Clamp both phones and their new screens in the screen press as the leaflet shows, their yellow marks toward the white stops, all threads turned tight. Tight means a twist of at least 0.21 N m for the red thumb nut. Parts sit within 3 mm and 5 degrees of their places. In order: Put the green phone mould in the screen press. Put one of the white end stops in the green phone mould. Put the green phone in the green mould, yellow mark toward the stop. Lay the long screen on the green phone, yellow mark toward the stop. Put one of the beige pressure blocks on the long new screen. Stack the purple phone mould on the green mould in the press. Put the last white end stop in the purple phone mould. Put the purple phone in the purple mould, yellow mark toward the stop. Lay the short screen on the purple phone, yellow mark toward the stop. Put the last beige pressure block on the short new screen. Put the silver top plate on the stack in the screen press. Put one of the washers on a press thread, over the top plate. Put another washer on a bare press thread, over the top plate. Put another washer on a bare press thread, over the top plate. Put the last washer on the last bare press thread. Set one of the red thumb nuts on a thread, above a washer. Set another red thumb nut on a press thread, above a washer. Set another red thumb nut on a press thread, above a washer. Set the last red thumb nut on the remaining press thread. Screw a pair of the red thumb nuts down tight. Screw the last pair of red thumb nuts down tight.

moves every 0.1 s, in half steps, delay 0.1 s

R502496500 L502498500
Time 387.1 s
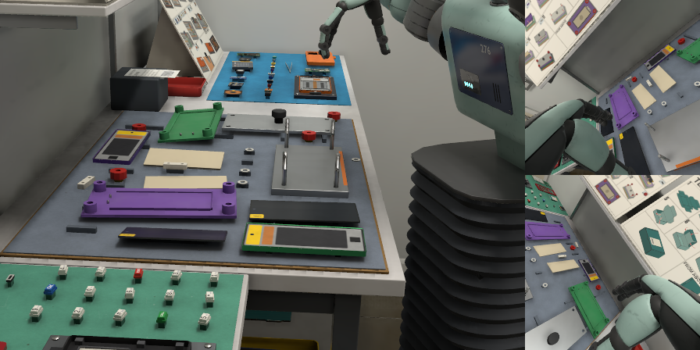C520 R518532625500600500404500474080t513490603i518589604m503590605e545523697 L537552537500600500596500526080t513510603i518411604m503410605e584521473

R502498500
R502500500e500496502 L502500500e498500500
Re505490506 Le500498500
R504498500e509482507 Le502492500
Re509482507 Le502492500
Re511476509 Le504488500
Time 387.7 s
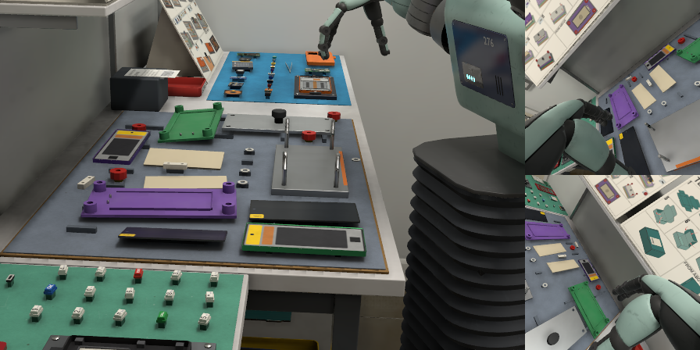C520 R518533625500600500404500474080t513490603i518589604m503590605e546521699 L537552537500600500596500526080t513510603i518411604m503410605e584520473

Re513474509 Le504490500
Re513472509 Le506488499
Re511474507 Le506488499
Re511472507 Le506488501
R504496500e508476505 Le504492502
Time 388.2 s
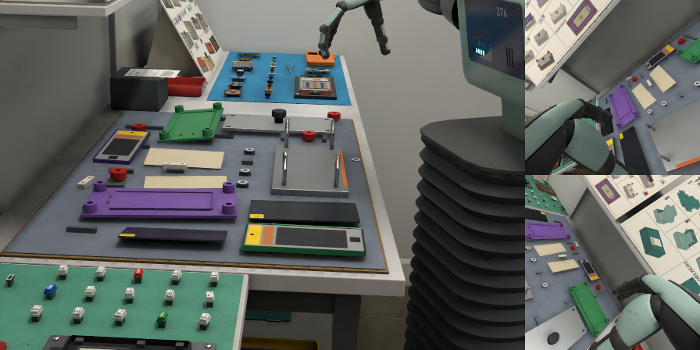C520 R518532625500600500404500474080t513490603i518589604m503590605e550513701 L537552537500600500596500526080t513510603i518411604m503410605e586515473

Re506480503 L504496500e504492502
Re502486502 Le502494500
hold
R502494500e500496500 L502496500e500498500
R502496500 L502496500
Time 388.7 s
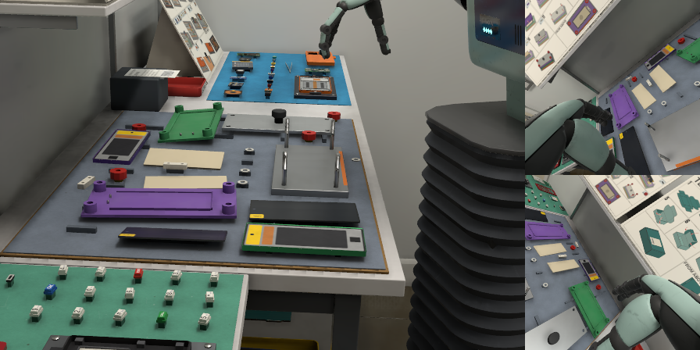C520 R518532625500600500404500474080t513490603i518589604m503590605e552508703 L537552537500600500596500526080t513510603i518411604m503410605e588513473

hold
hold
hold
B501501499
B505507491
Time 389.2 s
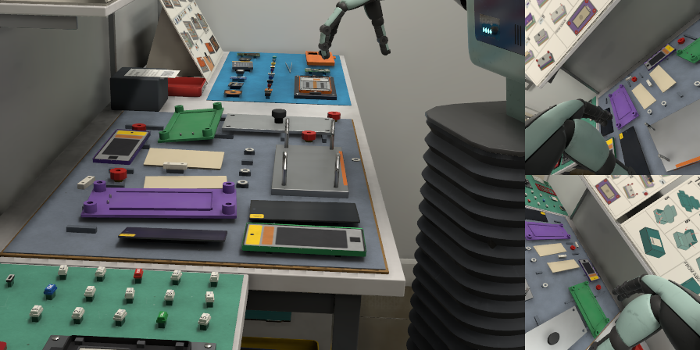C520 R518532625500600500404500474080t513490603i518589604m503590605e553507703 L537552537500600500596500526080t513510603i518411604m503410605e588513473

B513518477
B522529463
B529538452
B533543445
B535545442
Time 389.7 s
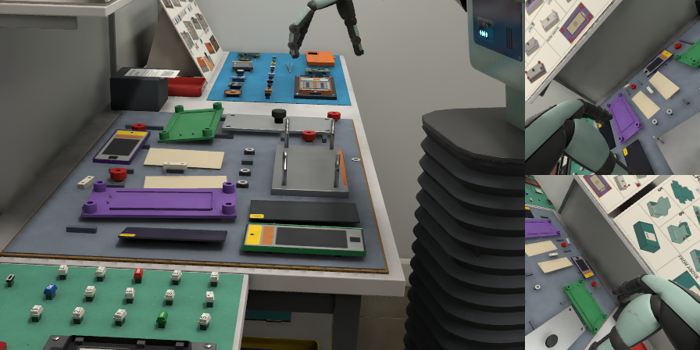C520 R516532623500600500401500486080t513490603i518589604m503590605e558508697 L523552533500600500599500514080t513510603i518411604m503410605e570513465

B534544444
B530539450
B524530460
B515520474
B506509489
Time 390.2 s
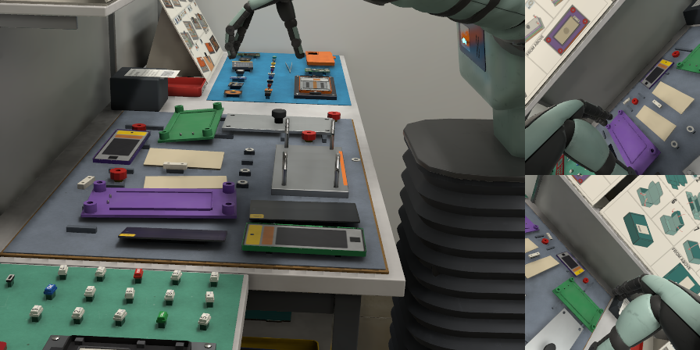C520 R511532620501600500400501505080t513490603i518589604m503590605e569507684 L501553530501600500600500495080t513510603i518411604m503410605e530512455

hold
hold
hold
hold
hold
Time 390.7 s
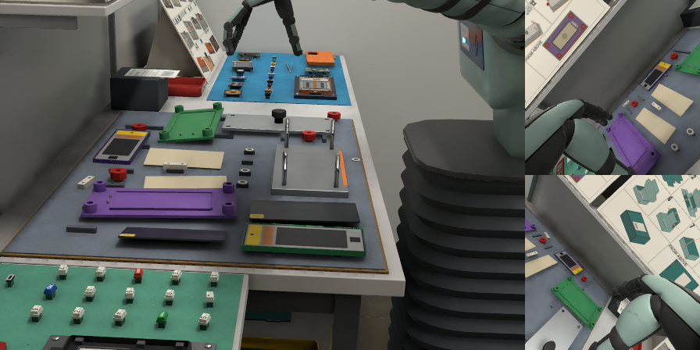C520 R512532621500600500400500505080t513490603i518589604m503590605e569507684 L502552532500600500600500495080t513510603i518411604m503410605e530512455

hold
hold
hold
hold
R500508498t500502501i500498501m500497500 L498510500t500498501i500502501m500503500
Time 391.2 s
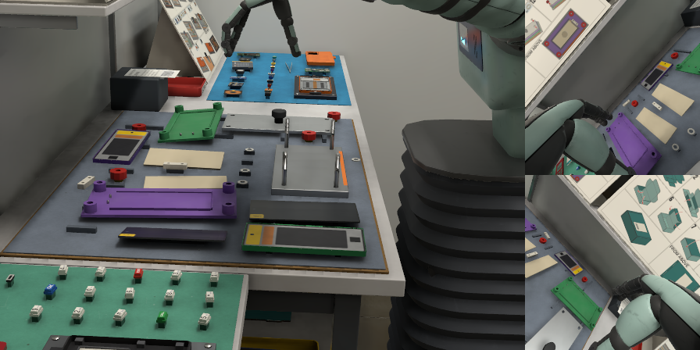C520 R512532621500600500400500505080t513490603i518589604m503590605e569507684 L502552531500600500600500495080t513510603i518411604m503410605e530512455

R500522498t500505501i500495501m500495500 L494524499t500492501i500508501m500508500
R500536498m500495500 L488536499t500489501i500511501m500512500
R500548500t500504501i500497501m500499500 L478544502500502502500t500488500i500512500m500512500
R500564500t500509501i500496501m500498500 L458550504500504502500t500488500i500511500m500512500
R494576501t500502500i500498500m500498500 L438556505500506500500t500488500i500511500m500512500
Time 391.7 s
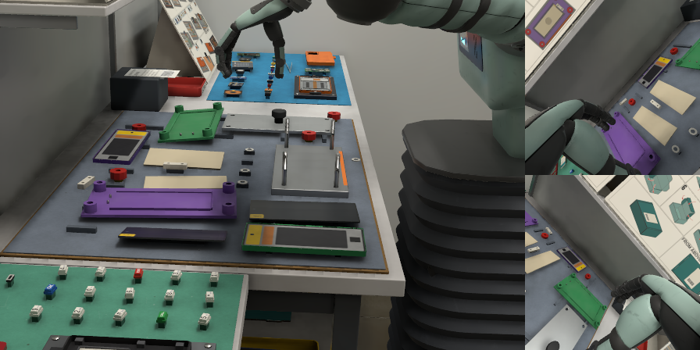C520 R511542621500600500400500505077t513495605i518584606m503585605e569510685 L497562532500600500600500494062t513498604i518424605m503423605e528519455

R476580500500500498500t500506501i500496501m500497500 L426560506500506502500t500486500i500512500m500512500
R458578502500500496500t500497499i500501499 L420562507500506504500t500487500i500511500m500512500
R442572501500500496500 L418564507502506502500t500489500i500511500m500511500
R432566504500498496500 L418564505502506502500t500498500i500503500m500501500
R428562504500498496500t500498500 L418562505500506504500t501489498i500509498m500504499
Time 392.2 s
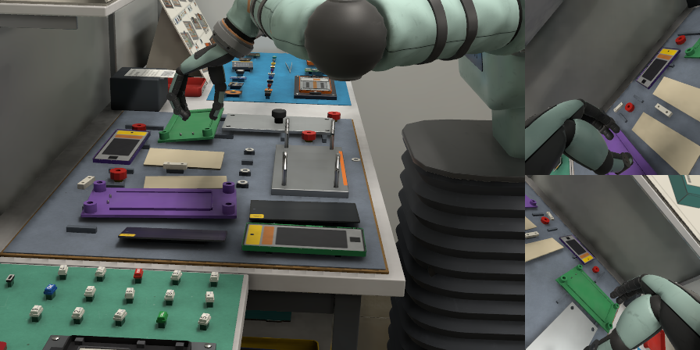C520 R498566622505600500400505505072t513497604i518582605m503582605e561525684 L473581534501600500599499487026t513480605i518441606m504441605e524538461

R426562504500500498500 L418562507501506506500t500498500i500502500m500502500
R426564504500500498500 L416560507500508504500t500494499i500505499m500504499
R426562502500500498500 L412552508502508504500t501487496i500510497m500506498
R426562502500500498500 L404532508502508504500t500502500i500499500m500501500
R430562504500500498500 L400510509501508506500m500499501
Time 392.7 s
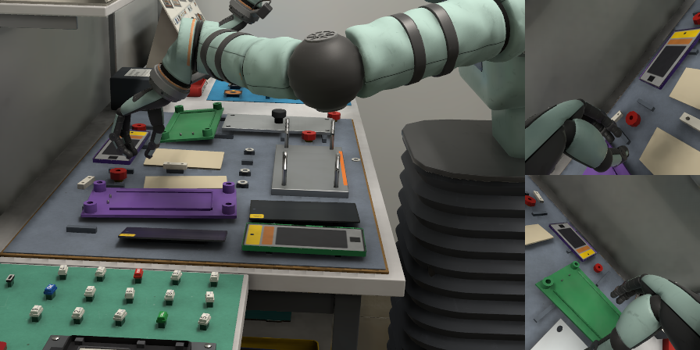C520 R479583623509600499400509504074t513496605i518582605m503582605e552536678 L451596536500600500598500481010t514470602i518450603m504445604e521547471

R444558503500500498500 L414502508501506506500i500493502
R460550502 L432506506502504504500
R476536500500500500500 L456512504
R486524499 L478516502500502504500
R494510499 L492508499
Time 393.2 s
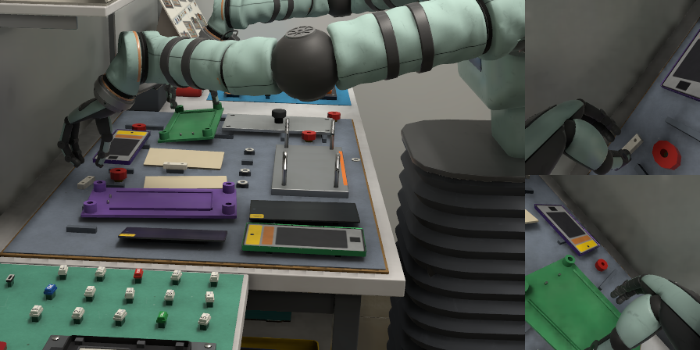C520 R467598624512599499401512504074t513496605i518582605m503582605e544547670 L432601538498600501597502476022t513478604i518443605m504443605e517549490

L500500498
hold
R502496500
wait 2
R504494498 L504494498
R504492498 L506492497
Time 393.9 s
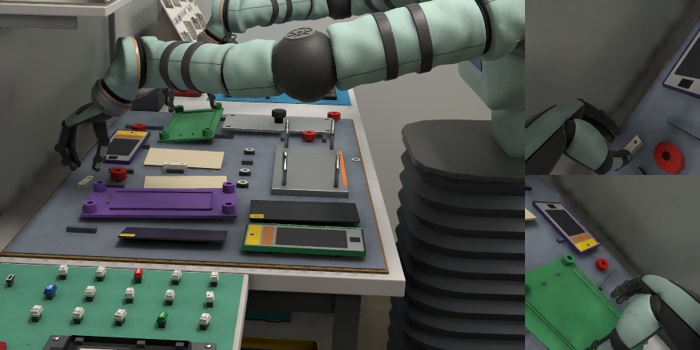C520 R467598624511599499401511504073t513496605i518582605m503582605e544548669 L431601538497600501597503476022t513478604i518443605m504443605e517549490

hold
hold
hold
R502502498
R500508496
R500516498
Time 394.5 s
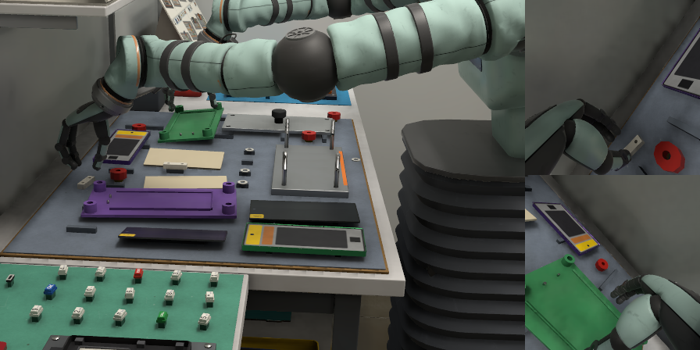C520 R467598624511599499401511504073t513496605i518582605m503582605e544548669 L432601538497600501597503476022t513478604i518443605m504443605e517549490

R502520498
R504520498
R504518498
R502512500
R502506500
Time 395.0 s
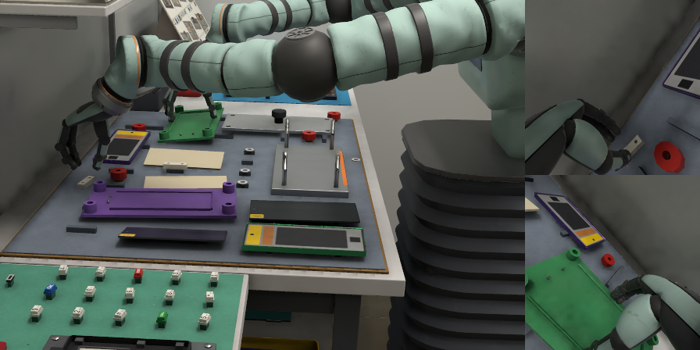C520 R467604623511599499401511504073t513496605i518582605m503582605e544551668 L432601538497600501597503476022t513478604i518443605m504443605e517549490

Rm500501500
hold
Ri500497500m500497500
Ri500491500m500491500
Rt500504501i500497501m500498501
Rt500508501i500497501m500498501
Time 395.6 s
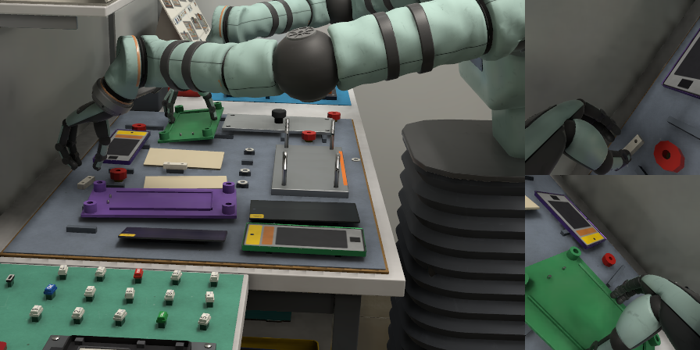C520 R466605623511599499401511504072t513495604i518579605m503580604e544551668 L432601538497600501597503476022t513478604i518443605m504443605e517549490

hold
Rt500509501i500497500m500497500
Rt500509501i500496500
Rt500510501m500496500
Rt500510501i500495501
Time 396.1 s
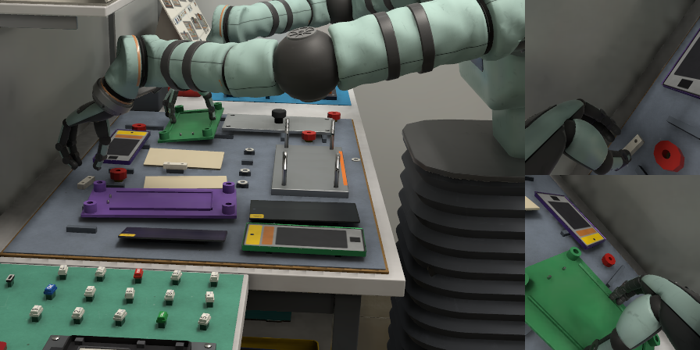C520 R466604623511599499401511504067t512499605i518578606m503580605e544551668 L432601538497600501597503476022t513478604i518443605m504443605e517549490

Rt501509501i500495501m500496501
R504500500t501510500i500494500
R504496500t501511500i500493500m500495500
R502494500
R502490500t501513501i500491501m500494500
R504484500t501515501m500494500
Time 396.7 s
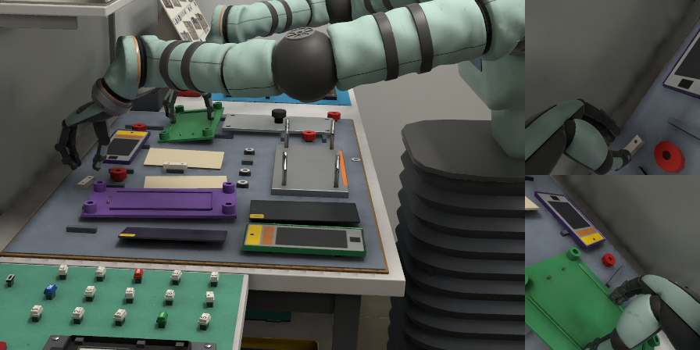C520 R466604623511599499401511504064t513501605i518577606m503580605e544551668 L431601538497600501597503476022t513478604i518443605m504443605e517549490

R504480498t501516501i500490501m500493500
R502476498t501517500i500489500
R502472498
R502472498500498500500
R504474498500496500500
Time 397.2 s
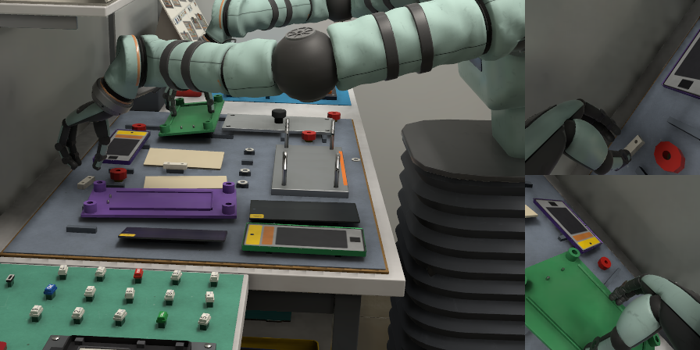C520 R467599623511599499401511504064t513501605i518577606m503579605e544548669 L432601538497600501597503476022t513478604i518443605m504443605e517549490

R506478495500496500500
R507480493500494500500
R509484491500488500500
R511486489500486502500
R513488487500482502500
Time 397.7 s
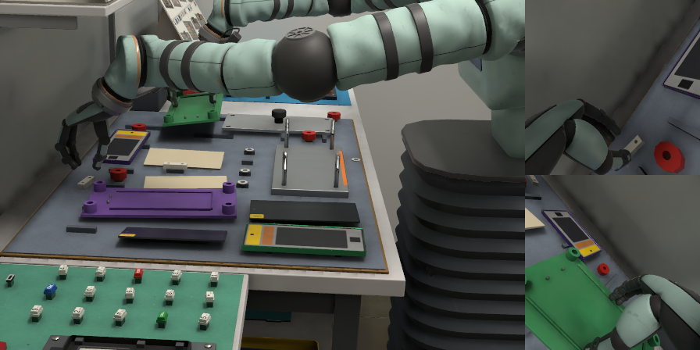C520 R468595622511599500401511497064t512501605i518577606m504579605e544546670 L432601538497600501597503476022t513478604i518443605m504443605e517549490

R515488483500478500500
R518486480500476500500
R520484478500472500500
R522484478500470500500
R522484476498470502500
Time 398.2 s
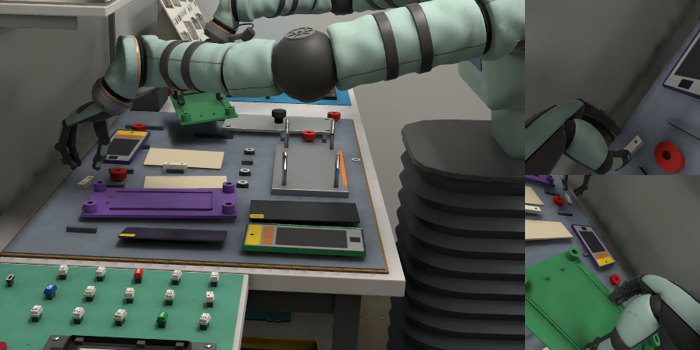C520 R472592617510599502404510473064t513501605i518577606m504579605e546545672 L432601538497600501597503476022t513478604i518443605m504443605e517549490

R522484476498468502500
R522484478500468500500
R522482476500468500500
R522482476498468500500
R522484476498468500500
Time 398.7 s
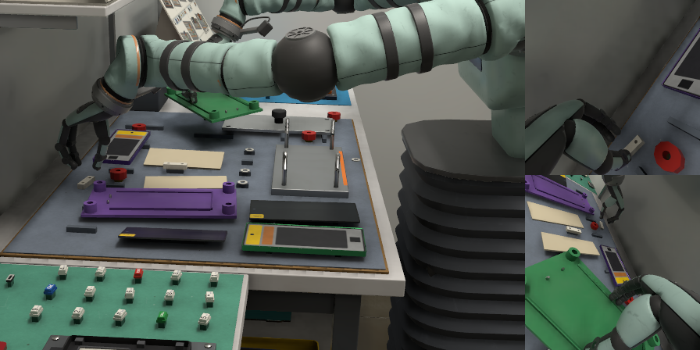C520 R478589611508600505417509446064t513501605i518577606m504579605e547545673 L432601538497600501597503476022t513478604i518443605m504443605e517549490

R522484476500468502500
R522486476500468502500
R522488476498470500500
R522488476498470500500
R522490476500468500500
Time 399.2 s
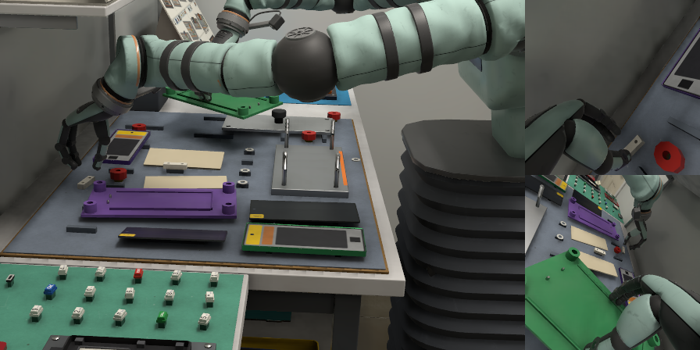C520 R483586605505600505434508425064t512501605i518577606m504579605e547545672 L432601538497600501597503476022t513478604i518443605m504443605e517549490

R524492476500468500500
R524492476498468500500
R522494478498468500500
R522496478498470500500
R522496476498470500500
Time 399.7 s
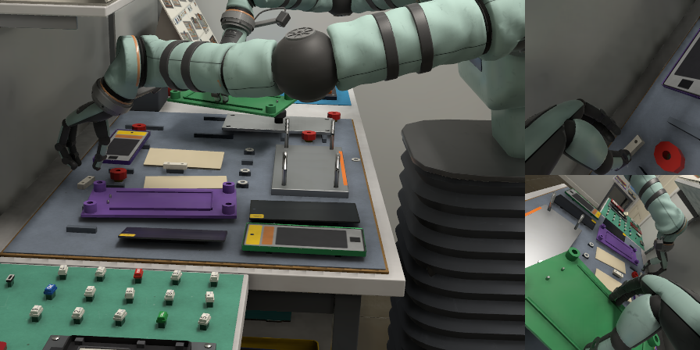C520 R488585599503600506460506408064t512501605i518577606m504579605e545546671 L432601538497600501597503476022t513478604i518443605m504443605e517549490

R522496476500468500500
R522498476500468500500
R522498476498468500500
R522498478498468500500
R522498478500468500500
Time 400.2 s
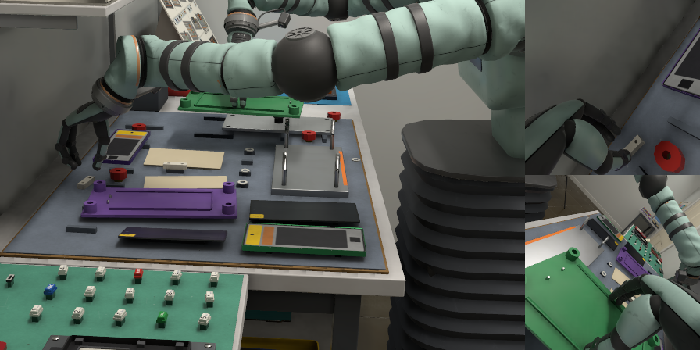C520 R494585593501600505490505401064t512501605i518577606m504579605e542549667 L432601538497600501597503476022t513478604i518443605m504443605e517549490

R522498476500470500500
R522498476498470498500
R522498476498468498500
R522500478500468500500
R522500478500468500500
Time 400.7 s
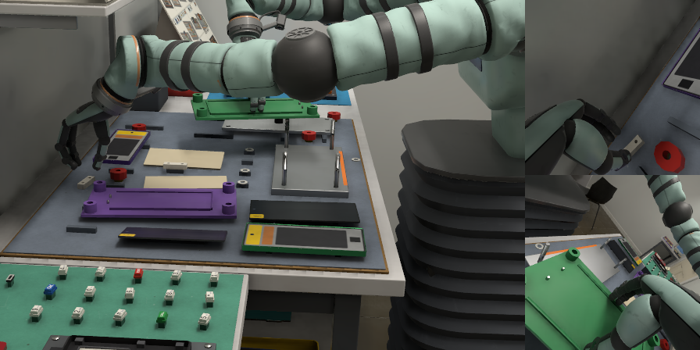C520 R499586587500600504520504402064t512501605i518577606m504579605e539550662 L432601538497600501597503476022t513478604i518443605m504443605e517549490

R522498476498468500500
R522496476498468500500
R524498478500468500500
R522498478500470498500
R522496476498470498500
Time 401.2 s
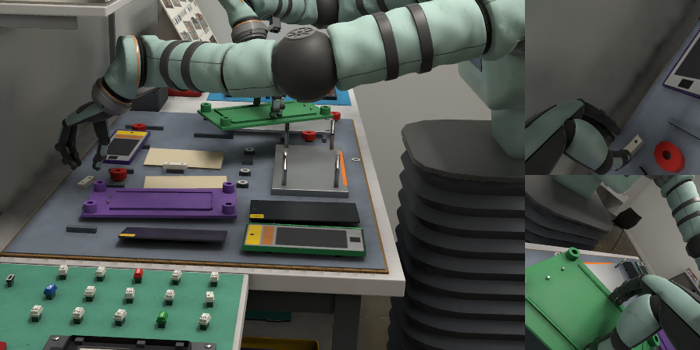C520 R505587581499600503549503413064t512501605i518577606m504579605e534551656 L432601538497600501597503476022t513478604i518443605m504443605e517549490

R522494478498468500500
R522494478500468500500
R522494476500468498500
R522494478500468498500
R522492478498470500500
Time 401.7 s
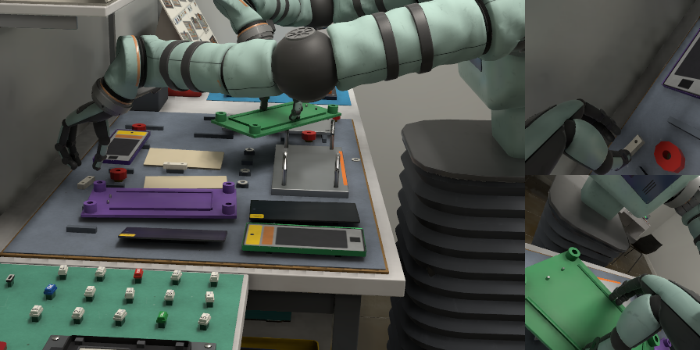C520 R510586574499600502573502432064t512501605i518577606m504579605e530551648 L432601538497600501597503476022t513478604i518443605m504443605e517549490

R522492476498470500500
R522494478500468500500
R522496478500468498500
R522496478500468498500
R522496478500470500500
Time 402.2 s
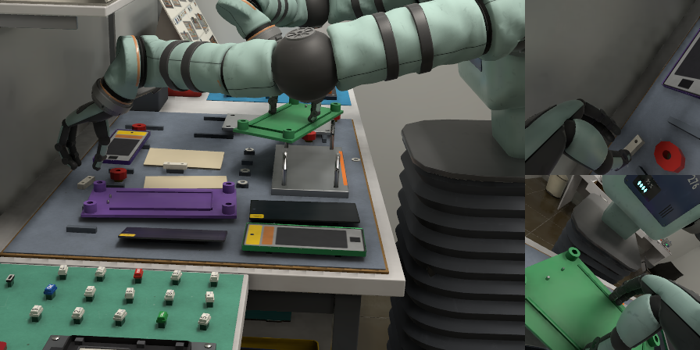C520 R516586568500600500590500457064t512501605i518577606m504579605e526549639 L432601538497600501597503476022t513478604i518443605m504443605e517549490

R522496480500472500500
R520496480500472498500
R517498482500476498500
R515500485500480500500
R513502489498482500500
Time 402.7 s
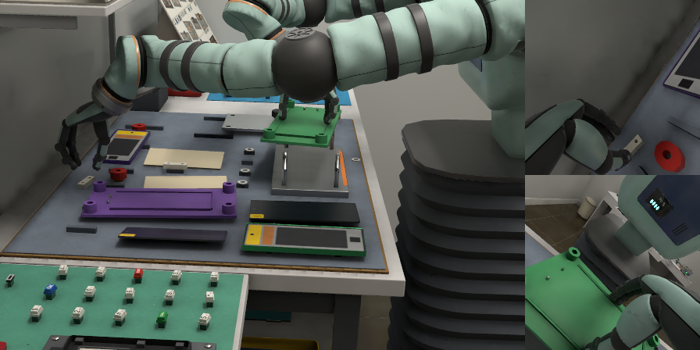C520 R521586563501600500598499482064t512501605i518577606m504579605e523547630 L432601538497600501597503476022t513478604i518443605m504443605e517549490

R511500491498486500500
R509500493500490500500
R508500495500492500500
hold
hold
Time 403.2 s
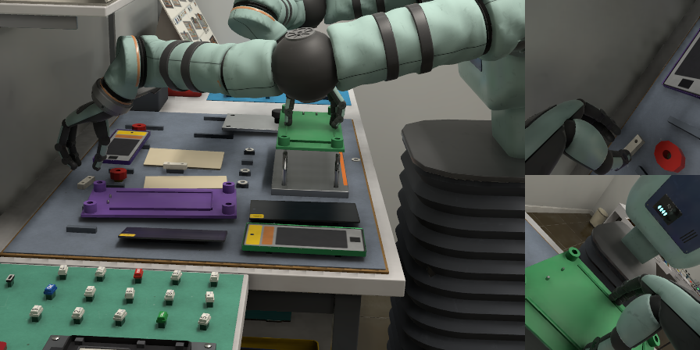C520 R523587560501600500600499496064t512501605i518577606m504579605e522548626 L432601538497600501597503476022t513478604i518443605m504443605e517549490

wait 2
R502498502
hold
R504498502
hold
R502496502
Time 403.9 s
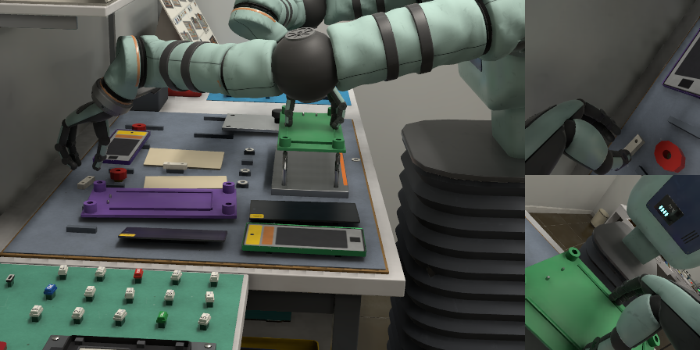C520 R523587560501600500600499495064t512501605i518577606m504579605e522548626 L432601538497600501597503476022t513478604i518443605m504443605e517549490

hold
hold
R504496502502500500500
R504496502504500500500
hold
hold
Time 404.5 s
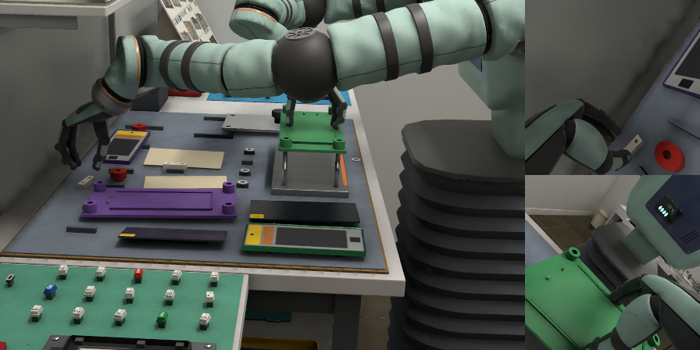C520 R523587560501600502600499495064t512501605i518577606m504579605e522547626 L432601538497600501597503476022t513478604i518443605m504443605e517549490

R502498502500502500500
R502502502
R502504500
R502504500
R502504502
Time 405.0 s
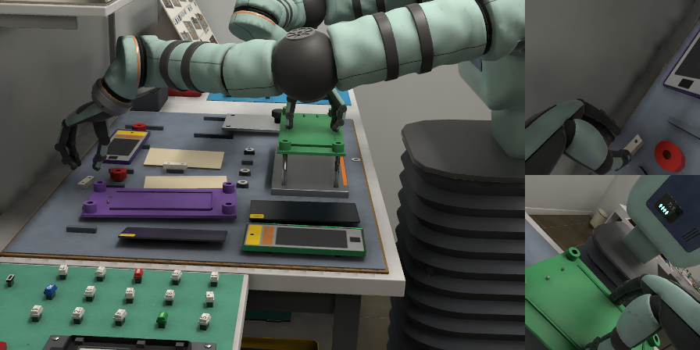C520 R523589560501600502600499495064t512501605i518577606m504579605e522548626 L432601538497600501597503476022t513478604i518443605m504443605e517549490

R504506502
hold
R502498500
hold
hold
R502504502
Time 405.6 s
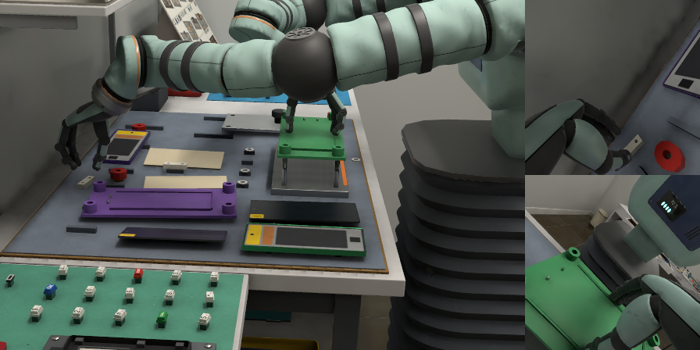C520 R523590560501600502600499495064t512501605i518577606m504579605e523549626 L432601538497600501597503476022t513478604i518443605m504443605e517549490

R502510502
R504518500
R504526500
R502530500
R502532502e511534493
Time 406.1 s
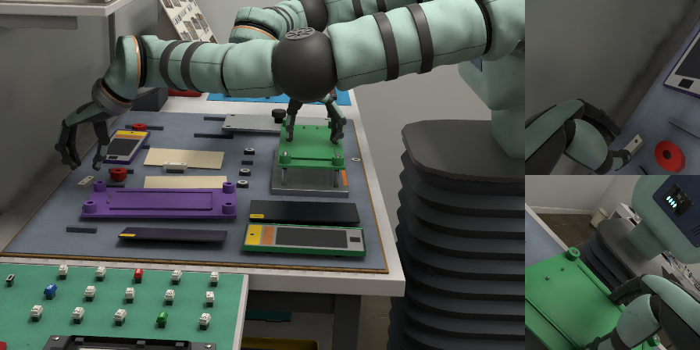C520 R524595560501600502600499495064t512501605i518577606m504579605e524553625 L432601538497600501597503476022t513478604i518443605m504443605e517549490

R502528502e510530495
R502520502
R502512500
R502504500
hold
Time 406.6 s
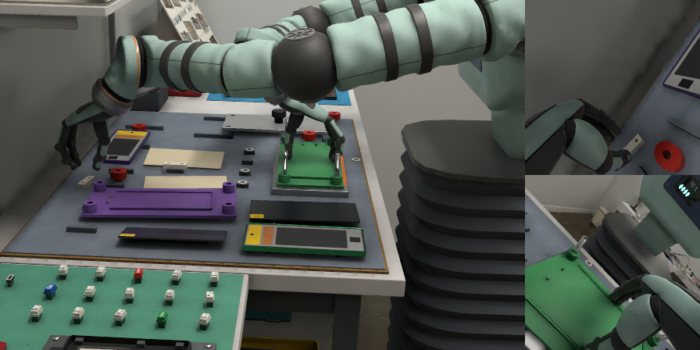C520 R523602560502600502600498495064t512501605i518577606m504579605e526559625 L432601538497600501597503476022t513478604i518443605m504443605e517549490

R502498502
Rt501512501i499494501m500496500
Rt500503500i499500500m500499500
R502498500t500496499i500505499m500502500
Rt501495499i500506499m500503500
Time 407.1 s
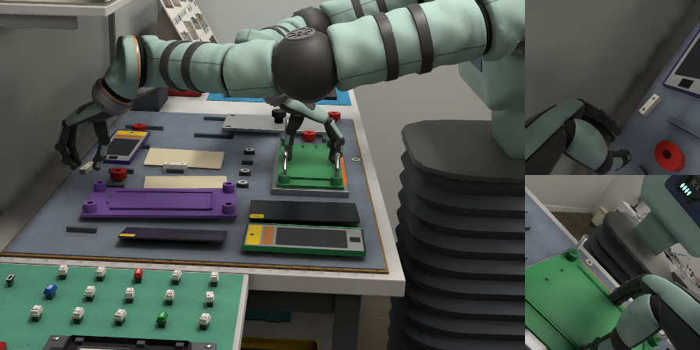C520 R523603560502600502600499495064t512501605i518577606m503579605e526559625 L432601538497600501597503476022t513478604i518443605m504443605e517549490

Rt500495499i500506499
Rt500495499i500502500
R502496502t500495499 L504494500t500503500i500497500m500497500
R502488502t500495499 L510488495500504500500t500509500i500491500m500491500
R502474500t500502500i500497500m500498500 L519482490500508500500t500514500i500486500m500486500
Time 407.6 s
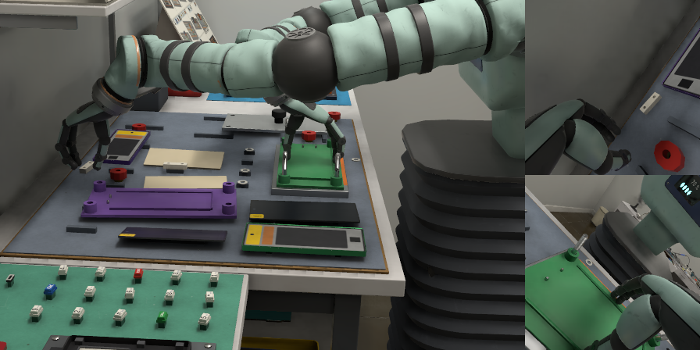C520 R524603560501600502600499495072t512497604i518582605m503582605e526559625 L432600538497600501597503476023t513478604i518443605m503443605e517549490

R502458500t500510500i500491500m500492500 L535482483500514500500t500517500i500483500m500483500
R500446500t500514501i500488500m500488500 L550486472500520500500t500516500i500485500m500485500
R488440499500510498500t500513500i500488500m500488500 L565490460500528500500e525498418
R472442498500524498500t500512500i500488500m500488500 L576494453500536498500
R446470497500544500500t500511500i500488500m500488500 L586498448500540496500
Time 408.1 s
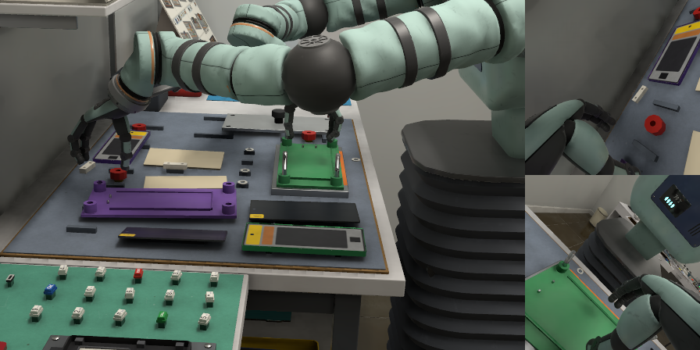C520 R522591560502600501600498492051t513507605i517571605m503571605e523551626 L442597531496600501592504461064t513499604i518422605m503422605e521548473

R425500495498560500500t500511500i500489500m500488500 L592498446500542498500
R415508495498568500500t500508500i500494500m500494500 L592498446500544498500
R415506495500570500500t500503500i500497500m500496500 L594498446500544496500
R423516497498564502500i500498500 L593496444500544496500
R429530496498558502500t501505499i500495499m500497499 L593498444500544496500
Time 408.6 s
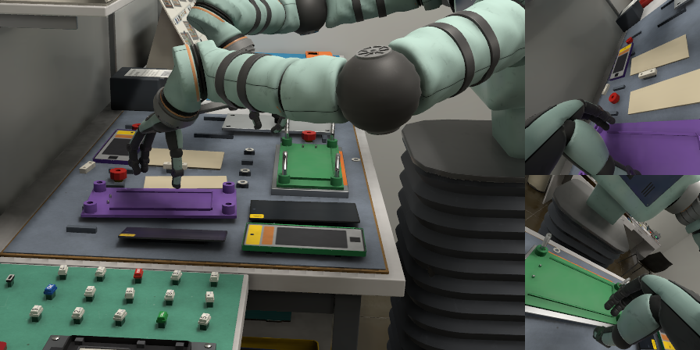C520 R502589558504600500581497441024t512520605i517557605m503558606e523550628 L466597516497600501570503429068t513501604i518421605m503421605e536547448

R429532496498558502500t500502500i500499500m500499500 L593498444500544498500
R427526496498560502500i500501500 L593498444500544498500
R421516497500564502500m500501500 L594498446500542496500
R419504495500566504500 L594498446500542496500
R427504496500560504500 L593498444500544498500
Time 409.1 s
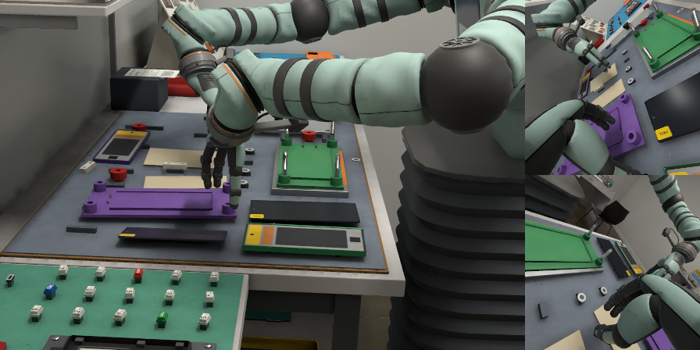C520 R481596557503600498536497407021t513522605i517556605m503556605e524553626 L491598501498600501536502407068t513501604i518421605m503421605e554541433

R442508497498550504500 L590498446500544498500
R458510498498536504500 L578498453500538496500
R472510498500524502500 L565498462500530498500
R486504501500514502500 L548498472500522498500
L534498481500516498500
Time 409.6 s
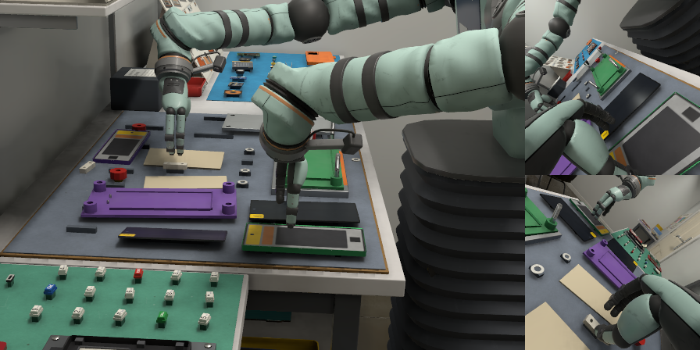C520 R466599555501600497496497400022t513522605i517556605m503557605e524553622 L513598487499600501501501400068t513501604i518421605m503421605e569531426

R502498502 L519496492
hold
L502498500
hold
hold
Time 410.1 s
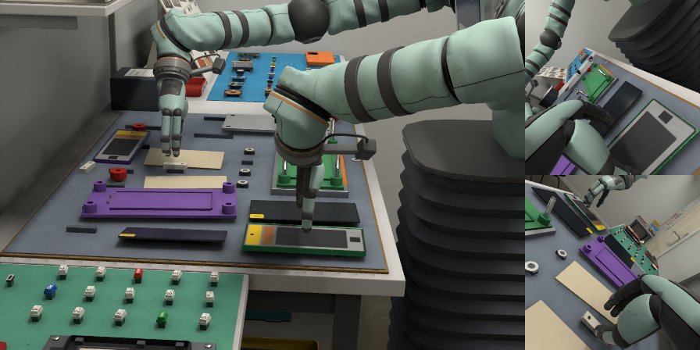C520 R465599555500600497494497400022t513522605i517556605m503557605e524553622 L517598484500600501494501400068t513501604i518421605m503421605e572529425

R504500502
R504506502 L502496502498502500500
R502514502
R502518502 L502496502500500500500
R504518502
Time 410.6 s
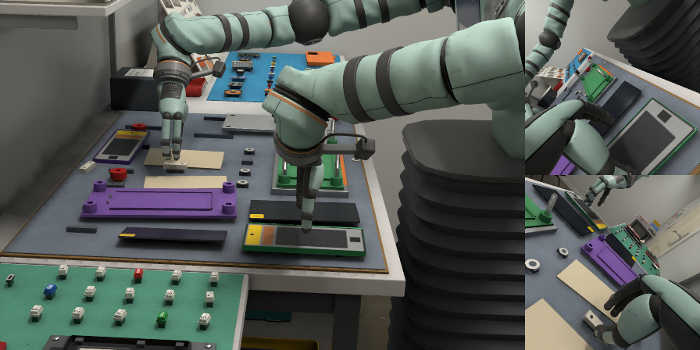C520 R465602555500600497494497400022t513522605i517556605m503557605e524555621 L517598484500600501493501400068t513501604i518421605m503421605e571529425

R504516502
R502512502
R502506502
R502500502500500502500
hold
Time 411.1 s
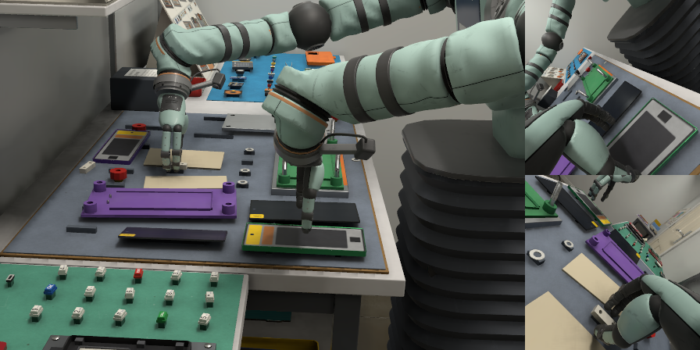C520 R465606555500600497494497400022t513522605i517556605m503557605e525556620 L517598484500600501494501400068t513501604i518421605m503421605e571529425

hold
Rt500504500i500497500m500497500
Rt500506500i500495500m500495500
Rt500506500i500495500
Rt500505500i500495500m500495500
Rt500505500i500495500m500495500
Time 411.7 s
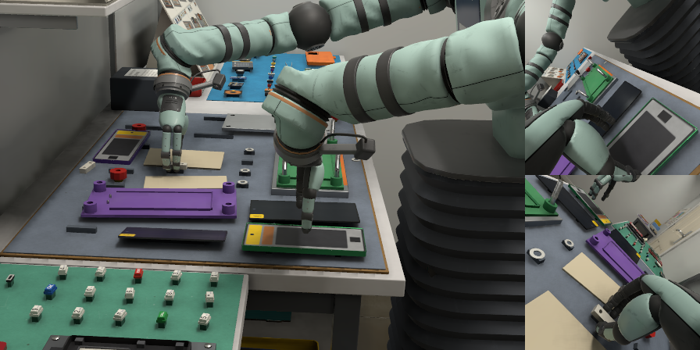C520 R465606555500600497494497400012t513527605i517552605m503552605e525556621 L517598484500600501494501400068t513501604i518421605m503421605e571529425

Rt500502500i500495500m500495500
Rt500504498i500498499m500500499
Rt501509497i500496498m500500499
R504496502t501513495i500494497m500499498
R504486502t501511496m500497498
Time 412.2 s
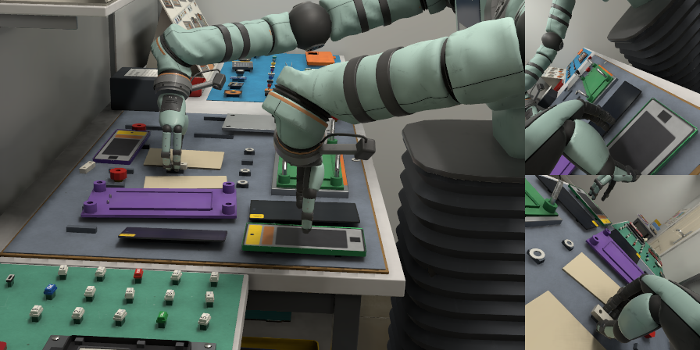C520 R465606555500600497494497400009t513529605i518550605m503551605e525556621 L517598484500600501494501400068t513501604i518421605m503421605e571529425

R506474503m500496499
R517466509t501510497i499493498m500496499
R533462515
R552466526
R569470532
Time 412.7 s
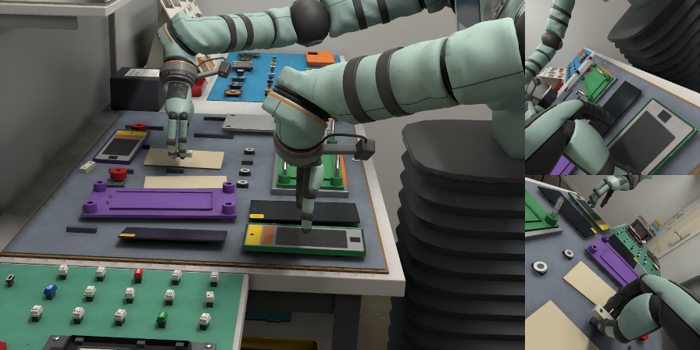C520 R470599558499600498494497400008t513530604i517550605m503551605e526555632 L517598484500600501494501400068t513501604i518421605m503421605e571529425

R580468537500498498500
R584464539
R586462539
R586466539
R588472540
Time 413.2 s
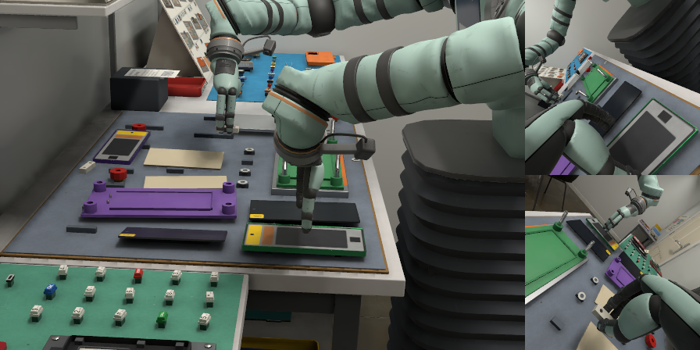C520 R489591566498600498494498400007t513530604i517550605m503550605e532554650 L517598484500600501494501400068t513501604i518421605m503421605e571529425

R590480542
R590490542
R590496542
R588506540500498498500
R579520535
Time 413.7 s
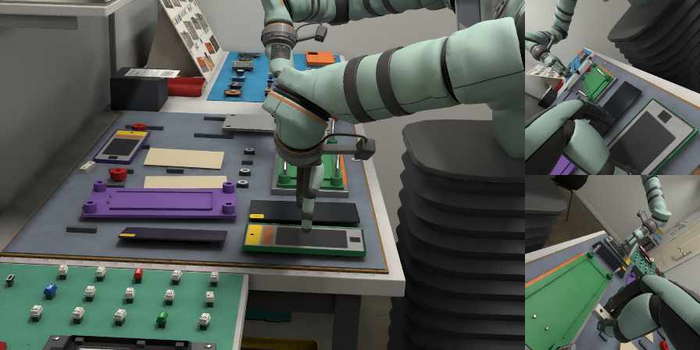C520 R513587577499600497494497400007t513530604i517550605m503550605e544551668 L517598484500600501494501400068t513501604i518421605m503421605e571529425

R550538524
R521552510
R506546501500498496500
R502530500
R502514502
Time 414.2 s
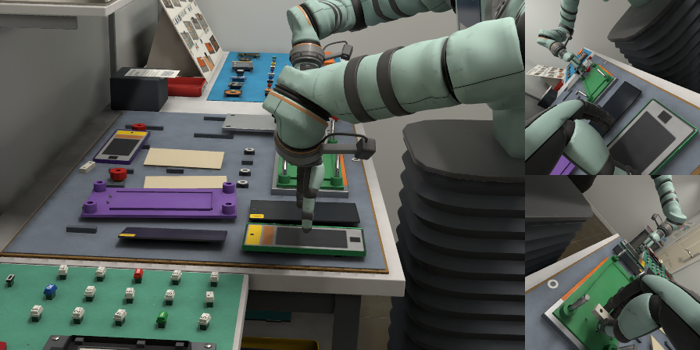C520 R525597582500600497495497400007t513530604i517550605m503550605e553556674 L517598484500600501494501400068t513501604i518421605m503421605e571529425

hold
hold
hold
R500502500498502502500
R498504502494502503500
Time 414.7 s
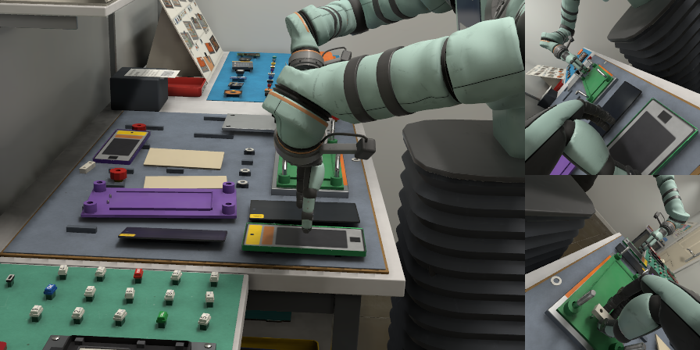C520 R525600583500600497495497400007t513530604i517550605m503550605e553557674 L517598484500600501494501400068t513501604i518421605m503421605e571529425

R500504502
R502506502
R502510500
R502512500
R502508500
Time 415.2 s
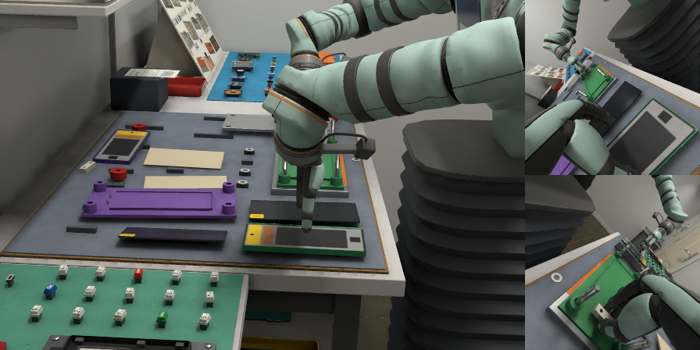C520 R524602583499600495495495400007t513530604i517550605m503550605e555559674 L517598484500600501494501400068t513501604i518421605m503421605e571529425

R502504502t500507498i500494498
Rt500502499i500498499m500499499
Rt500499500i500501500m500501500
Rt500498500i500501500m500501500
Rt500498500i500502500m500502500
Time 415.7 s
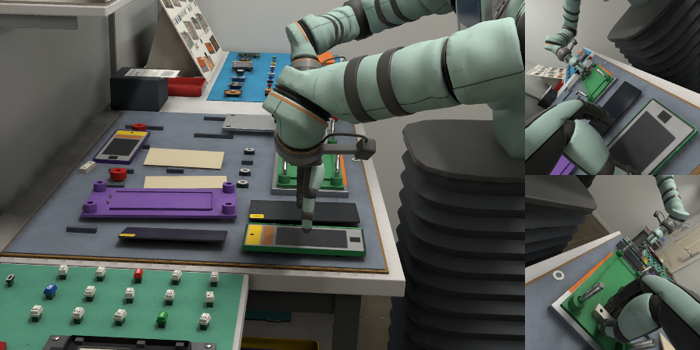C520 R524603582499600495495495400009t513530604i517551606m503551605e555560674 L517598484500600501494501400068t513501604i518421605m503421605e571529425

Rt500497500i500502500m500503500
Rt500493501i500505500m500505500
Rt500492501i500504500m500503500
Rt500491501
Rt500491501
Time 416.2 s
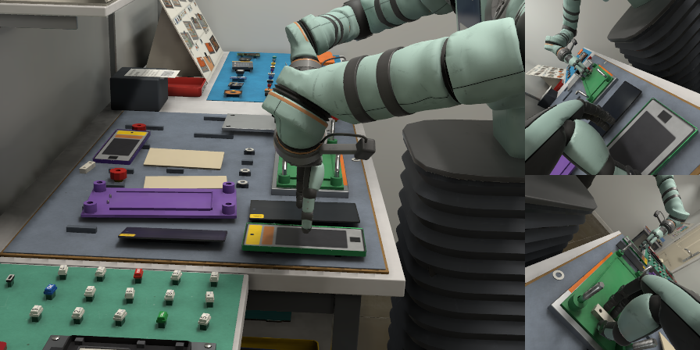C520 R524603582499600495495495400016t513527604i518556606m503556605e555560674 L517598484500600501494501400068t513501604i518421605m503421605e571529425

R502500502t500492501
Rt500493501
Ri500499500
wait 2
L498502504
L496508504
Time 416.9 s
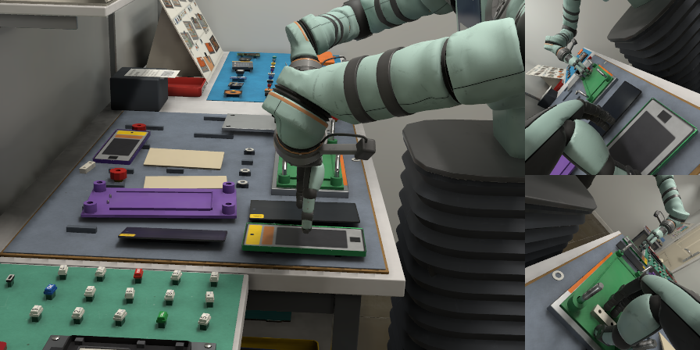C520 R524603582499600495495495400021t513522604i518556606m503556605e555560674 L517598484500600501494501400068t513501604i518421605m503421605e571530425

L498514504
Rt500496501 L500520502
L502520502
L502516502
L502510502
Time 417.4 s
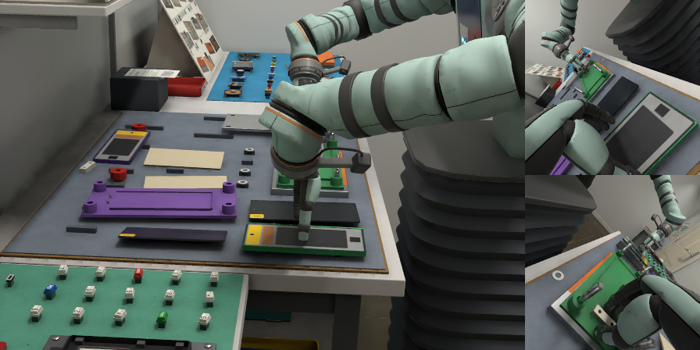C520 R524603582499600495495495400022t513522604i518556606m503556605e555560674 L517603485500600501494501400068t513501604i518421605m503421605e570533425

L502506502
Rt499497501
R502502502 Lt500499501
Lt500494501
Lt500496501
Rt500497501 Lt500490501i500505501m500503500
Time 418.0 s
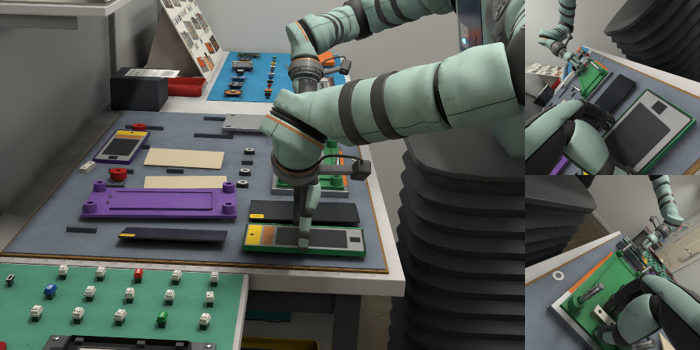C520 R524603582499600495495495400021t512522605i518556606m503556605e555560674 L517605485500600501494501400068t513501604i518420605m503420605e570534426

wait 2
Lt501493500
Lt501493500i500504500m500502500
Lt501492500i500505500
Rt500497500 Lt501491500i500506500m500503500
Lt501490500
Lt501489500i500505500
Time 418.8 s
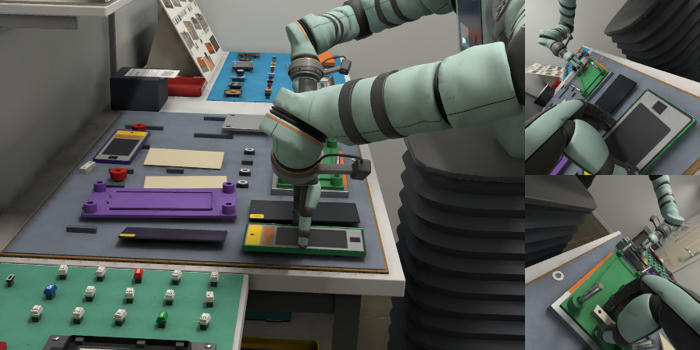C520 R524603582499600495495495400021t513522605i518556606m503556605e555560674 L517604485500600501494501400059t513496605i518426606m503423605e570534426

Lt501488500m500503500
Rt500498500 Lt501486500i500506500m500504500
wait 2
R502490502 L502498502
R502476502 L502494502
R502458500t500501500 L502488502
R500444502 L502484502
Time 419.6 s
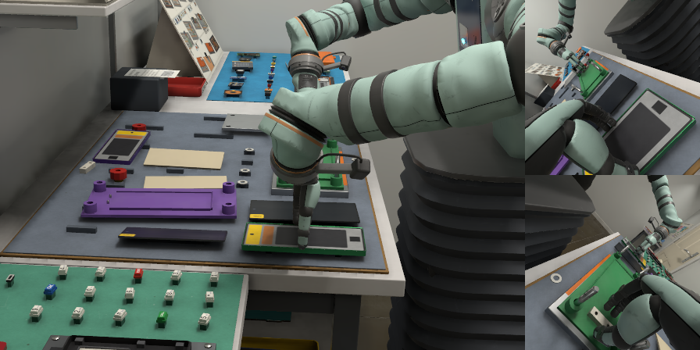C520 R524599582499600495495495400023t513521605i518556606m503556605e554557674 L516604485500600501494501400058t513495605i518425606m504423605e570534425

R495434512500510500500t500502500 L505482506500502500500
R486434527500522500500 L503478510500506500500
R471454553500542500500 L504474518500510500500
R458476572502562498500 L504474528500516500500
R453486582502568498500 L505474538500522500500
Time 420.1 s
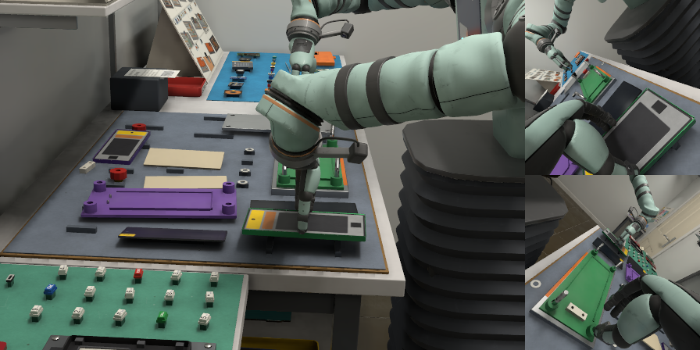C520 R519586591498600496471495405021t513522605i518556606m503556605e556546679 L517599487500600501488501401058t513495605i518425606m504423605e569533426

R449486583502570500500 L506472546500526500500e463514513
R449488583504570500500 L504468550500528500500e455514518
R449488583504570500500 L505464554500532500500
R449486583502570500500 L507466554500532500500
R451486581502570498500 L506468550500528500500
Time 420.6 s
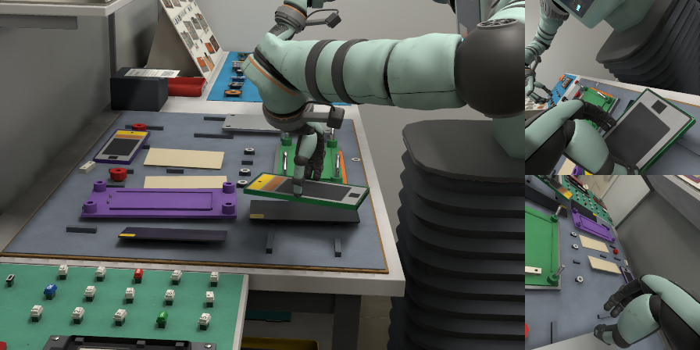C520 R505583613498600499418498443021t513522605i518556606m503556605e568536687 L518591501500600500462501408058t513495605i518425606m504423605e559536430

R458488570504562498500 L506472544500524500500
R467492557502548500500 L505478538500522500500
R476492542502536500500 L505484536502522500500
R484494527502524500500 L505490538502522500500
R493496513502512500500 L506494544500526500500
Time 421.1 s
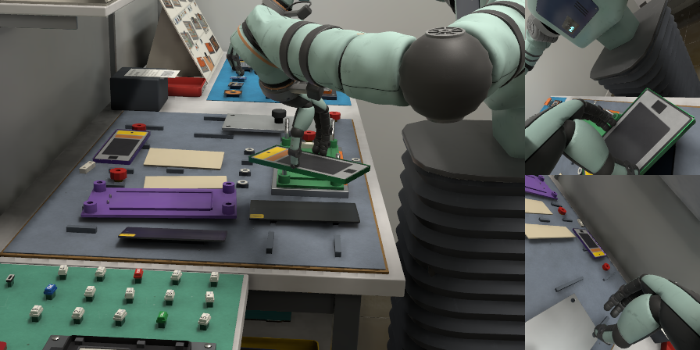C520 R494580630500600500401500488021t513522605i518556606m503556605e569532687 L519586513500600501440501420058t513495605i518425606m504423605e546541438

L507496552500530500500
L507496560500534500500
L508496566500536500500
L508496568500540500500
L508496568502540500500
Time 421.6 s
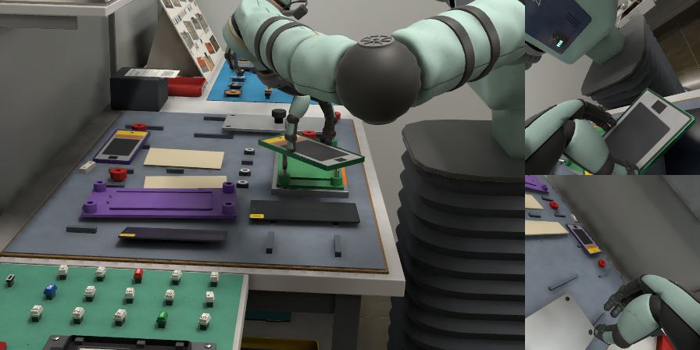C520 R494580630500600501401500490021t513522605i518556606m503556605e568532687 L520586530501600500417501445058t513495605i518425606m504423605e530545454

L508496570502540500500
L508496568500540502500
L508496566500538502500
L507496562502536500500
L507496556502534502500
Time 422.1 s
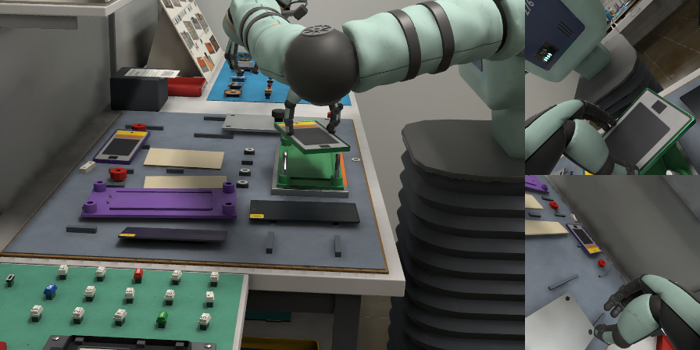C520 R494580631500600501401500490021t513522605i518556606m503556605e568532687 L522586547501600500403501476058t513495605i518425606m504423605e520545473

L506496548500530502500
L505498538500524500500
L505500530502518500500
L504504522502514502500
L505510516500510502500
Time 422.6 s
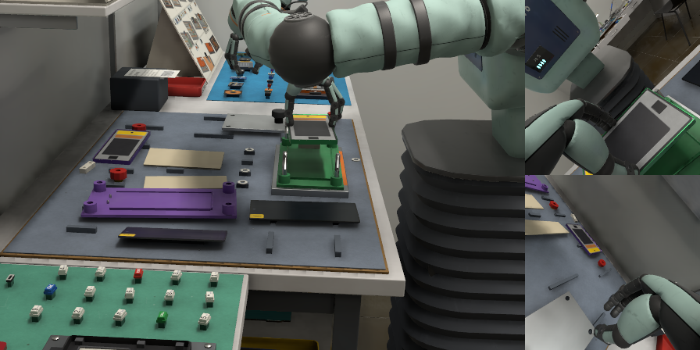C520 R494581631500600501401500490021t513522605i518556606m503556605e568532687 L523587559501600500400501500058t513495605i518425606m504423605e515544491

L505516510500506502500
L503522506500504500500
L502526502
L502528498
L502524498
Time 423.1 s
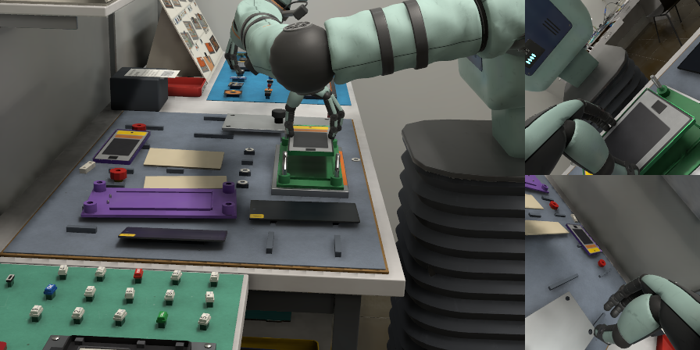C520 R494581631500600501401500490021t513522605i518556606m503556605e568532687 L523593561501600499400501505058t513495605i518425606m504423605e516548495

L502518498
L502512498
L502508498
hold
hold
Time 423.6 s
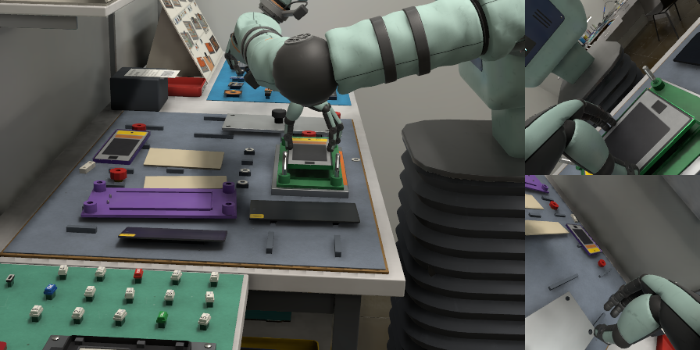C520 R494580631500600501401500490021t513522605i518556606m503556605e568532687 L523598561501600499400501505058t513495605i518425606m504423605e517552495

hold
hold
hold
R502496496 L502498498
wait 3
L504498498502500502500
L506502495504500504500
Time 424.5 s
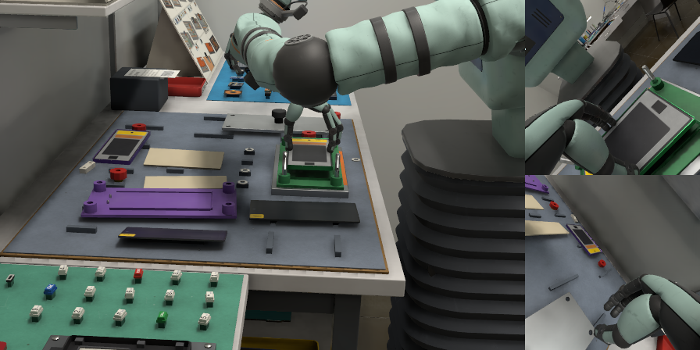C520 R494580630500600501401500490021t513522605i518556606m503556605e568532687 L523598561501600500400501505058t513495605i518425606m504423605e517552495

L504504496
L502504496502500500500
L502504496
L502504498
L502504500
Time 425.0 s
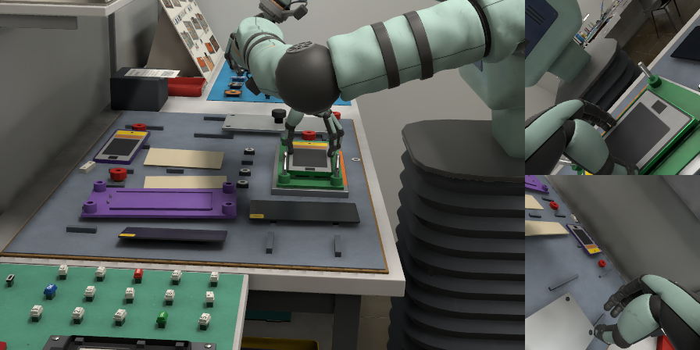C520 R494580630500600501401500490021t513522605i518556606m503556605e568532687 L523600560500600502400500505058t513495605i518425606m504423605e518554494

L504504500
L504502500
L502500498
L502500498
Lt500486499
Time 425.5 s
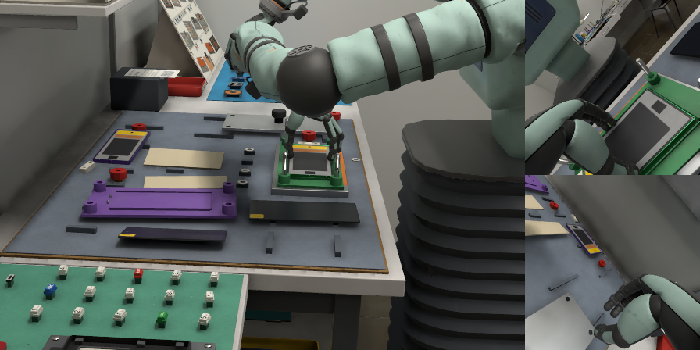C520 R494580630500600501401500490021t513522605i518556606m503556605e568532687 L523602561500600502400500505058t513495605i518425606m504423605e518555494

Lt500491500i499505501m500503500
Lt500499500i499500500m500501500
Lt500505500i500497500m500499500
Lt500506499i500496499
Lt500506499i500495499
Lt500506499i500495499
hold
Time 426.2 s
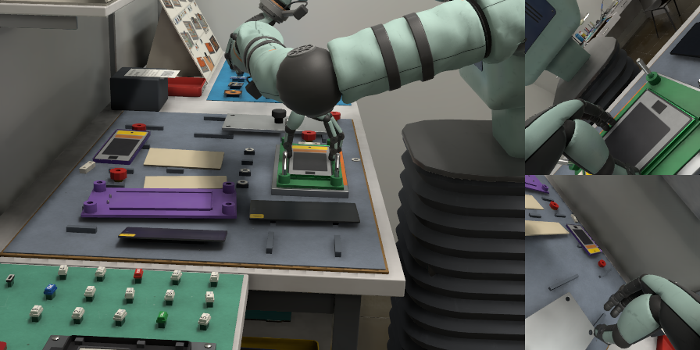C520 R494580630500600501401500490021t513522605i518556606m503556605e568532687 L523602561500600502400500505064t513499605i518422605m504422605e518555494

Lt500501500i500499500
L502492498t500499500i500501500
L502482498t500498500
L502466498t500496501i500503501m500501500
L502452498t500498500i500501500
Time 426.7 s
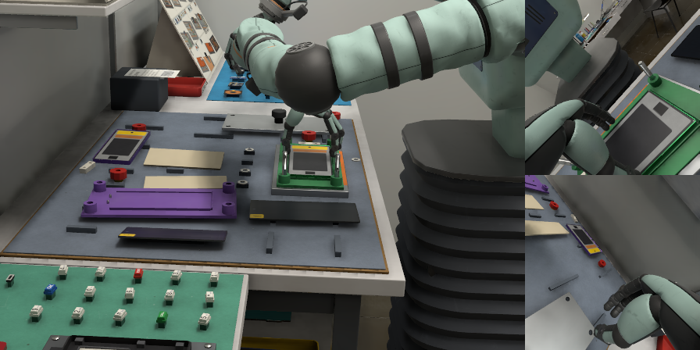C520 R494580630500600501401500490021t513522605i518556606m503556605e568532687 L523599561500600502400500505067t513500604i518421605m504421605e518554494

L501444490500492500500i500501500
L500444474500478500500
L496456454500460500500
L494480434500442498500
L495494424500432498500
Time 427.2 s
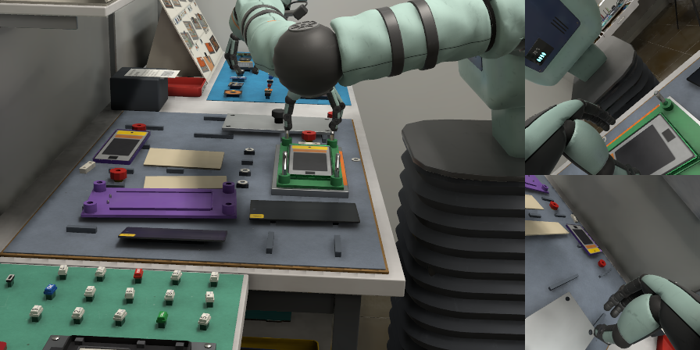C520 R494580630500600500401500490021t513522605i518556606m503556605e568532687 L522587554499600502402499482064t513499604i518422605m504422605e517546485

L495498422500430498500
L493498422500430498500e559508392
L493498424498432498500
L495498424498432498500
L495498422500430498500
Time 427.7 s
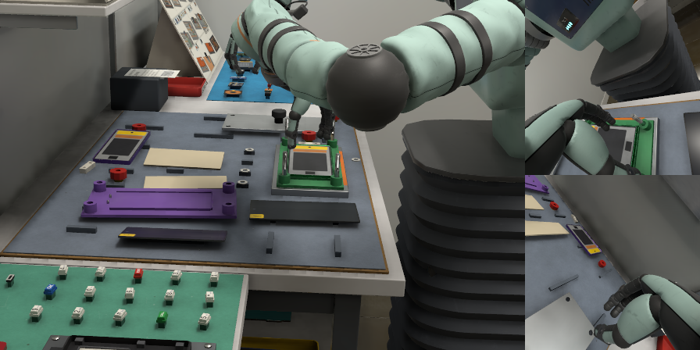C520 R494580630500600500401500490021t513522605i518556606m503556605e568532687 L520587531499600500439500420064t513499604i518422605m504422605e535546448

L495504422500432500500
L494512426500432500500
L495526438500444498500
L498544458500462500500
L498548474500476500500
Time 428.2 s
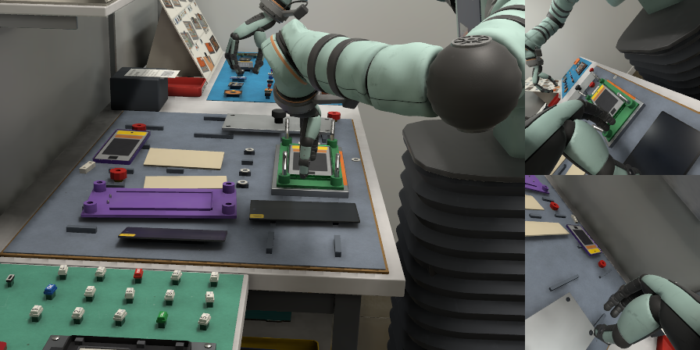C520 R494580630500600501401500490021t513522605i518556606m503556605e568532687 L519592514500600500488500401064t513499604i518422605m504422605e554541433

L501538484500484500500
L501520490500492500500
L502506496
hold
hold
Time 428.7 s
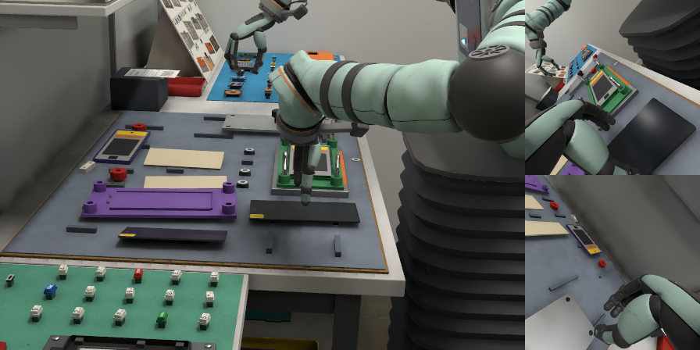C520 R494580630500600501401500490021t513522605i518556606m503556605e568532687 L518599510500600500498501400064t513499604i518422605m504422605e559543430

hold
hold
hold
L502498502
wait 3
L502502500
L500508502
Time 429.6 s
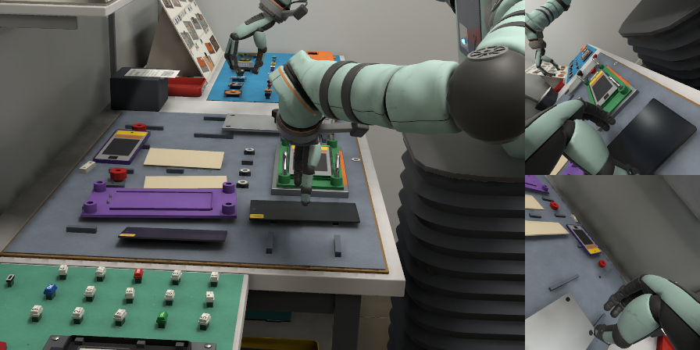C520 R494580630500600501401500490021t513522605i518556606m503556605e568532687 L518599511500600500498500400064t513499604i518422605m504422605e559543430

L500514502498498500500
L502518500
L504520500500500502500
L502518500
L502510500
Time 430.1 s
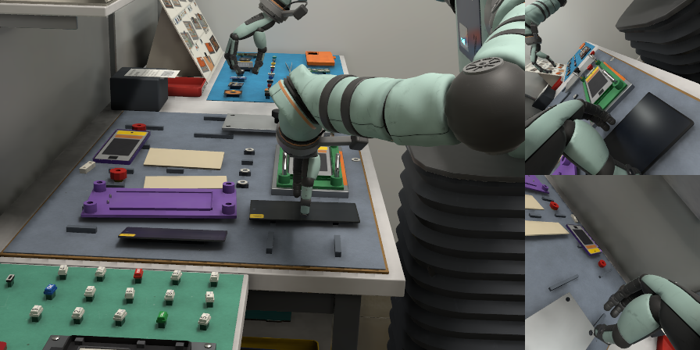C520 R494580630500600501401500490021t513522605i518556606m503556605e568532687 L518605511500600500499500400064t513499604i518422605m504422605e559546431

L502506500
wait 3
Lt500494500i500506500
Li500511500
Lt500494500i500501500
L502500498t500494500
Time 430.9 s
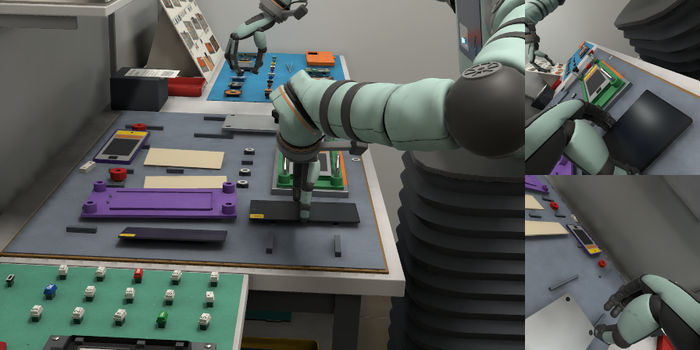C520 R494580630500600501401500490021t513522605i518556606m503556605e568532687 L518606511499600500499500400061t513498604i518425605m504422605e559547431

Lt500498500i500502500
Lt500491500i500507500m500503500
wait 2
Lt501490500i500506500
Lt501489500i500507500m500503500
Lt501488500i500508500
Lt501486500
hold
L502498500t501484499i500510500m500504500
L502496500
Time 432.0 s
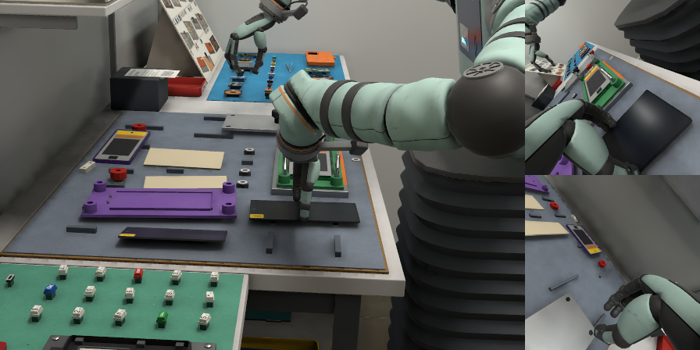C520 R494580630500600501401500490021t513522605i518556606m503556605e568532687 L518606511499600500499500400057t513495605i518427605m504424605e559547431

L502492500t501482499i500512500m500504500
L502490500
L502486500t501481498i499513499
L502484500
L502482500
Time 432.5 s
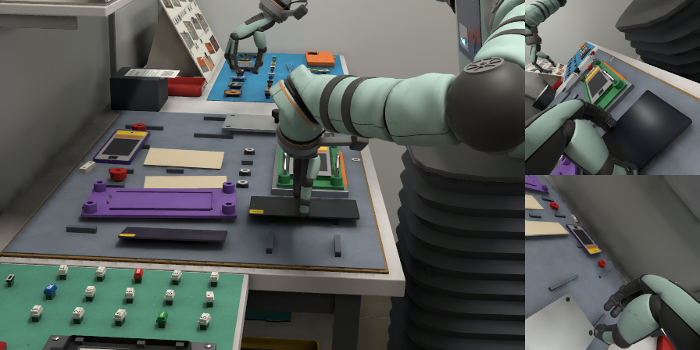C520 R494580630500600501401500490021t513522605i518556606m503556605e568532687 L518603511499600500499500400056t512494605i518427605m504424605e559546431

L502478502
L502472502500502500500
L502468504500506500500
L503468508500508500500
L501466512500510500500
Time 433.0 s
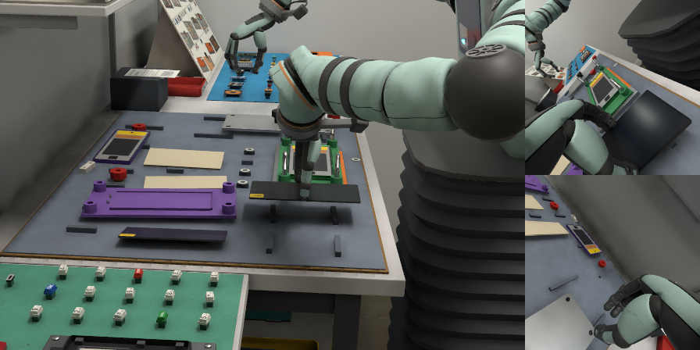C520 R494580630500600501401500490021t513522605i518556606m503556605e568532687 L518597512499600500496500400056t512494605i518427605m504424605e558543431

L503466514500512500500
L503470512500512500500
L503472512500510500500
L503476510500510498500
L503482510500510498500
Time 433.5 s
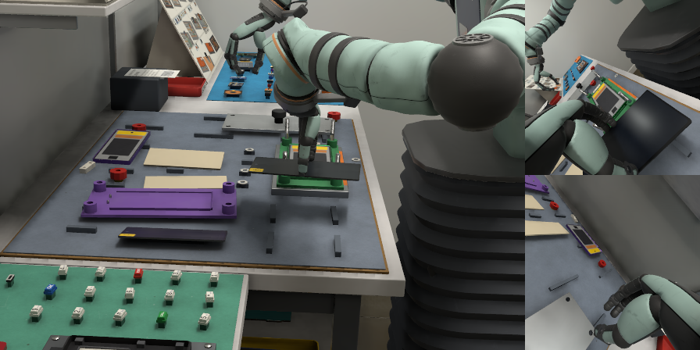C520 R494580630500600501401500490021t513522605i518556606m503556605e568532687 L518589515500600500485500401056t512494605i518427605m504424605e553540433

L503486512500510500500
L503488514502514500500
L504492518502516500500
L504496520500518500500
L504496524500522502500
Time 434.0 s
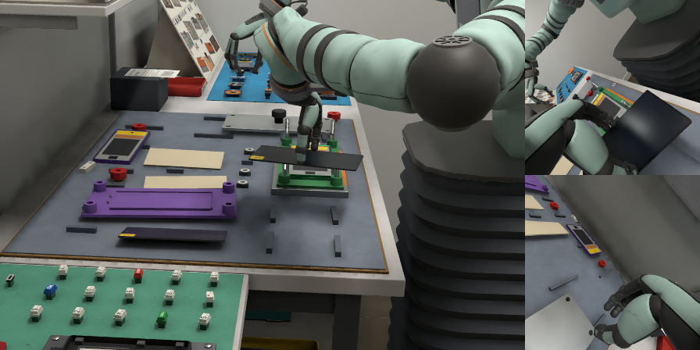C520 R494580630500600501401500490021t513522605i518556606m503556605e568532687 L519587519500600500471500404056t512494605i518427605m504424605e548542436

L506498528500526500500
L505498532500528500500
L505496534500532500500
L505496536500532500500
L507498536500532500500
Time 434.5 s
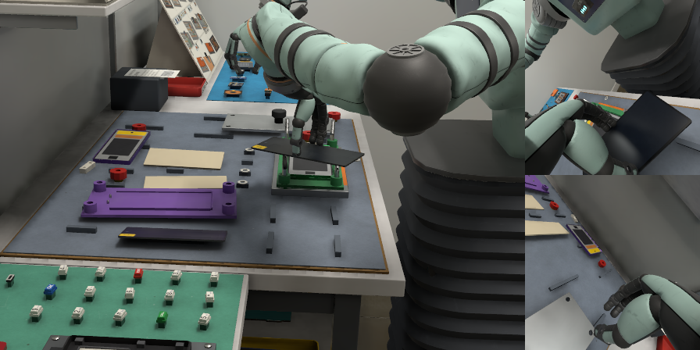C520 R494580630500600501401500490021t513522605i518556606m503556605e568532687 L520587527500600500448500415056t512494605i518427605m504424605e540545444

L507496536500532502500
L505496534500534502500
L505496534500534500500
L507498536500532500500
L507498536500532500500
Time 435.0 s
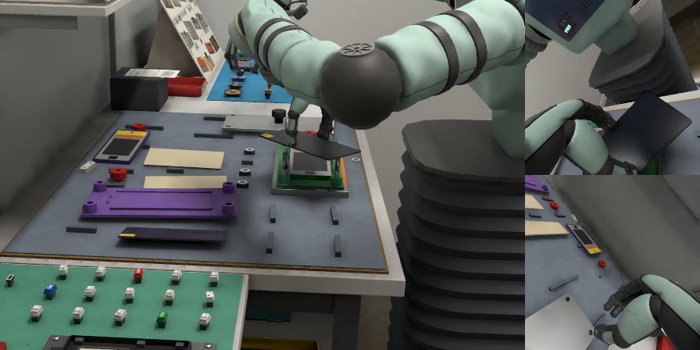C520 R494580630500600501401500490021t513522605i518556606m503556605e568532687 L521587537500600500424500435056t512494605i518427605m504424605e529548456

L505496534502532500500
L505496534502532500500
L507496534500532502500
L507498534500532502500
L505498534500532500500
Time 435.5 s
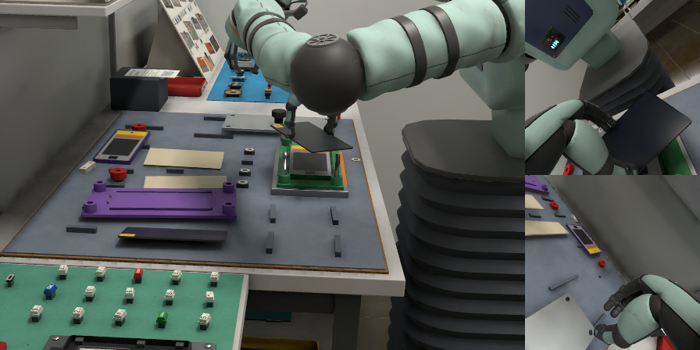C520 R494580630500600501401500490021t513522605i518556606m503556605e568532687 L522587547500600500408500462056t512494605i518427605m504424605e521548470

L505496534500532500500
L505496532500530502500
L506496528500528502500
L506498522500524500500
L504498520502520500500
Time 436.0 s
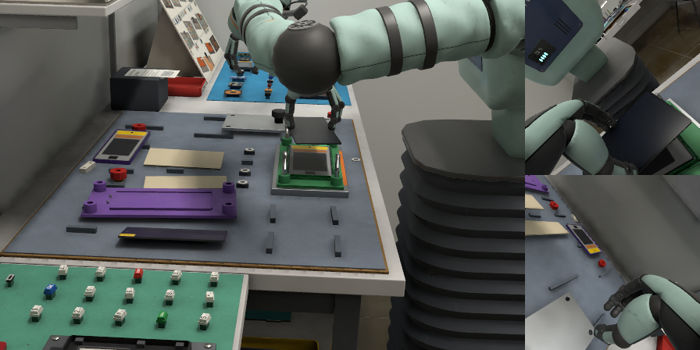C520 R494580630500600501401500490021t513522605i518556606m503556605e568532687 L523587556500600500401500490056t512494605i518427605m504424605e517546485

L503500516502516500500
L503502512500512502500
L503506510500510502500
L505510506500508500500
L504514502500504500500
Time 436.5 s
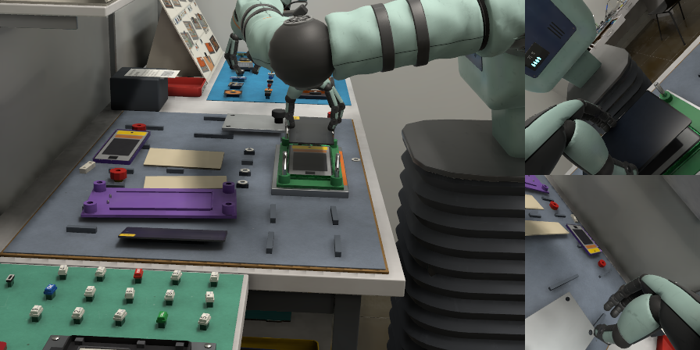C520 R494580630500600501401500490021t513522605i518556606m503556605e568532687 L523589560500600500400500504056t512494605i518427605m504424605e516546494

L502518500500502500500
L502522500
L502520500
L502518498
L502514498
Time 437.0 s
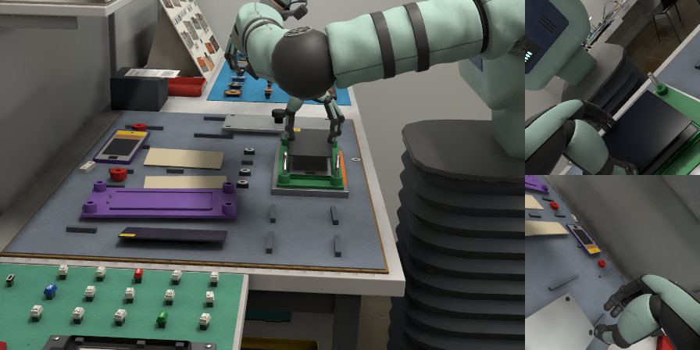C520 R494580630500600501401500490021t513522605i518556606m503556605e568532687 L523595561501600500400501505056t512494605i518427605m504424605e517550495

L502510498
L502508498
L502504498
hold
hold
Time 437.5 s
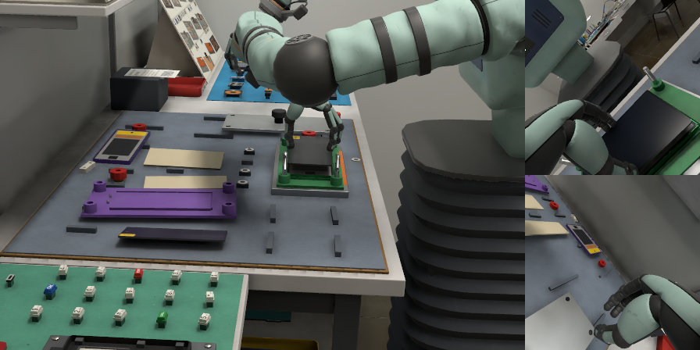C520 R494580630500600501401500490021t513522605i518556606m503556605e568532687 L523598561500600500400500505056t512494605i518427605m504424605e517552495

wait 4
L502498496
hold
hold
L502496498500502500500
L502498498502500500500
L504502498502498498500
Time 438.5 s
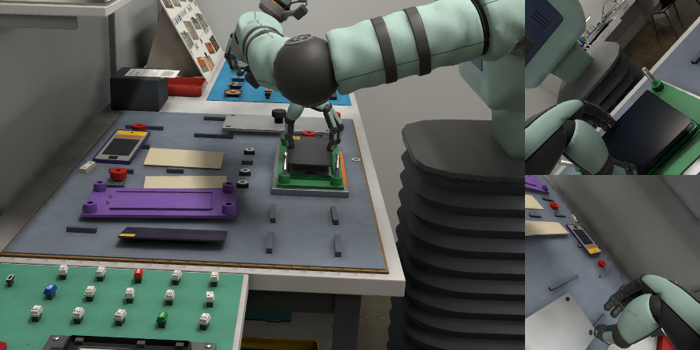C520 R494580630500600501401500490021t513522605i518556606m503556605e568532687 L523598560500600500400500505056t512494605i518427605m504424605e517552495

L504504496502498498500
L502506496
L502508498
L502510498
L502510498
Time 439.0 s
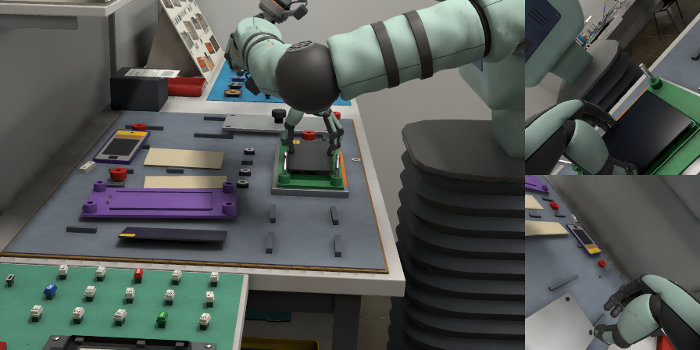C520 R494580630500600501401500490021t513522605i518556606m503556605e568532687 L523601560502600501400502504056t512494605i518427605m504424605e518554494

L502506498
L502502500
hold
L502502500
hold
Lt502483499i500512500
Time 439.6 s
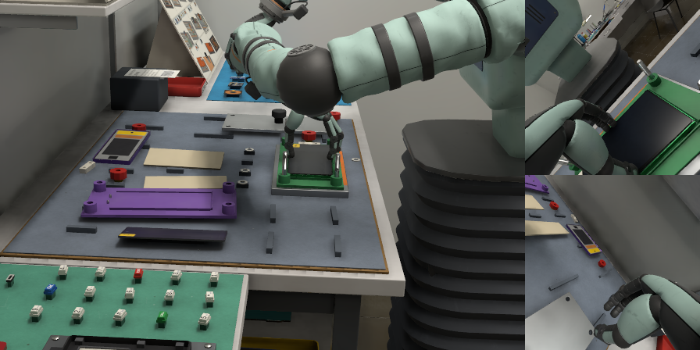C520 R494580630500600501401500490021t513522605i518556606m503556605e568532687 L523602560502600501400502504056t512494605i518427605m504424605e518555494

Lt501492500i500506500m500503500
Lt501501500i500499500m499500500
Lt501504500i500496500m500499500
Lt501505500
Lt501506500i500496500
Lt501506500i500497500m500499500
Lt501507500m500499500
Lm500499500
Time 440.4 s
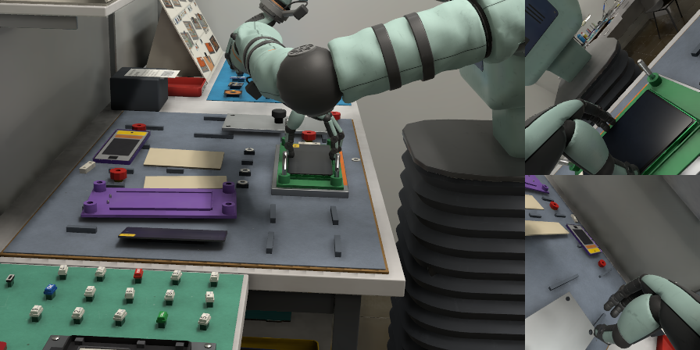C520 R494580630500600501401500490021t513522605i518556606m503556605e568532687 L524602561501600501400501504060t513495605i518422605m504423605e518555494

Lt501507499i500501500
Lt501508499
hold
Lt501509499
R499498492500498500500t500495500i500506500m500505500 L498494498
R494502482500492500500t500489500i500511500m500511500 L498482498
R489504471502482498500t500486500i500514500m500513500 L500466498t500505499i500499500m500499500
R486506459502474496500t500490500 L502448498t499498500
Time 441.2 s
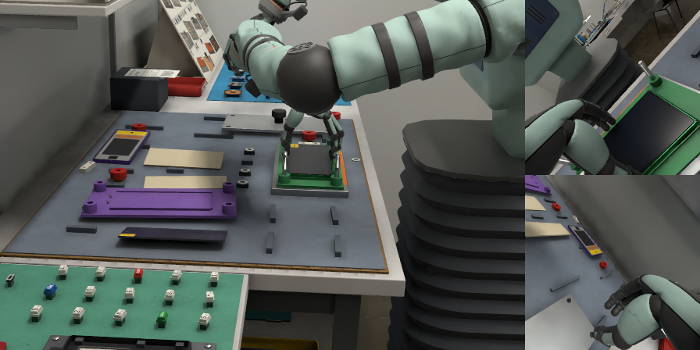C520 R493581629500600501401500487030t513518605i518561606m503561605e567534687 L523600561501600501400501504068t513503604i518423606m504422605e518554494

R481512445502468496500 L493440489500490500500t499496501
R476516432502460496500 L474444474500474500500
R471518422502452496500 L450464458500458498500
R466520415503448494500 L431494442500444498500
R464522411505446493500 L420508433500434500500
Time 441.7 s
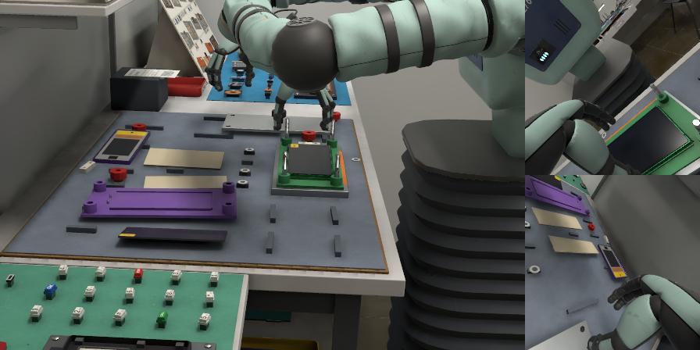C520 R487585613505600503411506454049t513509605i518570606m503570605e554542679 L517587556501600501401501486066t513501605i518422606m504422605e516545486

R466522409506444495500 L415504429498430502500
R468522412504444498500 L422510435498434500500
R468524414504446498500 L433528444500442500500
R468524414506446499500 L435534447500446502500
R468522412508446499500 L429528442498442502500
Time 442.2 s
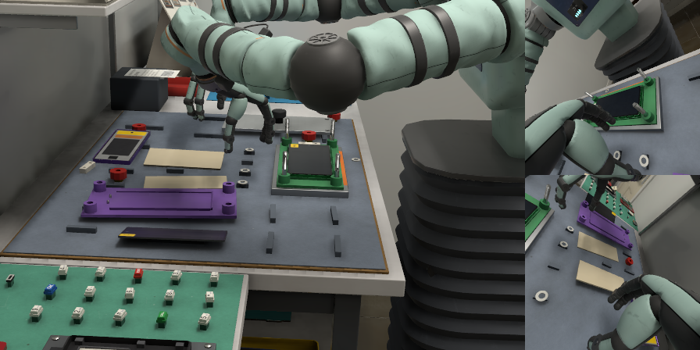C520 R477593589506599511447513416049t513509605i518571606m503570605e535550658 L495592538501600501428502431066t513500605i518422606m504422605e522548469

R471518420506450499500 L422516439498436502500
R476514432506458499500 L420506435500432502500
R482510449504468502500 L424500440500436502500
R489508467502478502500 L435498449498446502500
R494504482502486502500 L453500464498458502500
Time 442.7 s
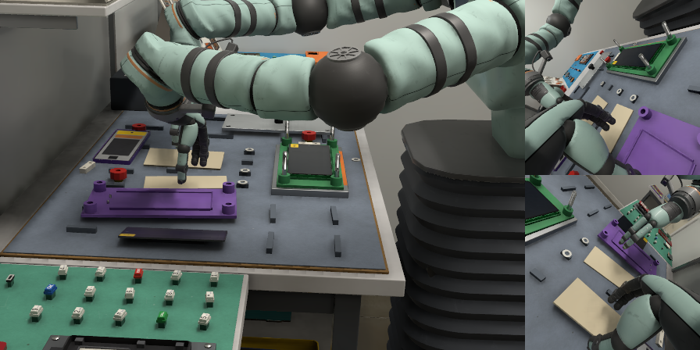C520 R469598569502598519487519403049t513509605i518571606m503570605e524551632 L473596521501600501479501402066t513500605i518422606m504422605e527549460

L468504477500470502500
R502498500 L481504488500482502500
L494500497
hold
hold
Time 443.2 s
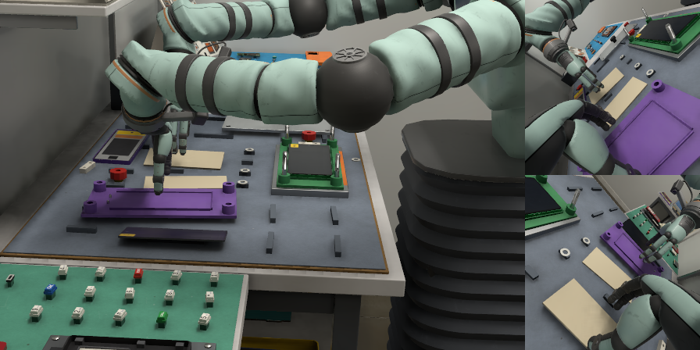C520 R468599567500598520493520402049t513509605i518571606m503570605e523551627 L465598515500600501504501400066t513500605i518422606m504422605e528549459

hold
hold
R503496506 L503496506
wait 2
L504496502
hold
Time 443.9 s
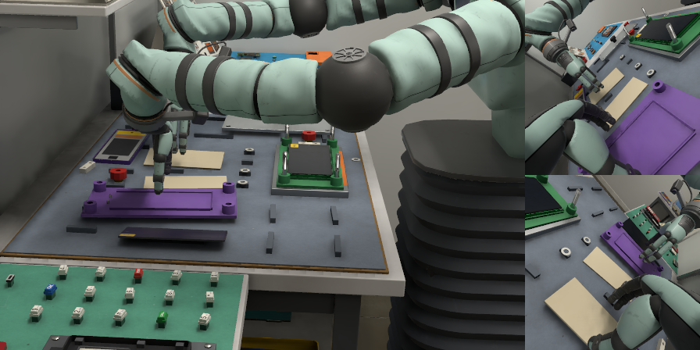C520 R468599567500598520493520402049t513509605i518571606m503570605e524551627 L465598515500600501503501400066t513500605i518422606m504422605e528549459

hold
R504502502
R506506499502498500500
R506512499
R504518500
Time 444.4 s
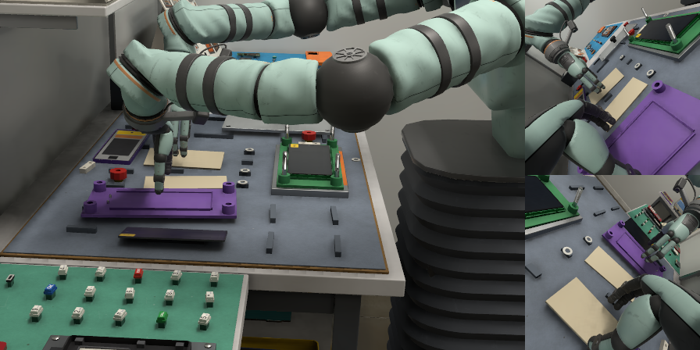C520 R468601567500598521494521402049t513509605i518571606m503570605e524551627 L465598515500600501503501400066t513500605i518422606m504422605e528549459

R504520502
R502516502
R502512502
R504506502
hold
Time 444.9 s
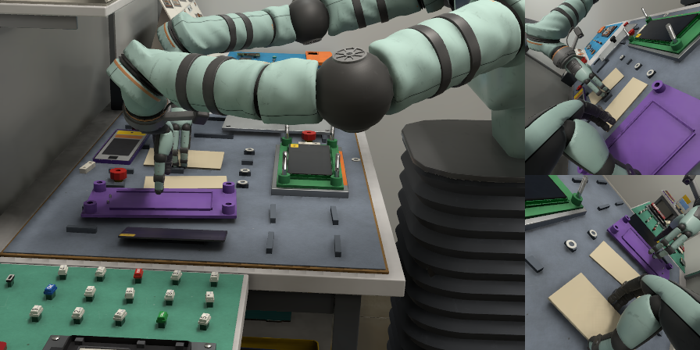C520 R468606567500598521494521402049t512508605i518571606m503570605e524554626 L465598515500600501503501400066t513500605i518422606m504422605e528549459

hold
Rt501504500m501498500
Rt501506500i500501500m500495500
hold
Rm500495500
Rt500505500m500495500
Rt500501500m500499500
Rt501507499i500496499m500497499
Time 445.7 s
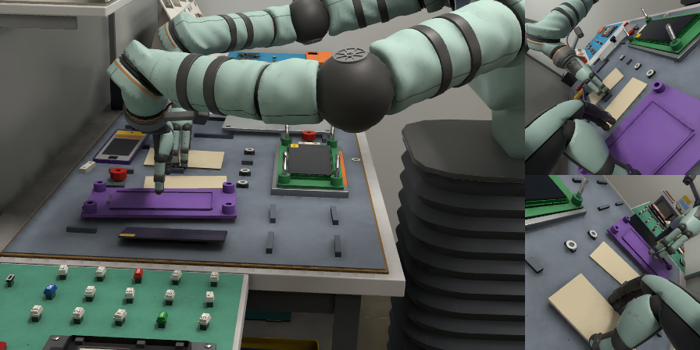C520 R468606567500598521494521402046t512511605i518571606m503568605e524554626 L465598515500600501503501400066t513500605i518422606m504422605e528549459

Rt501514498i500492499m501495499
Rt501519497i500489499m501493499
R502500502
hold
hold
R502496502
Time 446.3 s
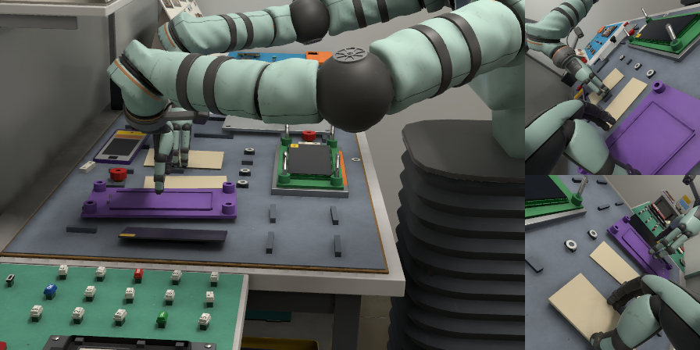C520 R468606567500598521494521402043t512512605i518567605m504569606e524554626 L465598515500600501503501400066t513500605i518422606m504422605e528549459

R502492504
R502490502
R504488502
R506484501500502500500
R506482501
R508480501500504498500
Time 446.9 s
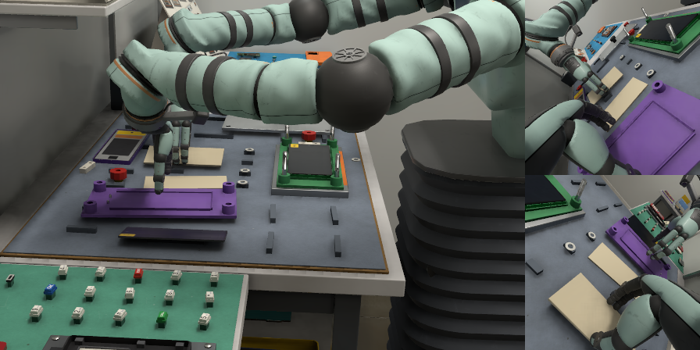C520 R468603567500598521493521402043t512513605i518567605m504569606e524553627 L465598515500600501503501400066t513500605i518422606m504422605e528549459

R510478501500506498500
R514478501498510500500
R520478500496516500500
R526480500496520500500
R528480498496520500500
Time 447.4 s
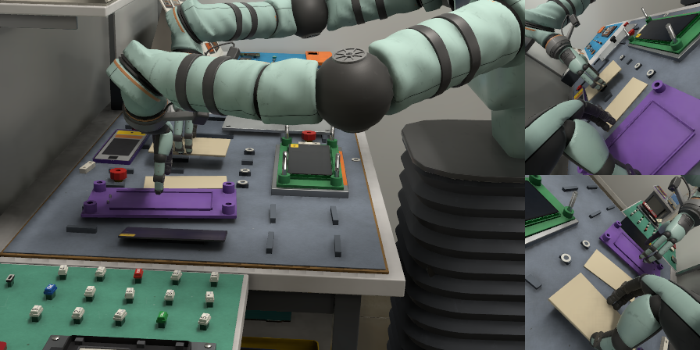C520 R471599567502598520485520403043t512513605i518567605m504569606e524552631 L465598515500600501503501400066t513500605i518422606m504422605e528549459

R528478500498520500500
R526478500498520500500
R526476498496520500500
R528474498496520500500
R530472499496522500500
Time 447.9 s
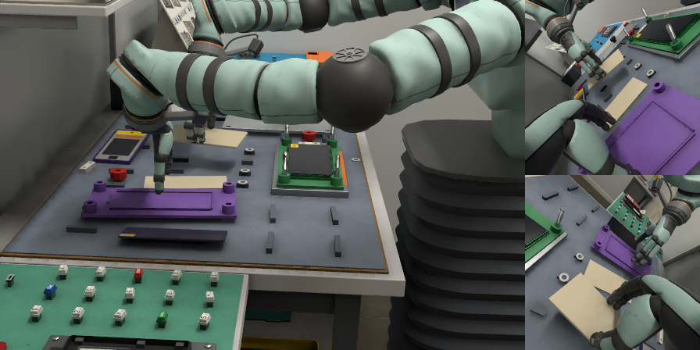C520 R478593566505599516466517407043t512513605i518567605m504569606e526550639 L465598515500600501503501400066t513500605i518422606m504422605e528549459

R532472499496524500500
R530476497498524500500
R530480497498522500500
R530486499496524502500
R532488499496526502500
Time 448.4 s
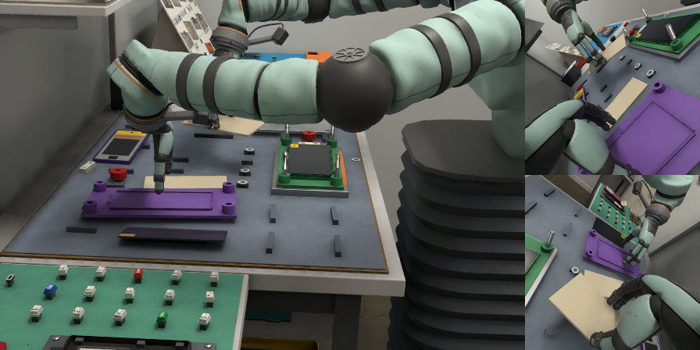C520 R487587565507599512444513418043t512513605i518567605m504569606e528546646 L465598515500600501503501400066t513500605i518422606m504422605e528549459

R536490499498526500500
R538492497498528502500
R538494497496530502500
R538494497496528502500
R538496497498528502500
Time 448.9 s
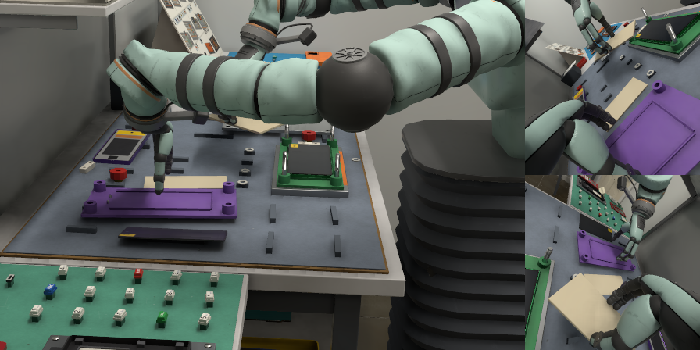C520 R495586564507600507426510433043t512513605i518567605m504569606e528545648 L465598515500600501503501400066t513500605i518422606m504422605e528549459

R538498497498530502500
R538498497498530502500
R538498497498528504500
R540498497498528504500
R540498497498530502500
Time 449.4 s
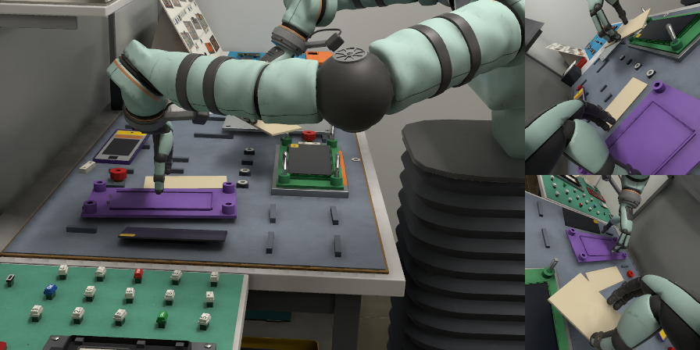C520 R505586563505600503410506456042t512513605i518567605m504569606e527543647 L465598515500600501503501400066t513500605i518422606m504422605e528549459

R540498497498530502500
R538498497498530504500
R536498497500528504500
R534498497500526502500
R530498497500522502500
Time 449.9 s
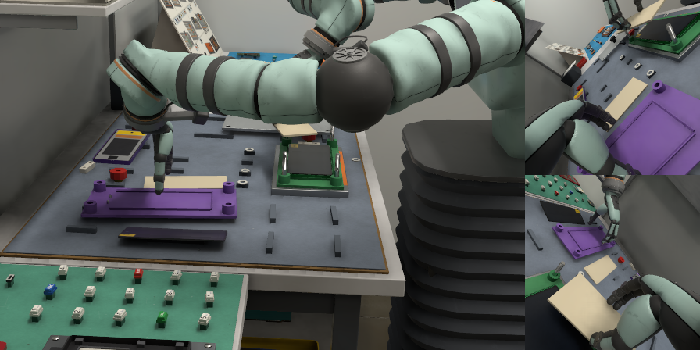C520 R515586562502600501402502483042t512513605i518567605m504569606e524539639 L465598515500600501503501400066t513500605i518422606m504422605e528549459

R526498498500518502500
R522500498500516502500
R520504498500514502500
R516506499500510502500
R512510499500508500500
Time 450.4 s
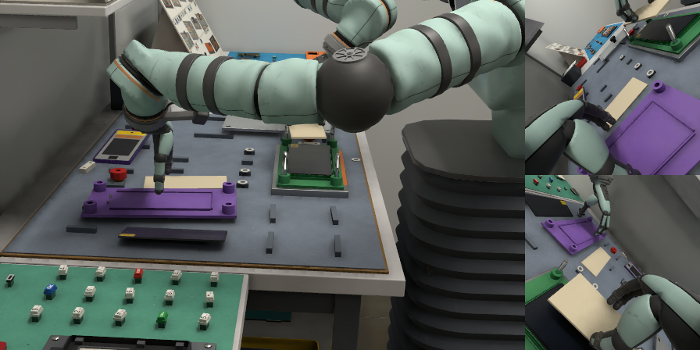C520 R521587561500600500400500500042t512513605i518567605m504569606e521533630 L465598515500600501503501400066t513500605i518422606m504422605e528549459

R508516501500506500500
R506520501e502526498 L502496502
R506520501e502530502
R504518502e502524504
R502516502e504520504
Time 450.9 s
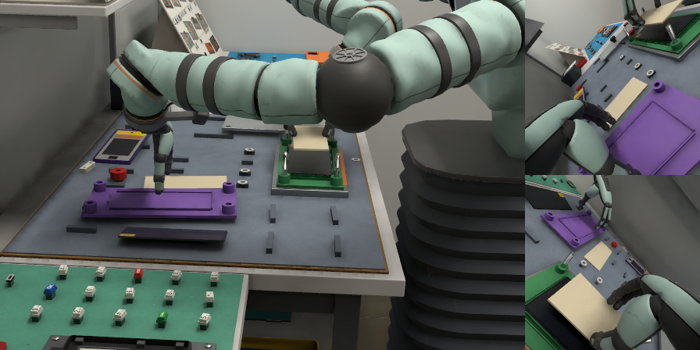C520 R523592560499600500400499504042t512513605i518567605m504569606e521537628 L465598515500600501503501400066t513500605i518422606m504422605e528549459

R502512502e504518504
R502508502
R502506502
hold
hold
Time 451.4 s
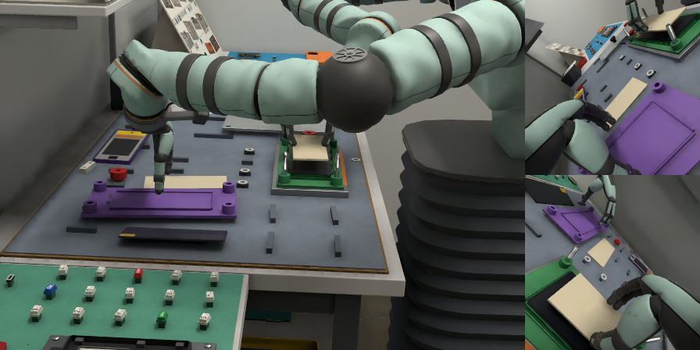C520 R523596561499600500400499504042t512513605i518567605m504569606e521540628 L465598515500600501503501400066t513500605i518422606m504422605e528549459

hold
R504500500500504500500
R506502499498506498500
R506504499
R502506502500502500500
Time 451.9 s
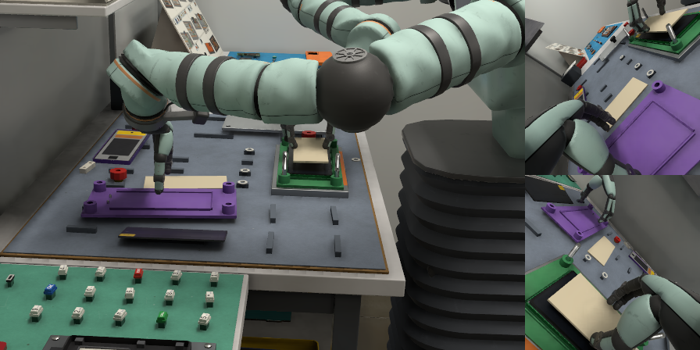C520 R523597560500600500400500507042t512513605i518567605m504569606e521540627 L465598515500600501503501400066t513500605i518422606m504422605e528549459

R502508502
R502508502
R502506502
R502502502
hold
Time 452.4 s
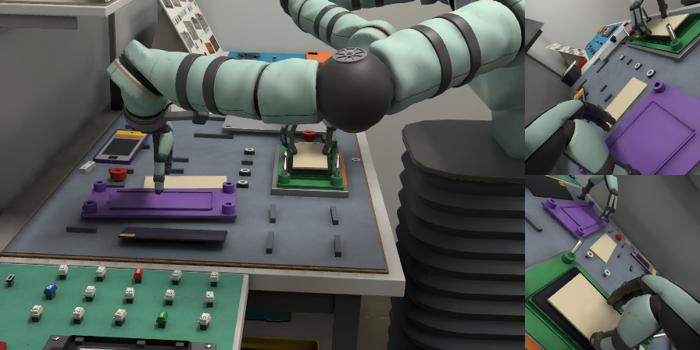C520 R523600560500600500400500507042t512513605i518567605m504569606e521542627 L465598515500600501503501400066t513500605i518422606m504422605e528549459

Rt502517497
Rt501512498i500495499m499494498
Rt501503500i500499500m499498499
Rt500496500i500503500m499501499
Rt500495500m500501500
hold
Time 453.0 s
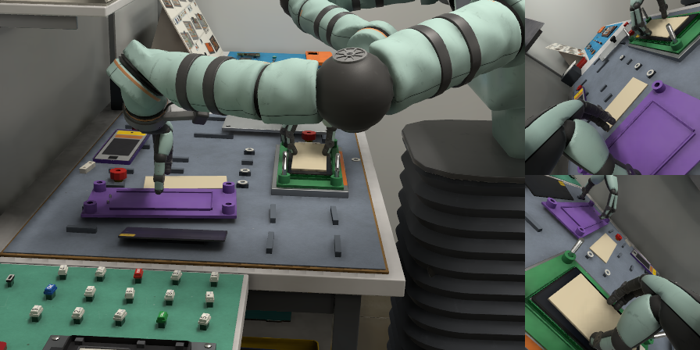C520 R523600560500600500400500507044t513512605i518568605m503570605e521543627 L465598515500600501503501400066t513500605i518422606m504422605e528549459

hold
Rt500499500
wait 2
L502502502500498498500
L502508500
L502514500
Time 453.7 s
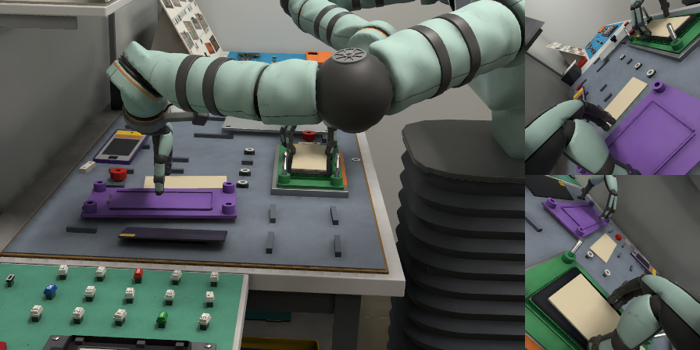C520 R523600560500600500400500507049t512508605i518570605m504570605e521543627 L465598515501600501504501400066t513500605i518422606m504422605e528549459

L502518502
L502520502
L502518502
L502510502
L502504502
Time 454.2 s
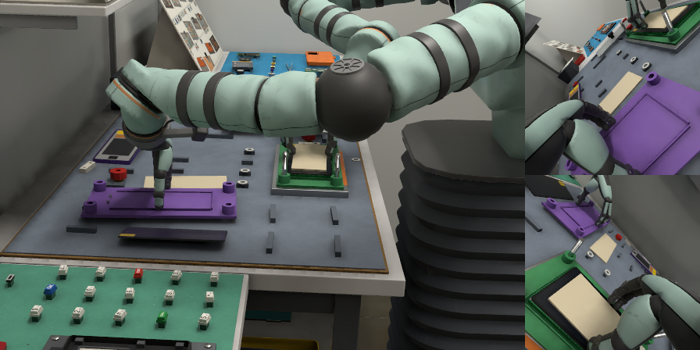C520 R523600560500600500400500507049t512508605i518570605m504570605e521543627 L465604515501600501504501400066t513501605i518422605m504422605e528552460

Lt500497500i500502500m500502500
R502498500 Lt500493500i500504500m500503500
L502502500t500493501
Lt500493500i500505500m500503500
Lt500493500m500504500
hold
Lt501492500i500506500m500505500
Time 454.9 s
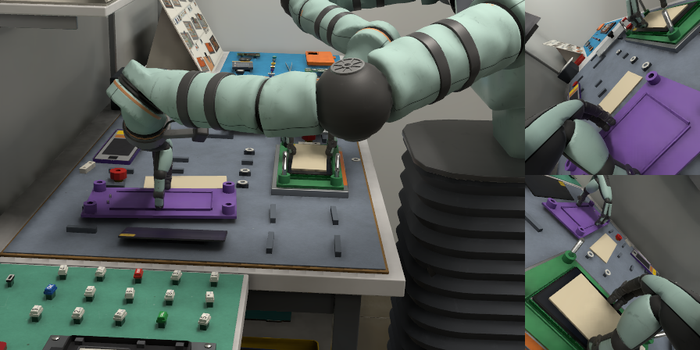C520 R523600560500600500400500507049t512508605i518570605m504570605e521543627 L465604515501600501504501400063t512499604i518424605m504423605e528553461

Lt501491500i500507500m500505500
hold
Lt501489500i499506500m500505500
hold
L502502500t501487500i500507500m500506500
Lt501486500
Lt501484500i500508500
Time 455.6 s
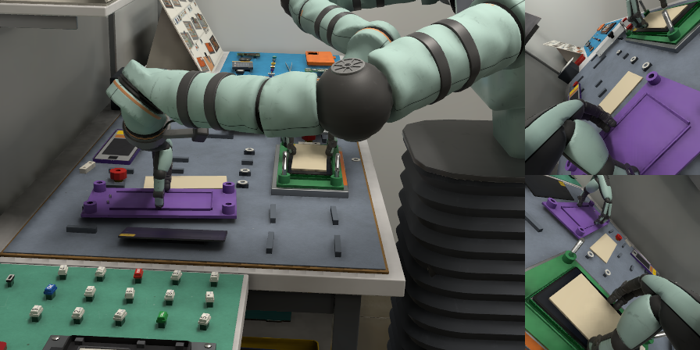C520 R523600560500600500400500507049t512508605i518570605m504570605e521543627 L465604515500600501504501400058t513497605i518427605m504425605e528553461

hold
Lt501482499i499510500m500507499
hold
Lt501480499i499511500m500508499
R502496502
R502486502 L502498500
R500474502 L502494500
R500458502 L504490502
R501446506 L504488502
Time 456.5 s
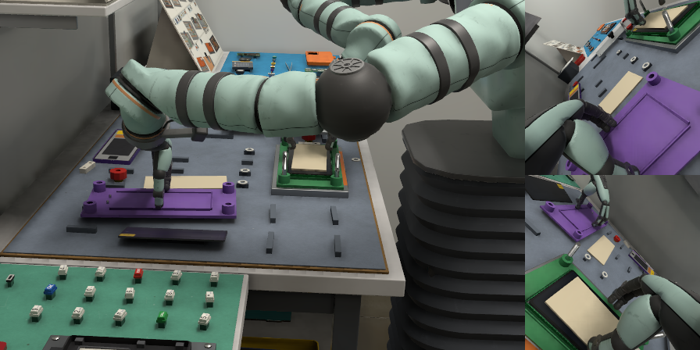C520 R523595561500600500400500507049t512508605i518570605m504570605e521538627 L465604515501600501504501400058t512496605i518427606m504425605e528552460

R490448527500498500500e505472540 L504484502
R477456554500496500500e517492579 L506480503500502500500
R465472577500494500500 L509476509500504500500
R458486590500494500500 L509474511500506500500
R456488594500494500500 L511476509498508500500
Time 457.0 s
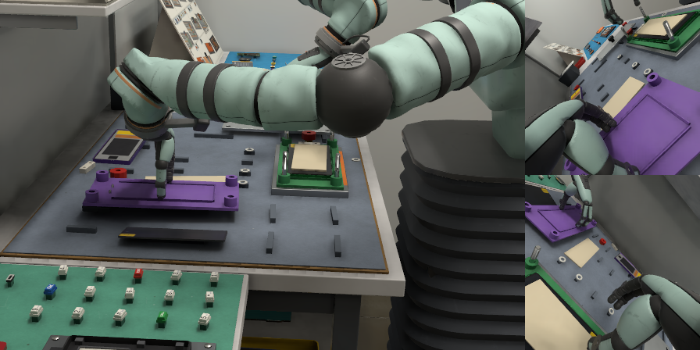C520 R515586576500600500400500503049t512508605i518570605m504570605e527535649 L466599516501600501501501400057t512496605i518427606m504425605e528550460

R458488594500494502500 L517480511500512500500
R460490594502494502500 L519484512500514500500
R462488594502494500500 L519488512500514500500
R464488595500494500500 L519492514500514500500
R464488597500492502500 L519494514500514500500
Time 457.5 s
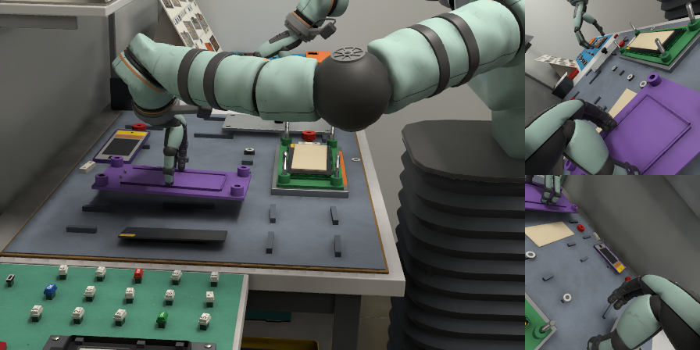C520 R504583602500600500400500497049t512508605i518570605m504570605e547533675 L470596520501600500489500401057t512496605i518427606m504425605e527549460

R467488599500492502500 L515490511500510500500
R470488595500494500500 L513486507500508500500
R475490582500496500500 L510480505500506500500
R482490568500496500500 L508478503500504500500
R488492549502496500500 L506476501500504500500
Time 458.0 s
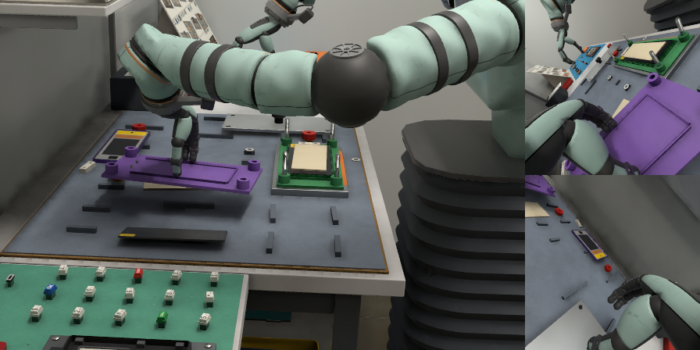C520 R496581624500600499400500492049t512508605i518570605m504570605e563527685 L473593522500600500482500402057t512496605i518427606m504425605e527548460

R491494533 L506474501500504500500
R497496516 L506476503500504500500
R502496504500500502500 L508482505500504498500
L513486507500508498500
R502498498 L515488509502510500500
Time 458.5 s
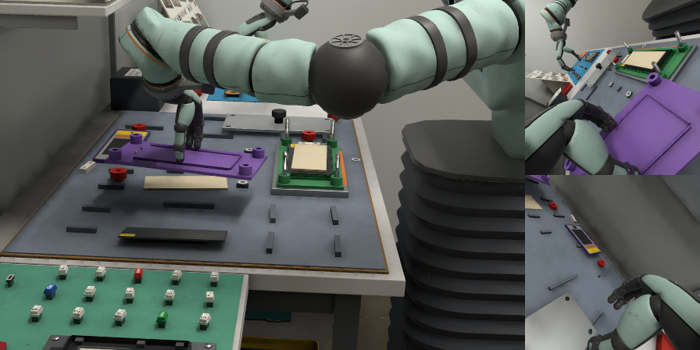C520 R494580631500600500400500490049t512508605i518570605m504570605e568524687 L474588523501600500478500402057t512496605i518427606m504425605e526546460

L517492513502512502500
L521494516500516500500
L528496520500520500500
L532496521500524500500
L536496525500528500500
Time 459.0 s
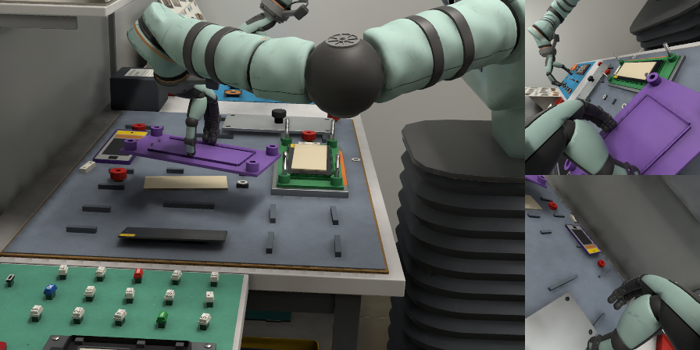C520 R494580631500600500400500490049t512508605i518570605m504570605e568525687 L481588528501600501461501408057t512496605i518427606m504425605e525546462

L539496529500530500500
L541496531500532500500
L543496530500534500500
L543496530500534500500
L543496530500532500500
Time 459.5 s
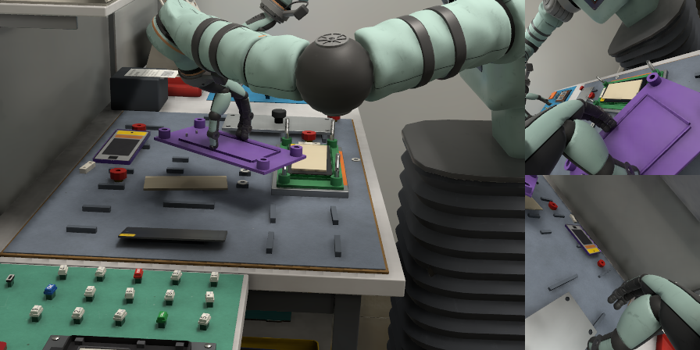C520 R494580631500600500400500490049t512508605i518570605m504570605e568525687 L490587536500600500437500423057t512496605i518427606m504425605e523547466

L543496530500532498500
L543496530500534498500
L543496530500534500500
L543496530500532500500
L543496530500532500500
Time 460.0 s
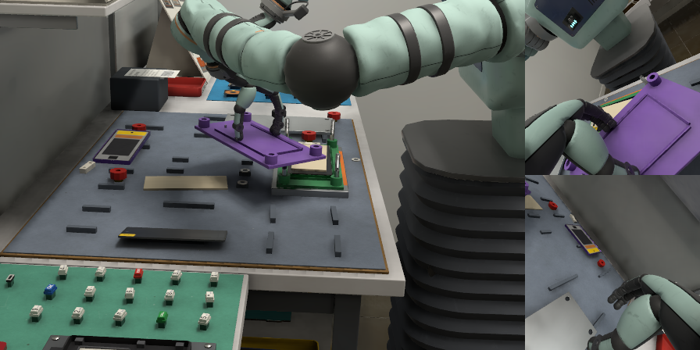C520 R494580631500600500400500490049t512508605i518570605m504570605e568525687 L502587544501600500416500446057t512496605i518427606m504425605e520547473

L543496530502532500500
L538496527502532500500
L536494525500528500500
L532494523500524500500
L530492519500522500500
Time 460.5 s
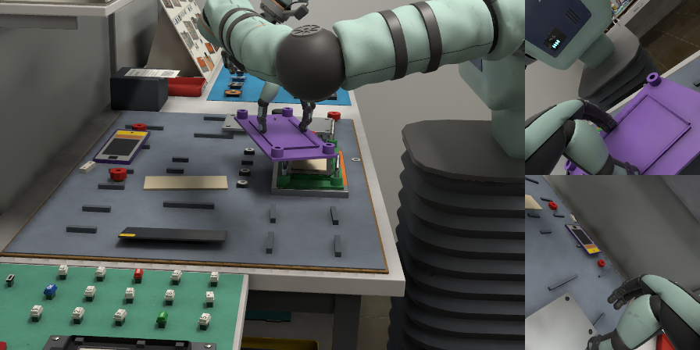C520 R494580631500600500400500490049t512508605i518570605m504570605e568525687 L512587552500600500404500473057t512496605i518427606m504425605e517547482

L530490517500522500500
L528488520500522500500
L528490520500520500500
L528494518500520500500
L523498514502518500500
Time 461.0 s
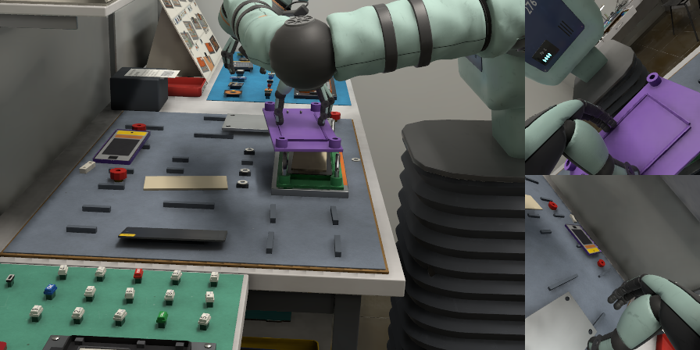C520 R494580631500600500400500490049t512508605i518570605m504570605e568525687 L519586558500600499400500493057t512496605i518427606m504425605e516545490

L519502510502514500500
L515504507500510500500
L510502505500506500500
L506500501500504500500
hold
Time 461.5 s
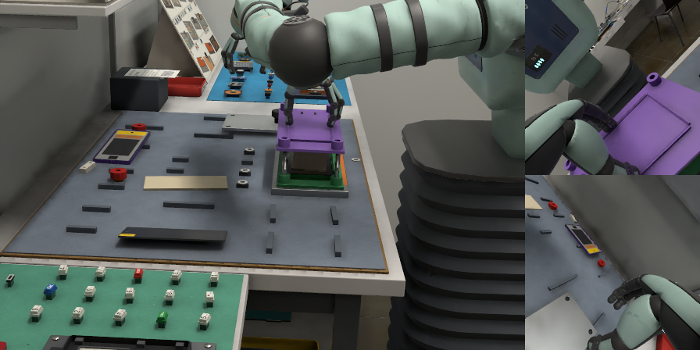C520 R494580631500600500400500490049t512508605i518570605m504570605e568525687 L523587561500600500400500504057t512496605i518427606m504425605e515546495

hold
hold
hold
R502496496 L502496496
R501496494 L501496494
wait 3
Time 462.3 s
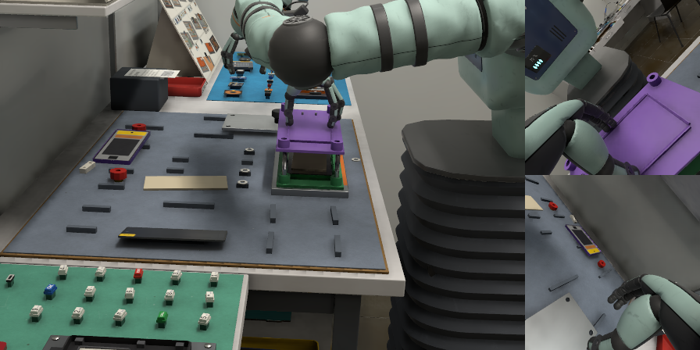C520 R494580630500600500400500490049t512508605i518570605m504570605e568525687 L523587560500600500400500505057t512496605i518427606m504425605e515546494

L506498499498500498500
L508498499494500499500
hold
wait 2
L502498500
L502500500
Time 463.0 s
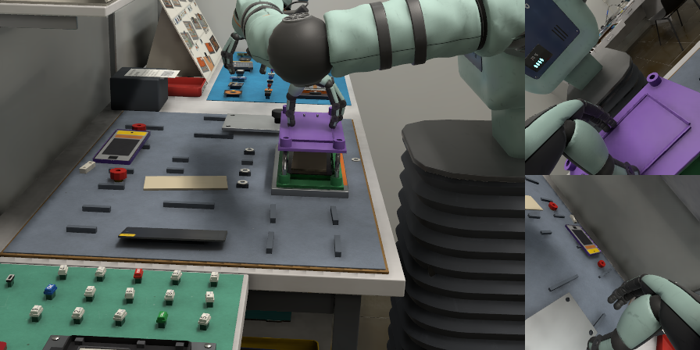C520 R494580630500600500400500490049t512508605i518570605m504570605e568525687 L524587561501600497400501504057t512496605i518427606m504425605e515545496

L502502500
L502504498
L502504498
L502504498
L502504498
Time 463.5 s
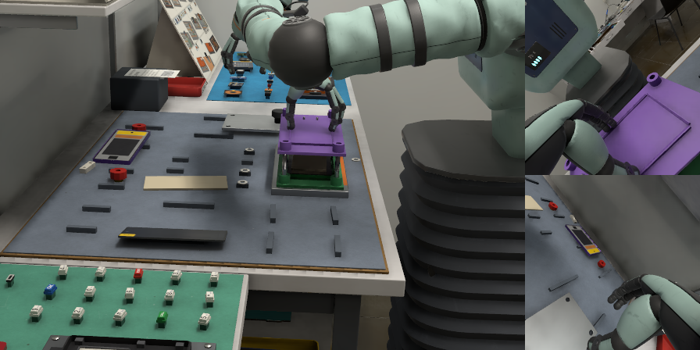C520 R494580630500600500400500490049t512508605i518570605m504570605e568525687 L524589561501600497400501505057t512496605i518427606m504425605e515547496

hold
hold
hold
L504502496
L504510496
L502518496
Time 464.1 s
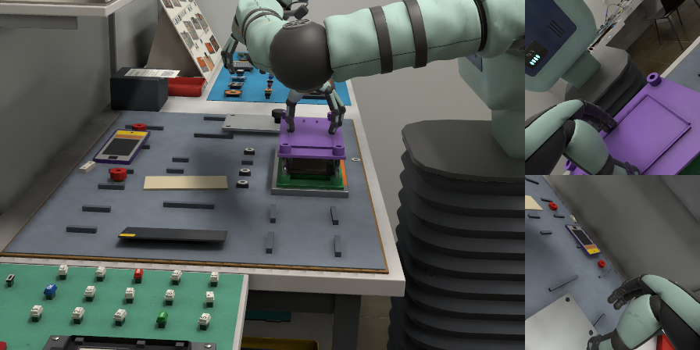C520 R494580630500600500400500490049t512508605i518570605m504570605e568525687 L524591561501600497400501504057t512496605i518427606m504425605e516547496

L502524498
L502522498
L504518498
L504512500
L502504498
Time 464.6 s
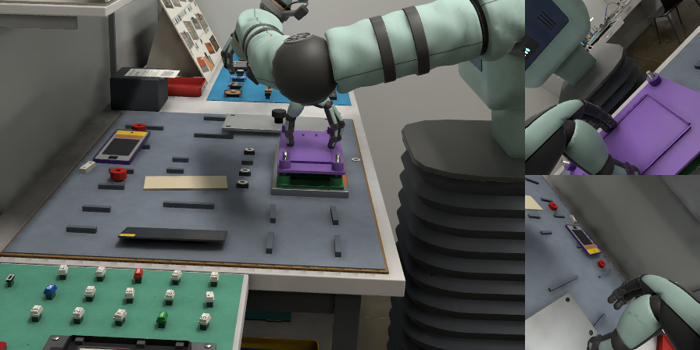C520 R494580630500600500400500490049t512508605i518570605m504570605e568525687 L524597560501600497400501504057t512496605i518427606m504425605e517552496

L502498498
L502498498t501481499
Lt501486500i500507500m500505500
Lt500495500i500501500m500501500
Lt500502500i500495500m500498500
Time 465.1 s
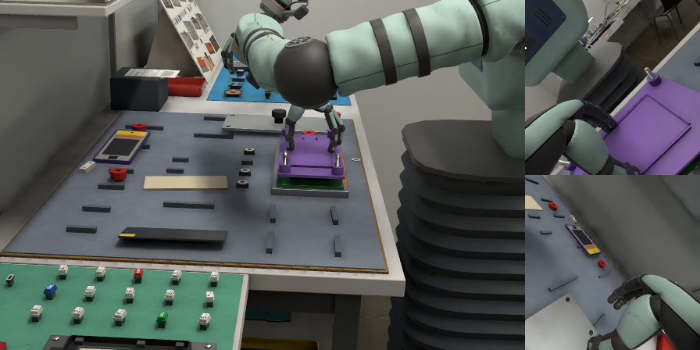C520 R494580630500600500400500490049t512508605i518570605m504570605e568525687 L524598561501600497400501504058t512496605i518427606m504425605e517553496

Lt500503500m500497500
Lt500504500i500495500
hold
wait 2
L502484498t501501499
L502468498
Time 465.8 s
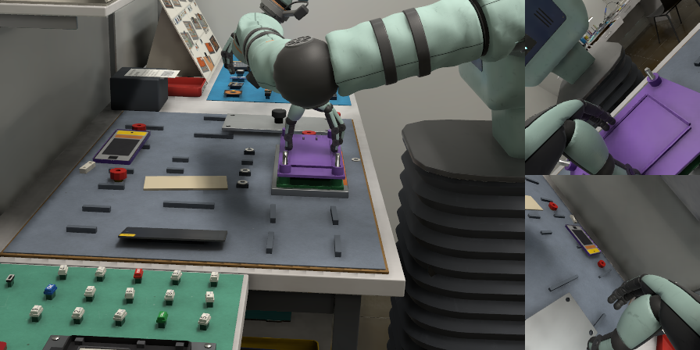C520 R494580630500600500400500490049t512508605i518570605m504570605e568525687 L524598561501600497400501504065t512500605i518422606m504422605e517552496

R504496498 L502464498
L502464498500500498500t500499500
L502464498
L502466498
L502478498
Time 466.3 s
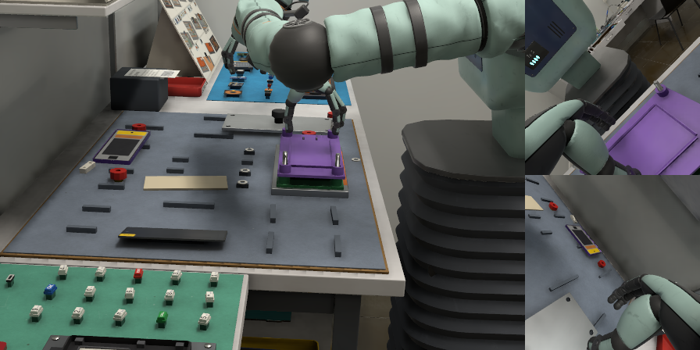C520 R494580630500600500400500490049t512508605i518570605m504570605e568525687 L524589560502600497400502505065t513500604i518422606m504422605e515546496

hold
hold
hold
R502494498 L504496500
Re498504500 Le494504503
Re498510500 L502496498e490510499
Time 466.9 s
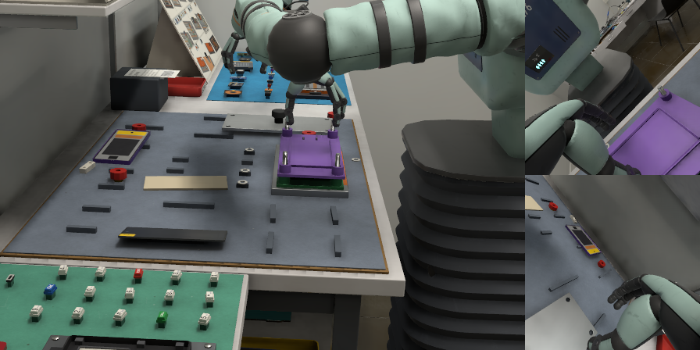C520 R494580630499600500400500490049t512508605i518570605m504570605e568525687 L524587561502600497400502505065t513499604i518422606m504422605e515544496

R502498498e496514502 Le488512499
R500496498e498512502 L500498498e488508499
L502498498e492506501
hold
R504494500500500500500
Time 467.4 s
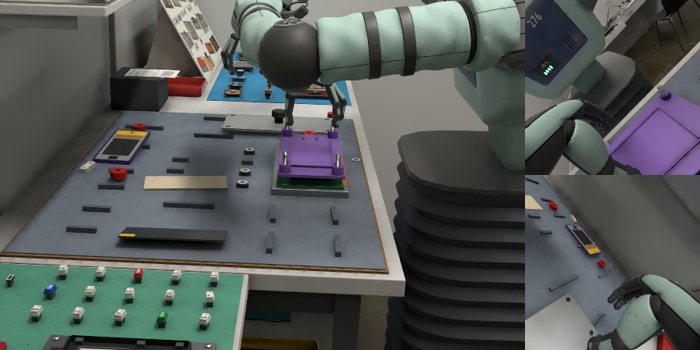C520 R494580630500600500400500490049t512508605i518570605m504570605e568527687 L524587561502600497400502504065t513499604i518422606m504422605e512547495

hold
R502498498
Lt500498500i500498499m500501500
L496498498500496500500t500492500i500504499m500506500
L488498497500488500500t500487500i500510500m500512500
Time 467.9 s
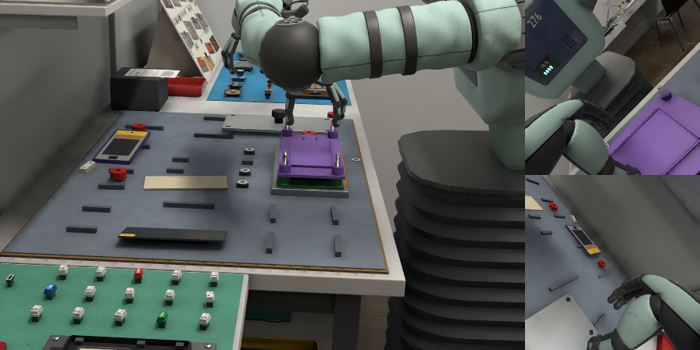C520 R494580630500600500400500490049t512508605i518570605m504570605e568527687 L524587561502600497400502504064t513498604i518421605m504422605e512547495

L476498496500476502500t500487500i500513500m500512500
L463498495500464502500t500488500i500513500m500512500
L449504494502454500500t500490500i500512500m500512500
L437510495502444500500t500499500i500502500m500501500
L427510494500434500500t500490498i500507499m500504499
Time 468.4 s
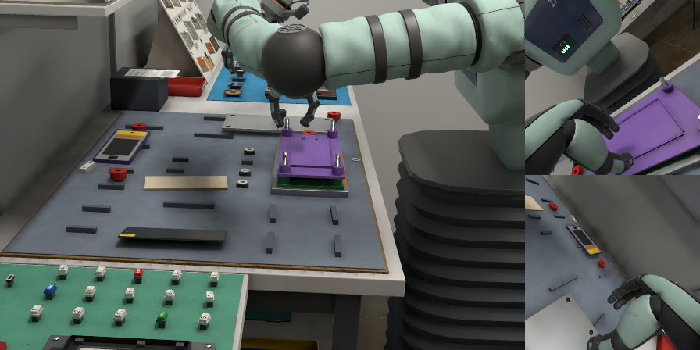C520 R494580630500600500400500490049t512508605i518570605m504570605e568527687 L513588560503600498404502472029t513481604i518439605m504440605e513548490

L421504495502428502500t500499500i500504500m500503500
L423514493502430504500t500498500
L431534494500436502500t500496500i500503500m500502500
L431536494500436502500t501484496i500510497m500505498
L425524495502432502500t500499500i500502500m500502500
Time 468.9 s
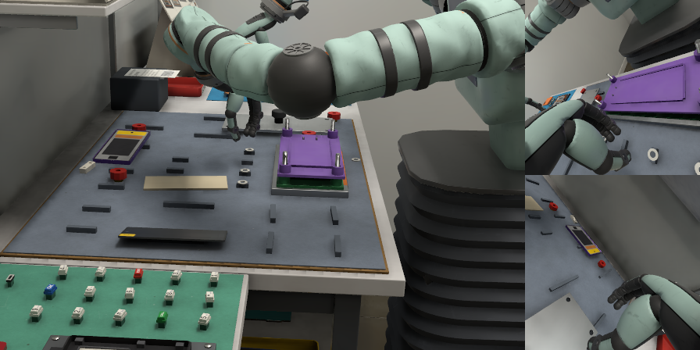C520 R494580630500600500400500490049t512508605i518570605m504570605e568527687 L492594559504600500439502420020t513476604i518444605m504443605e515553483

L421510495502428504500t499504501i500497500m500499500
L419500495500424504500t499509502i500494501
L417496495500424504500
L417496495500424504500i500499501
L419496495500424504500
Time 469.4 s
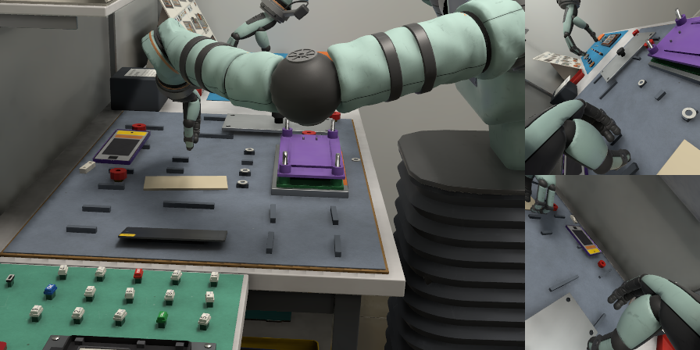C520 R494580630500600500400500490049t512508605i518570605m504570605e568527687 L470597558502600502505501400022t512478604i518443605m504443605e516554480

L419496495500424504500
L419496495500424504500
L419498497500426504500
L417502497500426504500
L417506497498424504500
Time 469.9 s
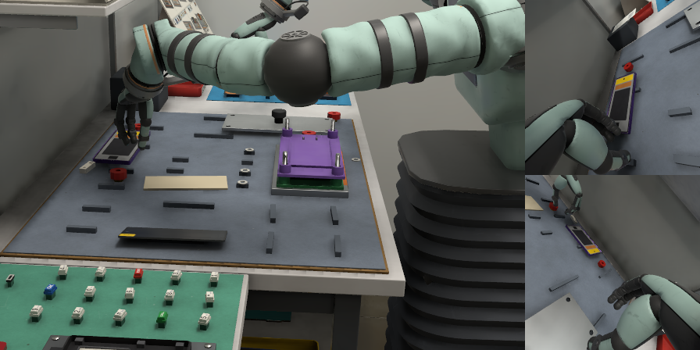C520 R494580630500600500400500490049t512508605i518570605m504570605e568527687 L444597557500600502574501432022t512478604i518443606m504443605e513548488

L428508498498430504500
L440508499498442504500
L454506498498456504500
L470506497498468504500
L484504497498480504500
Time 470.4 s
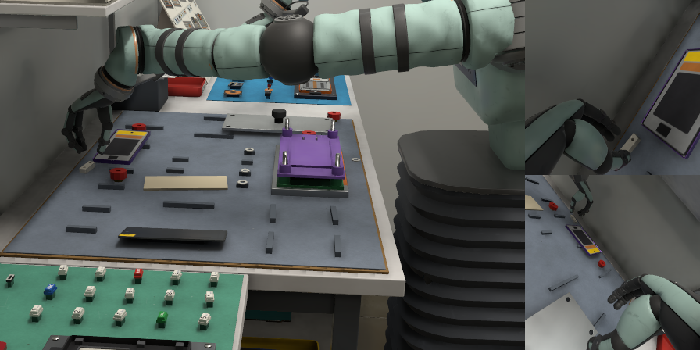C520 R494580630500600500400500490049t512508605i518570605m504570605e568527687 L428601556499600501597501475022t512478604i518443606m504443605e513547509

L496498498500492502500
hold
L506496499
hold
L508498499
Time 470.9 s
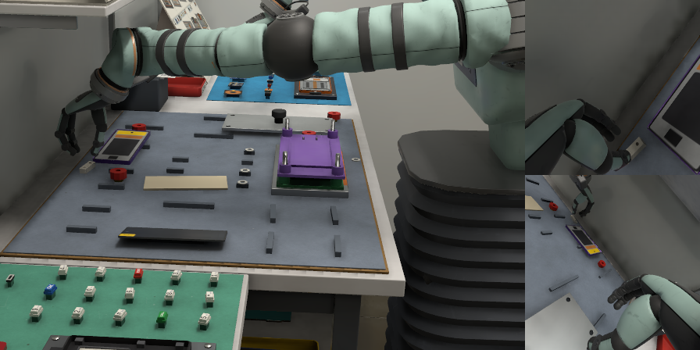C520 R494580630500600500400500490049t512508605i518570605m504570605e568527687 L427601557498600501598502479022t512478604i518443606m504443605e513547512

L510504499498500502500
L510510497
L508516495
L506518495
L506516497
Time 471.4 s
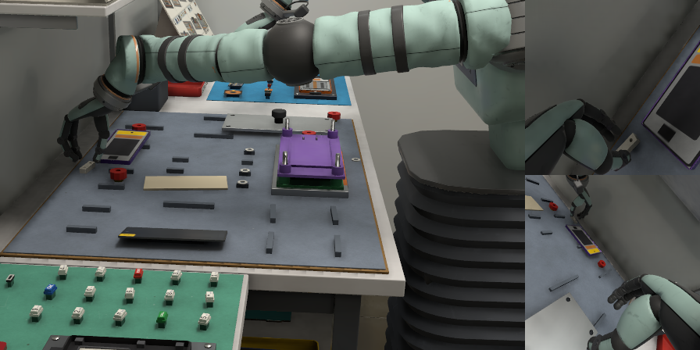C520 R494580630500600500400500490049t512508605i518570605m504570605e568527687 L428605557497600500598503479022t512478604i518443606m504443605e514549512

L506512497
L506508497i500502499
Lt500495500i500506499m500504500
L506498497i500505500
Lm500504500
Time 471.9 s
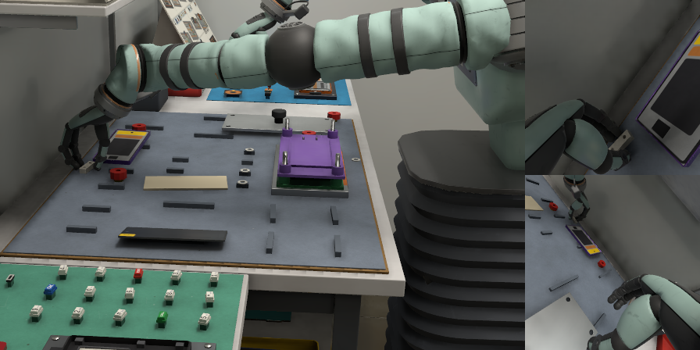C520 R494580630500600500400500490049t512508605i518570605m504570605e568527687 L428608557497600500598503479018t512477604i518447605m504445605e514550513

Lt500496500i500504500m500504500
Lt500496500i500505500m500504500
Lt500495500m500504500
Lt500494500m500504500
Lt501496499i500502499m500499500
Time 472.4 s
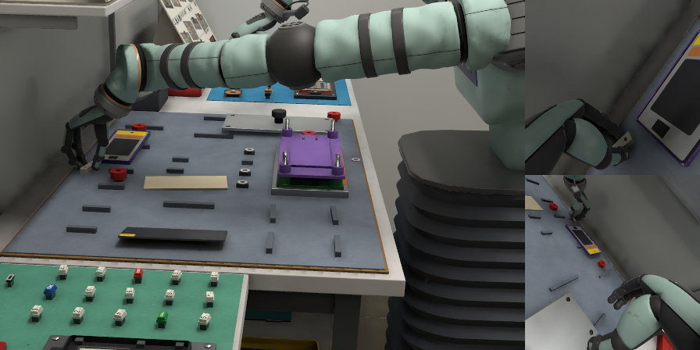C520 R494580630500600500400500490049t512508605i518570605m504570605e568527687 L428607557497600500598503479010t512474605i518452606m504451605e514550514

Lt501492497i500504498m500500499
Lt501489496i500507498m500502499
L504492498t501489496i499507497
L506480497m500504499
L512464499502502502500i499508497e492480473
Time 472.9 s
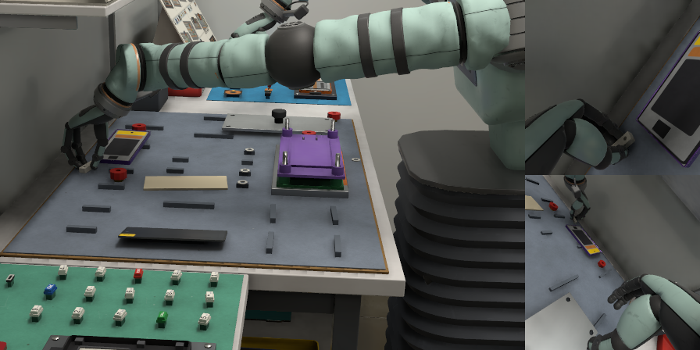C520 R494580630500600500400500490049t512508605i518570605m504570605e568527687 L428607557497600500598502479008t512472604i518452605m503450605e514550514

L522454500502508502500t502490497
L547458506500518500500
L573470514500528498500
L592478518500536498500
L602482521502542498500
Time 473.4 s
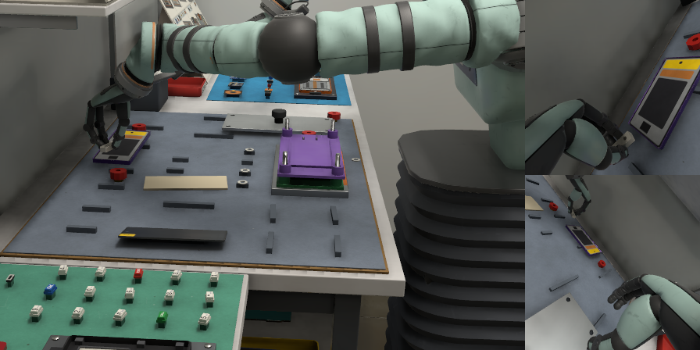C520 R494580630500600500400500490049t512508605i518570605m504570605e568527687 L439598560496600500593504463008t513472604i518452605m503451605e512545498

L604480523502544498500e507490441
L604478523500544498500
L604478523500544498500
L604478523500544498500
L604478523500544496500
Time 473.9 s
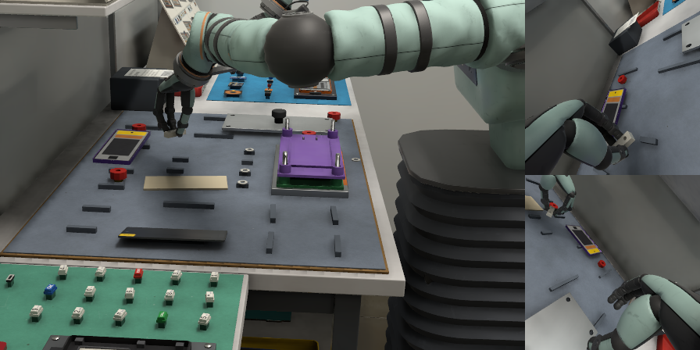C520 R494580630500600500400500490049t512508605i518570605m504570605e568527687 L467593566496600501571504430008t513472604i518452605m503451605e514542482

Ri500501500m500501500 L605478525500544496500
R495500494t500495500i500505500m500505500 L605478525502544498500
R489502487 L604478523502544498500
R478504476502502500500i500504500 L605482525500544498500
R465508467502504500500 L607486525500544498500
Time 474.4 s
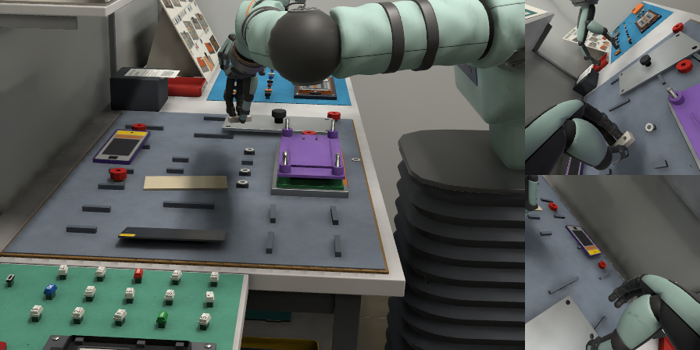C520 R492581628500600500400500491057t512504605i518574605m504574605e566528687 L495588573497600503537504407008t513472604i518452605m503451605e515541477

R452514458502506502500 L607490525500544498500
R441516447502508502500 L605494525500544498500
R434518439504508502500 L590508520500538498500
R428520434504508502500 L567524514500528498500t500490497m500503498
R424524432504508502500 L539532509502518498500
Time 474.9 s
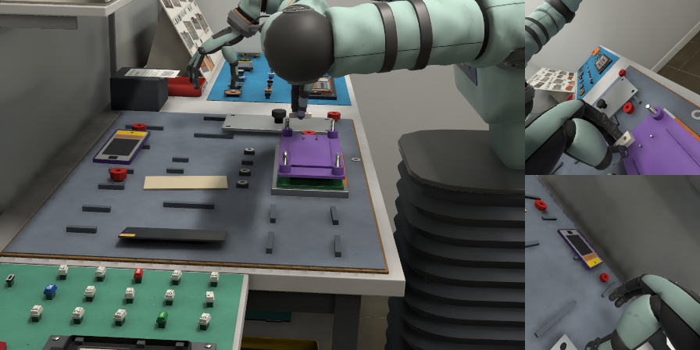C520 R476586615500600503400501497059t512503605i518575605m504575605e547537677 L521589579499600503501503400008t513472604i518452605m503451605e514541481

R426528432504508502500 L516532503
R428532434504508504500 L506522499
R428538436504508504500
R428528436502508504500
R426512434502508504500
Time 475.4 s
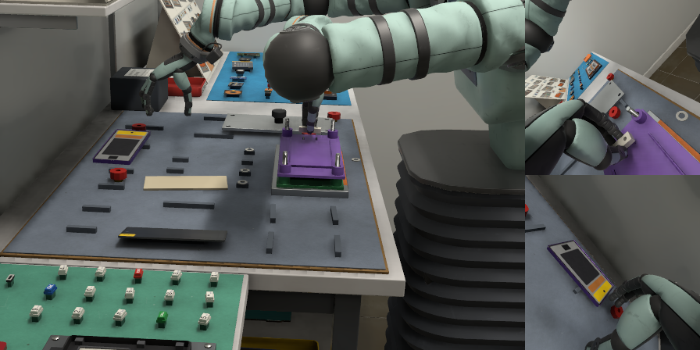C520 R455596598501600506400501505059t512503605i518575605m504575605e528546654 L524595580500600503495503400008t512472604i518453605m503451604e514547483

R430504438504508504500
R441504447504506504500
R456504460502504504500
R470504475500504502500
R485502487
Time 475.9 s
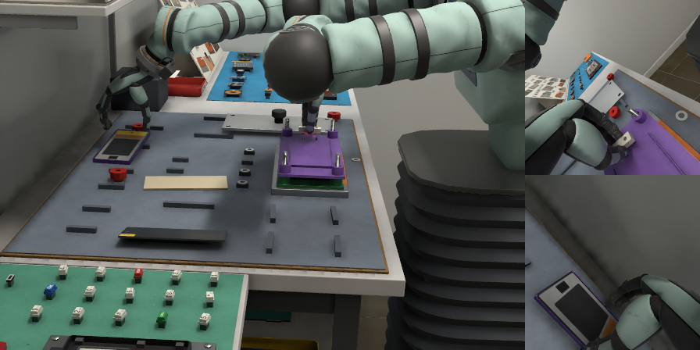C520 R438599583502600509401501511059t512503605i518575605m504575605e519548625 L524595580500600504495504400008t512472604i518453605m503451604e514547483

R495498494
hold
R502496502500500502500
hold
hold
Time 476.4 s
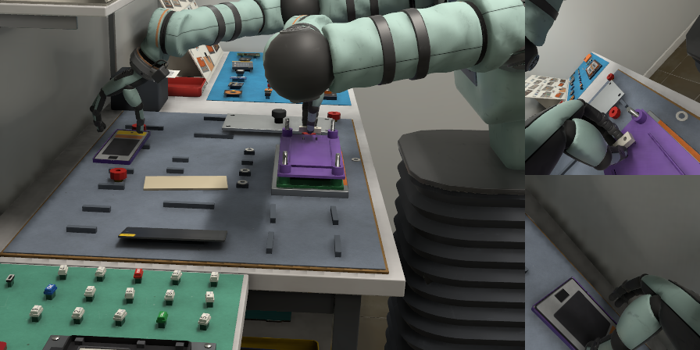C520 R437599583501600509401500511059t512503605i518575605m504575605e519548623 L524595580500600504495504400008t512472604i518453605m503451604e514547483

hold
R504496502 L502498502
hold
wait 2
L502498500500496500500
L504500500500490500500
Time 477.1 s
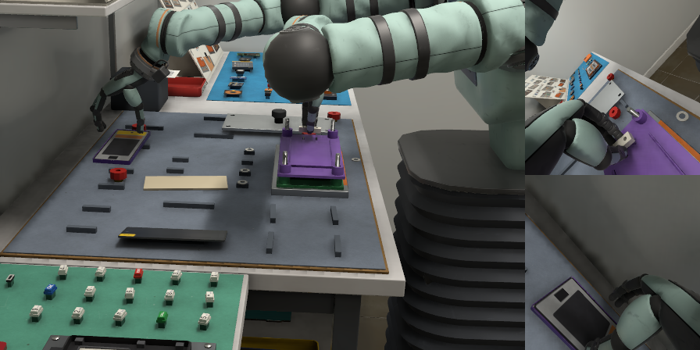C520 R437599583501600509401500511059t512503605i518575605m504575605e519548623 L524595580500600504496504400008t512472604i518453605m503451604e514547483

L504500500500488498500
L504500500500490498500
L502504500500494500500
L502506500
L502508500
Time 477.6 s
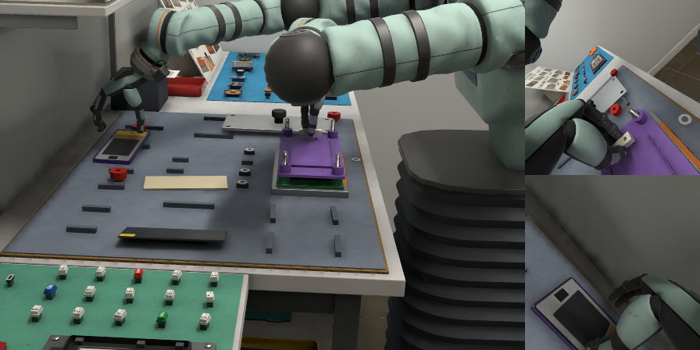C520 R437599583501600509401500511059t512503605i518575605m504575605e519548623 L525596580501600504504504400008t512472604i518453605m503451604e514548483

L502510500
L502506500
L502502500t501492498i500506498m500502499
L502500500t500497500i500502500m500501500
Lt500501500i500499500m500499500
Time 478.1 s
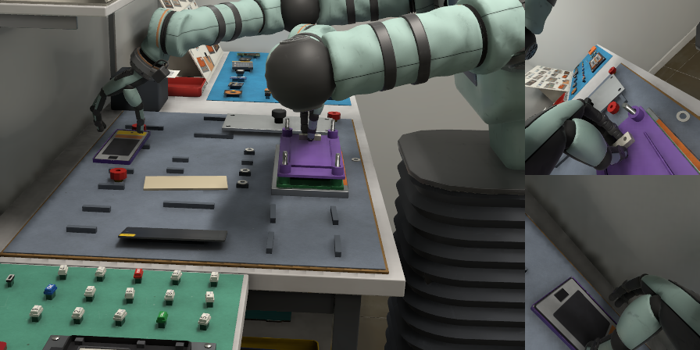C520 R437599583501600509401500511059t512503605i518575605m504575605e519548623 L525599580501600504504504400008t512472604i518453605m503451604e515550483

Lt500501500i500499500m500499500
Lt500502500i500498500m500498500
Lt500502500i500498500m500497500
Lt500505500i500496500m500496500
hold
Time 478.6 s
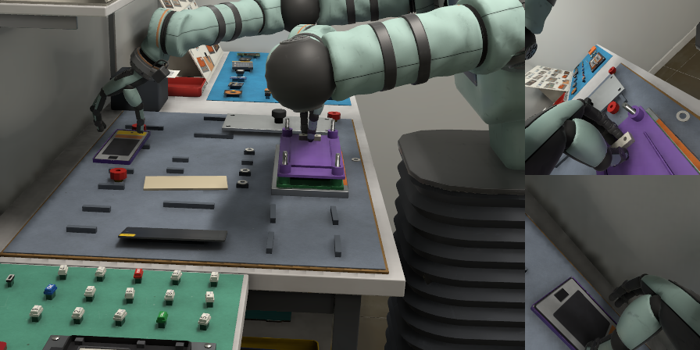C520 R437599583501600509401500511059t512503605i518575605m504575605e519548623 L524599580501600504504504400013t512474604i518450606m503448605e515550483

Lt500505500
hold
hold
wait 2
R506502501 Lt501501500
R508508501
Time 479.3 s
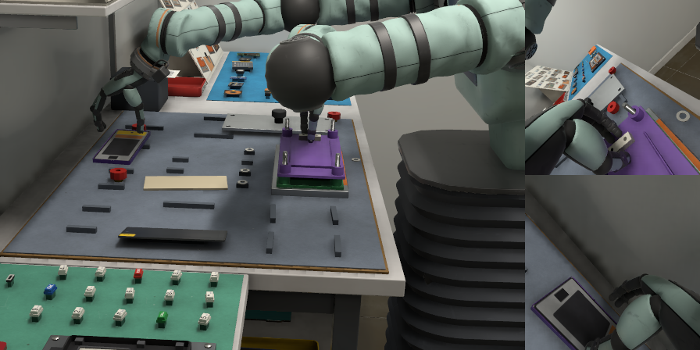C520 R437599583501600509401500511059t512503605i518575605m504575605e519548623 L524599580501600504504503400020t511479604i518447606m503445605e515550483

R506514501500500502500
R504516500
R504518500 Lt500499500
R504516500
R502510502
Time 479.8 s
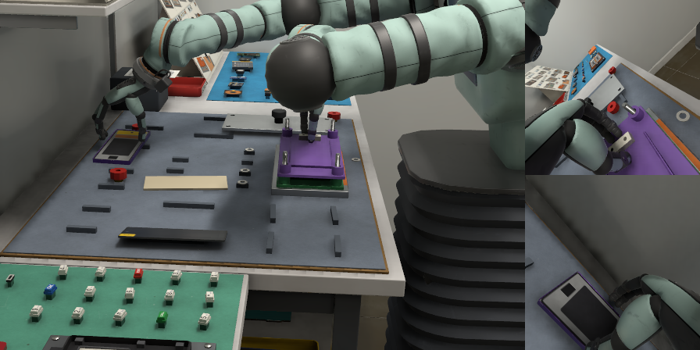C520 R438604583500600509401499511059t512503605i518575605m504575605e520551623 L524599580501600504504503400021t512479604i518447606m503445605e515550483

R502504502
Lt500499500i500499500
Rt501501500 Lt500498500i500497500
Rt501500500i500497500m500497500 Lt500499500m500499500
Ri500491500m500492500
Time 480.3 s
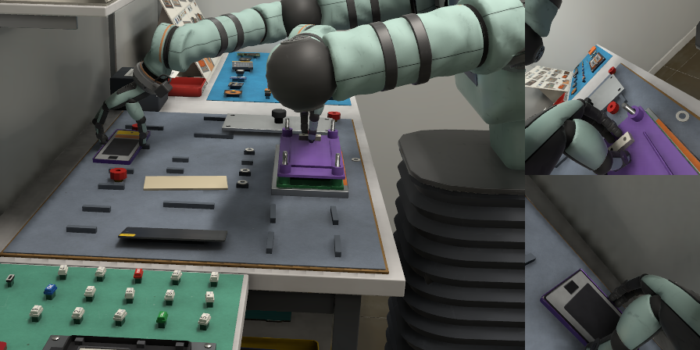C520 R438605583500600509401499511060t512502605i518575605m504575605e520552623 L525599580501600504504504400020t512478604i518446606m503445605e515550483

Rt500503500i500498500m500499500
Rt500508500i500497500m500499500
Rt500511500i500497500m500498500
Rt501511500i500495500m500496500
Rt501510500i500494500
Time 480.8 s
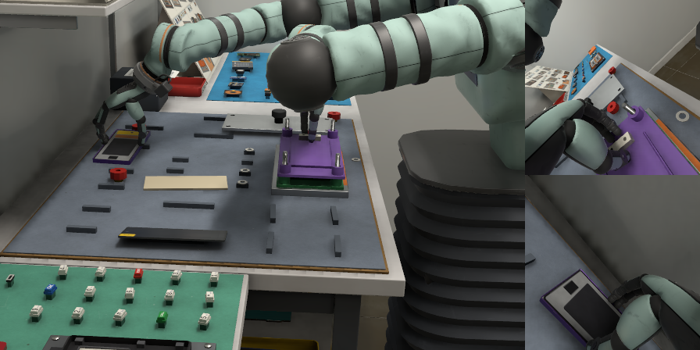C520 R438605583500600509401498511052t512507604i518571605m504573605e520552623 L525599580501600504504504400021t512478604i518444606m503444605e515550483

Rt501510500m500495500
Rt501511500i500493500
Rt501512499i500492499m500495499 L502496500
Rt501513499m500494499 L502486500
Rt501515498i499491499 L502472500t500503500i500497499m500497500
R504498500 L500454500t500508500i500492499m500491500
R504494500 L497446492498500500500t500514500i500486500m500486500
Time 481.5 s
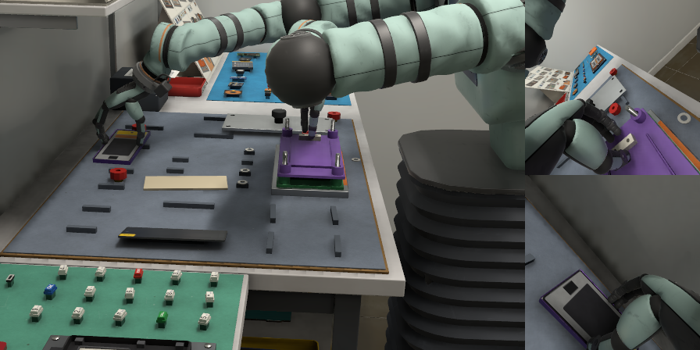C520 R438605583500600509401499512052t512507605i518571605m504573605e520552623 L525596580500600504504504400022t512478604i518443605m503444605e514548483

R504490500 L483456465496500498500t500515500i500485500m500485500
R506484499 L466470437496500498500
R508478497 L456484415494502501500i500495500
R512476497 L450494406492502501500
R522476496e499486514 L447498404492502499500
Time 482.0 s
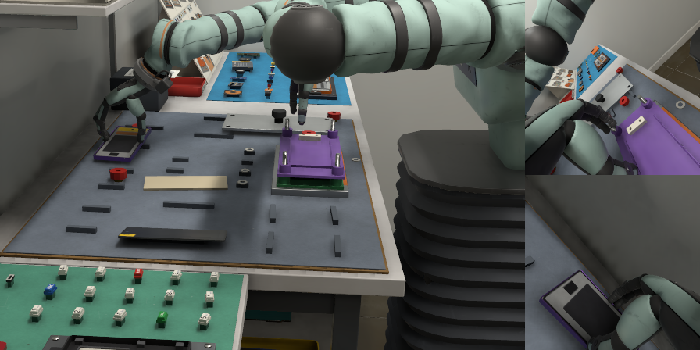C520 R438603583500600509401499511052t512507604i517571605m503573605e520551624 L518587568500600500503500400055t512494604i518427605m503427605e517539471

R532478495 L447498404492502499500
R545480492498500498500 L447498404492502501500
R555480487496498498500 L448498406492502501500
R563482484 L448506406490502501500
R569482484 L448512406490502501500
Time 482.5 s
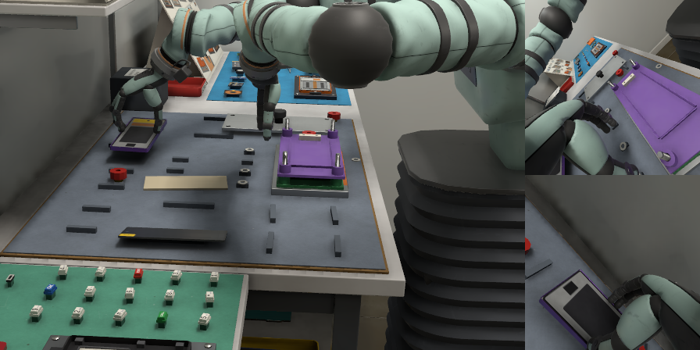C520 R448597580499600508401499511052t512507604i517571605m503573605e520548632 L503586541501600494502494400056t512495604i518426605m503426605e527535453

R571480484498498500500 L448518406492502501500
R571478484 L448522406492502501500
R575478481498498498500e501486516 L450524406490502501500
R579478481 L450524408490502501500
R579478481498500498500 L450524408492502501500
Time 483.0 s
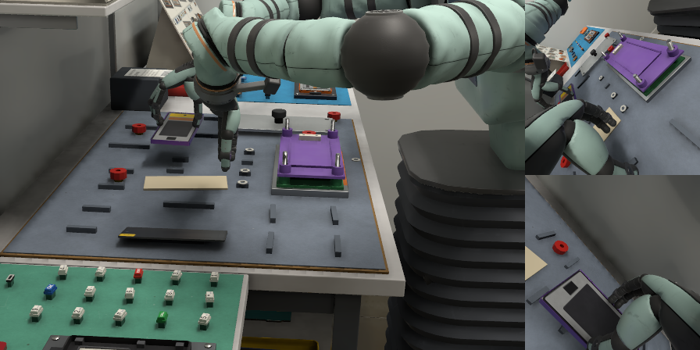C520 R467593575498600506400498509052t512507604i517571605m503573605e522547640 L488592515500599487499487401056t512495604i518426605m503426605e534537445

R577478481498498498500 L450522410492500501500
R579478481 L457518421492500501500
R579478481498498498500 L466514437492502503500
R575478481 L476512454
R571482484 L483508471496500500500e493502509
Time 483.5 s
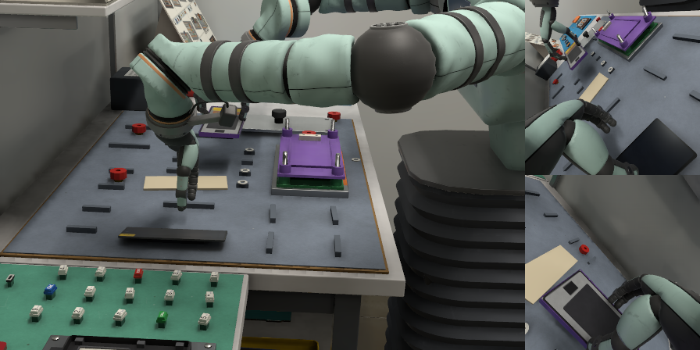C520 R487587570498600504400498507052t512507604i517571605m503573605e522542641 L475598492499598482498482402056t512495604i518426605m503426605e536540444

R571488484498498498500 L493502487
R575494483
R577496481498498498500
R575496481
R567498482
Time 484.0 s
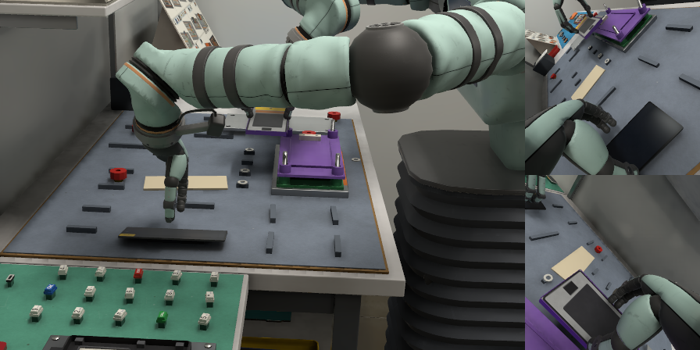C520 R507585565498600502400498506052t512507604i517571605m503573605e520535636 L472599488499598480498480402056t512495604i518426605m503426605e535540444

R557500485498500498500
R547502490498498498500e496498476
R538506495
R526514496
R518520496
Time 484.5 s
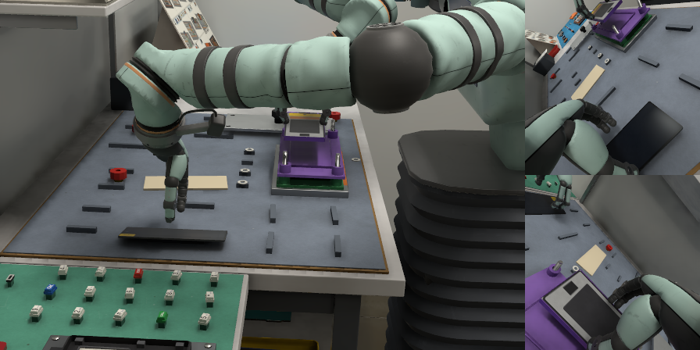C520 R521587561499600500400499505052t512507604i517571605m503573605e518531628 L472599488499598480498480402056t512495604i518426605m503426605e535540445

R510520499
R506518501
R504514502
R502508502
R502502502
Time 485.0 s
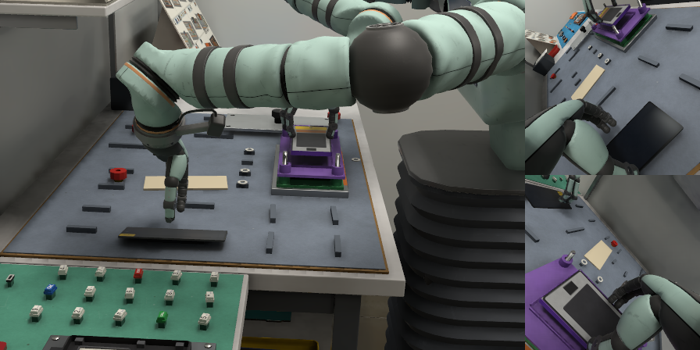C520 R523593560499600500400499505052t512507604i517571605m503573605e518535626 L472599488499598480498480402056t512495604i518426605m503426605e535540445

hold
hold
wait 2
L502496504
hold
hold
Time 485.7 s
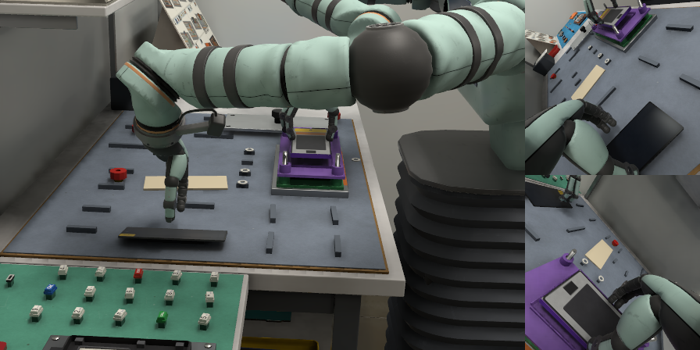C520 R523593560499600500400499505052t512507604i517571605m503573605e518535626 L472599488499598480498480402056t512495604i518426605m503426605e535540445

hold
R504500502498500500500
R504504502496498500500
R504506500
R502506500
R502506500
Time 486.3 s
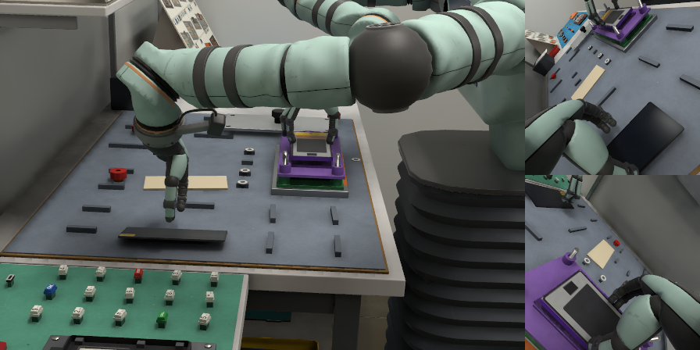C520 R523595560499600499400499504052t512507604i517571605m503573605e518537627 L472599488499598480498480402056t512495604i518426605m503426605e535540445

R504506500
R504504502
R502502504
R502502504
R502502504e503516506
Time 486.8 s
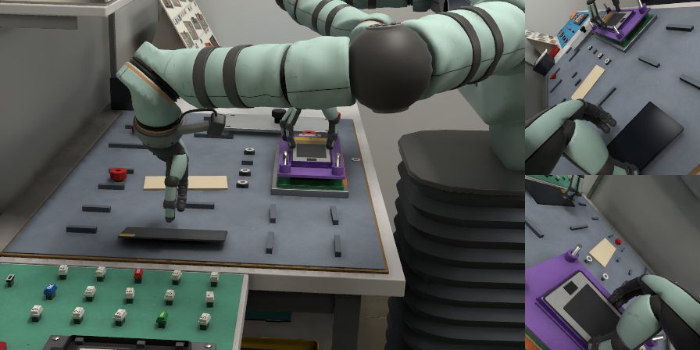C520 R523597560499600499400499504052t512507604i517571605m503573605e518539627 L472599488499598480498480402056t512495604i518426605m503426605e535540445

R502500502
Rt501516499i500490500
Rt501511500i500493500m500496500
Rt500503500i500499500m500499500
Rt500497500i500504500m500502500
hold
Rt500496500i500505500m500502500
R502500502i501505500
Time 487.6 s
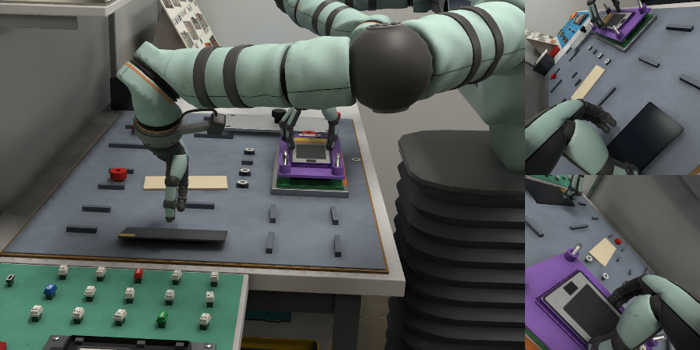C520 R523597560499600499400499504055t512506605i517574605m503574605e518541627 L472599488499598480498480402056t512495604i518426605m503426605e535540445

Rt501496500
Ri501500500
Rt501496499i500499500
Rt501496499
Rt501495499
hold
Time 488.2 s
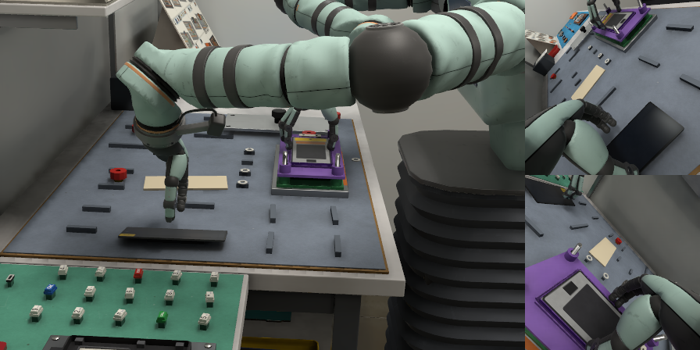C520 R523598560499600499400499504059t513503604i518575605m503575605e518541627 L472599488499598480498480402056t512495604i518426605m503426605e535540445

hold
Rt500499501 L502500502498500502500
Rt500502501m500499500 L502506502
Rt499503501i499499500 L502514502
Rt500506500i500497500 L502520502498500500500
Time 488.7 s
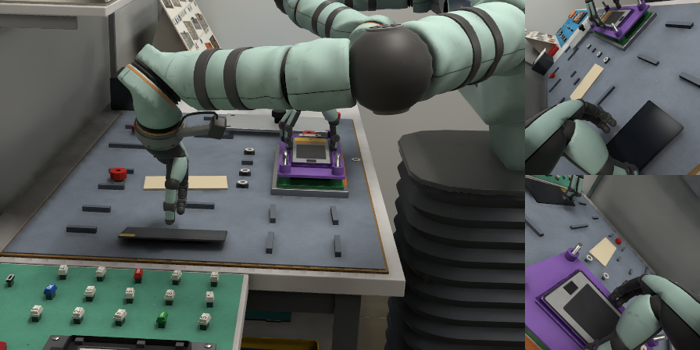C520 R523598560499600499400499504061t513501604i518575605m503575605e518541627 L472601488499598479498479402056t512495604i518426605m503426605e535540445

Rt500508500i500495500m500497500 L502520502
Rt500508500 L502516502
Rt500509500i500495500 L502510502
Rt500508500i500496500m500498500 L502504502
Ri500496500m500496500 L502500502
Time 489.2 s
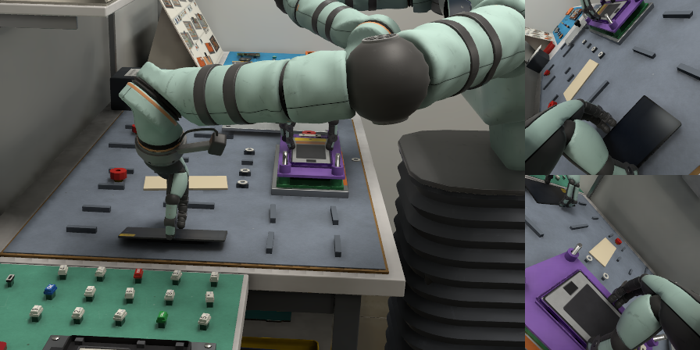C520 R523597560499600499400499504052t513507605i518571605m503573605e518541627 L472606488499598479498478402056t512495604i518426605m503426605e534543445

Rt500504500i500497500 Lt501495500i500503500m500503500
Rt500503500i500498500m500497500 Lt501493500i500508500m500508500
Rt500502500i500499500m500498500 Li500511500m500511500
Rt500501500 Lt500494500i500505500m500505500
Ri499500500 Lt500498500i500501500m501500500
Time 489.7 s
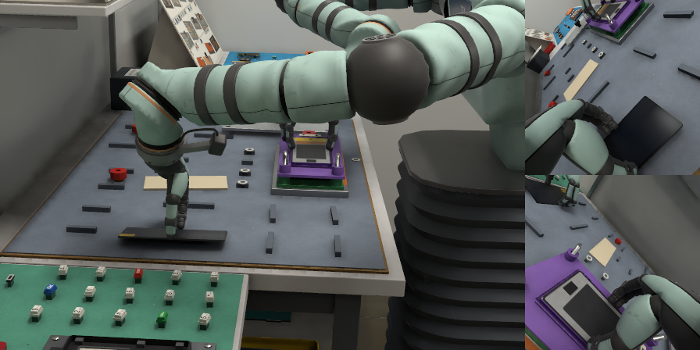C520 R523597560499600499400499504052t513507605i518571605m503573605e518541627 L472606489498598479498479402049t513493604i518432605m503430605e534543445

Lt501491500i500504500m500501500
Rt499500500i500501500 Lt501484499i500508499m500504499
Lt501479498i499512498m500506499
Rm500499500
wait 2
R502488502t500499500 L502496500
R502476502 L502492500
R500458504t500497500i500503500m500502500 L502490502
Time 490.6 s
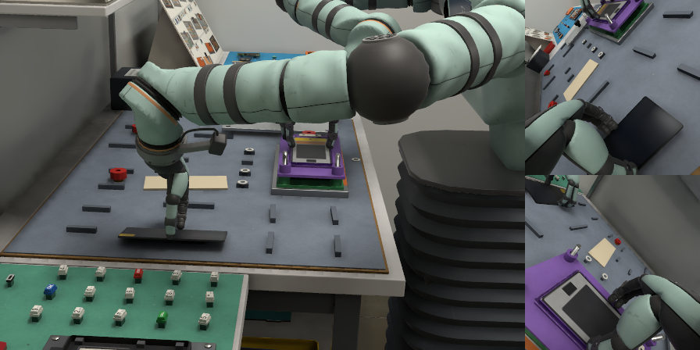C520 R523595560499600499400499504052t513507605i518571605m503572605e518539627 L472606488499598478498478402049t512492605i518432605m503429605e535543445

R497448510i500503500 L502486502
R483456534500498502500 L504484504
R465472559500496500500e524514588 L504482504
R455482578500496500500e536532613 L505480508500504500500
R449488587500496500500 L507480511500506500500
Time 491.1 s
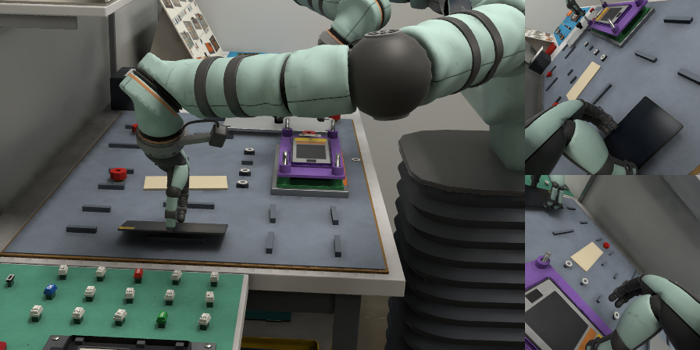C520 R516586572499600499400499502057t513504605i518574605m503574605e523536645 L473602489498598479497479402049t512492605i518432605m503429605e535541445

R452490589500496500500 L511482515502508500500
R454488590500494500500 L516484517502512500500
R458488592502494502500 L522484524502516500500
R462490594502494502500 L525482532504518500500
R466488595500494500500 L527482538504522500500
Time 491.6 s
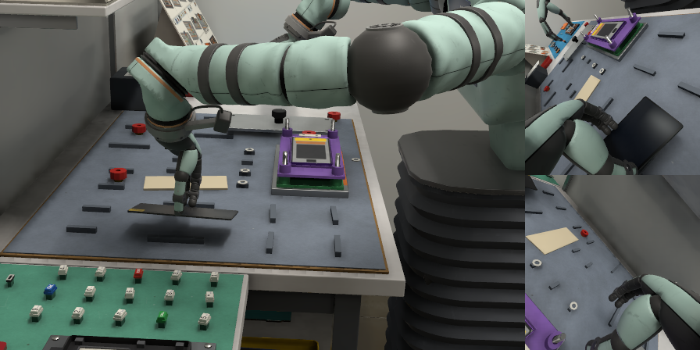C520 R504584594499600499400499497057t513504605i518574605m503574605e537538667 L476599494496598480487480403049t512492605i518432605m503429605e535540445

R470488597500494500500 L530482542504526498500
R474490597 L532480541504528498500
R478488596502496500500 L534482541504528498500
R483488584502494500500 L534484545504528498500
R488490567 L534488545504528498500
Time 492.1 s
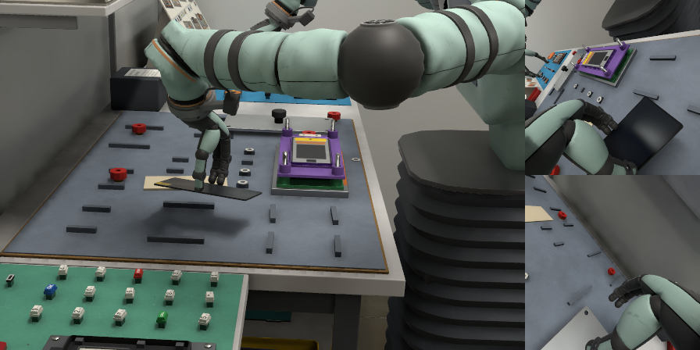C520 R496581622500600499400500491057t513504605i518574605m503574605e563531686 L485594507493599486460484410049t512492605i518432605m503429605e532539447

R492494549500498500500 L534490543504528498500
R495496535 L532490541504528498500e484498520
R497496516 L529490538504526498500
R502496504 L527490532502522498500
L523490528502518498500
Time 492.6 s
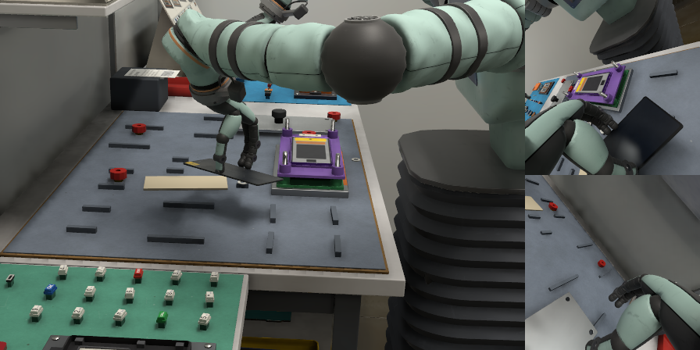C520 R494580631500600499400500490057t513504605i518574605m503574605e568528688 L493592517491599490440487421049t512492605i518432605m503429605e529539451

L518490525502514498500
L516488519502512498500
L513486513502510498500
L513484513502510500500
L513484513502510500500
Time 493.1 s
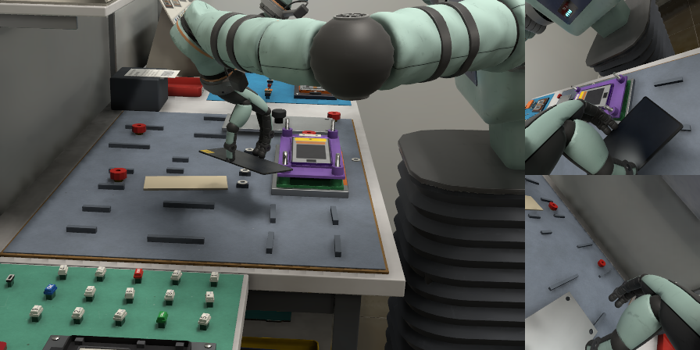C520 R494580631500600499400500490057t513504605i518574605m503574605e569528688 L497589523492599493430489430049t512492605i518432605m503429605e526539455

L513488515502510498500
L514492517502510498500
L518496521500514498500
L522498526500518498500
L525498534502520498500
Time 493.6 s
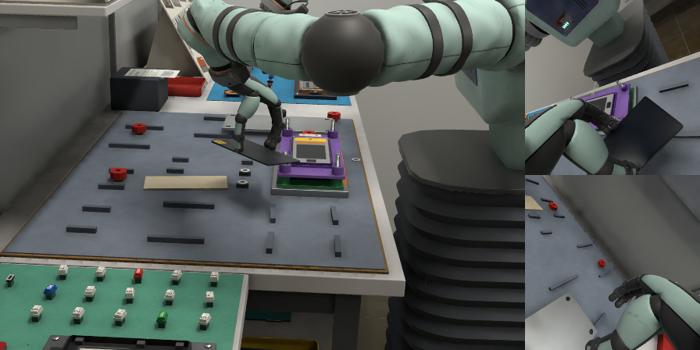C520 R494580631500600499400500490057t513504605i518574605m503574605e569528688 L501588528493600494422491438049t512492605i518432605m503429605e524539457

L527498536504524498500
L529496538504526498500
L532494539502526498500
L532492539502526498500
L532490539502526496500
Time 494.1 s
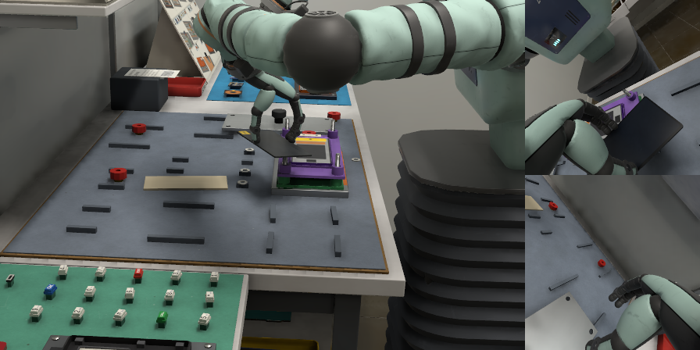C520 R494580631500600499400500490057t513504605i518574605m503574605e568528688 L508587539494600498410493458049t512492605i518432605m503429605e519540466

L532492541502526496500
L532494541502526496500
L532496541502526496500
L530498540502526496500
L527498536502524498500
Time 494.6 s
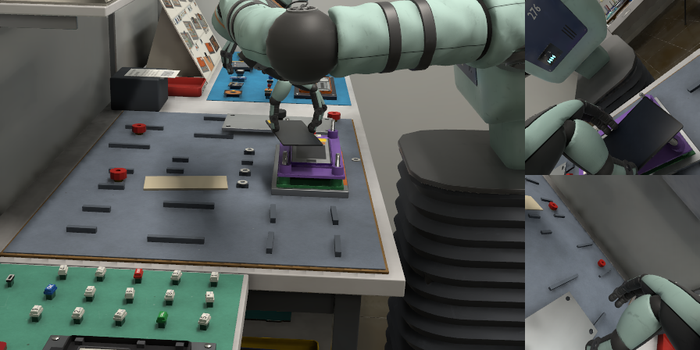C520 R494580631500600499400500490057t513504605i518574605m503574605e568528688 L517587552498600500401498484049t512492605i518432605m503429605e514541481

L525498530502522498500
L522498524500518498500
L518500521500514498500
L516504517500512498500
L513508513500510500500
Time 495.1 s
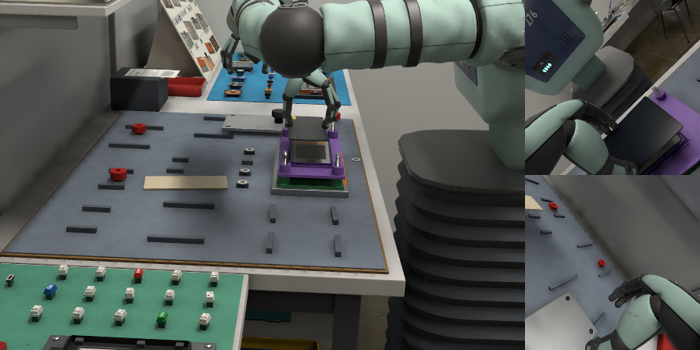C520 R494580631500600499400500490057t513504605i518574605m503574605e568528688 L522587559500600500400500501049t512492605i518432605m503429605e512541491

L509512509502506500500
L507514505502504500500
L504514502
L504512500
L504508498500500500500
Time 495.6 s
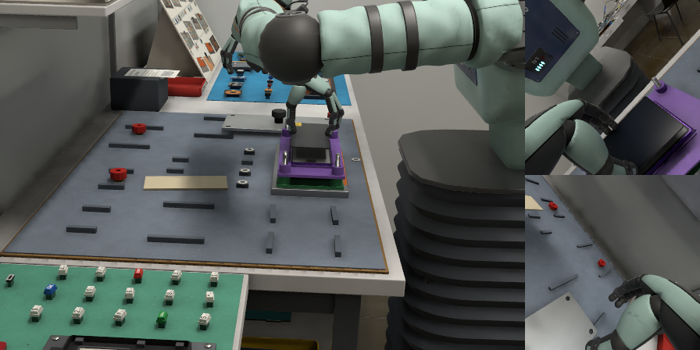C520 R494580631500600499400500490057t513504605i518574605m503574605e568528688 L523591561500600501400500504049t512492605i518432605m503429605e512544494

L502506498
hold
hold
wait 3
R502496496 L501498494
hold
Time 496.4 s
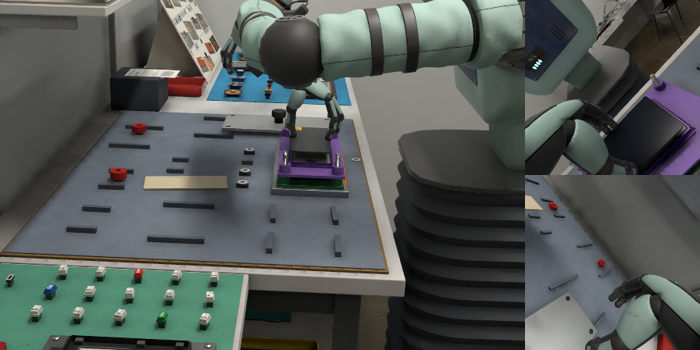C520 R494580631500600499400500490057t513504605i518574605m503574605e568528688 L524593561500600500400500504049t512492605i518432605m503429605e512545494

hold
hold
R502498498 L506500497
L506502497500500498500
L504506498
L504508496
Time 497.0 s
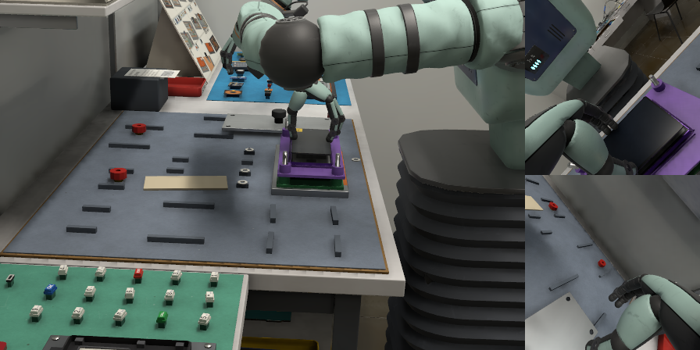C520 R494581630500600499400500490057t513504605i518574605m503574605e568528688 L524594560501600500400501504049t512492605i518432605m503429605e512546493

L504510496
L502510498
L502508498
R502496498 L502504498
L502502500
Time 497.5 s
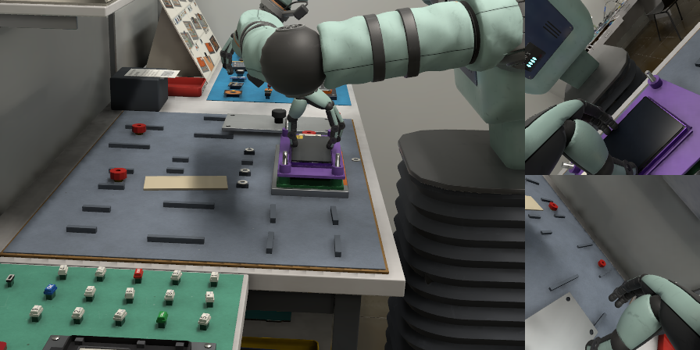C520 R494581630500600499400500490057t513504605i518574605m503574605e568528688 L524597560501600500400501504049t512492605i518432605m503429605e513548493

hold
L502502500
Lt502480497
Lt502485498i500507499m501504499
Lt501494500i500501500m501500500
Lt501501500i500495500m500497500
Lt500502500i500495500
Li500494500
Lt500503500i500494500m500498501
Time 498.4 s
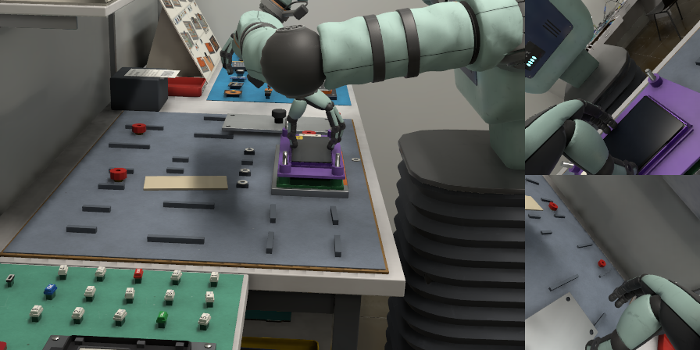C520 R494581630500600499400500490057t513504605i518574605m503574605e568528688 L524597560501600500400501504051t513493605i518430605m503428605e513549493

Lm500499500
Li500499500
Lt500503500i500501500
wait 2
R502490498 L500494498i500501500m500501500
R502476498500498502500e502494500 L500482498500498500500e504478502
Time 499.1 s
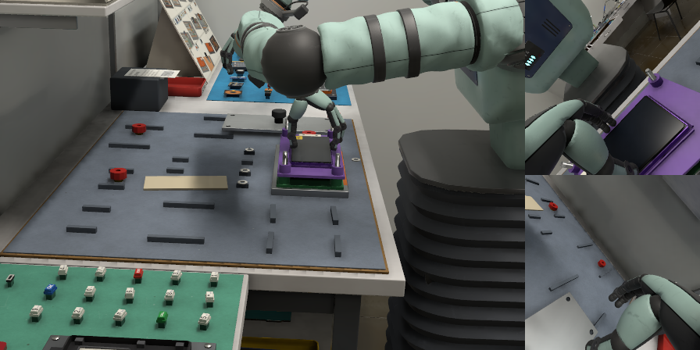C520 R494580630500600499400500490057t513504605i518574605m503574605e568528688 L524597560501600500400501504056t513495605i518426605m503426605e513548493

R504460498e504482498 L502464498e512460503
R506448497500500502500e504472496 L504448498500500502500t500499500e516448505
R506446497e502470496 L506446497e516448505
R504450498e499470494 L504452498e514454505
R500460498e499474494 L500460498e515460507
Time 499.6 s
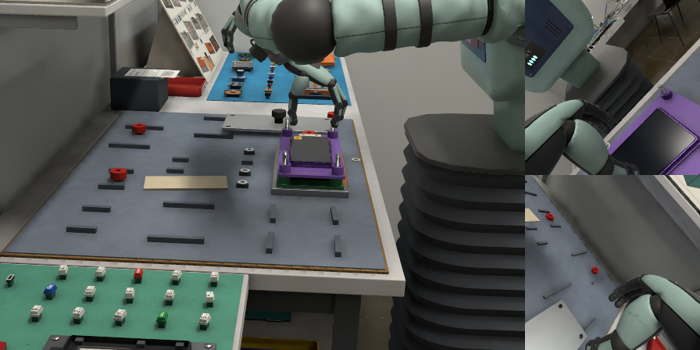C520 R495567630499600499401499490057t513504605i518574605m503574605e570520687 L525584560500600500400500504056t513495605i518427605m503427605e516535494

R498462498e499474494 L500460498e515460507
R500460500e501470494 L500460498e514458505
R502462498e499472494 L502462498e515462507
R502468498e499476494 L504468498500500500500e515468507
R502482498500500498500e497488494 L504482498e513480507
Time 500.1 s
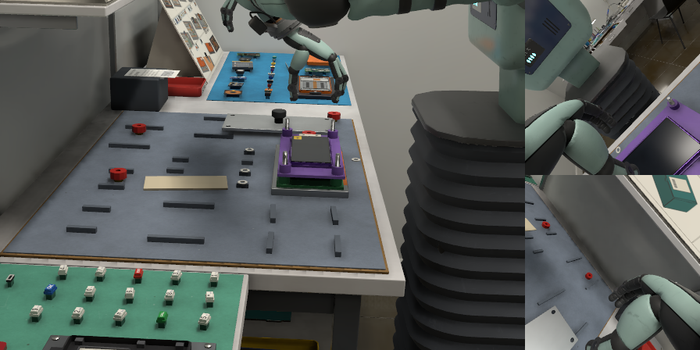C520 R494558630499600499401499490057t513504605i518574605m503574605e571513686 L524575560500600500400500504055t513495605i518427605m503427605e520526495

R502496498 L500496498
L500500498
hold
L502494498500500500500
hold
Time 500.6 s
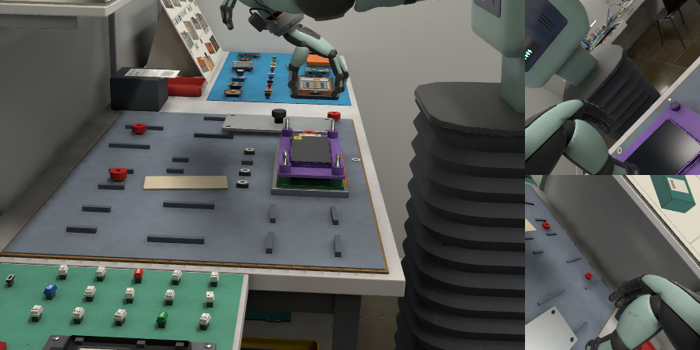C520 R494558630500600499401500490057t513504605i518574605m503574605e571512685 L524575560501600500400501504055t513495605i518427605m503427605e521524496

L502502498i500501500
L498514496500496500500t500492500i500505500m500503500
L492526495500490500500t500498500i500503500m500502500
L481536492502482500500t500494500i500504500m500502500
L465540485502466500500t500501500i500499500
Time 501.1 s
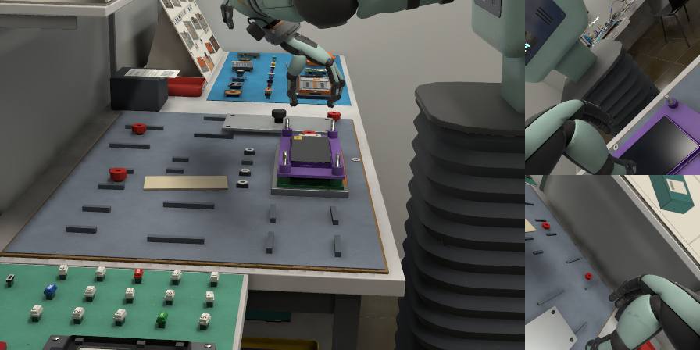C520 R494558630500600499401500490057t513504605i518574605m503574605e571512685 L522579560501600500400501498049t513491605i518430605m503429605e522526495

L448540478500450502500i500499500
L435532474500438502500i500499500
L427518472500430502500
L423510471500426502500
L423510471500428502500
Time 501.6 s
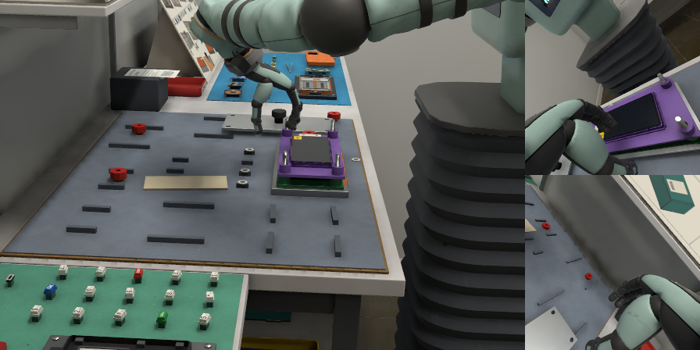C520 R494558630500600499401500490057t513504605i518574605m503574605e571511685 L503589553501600500419501441049t513492605i518430605m503429605e525534485

L427520472500432502500
L433534474500436502500
L432532476502436502500
L427516474502430502500e504504482
L429508472500432502500
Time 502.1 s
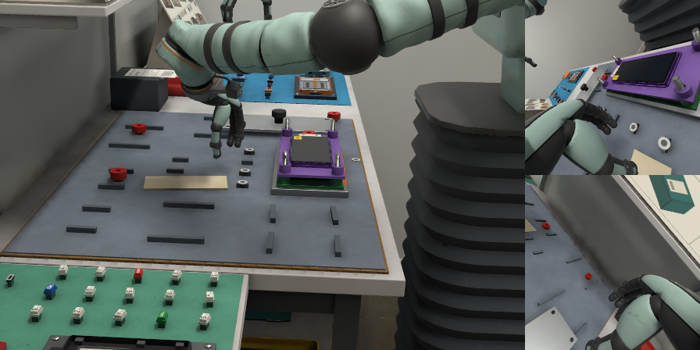C520 R494558630500600499401500490057t513504605i518574605m503574605e571511685 L485596547501600501463502407049t513492605i518430605m503429605e528538480

L440512475500442502500
L454514482500456502500
L467512489500468502500
L481506494500480502500
L494500497500490502500
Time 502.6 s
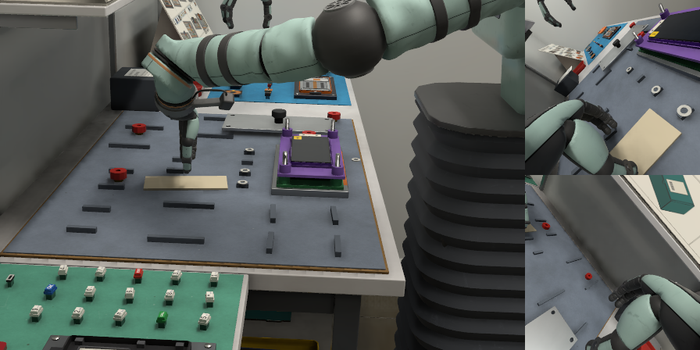C520 R494557630500600499401500490057t513504605i518574605m503574605e571512685 L472600542501600501506501400049t513492605i518430605m503429605e528538478

hold
L502496500500500502500
hold
L502498500
L502504502
L502510502500502500500
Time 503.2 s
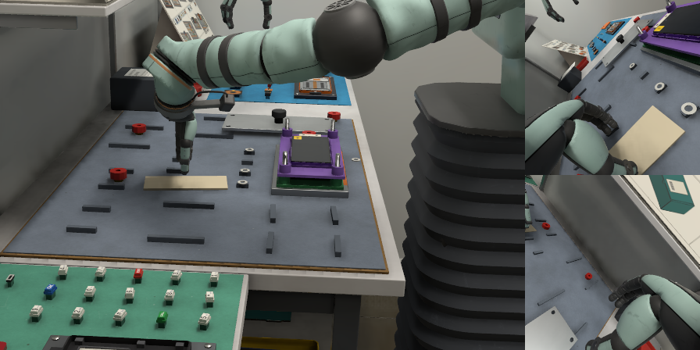C520 R494557630500600499401500490057t513504605i518574605m503574605e571512685 L471601542500600501509501400049t513492605i518430605m503429605e528539479

L504518500
L504520498
L502518498
L502514498
L502508498
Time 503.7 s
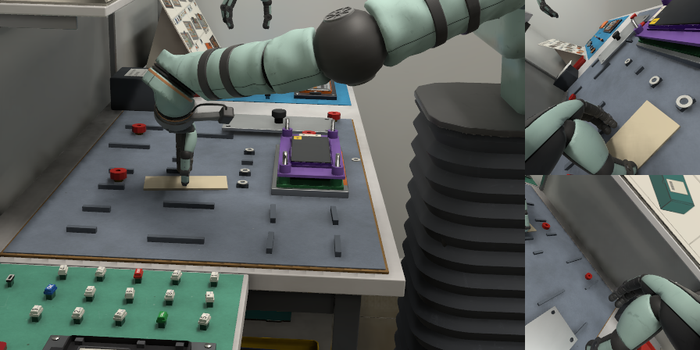C520 R494557630500600499401500490057t513504605i518574605m503574605e571512686 L471606543500600501508501400049t513492605i518430605m503429605e529541481

L502502500
hold
hold
Lt500497500i500503500m500503500
Lt500492500i500505500m500508500
Lt500489500i500505500m500510500
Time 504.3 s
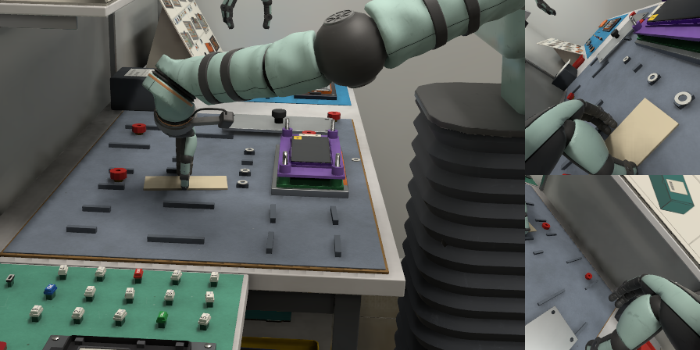C520 R494557630500600499401500490057t513504605i518574605m503574605e571512685 L471607543500600501508501400049t513492605i518430605m503430605e529542482

Lt500490500i500505500m500505500
Lt500501500i500505500m500501500
Li500505500
Lt500497499i500502499m500502499
Lt501489499i500506499m500504499
Lt501482497i500510498m500506498
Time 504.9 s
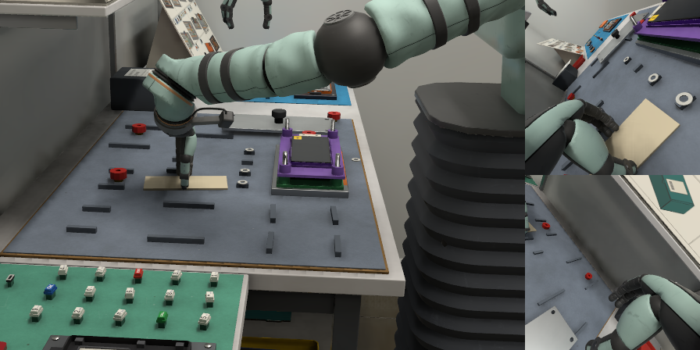C520 R494558630500600499401500490057t513504605i518574605m503574605e571512685 L471607543500600501508501400043t512491604i518436605m503434605e529542482

Lt501480497i499511498
hold
Lm500507499
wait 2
R502506498t500505500i500495500m500495500 L502496498
R502518498500502500500 L502492498
R504530498i500495500m500495500 L504490498
R510540497502506500500t500500499i500499500m500499500 L504488498
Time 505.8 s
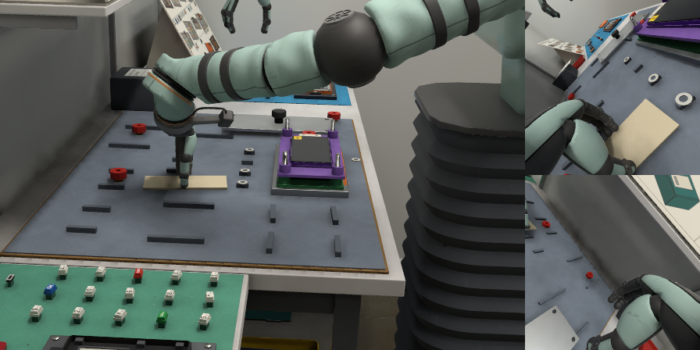C520 R494561630500600499400500490050t513508605i518570605m503570605e571513685 L471607543500600501508501400043t512490604i517436605m503434605e529542481

R524536494502524502500t500505500i500496500m500498500 L504484498
R535530489500540502500t500502500i500498500 L504482500500498500500
R539544489500544502500t500505500i500497500 L506478499500496500500
R539564489502544502500t500501500i500501500 L508476499500496500500
R537574489502544500500t500499500i500501500 L512474503500492500500
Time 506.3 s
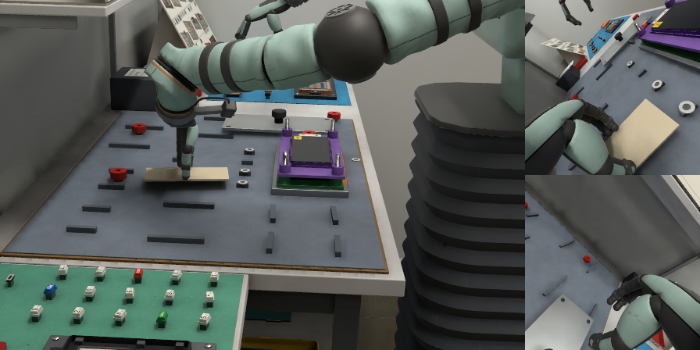C520 R502573629499600500402499520043t513512604i518567605m503568605e570519685 L472602543500600501510501400043t512490604i517436605m503434605e529540479

R537574489502542500500t500499500i500501500 L519474506502486500500
R533564491502536502500 L523470506500482500500e501474470
R527552492500530502500 L527468506500482500500e500466472
R522536494500522500500 L529466508500480500500
R516524495502516500500 L529466508502480500500
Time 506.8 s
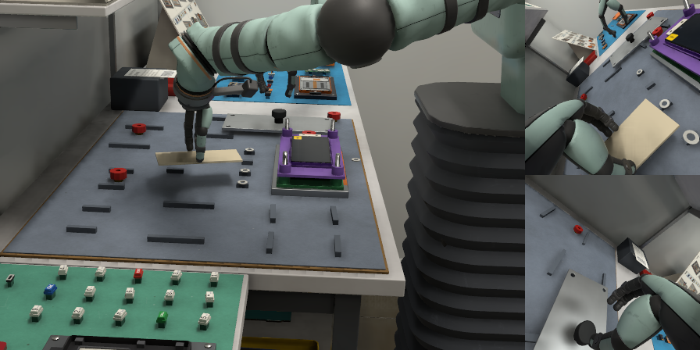C520 R510591626498600501414498551044t513511604i518568605m503568605e567534679 L477595545499600500524501403043t512490604i517436605m503433605e529533471

R508512497 L527468508502482498500
L523472506500484498500
L521476506500484500500
L521478506500486500500
L520482504500486500500
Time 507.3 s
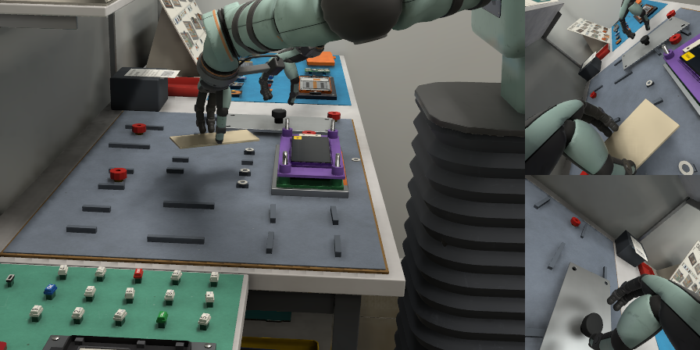C520 R511594626498600502417498556044t513511604i518568605m503568605e566538678 L483588547499600501541501409043t512490604i517436605m503433605e529525465

L520488504500486500500
L523492508500484500500
L527494510500482498500
L533496509500478498500
L537498511500474500500
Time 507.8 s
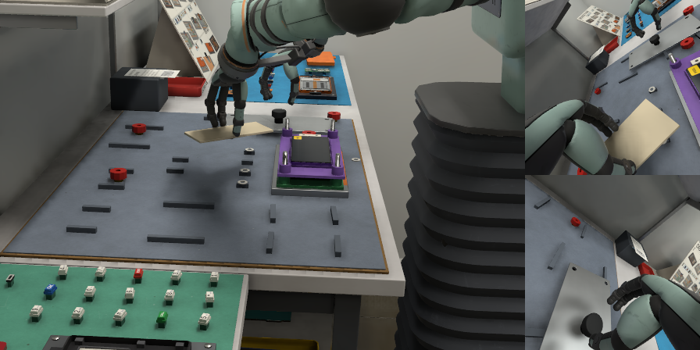C520 R511594626498600502417498556044t513511604i518568605m503568605e566538678 L489586549500600501554501416043t512490604i517436605m503433605e530523464

L539498513500470500500
L541498512500468500500
L543496514500468500500
L543496514500466500500
L543496514500466500500
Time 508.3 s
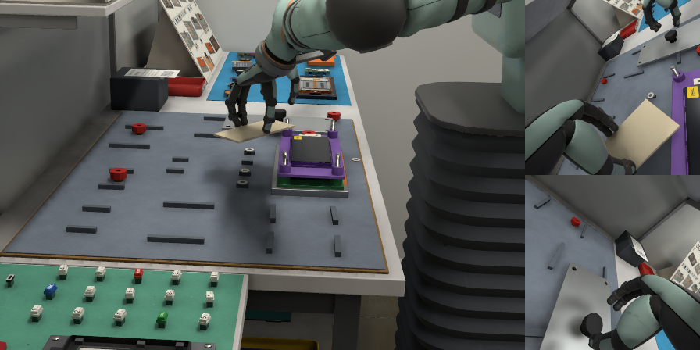C520 R511594626498600502417498556044t513511604i518568605m503568605e566538678 L500586552499600500576501435043t512490604i517436605m503433605e531528464

L543498514500468500500
L543498514500468500500e491520533
L541498514498466500500t502485497i500510499m500508499e487516539
L541498514498466500500t501492498m500506499
L533496511500474500500t499510503i501493502m500499501
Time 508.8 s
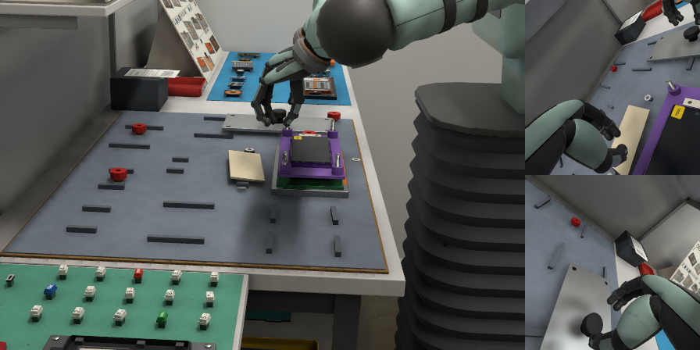C520 R511594626498600502417498556044t513511604i518568605m503568605e566538678 L511586556499600500593501463012t514470601i517448603m503442604e529534472

L516498505
L506498499
hold
R500496498500498500500 L498498498500498500500t500504500i500497500m500498500
R494490501500492500500 L488498499500492500500t500508500i500492500m500492500
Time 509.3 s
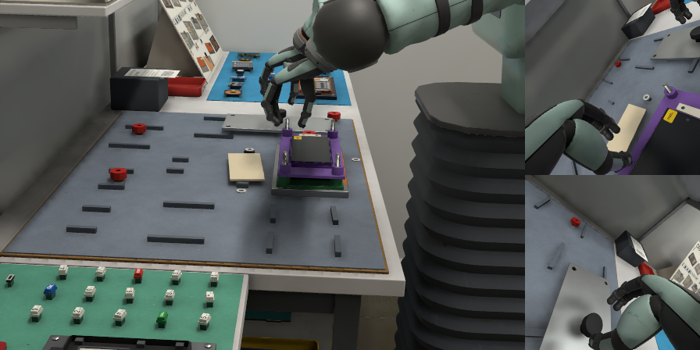C520 R511594626498600502417498555044t513511604i518568605m503568605e566538678 L514586558499600500596501471028t512481605i518440605m503440605e528536476

R486484503500482500500 L476498500500484500500t500513500i500487500m500487500
R478478506500472500500 L460498502500476500500t500516500i500484500m500484500
R470472507498462500500 L444502505500468502500
R461464509498452498500 L432510504500460502500
R457460510500446498500 L436522502500462500500
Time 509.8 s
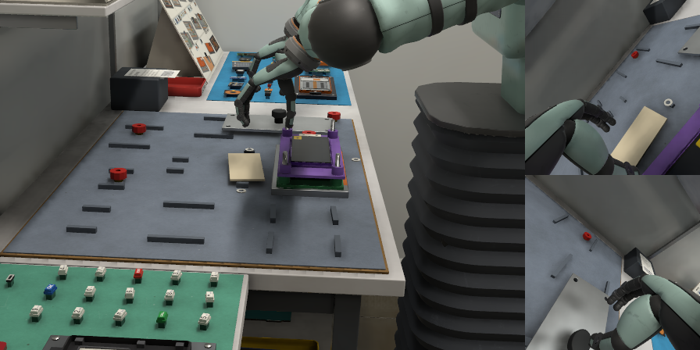C520 R505589628499600501405499533044t513511604i518568605m503568605e568532681 L503587558499600500600501492062t512498605i518423605m503423605e527536481

R459460510498448498500 L462540501500478500500
R464464507498456500500 L488552499500492502500
R474472504498466500500 L500546498
R484480503500478500500 L502530496
R494490503500490500500 Le500502500
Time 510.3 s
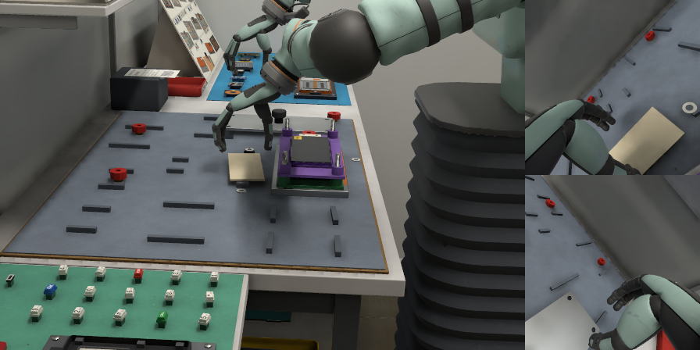C520 R495581630500600500400500492044t513511604i518568605m503568605e569522684 L495599559500600499600500507064t512499605i518422605m503422605e528542487

R500494498 L504500500
hold
L502498498
hold
L504502498
L504508498
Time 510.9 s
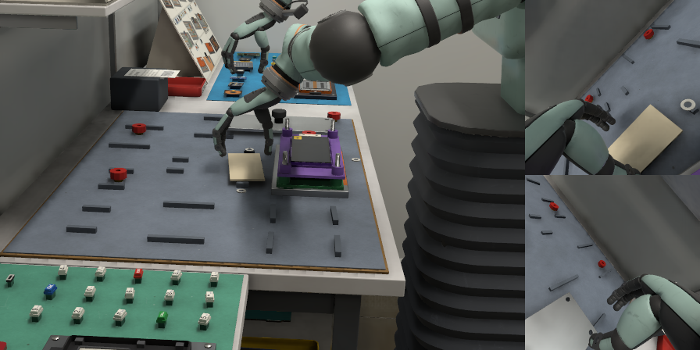C520 R494580630500600500401500490044t513511604i518568605m503568605e569521684 L495600559499600500600501507064t512499605i518422605m503422605e528543487

L504516498
L502518498
L502518498502500500500
L502516498
L502512498
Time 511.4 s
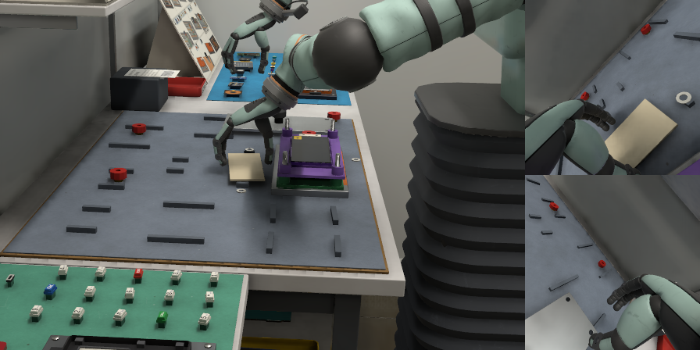C520 R494580630500600500401500490044t513511604i518568605m503568605e569521684 L495605559500600500600500507064t512499605i518422605m503422605e529546487

L502506498
hold
hold
Lt500497500i500504500m500504500
Lt500495500i500506500m500505500
Lm500505500
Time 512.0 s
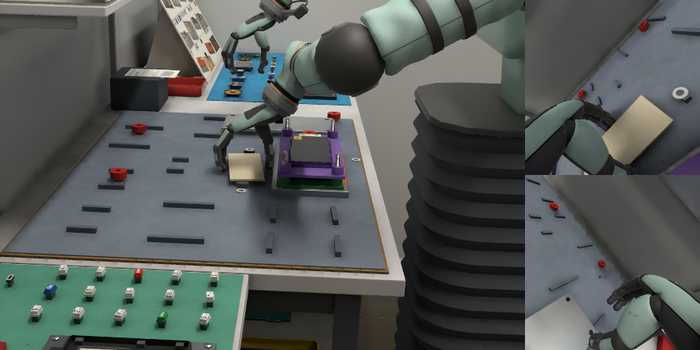C520 R494580630500600500401500490044t513511604i518568605m503568605e569521684 L496607559499600500600501507063t512499605i518423605m503423605e530546488

Lt500496500i500505500m500505500
Lt500499500i500501500m500501500
Lt500494500i500504500m500501500
Lt501488500i500507500m500502500
Lt501485500i500509500m500504500
R504498498 L502496498
R510504497500502502500 L502490498t501486499i499510499m500506499
R518510494500504502500 L502486498
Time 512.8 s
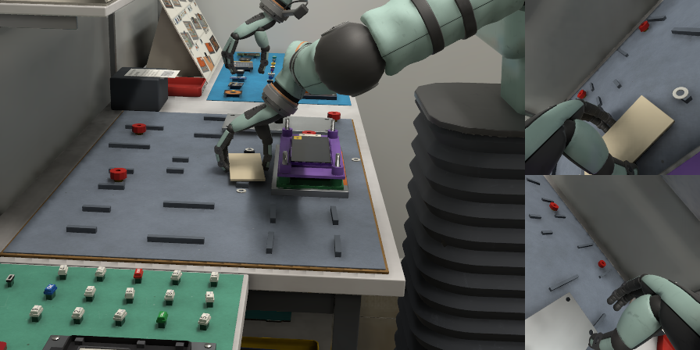C520 R494580630500600500401500490044t513511604i518568605m503568605e570521684 L496607559499600500600500507053t513494605i518428605m503427605e530546488

R525516492500506500500 L502480500
R535524489500510500500 L502474500t500486499
R543530488500512502500 L502468498
R547534488500512502500 L502464498e492478499
R545532488500512500500 L502458500
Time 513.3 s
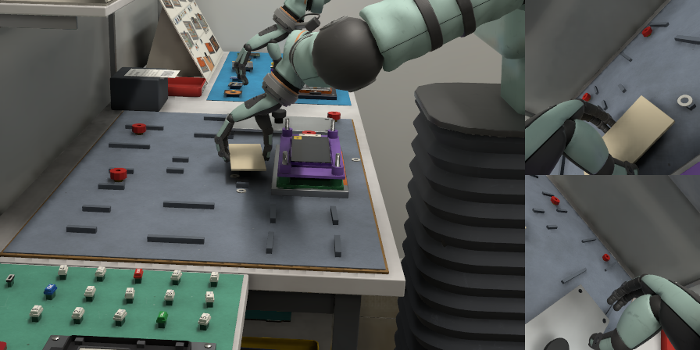C520 R502587628499600500400499497044t513511604i518568605m503568605e573525685 L495602559499600500600501507053t513494605i517429605m503428605e529544487

R539528489500512500500 L502454498
R529520491500508500500 L502458498
R519512492500504500500 L502462498
L508468499
L512474499500502500500
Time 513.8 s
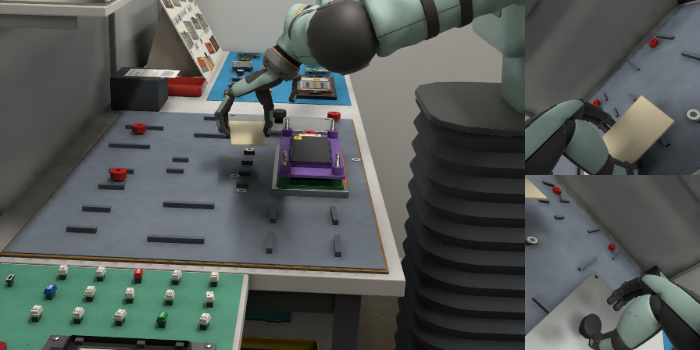C520 R511594626498600500400498506044t513511604i518568605m503568605e576531685 L496591559499600500600501507053t512494605i517429605m503428605e527538486

L520480498
L530486499500502500500
L542492500500504500500
L552496501500506500500
L560498503500508500500
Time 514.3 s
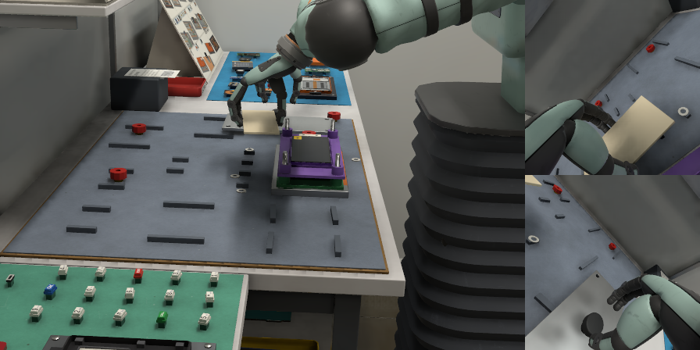C520 R511594626499600500400499506044t513511604i518568605m503568605e576531685 L502587559499600500600501505053t512494605i517429605m503428605e526537485

L564498502500508500500e500504504
L560498501500508500500
L552498501500506500500
L542502502498504498500
L532506501498504498500
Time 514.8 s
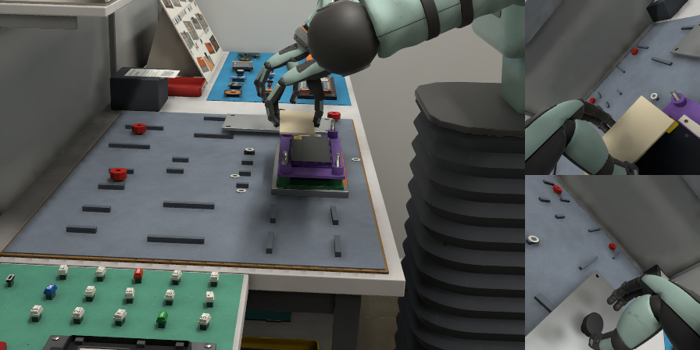C520 R511594626499600500400499506044t513511604i518568605m503568605e576531685 L518587560498600501600502498053t512494605i517429605m503428605e527540486

L522512498
L514516499
L508518499
L504518498502502500500
L502514498
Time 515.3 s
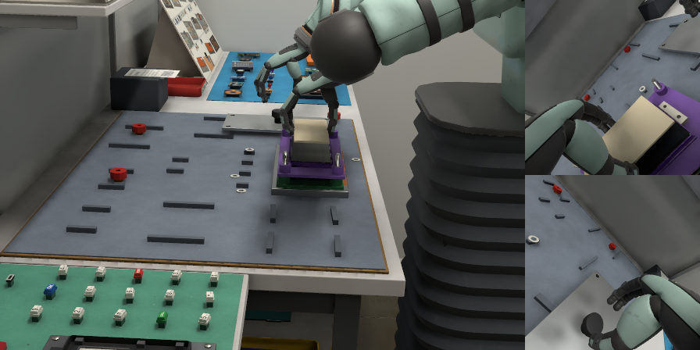C520 R511594626499600500400499506044t513511604i518568605m503568605e576531685 L523591560499600500600501496053t512494605i517429605m503428605e528543487

L502508498500500500500
hold
hold
L502500498
L502504498
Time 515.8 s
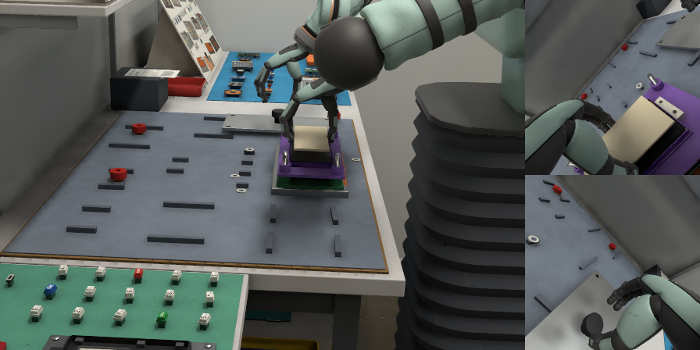C520 R511594626499600500400499506044t513511604i518568605m503568605e576531685 L523594560499600500600501495053t512494605i517429605m503428605e529544487

L502506498502500500500
L502508500
L502508498
L502506498t499489499i501507500m500503500
Lt500496500i500502500m500501500
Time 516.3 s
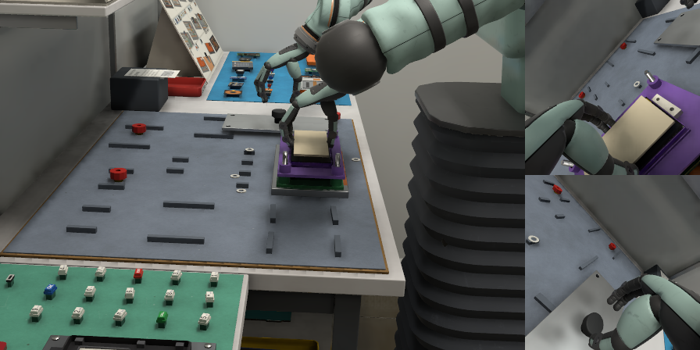C520 R511594626499600500400499506044t513511604i518568605m503568605e576531685 L523596560500600501600500495053t512494605i517429605m503428605e530546486

Lt500501500i500499500m500499500
Li499499500m500499500
Lt500502500i500498500m500498500
Lt500502500i500498500m500497500
Lt500504500i500496500m500496500
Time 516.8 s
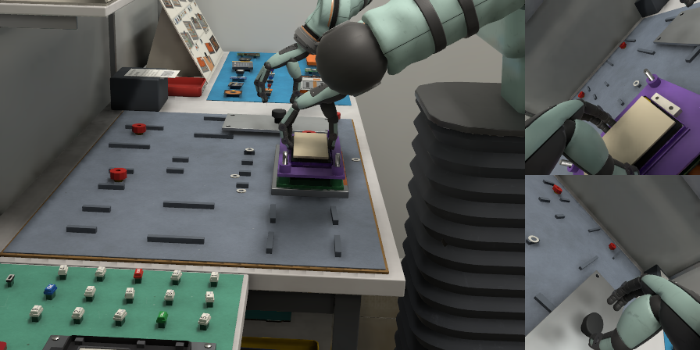C520 R511594626499600500400499506044t513511604i518568605m503568605e576531685 L523597560500600501600500495057t512496605i517427605m503427605e530546486

hold
Lt501502500i500496500m500497500
Li500498500
hold
hold
R504502498502502502500
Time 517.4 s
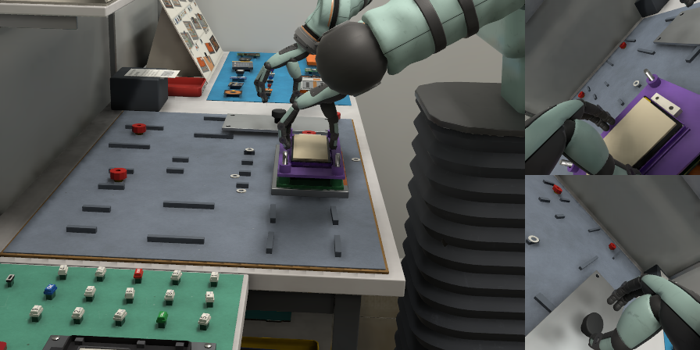C520 R511594626499600500400499506044t513511604i518568605m503568605e576531685 L523597560500600501600500495065t513500605i517422605m503422605e530546486

R506508497e496504496
R506514497
R502518498
R502520498
R502516498
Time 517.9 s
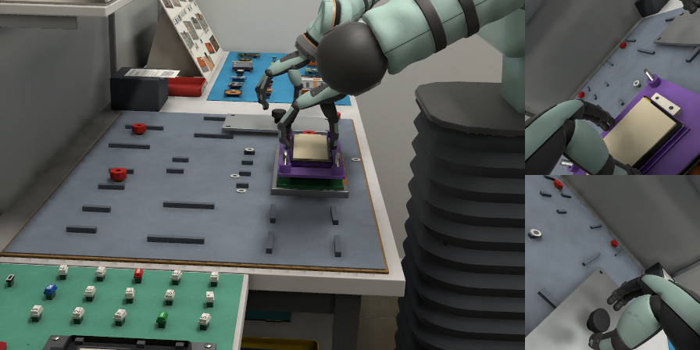C520 R511598626498600501400498507044t513511604i518568605m503568605e575533684 L523597560500600501600500495065t513500605i517422605m503422605e530546486

R502512498
R502506498t500503500i500497500m500497500
Rt500508500i500492500m500492500
R502498498t500512500i500488500m500488500
Rt500511500i500488500m500488500
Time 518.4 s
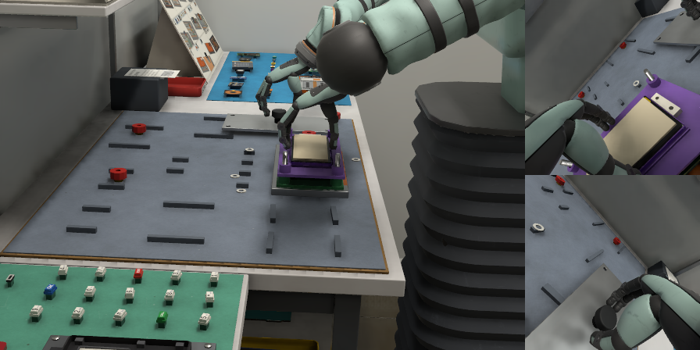C520 R511601626498600501400498507031t513518604i518561605m503561605e576535683 L523597560500600501600500495065t513500605i517422605m503422605e530546486

Rt500502500i500498500m500499500
Rt501508498i500494498m500500499
Rt502517495i499489496m500497498
Rt502522492i499485495m500494497
R502494498t502520493 L502496498
R502484498t502522493i500483495m501492498 L502486498
R500472496500498500500 L502474498
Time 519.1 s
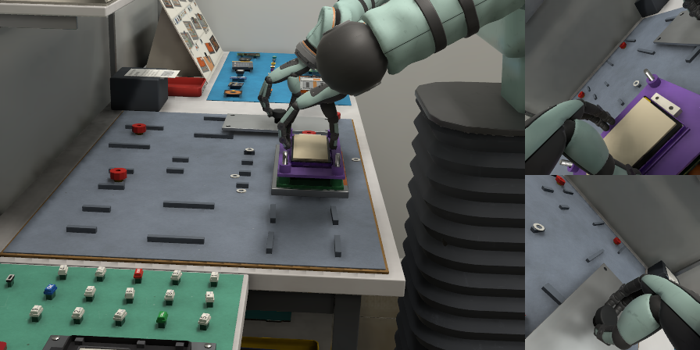C520 R511601626498600501400498507022t513523604i517558605m503557604e576535683 L523597560500600501600500495065t513500605i517422605m503422605e530546486

R493462485500490500500 L499460494
R483454469502480500500 L497452486
R474450450500468500500 L483460463500502500500
R466448435500460500500 L469474439500504500500
R465446425500452500500 L461484421500506500500
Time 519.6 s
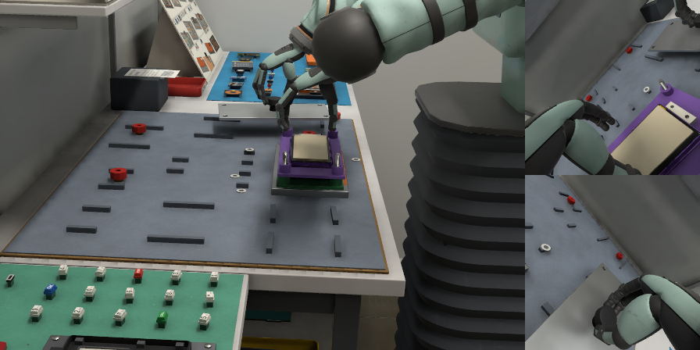C520 R508592620498600500400498492022t513522604i519557605m504556605e571531683 L521588557500600501600500495065t513500605i517422605m503422605e528540482

R467446419500446500500 L458488413500506500500
R476460412500442500500 L456488412500506500500
R488478409498438500500 L456488413500504500500e535456415
R504490409498436502500 L456488413498504500500
R520494410498436502500 L456488415498506500500
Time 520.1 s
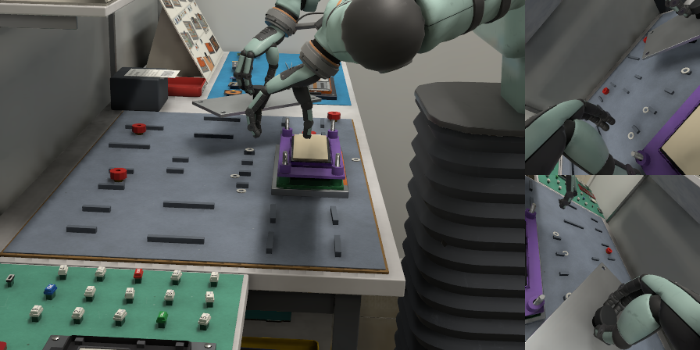C520 R500583597499600500417499444022t513522604i519557605m504556605e556528674 L509585534500600501599500489065t513500605i517422605m503422605e536531457

R538494410498438500500 L456488415500506500500
R553496413500440500500 L456488413500506500500
R565496418500440500500 L456486413
R570494424498444498500 L459488417500504502500
R565496436498454498500t503523492i498484495 L463490427500506502500
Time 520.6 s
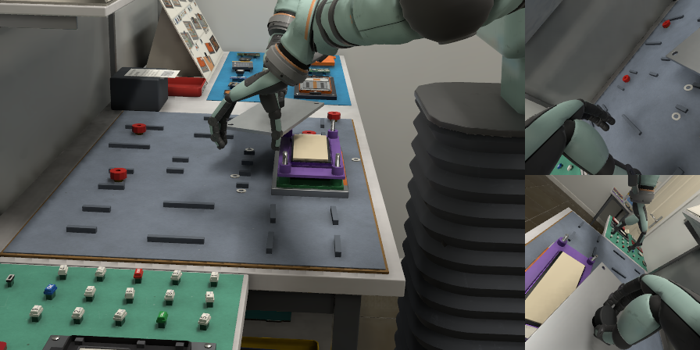C520 R510583573498600499463499407022t513522604i519557605m504556605e545529663 L496582511500600500599500484065t513500605i517422605m503422605e548520440

R554498451500464500500 L471490442500504500500
R541502466500474500500 L478492458500502500500
R526504480500482498500 L486492473
R515502491 L495494486
hold
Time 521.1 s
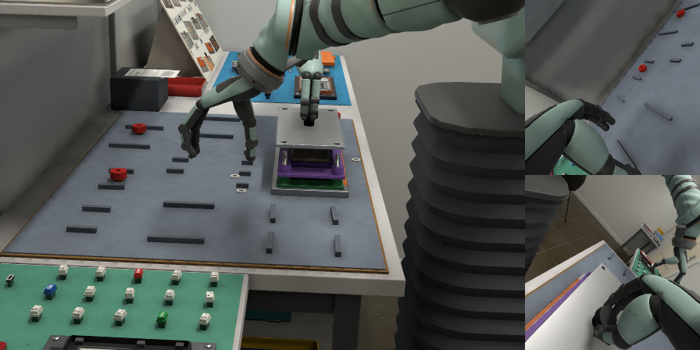C520 R522584561499600499494499400022t513522604i519557605m504556605e540531655 L488581496500600501598500481065t513500605i517422605m503422605e555514435

hold
hold
hold
hold
R502496504 L503498506
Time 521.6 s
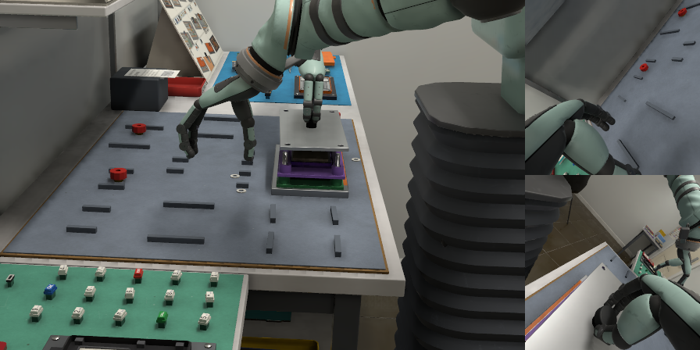C520 R523584560500600499494499400022t513522604i519557605m504556605e540531654 L488580495500600500598500481065t513500605i517422605m503422605e555514434

hold
L504496504
hold
hold
hold
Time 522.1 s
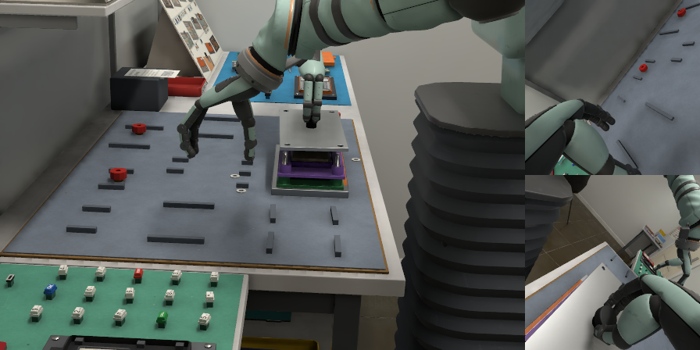C520 R523584561500600499494499400022t513522604i519557605m504556605e540531655 L488581496500600500598500481065t513500605i517422605m503422605e555514435

R502498502498502502500
R502500502498506502500
R504502502
R504506500t504523492m500493497
R502506500
R502504502
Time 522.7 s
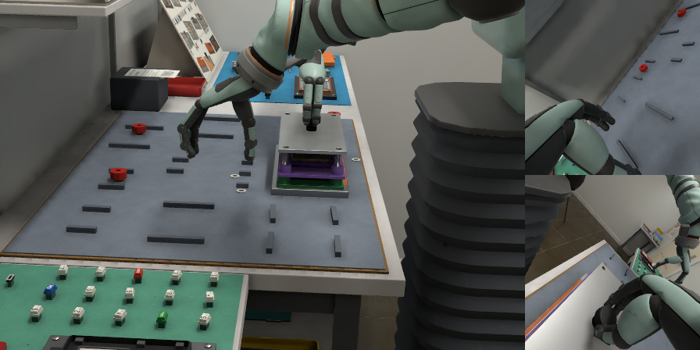C520 R523586560499600498492498400022t513522604i518557605m504556605e541533655 L488581496500600500598500481065t513500605i517422605m503422605e555514435

R502500502
hold
hold
R502500500
R502506500500498500500
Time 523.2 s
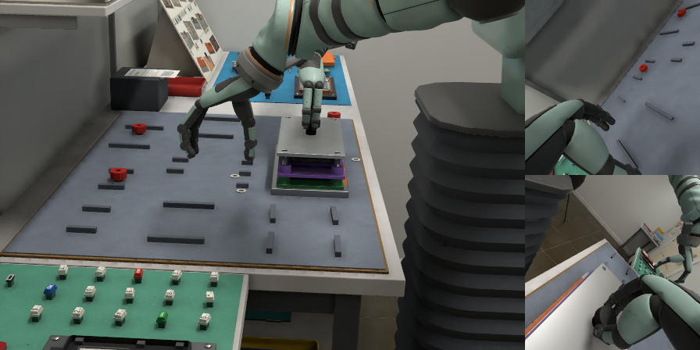C520 R523587561499600498492498400022t514522604i518557605m504556605e541534655 L488581496500600500598500481065t513500605i517422605m503422605e555514435

R502510500
R502512502
R502508502
R502504502t502518494i499488496m500495498
R504500502t501506499i499496499m500498500
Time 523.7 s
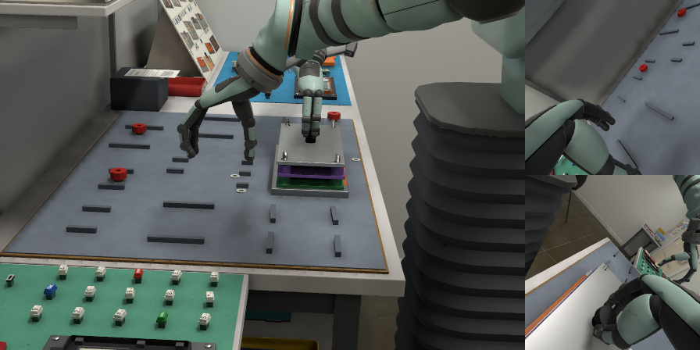C520 R523591560499600498493498400022t514522604i518557605m504556605e542536654 L488581496500600500598500481065t513500605i517422605m503422605e555514435

Rt500499500i500501500m500501500
Rt500499500i500501500m500501500
Rt500498500i500502500m500502500
Rt500498500i500502500m500502500
Rt500494500i500505500m500506500
Rt500493500i500506500m500508500
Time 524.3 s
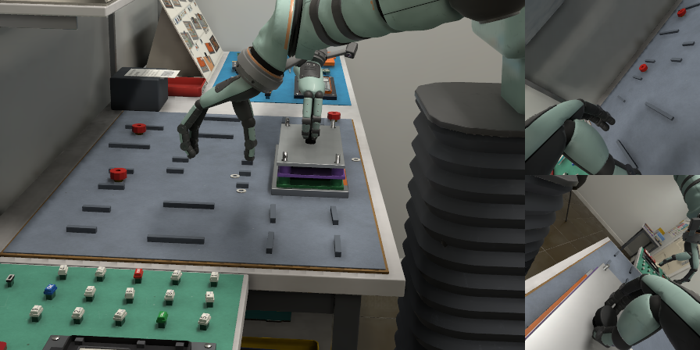C520 R523591560499600498493498400027t513519605i518560605m503559605e542536654 L488581496500600500598500481065t513500605i517422605m503422605e555514435

Rm500505500
Rt500497500
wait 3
Ri499500500m500501500
hold
hold
R502486500
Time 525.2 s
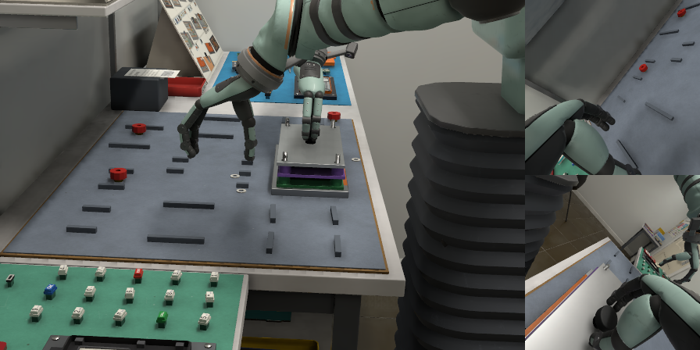C520 R523591560499600498493498400041t513512605i518566605m503566605e542536654 L488581496500600500598500481065t513500605i517422605m503422605e555514435

R500476502500502500500
R495466507500510500500
R489464513500520500500
R482474520500536500500
R472490527500550500500
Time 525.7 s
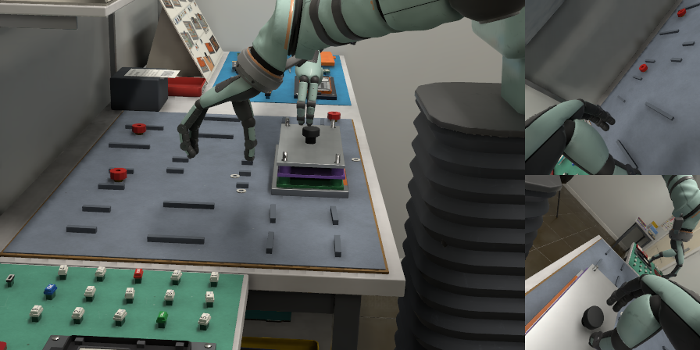C520 R521585562499600498481498402041t513512605i517566605m503566605e541533656 L488581496500600500598500481065t513500605i517422605m503422605e555514435

R467496533500558500500
R465498535500564500500
R463498535500566500500
R463498535500566500500
R463498535502566500500
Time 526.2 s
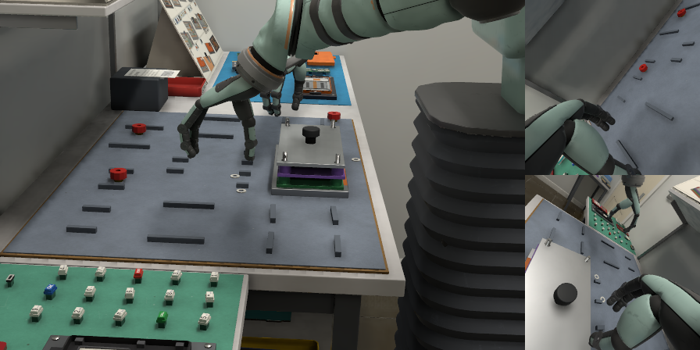C520 R510584572499600499426499433041t513512605i517566605m503566605e546536661 L488580496500600500598500481065t513500605i517422605m503422605e555514435

R463498533502566500500
R463498533502566502500
R465498535502564502500
R469502531500556500500
R476504524500546500500
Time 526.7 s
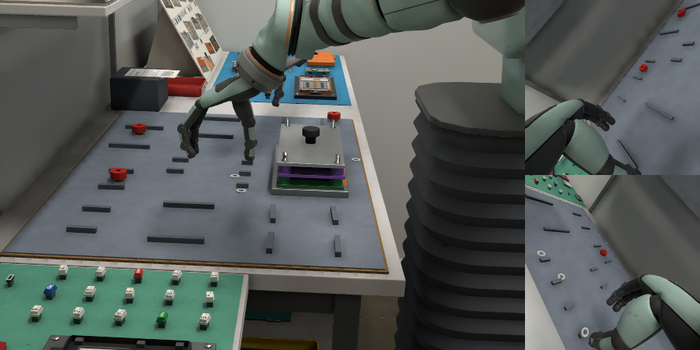C520 R500584580499600500402499481041t513512605i517566605m503566605e545539658 L488581496500600500598500481065t513500605i517422605m503422605e555514435

R483504518502534500500
R489504513502524500500
R495502507
hold
hold
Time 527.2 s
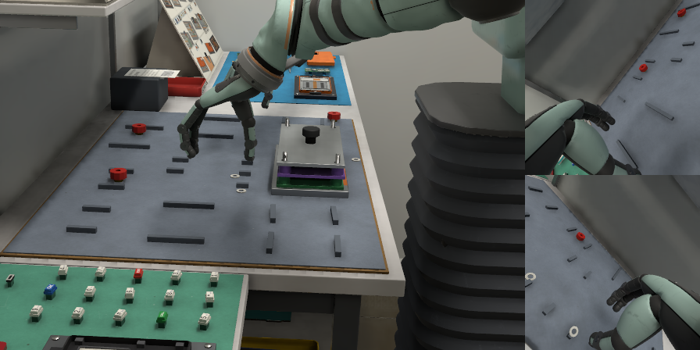C520 R496586584500600500400500505041t513512605i517566605m503566605e544541654 L488581496500600500598500481065t513500605i517422605m503422605e555514435

hold
Ri500501500m500499500
Rt499495501i499507501m500492497
Rt500487501i498515501m501476482
Rt500481499i496519499m501472466
Rt500482498i496516497m501481466
Ri498509498m500494477
Ri499504499m501498491
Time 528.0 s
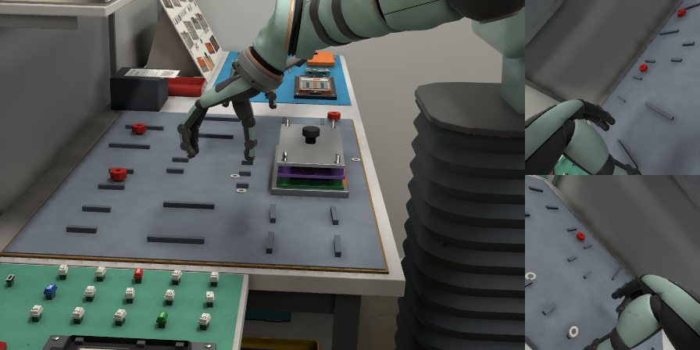C520 R496586584500600500400500505054t513495605i514585605m504538575e544541654 L488581496500600500598500481065t513500605i517422605m503422605e555514435

Rm500499495
Rm501500496
Rm500500497
Rt500508500i499495501
Rt500512497i499491498
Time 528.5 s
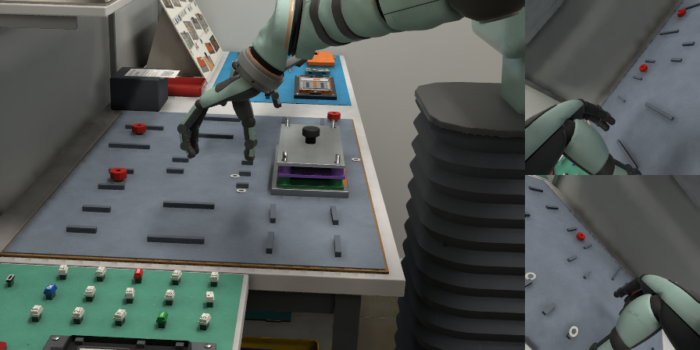C520 R496586584500600500400500505060t512490603i513588604m505537563e544541654 L488581496500600500598500481065t513500605i517422605m503422605e555514435

Rt500515491i500488492
Rt500513487i500490489
Rt500511490i500491488
Rt501511494i501491493
Rt501510497i501490496
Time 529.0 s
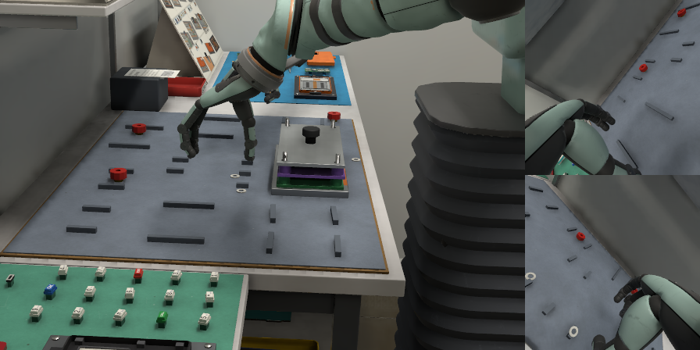C520 R496586584500600500400500505032t513509593i513571595m505536562e544541654 L488581496500600500598500481065t513500605i517422605m503422605e555514435

Rt501511499i501491499
Rt501509500i501489500
Ri501495500
Ri501495500
Rt500499500i500498500
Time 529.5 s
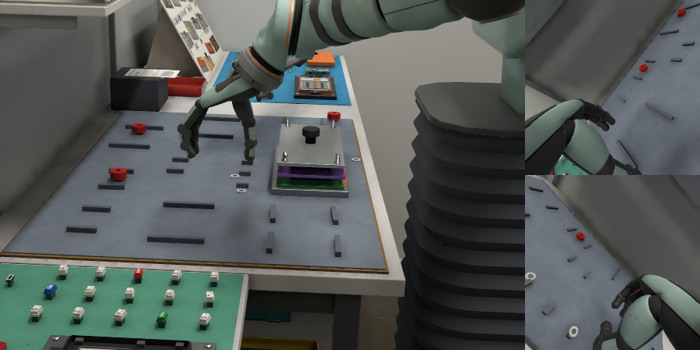C520 R496586584500600500400500505011t514523591i514556592m505536562e544541654 L488581496500600500598500481065t513500605i517422605m503422605e555514435

Rt500497499i501494498m500500499
Rt500498500i500498500m500500501
Rt500502500
Rt501506498i501495498m500500499
Rt500502500i500499500m500501500
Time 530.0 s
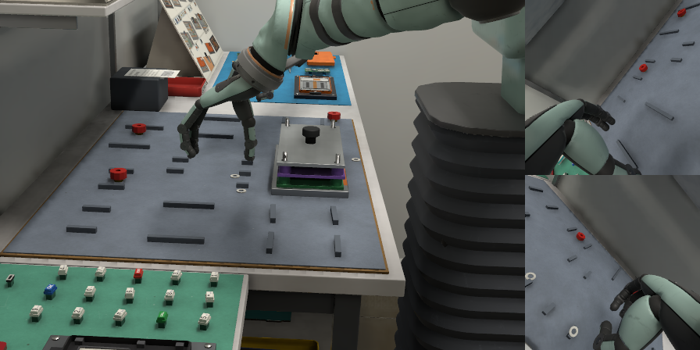C520 R496586584500600500400500505009t514523591i515553592m505536562e544541654 L488581496500600500598500481065t513500605i517422605m503422605e555514435

Rt500502499i500498499
Rt500500501i499503501m500500501
hold
hold
hold
R504504500
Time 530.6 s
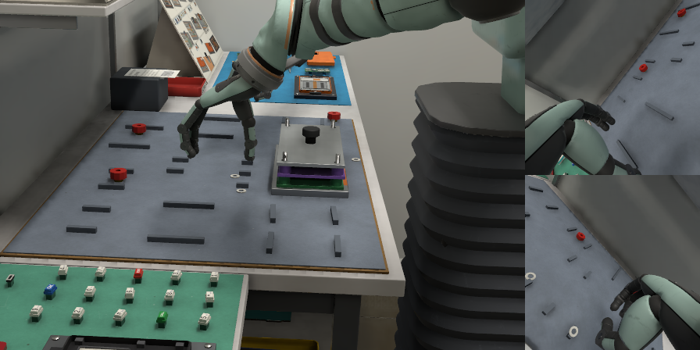C520 R496586584500600500400500505006t515526591i515553591m505536563e544541654 L488580496500600500598500481065t513500605i517422605m503422605e555514435

R504512500
R504520502
R502528502e504510498
R502536500e504514496
R502540500e507520493
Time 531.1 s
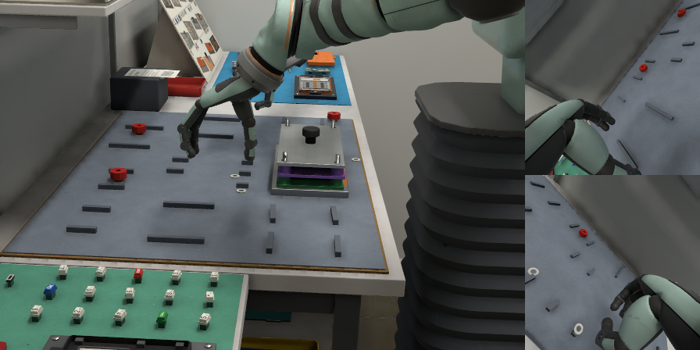C520 R497591584500600500400500505006t515526591i515553591m505536563e545543654 L488580496500600500598500481065t513500605i517422605m503422605e555514435

R502542502e509522493
R502542502e507520493
R504542502e507520493
R502540502e507518493
R502530500
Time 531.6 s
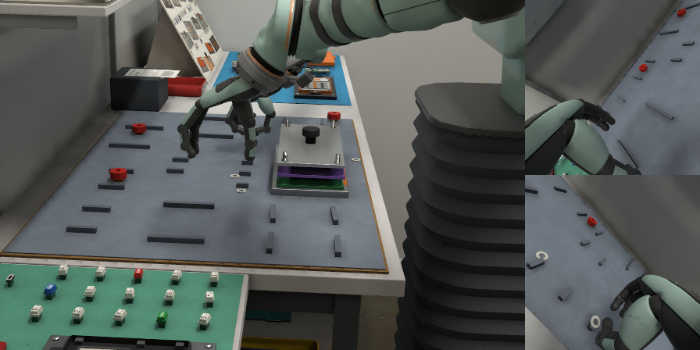C520 R497604584500600500400500505006t515526591i515553591m505536563e547549652 L488581496500600500598500481065t513500605i517422605m503422605e555514435

R504524502
R502516502
R502506500
R502500500
R502500502t500503500i500498500
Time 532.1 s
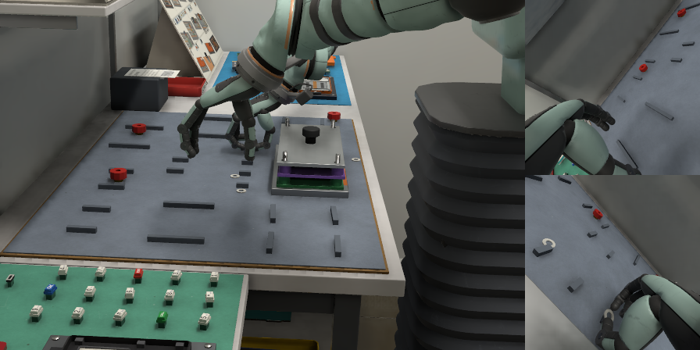C520 R497609584500600500400500505006t515526591i515553591m505536563e548551651 L488580496500600500598500481065t513500605i517422605m503422605e555514435

Rt500505500i501496501
hold
Rt500499500i500500501
Rt500501499i500498499m500500499
Rt500501498m500500497
Rt500502499
Rm500500497
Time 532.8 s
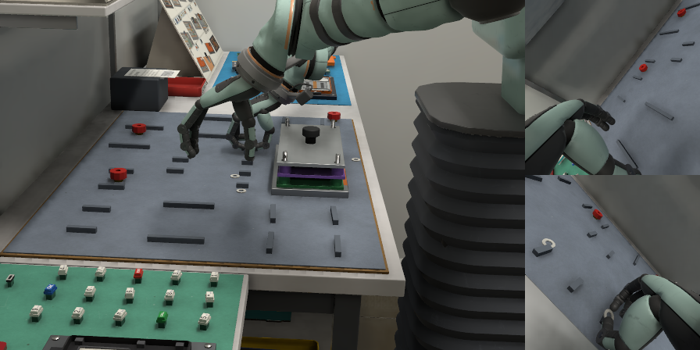C520 R497609584499600500400499505004t515527590i515551591m505536561e548551651 L488581496500600500598500481065t513500605i517422605m503422605e555514435

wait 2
Lm500501500
Lt500502500i499497500m500510499
Lt500506500i497493500m501532484
Lt500509499i496490499m502538468
Lt500508499m502528463
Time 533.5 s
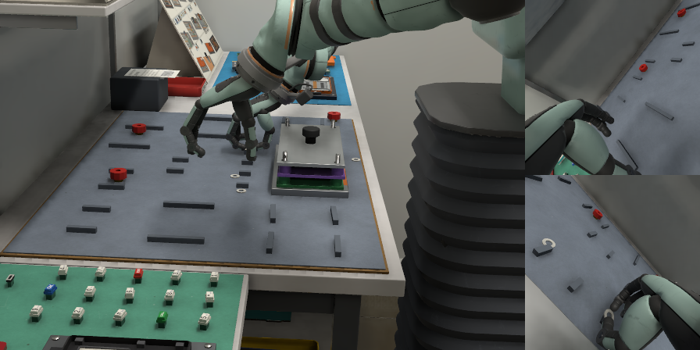C520 R497609584499600500400499505004t515527590i515551591m505536559e548551651 L488581496500600500598500481061t513504605i516416605m503444597e555514435

Lt500505499m501512475
Rm500500499
Lm500501494
hold
L503498508500502500500t500495501i499505501
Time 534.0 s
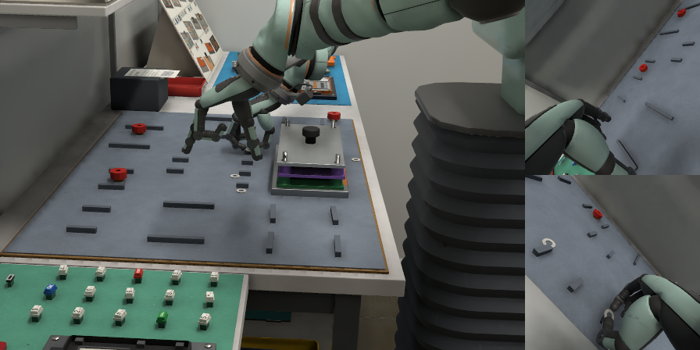C520 R497609584499600500400499505004t515527590i515551591m505536558e548551651 L488581496500600500598500481060t513510603i513411604m505463564e555514435

R502498502 L504498518500504500500t500491500i499510499e489498507
R502496502 L505500530500508500500t500489495i500511495
L508502543500512500500t500487488i500512487
R502492502 L511506557500516500500t500489487i500511488
R502488500 L512508569500518500500t500489491i500510492
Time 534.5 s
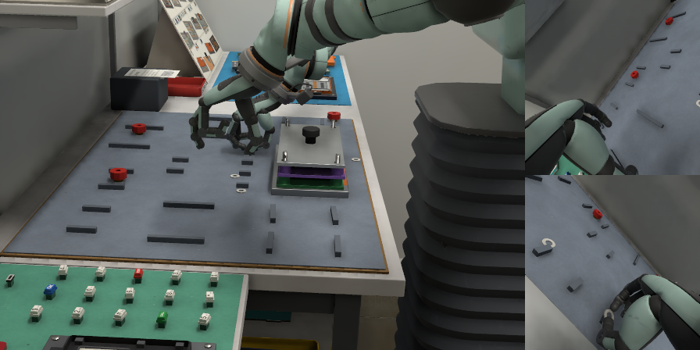C520 R497609584500600500400500505004t515528590i515551591m505536558e548551651 L489582503500600500596500473037t513495597i513428597m505463562e552515437

R502484500 L515508579500520500500t501489495i501510497
R502480502 L516508587500524500500t501490498i502510499
R502474502 L516510591500526500500t501490499i501505500
R502468502 L516512593500524500500i501505500
R502462500 L515526577502520502500t500501500i500501500
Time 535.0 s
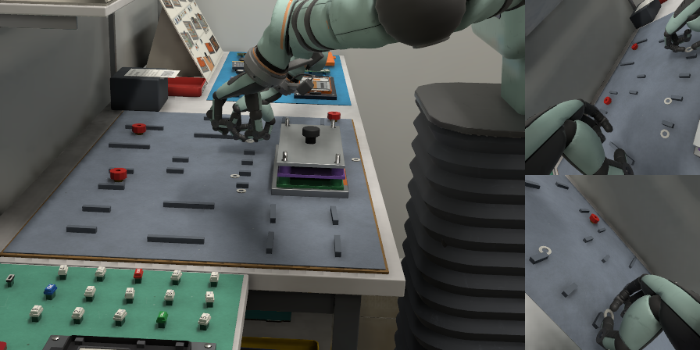C520 R497604584500600500400499505003t515528590i515551592m505536558e547550652 L492585526500600500588500453015t514480590i514441591m505463562e542523447

R502458500 L510554547502514502500t499505500i500502499m500500498
R502456500e488476503 L506568524t500502500i500502500m500501500e494544527
R502458500 L505564508500502500500t500497500e500538518
R506462501500496500500 L504552500m500500501
R508466501500492500500 L502538498t500499500
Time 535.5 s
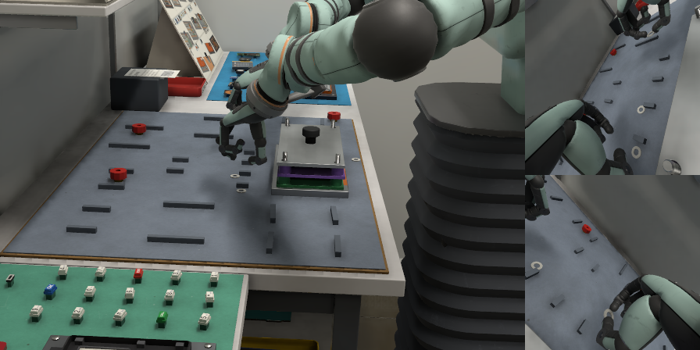C520 R497594584499600500400499504003t515528590i515551592m505536558e545545654 L494600536500600500584500446013t514480590i514444591m505464562e538534456

R514468501500486500500 L502520500t500499499i500503499m500499498
R518468502500480500500 Lt500501500i500501500m500499500
R520470504500478500500 L502498500t500498499i500502499m500500499
R520476504500478500500 Lt501499501i500499501m500500501
R520482502500476500500 L502498500t500499500i500501500
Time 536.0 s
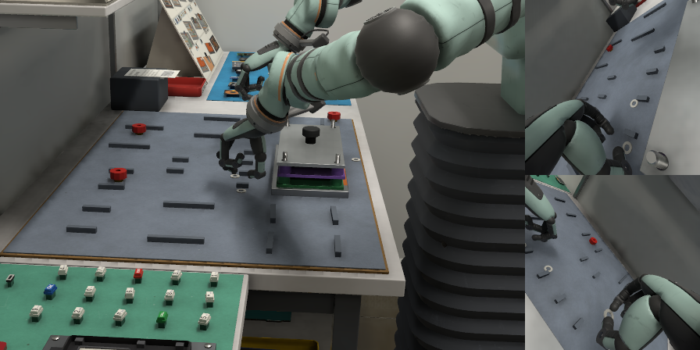C520 R501585585499600500401499486003t515528590i515551592m505536558e547539660 L494605536500600500584500446011t514478590i515445591m505463561e539538456

R522490502500474500500 Li500499501m500500501
R526494504500472498500 Lt500499500
R529496506500468498500 Li500499500
R528498504500468500500
R528498504500470500500
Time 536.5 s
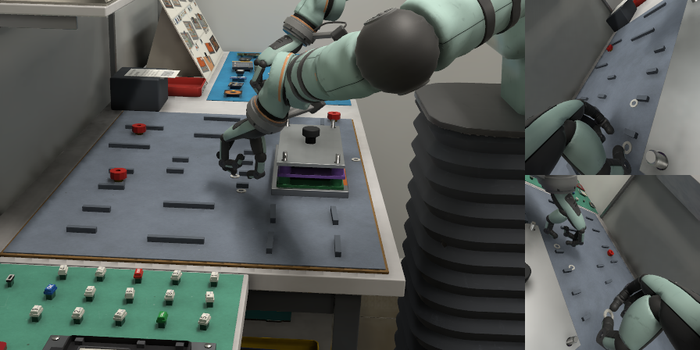C520 R507584585499600500408499461003t514528590i515551592m505536558e550536665 L494605536500600500584500446010t514477590i515444592m505463562e539538456

R524498504500474500500t501502499i500498499
R520500502500478500500
R516504501500482498500
R512508501500488498500
R508512501498492500500
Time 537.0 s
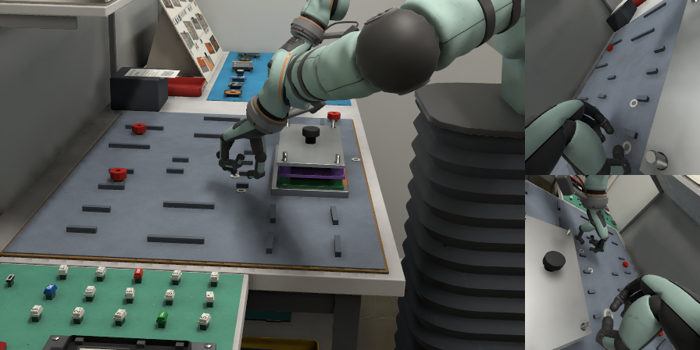C520 R513586586500600500419500442003t515528590i515551591m505536558e554534670 L494605536500600500584500446010t514477590i515444592m505463562e539538456

R506518501498494500500
R504520502
R504518500i500499500
R504514498t499503501i500496501m500500505
hold
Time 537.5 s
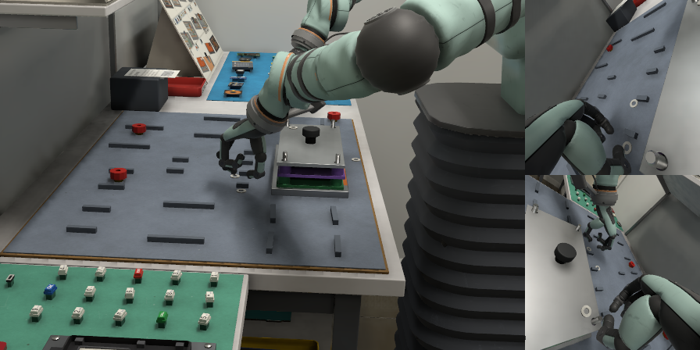C520 R514591586500600499420499440001t515530590i515549591m505536558e556537671 L494605536500600500584500446010t514477590i515444592m505463562e539538456

Rt499503501i500496501
Rt500498500i500499500
Rt500492500i499508500
Rt500491500i499510499
hold
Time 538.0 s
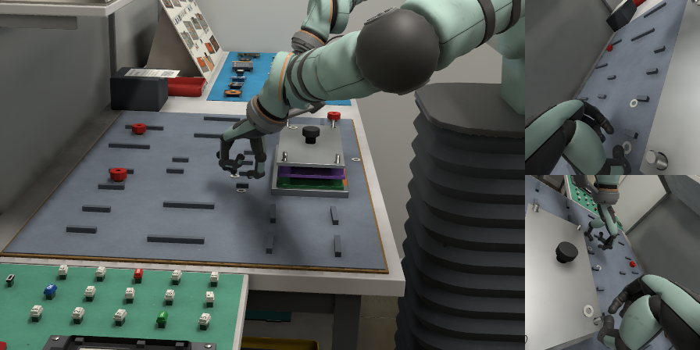C520 R514591586500600499420499440002t515528590i515550592m505536562e556537670 L494605536500600500584500446010t514477590i515444592m505463562e539538456

hold
hold
hold
R502492500
R502484500
R502474500
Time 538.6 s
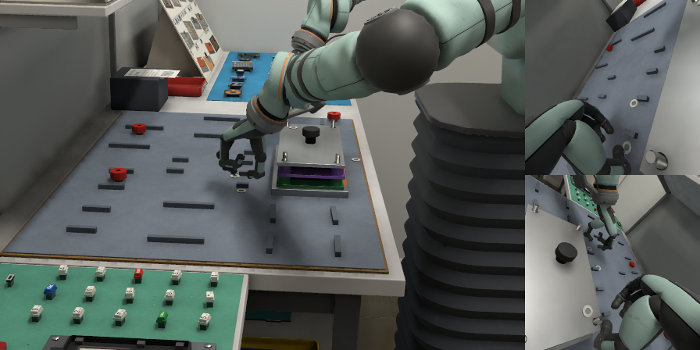C520 R514590586500600499420499440010t514523591i515556591m505536562e556537671 L494605536500600500584500446010t514477590i515444592m505463562e539538456

R502466500
R502474500
R502488498
hold
hold
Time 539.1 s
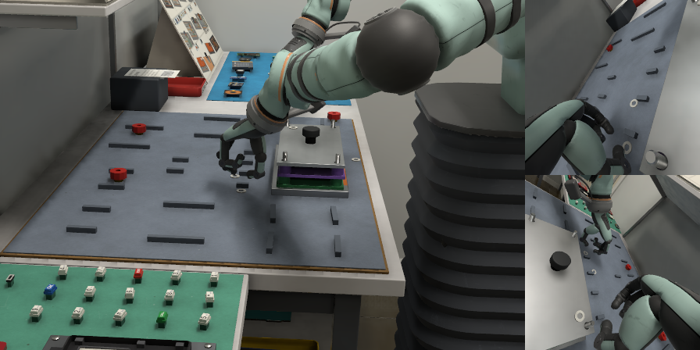C520 R514585586499600499420499440010t514523591i515556591m505536562e555534671 L494605536500600500584500446010t514477590i515444592m505463562e539538456

R504494500500506500500 L502488500
R504492498500514500500 L502476500
R506492495500522500500 L502464500
R505494493500530500500 L502458500
R507494491500540500500 L502468498
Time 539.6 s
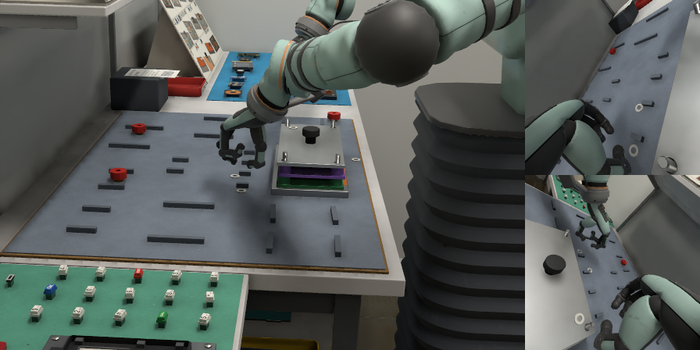C520 R514584585500600499413499451010t514523591i515556591m505536562e554535670 L494599536500600500584500446010t514477590i515444592m505463562e538535455

R509496489502548500500 L500484498
R507498489502554500500 L500512498
R507502489502554500500 L500536498
R507516491502542500500 L502538500
R505528493502530502500 L502526500
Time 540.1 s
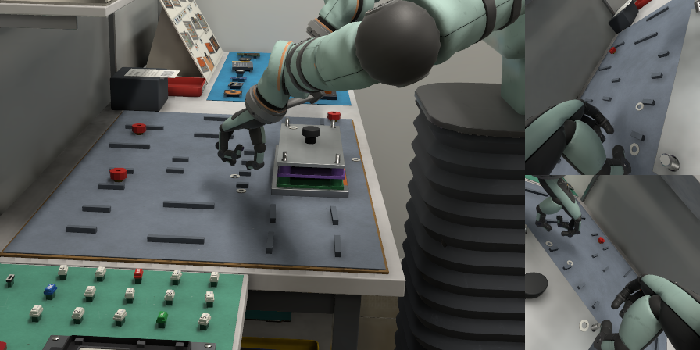C520 R516585583500600500400500495010t514523591i515556591m505536562e549543660 L494602535500600500584500446010t514477590i515444592m505463562e538535455

R504528496500516502500 L504510502
R504524500
R504512502 L502498500
hold
R502498500
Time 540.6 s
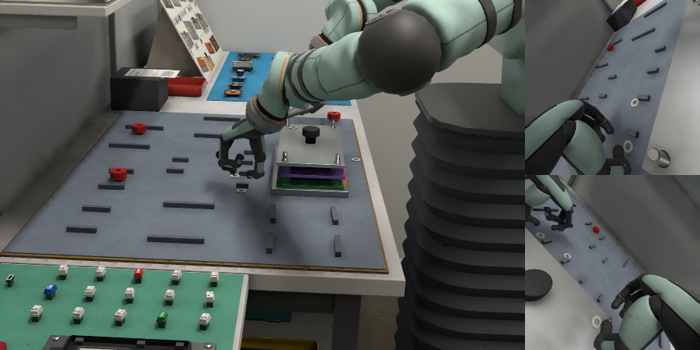C520 R516591582500600500400500505010t514523591i515556591m505536562e549549656 L494605535500600500584500446010t514477590i515444592m505463562e539538456

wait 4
L500496500
hold
hold
hold
Rt500497500i500503500
hold
hold
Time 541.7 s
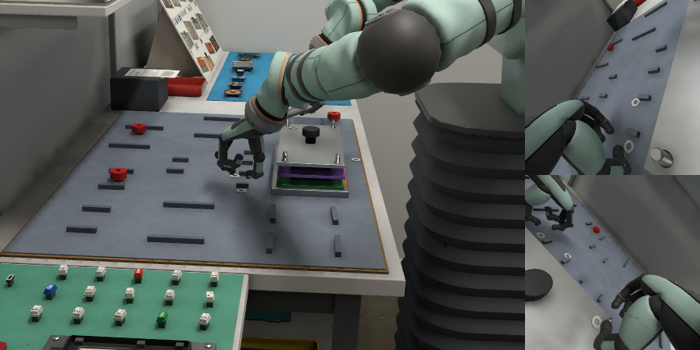C520 R516591582500600500400500505012t514522590i515557591m505536562e549549656 L494605535500600500584500446010t514477590i515444592m505463562e539538456

hold
R500500500
R498508502
R498516504
R500522502
R502524500e502504498
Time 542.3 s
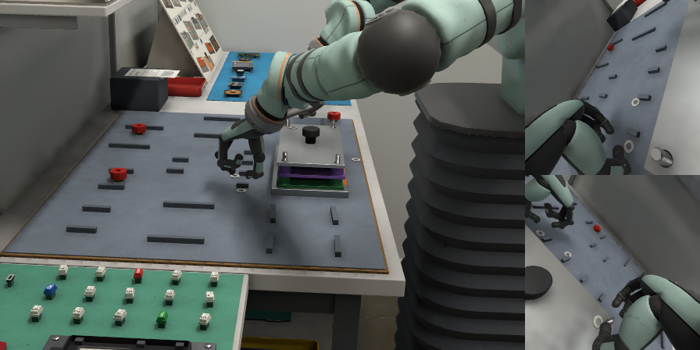C520 R515594583500600500400500505014t514520591i514559591m505536562e550550656 L494605535500600500584500446010t514477590i515444592m505463562e539538456

R502522500
R502516500
R504512500
Rt500505500i500496501 L502498500
R502512500
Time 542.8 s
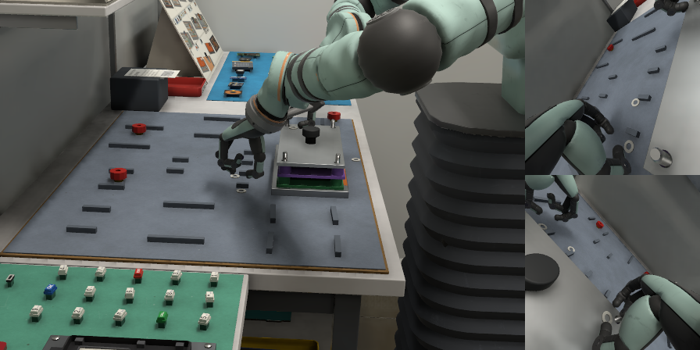C520 R515598583499600500400499505014t514521590i515559591m505537562e551551656 L494605535500600500584500446010t514477590i515444592m505463562e539538456

hold
Ri500496501
hold
Ri500497501
Rt500502501i500497501
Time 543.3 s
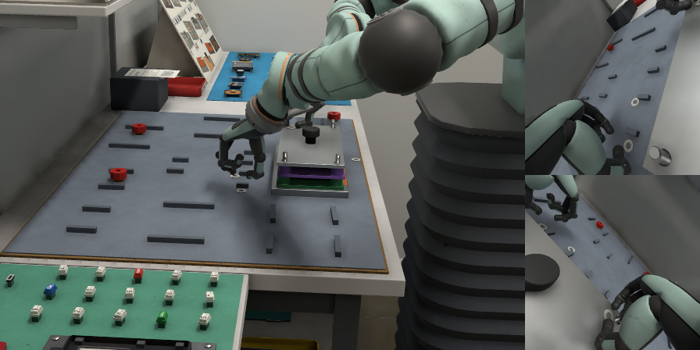C520 R515598582499600500400499505007t514525589i515553590m505536561e551551656 L494605535500600500584500446010t514477590i515444592m505463562e539538456

Ri500497501
Rt501503501i500497501
Ri500497501
Rt501499501i500501501
Rt501500500i500499500m500501500
R504512502m500501498
Rm500500498
Rt501501501m500500498
hold
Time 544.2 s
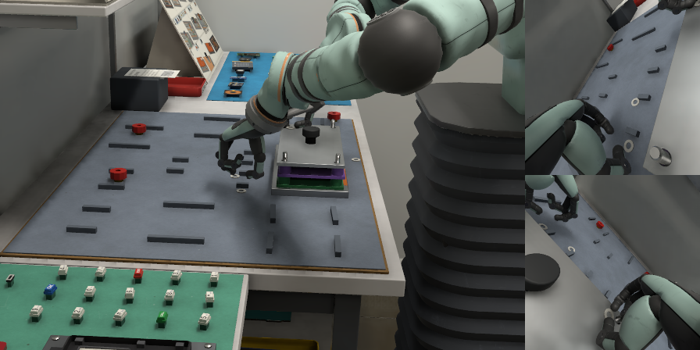C520 R515598582499600500400499504004t514527589i515551590m505537559e551551656 L494605535500600500584500446010t514477590i515444592m505463562e539538456

hold
R505510506
R505510510
R507510511
R507510513
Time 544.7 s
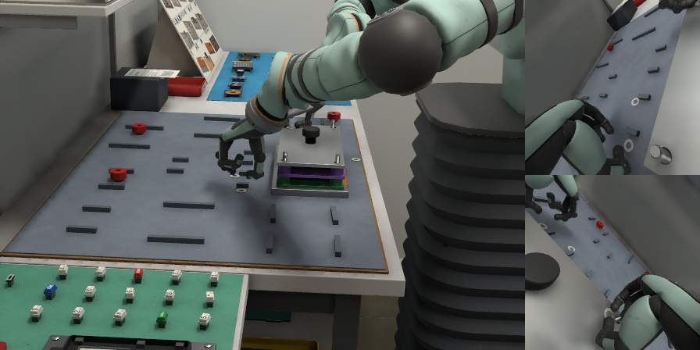C520 R515598583499600500400499504004t515527589i515551590m505537558e551550657 L494605535500600501584500446010t514477590i515444592m505463562e539538456

R507510513
R507510513
R505512512
R505514508
R505516508
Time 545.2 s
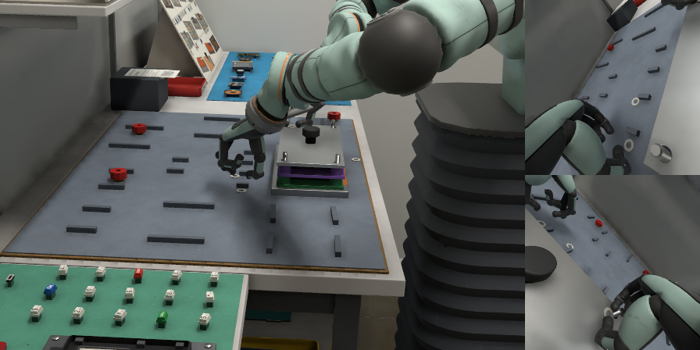C520 R516598585499600500400499504004t516527589i515551590m505537558e552550658 L494605535500600501584500446010t514477590i515444592m505463562e539538456

R503518508
R503520508
R505522508
R505524508
hold
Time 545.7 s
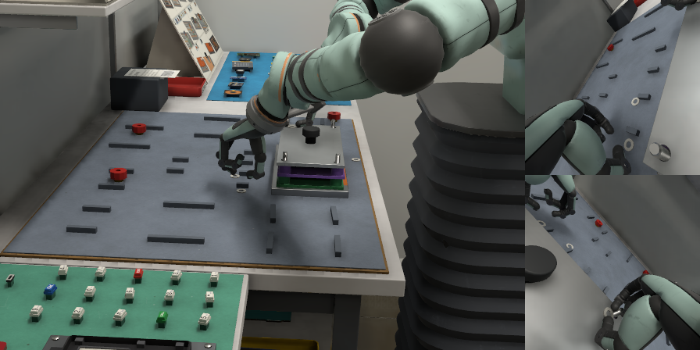C520 R516598585498600500400498504004t516527588i515551589m505537558e552550658 L494605535500600501584500446010t514477590i515444592m505463562e539538456

R505526508
R505528508
R505530508
R505532508
R505534508
R505536508
R505538508
R505540508
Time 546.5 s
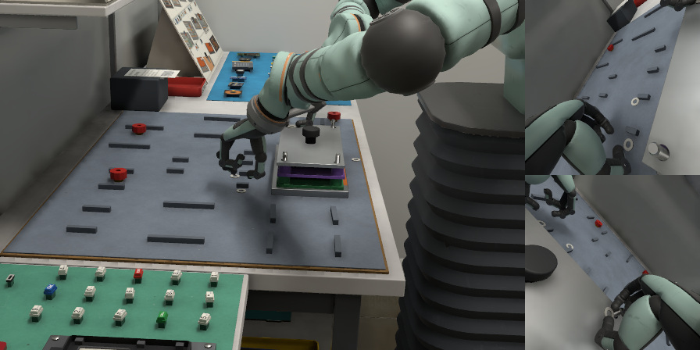C520 R516599585498600500400498504005t516527588i515551589m505538557e552550658 L494604535500600501584501446010t514477590i515444592m505463562e539538456

R496500504500500500500
hold
hold
Rm500500499
hold
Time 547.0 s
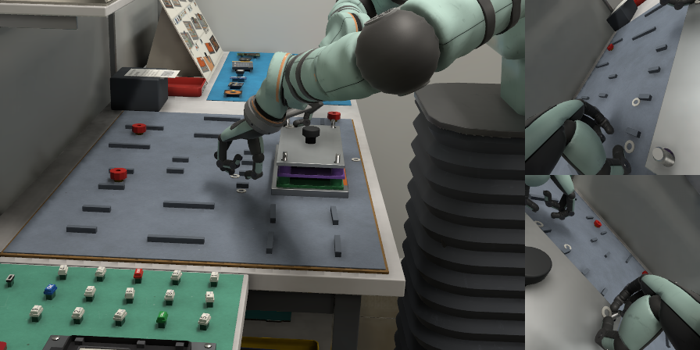C520 R515598585498600499400498504004t515527589i515550590m505537558e552551658 L494605535500600501584500446010t514477590i515444592m505463562e539538456

R504496500
Ri500498500
Rt499501500
R502498502
Rt500501500
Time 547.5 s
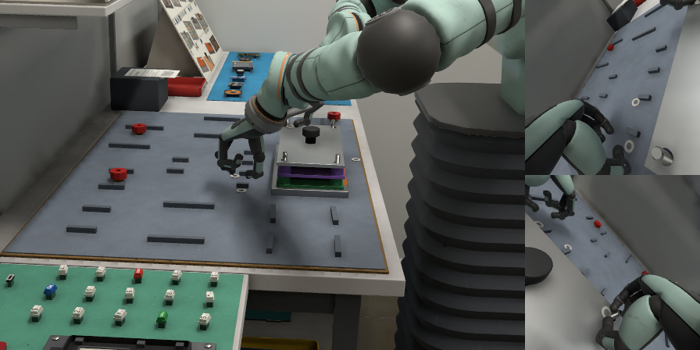C520 R515598585498600500400498504003t515528590i515550591m505537557e552551658 L494605535500600500584500446010t514477590i515444592m505463562e539538456

Ri500499500
Rt501500500i500501500
Rt501498500
Rt500497500i500502500
Rt500496501i500503500
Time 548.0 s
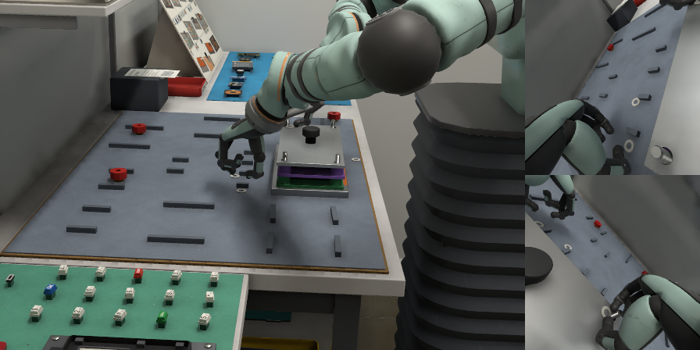C520 R515598585498600500400498504004t515527590i515551591m505537557e552551658 L494605535500600500584500446010t514477590i515444592m505463562e539538456

Ri499504500
Rt499497500i499502500
hold
R502496500t499497500
R504490500t500498500
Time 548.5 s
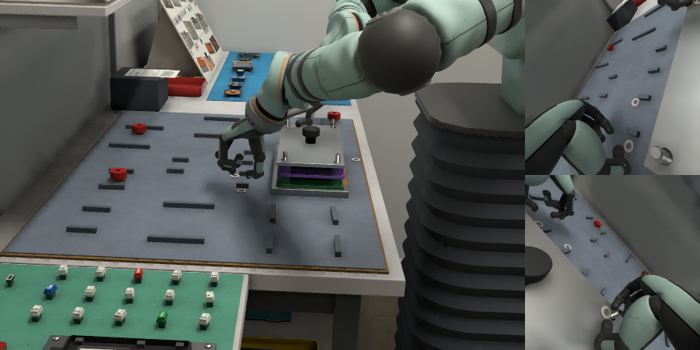C520 R515598585498600500400498504010t514523590i515554591m505537557e552550658 L494605535500600500584500446010t514477590i515444592m505463562e539538456

R504478500t500500501i500501500m500500501
R502468500m500500503
R502474500i500501501m500500504 L502498500
Ri500501501m500500504
hold
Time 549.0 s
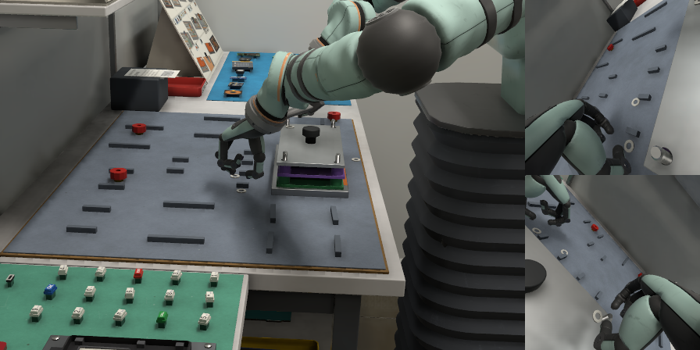C520 R515593585498600500400498504010t514523591i515555592m505537561e551549658 L494605535500600500584500446010t514477590i515444592m505463562e539538456

hold
R502498498500486498500
R499498494500472498500
R499500494500466498500
R499502494500468498500
R500504496500482498500
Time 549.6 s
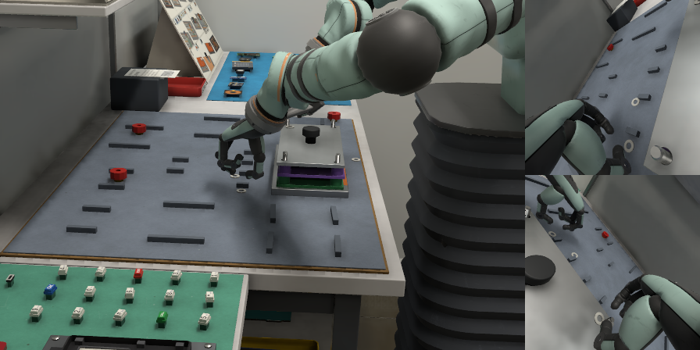C520 R515593584499600500401499487010t514523591i515556592m505537562e551546661 L494605535500600500584500446010t514477590i515444592m505463562e539538456

R502508500
R502512500
R502516500500500500500
R502512500
R502506500
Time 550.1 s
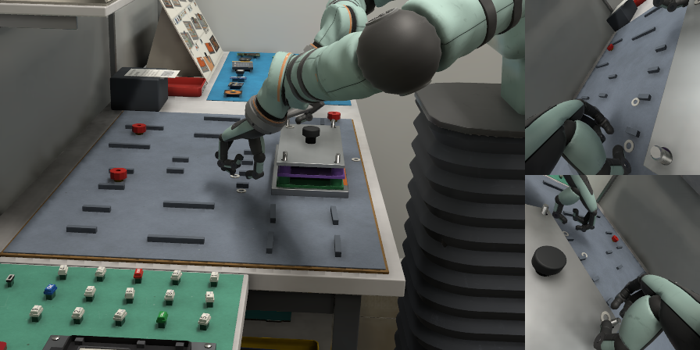C520 R515597583500600500402500479010t514523591i515556592m505537562e552546662 L494605535500600500584500446010t514477590i515444592m505463562e539538456

R502502500
hold
Rt500503500i500497500
Rt500505500i500495500
hold
Ri500495501
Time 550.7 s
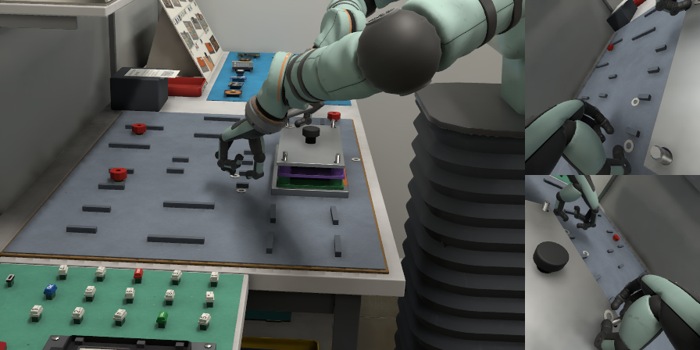C520 R515598583500600500402500479007t514525591i515553591m505537562e553547662 L494605535500600500584500446010t514477590i515444592m505463562e539538456

Ri500496501
Rt500498499i500499499
Rt500500498m500500498
Rt501503498i501497498m500500497
Rt500503499
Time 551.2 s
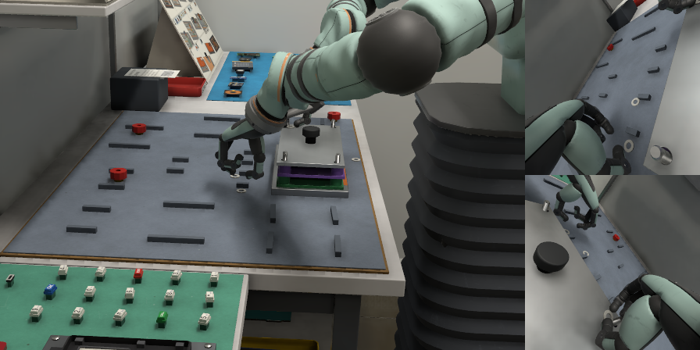C520 R515598583500600500402500479005t514526590i515550591m505537562e553547662 L494605535500600500584500446010t514477590i515444592m505463562e539538456

Ri500497500m500500498
Rm500500498
hold
hold
R502496502
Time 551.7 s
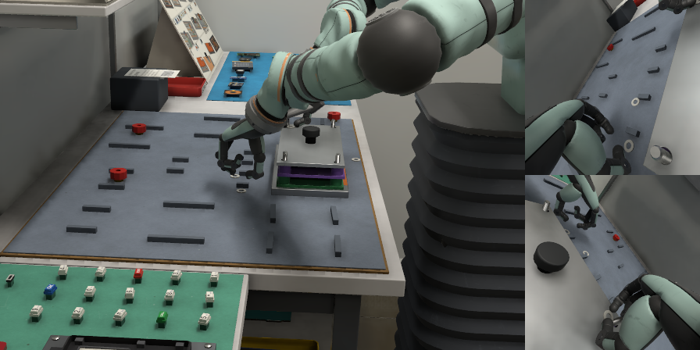C520 R515598583500600500402500479005t514526590i515550592m505537558e553547662 L494605535500600500584500446010t514477590i515444592m505463562e539538456

hold
R502494500
R504490498
R504488498e492490499
R502488500
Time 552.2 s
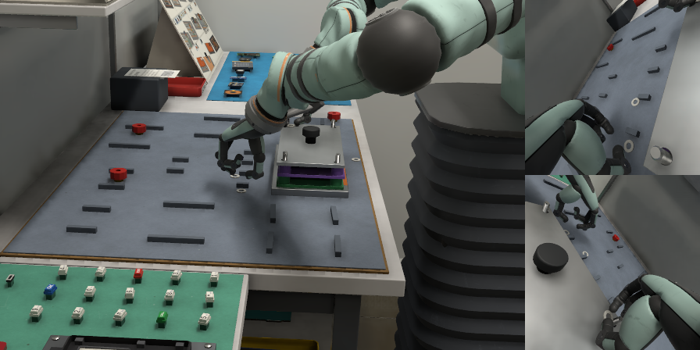C520 R515597583500600500402500479005t514526590i515550592m505537557e552546662 L494605535500600500584500446010t514477590i515444592m505463562e539538456

R502486500
R500484500
R502486502
R502486504
R500486504
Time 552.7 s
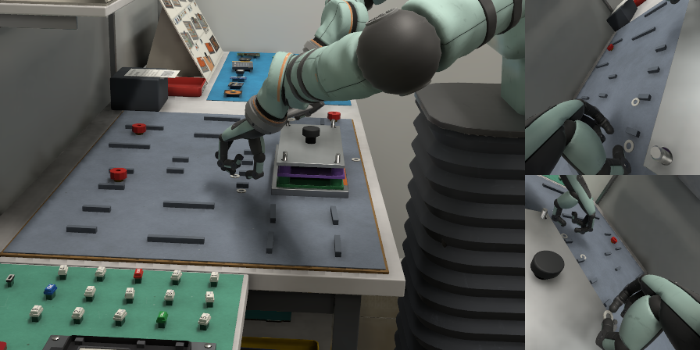C520 R515594583500600500402500479005t514526590i515550592m505537557e551544662 L494605535500600500584500446010t514477590i515444592m505463562e539538456

R498490504
R499494506
R499496510
R499496510
R499496508
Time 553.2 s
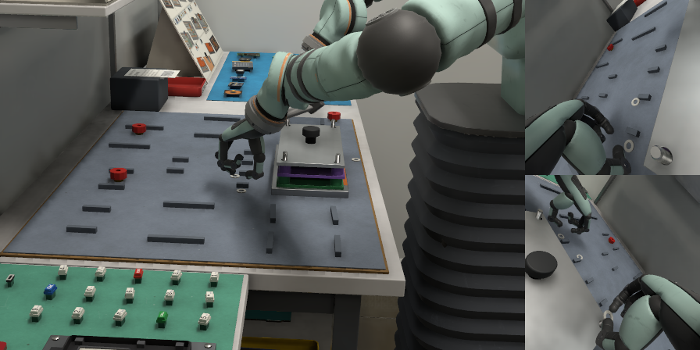C520 R514592585500600500402500479005t514526590i515550592m505537557e552542664 L494605535500600500584500446010t514477590i515444592m505463562e539538456

R499498506
R500498504
hold
hold
R502500498
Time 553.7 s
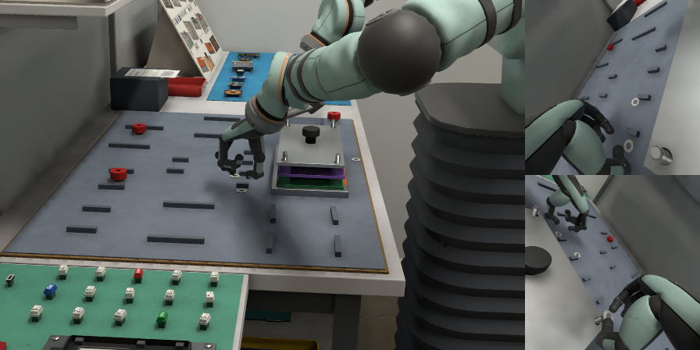C520 R514592586500600500402500479005t514526590i515550592m505537557e552542665 L494605535500600500584500446010t514477590i515444592m505463562e539538456

R500504498
R500506498
R502506500
R502504500
R502502500
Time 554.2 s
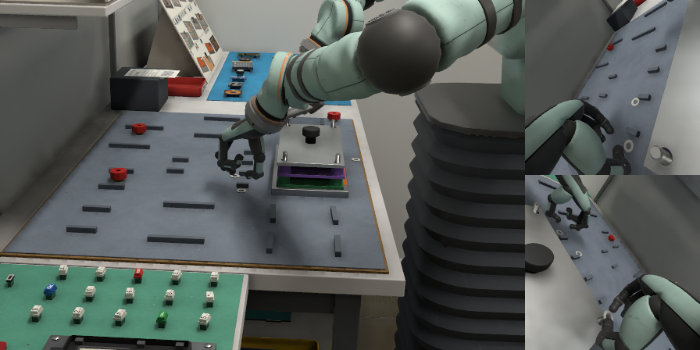C520 R514594586501600500402500479005t514526590i515550592m505537557e552543664 L494605535500600500584500446010t514477590i515444592m505463562e539538456

R502502500
R502502500
hold
hold
Rt501502500i501497498
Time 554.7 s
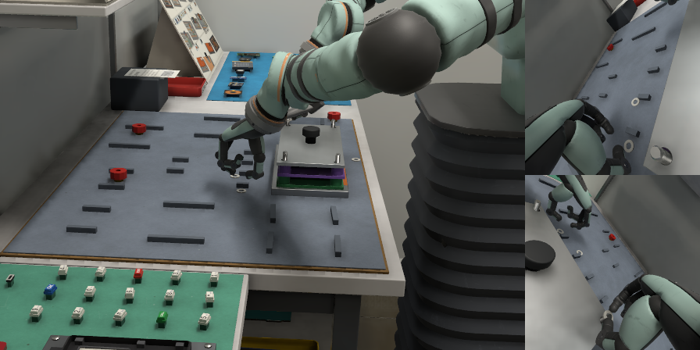C520 R513595586500600500402500479005t514526590i515550592m505537557e553543664 L494605535500600500584500446010t514477590i515444592m505463562e539538456

hold
hold
R502504500
R502510500
R502510500
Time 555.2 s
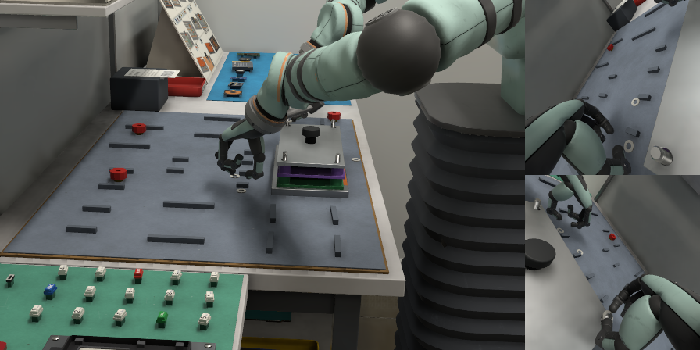C520 R513596586500600500402500479005t515526591i516549591m505537557e553544664 L494605535500600500584500446010t514477590i515444592m505463562e539538456

R502506500i500498499
R502502500t500501500i500499500
Rt500499500i500501500
Rt500498500i500502500
Rt500497500i500503500
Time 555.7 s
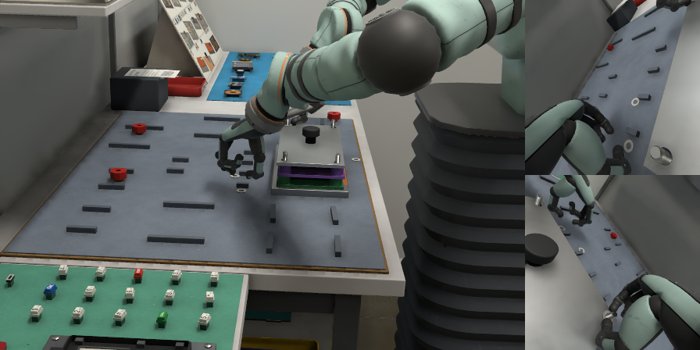C520 R513598586500600500402500479005t515525591i516550591m505537557e553545664 L494605535500600500584500446010t514477590i515444592m505463562e539538456

hold
hold
hold
hold
R502486500 L502488500
R502474500t500498500i500502500 L502478500
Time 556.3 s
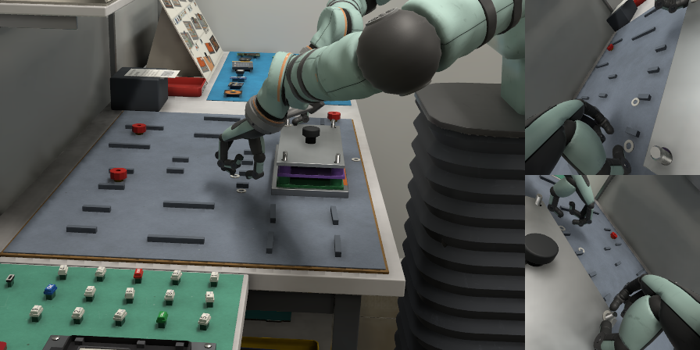C520 R513597586500600500402500479009t514523591i515552591m505537557e553545664 L494605535500600500584500446010t514477590i515444592m505463562e539538456

R502460500t500499500i499503500m500500502 L502466500
R506448499500496500500t500500499i499503500m500500503 L502458502
R518448496500480500500m500500504 L502466500
R534456493500464500500
R547474488500448500500m500500502e510464527 L502514502
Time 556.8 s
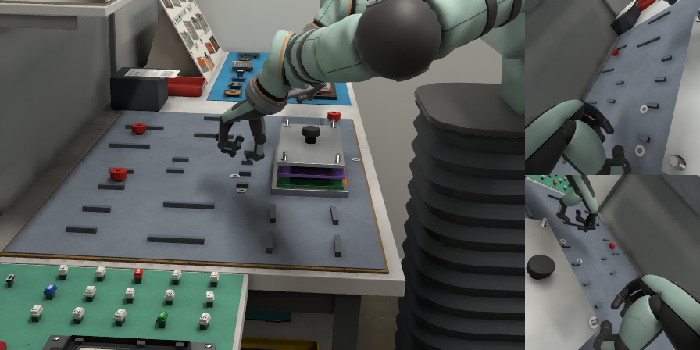C520 R516586585500600500405500469011t514522590i515555592m505537561e552539666 L494597535500600500584500446010t514477590i515444592m505463562e538533454

R557490487500434500500e517468529 L502536502
R559496487500430500500e516472527 L502536500
R561498485500430500500 L502526500
R561498485500430498500 L502510500
R561498487500430498500
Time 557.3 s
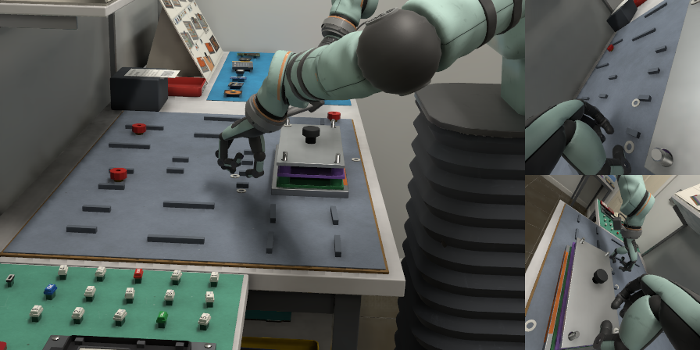C520 R531584582499600501440500420011t514523590i514556592m505537562e555531673 L494605535500600500584500446010t514477590i515444592m505463562e539538456

R561498485498428498500
R557506485498432498500
R543538488500450498500 L502498500
R526570494500470498500
R514574499
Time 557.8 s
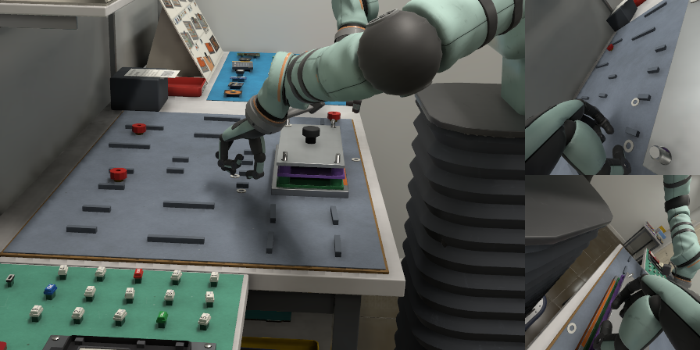C520 R544590578500600500492500400011t514523590i514556592m505537562e553527672 L494605535500600500584500446010t514477590i515444592m505463562e539538456

R506564499
R504548500
R504532500
R502514500
hold
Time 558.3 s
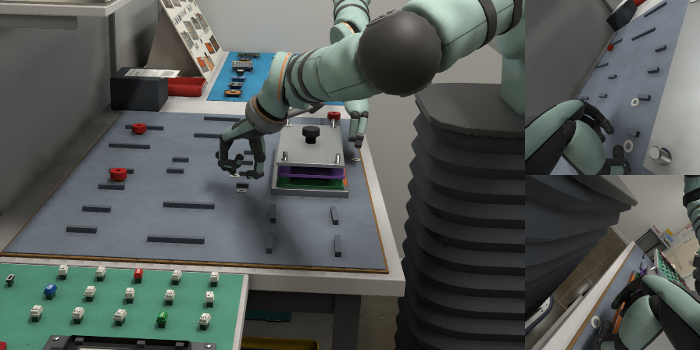C520 R545605578500600500495500400011t514523590i514556592m505537562e555537670 L494605535500600500584500446010t514477590i515444592m505463562e539538456

hold
L502502500
L502508502
L502514502
L502518500
L502518500
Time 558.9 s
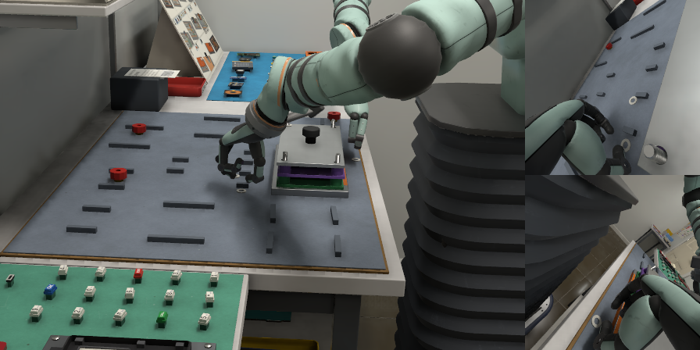C520 R545605578500600500495500400011t514523590i514556592m505537562e555537670 L494607535500600500584500446010t514477590i515444592m505463562e539540456

L502516500
L502512500
L502506500
hold
hold
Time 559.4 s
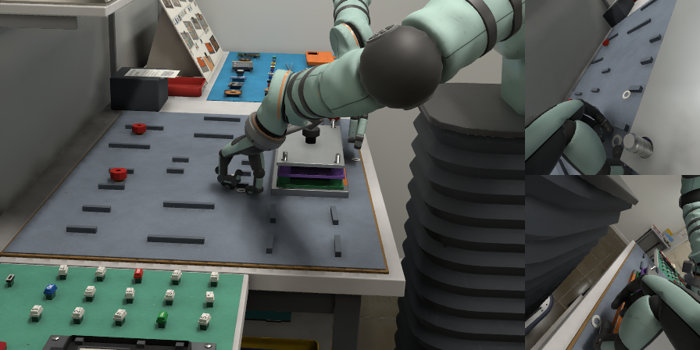C520 R545605578500600500495500400011t514523590i514556592m505537562e555537670 L494611535500600500584500446010t514477590i515444591m505463562e540542457

Lt500497500i500502500
Lt500495500i500504500
hold
Li500504501
Li500504501
Li500504501
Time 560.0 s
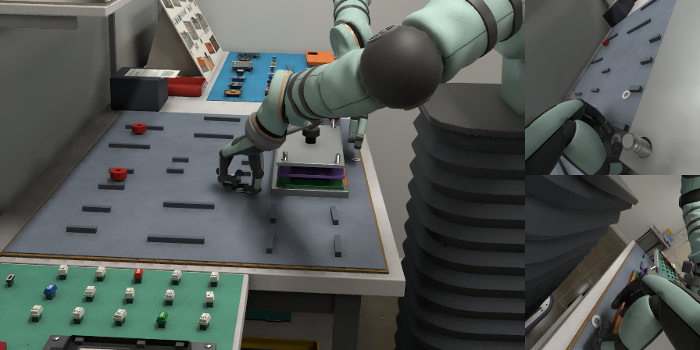C520 R545605578500600500495500400011t514523590i514556592m505537562e555537670 L494611535500600500584500446004t514472590i515448591m505463562e540542457

Lt500503500i500501500
Lt500500499i500501499m500500499
Li500501499m500500497
Lt501498499i501503499
Lm500500497
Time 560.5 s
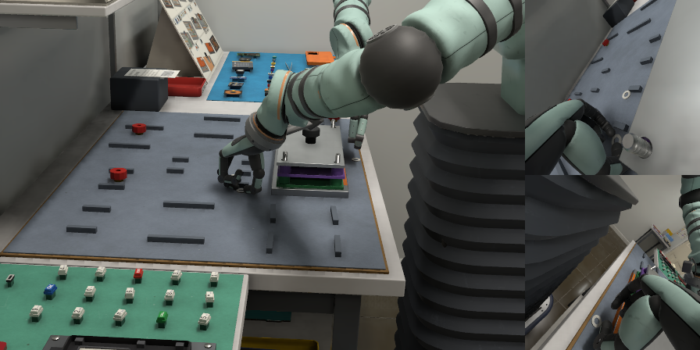C520 R545605578500600500495500400011t514523590i514556592m505537562e555537670 L494611535500600500584500446004t514473590i515450591m505463560e540542457

Li500502500
hold
Lm500500499
hold
L502496500
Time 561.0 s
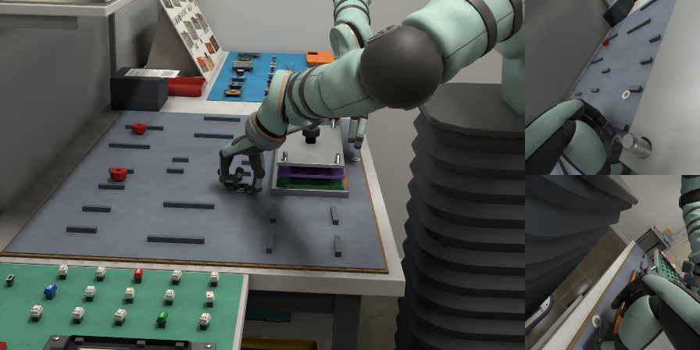C520 R545605579500600500495500400011t514523590i514556592m505537562e555537670 L494611535500600500584500446004t515474590i515450591m505463558e540542457

L502494500
L502494500
L502492500
L502490500
L502490500
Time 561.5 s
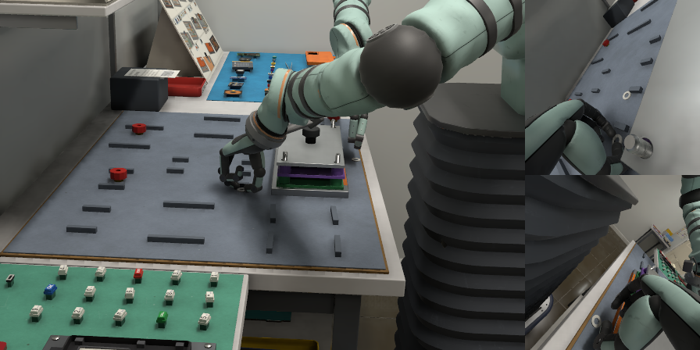C520 R545605578500600500495500400011t514523590i514556592m505537562e555537670 L494610535500600500584500446004t515473590i515450592m505463557e540542457

L502488500
L502486500
L502484500i501503499
L502482500
L502480500
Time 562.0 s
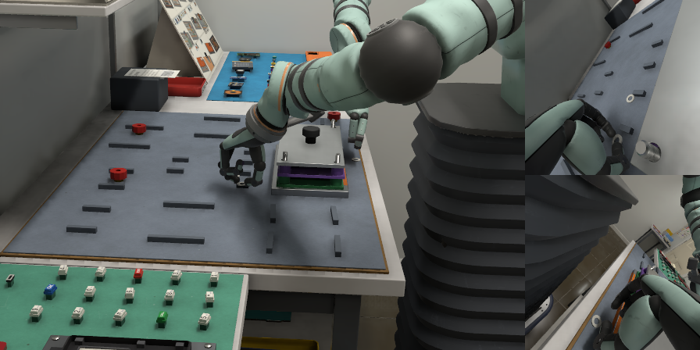C520 R545605578500600500495500400011t514523590i514556592m505537562e555537670 L494608535500600500584500446004t515473590i515450592m505463557e540540456

L502478500
L500476500
L500476500
L502476500
L504476500
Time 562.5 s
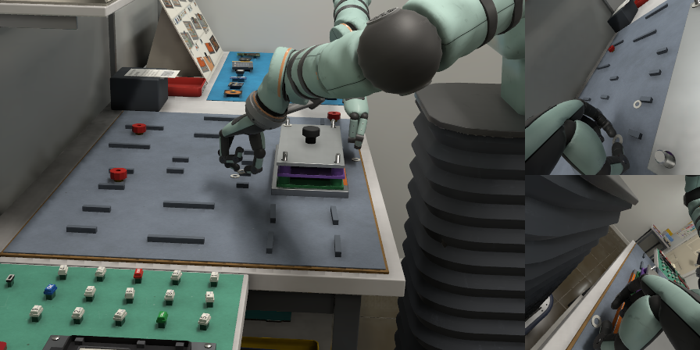C520 R545605578500600500495500400011t514523590i514556592m505537562e555537670 L494602535500600500584500446004t515474590i516451592m505463557e539537455

L502474500e492478499
L502474500
R502498500 L502476500
L502476500
L504476500
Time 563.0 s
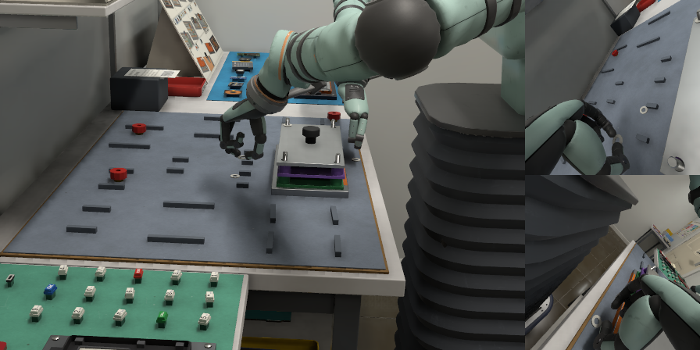C520 R545605578500600500495500400011t514523590i514556592m505537562e555537670 L494596535500600500584500446004t515474590i516451592m505463557e538533454

L506474501500502500500
L506474501
L508476499500502500500
L512478499500504500500
L514478501498504500500
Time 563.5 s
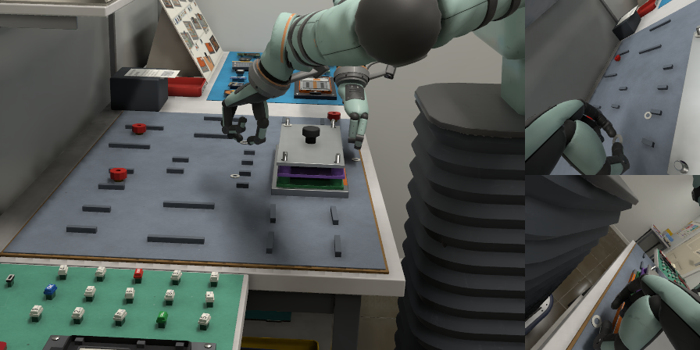C520 R545605578500600500495500400011t514523590i514556592m505537562e555537670 L495590535500600501583500445004t515474590i516451592m505463557e538529453

L514478501
L514480501500504500500
L514484501
L516486501500504498500
L518488500500506498500
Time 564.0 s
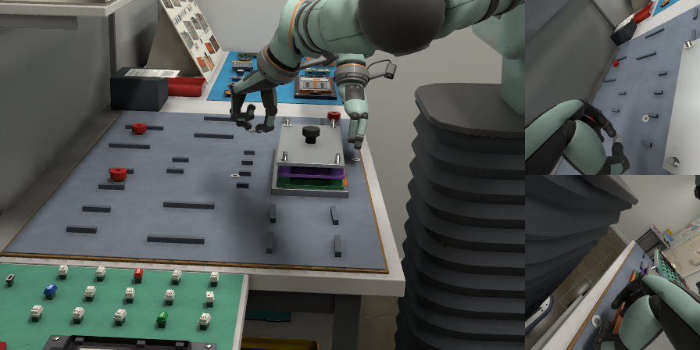C520 R545605578500600500495500400011t514523590i514556592m505537562e555537670 L498586535500600500581500442004t515474590i516451592m505463557e538526452

L522492500500506500500
L528496502500508500500
L532496503500508500500
L532498501500508500500
L528500500500508500500
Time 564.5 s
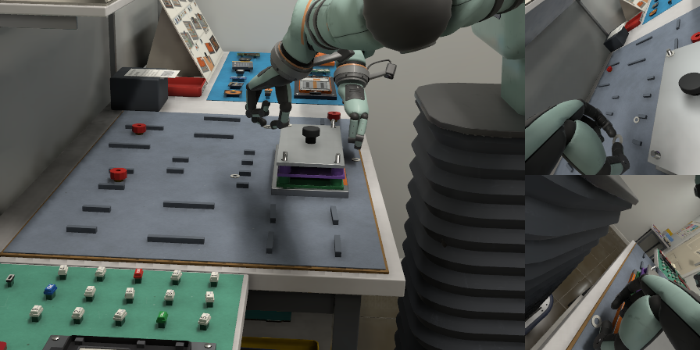C520 R545605578500600500495500400011t514523590i514556592m505537562e555537670 L505584536500600500578500437004t515474590i516451592m505463557e539525450

L524500502500506500500
L518502502500506500500
L512506501
L510510499
L508512499500502500500
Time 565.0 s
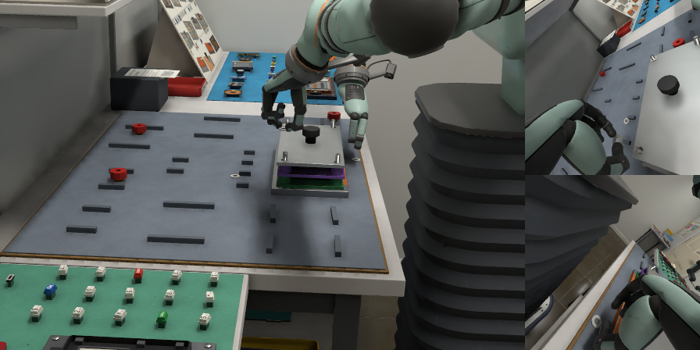C520 R545605578500600500495500400011t514523590i514556592m505537562e555537670 L510585536500600500574500433004t515474590i516451592m505463557e541526448

L504512502
L504514502
L504514500
L502510500
L502508500
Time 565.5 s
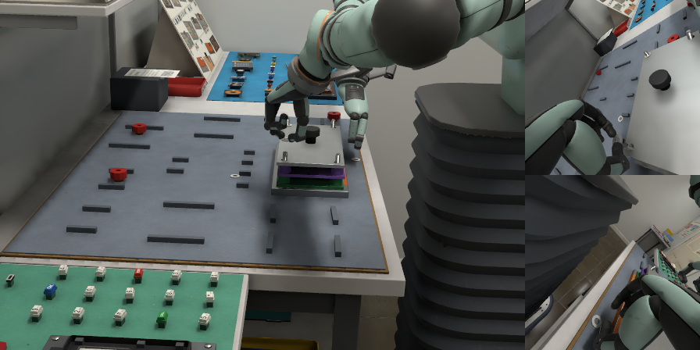C520 R545605578500600500495500400011t514523590i514556592m505537562e555537670 L511590536500600500573500432004t515474590i516451592m505463557e542530449

L502506500
L502504500
L502502500
L502500500
hold
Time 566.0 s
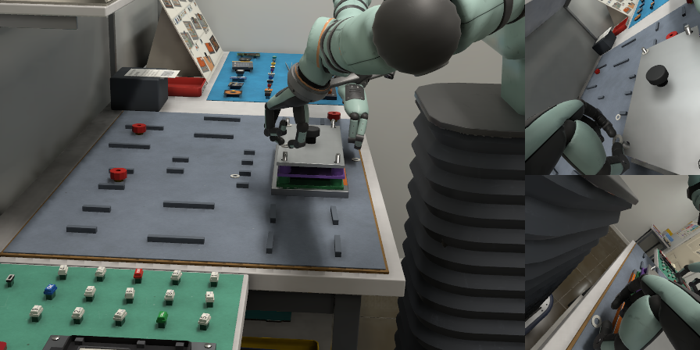C520 R545605578500600500495500400011t514523590i514556592m505537562e555537670 L511592536500600500573500432004t515474590i516451592m505463557e542531449

hold
L500500500
L500504500
L500506500
L502506500
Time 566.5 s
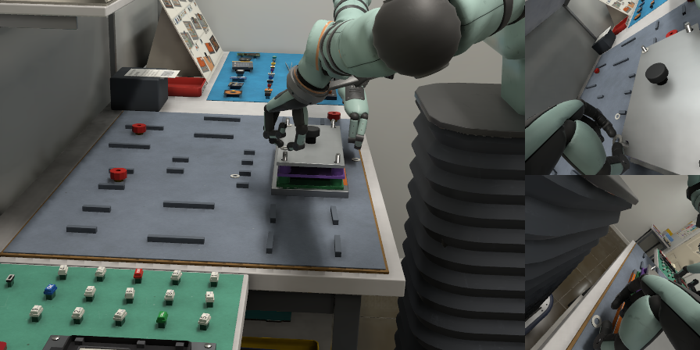C520 R545605578500600500495500400011t514523590i514556592m505537562e555537670 L511593536500600500573500432004t515474590i516451592m505463557e542531449

L502506500
L502504500
L502502500
L502502500
hold
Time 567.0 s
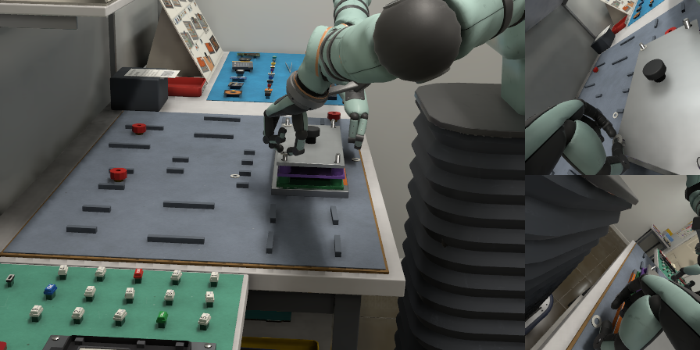C520 R545605578500600500495500400011t514523590i514556592m505537562e555537670 L511595536500600500573500432004t515474590i516451592m505463557e542533449

hold
hold
L502502500
L502508500
L502508500
L502506500t500498500
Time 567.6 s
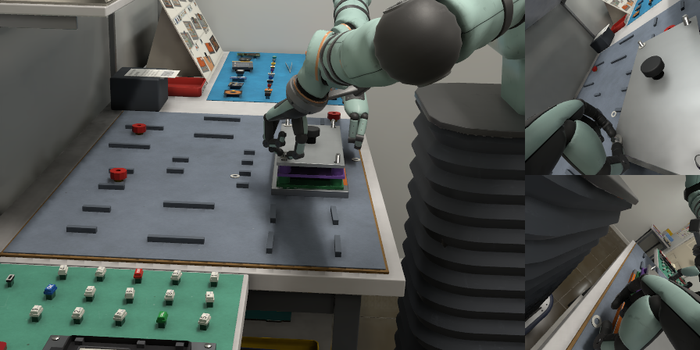C520 R545605578500600500495500400011t514523590i514556592m505537562e555537670 L511597536500600500573500432004t515474590i516451592m505463557e543534449

Lt500499500i500501500
Lt500501500i500499500
Li500498500
Lt500503500i500497500
Lt500502500
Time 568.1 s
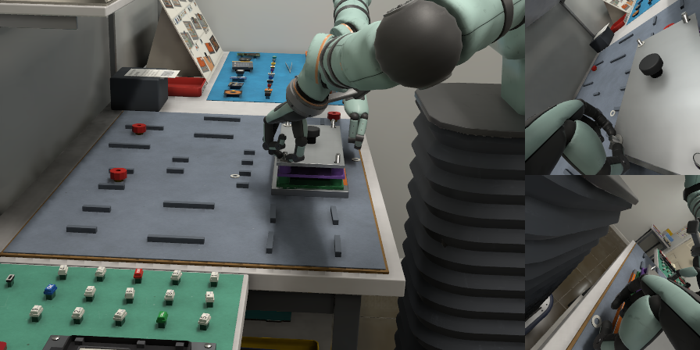C520 R545605578500600500495500400011t514523590i514556592m505537562e555537670 L511598536500600500573500432007t515475590i516449592m505463557e543534450

Lt500501500
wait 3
R502502500
R502508498
R502516498
R502520500
R502520500
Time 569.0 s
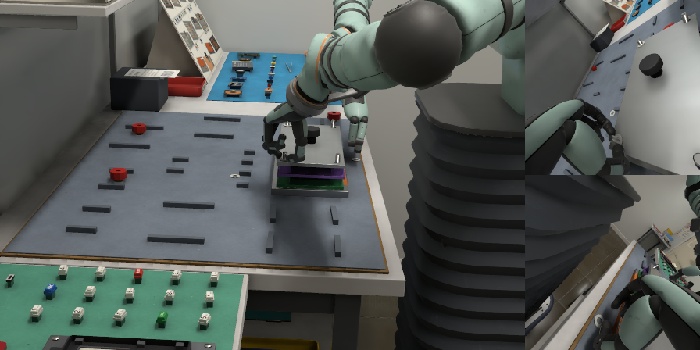C520 R545608578500600500495500400011t514523590i514556592m505537562e556540669 L511598536500600500573500432007t515476590i516448592m505463557e543534450

R504518500
R502512500
R502506500
hold
R502500502 Li499498500m500500502
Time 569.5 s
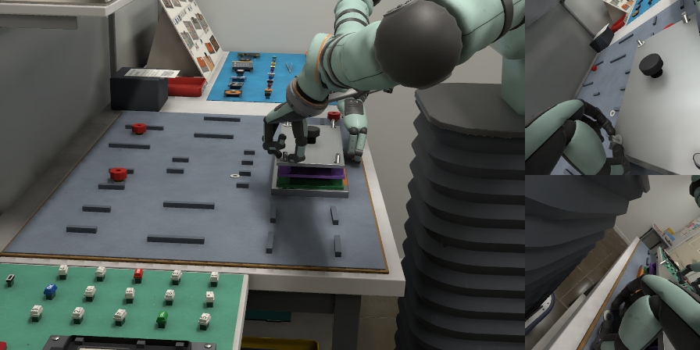C520 R545611578500600500495500400011t514523590i515555591m505537562e556542669 L511598536500600500573500432007t515476590i516448592m505463557e543534450

Rt500502500i500498500 Lt500499500m500500503
Rt500505500i500496500
Ri500496501
Ri500496501
Ri500496501
Rt500501500i500496500
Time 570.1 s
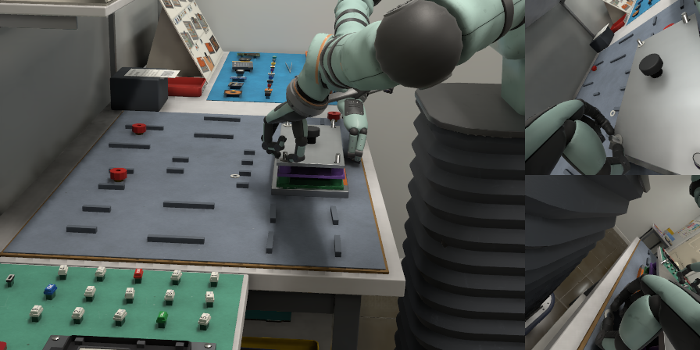C520 R545611578500600499495500400005t514527590i515552591m505537562e556542669 L511598536500600500573500432007t515475590i515446592m505463560e543534450

Rt500498500i500499500
Rt500500499i500499499m500500498
Rt500502499i500498499m500500497 Lm500500501
hold
Rm500500497
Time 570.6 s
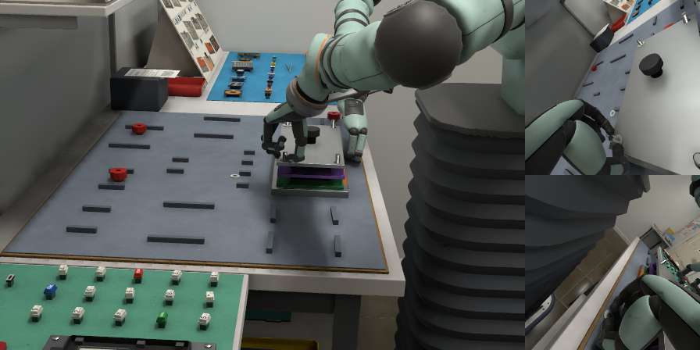C520 R545612578500600500495500400005t514526590i515550591m505537560e556542669 L511598536500600500573500432007t515475590i515446592m505463561e543534450

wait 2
R502498500
hold
R502496500
R502494500
R502492500
R502490500
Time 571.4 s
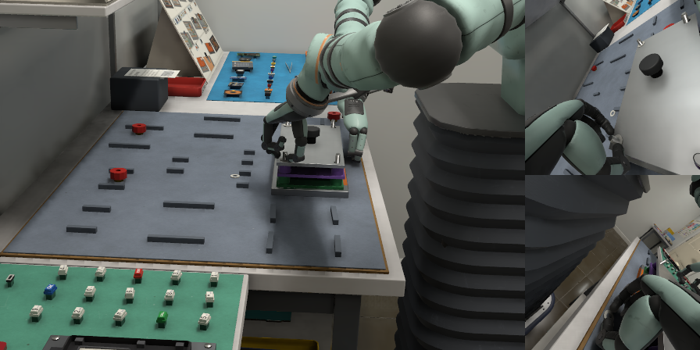C520 R545611578500600500495500400004t514526590i515550591m505537558e556541669 L511598536500600500573500432007t515475590i515446592m505463561e543534450

R502490500
R502488500
R502486500
R500484500500498500500
R502482500
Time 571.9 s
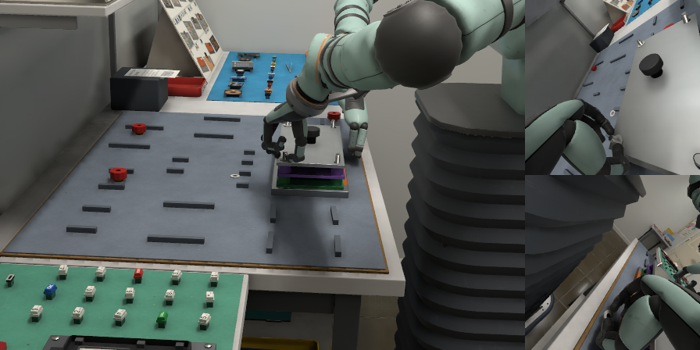C520 R545609578500600500495500400004t514526590i515550591m505537558e556540669 L511598536500600500573500432007t515475590i515446592m505463561e543534450

R502480500
R502478500
R502476500
R502476500
R502476500
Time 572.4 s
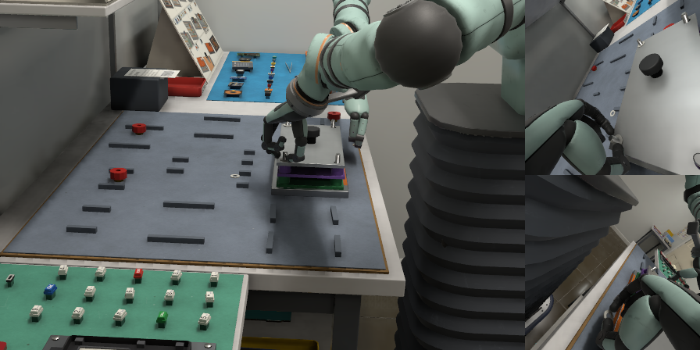C520 R545603578500600500495500400004t514526590i515550591m505537558e555536670 L511598536500600500573500432007t515475590i515446592m505463561e543534450

R502474500
R502474500
R502476500
R502476500
R502476500
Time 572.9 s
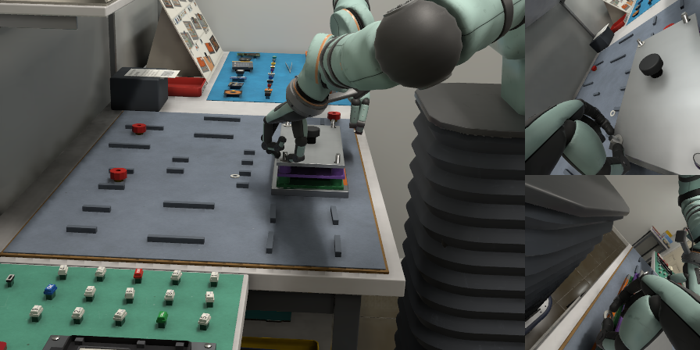C520 R545597578500600500495500400004t514526590i515550591m505537558e554532671 L511598536500600500573500432007t515475590i515446592m505463561e543534450

R502476500
R502476500
R502476500
R502476500
R500476500
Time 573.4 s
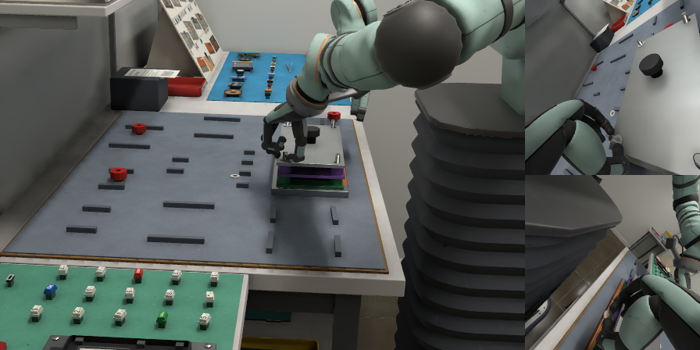C520 R545591578500600500495500400004t514526590i515550591m505537558e553528672 L511598536500600500573500432007t515475590i515446592m505463561e543534450

R500476500
R500478500
R498482502500498500500
R496486502
R494488505500496500500
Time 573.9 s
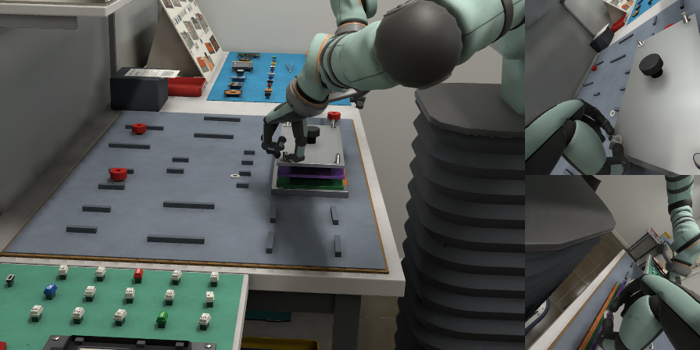C520 R545586579500600500496500400004t514526590i515550591m505537558e552524672 L511598536500600500573500432007t515475590i515446592m505463561e543534450

R493490507500494500500
R487494509500492500500
R483496512500492500500
R479496514500490500500
R475496514500488500500
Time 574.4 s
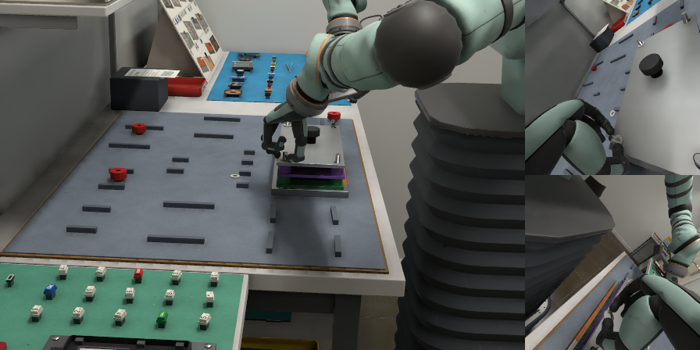C520 R541584581500600500503500400004t514526590i515550591m505537558e552519673 L511598536500600500573500432007t515475590i515446592m505463561e543534450

R479498512500490502500
R485500509500492502500i500498500
R489504507500494500500 L502498500
R492504505500496500500t500504501i500497501m500500505
Ri500496501
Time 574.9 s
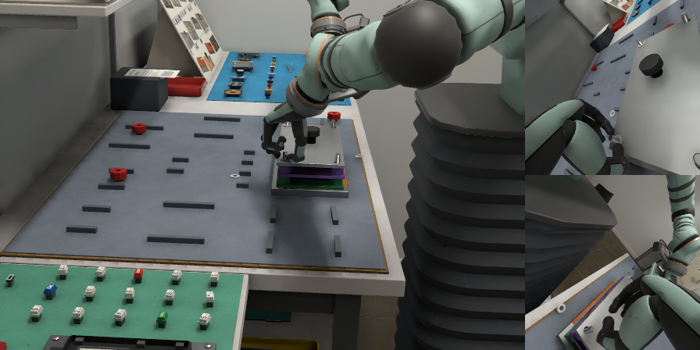C520 R535585584500600499511499401001t514528590i515548591m505537558e552519673 L511598536500600500573500432007t515475590i515446592m505463561e543534450

Rt500504501
Rt500504500i500496500
R502488500t500504500
R502476500t500504500
R502470500t501501499i501498498
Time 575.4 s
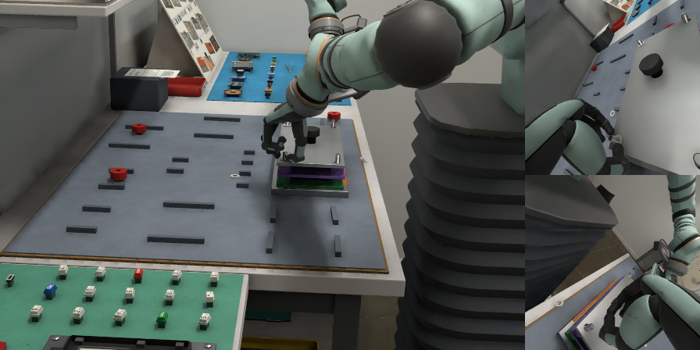C520 R535584584500600499511499401000t514533591i516543592m506537562e552518673 L511598536500600500573500432007t515475590i515446592m505463561e543534450

R502468500t501502498i501496497m500500498
R502466500i501496498m500500497
R502468500
R502476500m500500497
hold
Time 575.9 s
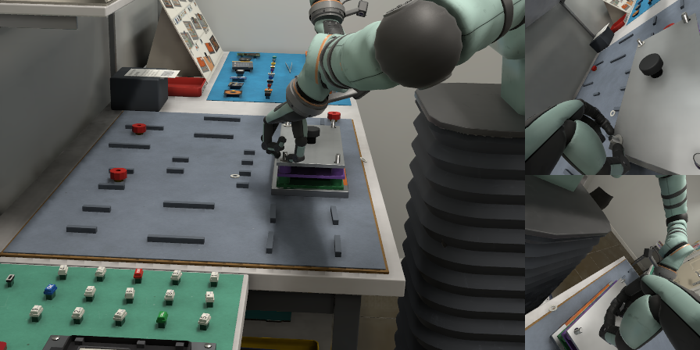C520 R535576584500600499511499401000t515534590i516542592m506537560e552513674 L511598536500600500573500432007t515475590i515446592m505463561e543534450

hold
hold
Rt500502499i500498499
R502498498
hold
hold
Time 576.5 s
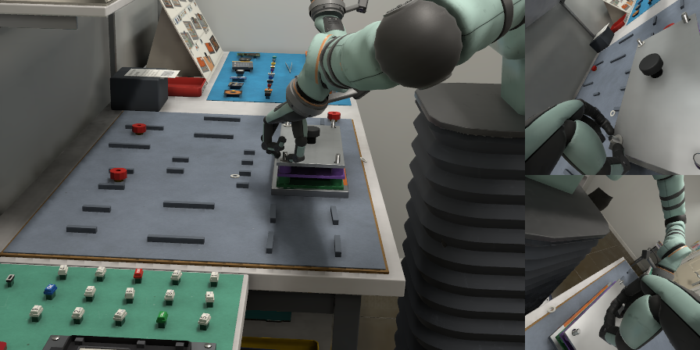C520 R535575584500600499511499401000t515533590i516542592m506537558e552512674 L511598536500600500573500432007t515475590i515446592m505463561e543534450

R495498507500506500500
R487500517500514500500
R479502530500522500500
R469502539500530500500i500499499
R456502550500540500500
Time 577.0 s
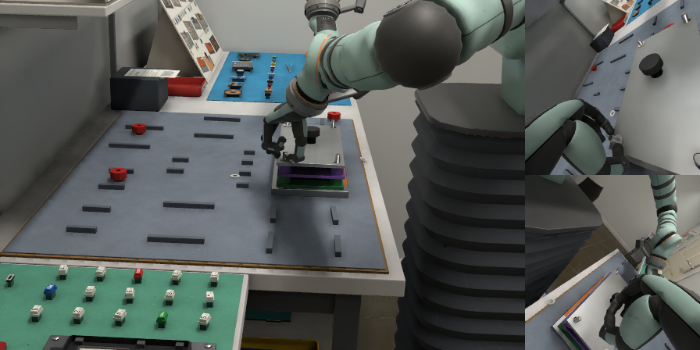C520 R531576589500600499498499400000t515533590i516542592m506537558e555512676 L511598536500600500573500432007t515475590i515446592m505463561e543534450

R447504559500548502500t500501499
R442506567500554502500
R438504572500558500500
R438504574500558500500i501499499
R436506574502558502500
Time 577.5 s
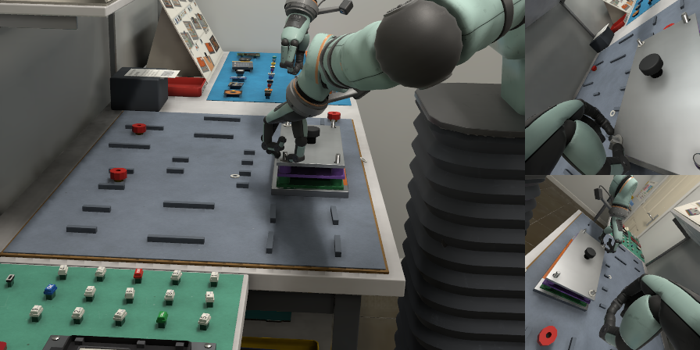C520 R515578607500600499452499413000t514533590i516543592m506537558e565509682 L511598536500600500573500432007t515475590i515446592m505463561e543534450

R434506574502560502500
R436504572502558502500i500498499
R445502563500550502500
R456502550500542502500
R469502537502530502500t500502499
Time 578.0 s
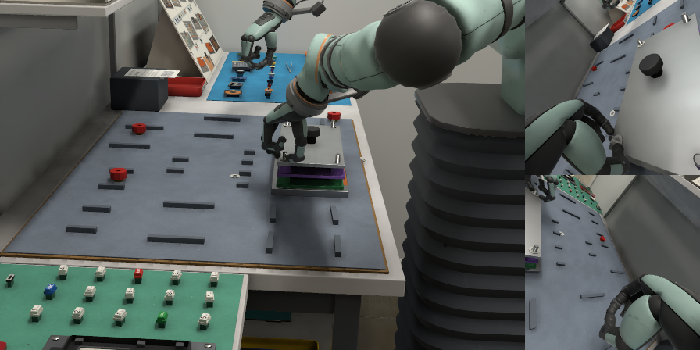C520 R497580627500600499413499451000t514533590i516542591m506537558e569509684 L511598536500600500573500432007t515475590i515446592m505463561e543534450

R478500524502520502500
R489498511500512500500
hold
hold
hold
hold
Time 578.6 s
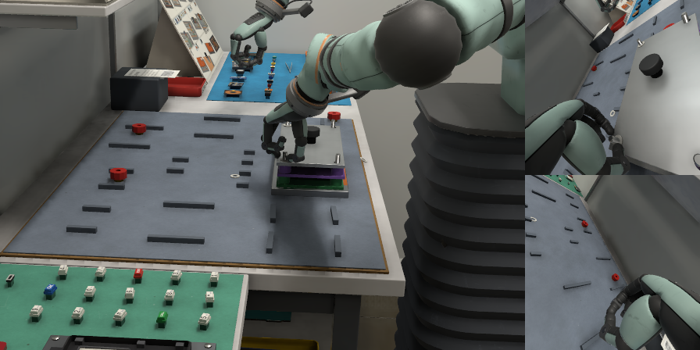C520 R494580630500600499408500460000t514533590i516542591m506537558e568510684 L511598536500600500573500432007t515475590i515446592m505463561e543534450

R511498491502492502500 L502486500
R522498480500482502500t501499500i500502500m500500501 L502474500t500502500i499497501
R534498471500474500500t500493500i499509500m500500503 L502460498i500498500
R545500462500464498500t500490500i498513500m500500504 L498450500500502500500m500500501
R558502449500454500500t499491500i498511500 L483448516500510500500
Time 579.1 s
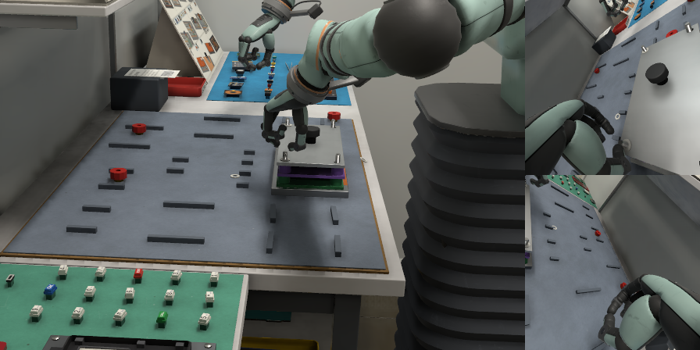C520 R499581625499600500416499446000t515530590i516547591m506537560e569510685 L511591536500600500573500432010t515476590i515444592m505463561e542531449

R567502440500444500500e494494497 L465458531500518500500
R574502433500438498500e487496493 L448482545500526500500
R578502429500434498500e481506490 L436508552500532500500
R582504427500430498500e475512488 L444540545502528500500
R584504424500430498500e466518483 L457566536502522500500
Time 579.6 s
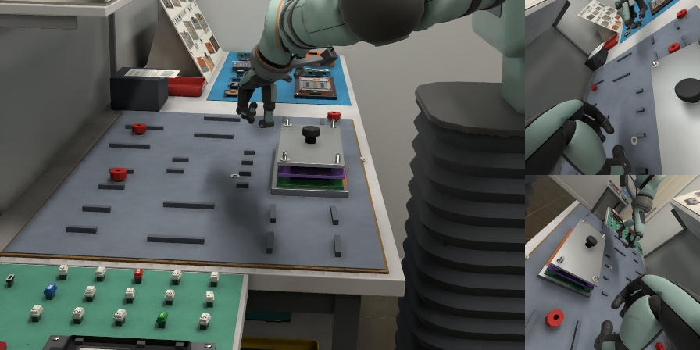C520 R519582608499600500458500409011t514523590i514556591m506537562e568509684 L498588547500600499556499417010t515477590i515444592m505463562e534525458

R584502422500432498500e458522476 L470568525500516502500
R584502424500430498500 L479558516500512502500
R584502424500430498500 L489544509500508502500
R582508427500434498500 L495530507
R567536440500446498500 L498514504
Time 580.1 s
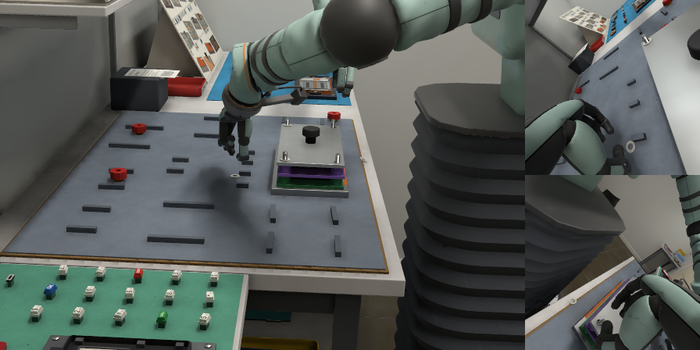C520 R541584588500600501521501402011t514523590i514556591m506537562e556515677 L491603552500600500546500411010t515477590i515444592m505463562e530533469

R546564458498460500500
R528574477498478500500
R513568491500492500500
R506550497
R504534500
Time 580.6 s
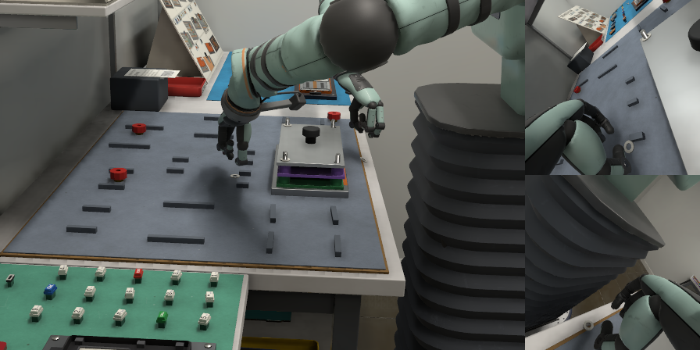C520 R550602580500600500546500411011t514523590i514556591m506537562e548532666 L490605553500600500546500411010t515477590i515444592m505463562e530535470

R500516500
L502498498
hold
hold
Rt501500501
Rt511505503i499508504m499500506
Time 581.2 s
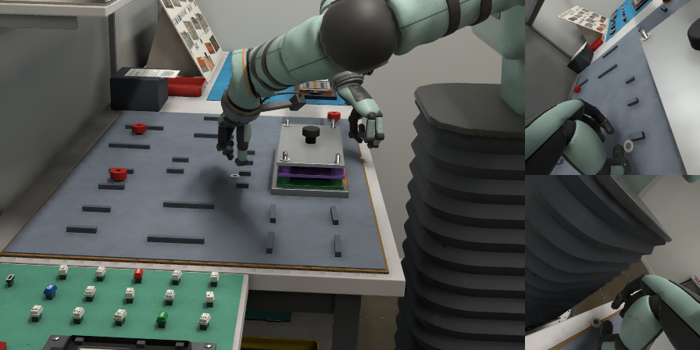C520 R549605580500600500546500411011t514523590i514556591m506537562e549533666 L490605553500600500546500411010t515477590i515444592m505463562e530535470

Rt530519500i500529507m498508527
Rt539535491i502547501m497544543
Rt531546478i508553487m498582525
Rt508548471i507537483m500583497
Rt494535475i506515490
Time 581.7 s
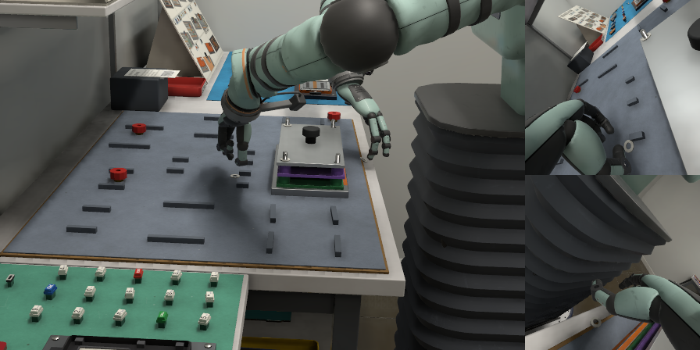C520 R549605580500600500546500411029t557560580i518609591m502594606e549533666 L490605553500600500546500411010t515477590i515444592m505463562e530535470

Rt490520486i503504496m501512492
Rt494505497i499492508m500495504
Rt497489508i493468521m499464516
Rt491475512i492441523m500428500
Rt481465508i495434512m502423470
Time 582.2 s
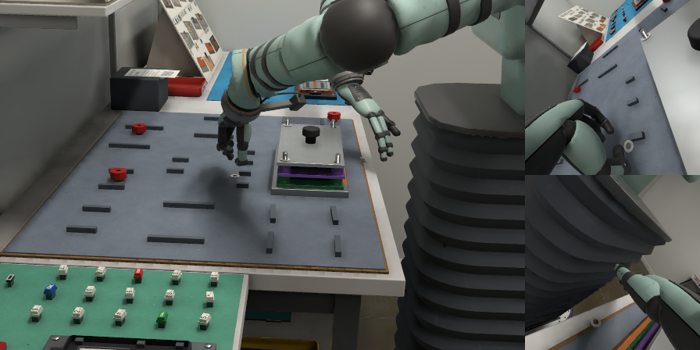C520 R549605580500600500546500411000t546576570i515590604m503587605e549533666 L490605553500600500546500411010t515477590i515444592m505463562e530535470

Rt473463498i499454502m503449461
Rt479472495m502483472
Rt487484496
Rt495494499i500497499m500499495
R502498500t497497499i501495499m500500495
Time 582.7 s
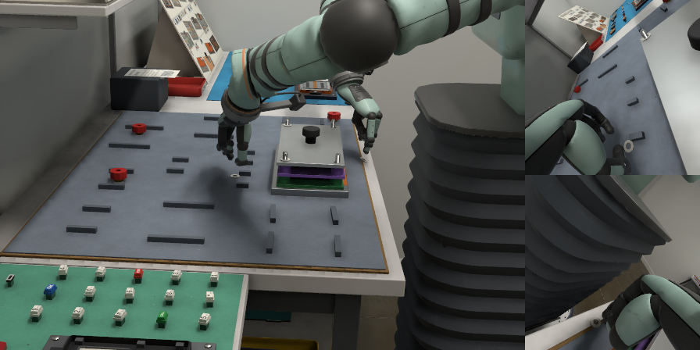C520 R549605580500600500546500411000t520540569i514544606m505537567e549533666 L490605553500600500546500411010t515477590i515444592m505463562e530535470

R502502504
R501504506
R501506506i500499500
R500506504
R502504502
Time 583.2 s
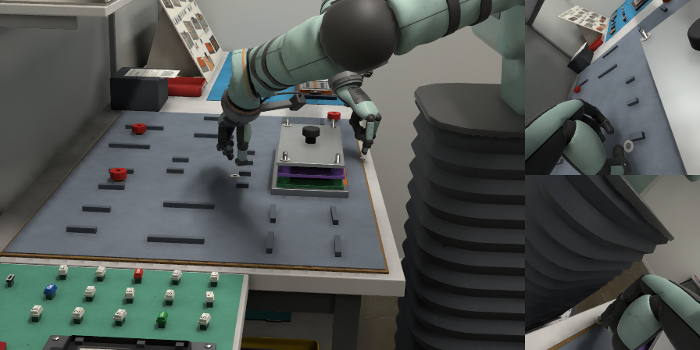C520 R549606582500600500546500411000t518537568i515541605m505537562e550534666 L490605553500600500546500411010t515477590i515444592m505463562e530535470

R502504502
R502502500
R502500500
hold
R500498498
R498498498
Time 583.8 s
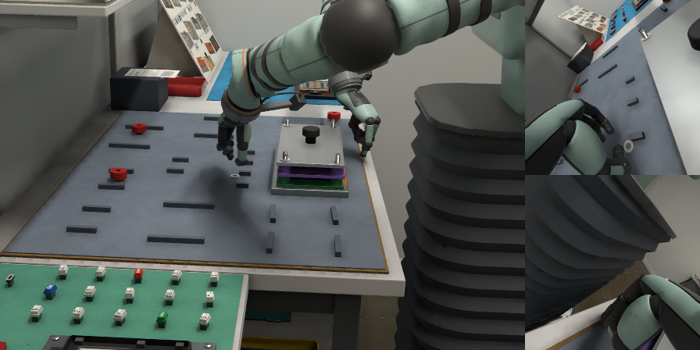C520 R549608582500600500545500411000t518537568i515540605m505537562e550535666 L490605553500600500546500411010t515477590i515444592m505463562e530535470

R496498498
hold
hold
hold
hold
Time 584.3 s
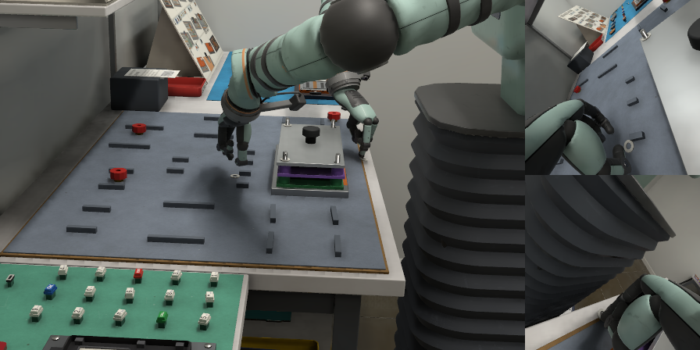C520 R548608582500600500546500411000t518537568i515540605m505537562e550535666 L490605553500600500546500411010t515477590i515444592m505463562e530535470

hold
hold
R502496500
R502496500498500500500
R502494500
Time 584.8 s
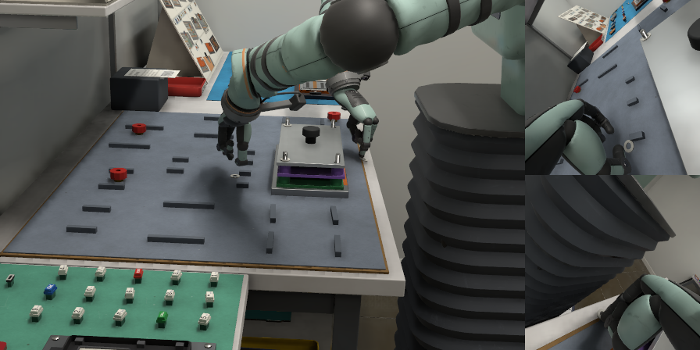C520 R548608582500600500546500411000t518537568i515540605m505537562e550535666 L490605553500600500546500411010t515477590i515444592m505463562e530535470

hold
R502494500
R502494500
R504494498
R506494495
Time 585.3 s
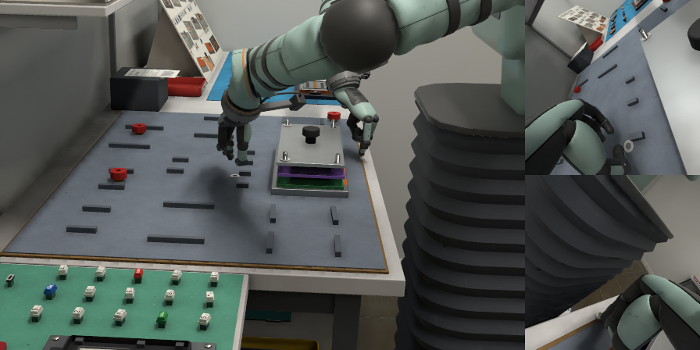C520 R548607582500600499546499411000t518537568i515540605m505537562e550534667 L490605553500600500546500411010t515477590i515444592m505463562e530535470

R507496493
R509498493
hold
R504498498
hold
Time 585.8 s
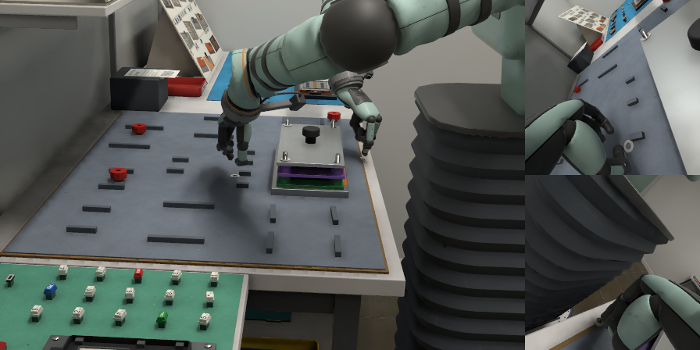C520 R549606581500600499546499411000t518537568i515540605m505537562e550535666 L490605553500600500546500411010t515477590i515444592m505463562e530535470

hold
R502502500
R502504498
R502504498
R500502500
R500502500
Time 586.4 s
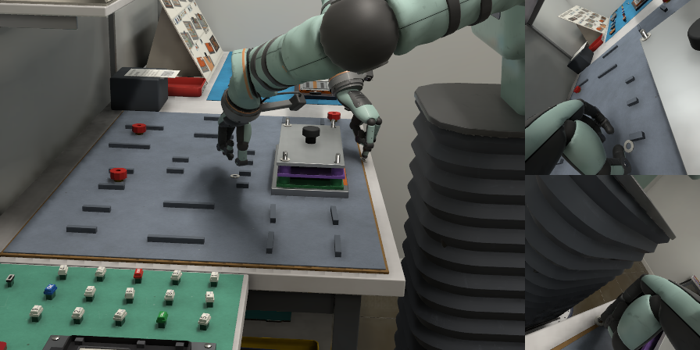C520 R549608580500600499546499411000t518537568i515540605m505537562e550536666 L490605553500600500546500411010t515477590i515444592m505463562e530535470

hold
R500498500
R498498500
R496498500
R494498501
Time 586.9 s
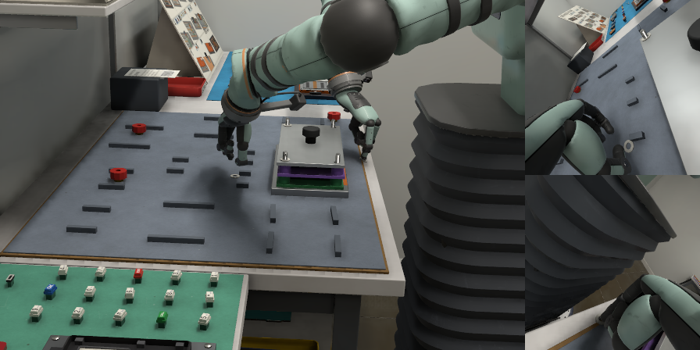C520 R549608580500600499546499411000t518537568i515540605m505537562e550536665 L490605553500600500546500411010t515477590i515444592m505463562e530535470

R490498501
R488498501 L502498500
hold
Ri499500500
hold
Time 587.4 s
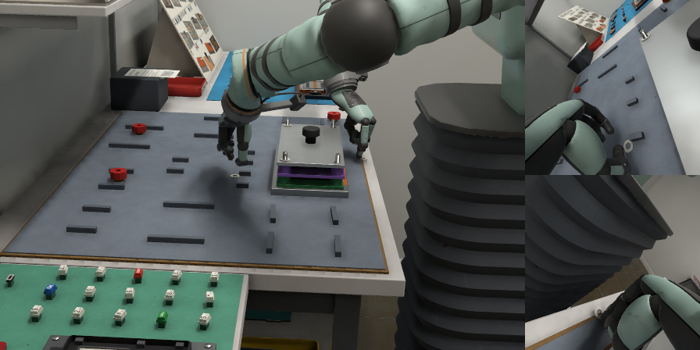C520 R547608581500600499546499411000t518537568i515540605m505537562e549535665 L490605553500600500546500411010t515477590i515444592m505463562e530535470

R502500500
hold
hold
R502498500i499501500
R502494500
hold
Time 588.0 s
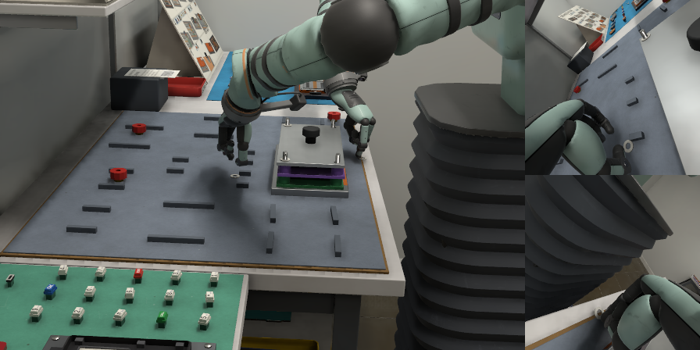C520 R547608581500600499546499411000t518537568i515540604m505537562e549535665 L490605553500600500546500411010t515477590i515444592m505463562e530535470

R504494500i500502501
R504492500i500501501
R502492500
R502492500
R502490500500502500500
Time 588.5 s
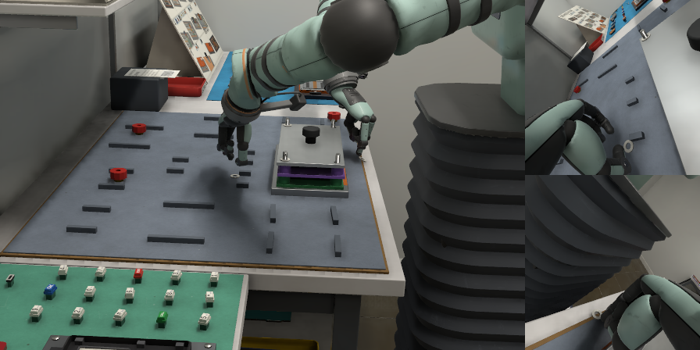C520 R547606581500600499546499411000t518537568i515540604m505537562e549534665 L490605553500600500546500411010t515477590i515444592m505463562e530535470

R504490500500514500500
R506494499500528500500
R508498499500532500500
R510498499500534500500
R508498499500534500500
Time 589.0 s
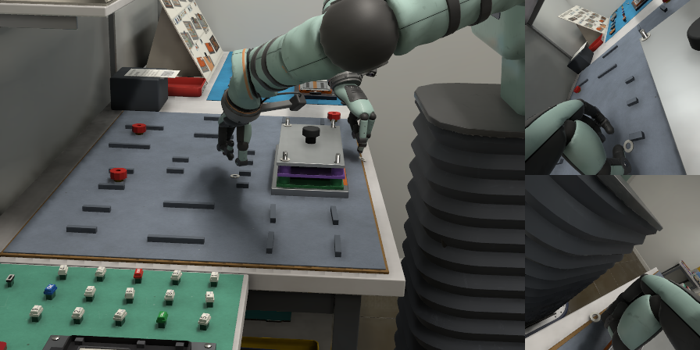C520 R548605581500600499527499404000t518537568i515540604m505537562e553534669 L490605553500600500546500411010t515477590i515444592m505463562e530535470

R508498499500534500500
R508496499500534500500
R508496499500532500500
R504498500500520500500
hold
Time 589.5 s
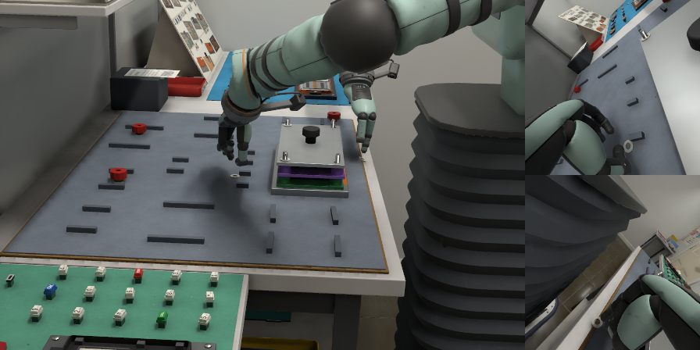C520 R549605581501600499496499400000t518537568i515540604m505537562e560539673 L491605553500600500546500411010t515477590i515444592m505463562e530535470

R502498500
hold
Ri500501500
Rt500500506i499508502
Rt498493524i497524504
Rt497472536i498539502
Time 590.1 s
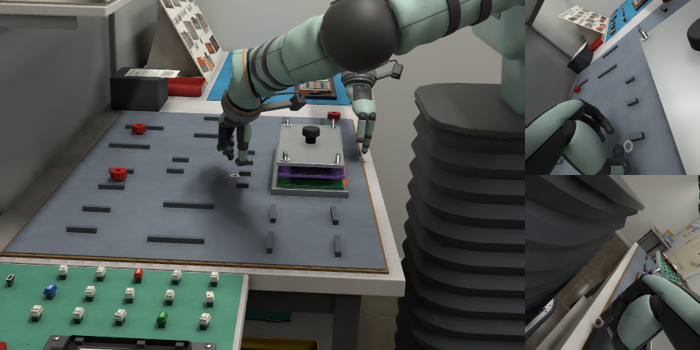C520 R549605581500600499495499400000t517537571i514544606m505537562e560540673 L490605553500600500546500411010t515477590i515444592m505463562e530535470

Rt496457529i499540497
Rt497461514
Rt498474501
hold
hold
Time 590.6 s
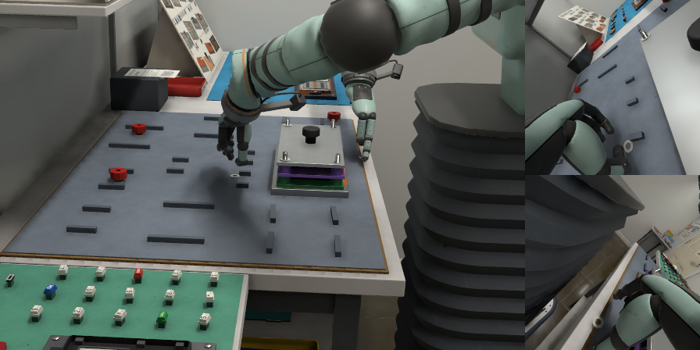C520 R549605581500600499495499400057t513491604i513585605m505537562e560540673 L490605553500600500546500411010t515477590i515444592m505463562e530535470

hold
hold
Rt500499500
Rt500507501i500497500
Rt500510498i500492495
Rt500513494i500490490
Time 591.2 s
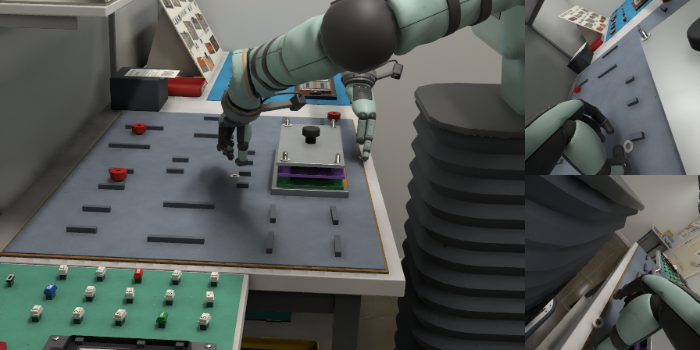C520 R549605581500600499495499400055t512492604i513582606m505537562e560540673 L490605553500600500546500411010t515477590i515444592m505463562e530535470

Ri500492489
Ri501492489
Rt497498492i501490494
Rt499496490i501490497
Rt499499488i501492499
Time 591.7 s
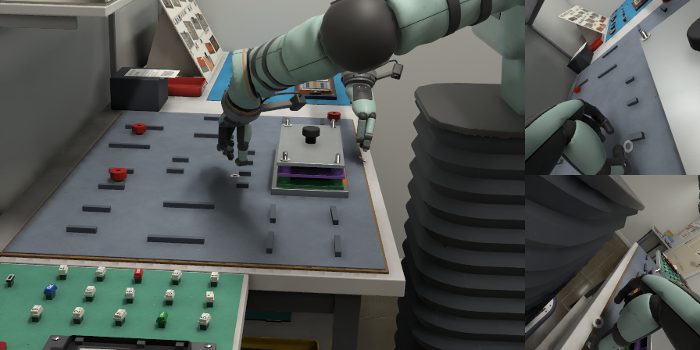C520 R549605581500600499495499400030t514508601i514565592m505537562e560540673 L490605553500600500546500411010t515477590i515444592m505463562e530535470

Rt500506492
Rt501511495i501495500
Rt501510497i500496500
Rt501509499
Rt500503499i500498499
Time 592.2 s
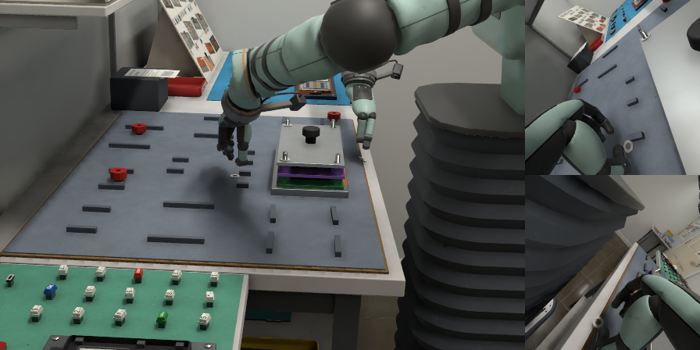C520 R549605581500600499495499400016t514518591i514557592m505537562e560540673 L490605553500600500546500411010t515477590i515444592m505463562e530535470

Rt500503498i501493497m500500498
Rt499500500i500499500m500499500
Rt500503501i500501501m500500501
Rt500503500i500499500m500500501
Rt501508498i501493497m500500498
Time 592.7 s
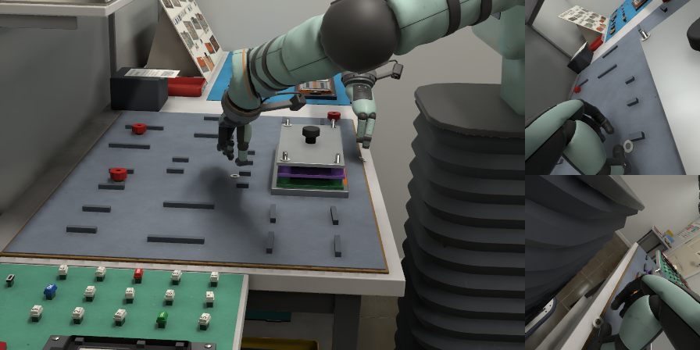C520 R549605581500600499495499400011t514522591i515555591m505537562e560540673 L490605553500600500546500411010t515477590i515444592m505463562e530535470

Rt500501500i500500499m499500500
Ri499504501m500500501
Rt500498501
hold
hold
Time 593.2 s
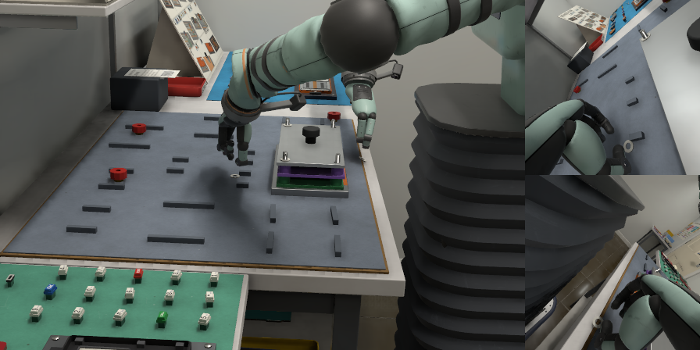C520 R549605581500600499495499400010t514523590i514556591m505536563e560540673 L490605553500600500546500411010t515477590i515444592m505463562e530535470

R504502500501500516500
R506506499503500530500
R508506497501500534500
R508506497501500534500
R506506499503500534500
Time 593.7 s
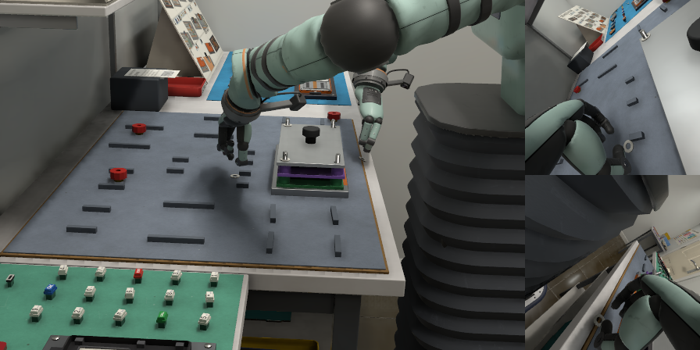C520 R549607581477597501496499400010t514523590i514556591m505536563e568548674 L491605553500600500546500411010t515477590i515444592m505463562e530535470

R508508499503500534500
R508508497501500534500
R506508497501500532500
R502508500502502520500
R498508500
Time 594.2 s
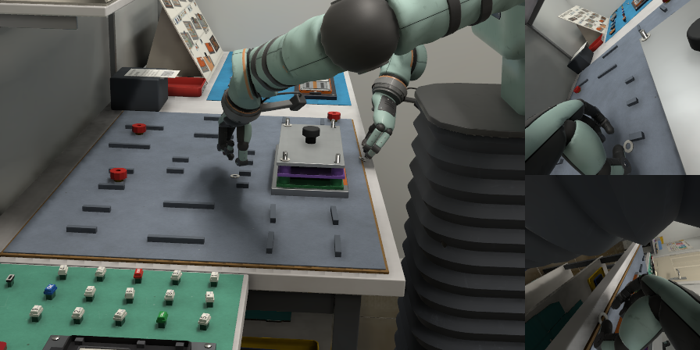C520 R550609580453588502495500400010t514523590i514556591m505536563e579556674 L491605553500600500546500411010t515477590i515444592m505463562e530535470

R496508498
R496506498
R498504500
R500502500
R502500500
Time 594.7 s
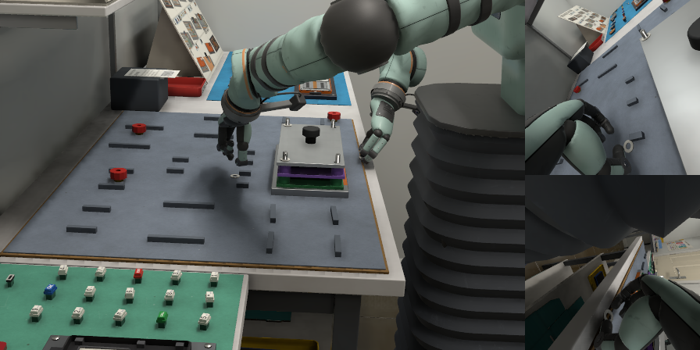C520 R548612581451587503495500400010t514523590i514556591m505536563e580558673 L490605553500600500546500411010t515477590i515444592m505463562e530535470

hold
Rt500503500i500498500
Rt500505500i500496500
hold
Ri500496500
Ri500496500
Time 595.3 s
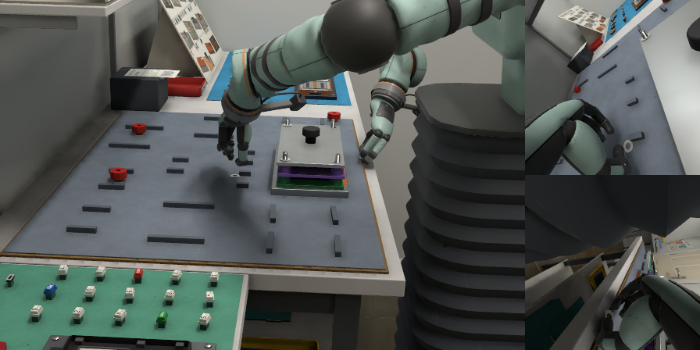C520 R548612581452587503495500400005t514527590i515553591m505536563e580558673 L491605553500600500546500411010t515477590i515444592m505463562e530535470

Ri500496500
Rt500501500i500495500
Rt500498499i500499499m500500499
Rt500499499m500500498
Rt501502499i501498499m500500497
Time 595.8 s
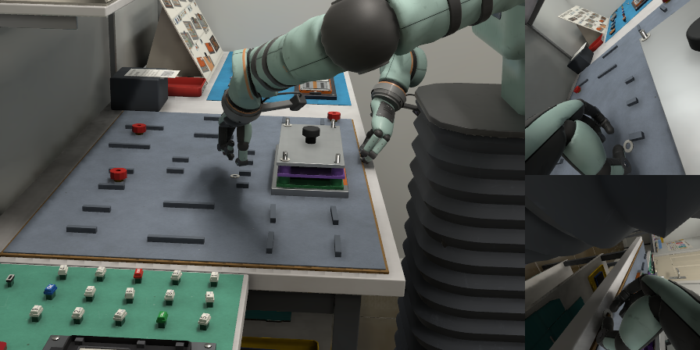C520 R548612580452587503495500400003t514527591i515550592m505536562e580558673 L491605552500600500546500411010t515477590i515444592m505463562e530535470

hold
Rm500500498
Rt500501500
Rm500500499
R502496500500500498500m500500499
R502492500500500496500
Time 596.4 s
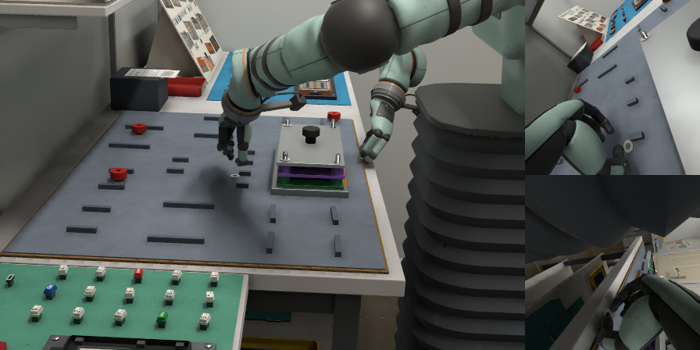C520 R548612581452588503495500400003t515527590i516550591m505537559e580558673 L491605553500600500546500411010t515477590i515444592m505463562e530535470

R498490500499500488500
R494492501498498480500e454466502
R490494505499494470500e436448502
R487494509501490462500
R487496517502484458500t500502499
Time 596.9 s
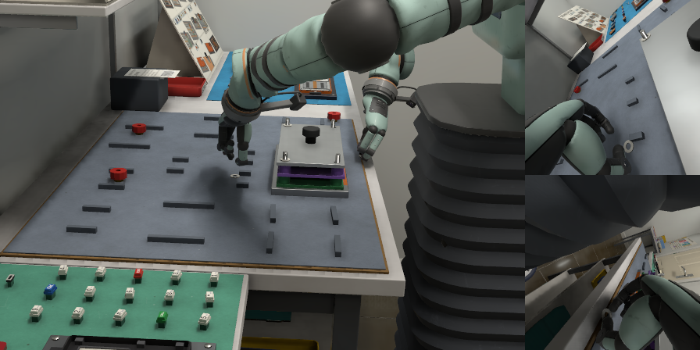C520 R548611581465594501497500400003t515527591i516550591m505537558e572551674 L491605553500600500546500411010t515477590i515444592m505463562e530535470

R492496523504474459500i500498500
R494496529505462465500e411394474
R495496533504450474500e427412466
R493496533503442486500t501501500i500499500e456452474
R494496529499436494500t500501501i500498501m500500504e478488482
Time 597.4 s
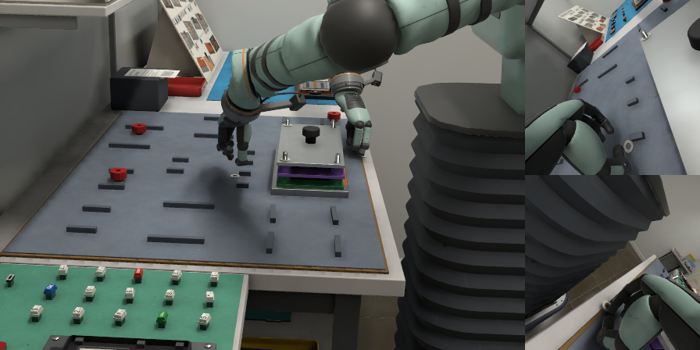C520 R546611589498600500532501405001t515529590i516548591m505537558e549525669 L490605553500600500546500411010t515477590i515444592m505463562e530535470

R499496516500456498500t500504501i500496501
Ri500495500
Rt500505500
R502496500500500500500t500501500i500502500
R502492500t500494500i499509500
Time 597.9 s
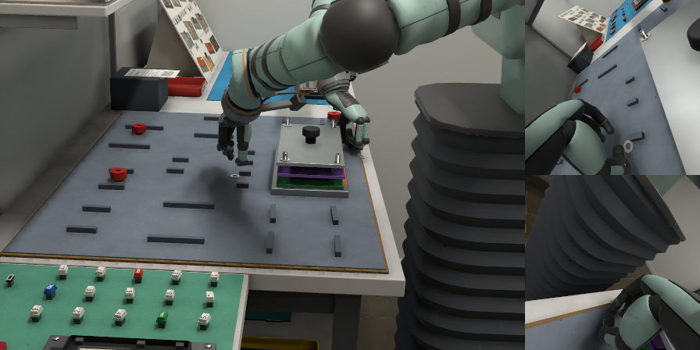C520 R545610592499600500554500416000t515533591i516543592m505536562e548525667 L491605553500600500546500411010t515477590i515444592m505463562e530535470

R502488498t500490500i499512500
R505490493499512508500
R511494489497530516500
R517496484496538520500
R520494480492538521500
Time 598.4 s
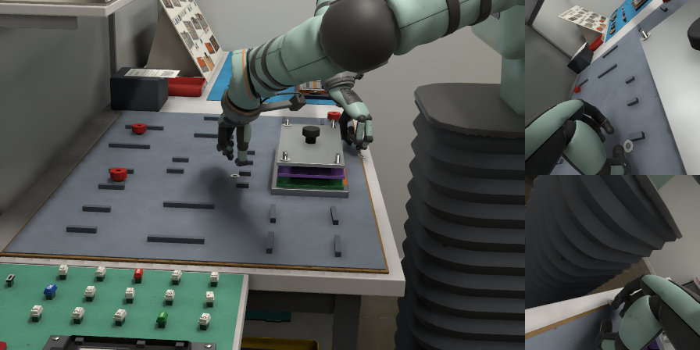C520 R546609591493600499545503411009t515524591i515555592m505537562e549523669 L490605553500600500546500411010t515477590i515444592m505463562e530535470

R518494480492538523500
R516496480492540523500
R515496483492542525500i500500499
R515496483494542525500
R509496487496530518500
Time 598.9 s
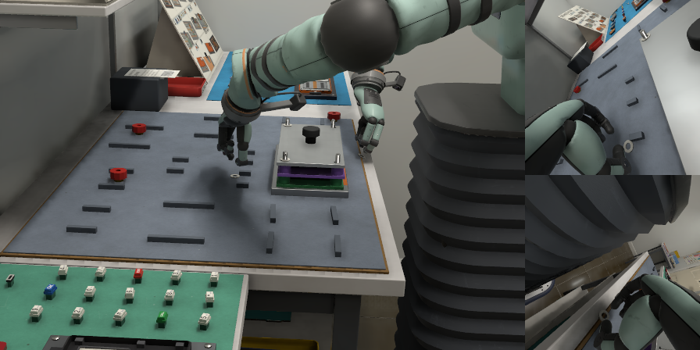C520 R550608586473596499509501400010t515523591i515556592m505537562e565539677 L491605553500600500546500411010t515477590i515444592m505463562e530535470

hold
hold
hold
hold
R502504502501502512500
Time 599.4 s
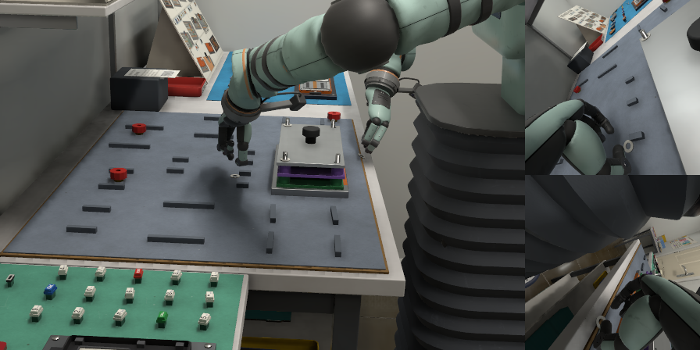C520 R550608584466594501496500400010t515523591i515556591m505537562e573548677 L490605553500600500546500411010t515477590i515444592m505463562e530535470

R500510504502502522500
R498512504501502516500
R498510500
R498506498
R498504498
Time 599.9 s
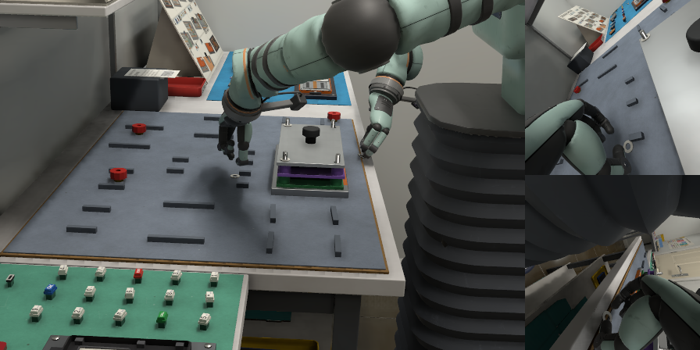C520 R549611585456590502494500400010t515523591i515556591m505537562e579552677 L491605553500600500546500411010t515477590i515444592m505463562e530535470

R498504500
hold
hold
Rt500503500i500498500
Rt500505500i500496500
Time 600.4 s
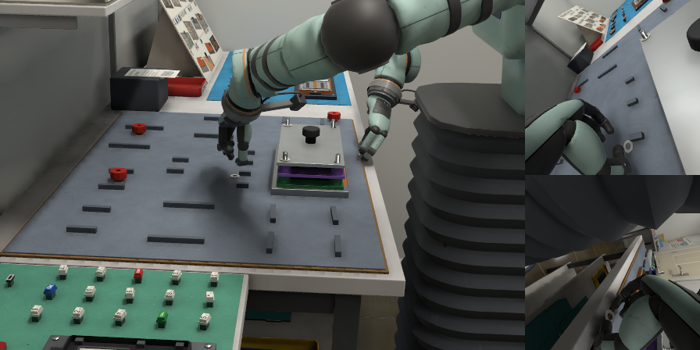C520 R549612585457590502494500400010t514523591i515556591m505537562e579552677 L491605553500600500546500411010t515477590i515444592m505463562e530535470

hold
Ri500496500
Ri500496501
Ri500496501
Rt500498500i500499500
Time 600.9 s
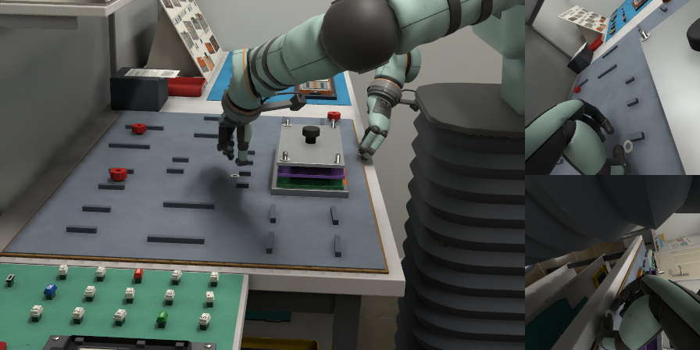C520 R549612585457590502494500400004t514527591i515551592m505537562e579552677 L491605553500600500546500411010t515477590i515444592m505463562e530535470

Rt500498499i500500499m500500499
Rt500501499i500498499
Rm500500498
hold
hold
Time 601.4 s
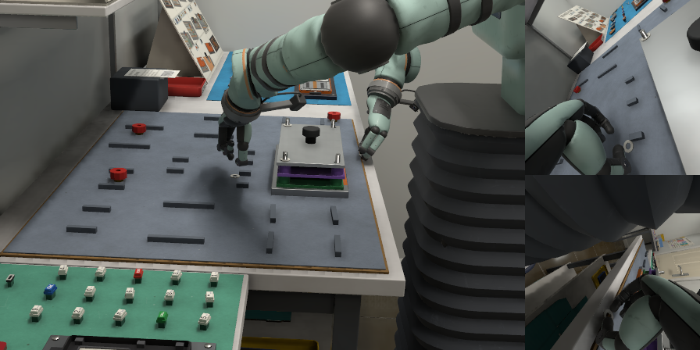C520 R549612585457590502494500400004t514527590i515550591m506537561e579552677 L490605553500600500546500411010t515477590i515444592m505463562e530535470

R502496500500500498500
R500494500500498496500
R496492500501498486500
R492492503502496476500
R486492503501490470500
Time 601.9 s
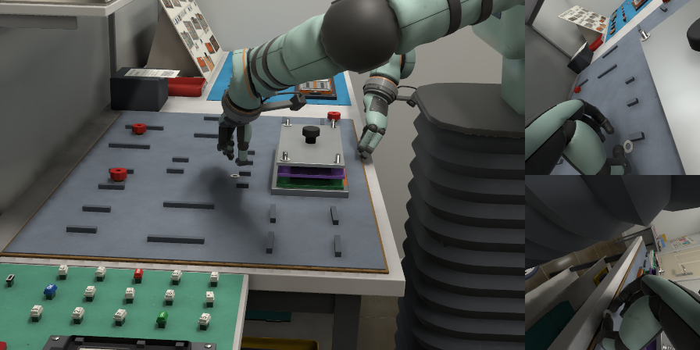C520 R548611585464593502495501400004t514527590i515550592m506537560e575550677 L491605553500600500546500411010t515477590i515444592m505463562e530535470

R482494506503484466500
R483496508503480464500
R485496507501478466500
R489496507500480472500
R493498507500482480500i500499500
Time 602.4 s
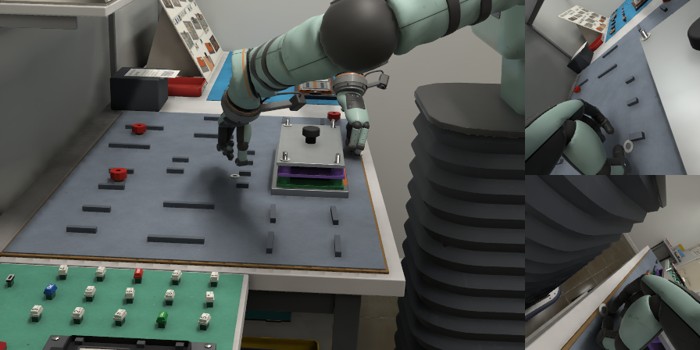C520 R545611587493600500513501401002t514528590i515549591m506536560e555531672 L490605553500600500546500411010t515477590i515444592m505463562e530535470

R496498504501490488500t500501500i500498500m500500502
Rt500504500i500495500
Rt500504500
Rt500504500i501495500
Rt500499500i500501500
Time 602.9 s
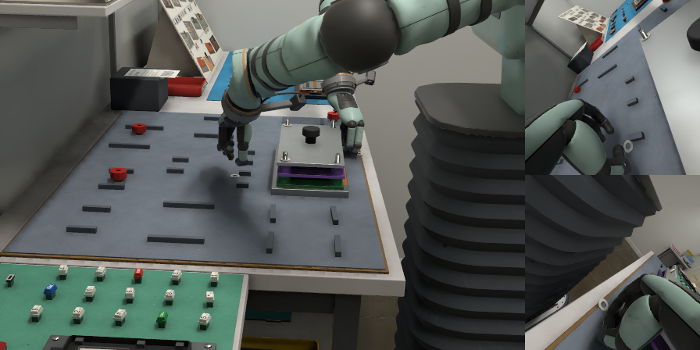C520 R544611588500600500519500402000t514531590i516545592m506536562e548524668 L491605553500600500546500411010t515477590i515444592m505463562e530535470

R502494498t500493500i499510500
R502490498t500491500i498512500
R506490499500490500500
R510494499500474500500
R512496497500466500500
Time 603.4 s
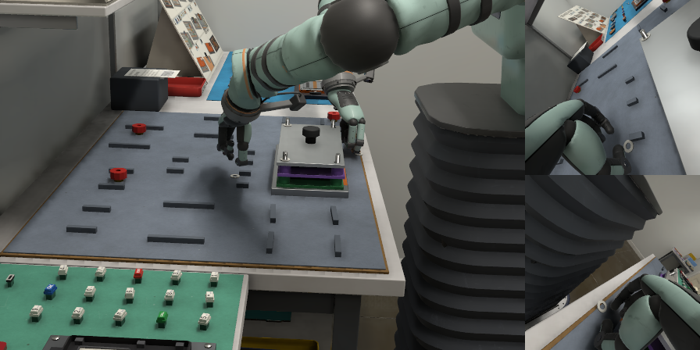C520 R544610588500600500524500403009t514524590i514555592m506536562e548523668 L490605553500600500546500411010t515477590i515444592m505463562e530535470

R514498495500464500500
R514498495498464500500
R512498497500464500500
R512498497500464500500
R512496497500464500500
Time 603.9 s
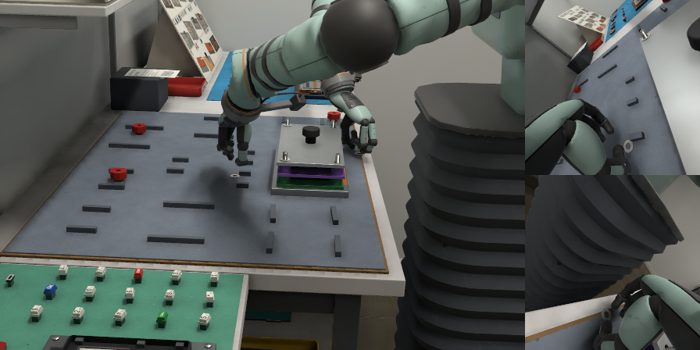C520 R547610587500600500556500417011t514523590i514556592m506536562e545525664 L490605553500600500546500411010t515477590i515444592m505463562e530535470

R510500499500476500500
R504502500
R502504500500498500500
R502504500
R502502500
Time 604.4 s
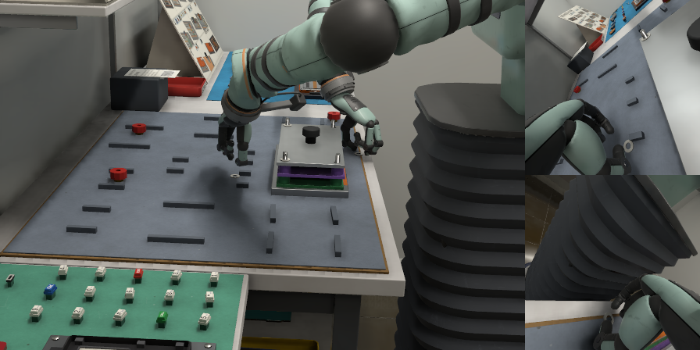C520 R549611587500600499567499426011t514523590i514556592m506536562e543527662 L490605553500600500546500411010t515477590i515444592m505463562e530535470

R502500500
R502500498
hold
R502498500
hold
Rt500501501i500499500
Rt500505501i501495500
hold
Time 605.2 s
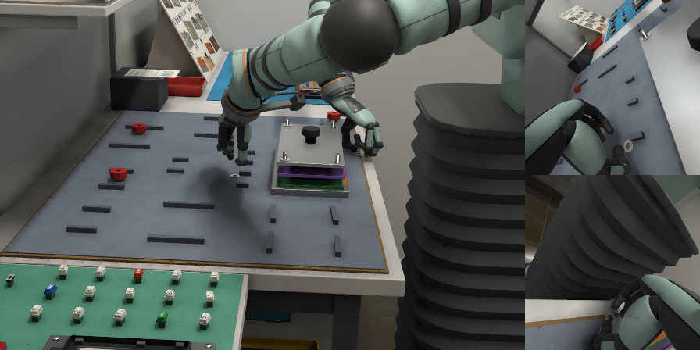C520 R548611587500600499567499426010t514523590i514555592m506536562e543527661 L490605553500600500546500411010t515477590i515444592m505463562e530535470

Rt500504500i501495500
Ri500495500
Ri500495500
Rt500498500i500498499
Rm500500499
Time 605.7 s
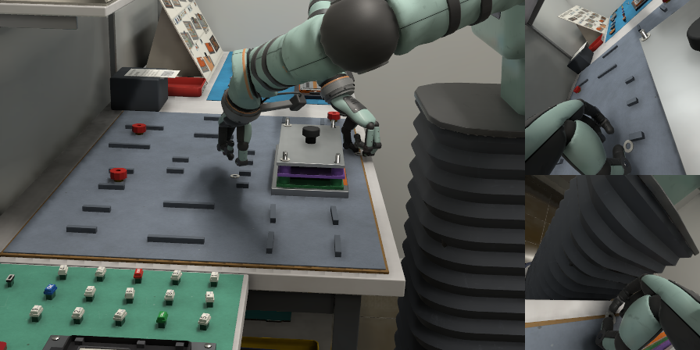C520 R549611587500600499567499426004t514527591i515550593m506536562e543527661 L491605553500600500546500411010t515477590i515444592m505463562e530535470

Rt500499499m500500498
Rt500501500i500498499
Rm500500498
hold
hold
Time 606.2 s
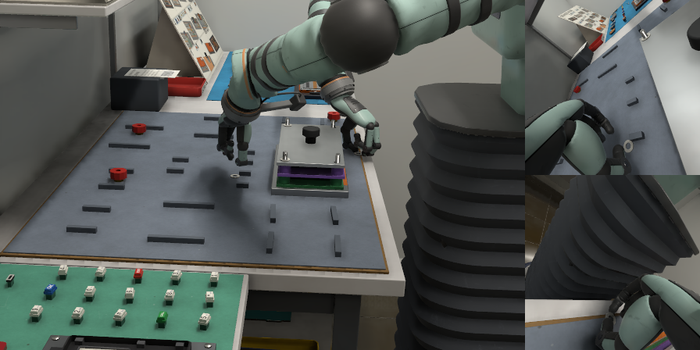C520 R548611587500600499567499426004t514526590i515549592m506537560e543527661 L490605553500600500546500411010t515477590i515444592m505463562e530535470

R502496500
R500496500
R498496502
R497496506
R493496511
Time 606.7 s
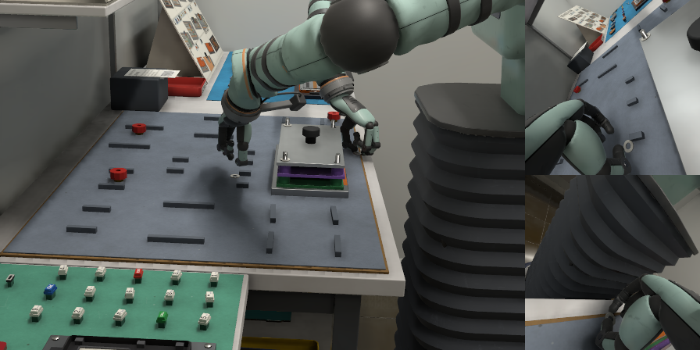C520 R548611587500600499567499426004t514526591i515549592m506537559e543527662 L490605553500600500546500411010t515477590i515444592m505463562e530535470

R489496515
R485498517500498500500
R484498520500496500500e500492502
R484498521500490500500e498492500
R484496520502484502500e498498498
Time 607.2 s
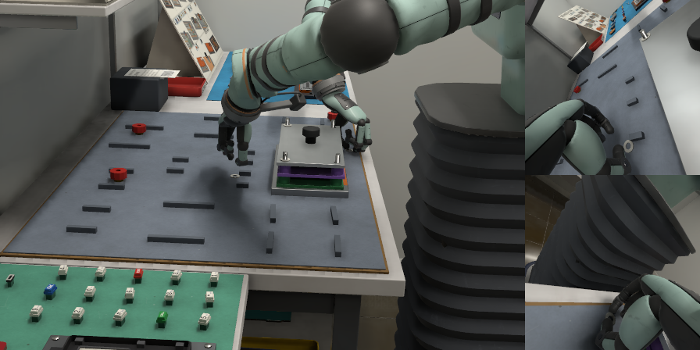C520 R544611592501600499568499427004t514526591i515549592m506537559e544526663 L490605553500600500546500411010t515477590i515444592m505463562e530535470

R483496518502478502500e493502493
R487498515500476500500e491500489
R495498507500484500500
hold
R502498500
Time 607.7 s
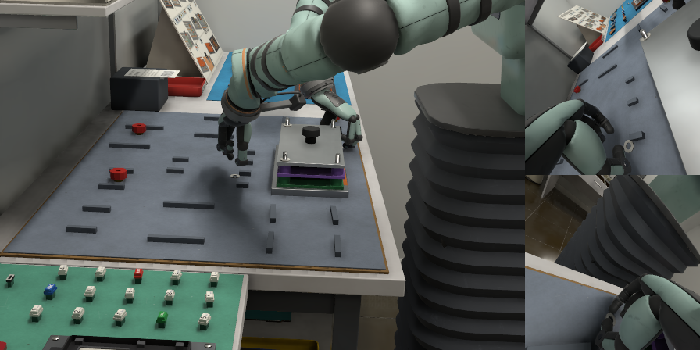C520 R540611596500600499580499440004t514526591i515549592m506537559e543525662 L490605553500600500546500411010t515477590i515444592m505463562e530535470

hold
Rt500503498i500498499
R502500500m500500499
R502502500t500503499
Rt500501500i500499500
Rt500499500i500501500m500500501
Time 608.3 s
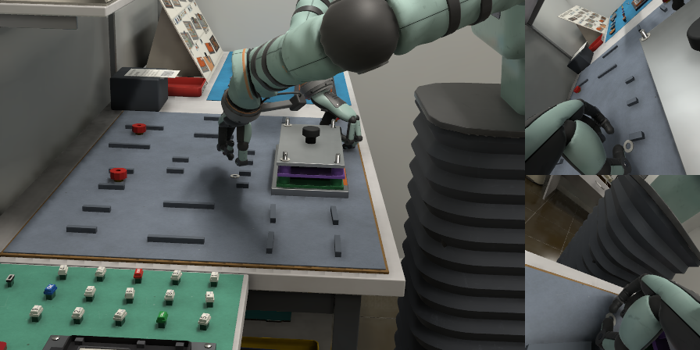C520 R540611596500600500580500440004t514526590i515549591m506537558e543525662 L490605553500600500546500411010t515477590i515444592m505463562e530535470

Rt500498500i500502500m500500501
Rt500497500i500503500
Rt500497501i500504501
Rt499495501i499505501
Ri499505501
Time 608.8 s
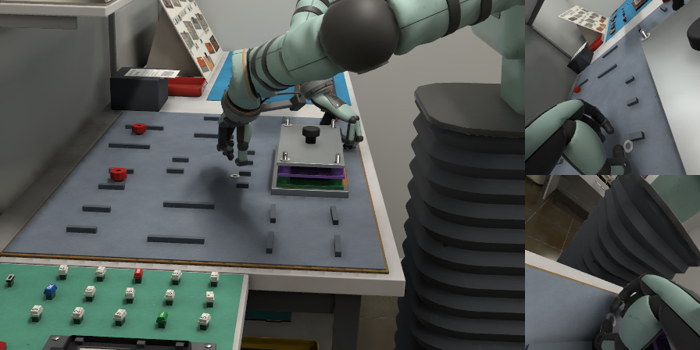C520 R540612596500600500580500440007t514524590i515550591m506537559e543526662 L490605553500600500546500411010t515477590i515444592m505463562e530535470

Rt500495501
Rt500497500i499503500
Ri499503501
Rt500501500m500500503
Ri500500501
R502498500500498500500t500504499i500497499m500500501
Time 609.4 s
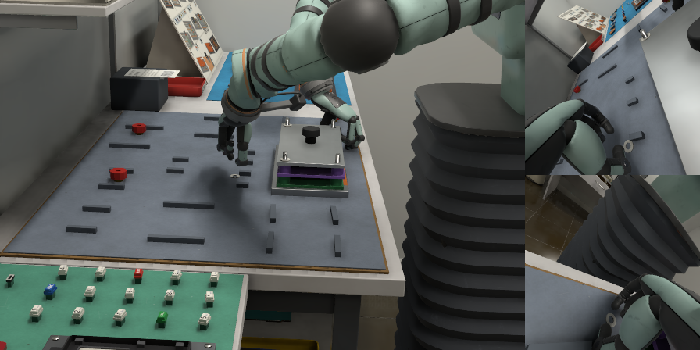C520 R540611596500600500580500440013t514520590i515555591m506536561e543525662 L490605553500600500546500411010t515477590i515444592m505463562e530535470

R502498500500486500500t501506498i501495498m500500497
R500496498500474500500t501506498m500500497
R498494498500470500500t500500501i499503501m499500502
R498496498500472500500i499505502
R500496498500484500500m500500502
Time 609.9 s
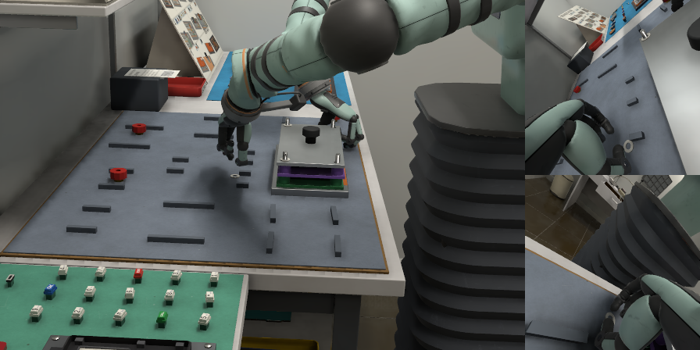C520 R540611596501600499590499456007t514525590i515553590m505536561e541526659 L490605553500600500546500411010t515477590i515444592m505463562e530535470

Rm500500501
hold
hold
R502498500
R502502498500498502500
hold
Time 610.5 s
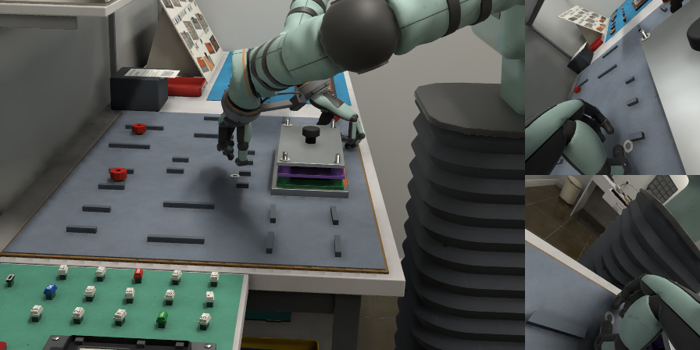C520 R540611596500600499592499460010t514523591i514556592m505536562e540526657 L490605553500600500546500411010t515477590i515444592m505463562e530535470

Rt501500500
Rt501501500i500500501
Rt501505500i501496501
hold
Rt500504500i500495500
Ri500495500
Ri500495500
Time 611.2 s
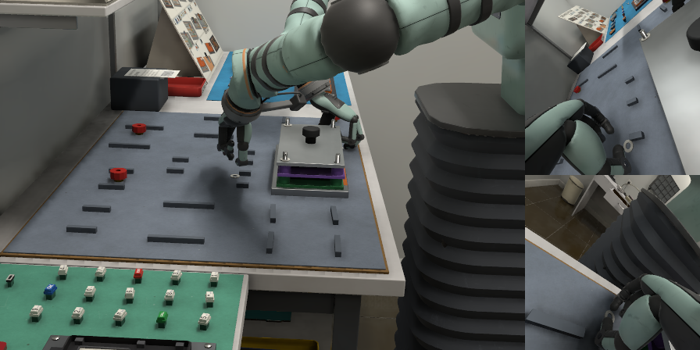C520 R540611596500600499592500461004t515527591i515551591m505536562e540526657 L491605552500600500546500411010t515477590i515444592m505463562e530535470

Rt500498500i500499500
Rt500499499m500500499
Rt500501499i500498500m500500498
Ri500498500
Rm500500498
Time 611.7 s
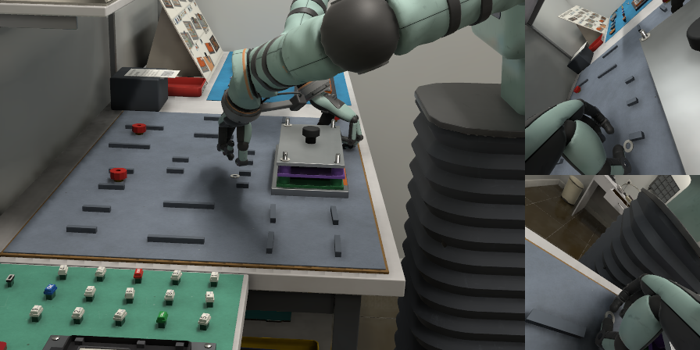C520 R540611596500600499592500461004t515526590i515550591m505536561e540526657 L490605553500600500546500411010t515477590i515444592m505463562e530535470

hold
hold
R502496500
R502494502
R502488500
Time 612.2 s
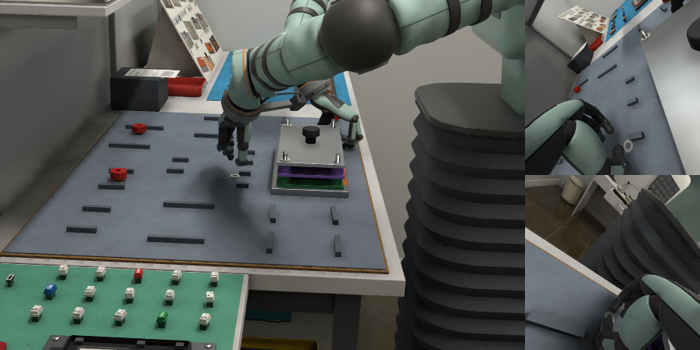C520 R540611596500600499592500461004t515526590i515549592m505536560e540526657 L490605553500600500546500411010t515477590i515444592m505463562e530535470

R502482500
R502474500
R502464500
R500456500
R500452496
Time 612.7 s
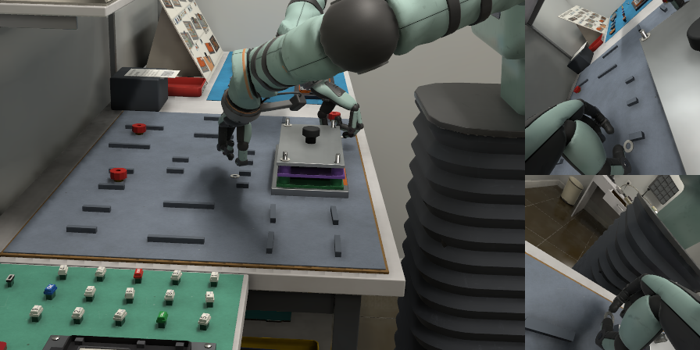C520 R540603596500600499592500461004t515526590i515549592m505536560e540521659 L490605553500600500546500411010t515477590i515444592m505463562e530535470

R497452490
R497456484
R492464477
R491472469
R489482467
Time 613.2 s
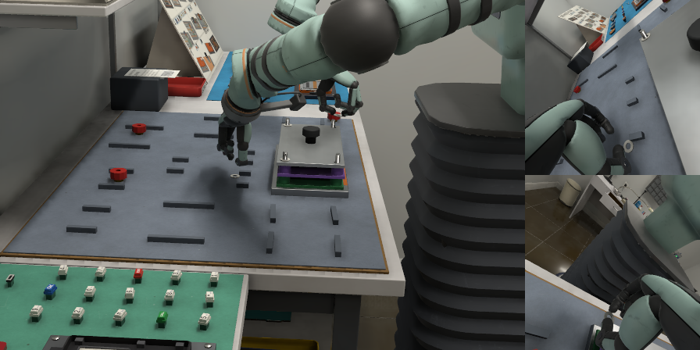C520 R538594592500600499592500461004t515526590i515549592m505536560e539516658 L490605553500600500546500411010t515477590i515444592m505463562e530535470

R489490469e481496470
R492496475
R497498484
R499498492
hold
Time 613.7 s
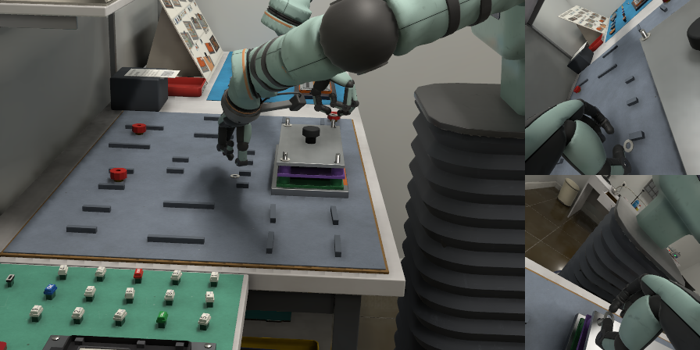C520 R535592585500600500592500461004t515526590i515549592m505536560e535515652 L490605552500600500546500411010t515477590i515444592m505463562e530535470

R502498500
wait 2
R502500500
R504504500
R504506500
R502506500
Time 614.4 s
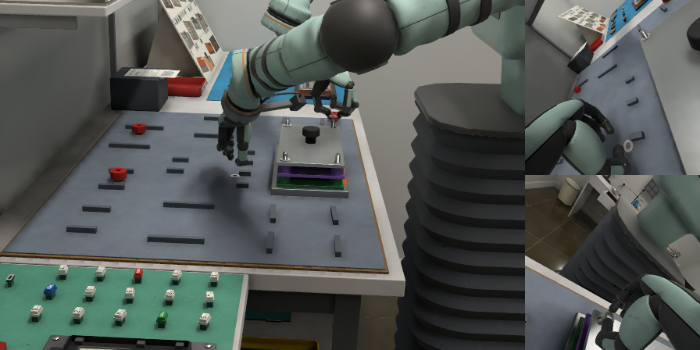C520 R535593585500600499592500461004t515526590i515549592m505536560e535515651 L490605552500600500546500411010t515477590i515444592m505463562e530535470

R502504500
R502502502
R502502502
R502502500
hold
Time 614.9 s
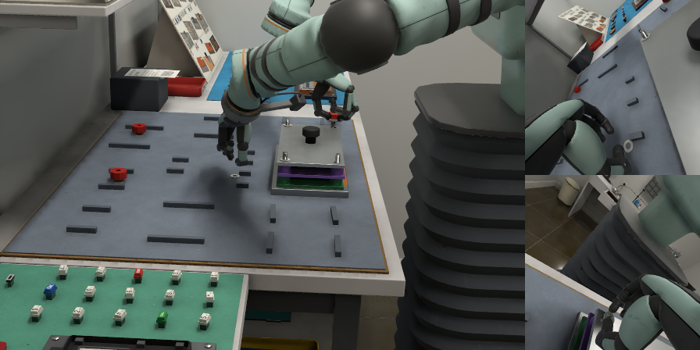C520 R535595585500600499592500461004t515526590i515549592m505536560e535517651 L490605552500600500546500411010t515477590i515444592m505463562e530535470

hold
hold
R502504500
R502510500
R502510500
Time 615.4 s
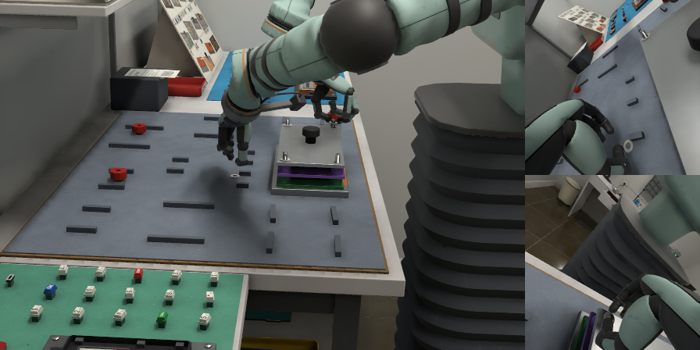C520 R535597585500600499592500461004t515526590i515549592m505536560e535518651 L490605552500600500546500411010t515477590i515444592m505463562e530535470

R502506500
R502502500t500501500i500499500
Rt500499500i500501500
Rt500498500i500502500
Rt500497500i500503500
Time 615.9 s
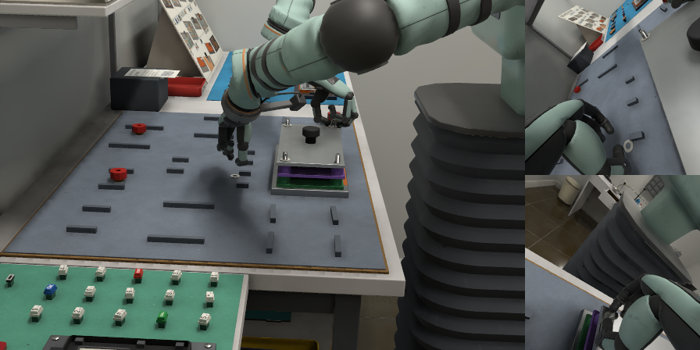C520 R535598585500600499592500461004t515526591i515549592m505536560e535519651 L490605552500600500546500411010t515477590i515444592m505463562e530535470

Rt500498500
Rt500501500
Rt500501500i499502500
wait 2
R502486500 L504504502
R502472500 L506512501
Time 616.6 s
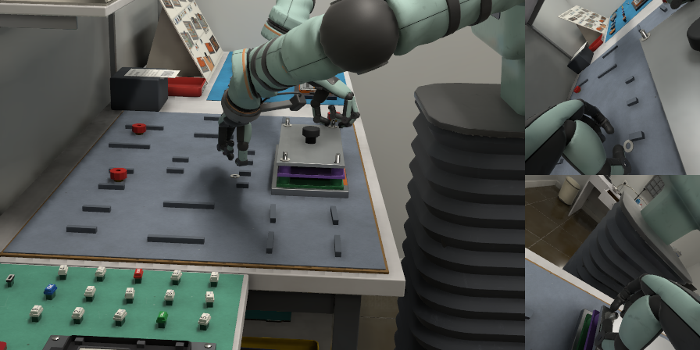C520 R535597585500600499592500461007t514525590i515553592m505536560e535518651 L491605553500600500546500411010t515477590i515444592m505463562e530535470

R502458500i500501500m500500501 L504518502500502500500
R500448502500502500500m500500502 L504520500
R491448513500520498500 L504514500
R480456524500540500500m500500502e524466540 L502508500
R473474535500556500500e532474547
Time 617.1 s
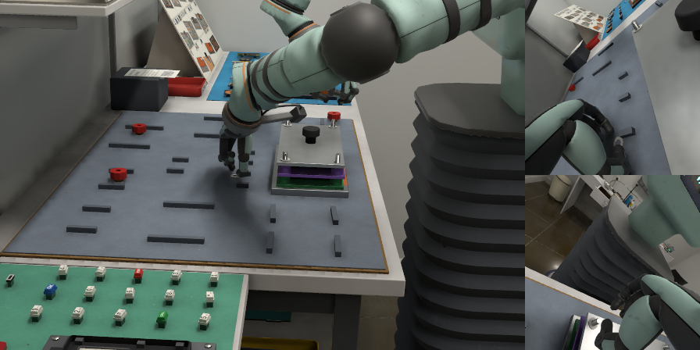C520 R533585587500600499585500447008t514525590i515554592m505536561e538510657 L491610553500600500545500411010t515477590i515444592m505463562e531538471

R465488541500566500500
R464494543500570500500
R464494543500572500500
R462494544500572500500 L502498500
R463494541500570500500e539480535
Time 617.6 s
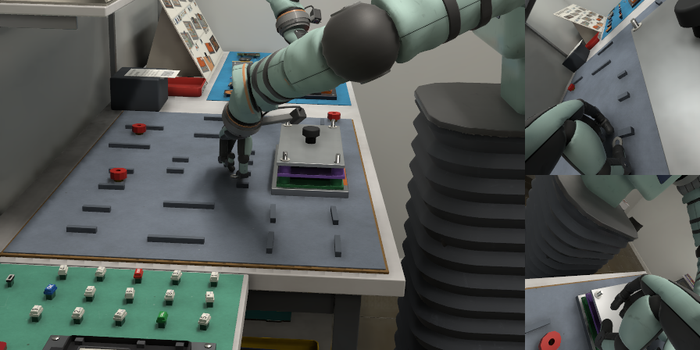C520 R523583598500600500540500408008t514525591i515554592m505536562e548506669 L491610553500600500545500411010t515477590i515444592m505463562e531538471

R465494541500570500500e537474529
R463492541500572500500e534474525
R463492541500572500500e525472514
R463494541500570502500
R463494541502570502500
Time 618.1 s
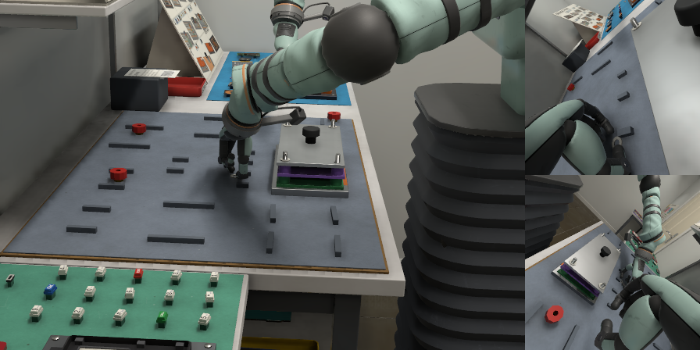C520 R513582610501600500473500404008t514525591i515554592m505536562e558500677 L491610553500600500545500411010t515477590i515444592m505463562e531538471

R465496541502570502500
R469492533500558500500
R476492524500546500500
R478494524502544500500
R473494533502554502500
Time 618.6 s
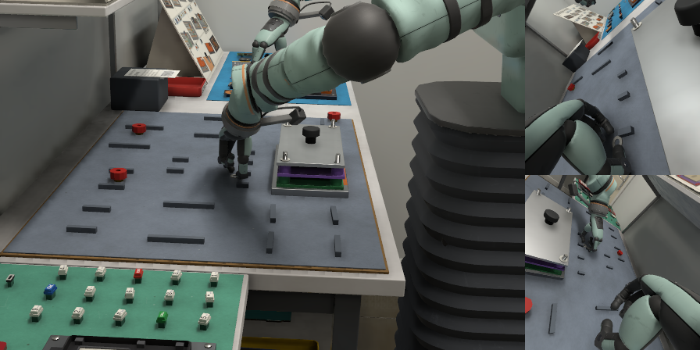C520 R504581619501600499426500432008t514525591i515554592m505536562e559489675 L491611553500600500545500411010t515477590i515444592m505463562e531538472

R467492539502564502500
R467492539500564502500
R471494531500554502500
R478494520502542502500
R487496513502530502500
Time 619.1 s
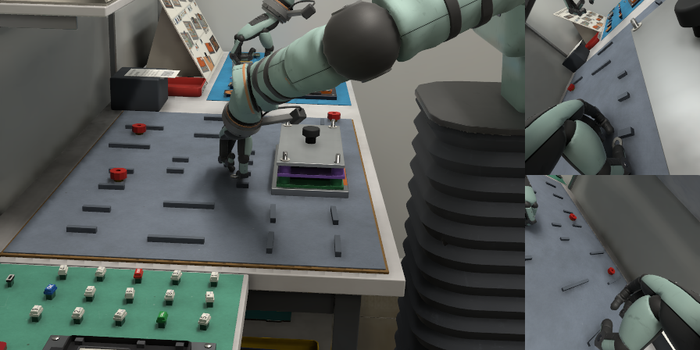C520 R496580629500600499402500479008t514525591i515554592m505536562e563498680 L491611553500600500545500411010t515477590i515444592m505463562e531538472

R495496507500516500500
R500496502
hold
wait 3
L502500498
L502502498
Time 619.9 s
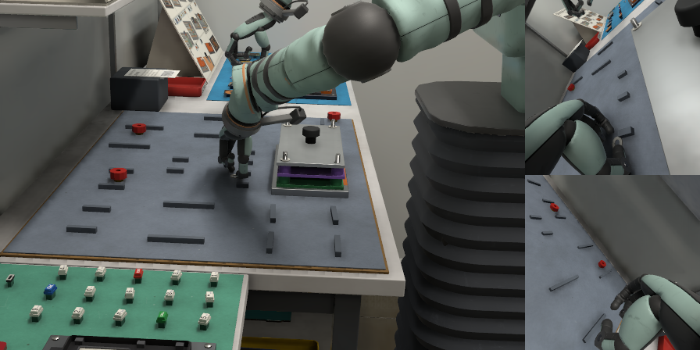C520 R494580630500600499401500489008t514525591i515554592m505536562e562499680 L491611553500600500545500411010t515477590i515444592m505463562e531538471

L504502500
hold
hold
Lt500497500i500502500
Lt500495500i500505500
hold
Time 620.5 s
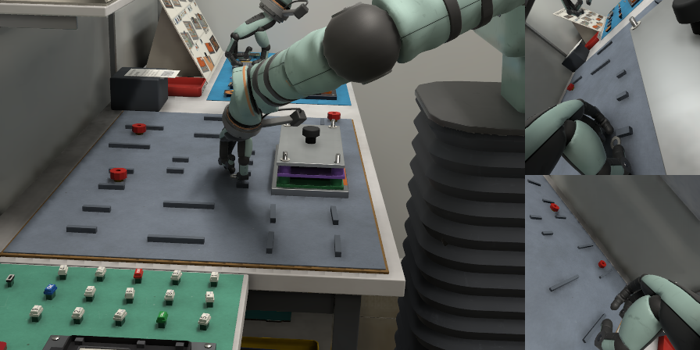C520 R494580630500600499401500489008t514525591i515554592m505536562e562499680 L491611553500600500545500411008t515475590i515445591m505463562e531538472

Li500504501
L502498498i500504501
Lt500503500i500501500
Lt500502499m500500499
Lt500499499i500502499m500500498
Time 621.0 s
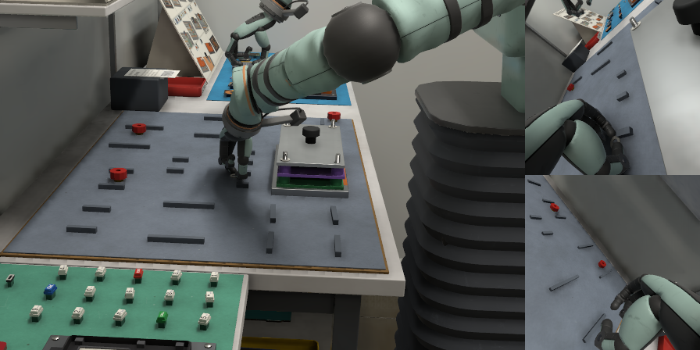C520 R494580630500600499401500489008t514525591i515554592m505536562e562499680 L491611553500600500545500411004t515473591i515450592m505463562e531538472

hold
Lm500500498
hold
hold
L500496498
L500492496
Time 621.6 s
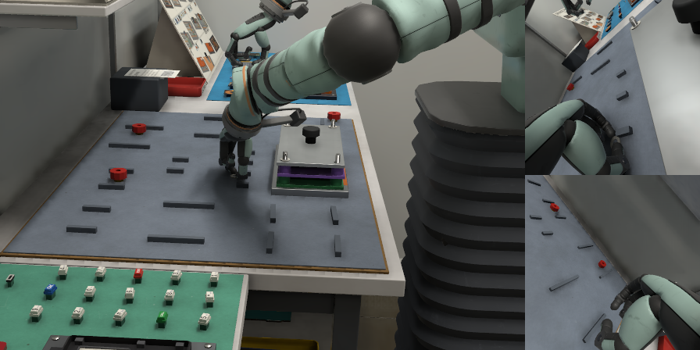C520 R494580630500600499401500489008t514525591i515554592m505536562e562499680 L491611553500600500545500411004t515474590i515450591m505463559e531538472

L500486498
L502480500
L506472497500502500500
L512464495500506500500
L517454492500512500500
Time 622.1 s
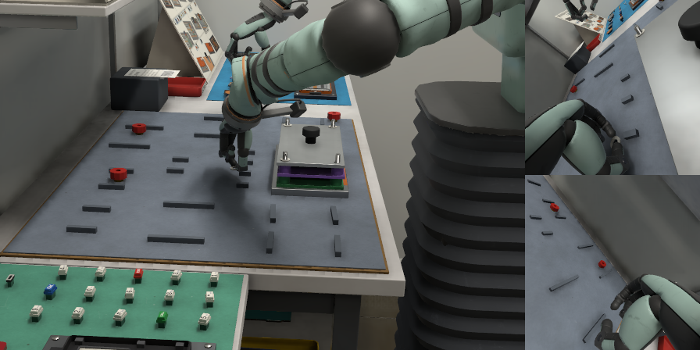C520 R494580630500600499401500489008t514525591i515554592m505536562e562499680 L491607552500600500544500410004t515474590i515450591m505463559e531536470

L527448490502520500500
L539448485502530500500
L548452480500540500500
L562462474500552498500
L574472469500562498500
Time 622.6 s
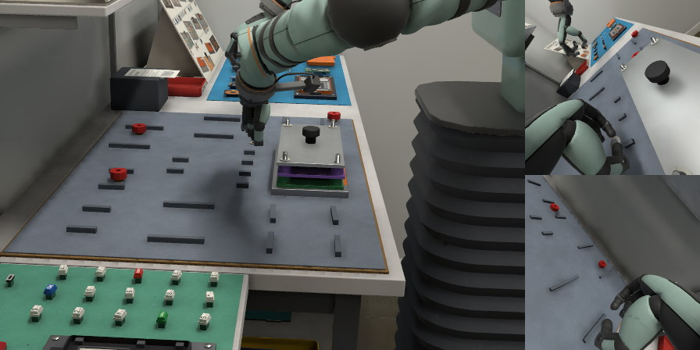C520 R494580630500600499401500489008t514525591i515554592m505536562e562499680 L503593548499600500513500401004t515474590i515450591m505463559e532525461

L579482467500566498500
L581490467500566498500
L579496467500566498500
L574500469500562498500
L564502472500554498500
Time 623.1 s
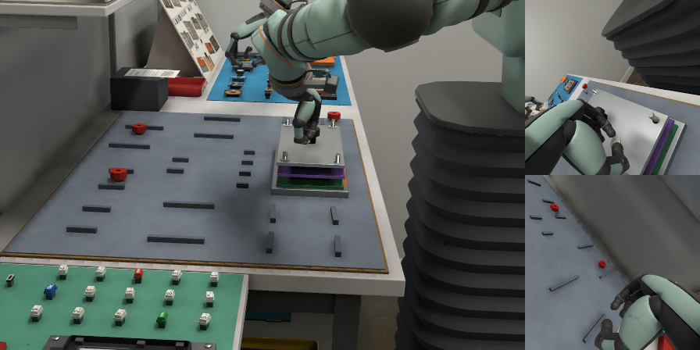C520 R494580630500600499401500489008t514525591i515554592m505536562e562499680 L521591540499600500459500409004t515474590i515450591m505463559e536526455

L554502477500546498500
L541502484500532498500
L527502490498520498500
L514500495498510498500
hold
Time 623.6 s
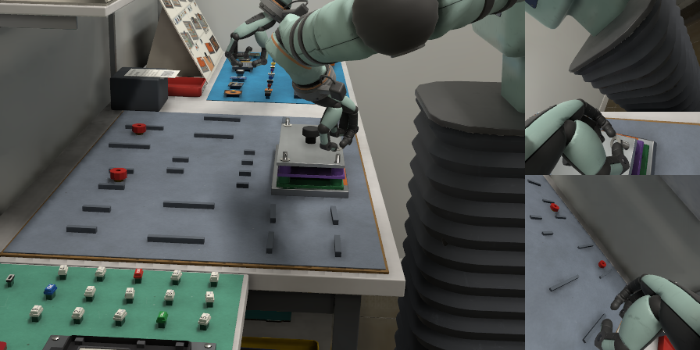C520 R494580630500600499401500489008t514525591i515554592m505536562e562499680 L532592535500600500432500426004t515474590i515450591m505463559e537527454

hold
L504500498
L506504497
L506504499
L504504500
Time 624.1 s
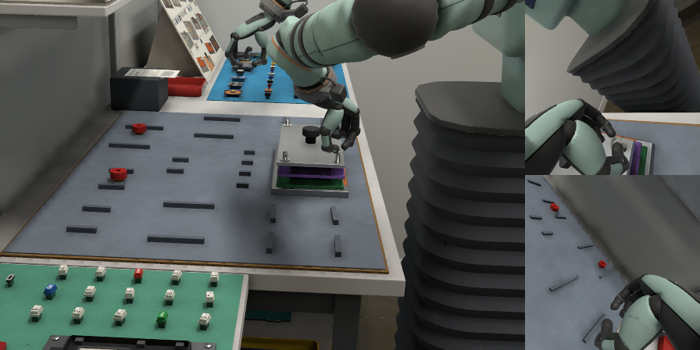C520 R494580630500600499401500489008t514525591i515554592m505536562e562499680 L533593535500600500432500427004t515474590i515450591m505463559e537527454

L502504500
L500504498
L502504498
L502502500
hold
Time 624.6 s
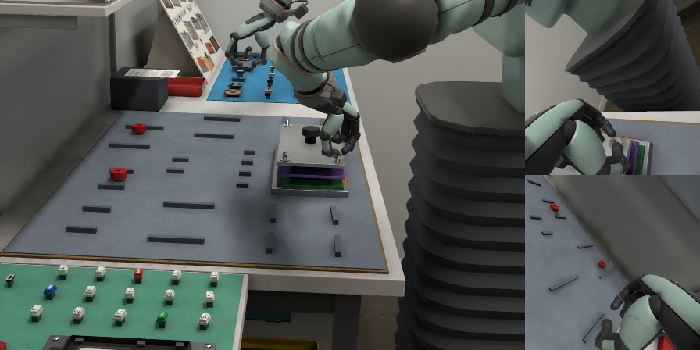C520 R494580630500600499401500489008t514525591i515554592m505536562e562499680 L533595535500600500432500426004t515474590i515450591m505463559e537528454

hold
hold
hold
hold
hold
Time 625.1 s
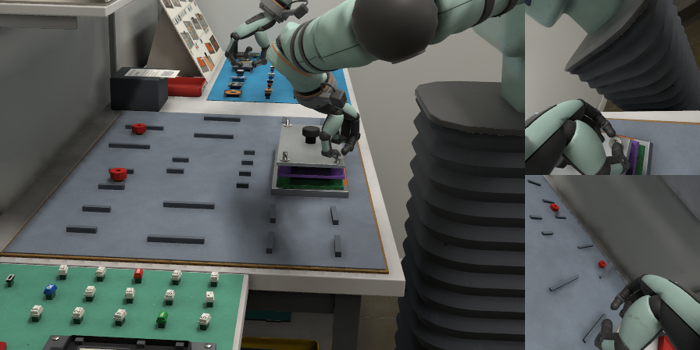C520 R494580630500600499401500489008t514525591i515554592m505536562e562499680 L533595535500600500432500426004t515474590i515450591m505463559e537529455

L502504498
L502510498
L502512500
L502508500
Lt500499500i500501500
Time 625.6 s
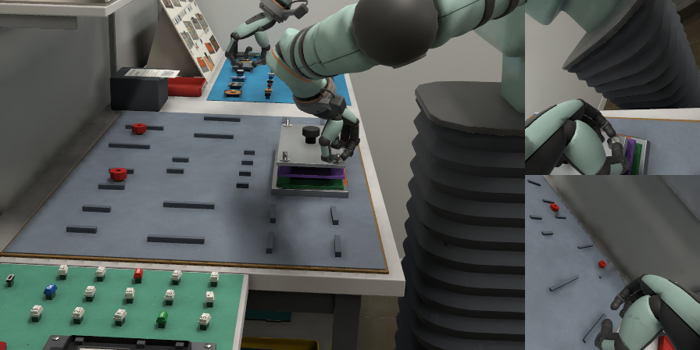C520 R494580630500600499401500489008t514525591i515554592m505536562e562499680 L533597535500600500432500426004t514474590i515450591m505463559e537530455

Lt500501500i500499500
Lt500502500i500498500
Lt500503500i500497500
Lt500501500i499497500m500500501
Lm500500502
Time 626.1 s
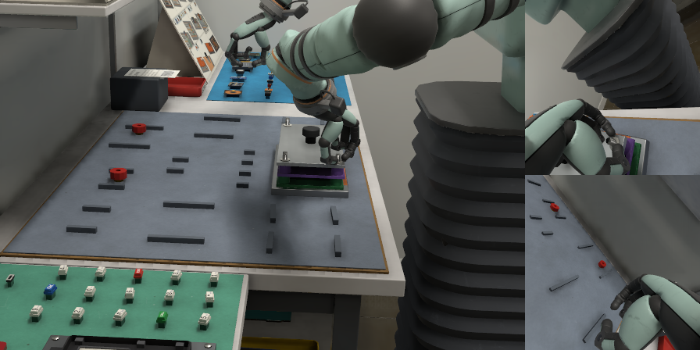C520 R494580630500600499401500489008t514525591i515554592m505536562e562499680 L533598535500600500432500426007t514475590i515447592m505463560e537530455

Lm500500503
Li500499500m500500502
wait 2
Rt500500501i500501502m500501501
Rt500495507i499508509m500501508
Rt500483513i500521513m499511528
Rt501473512i501529510m498537540
Rt499474507i503525504m499549533
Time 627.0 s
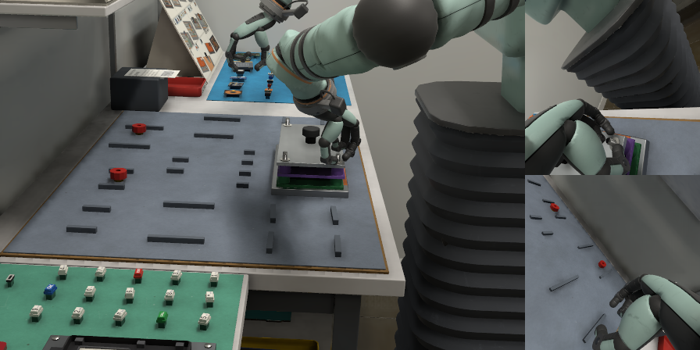C520 R494580630500600499401500489027t515515600i514569603m504540581e562499680 L533598535500600500432500426008t514475590i515446592m505463562e537530455

Rt499481501i502512500m499544515
Rt498490499i503505499m500521502
Rt499495499m500509500
Rm500503500
hold
R496500498t500505501i500494501m500493500 L502492500
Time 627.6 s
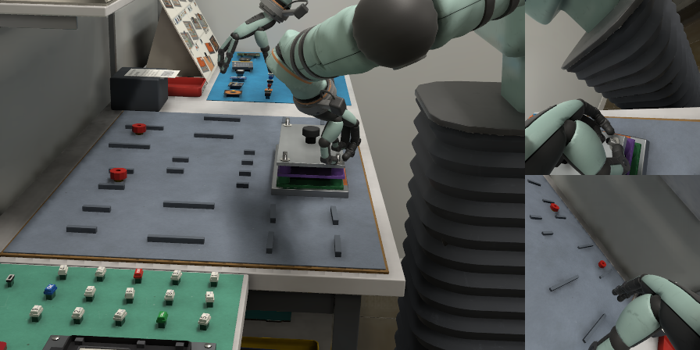C520 R494580630500600499401500489080t513490604i518589604m503589606e562499680 L533598535500600500432500426008t514475590i515446592m505463562e537530455

R488502495500502500500t500511501i500488501m500489500 L502482500
R475506488t500515501i500488501m500489500 L502466498
R462510483500504502500t500512500i500489500m500489500e462512475 L502450498
R450516480t500511500i500489500m500488500e451514464 L493446491500490500500
R438520475502506500500t500511500i500490500m500488500 L478452480500470500500
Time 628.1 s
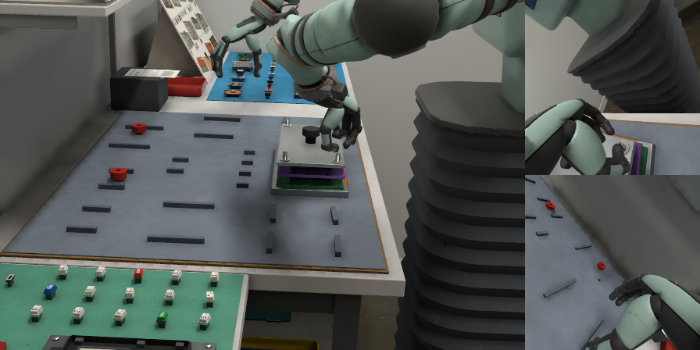C520 R488582628500600499400500491059t513504605i518575606m503577605e557500676 L533591535500600500432500426008t514475590i515446592m505463562e537526454

R429522472502508500500t500505500i500496500m500495500 L465464467500452500500
R423526469500506502500t500504500i500496500m500495500 L456482456502438500500
R419530467500506502500t500501500m500499500 L450492452502430500500e542470452
R419536469500508502500t500510499i500492499m500496499 L448494452500428500500e539470460
R419534471500508502500t499500500i500498500m500499500 L448492452500428500500
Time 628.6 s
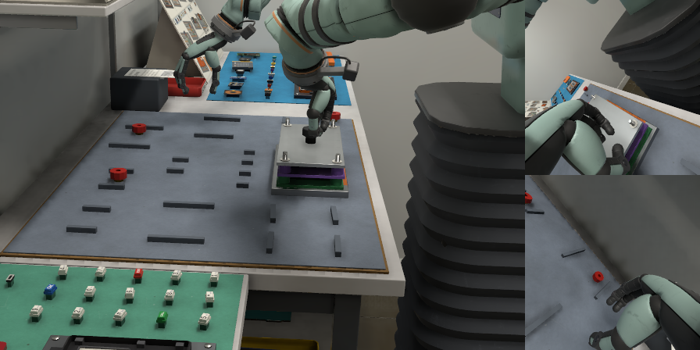C520 R466591620501600500400501497039t513513605i518565606m503565606e538510658 L521583524500600500480500402008t514475590i515446592m505463562e547516440

R417524469500506504500t499500500m500499500 L450492454500426502500
R423518471500506504500t500497500i500503500 L450494454500428502500
R436516478500506502500t500499500 L450492454500428502500
R450512482500506502500 L450492454498428500500
R465510487 L450492454498428500500
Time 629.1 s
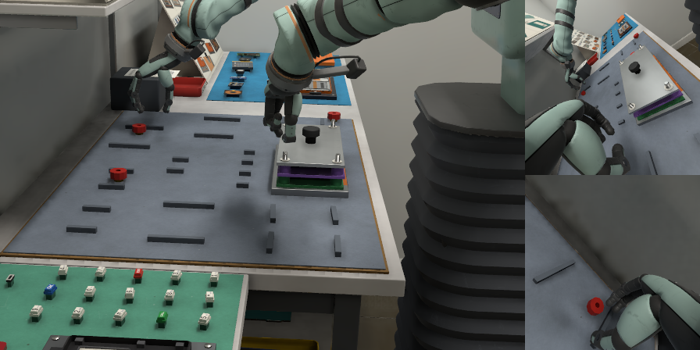C520 R446598613501600499400501503037t513515605i518564605m503564605e531521640 L508582513500600501542500409008t514475590i515446592m505463562e554511435

R479506494 L448494454498426502500
L450494454498426502500
L452492460498434502500
L459492465498444502500
L470494475498456502500
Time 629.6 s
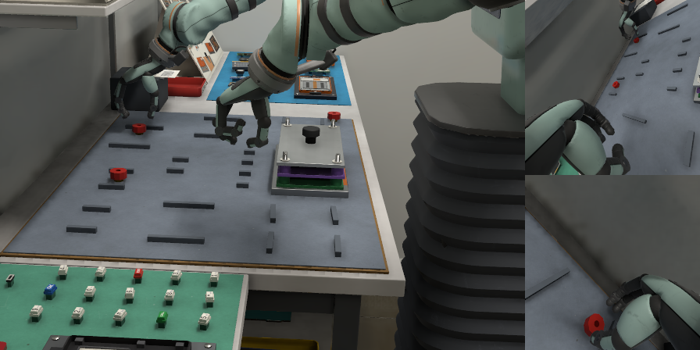C520 R441600611500600499400500504037t513514605i518564605m503564605e529526631 L493581500501600500589500455008t514475590i515446592m505463562e556511434

L478496482498468502500
L487496489498480502500
hold
hold
L504498502500500500500
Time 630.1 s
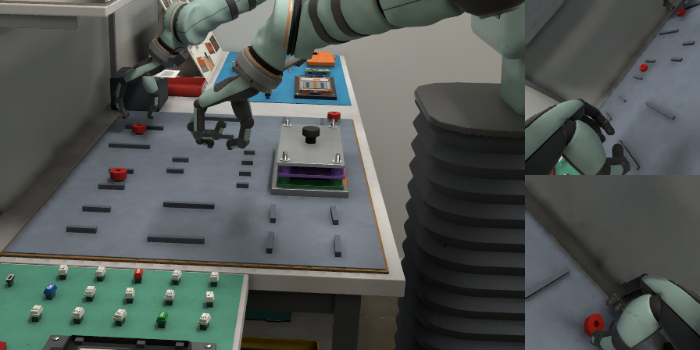C520 R441600611500600500400500504037t513514605i518564605m503564605e529526631 L488580495500600500598500480008t514475590i515446592m505463562e555513435

hold
hold
hold
R506496501
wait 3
R506500501
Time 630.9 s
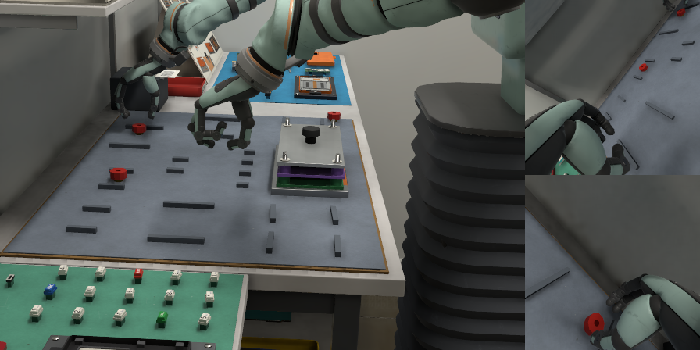C520 R441600611500600500400500504037t513514605i518564605m503564605e529526632 L488580495500600500598500480008t514475590i515446592m505463562e555513435

R506506499502502502500
R506512499
R504518502
R504518502
R504516502
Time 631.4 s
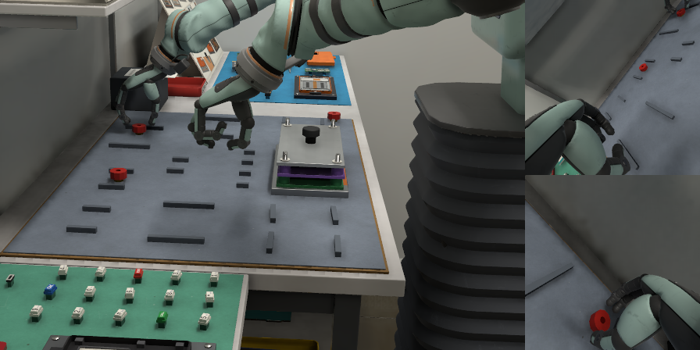C520 R441604611500600501400499505037t513514605i518564605m503564605e530528630 L488580495500600500598500480008t514475590i515446592m505463562e555513435

R506512501
R504506502500500500500t500503500i500497500m500497500
Rt500509500i500492500m500491500
Rt500512500i500488500m500488500
Rt500502500i500497500m500499500
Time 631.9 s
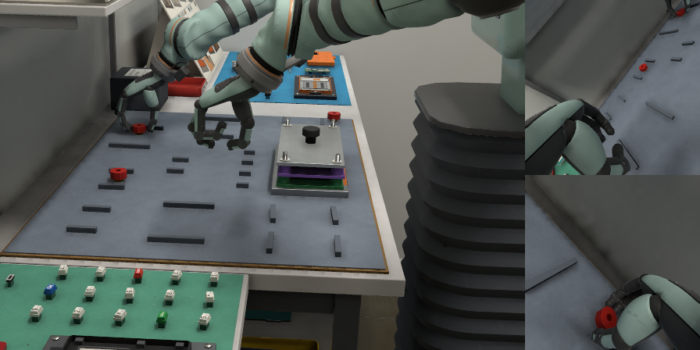C520 R441607611500600500400500505027t513519605i518560605m503559606e530532627 L488580495500600500598500480008t514475590i515446592m505463562e555513435

Rt501506499i500497499m500499499
Rt501511497i499495498m500498498
R506494501t501512497i499494498
R506484499t501508498i500495499
R506472497500496500500t500508498i500494499m500496499
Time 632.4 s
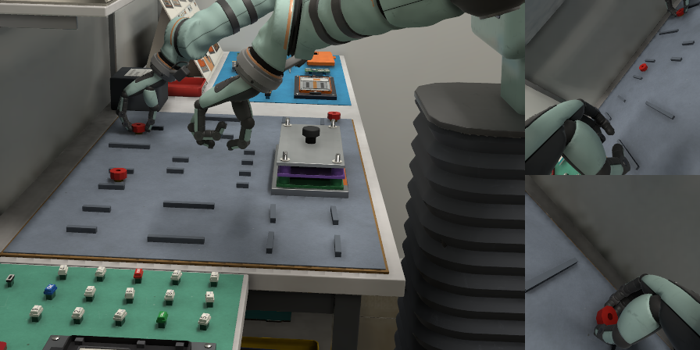C520 R441606611500600501400500505021t513523604i517557605m503557605e530531629 L488580495500600500598500480008t514475590i515446592m505463562e555513435

R513464489500484500500
R522460480500470500500e500462540
R538462471498456500500e504462548
R553468461498446500500t501511497i500493498
R575476457500440500500t501512497i500492498m501496499
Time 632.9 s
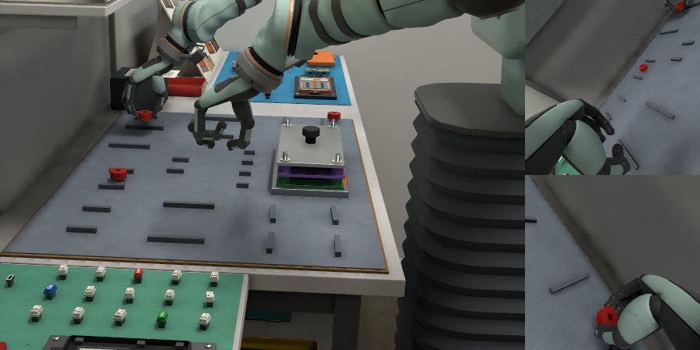C520 R447598605499600501402499479021t512523604i518557605m503557605e530523637 L488580495500600500598500480008t514475590i515446592m505463562e555513435

R593486458500440498500t501513497
R599474463498446498500i499492498m500495499
R600458469498454498500
R604456473498460498500
R606462475500462496500e526466544
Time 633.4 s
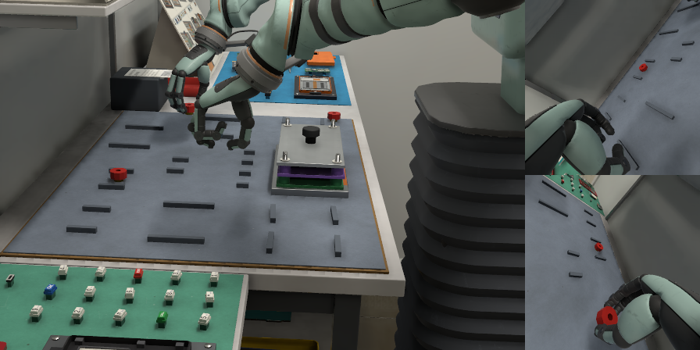C520 R474590595498600500426499433021t512523604i518556605m503557605e538514657 L488580495500600500598500480008t514475590i515446592m505463562e555513435

R608470474500464496500e523470536
R610476476500466498500
R611478478498468498500
R609482478498470496500
R597494481500474496500
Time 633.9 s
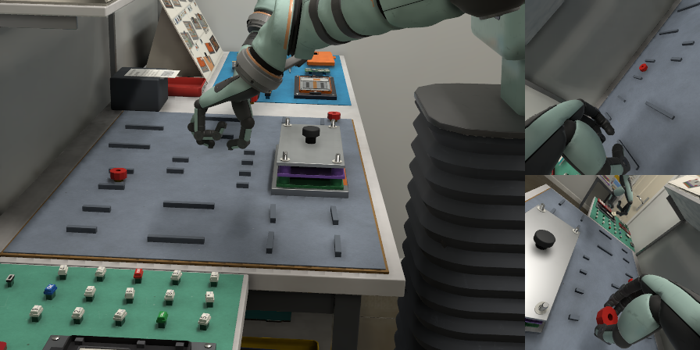C520 R500584589498600500448499415021t512523604i518556605m503556605e544508666 L488580495500600500598500480008t514475590i515446592m505463562e555513435

R577506485500478498500
R551516489500486498500
R528522496500492498500
R512514499t501510497i500493498m501496498
R506504499t501508498i500495499
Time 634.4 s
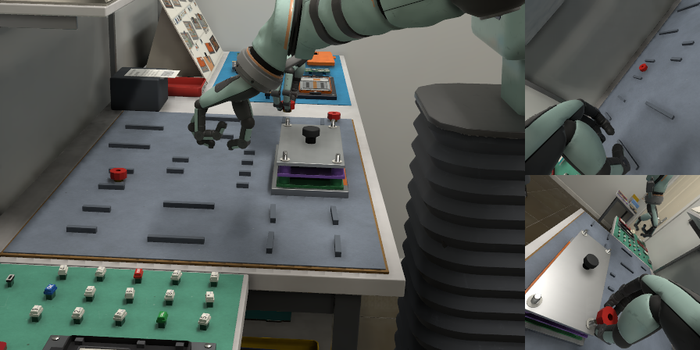C520 R514587586500600500461500408021t512523604i518556605m503557605e547510669 L488580495500600500598500480008t514475590i515446592m505463562e555513435

hold
Rm500497499
hold
hold
R500498500
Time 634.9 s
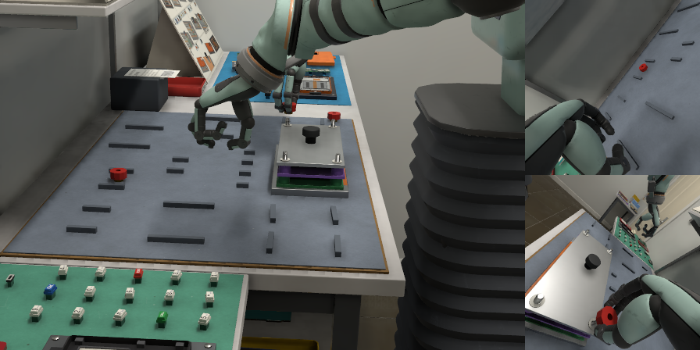C520 R515587586500600500461500408021t513522604i518557605m503557605e547511669 L488580495500600500598500480008t514475590i515446592m505463562e555513435

hold
R500498500
hold
hold
hold
R504498502498500500500
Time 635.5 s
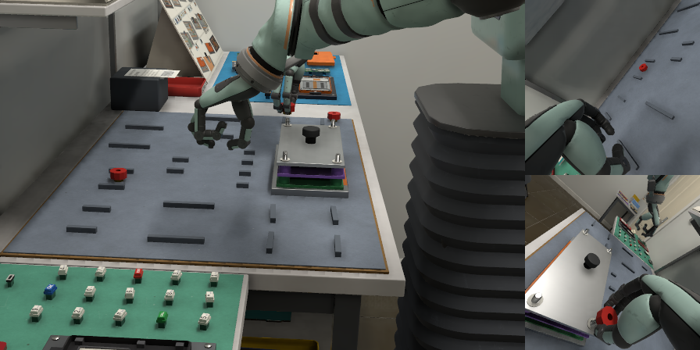C520 R514588586500600500461500408021t513522604i518557605m503557605e547511669 L488580495500600500598500480008t514475590i515446592m505463562e555513435

R504502502492500499500
R504504502492500499500
R504508502
R502508500498500500500
R502508500
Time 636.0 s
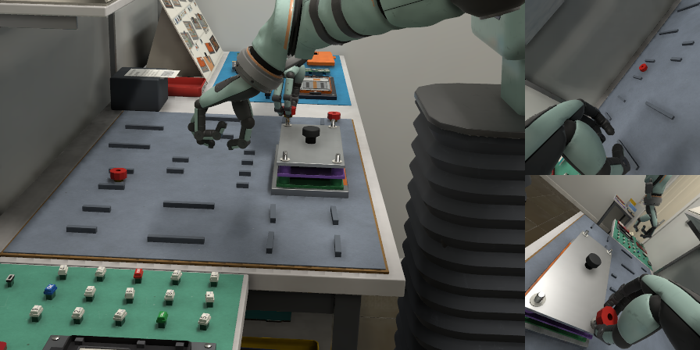C520 R514590586501600495461496408021t513522604i518557605m503557605e548513669 L488580495500600500598500480008t514475590i515446592m505463562e555513435

R502506500
R502506500
R502506500
hold
hold
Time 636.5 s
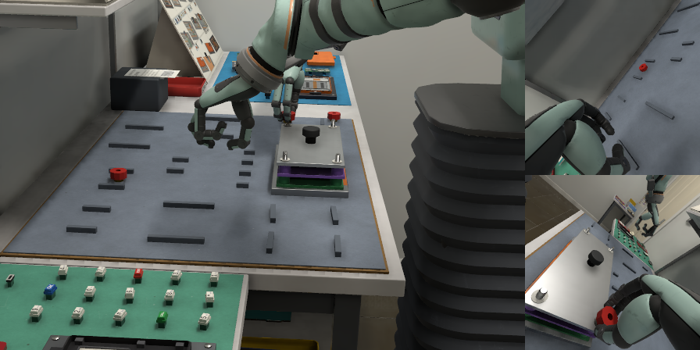C520 R514592586501600495461496408021t513523604i518557605m503557605e548514669 L488580495500600500598500480008t514475590i515446592m505463562e555513435

hold
Rt501506499i500496499m500498499
Rt500501500i500499500m500499500
Rt500499500i500501500m500501500
Rt500499500i500502500m500502500
Rt500498500i500502500m500502500
Rt500498500i500503500m500503500
Rt500495500i500504500m500504500
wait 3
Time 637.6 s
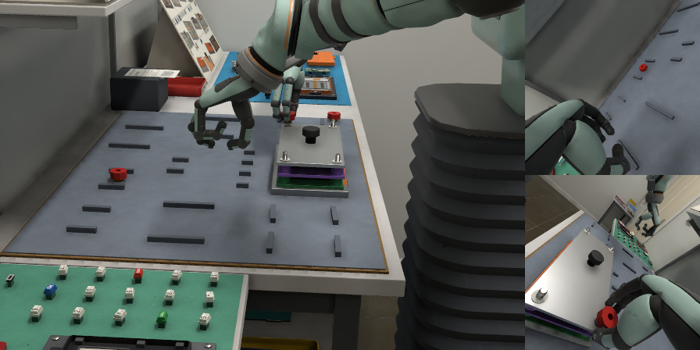C520 R514592586501600495461496408032t512517605i518562605m503562605e548514669 L488580495500600500598500480008t514475590i515446592m505463562e555513435

R504494500t500498500i500502500m500502500
R504484500
R504474504500498500500
R507464511500494500500
R514462523502488500500
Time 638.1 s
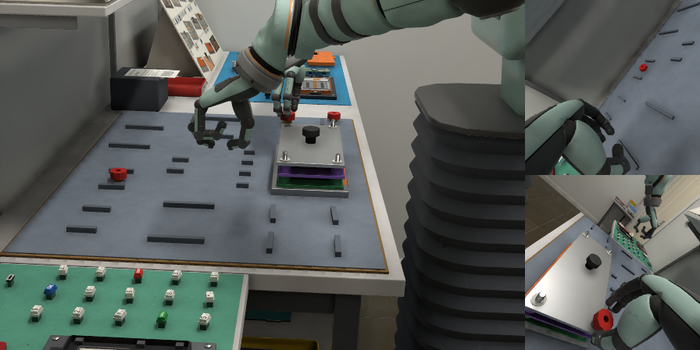C520 R515588587501600495462496408037t512515605i518564605m503564605e548512670 L488580495500600500598500480008t514475590i515446592m505463562e555513435

R528476546504478502500
R538498563504470502500
R540526567504466500500
R535548559504470500500
R526554542504478500500
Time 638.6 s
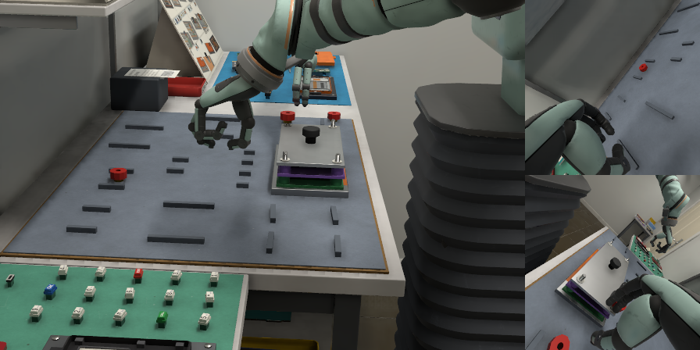C520 R523588601500600498485498401037t512515605i518564605m503564605e557507677 L488580495500600500598500480008t514475590i515446592m505463562e555513435

R516552525502486500500
R511540515502492500500
R509524509502496502500
R506510503
R502502502500500500500
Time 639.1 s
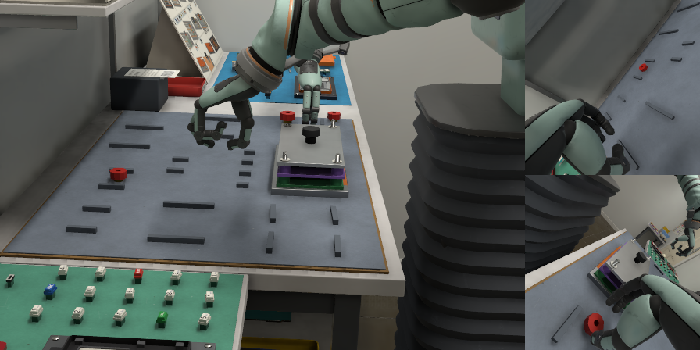C520 R526600606500600500495500400037t512515605i518564605m503564605e560515679 L488580495500600500598500480008t514475590i515446592m505463562e555513435

hold
R502496500
Re496494496 Li500500501m500500501
Lt500504505i499495506m500500506
Lt500514513i499483513m499495522
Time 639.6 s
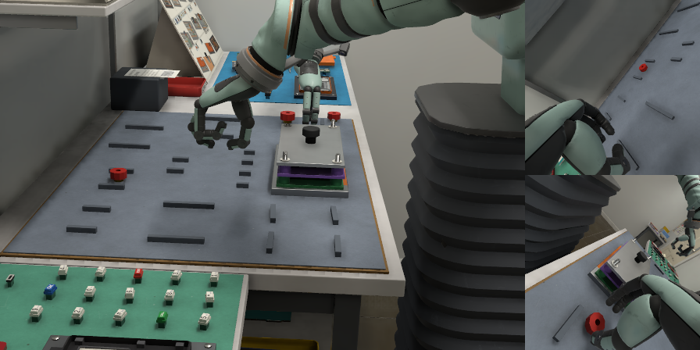C520 R526600606500600500495500400037t512515605i518564605m503564605e560515679 L488580495500600500598500480008t514475590i515446592m505464562e555513435

Lt500526514i501471512m498474538
Lt500528508i503474506m498454535
Lt499521501i502483499m499456521
Li503493498m500473506
Lt499506498m500485500
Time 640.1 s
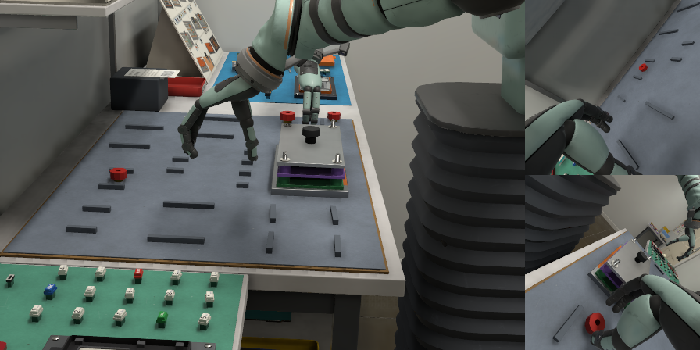C520 R526600606500600500495500400037t512515605i518564605m503564605e559515679 L488580495500600500598500480079t514507604i516412604m503418606e555513435

Lt499503499
hold
Lm500498500
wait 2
R502500500
R500506498
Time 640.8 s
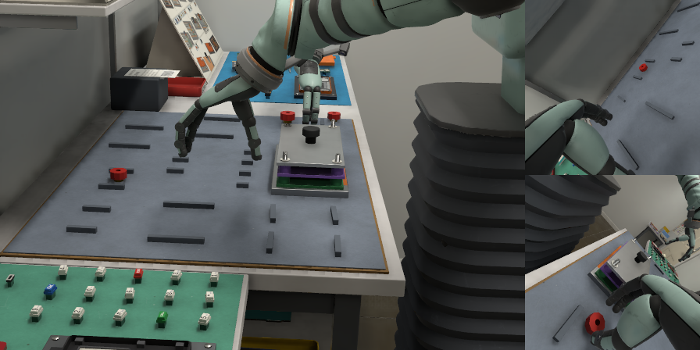C520 R526600606500600500495500400037t512515605i518564605m503564605e559515679 L488580495500600500598500480080t513510603i518411604m503410605e555513435

R500512498
R502516500
R502518500
R502518500
R502514500
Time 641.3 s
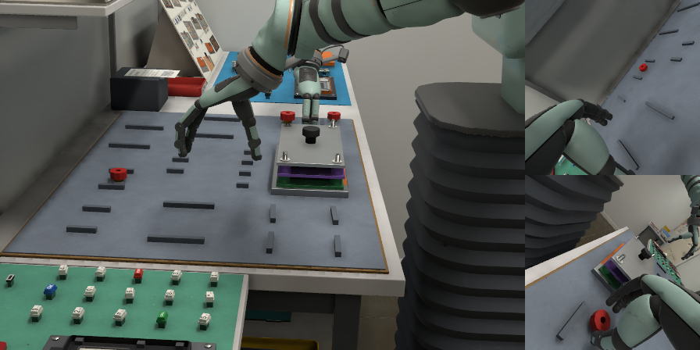C520 R526604606500600500495500400037t512515605i518564605m503564605e559518678 L488580495500600500598500480080t513510603i518411604m503410605e555513435

R502510500
hold
hold
Rt501504500i500496500m500497500
Rt501510500i500491500m500491500
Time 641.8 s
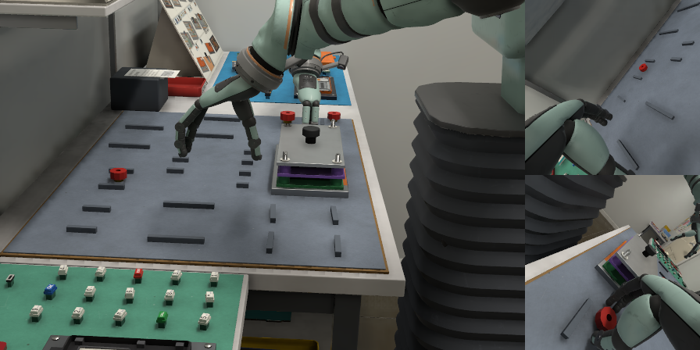C520 R526607606500600500495500400037t512515605i518564605m503564605e558520678 L488580495500600500598500480080t513510603i518411604m503410605e555513435

Rt500512500i500488500m500488500
Rt500503500i499498500m500499500
Rt500507498i499496498m500499499
Rt501513496i499493497m501498498
R502496500t501514496i500491497m501496498 L500498502t500491501i500508501m500504500
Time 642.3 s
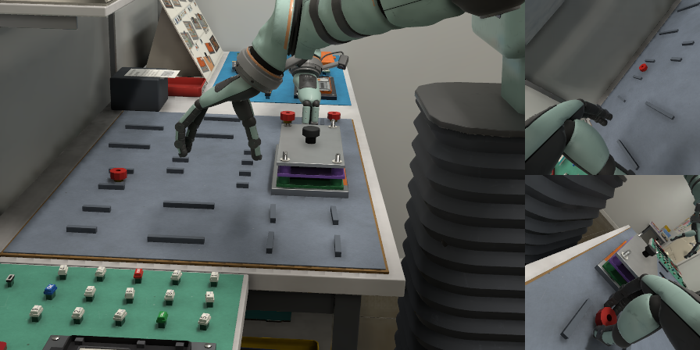C520 R526606606500600500495500400023t513522605i518557606m503558605e558520678 L488580495500600500598500480080t513510603i518411604m503410605e555513435

R502486500t501510497i500493498 L495500508t500486501i500514501m500509500
R502472498t501508498i500494499m500497499 L487504517t500483501i500516501m500512500
R503456490 L476508526500498500500t500486500i500514500m500512500
R504444482500498500500 L469510537500496500500t500488500i500512500m500512500
R504430472 L460514548500496500500t500494500i500506500m500512500
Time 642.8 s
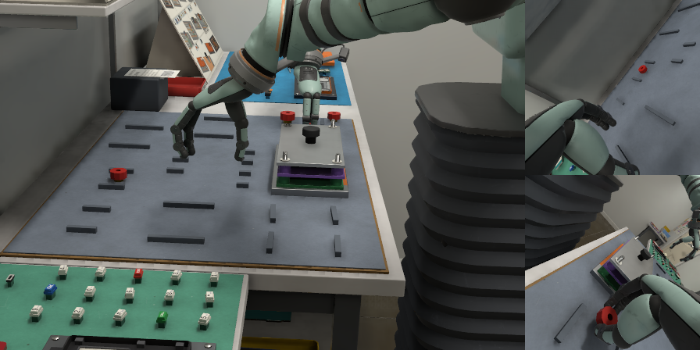C520 R526601605500600500495500400021t513523604i518557605m504557605e558516678 L485582499500600500598500480056t513494604i518428605m503422605e551516438

R504424459500496500500t501510497i499493498e483454489 L451518555500494502500t500495500i500504500m500510500
R509434439500494500500m500496499e465462473 L445522561500494502500t500496500i500503500m500499500
R511450421500494498500t501512497i499492498e450474458 L441522565500494502500t500499500i500502500m500502500
R512472407500494498500t501510497i500493498 L442522567498494502500t500499500e447528579
R511490397500494500500t501508498i500494498m500497499 L442524567500494502500t500494499i500504499m500505499e451526585
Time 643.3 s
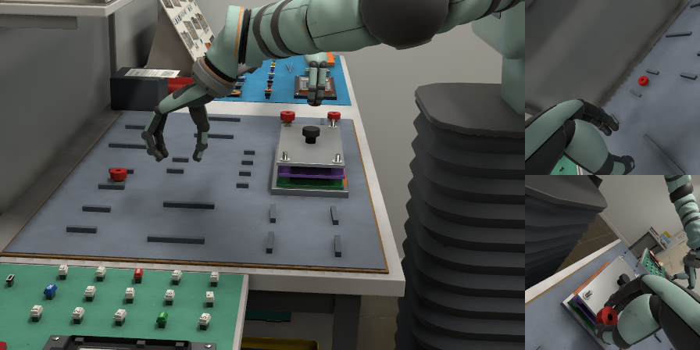C520 R527584589500600500499500400021t513523604i518556605m503557605e548505669 L469589516501600500599499486039t513486604i518436605m503432605e534526457

R513496394498492500500t501509498 L442522567500494502500t500501500i500500501m500501500
R515496394498492500500t501510497i500493498 L442524567500494502500t500496500i500503500m500501500
R515496394498492500500t501512497i499492498m500496499 L442522567500494502500t500503501i500498501
R513496394498492502500 L445520565m500501500
R513498394498494502500 L453516558500496504500i500498500
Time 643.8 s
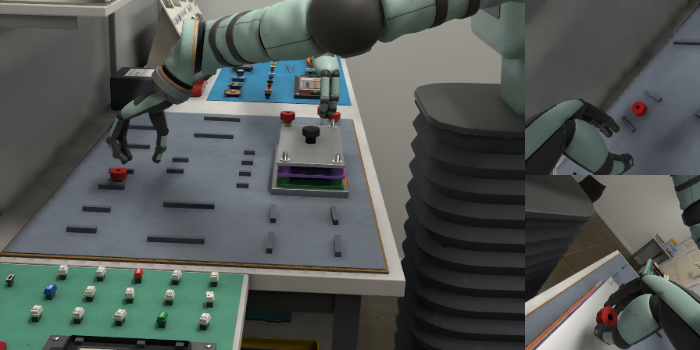C520 R530583563501600501506501400021t513523604i518556605m503557605e534507650 L454596533501600500600499491034t513483604i518438605m503435605e526532478

R513498398498494500500t501512497 L462512546500494504500t500501500
R510502413498494500500 L471508533
R510508431498496502500 L482504522
R506516457498498502500 L493500511
R502520482
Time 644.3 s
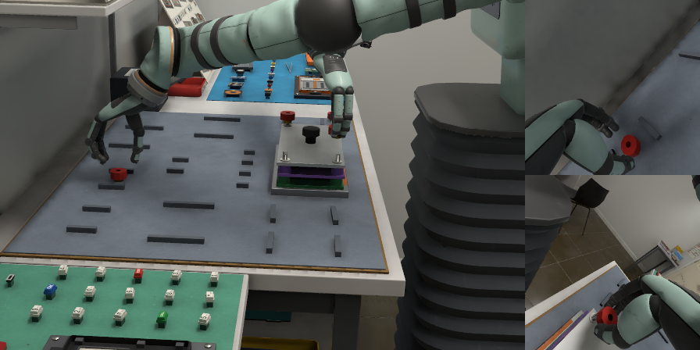C520 R533584538500600501512501401020t513523604i517556605m503557605e526511627 L443600544501600500600499494037t513485605i518436605m503436605e524535499

R501512494
hold
hold
R504498502
R504500502498500502500
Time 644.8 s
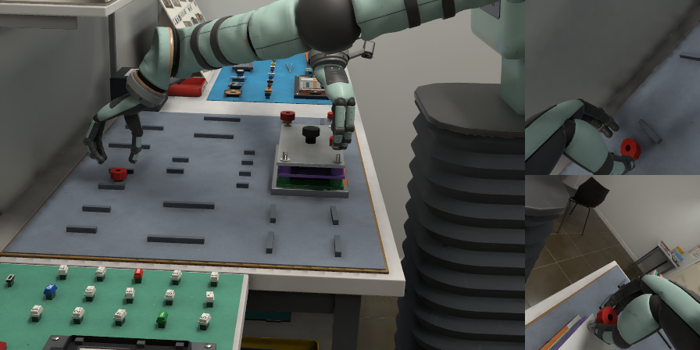C520 R533587535500600500512500401020t513523604i517556605m503557605e526514624 L443600545500600500600500494037t513485605i518436605m503436605e524535500

R504502504496500504500
R506506503496500504500
R504508502
R504508500
R504506500
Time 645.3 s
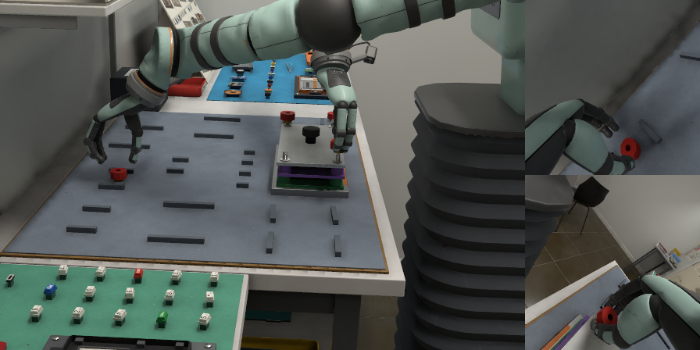C520 R533589535498600498512498401020t513523604i517556605m503557605e527516626 L443600545500600500600500494037t513485605i518436605m503436605e524535500

R502506500
R502506500
R502506502
hold
Rt500512497i500492498
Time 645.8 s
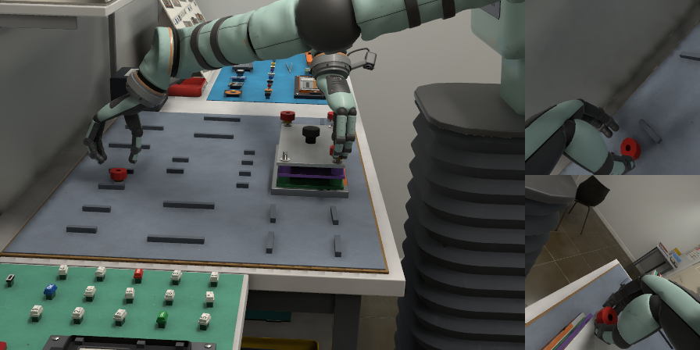C520 R533592535498600498512498401020t513523604i517556605m503557605e527518625 L443600545500600500600500494037t513485605i518436605m503436605e524535500

hold
hold
Rt500508498i500494499m500497499 L504500502498498500500
Rt500502500i500499500m500499500 L504506502
Rt500499500i500501500m500501500 L504512500
R504500500t500498500i500501500m500501500 L504518498
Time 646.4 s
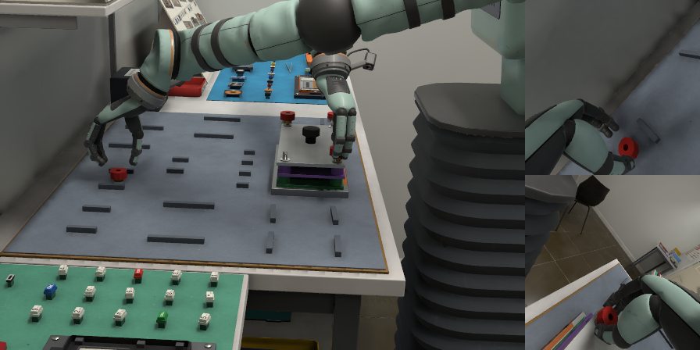C520 R533592535498600498512498401022t513523604i518557605m503558605e527518625 L443601545500600499600500495037t513485605i518436605m503436605e524535501

Rt500498500i500502500m500502500 L504518500
Rt500498500i500503500m500503500 L504516500
Rt500496500i500504500m500504500 L504510500
Rt500496500i500502500m500502500 L504506502
Ri500501500
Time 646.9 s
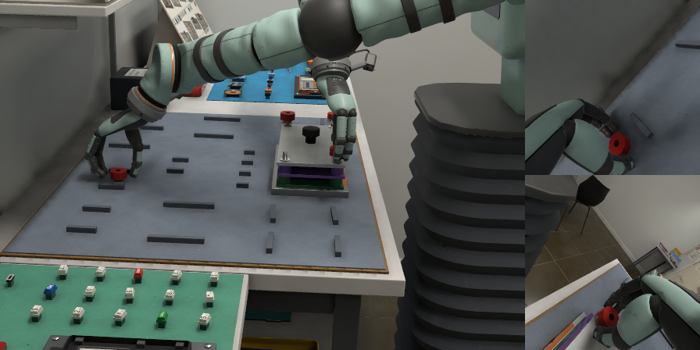C520 R533592535498600498512498401029t513519604i518561605m503562605e527518625 L443606545500600500600500495037t513485605i518436605m503436605e525538504

Rt500498500i500501500m501501500
hold
Rt500499500 Lt500494500i500506500m500505500
Lt500488500i500511500m500511500
Lt500488500i500512500m500512500
Lt500497500i500502500m500501500
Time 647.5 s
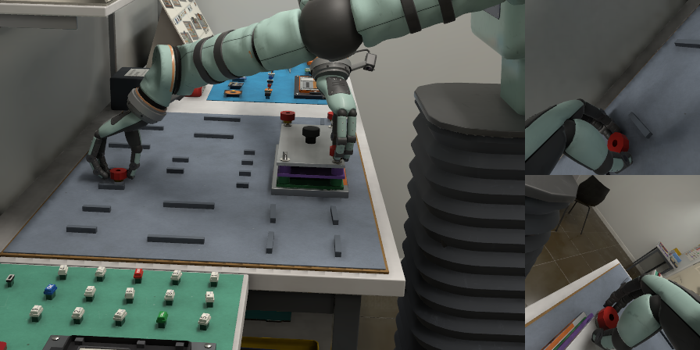C520 R533592535498600498512498401033t512517604i518562605m504563605e527518625 L443607545500600499600500495023t513479605i518443606m503442605e525538505

Lt501493498i500504498m500500499
Lt501487496i499506497m500501498
R502490500t500498500i500502500m500501500 L506490497t501487496i499508498m500503499
R502478502 L508478499t501487496i499510497m500505498
R505468510500498500500 L518470498m500506499
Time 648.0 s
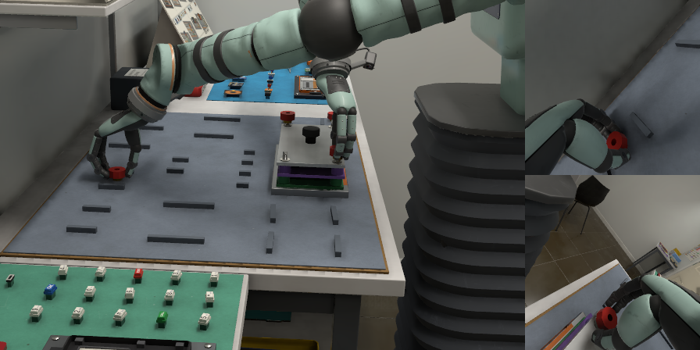C520 R533591535498600498512498401035t512516604i518563605m504563605e527517625 L443606545500600499600500495021t513476604i518443605m503442605e525538504

R506462524 L536466495500502500500
R506468548502496500500 L558466493502504500500i500509498e497482424
R508482574502492500500 L576466491502506500500e503480417
R510494593502490500500 L591468490500506498500e509484419
R511500607502490498500 L599468489500508498500
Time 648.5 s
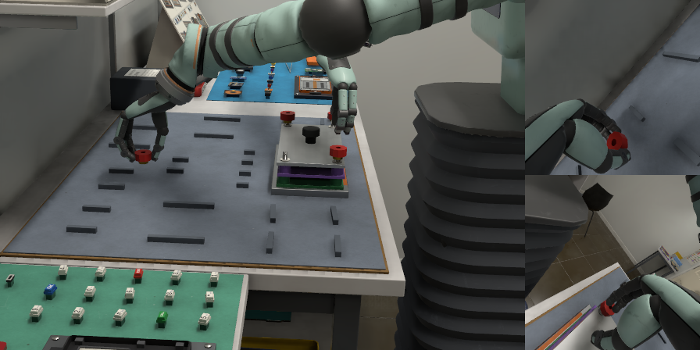C520 R534584548497600498517499401036t512515604i518564605m504564605e528510635 L457597543499600500600501492020t513477604i518444605m503443605e525534486

R512500611500490498500 L603466489500508498500
R512500611502490498500 L603466489500508496500
R512500611502490498500 L603466489500508496500
R512500611502488498500 L603466489500506496500e514480457
R512500611502488498500 L605468489500506496500e515478461
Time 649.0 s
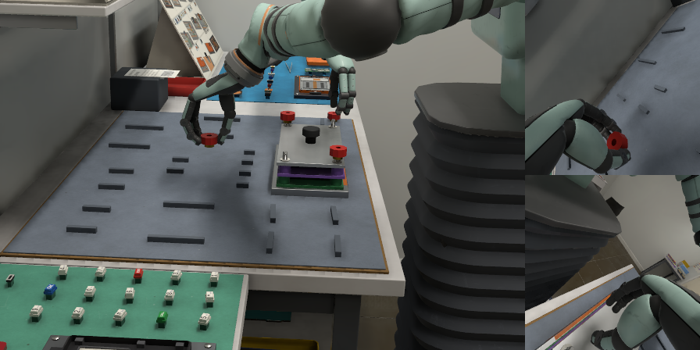C520 R536584578498600498526498403036t512515604i518564605m504564605e541508662 L484589540499600500599501485020t513477604i518444605m503443605e530530467

R510504612502490498500 L605470489500508498500e515484467
R510512610504490500500 L597480489498508498500
R509524608504490500500 L581496489498506496500
R509530606502490498500 L560510493500504496500
R509532606502490498500e551498528 L536520497
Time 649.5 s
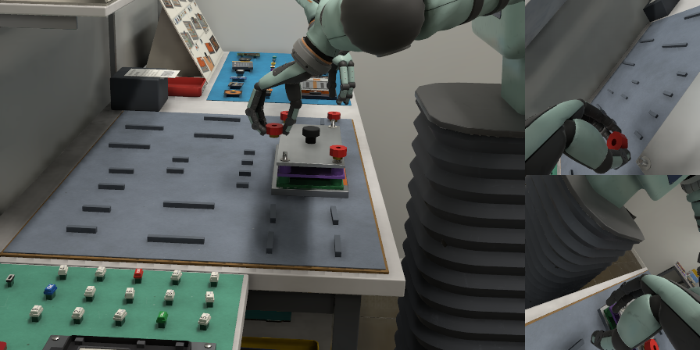C520 R539588608499600499535499406036t512515604i518564605m504564605e562508681 L509584537499600500598501479020t513477604i518444605m503443605e534528458

R509534608502490498500 L516520499
R509534606502490500500 L506508497
R509530598504490500500
R509524584504492500500
R508518564502494500500 L502498500
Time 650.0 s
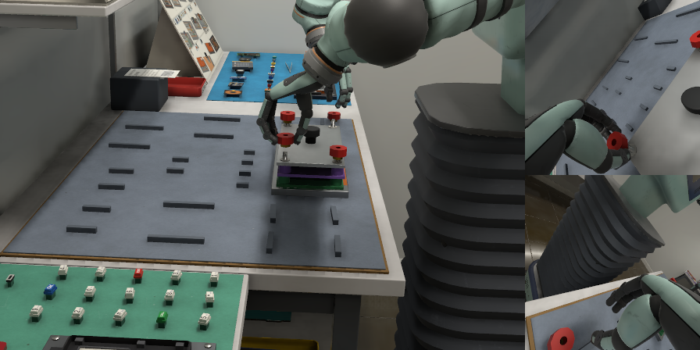C520 R541597636500600499543499410036t512515604i518564605m504564605e575508687 L512587537500600500598500478020t513477604i518444605m503443605e535530457

R504512544502494500500 Lt500488497m501505498
R502506526 L502498498
R503502510
hold
hold
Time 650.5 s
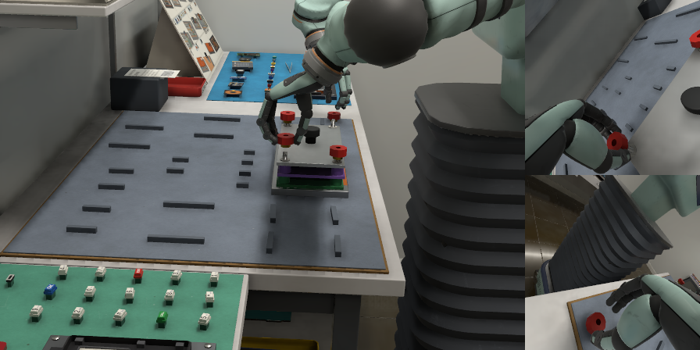C520 R541600645500600500546500411036t512515604i518564605m504564605e578509688 L512588537500600500598500478020t512477604i518445605m503443605e535531457

hold
hold
hold
R502496496 L502498498
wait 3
L502500498498502504500
L504502500497502508500
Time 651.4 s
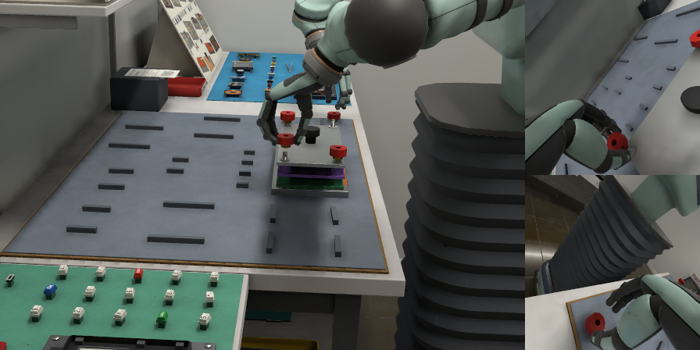C520 R541600645500600500546500411036t512515604i518564605m504564605e578509688 L512588536500600500598500478020t512477604i518445605m503443605e535531457

L504504500499500508500
L502506498
L502508498
L502508498
L502508498
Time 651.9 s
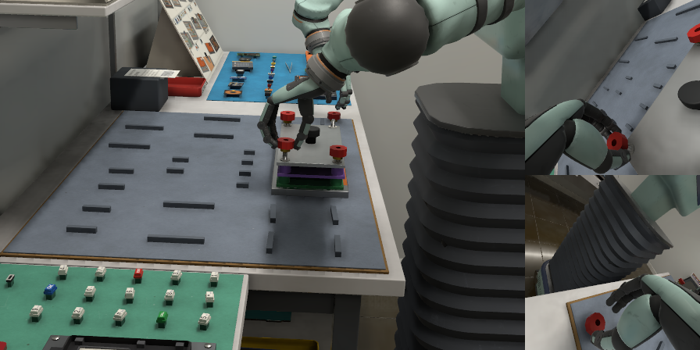C520 R541600645500600500546500411036t512515604i518564605m504564605e578509688 L512590537496600499597504478020t512477604i518445605m503443605e536533458

L502506500
L502504500
hold
hold
R502502498 Lt501489497i499507498
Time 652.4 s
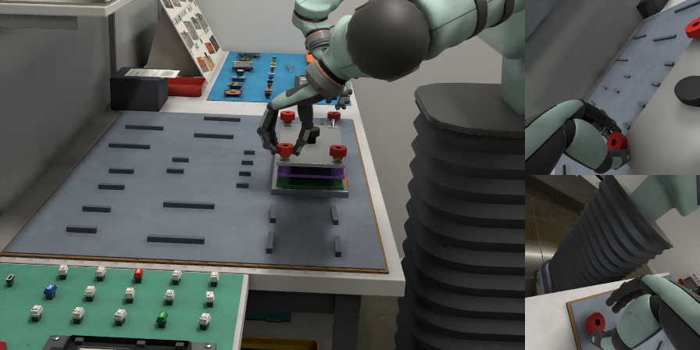C520 R541600645500600500546500411036t512515604i518564605m504564605e578509688 L512592537496600498597504478020t512477604i518445605m503443605e536534458

R502508498 Lt500495499i500503499m500502499
R502514498 Lt500501500i500499500m500499500
R502518498 Li500499500m500499500
R502518498 L502498498t500502500i500499500m500498500
R502516500e488508495 Lt500502500i500498500m500498500
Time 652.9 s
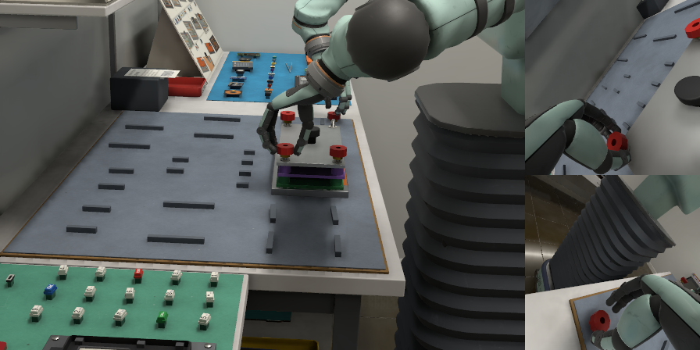C520 R541603644500600500546500411036t512515604i518564605m504564605e576511688 L512592537496600498597504478023t512478604i518443606m503442605e536534458

R502510500 Lt500505500i500495500m500496500
R502504498 Lt500505500i500494500
R502502498 Li500496500
hold
hold
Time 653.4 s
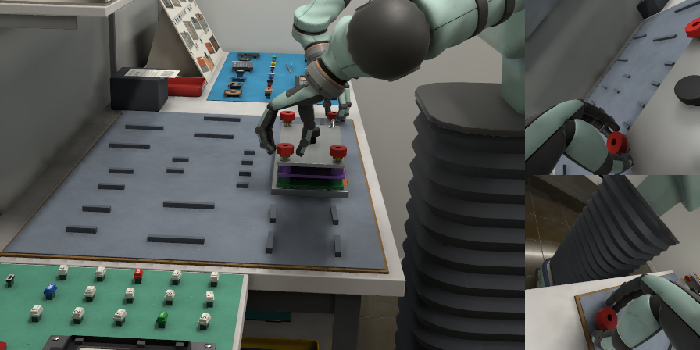C520 R541607645500600500546500411036t512515604i518564605m504564605e575513687 L512592537496600498597504478033t512483604i518437606m503438605e536534458

Rt500503500i500497500m500497500
Rt500508500i500492500m500492500
Rt500512500i500488500m500488500
Rt500502500i500499500m500499500
Rt501505499i500497499m500499499
Rt501510497i499495498m500498498
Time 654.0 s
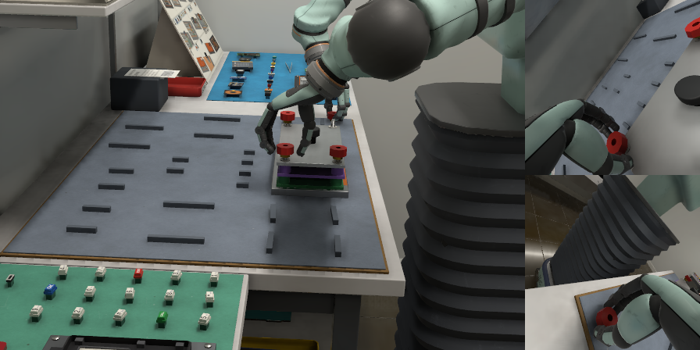C520 R541607645500600500546500411023t512521605i518557606m504557606e575513687 L512592537496600499597504478034t512484604i518437606m503437605e536534458

R502494498t501513497i499492498m500496499
R502486498t501511497m500496499
R501476494t501511497i500492498m500494498
R500470480500504500500t501511497i500491498m500494498
R499466464500506500500
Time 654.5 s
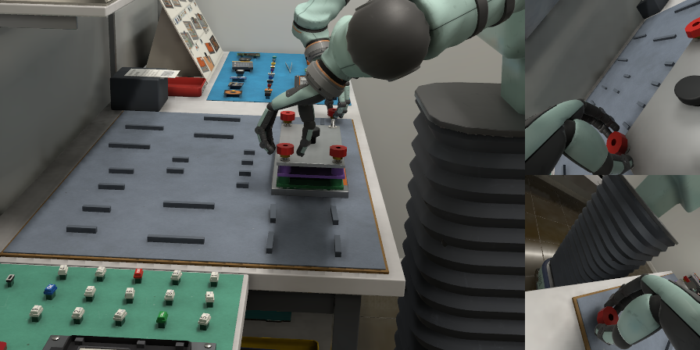C520 R541604644500600500546500411021t513523604i518556605m503557605e576511687 L512592537496600498597504478034t512484604i518437606m503437605e536534458

R497466444500508500500
R494468428500512500500
R493466418500514500500
R492464412498514500500e467494485
R492464410498514500500e460492481
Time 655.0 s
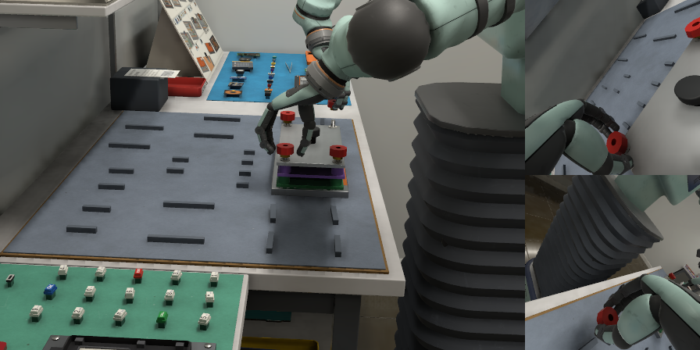C520 R540595626500600501536501407020t513523604i518556605m503557605e571508685 L512592537496600498597504478034t512484604i518437606m503437605e536534458

R492464412500516500500
R492462412498516500500
R494464412498514500500
R494468410498514500500
R492474410498516500500e440492455
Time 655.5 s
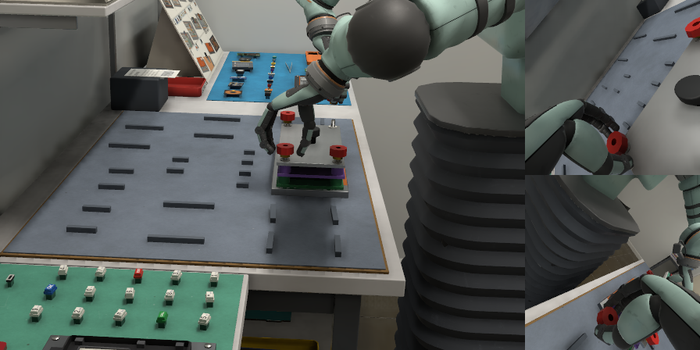C520 R537587604500600501524501403020t513523604i518556605m503557605e561507680 L512592536496600498597504478034t512484604i518437606m503437605e536534458

R493488422500514500500e442492453
R497504440500510500500e452502458
R499516462498506500500
R500520482
R504512496
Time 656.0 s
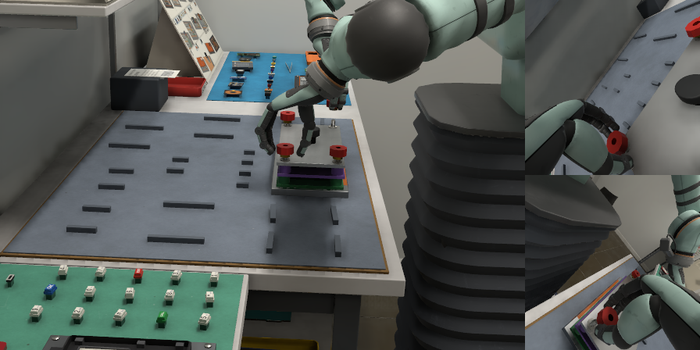C520 R535586586501600500514500401020t513523604i518556605m503557605e548506669 L512592536496600499597504478034t512484604i518437606m503437605e536535458

hold
R502498500500502502500t500512497i499493498
hold
hold
hold
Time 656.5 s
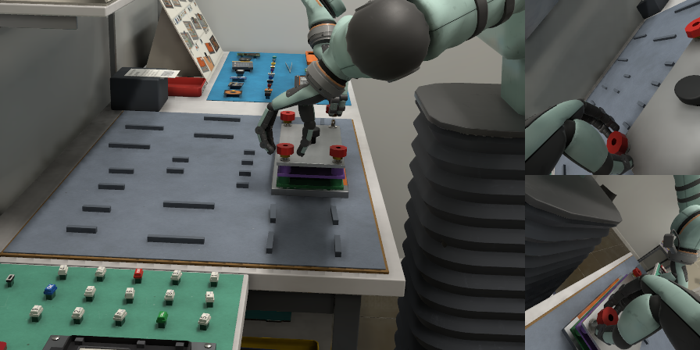C520 R535588585500600500512500401020t512523604i518556605m503557605e547508668 L512592536496600499597504478034t512484604i518437606m503437605e536535458

R504500500498498498500
R504502500498500496500
R504504500
R504506500500500498500
R502508500
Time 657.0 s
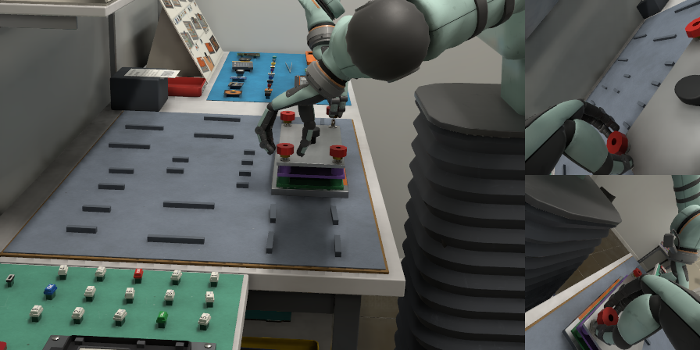C520 R536589585502600499513499401020t512523604i517556605m503557605e547509669 L512592536496600499597504478034t512484604i518437606m503437605e536535458

R502508500
R502506500
R502506500
hold
hold
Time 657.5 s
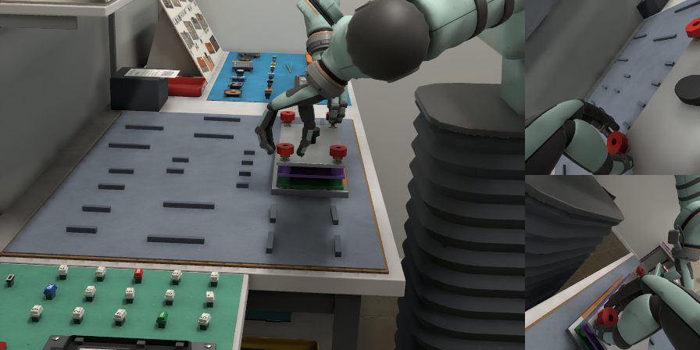C520 R535591585502600499513499401020t512523604i517556605m503557605e547511668 L512592536496600499597504478034t512484604i518437606m503437605e536535458

hold
Le504510500
Le520536496
Le532556495
L504498500500500502500e536562497
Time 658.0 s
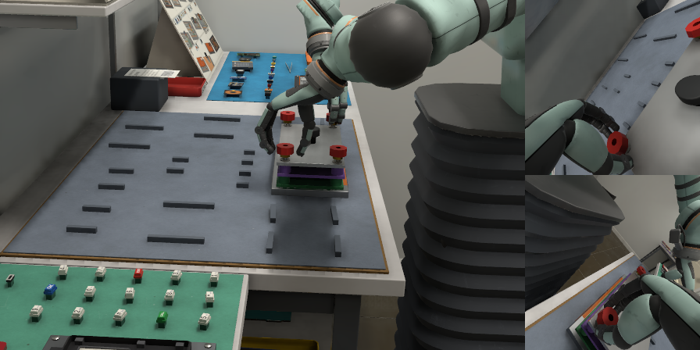C520 R535592585502600499513499401020t512523604i517556605m503557605e547511668 L512592536496600499597504478034t512484604i518437606m503437605e540541457

Le536560501
L502498500
hold
hold
hold
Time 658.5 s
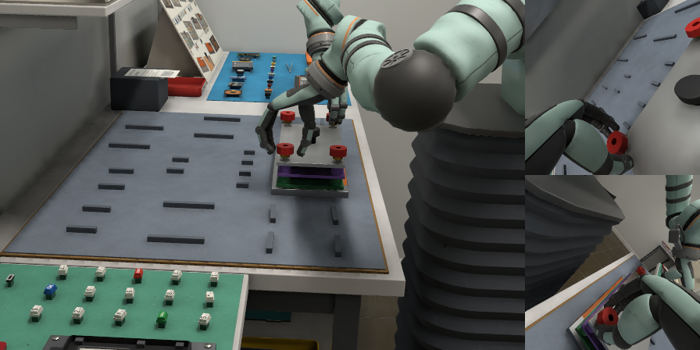C520 R535592585502600499513499401022t512522604i518556605m503557605e547511668 L512592536495600499597505478034t512484604i518437606m503437605e545549457

Rt500508498i500495499m500497499
Rt500502500i500499500m500499500
Rt500499500i500501500m500501500
Rt500499500i500501500m500501500
Rt500498500i500502500m500502500
Rt500498500i500503500m500503500
Rt500495500i500504500m500504500
Rt501496500i500504500
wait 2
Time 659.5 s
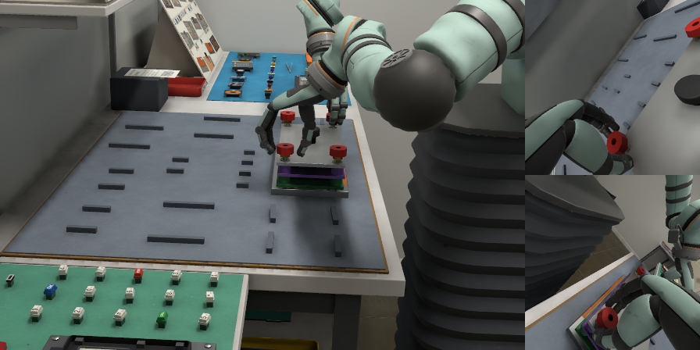C520 R535592585502600499513499401033t513517604i518562605m503562605e547511668 L512592536495600499597505478034t512484604i518437606m503437605e544549457

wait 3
Re513530511
Re526556522
R504498500e528562520
Re529566515
Re531568511
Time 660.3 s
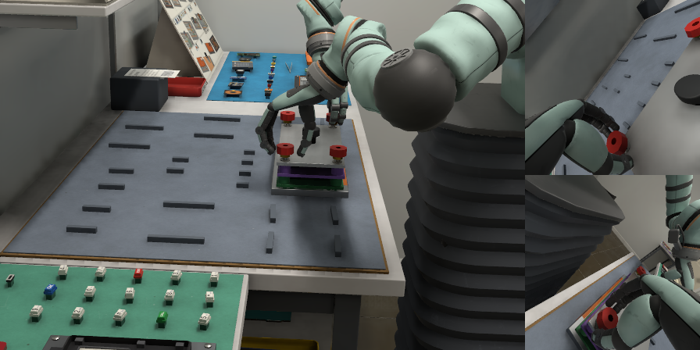C520 R536592585503600499513499401033t513517604i518563605m503562605e553524672 L512592536495600499597505478034t512484604i518437606m503437605e545549457

Re531566507
Re524552504
R502498500
hold
hold
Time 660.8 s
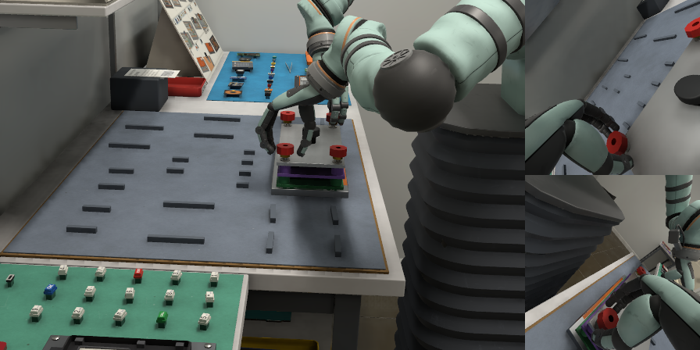C520 R536592585503600499513499401033t513517604i518563605m503562605e558534674 L512592536495600499597505478034t512484604i518437606m503437605e544549457

R500496500500472504500 L500496498499528494500t501499500i499501500
R498496500503438506500 L500496496501560490500
R498496498502412504500 L499496494501586492500
R500496498502396500500 L502496496502604496500
R500496498500394500500 L502496496502606498500
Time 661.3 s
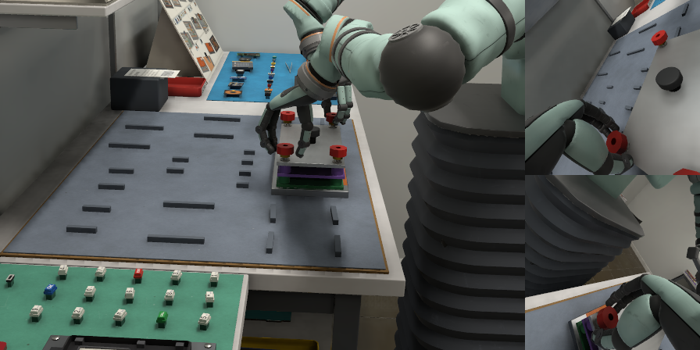C520 R535592586500600500551500414033t513517604i518563605m503562605e551534668 L512592536500600499581499442033t513483604i517438606m503437605e545539450

R500496498500400500500 L500494498504598500500
R502498500502400500500 L500492500504586500500
R502498500502392500500 L498494500502576500500
R502496500502386500500 L500494500502552500500
R502496498502384502500 L502494502502522498500
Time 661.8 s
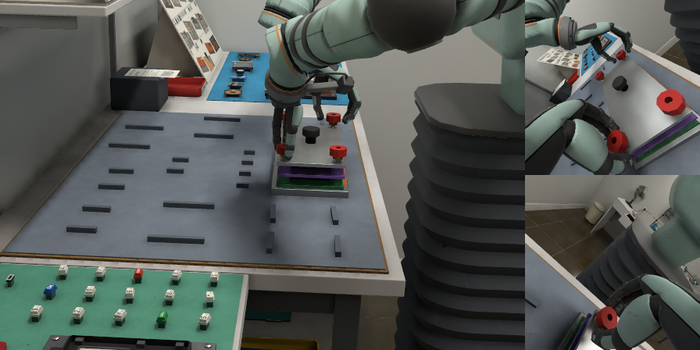C520 R535592585500600499600500496033t513517604i518563605m503562605e537532649 L512592535499600500507500400033t513483604i517438606m503437605e540524449

R500496498502384502500
R502496500502386502500 L504496500500500500500
R502498500500398502500
R502498500500416500500e489480465 L502498502
R502496502502446500500
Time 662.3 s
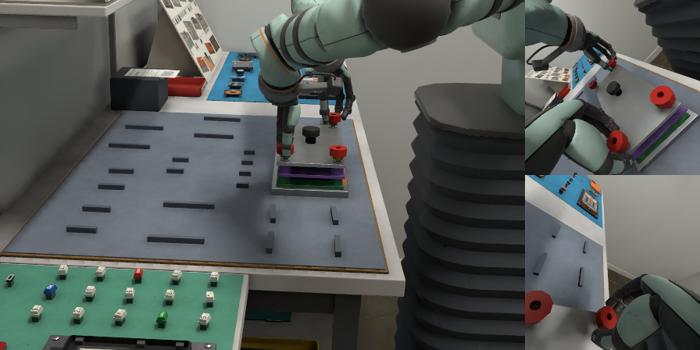C520 R535591585500600499553501585033t513517604i518563605m503562605e530527632 L512591535500600501497501400033t513483604i517438606m503437605e539524450

R500496502502478502500
hold
hold
hold
hold
R504498502 L502496502
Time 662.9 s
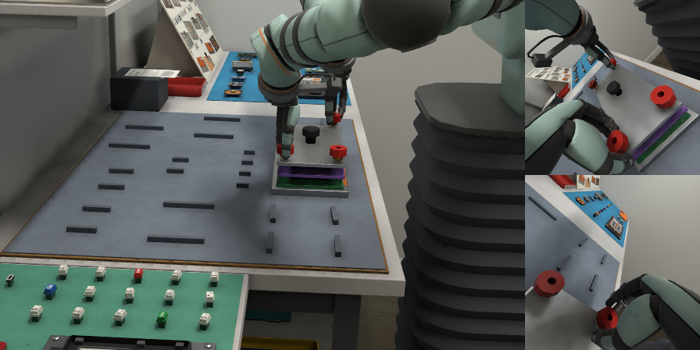C520 R534591585500600500531500595033t513517604i518563605m503562605e528525629 L512592535500600501498501400033t513483604i517438606m503437605e539524450

R504498504 L502496504
hold
hold
Rt500501500i500499500m501499500 Li500501500m500501500
Rt500505500i500495500m501495500 Lt500495500i500506500m500505500
hold
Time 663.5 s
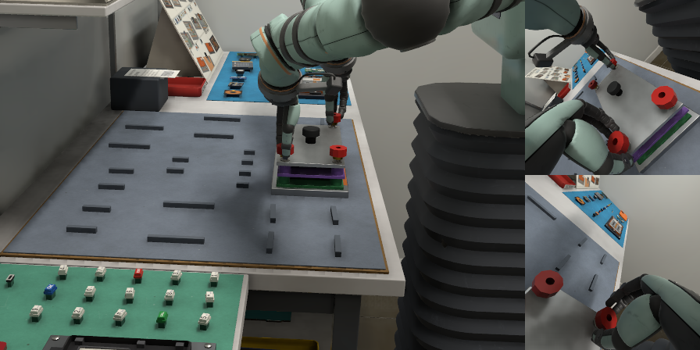C520 R535591585500600500531500595031t513518604i518561605m504561605e529525629 L512591536500600501498501400031t513482604i517439606m503439605e539524450

Rt500505500i500495500m500495500 Lm500505500
Rm500499500 Li500502499m500500499
Rt501509498i500494498m500498499 Lt500493498i500506498m500502499
Rt502517495i500490497m500496498 Lt501490497i500508497m500503498
R502498502500516500500t502518494i499489496 L502498500500518500500t500494499i500505499m500502500
R502498504500544500500t501518495i499489497m500495499 L502496500500546500500t500494499i500506499
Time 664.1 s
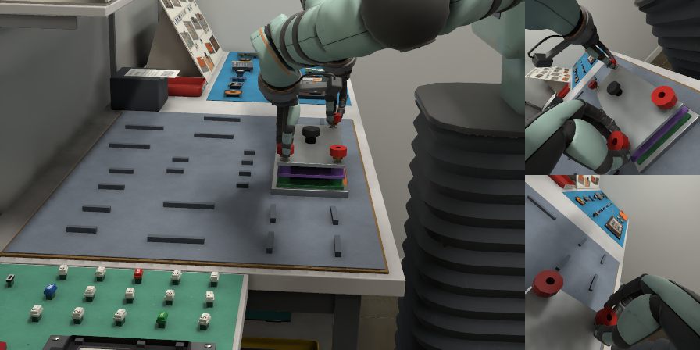C520 R535591585500600500532500595021t513522604i518556605m504556605e529525629 L512592536500600501496501400021t513477604i518443605m503442605e539524450

R502496504498574500500m500495499 L502496502498574500500t500492498i500508498m500503499
R502496504498598500500t502517495 L502498502498596500500t500490497i500510497m500504498
R502498504500610500500t502515496i500491498m500496499 L502496502500608500500t501490497i500510497m501505498
R504498504500612500500t502512497i500493498m500497499 L502496502500612500500t501488496i499510497e453500586
R504498504500614500500t502509498i500494499m500498499 L502496502500614500500t501486496i499511497
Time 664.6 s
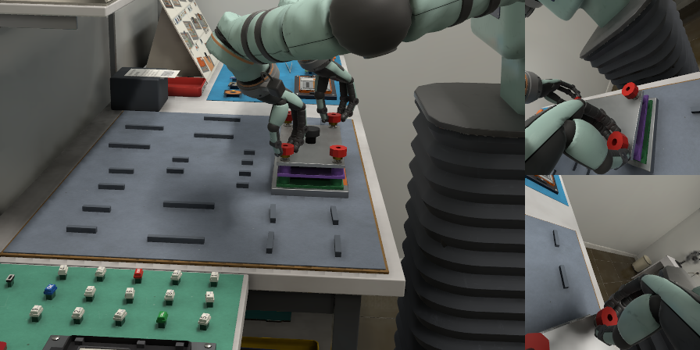C520 R535591585500600500591500541021t512522604i518556605m504556605e530525637 L512592536500600501424501435021t513477604i518444605m503443604e532529462

R504498504498614500500t502507499i500496499 L502496502498612500500t501485495
R504498502498614500500t502505499i499497499m500498499 L502496502498612502500t501483495i500513497m500506499
R504498502498612500500t503504499i499497499 L502496502498612502500i500512497
R504498502500612500500i499498499 L502496502498612502500
R502498500500614500500t502505499i500496499 L502496502498612502500t500486496i499509497m500504498
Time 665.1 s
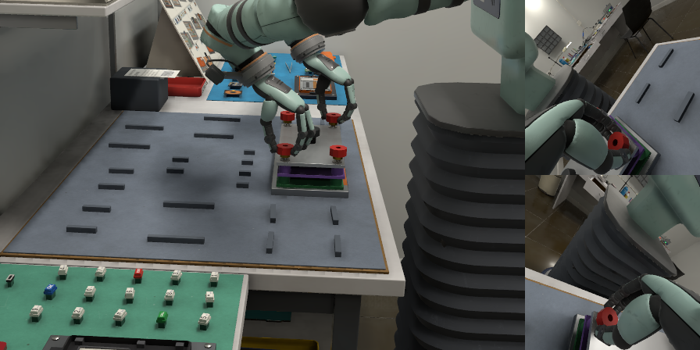C520 R535592586500600501573501432022t513522604i517556605m503557605e545528663 L511592536501600501411500545020t514477604i518445605m504444605e523526487

R502498500498614502500t501509498i500494499m500496499 L502498500498612502500t499490498i499506498m500502499
R502498500498612502500t501511497i500491498m500495499 L502498502498612502500t499494499i500504499m500501500e493484531
R502498500498600500500t500505499i500496499m500497499 L502496502498600502500t499497499i500502500e494478519
R502496500498582500500t500499500i499500500m500499500 L502496500498582502500t500499500i500501500m500501500e497484506
R500496500498536502500t500497500i499501500m500501500 L502498500500536502500t500501500i500499500m500499500
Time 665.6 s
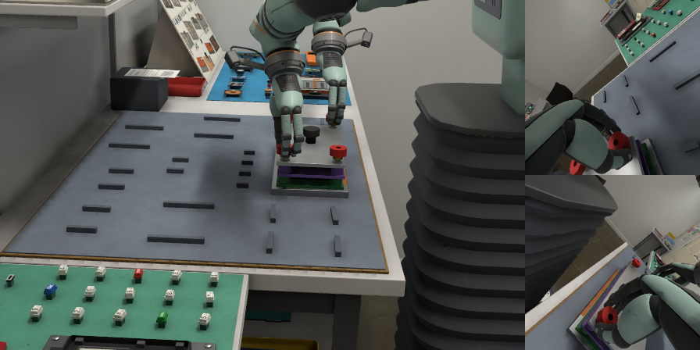C520 R535591585501600501486501401022t514524604i518558605m503558605e557528675 L511591536501600500487500599022t515478604i518443606m503444605e521523494

R500498500498478502500t500497500i499501500m500501500 L502498500500476500500t500501500m500498500
R500500502500432500500t500497500i500502499m500502499e468484477 L500498498500430500500t499502500i500498500m500497500
R500498502502404500500t500497500 L500498498500404502500t499503500i500497500m500497500
R502496498500390500500i500501500m500502500 L502496498500392502500i500497500m500497500
R502496498500386500500i500499500 L504496496500388500500
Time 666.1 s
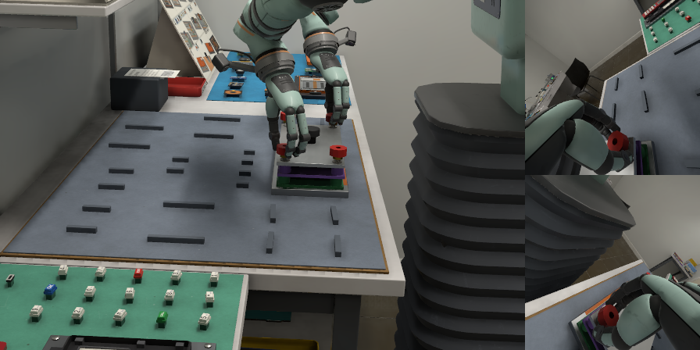C520 R535592586500600501546501411029t514520604i518561605m503561605e549526669 L511592536500600500430500572029t514481605i518440606m503440605e521520493

R502496498500386500500 L504496496500388500500
R502496496500388498500t499499500 L504498496502388500500t499501500
R502496496502388500500t499498500 L504498496502388500500
R502496498502386502500i500501500 L504498496502388500500t499501500
R502496498502386502500 L504498498500388500500
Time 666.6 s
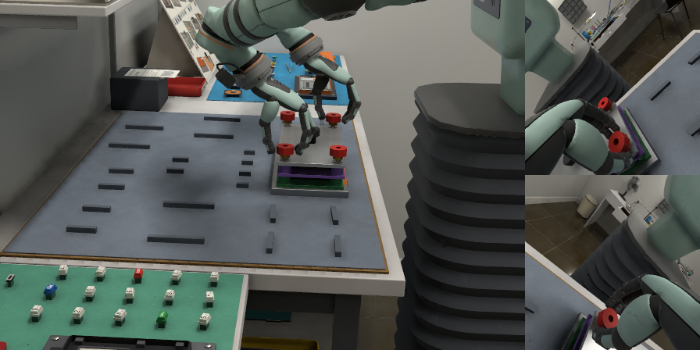C520 R535592586500600499599500488030t513518604i518561605m503562605e537527653 L511592536500600500401500484031t514482605i518439606m503439605e523521481

R500498498502388502500 L504498498500388500500
R500498498502388502500 L504496500502388502500
R502496500502388502500 L504496500502386502500t499499500i500501500m500501500e540480424
R502496500502398502500t500504500i500496500m500495500 L504496500502398502500t499497500i500503500m500503500
R500498500502418502500 L504496502502420502500t500493499i500505499m500502499
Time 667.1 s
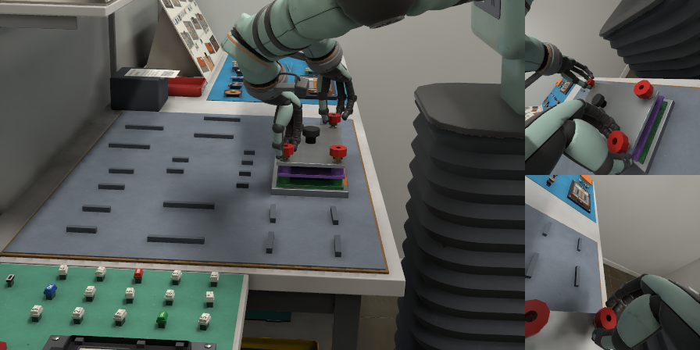C520 R535591585501600499560500580032t513517604i518562605m503562605e529524633 L511592535500600499466499406031t513482605i518439606m503439605e532520458

R500498502500464502500i500496500m500495500 L504496504502466502500t500498500i500503500m500503500
R502498504500524502500t500499500i500501500m501500500 L502496502502524500500t500497499i499503499
R500500504500570502500t500505499i500496499m500498499 L500498502500570500500t501491498i499508498m500504499
R500500504500596500500t501514497i500491498m500496499 L502498500500596500500t502483495i499513496m500506498e470530551
R502498504500610500500t502521494i500487497m500493498 L502498500500608500500t502482494i500514496m500506497
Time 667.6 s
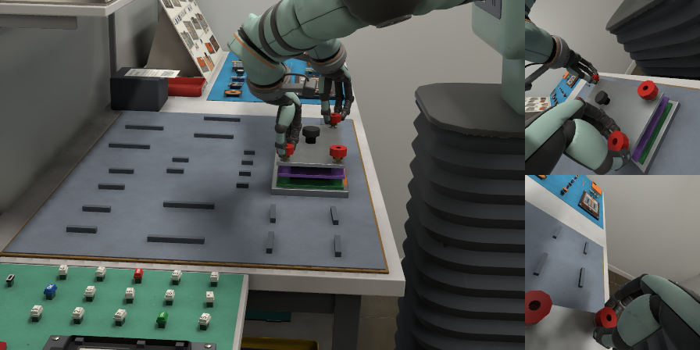C520 R535592585500600500573500568022t512521604i518556605m503556605e529523634 L511592535500600500448500415021t513476604i517442605m503443605e531520459

R502496504500614500500 L502496502500612500500t501482494i500515496m501507498
R504496504500614500500t503520494i499488497m500492498 L502496502500614500500m501507498e462504594
R504498502500614500500t504518495i499489497 L504496502498612500500
R504498502500614500500t504516495i499491497m500493497 L502496502498612502500t501484495i499512497m500506498
R504498502500614500500t503512497i499493498m501495498 L502496502498612502500t501487497i499509498m500504499
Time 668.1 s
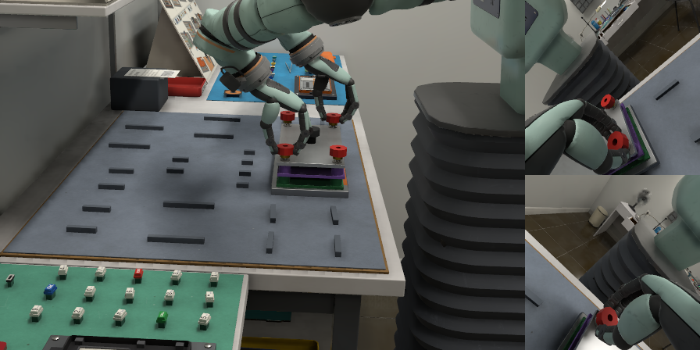C520 R535592585500600500598500479020t512523604i518555605m503556605e535525649 L511592536501600501400501494020t513477604i519444605m503444605e524522477

R502498502500614502500t502508498i499495499m501496499 L502496500498612502500t501491497i499506498m500502499
R502498502498614502500t502506499i500497499m501497499 L502498500498612502500t500494499i499504499m501501500
R502498502498614500500t502504499i500497499m500497499 L502498500498614502500t500496499i499503499m501500500
R502498502498614500500t502502500i500498499m500497499 L502496500498612502500t499497499i499502499
R502498500498602500500t501501500i500498500m500498500 L502498500498600502500t500498500i500501500
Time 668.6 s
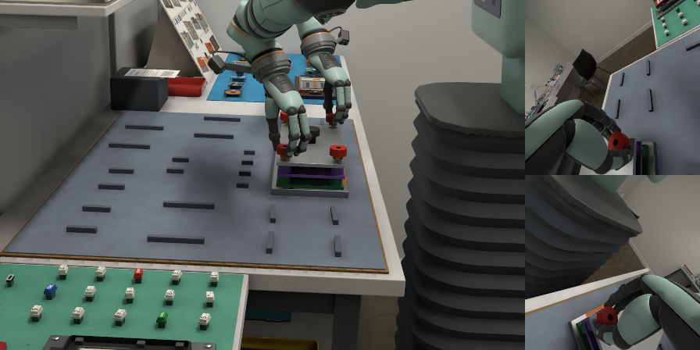C520 R535592585500600501528501404022t512523604i518557605m503558605e550526669 L511592536502600501447500585022t514478604i518443605m504443605e521522493

R504498500498582500500t499499500i500499500m500499500 L502498500498582502500t500499500i501500500m499500500
R504498500498536500500t499499500i499500500m501500500 L502496500498536502500t499500500i501499500m499499500
R502498500498478502500t499498500i499501500m500501500 L502498500500476502500t499501500i500499500m499498500
R500498502500432502500t500497500i500502500m500501500e470484479 L500498498500430502500t499502500i500498500m500497500
R498498502502406500500t500496500i500503500m500503500 L500498498500404502500t499503500i500497500m500497500
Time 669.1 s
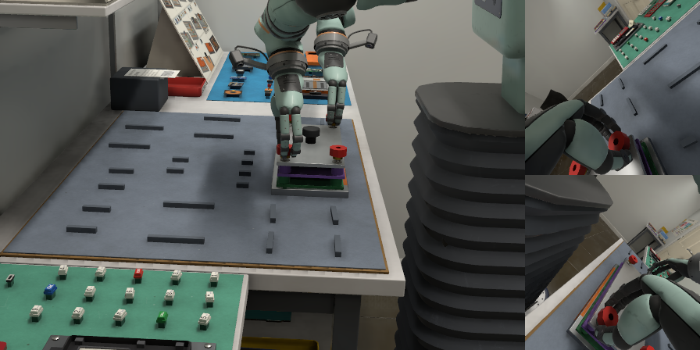C520 R535592586500600500500500400025t512522604i517559606m504560606e555524675 L511592536501600500473500596025t514479604i518442605m503442605e521523494

R500498500500392498500m500503499 L502498498500392500500i500497500
R502496498500386498500 L504496496500388500500t500502500m500498500
R502494496500386500500 L504496496500388502500t500502500
R502496496500388500500t500499500m500499500 L504496496500388502500
R502496496502388500500t501499500 L504498496502388500500t499501500
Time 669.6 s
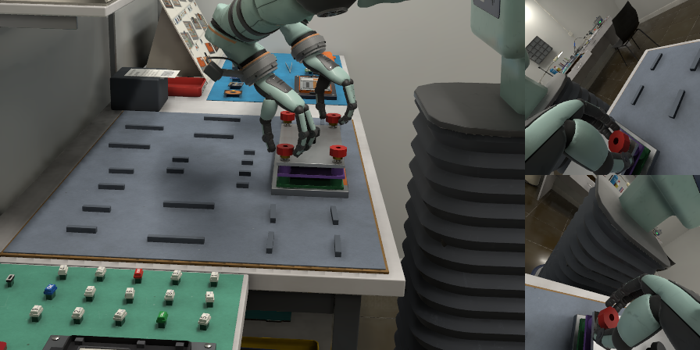C520 R535592586500600499585500448031t512518604i518562606m504563605e542525661 L511592536500600499404500526031t513482604i518438605m503439605e521521488

R502496498502388502500 L502498496502388500500e523504418
R500498498502388502500 L504498498502386500500
R500498498502388502500 L504496500502386500500
R502498500502386502500 L504496498502388500500e539490416
R502498500502386502500i500499500 L504496500500388502500t500499500i499501500m501501500
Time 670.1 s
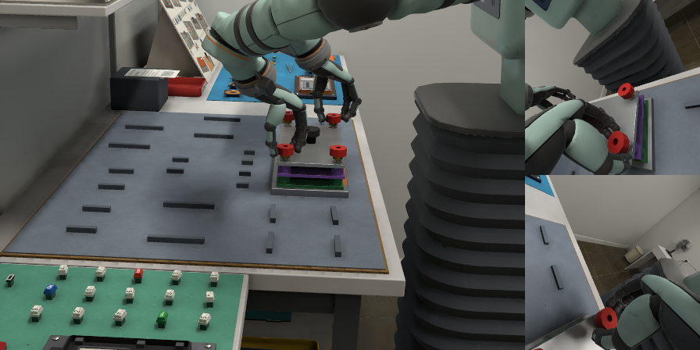C520 R535592585501600499587500549032t513517604i518562606m504562605e531524639 L511592536501600500431500428032t513483604i518438605m503438605e528522466

R500498500502400504500t500504501i500494500m500495500 L504496502502400502500t500495500i499505500m501505500
R500496500500418504500 L504496502502418502500
R500498502500446502500t500504500m500495500 L504496502502446500500t500498500i500502500m500501500
R500498502t500504499i500497499m500498499 Lt501492498i500505498m500502499
R500498502500496500500t500511497i500493498m500497499 Lt501486496i500510497m500504498
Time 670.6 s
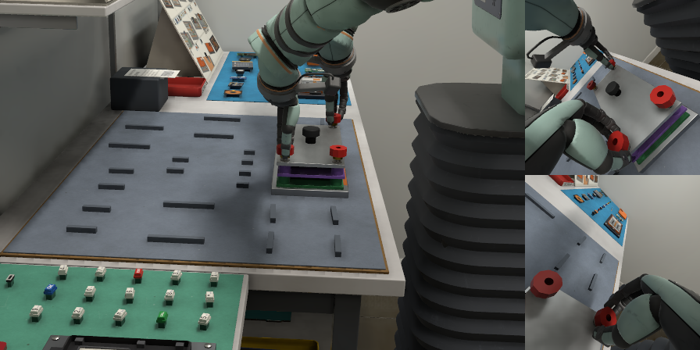C520 R535592585500600500531500595024t513520605i518557606m504557605e528523629 L512592536500600500497500400025t513479604i518442606m504441606e535515454

Rt501516496i500490497m500496499 L502498502500500502500t501484495i500510497m500505498
hold
Ri499489497m500496499 Lt501484495i499512497m500506498
Rt501512497i499491498 L502496502500500500500t501483495
Rt501510497i499492498m500498499 Li499513496
R502498502500506502500t501507499i500495499m500499500 L502496502500506500500t501482494m500506498
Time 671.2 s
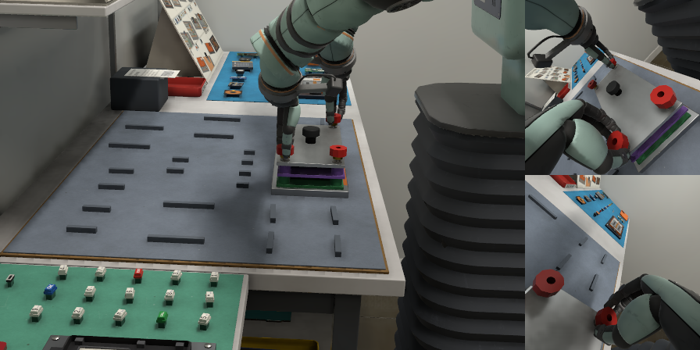C520 R535592585500600500530500595021t513522604i517556605m503555605e528523629 L512592536500600501497500400020t513476604i518443605m504443605e535515453

R502498502500532502500t501505499i500496499 L502496500500532500500t501484495i500512497
R502498502500560500500t501504499i500497499m501500500 L502496500500560500500t500486496i500510497m500505499
R502498502500586500500t501503499 L500498502500586500500t500488497i499509498e476530542
R502498502500604500500i500498500 L500498502500604500500t500490497i499508498m500504499
R502498504498612500500t502505499m499499499 L502496502500612500500t500491498i499507498
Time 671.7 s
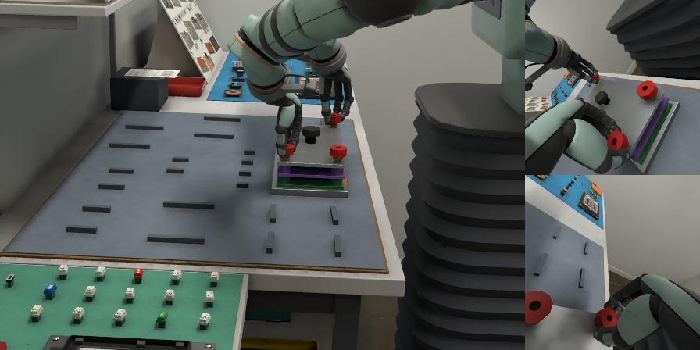C520 R535592585500600500567500575023t512521604i518556605m504556605e529522632 L512592536500600501457501410020t513476604i518443605m503443605e532520458

R502498504498612500500t502508499i500494499m499497499 L502498502498612500500t500492498i500506498m501503499e460508590
R502498504498612500500t503510498i500493498 L502498502498612500500t500493498
R504498504498612500500i499492498 L502496502498614502500i500505499
R504498502500614500500t503508498i499493498 L502496502498614502500t501491498
R504498502500614500500t503506499i499495499 L502498502498612502500t501488497i500507499m500503499
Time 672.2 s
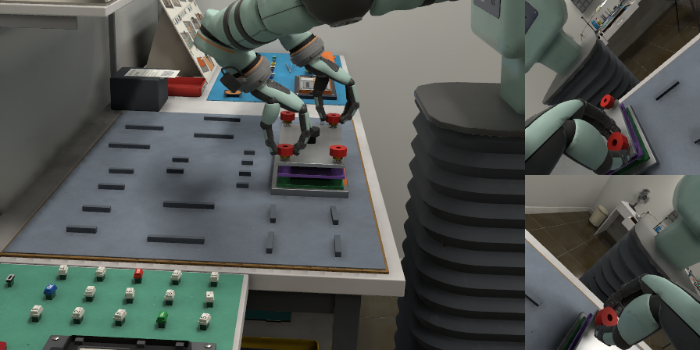C520 R535592585500600500598501479021t512522604i518556605m503556605e536525651 L511592536501600501400501494022t512478604i518444605m504443605e523522479

R504498502498612500500t503505499i500495499 L502498502498612502500t501487497i500507498e488490565
R502498502498612500500t503504499m500498499 L502496502496612502500
R502498502498614502500i500495499 L502498502496614502500t500488497
R502498502500608502500t502502500i500496499m500499500 L502498502498608502500t500492498i499504499m500502499
R504498500498592500500t499500500i500498500m500499500 L502496500498592502500t500498500i500502500m500501500
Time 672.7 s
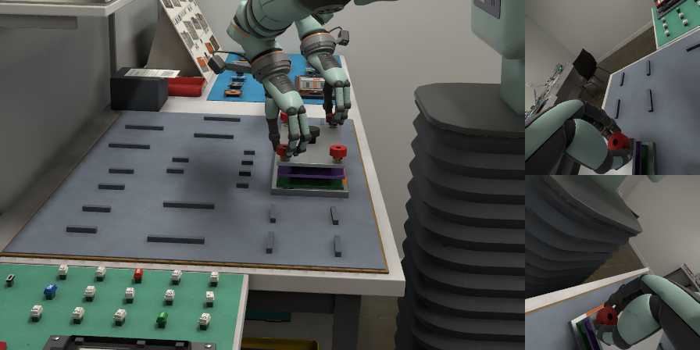C520 R535592585500600501528501404022t513523604i518558606m503557605e550524670 L511592536501600500447500585021t514477604i518444605m504444605e521521494

R504498500496562500500t499499500i500499500m500499500 L502496500498562502500t500501500i500499500m500499500
R504498500498506500500t499498500i499500500m500501500 L502498500500506500500t499501500m500498500
R502498502500452502500t500497500i499501500m500501500 L502498498500452500500t499502500i500498500m500498500
R500498502500418502500t500496500i500502499m500502499e465488471 L500498498500418502500t499502500i500498500m500497500
R500498500500400500500i500502499m500503499 L502498498500400502500t500503500i500497500
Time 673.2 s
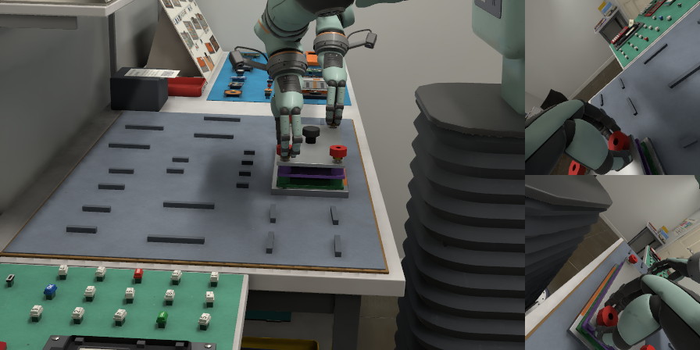C520 R535592586500600500499500400026t512521604i518560606m503559606e553522673 L511592536501600500473501596025t514480604i518442605m504442605e521522494

R504498498500390500500i500501499 L504496498500392500500i500498500m500498500
R504496498500388500500 L504496496500390500500t500502500
R502494496500388500500i500501500 L504496496500388500500m500499500
R502496496502388500500 L502498496502388500500t499501500i500499500
R502498496502388500500t501499500i500499500 L502498496502388500500m500499500
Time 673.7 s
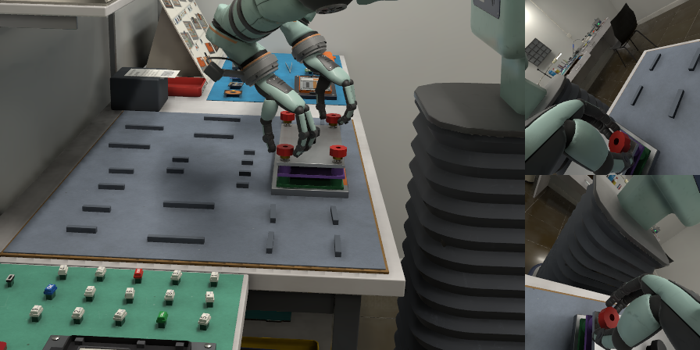C520 R535592586499600499584500446032t512518604i518562605m503562605e541524659 L511592536500600499404501528030t514482604i518439605m504439605e521521487

R502498498502386500500i500499500 L504498496502388500500
R502496498502386502500e460484413 L504498498500388500500
R502496498502388502500 L504496500500388500500
R500498500502388504500m501500501 L504496500502388502500e539486420
R500498500502390504500t500502500i500498500m501498501 L504496500502392502500t500497500i500503500m500502500
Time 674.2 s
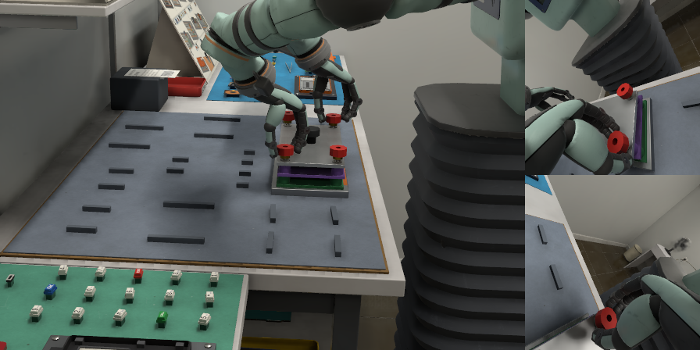C520 R535592585501600499588500548032t513517604i518562605m503562605e530522637 L511592536501600499429500429032t513483604i518438605m504438605e529522465

R502498500502406502500t500504500i500495500m501496500 L504498500502408502500t500495500i500505500m500505500
R502498502500432502500m500495500 L504498502502432502500t500495500
R502498502500488502500t500504500i500496500m500496500 L504496504502488502500t500498500i499501500m500499500
R500498502500544502500m500499500 L502496502500544500500t500493498i499505498m500501499
R500498504500582500500t501510498i500494498m500498499 L502498500500582500500t501486496i499509497m500503498
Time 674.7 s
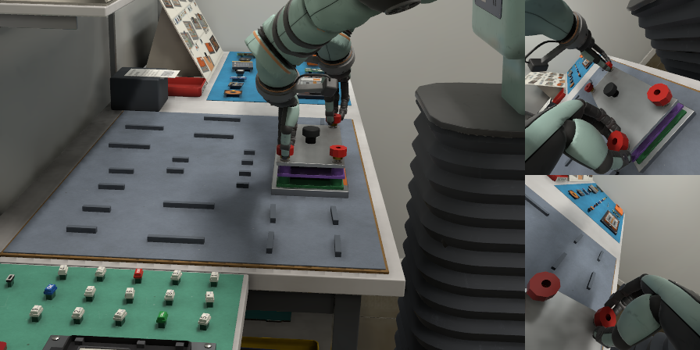C520 R535592585500600500544500590024t513520604i518557605m504557605e528521630 L512592536500600500482500402025t513478604i518441605m504441605e534518455

R502498504500604500500t501511498i500493498m500498499 L502498500500604500500t502482494i500513496m500506498e467528559
R502498504500612500500t503512497i500493498 L502496502500612500500t501484495
R502498504500612500500t503513497i499492498m500497499 L502496504500614500500t501483494i499514496m500507498
R504498504500612500500 L502496504500614500500m500507498e462502596
R504498504500614500500t504515496i499488497m500494499 L502496502498614502500
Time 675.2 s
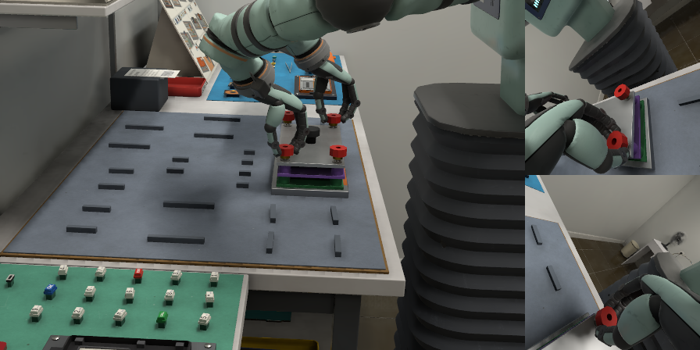C520 R535592585500600500597500523021t511523604i518556605m504556605e531522641 L511592535501600501413501451020t513475604i518443605m503442604e527523470

R504498504498614500500 L502496502498614502500i500512497
R504498504498614500500t504514496i500490497m500496499 L502496502498614502500t500484495m501505499
R504498504500614500500t504511497i500492498m500497499 L504496502498612502500t499485495i500510497m501504499
R504498502500612500500t504508498i499494498m500498499 L504496502496612502500t499487496i500509498
R504500502500610502500t504506499i499495499 L502498502498612502500t499489497i500507498m500502499
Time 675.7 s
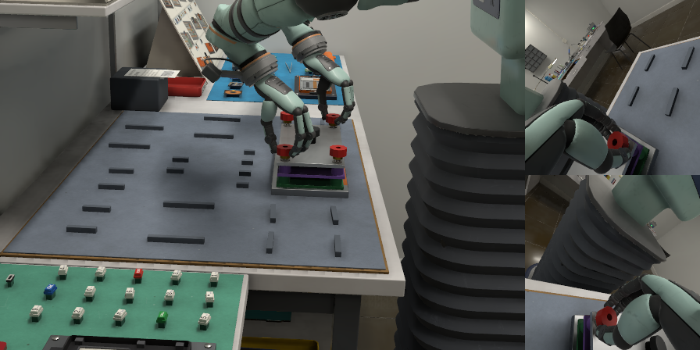C520 R535592585500600501558501419021t511523604i518557605m503556605e547523667 L511592536501600501421500561020t514476604i518444605m504443605e521522492

R504500504500608502500t503504499i499496499m500498499 L502496500498608502500t499492498i500505499
R504498502498592500500t500501500i500498500m500499500 L504496500498594502500t499497500i500502500m500501500
R504498500496570500500t499499500i501499500m500499500 L502498502498572502500t500499500i499500500m500499500
R504498500498518500500t499498500i501500500m500501500 L502498500500518502500t500500499i500499500
R504498502500462502500t500498500i500501500m500501500 L502498498500462502500t500502500i500498500m500498500
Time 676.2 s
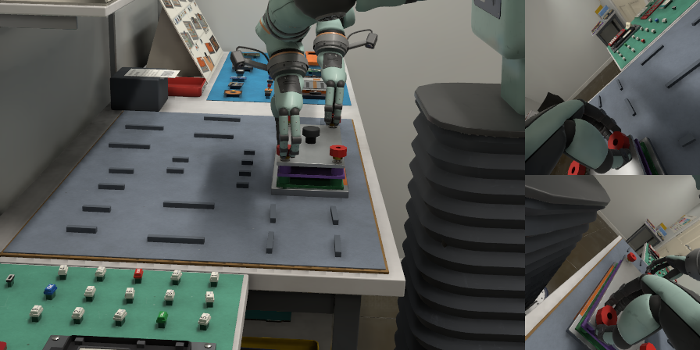C520 R535592585501600500483500401023t511522604i518559606m503558605e554522674 L511592536501600500489500599023t515478604i518442605m503442605e521524494

R502500502500424502500t500497500i500501500m500502500e467484473 L502498498500424500500t499502500m500498500
R500498500500404500500t500496500i500502500m500503500 L502496498500402500500t500503500i500497500m500497500
R502496498500392498500t500497500i500501499 L502496498500392500500m500499500
R504496498500388498500 L502496496500390500500i500499500
R504496496500388500500 L502496496500390500500t499502500m500499500
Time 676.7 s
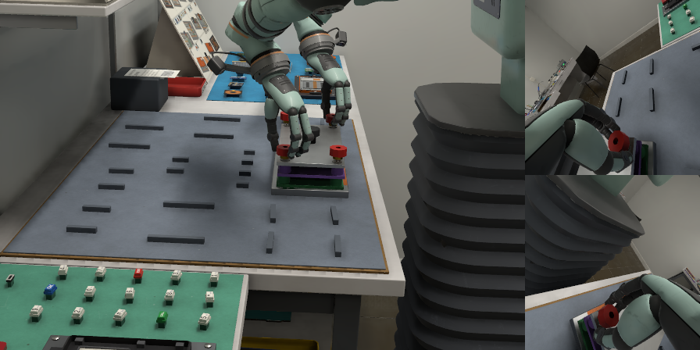C520 R535592586500600500560500420030t511518604i518562605m503562605e543522663 L511592536501600500420501560029t514481604i518439605m503439605e521521491

R502496496500386500500 L504498496500388500500i500499500
R502496496502386500500t501499501m501500500 L504498496500388500500
R502496496502388502500e454488410 L504496496500388502500e523502418
R502496498502388502500 L504498496502388502500
R502496500502388502500t501500500 L504498498502388502500
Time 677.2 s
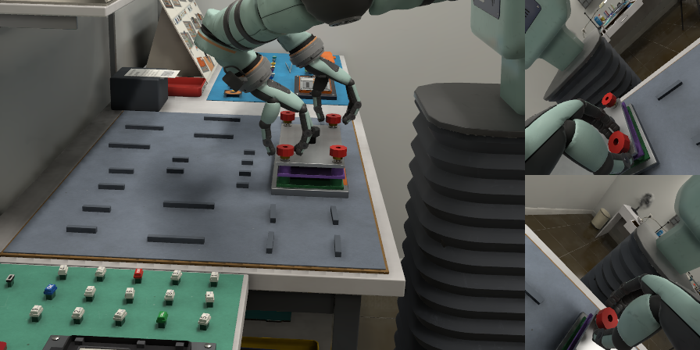C520 R535592586500600499600500503032t512517605i518562605m503562605e533522646 L511592536500600499405500469031t513483604i518438605m503439605e525522475

R500498500502388502500 L504498500502388500500e537488420
R500498500502388502500t500503500m500498500 L504496500502390500500t499499500i500502500m500501500
R502498500500402502500t500505500i499496501m500495500 L504496500502404502500t499495500i500505500m500504500
R502498500500424502500m500495500 L504496502502422502500i500505500
R502498502500454502500i500496500 L504496504502454502500t500496500i500501500m500504500
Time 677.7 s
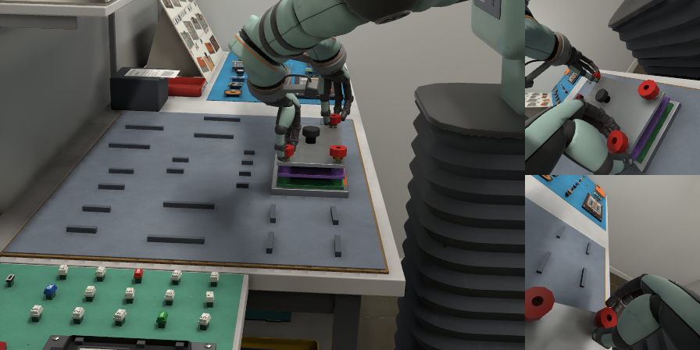C520 R535592585501600499549500587029t513519605i518562605m504560605e528520630 L511592535500600500477500403029t513482604i518440605m503440605e534517455

R500498502500482502500t500503499i500499499m500500499 L504496504502484502500i499503499m500499500
R500498502t500507498i500497499m500499499 Lt501491498i499508498m500501499
Rt500511497i500495499m500497499 L502498502500500500500t502483494i499512496m500504498
R502498502500504502500t501516496i500492498m500495499 L502496502500502500500t502481494i500512496m500505498
R502498504500524500500t502519494i500490497m500494498 L502496502498524500500t502481494i499514496m500506499
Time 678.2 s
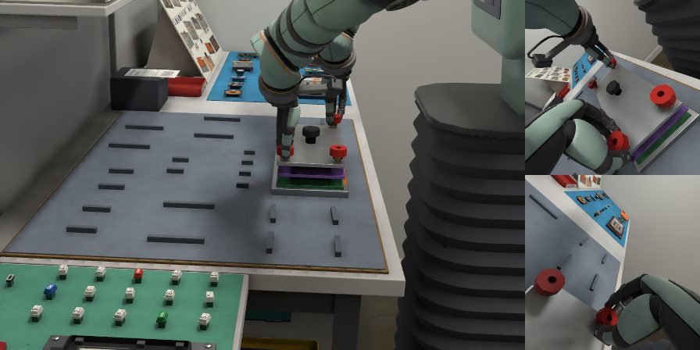C520 R534592585500600500530500595022t513523604i518557605m504557605e527520627 L512592536500600501498501400021t513477604i518443605m503443604e535514454

R502498504500552500500t502517495i499491497 L502496502498552500500
R504498504500580500500t502516495i499492498m500494498 L502496502500580500500
R504498504500600500500t502514496i499493498 L502498502500600500500t501484495i500513497e469530555
R504498504500610500500t501513497i500494499m500495499 L502498502500610500500t500487496i500511497m501504499
R504496504500612500500t501511497m500496499 L502496502500612500500t500489497i500509498m501503499
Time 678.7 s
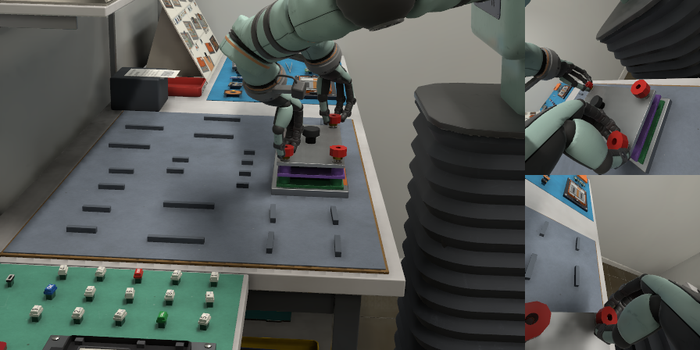C520 R535592585500600500583500556020t513523604i518556605m503556605e529520636 L512592535500600501436500423020t513476604i518443605m503443605e529522464

R504498504498614500500i499495499 L502496502498612500500t500492498i500507498e462504594
R504498504498614500500t501509498i499497499m501498499 L502498502498612500500t500493498m500502499
R504498504500614500500t501507498i499498499 L502498502498614502500t500493499i500505499
R504498502500614500500t501505499 L502496502498614502500m500501500
R504498502498612500500t502506499m500496499 L502496500496612502500t500490498i500506499m500501500e488490569
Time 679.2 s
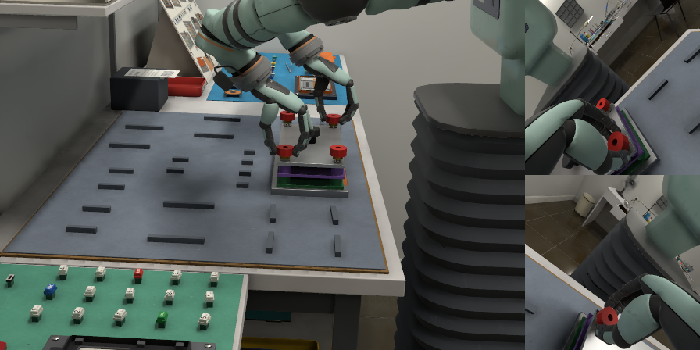C520 R535592586500600501593501464021t512523604i518557605m503558605e537522653 L511592536501600502400501509022t512478604i518444605m504443604e523523482

R504498502498612500500t503509498i500495499m500495499 L502498500496612502500
R502498500498610500500t503512497i500493499m500494499 L502498500498608502500t500492498i500505499
R502500500500606502500t503511497 L502498500498604502500t500494498i499503499m500500499
R504498500500594500500t501504499i499496499m500497499 L502498500498594502500t500497500i500502500m500500499
R504498500498578500500t499499500i499499499m500500499 L500498500498580502500t499500500i500501500m500499500
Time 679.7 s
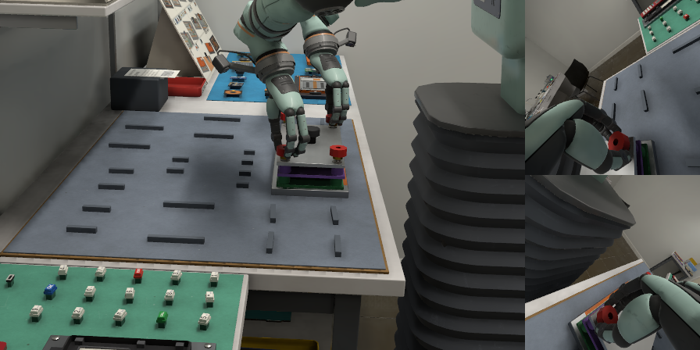C520 R535592586500600502508502400020t513525604i518558605m503558606e551519672 L511592536501600500465500594022t513479604i518443605m503443604e521523494

R504498500498536500500t499498500i499501499m500501499 L500498500500536502500t499501500i500499500
R502498500498478500500t499497500i500501500m500502500 L502498500500476502500t499501500i500499500m500498501
R500498500500436500500t500497500i500502500m500502500 L502498498500434500500t500502500i500498500m500497501
R498498500500414500500t500497500i500502500m500502500 L500498498500414500500t500503500i500497500m500496500
R500496498500402500500i500502500 L500496496500402500500t500503500i500497500m500498500
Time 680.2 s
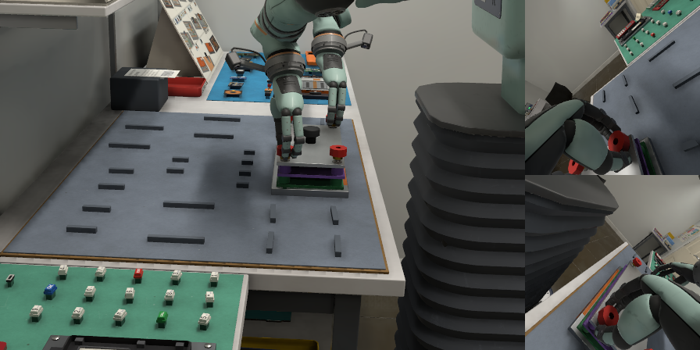C520 R535593586500600501515501401027t512521604i518561605m503561605e548516669 L511592536501600500457500590027t512481605i518441606m503441605e521521495

R504494498498394500500 L504496496500396500500
R504494498500390500500t500499500 L504496496500390502500
R502496496502388500500t500497500i500499500 L504498498500388500500m500499500
R502498496502386500500 L504498496502388500500
R500498498502386500500 L504498496502388500500
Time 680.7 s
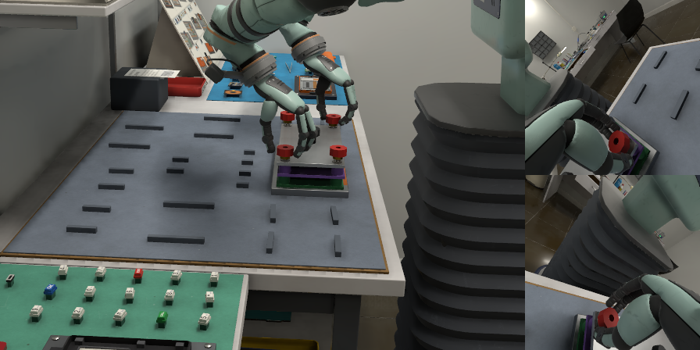C520 R535592586500600500587500451030t512519604i518562605m503562605e538520656 L511592536500600500402500521031t512483605i518439606m503439605e522521486

R500496498502388500500e460492413 L504496496500388500500
R502496498502388502500 L504496498500388500500
R502498500502388502500t501500500 L504498500502388502500e537492416
R500498500502386502500 L504498500502388502500
R500498500502394502500t501504500i500497500m501496500 L504496500502396502500t500494500i499505500m500504501
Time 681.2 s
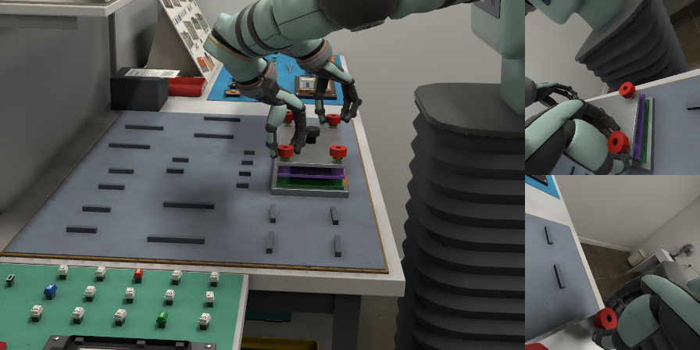C520 R535592585501600499579500562032t512517604i518561605m503562605e528519632 L511592536500600499443499418032t512483605i518439606m503438605e531520459

R500498500500412502500m501495500 L504496502502414502500e521466462
R500498500500448502500t500504500i500496500 L504496504502448500500m500505500
R502498502500506502500t500499500i500501500m499500500 L502496502502506500500t501497499i500504499m500500499
R500498504500556502500t500506499i500497500m500499500 L502498500500558500500t500499500i500502499m500503499
R500498504500590502500t501514497i500493499m500496499 L502498500500590500500i500503499
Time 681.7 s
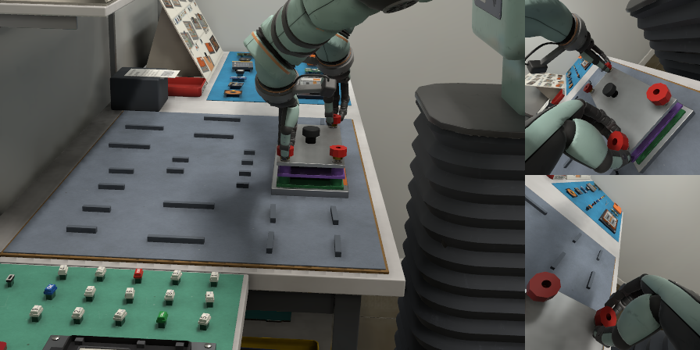C520 R535592585501600500543500590025t513520604i518558605m504558605e527519628 L512592536500600500485500401023t513478605i518442606m503442606e534516455

R502498504500606500500t502520494i500488497m500494498 L502498502500606500500m500501500e466526565
R502498504500612500500t502519494 L502496502500612500500t500495499i500506499m500501500
R504498504500614500500t503519494i499488496m500493498 L502496502500612500500t501490497i500508498m500502499
R504498504500614500500t503517495i499489497 L502496502500612500500t501491498e466502591
R504498504498612500500t503516495i499490497m501494498 L502496502498612502500t500494498i500505499
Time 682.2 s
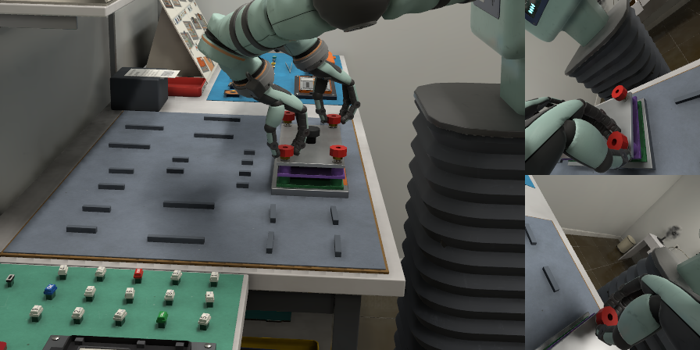C520 R535592585500600500599500517020t511523604i518556605m503557605e531520642 L511592535501600501410501456022t513477605i518443605m503442605e526523471

R504498502498612500500t503514496i499492498m501495498 L502496502496612502500i500504499
R504498502500614500500t503511497i499493498m501496499e549496580 L502496502496612502500t499495499
R504498502500614500500t503510498i499494499 L502496502498612502500t499493498
R504498502500610500500t503508498i499495499m500496499 L502496502498612502500t499492498
R502498502500604502500 L502498500498606502500
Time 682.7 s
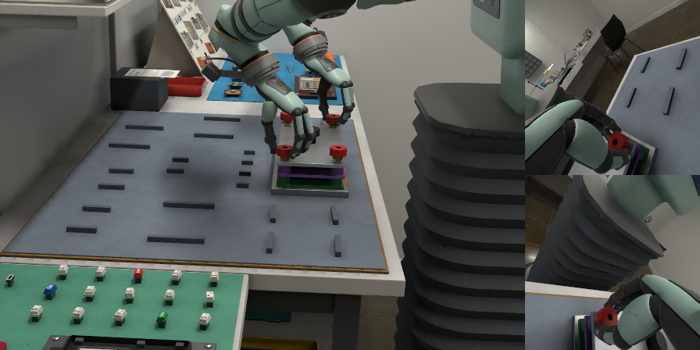C520 R535592585500600501562501422021t512523604i518557605m504557605e543519663 L511592536501600501418501558022t514478604i518444605m503443605e521522491

R502498502498598502500t502505499i500496499m500497499 L502496500498598502500t499494499
R504498500498586500500t500501500i500498500m500499500 L502496502498584502500t500498500i500501500m501500500
R506498499498564500500t499499500i500499500m501500500 L502496502500564502500t500501500i500499500m500499500
R504498500498512500500t499498500i499500500m500501500 L502496500500512502500t500501500i500499500m500498500
R502498502500460500500t500498500i500501500m500501500 L502498498500458502500t499502500i500498500m500498500
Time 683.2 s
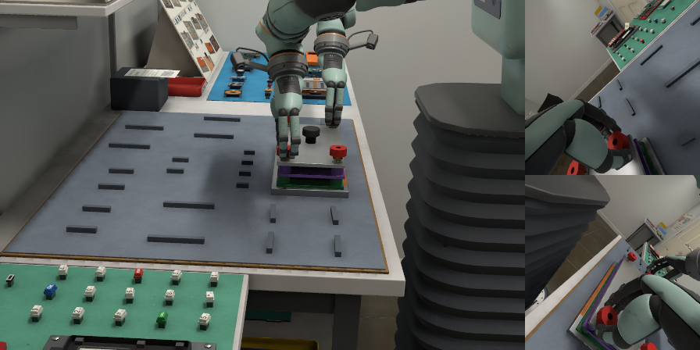C520 R536592585501600501484501401023t512523604i518559606m504559606e551517672 L511592536501600500489500599024t515479605i518442606m504442605e521523494

R500500502500428502500t500497500i500502500m500502500e471488472 L502498498500426502500t499503500i500498500m500497500
R500498500500416500500t500497500i500502499m501502499e478522476 L502498498500414502500t500503500i500497500
R504496498500406498500t500497500i500501499 L502496498500406500500t500503500
R504496498498394500500m500501500 L502496496500396500500t499502500m500499500
R502496496500388500500 L504496496500392500500
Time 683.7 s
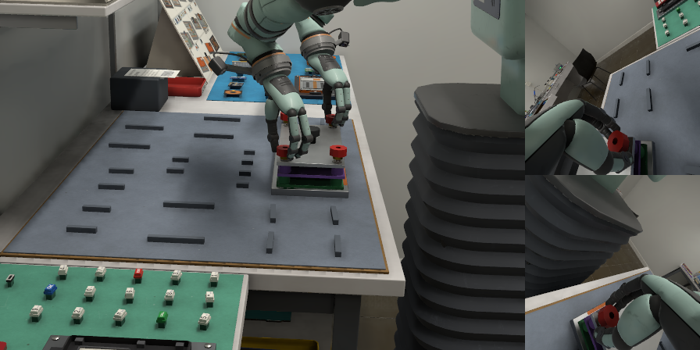C520 R535593586500600500555500416030t512519604i518562605m504562605e543519664 L511592536500600500424500564030t514482605i518439606m503439605e521521491

R500496496502388500500t500499500 L504498496500390500500i499499500
R500496496502388500500e448498412 L502498496502388500500
R502498498502388500500t501499501 L504498496502388500500
R502498498502388502500 L504498496502388500500e529500415
R502496500502388502500 L504498498500388502500
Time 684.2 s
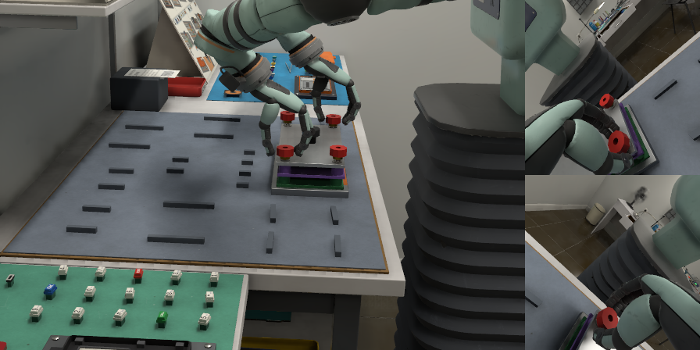C520 R535592586501600499600500507032t512518604i518562605m504562605e531520642 L511592536501600500406500465032t513483605i517438605m503439605e526522472

R500496500502388502500e475486424 L504496500500388502500
R500498500502388502500 L504496500502388502500
R500498500502398504500t500505500i500497501m500495500e487488447 L504498500502398500500t500495500i500506500m500504500e531472443
R502498500500416504500 L504496502502418502500
R502498502500442502500i500496501m500495500 L504496504502446502500t500495500m500504501
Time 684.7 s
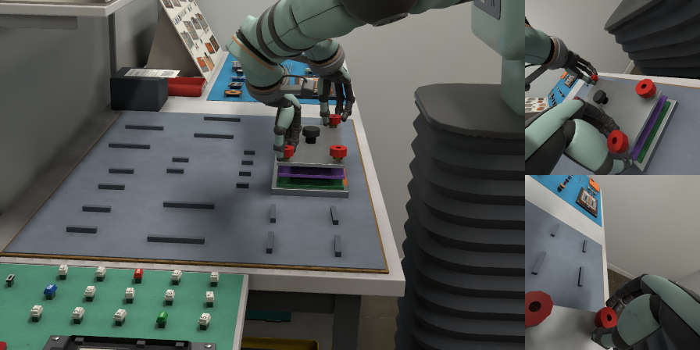C520 R535592585500600500547500588028t513520605i518561605m504560606e527517627 L511592535501600499480499402028t513481605i518440606m503440605e534515455

Rt500503499i500499499m500499499 L504496504502476502500t500496499i500504499m500499500
Rt500508498i500496499m500499499 Lt501490497i500507498m500501499
R500498502500500500500t499502500i500498500m500499500
Rt500503499i500499500m500500501 L502496502500500500500t501489497i499508498m500502499
Rt501509498i500495499m500498500 L504496502t501486496i499511497m500503499
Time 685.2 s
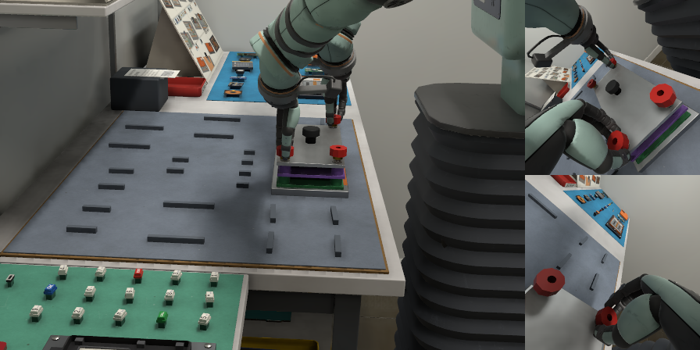C520 R535592585500600500530500595023t513522605i518558605m504557605e527517626 L512592536500600500497500400022t513477604i518442605m503442605e534514454

Rt502516495i500491497m500496498 Lt501485495i499512496m500504498
R502498502t501514496i500493498 Lt502483495i500514496m500506499
R502498502500504502500t501511497i499495499m500498499 L502496502500506500500t502484495
R502498502500528502500t501510498i499495499 L502496502500528500500
R502496504500556500500 L502496502500556500500t502485496i499512497m500504499
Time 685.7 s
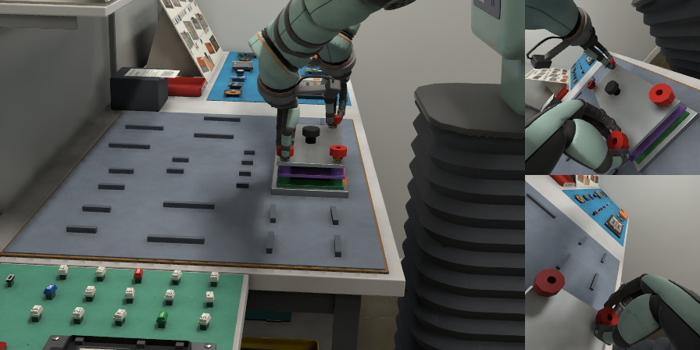C520 R535592585500600500534500594021t512523604i518557605m503556605e527517626 L512592536500600500493500400020t513476604i519443605m503443605e534514454

R502498504500584498500 L502498500500584500500t501488497i499510498m501503499
R502498504500604500500 L502498500500602500500t501490497i499508498e467528561
R504498504500610500500t502509498i500496499m500499500 L502496502500610500500t501493498i499507498m501502499
R504498504498612500500t503507498 L502496502498612500500t501495499i499506498m500502499
R504498504498612500500t503506498i500497499 L502498502498612500500t501496499i499505498m500501499
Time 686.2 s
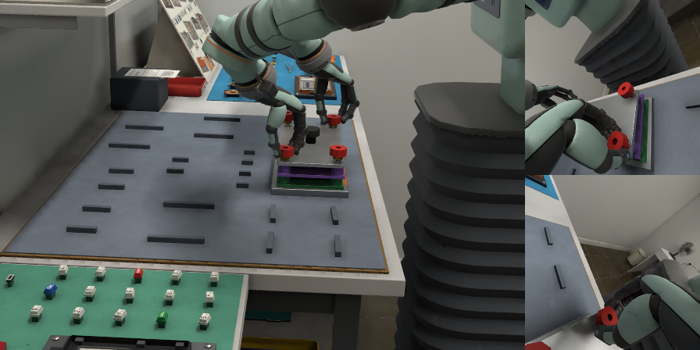C520 R535592585500600500597500523022t512522604i518557605m503557605e530517639 L511592536501600501413501451021t513477604i518443605m503443605e527522470

R504498504500612500500t503506499 L502496502498612502500t500495499e468496593
R504498502500612500500t502507498 L502496500498612502500t500492498i500507499m500501500
R504498502498612500500t503511497i499494498m500497499 L502496500498612502500t500487496i500509498m500503499
R504498502498614500500t503513497i499493498e551492578 L502498500498612502500t500484495i500511497m500504499
R504498502500612500500t503513497i499492498m500496499 L502498500498610502500t500485496i499510497
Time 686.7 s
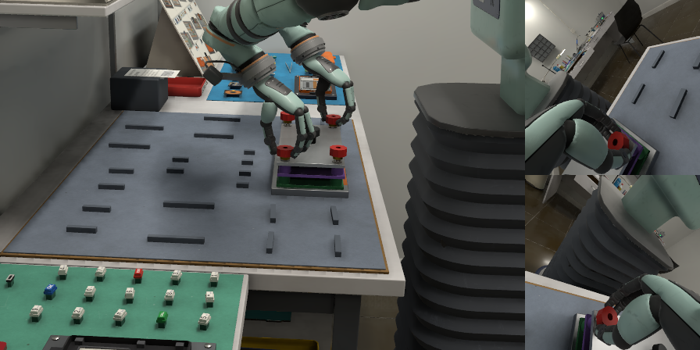C520 R535593585500600501575501434021t512523604i518557605m503557605e539519657 L511592536501600501410500543021t514477604i518444605m503444604e522522487

R504496502500600502500t503515496i500490498 L502496500498600502500t499487496
R504498502498592502500m500495498 L502496500498592502500t499488497i499508498
R504498500498584500500t501507498i500493499m500497499 L502498500498584502500t499493499i500505499m500501500
R506498497498574500500t500499500i499499500m500499500 L502498500498574504500t500499500i500501500m501500500
R506498497498542500500t500498500i499500499m500501500 L502496500500542502500t500501500i500499500m500499500
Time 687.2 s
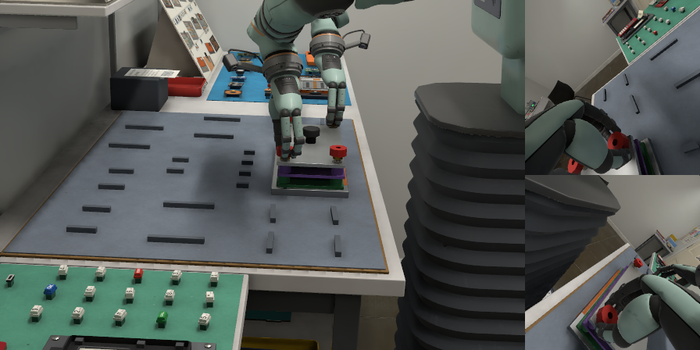C520 R535593586501600501496501400021t513524604i518559605m503558605e548512669 L511592536501600500477501597021t514477604i518443605m503444605e521523494

R504496500498488500500t500498500i499501500m500502500 L502496500500488502500t500501500i500498500m500498500
R500498502500446502500t501498500i500502500m500502500e471468472 L502498498500446502500t500502500i500498500m500498500
R498498500502428502500t500497500i500502500m500502500e476498476 L502498498500426500500t500503500i500498500m500497500
R502498498500422500500 L502498498500420500500m500498500
R504496498498412498500 L502496498500412500500
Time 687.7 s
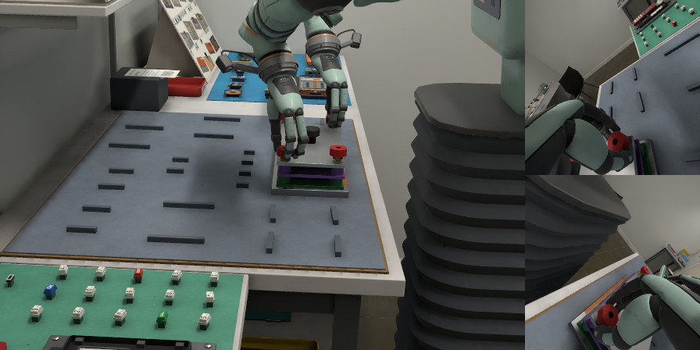C520 R535593586500600501525501403028t512521604i517562605m503561605e546511668 L511593536501600500449501586027t514480605i518440605m503441605e521522495

R504496498500398500500t500498500 L504496498500400500500t499502500i500499500m500499500
R502496498500390500500t500498500 L504498496500392500500m500499500
R500496496500388500500i501499500m501500500e449508418 L501498494500388502500
R502496496502386500500t500498500 L501498494502388502500t499501500m500499500
R502496498502386502500 L504498496502388500500
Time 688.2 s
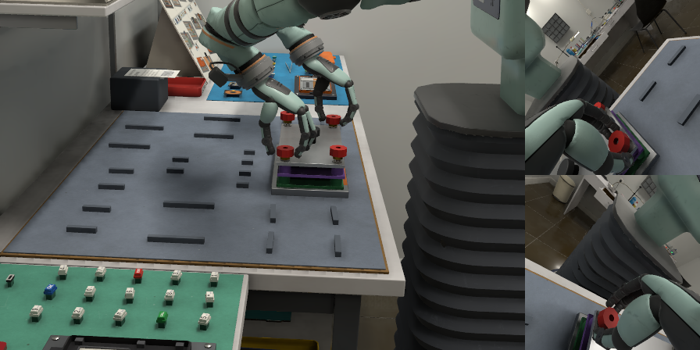C520 R535593586500600499595500468030t512518604i517562605m503561605e536518654 L511592536500600499400500504031t514483605i518439605m503439605e522522485

R500498498502388502500 L506498497502388500500e529502415
R502498500502388502500 L504496500502388500500
R502498500502388502500 L504496500502388500500
R500498498502388504500m500499500e482482429 L504498500500390502500t500499500i500501500e538480426
R500498500502400504500t500504501i500496501m500495500 L504498500502402502500t500495500i500505500m500504500
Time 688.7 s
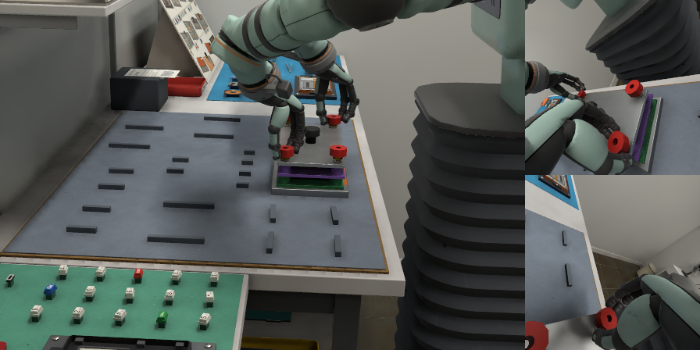C520 R535593585501600499574500567031t512517604i518561605m504561605e528517633 L511593536501600499448500414031t513483605i518439605m503439605e530521462

R502496502502418502500i500496501 L504496502502420502500
R500496502500464502500t500504500i500496500 L504496502502464502500m500504501e505482492
R500498502500524502500t501504499i500496499m500498499 L502496502502522500500m500499500
R500500504500570500500t500503500i500498500m500499500 L502498502500570500500t500492498i499507498m501501499
R500500504500596500500i500499500 L500498500500598500500t501486496i499510497m501503498
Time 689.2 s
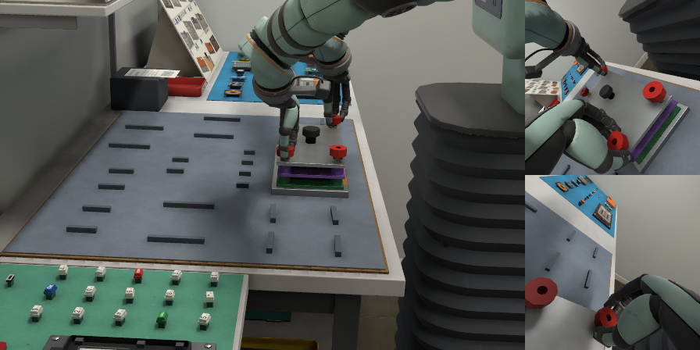C520 R535592585500600500559500581023t512520605i518556606m504556605e527515628 L512593536500600500466500406023t513478604i518442606m503441605e533519457

R502498502500608500500t501505499i499497499m500499500 L500496500500608500500e462526572
R504498502500612500500t502509498i499494498m500497499 L502496502500612500500t501487496i500512497m500504499
R504498504500614500500t502508498 L502496502500614500500t501487496i500512496e462504592
R504496504498614500500t502505499i500496499m500498499 L502496502498612500500t501485495i499514496m500506499
R504496504498612500500t502504499 L502496502498612502500m500505499
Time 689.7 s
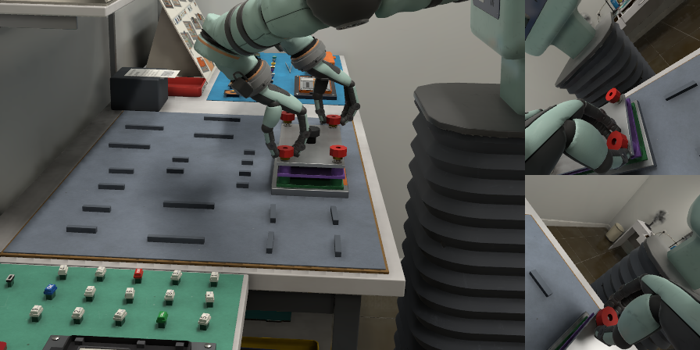C520 R535593585500600500600500500022t511522604i518556605m504556605e530516641 L511593536501600501404501472021t513477604i518443605m504442605e525522473

R504496502500612500500t502503499i500497499e541496581 L502496502498612502500i499512497
R504498502500612500500 L502496502498612502500t501485496i500511497m500503499
R502498502500614502500t503504499 L502496500498614502500t501487496i500510497m500502499
R502496502498604500500t503507499i499494499m500497499e539472553 L502496500498604502500t500488497i500509498
R502496502498586500500t503511498i499491498m500495499 L502496500498586502500t500490497i500508498m500501499
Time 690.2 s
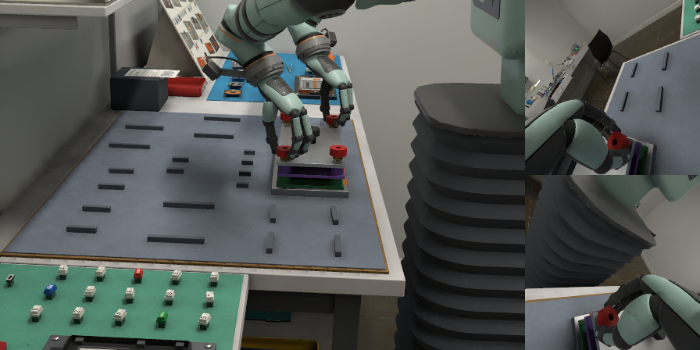C520 R535593586500600501542501409022t513523604i518557605m504558605e543512664 L511593536501600501435500576021t514477604i518443605m503444605e521522493

R500498500500576502500t502512497i499489497m500493498e513466515 L502496500498576502500t499491498i500507498
R502498500500570502500t500505499i500494499m500496499 L502496500498572502500t499495499i500504499m500501500
R504496498498566500500t499498500i500499500m500500499 L502496500500568502500t500499500i499500500m500500501
R502496500498542500500t498497500i500501500m500501500 L502496502500540502500t500500499i500499500m500499500
R502496500498492500500t499497500i500502500m500502500 L502496500498490502500t500501500i500498500m500498500
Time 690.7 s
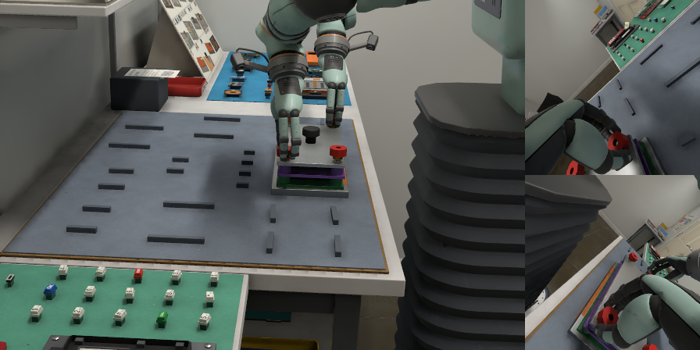C520 R536593585501600501486501401023t513523604i518557606m503558605e547509669 L511593536501600500487500599023t514479604i518443606m503444605e521524494

R502498500500454500500t500497500i500502500m500502500e462442457 L500498498498454502500t500502500i500498500m500497500
R498498500500442502500t500497500i500502500m500502500e475476472 L500498496500442502500t500503500i500498500m500497500
R498496498500440502500m500502500 L502496496502440500500i500498500m500497500
R504496498498440500500i500501499m500501500 L502496500500440500500t499502500i500498500
R504496500500428498500i500500499 L504496500500428500500
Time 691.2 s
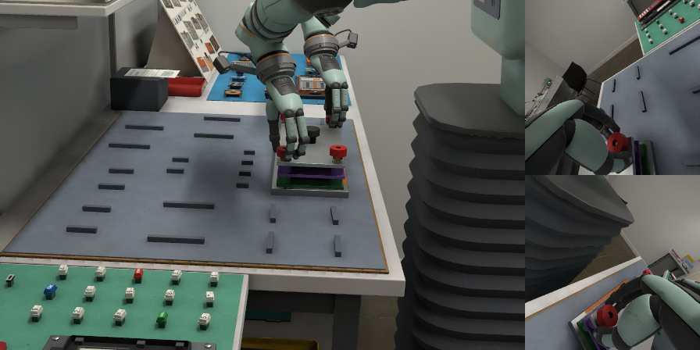C520 R535593586499600501529501404030t513519604i518561606m503562606e543507665 L511593536501600500446500584029t514482604i518439606m503440605e521522494

R504498500500406500500t500499500 L504498498500408500500t499501500
R502496496500392500500e456522436 L502498496500394500500
R500496496502388500500t500498500 L501498494500388500500
R500496496502388500500 L503498494502388500500
R502498496502388500500e460500411 L504498496502390502500e521502420
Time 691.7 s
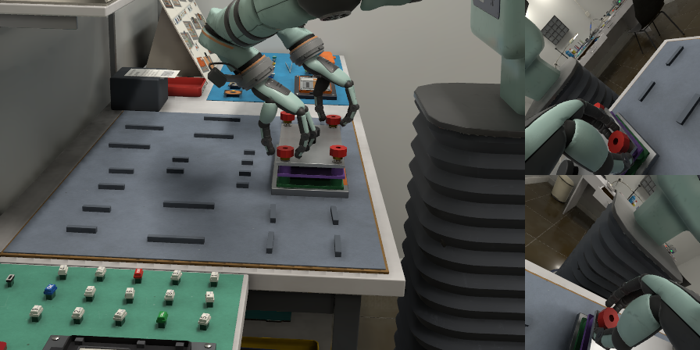C520 R535593586500600499594500466031t513518604i518561605m503562606e535514653 L511593536501600499400501506031t513482604i518438606m503439605e522522485

R502498498502388502500 L504496498500388502500
R502496500502388502500 L506496499502388500500
R500498500502388502500 L504498500502390500500e537492418
R500498500502388502500 L502498500502388502500
R500498500500398504500t500504501i500496501m500494500 L504496502502398502500t500496501i500506500m500504501
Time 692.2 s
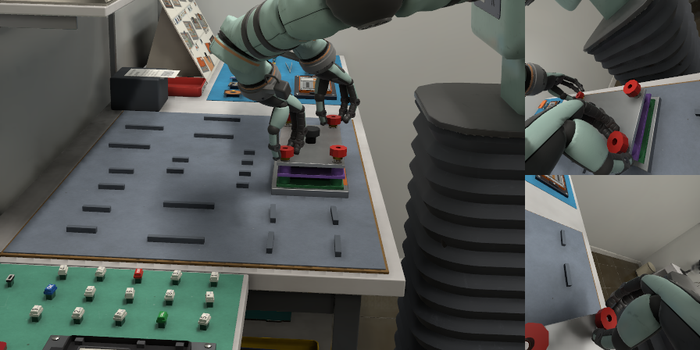C520 R535593585501600499575500566032t513517604i518561605m503562606e528514632 L511593536500600499446499416031t513483604i518438606m503439605e530521463

R502498502500416504500 L504496502502418502500
R502498502500444502500t500504500i500496500 L504496504502446500500t500495500m500504500e505468490
R500498502500476502500t500504499i499497499m500498499 L504496504502476500500t500496499i500503499m500500499
Rt500503500i500498500 Lt499498499m500502499
Rt500502500i500499500m500499500 L502498500m500502500
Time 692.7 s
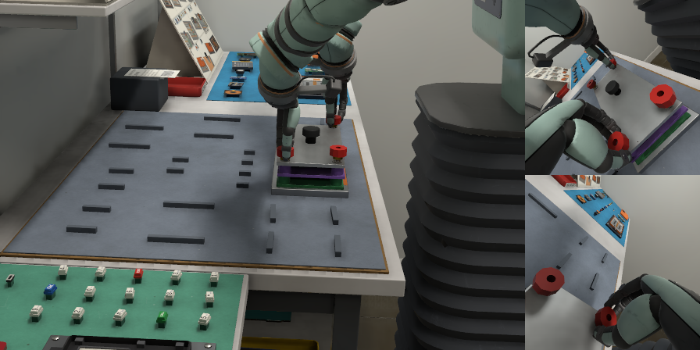C520 R535593585500600500530500595023t513521605i518557605m503556605e526514625 L512593536500600500497500400023t513478604i518443605m503442605e534513455

Rt501507498i500496499m500497499 Lt500497499i499504499m500501500
R502498502500516500500t501512497i499492498m500495499 L502498500500514502500t501490498i499508498m500503499
R502498502500542500500t501511497 L502498500500542502500t501485496i499512497m500505498
R502498502500570500500t501510498i500494499 L500496500498570500500t501485496i499513497m501506498
R502498502500594500500t501509498i500495499m501497499 L500496500498594498500t500487496
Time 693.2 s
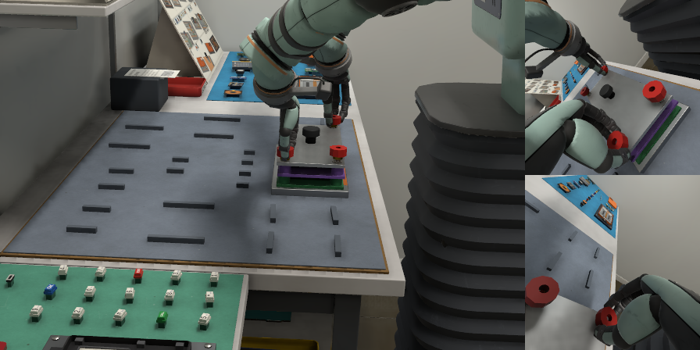C520 R535593585500600500551500586021t513522604i518556605m503555605e526514625 L512593536500600500476500403020t514476604i518443605m503443605e534516455

R502498504500608500500t501507498i500496499m501498499 L502498502500608500500t500489497i500511497m501505498
R502498504500612500500t501505499i499497499e514502563 L502498502500612500500t499491498i500509498m500504499e461516582
R502498504498610500500t502504499i499498499m500499499 L500496502500612500500t499493498i500507498m500503499
R504498504498610500500t502503500m500498500 L500496502498614500500t500494499i500505499m500502500
R504498502500612500500t502505499i500497499e535502583 L502498502498614500500t500496499i500504499e472494593
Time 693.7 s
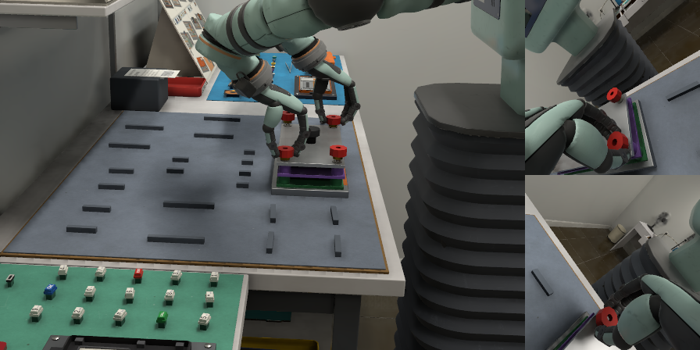C520 R535593585499600500600501503022t512522604i518556605m504556605e530514640 L511593536501600501405501469021t513477604i518444605m503443605e526523472

R502498502500612500500t502509498i500495499m500496499 L502496502498612502500t500497499m500501499
R502498502498612500500e545492578 L502496500498612502500t499497499i500503499
R502498502498612500500t502508499 L500498500498612502500t499497500i500502500
R504498502498600500500t502506499 L500498502498600500500t499494499i500503499
R504498502498578500500e523472528 L502496502498580500500t499490498i499506499m500502500
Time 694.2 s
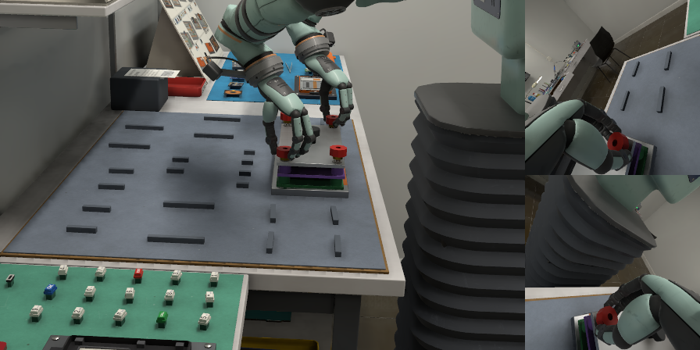C520 R535593585500600501544501410021t512523604i518557605m503557605e542511663 L511593536501600501432500573022t514478605i518444606m503443604e521522493

R502498502500562502500t502504499i499495499m500497499 L502498502498564502500i499506498
R502498500500558502500t502503499i499496499 L502498500498558502500t499492498
R506498499500554500500t500501500i500498500m500498500e507484507 L502496500500556502500t499497499i500503499m500501499
R508498499500552500500t498500500i500499500m501500500 L502498502500556502500t500501500i501500500m500499500
R504498500498542500500t499499500i500501500m500501500 L502498502498544502500t500501500i501498500m500498500
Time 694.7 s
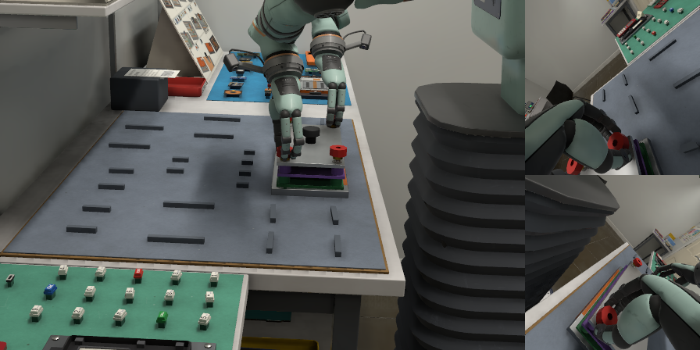C520 R535593585501600501496501400022t513522604i518558606m503557606e544504665 L511593536501600500476500597022t514478605i518444605m503444604e521522494

R504498502498502502500t500499500i500502500m500502500 L504496502498502500500t500502500i500498500m500498500
R504498502500462502500t500498500i500502500m500502500e468450461 L502496500500462500500t500503500i500498500m500497500
R498498500502448502500t500496500i500503500m500502500e471462464 L500498496500446500500t500504500i500497500m500496500
R498498498502446502500m500502499e491516491 L502498496500444500500m500497500
R504498498500442500500i500502499 L502496498500444502500i500497500m500499500
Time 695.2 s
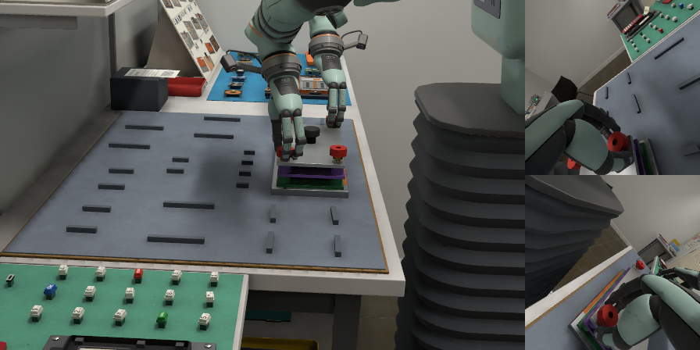C520 R535593586499600501512501401029t512520604i518562606m503561606e543503664 L511593536501600499460501592029t514482605i518440605m503439605e521522495

R504496500498440498500i500500499 L502496500500442502500t499501500
R504496500500424498500t501499500 L504498500502424500500i499499500
R502498498500402500500t501499500m501500500e463528449 L504498496502402500500i499500500
R500498496500392500500 L501498494502392500500t499500500
R499496494502390500500 L501498494502390500500
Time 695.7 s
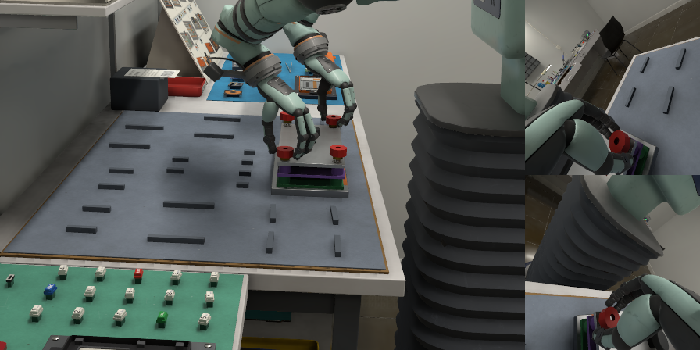C520 R535593586500600499576500435032t512518604i518562605m503562605e540513659 L511593536500600500409500541032t513483605i518438605m503439605e521521491

R502496496502388500500m500499500e456504413 L504498496500388500500m500500501
R502498498502388502500 L504496498500388500500
R502498500502388502500 L504496500502388500500
R502498500502388502500e475492420 L504498500502390500500e535496415
R500498500502388502500 L504498498502390500500
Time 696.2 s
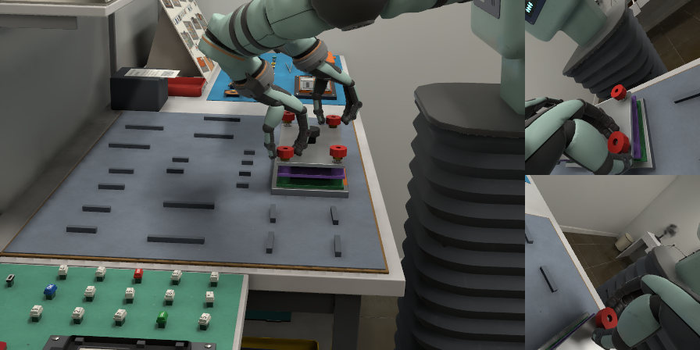C520 R535593585501600499594500535031t513517604i518562605m504562605e529515638 L512593536500600499420500440032t513483605i517438605m503439606e526522470

R500498500502390502500t500501500m500499500 L504498498502390502500t500498500i500502500m500502500
R502498500502404502500t500504500i499497500m500495500 L504496502502404502500t500495500i500506500m500505500e528464449
R502498502500424504500 L504494504502426502500t500495500
R500498504500476504500t500504500i500497500 L502496504502476500500t500495499i500503499m501502499
R500498504500534502500t500499500i500497500 L502496502500534500500t501490497i500507498m501503498
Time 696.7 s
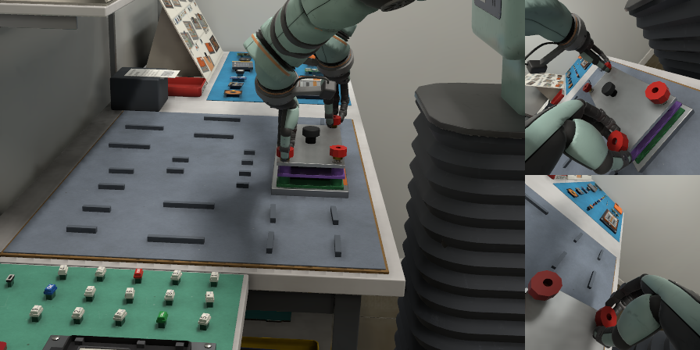C520 R535593585500600500538500592025t513520604i518559605m504557605e526514625 L512593536500600500489500401024t513479604i518442606m503442606e534515455

R500498502500576500500t500501500i500501500 L502498500500576500500t501487496i500508497m500504498
R500498502500600500500t501508498i500497499m500498499 L502498500500600500500t501485495i500511497m500505498
R502498504500610500500t502516496i500492498m500495498 L502496502500610500500t501484495i499512496m500506498e462522574
R505498506500612500500t502521493i499488497m500492497 L502496502500610500500t501483495i499514496m501508498
R504496504500612500500 L502496502500612500500
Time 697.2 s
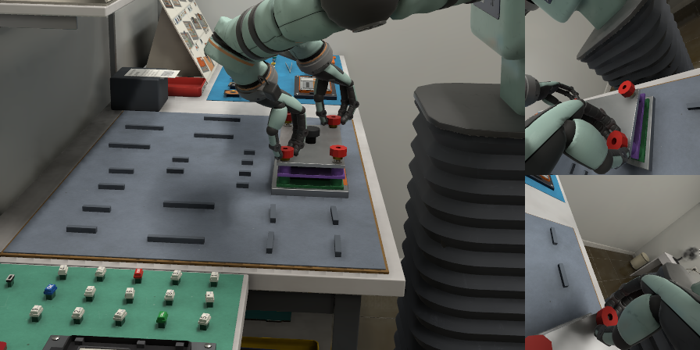C520 R534593585500600500592500538021t512523604i518557604m503557605e528514633 L511593535501600501422501438020t514475603i518443605m503443605e529522465

R504496502500612500500m500492498e529504582 L502496502498612502500e468498593
R506496501498612500500 L502496502498612502500t500482494
R506496501498612500500i500490497e544496585 L502496500498612502500
R504498500500612500500 L502496500498612502500
R504496500500612500500 L502496500498612502500
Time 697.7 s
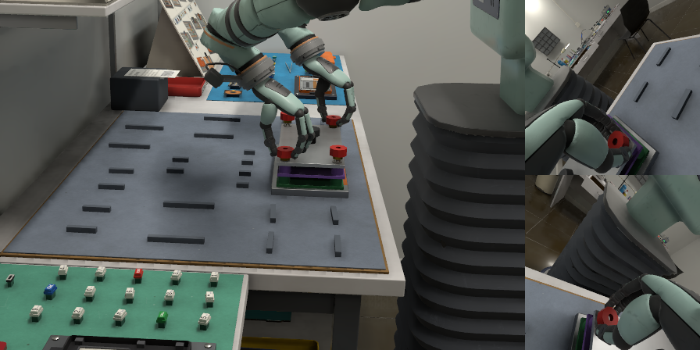C520 R535593586500600500579500438020t512524604i517556604m503556605e536514655 L511593536501600501407500537019t516476604i518444605m503444605e522522486

R504496500498596500500e534474547 L502496500498596502500t496482494m501505498
R502496500498576502500t503518494m501491496 L500496498498576502500
R500498500500566502500 L500496498498566502500
R500498500500562500500 L502496500498562502500t492482493
R504496500500554498500 L502496500498556502500
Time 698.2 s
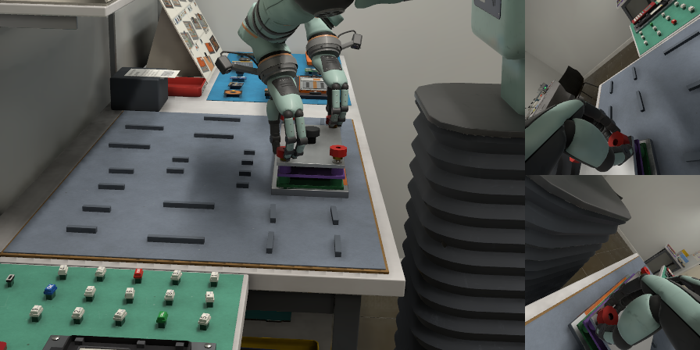C520 R535593585500600501506501400020t512524603i518557604m504557605e543503664 L511593536501600500466500594018t520475604i517444605m504445605e521523495

R506496497498550498500 L502496500500552502500t490482493
R502496500498540502500 L502496502500540502500
R500496502500520502500 Lt489483494
R500496500500506502500 L504496500500506502500t488484494m501506498
R500496500t505517494i499489497
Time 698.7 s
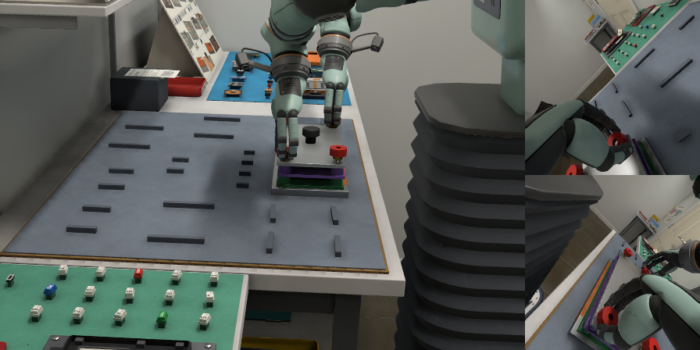C520 R535593585501600500479500402020t511524603i518556604m504557605e548511670 L511593536500600500492500600017t520474603i517444605m503445605e521524494

Lt486484494
hold
R502498500500500500500
hold
hold
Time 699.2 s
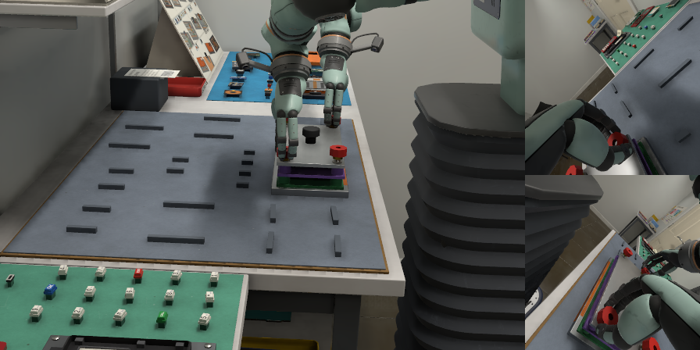C520 R535593585500600500480500402020t512524604i518556604m504557605e548511670 L511593536500600500493500600017t519474604i518444605m503445605e521524494

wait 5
Rt503513497i499493498m500493498 Lt491488496i500508498m501504499
Rt501504499i500498499m500498499 Lt497497499i500502499m500501499
Rt500499500i500501500m500501500 Lt500501500i500499500m500499500
Rt500499500i500501500m500501500 Lt499502500i500499500m500499500
Rt500498500i500502500m500502500 Lt498502500i500499500m500498500
Rt500498500i500502500m500502500 L502496500500500500500t498503500i500498500m500497500
Rt501496500i500504500m500504500 Lt497506500i500495500m500494500
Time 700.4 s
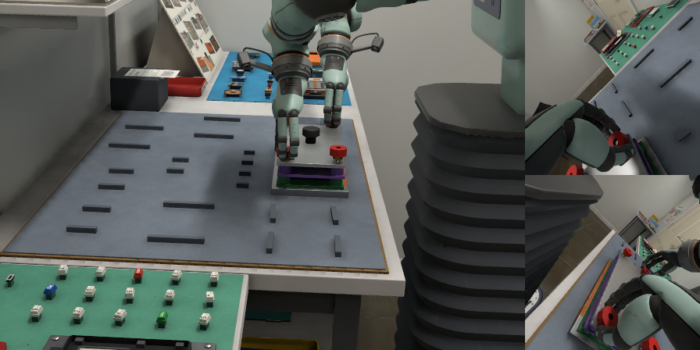C520 R535593585500600500479500402025t512522604i518559605m504560605e548511670 L511593536500600500493500600022t521477604i518441605m503443605e521524494

Rm500503500 Lt494508500i500494500
Rt500496500i500502500m500501500 Lt494506500i500496500m501497500
Rt500497500 Li500500501
R504496498500496500500 L502498498500496500500t497501500i500501500
R504498498500478500500i499500501 L502498498500478500500
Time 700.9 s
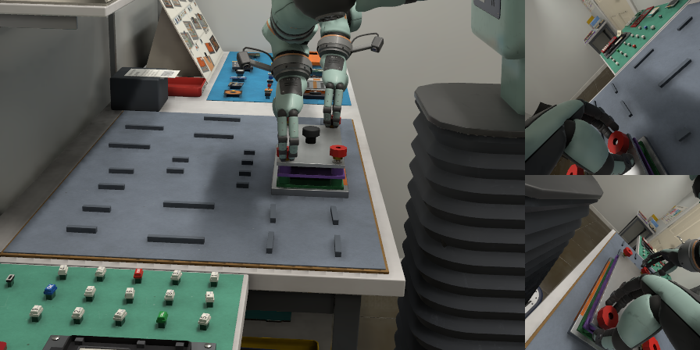C520 R536593585500600500480500402033t512517604i518562605m504562605e548511670 L511593536500600500492500600034t514484604i518437606m504438605e521524494

R504498500500460500500t501499501e457430448 L504498498500460500500t499500501i500501500
R500498500502454500500m500501500e457432442 L504500500500454500500
R498498498502454502500 L502500500500454500500
R502498496500454500500 L504498500500454500500
R506498499498454500500 L504496500500456502500
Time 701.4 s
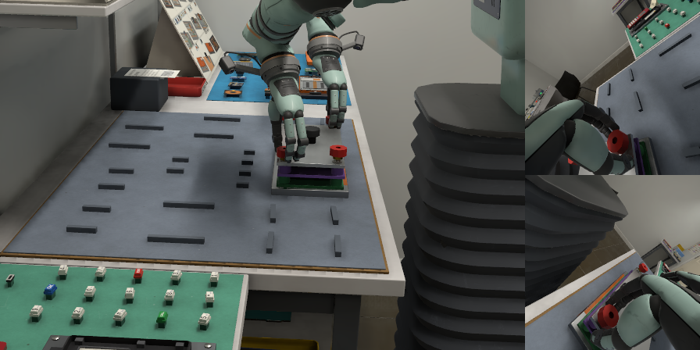C520 R535593585500600501521501402034t513516605i517562606m504563605e542504663 L512593536501600500452501588034t513484605i518438605m504438605e521522495

R506498501498462500500 L504498502500462502500
R504498500500478500500 L502498500500478500500
hold
hold
R502496498
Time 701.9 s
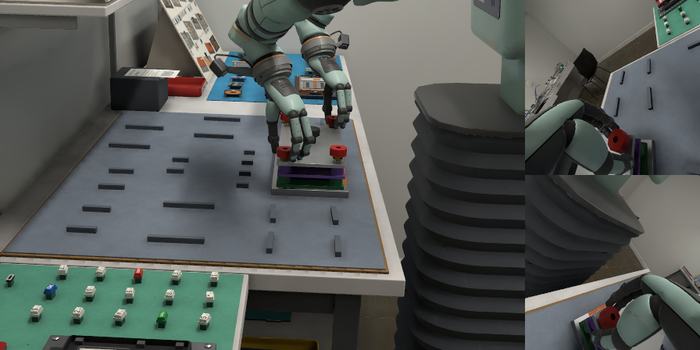C520 R535593586500600500539500408034t513516605i517562606m504563605e542508663 L512593537500600499437501578034t513484605i518438605m504438605e521521495

hold
hold
R502498498 L502498498
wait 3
L504498500
Rt500504500i500496500m500497500 L506496499t500496500i500503500m500502501
Rt500509500i500491500m500492500 L504496500t500491500i500509500m500507501
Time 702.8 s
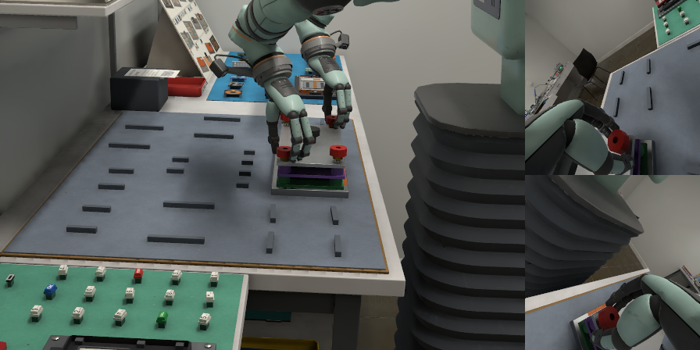C520 R535593586500600500539500408034t513516605i517562606m504563605e542508663 L512593537500600499437501578034t513484605i518438605m504438605e521522494

Rt500512500i500489500m500488500 Lt500488500i500512500m500511500
Rt500505500i500496500 Lt500495499i500503499m500502499
R502498498t500500499i500496499m500499499 L502498500t501489496i500507497m500501498
Rt501511497i500491497m500497498 Lt502478492i499513495m500502498
Rt502522493i500485495m500494497 Lt502474490i499517494m500506498
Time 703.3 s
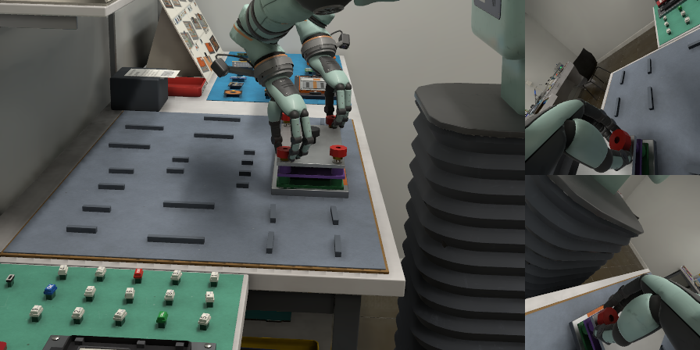C520 R536593585500600500539500408022t513521605i518555606m504557606e542508663 L512593537500600499437501578022t513478604i518443605m504444604e521522495

Rt503528489i499481493m500491496
R502496500500504500500t502526489 L504496498500504500500t502475490i499519493m500505498
R502496498502522500500t502526489i498481492m500489496e500482500 L504496498502522500500
R502498498502540500500 L504496498502540500500
R500498498500546502500 L504496498500546500500m500504499
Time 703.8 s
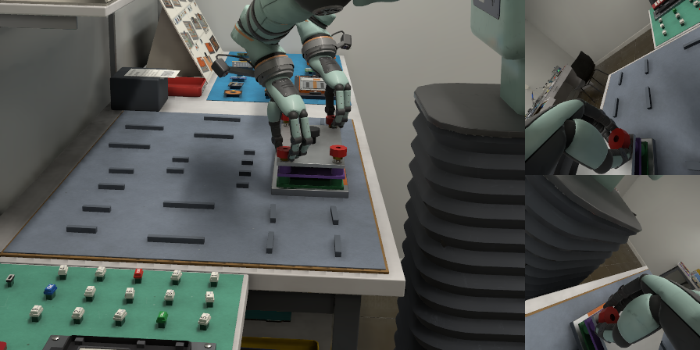C520 R536593586500600500532500405019t512524604i518555606m503557605e542507663 L512593537501600500443501582019t514476604i517443605m503447603e521522495

R498496498500542502500e490456481 L502496498500542500500t501478492i501518495m500502500
R500496498500538500500e505492506 L500496496500540500500t500476491i501520494
R502496496500540498500 L500496496500542500500i501520493m500501499
R498496498500538500500 L500498498500536502500t498475490
R496496500500524502500t508527490i500483494 L500496498500520502500
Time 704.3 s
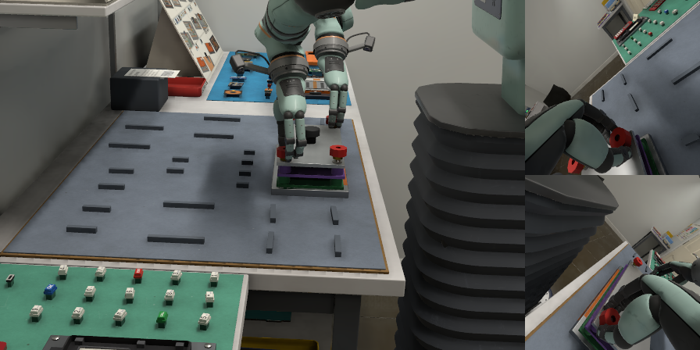C520 R536593585501600500494500400019t509524604i517553605m503557605e544504665 L513593537501600500480500598017t516476604i517442606m503449603e521523495

Rt505517495i500489497m501493498 Lt497485495i500513496
Rt501503500i500498500m500498500 L498498496t499498499i500503499m500500501
Rt500499500i499501500m500501500 Lt499501500i500499500m500499500
Rt500499500 Lt499502500m500498500
Rt500498499i499501499m500502499 Lt499502500i500498500m500497500
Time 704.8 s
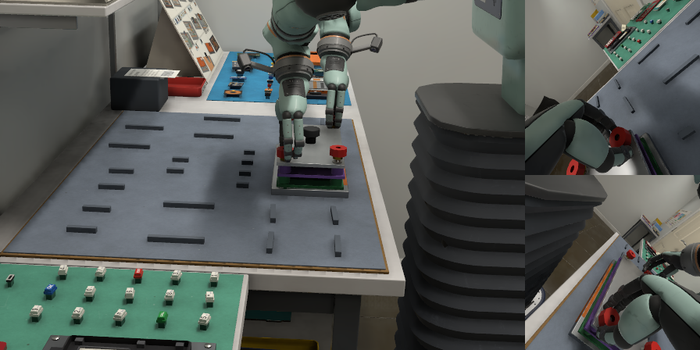C520 R536593585500600500484500401022t509522605i518555606m503559606e547509668 L513593537500600500488500599019t518477604i516441606m503450603e521523494

Rt500498499i499502499m500502499 Lt499502500i500498500m500496501
Rt501493500i499506500m500506500 Lt498506500i500495500m500490501
Rt502495501i500507500m500504500 Lt497506500i501497500m501489502
Rt503496501i500506500m500501500 Lt497504500i501499499
Ri501502500 Lt497502500i501501500m500497501
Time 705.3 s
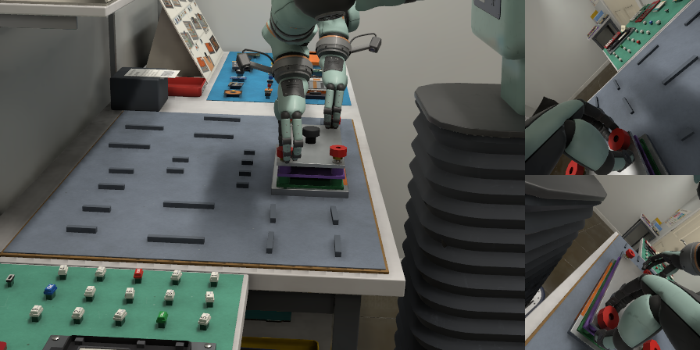C520 R535593585500600500483500401033t510517604i517561605m503564605e547509668 L512593537500600500488500599031t516482604i517436606m503440604e521523494

R506496497500494500500i501499500 L504496500500496500500
R506498497500482500500 L502496500500484500500
R504498498500472500500i500499500 L502498498500472500500
R500498500500468500500e458428435 L500498498500468500500
R498498500502468502500e469450448 L500496498500468500500
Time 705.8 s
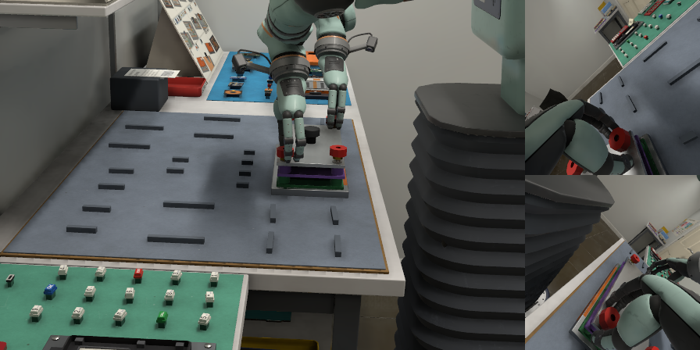C520 R536593585500600500496500400035t512515605i518563605m503563605e543503664 L512593537500600500477500597034t513484604i518437606m503437605e521523495

R498498498502458502500e496520496 L502496498500456500500
R504496498500440500500 L502496500500440500500
R506494501498450498500 L502498502500452500500
L502498502500480500500
R504498498500496500500
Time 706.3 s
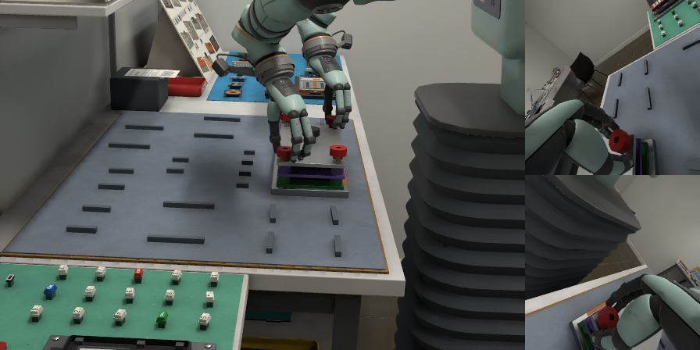C520 R535593586500600500536500407035t512515605i518563605m503563605e541506662 L512593537501600499439501579034t513484604i518437606m503437605e521521495

hold
hold
hold
Rt501505500i500496500m500496500 Lt500496500i500505499m500504500
Rt501510500i500491500m500490500 Lt500491500i500511499m500509500
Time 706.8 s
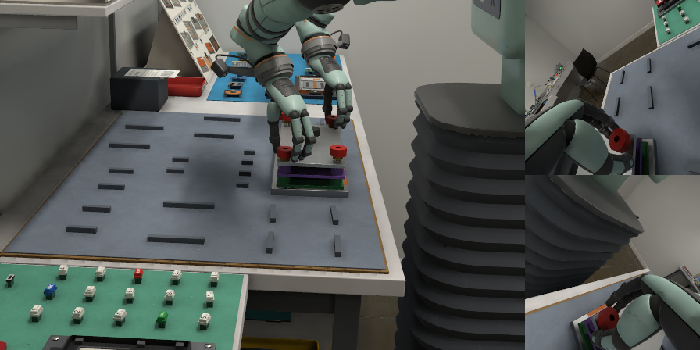C520 R536593586500600500538500408034t512515605i518563605m503563605e541506662 L512593537501600500438501578034t513484604i518437606m503437605e521521495

Rt500512500i500488500m500488500 Lt500489500i500512500m500512500
Rt500506498i500497499m500498499 Lt500498500i500501500m501500500
Rt501513495i500493497m501497497 Lt501491497i499506498m501499499
R500498500t502522491i499488495m501495496 L502498500t502480493i499512495m501500498
R500496500500506500500t501517495i499491497m501495498 L502498500500506500500t502476491i499515494m500505497
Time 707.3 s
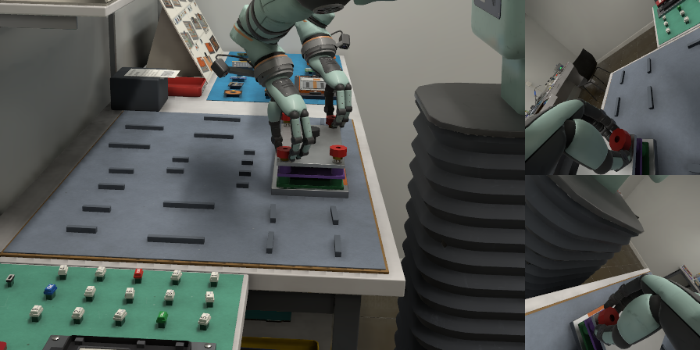C520 R536593586500600500538500408021t513523604i518556605m503558605e541506662 L512593537501600500438501578022t513478604i517443605m504444605e521521495

R502496498500526500500t501517495i499489497m500493498 L504496498500526500500t502478492m500504498
R502496496500542502500t501518494i499487496m500491497e493456485 L504496496500542500500t503478492i500519494m500505499
R502496496500546502500t502521492i499485495m500490497 L504496496500544502500t502484495i500515496m500502500
R505498490500542498500t504523492i499485495m501489497 L502496496500542502500t500481494i500517495m500502500
R501496492500542498500t505523491e455394357 L500496496500542500500t499478492i500518494
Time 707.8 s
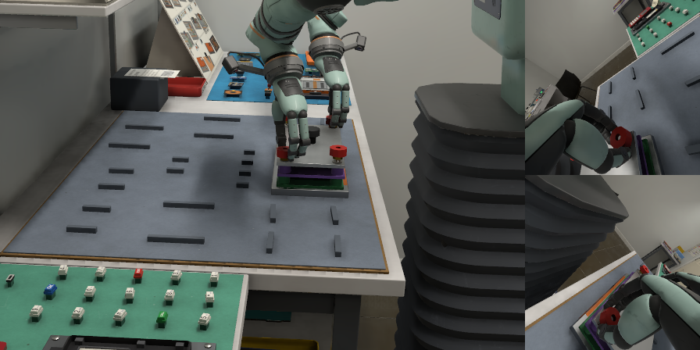C520 R536594585500600500509500400019t510524604i518554604m503558605e539498658 L513593537500600499463501593018t516476604i517443605m504449603e521522495

R496494498500544500500t507525490i499489496m500491497e475432394 L499498494502544500500t498477491i501520493m500502499
R494496501502532504500t509526490i499492497e492474459 L499496494502532500500i501521493
R496496500502514502500t508523492m499492497 Lt497480492i500519494
Rt503510498i499495499m500496499 Lt498490497i499508498m500499500
Rt499499500i500499500m501499500 Lt499500500i500499500
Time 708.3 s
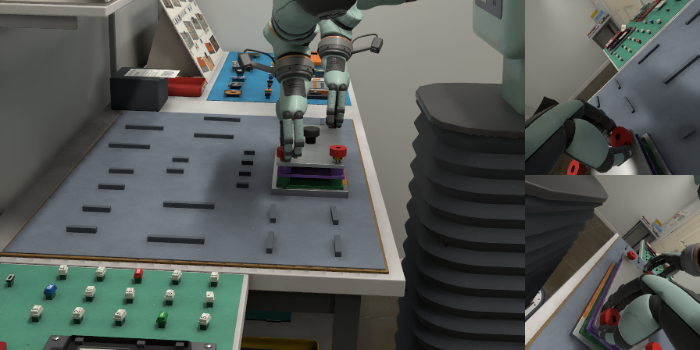C520 R536593585501600500484500401019t509524604i519553605m504558606e533483637 L513593537501600500488500599017t518476604i516442605m504450602e521523494

Rt499498500i500500499m501500500 Lt499501500i500499500m500498500
Rt500498500i500500499m500501500 Lt499501500i500498500m500497500
Rt500498500i500501500m500502500 Lt499501500i500498500m500496501
Rt500496500i500503500m500504500 Lt499503500i500496500m500495501
Rt502494500i499507500m500504499 Lt497506500i501497500m500491502
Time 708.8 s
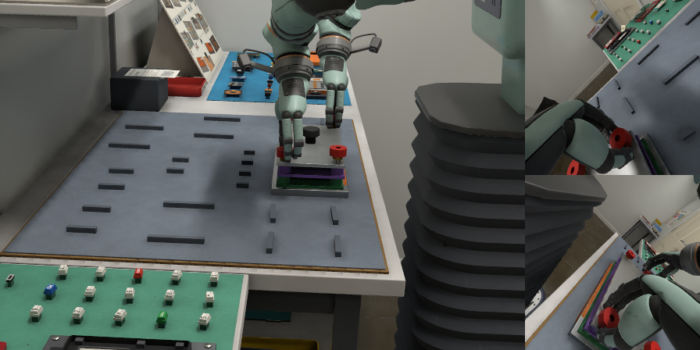C520 R535593585501600500484500401026t508520604i519556605m504560606e533483637 L512593536501600500488500599024t517479604i516439606m503446603e521523494

Rt503496500i499508500m499502499 L502498500t496506500i501499500
Ri499506501 Lt496503500i501500500
Rt502500500i499502501
R506496497500478500500 L502496500500480500500
R508498495500450500500t501500500 L502496500500450500500m500499501
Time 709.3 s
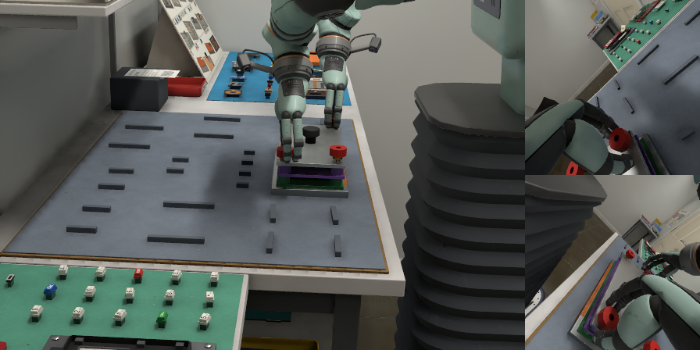C520 R536593585501600500486500401034t511516604i518564605m503562605e533483637 L513593536501600500486500599033t513484604i517437606m503438605e521523494

R500500502500434502500i500499500e545626649 L500498502500434500500e498498504
R493500513502430504500 L500498504498428500500
R499496508500448500500 L502496502500446500500
R502496498498476498500 L502496498500476500500
R503496494
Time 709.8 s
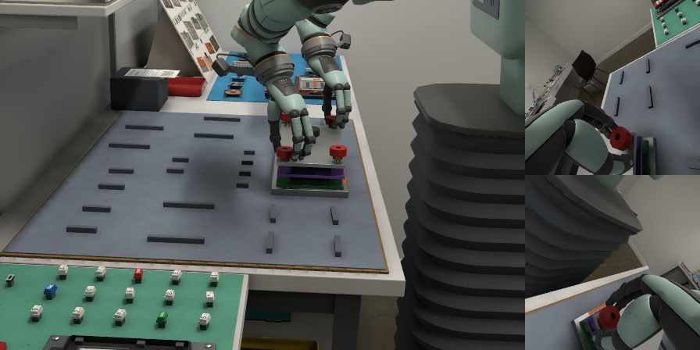C520 R535593586500600500538500407034t512516604i518563605m503562605e541504661 L512593537501600500438501578034t513484604i517437606m503437606e521521495

hold
Ri500499500 Li501501500m500501500
Rt501505501i500493500m500494501 Lt500494501i501507500m500507500
Rt501511501i500488500m500489501 Lt500489501i500512500m500512500
Rt500511500m500489500 Lt500491500i500509500m500509500
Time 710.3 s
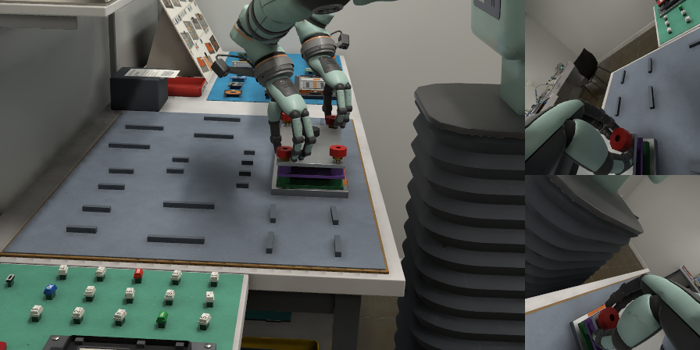C520 R535593586500600500538500408028t512518605i518559606m503560606e541506661 L512593537501600499437501578028t513481605i518441606m503441606e521521495

Rt500505500i500499500m500500499 Lt500494498i499505498m500501499
Rt500506498i500494498m500496498 Lt502485494i499511495m500501497
Rt502517495i499488496m501492497 L502498500t503478491i499514494m500503497
Rt503526490i499481493m501488496 Lt502487496i500509497m500501499
Rt503526489i499481492m501488495 Lt502490498i500509498m500501501
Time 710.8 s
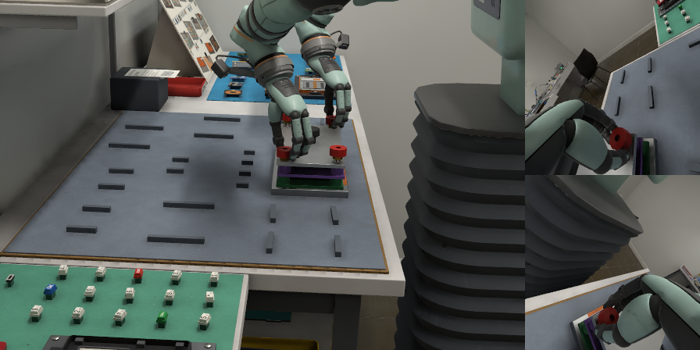C520 R535593585500600500538500408020t513523605i518555606m503557606e541506661 L512594537501600499437501578017t512476604i517443605m503448603e521522495

R502496498500514500500 L504496498500514502500t502489497i500511497
R502496498502536500500i498482493 L504496498502536502500t502490498i500510498
R502498498502548502500 L504496498500548500500
R505498492500550500500t505526490 L502496496500550500500
R503496494498548498500e454386362 L500496496500550500500t500487496i500512497m500501499e502504498
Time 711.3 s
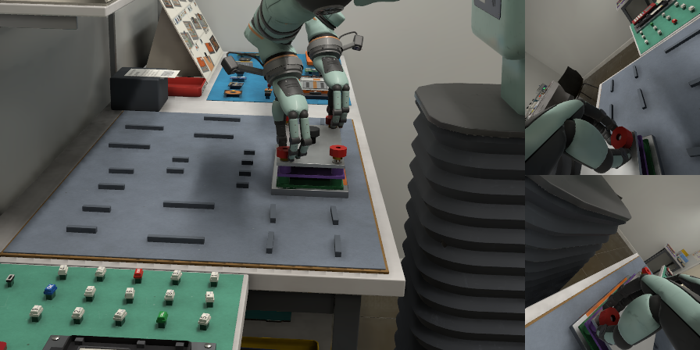C520 R536594585500600500512500401018t511523604i518552605m504557605e540499659 L513593537500600499461501592018t514476604i518443606m503449604e521522495

R496494498500546500500i499487495e472424386 L497498494500546500500t499485495i499514496m500502499
R492494501504536502500e491468447 L497498494500532500500t498483494i500516495
Rt507525490i499489496 L498496498500514500500t498481493i500517494m500503499
R494496503500504502500t503512497i499495498m500494498 L498498500500504500500t499490497i501508498m500501499
R494496501t500499500i499500500m500499500 Lt499500500i500499500m500499500
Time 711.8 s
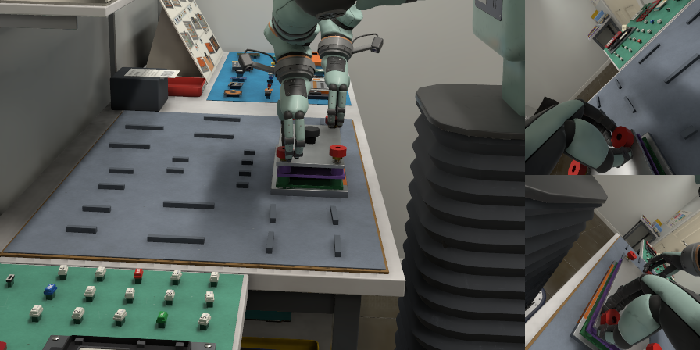C520 R536593585501600500484500401017t510524604i519550605m504557606e534483638 L513593537501600500488501599017t516477604i517443606m503451603e521523495

Rt500498500i499500500m499500500 Lt499501500i500499500m500497501
Rt500498500i499500500m500501500 Lt499502500i500498500m500496501
Rt501498500i499501499m500501499 Lt500502500i500498500m500496501
Rt501497500i499502499m500503499 Lt500503500i500497500m500495500
Rt501493500i499508500m500505500 Lt498506500i500496500m500491501
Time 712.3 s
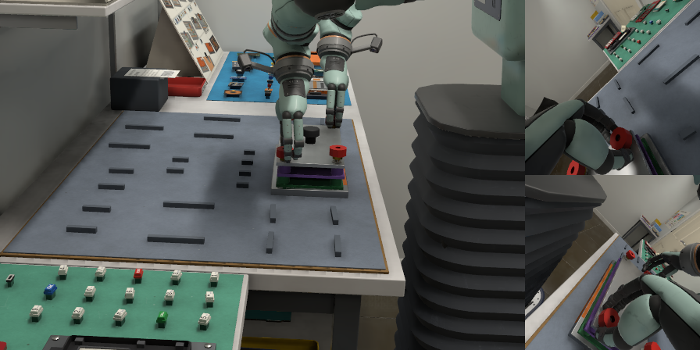C520 R536593585500600500484500401024t510520604i519554605m504559605e533483637 L513593536501600500488501599023t516480604i517440606m503447604e521523494

Rt502495500i499509500m499503500 Lt498504500i501498500m500492501
Rt502497500i499509500 Lt498503500m500494501
Ri500503500 Lt498501500
R506498497500482500500 L502496500500482502500
R507498493500452498500 L502496500500454500500t499500500
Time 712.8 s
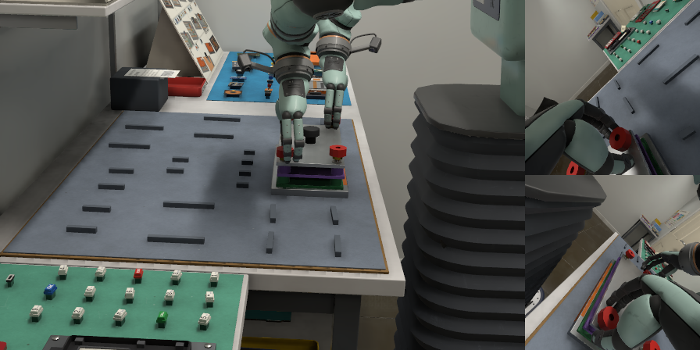C520 R536593585500600500485500401035t512516604i518564605m503563605e533483637 L513593536500600500487501599033t514484604i518437606m503438605e521523494

R502498500500434500500i500499500e546622653 L500498502500434500500m500499500
R493498513502430504500 L500498504500428500500
R499496510500444500500t500501500 L500496502500444500500
R502498500498474500500 L502498498500474500500
R501496494500494500500
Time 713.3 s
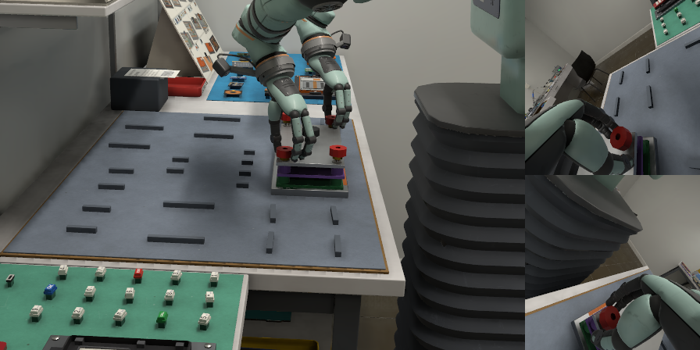C520 R535593586500600500538500407034t513516604i518563605m503563605e541505661 L512593537500600499438501578034t513484604i518437606m503437605e521521495

R504496496
R504498500500500500500
R502498500
hold
hold
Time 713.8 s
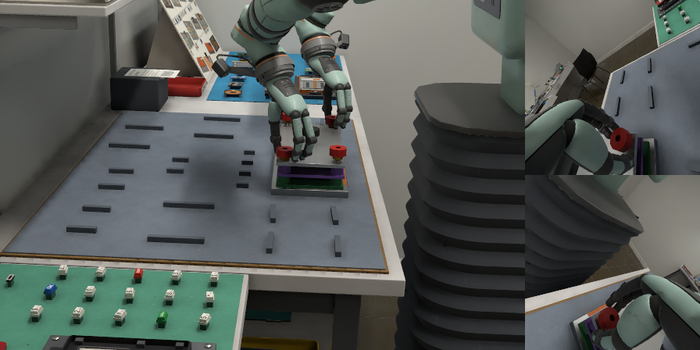C520 R535593586500600500538500408034t513516604i518563605m503563605e541506661 L513593537500600499438501578034t513484604i518437606m503437605e521521495

L500496496
Lt500494500i500507499m500505500
L500498498t500489500i500513499m500510500
Lt500488500m500511500
Lt500498500i500501500m500502500
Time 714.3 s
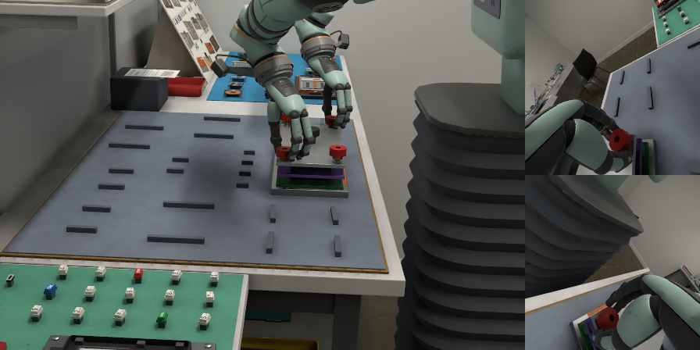C520 R535593585500600500538500408034t513516604i518563605m503563605e541506661 L512593537501600499438501578023t513479605i518443606m503444605e521521495

Lt501490497i499508497m500499499
Lt502478492i499515494m500502498
Lt503471487i499521492m501506497
hold
L504496498500512500500t504470487i499524491m500507498
L504496496500532500500t505472488
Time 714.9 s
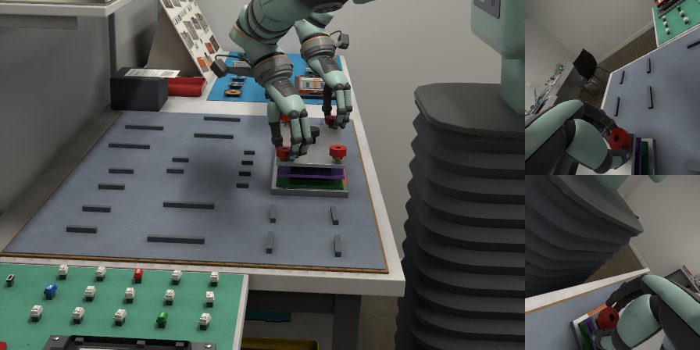C520 R535593585500600500538500408034t513516604i518563605m503563605e541506661 L512594537501600499438501578018t512476604i518443605m504447603e521521495

L502496496500546500500m500506498e502512500
L502496498502550500500t504471487
L502496498500550500500t502473489i504522492m501503499
L502496496500548502500t499477491i504521493m501501499
L500496496500534502500t498476490i503522492
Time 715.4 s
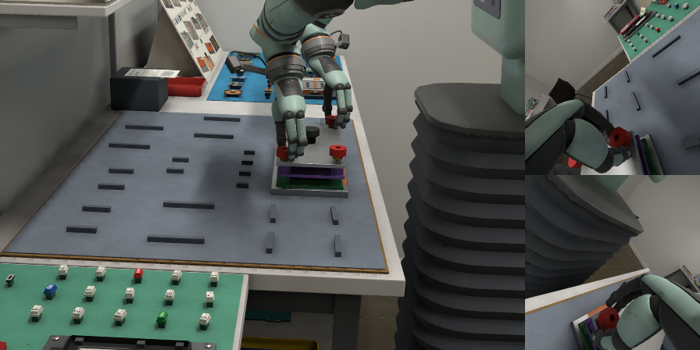C520 R535593585500600500538500408034t513516604i518563605m503563605e541506661 L513593537501600500473501596016t516475604i514443605m503450603e521523495

L496498496500516500500t498473488i500525490m500501499
Lt498486496i500513497m500501500
L498496498t499500500i497500500m500500501
Lt500501500i494498500m500499500
Lt500501500i497498500m500498500
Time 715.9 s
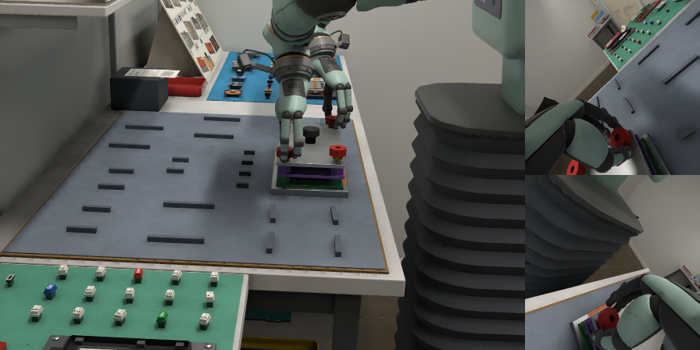C520 R535593585500600500538500408034t513516604i518563605m503563605e541506661 L513593537500600499488501599017t517476604i520442606m503450603e521524494

Lt500502500i499498500m500497500
Lt500502500i499498500m501497500
Lt498507500i500494499m501489501
Lt497506500i500496499m501487502
Li500499499m501486502
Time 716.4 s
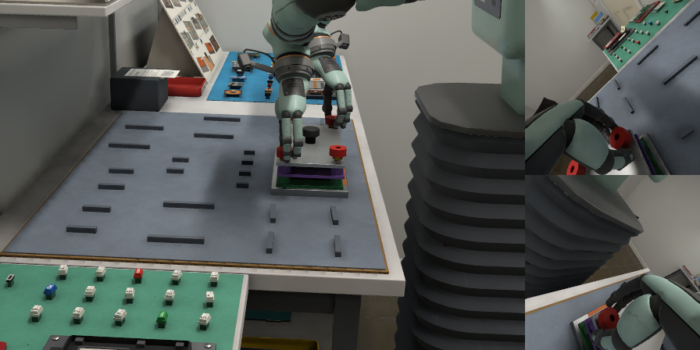C520 R535593585500600500538500408034t513516604i518563605m503563605e541506661 L512593537500600499489501599028t516481604i517436606m504444604e521524494

Lt498502500i500502500m500495501
L504498498500484500500t498501500m499500500
L504498500500454500500
L502496500500432500500t499500500m500502500
L500496500500426500500
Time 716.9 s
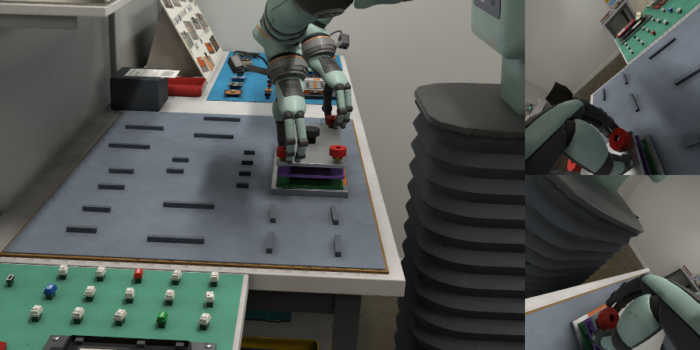C520 R535593585500600500538500408034t513516604i518563605m503563605e541506661 L512593537501600499459501591035t513484604i517437605m503437605e521522495

L500496500500444500500
L500498498500474500500
L502498498
hold
hold
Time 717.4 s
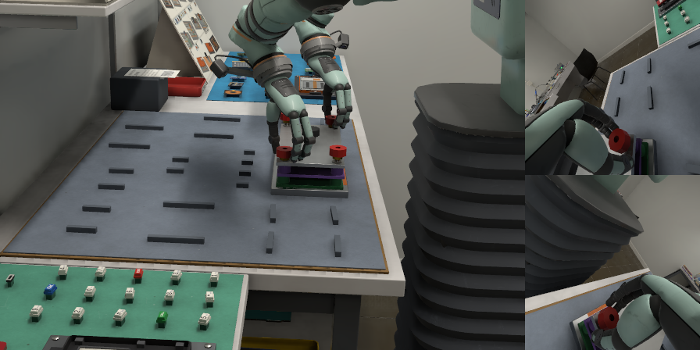C520 R535593585500600500538500408034t513516604i518563605m503563605e541506661 L512593537501600499437501578034t513484604i517437605m504437605e521521495

Le503514494
Le505528492
Le507534491
Le507530493
hold
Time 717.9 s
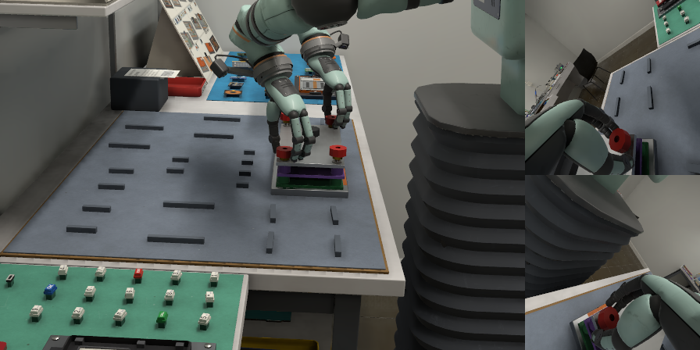C520 R535593585500600500538500408034t513516604i518563605m503563605e541506661 L512593537501600500437501578034t513484604i517437605m504437605e522526493

hold
hold
Re505514508
Re514538519
Re523556528
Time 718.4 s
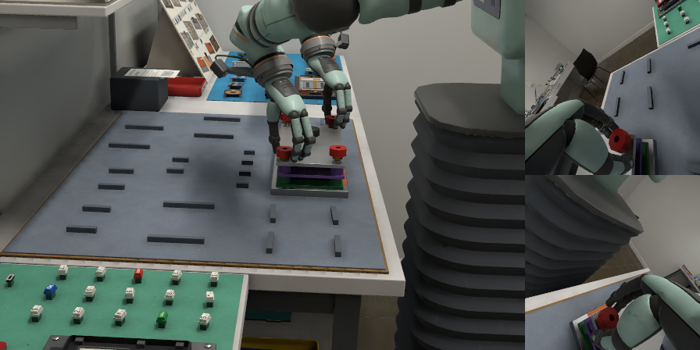C520 R535593585500600500538500408034t513516604i518563605m503563605e541507662 L512593537501600499438501578034t513484604i517437605m504437605e522528493

Re527564528
Re528566524
Re530568519
Re531570515
Re523552508
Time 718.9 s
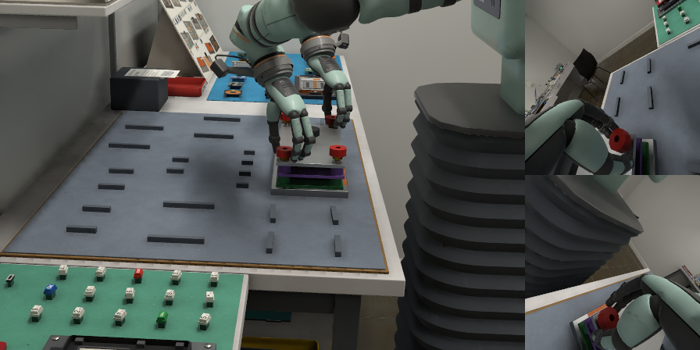C520 R535593585500600500538500408034t513516604i518563605m503563605e548523669 L512593537501600499438501578034t513484604i517437605m504437605e522528493

hold
hold
hold
R502484498 L502486498
R502470500500498500500t500498500i500502500m500502500 L504472500t500502500i500498500m500498500
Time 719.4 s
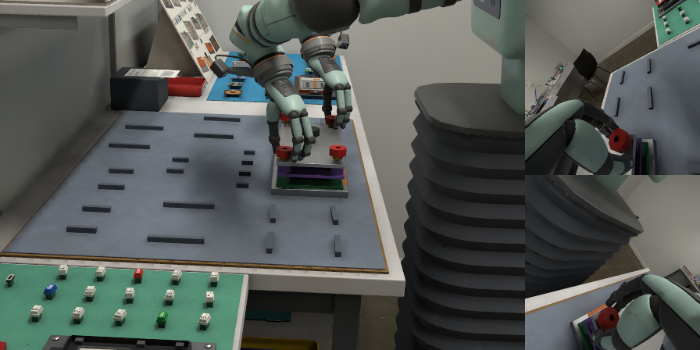C520 R535593585500600500538500408034t513516604i518563605m503563605e551529670 L512593537501600499438501578034t513484604i517437605m504437605e522528493

R500458500500490500500 L506458499500490500500
R496454498500474500500 L508452497500478500500
R488468497500448500500 L514468497500452500500
R480488498500422500500 L520488496500428500500
R474496498500408500500 L524496494502412500500
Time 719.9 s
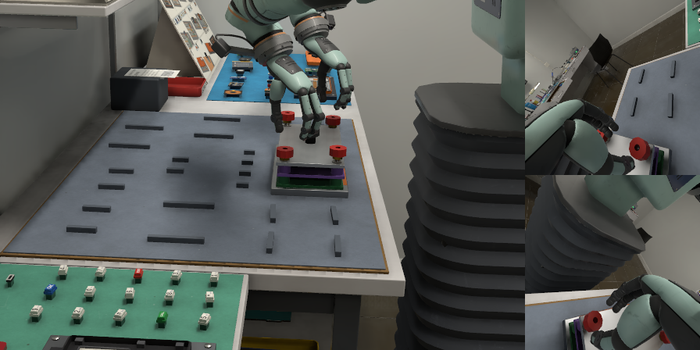C520 R533584586500600500570500428037t513514604i518565605m503564605e545525664 L515584537500600499415500552038t513486604i517435605m504435605e521520488

R474498498502400500500 L528498494502404500500
R476498496502396500500 L530498493500402500500
R476496498502396502500 L530498495500400498500
R474496500502396502500 L530498497502400498500
R474498500502394502500 L528498498502402500500
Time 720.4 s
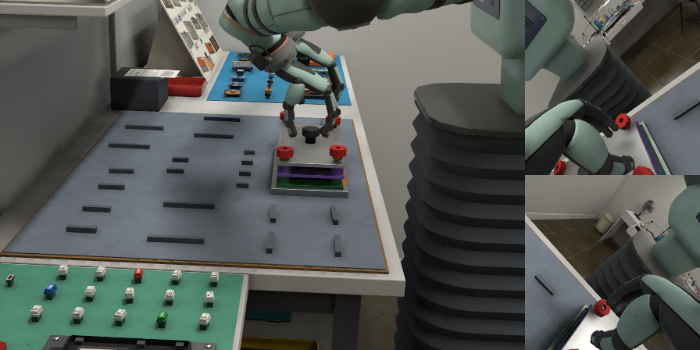C520 R525584586500600499600500507037t513514604i518565605m503564605e533523647 L521584536500600499404500472038t513486604i517435605m504435605e526523471

R474498500500394502500 L528498498502402500500
R474498500500396502500 L530498497502400500500
R474498500502396502500e486472453 L530498497500400500500
R474498502502398502500e489464463 L528498498500404500500
R478498504502410502500e494478482 L524498498502416502500
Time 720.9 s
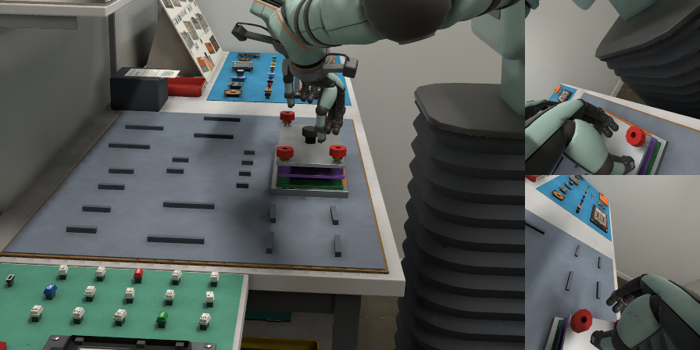C520 R517584586501600499540500592037t513514604i518565605m503564605e527517629 L529584535500600499474499403038t513486604i517435605m504435605e541521447

R482498504500428502500e500496498 L522498500502432502500
R488502503500448502500e500500502 L518500502502450500500
R492506503500464502500e500506504 L512504503502466500500
R496514502500482500500e502518504 L506514501502482500500
R500518502 L504518502
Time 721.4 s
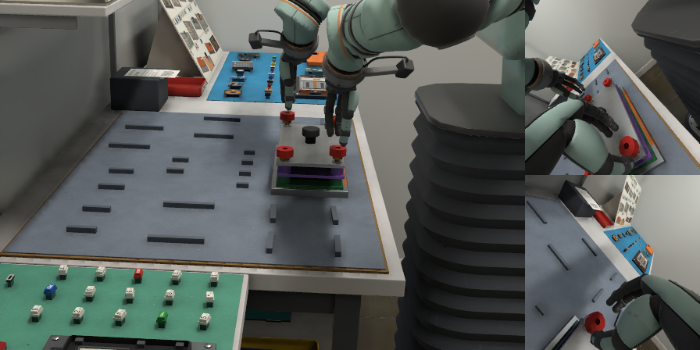C520 R514586586500600500496500600037t513514604i518565605m503564605e527517629 L533586535500600500516500401038t513486604i517435605m504435605e547523442

R502520500 L502520502
R504520502 L502518502
R502514502 L502514502
R502508502 L502510502
R502504502
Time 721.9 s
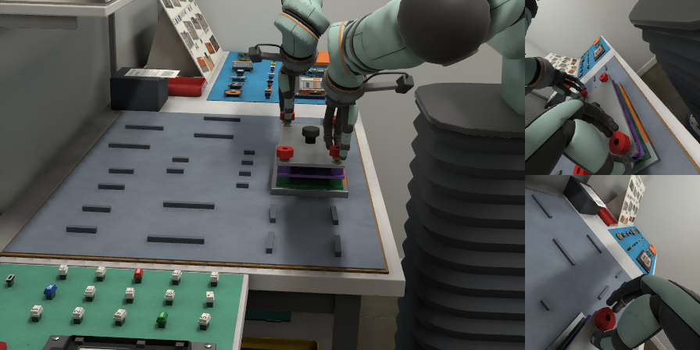C520 R513591586500600500496500600037t513514604i518565605m503564605e528521628 L533591535500600501516501401038t513486604i517435605m504435605e547526442

hold
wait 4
R502496504 L502498504
hold
hold
hold
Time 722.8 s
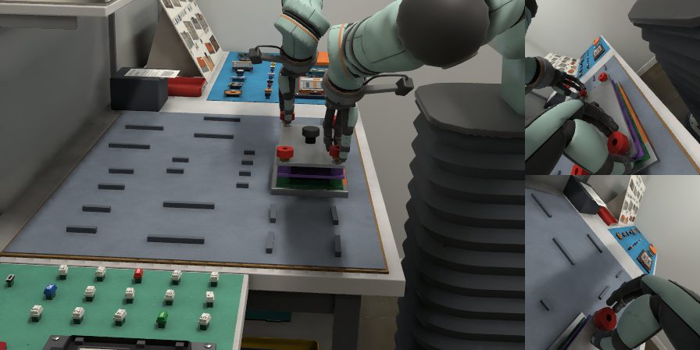C520 R513591586500600500496500600037t513514604i518565605m503564605e528522629 L533592535500600501516501401038t513486604i517435605m504435605e547527443

Rt500505500i500495500m500495500 Lt500495500i500505500m500505500
hold
Rt500505500i500495500m500495500 Lt500495500i500506500
Rt500504500i500495500m500495500 Lt500496500i501505500m500505500
Rt500503500 Lt500496500
Rt500501500i500499500m500499500 Lt500501500i500501500m499500500
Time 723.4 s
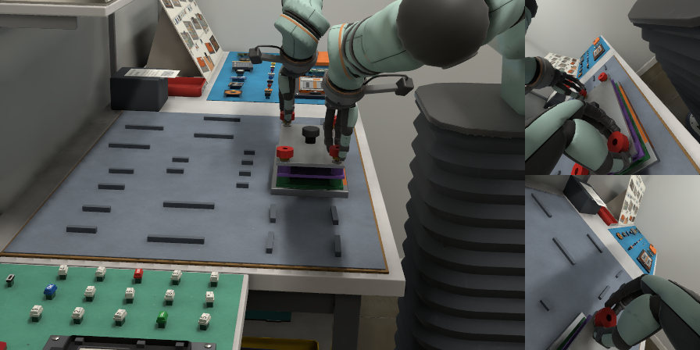C520 R513591586500600500496500600025t513520604i518558605m503558605e528522629 L533592535500600501516501401026t513480604i518442606m504442605e547527443

Rt501508498i500496499m500498499 Lt500495499i500505499m500500499
Rt501514496i500492497m500497498 Lt501487497i499510497m500503499
Rt501508498i500496499m500498499 Lt501483495i499512496m500505498
Rt500509498i499495499m500497499 Li499512496
R502496502500514500500t501511498i499493499 L502496502498514500500t501484495i500513496m500505499
R500496504500542500500t501514497i499491498m500496499 L502496502498542500500
R500498504500570500500 L500498500500572500500t501484495e468474523
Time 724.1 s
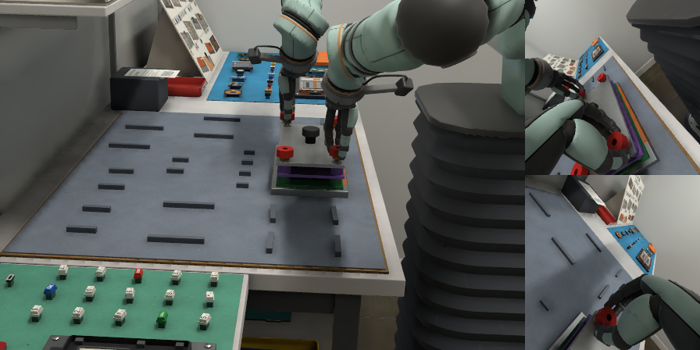C520 R513591586500600500505500600021t513522604i518556605m503556604e527520627 L533592535500600500507500400020t513477604i518444605m503444604e545524444

R502498504500594500500m500496499 L500498500500594500500t501485496
R502498504500608500500i500493498 L500496502500608500500t501487497i499511497
R502498504500614502500t502512497 L500496502500614500500t501489497i499510497
R502498504500614502500t502510498i500495499m501498500 L500496502500614498500t500490498i499509498m500503499
R502498504498612500500t502507498i499496499 L500498502498614498500t500492498i499507498
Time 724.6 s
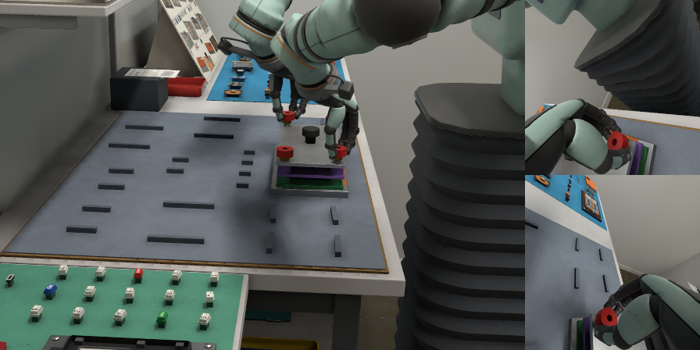C520 R514591586499600501584500554020t512522604i518555605m503555605e527518629 L532592535500600501424500435020t513477604i518444605m503444605e533525459

R502498504498612500500t502506499i499497500m501498500 L500498502498612500500t500494498m501502499
R502498504498614500500t502504499i499498499m500498499 L500496504498612502500t500495499i499505499
R502498504500614500500t502503499 L500496504498614502500i500505499m500501500
R502498502500612500500i500498499m500498499e533498579 L500498502498614500500t500491498i500507498m500502499
R502498502498612500500t503504499i500497499 L500498502498614500500t499490498i500508498
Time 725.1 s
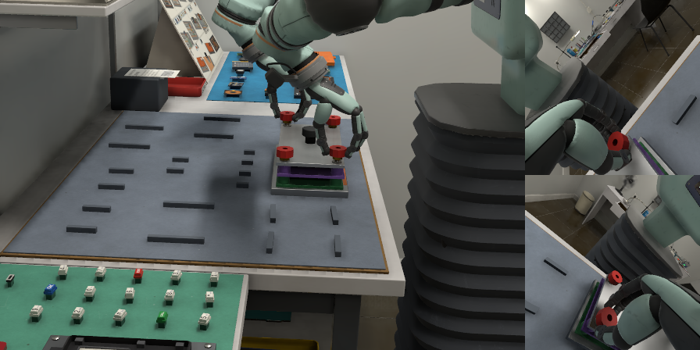C520 R514591586500600501593501462022t512522604i518557605m503557605e532519645 L532592535500600501403500525022t514479604i518444605m504444605e524524477

R502498502498614500500t503508499i500493499m500496499e543486579 L500496502498614502500i500509498m500503499
R502498502498604500500t501504500i500497500m500498500 L502496502498604502500t500495499i500504499m500501500
R502498502498584502500t499499500i499500500m500499500 L502498502498584502500t501500500i500499500m500500501
Rt499498500i499501500m500501500 Lt500501500m500499500
R502498500498484500500t499497500i499501500m500501500 L500498500500484500500t500502500i500498500m500498500
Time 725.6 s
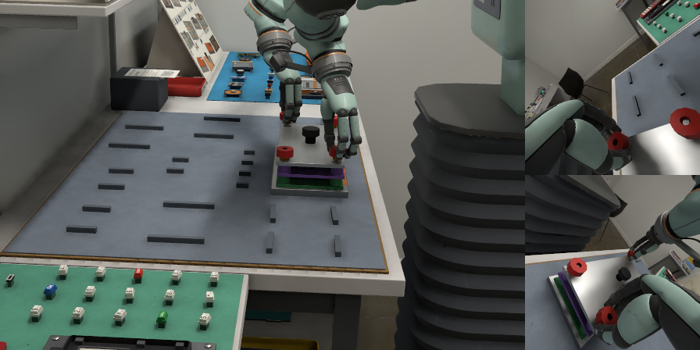C520 R514592586500600501521501402022t513523604i518558606m503558606e541514662 L532592535501600500466500594023t514479604i518443606m503443605e521522492

R500498502500436500500t500497500i500502500m500502500e479526468 L500498498500436500500t499503500i500498500m500497500
R500498500500404500500t500497500 L500498498500406500500t500503500i500497500m500497500
R502498498500392500500i500501499m500501499 L502498498500392500500
R504498498500388500500i500500499e457512417 L504498498500388500500
R502496498502388500500 L504496498500388502500t499501500
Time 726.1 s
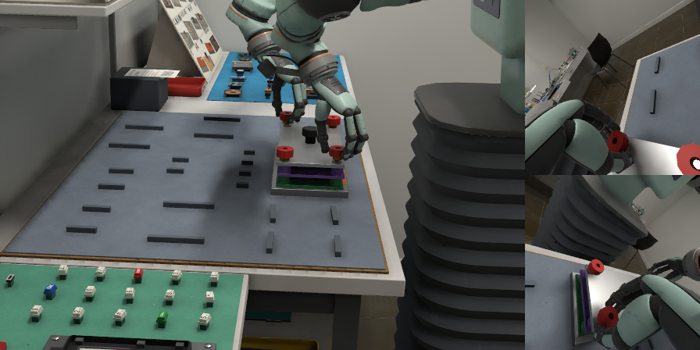C520 R514592587500600499580500439029t512519604i517561605m503561605e534519649 L532592535501600499413501550030t514482604i518439606m503440605e523523481

R502496498502388502500t500499500m500501500 L504496496502388502500m500499500
R502496498502386502500e473496416 L504498496502386500500
R502496498502386502500 L504498498502388500500
R500496500502388502500t501499500 L504498500500388500500
R502498500502388502500m501500500 L504498500500388500500
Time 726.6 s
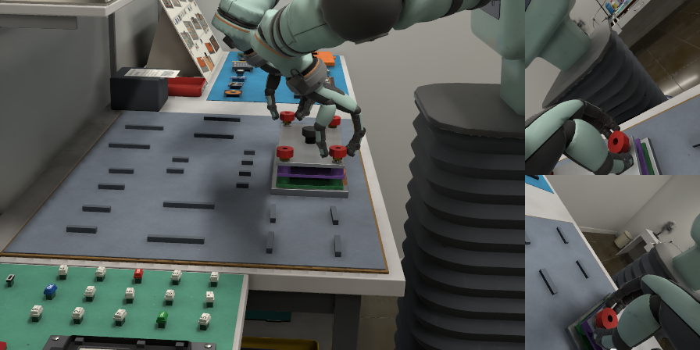C520 R514592587500600499595500531030t512518604i518561605m503561605e528519632 L532592535500600500410500457031t513483604i518439606m503439605e531525462

R502498500502388502500 L504498502502388502500
R502498500502388504500 L504498502502386502500
R502498500500398504500t500504500i500497500m500496500 L506496501502398500500t500495500i499505500m500504500
R502496500500416502500 L506494503502418500500
Rm500496500 L505496506502460502500m500504500
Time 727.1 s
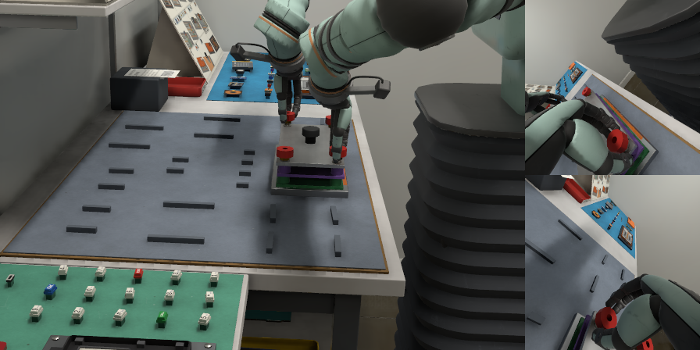C520 R513592586500600500521500598030t513518604i518561605m504561605e527521627 L532592534500600499491499400030t513482604i518440606m503439605e543523445

R502500504500518500500t500503500i500497500 L502498502502516502500t500496499i500503499m500500499
R500500504500566500500t500504499i500499500 L500498500500564502500t501491497i500506498m500501499
R500498504500592500500t501512497i500495499m500498499 L500498500500592500500t501488497i500508497m500502499
R500498502500604500500t502519494i500491497m500495498 L500496502500604500500t501485495i500512496m500505498
R502498504500610500500t502519494i500490497 L502496504500610500500t500485495i499514496m501506498
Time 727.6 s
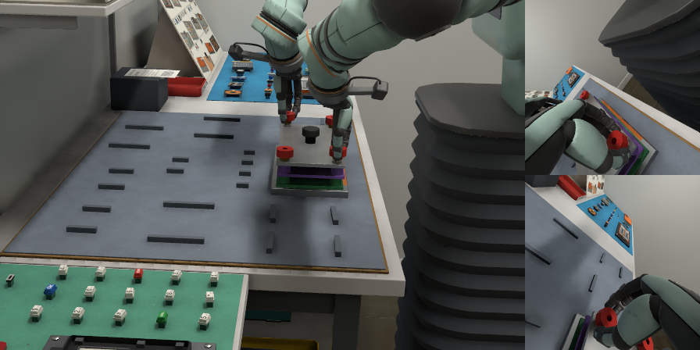C520 R513592586500600500543500590023t512521604i518557605m504557605e527519626 L532592534500600500469500405021t514476603i518442605m503441604e540521448

R504496504500614502500t503519494i499489497m500493498 L502496504500614500500t500484495i499515496m501508498
R504496504500614500500i499489497 L502494504500614498500
R504496504498614500500m500492498 L502494504498614500500m500506499
R504496504500614500500t503518495m500493498 L502496504498614500500t500485495i500512496
R504496504500614500500t503516496i499490498 L502496504498614500500t499488497i500509498m500503499
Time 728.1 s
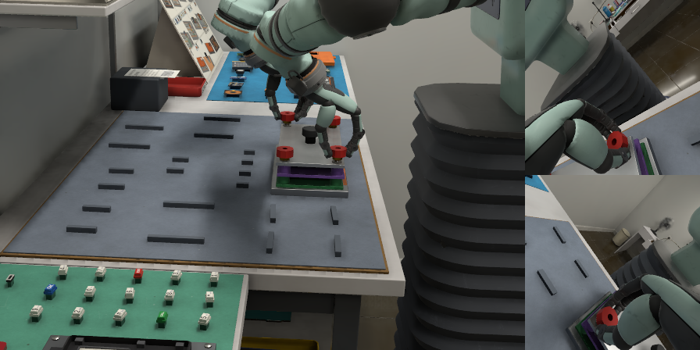C520 R514592586500600500600500496020t512523604i518556604m503556605e530519640 L532592535500600501400500491020t514476604i518444605m503443605e526524472

R504496502498614500500t503514496i499492498m501495498e533496581 L502496502500616500500t498491497i499507498m500502499
R502496502498614500500t503511498i500494499m501496499 L502496502500616500500t498493498i499506498
R502498502500614500500t502508498i500496499m501497499 L502496502498614502500t498495499i499505499m500501500
R502498502498604500500t501504499i500497499m500498499e538478563 L502496504498604502500t499497500i500503500
R502496502498586500500t500500499i499499500m500499500 L502496504498588500500t500499500i501500500m501500500
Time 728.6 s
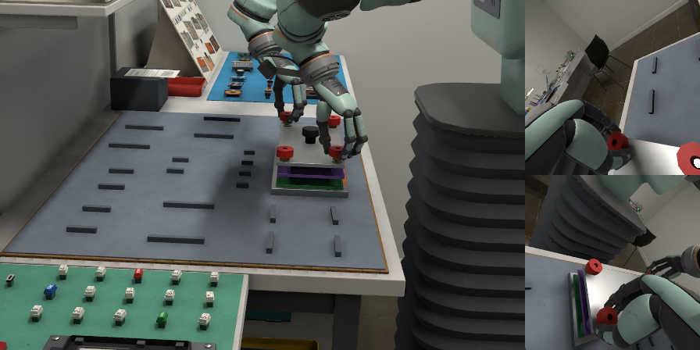C520 R514592586500600501545501411021t512523604i518557605m503557605e540516660 L532592535501600500443500582022t514478604i518444605m503443605e521522491

R502496500498548500500t500499500i499500500m499500500 L502496502500550500500t501500500i501500500m500499500
R502498500498490500500t500498500i499500500m500501500 L502496500500490502500t500501500i500499500m500498500
R500498502500442500500t500498500i500501499 L502498498500440502500t499502500i500499500m500498500
R500498500500410500500t500497500i500502499m500502499 L502498498500410500500t499503500i500498500m500497500
R502498498500392500500t500497500i500502500m500502499e457520427 L502498498500394500500i500497500m500498500
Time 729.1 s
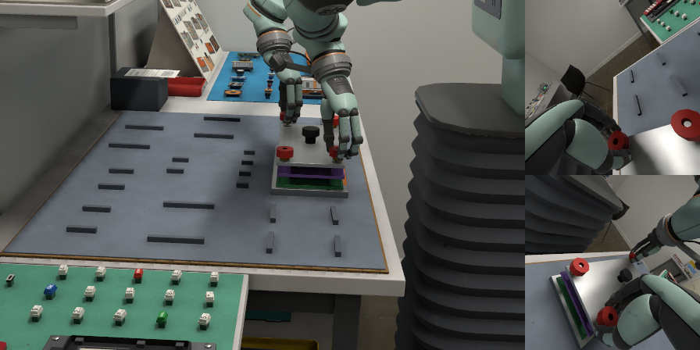C520 R514592587500600500546500411026t512521604i517560605m503560606e538518657 L532592535500600500443500582026t514479604i519441606m504441605e521521489

R502496498500388500500i500502500 L502498498500388500500
R502496498502388502500t500498500i500501500m500501500 L504496496502388500500t500502500
R502496498502388502500t500498500i500499500e466500413 L504496496502388500500t499502500
R502496498502388502500i500499500 L504498498500388500500i499500499
R502496498502388502500t501499501 L504498498500388500500
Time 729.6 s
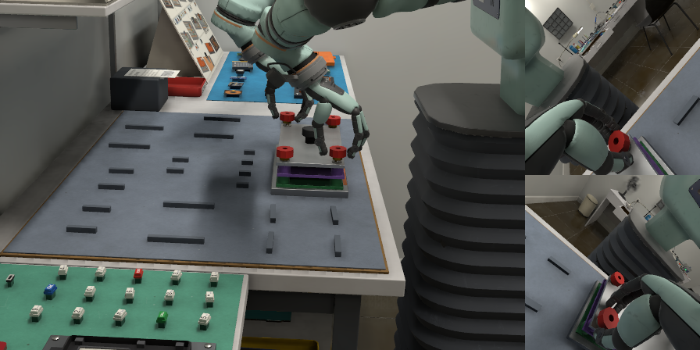C520 R514592587500600499599500487031t512518604i517562605m503562605e530520640 L532592535500600500400500500030t514482604i518439606m503439605e525523473

R500498500502388502500i500501500 L504498500502388500500e547498414
R502498500502388502500 L504498500502388502500
R502496500502388502500 L504498500502388502500
R502496500502388504500 L504498500502388502500m500499500
R502496500500396504500t500505500i500496501m501496501 L506498501502398500500t500495500i500504500m500505500
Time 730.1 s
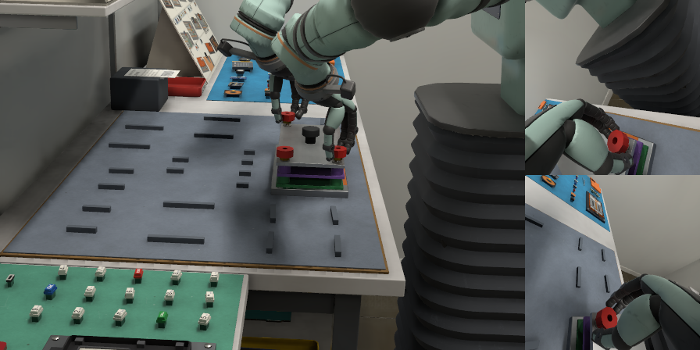C520 R513592586501600499559500581032t513517605i517562605m503562605e527520627 L532592535500600499452499412031t513483604i517439605m503439605e538522451

R502496502500414502500 L508496505502416500500
R502498502502442502500i500495500m500495500 L505496506502442502500t500499500i500499500m500500499
R500498502500474502500t500504499i500498499m500499499 L502496504502472502500t500495498i500502499m500500499
R500498502t500509498i500496499m500499499 L502496502t501487496i500507498m500502498
R502498502500500500500t500502500i500499500 Lt502478493i500514496m500508498
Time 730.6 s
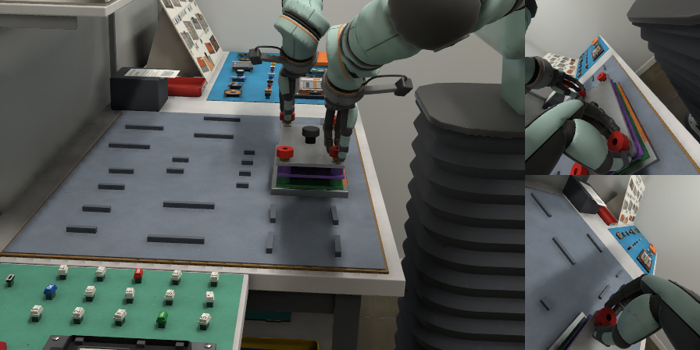C520 R513592586500600500496500600024t513521605i517557605m503557605e528523629 L533592535500600500516500401026t513479604i518440605m503441605e545523444

Rt501506499i500495499m500498500 Li500512497
R502498504500514500500t501512497i500491498m500495499 L504496504500514500500
R502498504500540500500t502516495i500489497 L504498502500540500500m500505499
R502498504500566500500t501514496i500491498 L502498502498566500500i499511497e466468527
R502498504500586500500t502511497i500494498m500498499 L500498502498586500500t502482494
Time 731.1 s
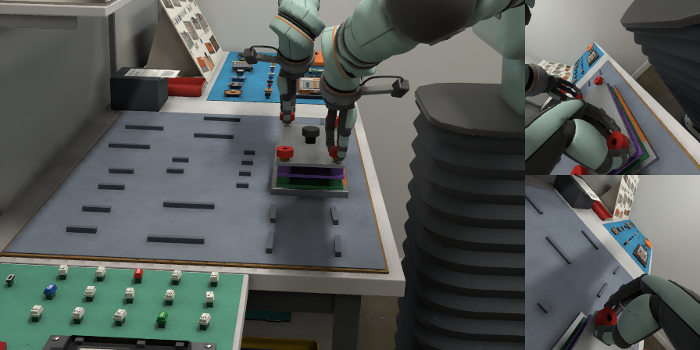C520 R513592586500600500516500599021t512522604i518556605m503556605e527521627 L533592535500600500496500400020t513476604i518443604m503443604e541519447

R502498504500600500500t502508498i500496499m500499500 L500498502500600500500t501484495i499510497
R502498504500608500500t502507499i499497499 L500498502500608500500t501485496i499509498m501504499
R502496504500612502500m500499500 L500498502500612500500t500486496
R502498504500612502500 L502498504500612500500t500487496i500508498
R502498504498612500500 L502498504498612500500t500488497m500503499
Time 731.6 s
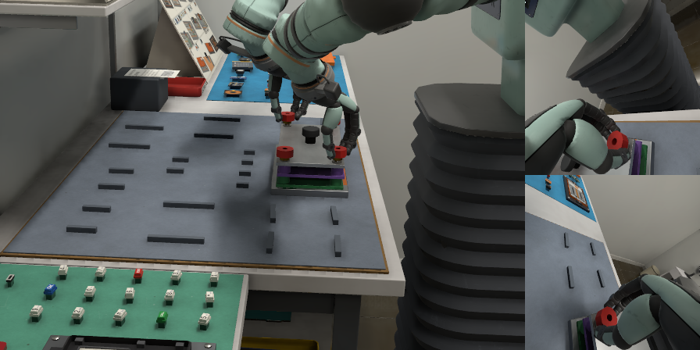C520 R513592586499600501591500542022t512522605i517556605m503556605e528519631 L532592535500600501415501447021t513477604i517443605m503443605e530522462

R504498504498614500500t503505499 L502498502498614500500t500488497i500506499e456494598
R504498504498614500500t503504499i500497499 L502498502498614500500
R504498504498614500500e533500581 L502498502498614502500
R504498502500612500500 L502498502498614502500t500489497
R504498502500612500500t502507498i500494499 L502498500498614502500t500490497m501501499
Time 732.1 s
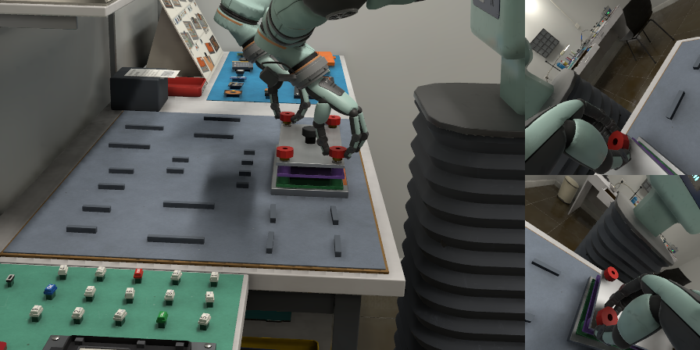C520 R514592586500600501580501440022t513522604i517557605m503557605e535519652 L532592535501600501413501549021t513477604i518443605m503444604e522520485

R502498502498608500500t501505499i500496499e540482569 L502498500498608502500t500493498i500504499m500501500
R502498502498592500500t500501500i500499500m500499500 L502498502498590502500t500498500i500501500m500501500
R502496500498558500500t500499500i500501500m500501500 L500498500500558502500t500501500i500499500m500499500
R502496500498500500500t500498500i500501500 L500498498500502502500t499501500i500499500m500498500
R500498500500448500500t500497500i500502500m500501500 L500498498500448502500t499502500i500498500m500497500
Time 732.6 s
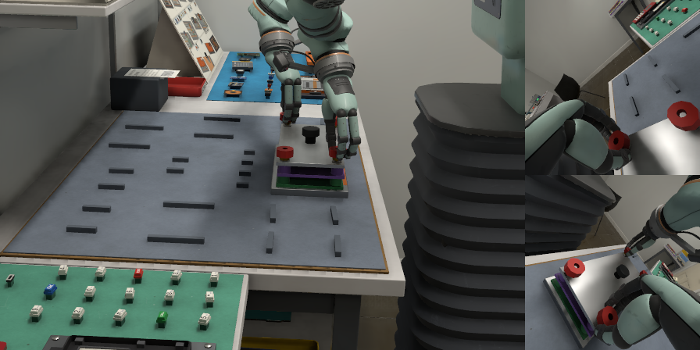C520 R514592587500600501518500402023t513522604i518558605m503558606e542514663 L532592535501600500470501595023t514478604i518442605m503444605e521519494

R500500500500414500500t500496500i500502500m500502500e470526452 L500498498500412502500t499502500i500497500m500497500
R500498500500396500500i500502499 L500498496500396500500t500503500
R502496498500388500500i500502500m500502499 L502498496500390500500t500502500
R504496498500388500500i499500500m500501499e458506413 L504498498500388500500t500502500m500499500
R502496498502388502500t500499500i500499500 L504498498500386500500
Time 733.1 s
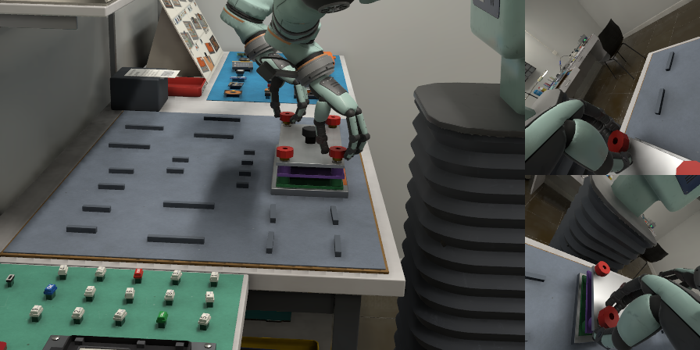C520 R514592587500600499583499444030t512518604i518561605m503561605e534520650 L532592535501600500411501546029t513481604i518439605m503440605e522520483

R502496498502388502500i500499500 L504498498500388500500m500499501
R502496498502388502500 L504498498500388500500t500501500
R500498500502388502500e484494435 L504498498502386502500
R502498500502388502500 L504496498502388502500
R502498500502390502500 L504496500502390500500
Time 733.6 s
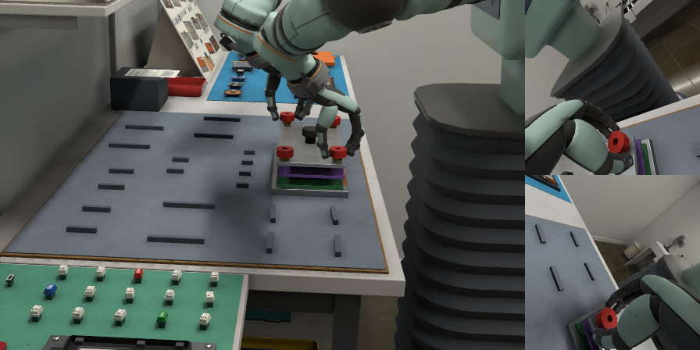C520 R513592587501600499589500545031t512518604i518561605m503562605e528519631 L532592535500600500417500444031t513483604i518438605m503439605e531522460

R502498500502394502500i500501500 L502498502500394500500e537476447
R502498500500402504500t500502500i500499500m500499500 L502498502500402502500t500498500i500502500m500503500
R502498502500414502500t500504500i500496500m500496500 L506496503502414502500t500495500i500505500m500505500
R502498502500434502500t500504500 L508496505502432500500
R502498500500484502500t500504500i500496500m500496500 L504496504502484500500t500499500i500501500m500501500
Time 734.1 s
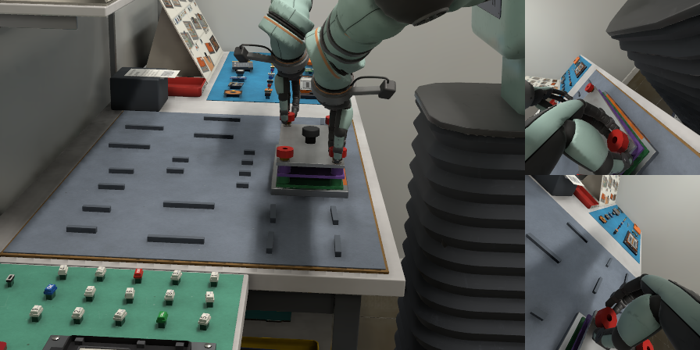C520 R513592586501600500515500599029t513519604i518560605m503561605e528521628 L532592535500600499497499400028t513481604i518440605m503441606e541518447

R502498502500538502500t500502500i500499500m500501500 L502496500502538502500t500494499i500503499m500502499
R500498504500572500500t501508498i500496499m501499500 L498498500500570502500t501487496i500507498m500504498e476488524
R500498504500588500500t502514496i500492498m501498499 L498498502500586500500t502482494i500511496m500507497
R502496504500598500500t503517495i500491497m500496498 L502496502500598500500i499512497
R502496504500606500500t503518495i499490497m500496499 L502496502500606500500t500483494i499514496m501508497
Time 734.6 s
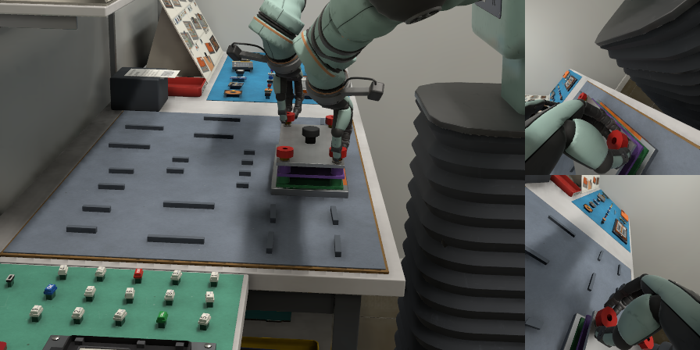C520 R513592586500600500547500588022t511522604i518556605m504558605e527519626 L532592534500600500465500406020t514476603i518442605m503443605e538517450

R503496506500612500500t504518494i499489497m500497499 L502496504500612500500
R503496506500614500500t504520494i499487496m500495499 L502496504500614500500t500484495
R504496504500614500500t505519494 L502496504498614500500t500485495i500512497m500507498
R504496504498614500500t505518495 L502496504498614500500t499486496i500510497
R504498504498614500500t505515495i499490497m500496499 L502496504498614502500t499488497i499508498m500505499
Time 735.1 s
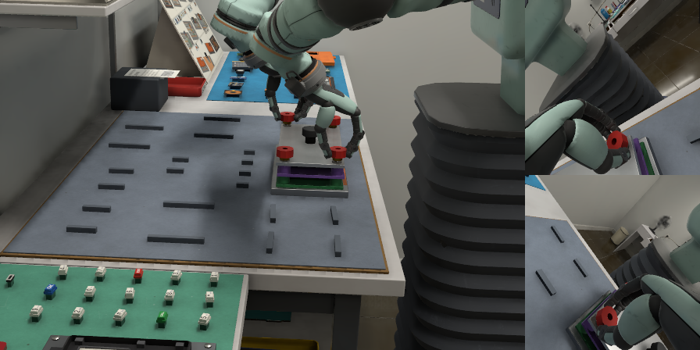C520 R513592586500600501600500505020t510523604i518556605m503556604e529519636 L532592535501600501402501482020t514476604i518444605m503443605e527521469

R504498504500614500500t504513497i499491498m500497500e533498583 L502496502498614502500t499491498i499506499m501504499
R504496504500612500500t504510498i499493499m500498500 L502496502498614502500t499492498i499505499m501503499e479480582
R504496504498612500500t504509498i500494499 L502496502498614502500t498494498i500504499m501502499
R504498502498604502500t502505499i500496499m500499499 L502496502498604502500t499497499i500502499m500501499
R504498502498586500500t499500500i500499500m500499500 L502496502498586502500t500499500i500500499m499500500
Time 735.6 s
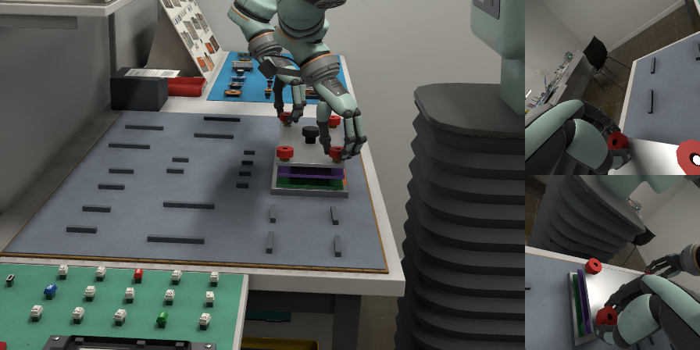C520 R514592586500600501553501415021t511523604i518558605m503557605e538517657 L532592535501600501437500578021t514477604i518443605m504443605e521518490

R504496502498542500500t500499500i500500499m500500499 L502496500498542502500t500501500i500499500m499499500
R502498500500484500500t500498500i500501500m500501500e495506492 L502498500500484502500t500501500i500499500m500498500
R500498500500436500500t501497500i500501500m500501500 L500498498500436500500t499502500i500498500m500498500
R502498500500406500500t500497500i500502500m500502500e465526445 L500498498500406500500t499502500i500497500m500497500
R502498500500392500500t500497500m500503500 L502498498500392502500t500503500i500497500m500497500
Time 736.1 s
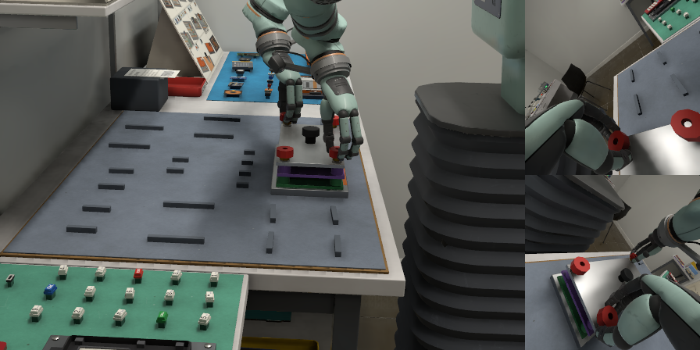C520 R514592587500600500548500413026t511521604i518560606m503559605e538518657 L532592535501600500441501581026t514480604i518441605m503441605e521518490

R502496498500388500500 L504498498500390500500
R502496498502388500500t500498500i500499500e460504411 L504498496500388500500t499502500i499500500
R502496498502388502500t501498500i500499500m501500500 L504496496500388500500i500500501
R502496498502388502500i499500500 L504498496502388500500t499501500
R502496498502388502500t502499500i500501500 L504498498502388502500e538500412
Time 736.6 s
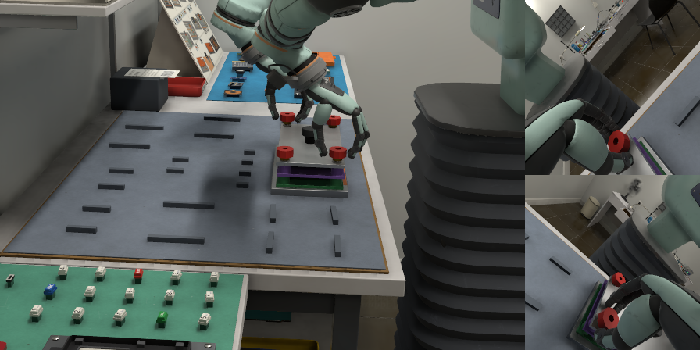C520 R514592587500600499599500489030t511518604i518561605m503562605e530520640 L532592535501600499400501498031t513482604i517438605m503439605e525520474

R500498500502388502500 L504498500500388502500
R500498500502388502500 L504498500500388500500i500500499
R502496500502394504500 L504496502502394500500
R502496500502402504500 L504496502502402502500
R502498502502410502500t500502500i500497500m500498500 L504498502500410502500t500498500i500503500m500503500
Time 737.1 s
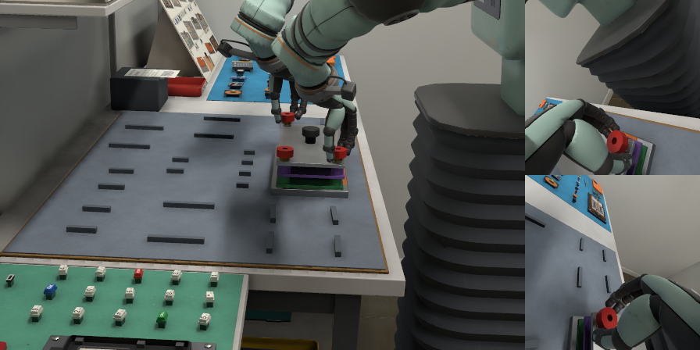C520 R513592586501600499559500581031t513517604i518561605m504561605e527520627 L532592535500600499452500412031t513483604i518439605m503438605e536517453

R502498502500420502500t500504500i500495500m500496500 L506496503502422502500t500495500i500504500m500505500
R502498502500434502500t500504500m500496500 L507494505502434502500
R502498500500462502500t500501500i500499500m500499500 L504496504502460502500t499500500i499500500m501500500
R502496500500488500500t500504499i500497499m500499500 L502496502502486502500t500496499i500502499m501501499
Rt501511497i499493498m500498499 Lt501488497i500507498m500503498
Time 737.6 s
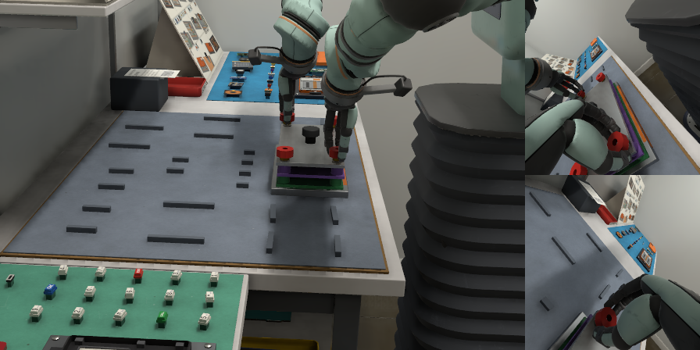C520 R513592586500600500496500600025t513520604i518557605m504558605e528524629 L533592535500600500516500401025t513479604i518441605m503442605e542519445

L502498502t502479493i500514496m500508497
R502498502500506500500t500507499i500495499 L502498502500506500500t502481494
R502498504500530500500t500509498i500493498m500498499 L504498502500530500500
R502498504500554500500t501512497i500492498m500497499 L504498502498556500500i499513497
R502498504500570500500t501513497i499492498 L500498500498570500500e471480533
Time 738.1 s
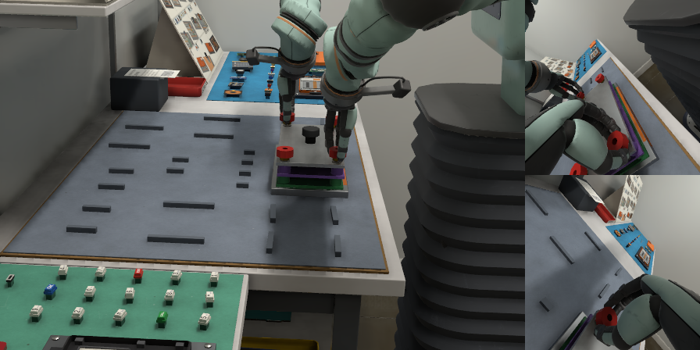C520 R513592586500600500511500599021t513522604i518555605m504557604e527522627 L533592535500600500501500400020t513476604i518443604m503444604e539513449

R502498504500580500500t502515496i499491498m500496500 L500498502500578500500t502483495
R504496502500588502500t503519494i499489497m500496499 L502498502500588500500t500486496i499512497m500505499
R504498504500600500500 L502498502500600500500t500488496i499510497m500504499
R502498504498608500500t502517495m500495498 L502498502500608500500t500490497i499508498m501503499
R504498504498610500500t501515496i500490497m500496499 L502498502500612500500t500491498i500507498m501503499
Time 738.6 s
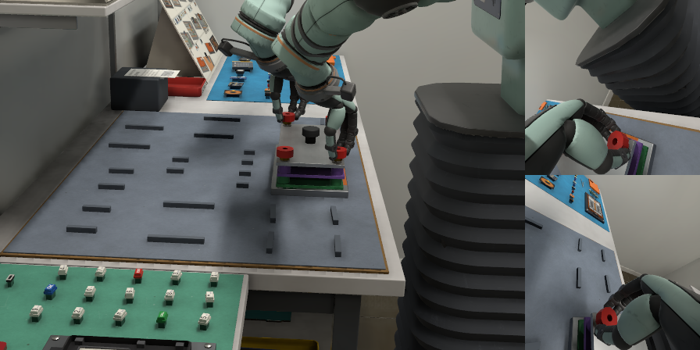C520 R513592586500600500575500566020t513523604i518555605m504556604e527519627 L532592535500600500434500425020t513476604i518443605m503444605e533517456

R504498504500610500500t501513497i500491498 L502498502498614500500t500491498
R504498502500612500500t502511497i500493498m500497499 L500498502498614500500t500490497e460498594
R504498502498612500500t503508498i499494498m500497499e525502576 L500498500498614502500t500489497
R502498502498612500500t502506499i499496499m500498500 L500498502498614502500t500488497i499507498
R502498502500612500500 L500498502498614502500t500486496i499509498
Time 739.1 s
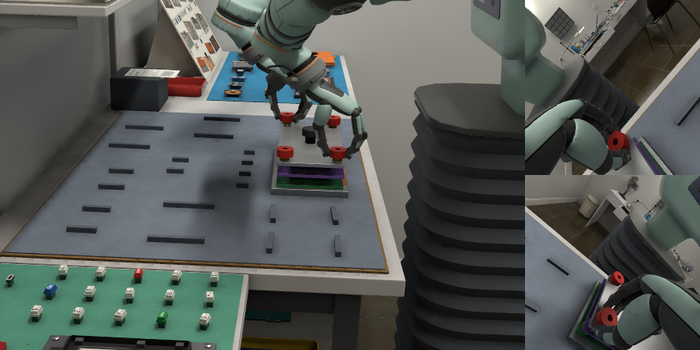C520 R514592586500600501594500466021t512522604i518555605m503557605e532520644 L532592535501600501402501521021t513478604i518443605m504444605e523519478

R502498502500610502500t502508499i499494499e543488577 L500498500498612502500m500503499e488484573
R502498502498604502500t501505499i500496499 L500498500498606502500t500492498i500506499m500502500
R502498502498588502500t500501500i500499500m500499500 L500498500500590502500t500499500i500501500m500501500
R502498500498550500500t500498500i500500499m500500499e516484525 L500498500500554500500t500501500i500499500m500499500
R502498500498492500500t500497500i500501500m500501500 L500498500500496502500t500502500i500498500m500498500
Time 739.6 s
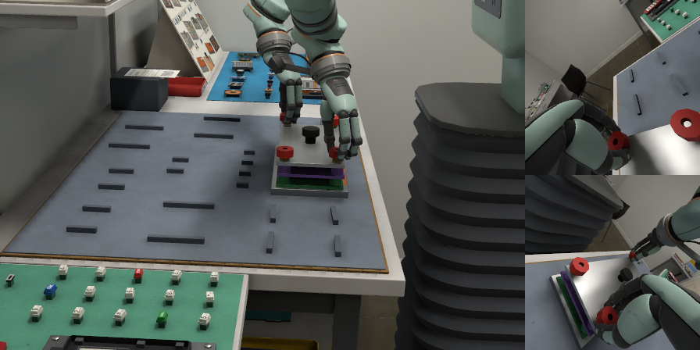C520 R514592587500600501524501403022t513523604i518557606m503558606e542515662 L532592535501600500463500593022t514478604i518442605m503444605e520516494

R500500500500444500500t500497500i500501500m500502500 L500498498500444502500t499502500i500498500m500497500
R500500500500410500500t500497500i500502500m500502500e467526449 L500498498500410500500t500502500i500498500m500497500
R502498500500392502500t500497500m500502500 L502498498500394500500t500502500
R502496498500388502500 L504498496500388500500i500500499
R502496498502388500500e458504411 L504498496500388500500
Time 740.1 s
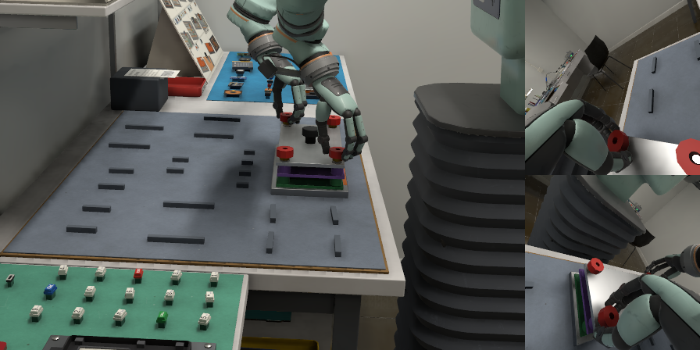C520 R514592587500600500570500429029t513519604i518560606m503561606e536520654 L532592535501600500421501562028t513480604i518439605m503440605e521516488

R502496498502388502500t500499500i500501500 L504498496500388500500t500501500i500499500m500499500
R502496498502386502500t500499500 L504496498500388500500t499502500
R502496498502386502500 L504498500502388502500m500499500e536500412
R502496498502388502500 L504498500502388502500m500499500
R502496500502388502500 L504498500502388500500
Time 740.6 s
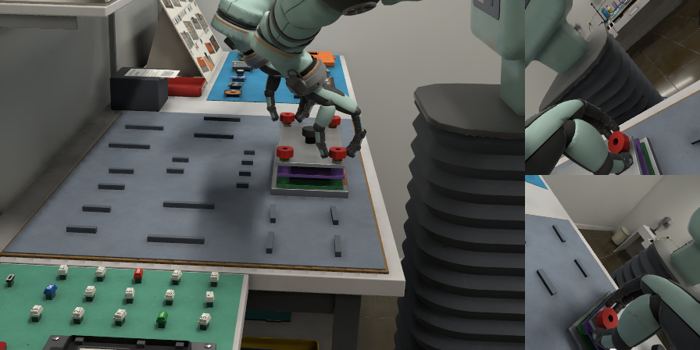C520 R514592587500600499596500527031t512518604i518561605m503562606e528520633 L532592535500600500408500461031t513482604i518439605m503439605e527517466

R502498500502392502500 L504498500502392500500e541480436
R500498500502406502500 L502496500500406500500
R500498502502416502500 L502496502500418502500
R502498502500424502500t500504500i500495500m500495500 L506498503502424502500t500496500i500504500m500505500
R502498500500430502500 L508496505502430500500
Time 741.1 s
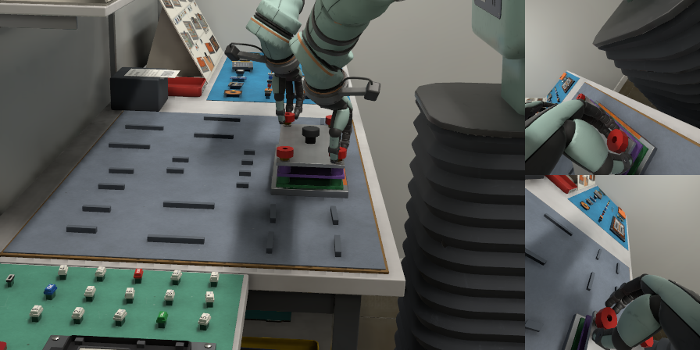C520 R513592586501600500535500594031t512518604i518561605m503562606e527521627 L532593534500600499478499403032t513483604i518438605m503439605e536510452

R502498500500458502500t500504500 L506496503502460500500t500496500i500504500
R504496500500512500500i500498499m500500499 L502496502502512502500t500499500i500501500m500501500
R502498502500554500500t501510498i499494498m500498499 L500498500500552502500t501494499i500504499m500502499e471458533
R500498504500568500500t501518495i499489497m500496498 L498498500498566502500t501486496i500509497m500505498e480498526
R502496504500570500500t503519494i499488496m500495498 L500496502500570500500t502481494i499513496m500507497e491534513
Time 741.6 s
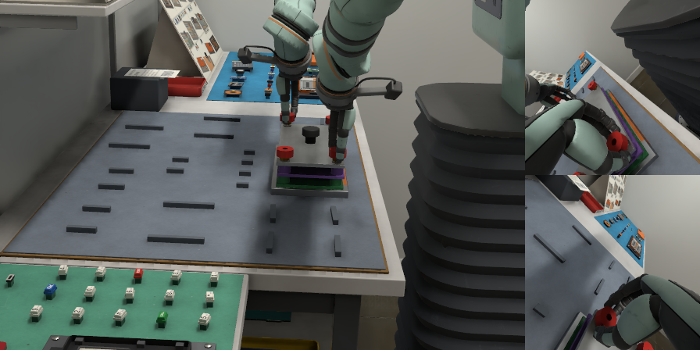C520 R513592586500600500528500596022t512521604i518556605m503557605e527521626 L532592535499600500484500401023t513478604i518442605m503443605e536510452

R502496504500576500500t503520494i499488497m500494499 L504496502502578498500i499514496
R502496504500592500500t504518495 L504496502500592498500t501483494i499515496m501506498
R502496504500606500500t504517495i500489497m501495499 L502496502500606500500
R502498504500612502500t504514496i500491497m501496498 L502496502500612500500t501483495i500514496
R504498504500612502500t503510498i500493498m500498499 L502496502500612500500t501485495i500513496e458502588
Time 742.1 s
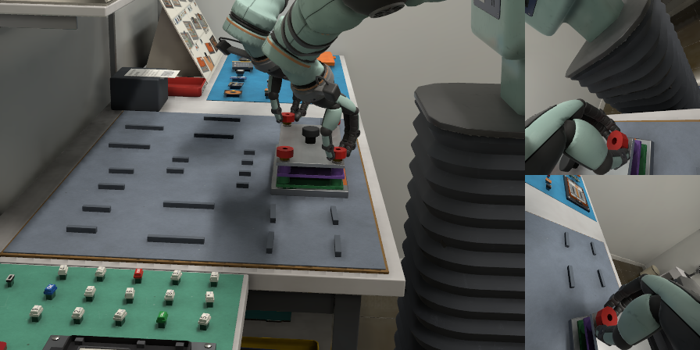C520 R513592586500600500591500542020t512522604i518556605m503556605e528520631 L532593535500600501415501448020t513476603i517443605m503444604e529518464

R504496504498612500500t503506499i499496499m500498499 L502496502498612500500t501486496i500511497m500505499
R504498504498612500500t503505499m500499500e525502576 L502496502498610502500t501489497i500508498m500503499
R502498504498614500500i500497499 L502496502498610502500t501491498i500507498
R502496502500614500500t502505499 L502496500498612502500t500493499i500506499m500502500
R502498502500614500500i500496499e543490579 L502496500498612502500t500493499i500505499m500501500e487486575
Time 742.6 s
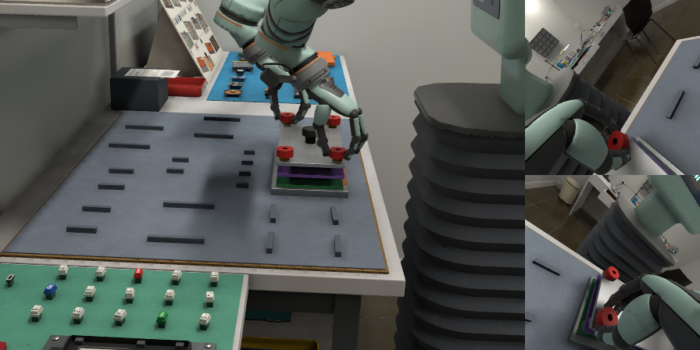C520 R514592586500600501586501450022t512522604i518557605m503556605e533520648 L532592535501600501408501539021t513477604i518443605m503444605e522517483

R502498502498608500500t501504499i500497499 L500498500498606502500t500495499i500503499
R502498502498590500500t500501500i500499500m500499500 L500498500500590502500t500499500i500501500m500500499
R502496500498558500500t499499500i500501500m500500499e516478525 L500496500500558502500t500501500i500499500
R500496500498500502500t500497500i499501500m500501500 L500496498500500502500t500502500i500499500m500499500
R500498500500448502500t500497500i499502500m500501500 L500498498500446502500t499502500i500499500m500498500
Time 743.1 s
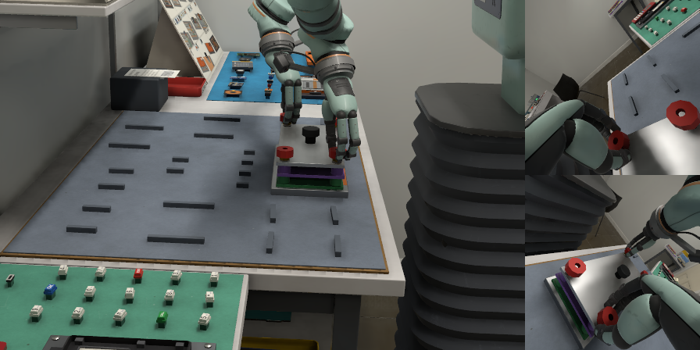C520 R514592587500600501519500402024t513522604i518558605m503559605e542515662 L532592535501600500470500595023t513478604i518441606m503443605e520516495

R500500500500414500500t500496500i500503500m500502500 L500498498500412500500t500503500i500498500m500497500
R500498500500396498500m500502500e460522431 L502498496500394500500m500497500
R502496500500390500500i500502500m500502500 L504498496500388500500i500498500m500498500
R502496498500388502500i500501500 L504498496500388500500t500502500
R502496496502388502500t500499500e462500411 L504498498500388500500m500499500e521504420
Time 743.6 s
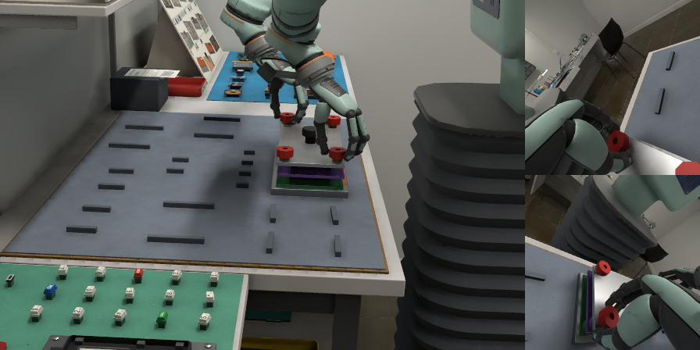C520 R514592587500600499582500443031t512518604i518561605m503561606e535520650 L532592535500600500411500546029t513481604i518439606m503440605e521516485

R502496498502388502500 L504498498502388500500
R502496500504388502500 L504498498502388500500e534500411
R502496498504388502500 L504498498502386500500
R502498500502388502500 L504498500500388500500
R502498500502394502500 L504496500502394500500e537476441
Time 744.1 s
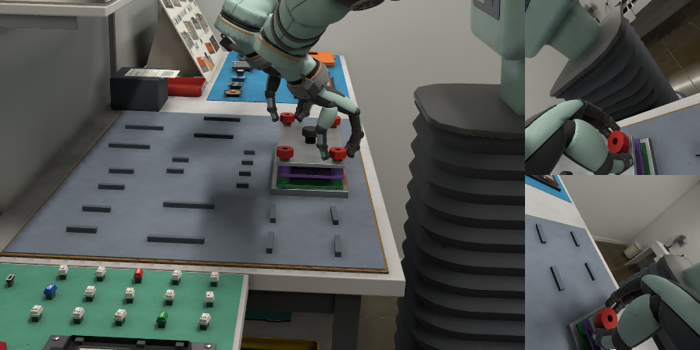C520 R513592586500600499589500545032t512517604i518562605m503562606e528520631 L532593535500600500417500444031t513483604i518438606m503439605e529516462

R502496500502410502500 L504496502502410502500
R502496502500424502500 L504496502500424502500
R502498502500432502500t500502501i500498500m500497500 L504498504500430500500t500498500i500503500m500502500e509476489
R500498502500434502500t500504500i500495500m500494499 L507496505502434500500t500495500i500506500m500505500
R502498500500436500500t500505500m500495500 L506496503502438500500
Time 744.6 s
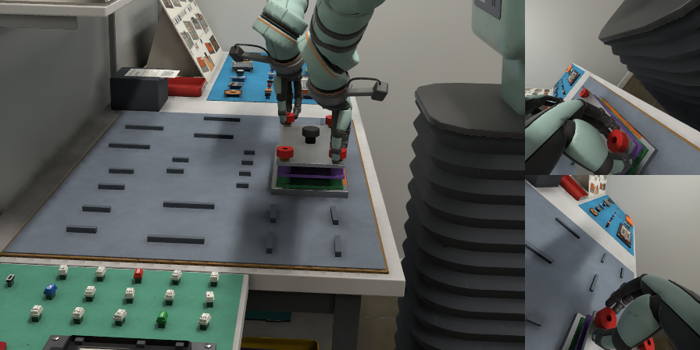C520 R513592586500600500527500596031t512517604i518562605m503561606e527522627 L532593535500600499486499401031t513482604i518439606m503439605e535507453

R502498500500460500500i500498500m500499500 L504496502502458502500t500495499i499503499m500501500
R502496500500486502500t501509498i500496499m500499499 Lt501488497i499507498m501503499
R502498502t501516495i499491497m500496498 Lt502481494i499512496m501506498
Rt501519494i499489497m500494498 L500498502500500500500i499513496
Rt501517495 Lm500507498
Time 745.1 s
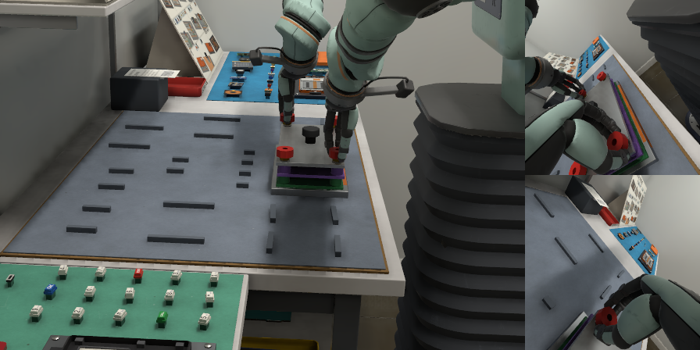C520 R513592586500600500495500600021t513523604i518557605m503557605e528524629 L533592535500600500516500401021t513477604i518444605m504442605e540515447

R502496504500504500500t501518495i500489497m501494498 L502496502500502500500t501485496i499511497m500506498
R502496504500526500500t501517495i500490497 L502496502500526500500t501486496
R502498504500552500500t501515496i499492498m501495499 L502498502500552500500t501487497i500509498m500505499
R502498504500562500500t501512496i499494498m500496499 L498498500498560502500t501490497i500507498m500504499e464448547
R502496504500562500500t502510498i499495499m500497500 L498498500498558502500t501491498i500506499m500503499e489508513
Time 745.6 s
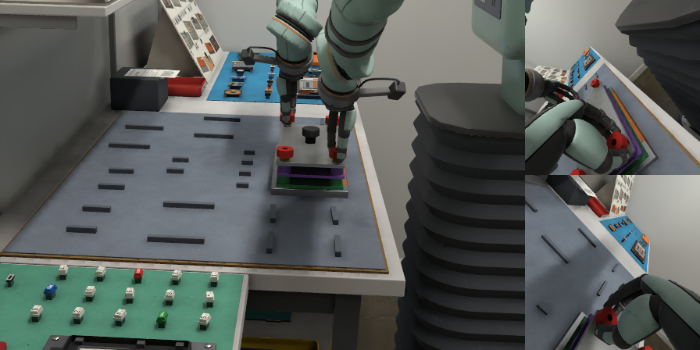C520 R513592586500600500515500599020t512523604i518555605m504556605e528522627 L533593535500600501496501400020t513477604i517444605m503443605e536507452

R502496504500560500500t502509498i500497499m500498499 L502498502500560500500t498495499i500506499m500502499
R502498502500564500500t502509498 L502496502500566498500t497496499i500505499
R502498504500584500500t501508498i500498499 L502498502500584498500t497496499
R502498504500604500500t501507499 L500498502500602500500t498496499i499504499
R502498504498612500500t501509498i499496499 L500498502500612500500t498497499
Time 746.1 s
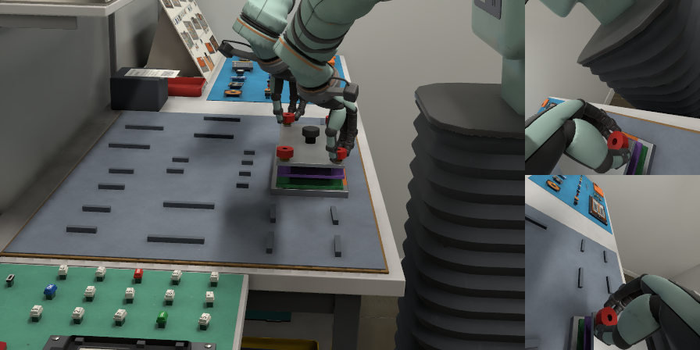C520 R513592586500600500572500569021t513522604i518556605m504557605e527519627 L532592535500600501437500422021t514477604i518443606m503443605e532513457

R504498504498612500500t502511497i499494499m500496499 L500498502498614500500t499496499e458510588
R504498504500612500500t502512497i499493499 L500498504498612500500t499495499i500505499m501503499
R504498504500612500500m500495499 L500496504498612500500t499493498i500506498
R504498502498612500500e531500580 L502496502498612502500t499492498i500507498m501504499e476494588
R504498502498612500500t502510497 L502498502498614502500
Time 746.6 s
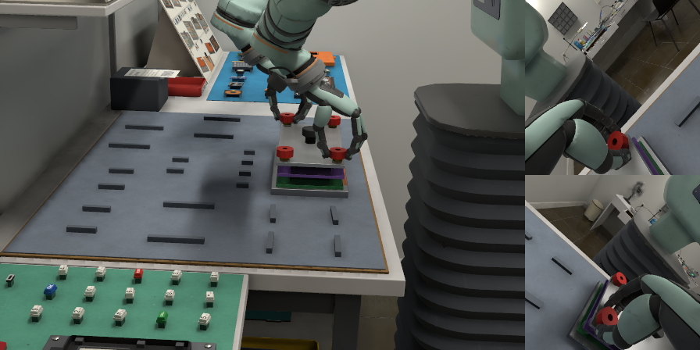C520 R514592587500600501596501471021t512523604i518556605m503557605e531520643 L532592535501600501401501516021t513477604i518443605m503443605e523516479

R504498502498614500500t502509498i499495499m500497499 L502498502498614500500t499490498
R502498502498608500500t501505499i500497499m500498499e542480571 L502496502498608500500t499493498i500505499m500503499
R502498500498590500500t500501500i500499500m500499500 L502496502498592502500t500498500i500501500m500501500
R502496500498562500500t500499500i500499500m501500500 L502498502500564502500t500501500i500499500m500499500
R502498500498508500500t500498500i500501500m500501500 L502498500500508502500t500502500i500499500m500498500
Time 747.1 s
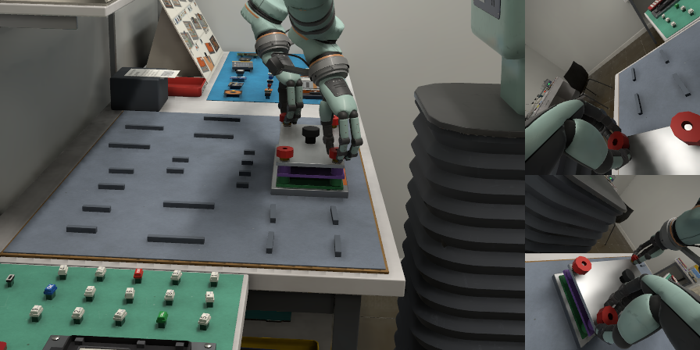C520 R514592587500600501528500404022t512523604i518558605m503558605e541516661 L532592535501600500460501592022t514478604i518443605m504443605e520515495

R500498500500454502500t500498500m500501500 L500498498500452502500t499502500i500498500m500498500
R500500500500416500500t500497500i500502500m500502500 L500498498500416500500t499502500i500498500m500497500
R502498500500396500500t500496500i500503500m500502500e460522433 L502498498500396500500t499502500i500497500
R502496498500388500500m500502499 L502498498500390500500
R502496498502388502500 L504496496500388500500t500502500
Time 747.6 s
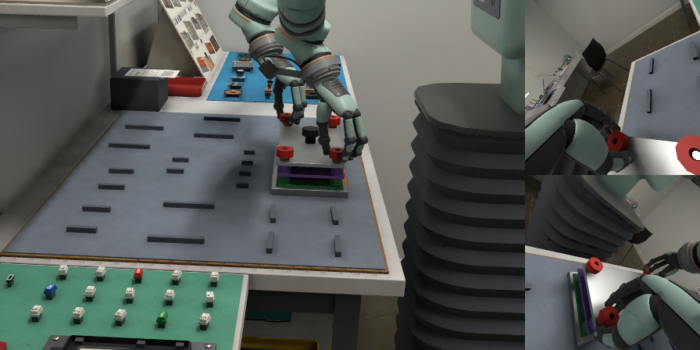C520 R514593587500600499567499426028t512520604i518561606m503561606e537520655 L532593535500600500424501565028t514480604i518440605m504440605e520515490

R502496498502388502500e462500411 L504496496500388500500t500502500i499499500m500499500
R502496498502388502500 L504498498502388500500
R502496498502388502500 L504498498502388500500t499501500e533500415
R502496498502386502500t500499500 L504498498500388500500
R500498500502386502500 L504498500500388502500
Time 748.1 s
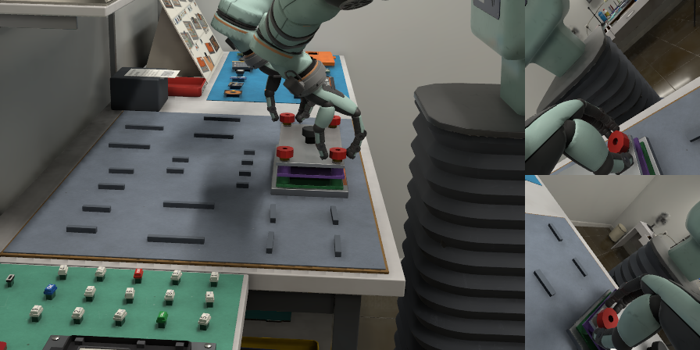C520 R514592587500600499597500523031t512518604i518562606m503562605e529520634 L532593535500600500406500465031t513482604i518438605m504438605e527516468

R502498500502392502500 L504496502502392502500e539480436
R502496500502410502500 L504496502502410500500
R502496500502426502500 L504496502502426500500
R502498500500432502500i499498500 L504498502500434502500t500499500i500502500m500501500
R502498502500436502500t501504501i499494500m501496501 L506496503500436500500t500495500i500505500m500505500
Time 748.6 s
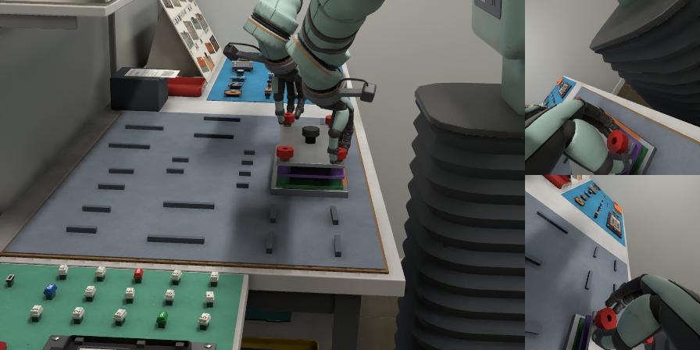C520 R513592586501600500541500591032t512517604i518562606m503562605e527521627 L532593535500600500471500404031t513483604i518438605m504438605e535509454

R502498502500438500500 L508496505502438500500i500505500
R502498500500472500500t500504500m500495500 L504496504502472502500t500498500i500502500m500501500
R502498500500526502500t500503499i500498499m500500499 L502498500502524500500t501491498i500506498m500502499
R502498502500554500500t500507498i500495498m500500499 L500498500500552500500t502483495i500511497m500505498e462438551
R500498504500558500500i500494498m500500499 L494498501498556502500t502480494i500513496m500507498e484492521
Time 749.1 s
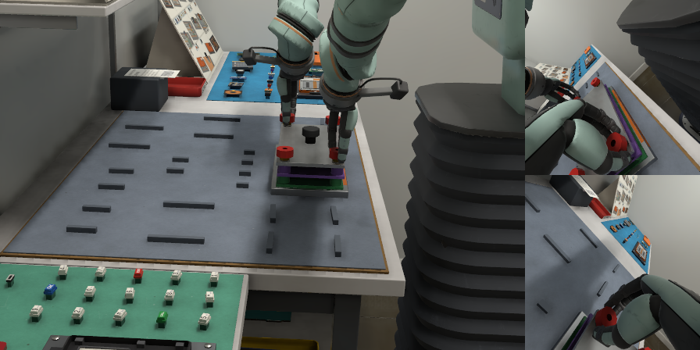C520 R513592586500600500518500598024t513521604i518557605m503558605e528522627 L533593535501600501494501400022t513477604i518443605m503441605e534505455

R502496504500558500500t501511497i500492498m500498499 L498496502498556502500t500483494
R502496502500556500500t503517495i500490497m500496499 L502496502502558500500i499514496m500507498
R502498502500570500500t503519494i499489497m500496499 L500496502500572500500t497485495i499513496m501506498
R504496504500594500500i499488496m500496499 L500496502500594500500t497487496i499511497
R504496504500606500500t503519494i499486496m500494499 L500496504500610498500t497489497i499509497m501505498
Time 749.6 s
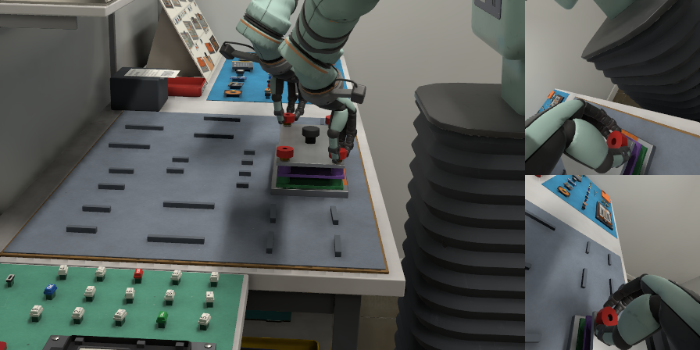C520 R513593586500600500566500576020t512523604i518555605m503557604e527520627 L532593534500600500445500416019t515475604i519444605m503443605e533511456

R504498504498610500500t503518495i499487496m500495499 L500496504500614498500t497491498i499508498m500504499e459516582
R504496504498610500500t503516495i499488496 L500496504500612500500t497493498i499506498m500503499
R504496504500610500500t502513496i499490497m500497499 L500496504500612502500t497493498i499505499
R502498502500612500500t502510498i499493498m501498499 L502496504498614500500t497494498e472496593
R502498502498612500500t502507499i499495499m501499500e533498581 L502496504498614500500
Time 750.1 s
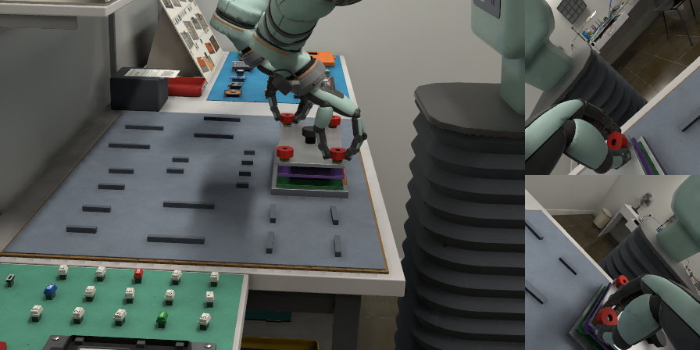C520 R514593586500600501598500482020t513523604i518555605m503556604e531521640 L532593534500600501400500505021t514477604i518444605m503442605e524516476

R504498504498610502500t502505499i499495499 L502496504498614500500
R504498502500610502500t502504499i499495499 L502496504500614500500t498492498
R502498502498600500500t501502499i500497499m500499499e537480561 L502496504500602500500t499496499i500502499m500501499
R502498502498580500500t499500500i500499500 L504496504498584500500t501500500i500499500m500499500
R502498502498534502500t500499500i500501500m500501500 L504496502498536500500t500501500i500499500
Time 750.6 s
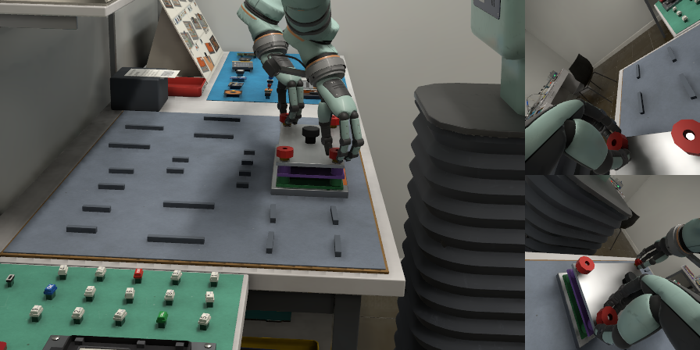C520 R514593586501600501527500404022t513523604i518557606m504558605e542515662 L532593535501600500460500592022t514478604i518444605m503442605e520515496

R502498502498476502500t500498500m500501500 L502496500500478500500t499502500i500499500m500498500
R500498500500430500500t500497500i500501500m500502500 L502498500500432502500t499502500i500498500m500497500
R500498498502402500500t500496500i500502499m500502499e463524439 L502498498500406500500t499503500i500498500m500497500
R502498500500390502500m500502500 L502498498502392500500i500498500
R502496498500388502500 L504498496502388500500t500502500
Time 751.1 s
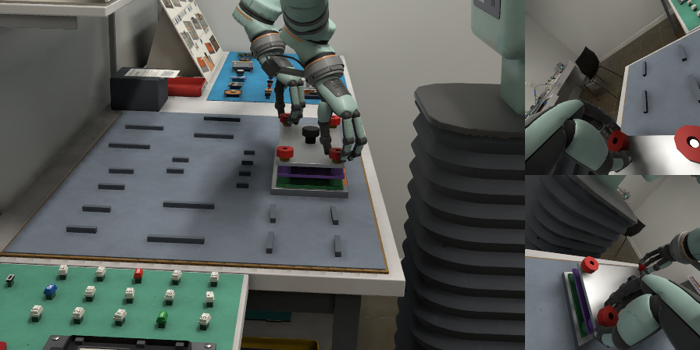C520 R514593587500600500567500426029t513519604i518560605m504561604e536520652 L532593535500600499424501565028t513480604i518440605m503439605e521515488

R502496498502388500500t500498500i500501500e460502409 L506498495500388500500
R504498498502386500500m500499500 L504496498500390500500
R502496498502386502500 L504496498502390500500t500501500e529498415
R500496498502388502500i499500500 L504498498502388500500i499499500
R502498500502388502500 L504498500502388500500
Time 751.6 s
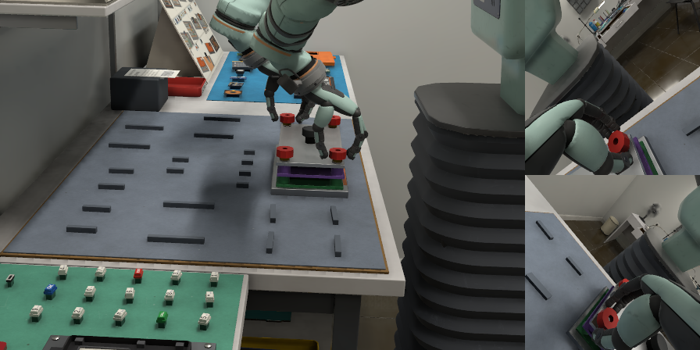C520 R514593587500600499599500513031t513517604i518561605m504561605e529521635 L532593535500600500403500475030t513482604i519439605m503438605e525515471

R502498500502386502500 L504498500502388500500e542484426
R502496500502400502500m500501500 L504496500502402500500
R502496500500422502500 L504496502502424502500
R502498502500436502500 L504498502500438502500e504462498
R500498502500440502500t500501500i500499500m500499500 L504496502500442500500t500499500i500502500m500501500e500462502
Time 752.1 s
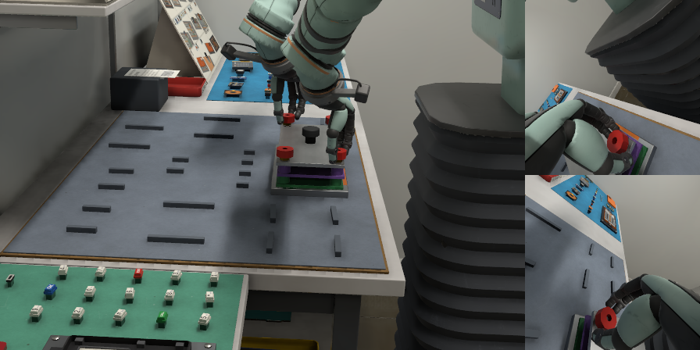C520 R514592586501600499548500588032t513517604i517561605m504562605e527521627 L532593535500600500463500407031t513482604i518438605m503438605e534510454

R500498502500440502500t500504500i500496500m500496500 L506496503500440498500t500496500i500505500m500505500e518514476
R502498500500438502500 L506496503502438500500i500505500
R504496498500456500500t500504500i500496500m500496500 L502496502502456502500m500504500
Rt500502500i500499500m500501500 L500498500500482502500t500497500m501500500
Rt501509498i500494498m500498499 L500498500500496502500t500489498i500508498m500503499
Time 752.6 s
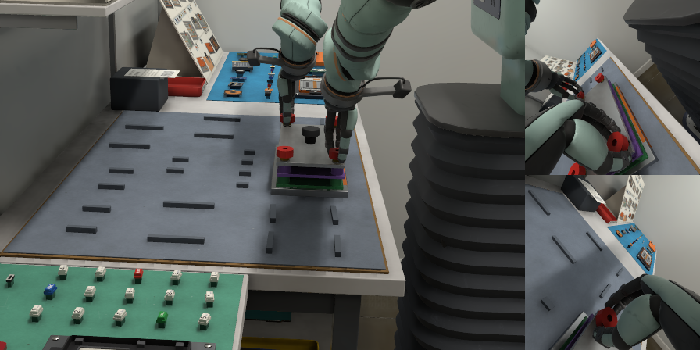C520 R513593586500600500497500600025t513520604i517558605m504558605e528524629 L533593535501600501515500401024t513479604i518443605m503442605e539514448

Rt501512497i500492498m500497499 L500498502t501482495i500513496m500506498
Rt500508499i500495499m500498500 Lt501482494
R502498502500502502500t500509498i500494499m500498500 Lt501484495i499511497m500506498
R502498504500522502500t501511497i500493498 L502498502498522500500t500487496i499510497
R502498504500546500500t501513497i499491498m500497499 L504498502498550500500t500489497i499508498m500504499
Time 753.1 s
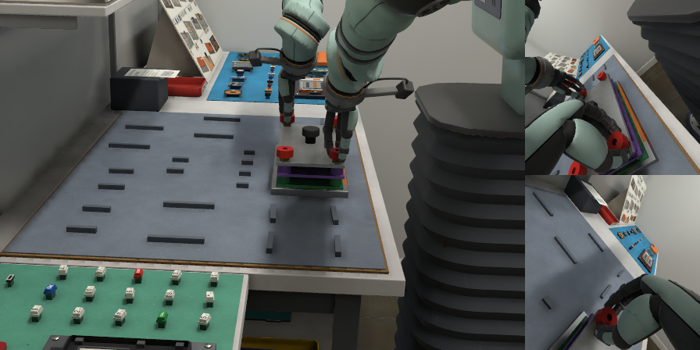C520 R513593586500600500497500600022t513522604i518557605m504557605e528525629 L533593535500600501516501401020t514476604i518444605m503444605e540515447

R500498504500558500500t502513496 L500498500498558500500t500491498i499507498e459432556
R502498504500558500500t503515496i499491498m500497499 L498498500498554500500t501492498m501503499e484492521
R502498504500556500500t504516495i500491497 L500498502500554500500t500493498i500506498
R502498502500556500500 L502498500502556500500t498494499i500506499
R502498502500570500500t503515496i500492498 L500498500500570500500
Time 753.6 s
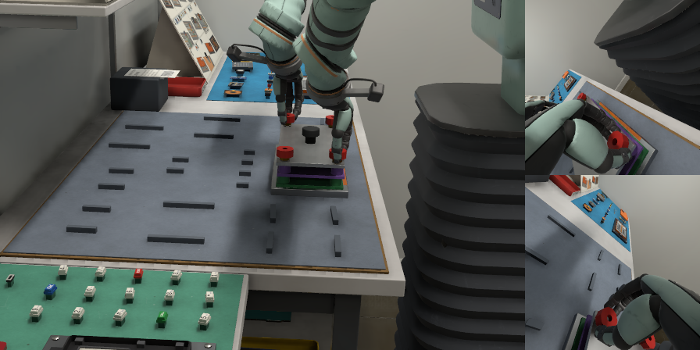C520 R513593586500600500544500590021t512522604i518556605m504556604e527521626 L533593535500600500468500405021t515477604i517443605m503444605e534507455

R502498504498592500500 L500498502498592500500t498492498i500508498
R503498506498606500500 L500498502500608500500m500504499
R503498506500612500500t502513497i499492498 L500498502500612498500t499493498i499507498e459516582
R502498504500612500500t503512497i499493498m500498499 L500498502498612500500t499494499i499506499
R504498504498612500500t503511497 L500498504498612502500
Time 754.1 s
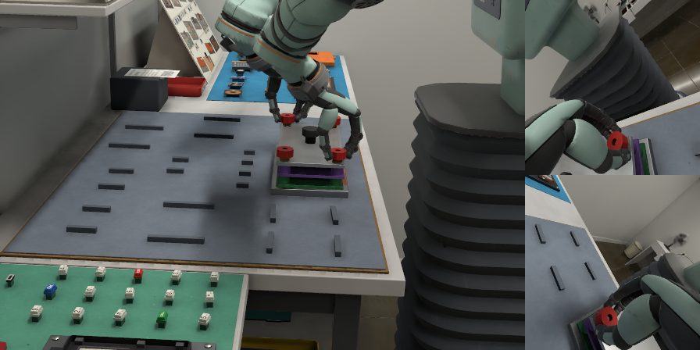C520 R513593586499600501597500524021t512523604i519556605m503556604e528520633 L532593535501600501407501463021t513477604i518444605m503443605e527515467

R504498504498612500500t503510497i499493498e527500578 L502498504498612500500e474498591
R504498502498612500500 L502498502498614500500i500505499m500502500
R504498502498612500500 L500498502498614502500t499495499i500504499m500501500
R504498502498612500500t503511497i499492498e543488577 L502498504498612502500t499497499i500502499
R502498502498600500500t501505499i499496499m500499500 L502498502498600502500t499499500i500501500m500501500
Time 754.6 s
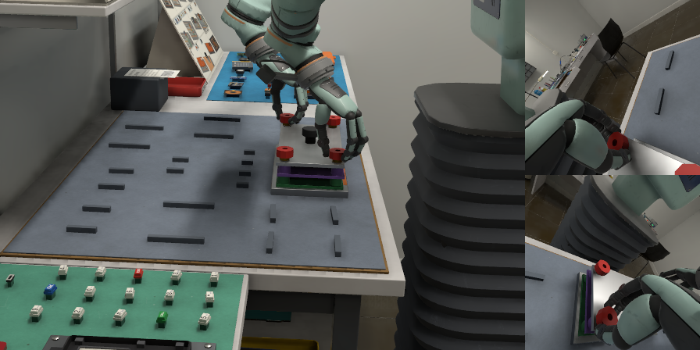C520 R514593586500600501561501420021t513523604i518557605m503557604e539519658 L532593535501600500430501571022t514478605i518444606m503443605e520514492

R502498502498582500500t500499500i500499500m500499500 L502498502500582502500t499500500i500501500
R502496500498536500500t500498500i500501500m500501500 L502498502500536502500t499501500i500499500m500499500
R502498500498478500500t500498500i500501500m500501500 L500498500500478502500t499502500m500498500
R500500502500432500500t500497500i500502500m500502500e477522464 L500498498500432500500t499502500i500498500m500497500
R500498502500404500500 L502498498500404500500t500503500i500497500m500496500
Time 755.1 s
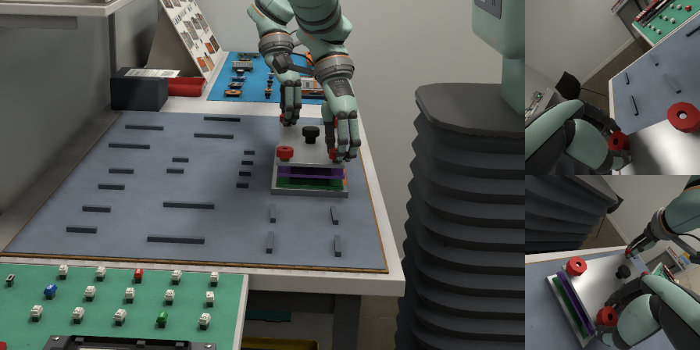C520 R514593587500600500528500404025t512522604i518559605m503559605e542517662 L532593535500600500460500592025t514480605i518442606m503442606e520514496

R502496498500392500500m500501499 L504498498500392500500t500503500i499496500
R504496498500390500500e456510415 L504498498500390500500
R502496498502388502500 L504498496500390500500i500499500
R502496498502388502500t500499500 L504498496500390500500e523502416
R502498498502388502500t500498501m500500501 L504496498502388500500
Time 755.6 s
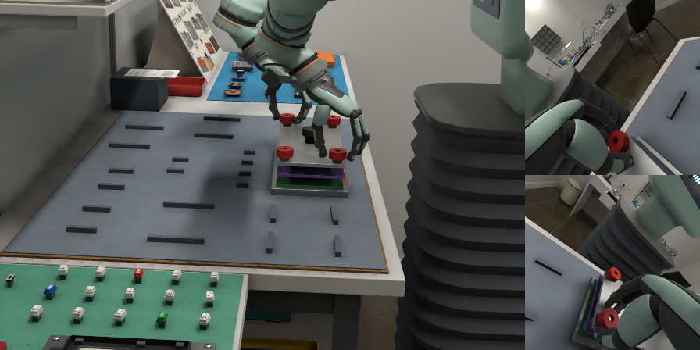C520 R514593587500600499596500471029t512519604i518561605m503561604e532521643 L532593535501600499401501517032t513483605i517438606m503438606e522516480

R500498498502388502500i500501500 L504498500502388502500
R502496498502388502500m501501501e487492441 L504498500500390502500t499500500e539490420
R502496500502388502500t501499500 L504498500500390500500
R502498500502404502500 L504496500502404500500e532474449
R502498500502426502500 L504496502502426502500
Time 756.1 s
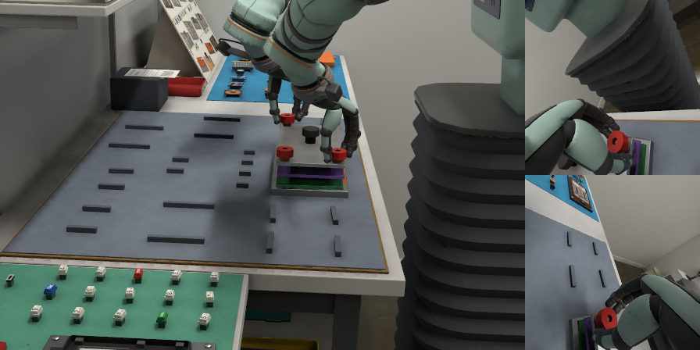C520 R513593586501600499572500570031t512517605i518562605m504561605e527520628 L532593535500600499437499422032t513483605i518438606m503438606e532513458

R502498502500440502500 L502496504502440502500e505458492
R500498502500444502500t500501500i500499500 L502498502500444500500t500499500i500502500m500501500e498460504
R500498502500444502500t500505500i500494500m500496500 L506498503500444498500t500497500i500504500m500503500e514508479
R502498500500442502500 L510496505502442500500t501493499i500505499m500503499
R504496498500468500500t500504500m500496500 L504496500t500495500i500504500m500505500
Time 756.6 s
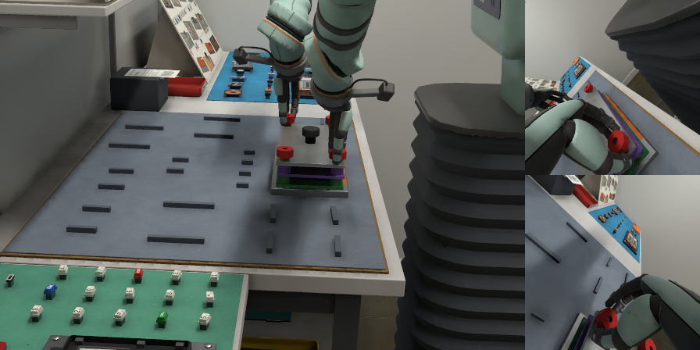C520 R513593586500600500518500598030t513518604i518560606m504561605e528522627 L533593535501600500494500400030t512482605i518440606m503439606e535506453

R504496500500520500500m500501500 L502496498500518502500t501492498i500506499m500503499
R502498504500552500500t500508498i499495498m500500499 L500498500500552500500t501486496i499510497m500505498e464442549
R501498506500558500500t500510497i499494498m500499499 L494498503498556502500t501485495i499511496m501506497e480484528
R502498502500556500500t501511497i499494498m500498499 L498498502500556502500t500487496i499510497
R502496502500556500500t502514496i500494498m500497499 L500496502502556500500t497485496i499512497m500506499
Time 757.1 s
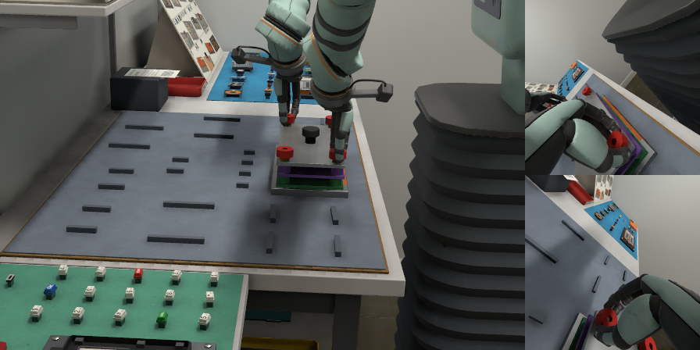C520 R513593586500600500532500595022t512521604i518555605m504558604e527521626 L533593535500600500480500402020t516476604i518444605m503443605e534505455

R502496502500570500500t502516495i500492497 L500496502500570500500t497484495i500513497m500506499
R504498504500592500500t502516495i499490497m500497499 L500496502500592500500t497485495
R505496506498604500500t502517495i499489497m500496499 L500496504500606498500t497483494i499514495
R504496504498608500500 L500496504500612500500m501508497
R504496504500610500500t503520494i499487496m500494499 L500496504500612500500e460506590
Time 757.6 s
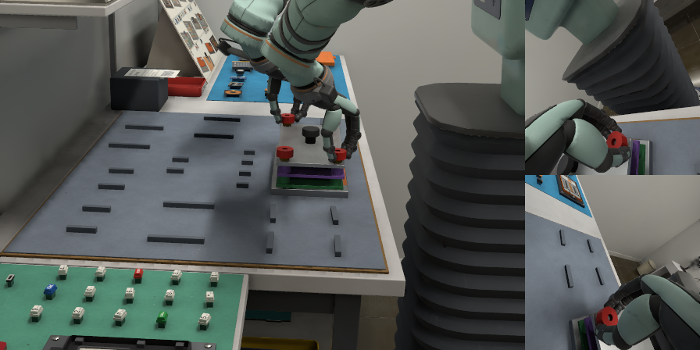C520 R513593586500600500593500537020t512523604i518555605m504557604e528520632 L532593534500600501413501451019t515475604i518444605m503443605e527516466

R504496504500610500500i499486496 L500496504498612500500
R504496502498610500500m500493498 L502496504498612500500
R504498502498612500500 L503496506500614500500
R504498502500612500500e539494581 L502496504500614500500e485494580
R504496500500610502500 L502496504498612502500t495482493m500506498
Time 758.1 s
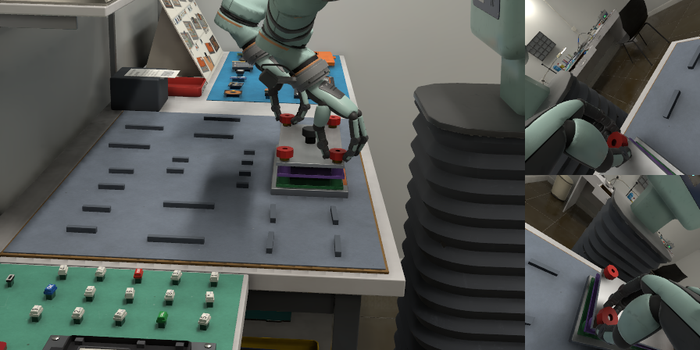C520 R514593587500600500584500445020t511524604i518555605m503557605e534521649 L532593535501600501410501543019t516476604i517444605m503444605e521516484

R502496500498600502500 L502496504498602502500
R500496500498584502500t508519494e528476544 L502496502500586500500
R500496500498556500500 L502496502500560500500t490483494i501515496m501504499
R498496498498524500500t511519494 L500496500500528500500
Lt487484494
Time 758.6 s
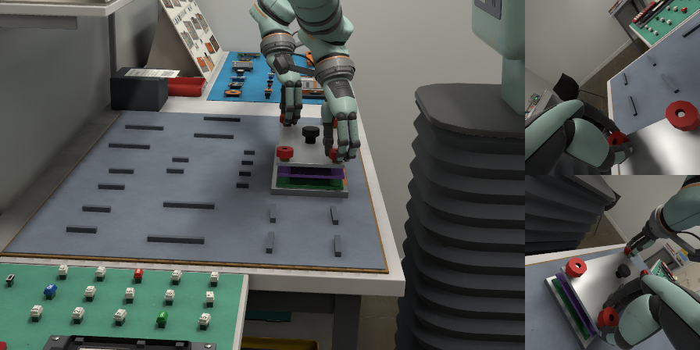C520 R515593587501600500515500401019t507525603i519555605m504558605e543515664 L532593535500600500472500596016t521474603i518444605m503445605e520515497

Rt513519493m500491497
Lt486484494m501505498
R502498500500500500500
Rt513519493
hold
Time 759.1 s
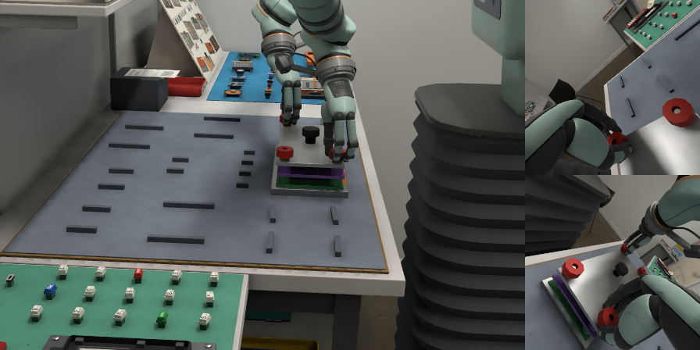C520 R515593587502600500515499401019t508524603i520554605m504558605e543516664 L532593535500600500473500596016t520474604i518445605m502445605e520515497

Rt514520493 L504496502
R502496500500500500500
hold
hold
hold
Rt511514496i498490497m500494498 Lt491489496i499509497m501504498
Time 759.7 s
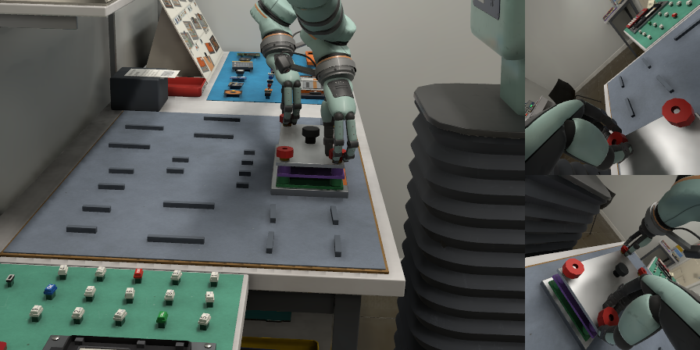C520 R514593587502600499515499401019t509524604i520554605m503558605e543516664 L532593535500600500473500596016t520473604i519445605m502444605e520515497

Rt503504499i499497499m500498499 Lt497497499i500503499m501501499
Rt500499500i500501500m500501500 Lt500501500i500499500m500499500
R502498500t500499500i500502500m500501500 Lt499502500i500499500m500499500
Rt501498500i500502500m500502500 Lt498502500i500499500m500498500
Rt501498500i500503500m500502500 L502496500500502500500t498503500i500498500m500497500
Rt502494500i500506500m500505500 Lt496507501i500495500m500494500
Rt503495500i499507500 Lt493509500i499495499m501495500
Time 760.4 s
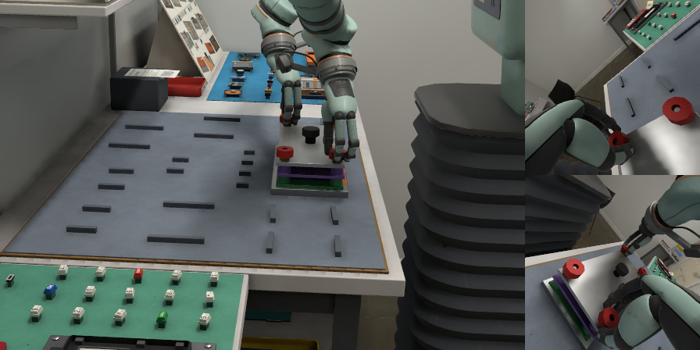C520 R515593587502600499515499401025t508521604i520557605m503560605e543516664 L532593535500600500474500597022t521476604i519441606m502442605e520514497

Rt503496501i498504500m500502500 L502498498t494507501i499497500
Rt503498501m500499500 Lt496503500m501499500
R502496498500496502500 L502498498500496500500t498501500
R502496498500480504500 L502498498500478500500
R500498500502460502500 L504500500500458500500t499500500
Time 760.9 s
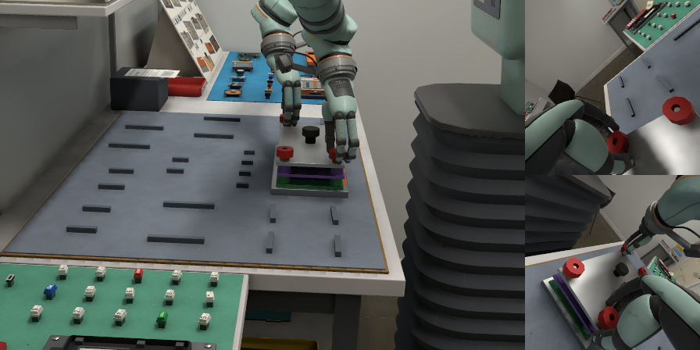C520 R514593587501600499516499401034t512516605i518563605m503563605e543516664 L532593535500600500473500596034t514484604i518437605m503437605e520514497

R498500500502444500500 L504500500500442500500
R500500500500436500500 L502500500500436500500
R502498498500444500500 L502500500500444500500
R502498498500458500500e481502470 L504498500500460500500
R504498500500478502500 L504498498500478500500
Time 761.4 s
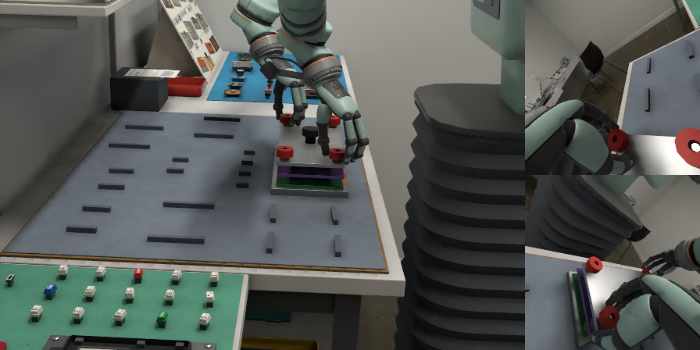C520 R514593587500600500563499422034t512516605i518563605m503563605e537521655 L532593536501600499428501569034t513484604i518437606m503437605e520515491

R504496500
L502496500
hold
hold
hold
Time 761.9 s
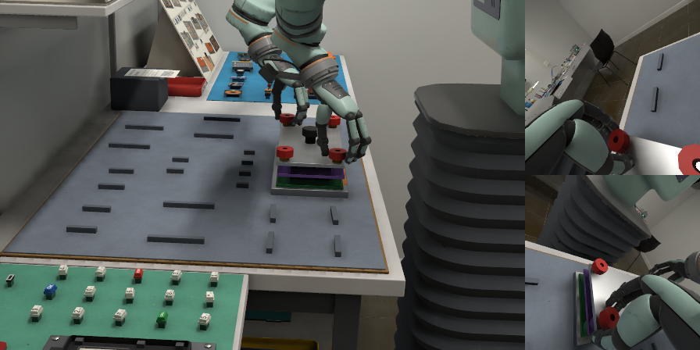C520 R514593587500600500568500426034t512516605i518563605m503563605e537520655 L532593536501600499424501565034t513484604i518437606m503437605e520515491

R502498498 L502498498
R502498496 L502498496
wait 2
L502498500
L504498502
Rt500504500i500497500m500498500 Lt499498500i500503500m500502500
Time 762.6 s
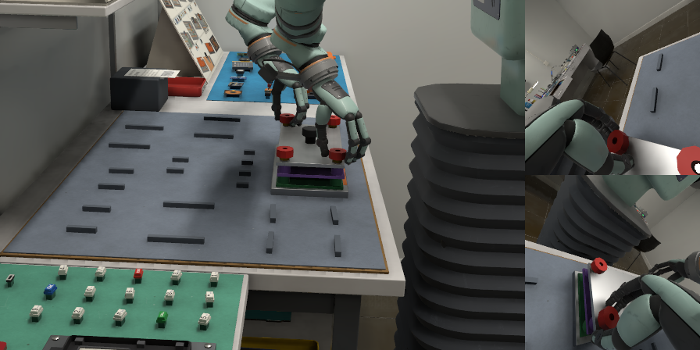C520 R514593587500600500568500426034t512516605i518563605m503563605e537521654 L532594535501600499424501565034t513484604i518437606m503437605e520515490

Rt500509500i500492500m500492500 L504496502t499492500i500509500m500508500
Rt500512500i500488500m500489500 Lt500489500i500512500m500512500
Rt500503499i500497500m500499500 L502498500t500490500i500506500m500511500
Rt501510497i499495498m500499499 Lt501497499i500504498m500499499
Rt502520493i499489496m500496498 Lt502487496i499511496m500498499
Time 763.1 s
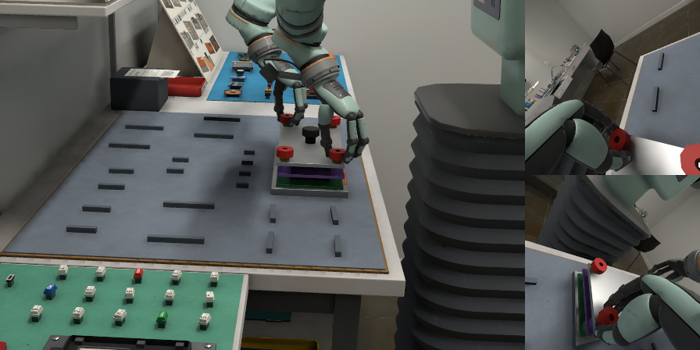C520 R514593587500600500568500426022t512522605i518556606m503557606e537521654 L533593536501600499424501565021t512478605i518443607m503447605e520515491

Rt502519494i499489496m500494498 Lt503479492i499516494m501501498
Ri500488497m500493498
R502496498500504500500 L502496498502504500500t503483495i499517495m500504499
R504496498502522500500 L502496498502522500500t502487496i499515496m500502499
R504496498502540500500 L502498498500542502500t503484495i500517495m500503499
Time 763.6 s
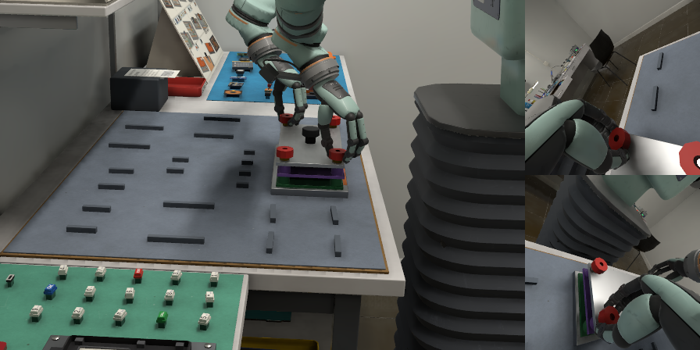C520 R514594587500600500565500424020t513524604i518556605m503557605e538520656 L533594536501600500426501567019t512476604i517443605m504447604e520515492

R502496498500550500500 L502498498500550502500
R502496498498552500500t503519494 L502496498500550500500t501481493i500519494
R502496498498548500500t506521493i498488496m501491497 L500498496500548500500t499478492i499520493
R500496496500542500500t508524491i498487495m501490496e509480515 L500498496500544500500t498476491i499522492m500502499
R500496496500526500500t510525491i498486495m501489496 L498496496500528500500t497476491
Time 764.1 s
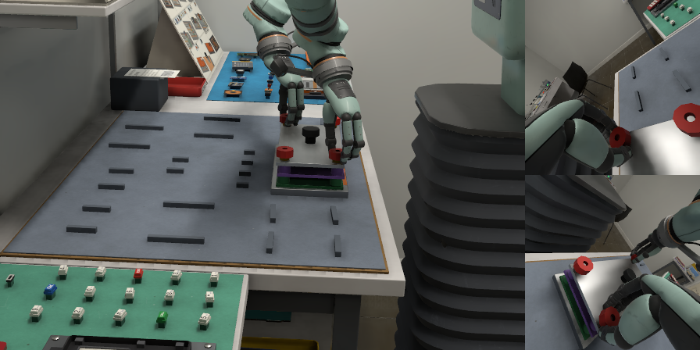C520 R515594587500600500526500403019t506524604i519554605m503558605e542517663 L533594536501600500462501592017t517476604i517442606m503449603e520515497

Rt509519494i498490496m500491497 Lt497482494i500518495m500502500
Rt504506499i499497499m500497499 L498498496t498494498i500506499m501500500
Rt501500500i500501500m500501500 Lt499501500i500499500m500499500
Rt501499500i500502500m500501500 Lt499502500m500497500
Rt502498500i500503500m500502500 Lt498502500i500498500m500497500
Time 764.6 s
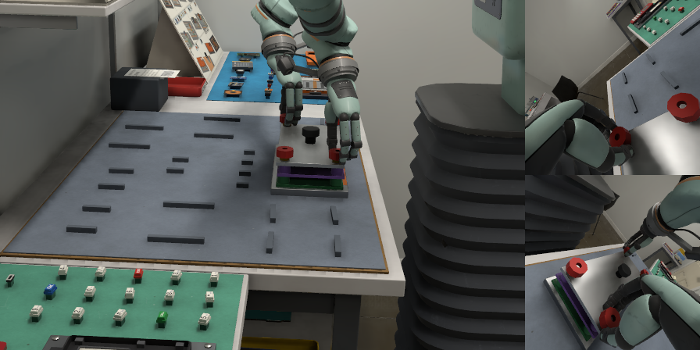C520 R515593587500600500519500402021t505523604i519554605m504559606e542517663 L534593536501600500469501595019t519477604i517441606m503450603e520515497

Rt502498500i500503500m500502500 Lt499502500i500498500m500496500
Rt502494500i499506500m500505500 Lt498506500i500495500m501491501
Rt504494501i499506501m500503500 Lt497505500i500497499m501490501
Rt505496501m500501500 Lt496504500i500499499m501491501
Ri499502500 Lm500496501
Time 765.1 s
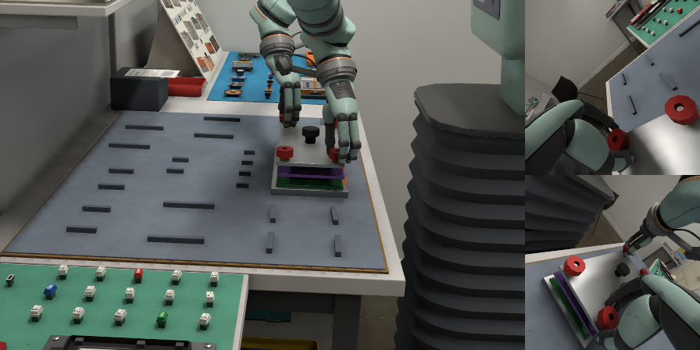C520 R514593586500600500518500402033t508517604i519562605m504564606e542516663 L533594536501600500470501595032t516482604i517437606m504439604e520515497

R504496500500496500500t503499500 L504496500500494502500t497501500
R502498500500470500500t502500500 L502496500500470502500
R500498500500442500500 L500498498500442500500
R500498498502428500500 L500500498500428500500
R500496498502430502500 L500498498500432500500
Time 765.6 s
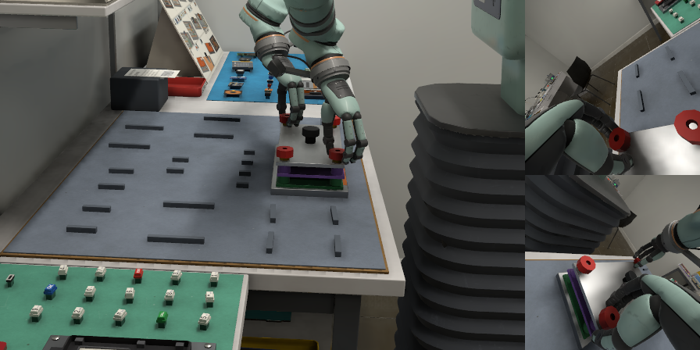C520 R514593587500600500546500411034t512516605i518563605m504563606e541519660 L533593536500600499443500582034t513483604i517437605m504437605e520515495

R502496498500458500500e481502470 L500496498500458500500
R504496498500486500500
hold
hold
L502498500
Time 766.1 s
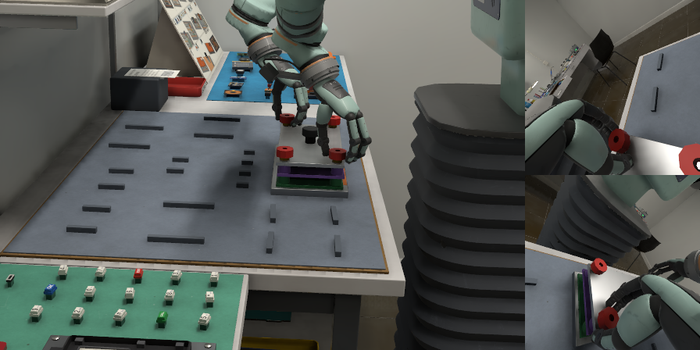C520 R514593587500600500568500426034t512516605i518563605m504563606e537521654 L533593536500600499424501565034t513483604i517437605m504437605e520515491

hold
Rt500506500i500495500m500494500 Lt500495500i500505500m500505500
R502498500t500511500i500489500m500488500 Lt500490500i500511500m500511500
R504498500500512500500t500511500i500488500m500488500 L504498500502512500500t500489500i500511500m500512500
R504496500500532500500t501507499i500496499m500498499 L504498500502532500500t500499500i500501500m500499500
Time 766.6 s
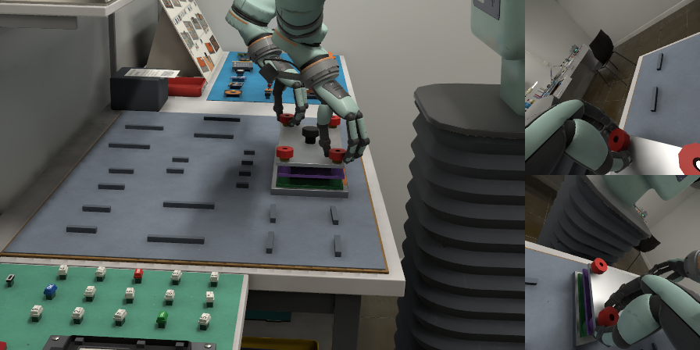C520 R514593587500600500567500425022t512522605i518557606m504557606e537521654 L533593536500600500425501566023t513479604i517442606m504444605e520515491

R504498500500546500500t502518494i499492497m500495497 L504498500500546500500t501488496i500507497m500498499
R502498500500552500500t504529487i499486493m500491494 L502498500498550500500t502476490i500515494m500501497
R502496500500550500500t505527488i499486494 L502498500500550500500t503472488i500519493m500507497
R502496498500546500500t507528488i499485494m500488495e514482521 L504496498500548500500t502475489
R500494496500536500500m500486495 L502496496500534502500t500473489i499523492m500507498
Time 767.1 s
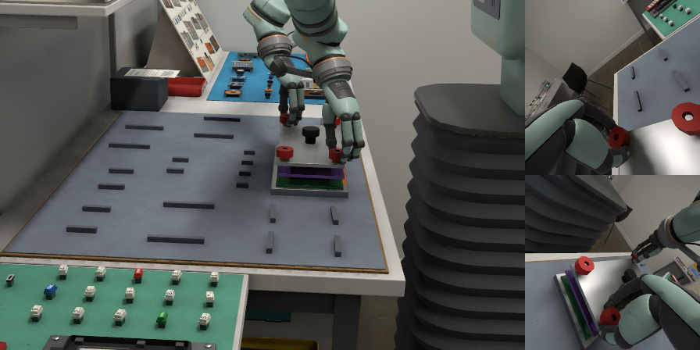C520 R515594587500600500530500405019t507525603i518554604m504559605e541519662 L533594536501600500459501591018t516475603i518442605m503446603e520515496

R500494496t511526489 L500496496500516502500
Rt507514496i499493498m500493498 L500496496t498486495i500512497m500502499
Rt501500500i500501500m500501500 Lt499500500i501500500m500499500
Rt501499500i500502500 Lt499501500i502499500m500498500
Rt501499500i500502500m500502500 Lt499501500i501498500m500497500
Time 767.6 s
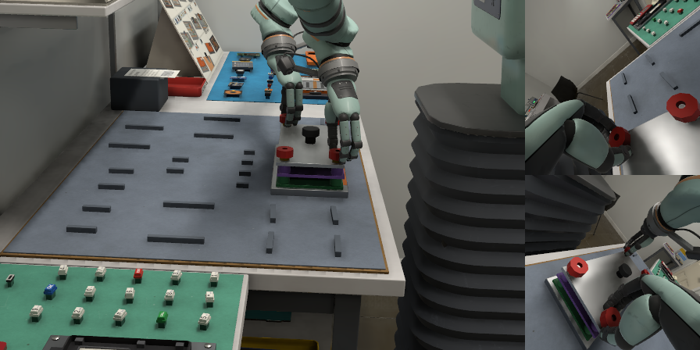C520 R515594587500600500519500402021t505524603i519554604m504560606e543517663 L533594536500600499470501595020t517476604i516441605m503447603e520515497

Rt501499500i499502500m500502500 Lt499501499i501498500m500497500
Rt501498500i499503500m500503500 Lt499502499i500497500m500497500
Rt503493500i499506500 Lt500503499i500497500m500497500
Rt505493501i499507501m500501500 Lt500503500i500499500
Rt505495501 Lt499504501m500497501
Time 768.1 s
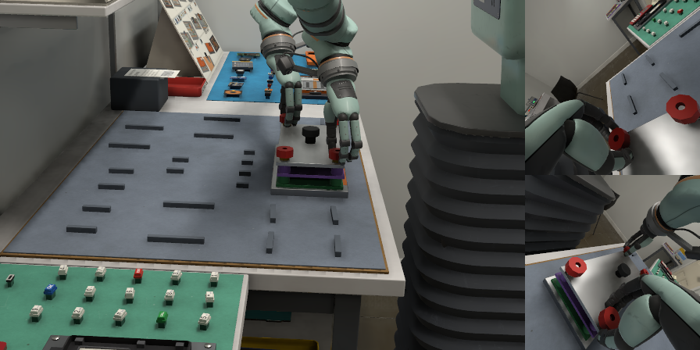C520 R515593587500600500519500402030t508519604i518560605m504563606e543516663 L533593536500600499470501595027t517480603i517437605m503442603e520515497

Ri500501501m499499500 Lt497503501m500497501
R502498498500484500500t502500500i500499500 L502498500500484500500m500497501
R502498500500454500500 L502498500500454500500t497501501m500497501
R502498500500434500500 L500498498500434500500
R500498498500428500500t501500500e470516452 L500498498502428500500t499501500
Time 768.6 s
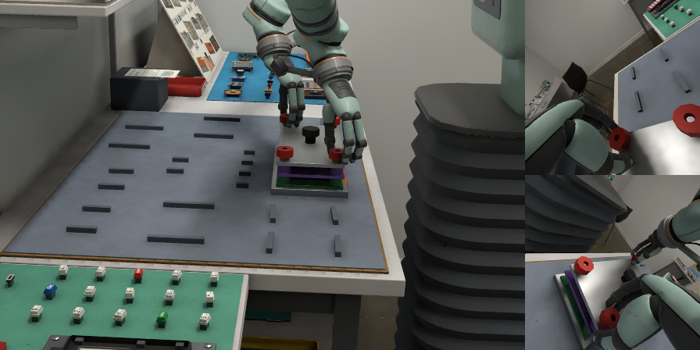C520 R515593587500600500547500411034t512516604i518563605m503563606e540520659 L533593536500600499443501582033t513483605i517437605m503438605e520515495

R500496498500444500500 L500498498502442500500
R502496498500472502500
L502496500500494500500
R504496502502500500500
hold
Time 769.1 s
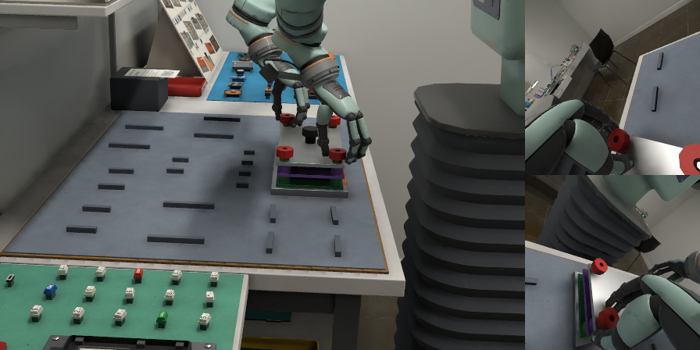C520 R514593587500600500568500427034t513516604i518563605m503562606e537521655 L533593536500600500424500565034t513484604i517437605m503438605e520515491

hold
R500498498 L502498500t500495500i500506500m500505500
L504498500500504500500t500489500i500511500m500511500
L504498500500522500500t500488500i500511500m500511500
L504496500500542500500t500499499i500501499m501499499
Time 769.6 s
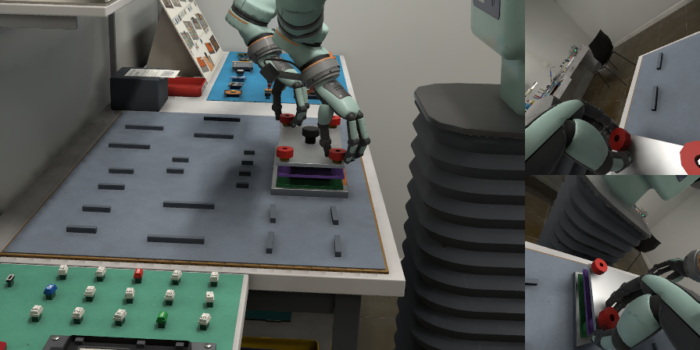C520 R514593587500600500568500426034t513516604i518563605m503562606e537521654 L533594536501600500428501570021t513478605i518442606m503446605e520515492

L502498500500550500500t501489496i500508496m501498498
L502498498500550500500t502478491i500516493m501502497
L502498498500548500500t502474489i500521492m500506497
L502496496500544500500t502476490
L502496496500526502500t501474489i499523492m500506499
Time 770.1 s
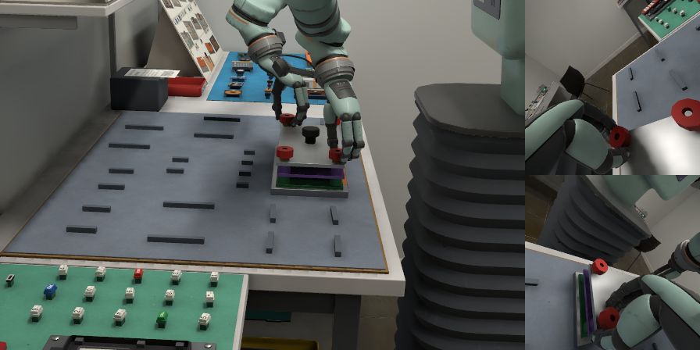C520 R514593587500600500568500426034t513516604i518563605m503562606e537521654 L534594536501600500463501593017t515475603i518442605m504448602e520515496

Lt499480493i499518495m500504500
L500496496500502500500t499493498i500506499m500501500
Lt499500500i501499500m500498500
Lt499501500i501498500m500497500
Lt499501500i501498500m500496500
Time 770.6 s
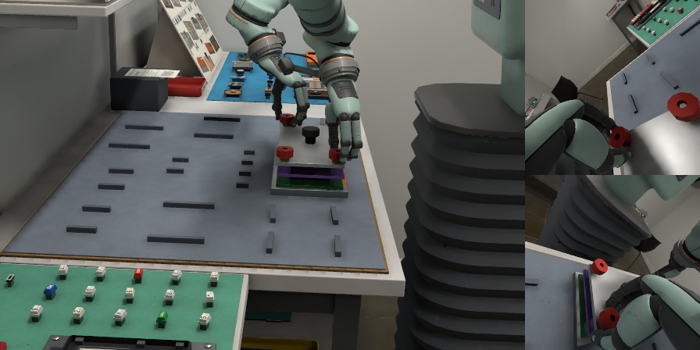C520 R514593587500600500568500426034t513516604i518563605m503562606e537521654 L534593536501600499470501595020t516477604i518441605m503448603e520515497

Lt499501500i500498500m500496500
Lt499502500i500497500m500496500
Li500498500m500498500
Li500500499
Lt499502500i500501500m500499501
L502498500500494500500t498503500m500497501
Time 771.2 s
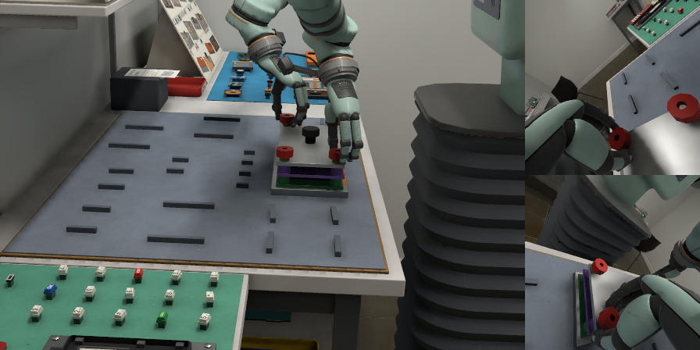C520 R514593587500600500568500426034t513516604i518563605m503562606e537521654 L533593536501600499470501595026t515479604i518438605m503443603e520515497

L500498500500468500500t498503500i500499500m500496501
L500498500500442500500t498503500m500496501
L500498500500430500500m500497501
L500496500500432500500
L500496500500458500500
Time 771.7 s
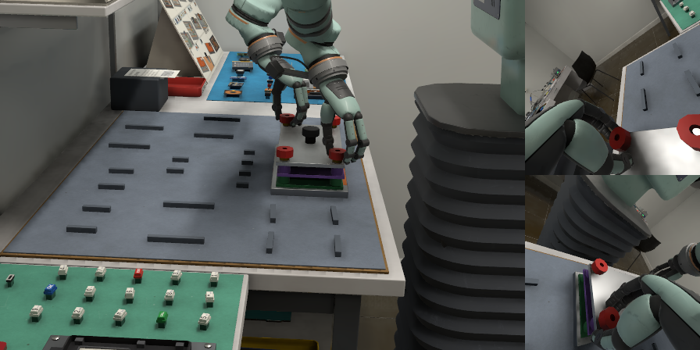C520 R514593587500600500568500426034t513516604i518563605m503562606e537521654 L533594536501600499437501578032t513483604i518437605m503438605e520515494

hold
hold
hold
hold
L502498498
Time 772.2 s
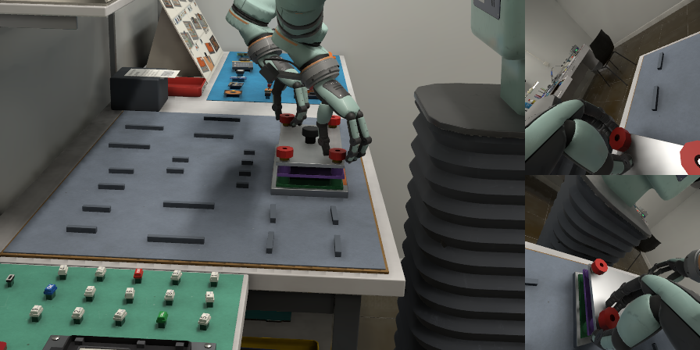C520 R514593587500600500568500426034t513516604i518563605m503562606e537521654 L533593536501600499424501565033t513483604i518437605m503438605e520515491

L502498496t500498500i500502500m500502500
L502498496t500492500i500507500m500508500
Lt500489500i500511500m500511500
Lt500492500m500507500
Lt501494498i499503499m500499499
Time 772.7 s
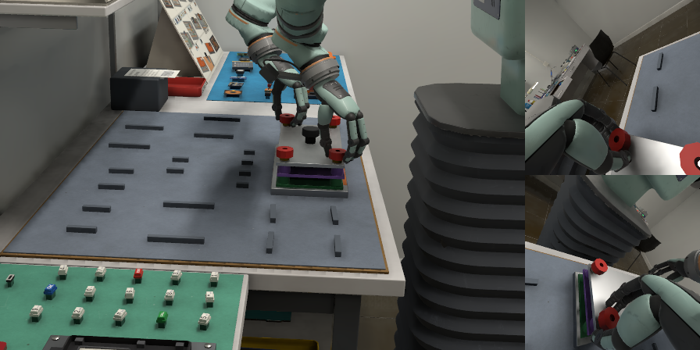C520 R514593587500600500568500426034t513516604i518563605m503562606e537521654 L533593536501600499424501565022t513478605i518442606m503446605e520515491

Lt502482494i499511496m500501498
Lt503471488i499518493m500505497
hold
L502496498500502502500t505471488i499522492m501507498
L502496496500520502500m501507498
L502496496502542500500t505471488i499523492
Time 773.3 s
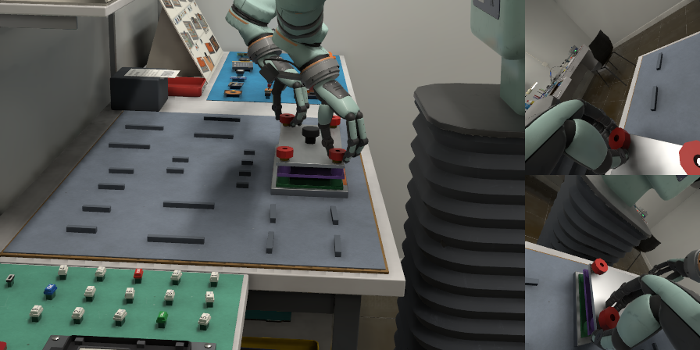C520 R514593587500600500568500426034t513516604i518563605m503562606e537521654 L533594536500600499426501567017t511475604i517443605m503448603e520515491

L502498498500552500500t505471487
L502498496500552500500
L500498496500548500500
L499498494500544500500t499471487i503523491m500504498
L499496494500528502500
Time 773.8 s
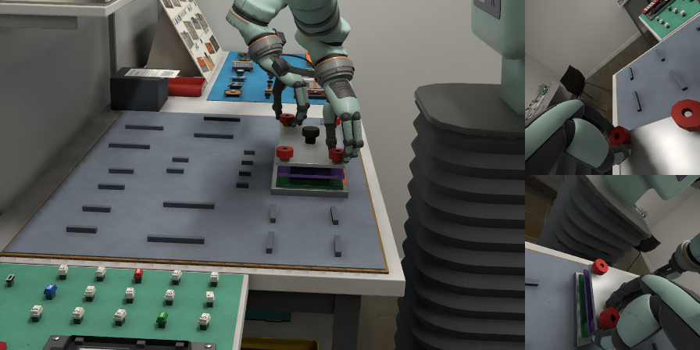C520 R514593587500600500568500426034t513516604i518563605m503562606e537521654 L533594536501600500462501592015t519474604i513442605m503451603e520515496

Lt498479492i504520493m500502499
Lt497493498i502507499m501500500
L497498494500502500500t499501500i499500500m500499500
Lt499501500i499499500m500498501
Lt499501500i499498500m500496501
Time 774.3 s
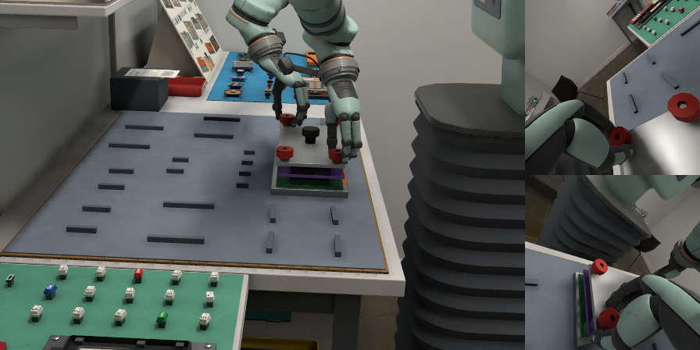C520 R514593587500600500568500426034t513516604i518563605m503562606e537521654 L534594536500600500469500595018t520477604i513441606m503452603e520515497

Lt499501500i499498500
Lt498505500i499495500m500490501
L498496496t495508500i501495499m500486501
Lt495506500i502498499m501484501
Lt496503500i502501499m501491501
L502498500500494500500t497500500i503502500m501498501
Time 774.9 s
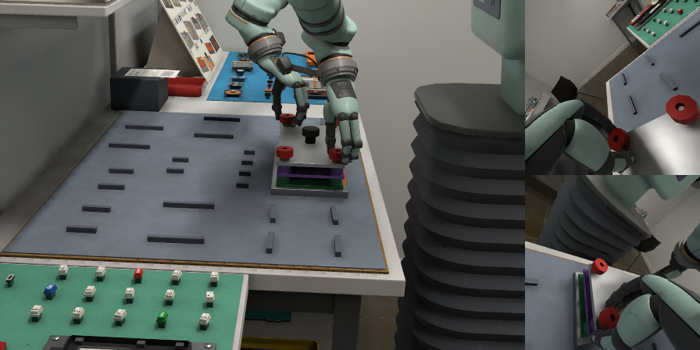C520 R514593587500600500568500426034t513516604i518563605m503562606e537521654 L533593536500600500470500595035t515484604i514436605m503437604e520515497

L502498500500468500500t498500500m500502501
L502498500500442500500i502501501
L502498500500430500500
L500498498500432500500i501500500
L500498498500458500500
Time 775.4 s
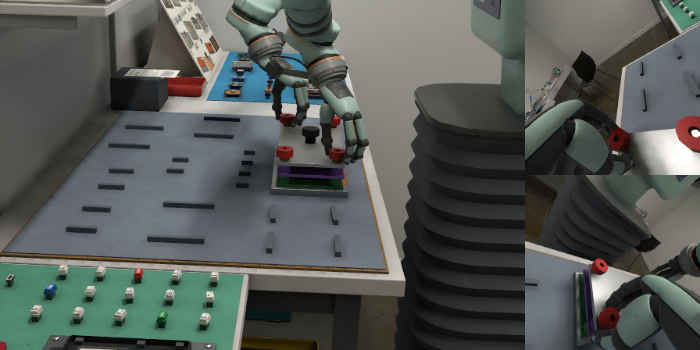C520 R514593587500600500568500426034t513516604i518563605m503562606e537521654 L533594536500600499432501573034t513484604i517438606m503437605e520515492

hold
hold
hold
hold
L504496500
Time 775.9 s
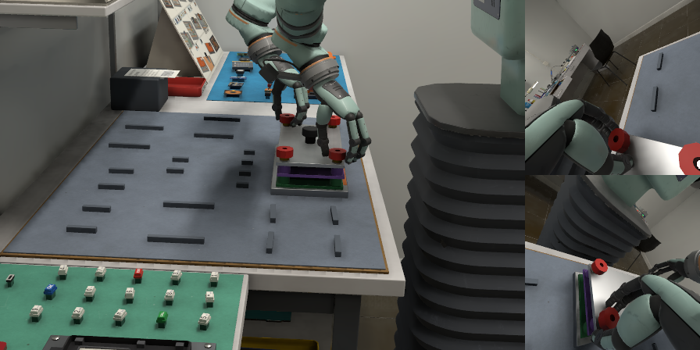C520 R514593587500600500568500426034t513516604i518563605m503562606e537521654 L533594536501600499424501565034t513484604i518438605m503437605e520515491

L504496502t500498500i500502500m500503500
Lt500492500i500508500m500508500
L502498500t500489500i500511500m500512500
Lt500490500i500510500m500505500
Lt500502500i500499500m500505500
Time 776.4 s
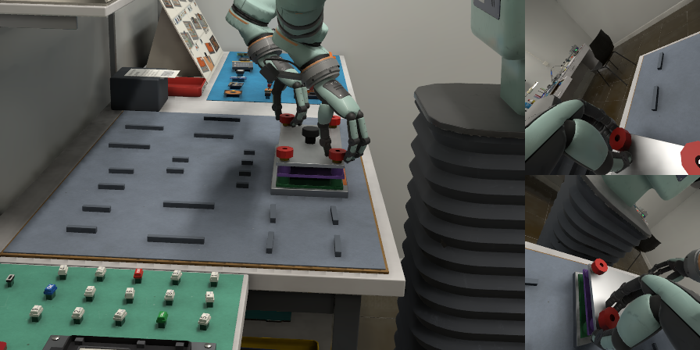C520 R514593587500600500568500426034t513516604i518563605m503562606e537521654 L533593536501600499424501565023t513479604i518442606m503444605e520515491

Lt501495498i500506498m500501499
Lt502482494i499514495m500505498
Lt503471488i499521492m500508496
L502498500500502500500t504470487i499522491m500508496
L502496498500520500500i499523491m501508496
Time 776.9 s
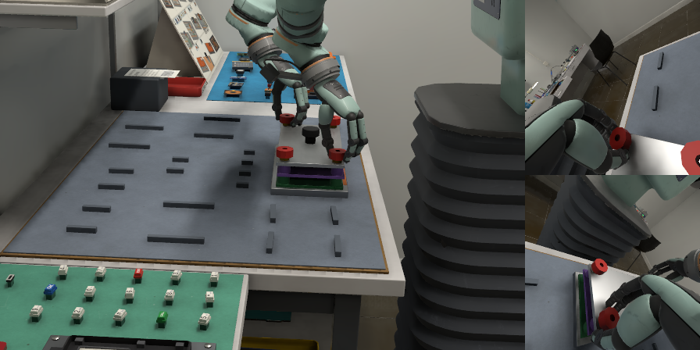C520 R514593587500600500568500426034t513516604i518563605m503562606e537521654 L533594536501600499424501565016t512475603i518443605m503450604e520516491

L502496496502542500500m501507497
L502496496500552502500i499524491m501506498
L502496496500552502500m500505498
L499498494500550500500
L499498494500544500500
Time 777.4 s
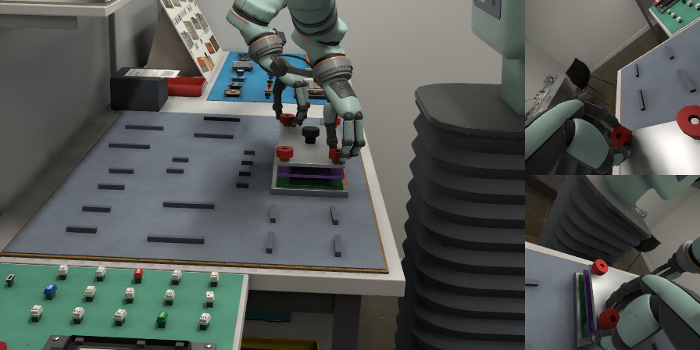C520 R514593587500600500568500426034t513516604i518563605m503562606e537521654 L534593536501600500455500589014t517475604i524443606m504454603e520515495

L500498496500528500500t499471487m500501499
Lt498477492i493520493
Lt498492498i497507499m500499500
Lt499500500i501500500
Lt499501500i503499500m500499500
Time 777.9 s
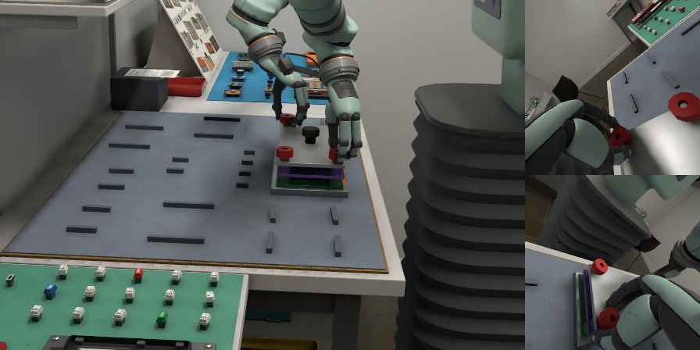C520 R514593587500600500568500426034t513516604i518563605m503562606e537521654 L534593536501600499469501595015t518476604i521442606m503454603e520515497

Lt499502499i502499499m500498500
Lt499502499i501499499m500497500
Lt499505500i500496499m500490501
Lt497507501i499494500m500483502
L500496498t497505501i495496500m501482502
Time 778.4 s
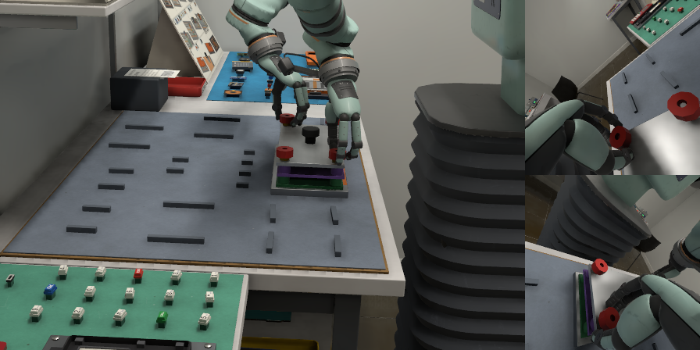C520 R514593587500600500568500426034t513516604i518563605m503562606e537521654 L534594536501600499470501595024t517480604i524438605m503448603e520515497

Lt497503500i495500500
L502496500500494502500t498501500i496502500m500498501
L502498500500468502500t498500500i498502500
L502498500500442500500m500503501
L500498500500430500500m500502500
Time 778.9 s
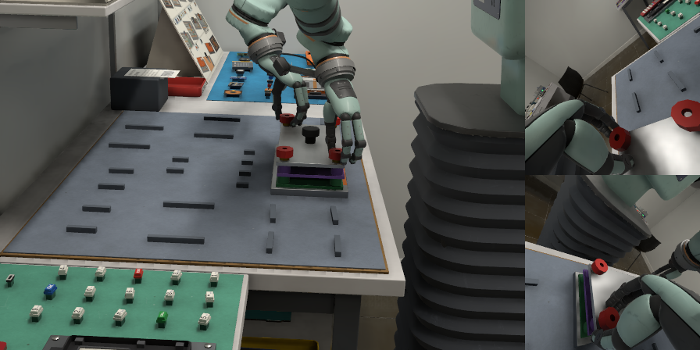C520 R514593587500600500568500426034t513516604i518563605m503562606e537521654 L533593536500600499454500589035t513484604i519437605m503436605e520515497

L498498498500432500500i499500500
L500498498502458500500
hold
L504496500500498500500
hold
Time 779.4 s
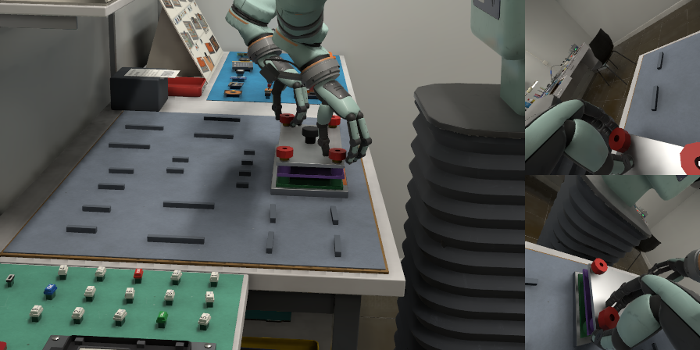C520 R514593587500600500568500426034t513516604i518563605m503562606e537521654 L533593536500600500424500565034t513484604i518437605m504437605e520515491

hold
L500498498
L500498496t500498500i500503500m500502500
L500498496t500492500i500508500m500508500
Lt500489500i500512500m500512500
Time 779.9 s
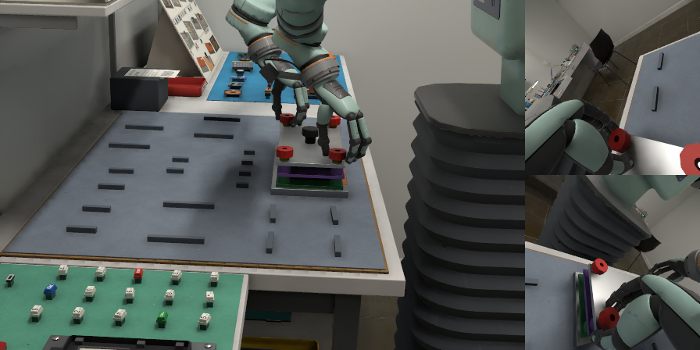C520 R514593587500600500568500426034t513516604i518563605m503562606e537521654 L533593536500600500424501565032t513483604i518439605m504438605e520515491

Lt500494500i500506500m500506500
Lt500493498i500505498m500499499
Lt502481493i499512495m500501498
Lt503471487i499520492m500506496
Lt503472488m500506497
L504496498500504500500t503471488i500523492m500508498
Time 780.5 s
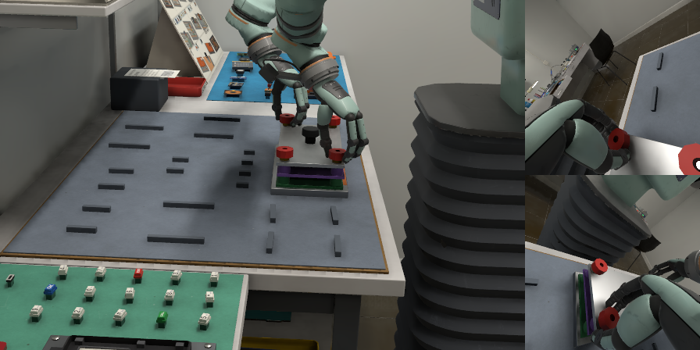C520 R514593587500600500568500426034t513516604i518563605m503562606e537521654 L532594536500600500424501565019t513476604i517443605m503446604e520516490

L504496498500522500500
L504496498500542500500
L502496498500552500500i498523491m501505498
L504498498500552500500
L502498498500548502500
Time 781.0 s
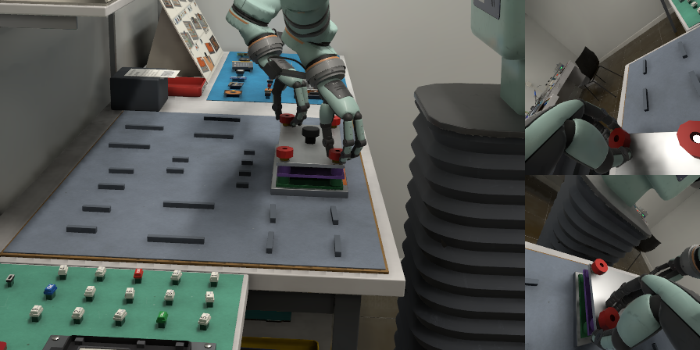C520 R514593587500600500568500426034t513516604i518563605m503562606e537521654 L533593536501600500443501582017t515476604i520443606m503449604e520515494

L500496496500544500500
L498496496500528500500t498471487m500502499
Lt498478492i497518494
Lt498492498i499506499m500500499
Lt499501500i501500500m500499500
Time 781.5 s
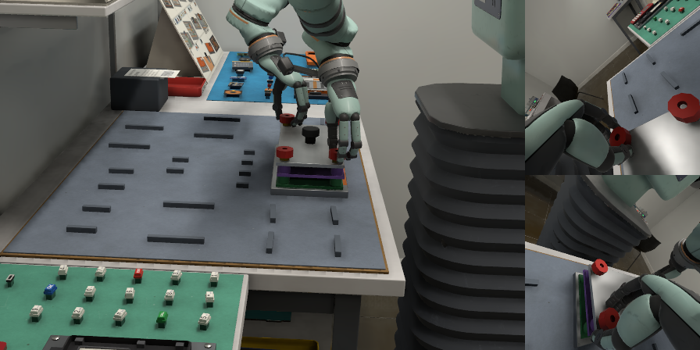C520 R514593587500600500568500426034t513516604i518563605m503562606e537521654 L533593536501600499469501595017t519476604i520442606m503451603e520515497

Lt499501500i501499500m500498500
Lt498502500i501499500m500497501
Lt499502500i500499500m501496501
Lt498506500i500496499m500491501
Lt497506500i499494499m501487501
Lt496505500i497496499m501486501
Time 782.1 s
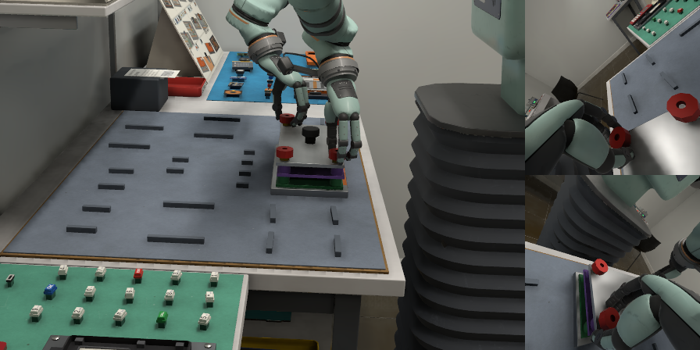C520 R514593587500600500568500426034t513516604i518563605m503562606e537521654 L533593536500600499470501595027t518481604i521438606m503445604e520515497

L502498498t496502500i497500500m500494501
L504498500500494500500m500499501
L504498500500468500500
L502498500500442500500
L500498500500430500500m500501500
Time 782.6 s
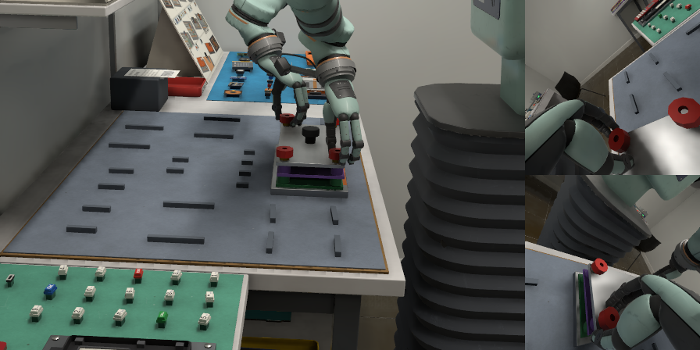C520 R514593587500600500568500426034t513516604i518563605m503562606e537521654 L533593536501600499460501592035t513484604i518437605m504436605e520515496

L500498498500432500500
L500496498500458500500
hold
hold
L504498500
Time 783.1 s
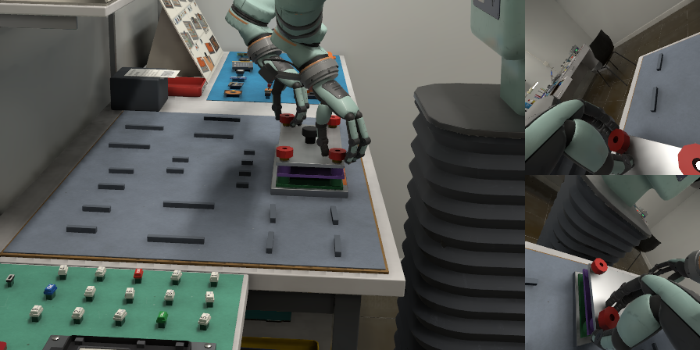C520 R514593587500600500568500426034t513516604i518563605m503562606e537521654 L533593536501600499424501565034t513484604i518437605m504437605e520515491

hold
L502498500
L504498502t500498500i500503500m500503500
Lt500492500i500508500m500509500
Lt499489500i500512500m500512500
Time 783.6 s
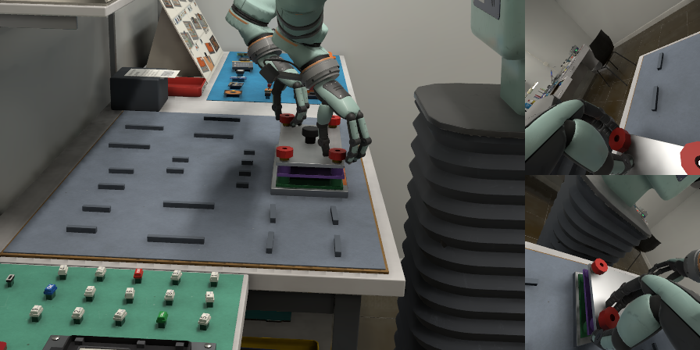C520 R514593587500600500568500426034t513516604i518563605m503562606e537521654 L533594536501600499424501565032t513483604i518439605m504439605e520516491

Lt499494500i500506500m500503500
Lt500493498i499505498m500500499
Lt502481493i499513495m500502497
Lt504471487i499520492m500508496
Lt503479492i500515495m500505498
L502496498500502502500t503486496i500512496m500500501
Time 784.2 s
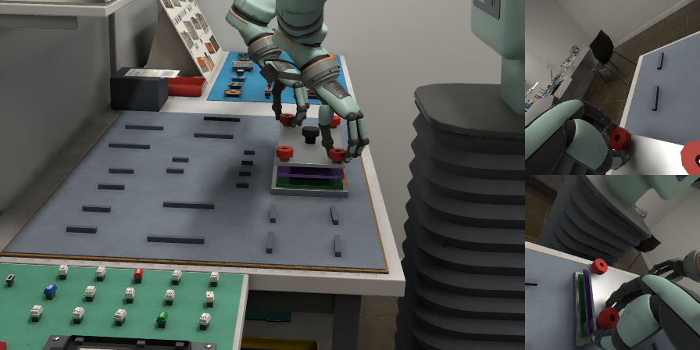C520 R514593587500600500568500426034t513516604i518563605m503562606e537521654 L533594536501600499424501565017t512476604i518443605m504448603e520516491

L502496498502520502500t504484495i499515495m500501500
L504496498502542500500t504482493
L504496496500550500500t503479492i499518494m500503499
L502496496500552500500t502476490i500519493m500503498
L502496496500550500500t501474489i500520492m500503498
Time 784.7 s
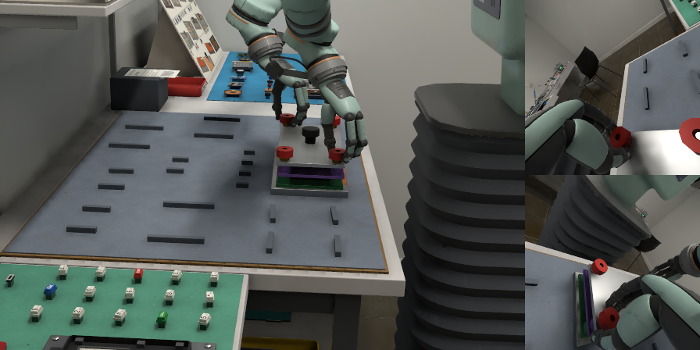C520 R514593587500600500568500426034t513516604i518563605m503562606e537521654 L533594536501600500443500582017t515476604i517443605m504450603e520516494

L500496496500544502500t499475489i500521492m500502499
L497496494500526502500t497476490
Lt497482493i500516495
Lt498494498i501506499
Lt500501500i501500500m500499500
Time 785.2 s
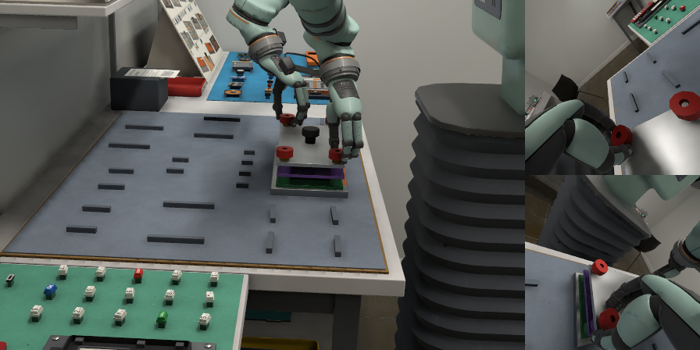C520 R514593587500600500568500426034t513516604i518563605m503562606e537521654 L534594536501600500469500595015t519475604i516442605m504452602e520516497

Lt500501500i501499500m500498500
L500498498500502500500t500501500i500499500m500497500
Lt500501500i500498500m500496500
Lt499505500i500495500m500491501
Lt496506501i501495500m500487503
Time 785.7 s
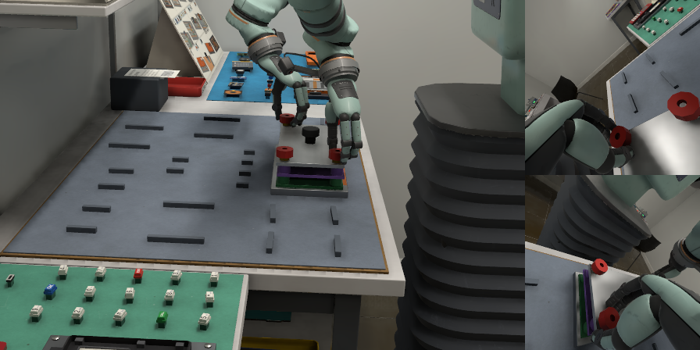C520 R514593587500600500568500426034t513516604i518563605m503562606e537521654 L534594536501600500470500595020t519478604i516439606m503450601e520516497

Lt496505501i501498500m500486504
Lt496503501i501501500m500493503
L502496498500494500500t497501500m500498501
L502496500500468500500m500501500
L502498500500442500500
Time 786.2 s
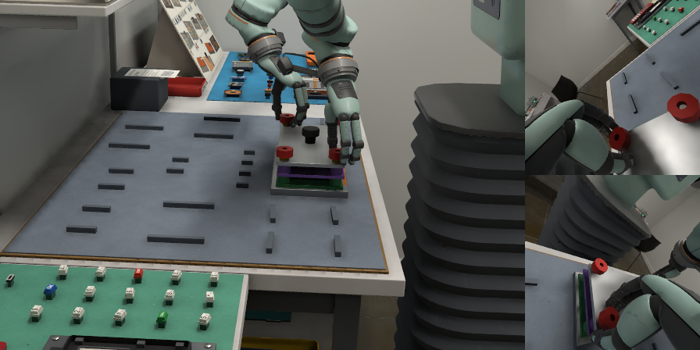C520 R514593587500600500568500426034t513516604i518563605m503562606e537521654 L533593536501600500468500595035t514484605i518437606m503436606e520515497

L500498500500430500500
L498498500500432500500
L500498500500458500500
L502498500500486500500
hold
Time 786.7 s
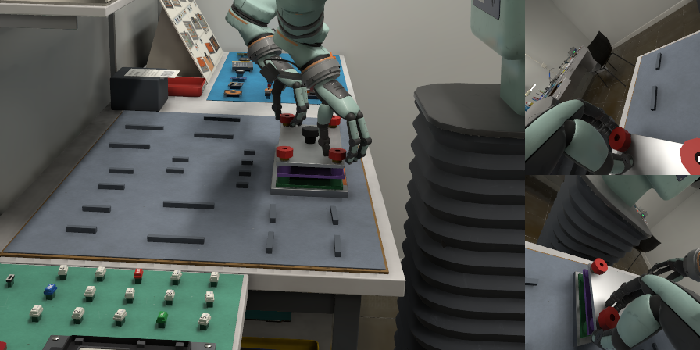C520 R514593587500600500568500426034t513516604i518563605m503562606e537521654 L533594536501600500424501565034t513484604i518437606m503437605e520516491

hold
hold
L500496496
Lt500498500i500504500m500503500
Lt500492500i500509500m500509500
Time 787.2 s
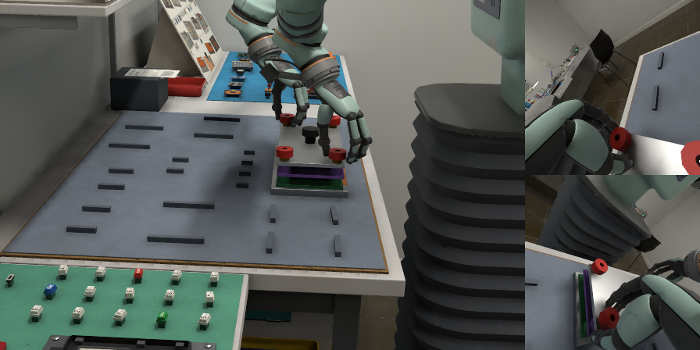C520 R514593587500600500568500426034t513516604i518563605m503562606e537521654 L533593536501600500424501565034t513484604i518437606m503437605e520516491

L502498498t500488500i500512500m500512500
Lt500496499i500504499m500502499
Lt501488496i500509497m500501498
Lt502476490i499516493m500503497
L502498500500504500500t503470488i499520492m500507497
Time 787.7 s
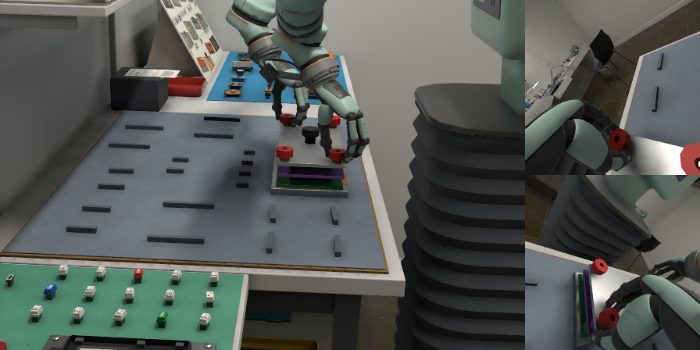C520 R514593587500600500568500426034t513516604i518563605m503562606e537521654 L533594536501600500424501565020t513477604i518443605m503446604e520516491

L502496498500522500500t503472488
L504496498500540502500t504474490i500521493
L504496498500550502500t504479493i500518494m501502500
L502496496500552500500t502476491i500521493m501503500
L500498496500550500500t501473488i499523491m500502499
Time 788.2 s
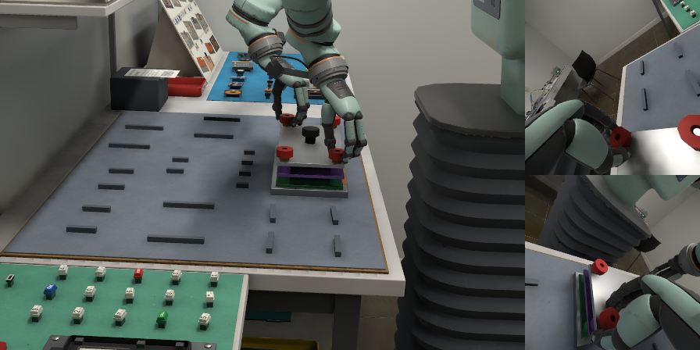C520 R514593587500600500568500426034t513516604i518563605m503562606e537521654 L533593536501600500451501587017t517476604i518442606m504450603e520515495

L497498494500544500500t499472488i499524491m500503499
L498498496500528500500t498470487i498527490m500504499
Lt498477491i499521493m500503499
Lt499492498i502508499m500501500
Lt499501500i502500500m500499500
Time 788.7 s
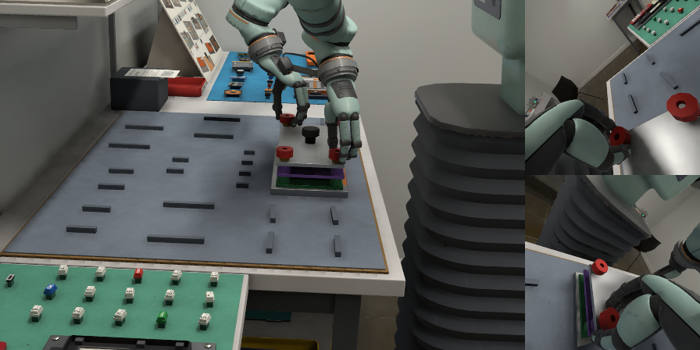C520 R514593587500600500568500426034t513516604i518563605m503562606e537521654 L533593536501600499470501595016t518475604i517441606m503451603e520515497

Lt499502500i501499500m500498500
Lt499502500i501499500m500497500
Lt499502500i501498500m500496500
Lt498506500i501495499m500491501
Lt497506500i500495499m500487502
Lt496505500i499498499m501486502
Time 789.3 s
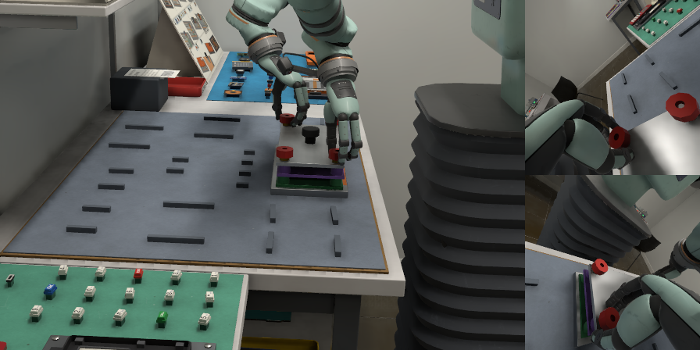C520 R514593587500600500568500426034t513516604i518563605m503562606e537521654 L533594536501600499470501595029t517481604i519436605m502443604e520515497

Li499501500m501493501
L504496500500494500500m501499501
L504496500500468502500t499501500
L502498500500442502500t499500500i500501500
L500498498500430500500
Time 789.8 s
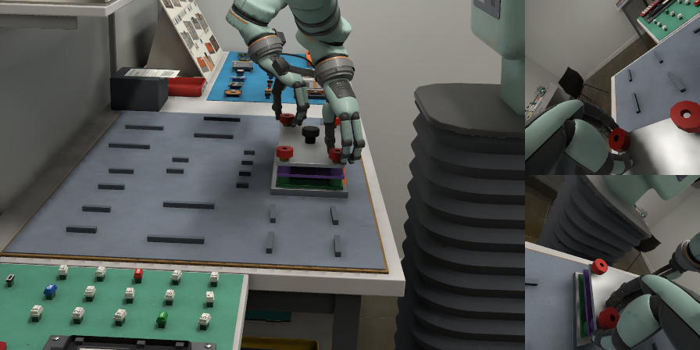C520 R514593587500600500568500426034t513516604i518563605m503562606e537521654 L533593536500600499455500589034t514484604i518437605m504437605e520515496

L500498498502432500500
L500498498502458500500
hold
L502496500500498500500
hold
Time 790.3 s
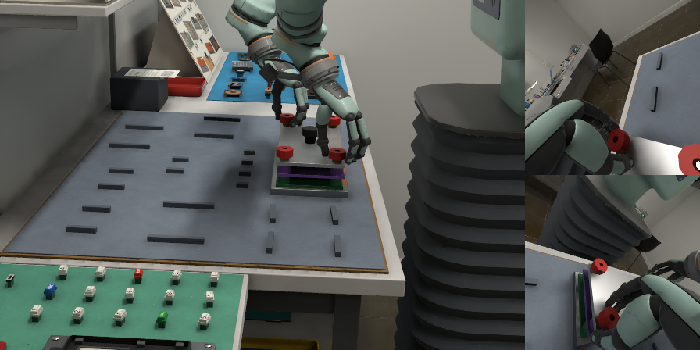C520 R514593587500600500568500426034t513516604i518563605m503562606e537521654 L533593536500600500424500565034t513484604i518437605m504437605e520516490

hold
L504498500
L504498502t500498500i500503500m500503500
Lt500492500i500509500m500509500
Lt500489500i500512500m500512500
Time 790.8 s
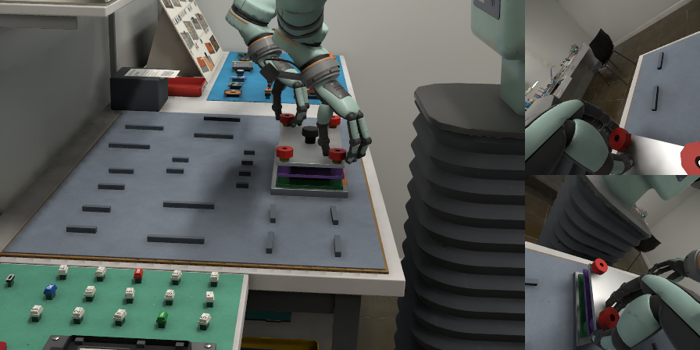C520 R514593587500600500568500426034t513516604i518563605m503562606e537521654 L533593536500600500424500565031t513483604i518439605m504439605e520516491

Lt500494500i500504500m500505500
Lt500495498i500505498m500499499
Lt502483494i499513495m500501498
Lt503472488i499520492m500506496
Lt503477491i499518494m500505498
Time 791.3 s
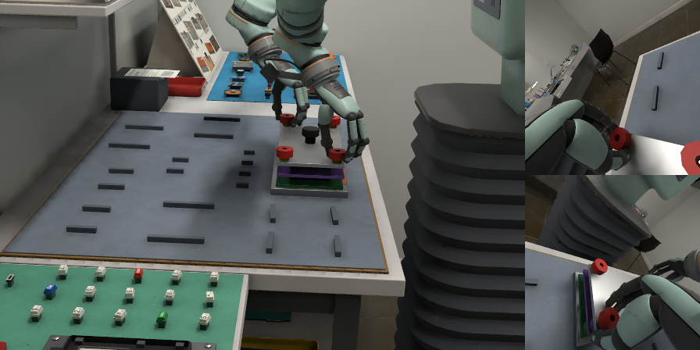C520 R514593587500600500568500426034t513516604i518563605m503562606e537521654 L533594536500600500424500565019t512476604i518443605m504446604e520516491

L504496498500504500500t503483495i499516495m500504499
L504496498500522500500m500502500
L504496498500540500500t504481494i499517495m500503500
L504496498500550500500t503479493i500518494m500503499
L502498496500552500500t502476491i500521493m500504499
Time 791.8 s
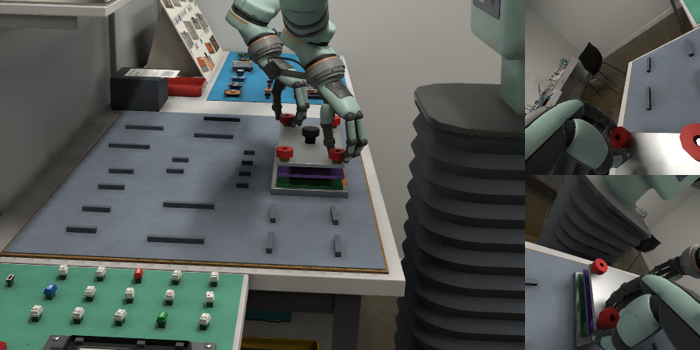C520 R514593587500600500568500426034t513516604i518563605m503562606e537521654 L533593536501600500443501582016t515476604i517443605m503450603e520516494

L502498496500548502500t500473489i500523492
L500498496500544502500t499471487i500525490m500504498
L497498494500528500500t498471487i500526490m500502499
Lt498479492i499519494m500502499
Lt499493498i499507499m500499501
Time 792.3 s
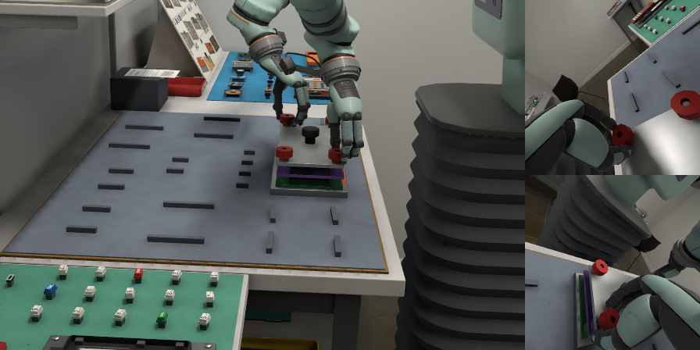C520 R514593587500600500568500426034t513516604i518563605m503562606e537521654 L534593536501600500470500595013t517474604i514443606m503454602e520516497

Lt501501500i502499500m500498501
Lt501502500i502499500m500497501
Lt501502500i501498500m500496501
Lt500502500i501498500m500496501
Lt500505500i500495499m500490501
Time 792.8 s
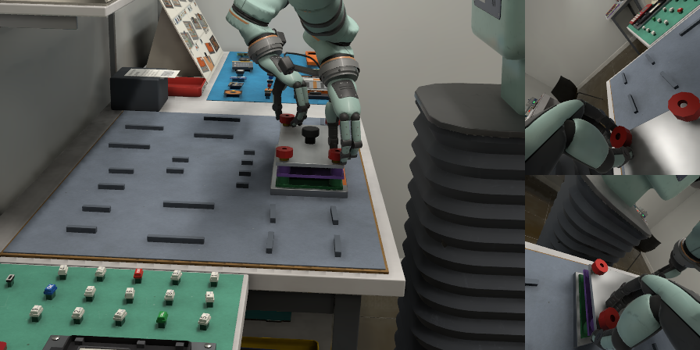C520 R514593587500600500568500426034t513516604i518563605m503562606e537521654 L534593536501600500470500595019t517478604i517440606m503452603e520516497

Lt498507500i501495499m500486502
Lt497505500i501498499m501484502
Lt496503500i501501500m500491501
L504496500500494500500m500498501
L502496500500468500500
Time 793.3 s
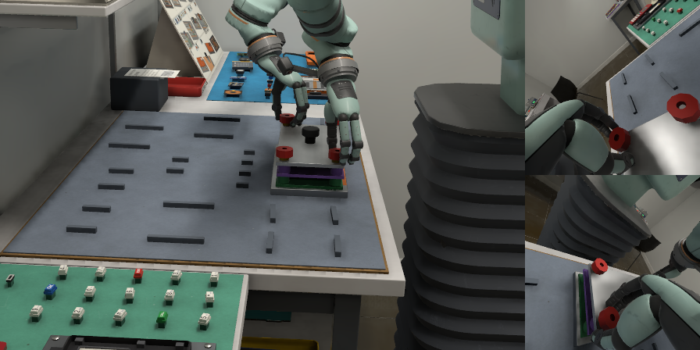C520 R514593587500600500568500426034t513516604i518563605m503562606e537521654 L533593536501600500468500595035t514484604i518437605m503435605e520515497

L500498500500442500500m500502500
L500498500500430500500
L500498500500432500500m500501500
L500498500500458500500
L502498500500486500500
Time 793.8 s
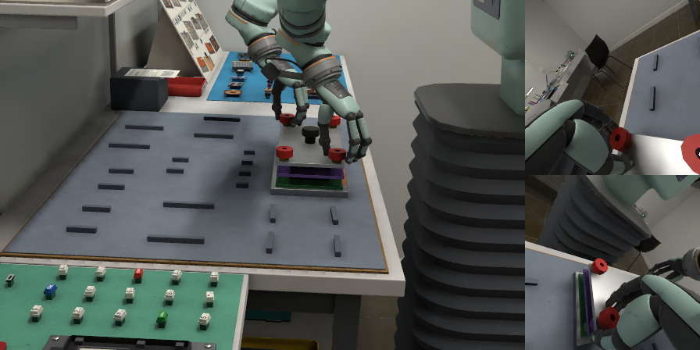C520 R514593587500600500568500426034t513516604i518563605m503562606e537521654 L533594536501600499426501567034t513484604i518437605m503437605e520516492

hold
hold
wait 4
L502496498
hold
L500498498
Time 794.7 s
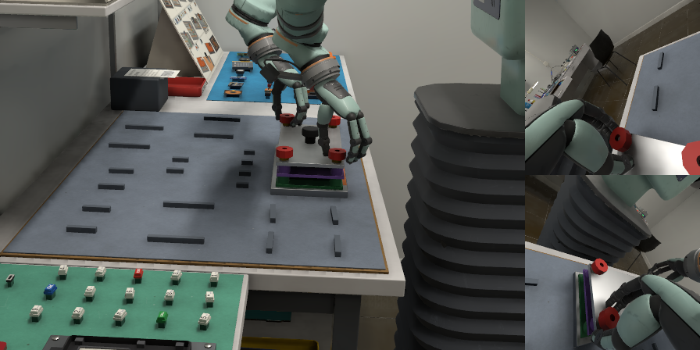C520 R514593587500600500568500426034t513516604i518563605m503562606e537521654 L533593536501600499424501565034t513484604i518437605m503437605e520516491

L500498496
hold
hold
L500498498
hold
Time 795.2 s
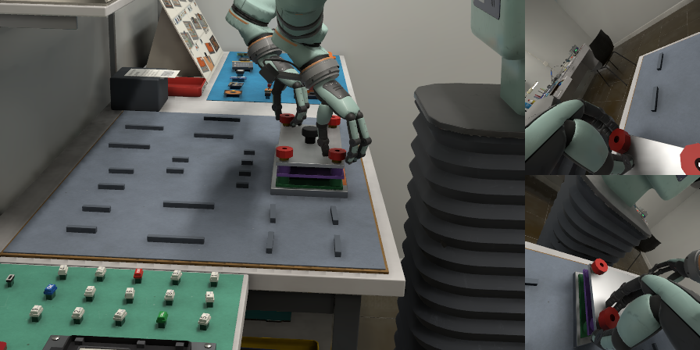C520 R514593587500600500568500426034t513516604i518563605m503562606e537521654 L533593536501600499424501565034t513484604i518437605m503437605e520516491

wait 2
Lt500495500i500506500m500506500
Lt500489500i500511500m500511500
L502496500t500489500i500512500m500511500
Lt500498499i500502499m500500499
L502498500t501488496i499509496m500500498
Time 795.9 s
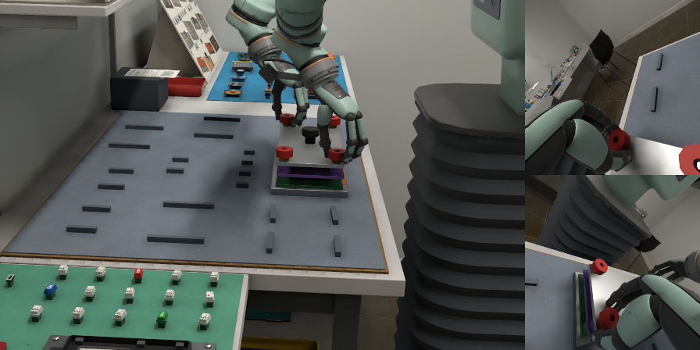C520 R514593587500600500568500426034t513516604i518563605m503562606e537521654 L533593536501600499424501565021t513478605i518443606m503447606e520515491

Lt502477491i499516494m500504497
Lt503472489i499520493m500507497
hold
L504496500500512500500t503472488i499523491m501508497
L504496498500532500500
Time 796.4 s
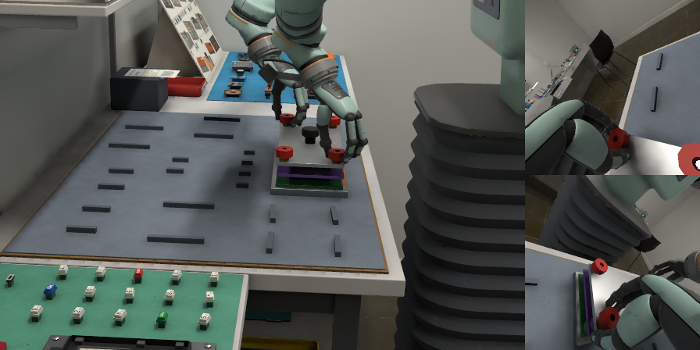C520 R514593587500600500568500426034t513516604i518563605m503562606e537521654 L532594536501600499424501565018t513476604i518443605m503447604e520516491

L504496498500546500500t502471488
L502496498500552502500
L502496498500550502500
L500496496500548500500t496471487m500504498
L498496496500536500500
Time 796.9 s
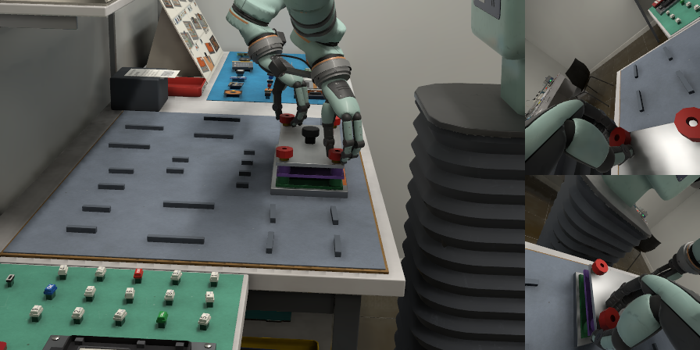C520 R514593587500600500568500426034t513516604i518563605m503562606e537521654 L533594536500600499459501591017t519476604i517442605m504450603e520516496

L498496498500518500500
Lt497485496i500513497m500501500
L498496496t500501500i500501500m501500500
Lt500502500i500499500m500499500
Lt500502500m500498500
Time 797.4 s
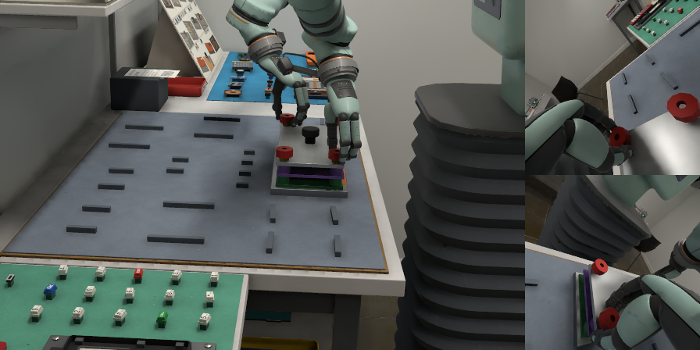C520 R514593587500600500568500426034t513516604i518563605m503562606e537521654 L533593536501600499470501595018t518477604i517441606m503450603e520516497

Lt500502500i500499500m500497500
Lt500503500i500498500m501496500
Lt498506500i500494499m501489501
Lt496505500i501495499m501487501
Li501498500m501487502
Lt496502500i501502500m500495501
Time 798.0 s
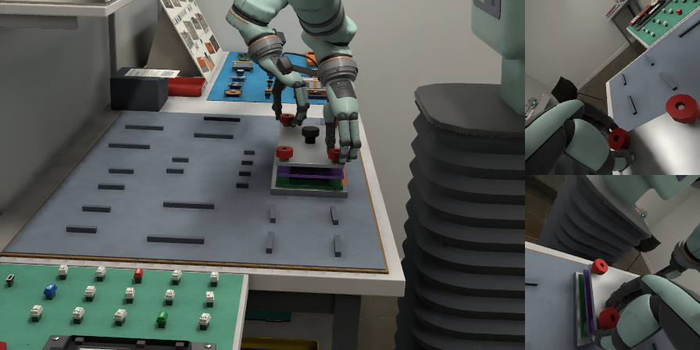C520 R514593587500600500568500426034t513516604i518563605m503562606e537521654 L533593536501600499470501595032t517482604i517436605m504441604e520515497

L504498500500482500500m499500501
L502498500500452500500
L500498500500434502500
L500498500500428502500m500501500
L500498498502444500500
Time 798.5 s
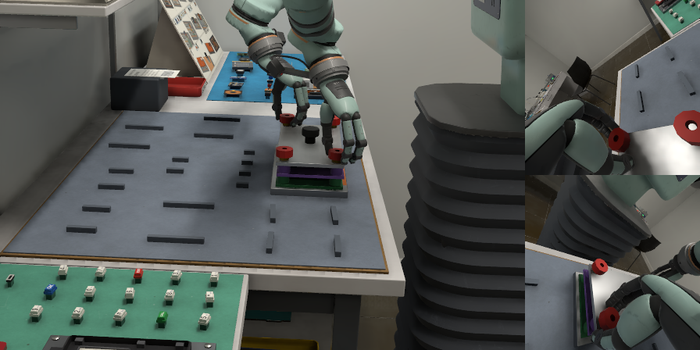C520 R514593587500600500568500426034t513516604i518563605m503562606e537521654 L533593536500600499443501582035t513484604i518437605m503437605e520515494

L502496498502474498500
L502496500500494500500
hold
L502498500
Lt500495500i500505500m500506500
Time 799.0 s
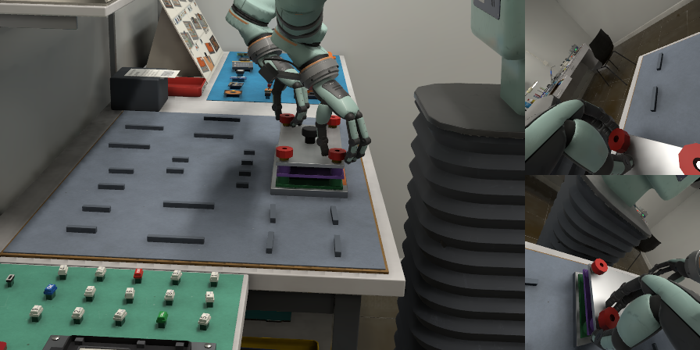C520 R514593587500600500568500426034t513516604i518563605m503562606e537521654 L532593536500600500424500565034t513484604i518437605m503437605e520516491

L504498500t500490500i500511500m500511500
Lt500489500i500511500m500512500
Lt500491500i499500500m500506500
Lt500497499i499505498m500501499
Lt501484495i499513496m500503498
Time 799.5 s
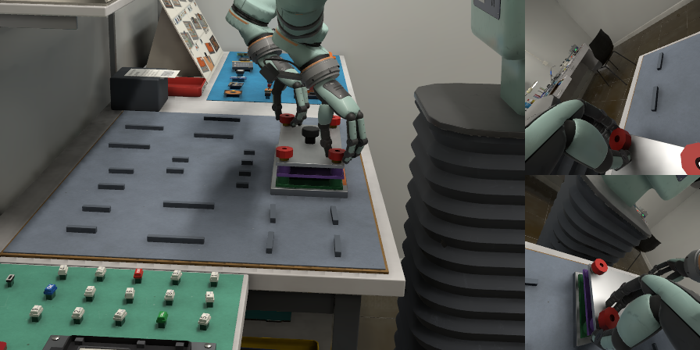C520 R514593587500600500568500426034t513516604i518563605m503562606e537521654 L533593536500600500424500565020t513478605i518442606m503447606e520516491

Lt503474489i499521493m501508496
Lt503471487i499523492m501509496
L502496498500512500500t503470487i499524491m501510496
L502496498500532500500
L504496498500546500500m500509496
L502496498500550500500t503473489i503522492m500507497
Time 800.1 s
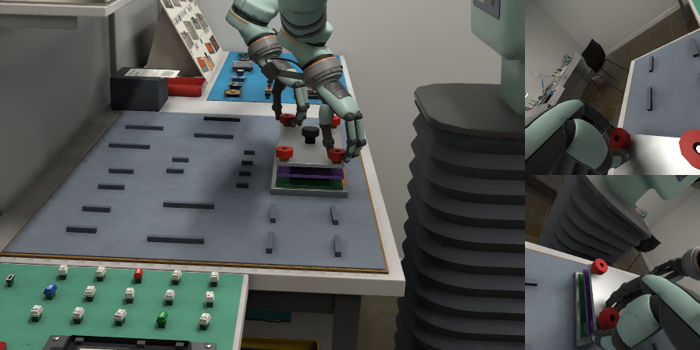C520 R514593587500600500568500426034t513516604i518563605m503562606e537521654 L533594536501600500435501576016t512476604i513444605m504450604e520516492

L502496498500550500500t503471487i503523491
L500496496500548502500t501474489i503522492m500504498
L498498496500534502500t500472487i503525490m500504498
L500496496500516500500t499472487
Lt498485495i502514496m500502499
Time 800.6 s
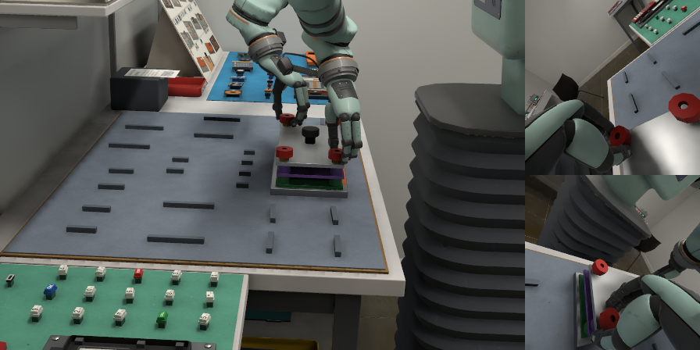C520 R514593587500600500568500426034t513516604i518563605m503562606e537521654 L534594536500600500469501595014t517475604i514443606m503453603e520516497

Lt499500500i499500500m500499500
Lt499501500i499499500m500498500
Lt499502500i499499500m500497501
Li499499499m500497500
Lt499502499i499498499m500496500
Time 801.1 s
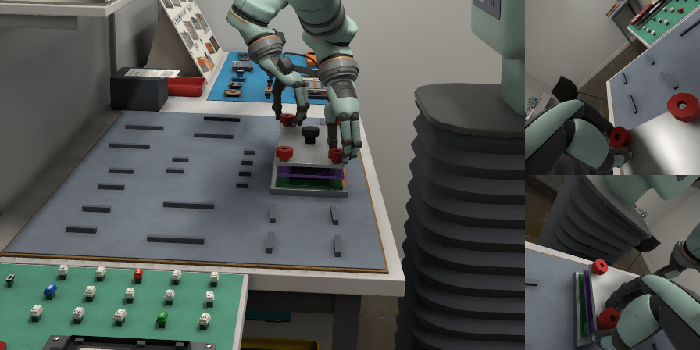C520 R514593587500600500568500426034t513516604i518563605m503562606e537521654 L533593536501600500470501595019t517477604i512441606m503451604e520516497

Lt498507500i501493499m500488500
L500498498t497507500i503494500m500485501
Lt497505501i503498500m501485501
Li504502500m501495501
L504498500500484500500m501501501
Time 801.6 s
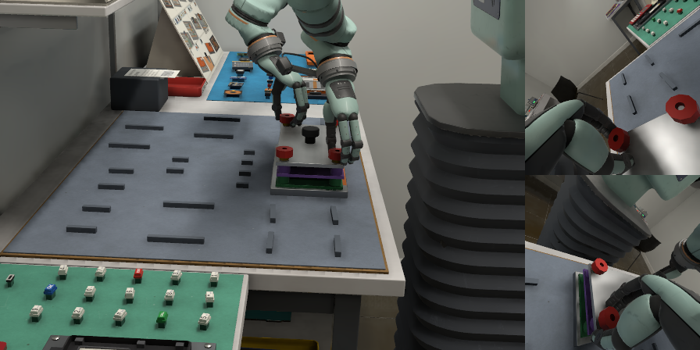C520 R514593587500600500568500426034t513516604i518563605m503562606e537521654 L533594536501600500470501595037t514485604i515436605m503434605e520516497

L502498500500454500500
L500496500500434500500
L500496498500428500500
L500498498500442500500
hold
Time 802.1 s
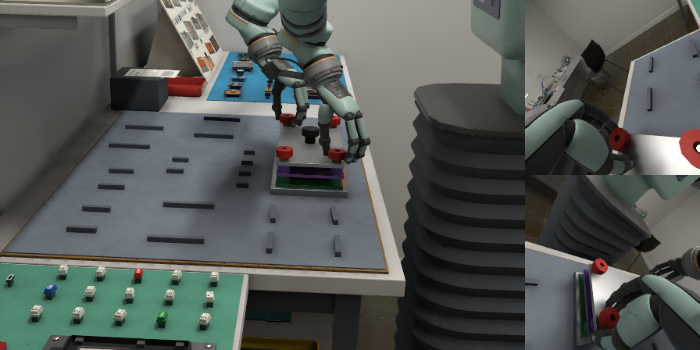C520 R514593587500600500568500426034t513516604i518563605m503562606e537521654 L533593536501600499428501570035t513485605i517437605m504437605e520515492

L502498500500494500500
hold
hold
hold
Lt499497500i501502501m500503500
L504496500500504500500t499491500i501507501m500509500
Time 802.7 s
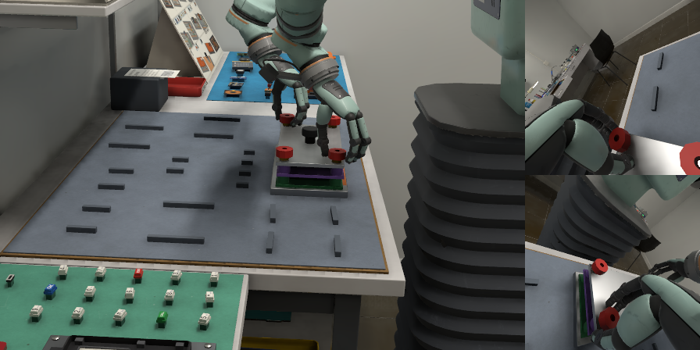C520 R514593587500600500568500426034t513516604i518563605m503562606e537521654 L533594536501600499424501565034t513485605i517437605m504437605e520516491

L504496500500522500500t500488500i500511500m500512500
L504498500500542500500t500496499i500503499m500502499
L504498500500550502500t501487496i499509497m500503498
L502498498500550502500t502476491i499517494m500505497
L502496498500548500500t503471487i499522492m500509496
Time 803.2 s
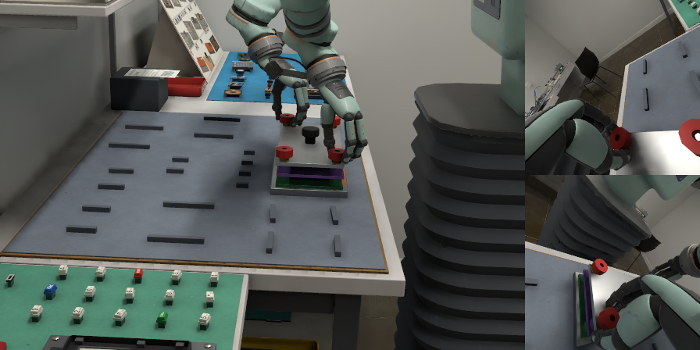C520 R514593587500600500568500426034t513516604i518563605m503562606e537521654 L533594536500600499443501582020t513477604i517442605m504445605e520516494

L502496496500542500500t502473488i500522492m500506497
L500496496500526500500t501472487i501524491m500505498
L500496496t500479492i502519494m500503499
Lt499493498i501507499m500501500
Lt499501500i500499500m500498500
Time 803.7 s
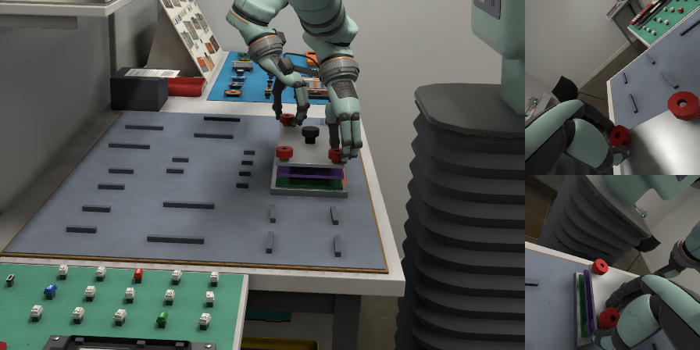C520 R514593587500600500568500426034t513516604i518563605m503562606e537521654 L534594536501600499470501595015t516474604i515442605m503452602e520516497

Lt499501500m500497500
Lt499501499i500498499m500497500
Lt499502500i500498500m500497501
Lt499505500i500496500m500492501
Lt498506500i502496500m501489502
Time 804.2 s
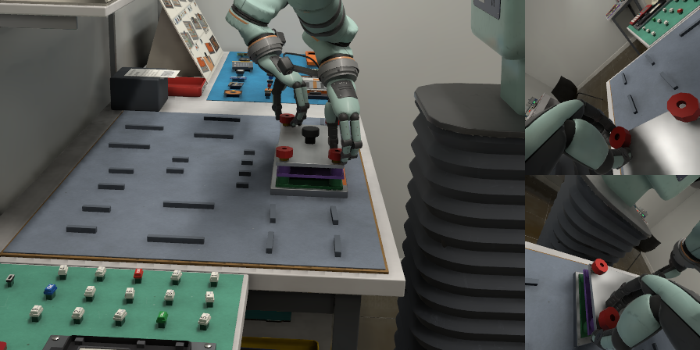C520 R514593587500600500568500426034t513516604i518563605m503562606e537521654 L533593536500600499470501595021t515478604i515439605m503449602e520516497

Lt498505500i502498500m501487502
Li502501500m500494501
L502498500500496500500m500499501
L502498500500470500500i501501500
L502498500500440500500
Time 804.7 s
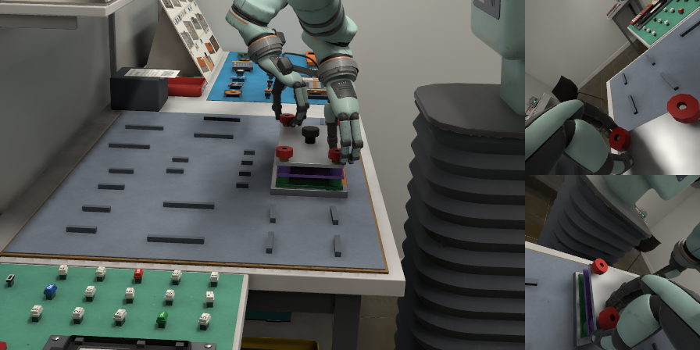C520 R514593587500600500568500426034t513516604i518563605m503562606e537521654 L533593536500600499469501595034t513483604i517437605m503437605e520515497

L500498500500428500500
L500498500502432500500
L500496500502458500500
L500496498500486500500
hold
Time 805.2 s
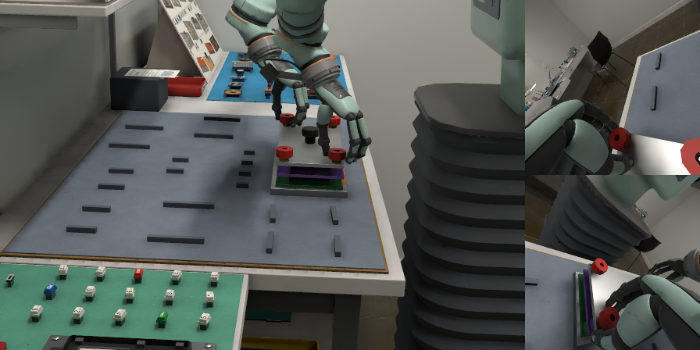C520 R514593587500600500568500426034t513516604i518563605m503562606e537521654 L533593536501600500424501565033t513484604i518437605m504438605e520516491

hold
hold
L500498496t499499500i500502500m500503500
Lt499493500i500508500m500508500
Lt500489500i500512500m500512500
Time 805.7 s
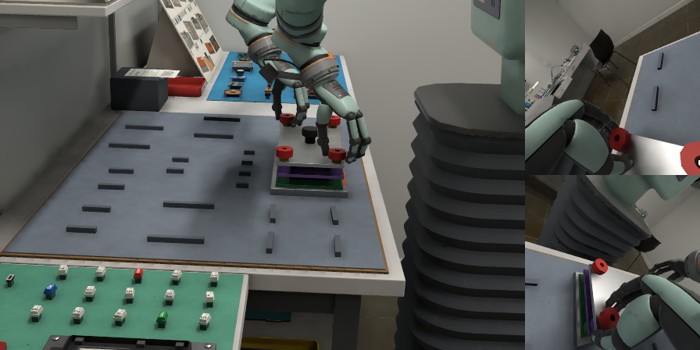C520 R514593587500600500568500426034t513516604i518563605m503562606e537521654 L533593536501600500424501565032t513483604i518438605m504439605e520516490

Lt500490501m500505500
Lt500500501i500499500m500505500
Lt501490497i500509497m500503498
Lt502478492i499517494m500507497
Lt503474489i499520493m500508496
L502498500500504500500t502479492i499517494m500506497
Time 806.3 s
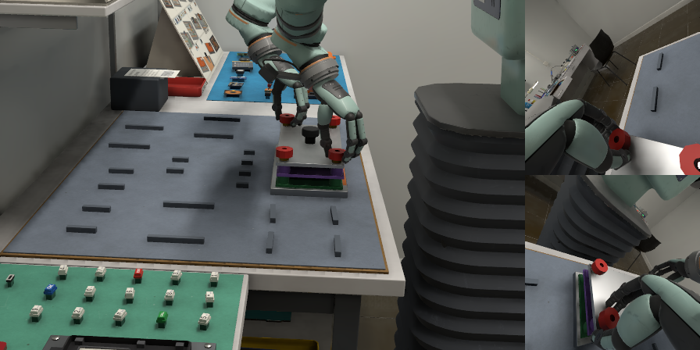C520 R514593587500600500568500426034t513516604i518563605m503562606e537521654 L533593536501600500424501565019t513477605i518443606m503447605e520516490

L504498498500522500500t502480493
L504496498500542502500
L502496500500550502500t501476491i500518494
L502496498500550500500t500473489i500520493m501505498
L500498498500548500500t500471487i500523491m501505498
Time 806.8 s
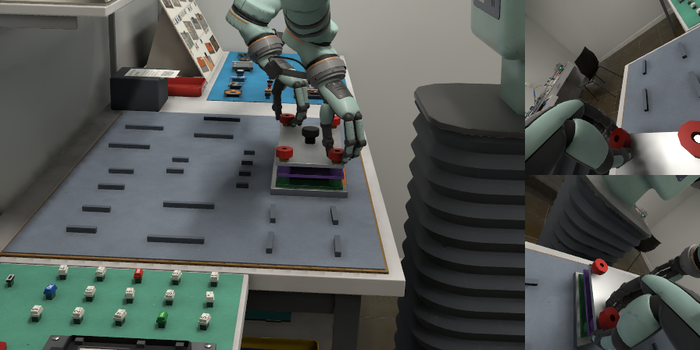C520 R514593587500600500568500426034t513516604i518563605m503562606e537521654 L533594536500600500443500582018t516477604i517443605m503449604e520516494

L498498496500544500500t500472487
L498496496500528500500t499473488i499524490
L498496496t498479492i498519494m500502499
Lt499493498i500507499m500501500
Lt499500500i503500500m500499500
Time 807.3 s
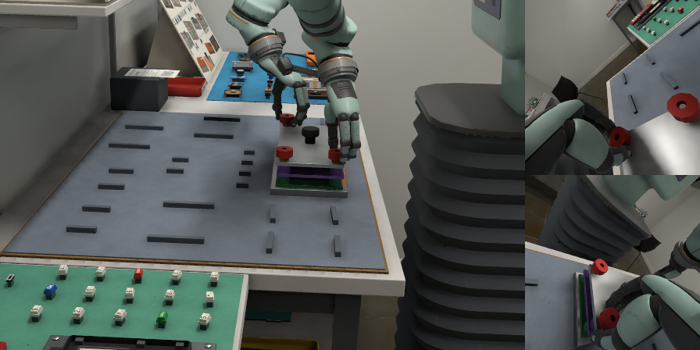C520 R514593587500600500568500426034t513516604i518563605m503562606e537521654 L533594536501600499470501595016t516475604i515442606m503451604e520516497

Lt499501500i501499500m501498500
Lt499502500i501499500m501497500
Lt499502500i501498500m500497500
Lt499505500i501495500m500491501
Lt498506500i500495499m500487501
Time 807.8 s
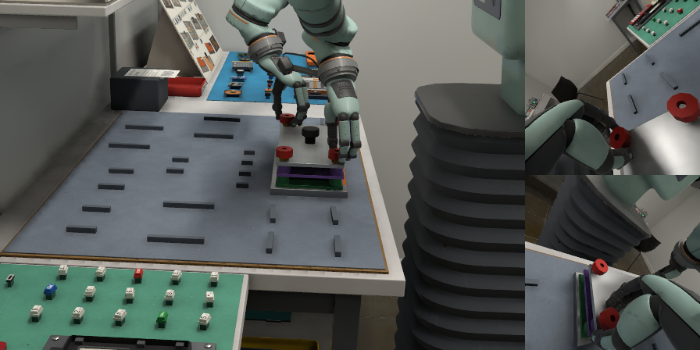C520 R514593587500600500568500426034t513516604i518563605m503562606e537521654 L533593536501600499470501595023t516479604i519438606m503448604e520516497

Lt497505500i499498499m501486501
Li499501499m500493500
L504498500500494500500m500499500
L502498500500468502500i500501500
L502498500500442502500
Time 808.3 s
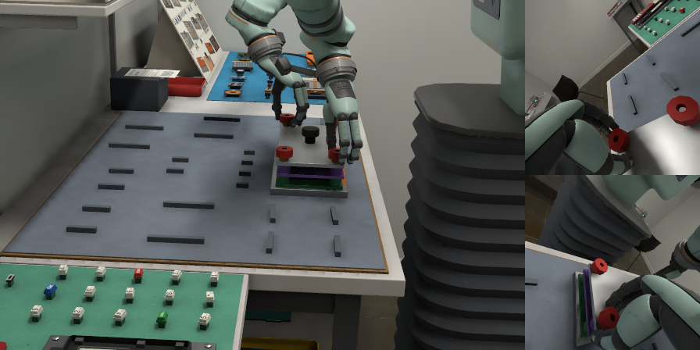C520 R514593587500600500568500426034t513516604i518563605m503562606e537521654 L533593536501600499465501594035t513484604i518437605m504436605e520515497

L500498500500430500500
L500498498502432500500
L500496498502458500500
L502496500500486500500
hold
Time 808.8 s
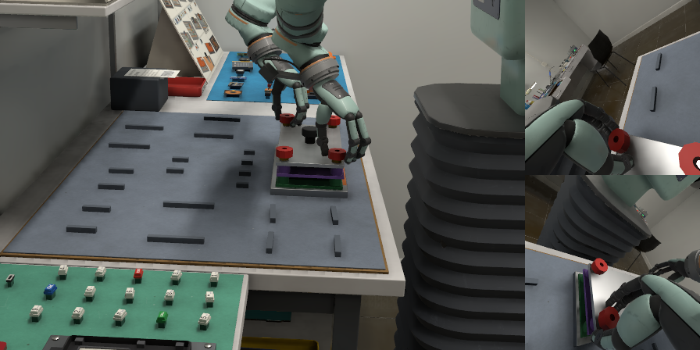C520 R514593587500600500568500426034t513516604i518563605m503562606e537521654 L532593536500600500424500565034t513484604i518437605m504437605e520516490

L502498500
hold
L504498500
Lt500498500i500502500m500502500
L504498502t500492500i500508500m500507500
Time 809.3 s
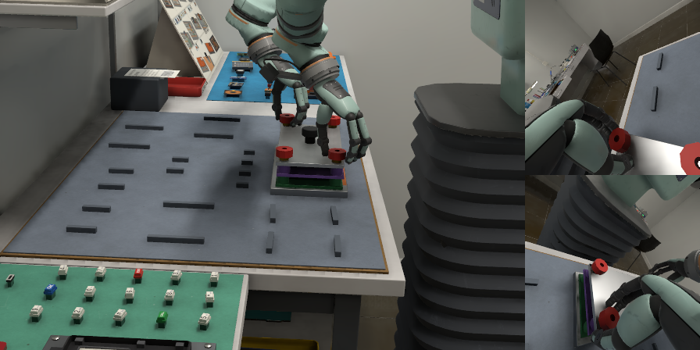C520 R514593587500600500568500426034t513516604i518563605m503562606e537521654 L533593536500600500424500565034t513484604i518437605m504437605e520516491

Lt500489500i500511500m500511500
Lt500489500i500510500m500511500
Lt500495499i499504499m500499500
Lt501484494i499511495m500499498
Lt503473488i499518492m500503497
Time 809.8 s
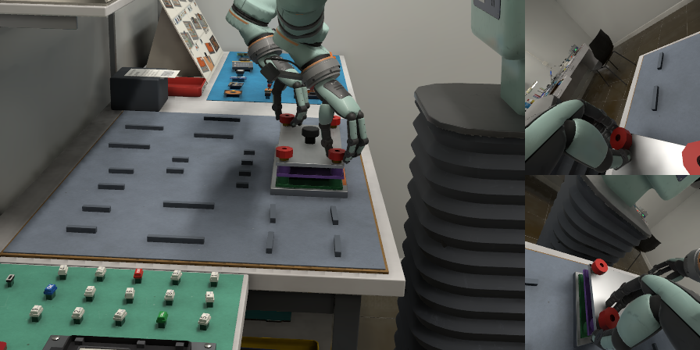C520 R514593587500600500568500426034t513516604i518563605m503562606e537521654 L533593536500600500424500565021t513478605i518443606m504446605e520516491

Lt503473488i499519492
L502496498500504500500t505473488i499522492m500507498
L504496496500522500500t505473489i499523492
L504496496500540500500t505476491i500522493
L504496496500550500500t505474489i500522492m500503499
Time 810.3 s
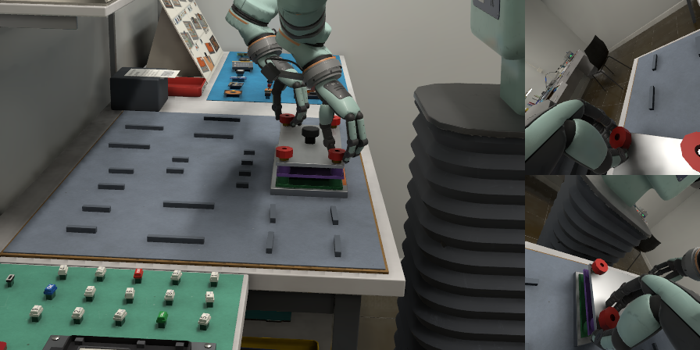C520 R514593587500600500568500426034t513516604i518563605m503562606e537521654 L533594536501600500435501576015t513474604i518443605m503450602e520516493

L502496496500552500500t504472488i499523491
L499496494500550500500m500501500
L497498494500544502500t501473488m500501500
L497498494500528502500
Lt499479492i501518494
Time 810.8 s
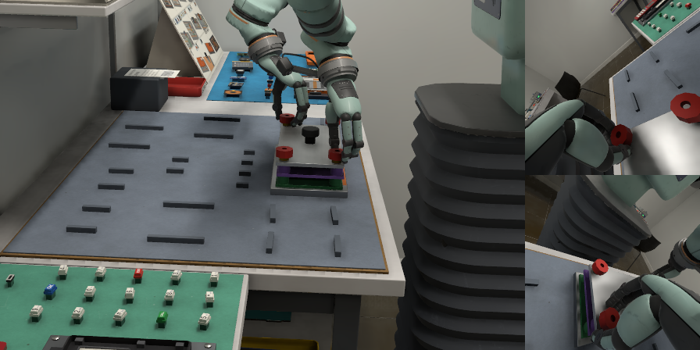C520 R514593587500600500568500426034t513516604i518563605m503562606e537521654 L534594536501600500468501595013t517474604i515443605m503453602e520516497

Lt498493498i501506499
Lt499500500i501499500m500499500
Lt499501500i501499500m500498500
Lt499501500i501498500m500497501
Lt499502500i500498500m500496501
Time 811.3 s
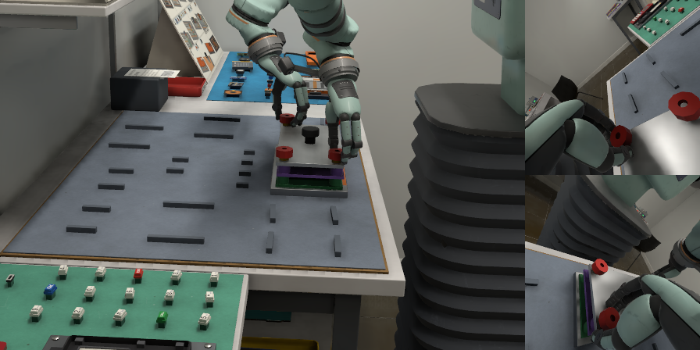C520 R514593587500600500568500426034t513516604i518563605m503562606e537521654 L534594536500600500470501595018t517477604i515440606m503452601e520516497

Lt499506500i500496500m500491502
Lt497508500i501494500m500486503
Lt496506500i502497500m500485503
Lt497503500i502500500m500491502
L502496500500496500500i501503499m500498500
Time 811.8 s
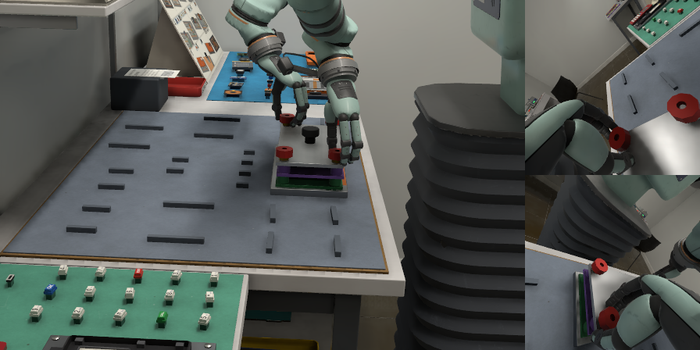C520 R514593587500600500568500426034t513516604i518563605m503562606e537521654 L533594536500600499470501595036t514484604i517435606m503436605e520516497

L502496500500470500500t499500500i500502500
L502498500500440500500i500501500m500502500
L500498500500428500500
L498498500500432500500
L500498500500458500500
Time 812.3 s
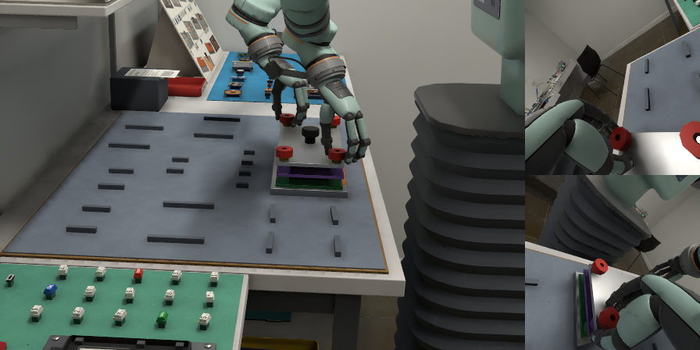C520 R514593587500600500568500426034t513516604i518563605m503562606e537521654 L533593536500600499432501574034t513484604i517437605m503437605e520515494

hold
hold
hold
hold
Lt500495500i500506500m500506500
L502498496t500489500i500512500m500511500
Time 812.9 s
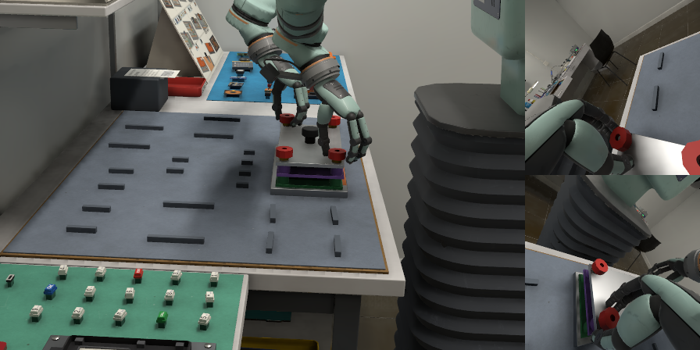C520 R514593587500600500568500426034t513516604i518563605m503562606e537521654 L533594536501600499424501565034t513484604i518437605m503438605e520516491

Lt500489500i500512500m500511500
Lt500494500i500501500m500505500
Lt500495498i500506498m500501499
L500498500t502483494i499514495m500503498
Lt503472489i499522492m501508496
Lt504470487i499524490m501509496
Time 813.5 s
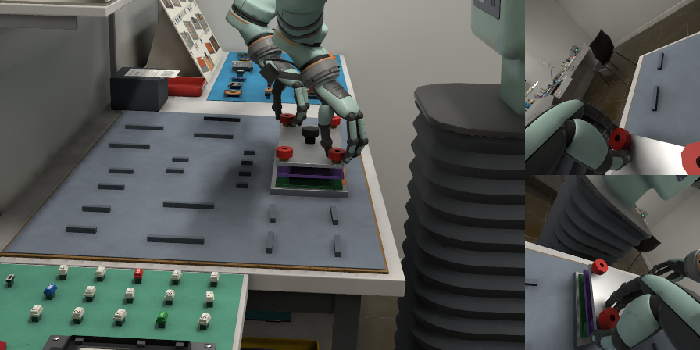C520 R514593587500600500568500426034t513516604i518563605m503562606e537521654 L533594536501600499424501565019t513478604i518443606m503448605e520516491

L502496498502512500500t504470487i499525490
L502496498502532500500i500526490
L502496496500546502500
L497496494500552502500t506473488i494526489m500502500
L497496494500552500500m500499501
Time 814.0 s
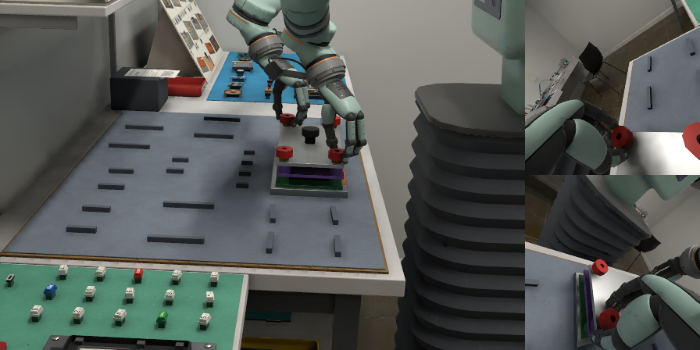C520 R514593587500600500568500426034t513516604i518563605m503562606e537521654 L534594536501600500439500579012t512474603i518444606m504455602e520516493

L497496494500548502500i500525490
L495498494500536502500t502474489i500523491m500497501
L495498494500518502500t500476490i502522492m500496502
Lt499488496i502512497m500498501
Lt499500500i499501500m500501500
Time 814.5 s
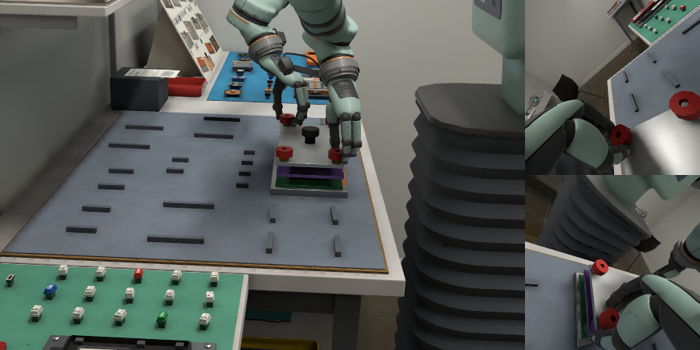C520 R514593587500600500568500426034t513516604i518563605m503562606e537521654 L534593536501600500469500595012t517474604i516443606m504456602e520516497

Lt499501500i498500500m500501499
Lt499501500i500499500m500500499
Lt499501499i500498499m500498499
L498498496500502500500t499502500m500497500
Lt498508500i501493499m500488501
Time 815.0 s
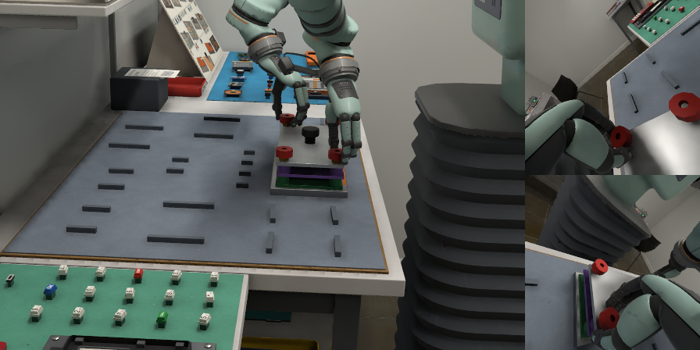C520 R514593587500600500568500426034t513516604i518563605m503562606e537521654 L534593536500600500469500595017t516477604i514441606m504454602e520516497

Lt498508500m501484502
Lt498505501i503496500m501481503
Lt498501500i502501500
L502496500500484500500m500497501
L502496502500454500500i501502500m499503500
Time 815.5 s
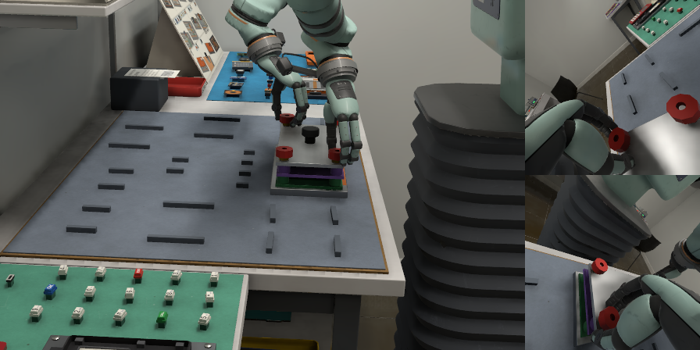C520 R514593587500600500568500426034t513516604i518563605m503562606e537521654 L533594536501600500468500595037t513484604i517436605m504433605e520516496

L502498500500434500500m499504500
L500498500500428500500
L500498500500444500500
L500496498500472500500
hold
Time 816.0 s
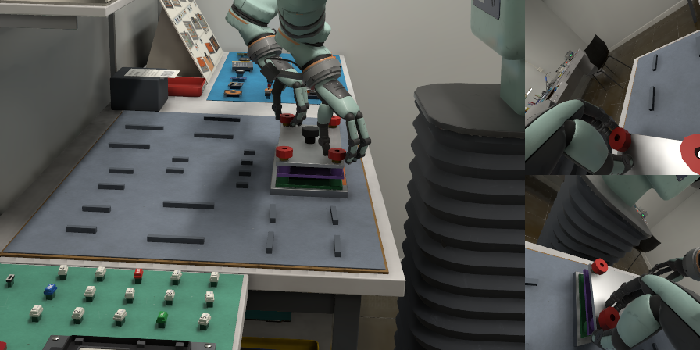C520 R514593587500600500568500426034t513516604i518563605m503562606e537521654 L533594536501600500426501567034t513484604i518437605m503437605e520516491

hold
hold
L502498500t500496500i500506500m500505500
L504498500t500490500i500512500m500511500
L504498500t500490500i500512500m500512500
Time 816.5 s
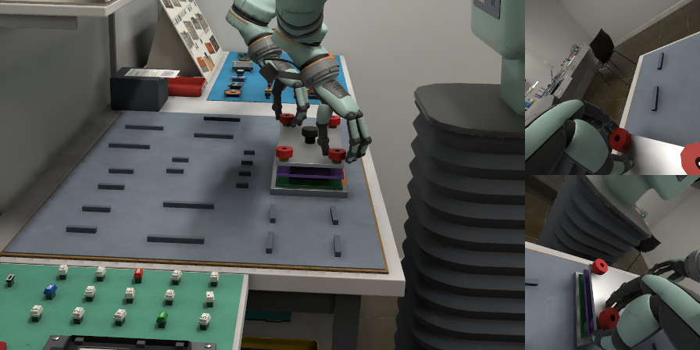C520 R514593587500600500568500426034t513516604i518563605m503562606e537521654 L533593536501600500424501565032t513483604i518438605m503438605e520516490

Lt500491500i500501499m500505500
Lt500500499i500504499m500499500
Lt501489497i499512497m500501499
Lt502478492i499520494m500506497
Lt503470487i499525490m501510495
L502498500500512500500t504471487m501507496
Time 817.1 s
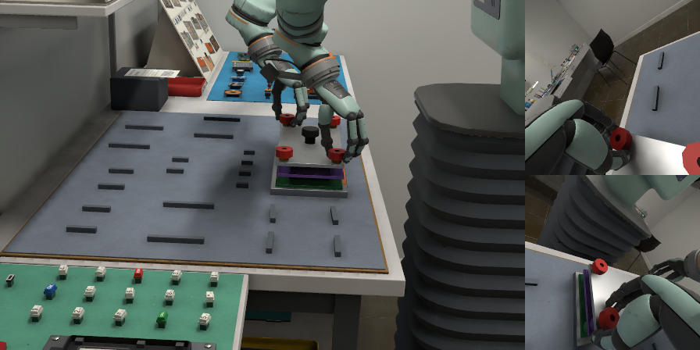C520 R514593587500600500568500426034t513516604i518563605m503562606e537521654 L533593536501600500424501565017t512476604i518444606m503450604e520516491

L502498498500534500500t504477491i499521492m500503499
L502496498500548502500t505481493i499520493m500502500
L502496496500552502500t504478492i499522492
L500498496500550500500t503474489i499525490m500502499
L500498496500548500500t502471487i500527489m500503499
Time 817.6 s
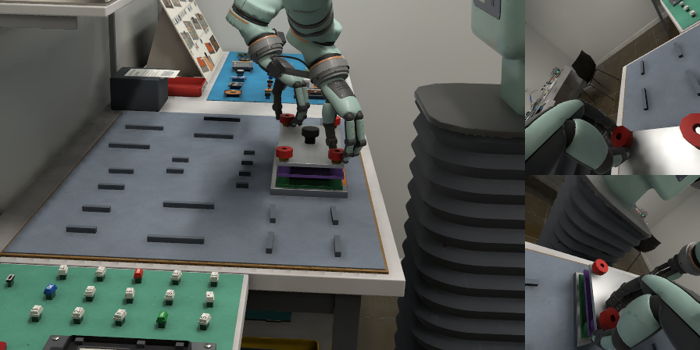C520 R514593587500600500568500426034t513516604i518563605m503562606e537521654 L534593536501600500451501587014t515475604i516444606m504453603e520516496

L499498494500536502500t500472487
Lt499471487i504528488m500503499
L498498496500504500500t498485495i502515496m500501500
L498498496500502500500t499500500i498501500m500499500
Lt499501500i497500500m500498500
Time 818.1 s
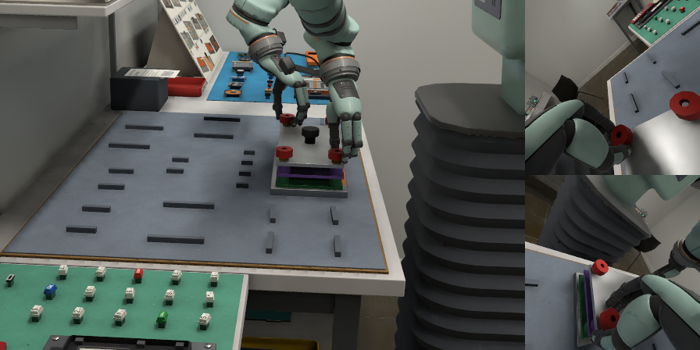C520 R514593587500600500568500426034t513516604i518563605m503562606e537521654 L534593536501600500469501595013t518475604i514443606m503455603e520516497

Lt499501500i499499499m500497500
Lt499501499i499498499m500496500
Lt499502499i499498499m500495500
Lt498508500i501493500m500487502
Lt497508501i503496500m500484503
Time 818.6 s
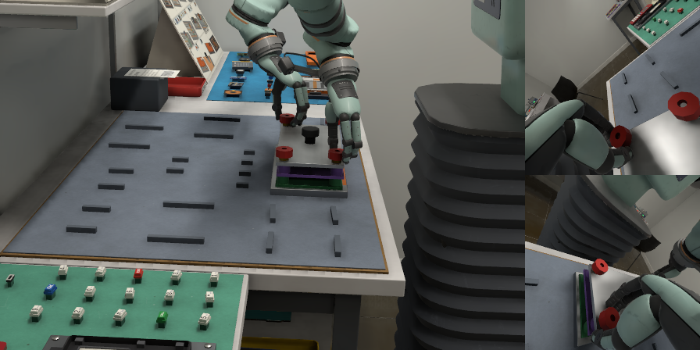C520 R514593587500600500568500426034t513516604i518563605m503562606e537521654 L534594536500600499470501595019t517478603i512440605m503451602e520516497

Lt497505501i503498500m501483503
Li504501500m501494501
L502496500500484500500t498500500m501500500
L502496500500454500500m500503500
L500498500500434500500
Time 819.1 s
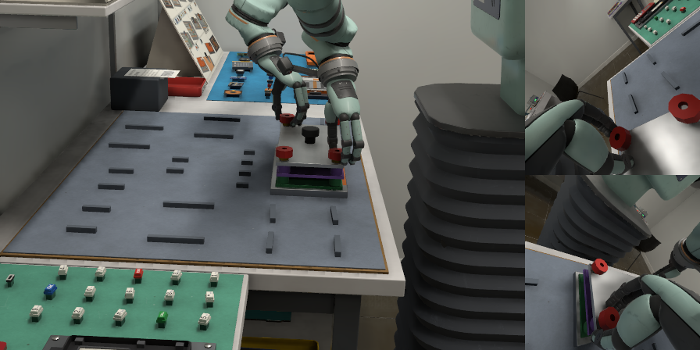C520 R514593587500600500568500426034t513516604i518563605m503562606e537521654 L533593536500600499465501594035t514484604i517437606m504435605e520515497

L500498500500428500500
L500498500500444500500
L500498498500472500500
hold
hold
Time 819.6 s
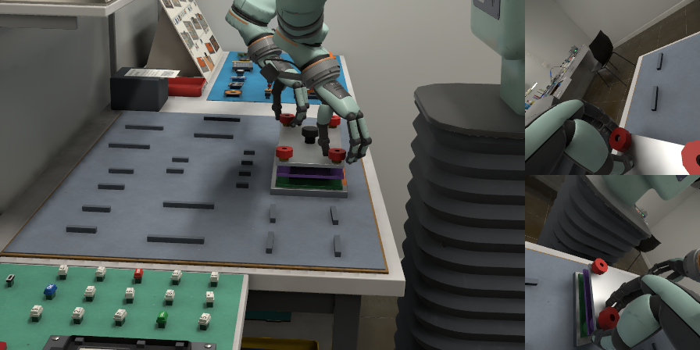C520 R514593587500600500568500426034t513516604i518563605m503562606e537521654 L533594536501600499424501565034t513484604i517437606m504437605e520516491

hold
hold
hold
L500498496t500498500i501504500m500503500
Lt500492500i501509500m500508500
Lt500489500i500512500m500512500
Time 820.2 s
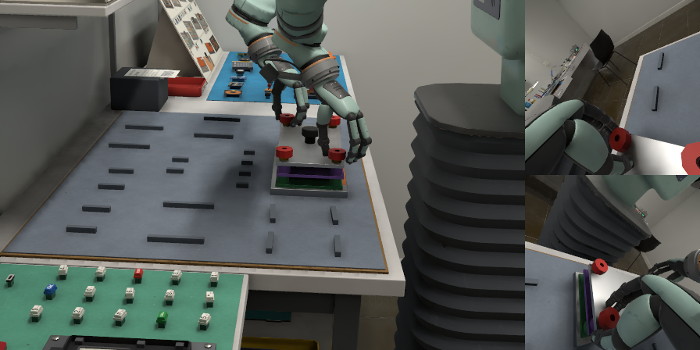C520 R514593587500600500568500426034t513516604i518563605m503562606e537521654 L533594536501600499424501565034t513484604i517438606m504438605e520516491

Lt500489500i500506500m500505500
Lt500502500i500501499m500506500
Lt501494498i500508497m500501499
Lt502482494i499517495m500505498
Lt503470488i499523492m500508496
L502496500502504500500t503469487i498524491m500509496
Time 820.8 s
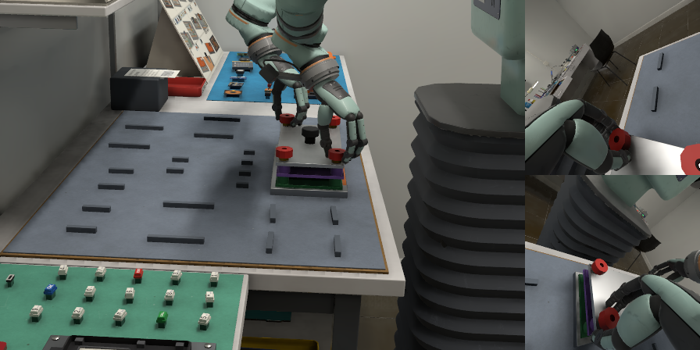C520 R514593587500600500568500426034t513516604i518563605m503562606e537521654 L533594536501600499424501565019t513478604i518444606m503448605e520516490

L502496498502522500500t503469487i498525490
L502496498500542500500
L504496500500550502500
L504496500500552502500t502469486
L502496500500548500500t500472488i504524491m501505498
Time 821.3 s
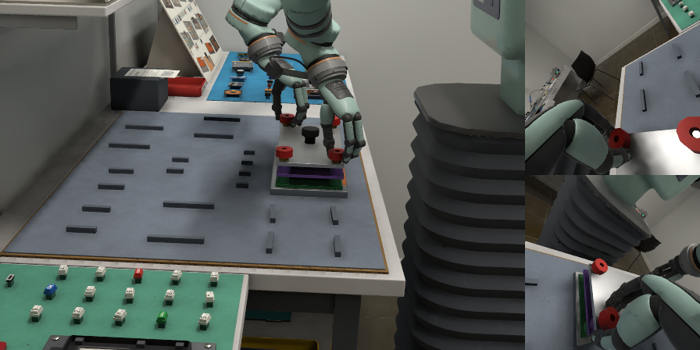C520 R514593587500600500568500426034t513516604i518563605m503562606e537521654 L533594536500600500447500585016t514477604i513444606m503451604e520516494

L500496498500542500500t499476491i504522492m501503499
L500496496500526500500t498479492m501502499
Lt497483494i504520493
Lt498494499i501506499m500500499
Lt499500500i499500500m499499500
Lt499501500i499499500m499498500
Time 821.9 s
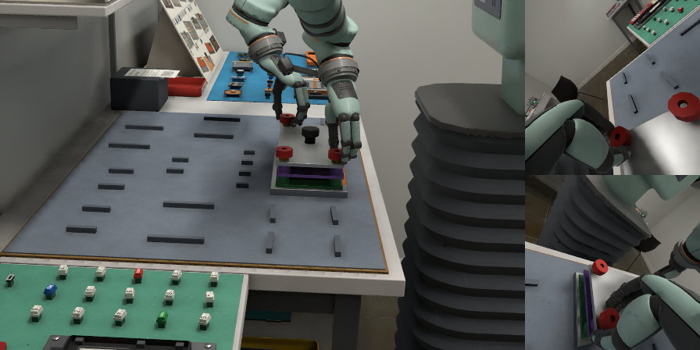C520 R514593587500600500568500426034t513516604i518563605m503562606e537521654 L533594536501600500470501595016t516476604i513443606m503452604e520516497

Lt499501499i499498499m500497500
Lt500502499i499498499m500497500
Lt499505500i500495500m500491501
Lt498507500i502494499m500487501
Lt498505501i504496500m501486501
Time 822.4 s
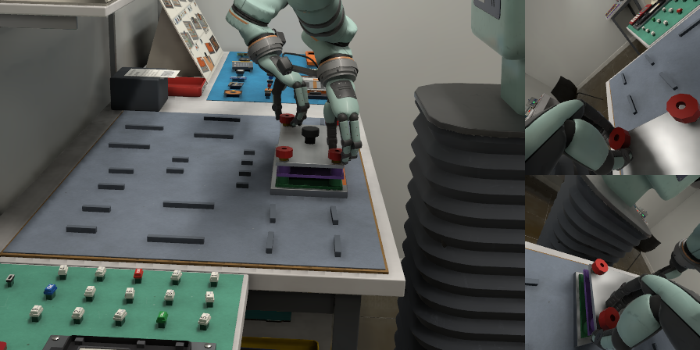C520 R514593587500600500568500426034t513516604i518563605m503562606e537521654 L533593536501600500470500595023t516479604i512439605m502448604e520516497

Lt498502501i503500500m501493501
L502498500500494500500i503501500m501499500
L502498500500470500500t499500500i502502500m501502500
L502498500500442500500i502501500
L502498500500428500500
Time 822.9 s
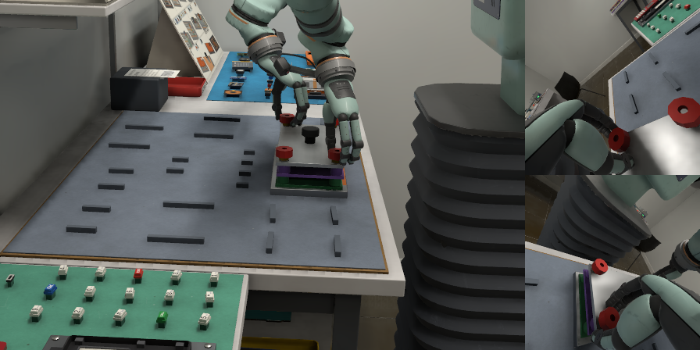C520 R514593587500600500568500426034t513516604i518563605m503562606e537521654 L533594536501600500461501592034t513484605i516437605m503437605e520516496

L500496498500432500500
L500496498500458500500
hold
hold
hold
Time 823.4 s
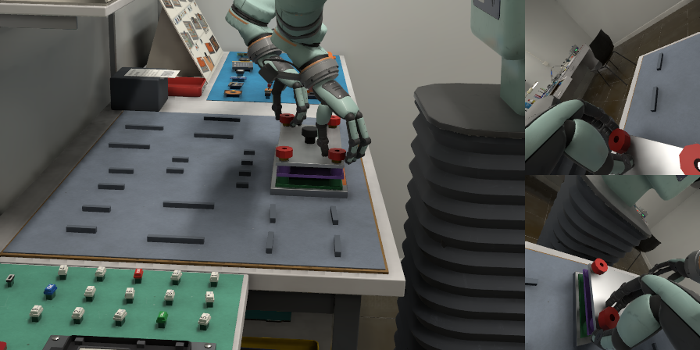C520 R514593587500600500568500426034t513516604i518563605m503562606e537521654 L533593536501600500424501565034t513484604i518437605m504437605e520516490

hold
L504498500
L504498502t500497500i500503500m500502500
Lt500492500i500509500m500508500
Lt500488500i500512500m500511500
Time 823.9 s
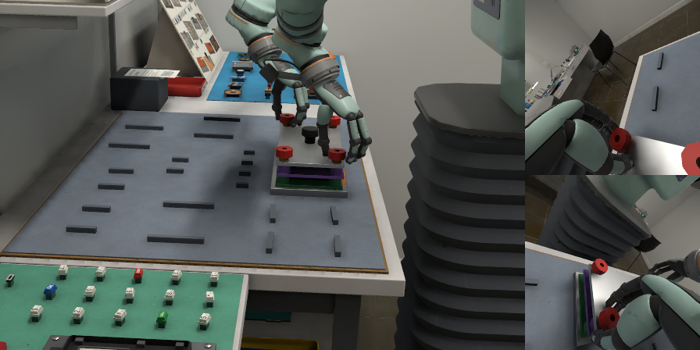C520 R514593587500600500568500426034t513516604i518563605m503562606e537521654 L533594536501600500424501565032t513483604i518439605m504438605e520516491

Lt500497499i500503499m500501500
Lt501489497i500507497m500500499
Lt502478492i499515494m500503498
L502498498500504500500t503471488i499520493m500508497
L504496498500522500500t503476490i499518494m500505498
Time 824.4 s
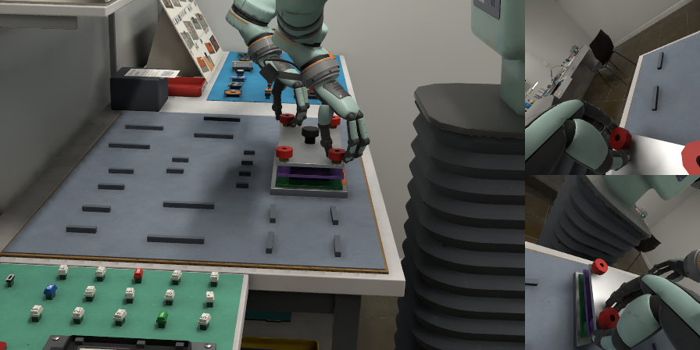C520 R514593587500600500568500426034t513516604i518563605m503562606e537521654 L533594536501600500424501565020t513477604i518443605m504444604e520516491

L504496498500540502500t504479492m500503499
L504496498500550502500t504477491i500520493m500503499
L504496496500552500500t503474489i500523492m500504499
L501496494500548500500t502473488i500523491
L499496494500544500500t501472488i500524491m500504499
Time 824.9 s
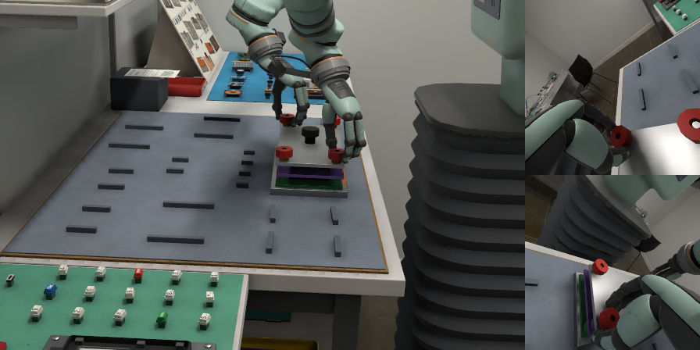C520 R514593587500600500568500426034t513516604i518563605m503562606e537521654 L534594536501600500451501587015t515475604i517443605m504451602e520516495

L499498494500528500500t500472488
Lt498478492i501519494
Lt498492498i498507498m500499500
L493498495500502502500t498500500i498500500m500497501
Lt499501500i499498500m500496501
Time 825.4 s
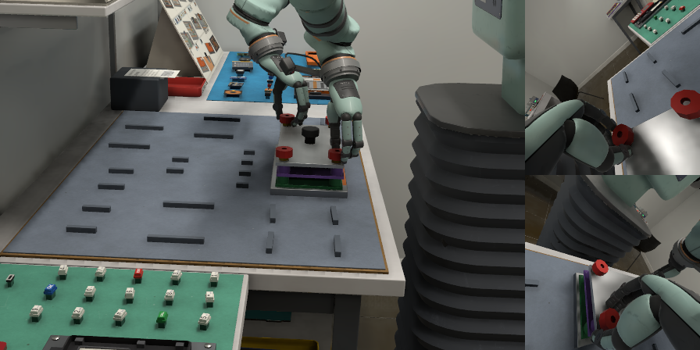C520 R515593587500600500568500426034t513516604i518563605m503562606e537521654 L534593536501600500469501595014t518475604i517443605m504454601e520516497

Lt499501500i500498500m500496501
Lt500502499i500498499m500496500
Lt499505499i500495499m500491501
Lt498507500i501494500m500487502
Lt497506501i502496501m500486503
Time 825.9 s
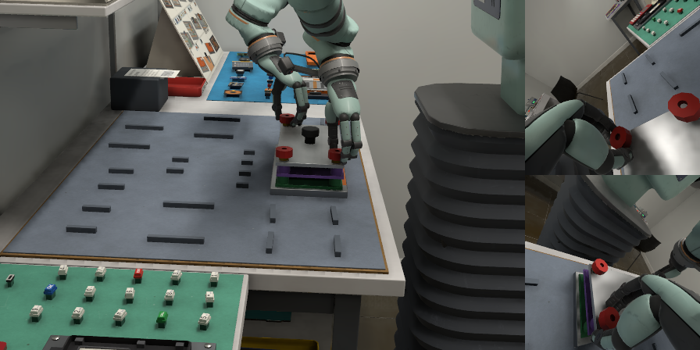C520 R514593587500600500568500426034t513516604i518563605m503562606e537521654 L533593536500600500470500595023t516479604i516439605m503448602e520516497

Lt497503501i502501500m500493502
L502496500500494500500m500499501
L502496500500468500500
L500498500500442500500i500501500
L500498500500430500500
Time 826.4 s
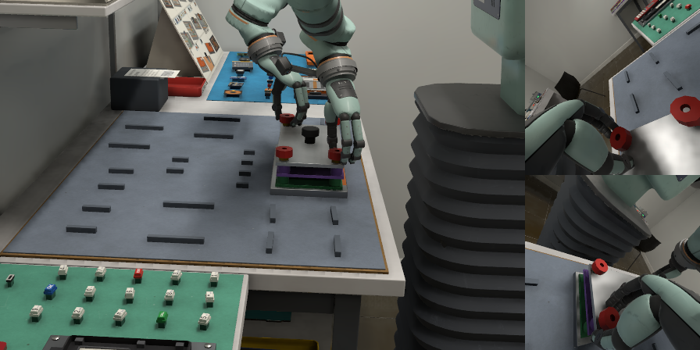C520 R514593587500600500568500426034t513516604i518563605m503562606e537521654 L533593536500600500455501589034t513484605i518437605m503437605e520515495

L500498500500432500500
L500498500500458500500
L502498500502486500500
L502496500
L502496500500500500500
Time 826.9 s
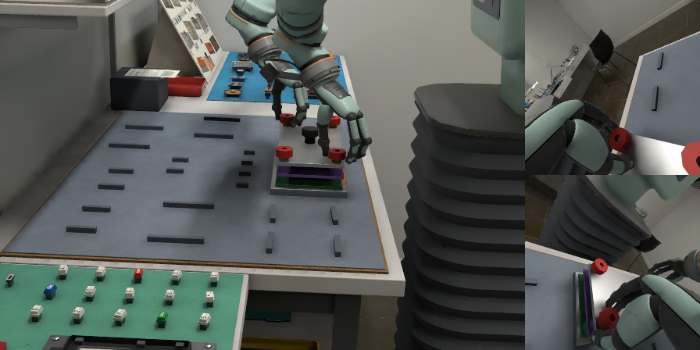C520 R514593587500600500568500426034t513516604i518563605m503562606e537521654 L533594536501600500424501565034t513484605i518438605m503438605e520516491

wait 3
L502498498
hold
hold
L502498498
hold
hold
L500496498
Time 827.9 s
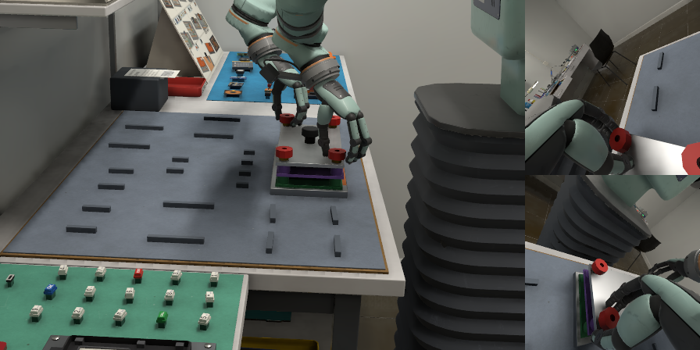C520 R514593587500600500568500426034t513516604i518563605m503562606e537521654 L533594536501600500424501565034t513484605i518438605m503438605e520516490

hold
L502498498
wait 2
Lt500497500i500502500m500502500
Lt500491500i500508500m500508500
Lt500488500i500511500m500512500
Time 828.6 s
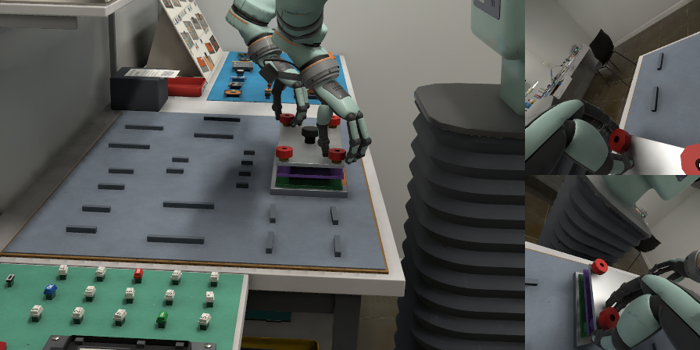C520 R514593587500600500568500426034t513516604i518563605m503562606e537521654 L533594536501600500424501565029t513482605i518440605m503440605e520516490

Lt500497499i500502500m500501500
Lt501487496i500506498m500501499
Lt502476490i499514494m500503497
L502498500500504500500t503470487i499519492m500508496
L502496498500522500500i499519493
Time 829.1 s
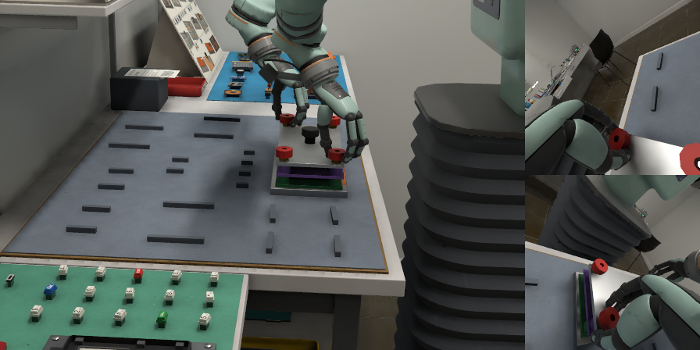C520 R514593587500600500568500426034t513516604i518563605m503562606e537521654 L532594536501600500425501566018t513476604i517443605m503447603e520516491

L504496498500542500500t503471488i500521492m500506498
L506496497500550502500
L504496496500552502500i500522492
L499496494500550500500m501502499
L497496494500544500500
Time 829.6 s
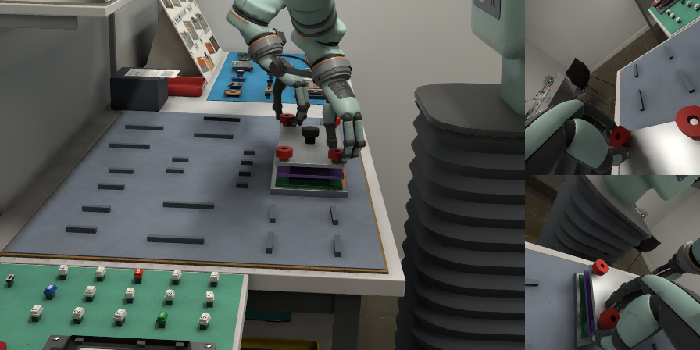C520 R514593587500600500568500426034t513516604i518563605m503562606e537521654 L533594536500600500455500589015t515475604i517443605m503451602e520516495

L497496494500528500500
Lt498479492i501518494
Lt498493498i501506499
Lt499501500i501500500m500499500
Lt499501500i501499500m500498500
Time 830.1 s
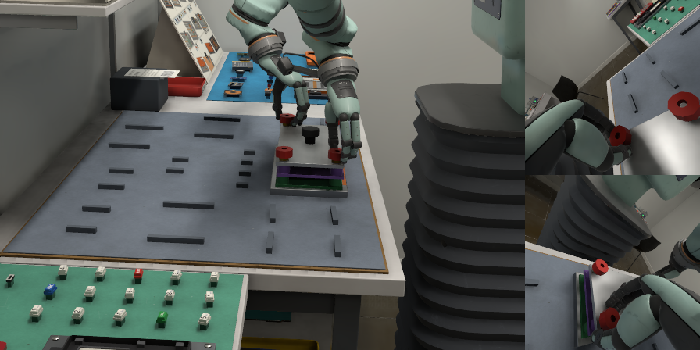C520 R514593587500600500568500426034t513516604i518563605m503562606e537521654 L533594536501600500469501595016t517475604i515442605m504451602e520516497

Lt499501500i501498500m500497500
Lt499501500i500498500m500497501
Lt498506500i500495500m500492501
Lt497508500i501495500m500488502
Lt497506500i502497500m500486503
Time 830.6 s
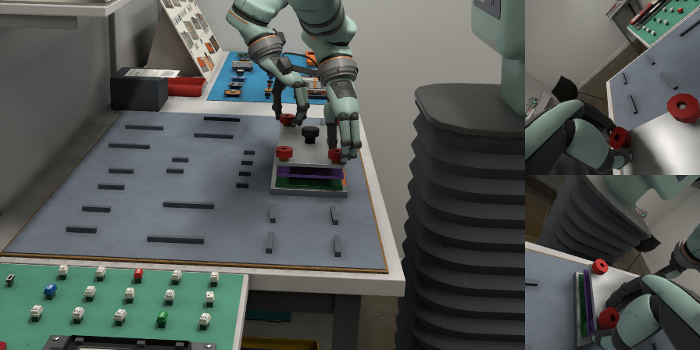C520 R514593587500600500568500426034t513516604i518563605m503562606e537521654 L533593536501600500470501595026t516480604i515437605m503446603e520516497

Li502500500m500492502
L502498500500496500500t499500500i501502500m500498501
L502498500500470502500m500502500
L502498500500442502500i500502500m500502500
L502498500500428500500t499500500
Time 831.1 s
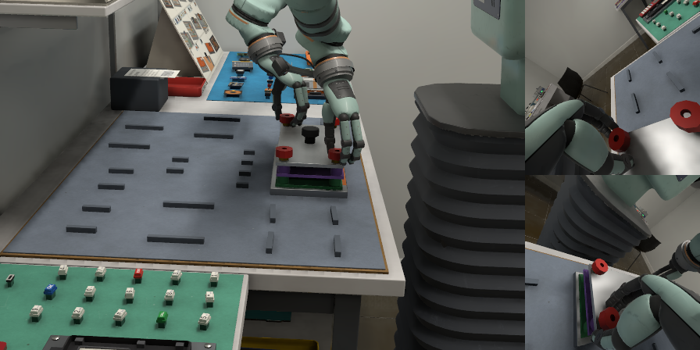C520 R514593587500600500568500426034t513516604i518563605m503562606e537521654 L533593536500600500449500586034t513484604i517437605m503437605e520515495

L500498498500432500500
L500496498500458500500
hold
hold
L502498500
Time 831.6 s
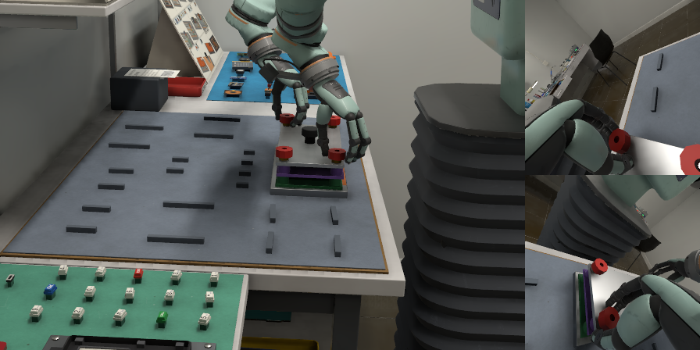C520 R514593587500600500568500426034t513516604i518563605m503562606e537521654 L533593536500600499424501565034t513484604i517438605m503437605e520516490

Lt500497500i500503500m500503500
L502498500t500492500i500508500m500508500
L504498500500504500500t500488500i500512500m500512500
L504498500500522500500t500497500i500502500m500501500
L504496500500540500500t501488496i500507497m500501498
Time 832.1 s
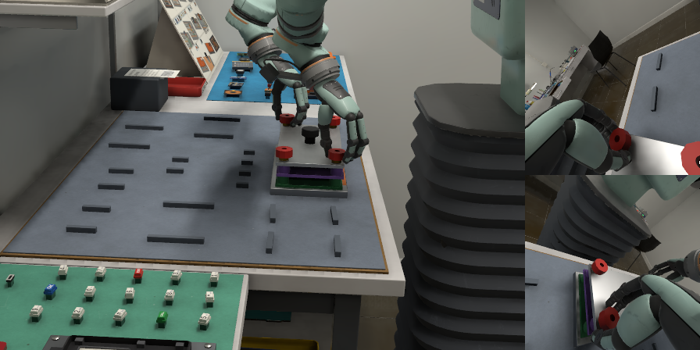C520 R514593587500600500568500426034t513516604i518563605m503562606e537521654 L533593536501600499429501570021t513479605i517443606m503446605e520516492

L504498500500550500500t502477491i500515494m500503497
L502498498500552500500t502474490i500517494m500506497
L502496498500548500500t501481493i500514495m500503499
L502496496500542500500t500479492i500517494m500502500
L500496496500526502500t499477490i500520493m500502499
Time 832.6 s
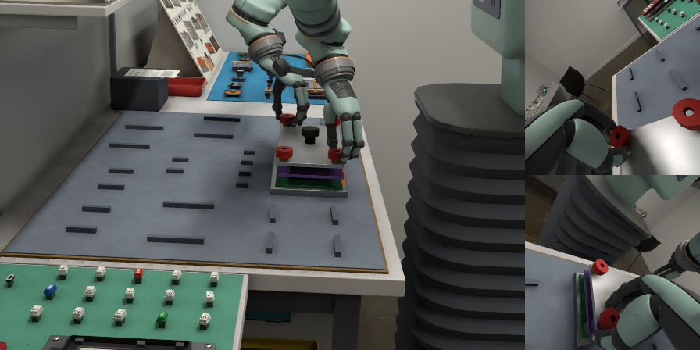C520 R514593587500600500568500426034t513516604i518563605m503562606e537521654 L534594536501600499463501593017t516475604i517442605m503449602e520516496

L498496496500510502500t498481493i500516495m500502499
Lt499494498i500506499m500500499
Lt499501500i500499500m500498501
Lt499501500m500497501
Lt499502500i501498500m500497501
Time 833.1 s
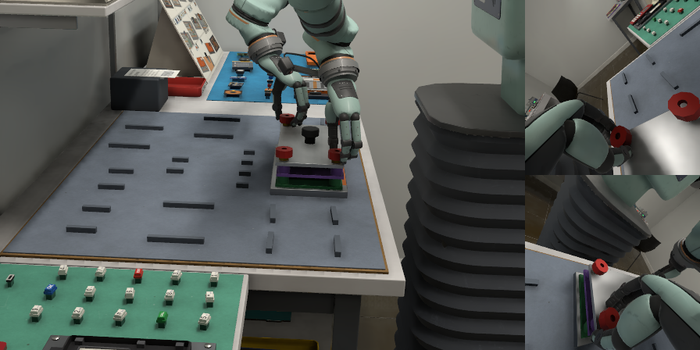C520 R514593587500600500568500426034t513516604i518563605m503562606e537521654 L533593536500600499470501595020t517477604i516440605m503449602e520516497

Lt499502500i501498500m500496500
Lt499505500i500496500m500492501
Lt498505500i500497500m500490502
L502498498t497505500i500499500m500491502
Li501501500m500496502
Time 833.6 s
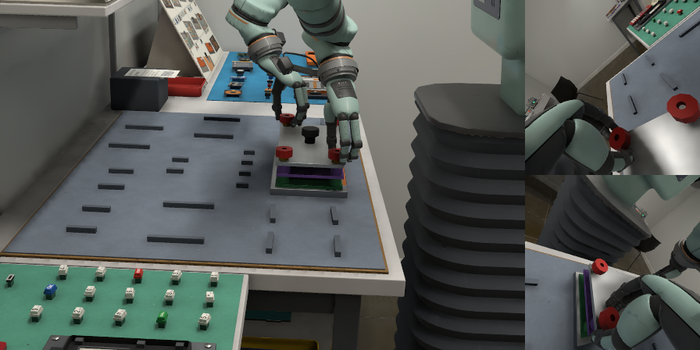C520 R514593587500600500568500426034t513516604i518563605m503562606e537521654 L533593536500600499470501595031t515482604i517436605m503440604e520515497

L502498498500494500500t498502501
L502498500500470500500
L502498500502442500500
L500498500502428500500
L500496500500432500500
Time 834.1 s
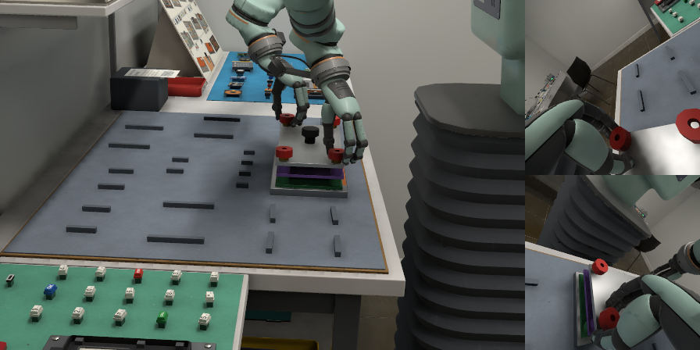C520 R514593587500600500568500426034t513516604i518563605m503562606e537521654 L533594536500600500443500582034t513484605i518437605m503438605e520516495

L500496498500458500500
hold
L502498500
hold
hold
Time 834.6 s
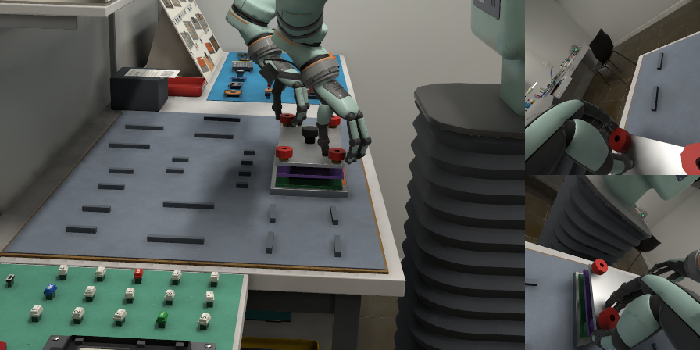C520 R514593587500600500568500426034t513516604i518563605m503562606e537521654 L533593536501600500424500565034t513484605i518437605m503438605e520516490

hold
Lt500493500i500506500m500506500
L504498500t500488500i500511500m500512500
Lt500492500i500508500m500507500
Lt500491498i500505499m500502499
Lt502480492i499512495m500503497
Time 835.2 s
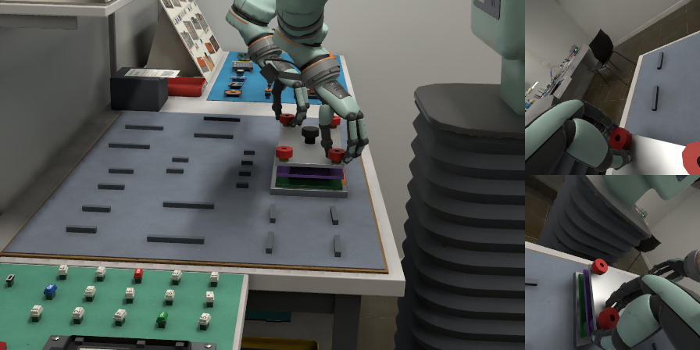C520 R514593587500600500568500426034t513516604i518563605m503562606e537521654 L533593536501600500424500565021t513478605i518443606m503446605e520516490

Lt503469486i499519492m501507496
L502496500500512500500i499520492
L504496498500532500500t505470487i499522492m500506498
L504496496500546502500i499523491
L502496496500552502500i499524491
L499496494500552500500i498524491
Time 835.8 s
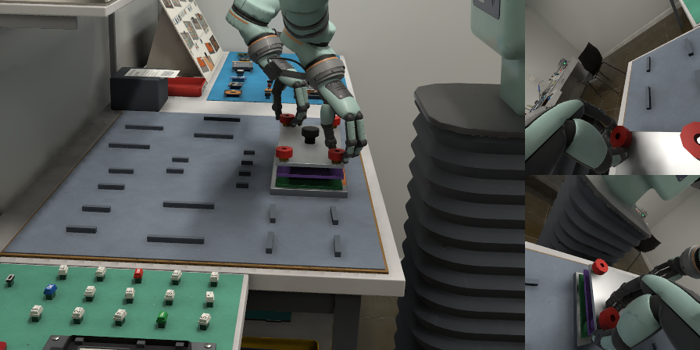C520 R514593587500600500568500426034t513516604i518563605m503562606e537521654 L533594536501600500439500579014t513474604i519443605m503452602e520516493

L497496492500548500500
L493496495500536502500t505480490i492523490m500501500
L492496499500518502500t505486493i495519492m500504499
Lt504490495i495516494m500502500
Lt501507503i494505498m500495502
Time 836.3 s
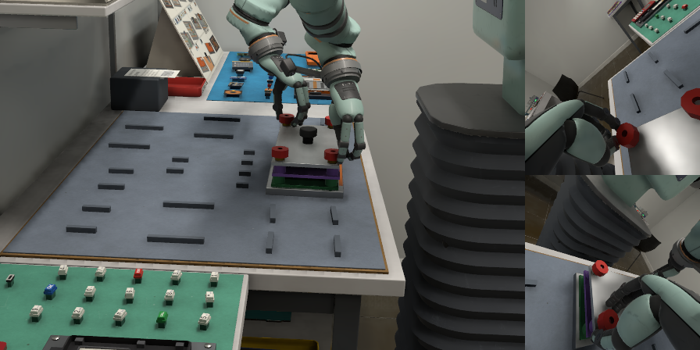C520 R515593586500600500568500426034t513516604i518563605m503562606e537521654 L535594535501600500469500595000t512455597i523450604m503453602e520516496

Lt500526508i499493500m500486503
Lt501530509i500488501m500486503
L497496506t501535509i499487501m500488502
Lt503539508i499492501m500494501
Lt504543507i499498500
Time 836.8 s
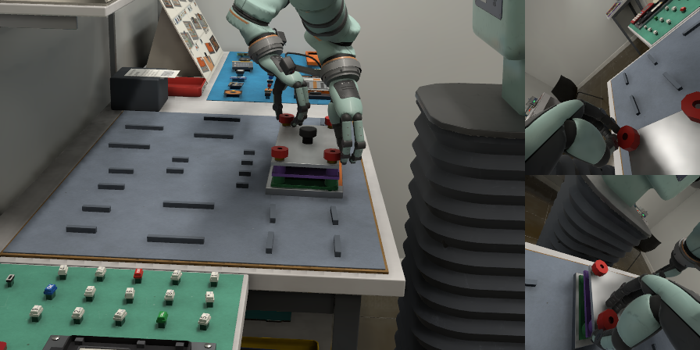C520 R515593586500600501568500426034t513516604i518563605m503562606e537521654 L534593534500600500470500595004t512456596i518439605m503441605e520515496

Lt504548506
Lt505553505
Lt506554503
L495506510498484498500t506530499
L502498502498454500500t498489501
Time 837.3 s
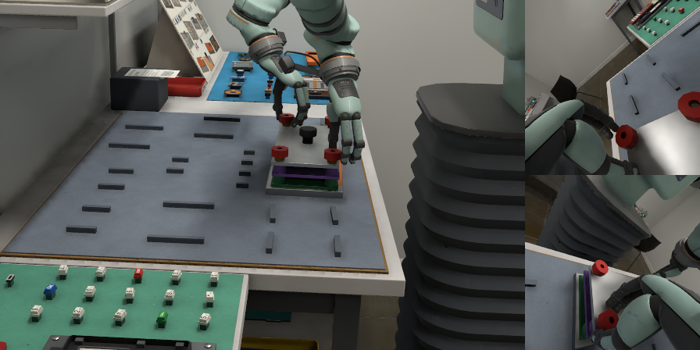C520 R514593587500600500567500426034t513516604i518563605m503562606e537521654 L533593536500600500470500595052t515502604i517437605m503438605e520516497

L504496498500434502500t496477502
L504496496502428502500t496478501
L502496498500444500500
L500496500500474498500t500494500
L500498500500494500500
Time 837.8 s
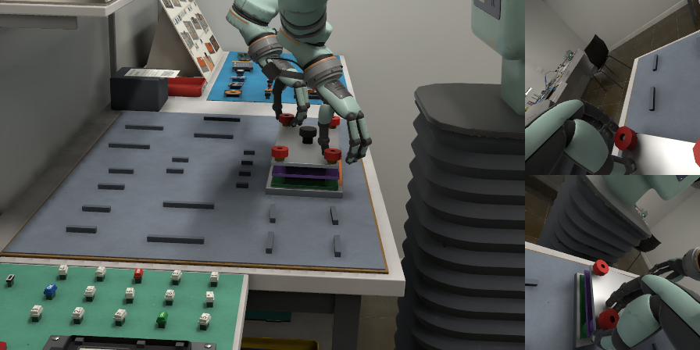C520 R514593587500600500568500426034t513516604i518563605m503562606e537521655 L533593536500600500426500567036t513487605i517437605m503438605e520516491

hold
hold
Lt500495500i500506500m500506500
Lt500489500i500511500m500512500
Lt500492500i500508500m500506500
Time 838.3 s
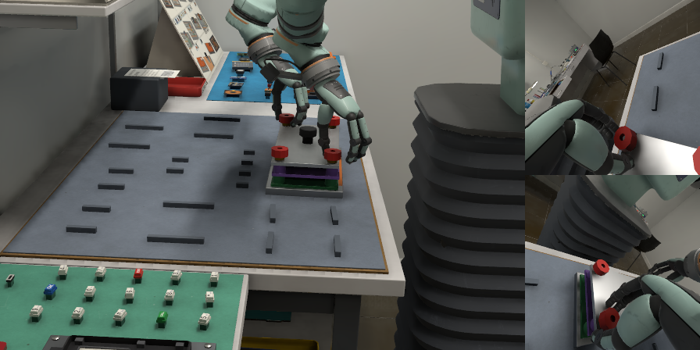C520 R514593587500600500568500426034t513516604i518563605m503562606e537521654 L533593536500600499424501565029t513482605i517440605m503441606e520516491

Lt500491498i500505499m500502499
Lt502482493i500508496m501502497
Lt503472488i500514494m501507496
L504498498500512500500t504473488i500515494
L504496496500532500500t506474489i499517493m500507498
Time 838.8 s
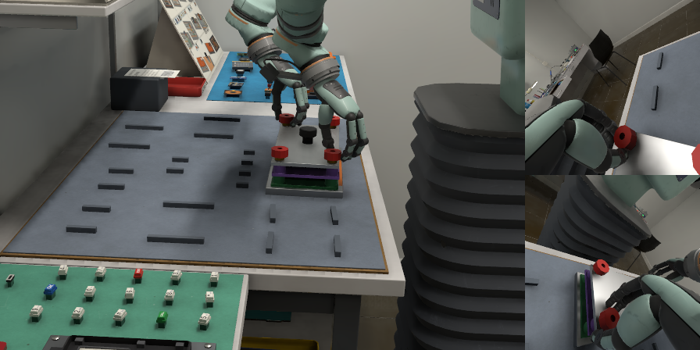C520 R514593587500600500568500426034t513516604i518563605m503562606e537521654 L533594536500600499424501565012t511473603i518448604m504448603e520516491

L503496494500546500500t506476489m500505499
L500496496500552500500t506485493i499516494m500505499
L496496496500550500500i500515494m500506499
L496496498500548502500t504490495
L494496501500536502500t502495498i498512495m500505499
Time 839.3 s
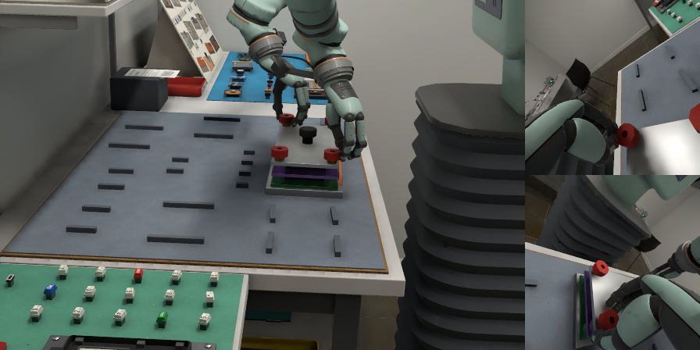C520 R515593587500600500568500426034t513516604i518563605m503562606e537521654 L534594536501600499455501589000t513455597i519453604m504453603e520516496

L492496501500518502500t501500501i498508497m500502500
Lt501503502i499506498m500499500
Lt500513504i500498500m500493501
Lt500524506i500489501m500490501
Lt500528506i500486501m500485502
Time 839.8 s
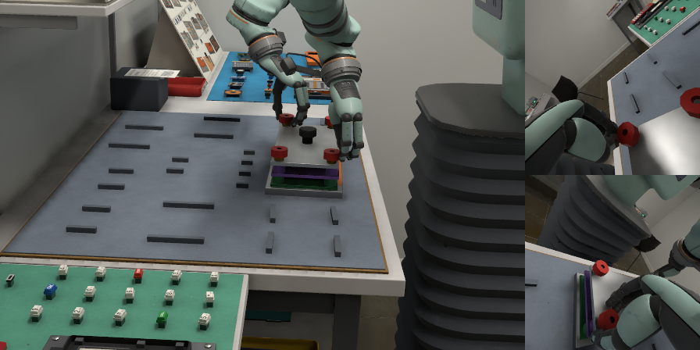C520 R514593587500600500568500426034t513516604i518563605m503562606e537521654 L534593535500600500470501595000t513456598i518451604m503454603e520516497

Lt501527504i500486501m500488501
Li500491501m500492501
Lt500505500i500497500
Lt500499500i500501500
L504498500500484500500
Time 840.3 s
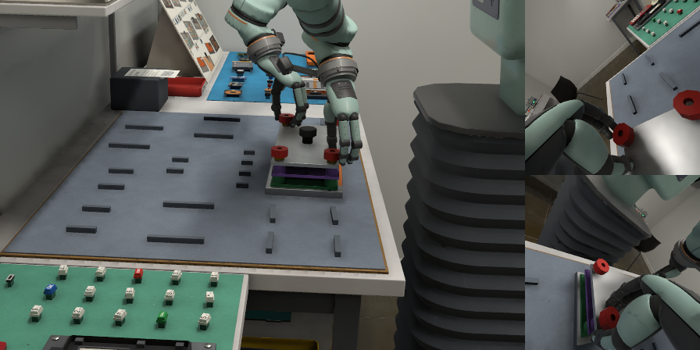C520 R514593587500600500568500426034t513516604i518563605m503562606e537521654 L533593536500600499470501595037t513486604i518436605m503438605e520515497

L500498500500454500500
L498498500500434500500
L500498500500428500500
L500498500502442500500
L502496500502472500500
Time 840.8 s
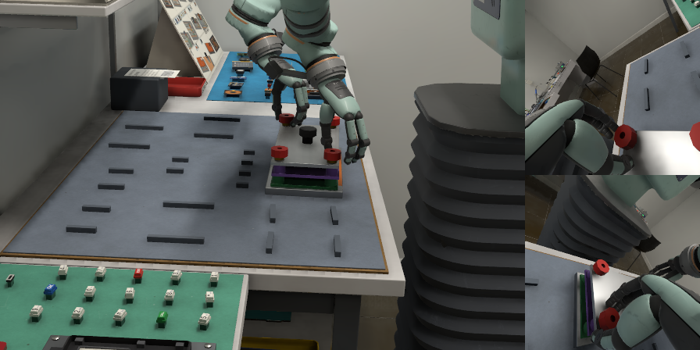C520 R514593587500600500568500426034t513516604i518563605m503562606e537521654 L533594536500600499432501574034t513484604i518437605m503438605e520516493

hold
hold
hold
L500498498t500495500i500506500m500506500
Lt500489500i500511500m500511500
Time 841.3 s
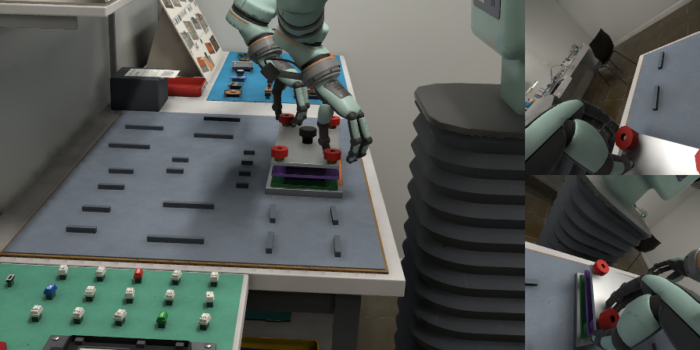C520 R514593587500600500568500426034t513516604i518563605m503562606e537521654 L533593536500600500424500565034t513484604i518437605m503438605e520516491

Lt500489500i500512500m500511500
Lt500491500i500506500m500506500
Lt501498499i500501499m500500499
Lt502488496i500507497m500502498
Lt503479492i499514494m500505497
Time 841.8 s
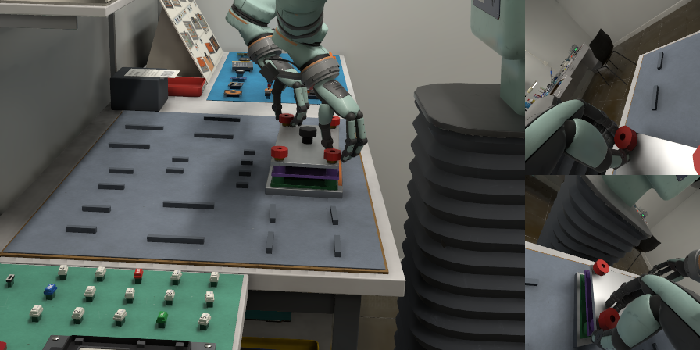C520 R514593587500600500568500426034t513516604i518563605m503562606e537521654 L533593536500600500424500565017t512477605i518447605m503448605e520516490

Lt504475490i499516494m500507497
L504496498500512500500t505475489i499517493m500506498
L504496496500532500500t505476489i500517492
L504496496500546500500t506475489i500520491m501505499
L502496496500552502500t506478490i500519492
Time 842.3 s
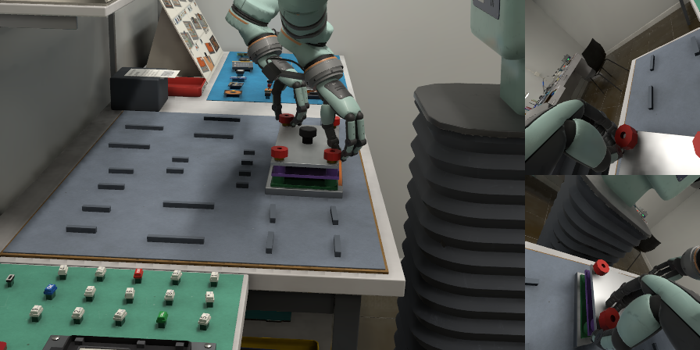C520 R514593587500600500568500426034t513516604i518563605m503562606e537521654 L534594536501600500435501576000t510463600i517451604m503455602e520516492

L498496496500552502500t505487494i499517493m500505499
L496496498500548500500t504492497i500514495
L494496501500536500500t503497500i501510497m500504499
Lt502501502i501508498m500502500
Lt501505502i500506498m500499500
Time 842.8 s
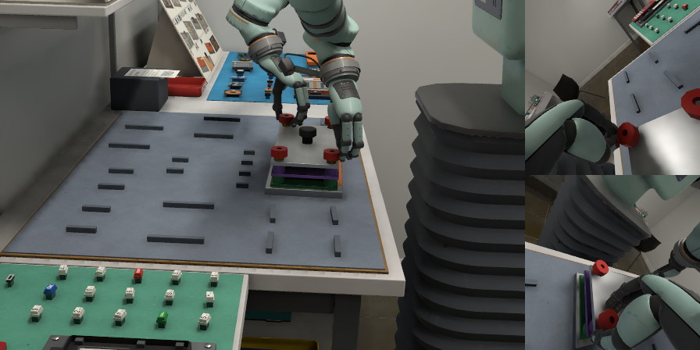C520 R514593587500600500568500426034t513516604i518563605m503562606e537521654 L534593535501600500469500595000t513457599i517453605m503456603e520516496

L494498503500502502500t500513504i501497500m500492502
Lt500523505i501488500m500487501
Lt500526505i501485500m500484501
Lt501523503i501485500
L500498498t501511501i500490500
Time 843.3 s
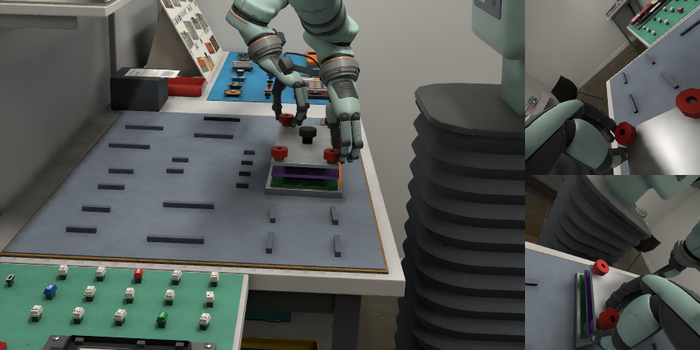C520 R514593587500600500568500426034t513516604i518563605m503562606e537521654 L533593536500600500470500595024t512478604i518441605m503442605e520516497

Lt500504500i500497500m500497500
Lt500499500i500501500
L504496500500484500500
L500498500500454500500
L498498500500434500500i500501500
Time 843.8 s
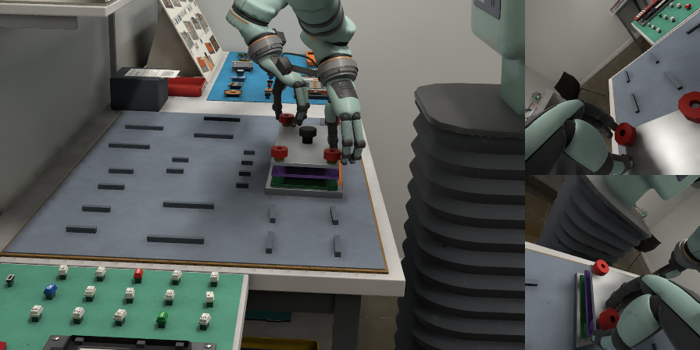C520 R514593587500600500568500426034t513516604i518563605m503562606e537521654 L534593536500600500461500592034t513484604i518437605m503437605e520516497

L500498500500428500500
L500496500500444500500
L500496500500472500500
L502498500
hold
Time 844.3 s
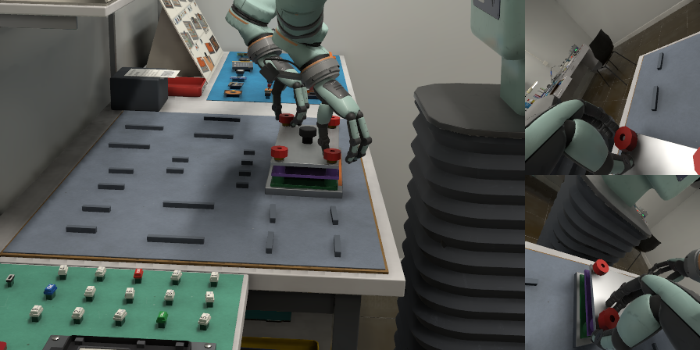C520 R514593587500600500568500426034t513516604i518563605m503562606e537521654 L533593536500600500424501565034t513484605i518437605m503437605e520516491

hold
hold
R500498498
hold
R500496498t500502500i500497500m500496500
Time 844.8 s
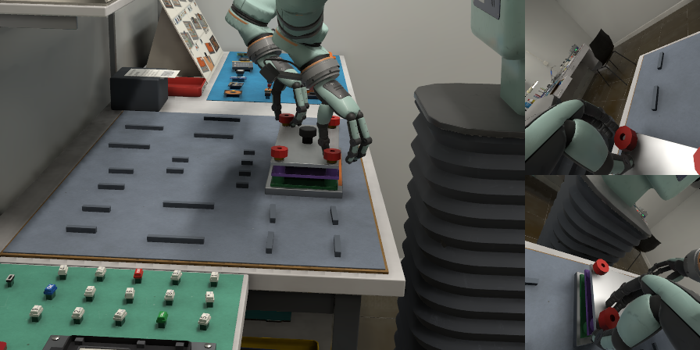C520 R514593587500600500568500426034t513516604i518563605m503562606e537521654 L533594536500600500424501565034t513484605i518437605m503437605e520516491

Rt500508500i500492500m500491500
Rt500512500i500488500m500488500
Ri500494500m500494499
R502498500t500500499i500498500m500497499
Rt501511496i499493497m501495497
Rt502521492i499485494m501491496
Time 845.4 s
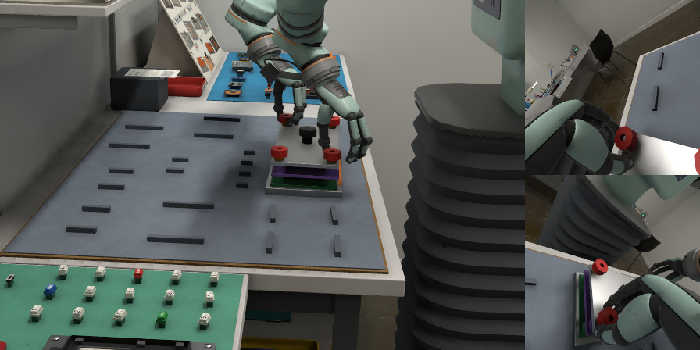C520 R514593586500600500568500426022t513522605i518556606m503556606e537521654 L533593536500600500424501565034t513484605i518437605m503437605e520516491

Rt503529488i499481492m501488495
R502496500500504500500t502527489
R502496500500520500500
R502496500500536500500t501524491i499484494m500489496
R502496498500544502500t502520493i499486495m500490496
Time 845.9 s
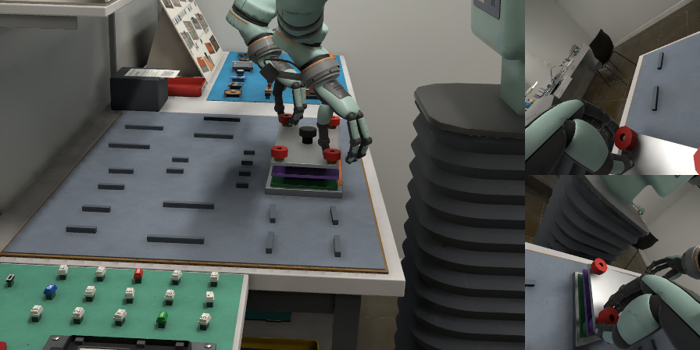C520 R514593587500600500562500422019t513524604i518555605m504556606e538521655 L533594536500600500424501565034t513484605i518437605m503437605e520516491

R502496498500546502500t504523492i499485495m500489496
R500496498500544500500t506526490i499484494m501487495e512488519
R498496496498538500500t508527489i499484494
R498496498498524500500t510527489m500486494
Rt512528489
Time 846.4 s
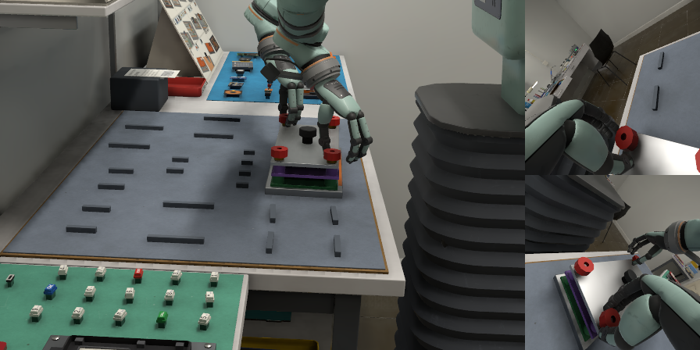C520 R515594586500600500528500404019t506523603i518552604m505557606e542518662 L533593536500600500424501565034t513484605i518437605m503437605e520516491

Rm499485494
hold
Rt515528489
R496496498
hold
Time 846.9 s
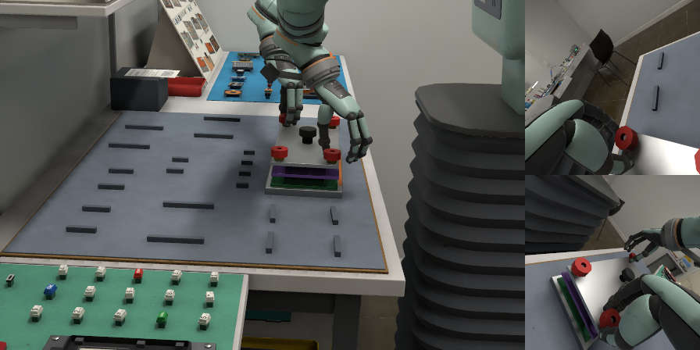C520 R515593586501600500525499403018t506523604i518552604m503557606e542518663 L533593536500600500424501565034t513484605i518437605m503437605e520516491

hold
R502498498500500500500t515528488
hold
hold
hold
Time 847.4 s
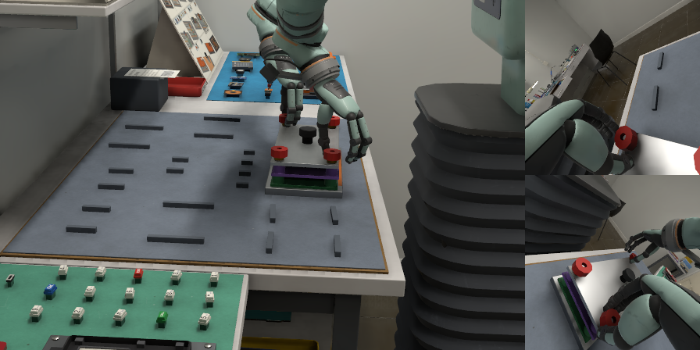C520 R515594586501600499526499403018t509523604i517552604m503557606e542518663 L533594536500600500424501565034t513484605i518437605m503437605e520516491

R502496498500500500500
hold
R502498498t514529488i500486495
hold
R502496498500500500500
hold
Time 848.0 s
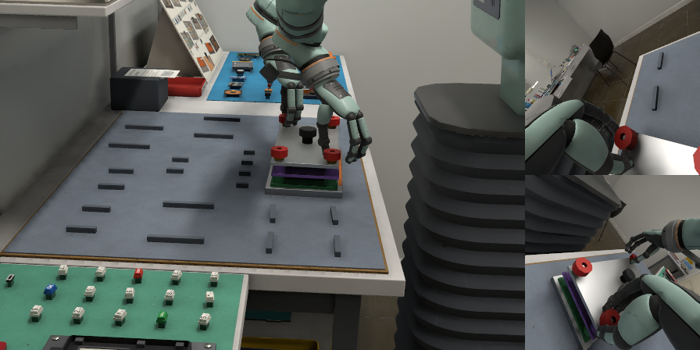C520 R515594586501600499527499404018t510523604i519551605m503556606e542518662 L533594536500600500424501565034t513484605i518437605m503437605e520516491

hold
Rt514530487m500486494
Rt511524491i498489496m500489496
Rt505510498i499496499m500496499
Rt493495501i501502500m501501500
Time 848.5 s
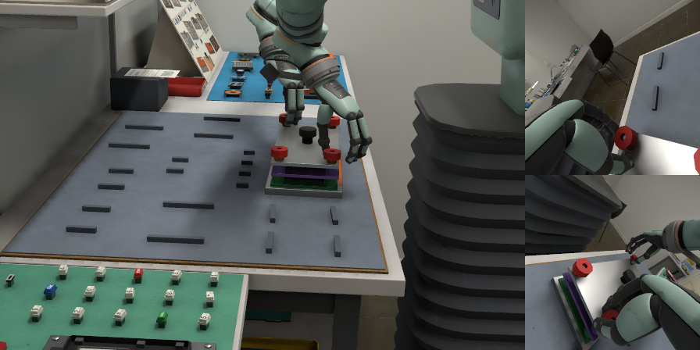C520 R515594586501600499528499404007t522533602i518549604m502555605e542518662 L533593536500600500424501565034t513484605i518437605m503437605e520516491

Rt490487503i501504501m501503501
Rt492489502i501504501m500503500
Rt492491501i500504501m500503500
R500498500t494492500i500506500m500505500
Rt498493500i499508500m500506499
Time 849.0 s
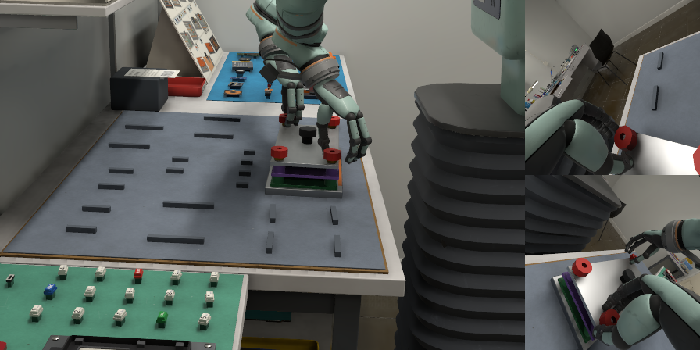C520 R515594586501600499527499404024t513520604i519554605m503559606e542518662 L533594536501600500424501565034t513484605i518437605m503437605e520516491

Rt500496500i499507500m500503499
Rt501499500i499505500
hold
Rt501501500
hold
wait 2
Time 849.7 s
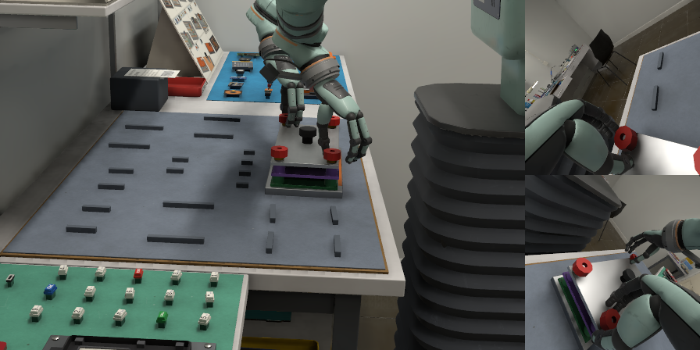C520 R515594586501600499527499404034t512516604i518562605m503563605e542518663 L533594536500600500424501565034t513484605i518437605m503437605e520516491

hold
R500484498502506502500 L502484498
R496470500502508502500 L502470498
R495458507500506500500 L495460492500502500500
R492452519500510500500 L484454483500506500500
R480464546500522500500 L463464463500514500500
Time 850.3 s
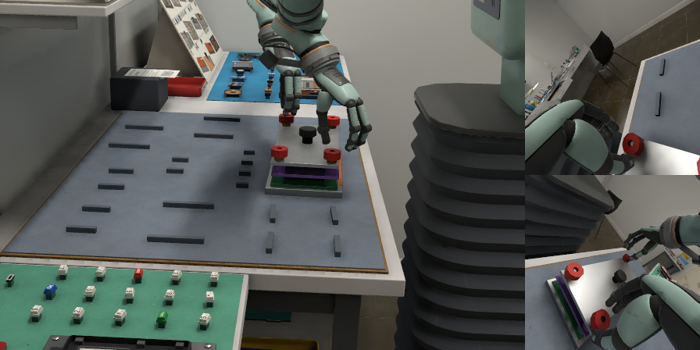C520 R513587588500600500522500402034t513516604i518562605m503563605e543515664 L532587535500600500425500566034t513484605i518437605m503437605e520512490

R468480573500532500500 L443482443500522500500
R462488590500540500500e542482541 L428490432500524500500
R458488596500544500500 L421492427498526500500
R456488598500544500500 L421500425498528500500
R458490596502542500500 L423512426500528502500
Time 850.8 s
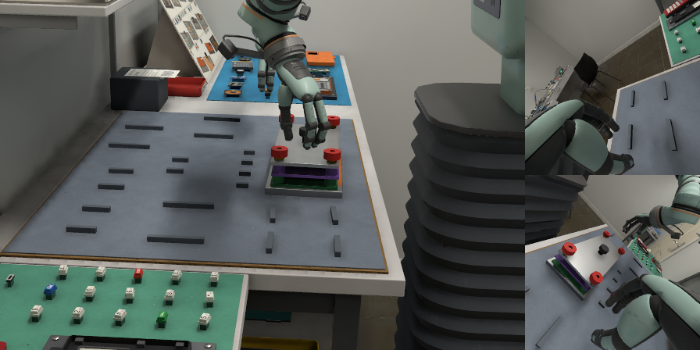C520 R502582613500600499483499401034t513516604i518562605m503563605e556508677 L512583517501600500442501582034t513484605i518437605m503437605e523507478

R465490583502538500500 L423526428500528502500
R472490567500532502500 L425536428498526502500
R478492548500522502500 L427534428498526502500
R485494531502514500500 L432520434498524502500
R495496514502508500500 L456482456500516504500
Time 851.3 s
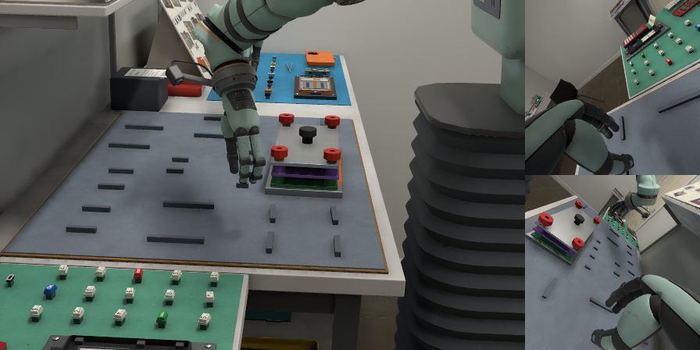C520 R495581629500600499459500409034t513516604i518562605m503563605e562507681 L493591500502600500462501592034t513484605i518437605m503437605e525515471

R500496504 L482448479500508504500
L495444492
L500460498
L500478498
hold
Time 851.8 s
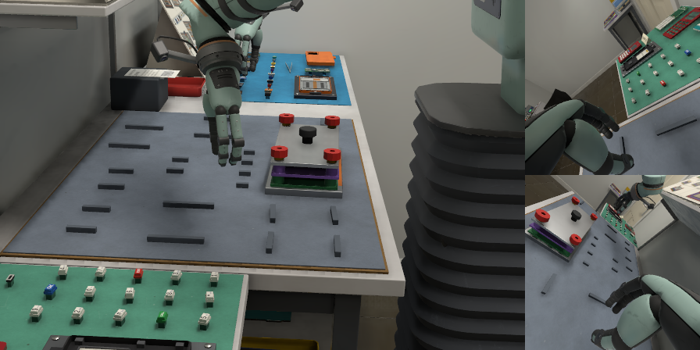C520 R494580631500600500457500410034t513516604i518562605m503563605e562507681 L488581496500600500467500594034t513484605i518437605m503437605e526511468

hold
hold
hold
hold
hold
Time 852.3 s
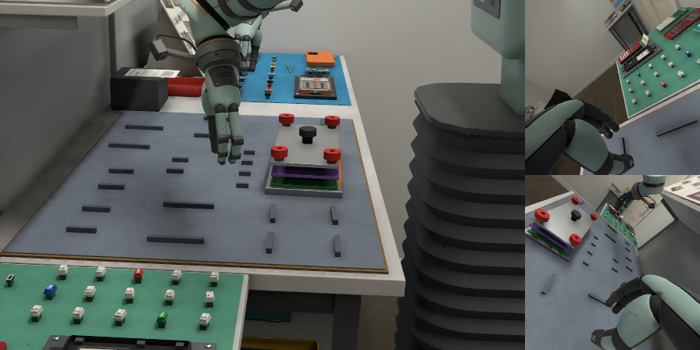C520 R494580631500600500457500410034t513516604i518562605m503563605e562507681 L488581495500600500467500594034t513484605i518437605m503437605e526510468

hold
hold
hold
hold
hold
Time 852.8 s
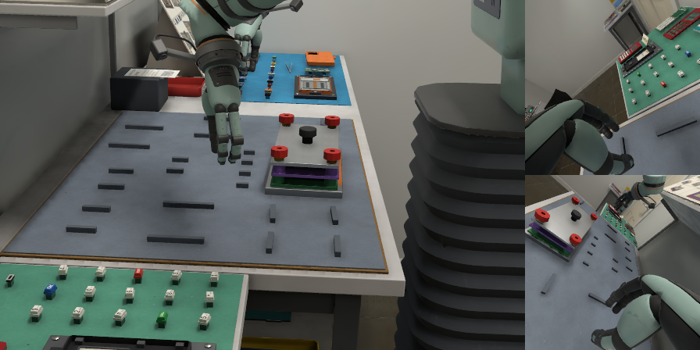C520 R494580631500600500457500410034t513516604i518562605m503563605e562507681 L488581495500600500467500594034t513484605i518437605m503437605e526510468

done
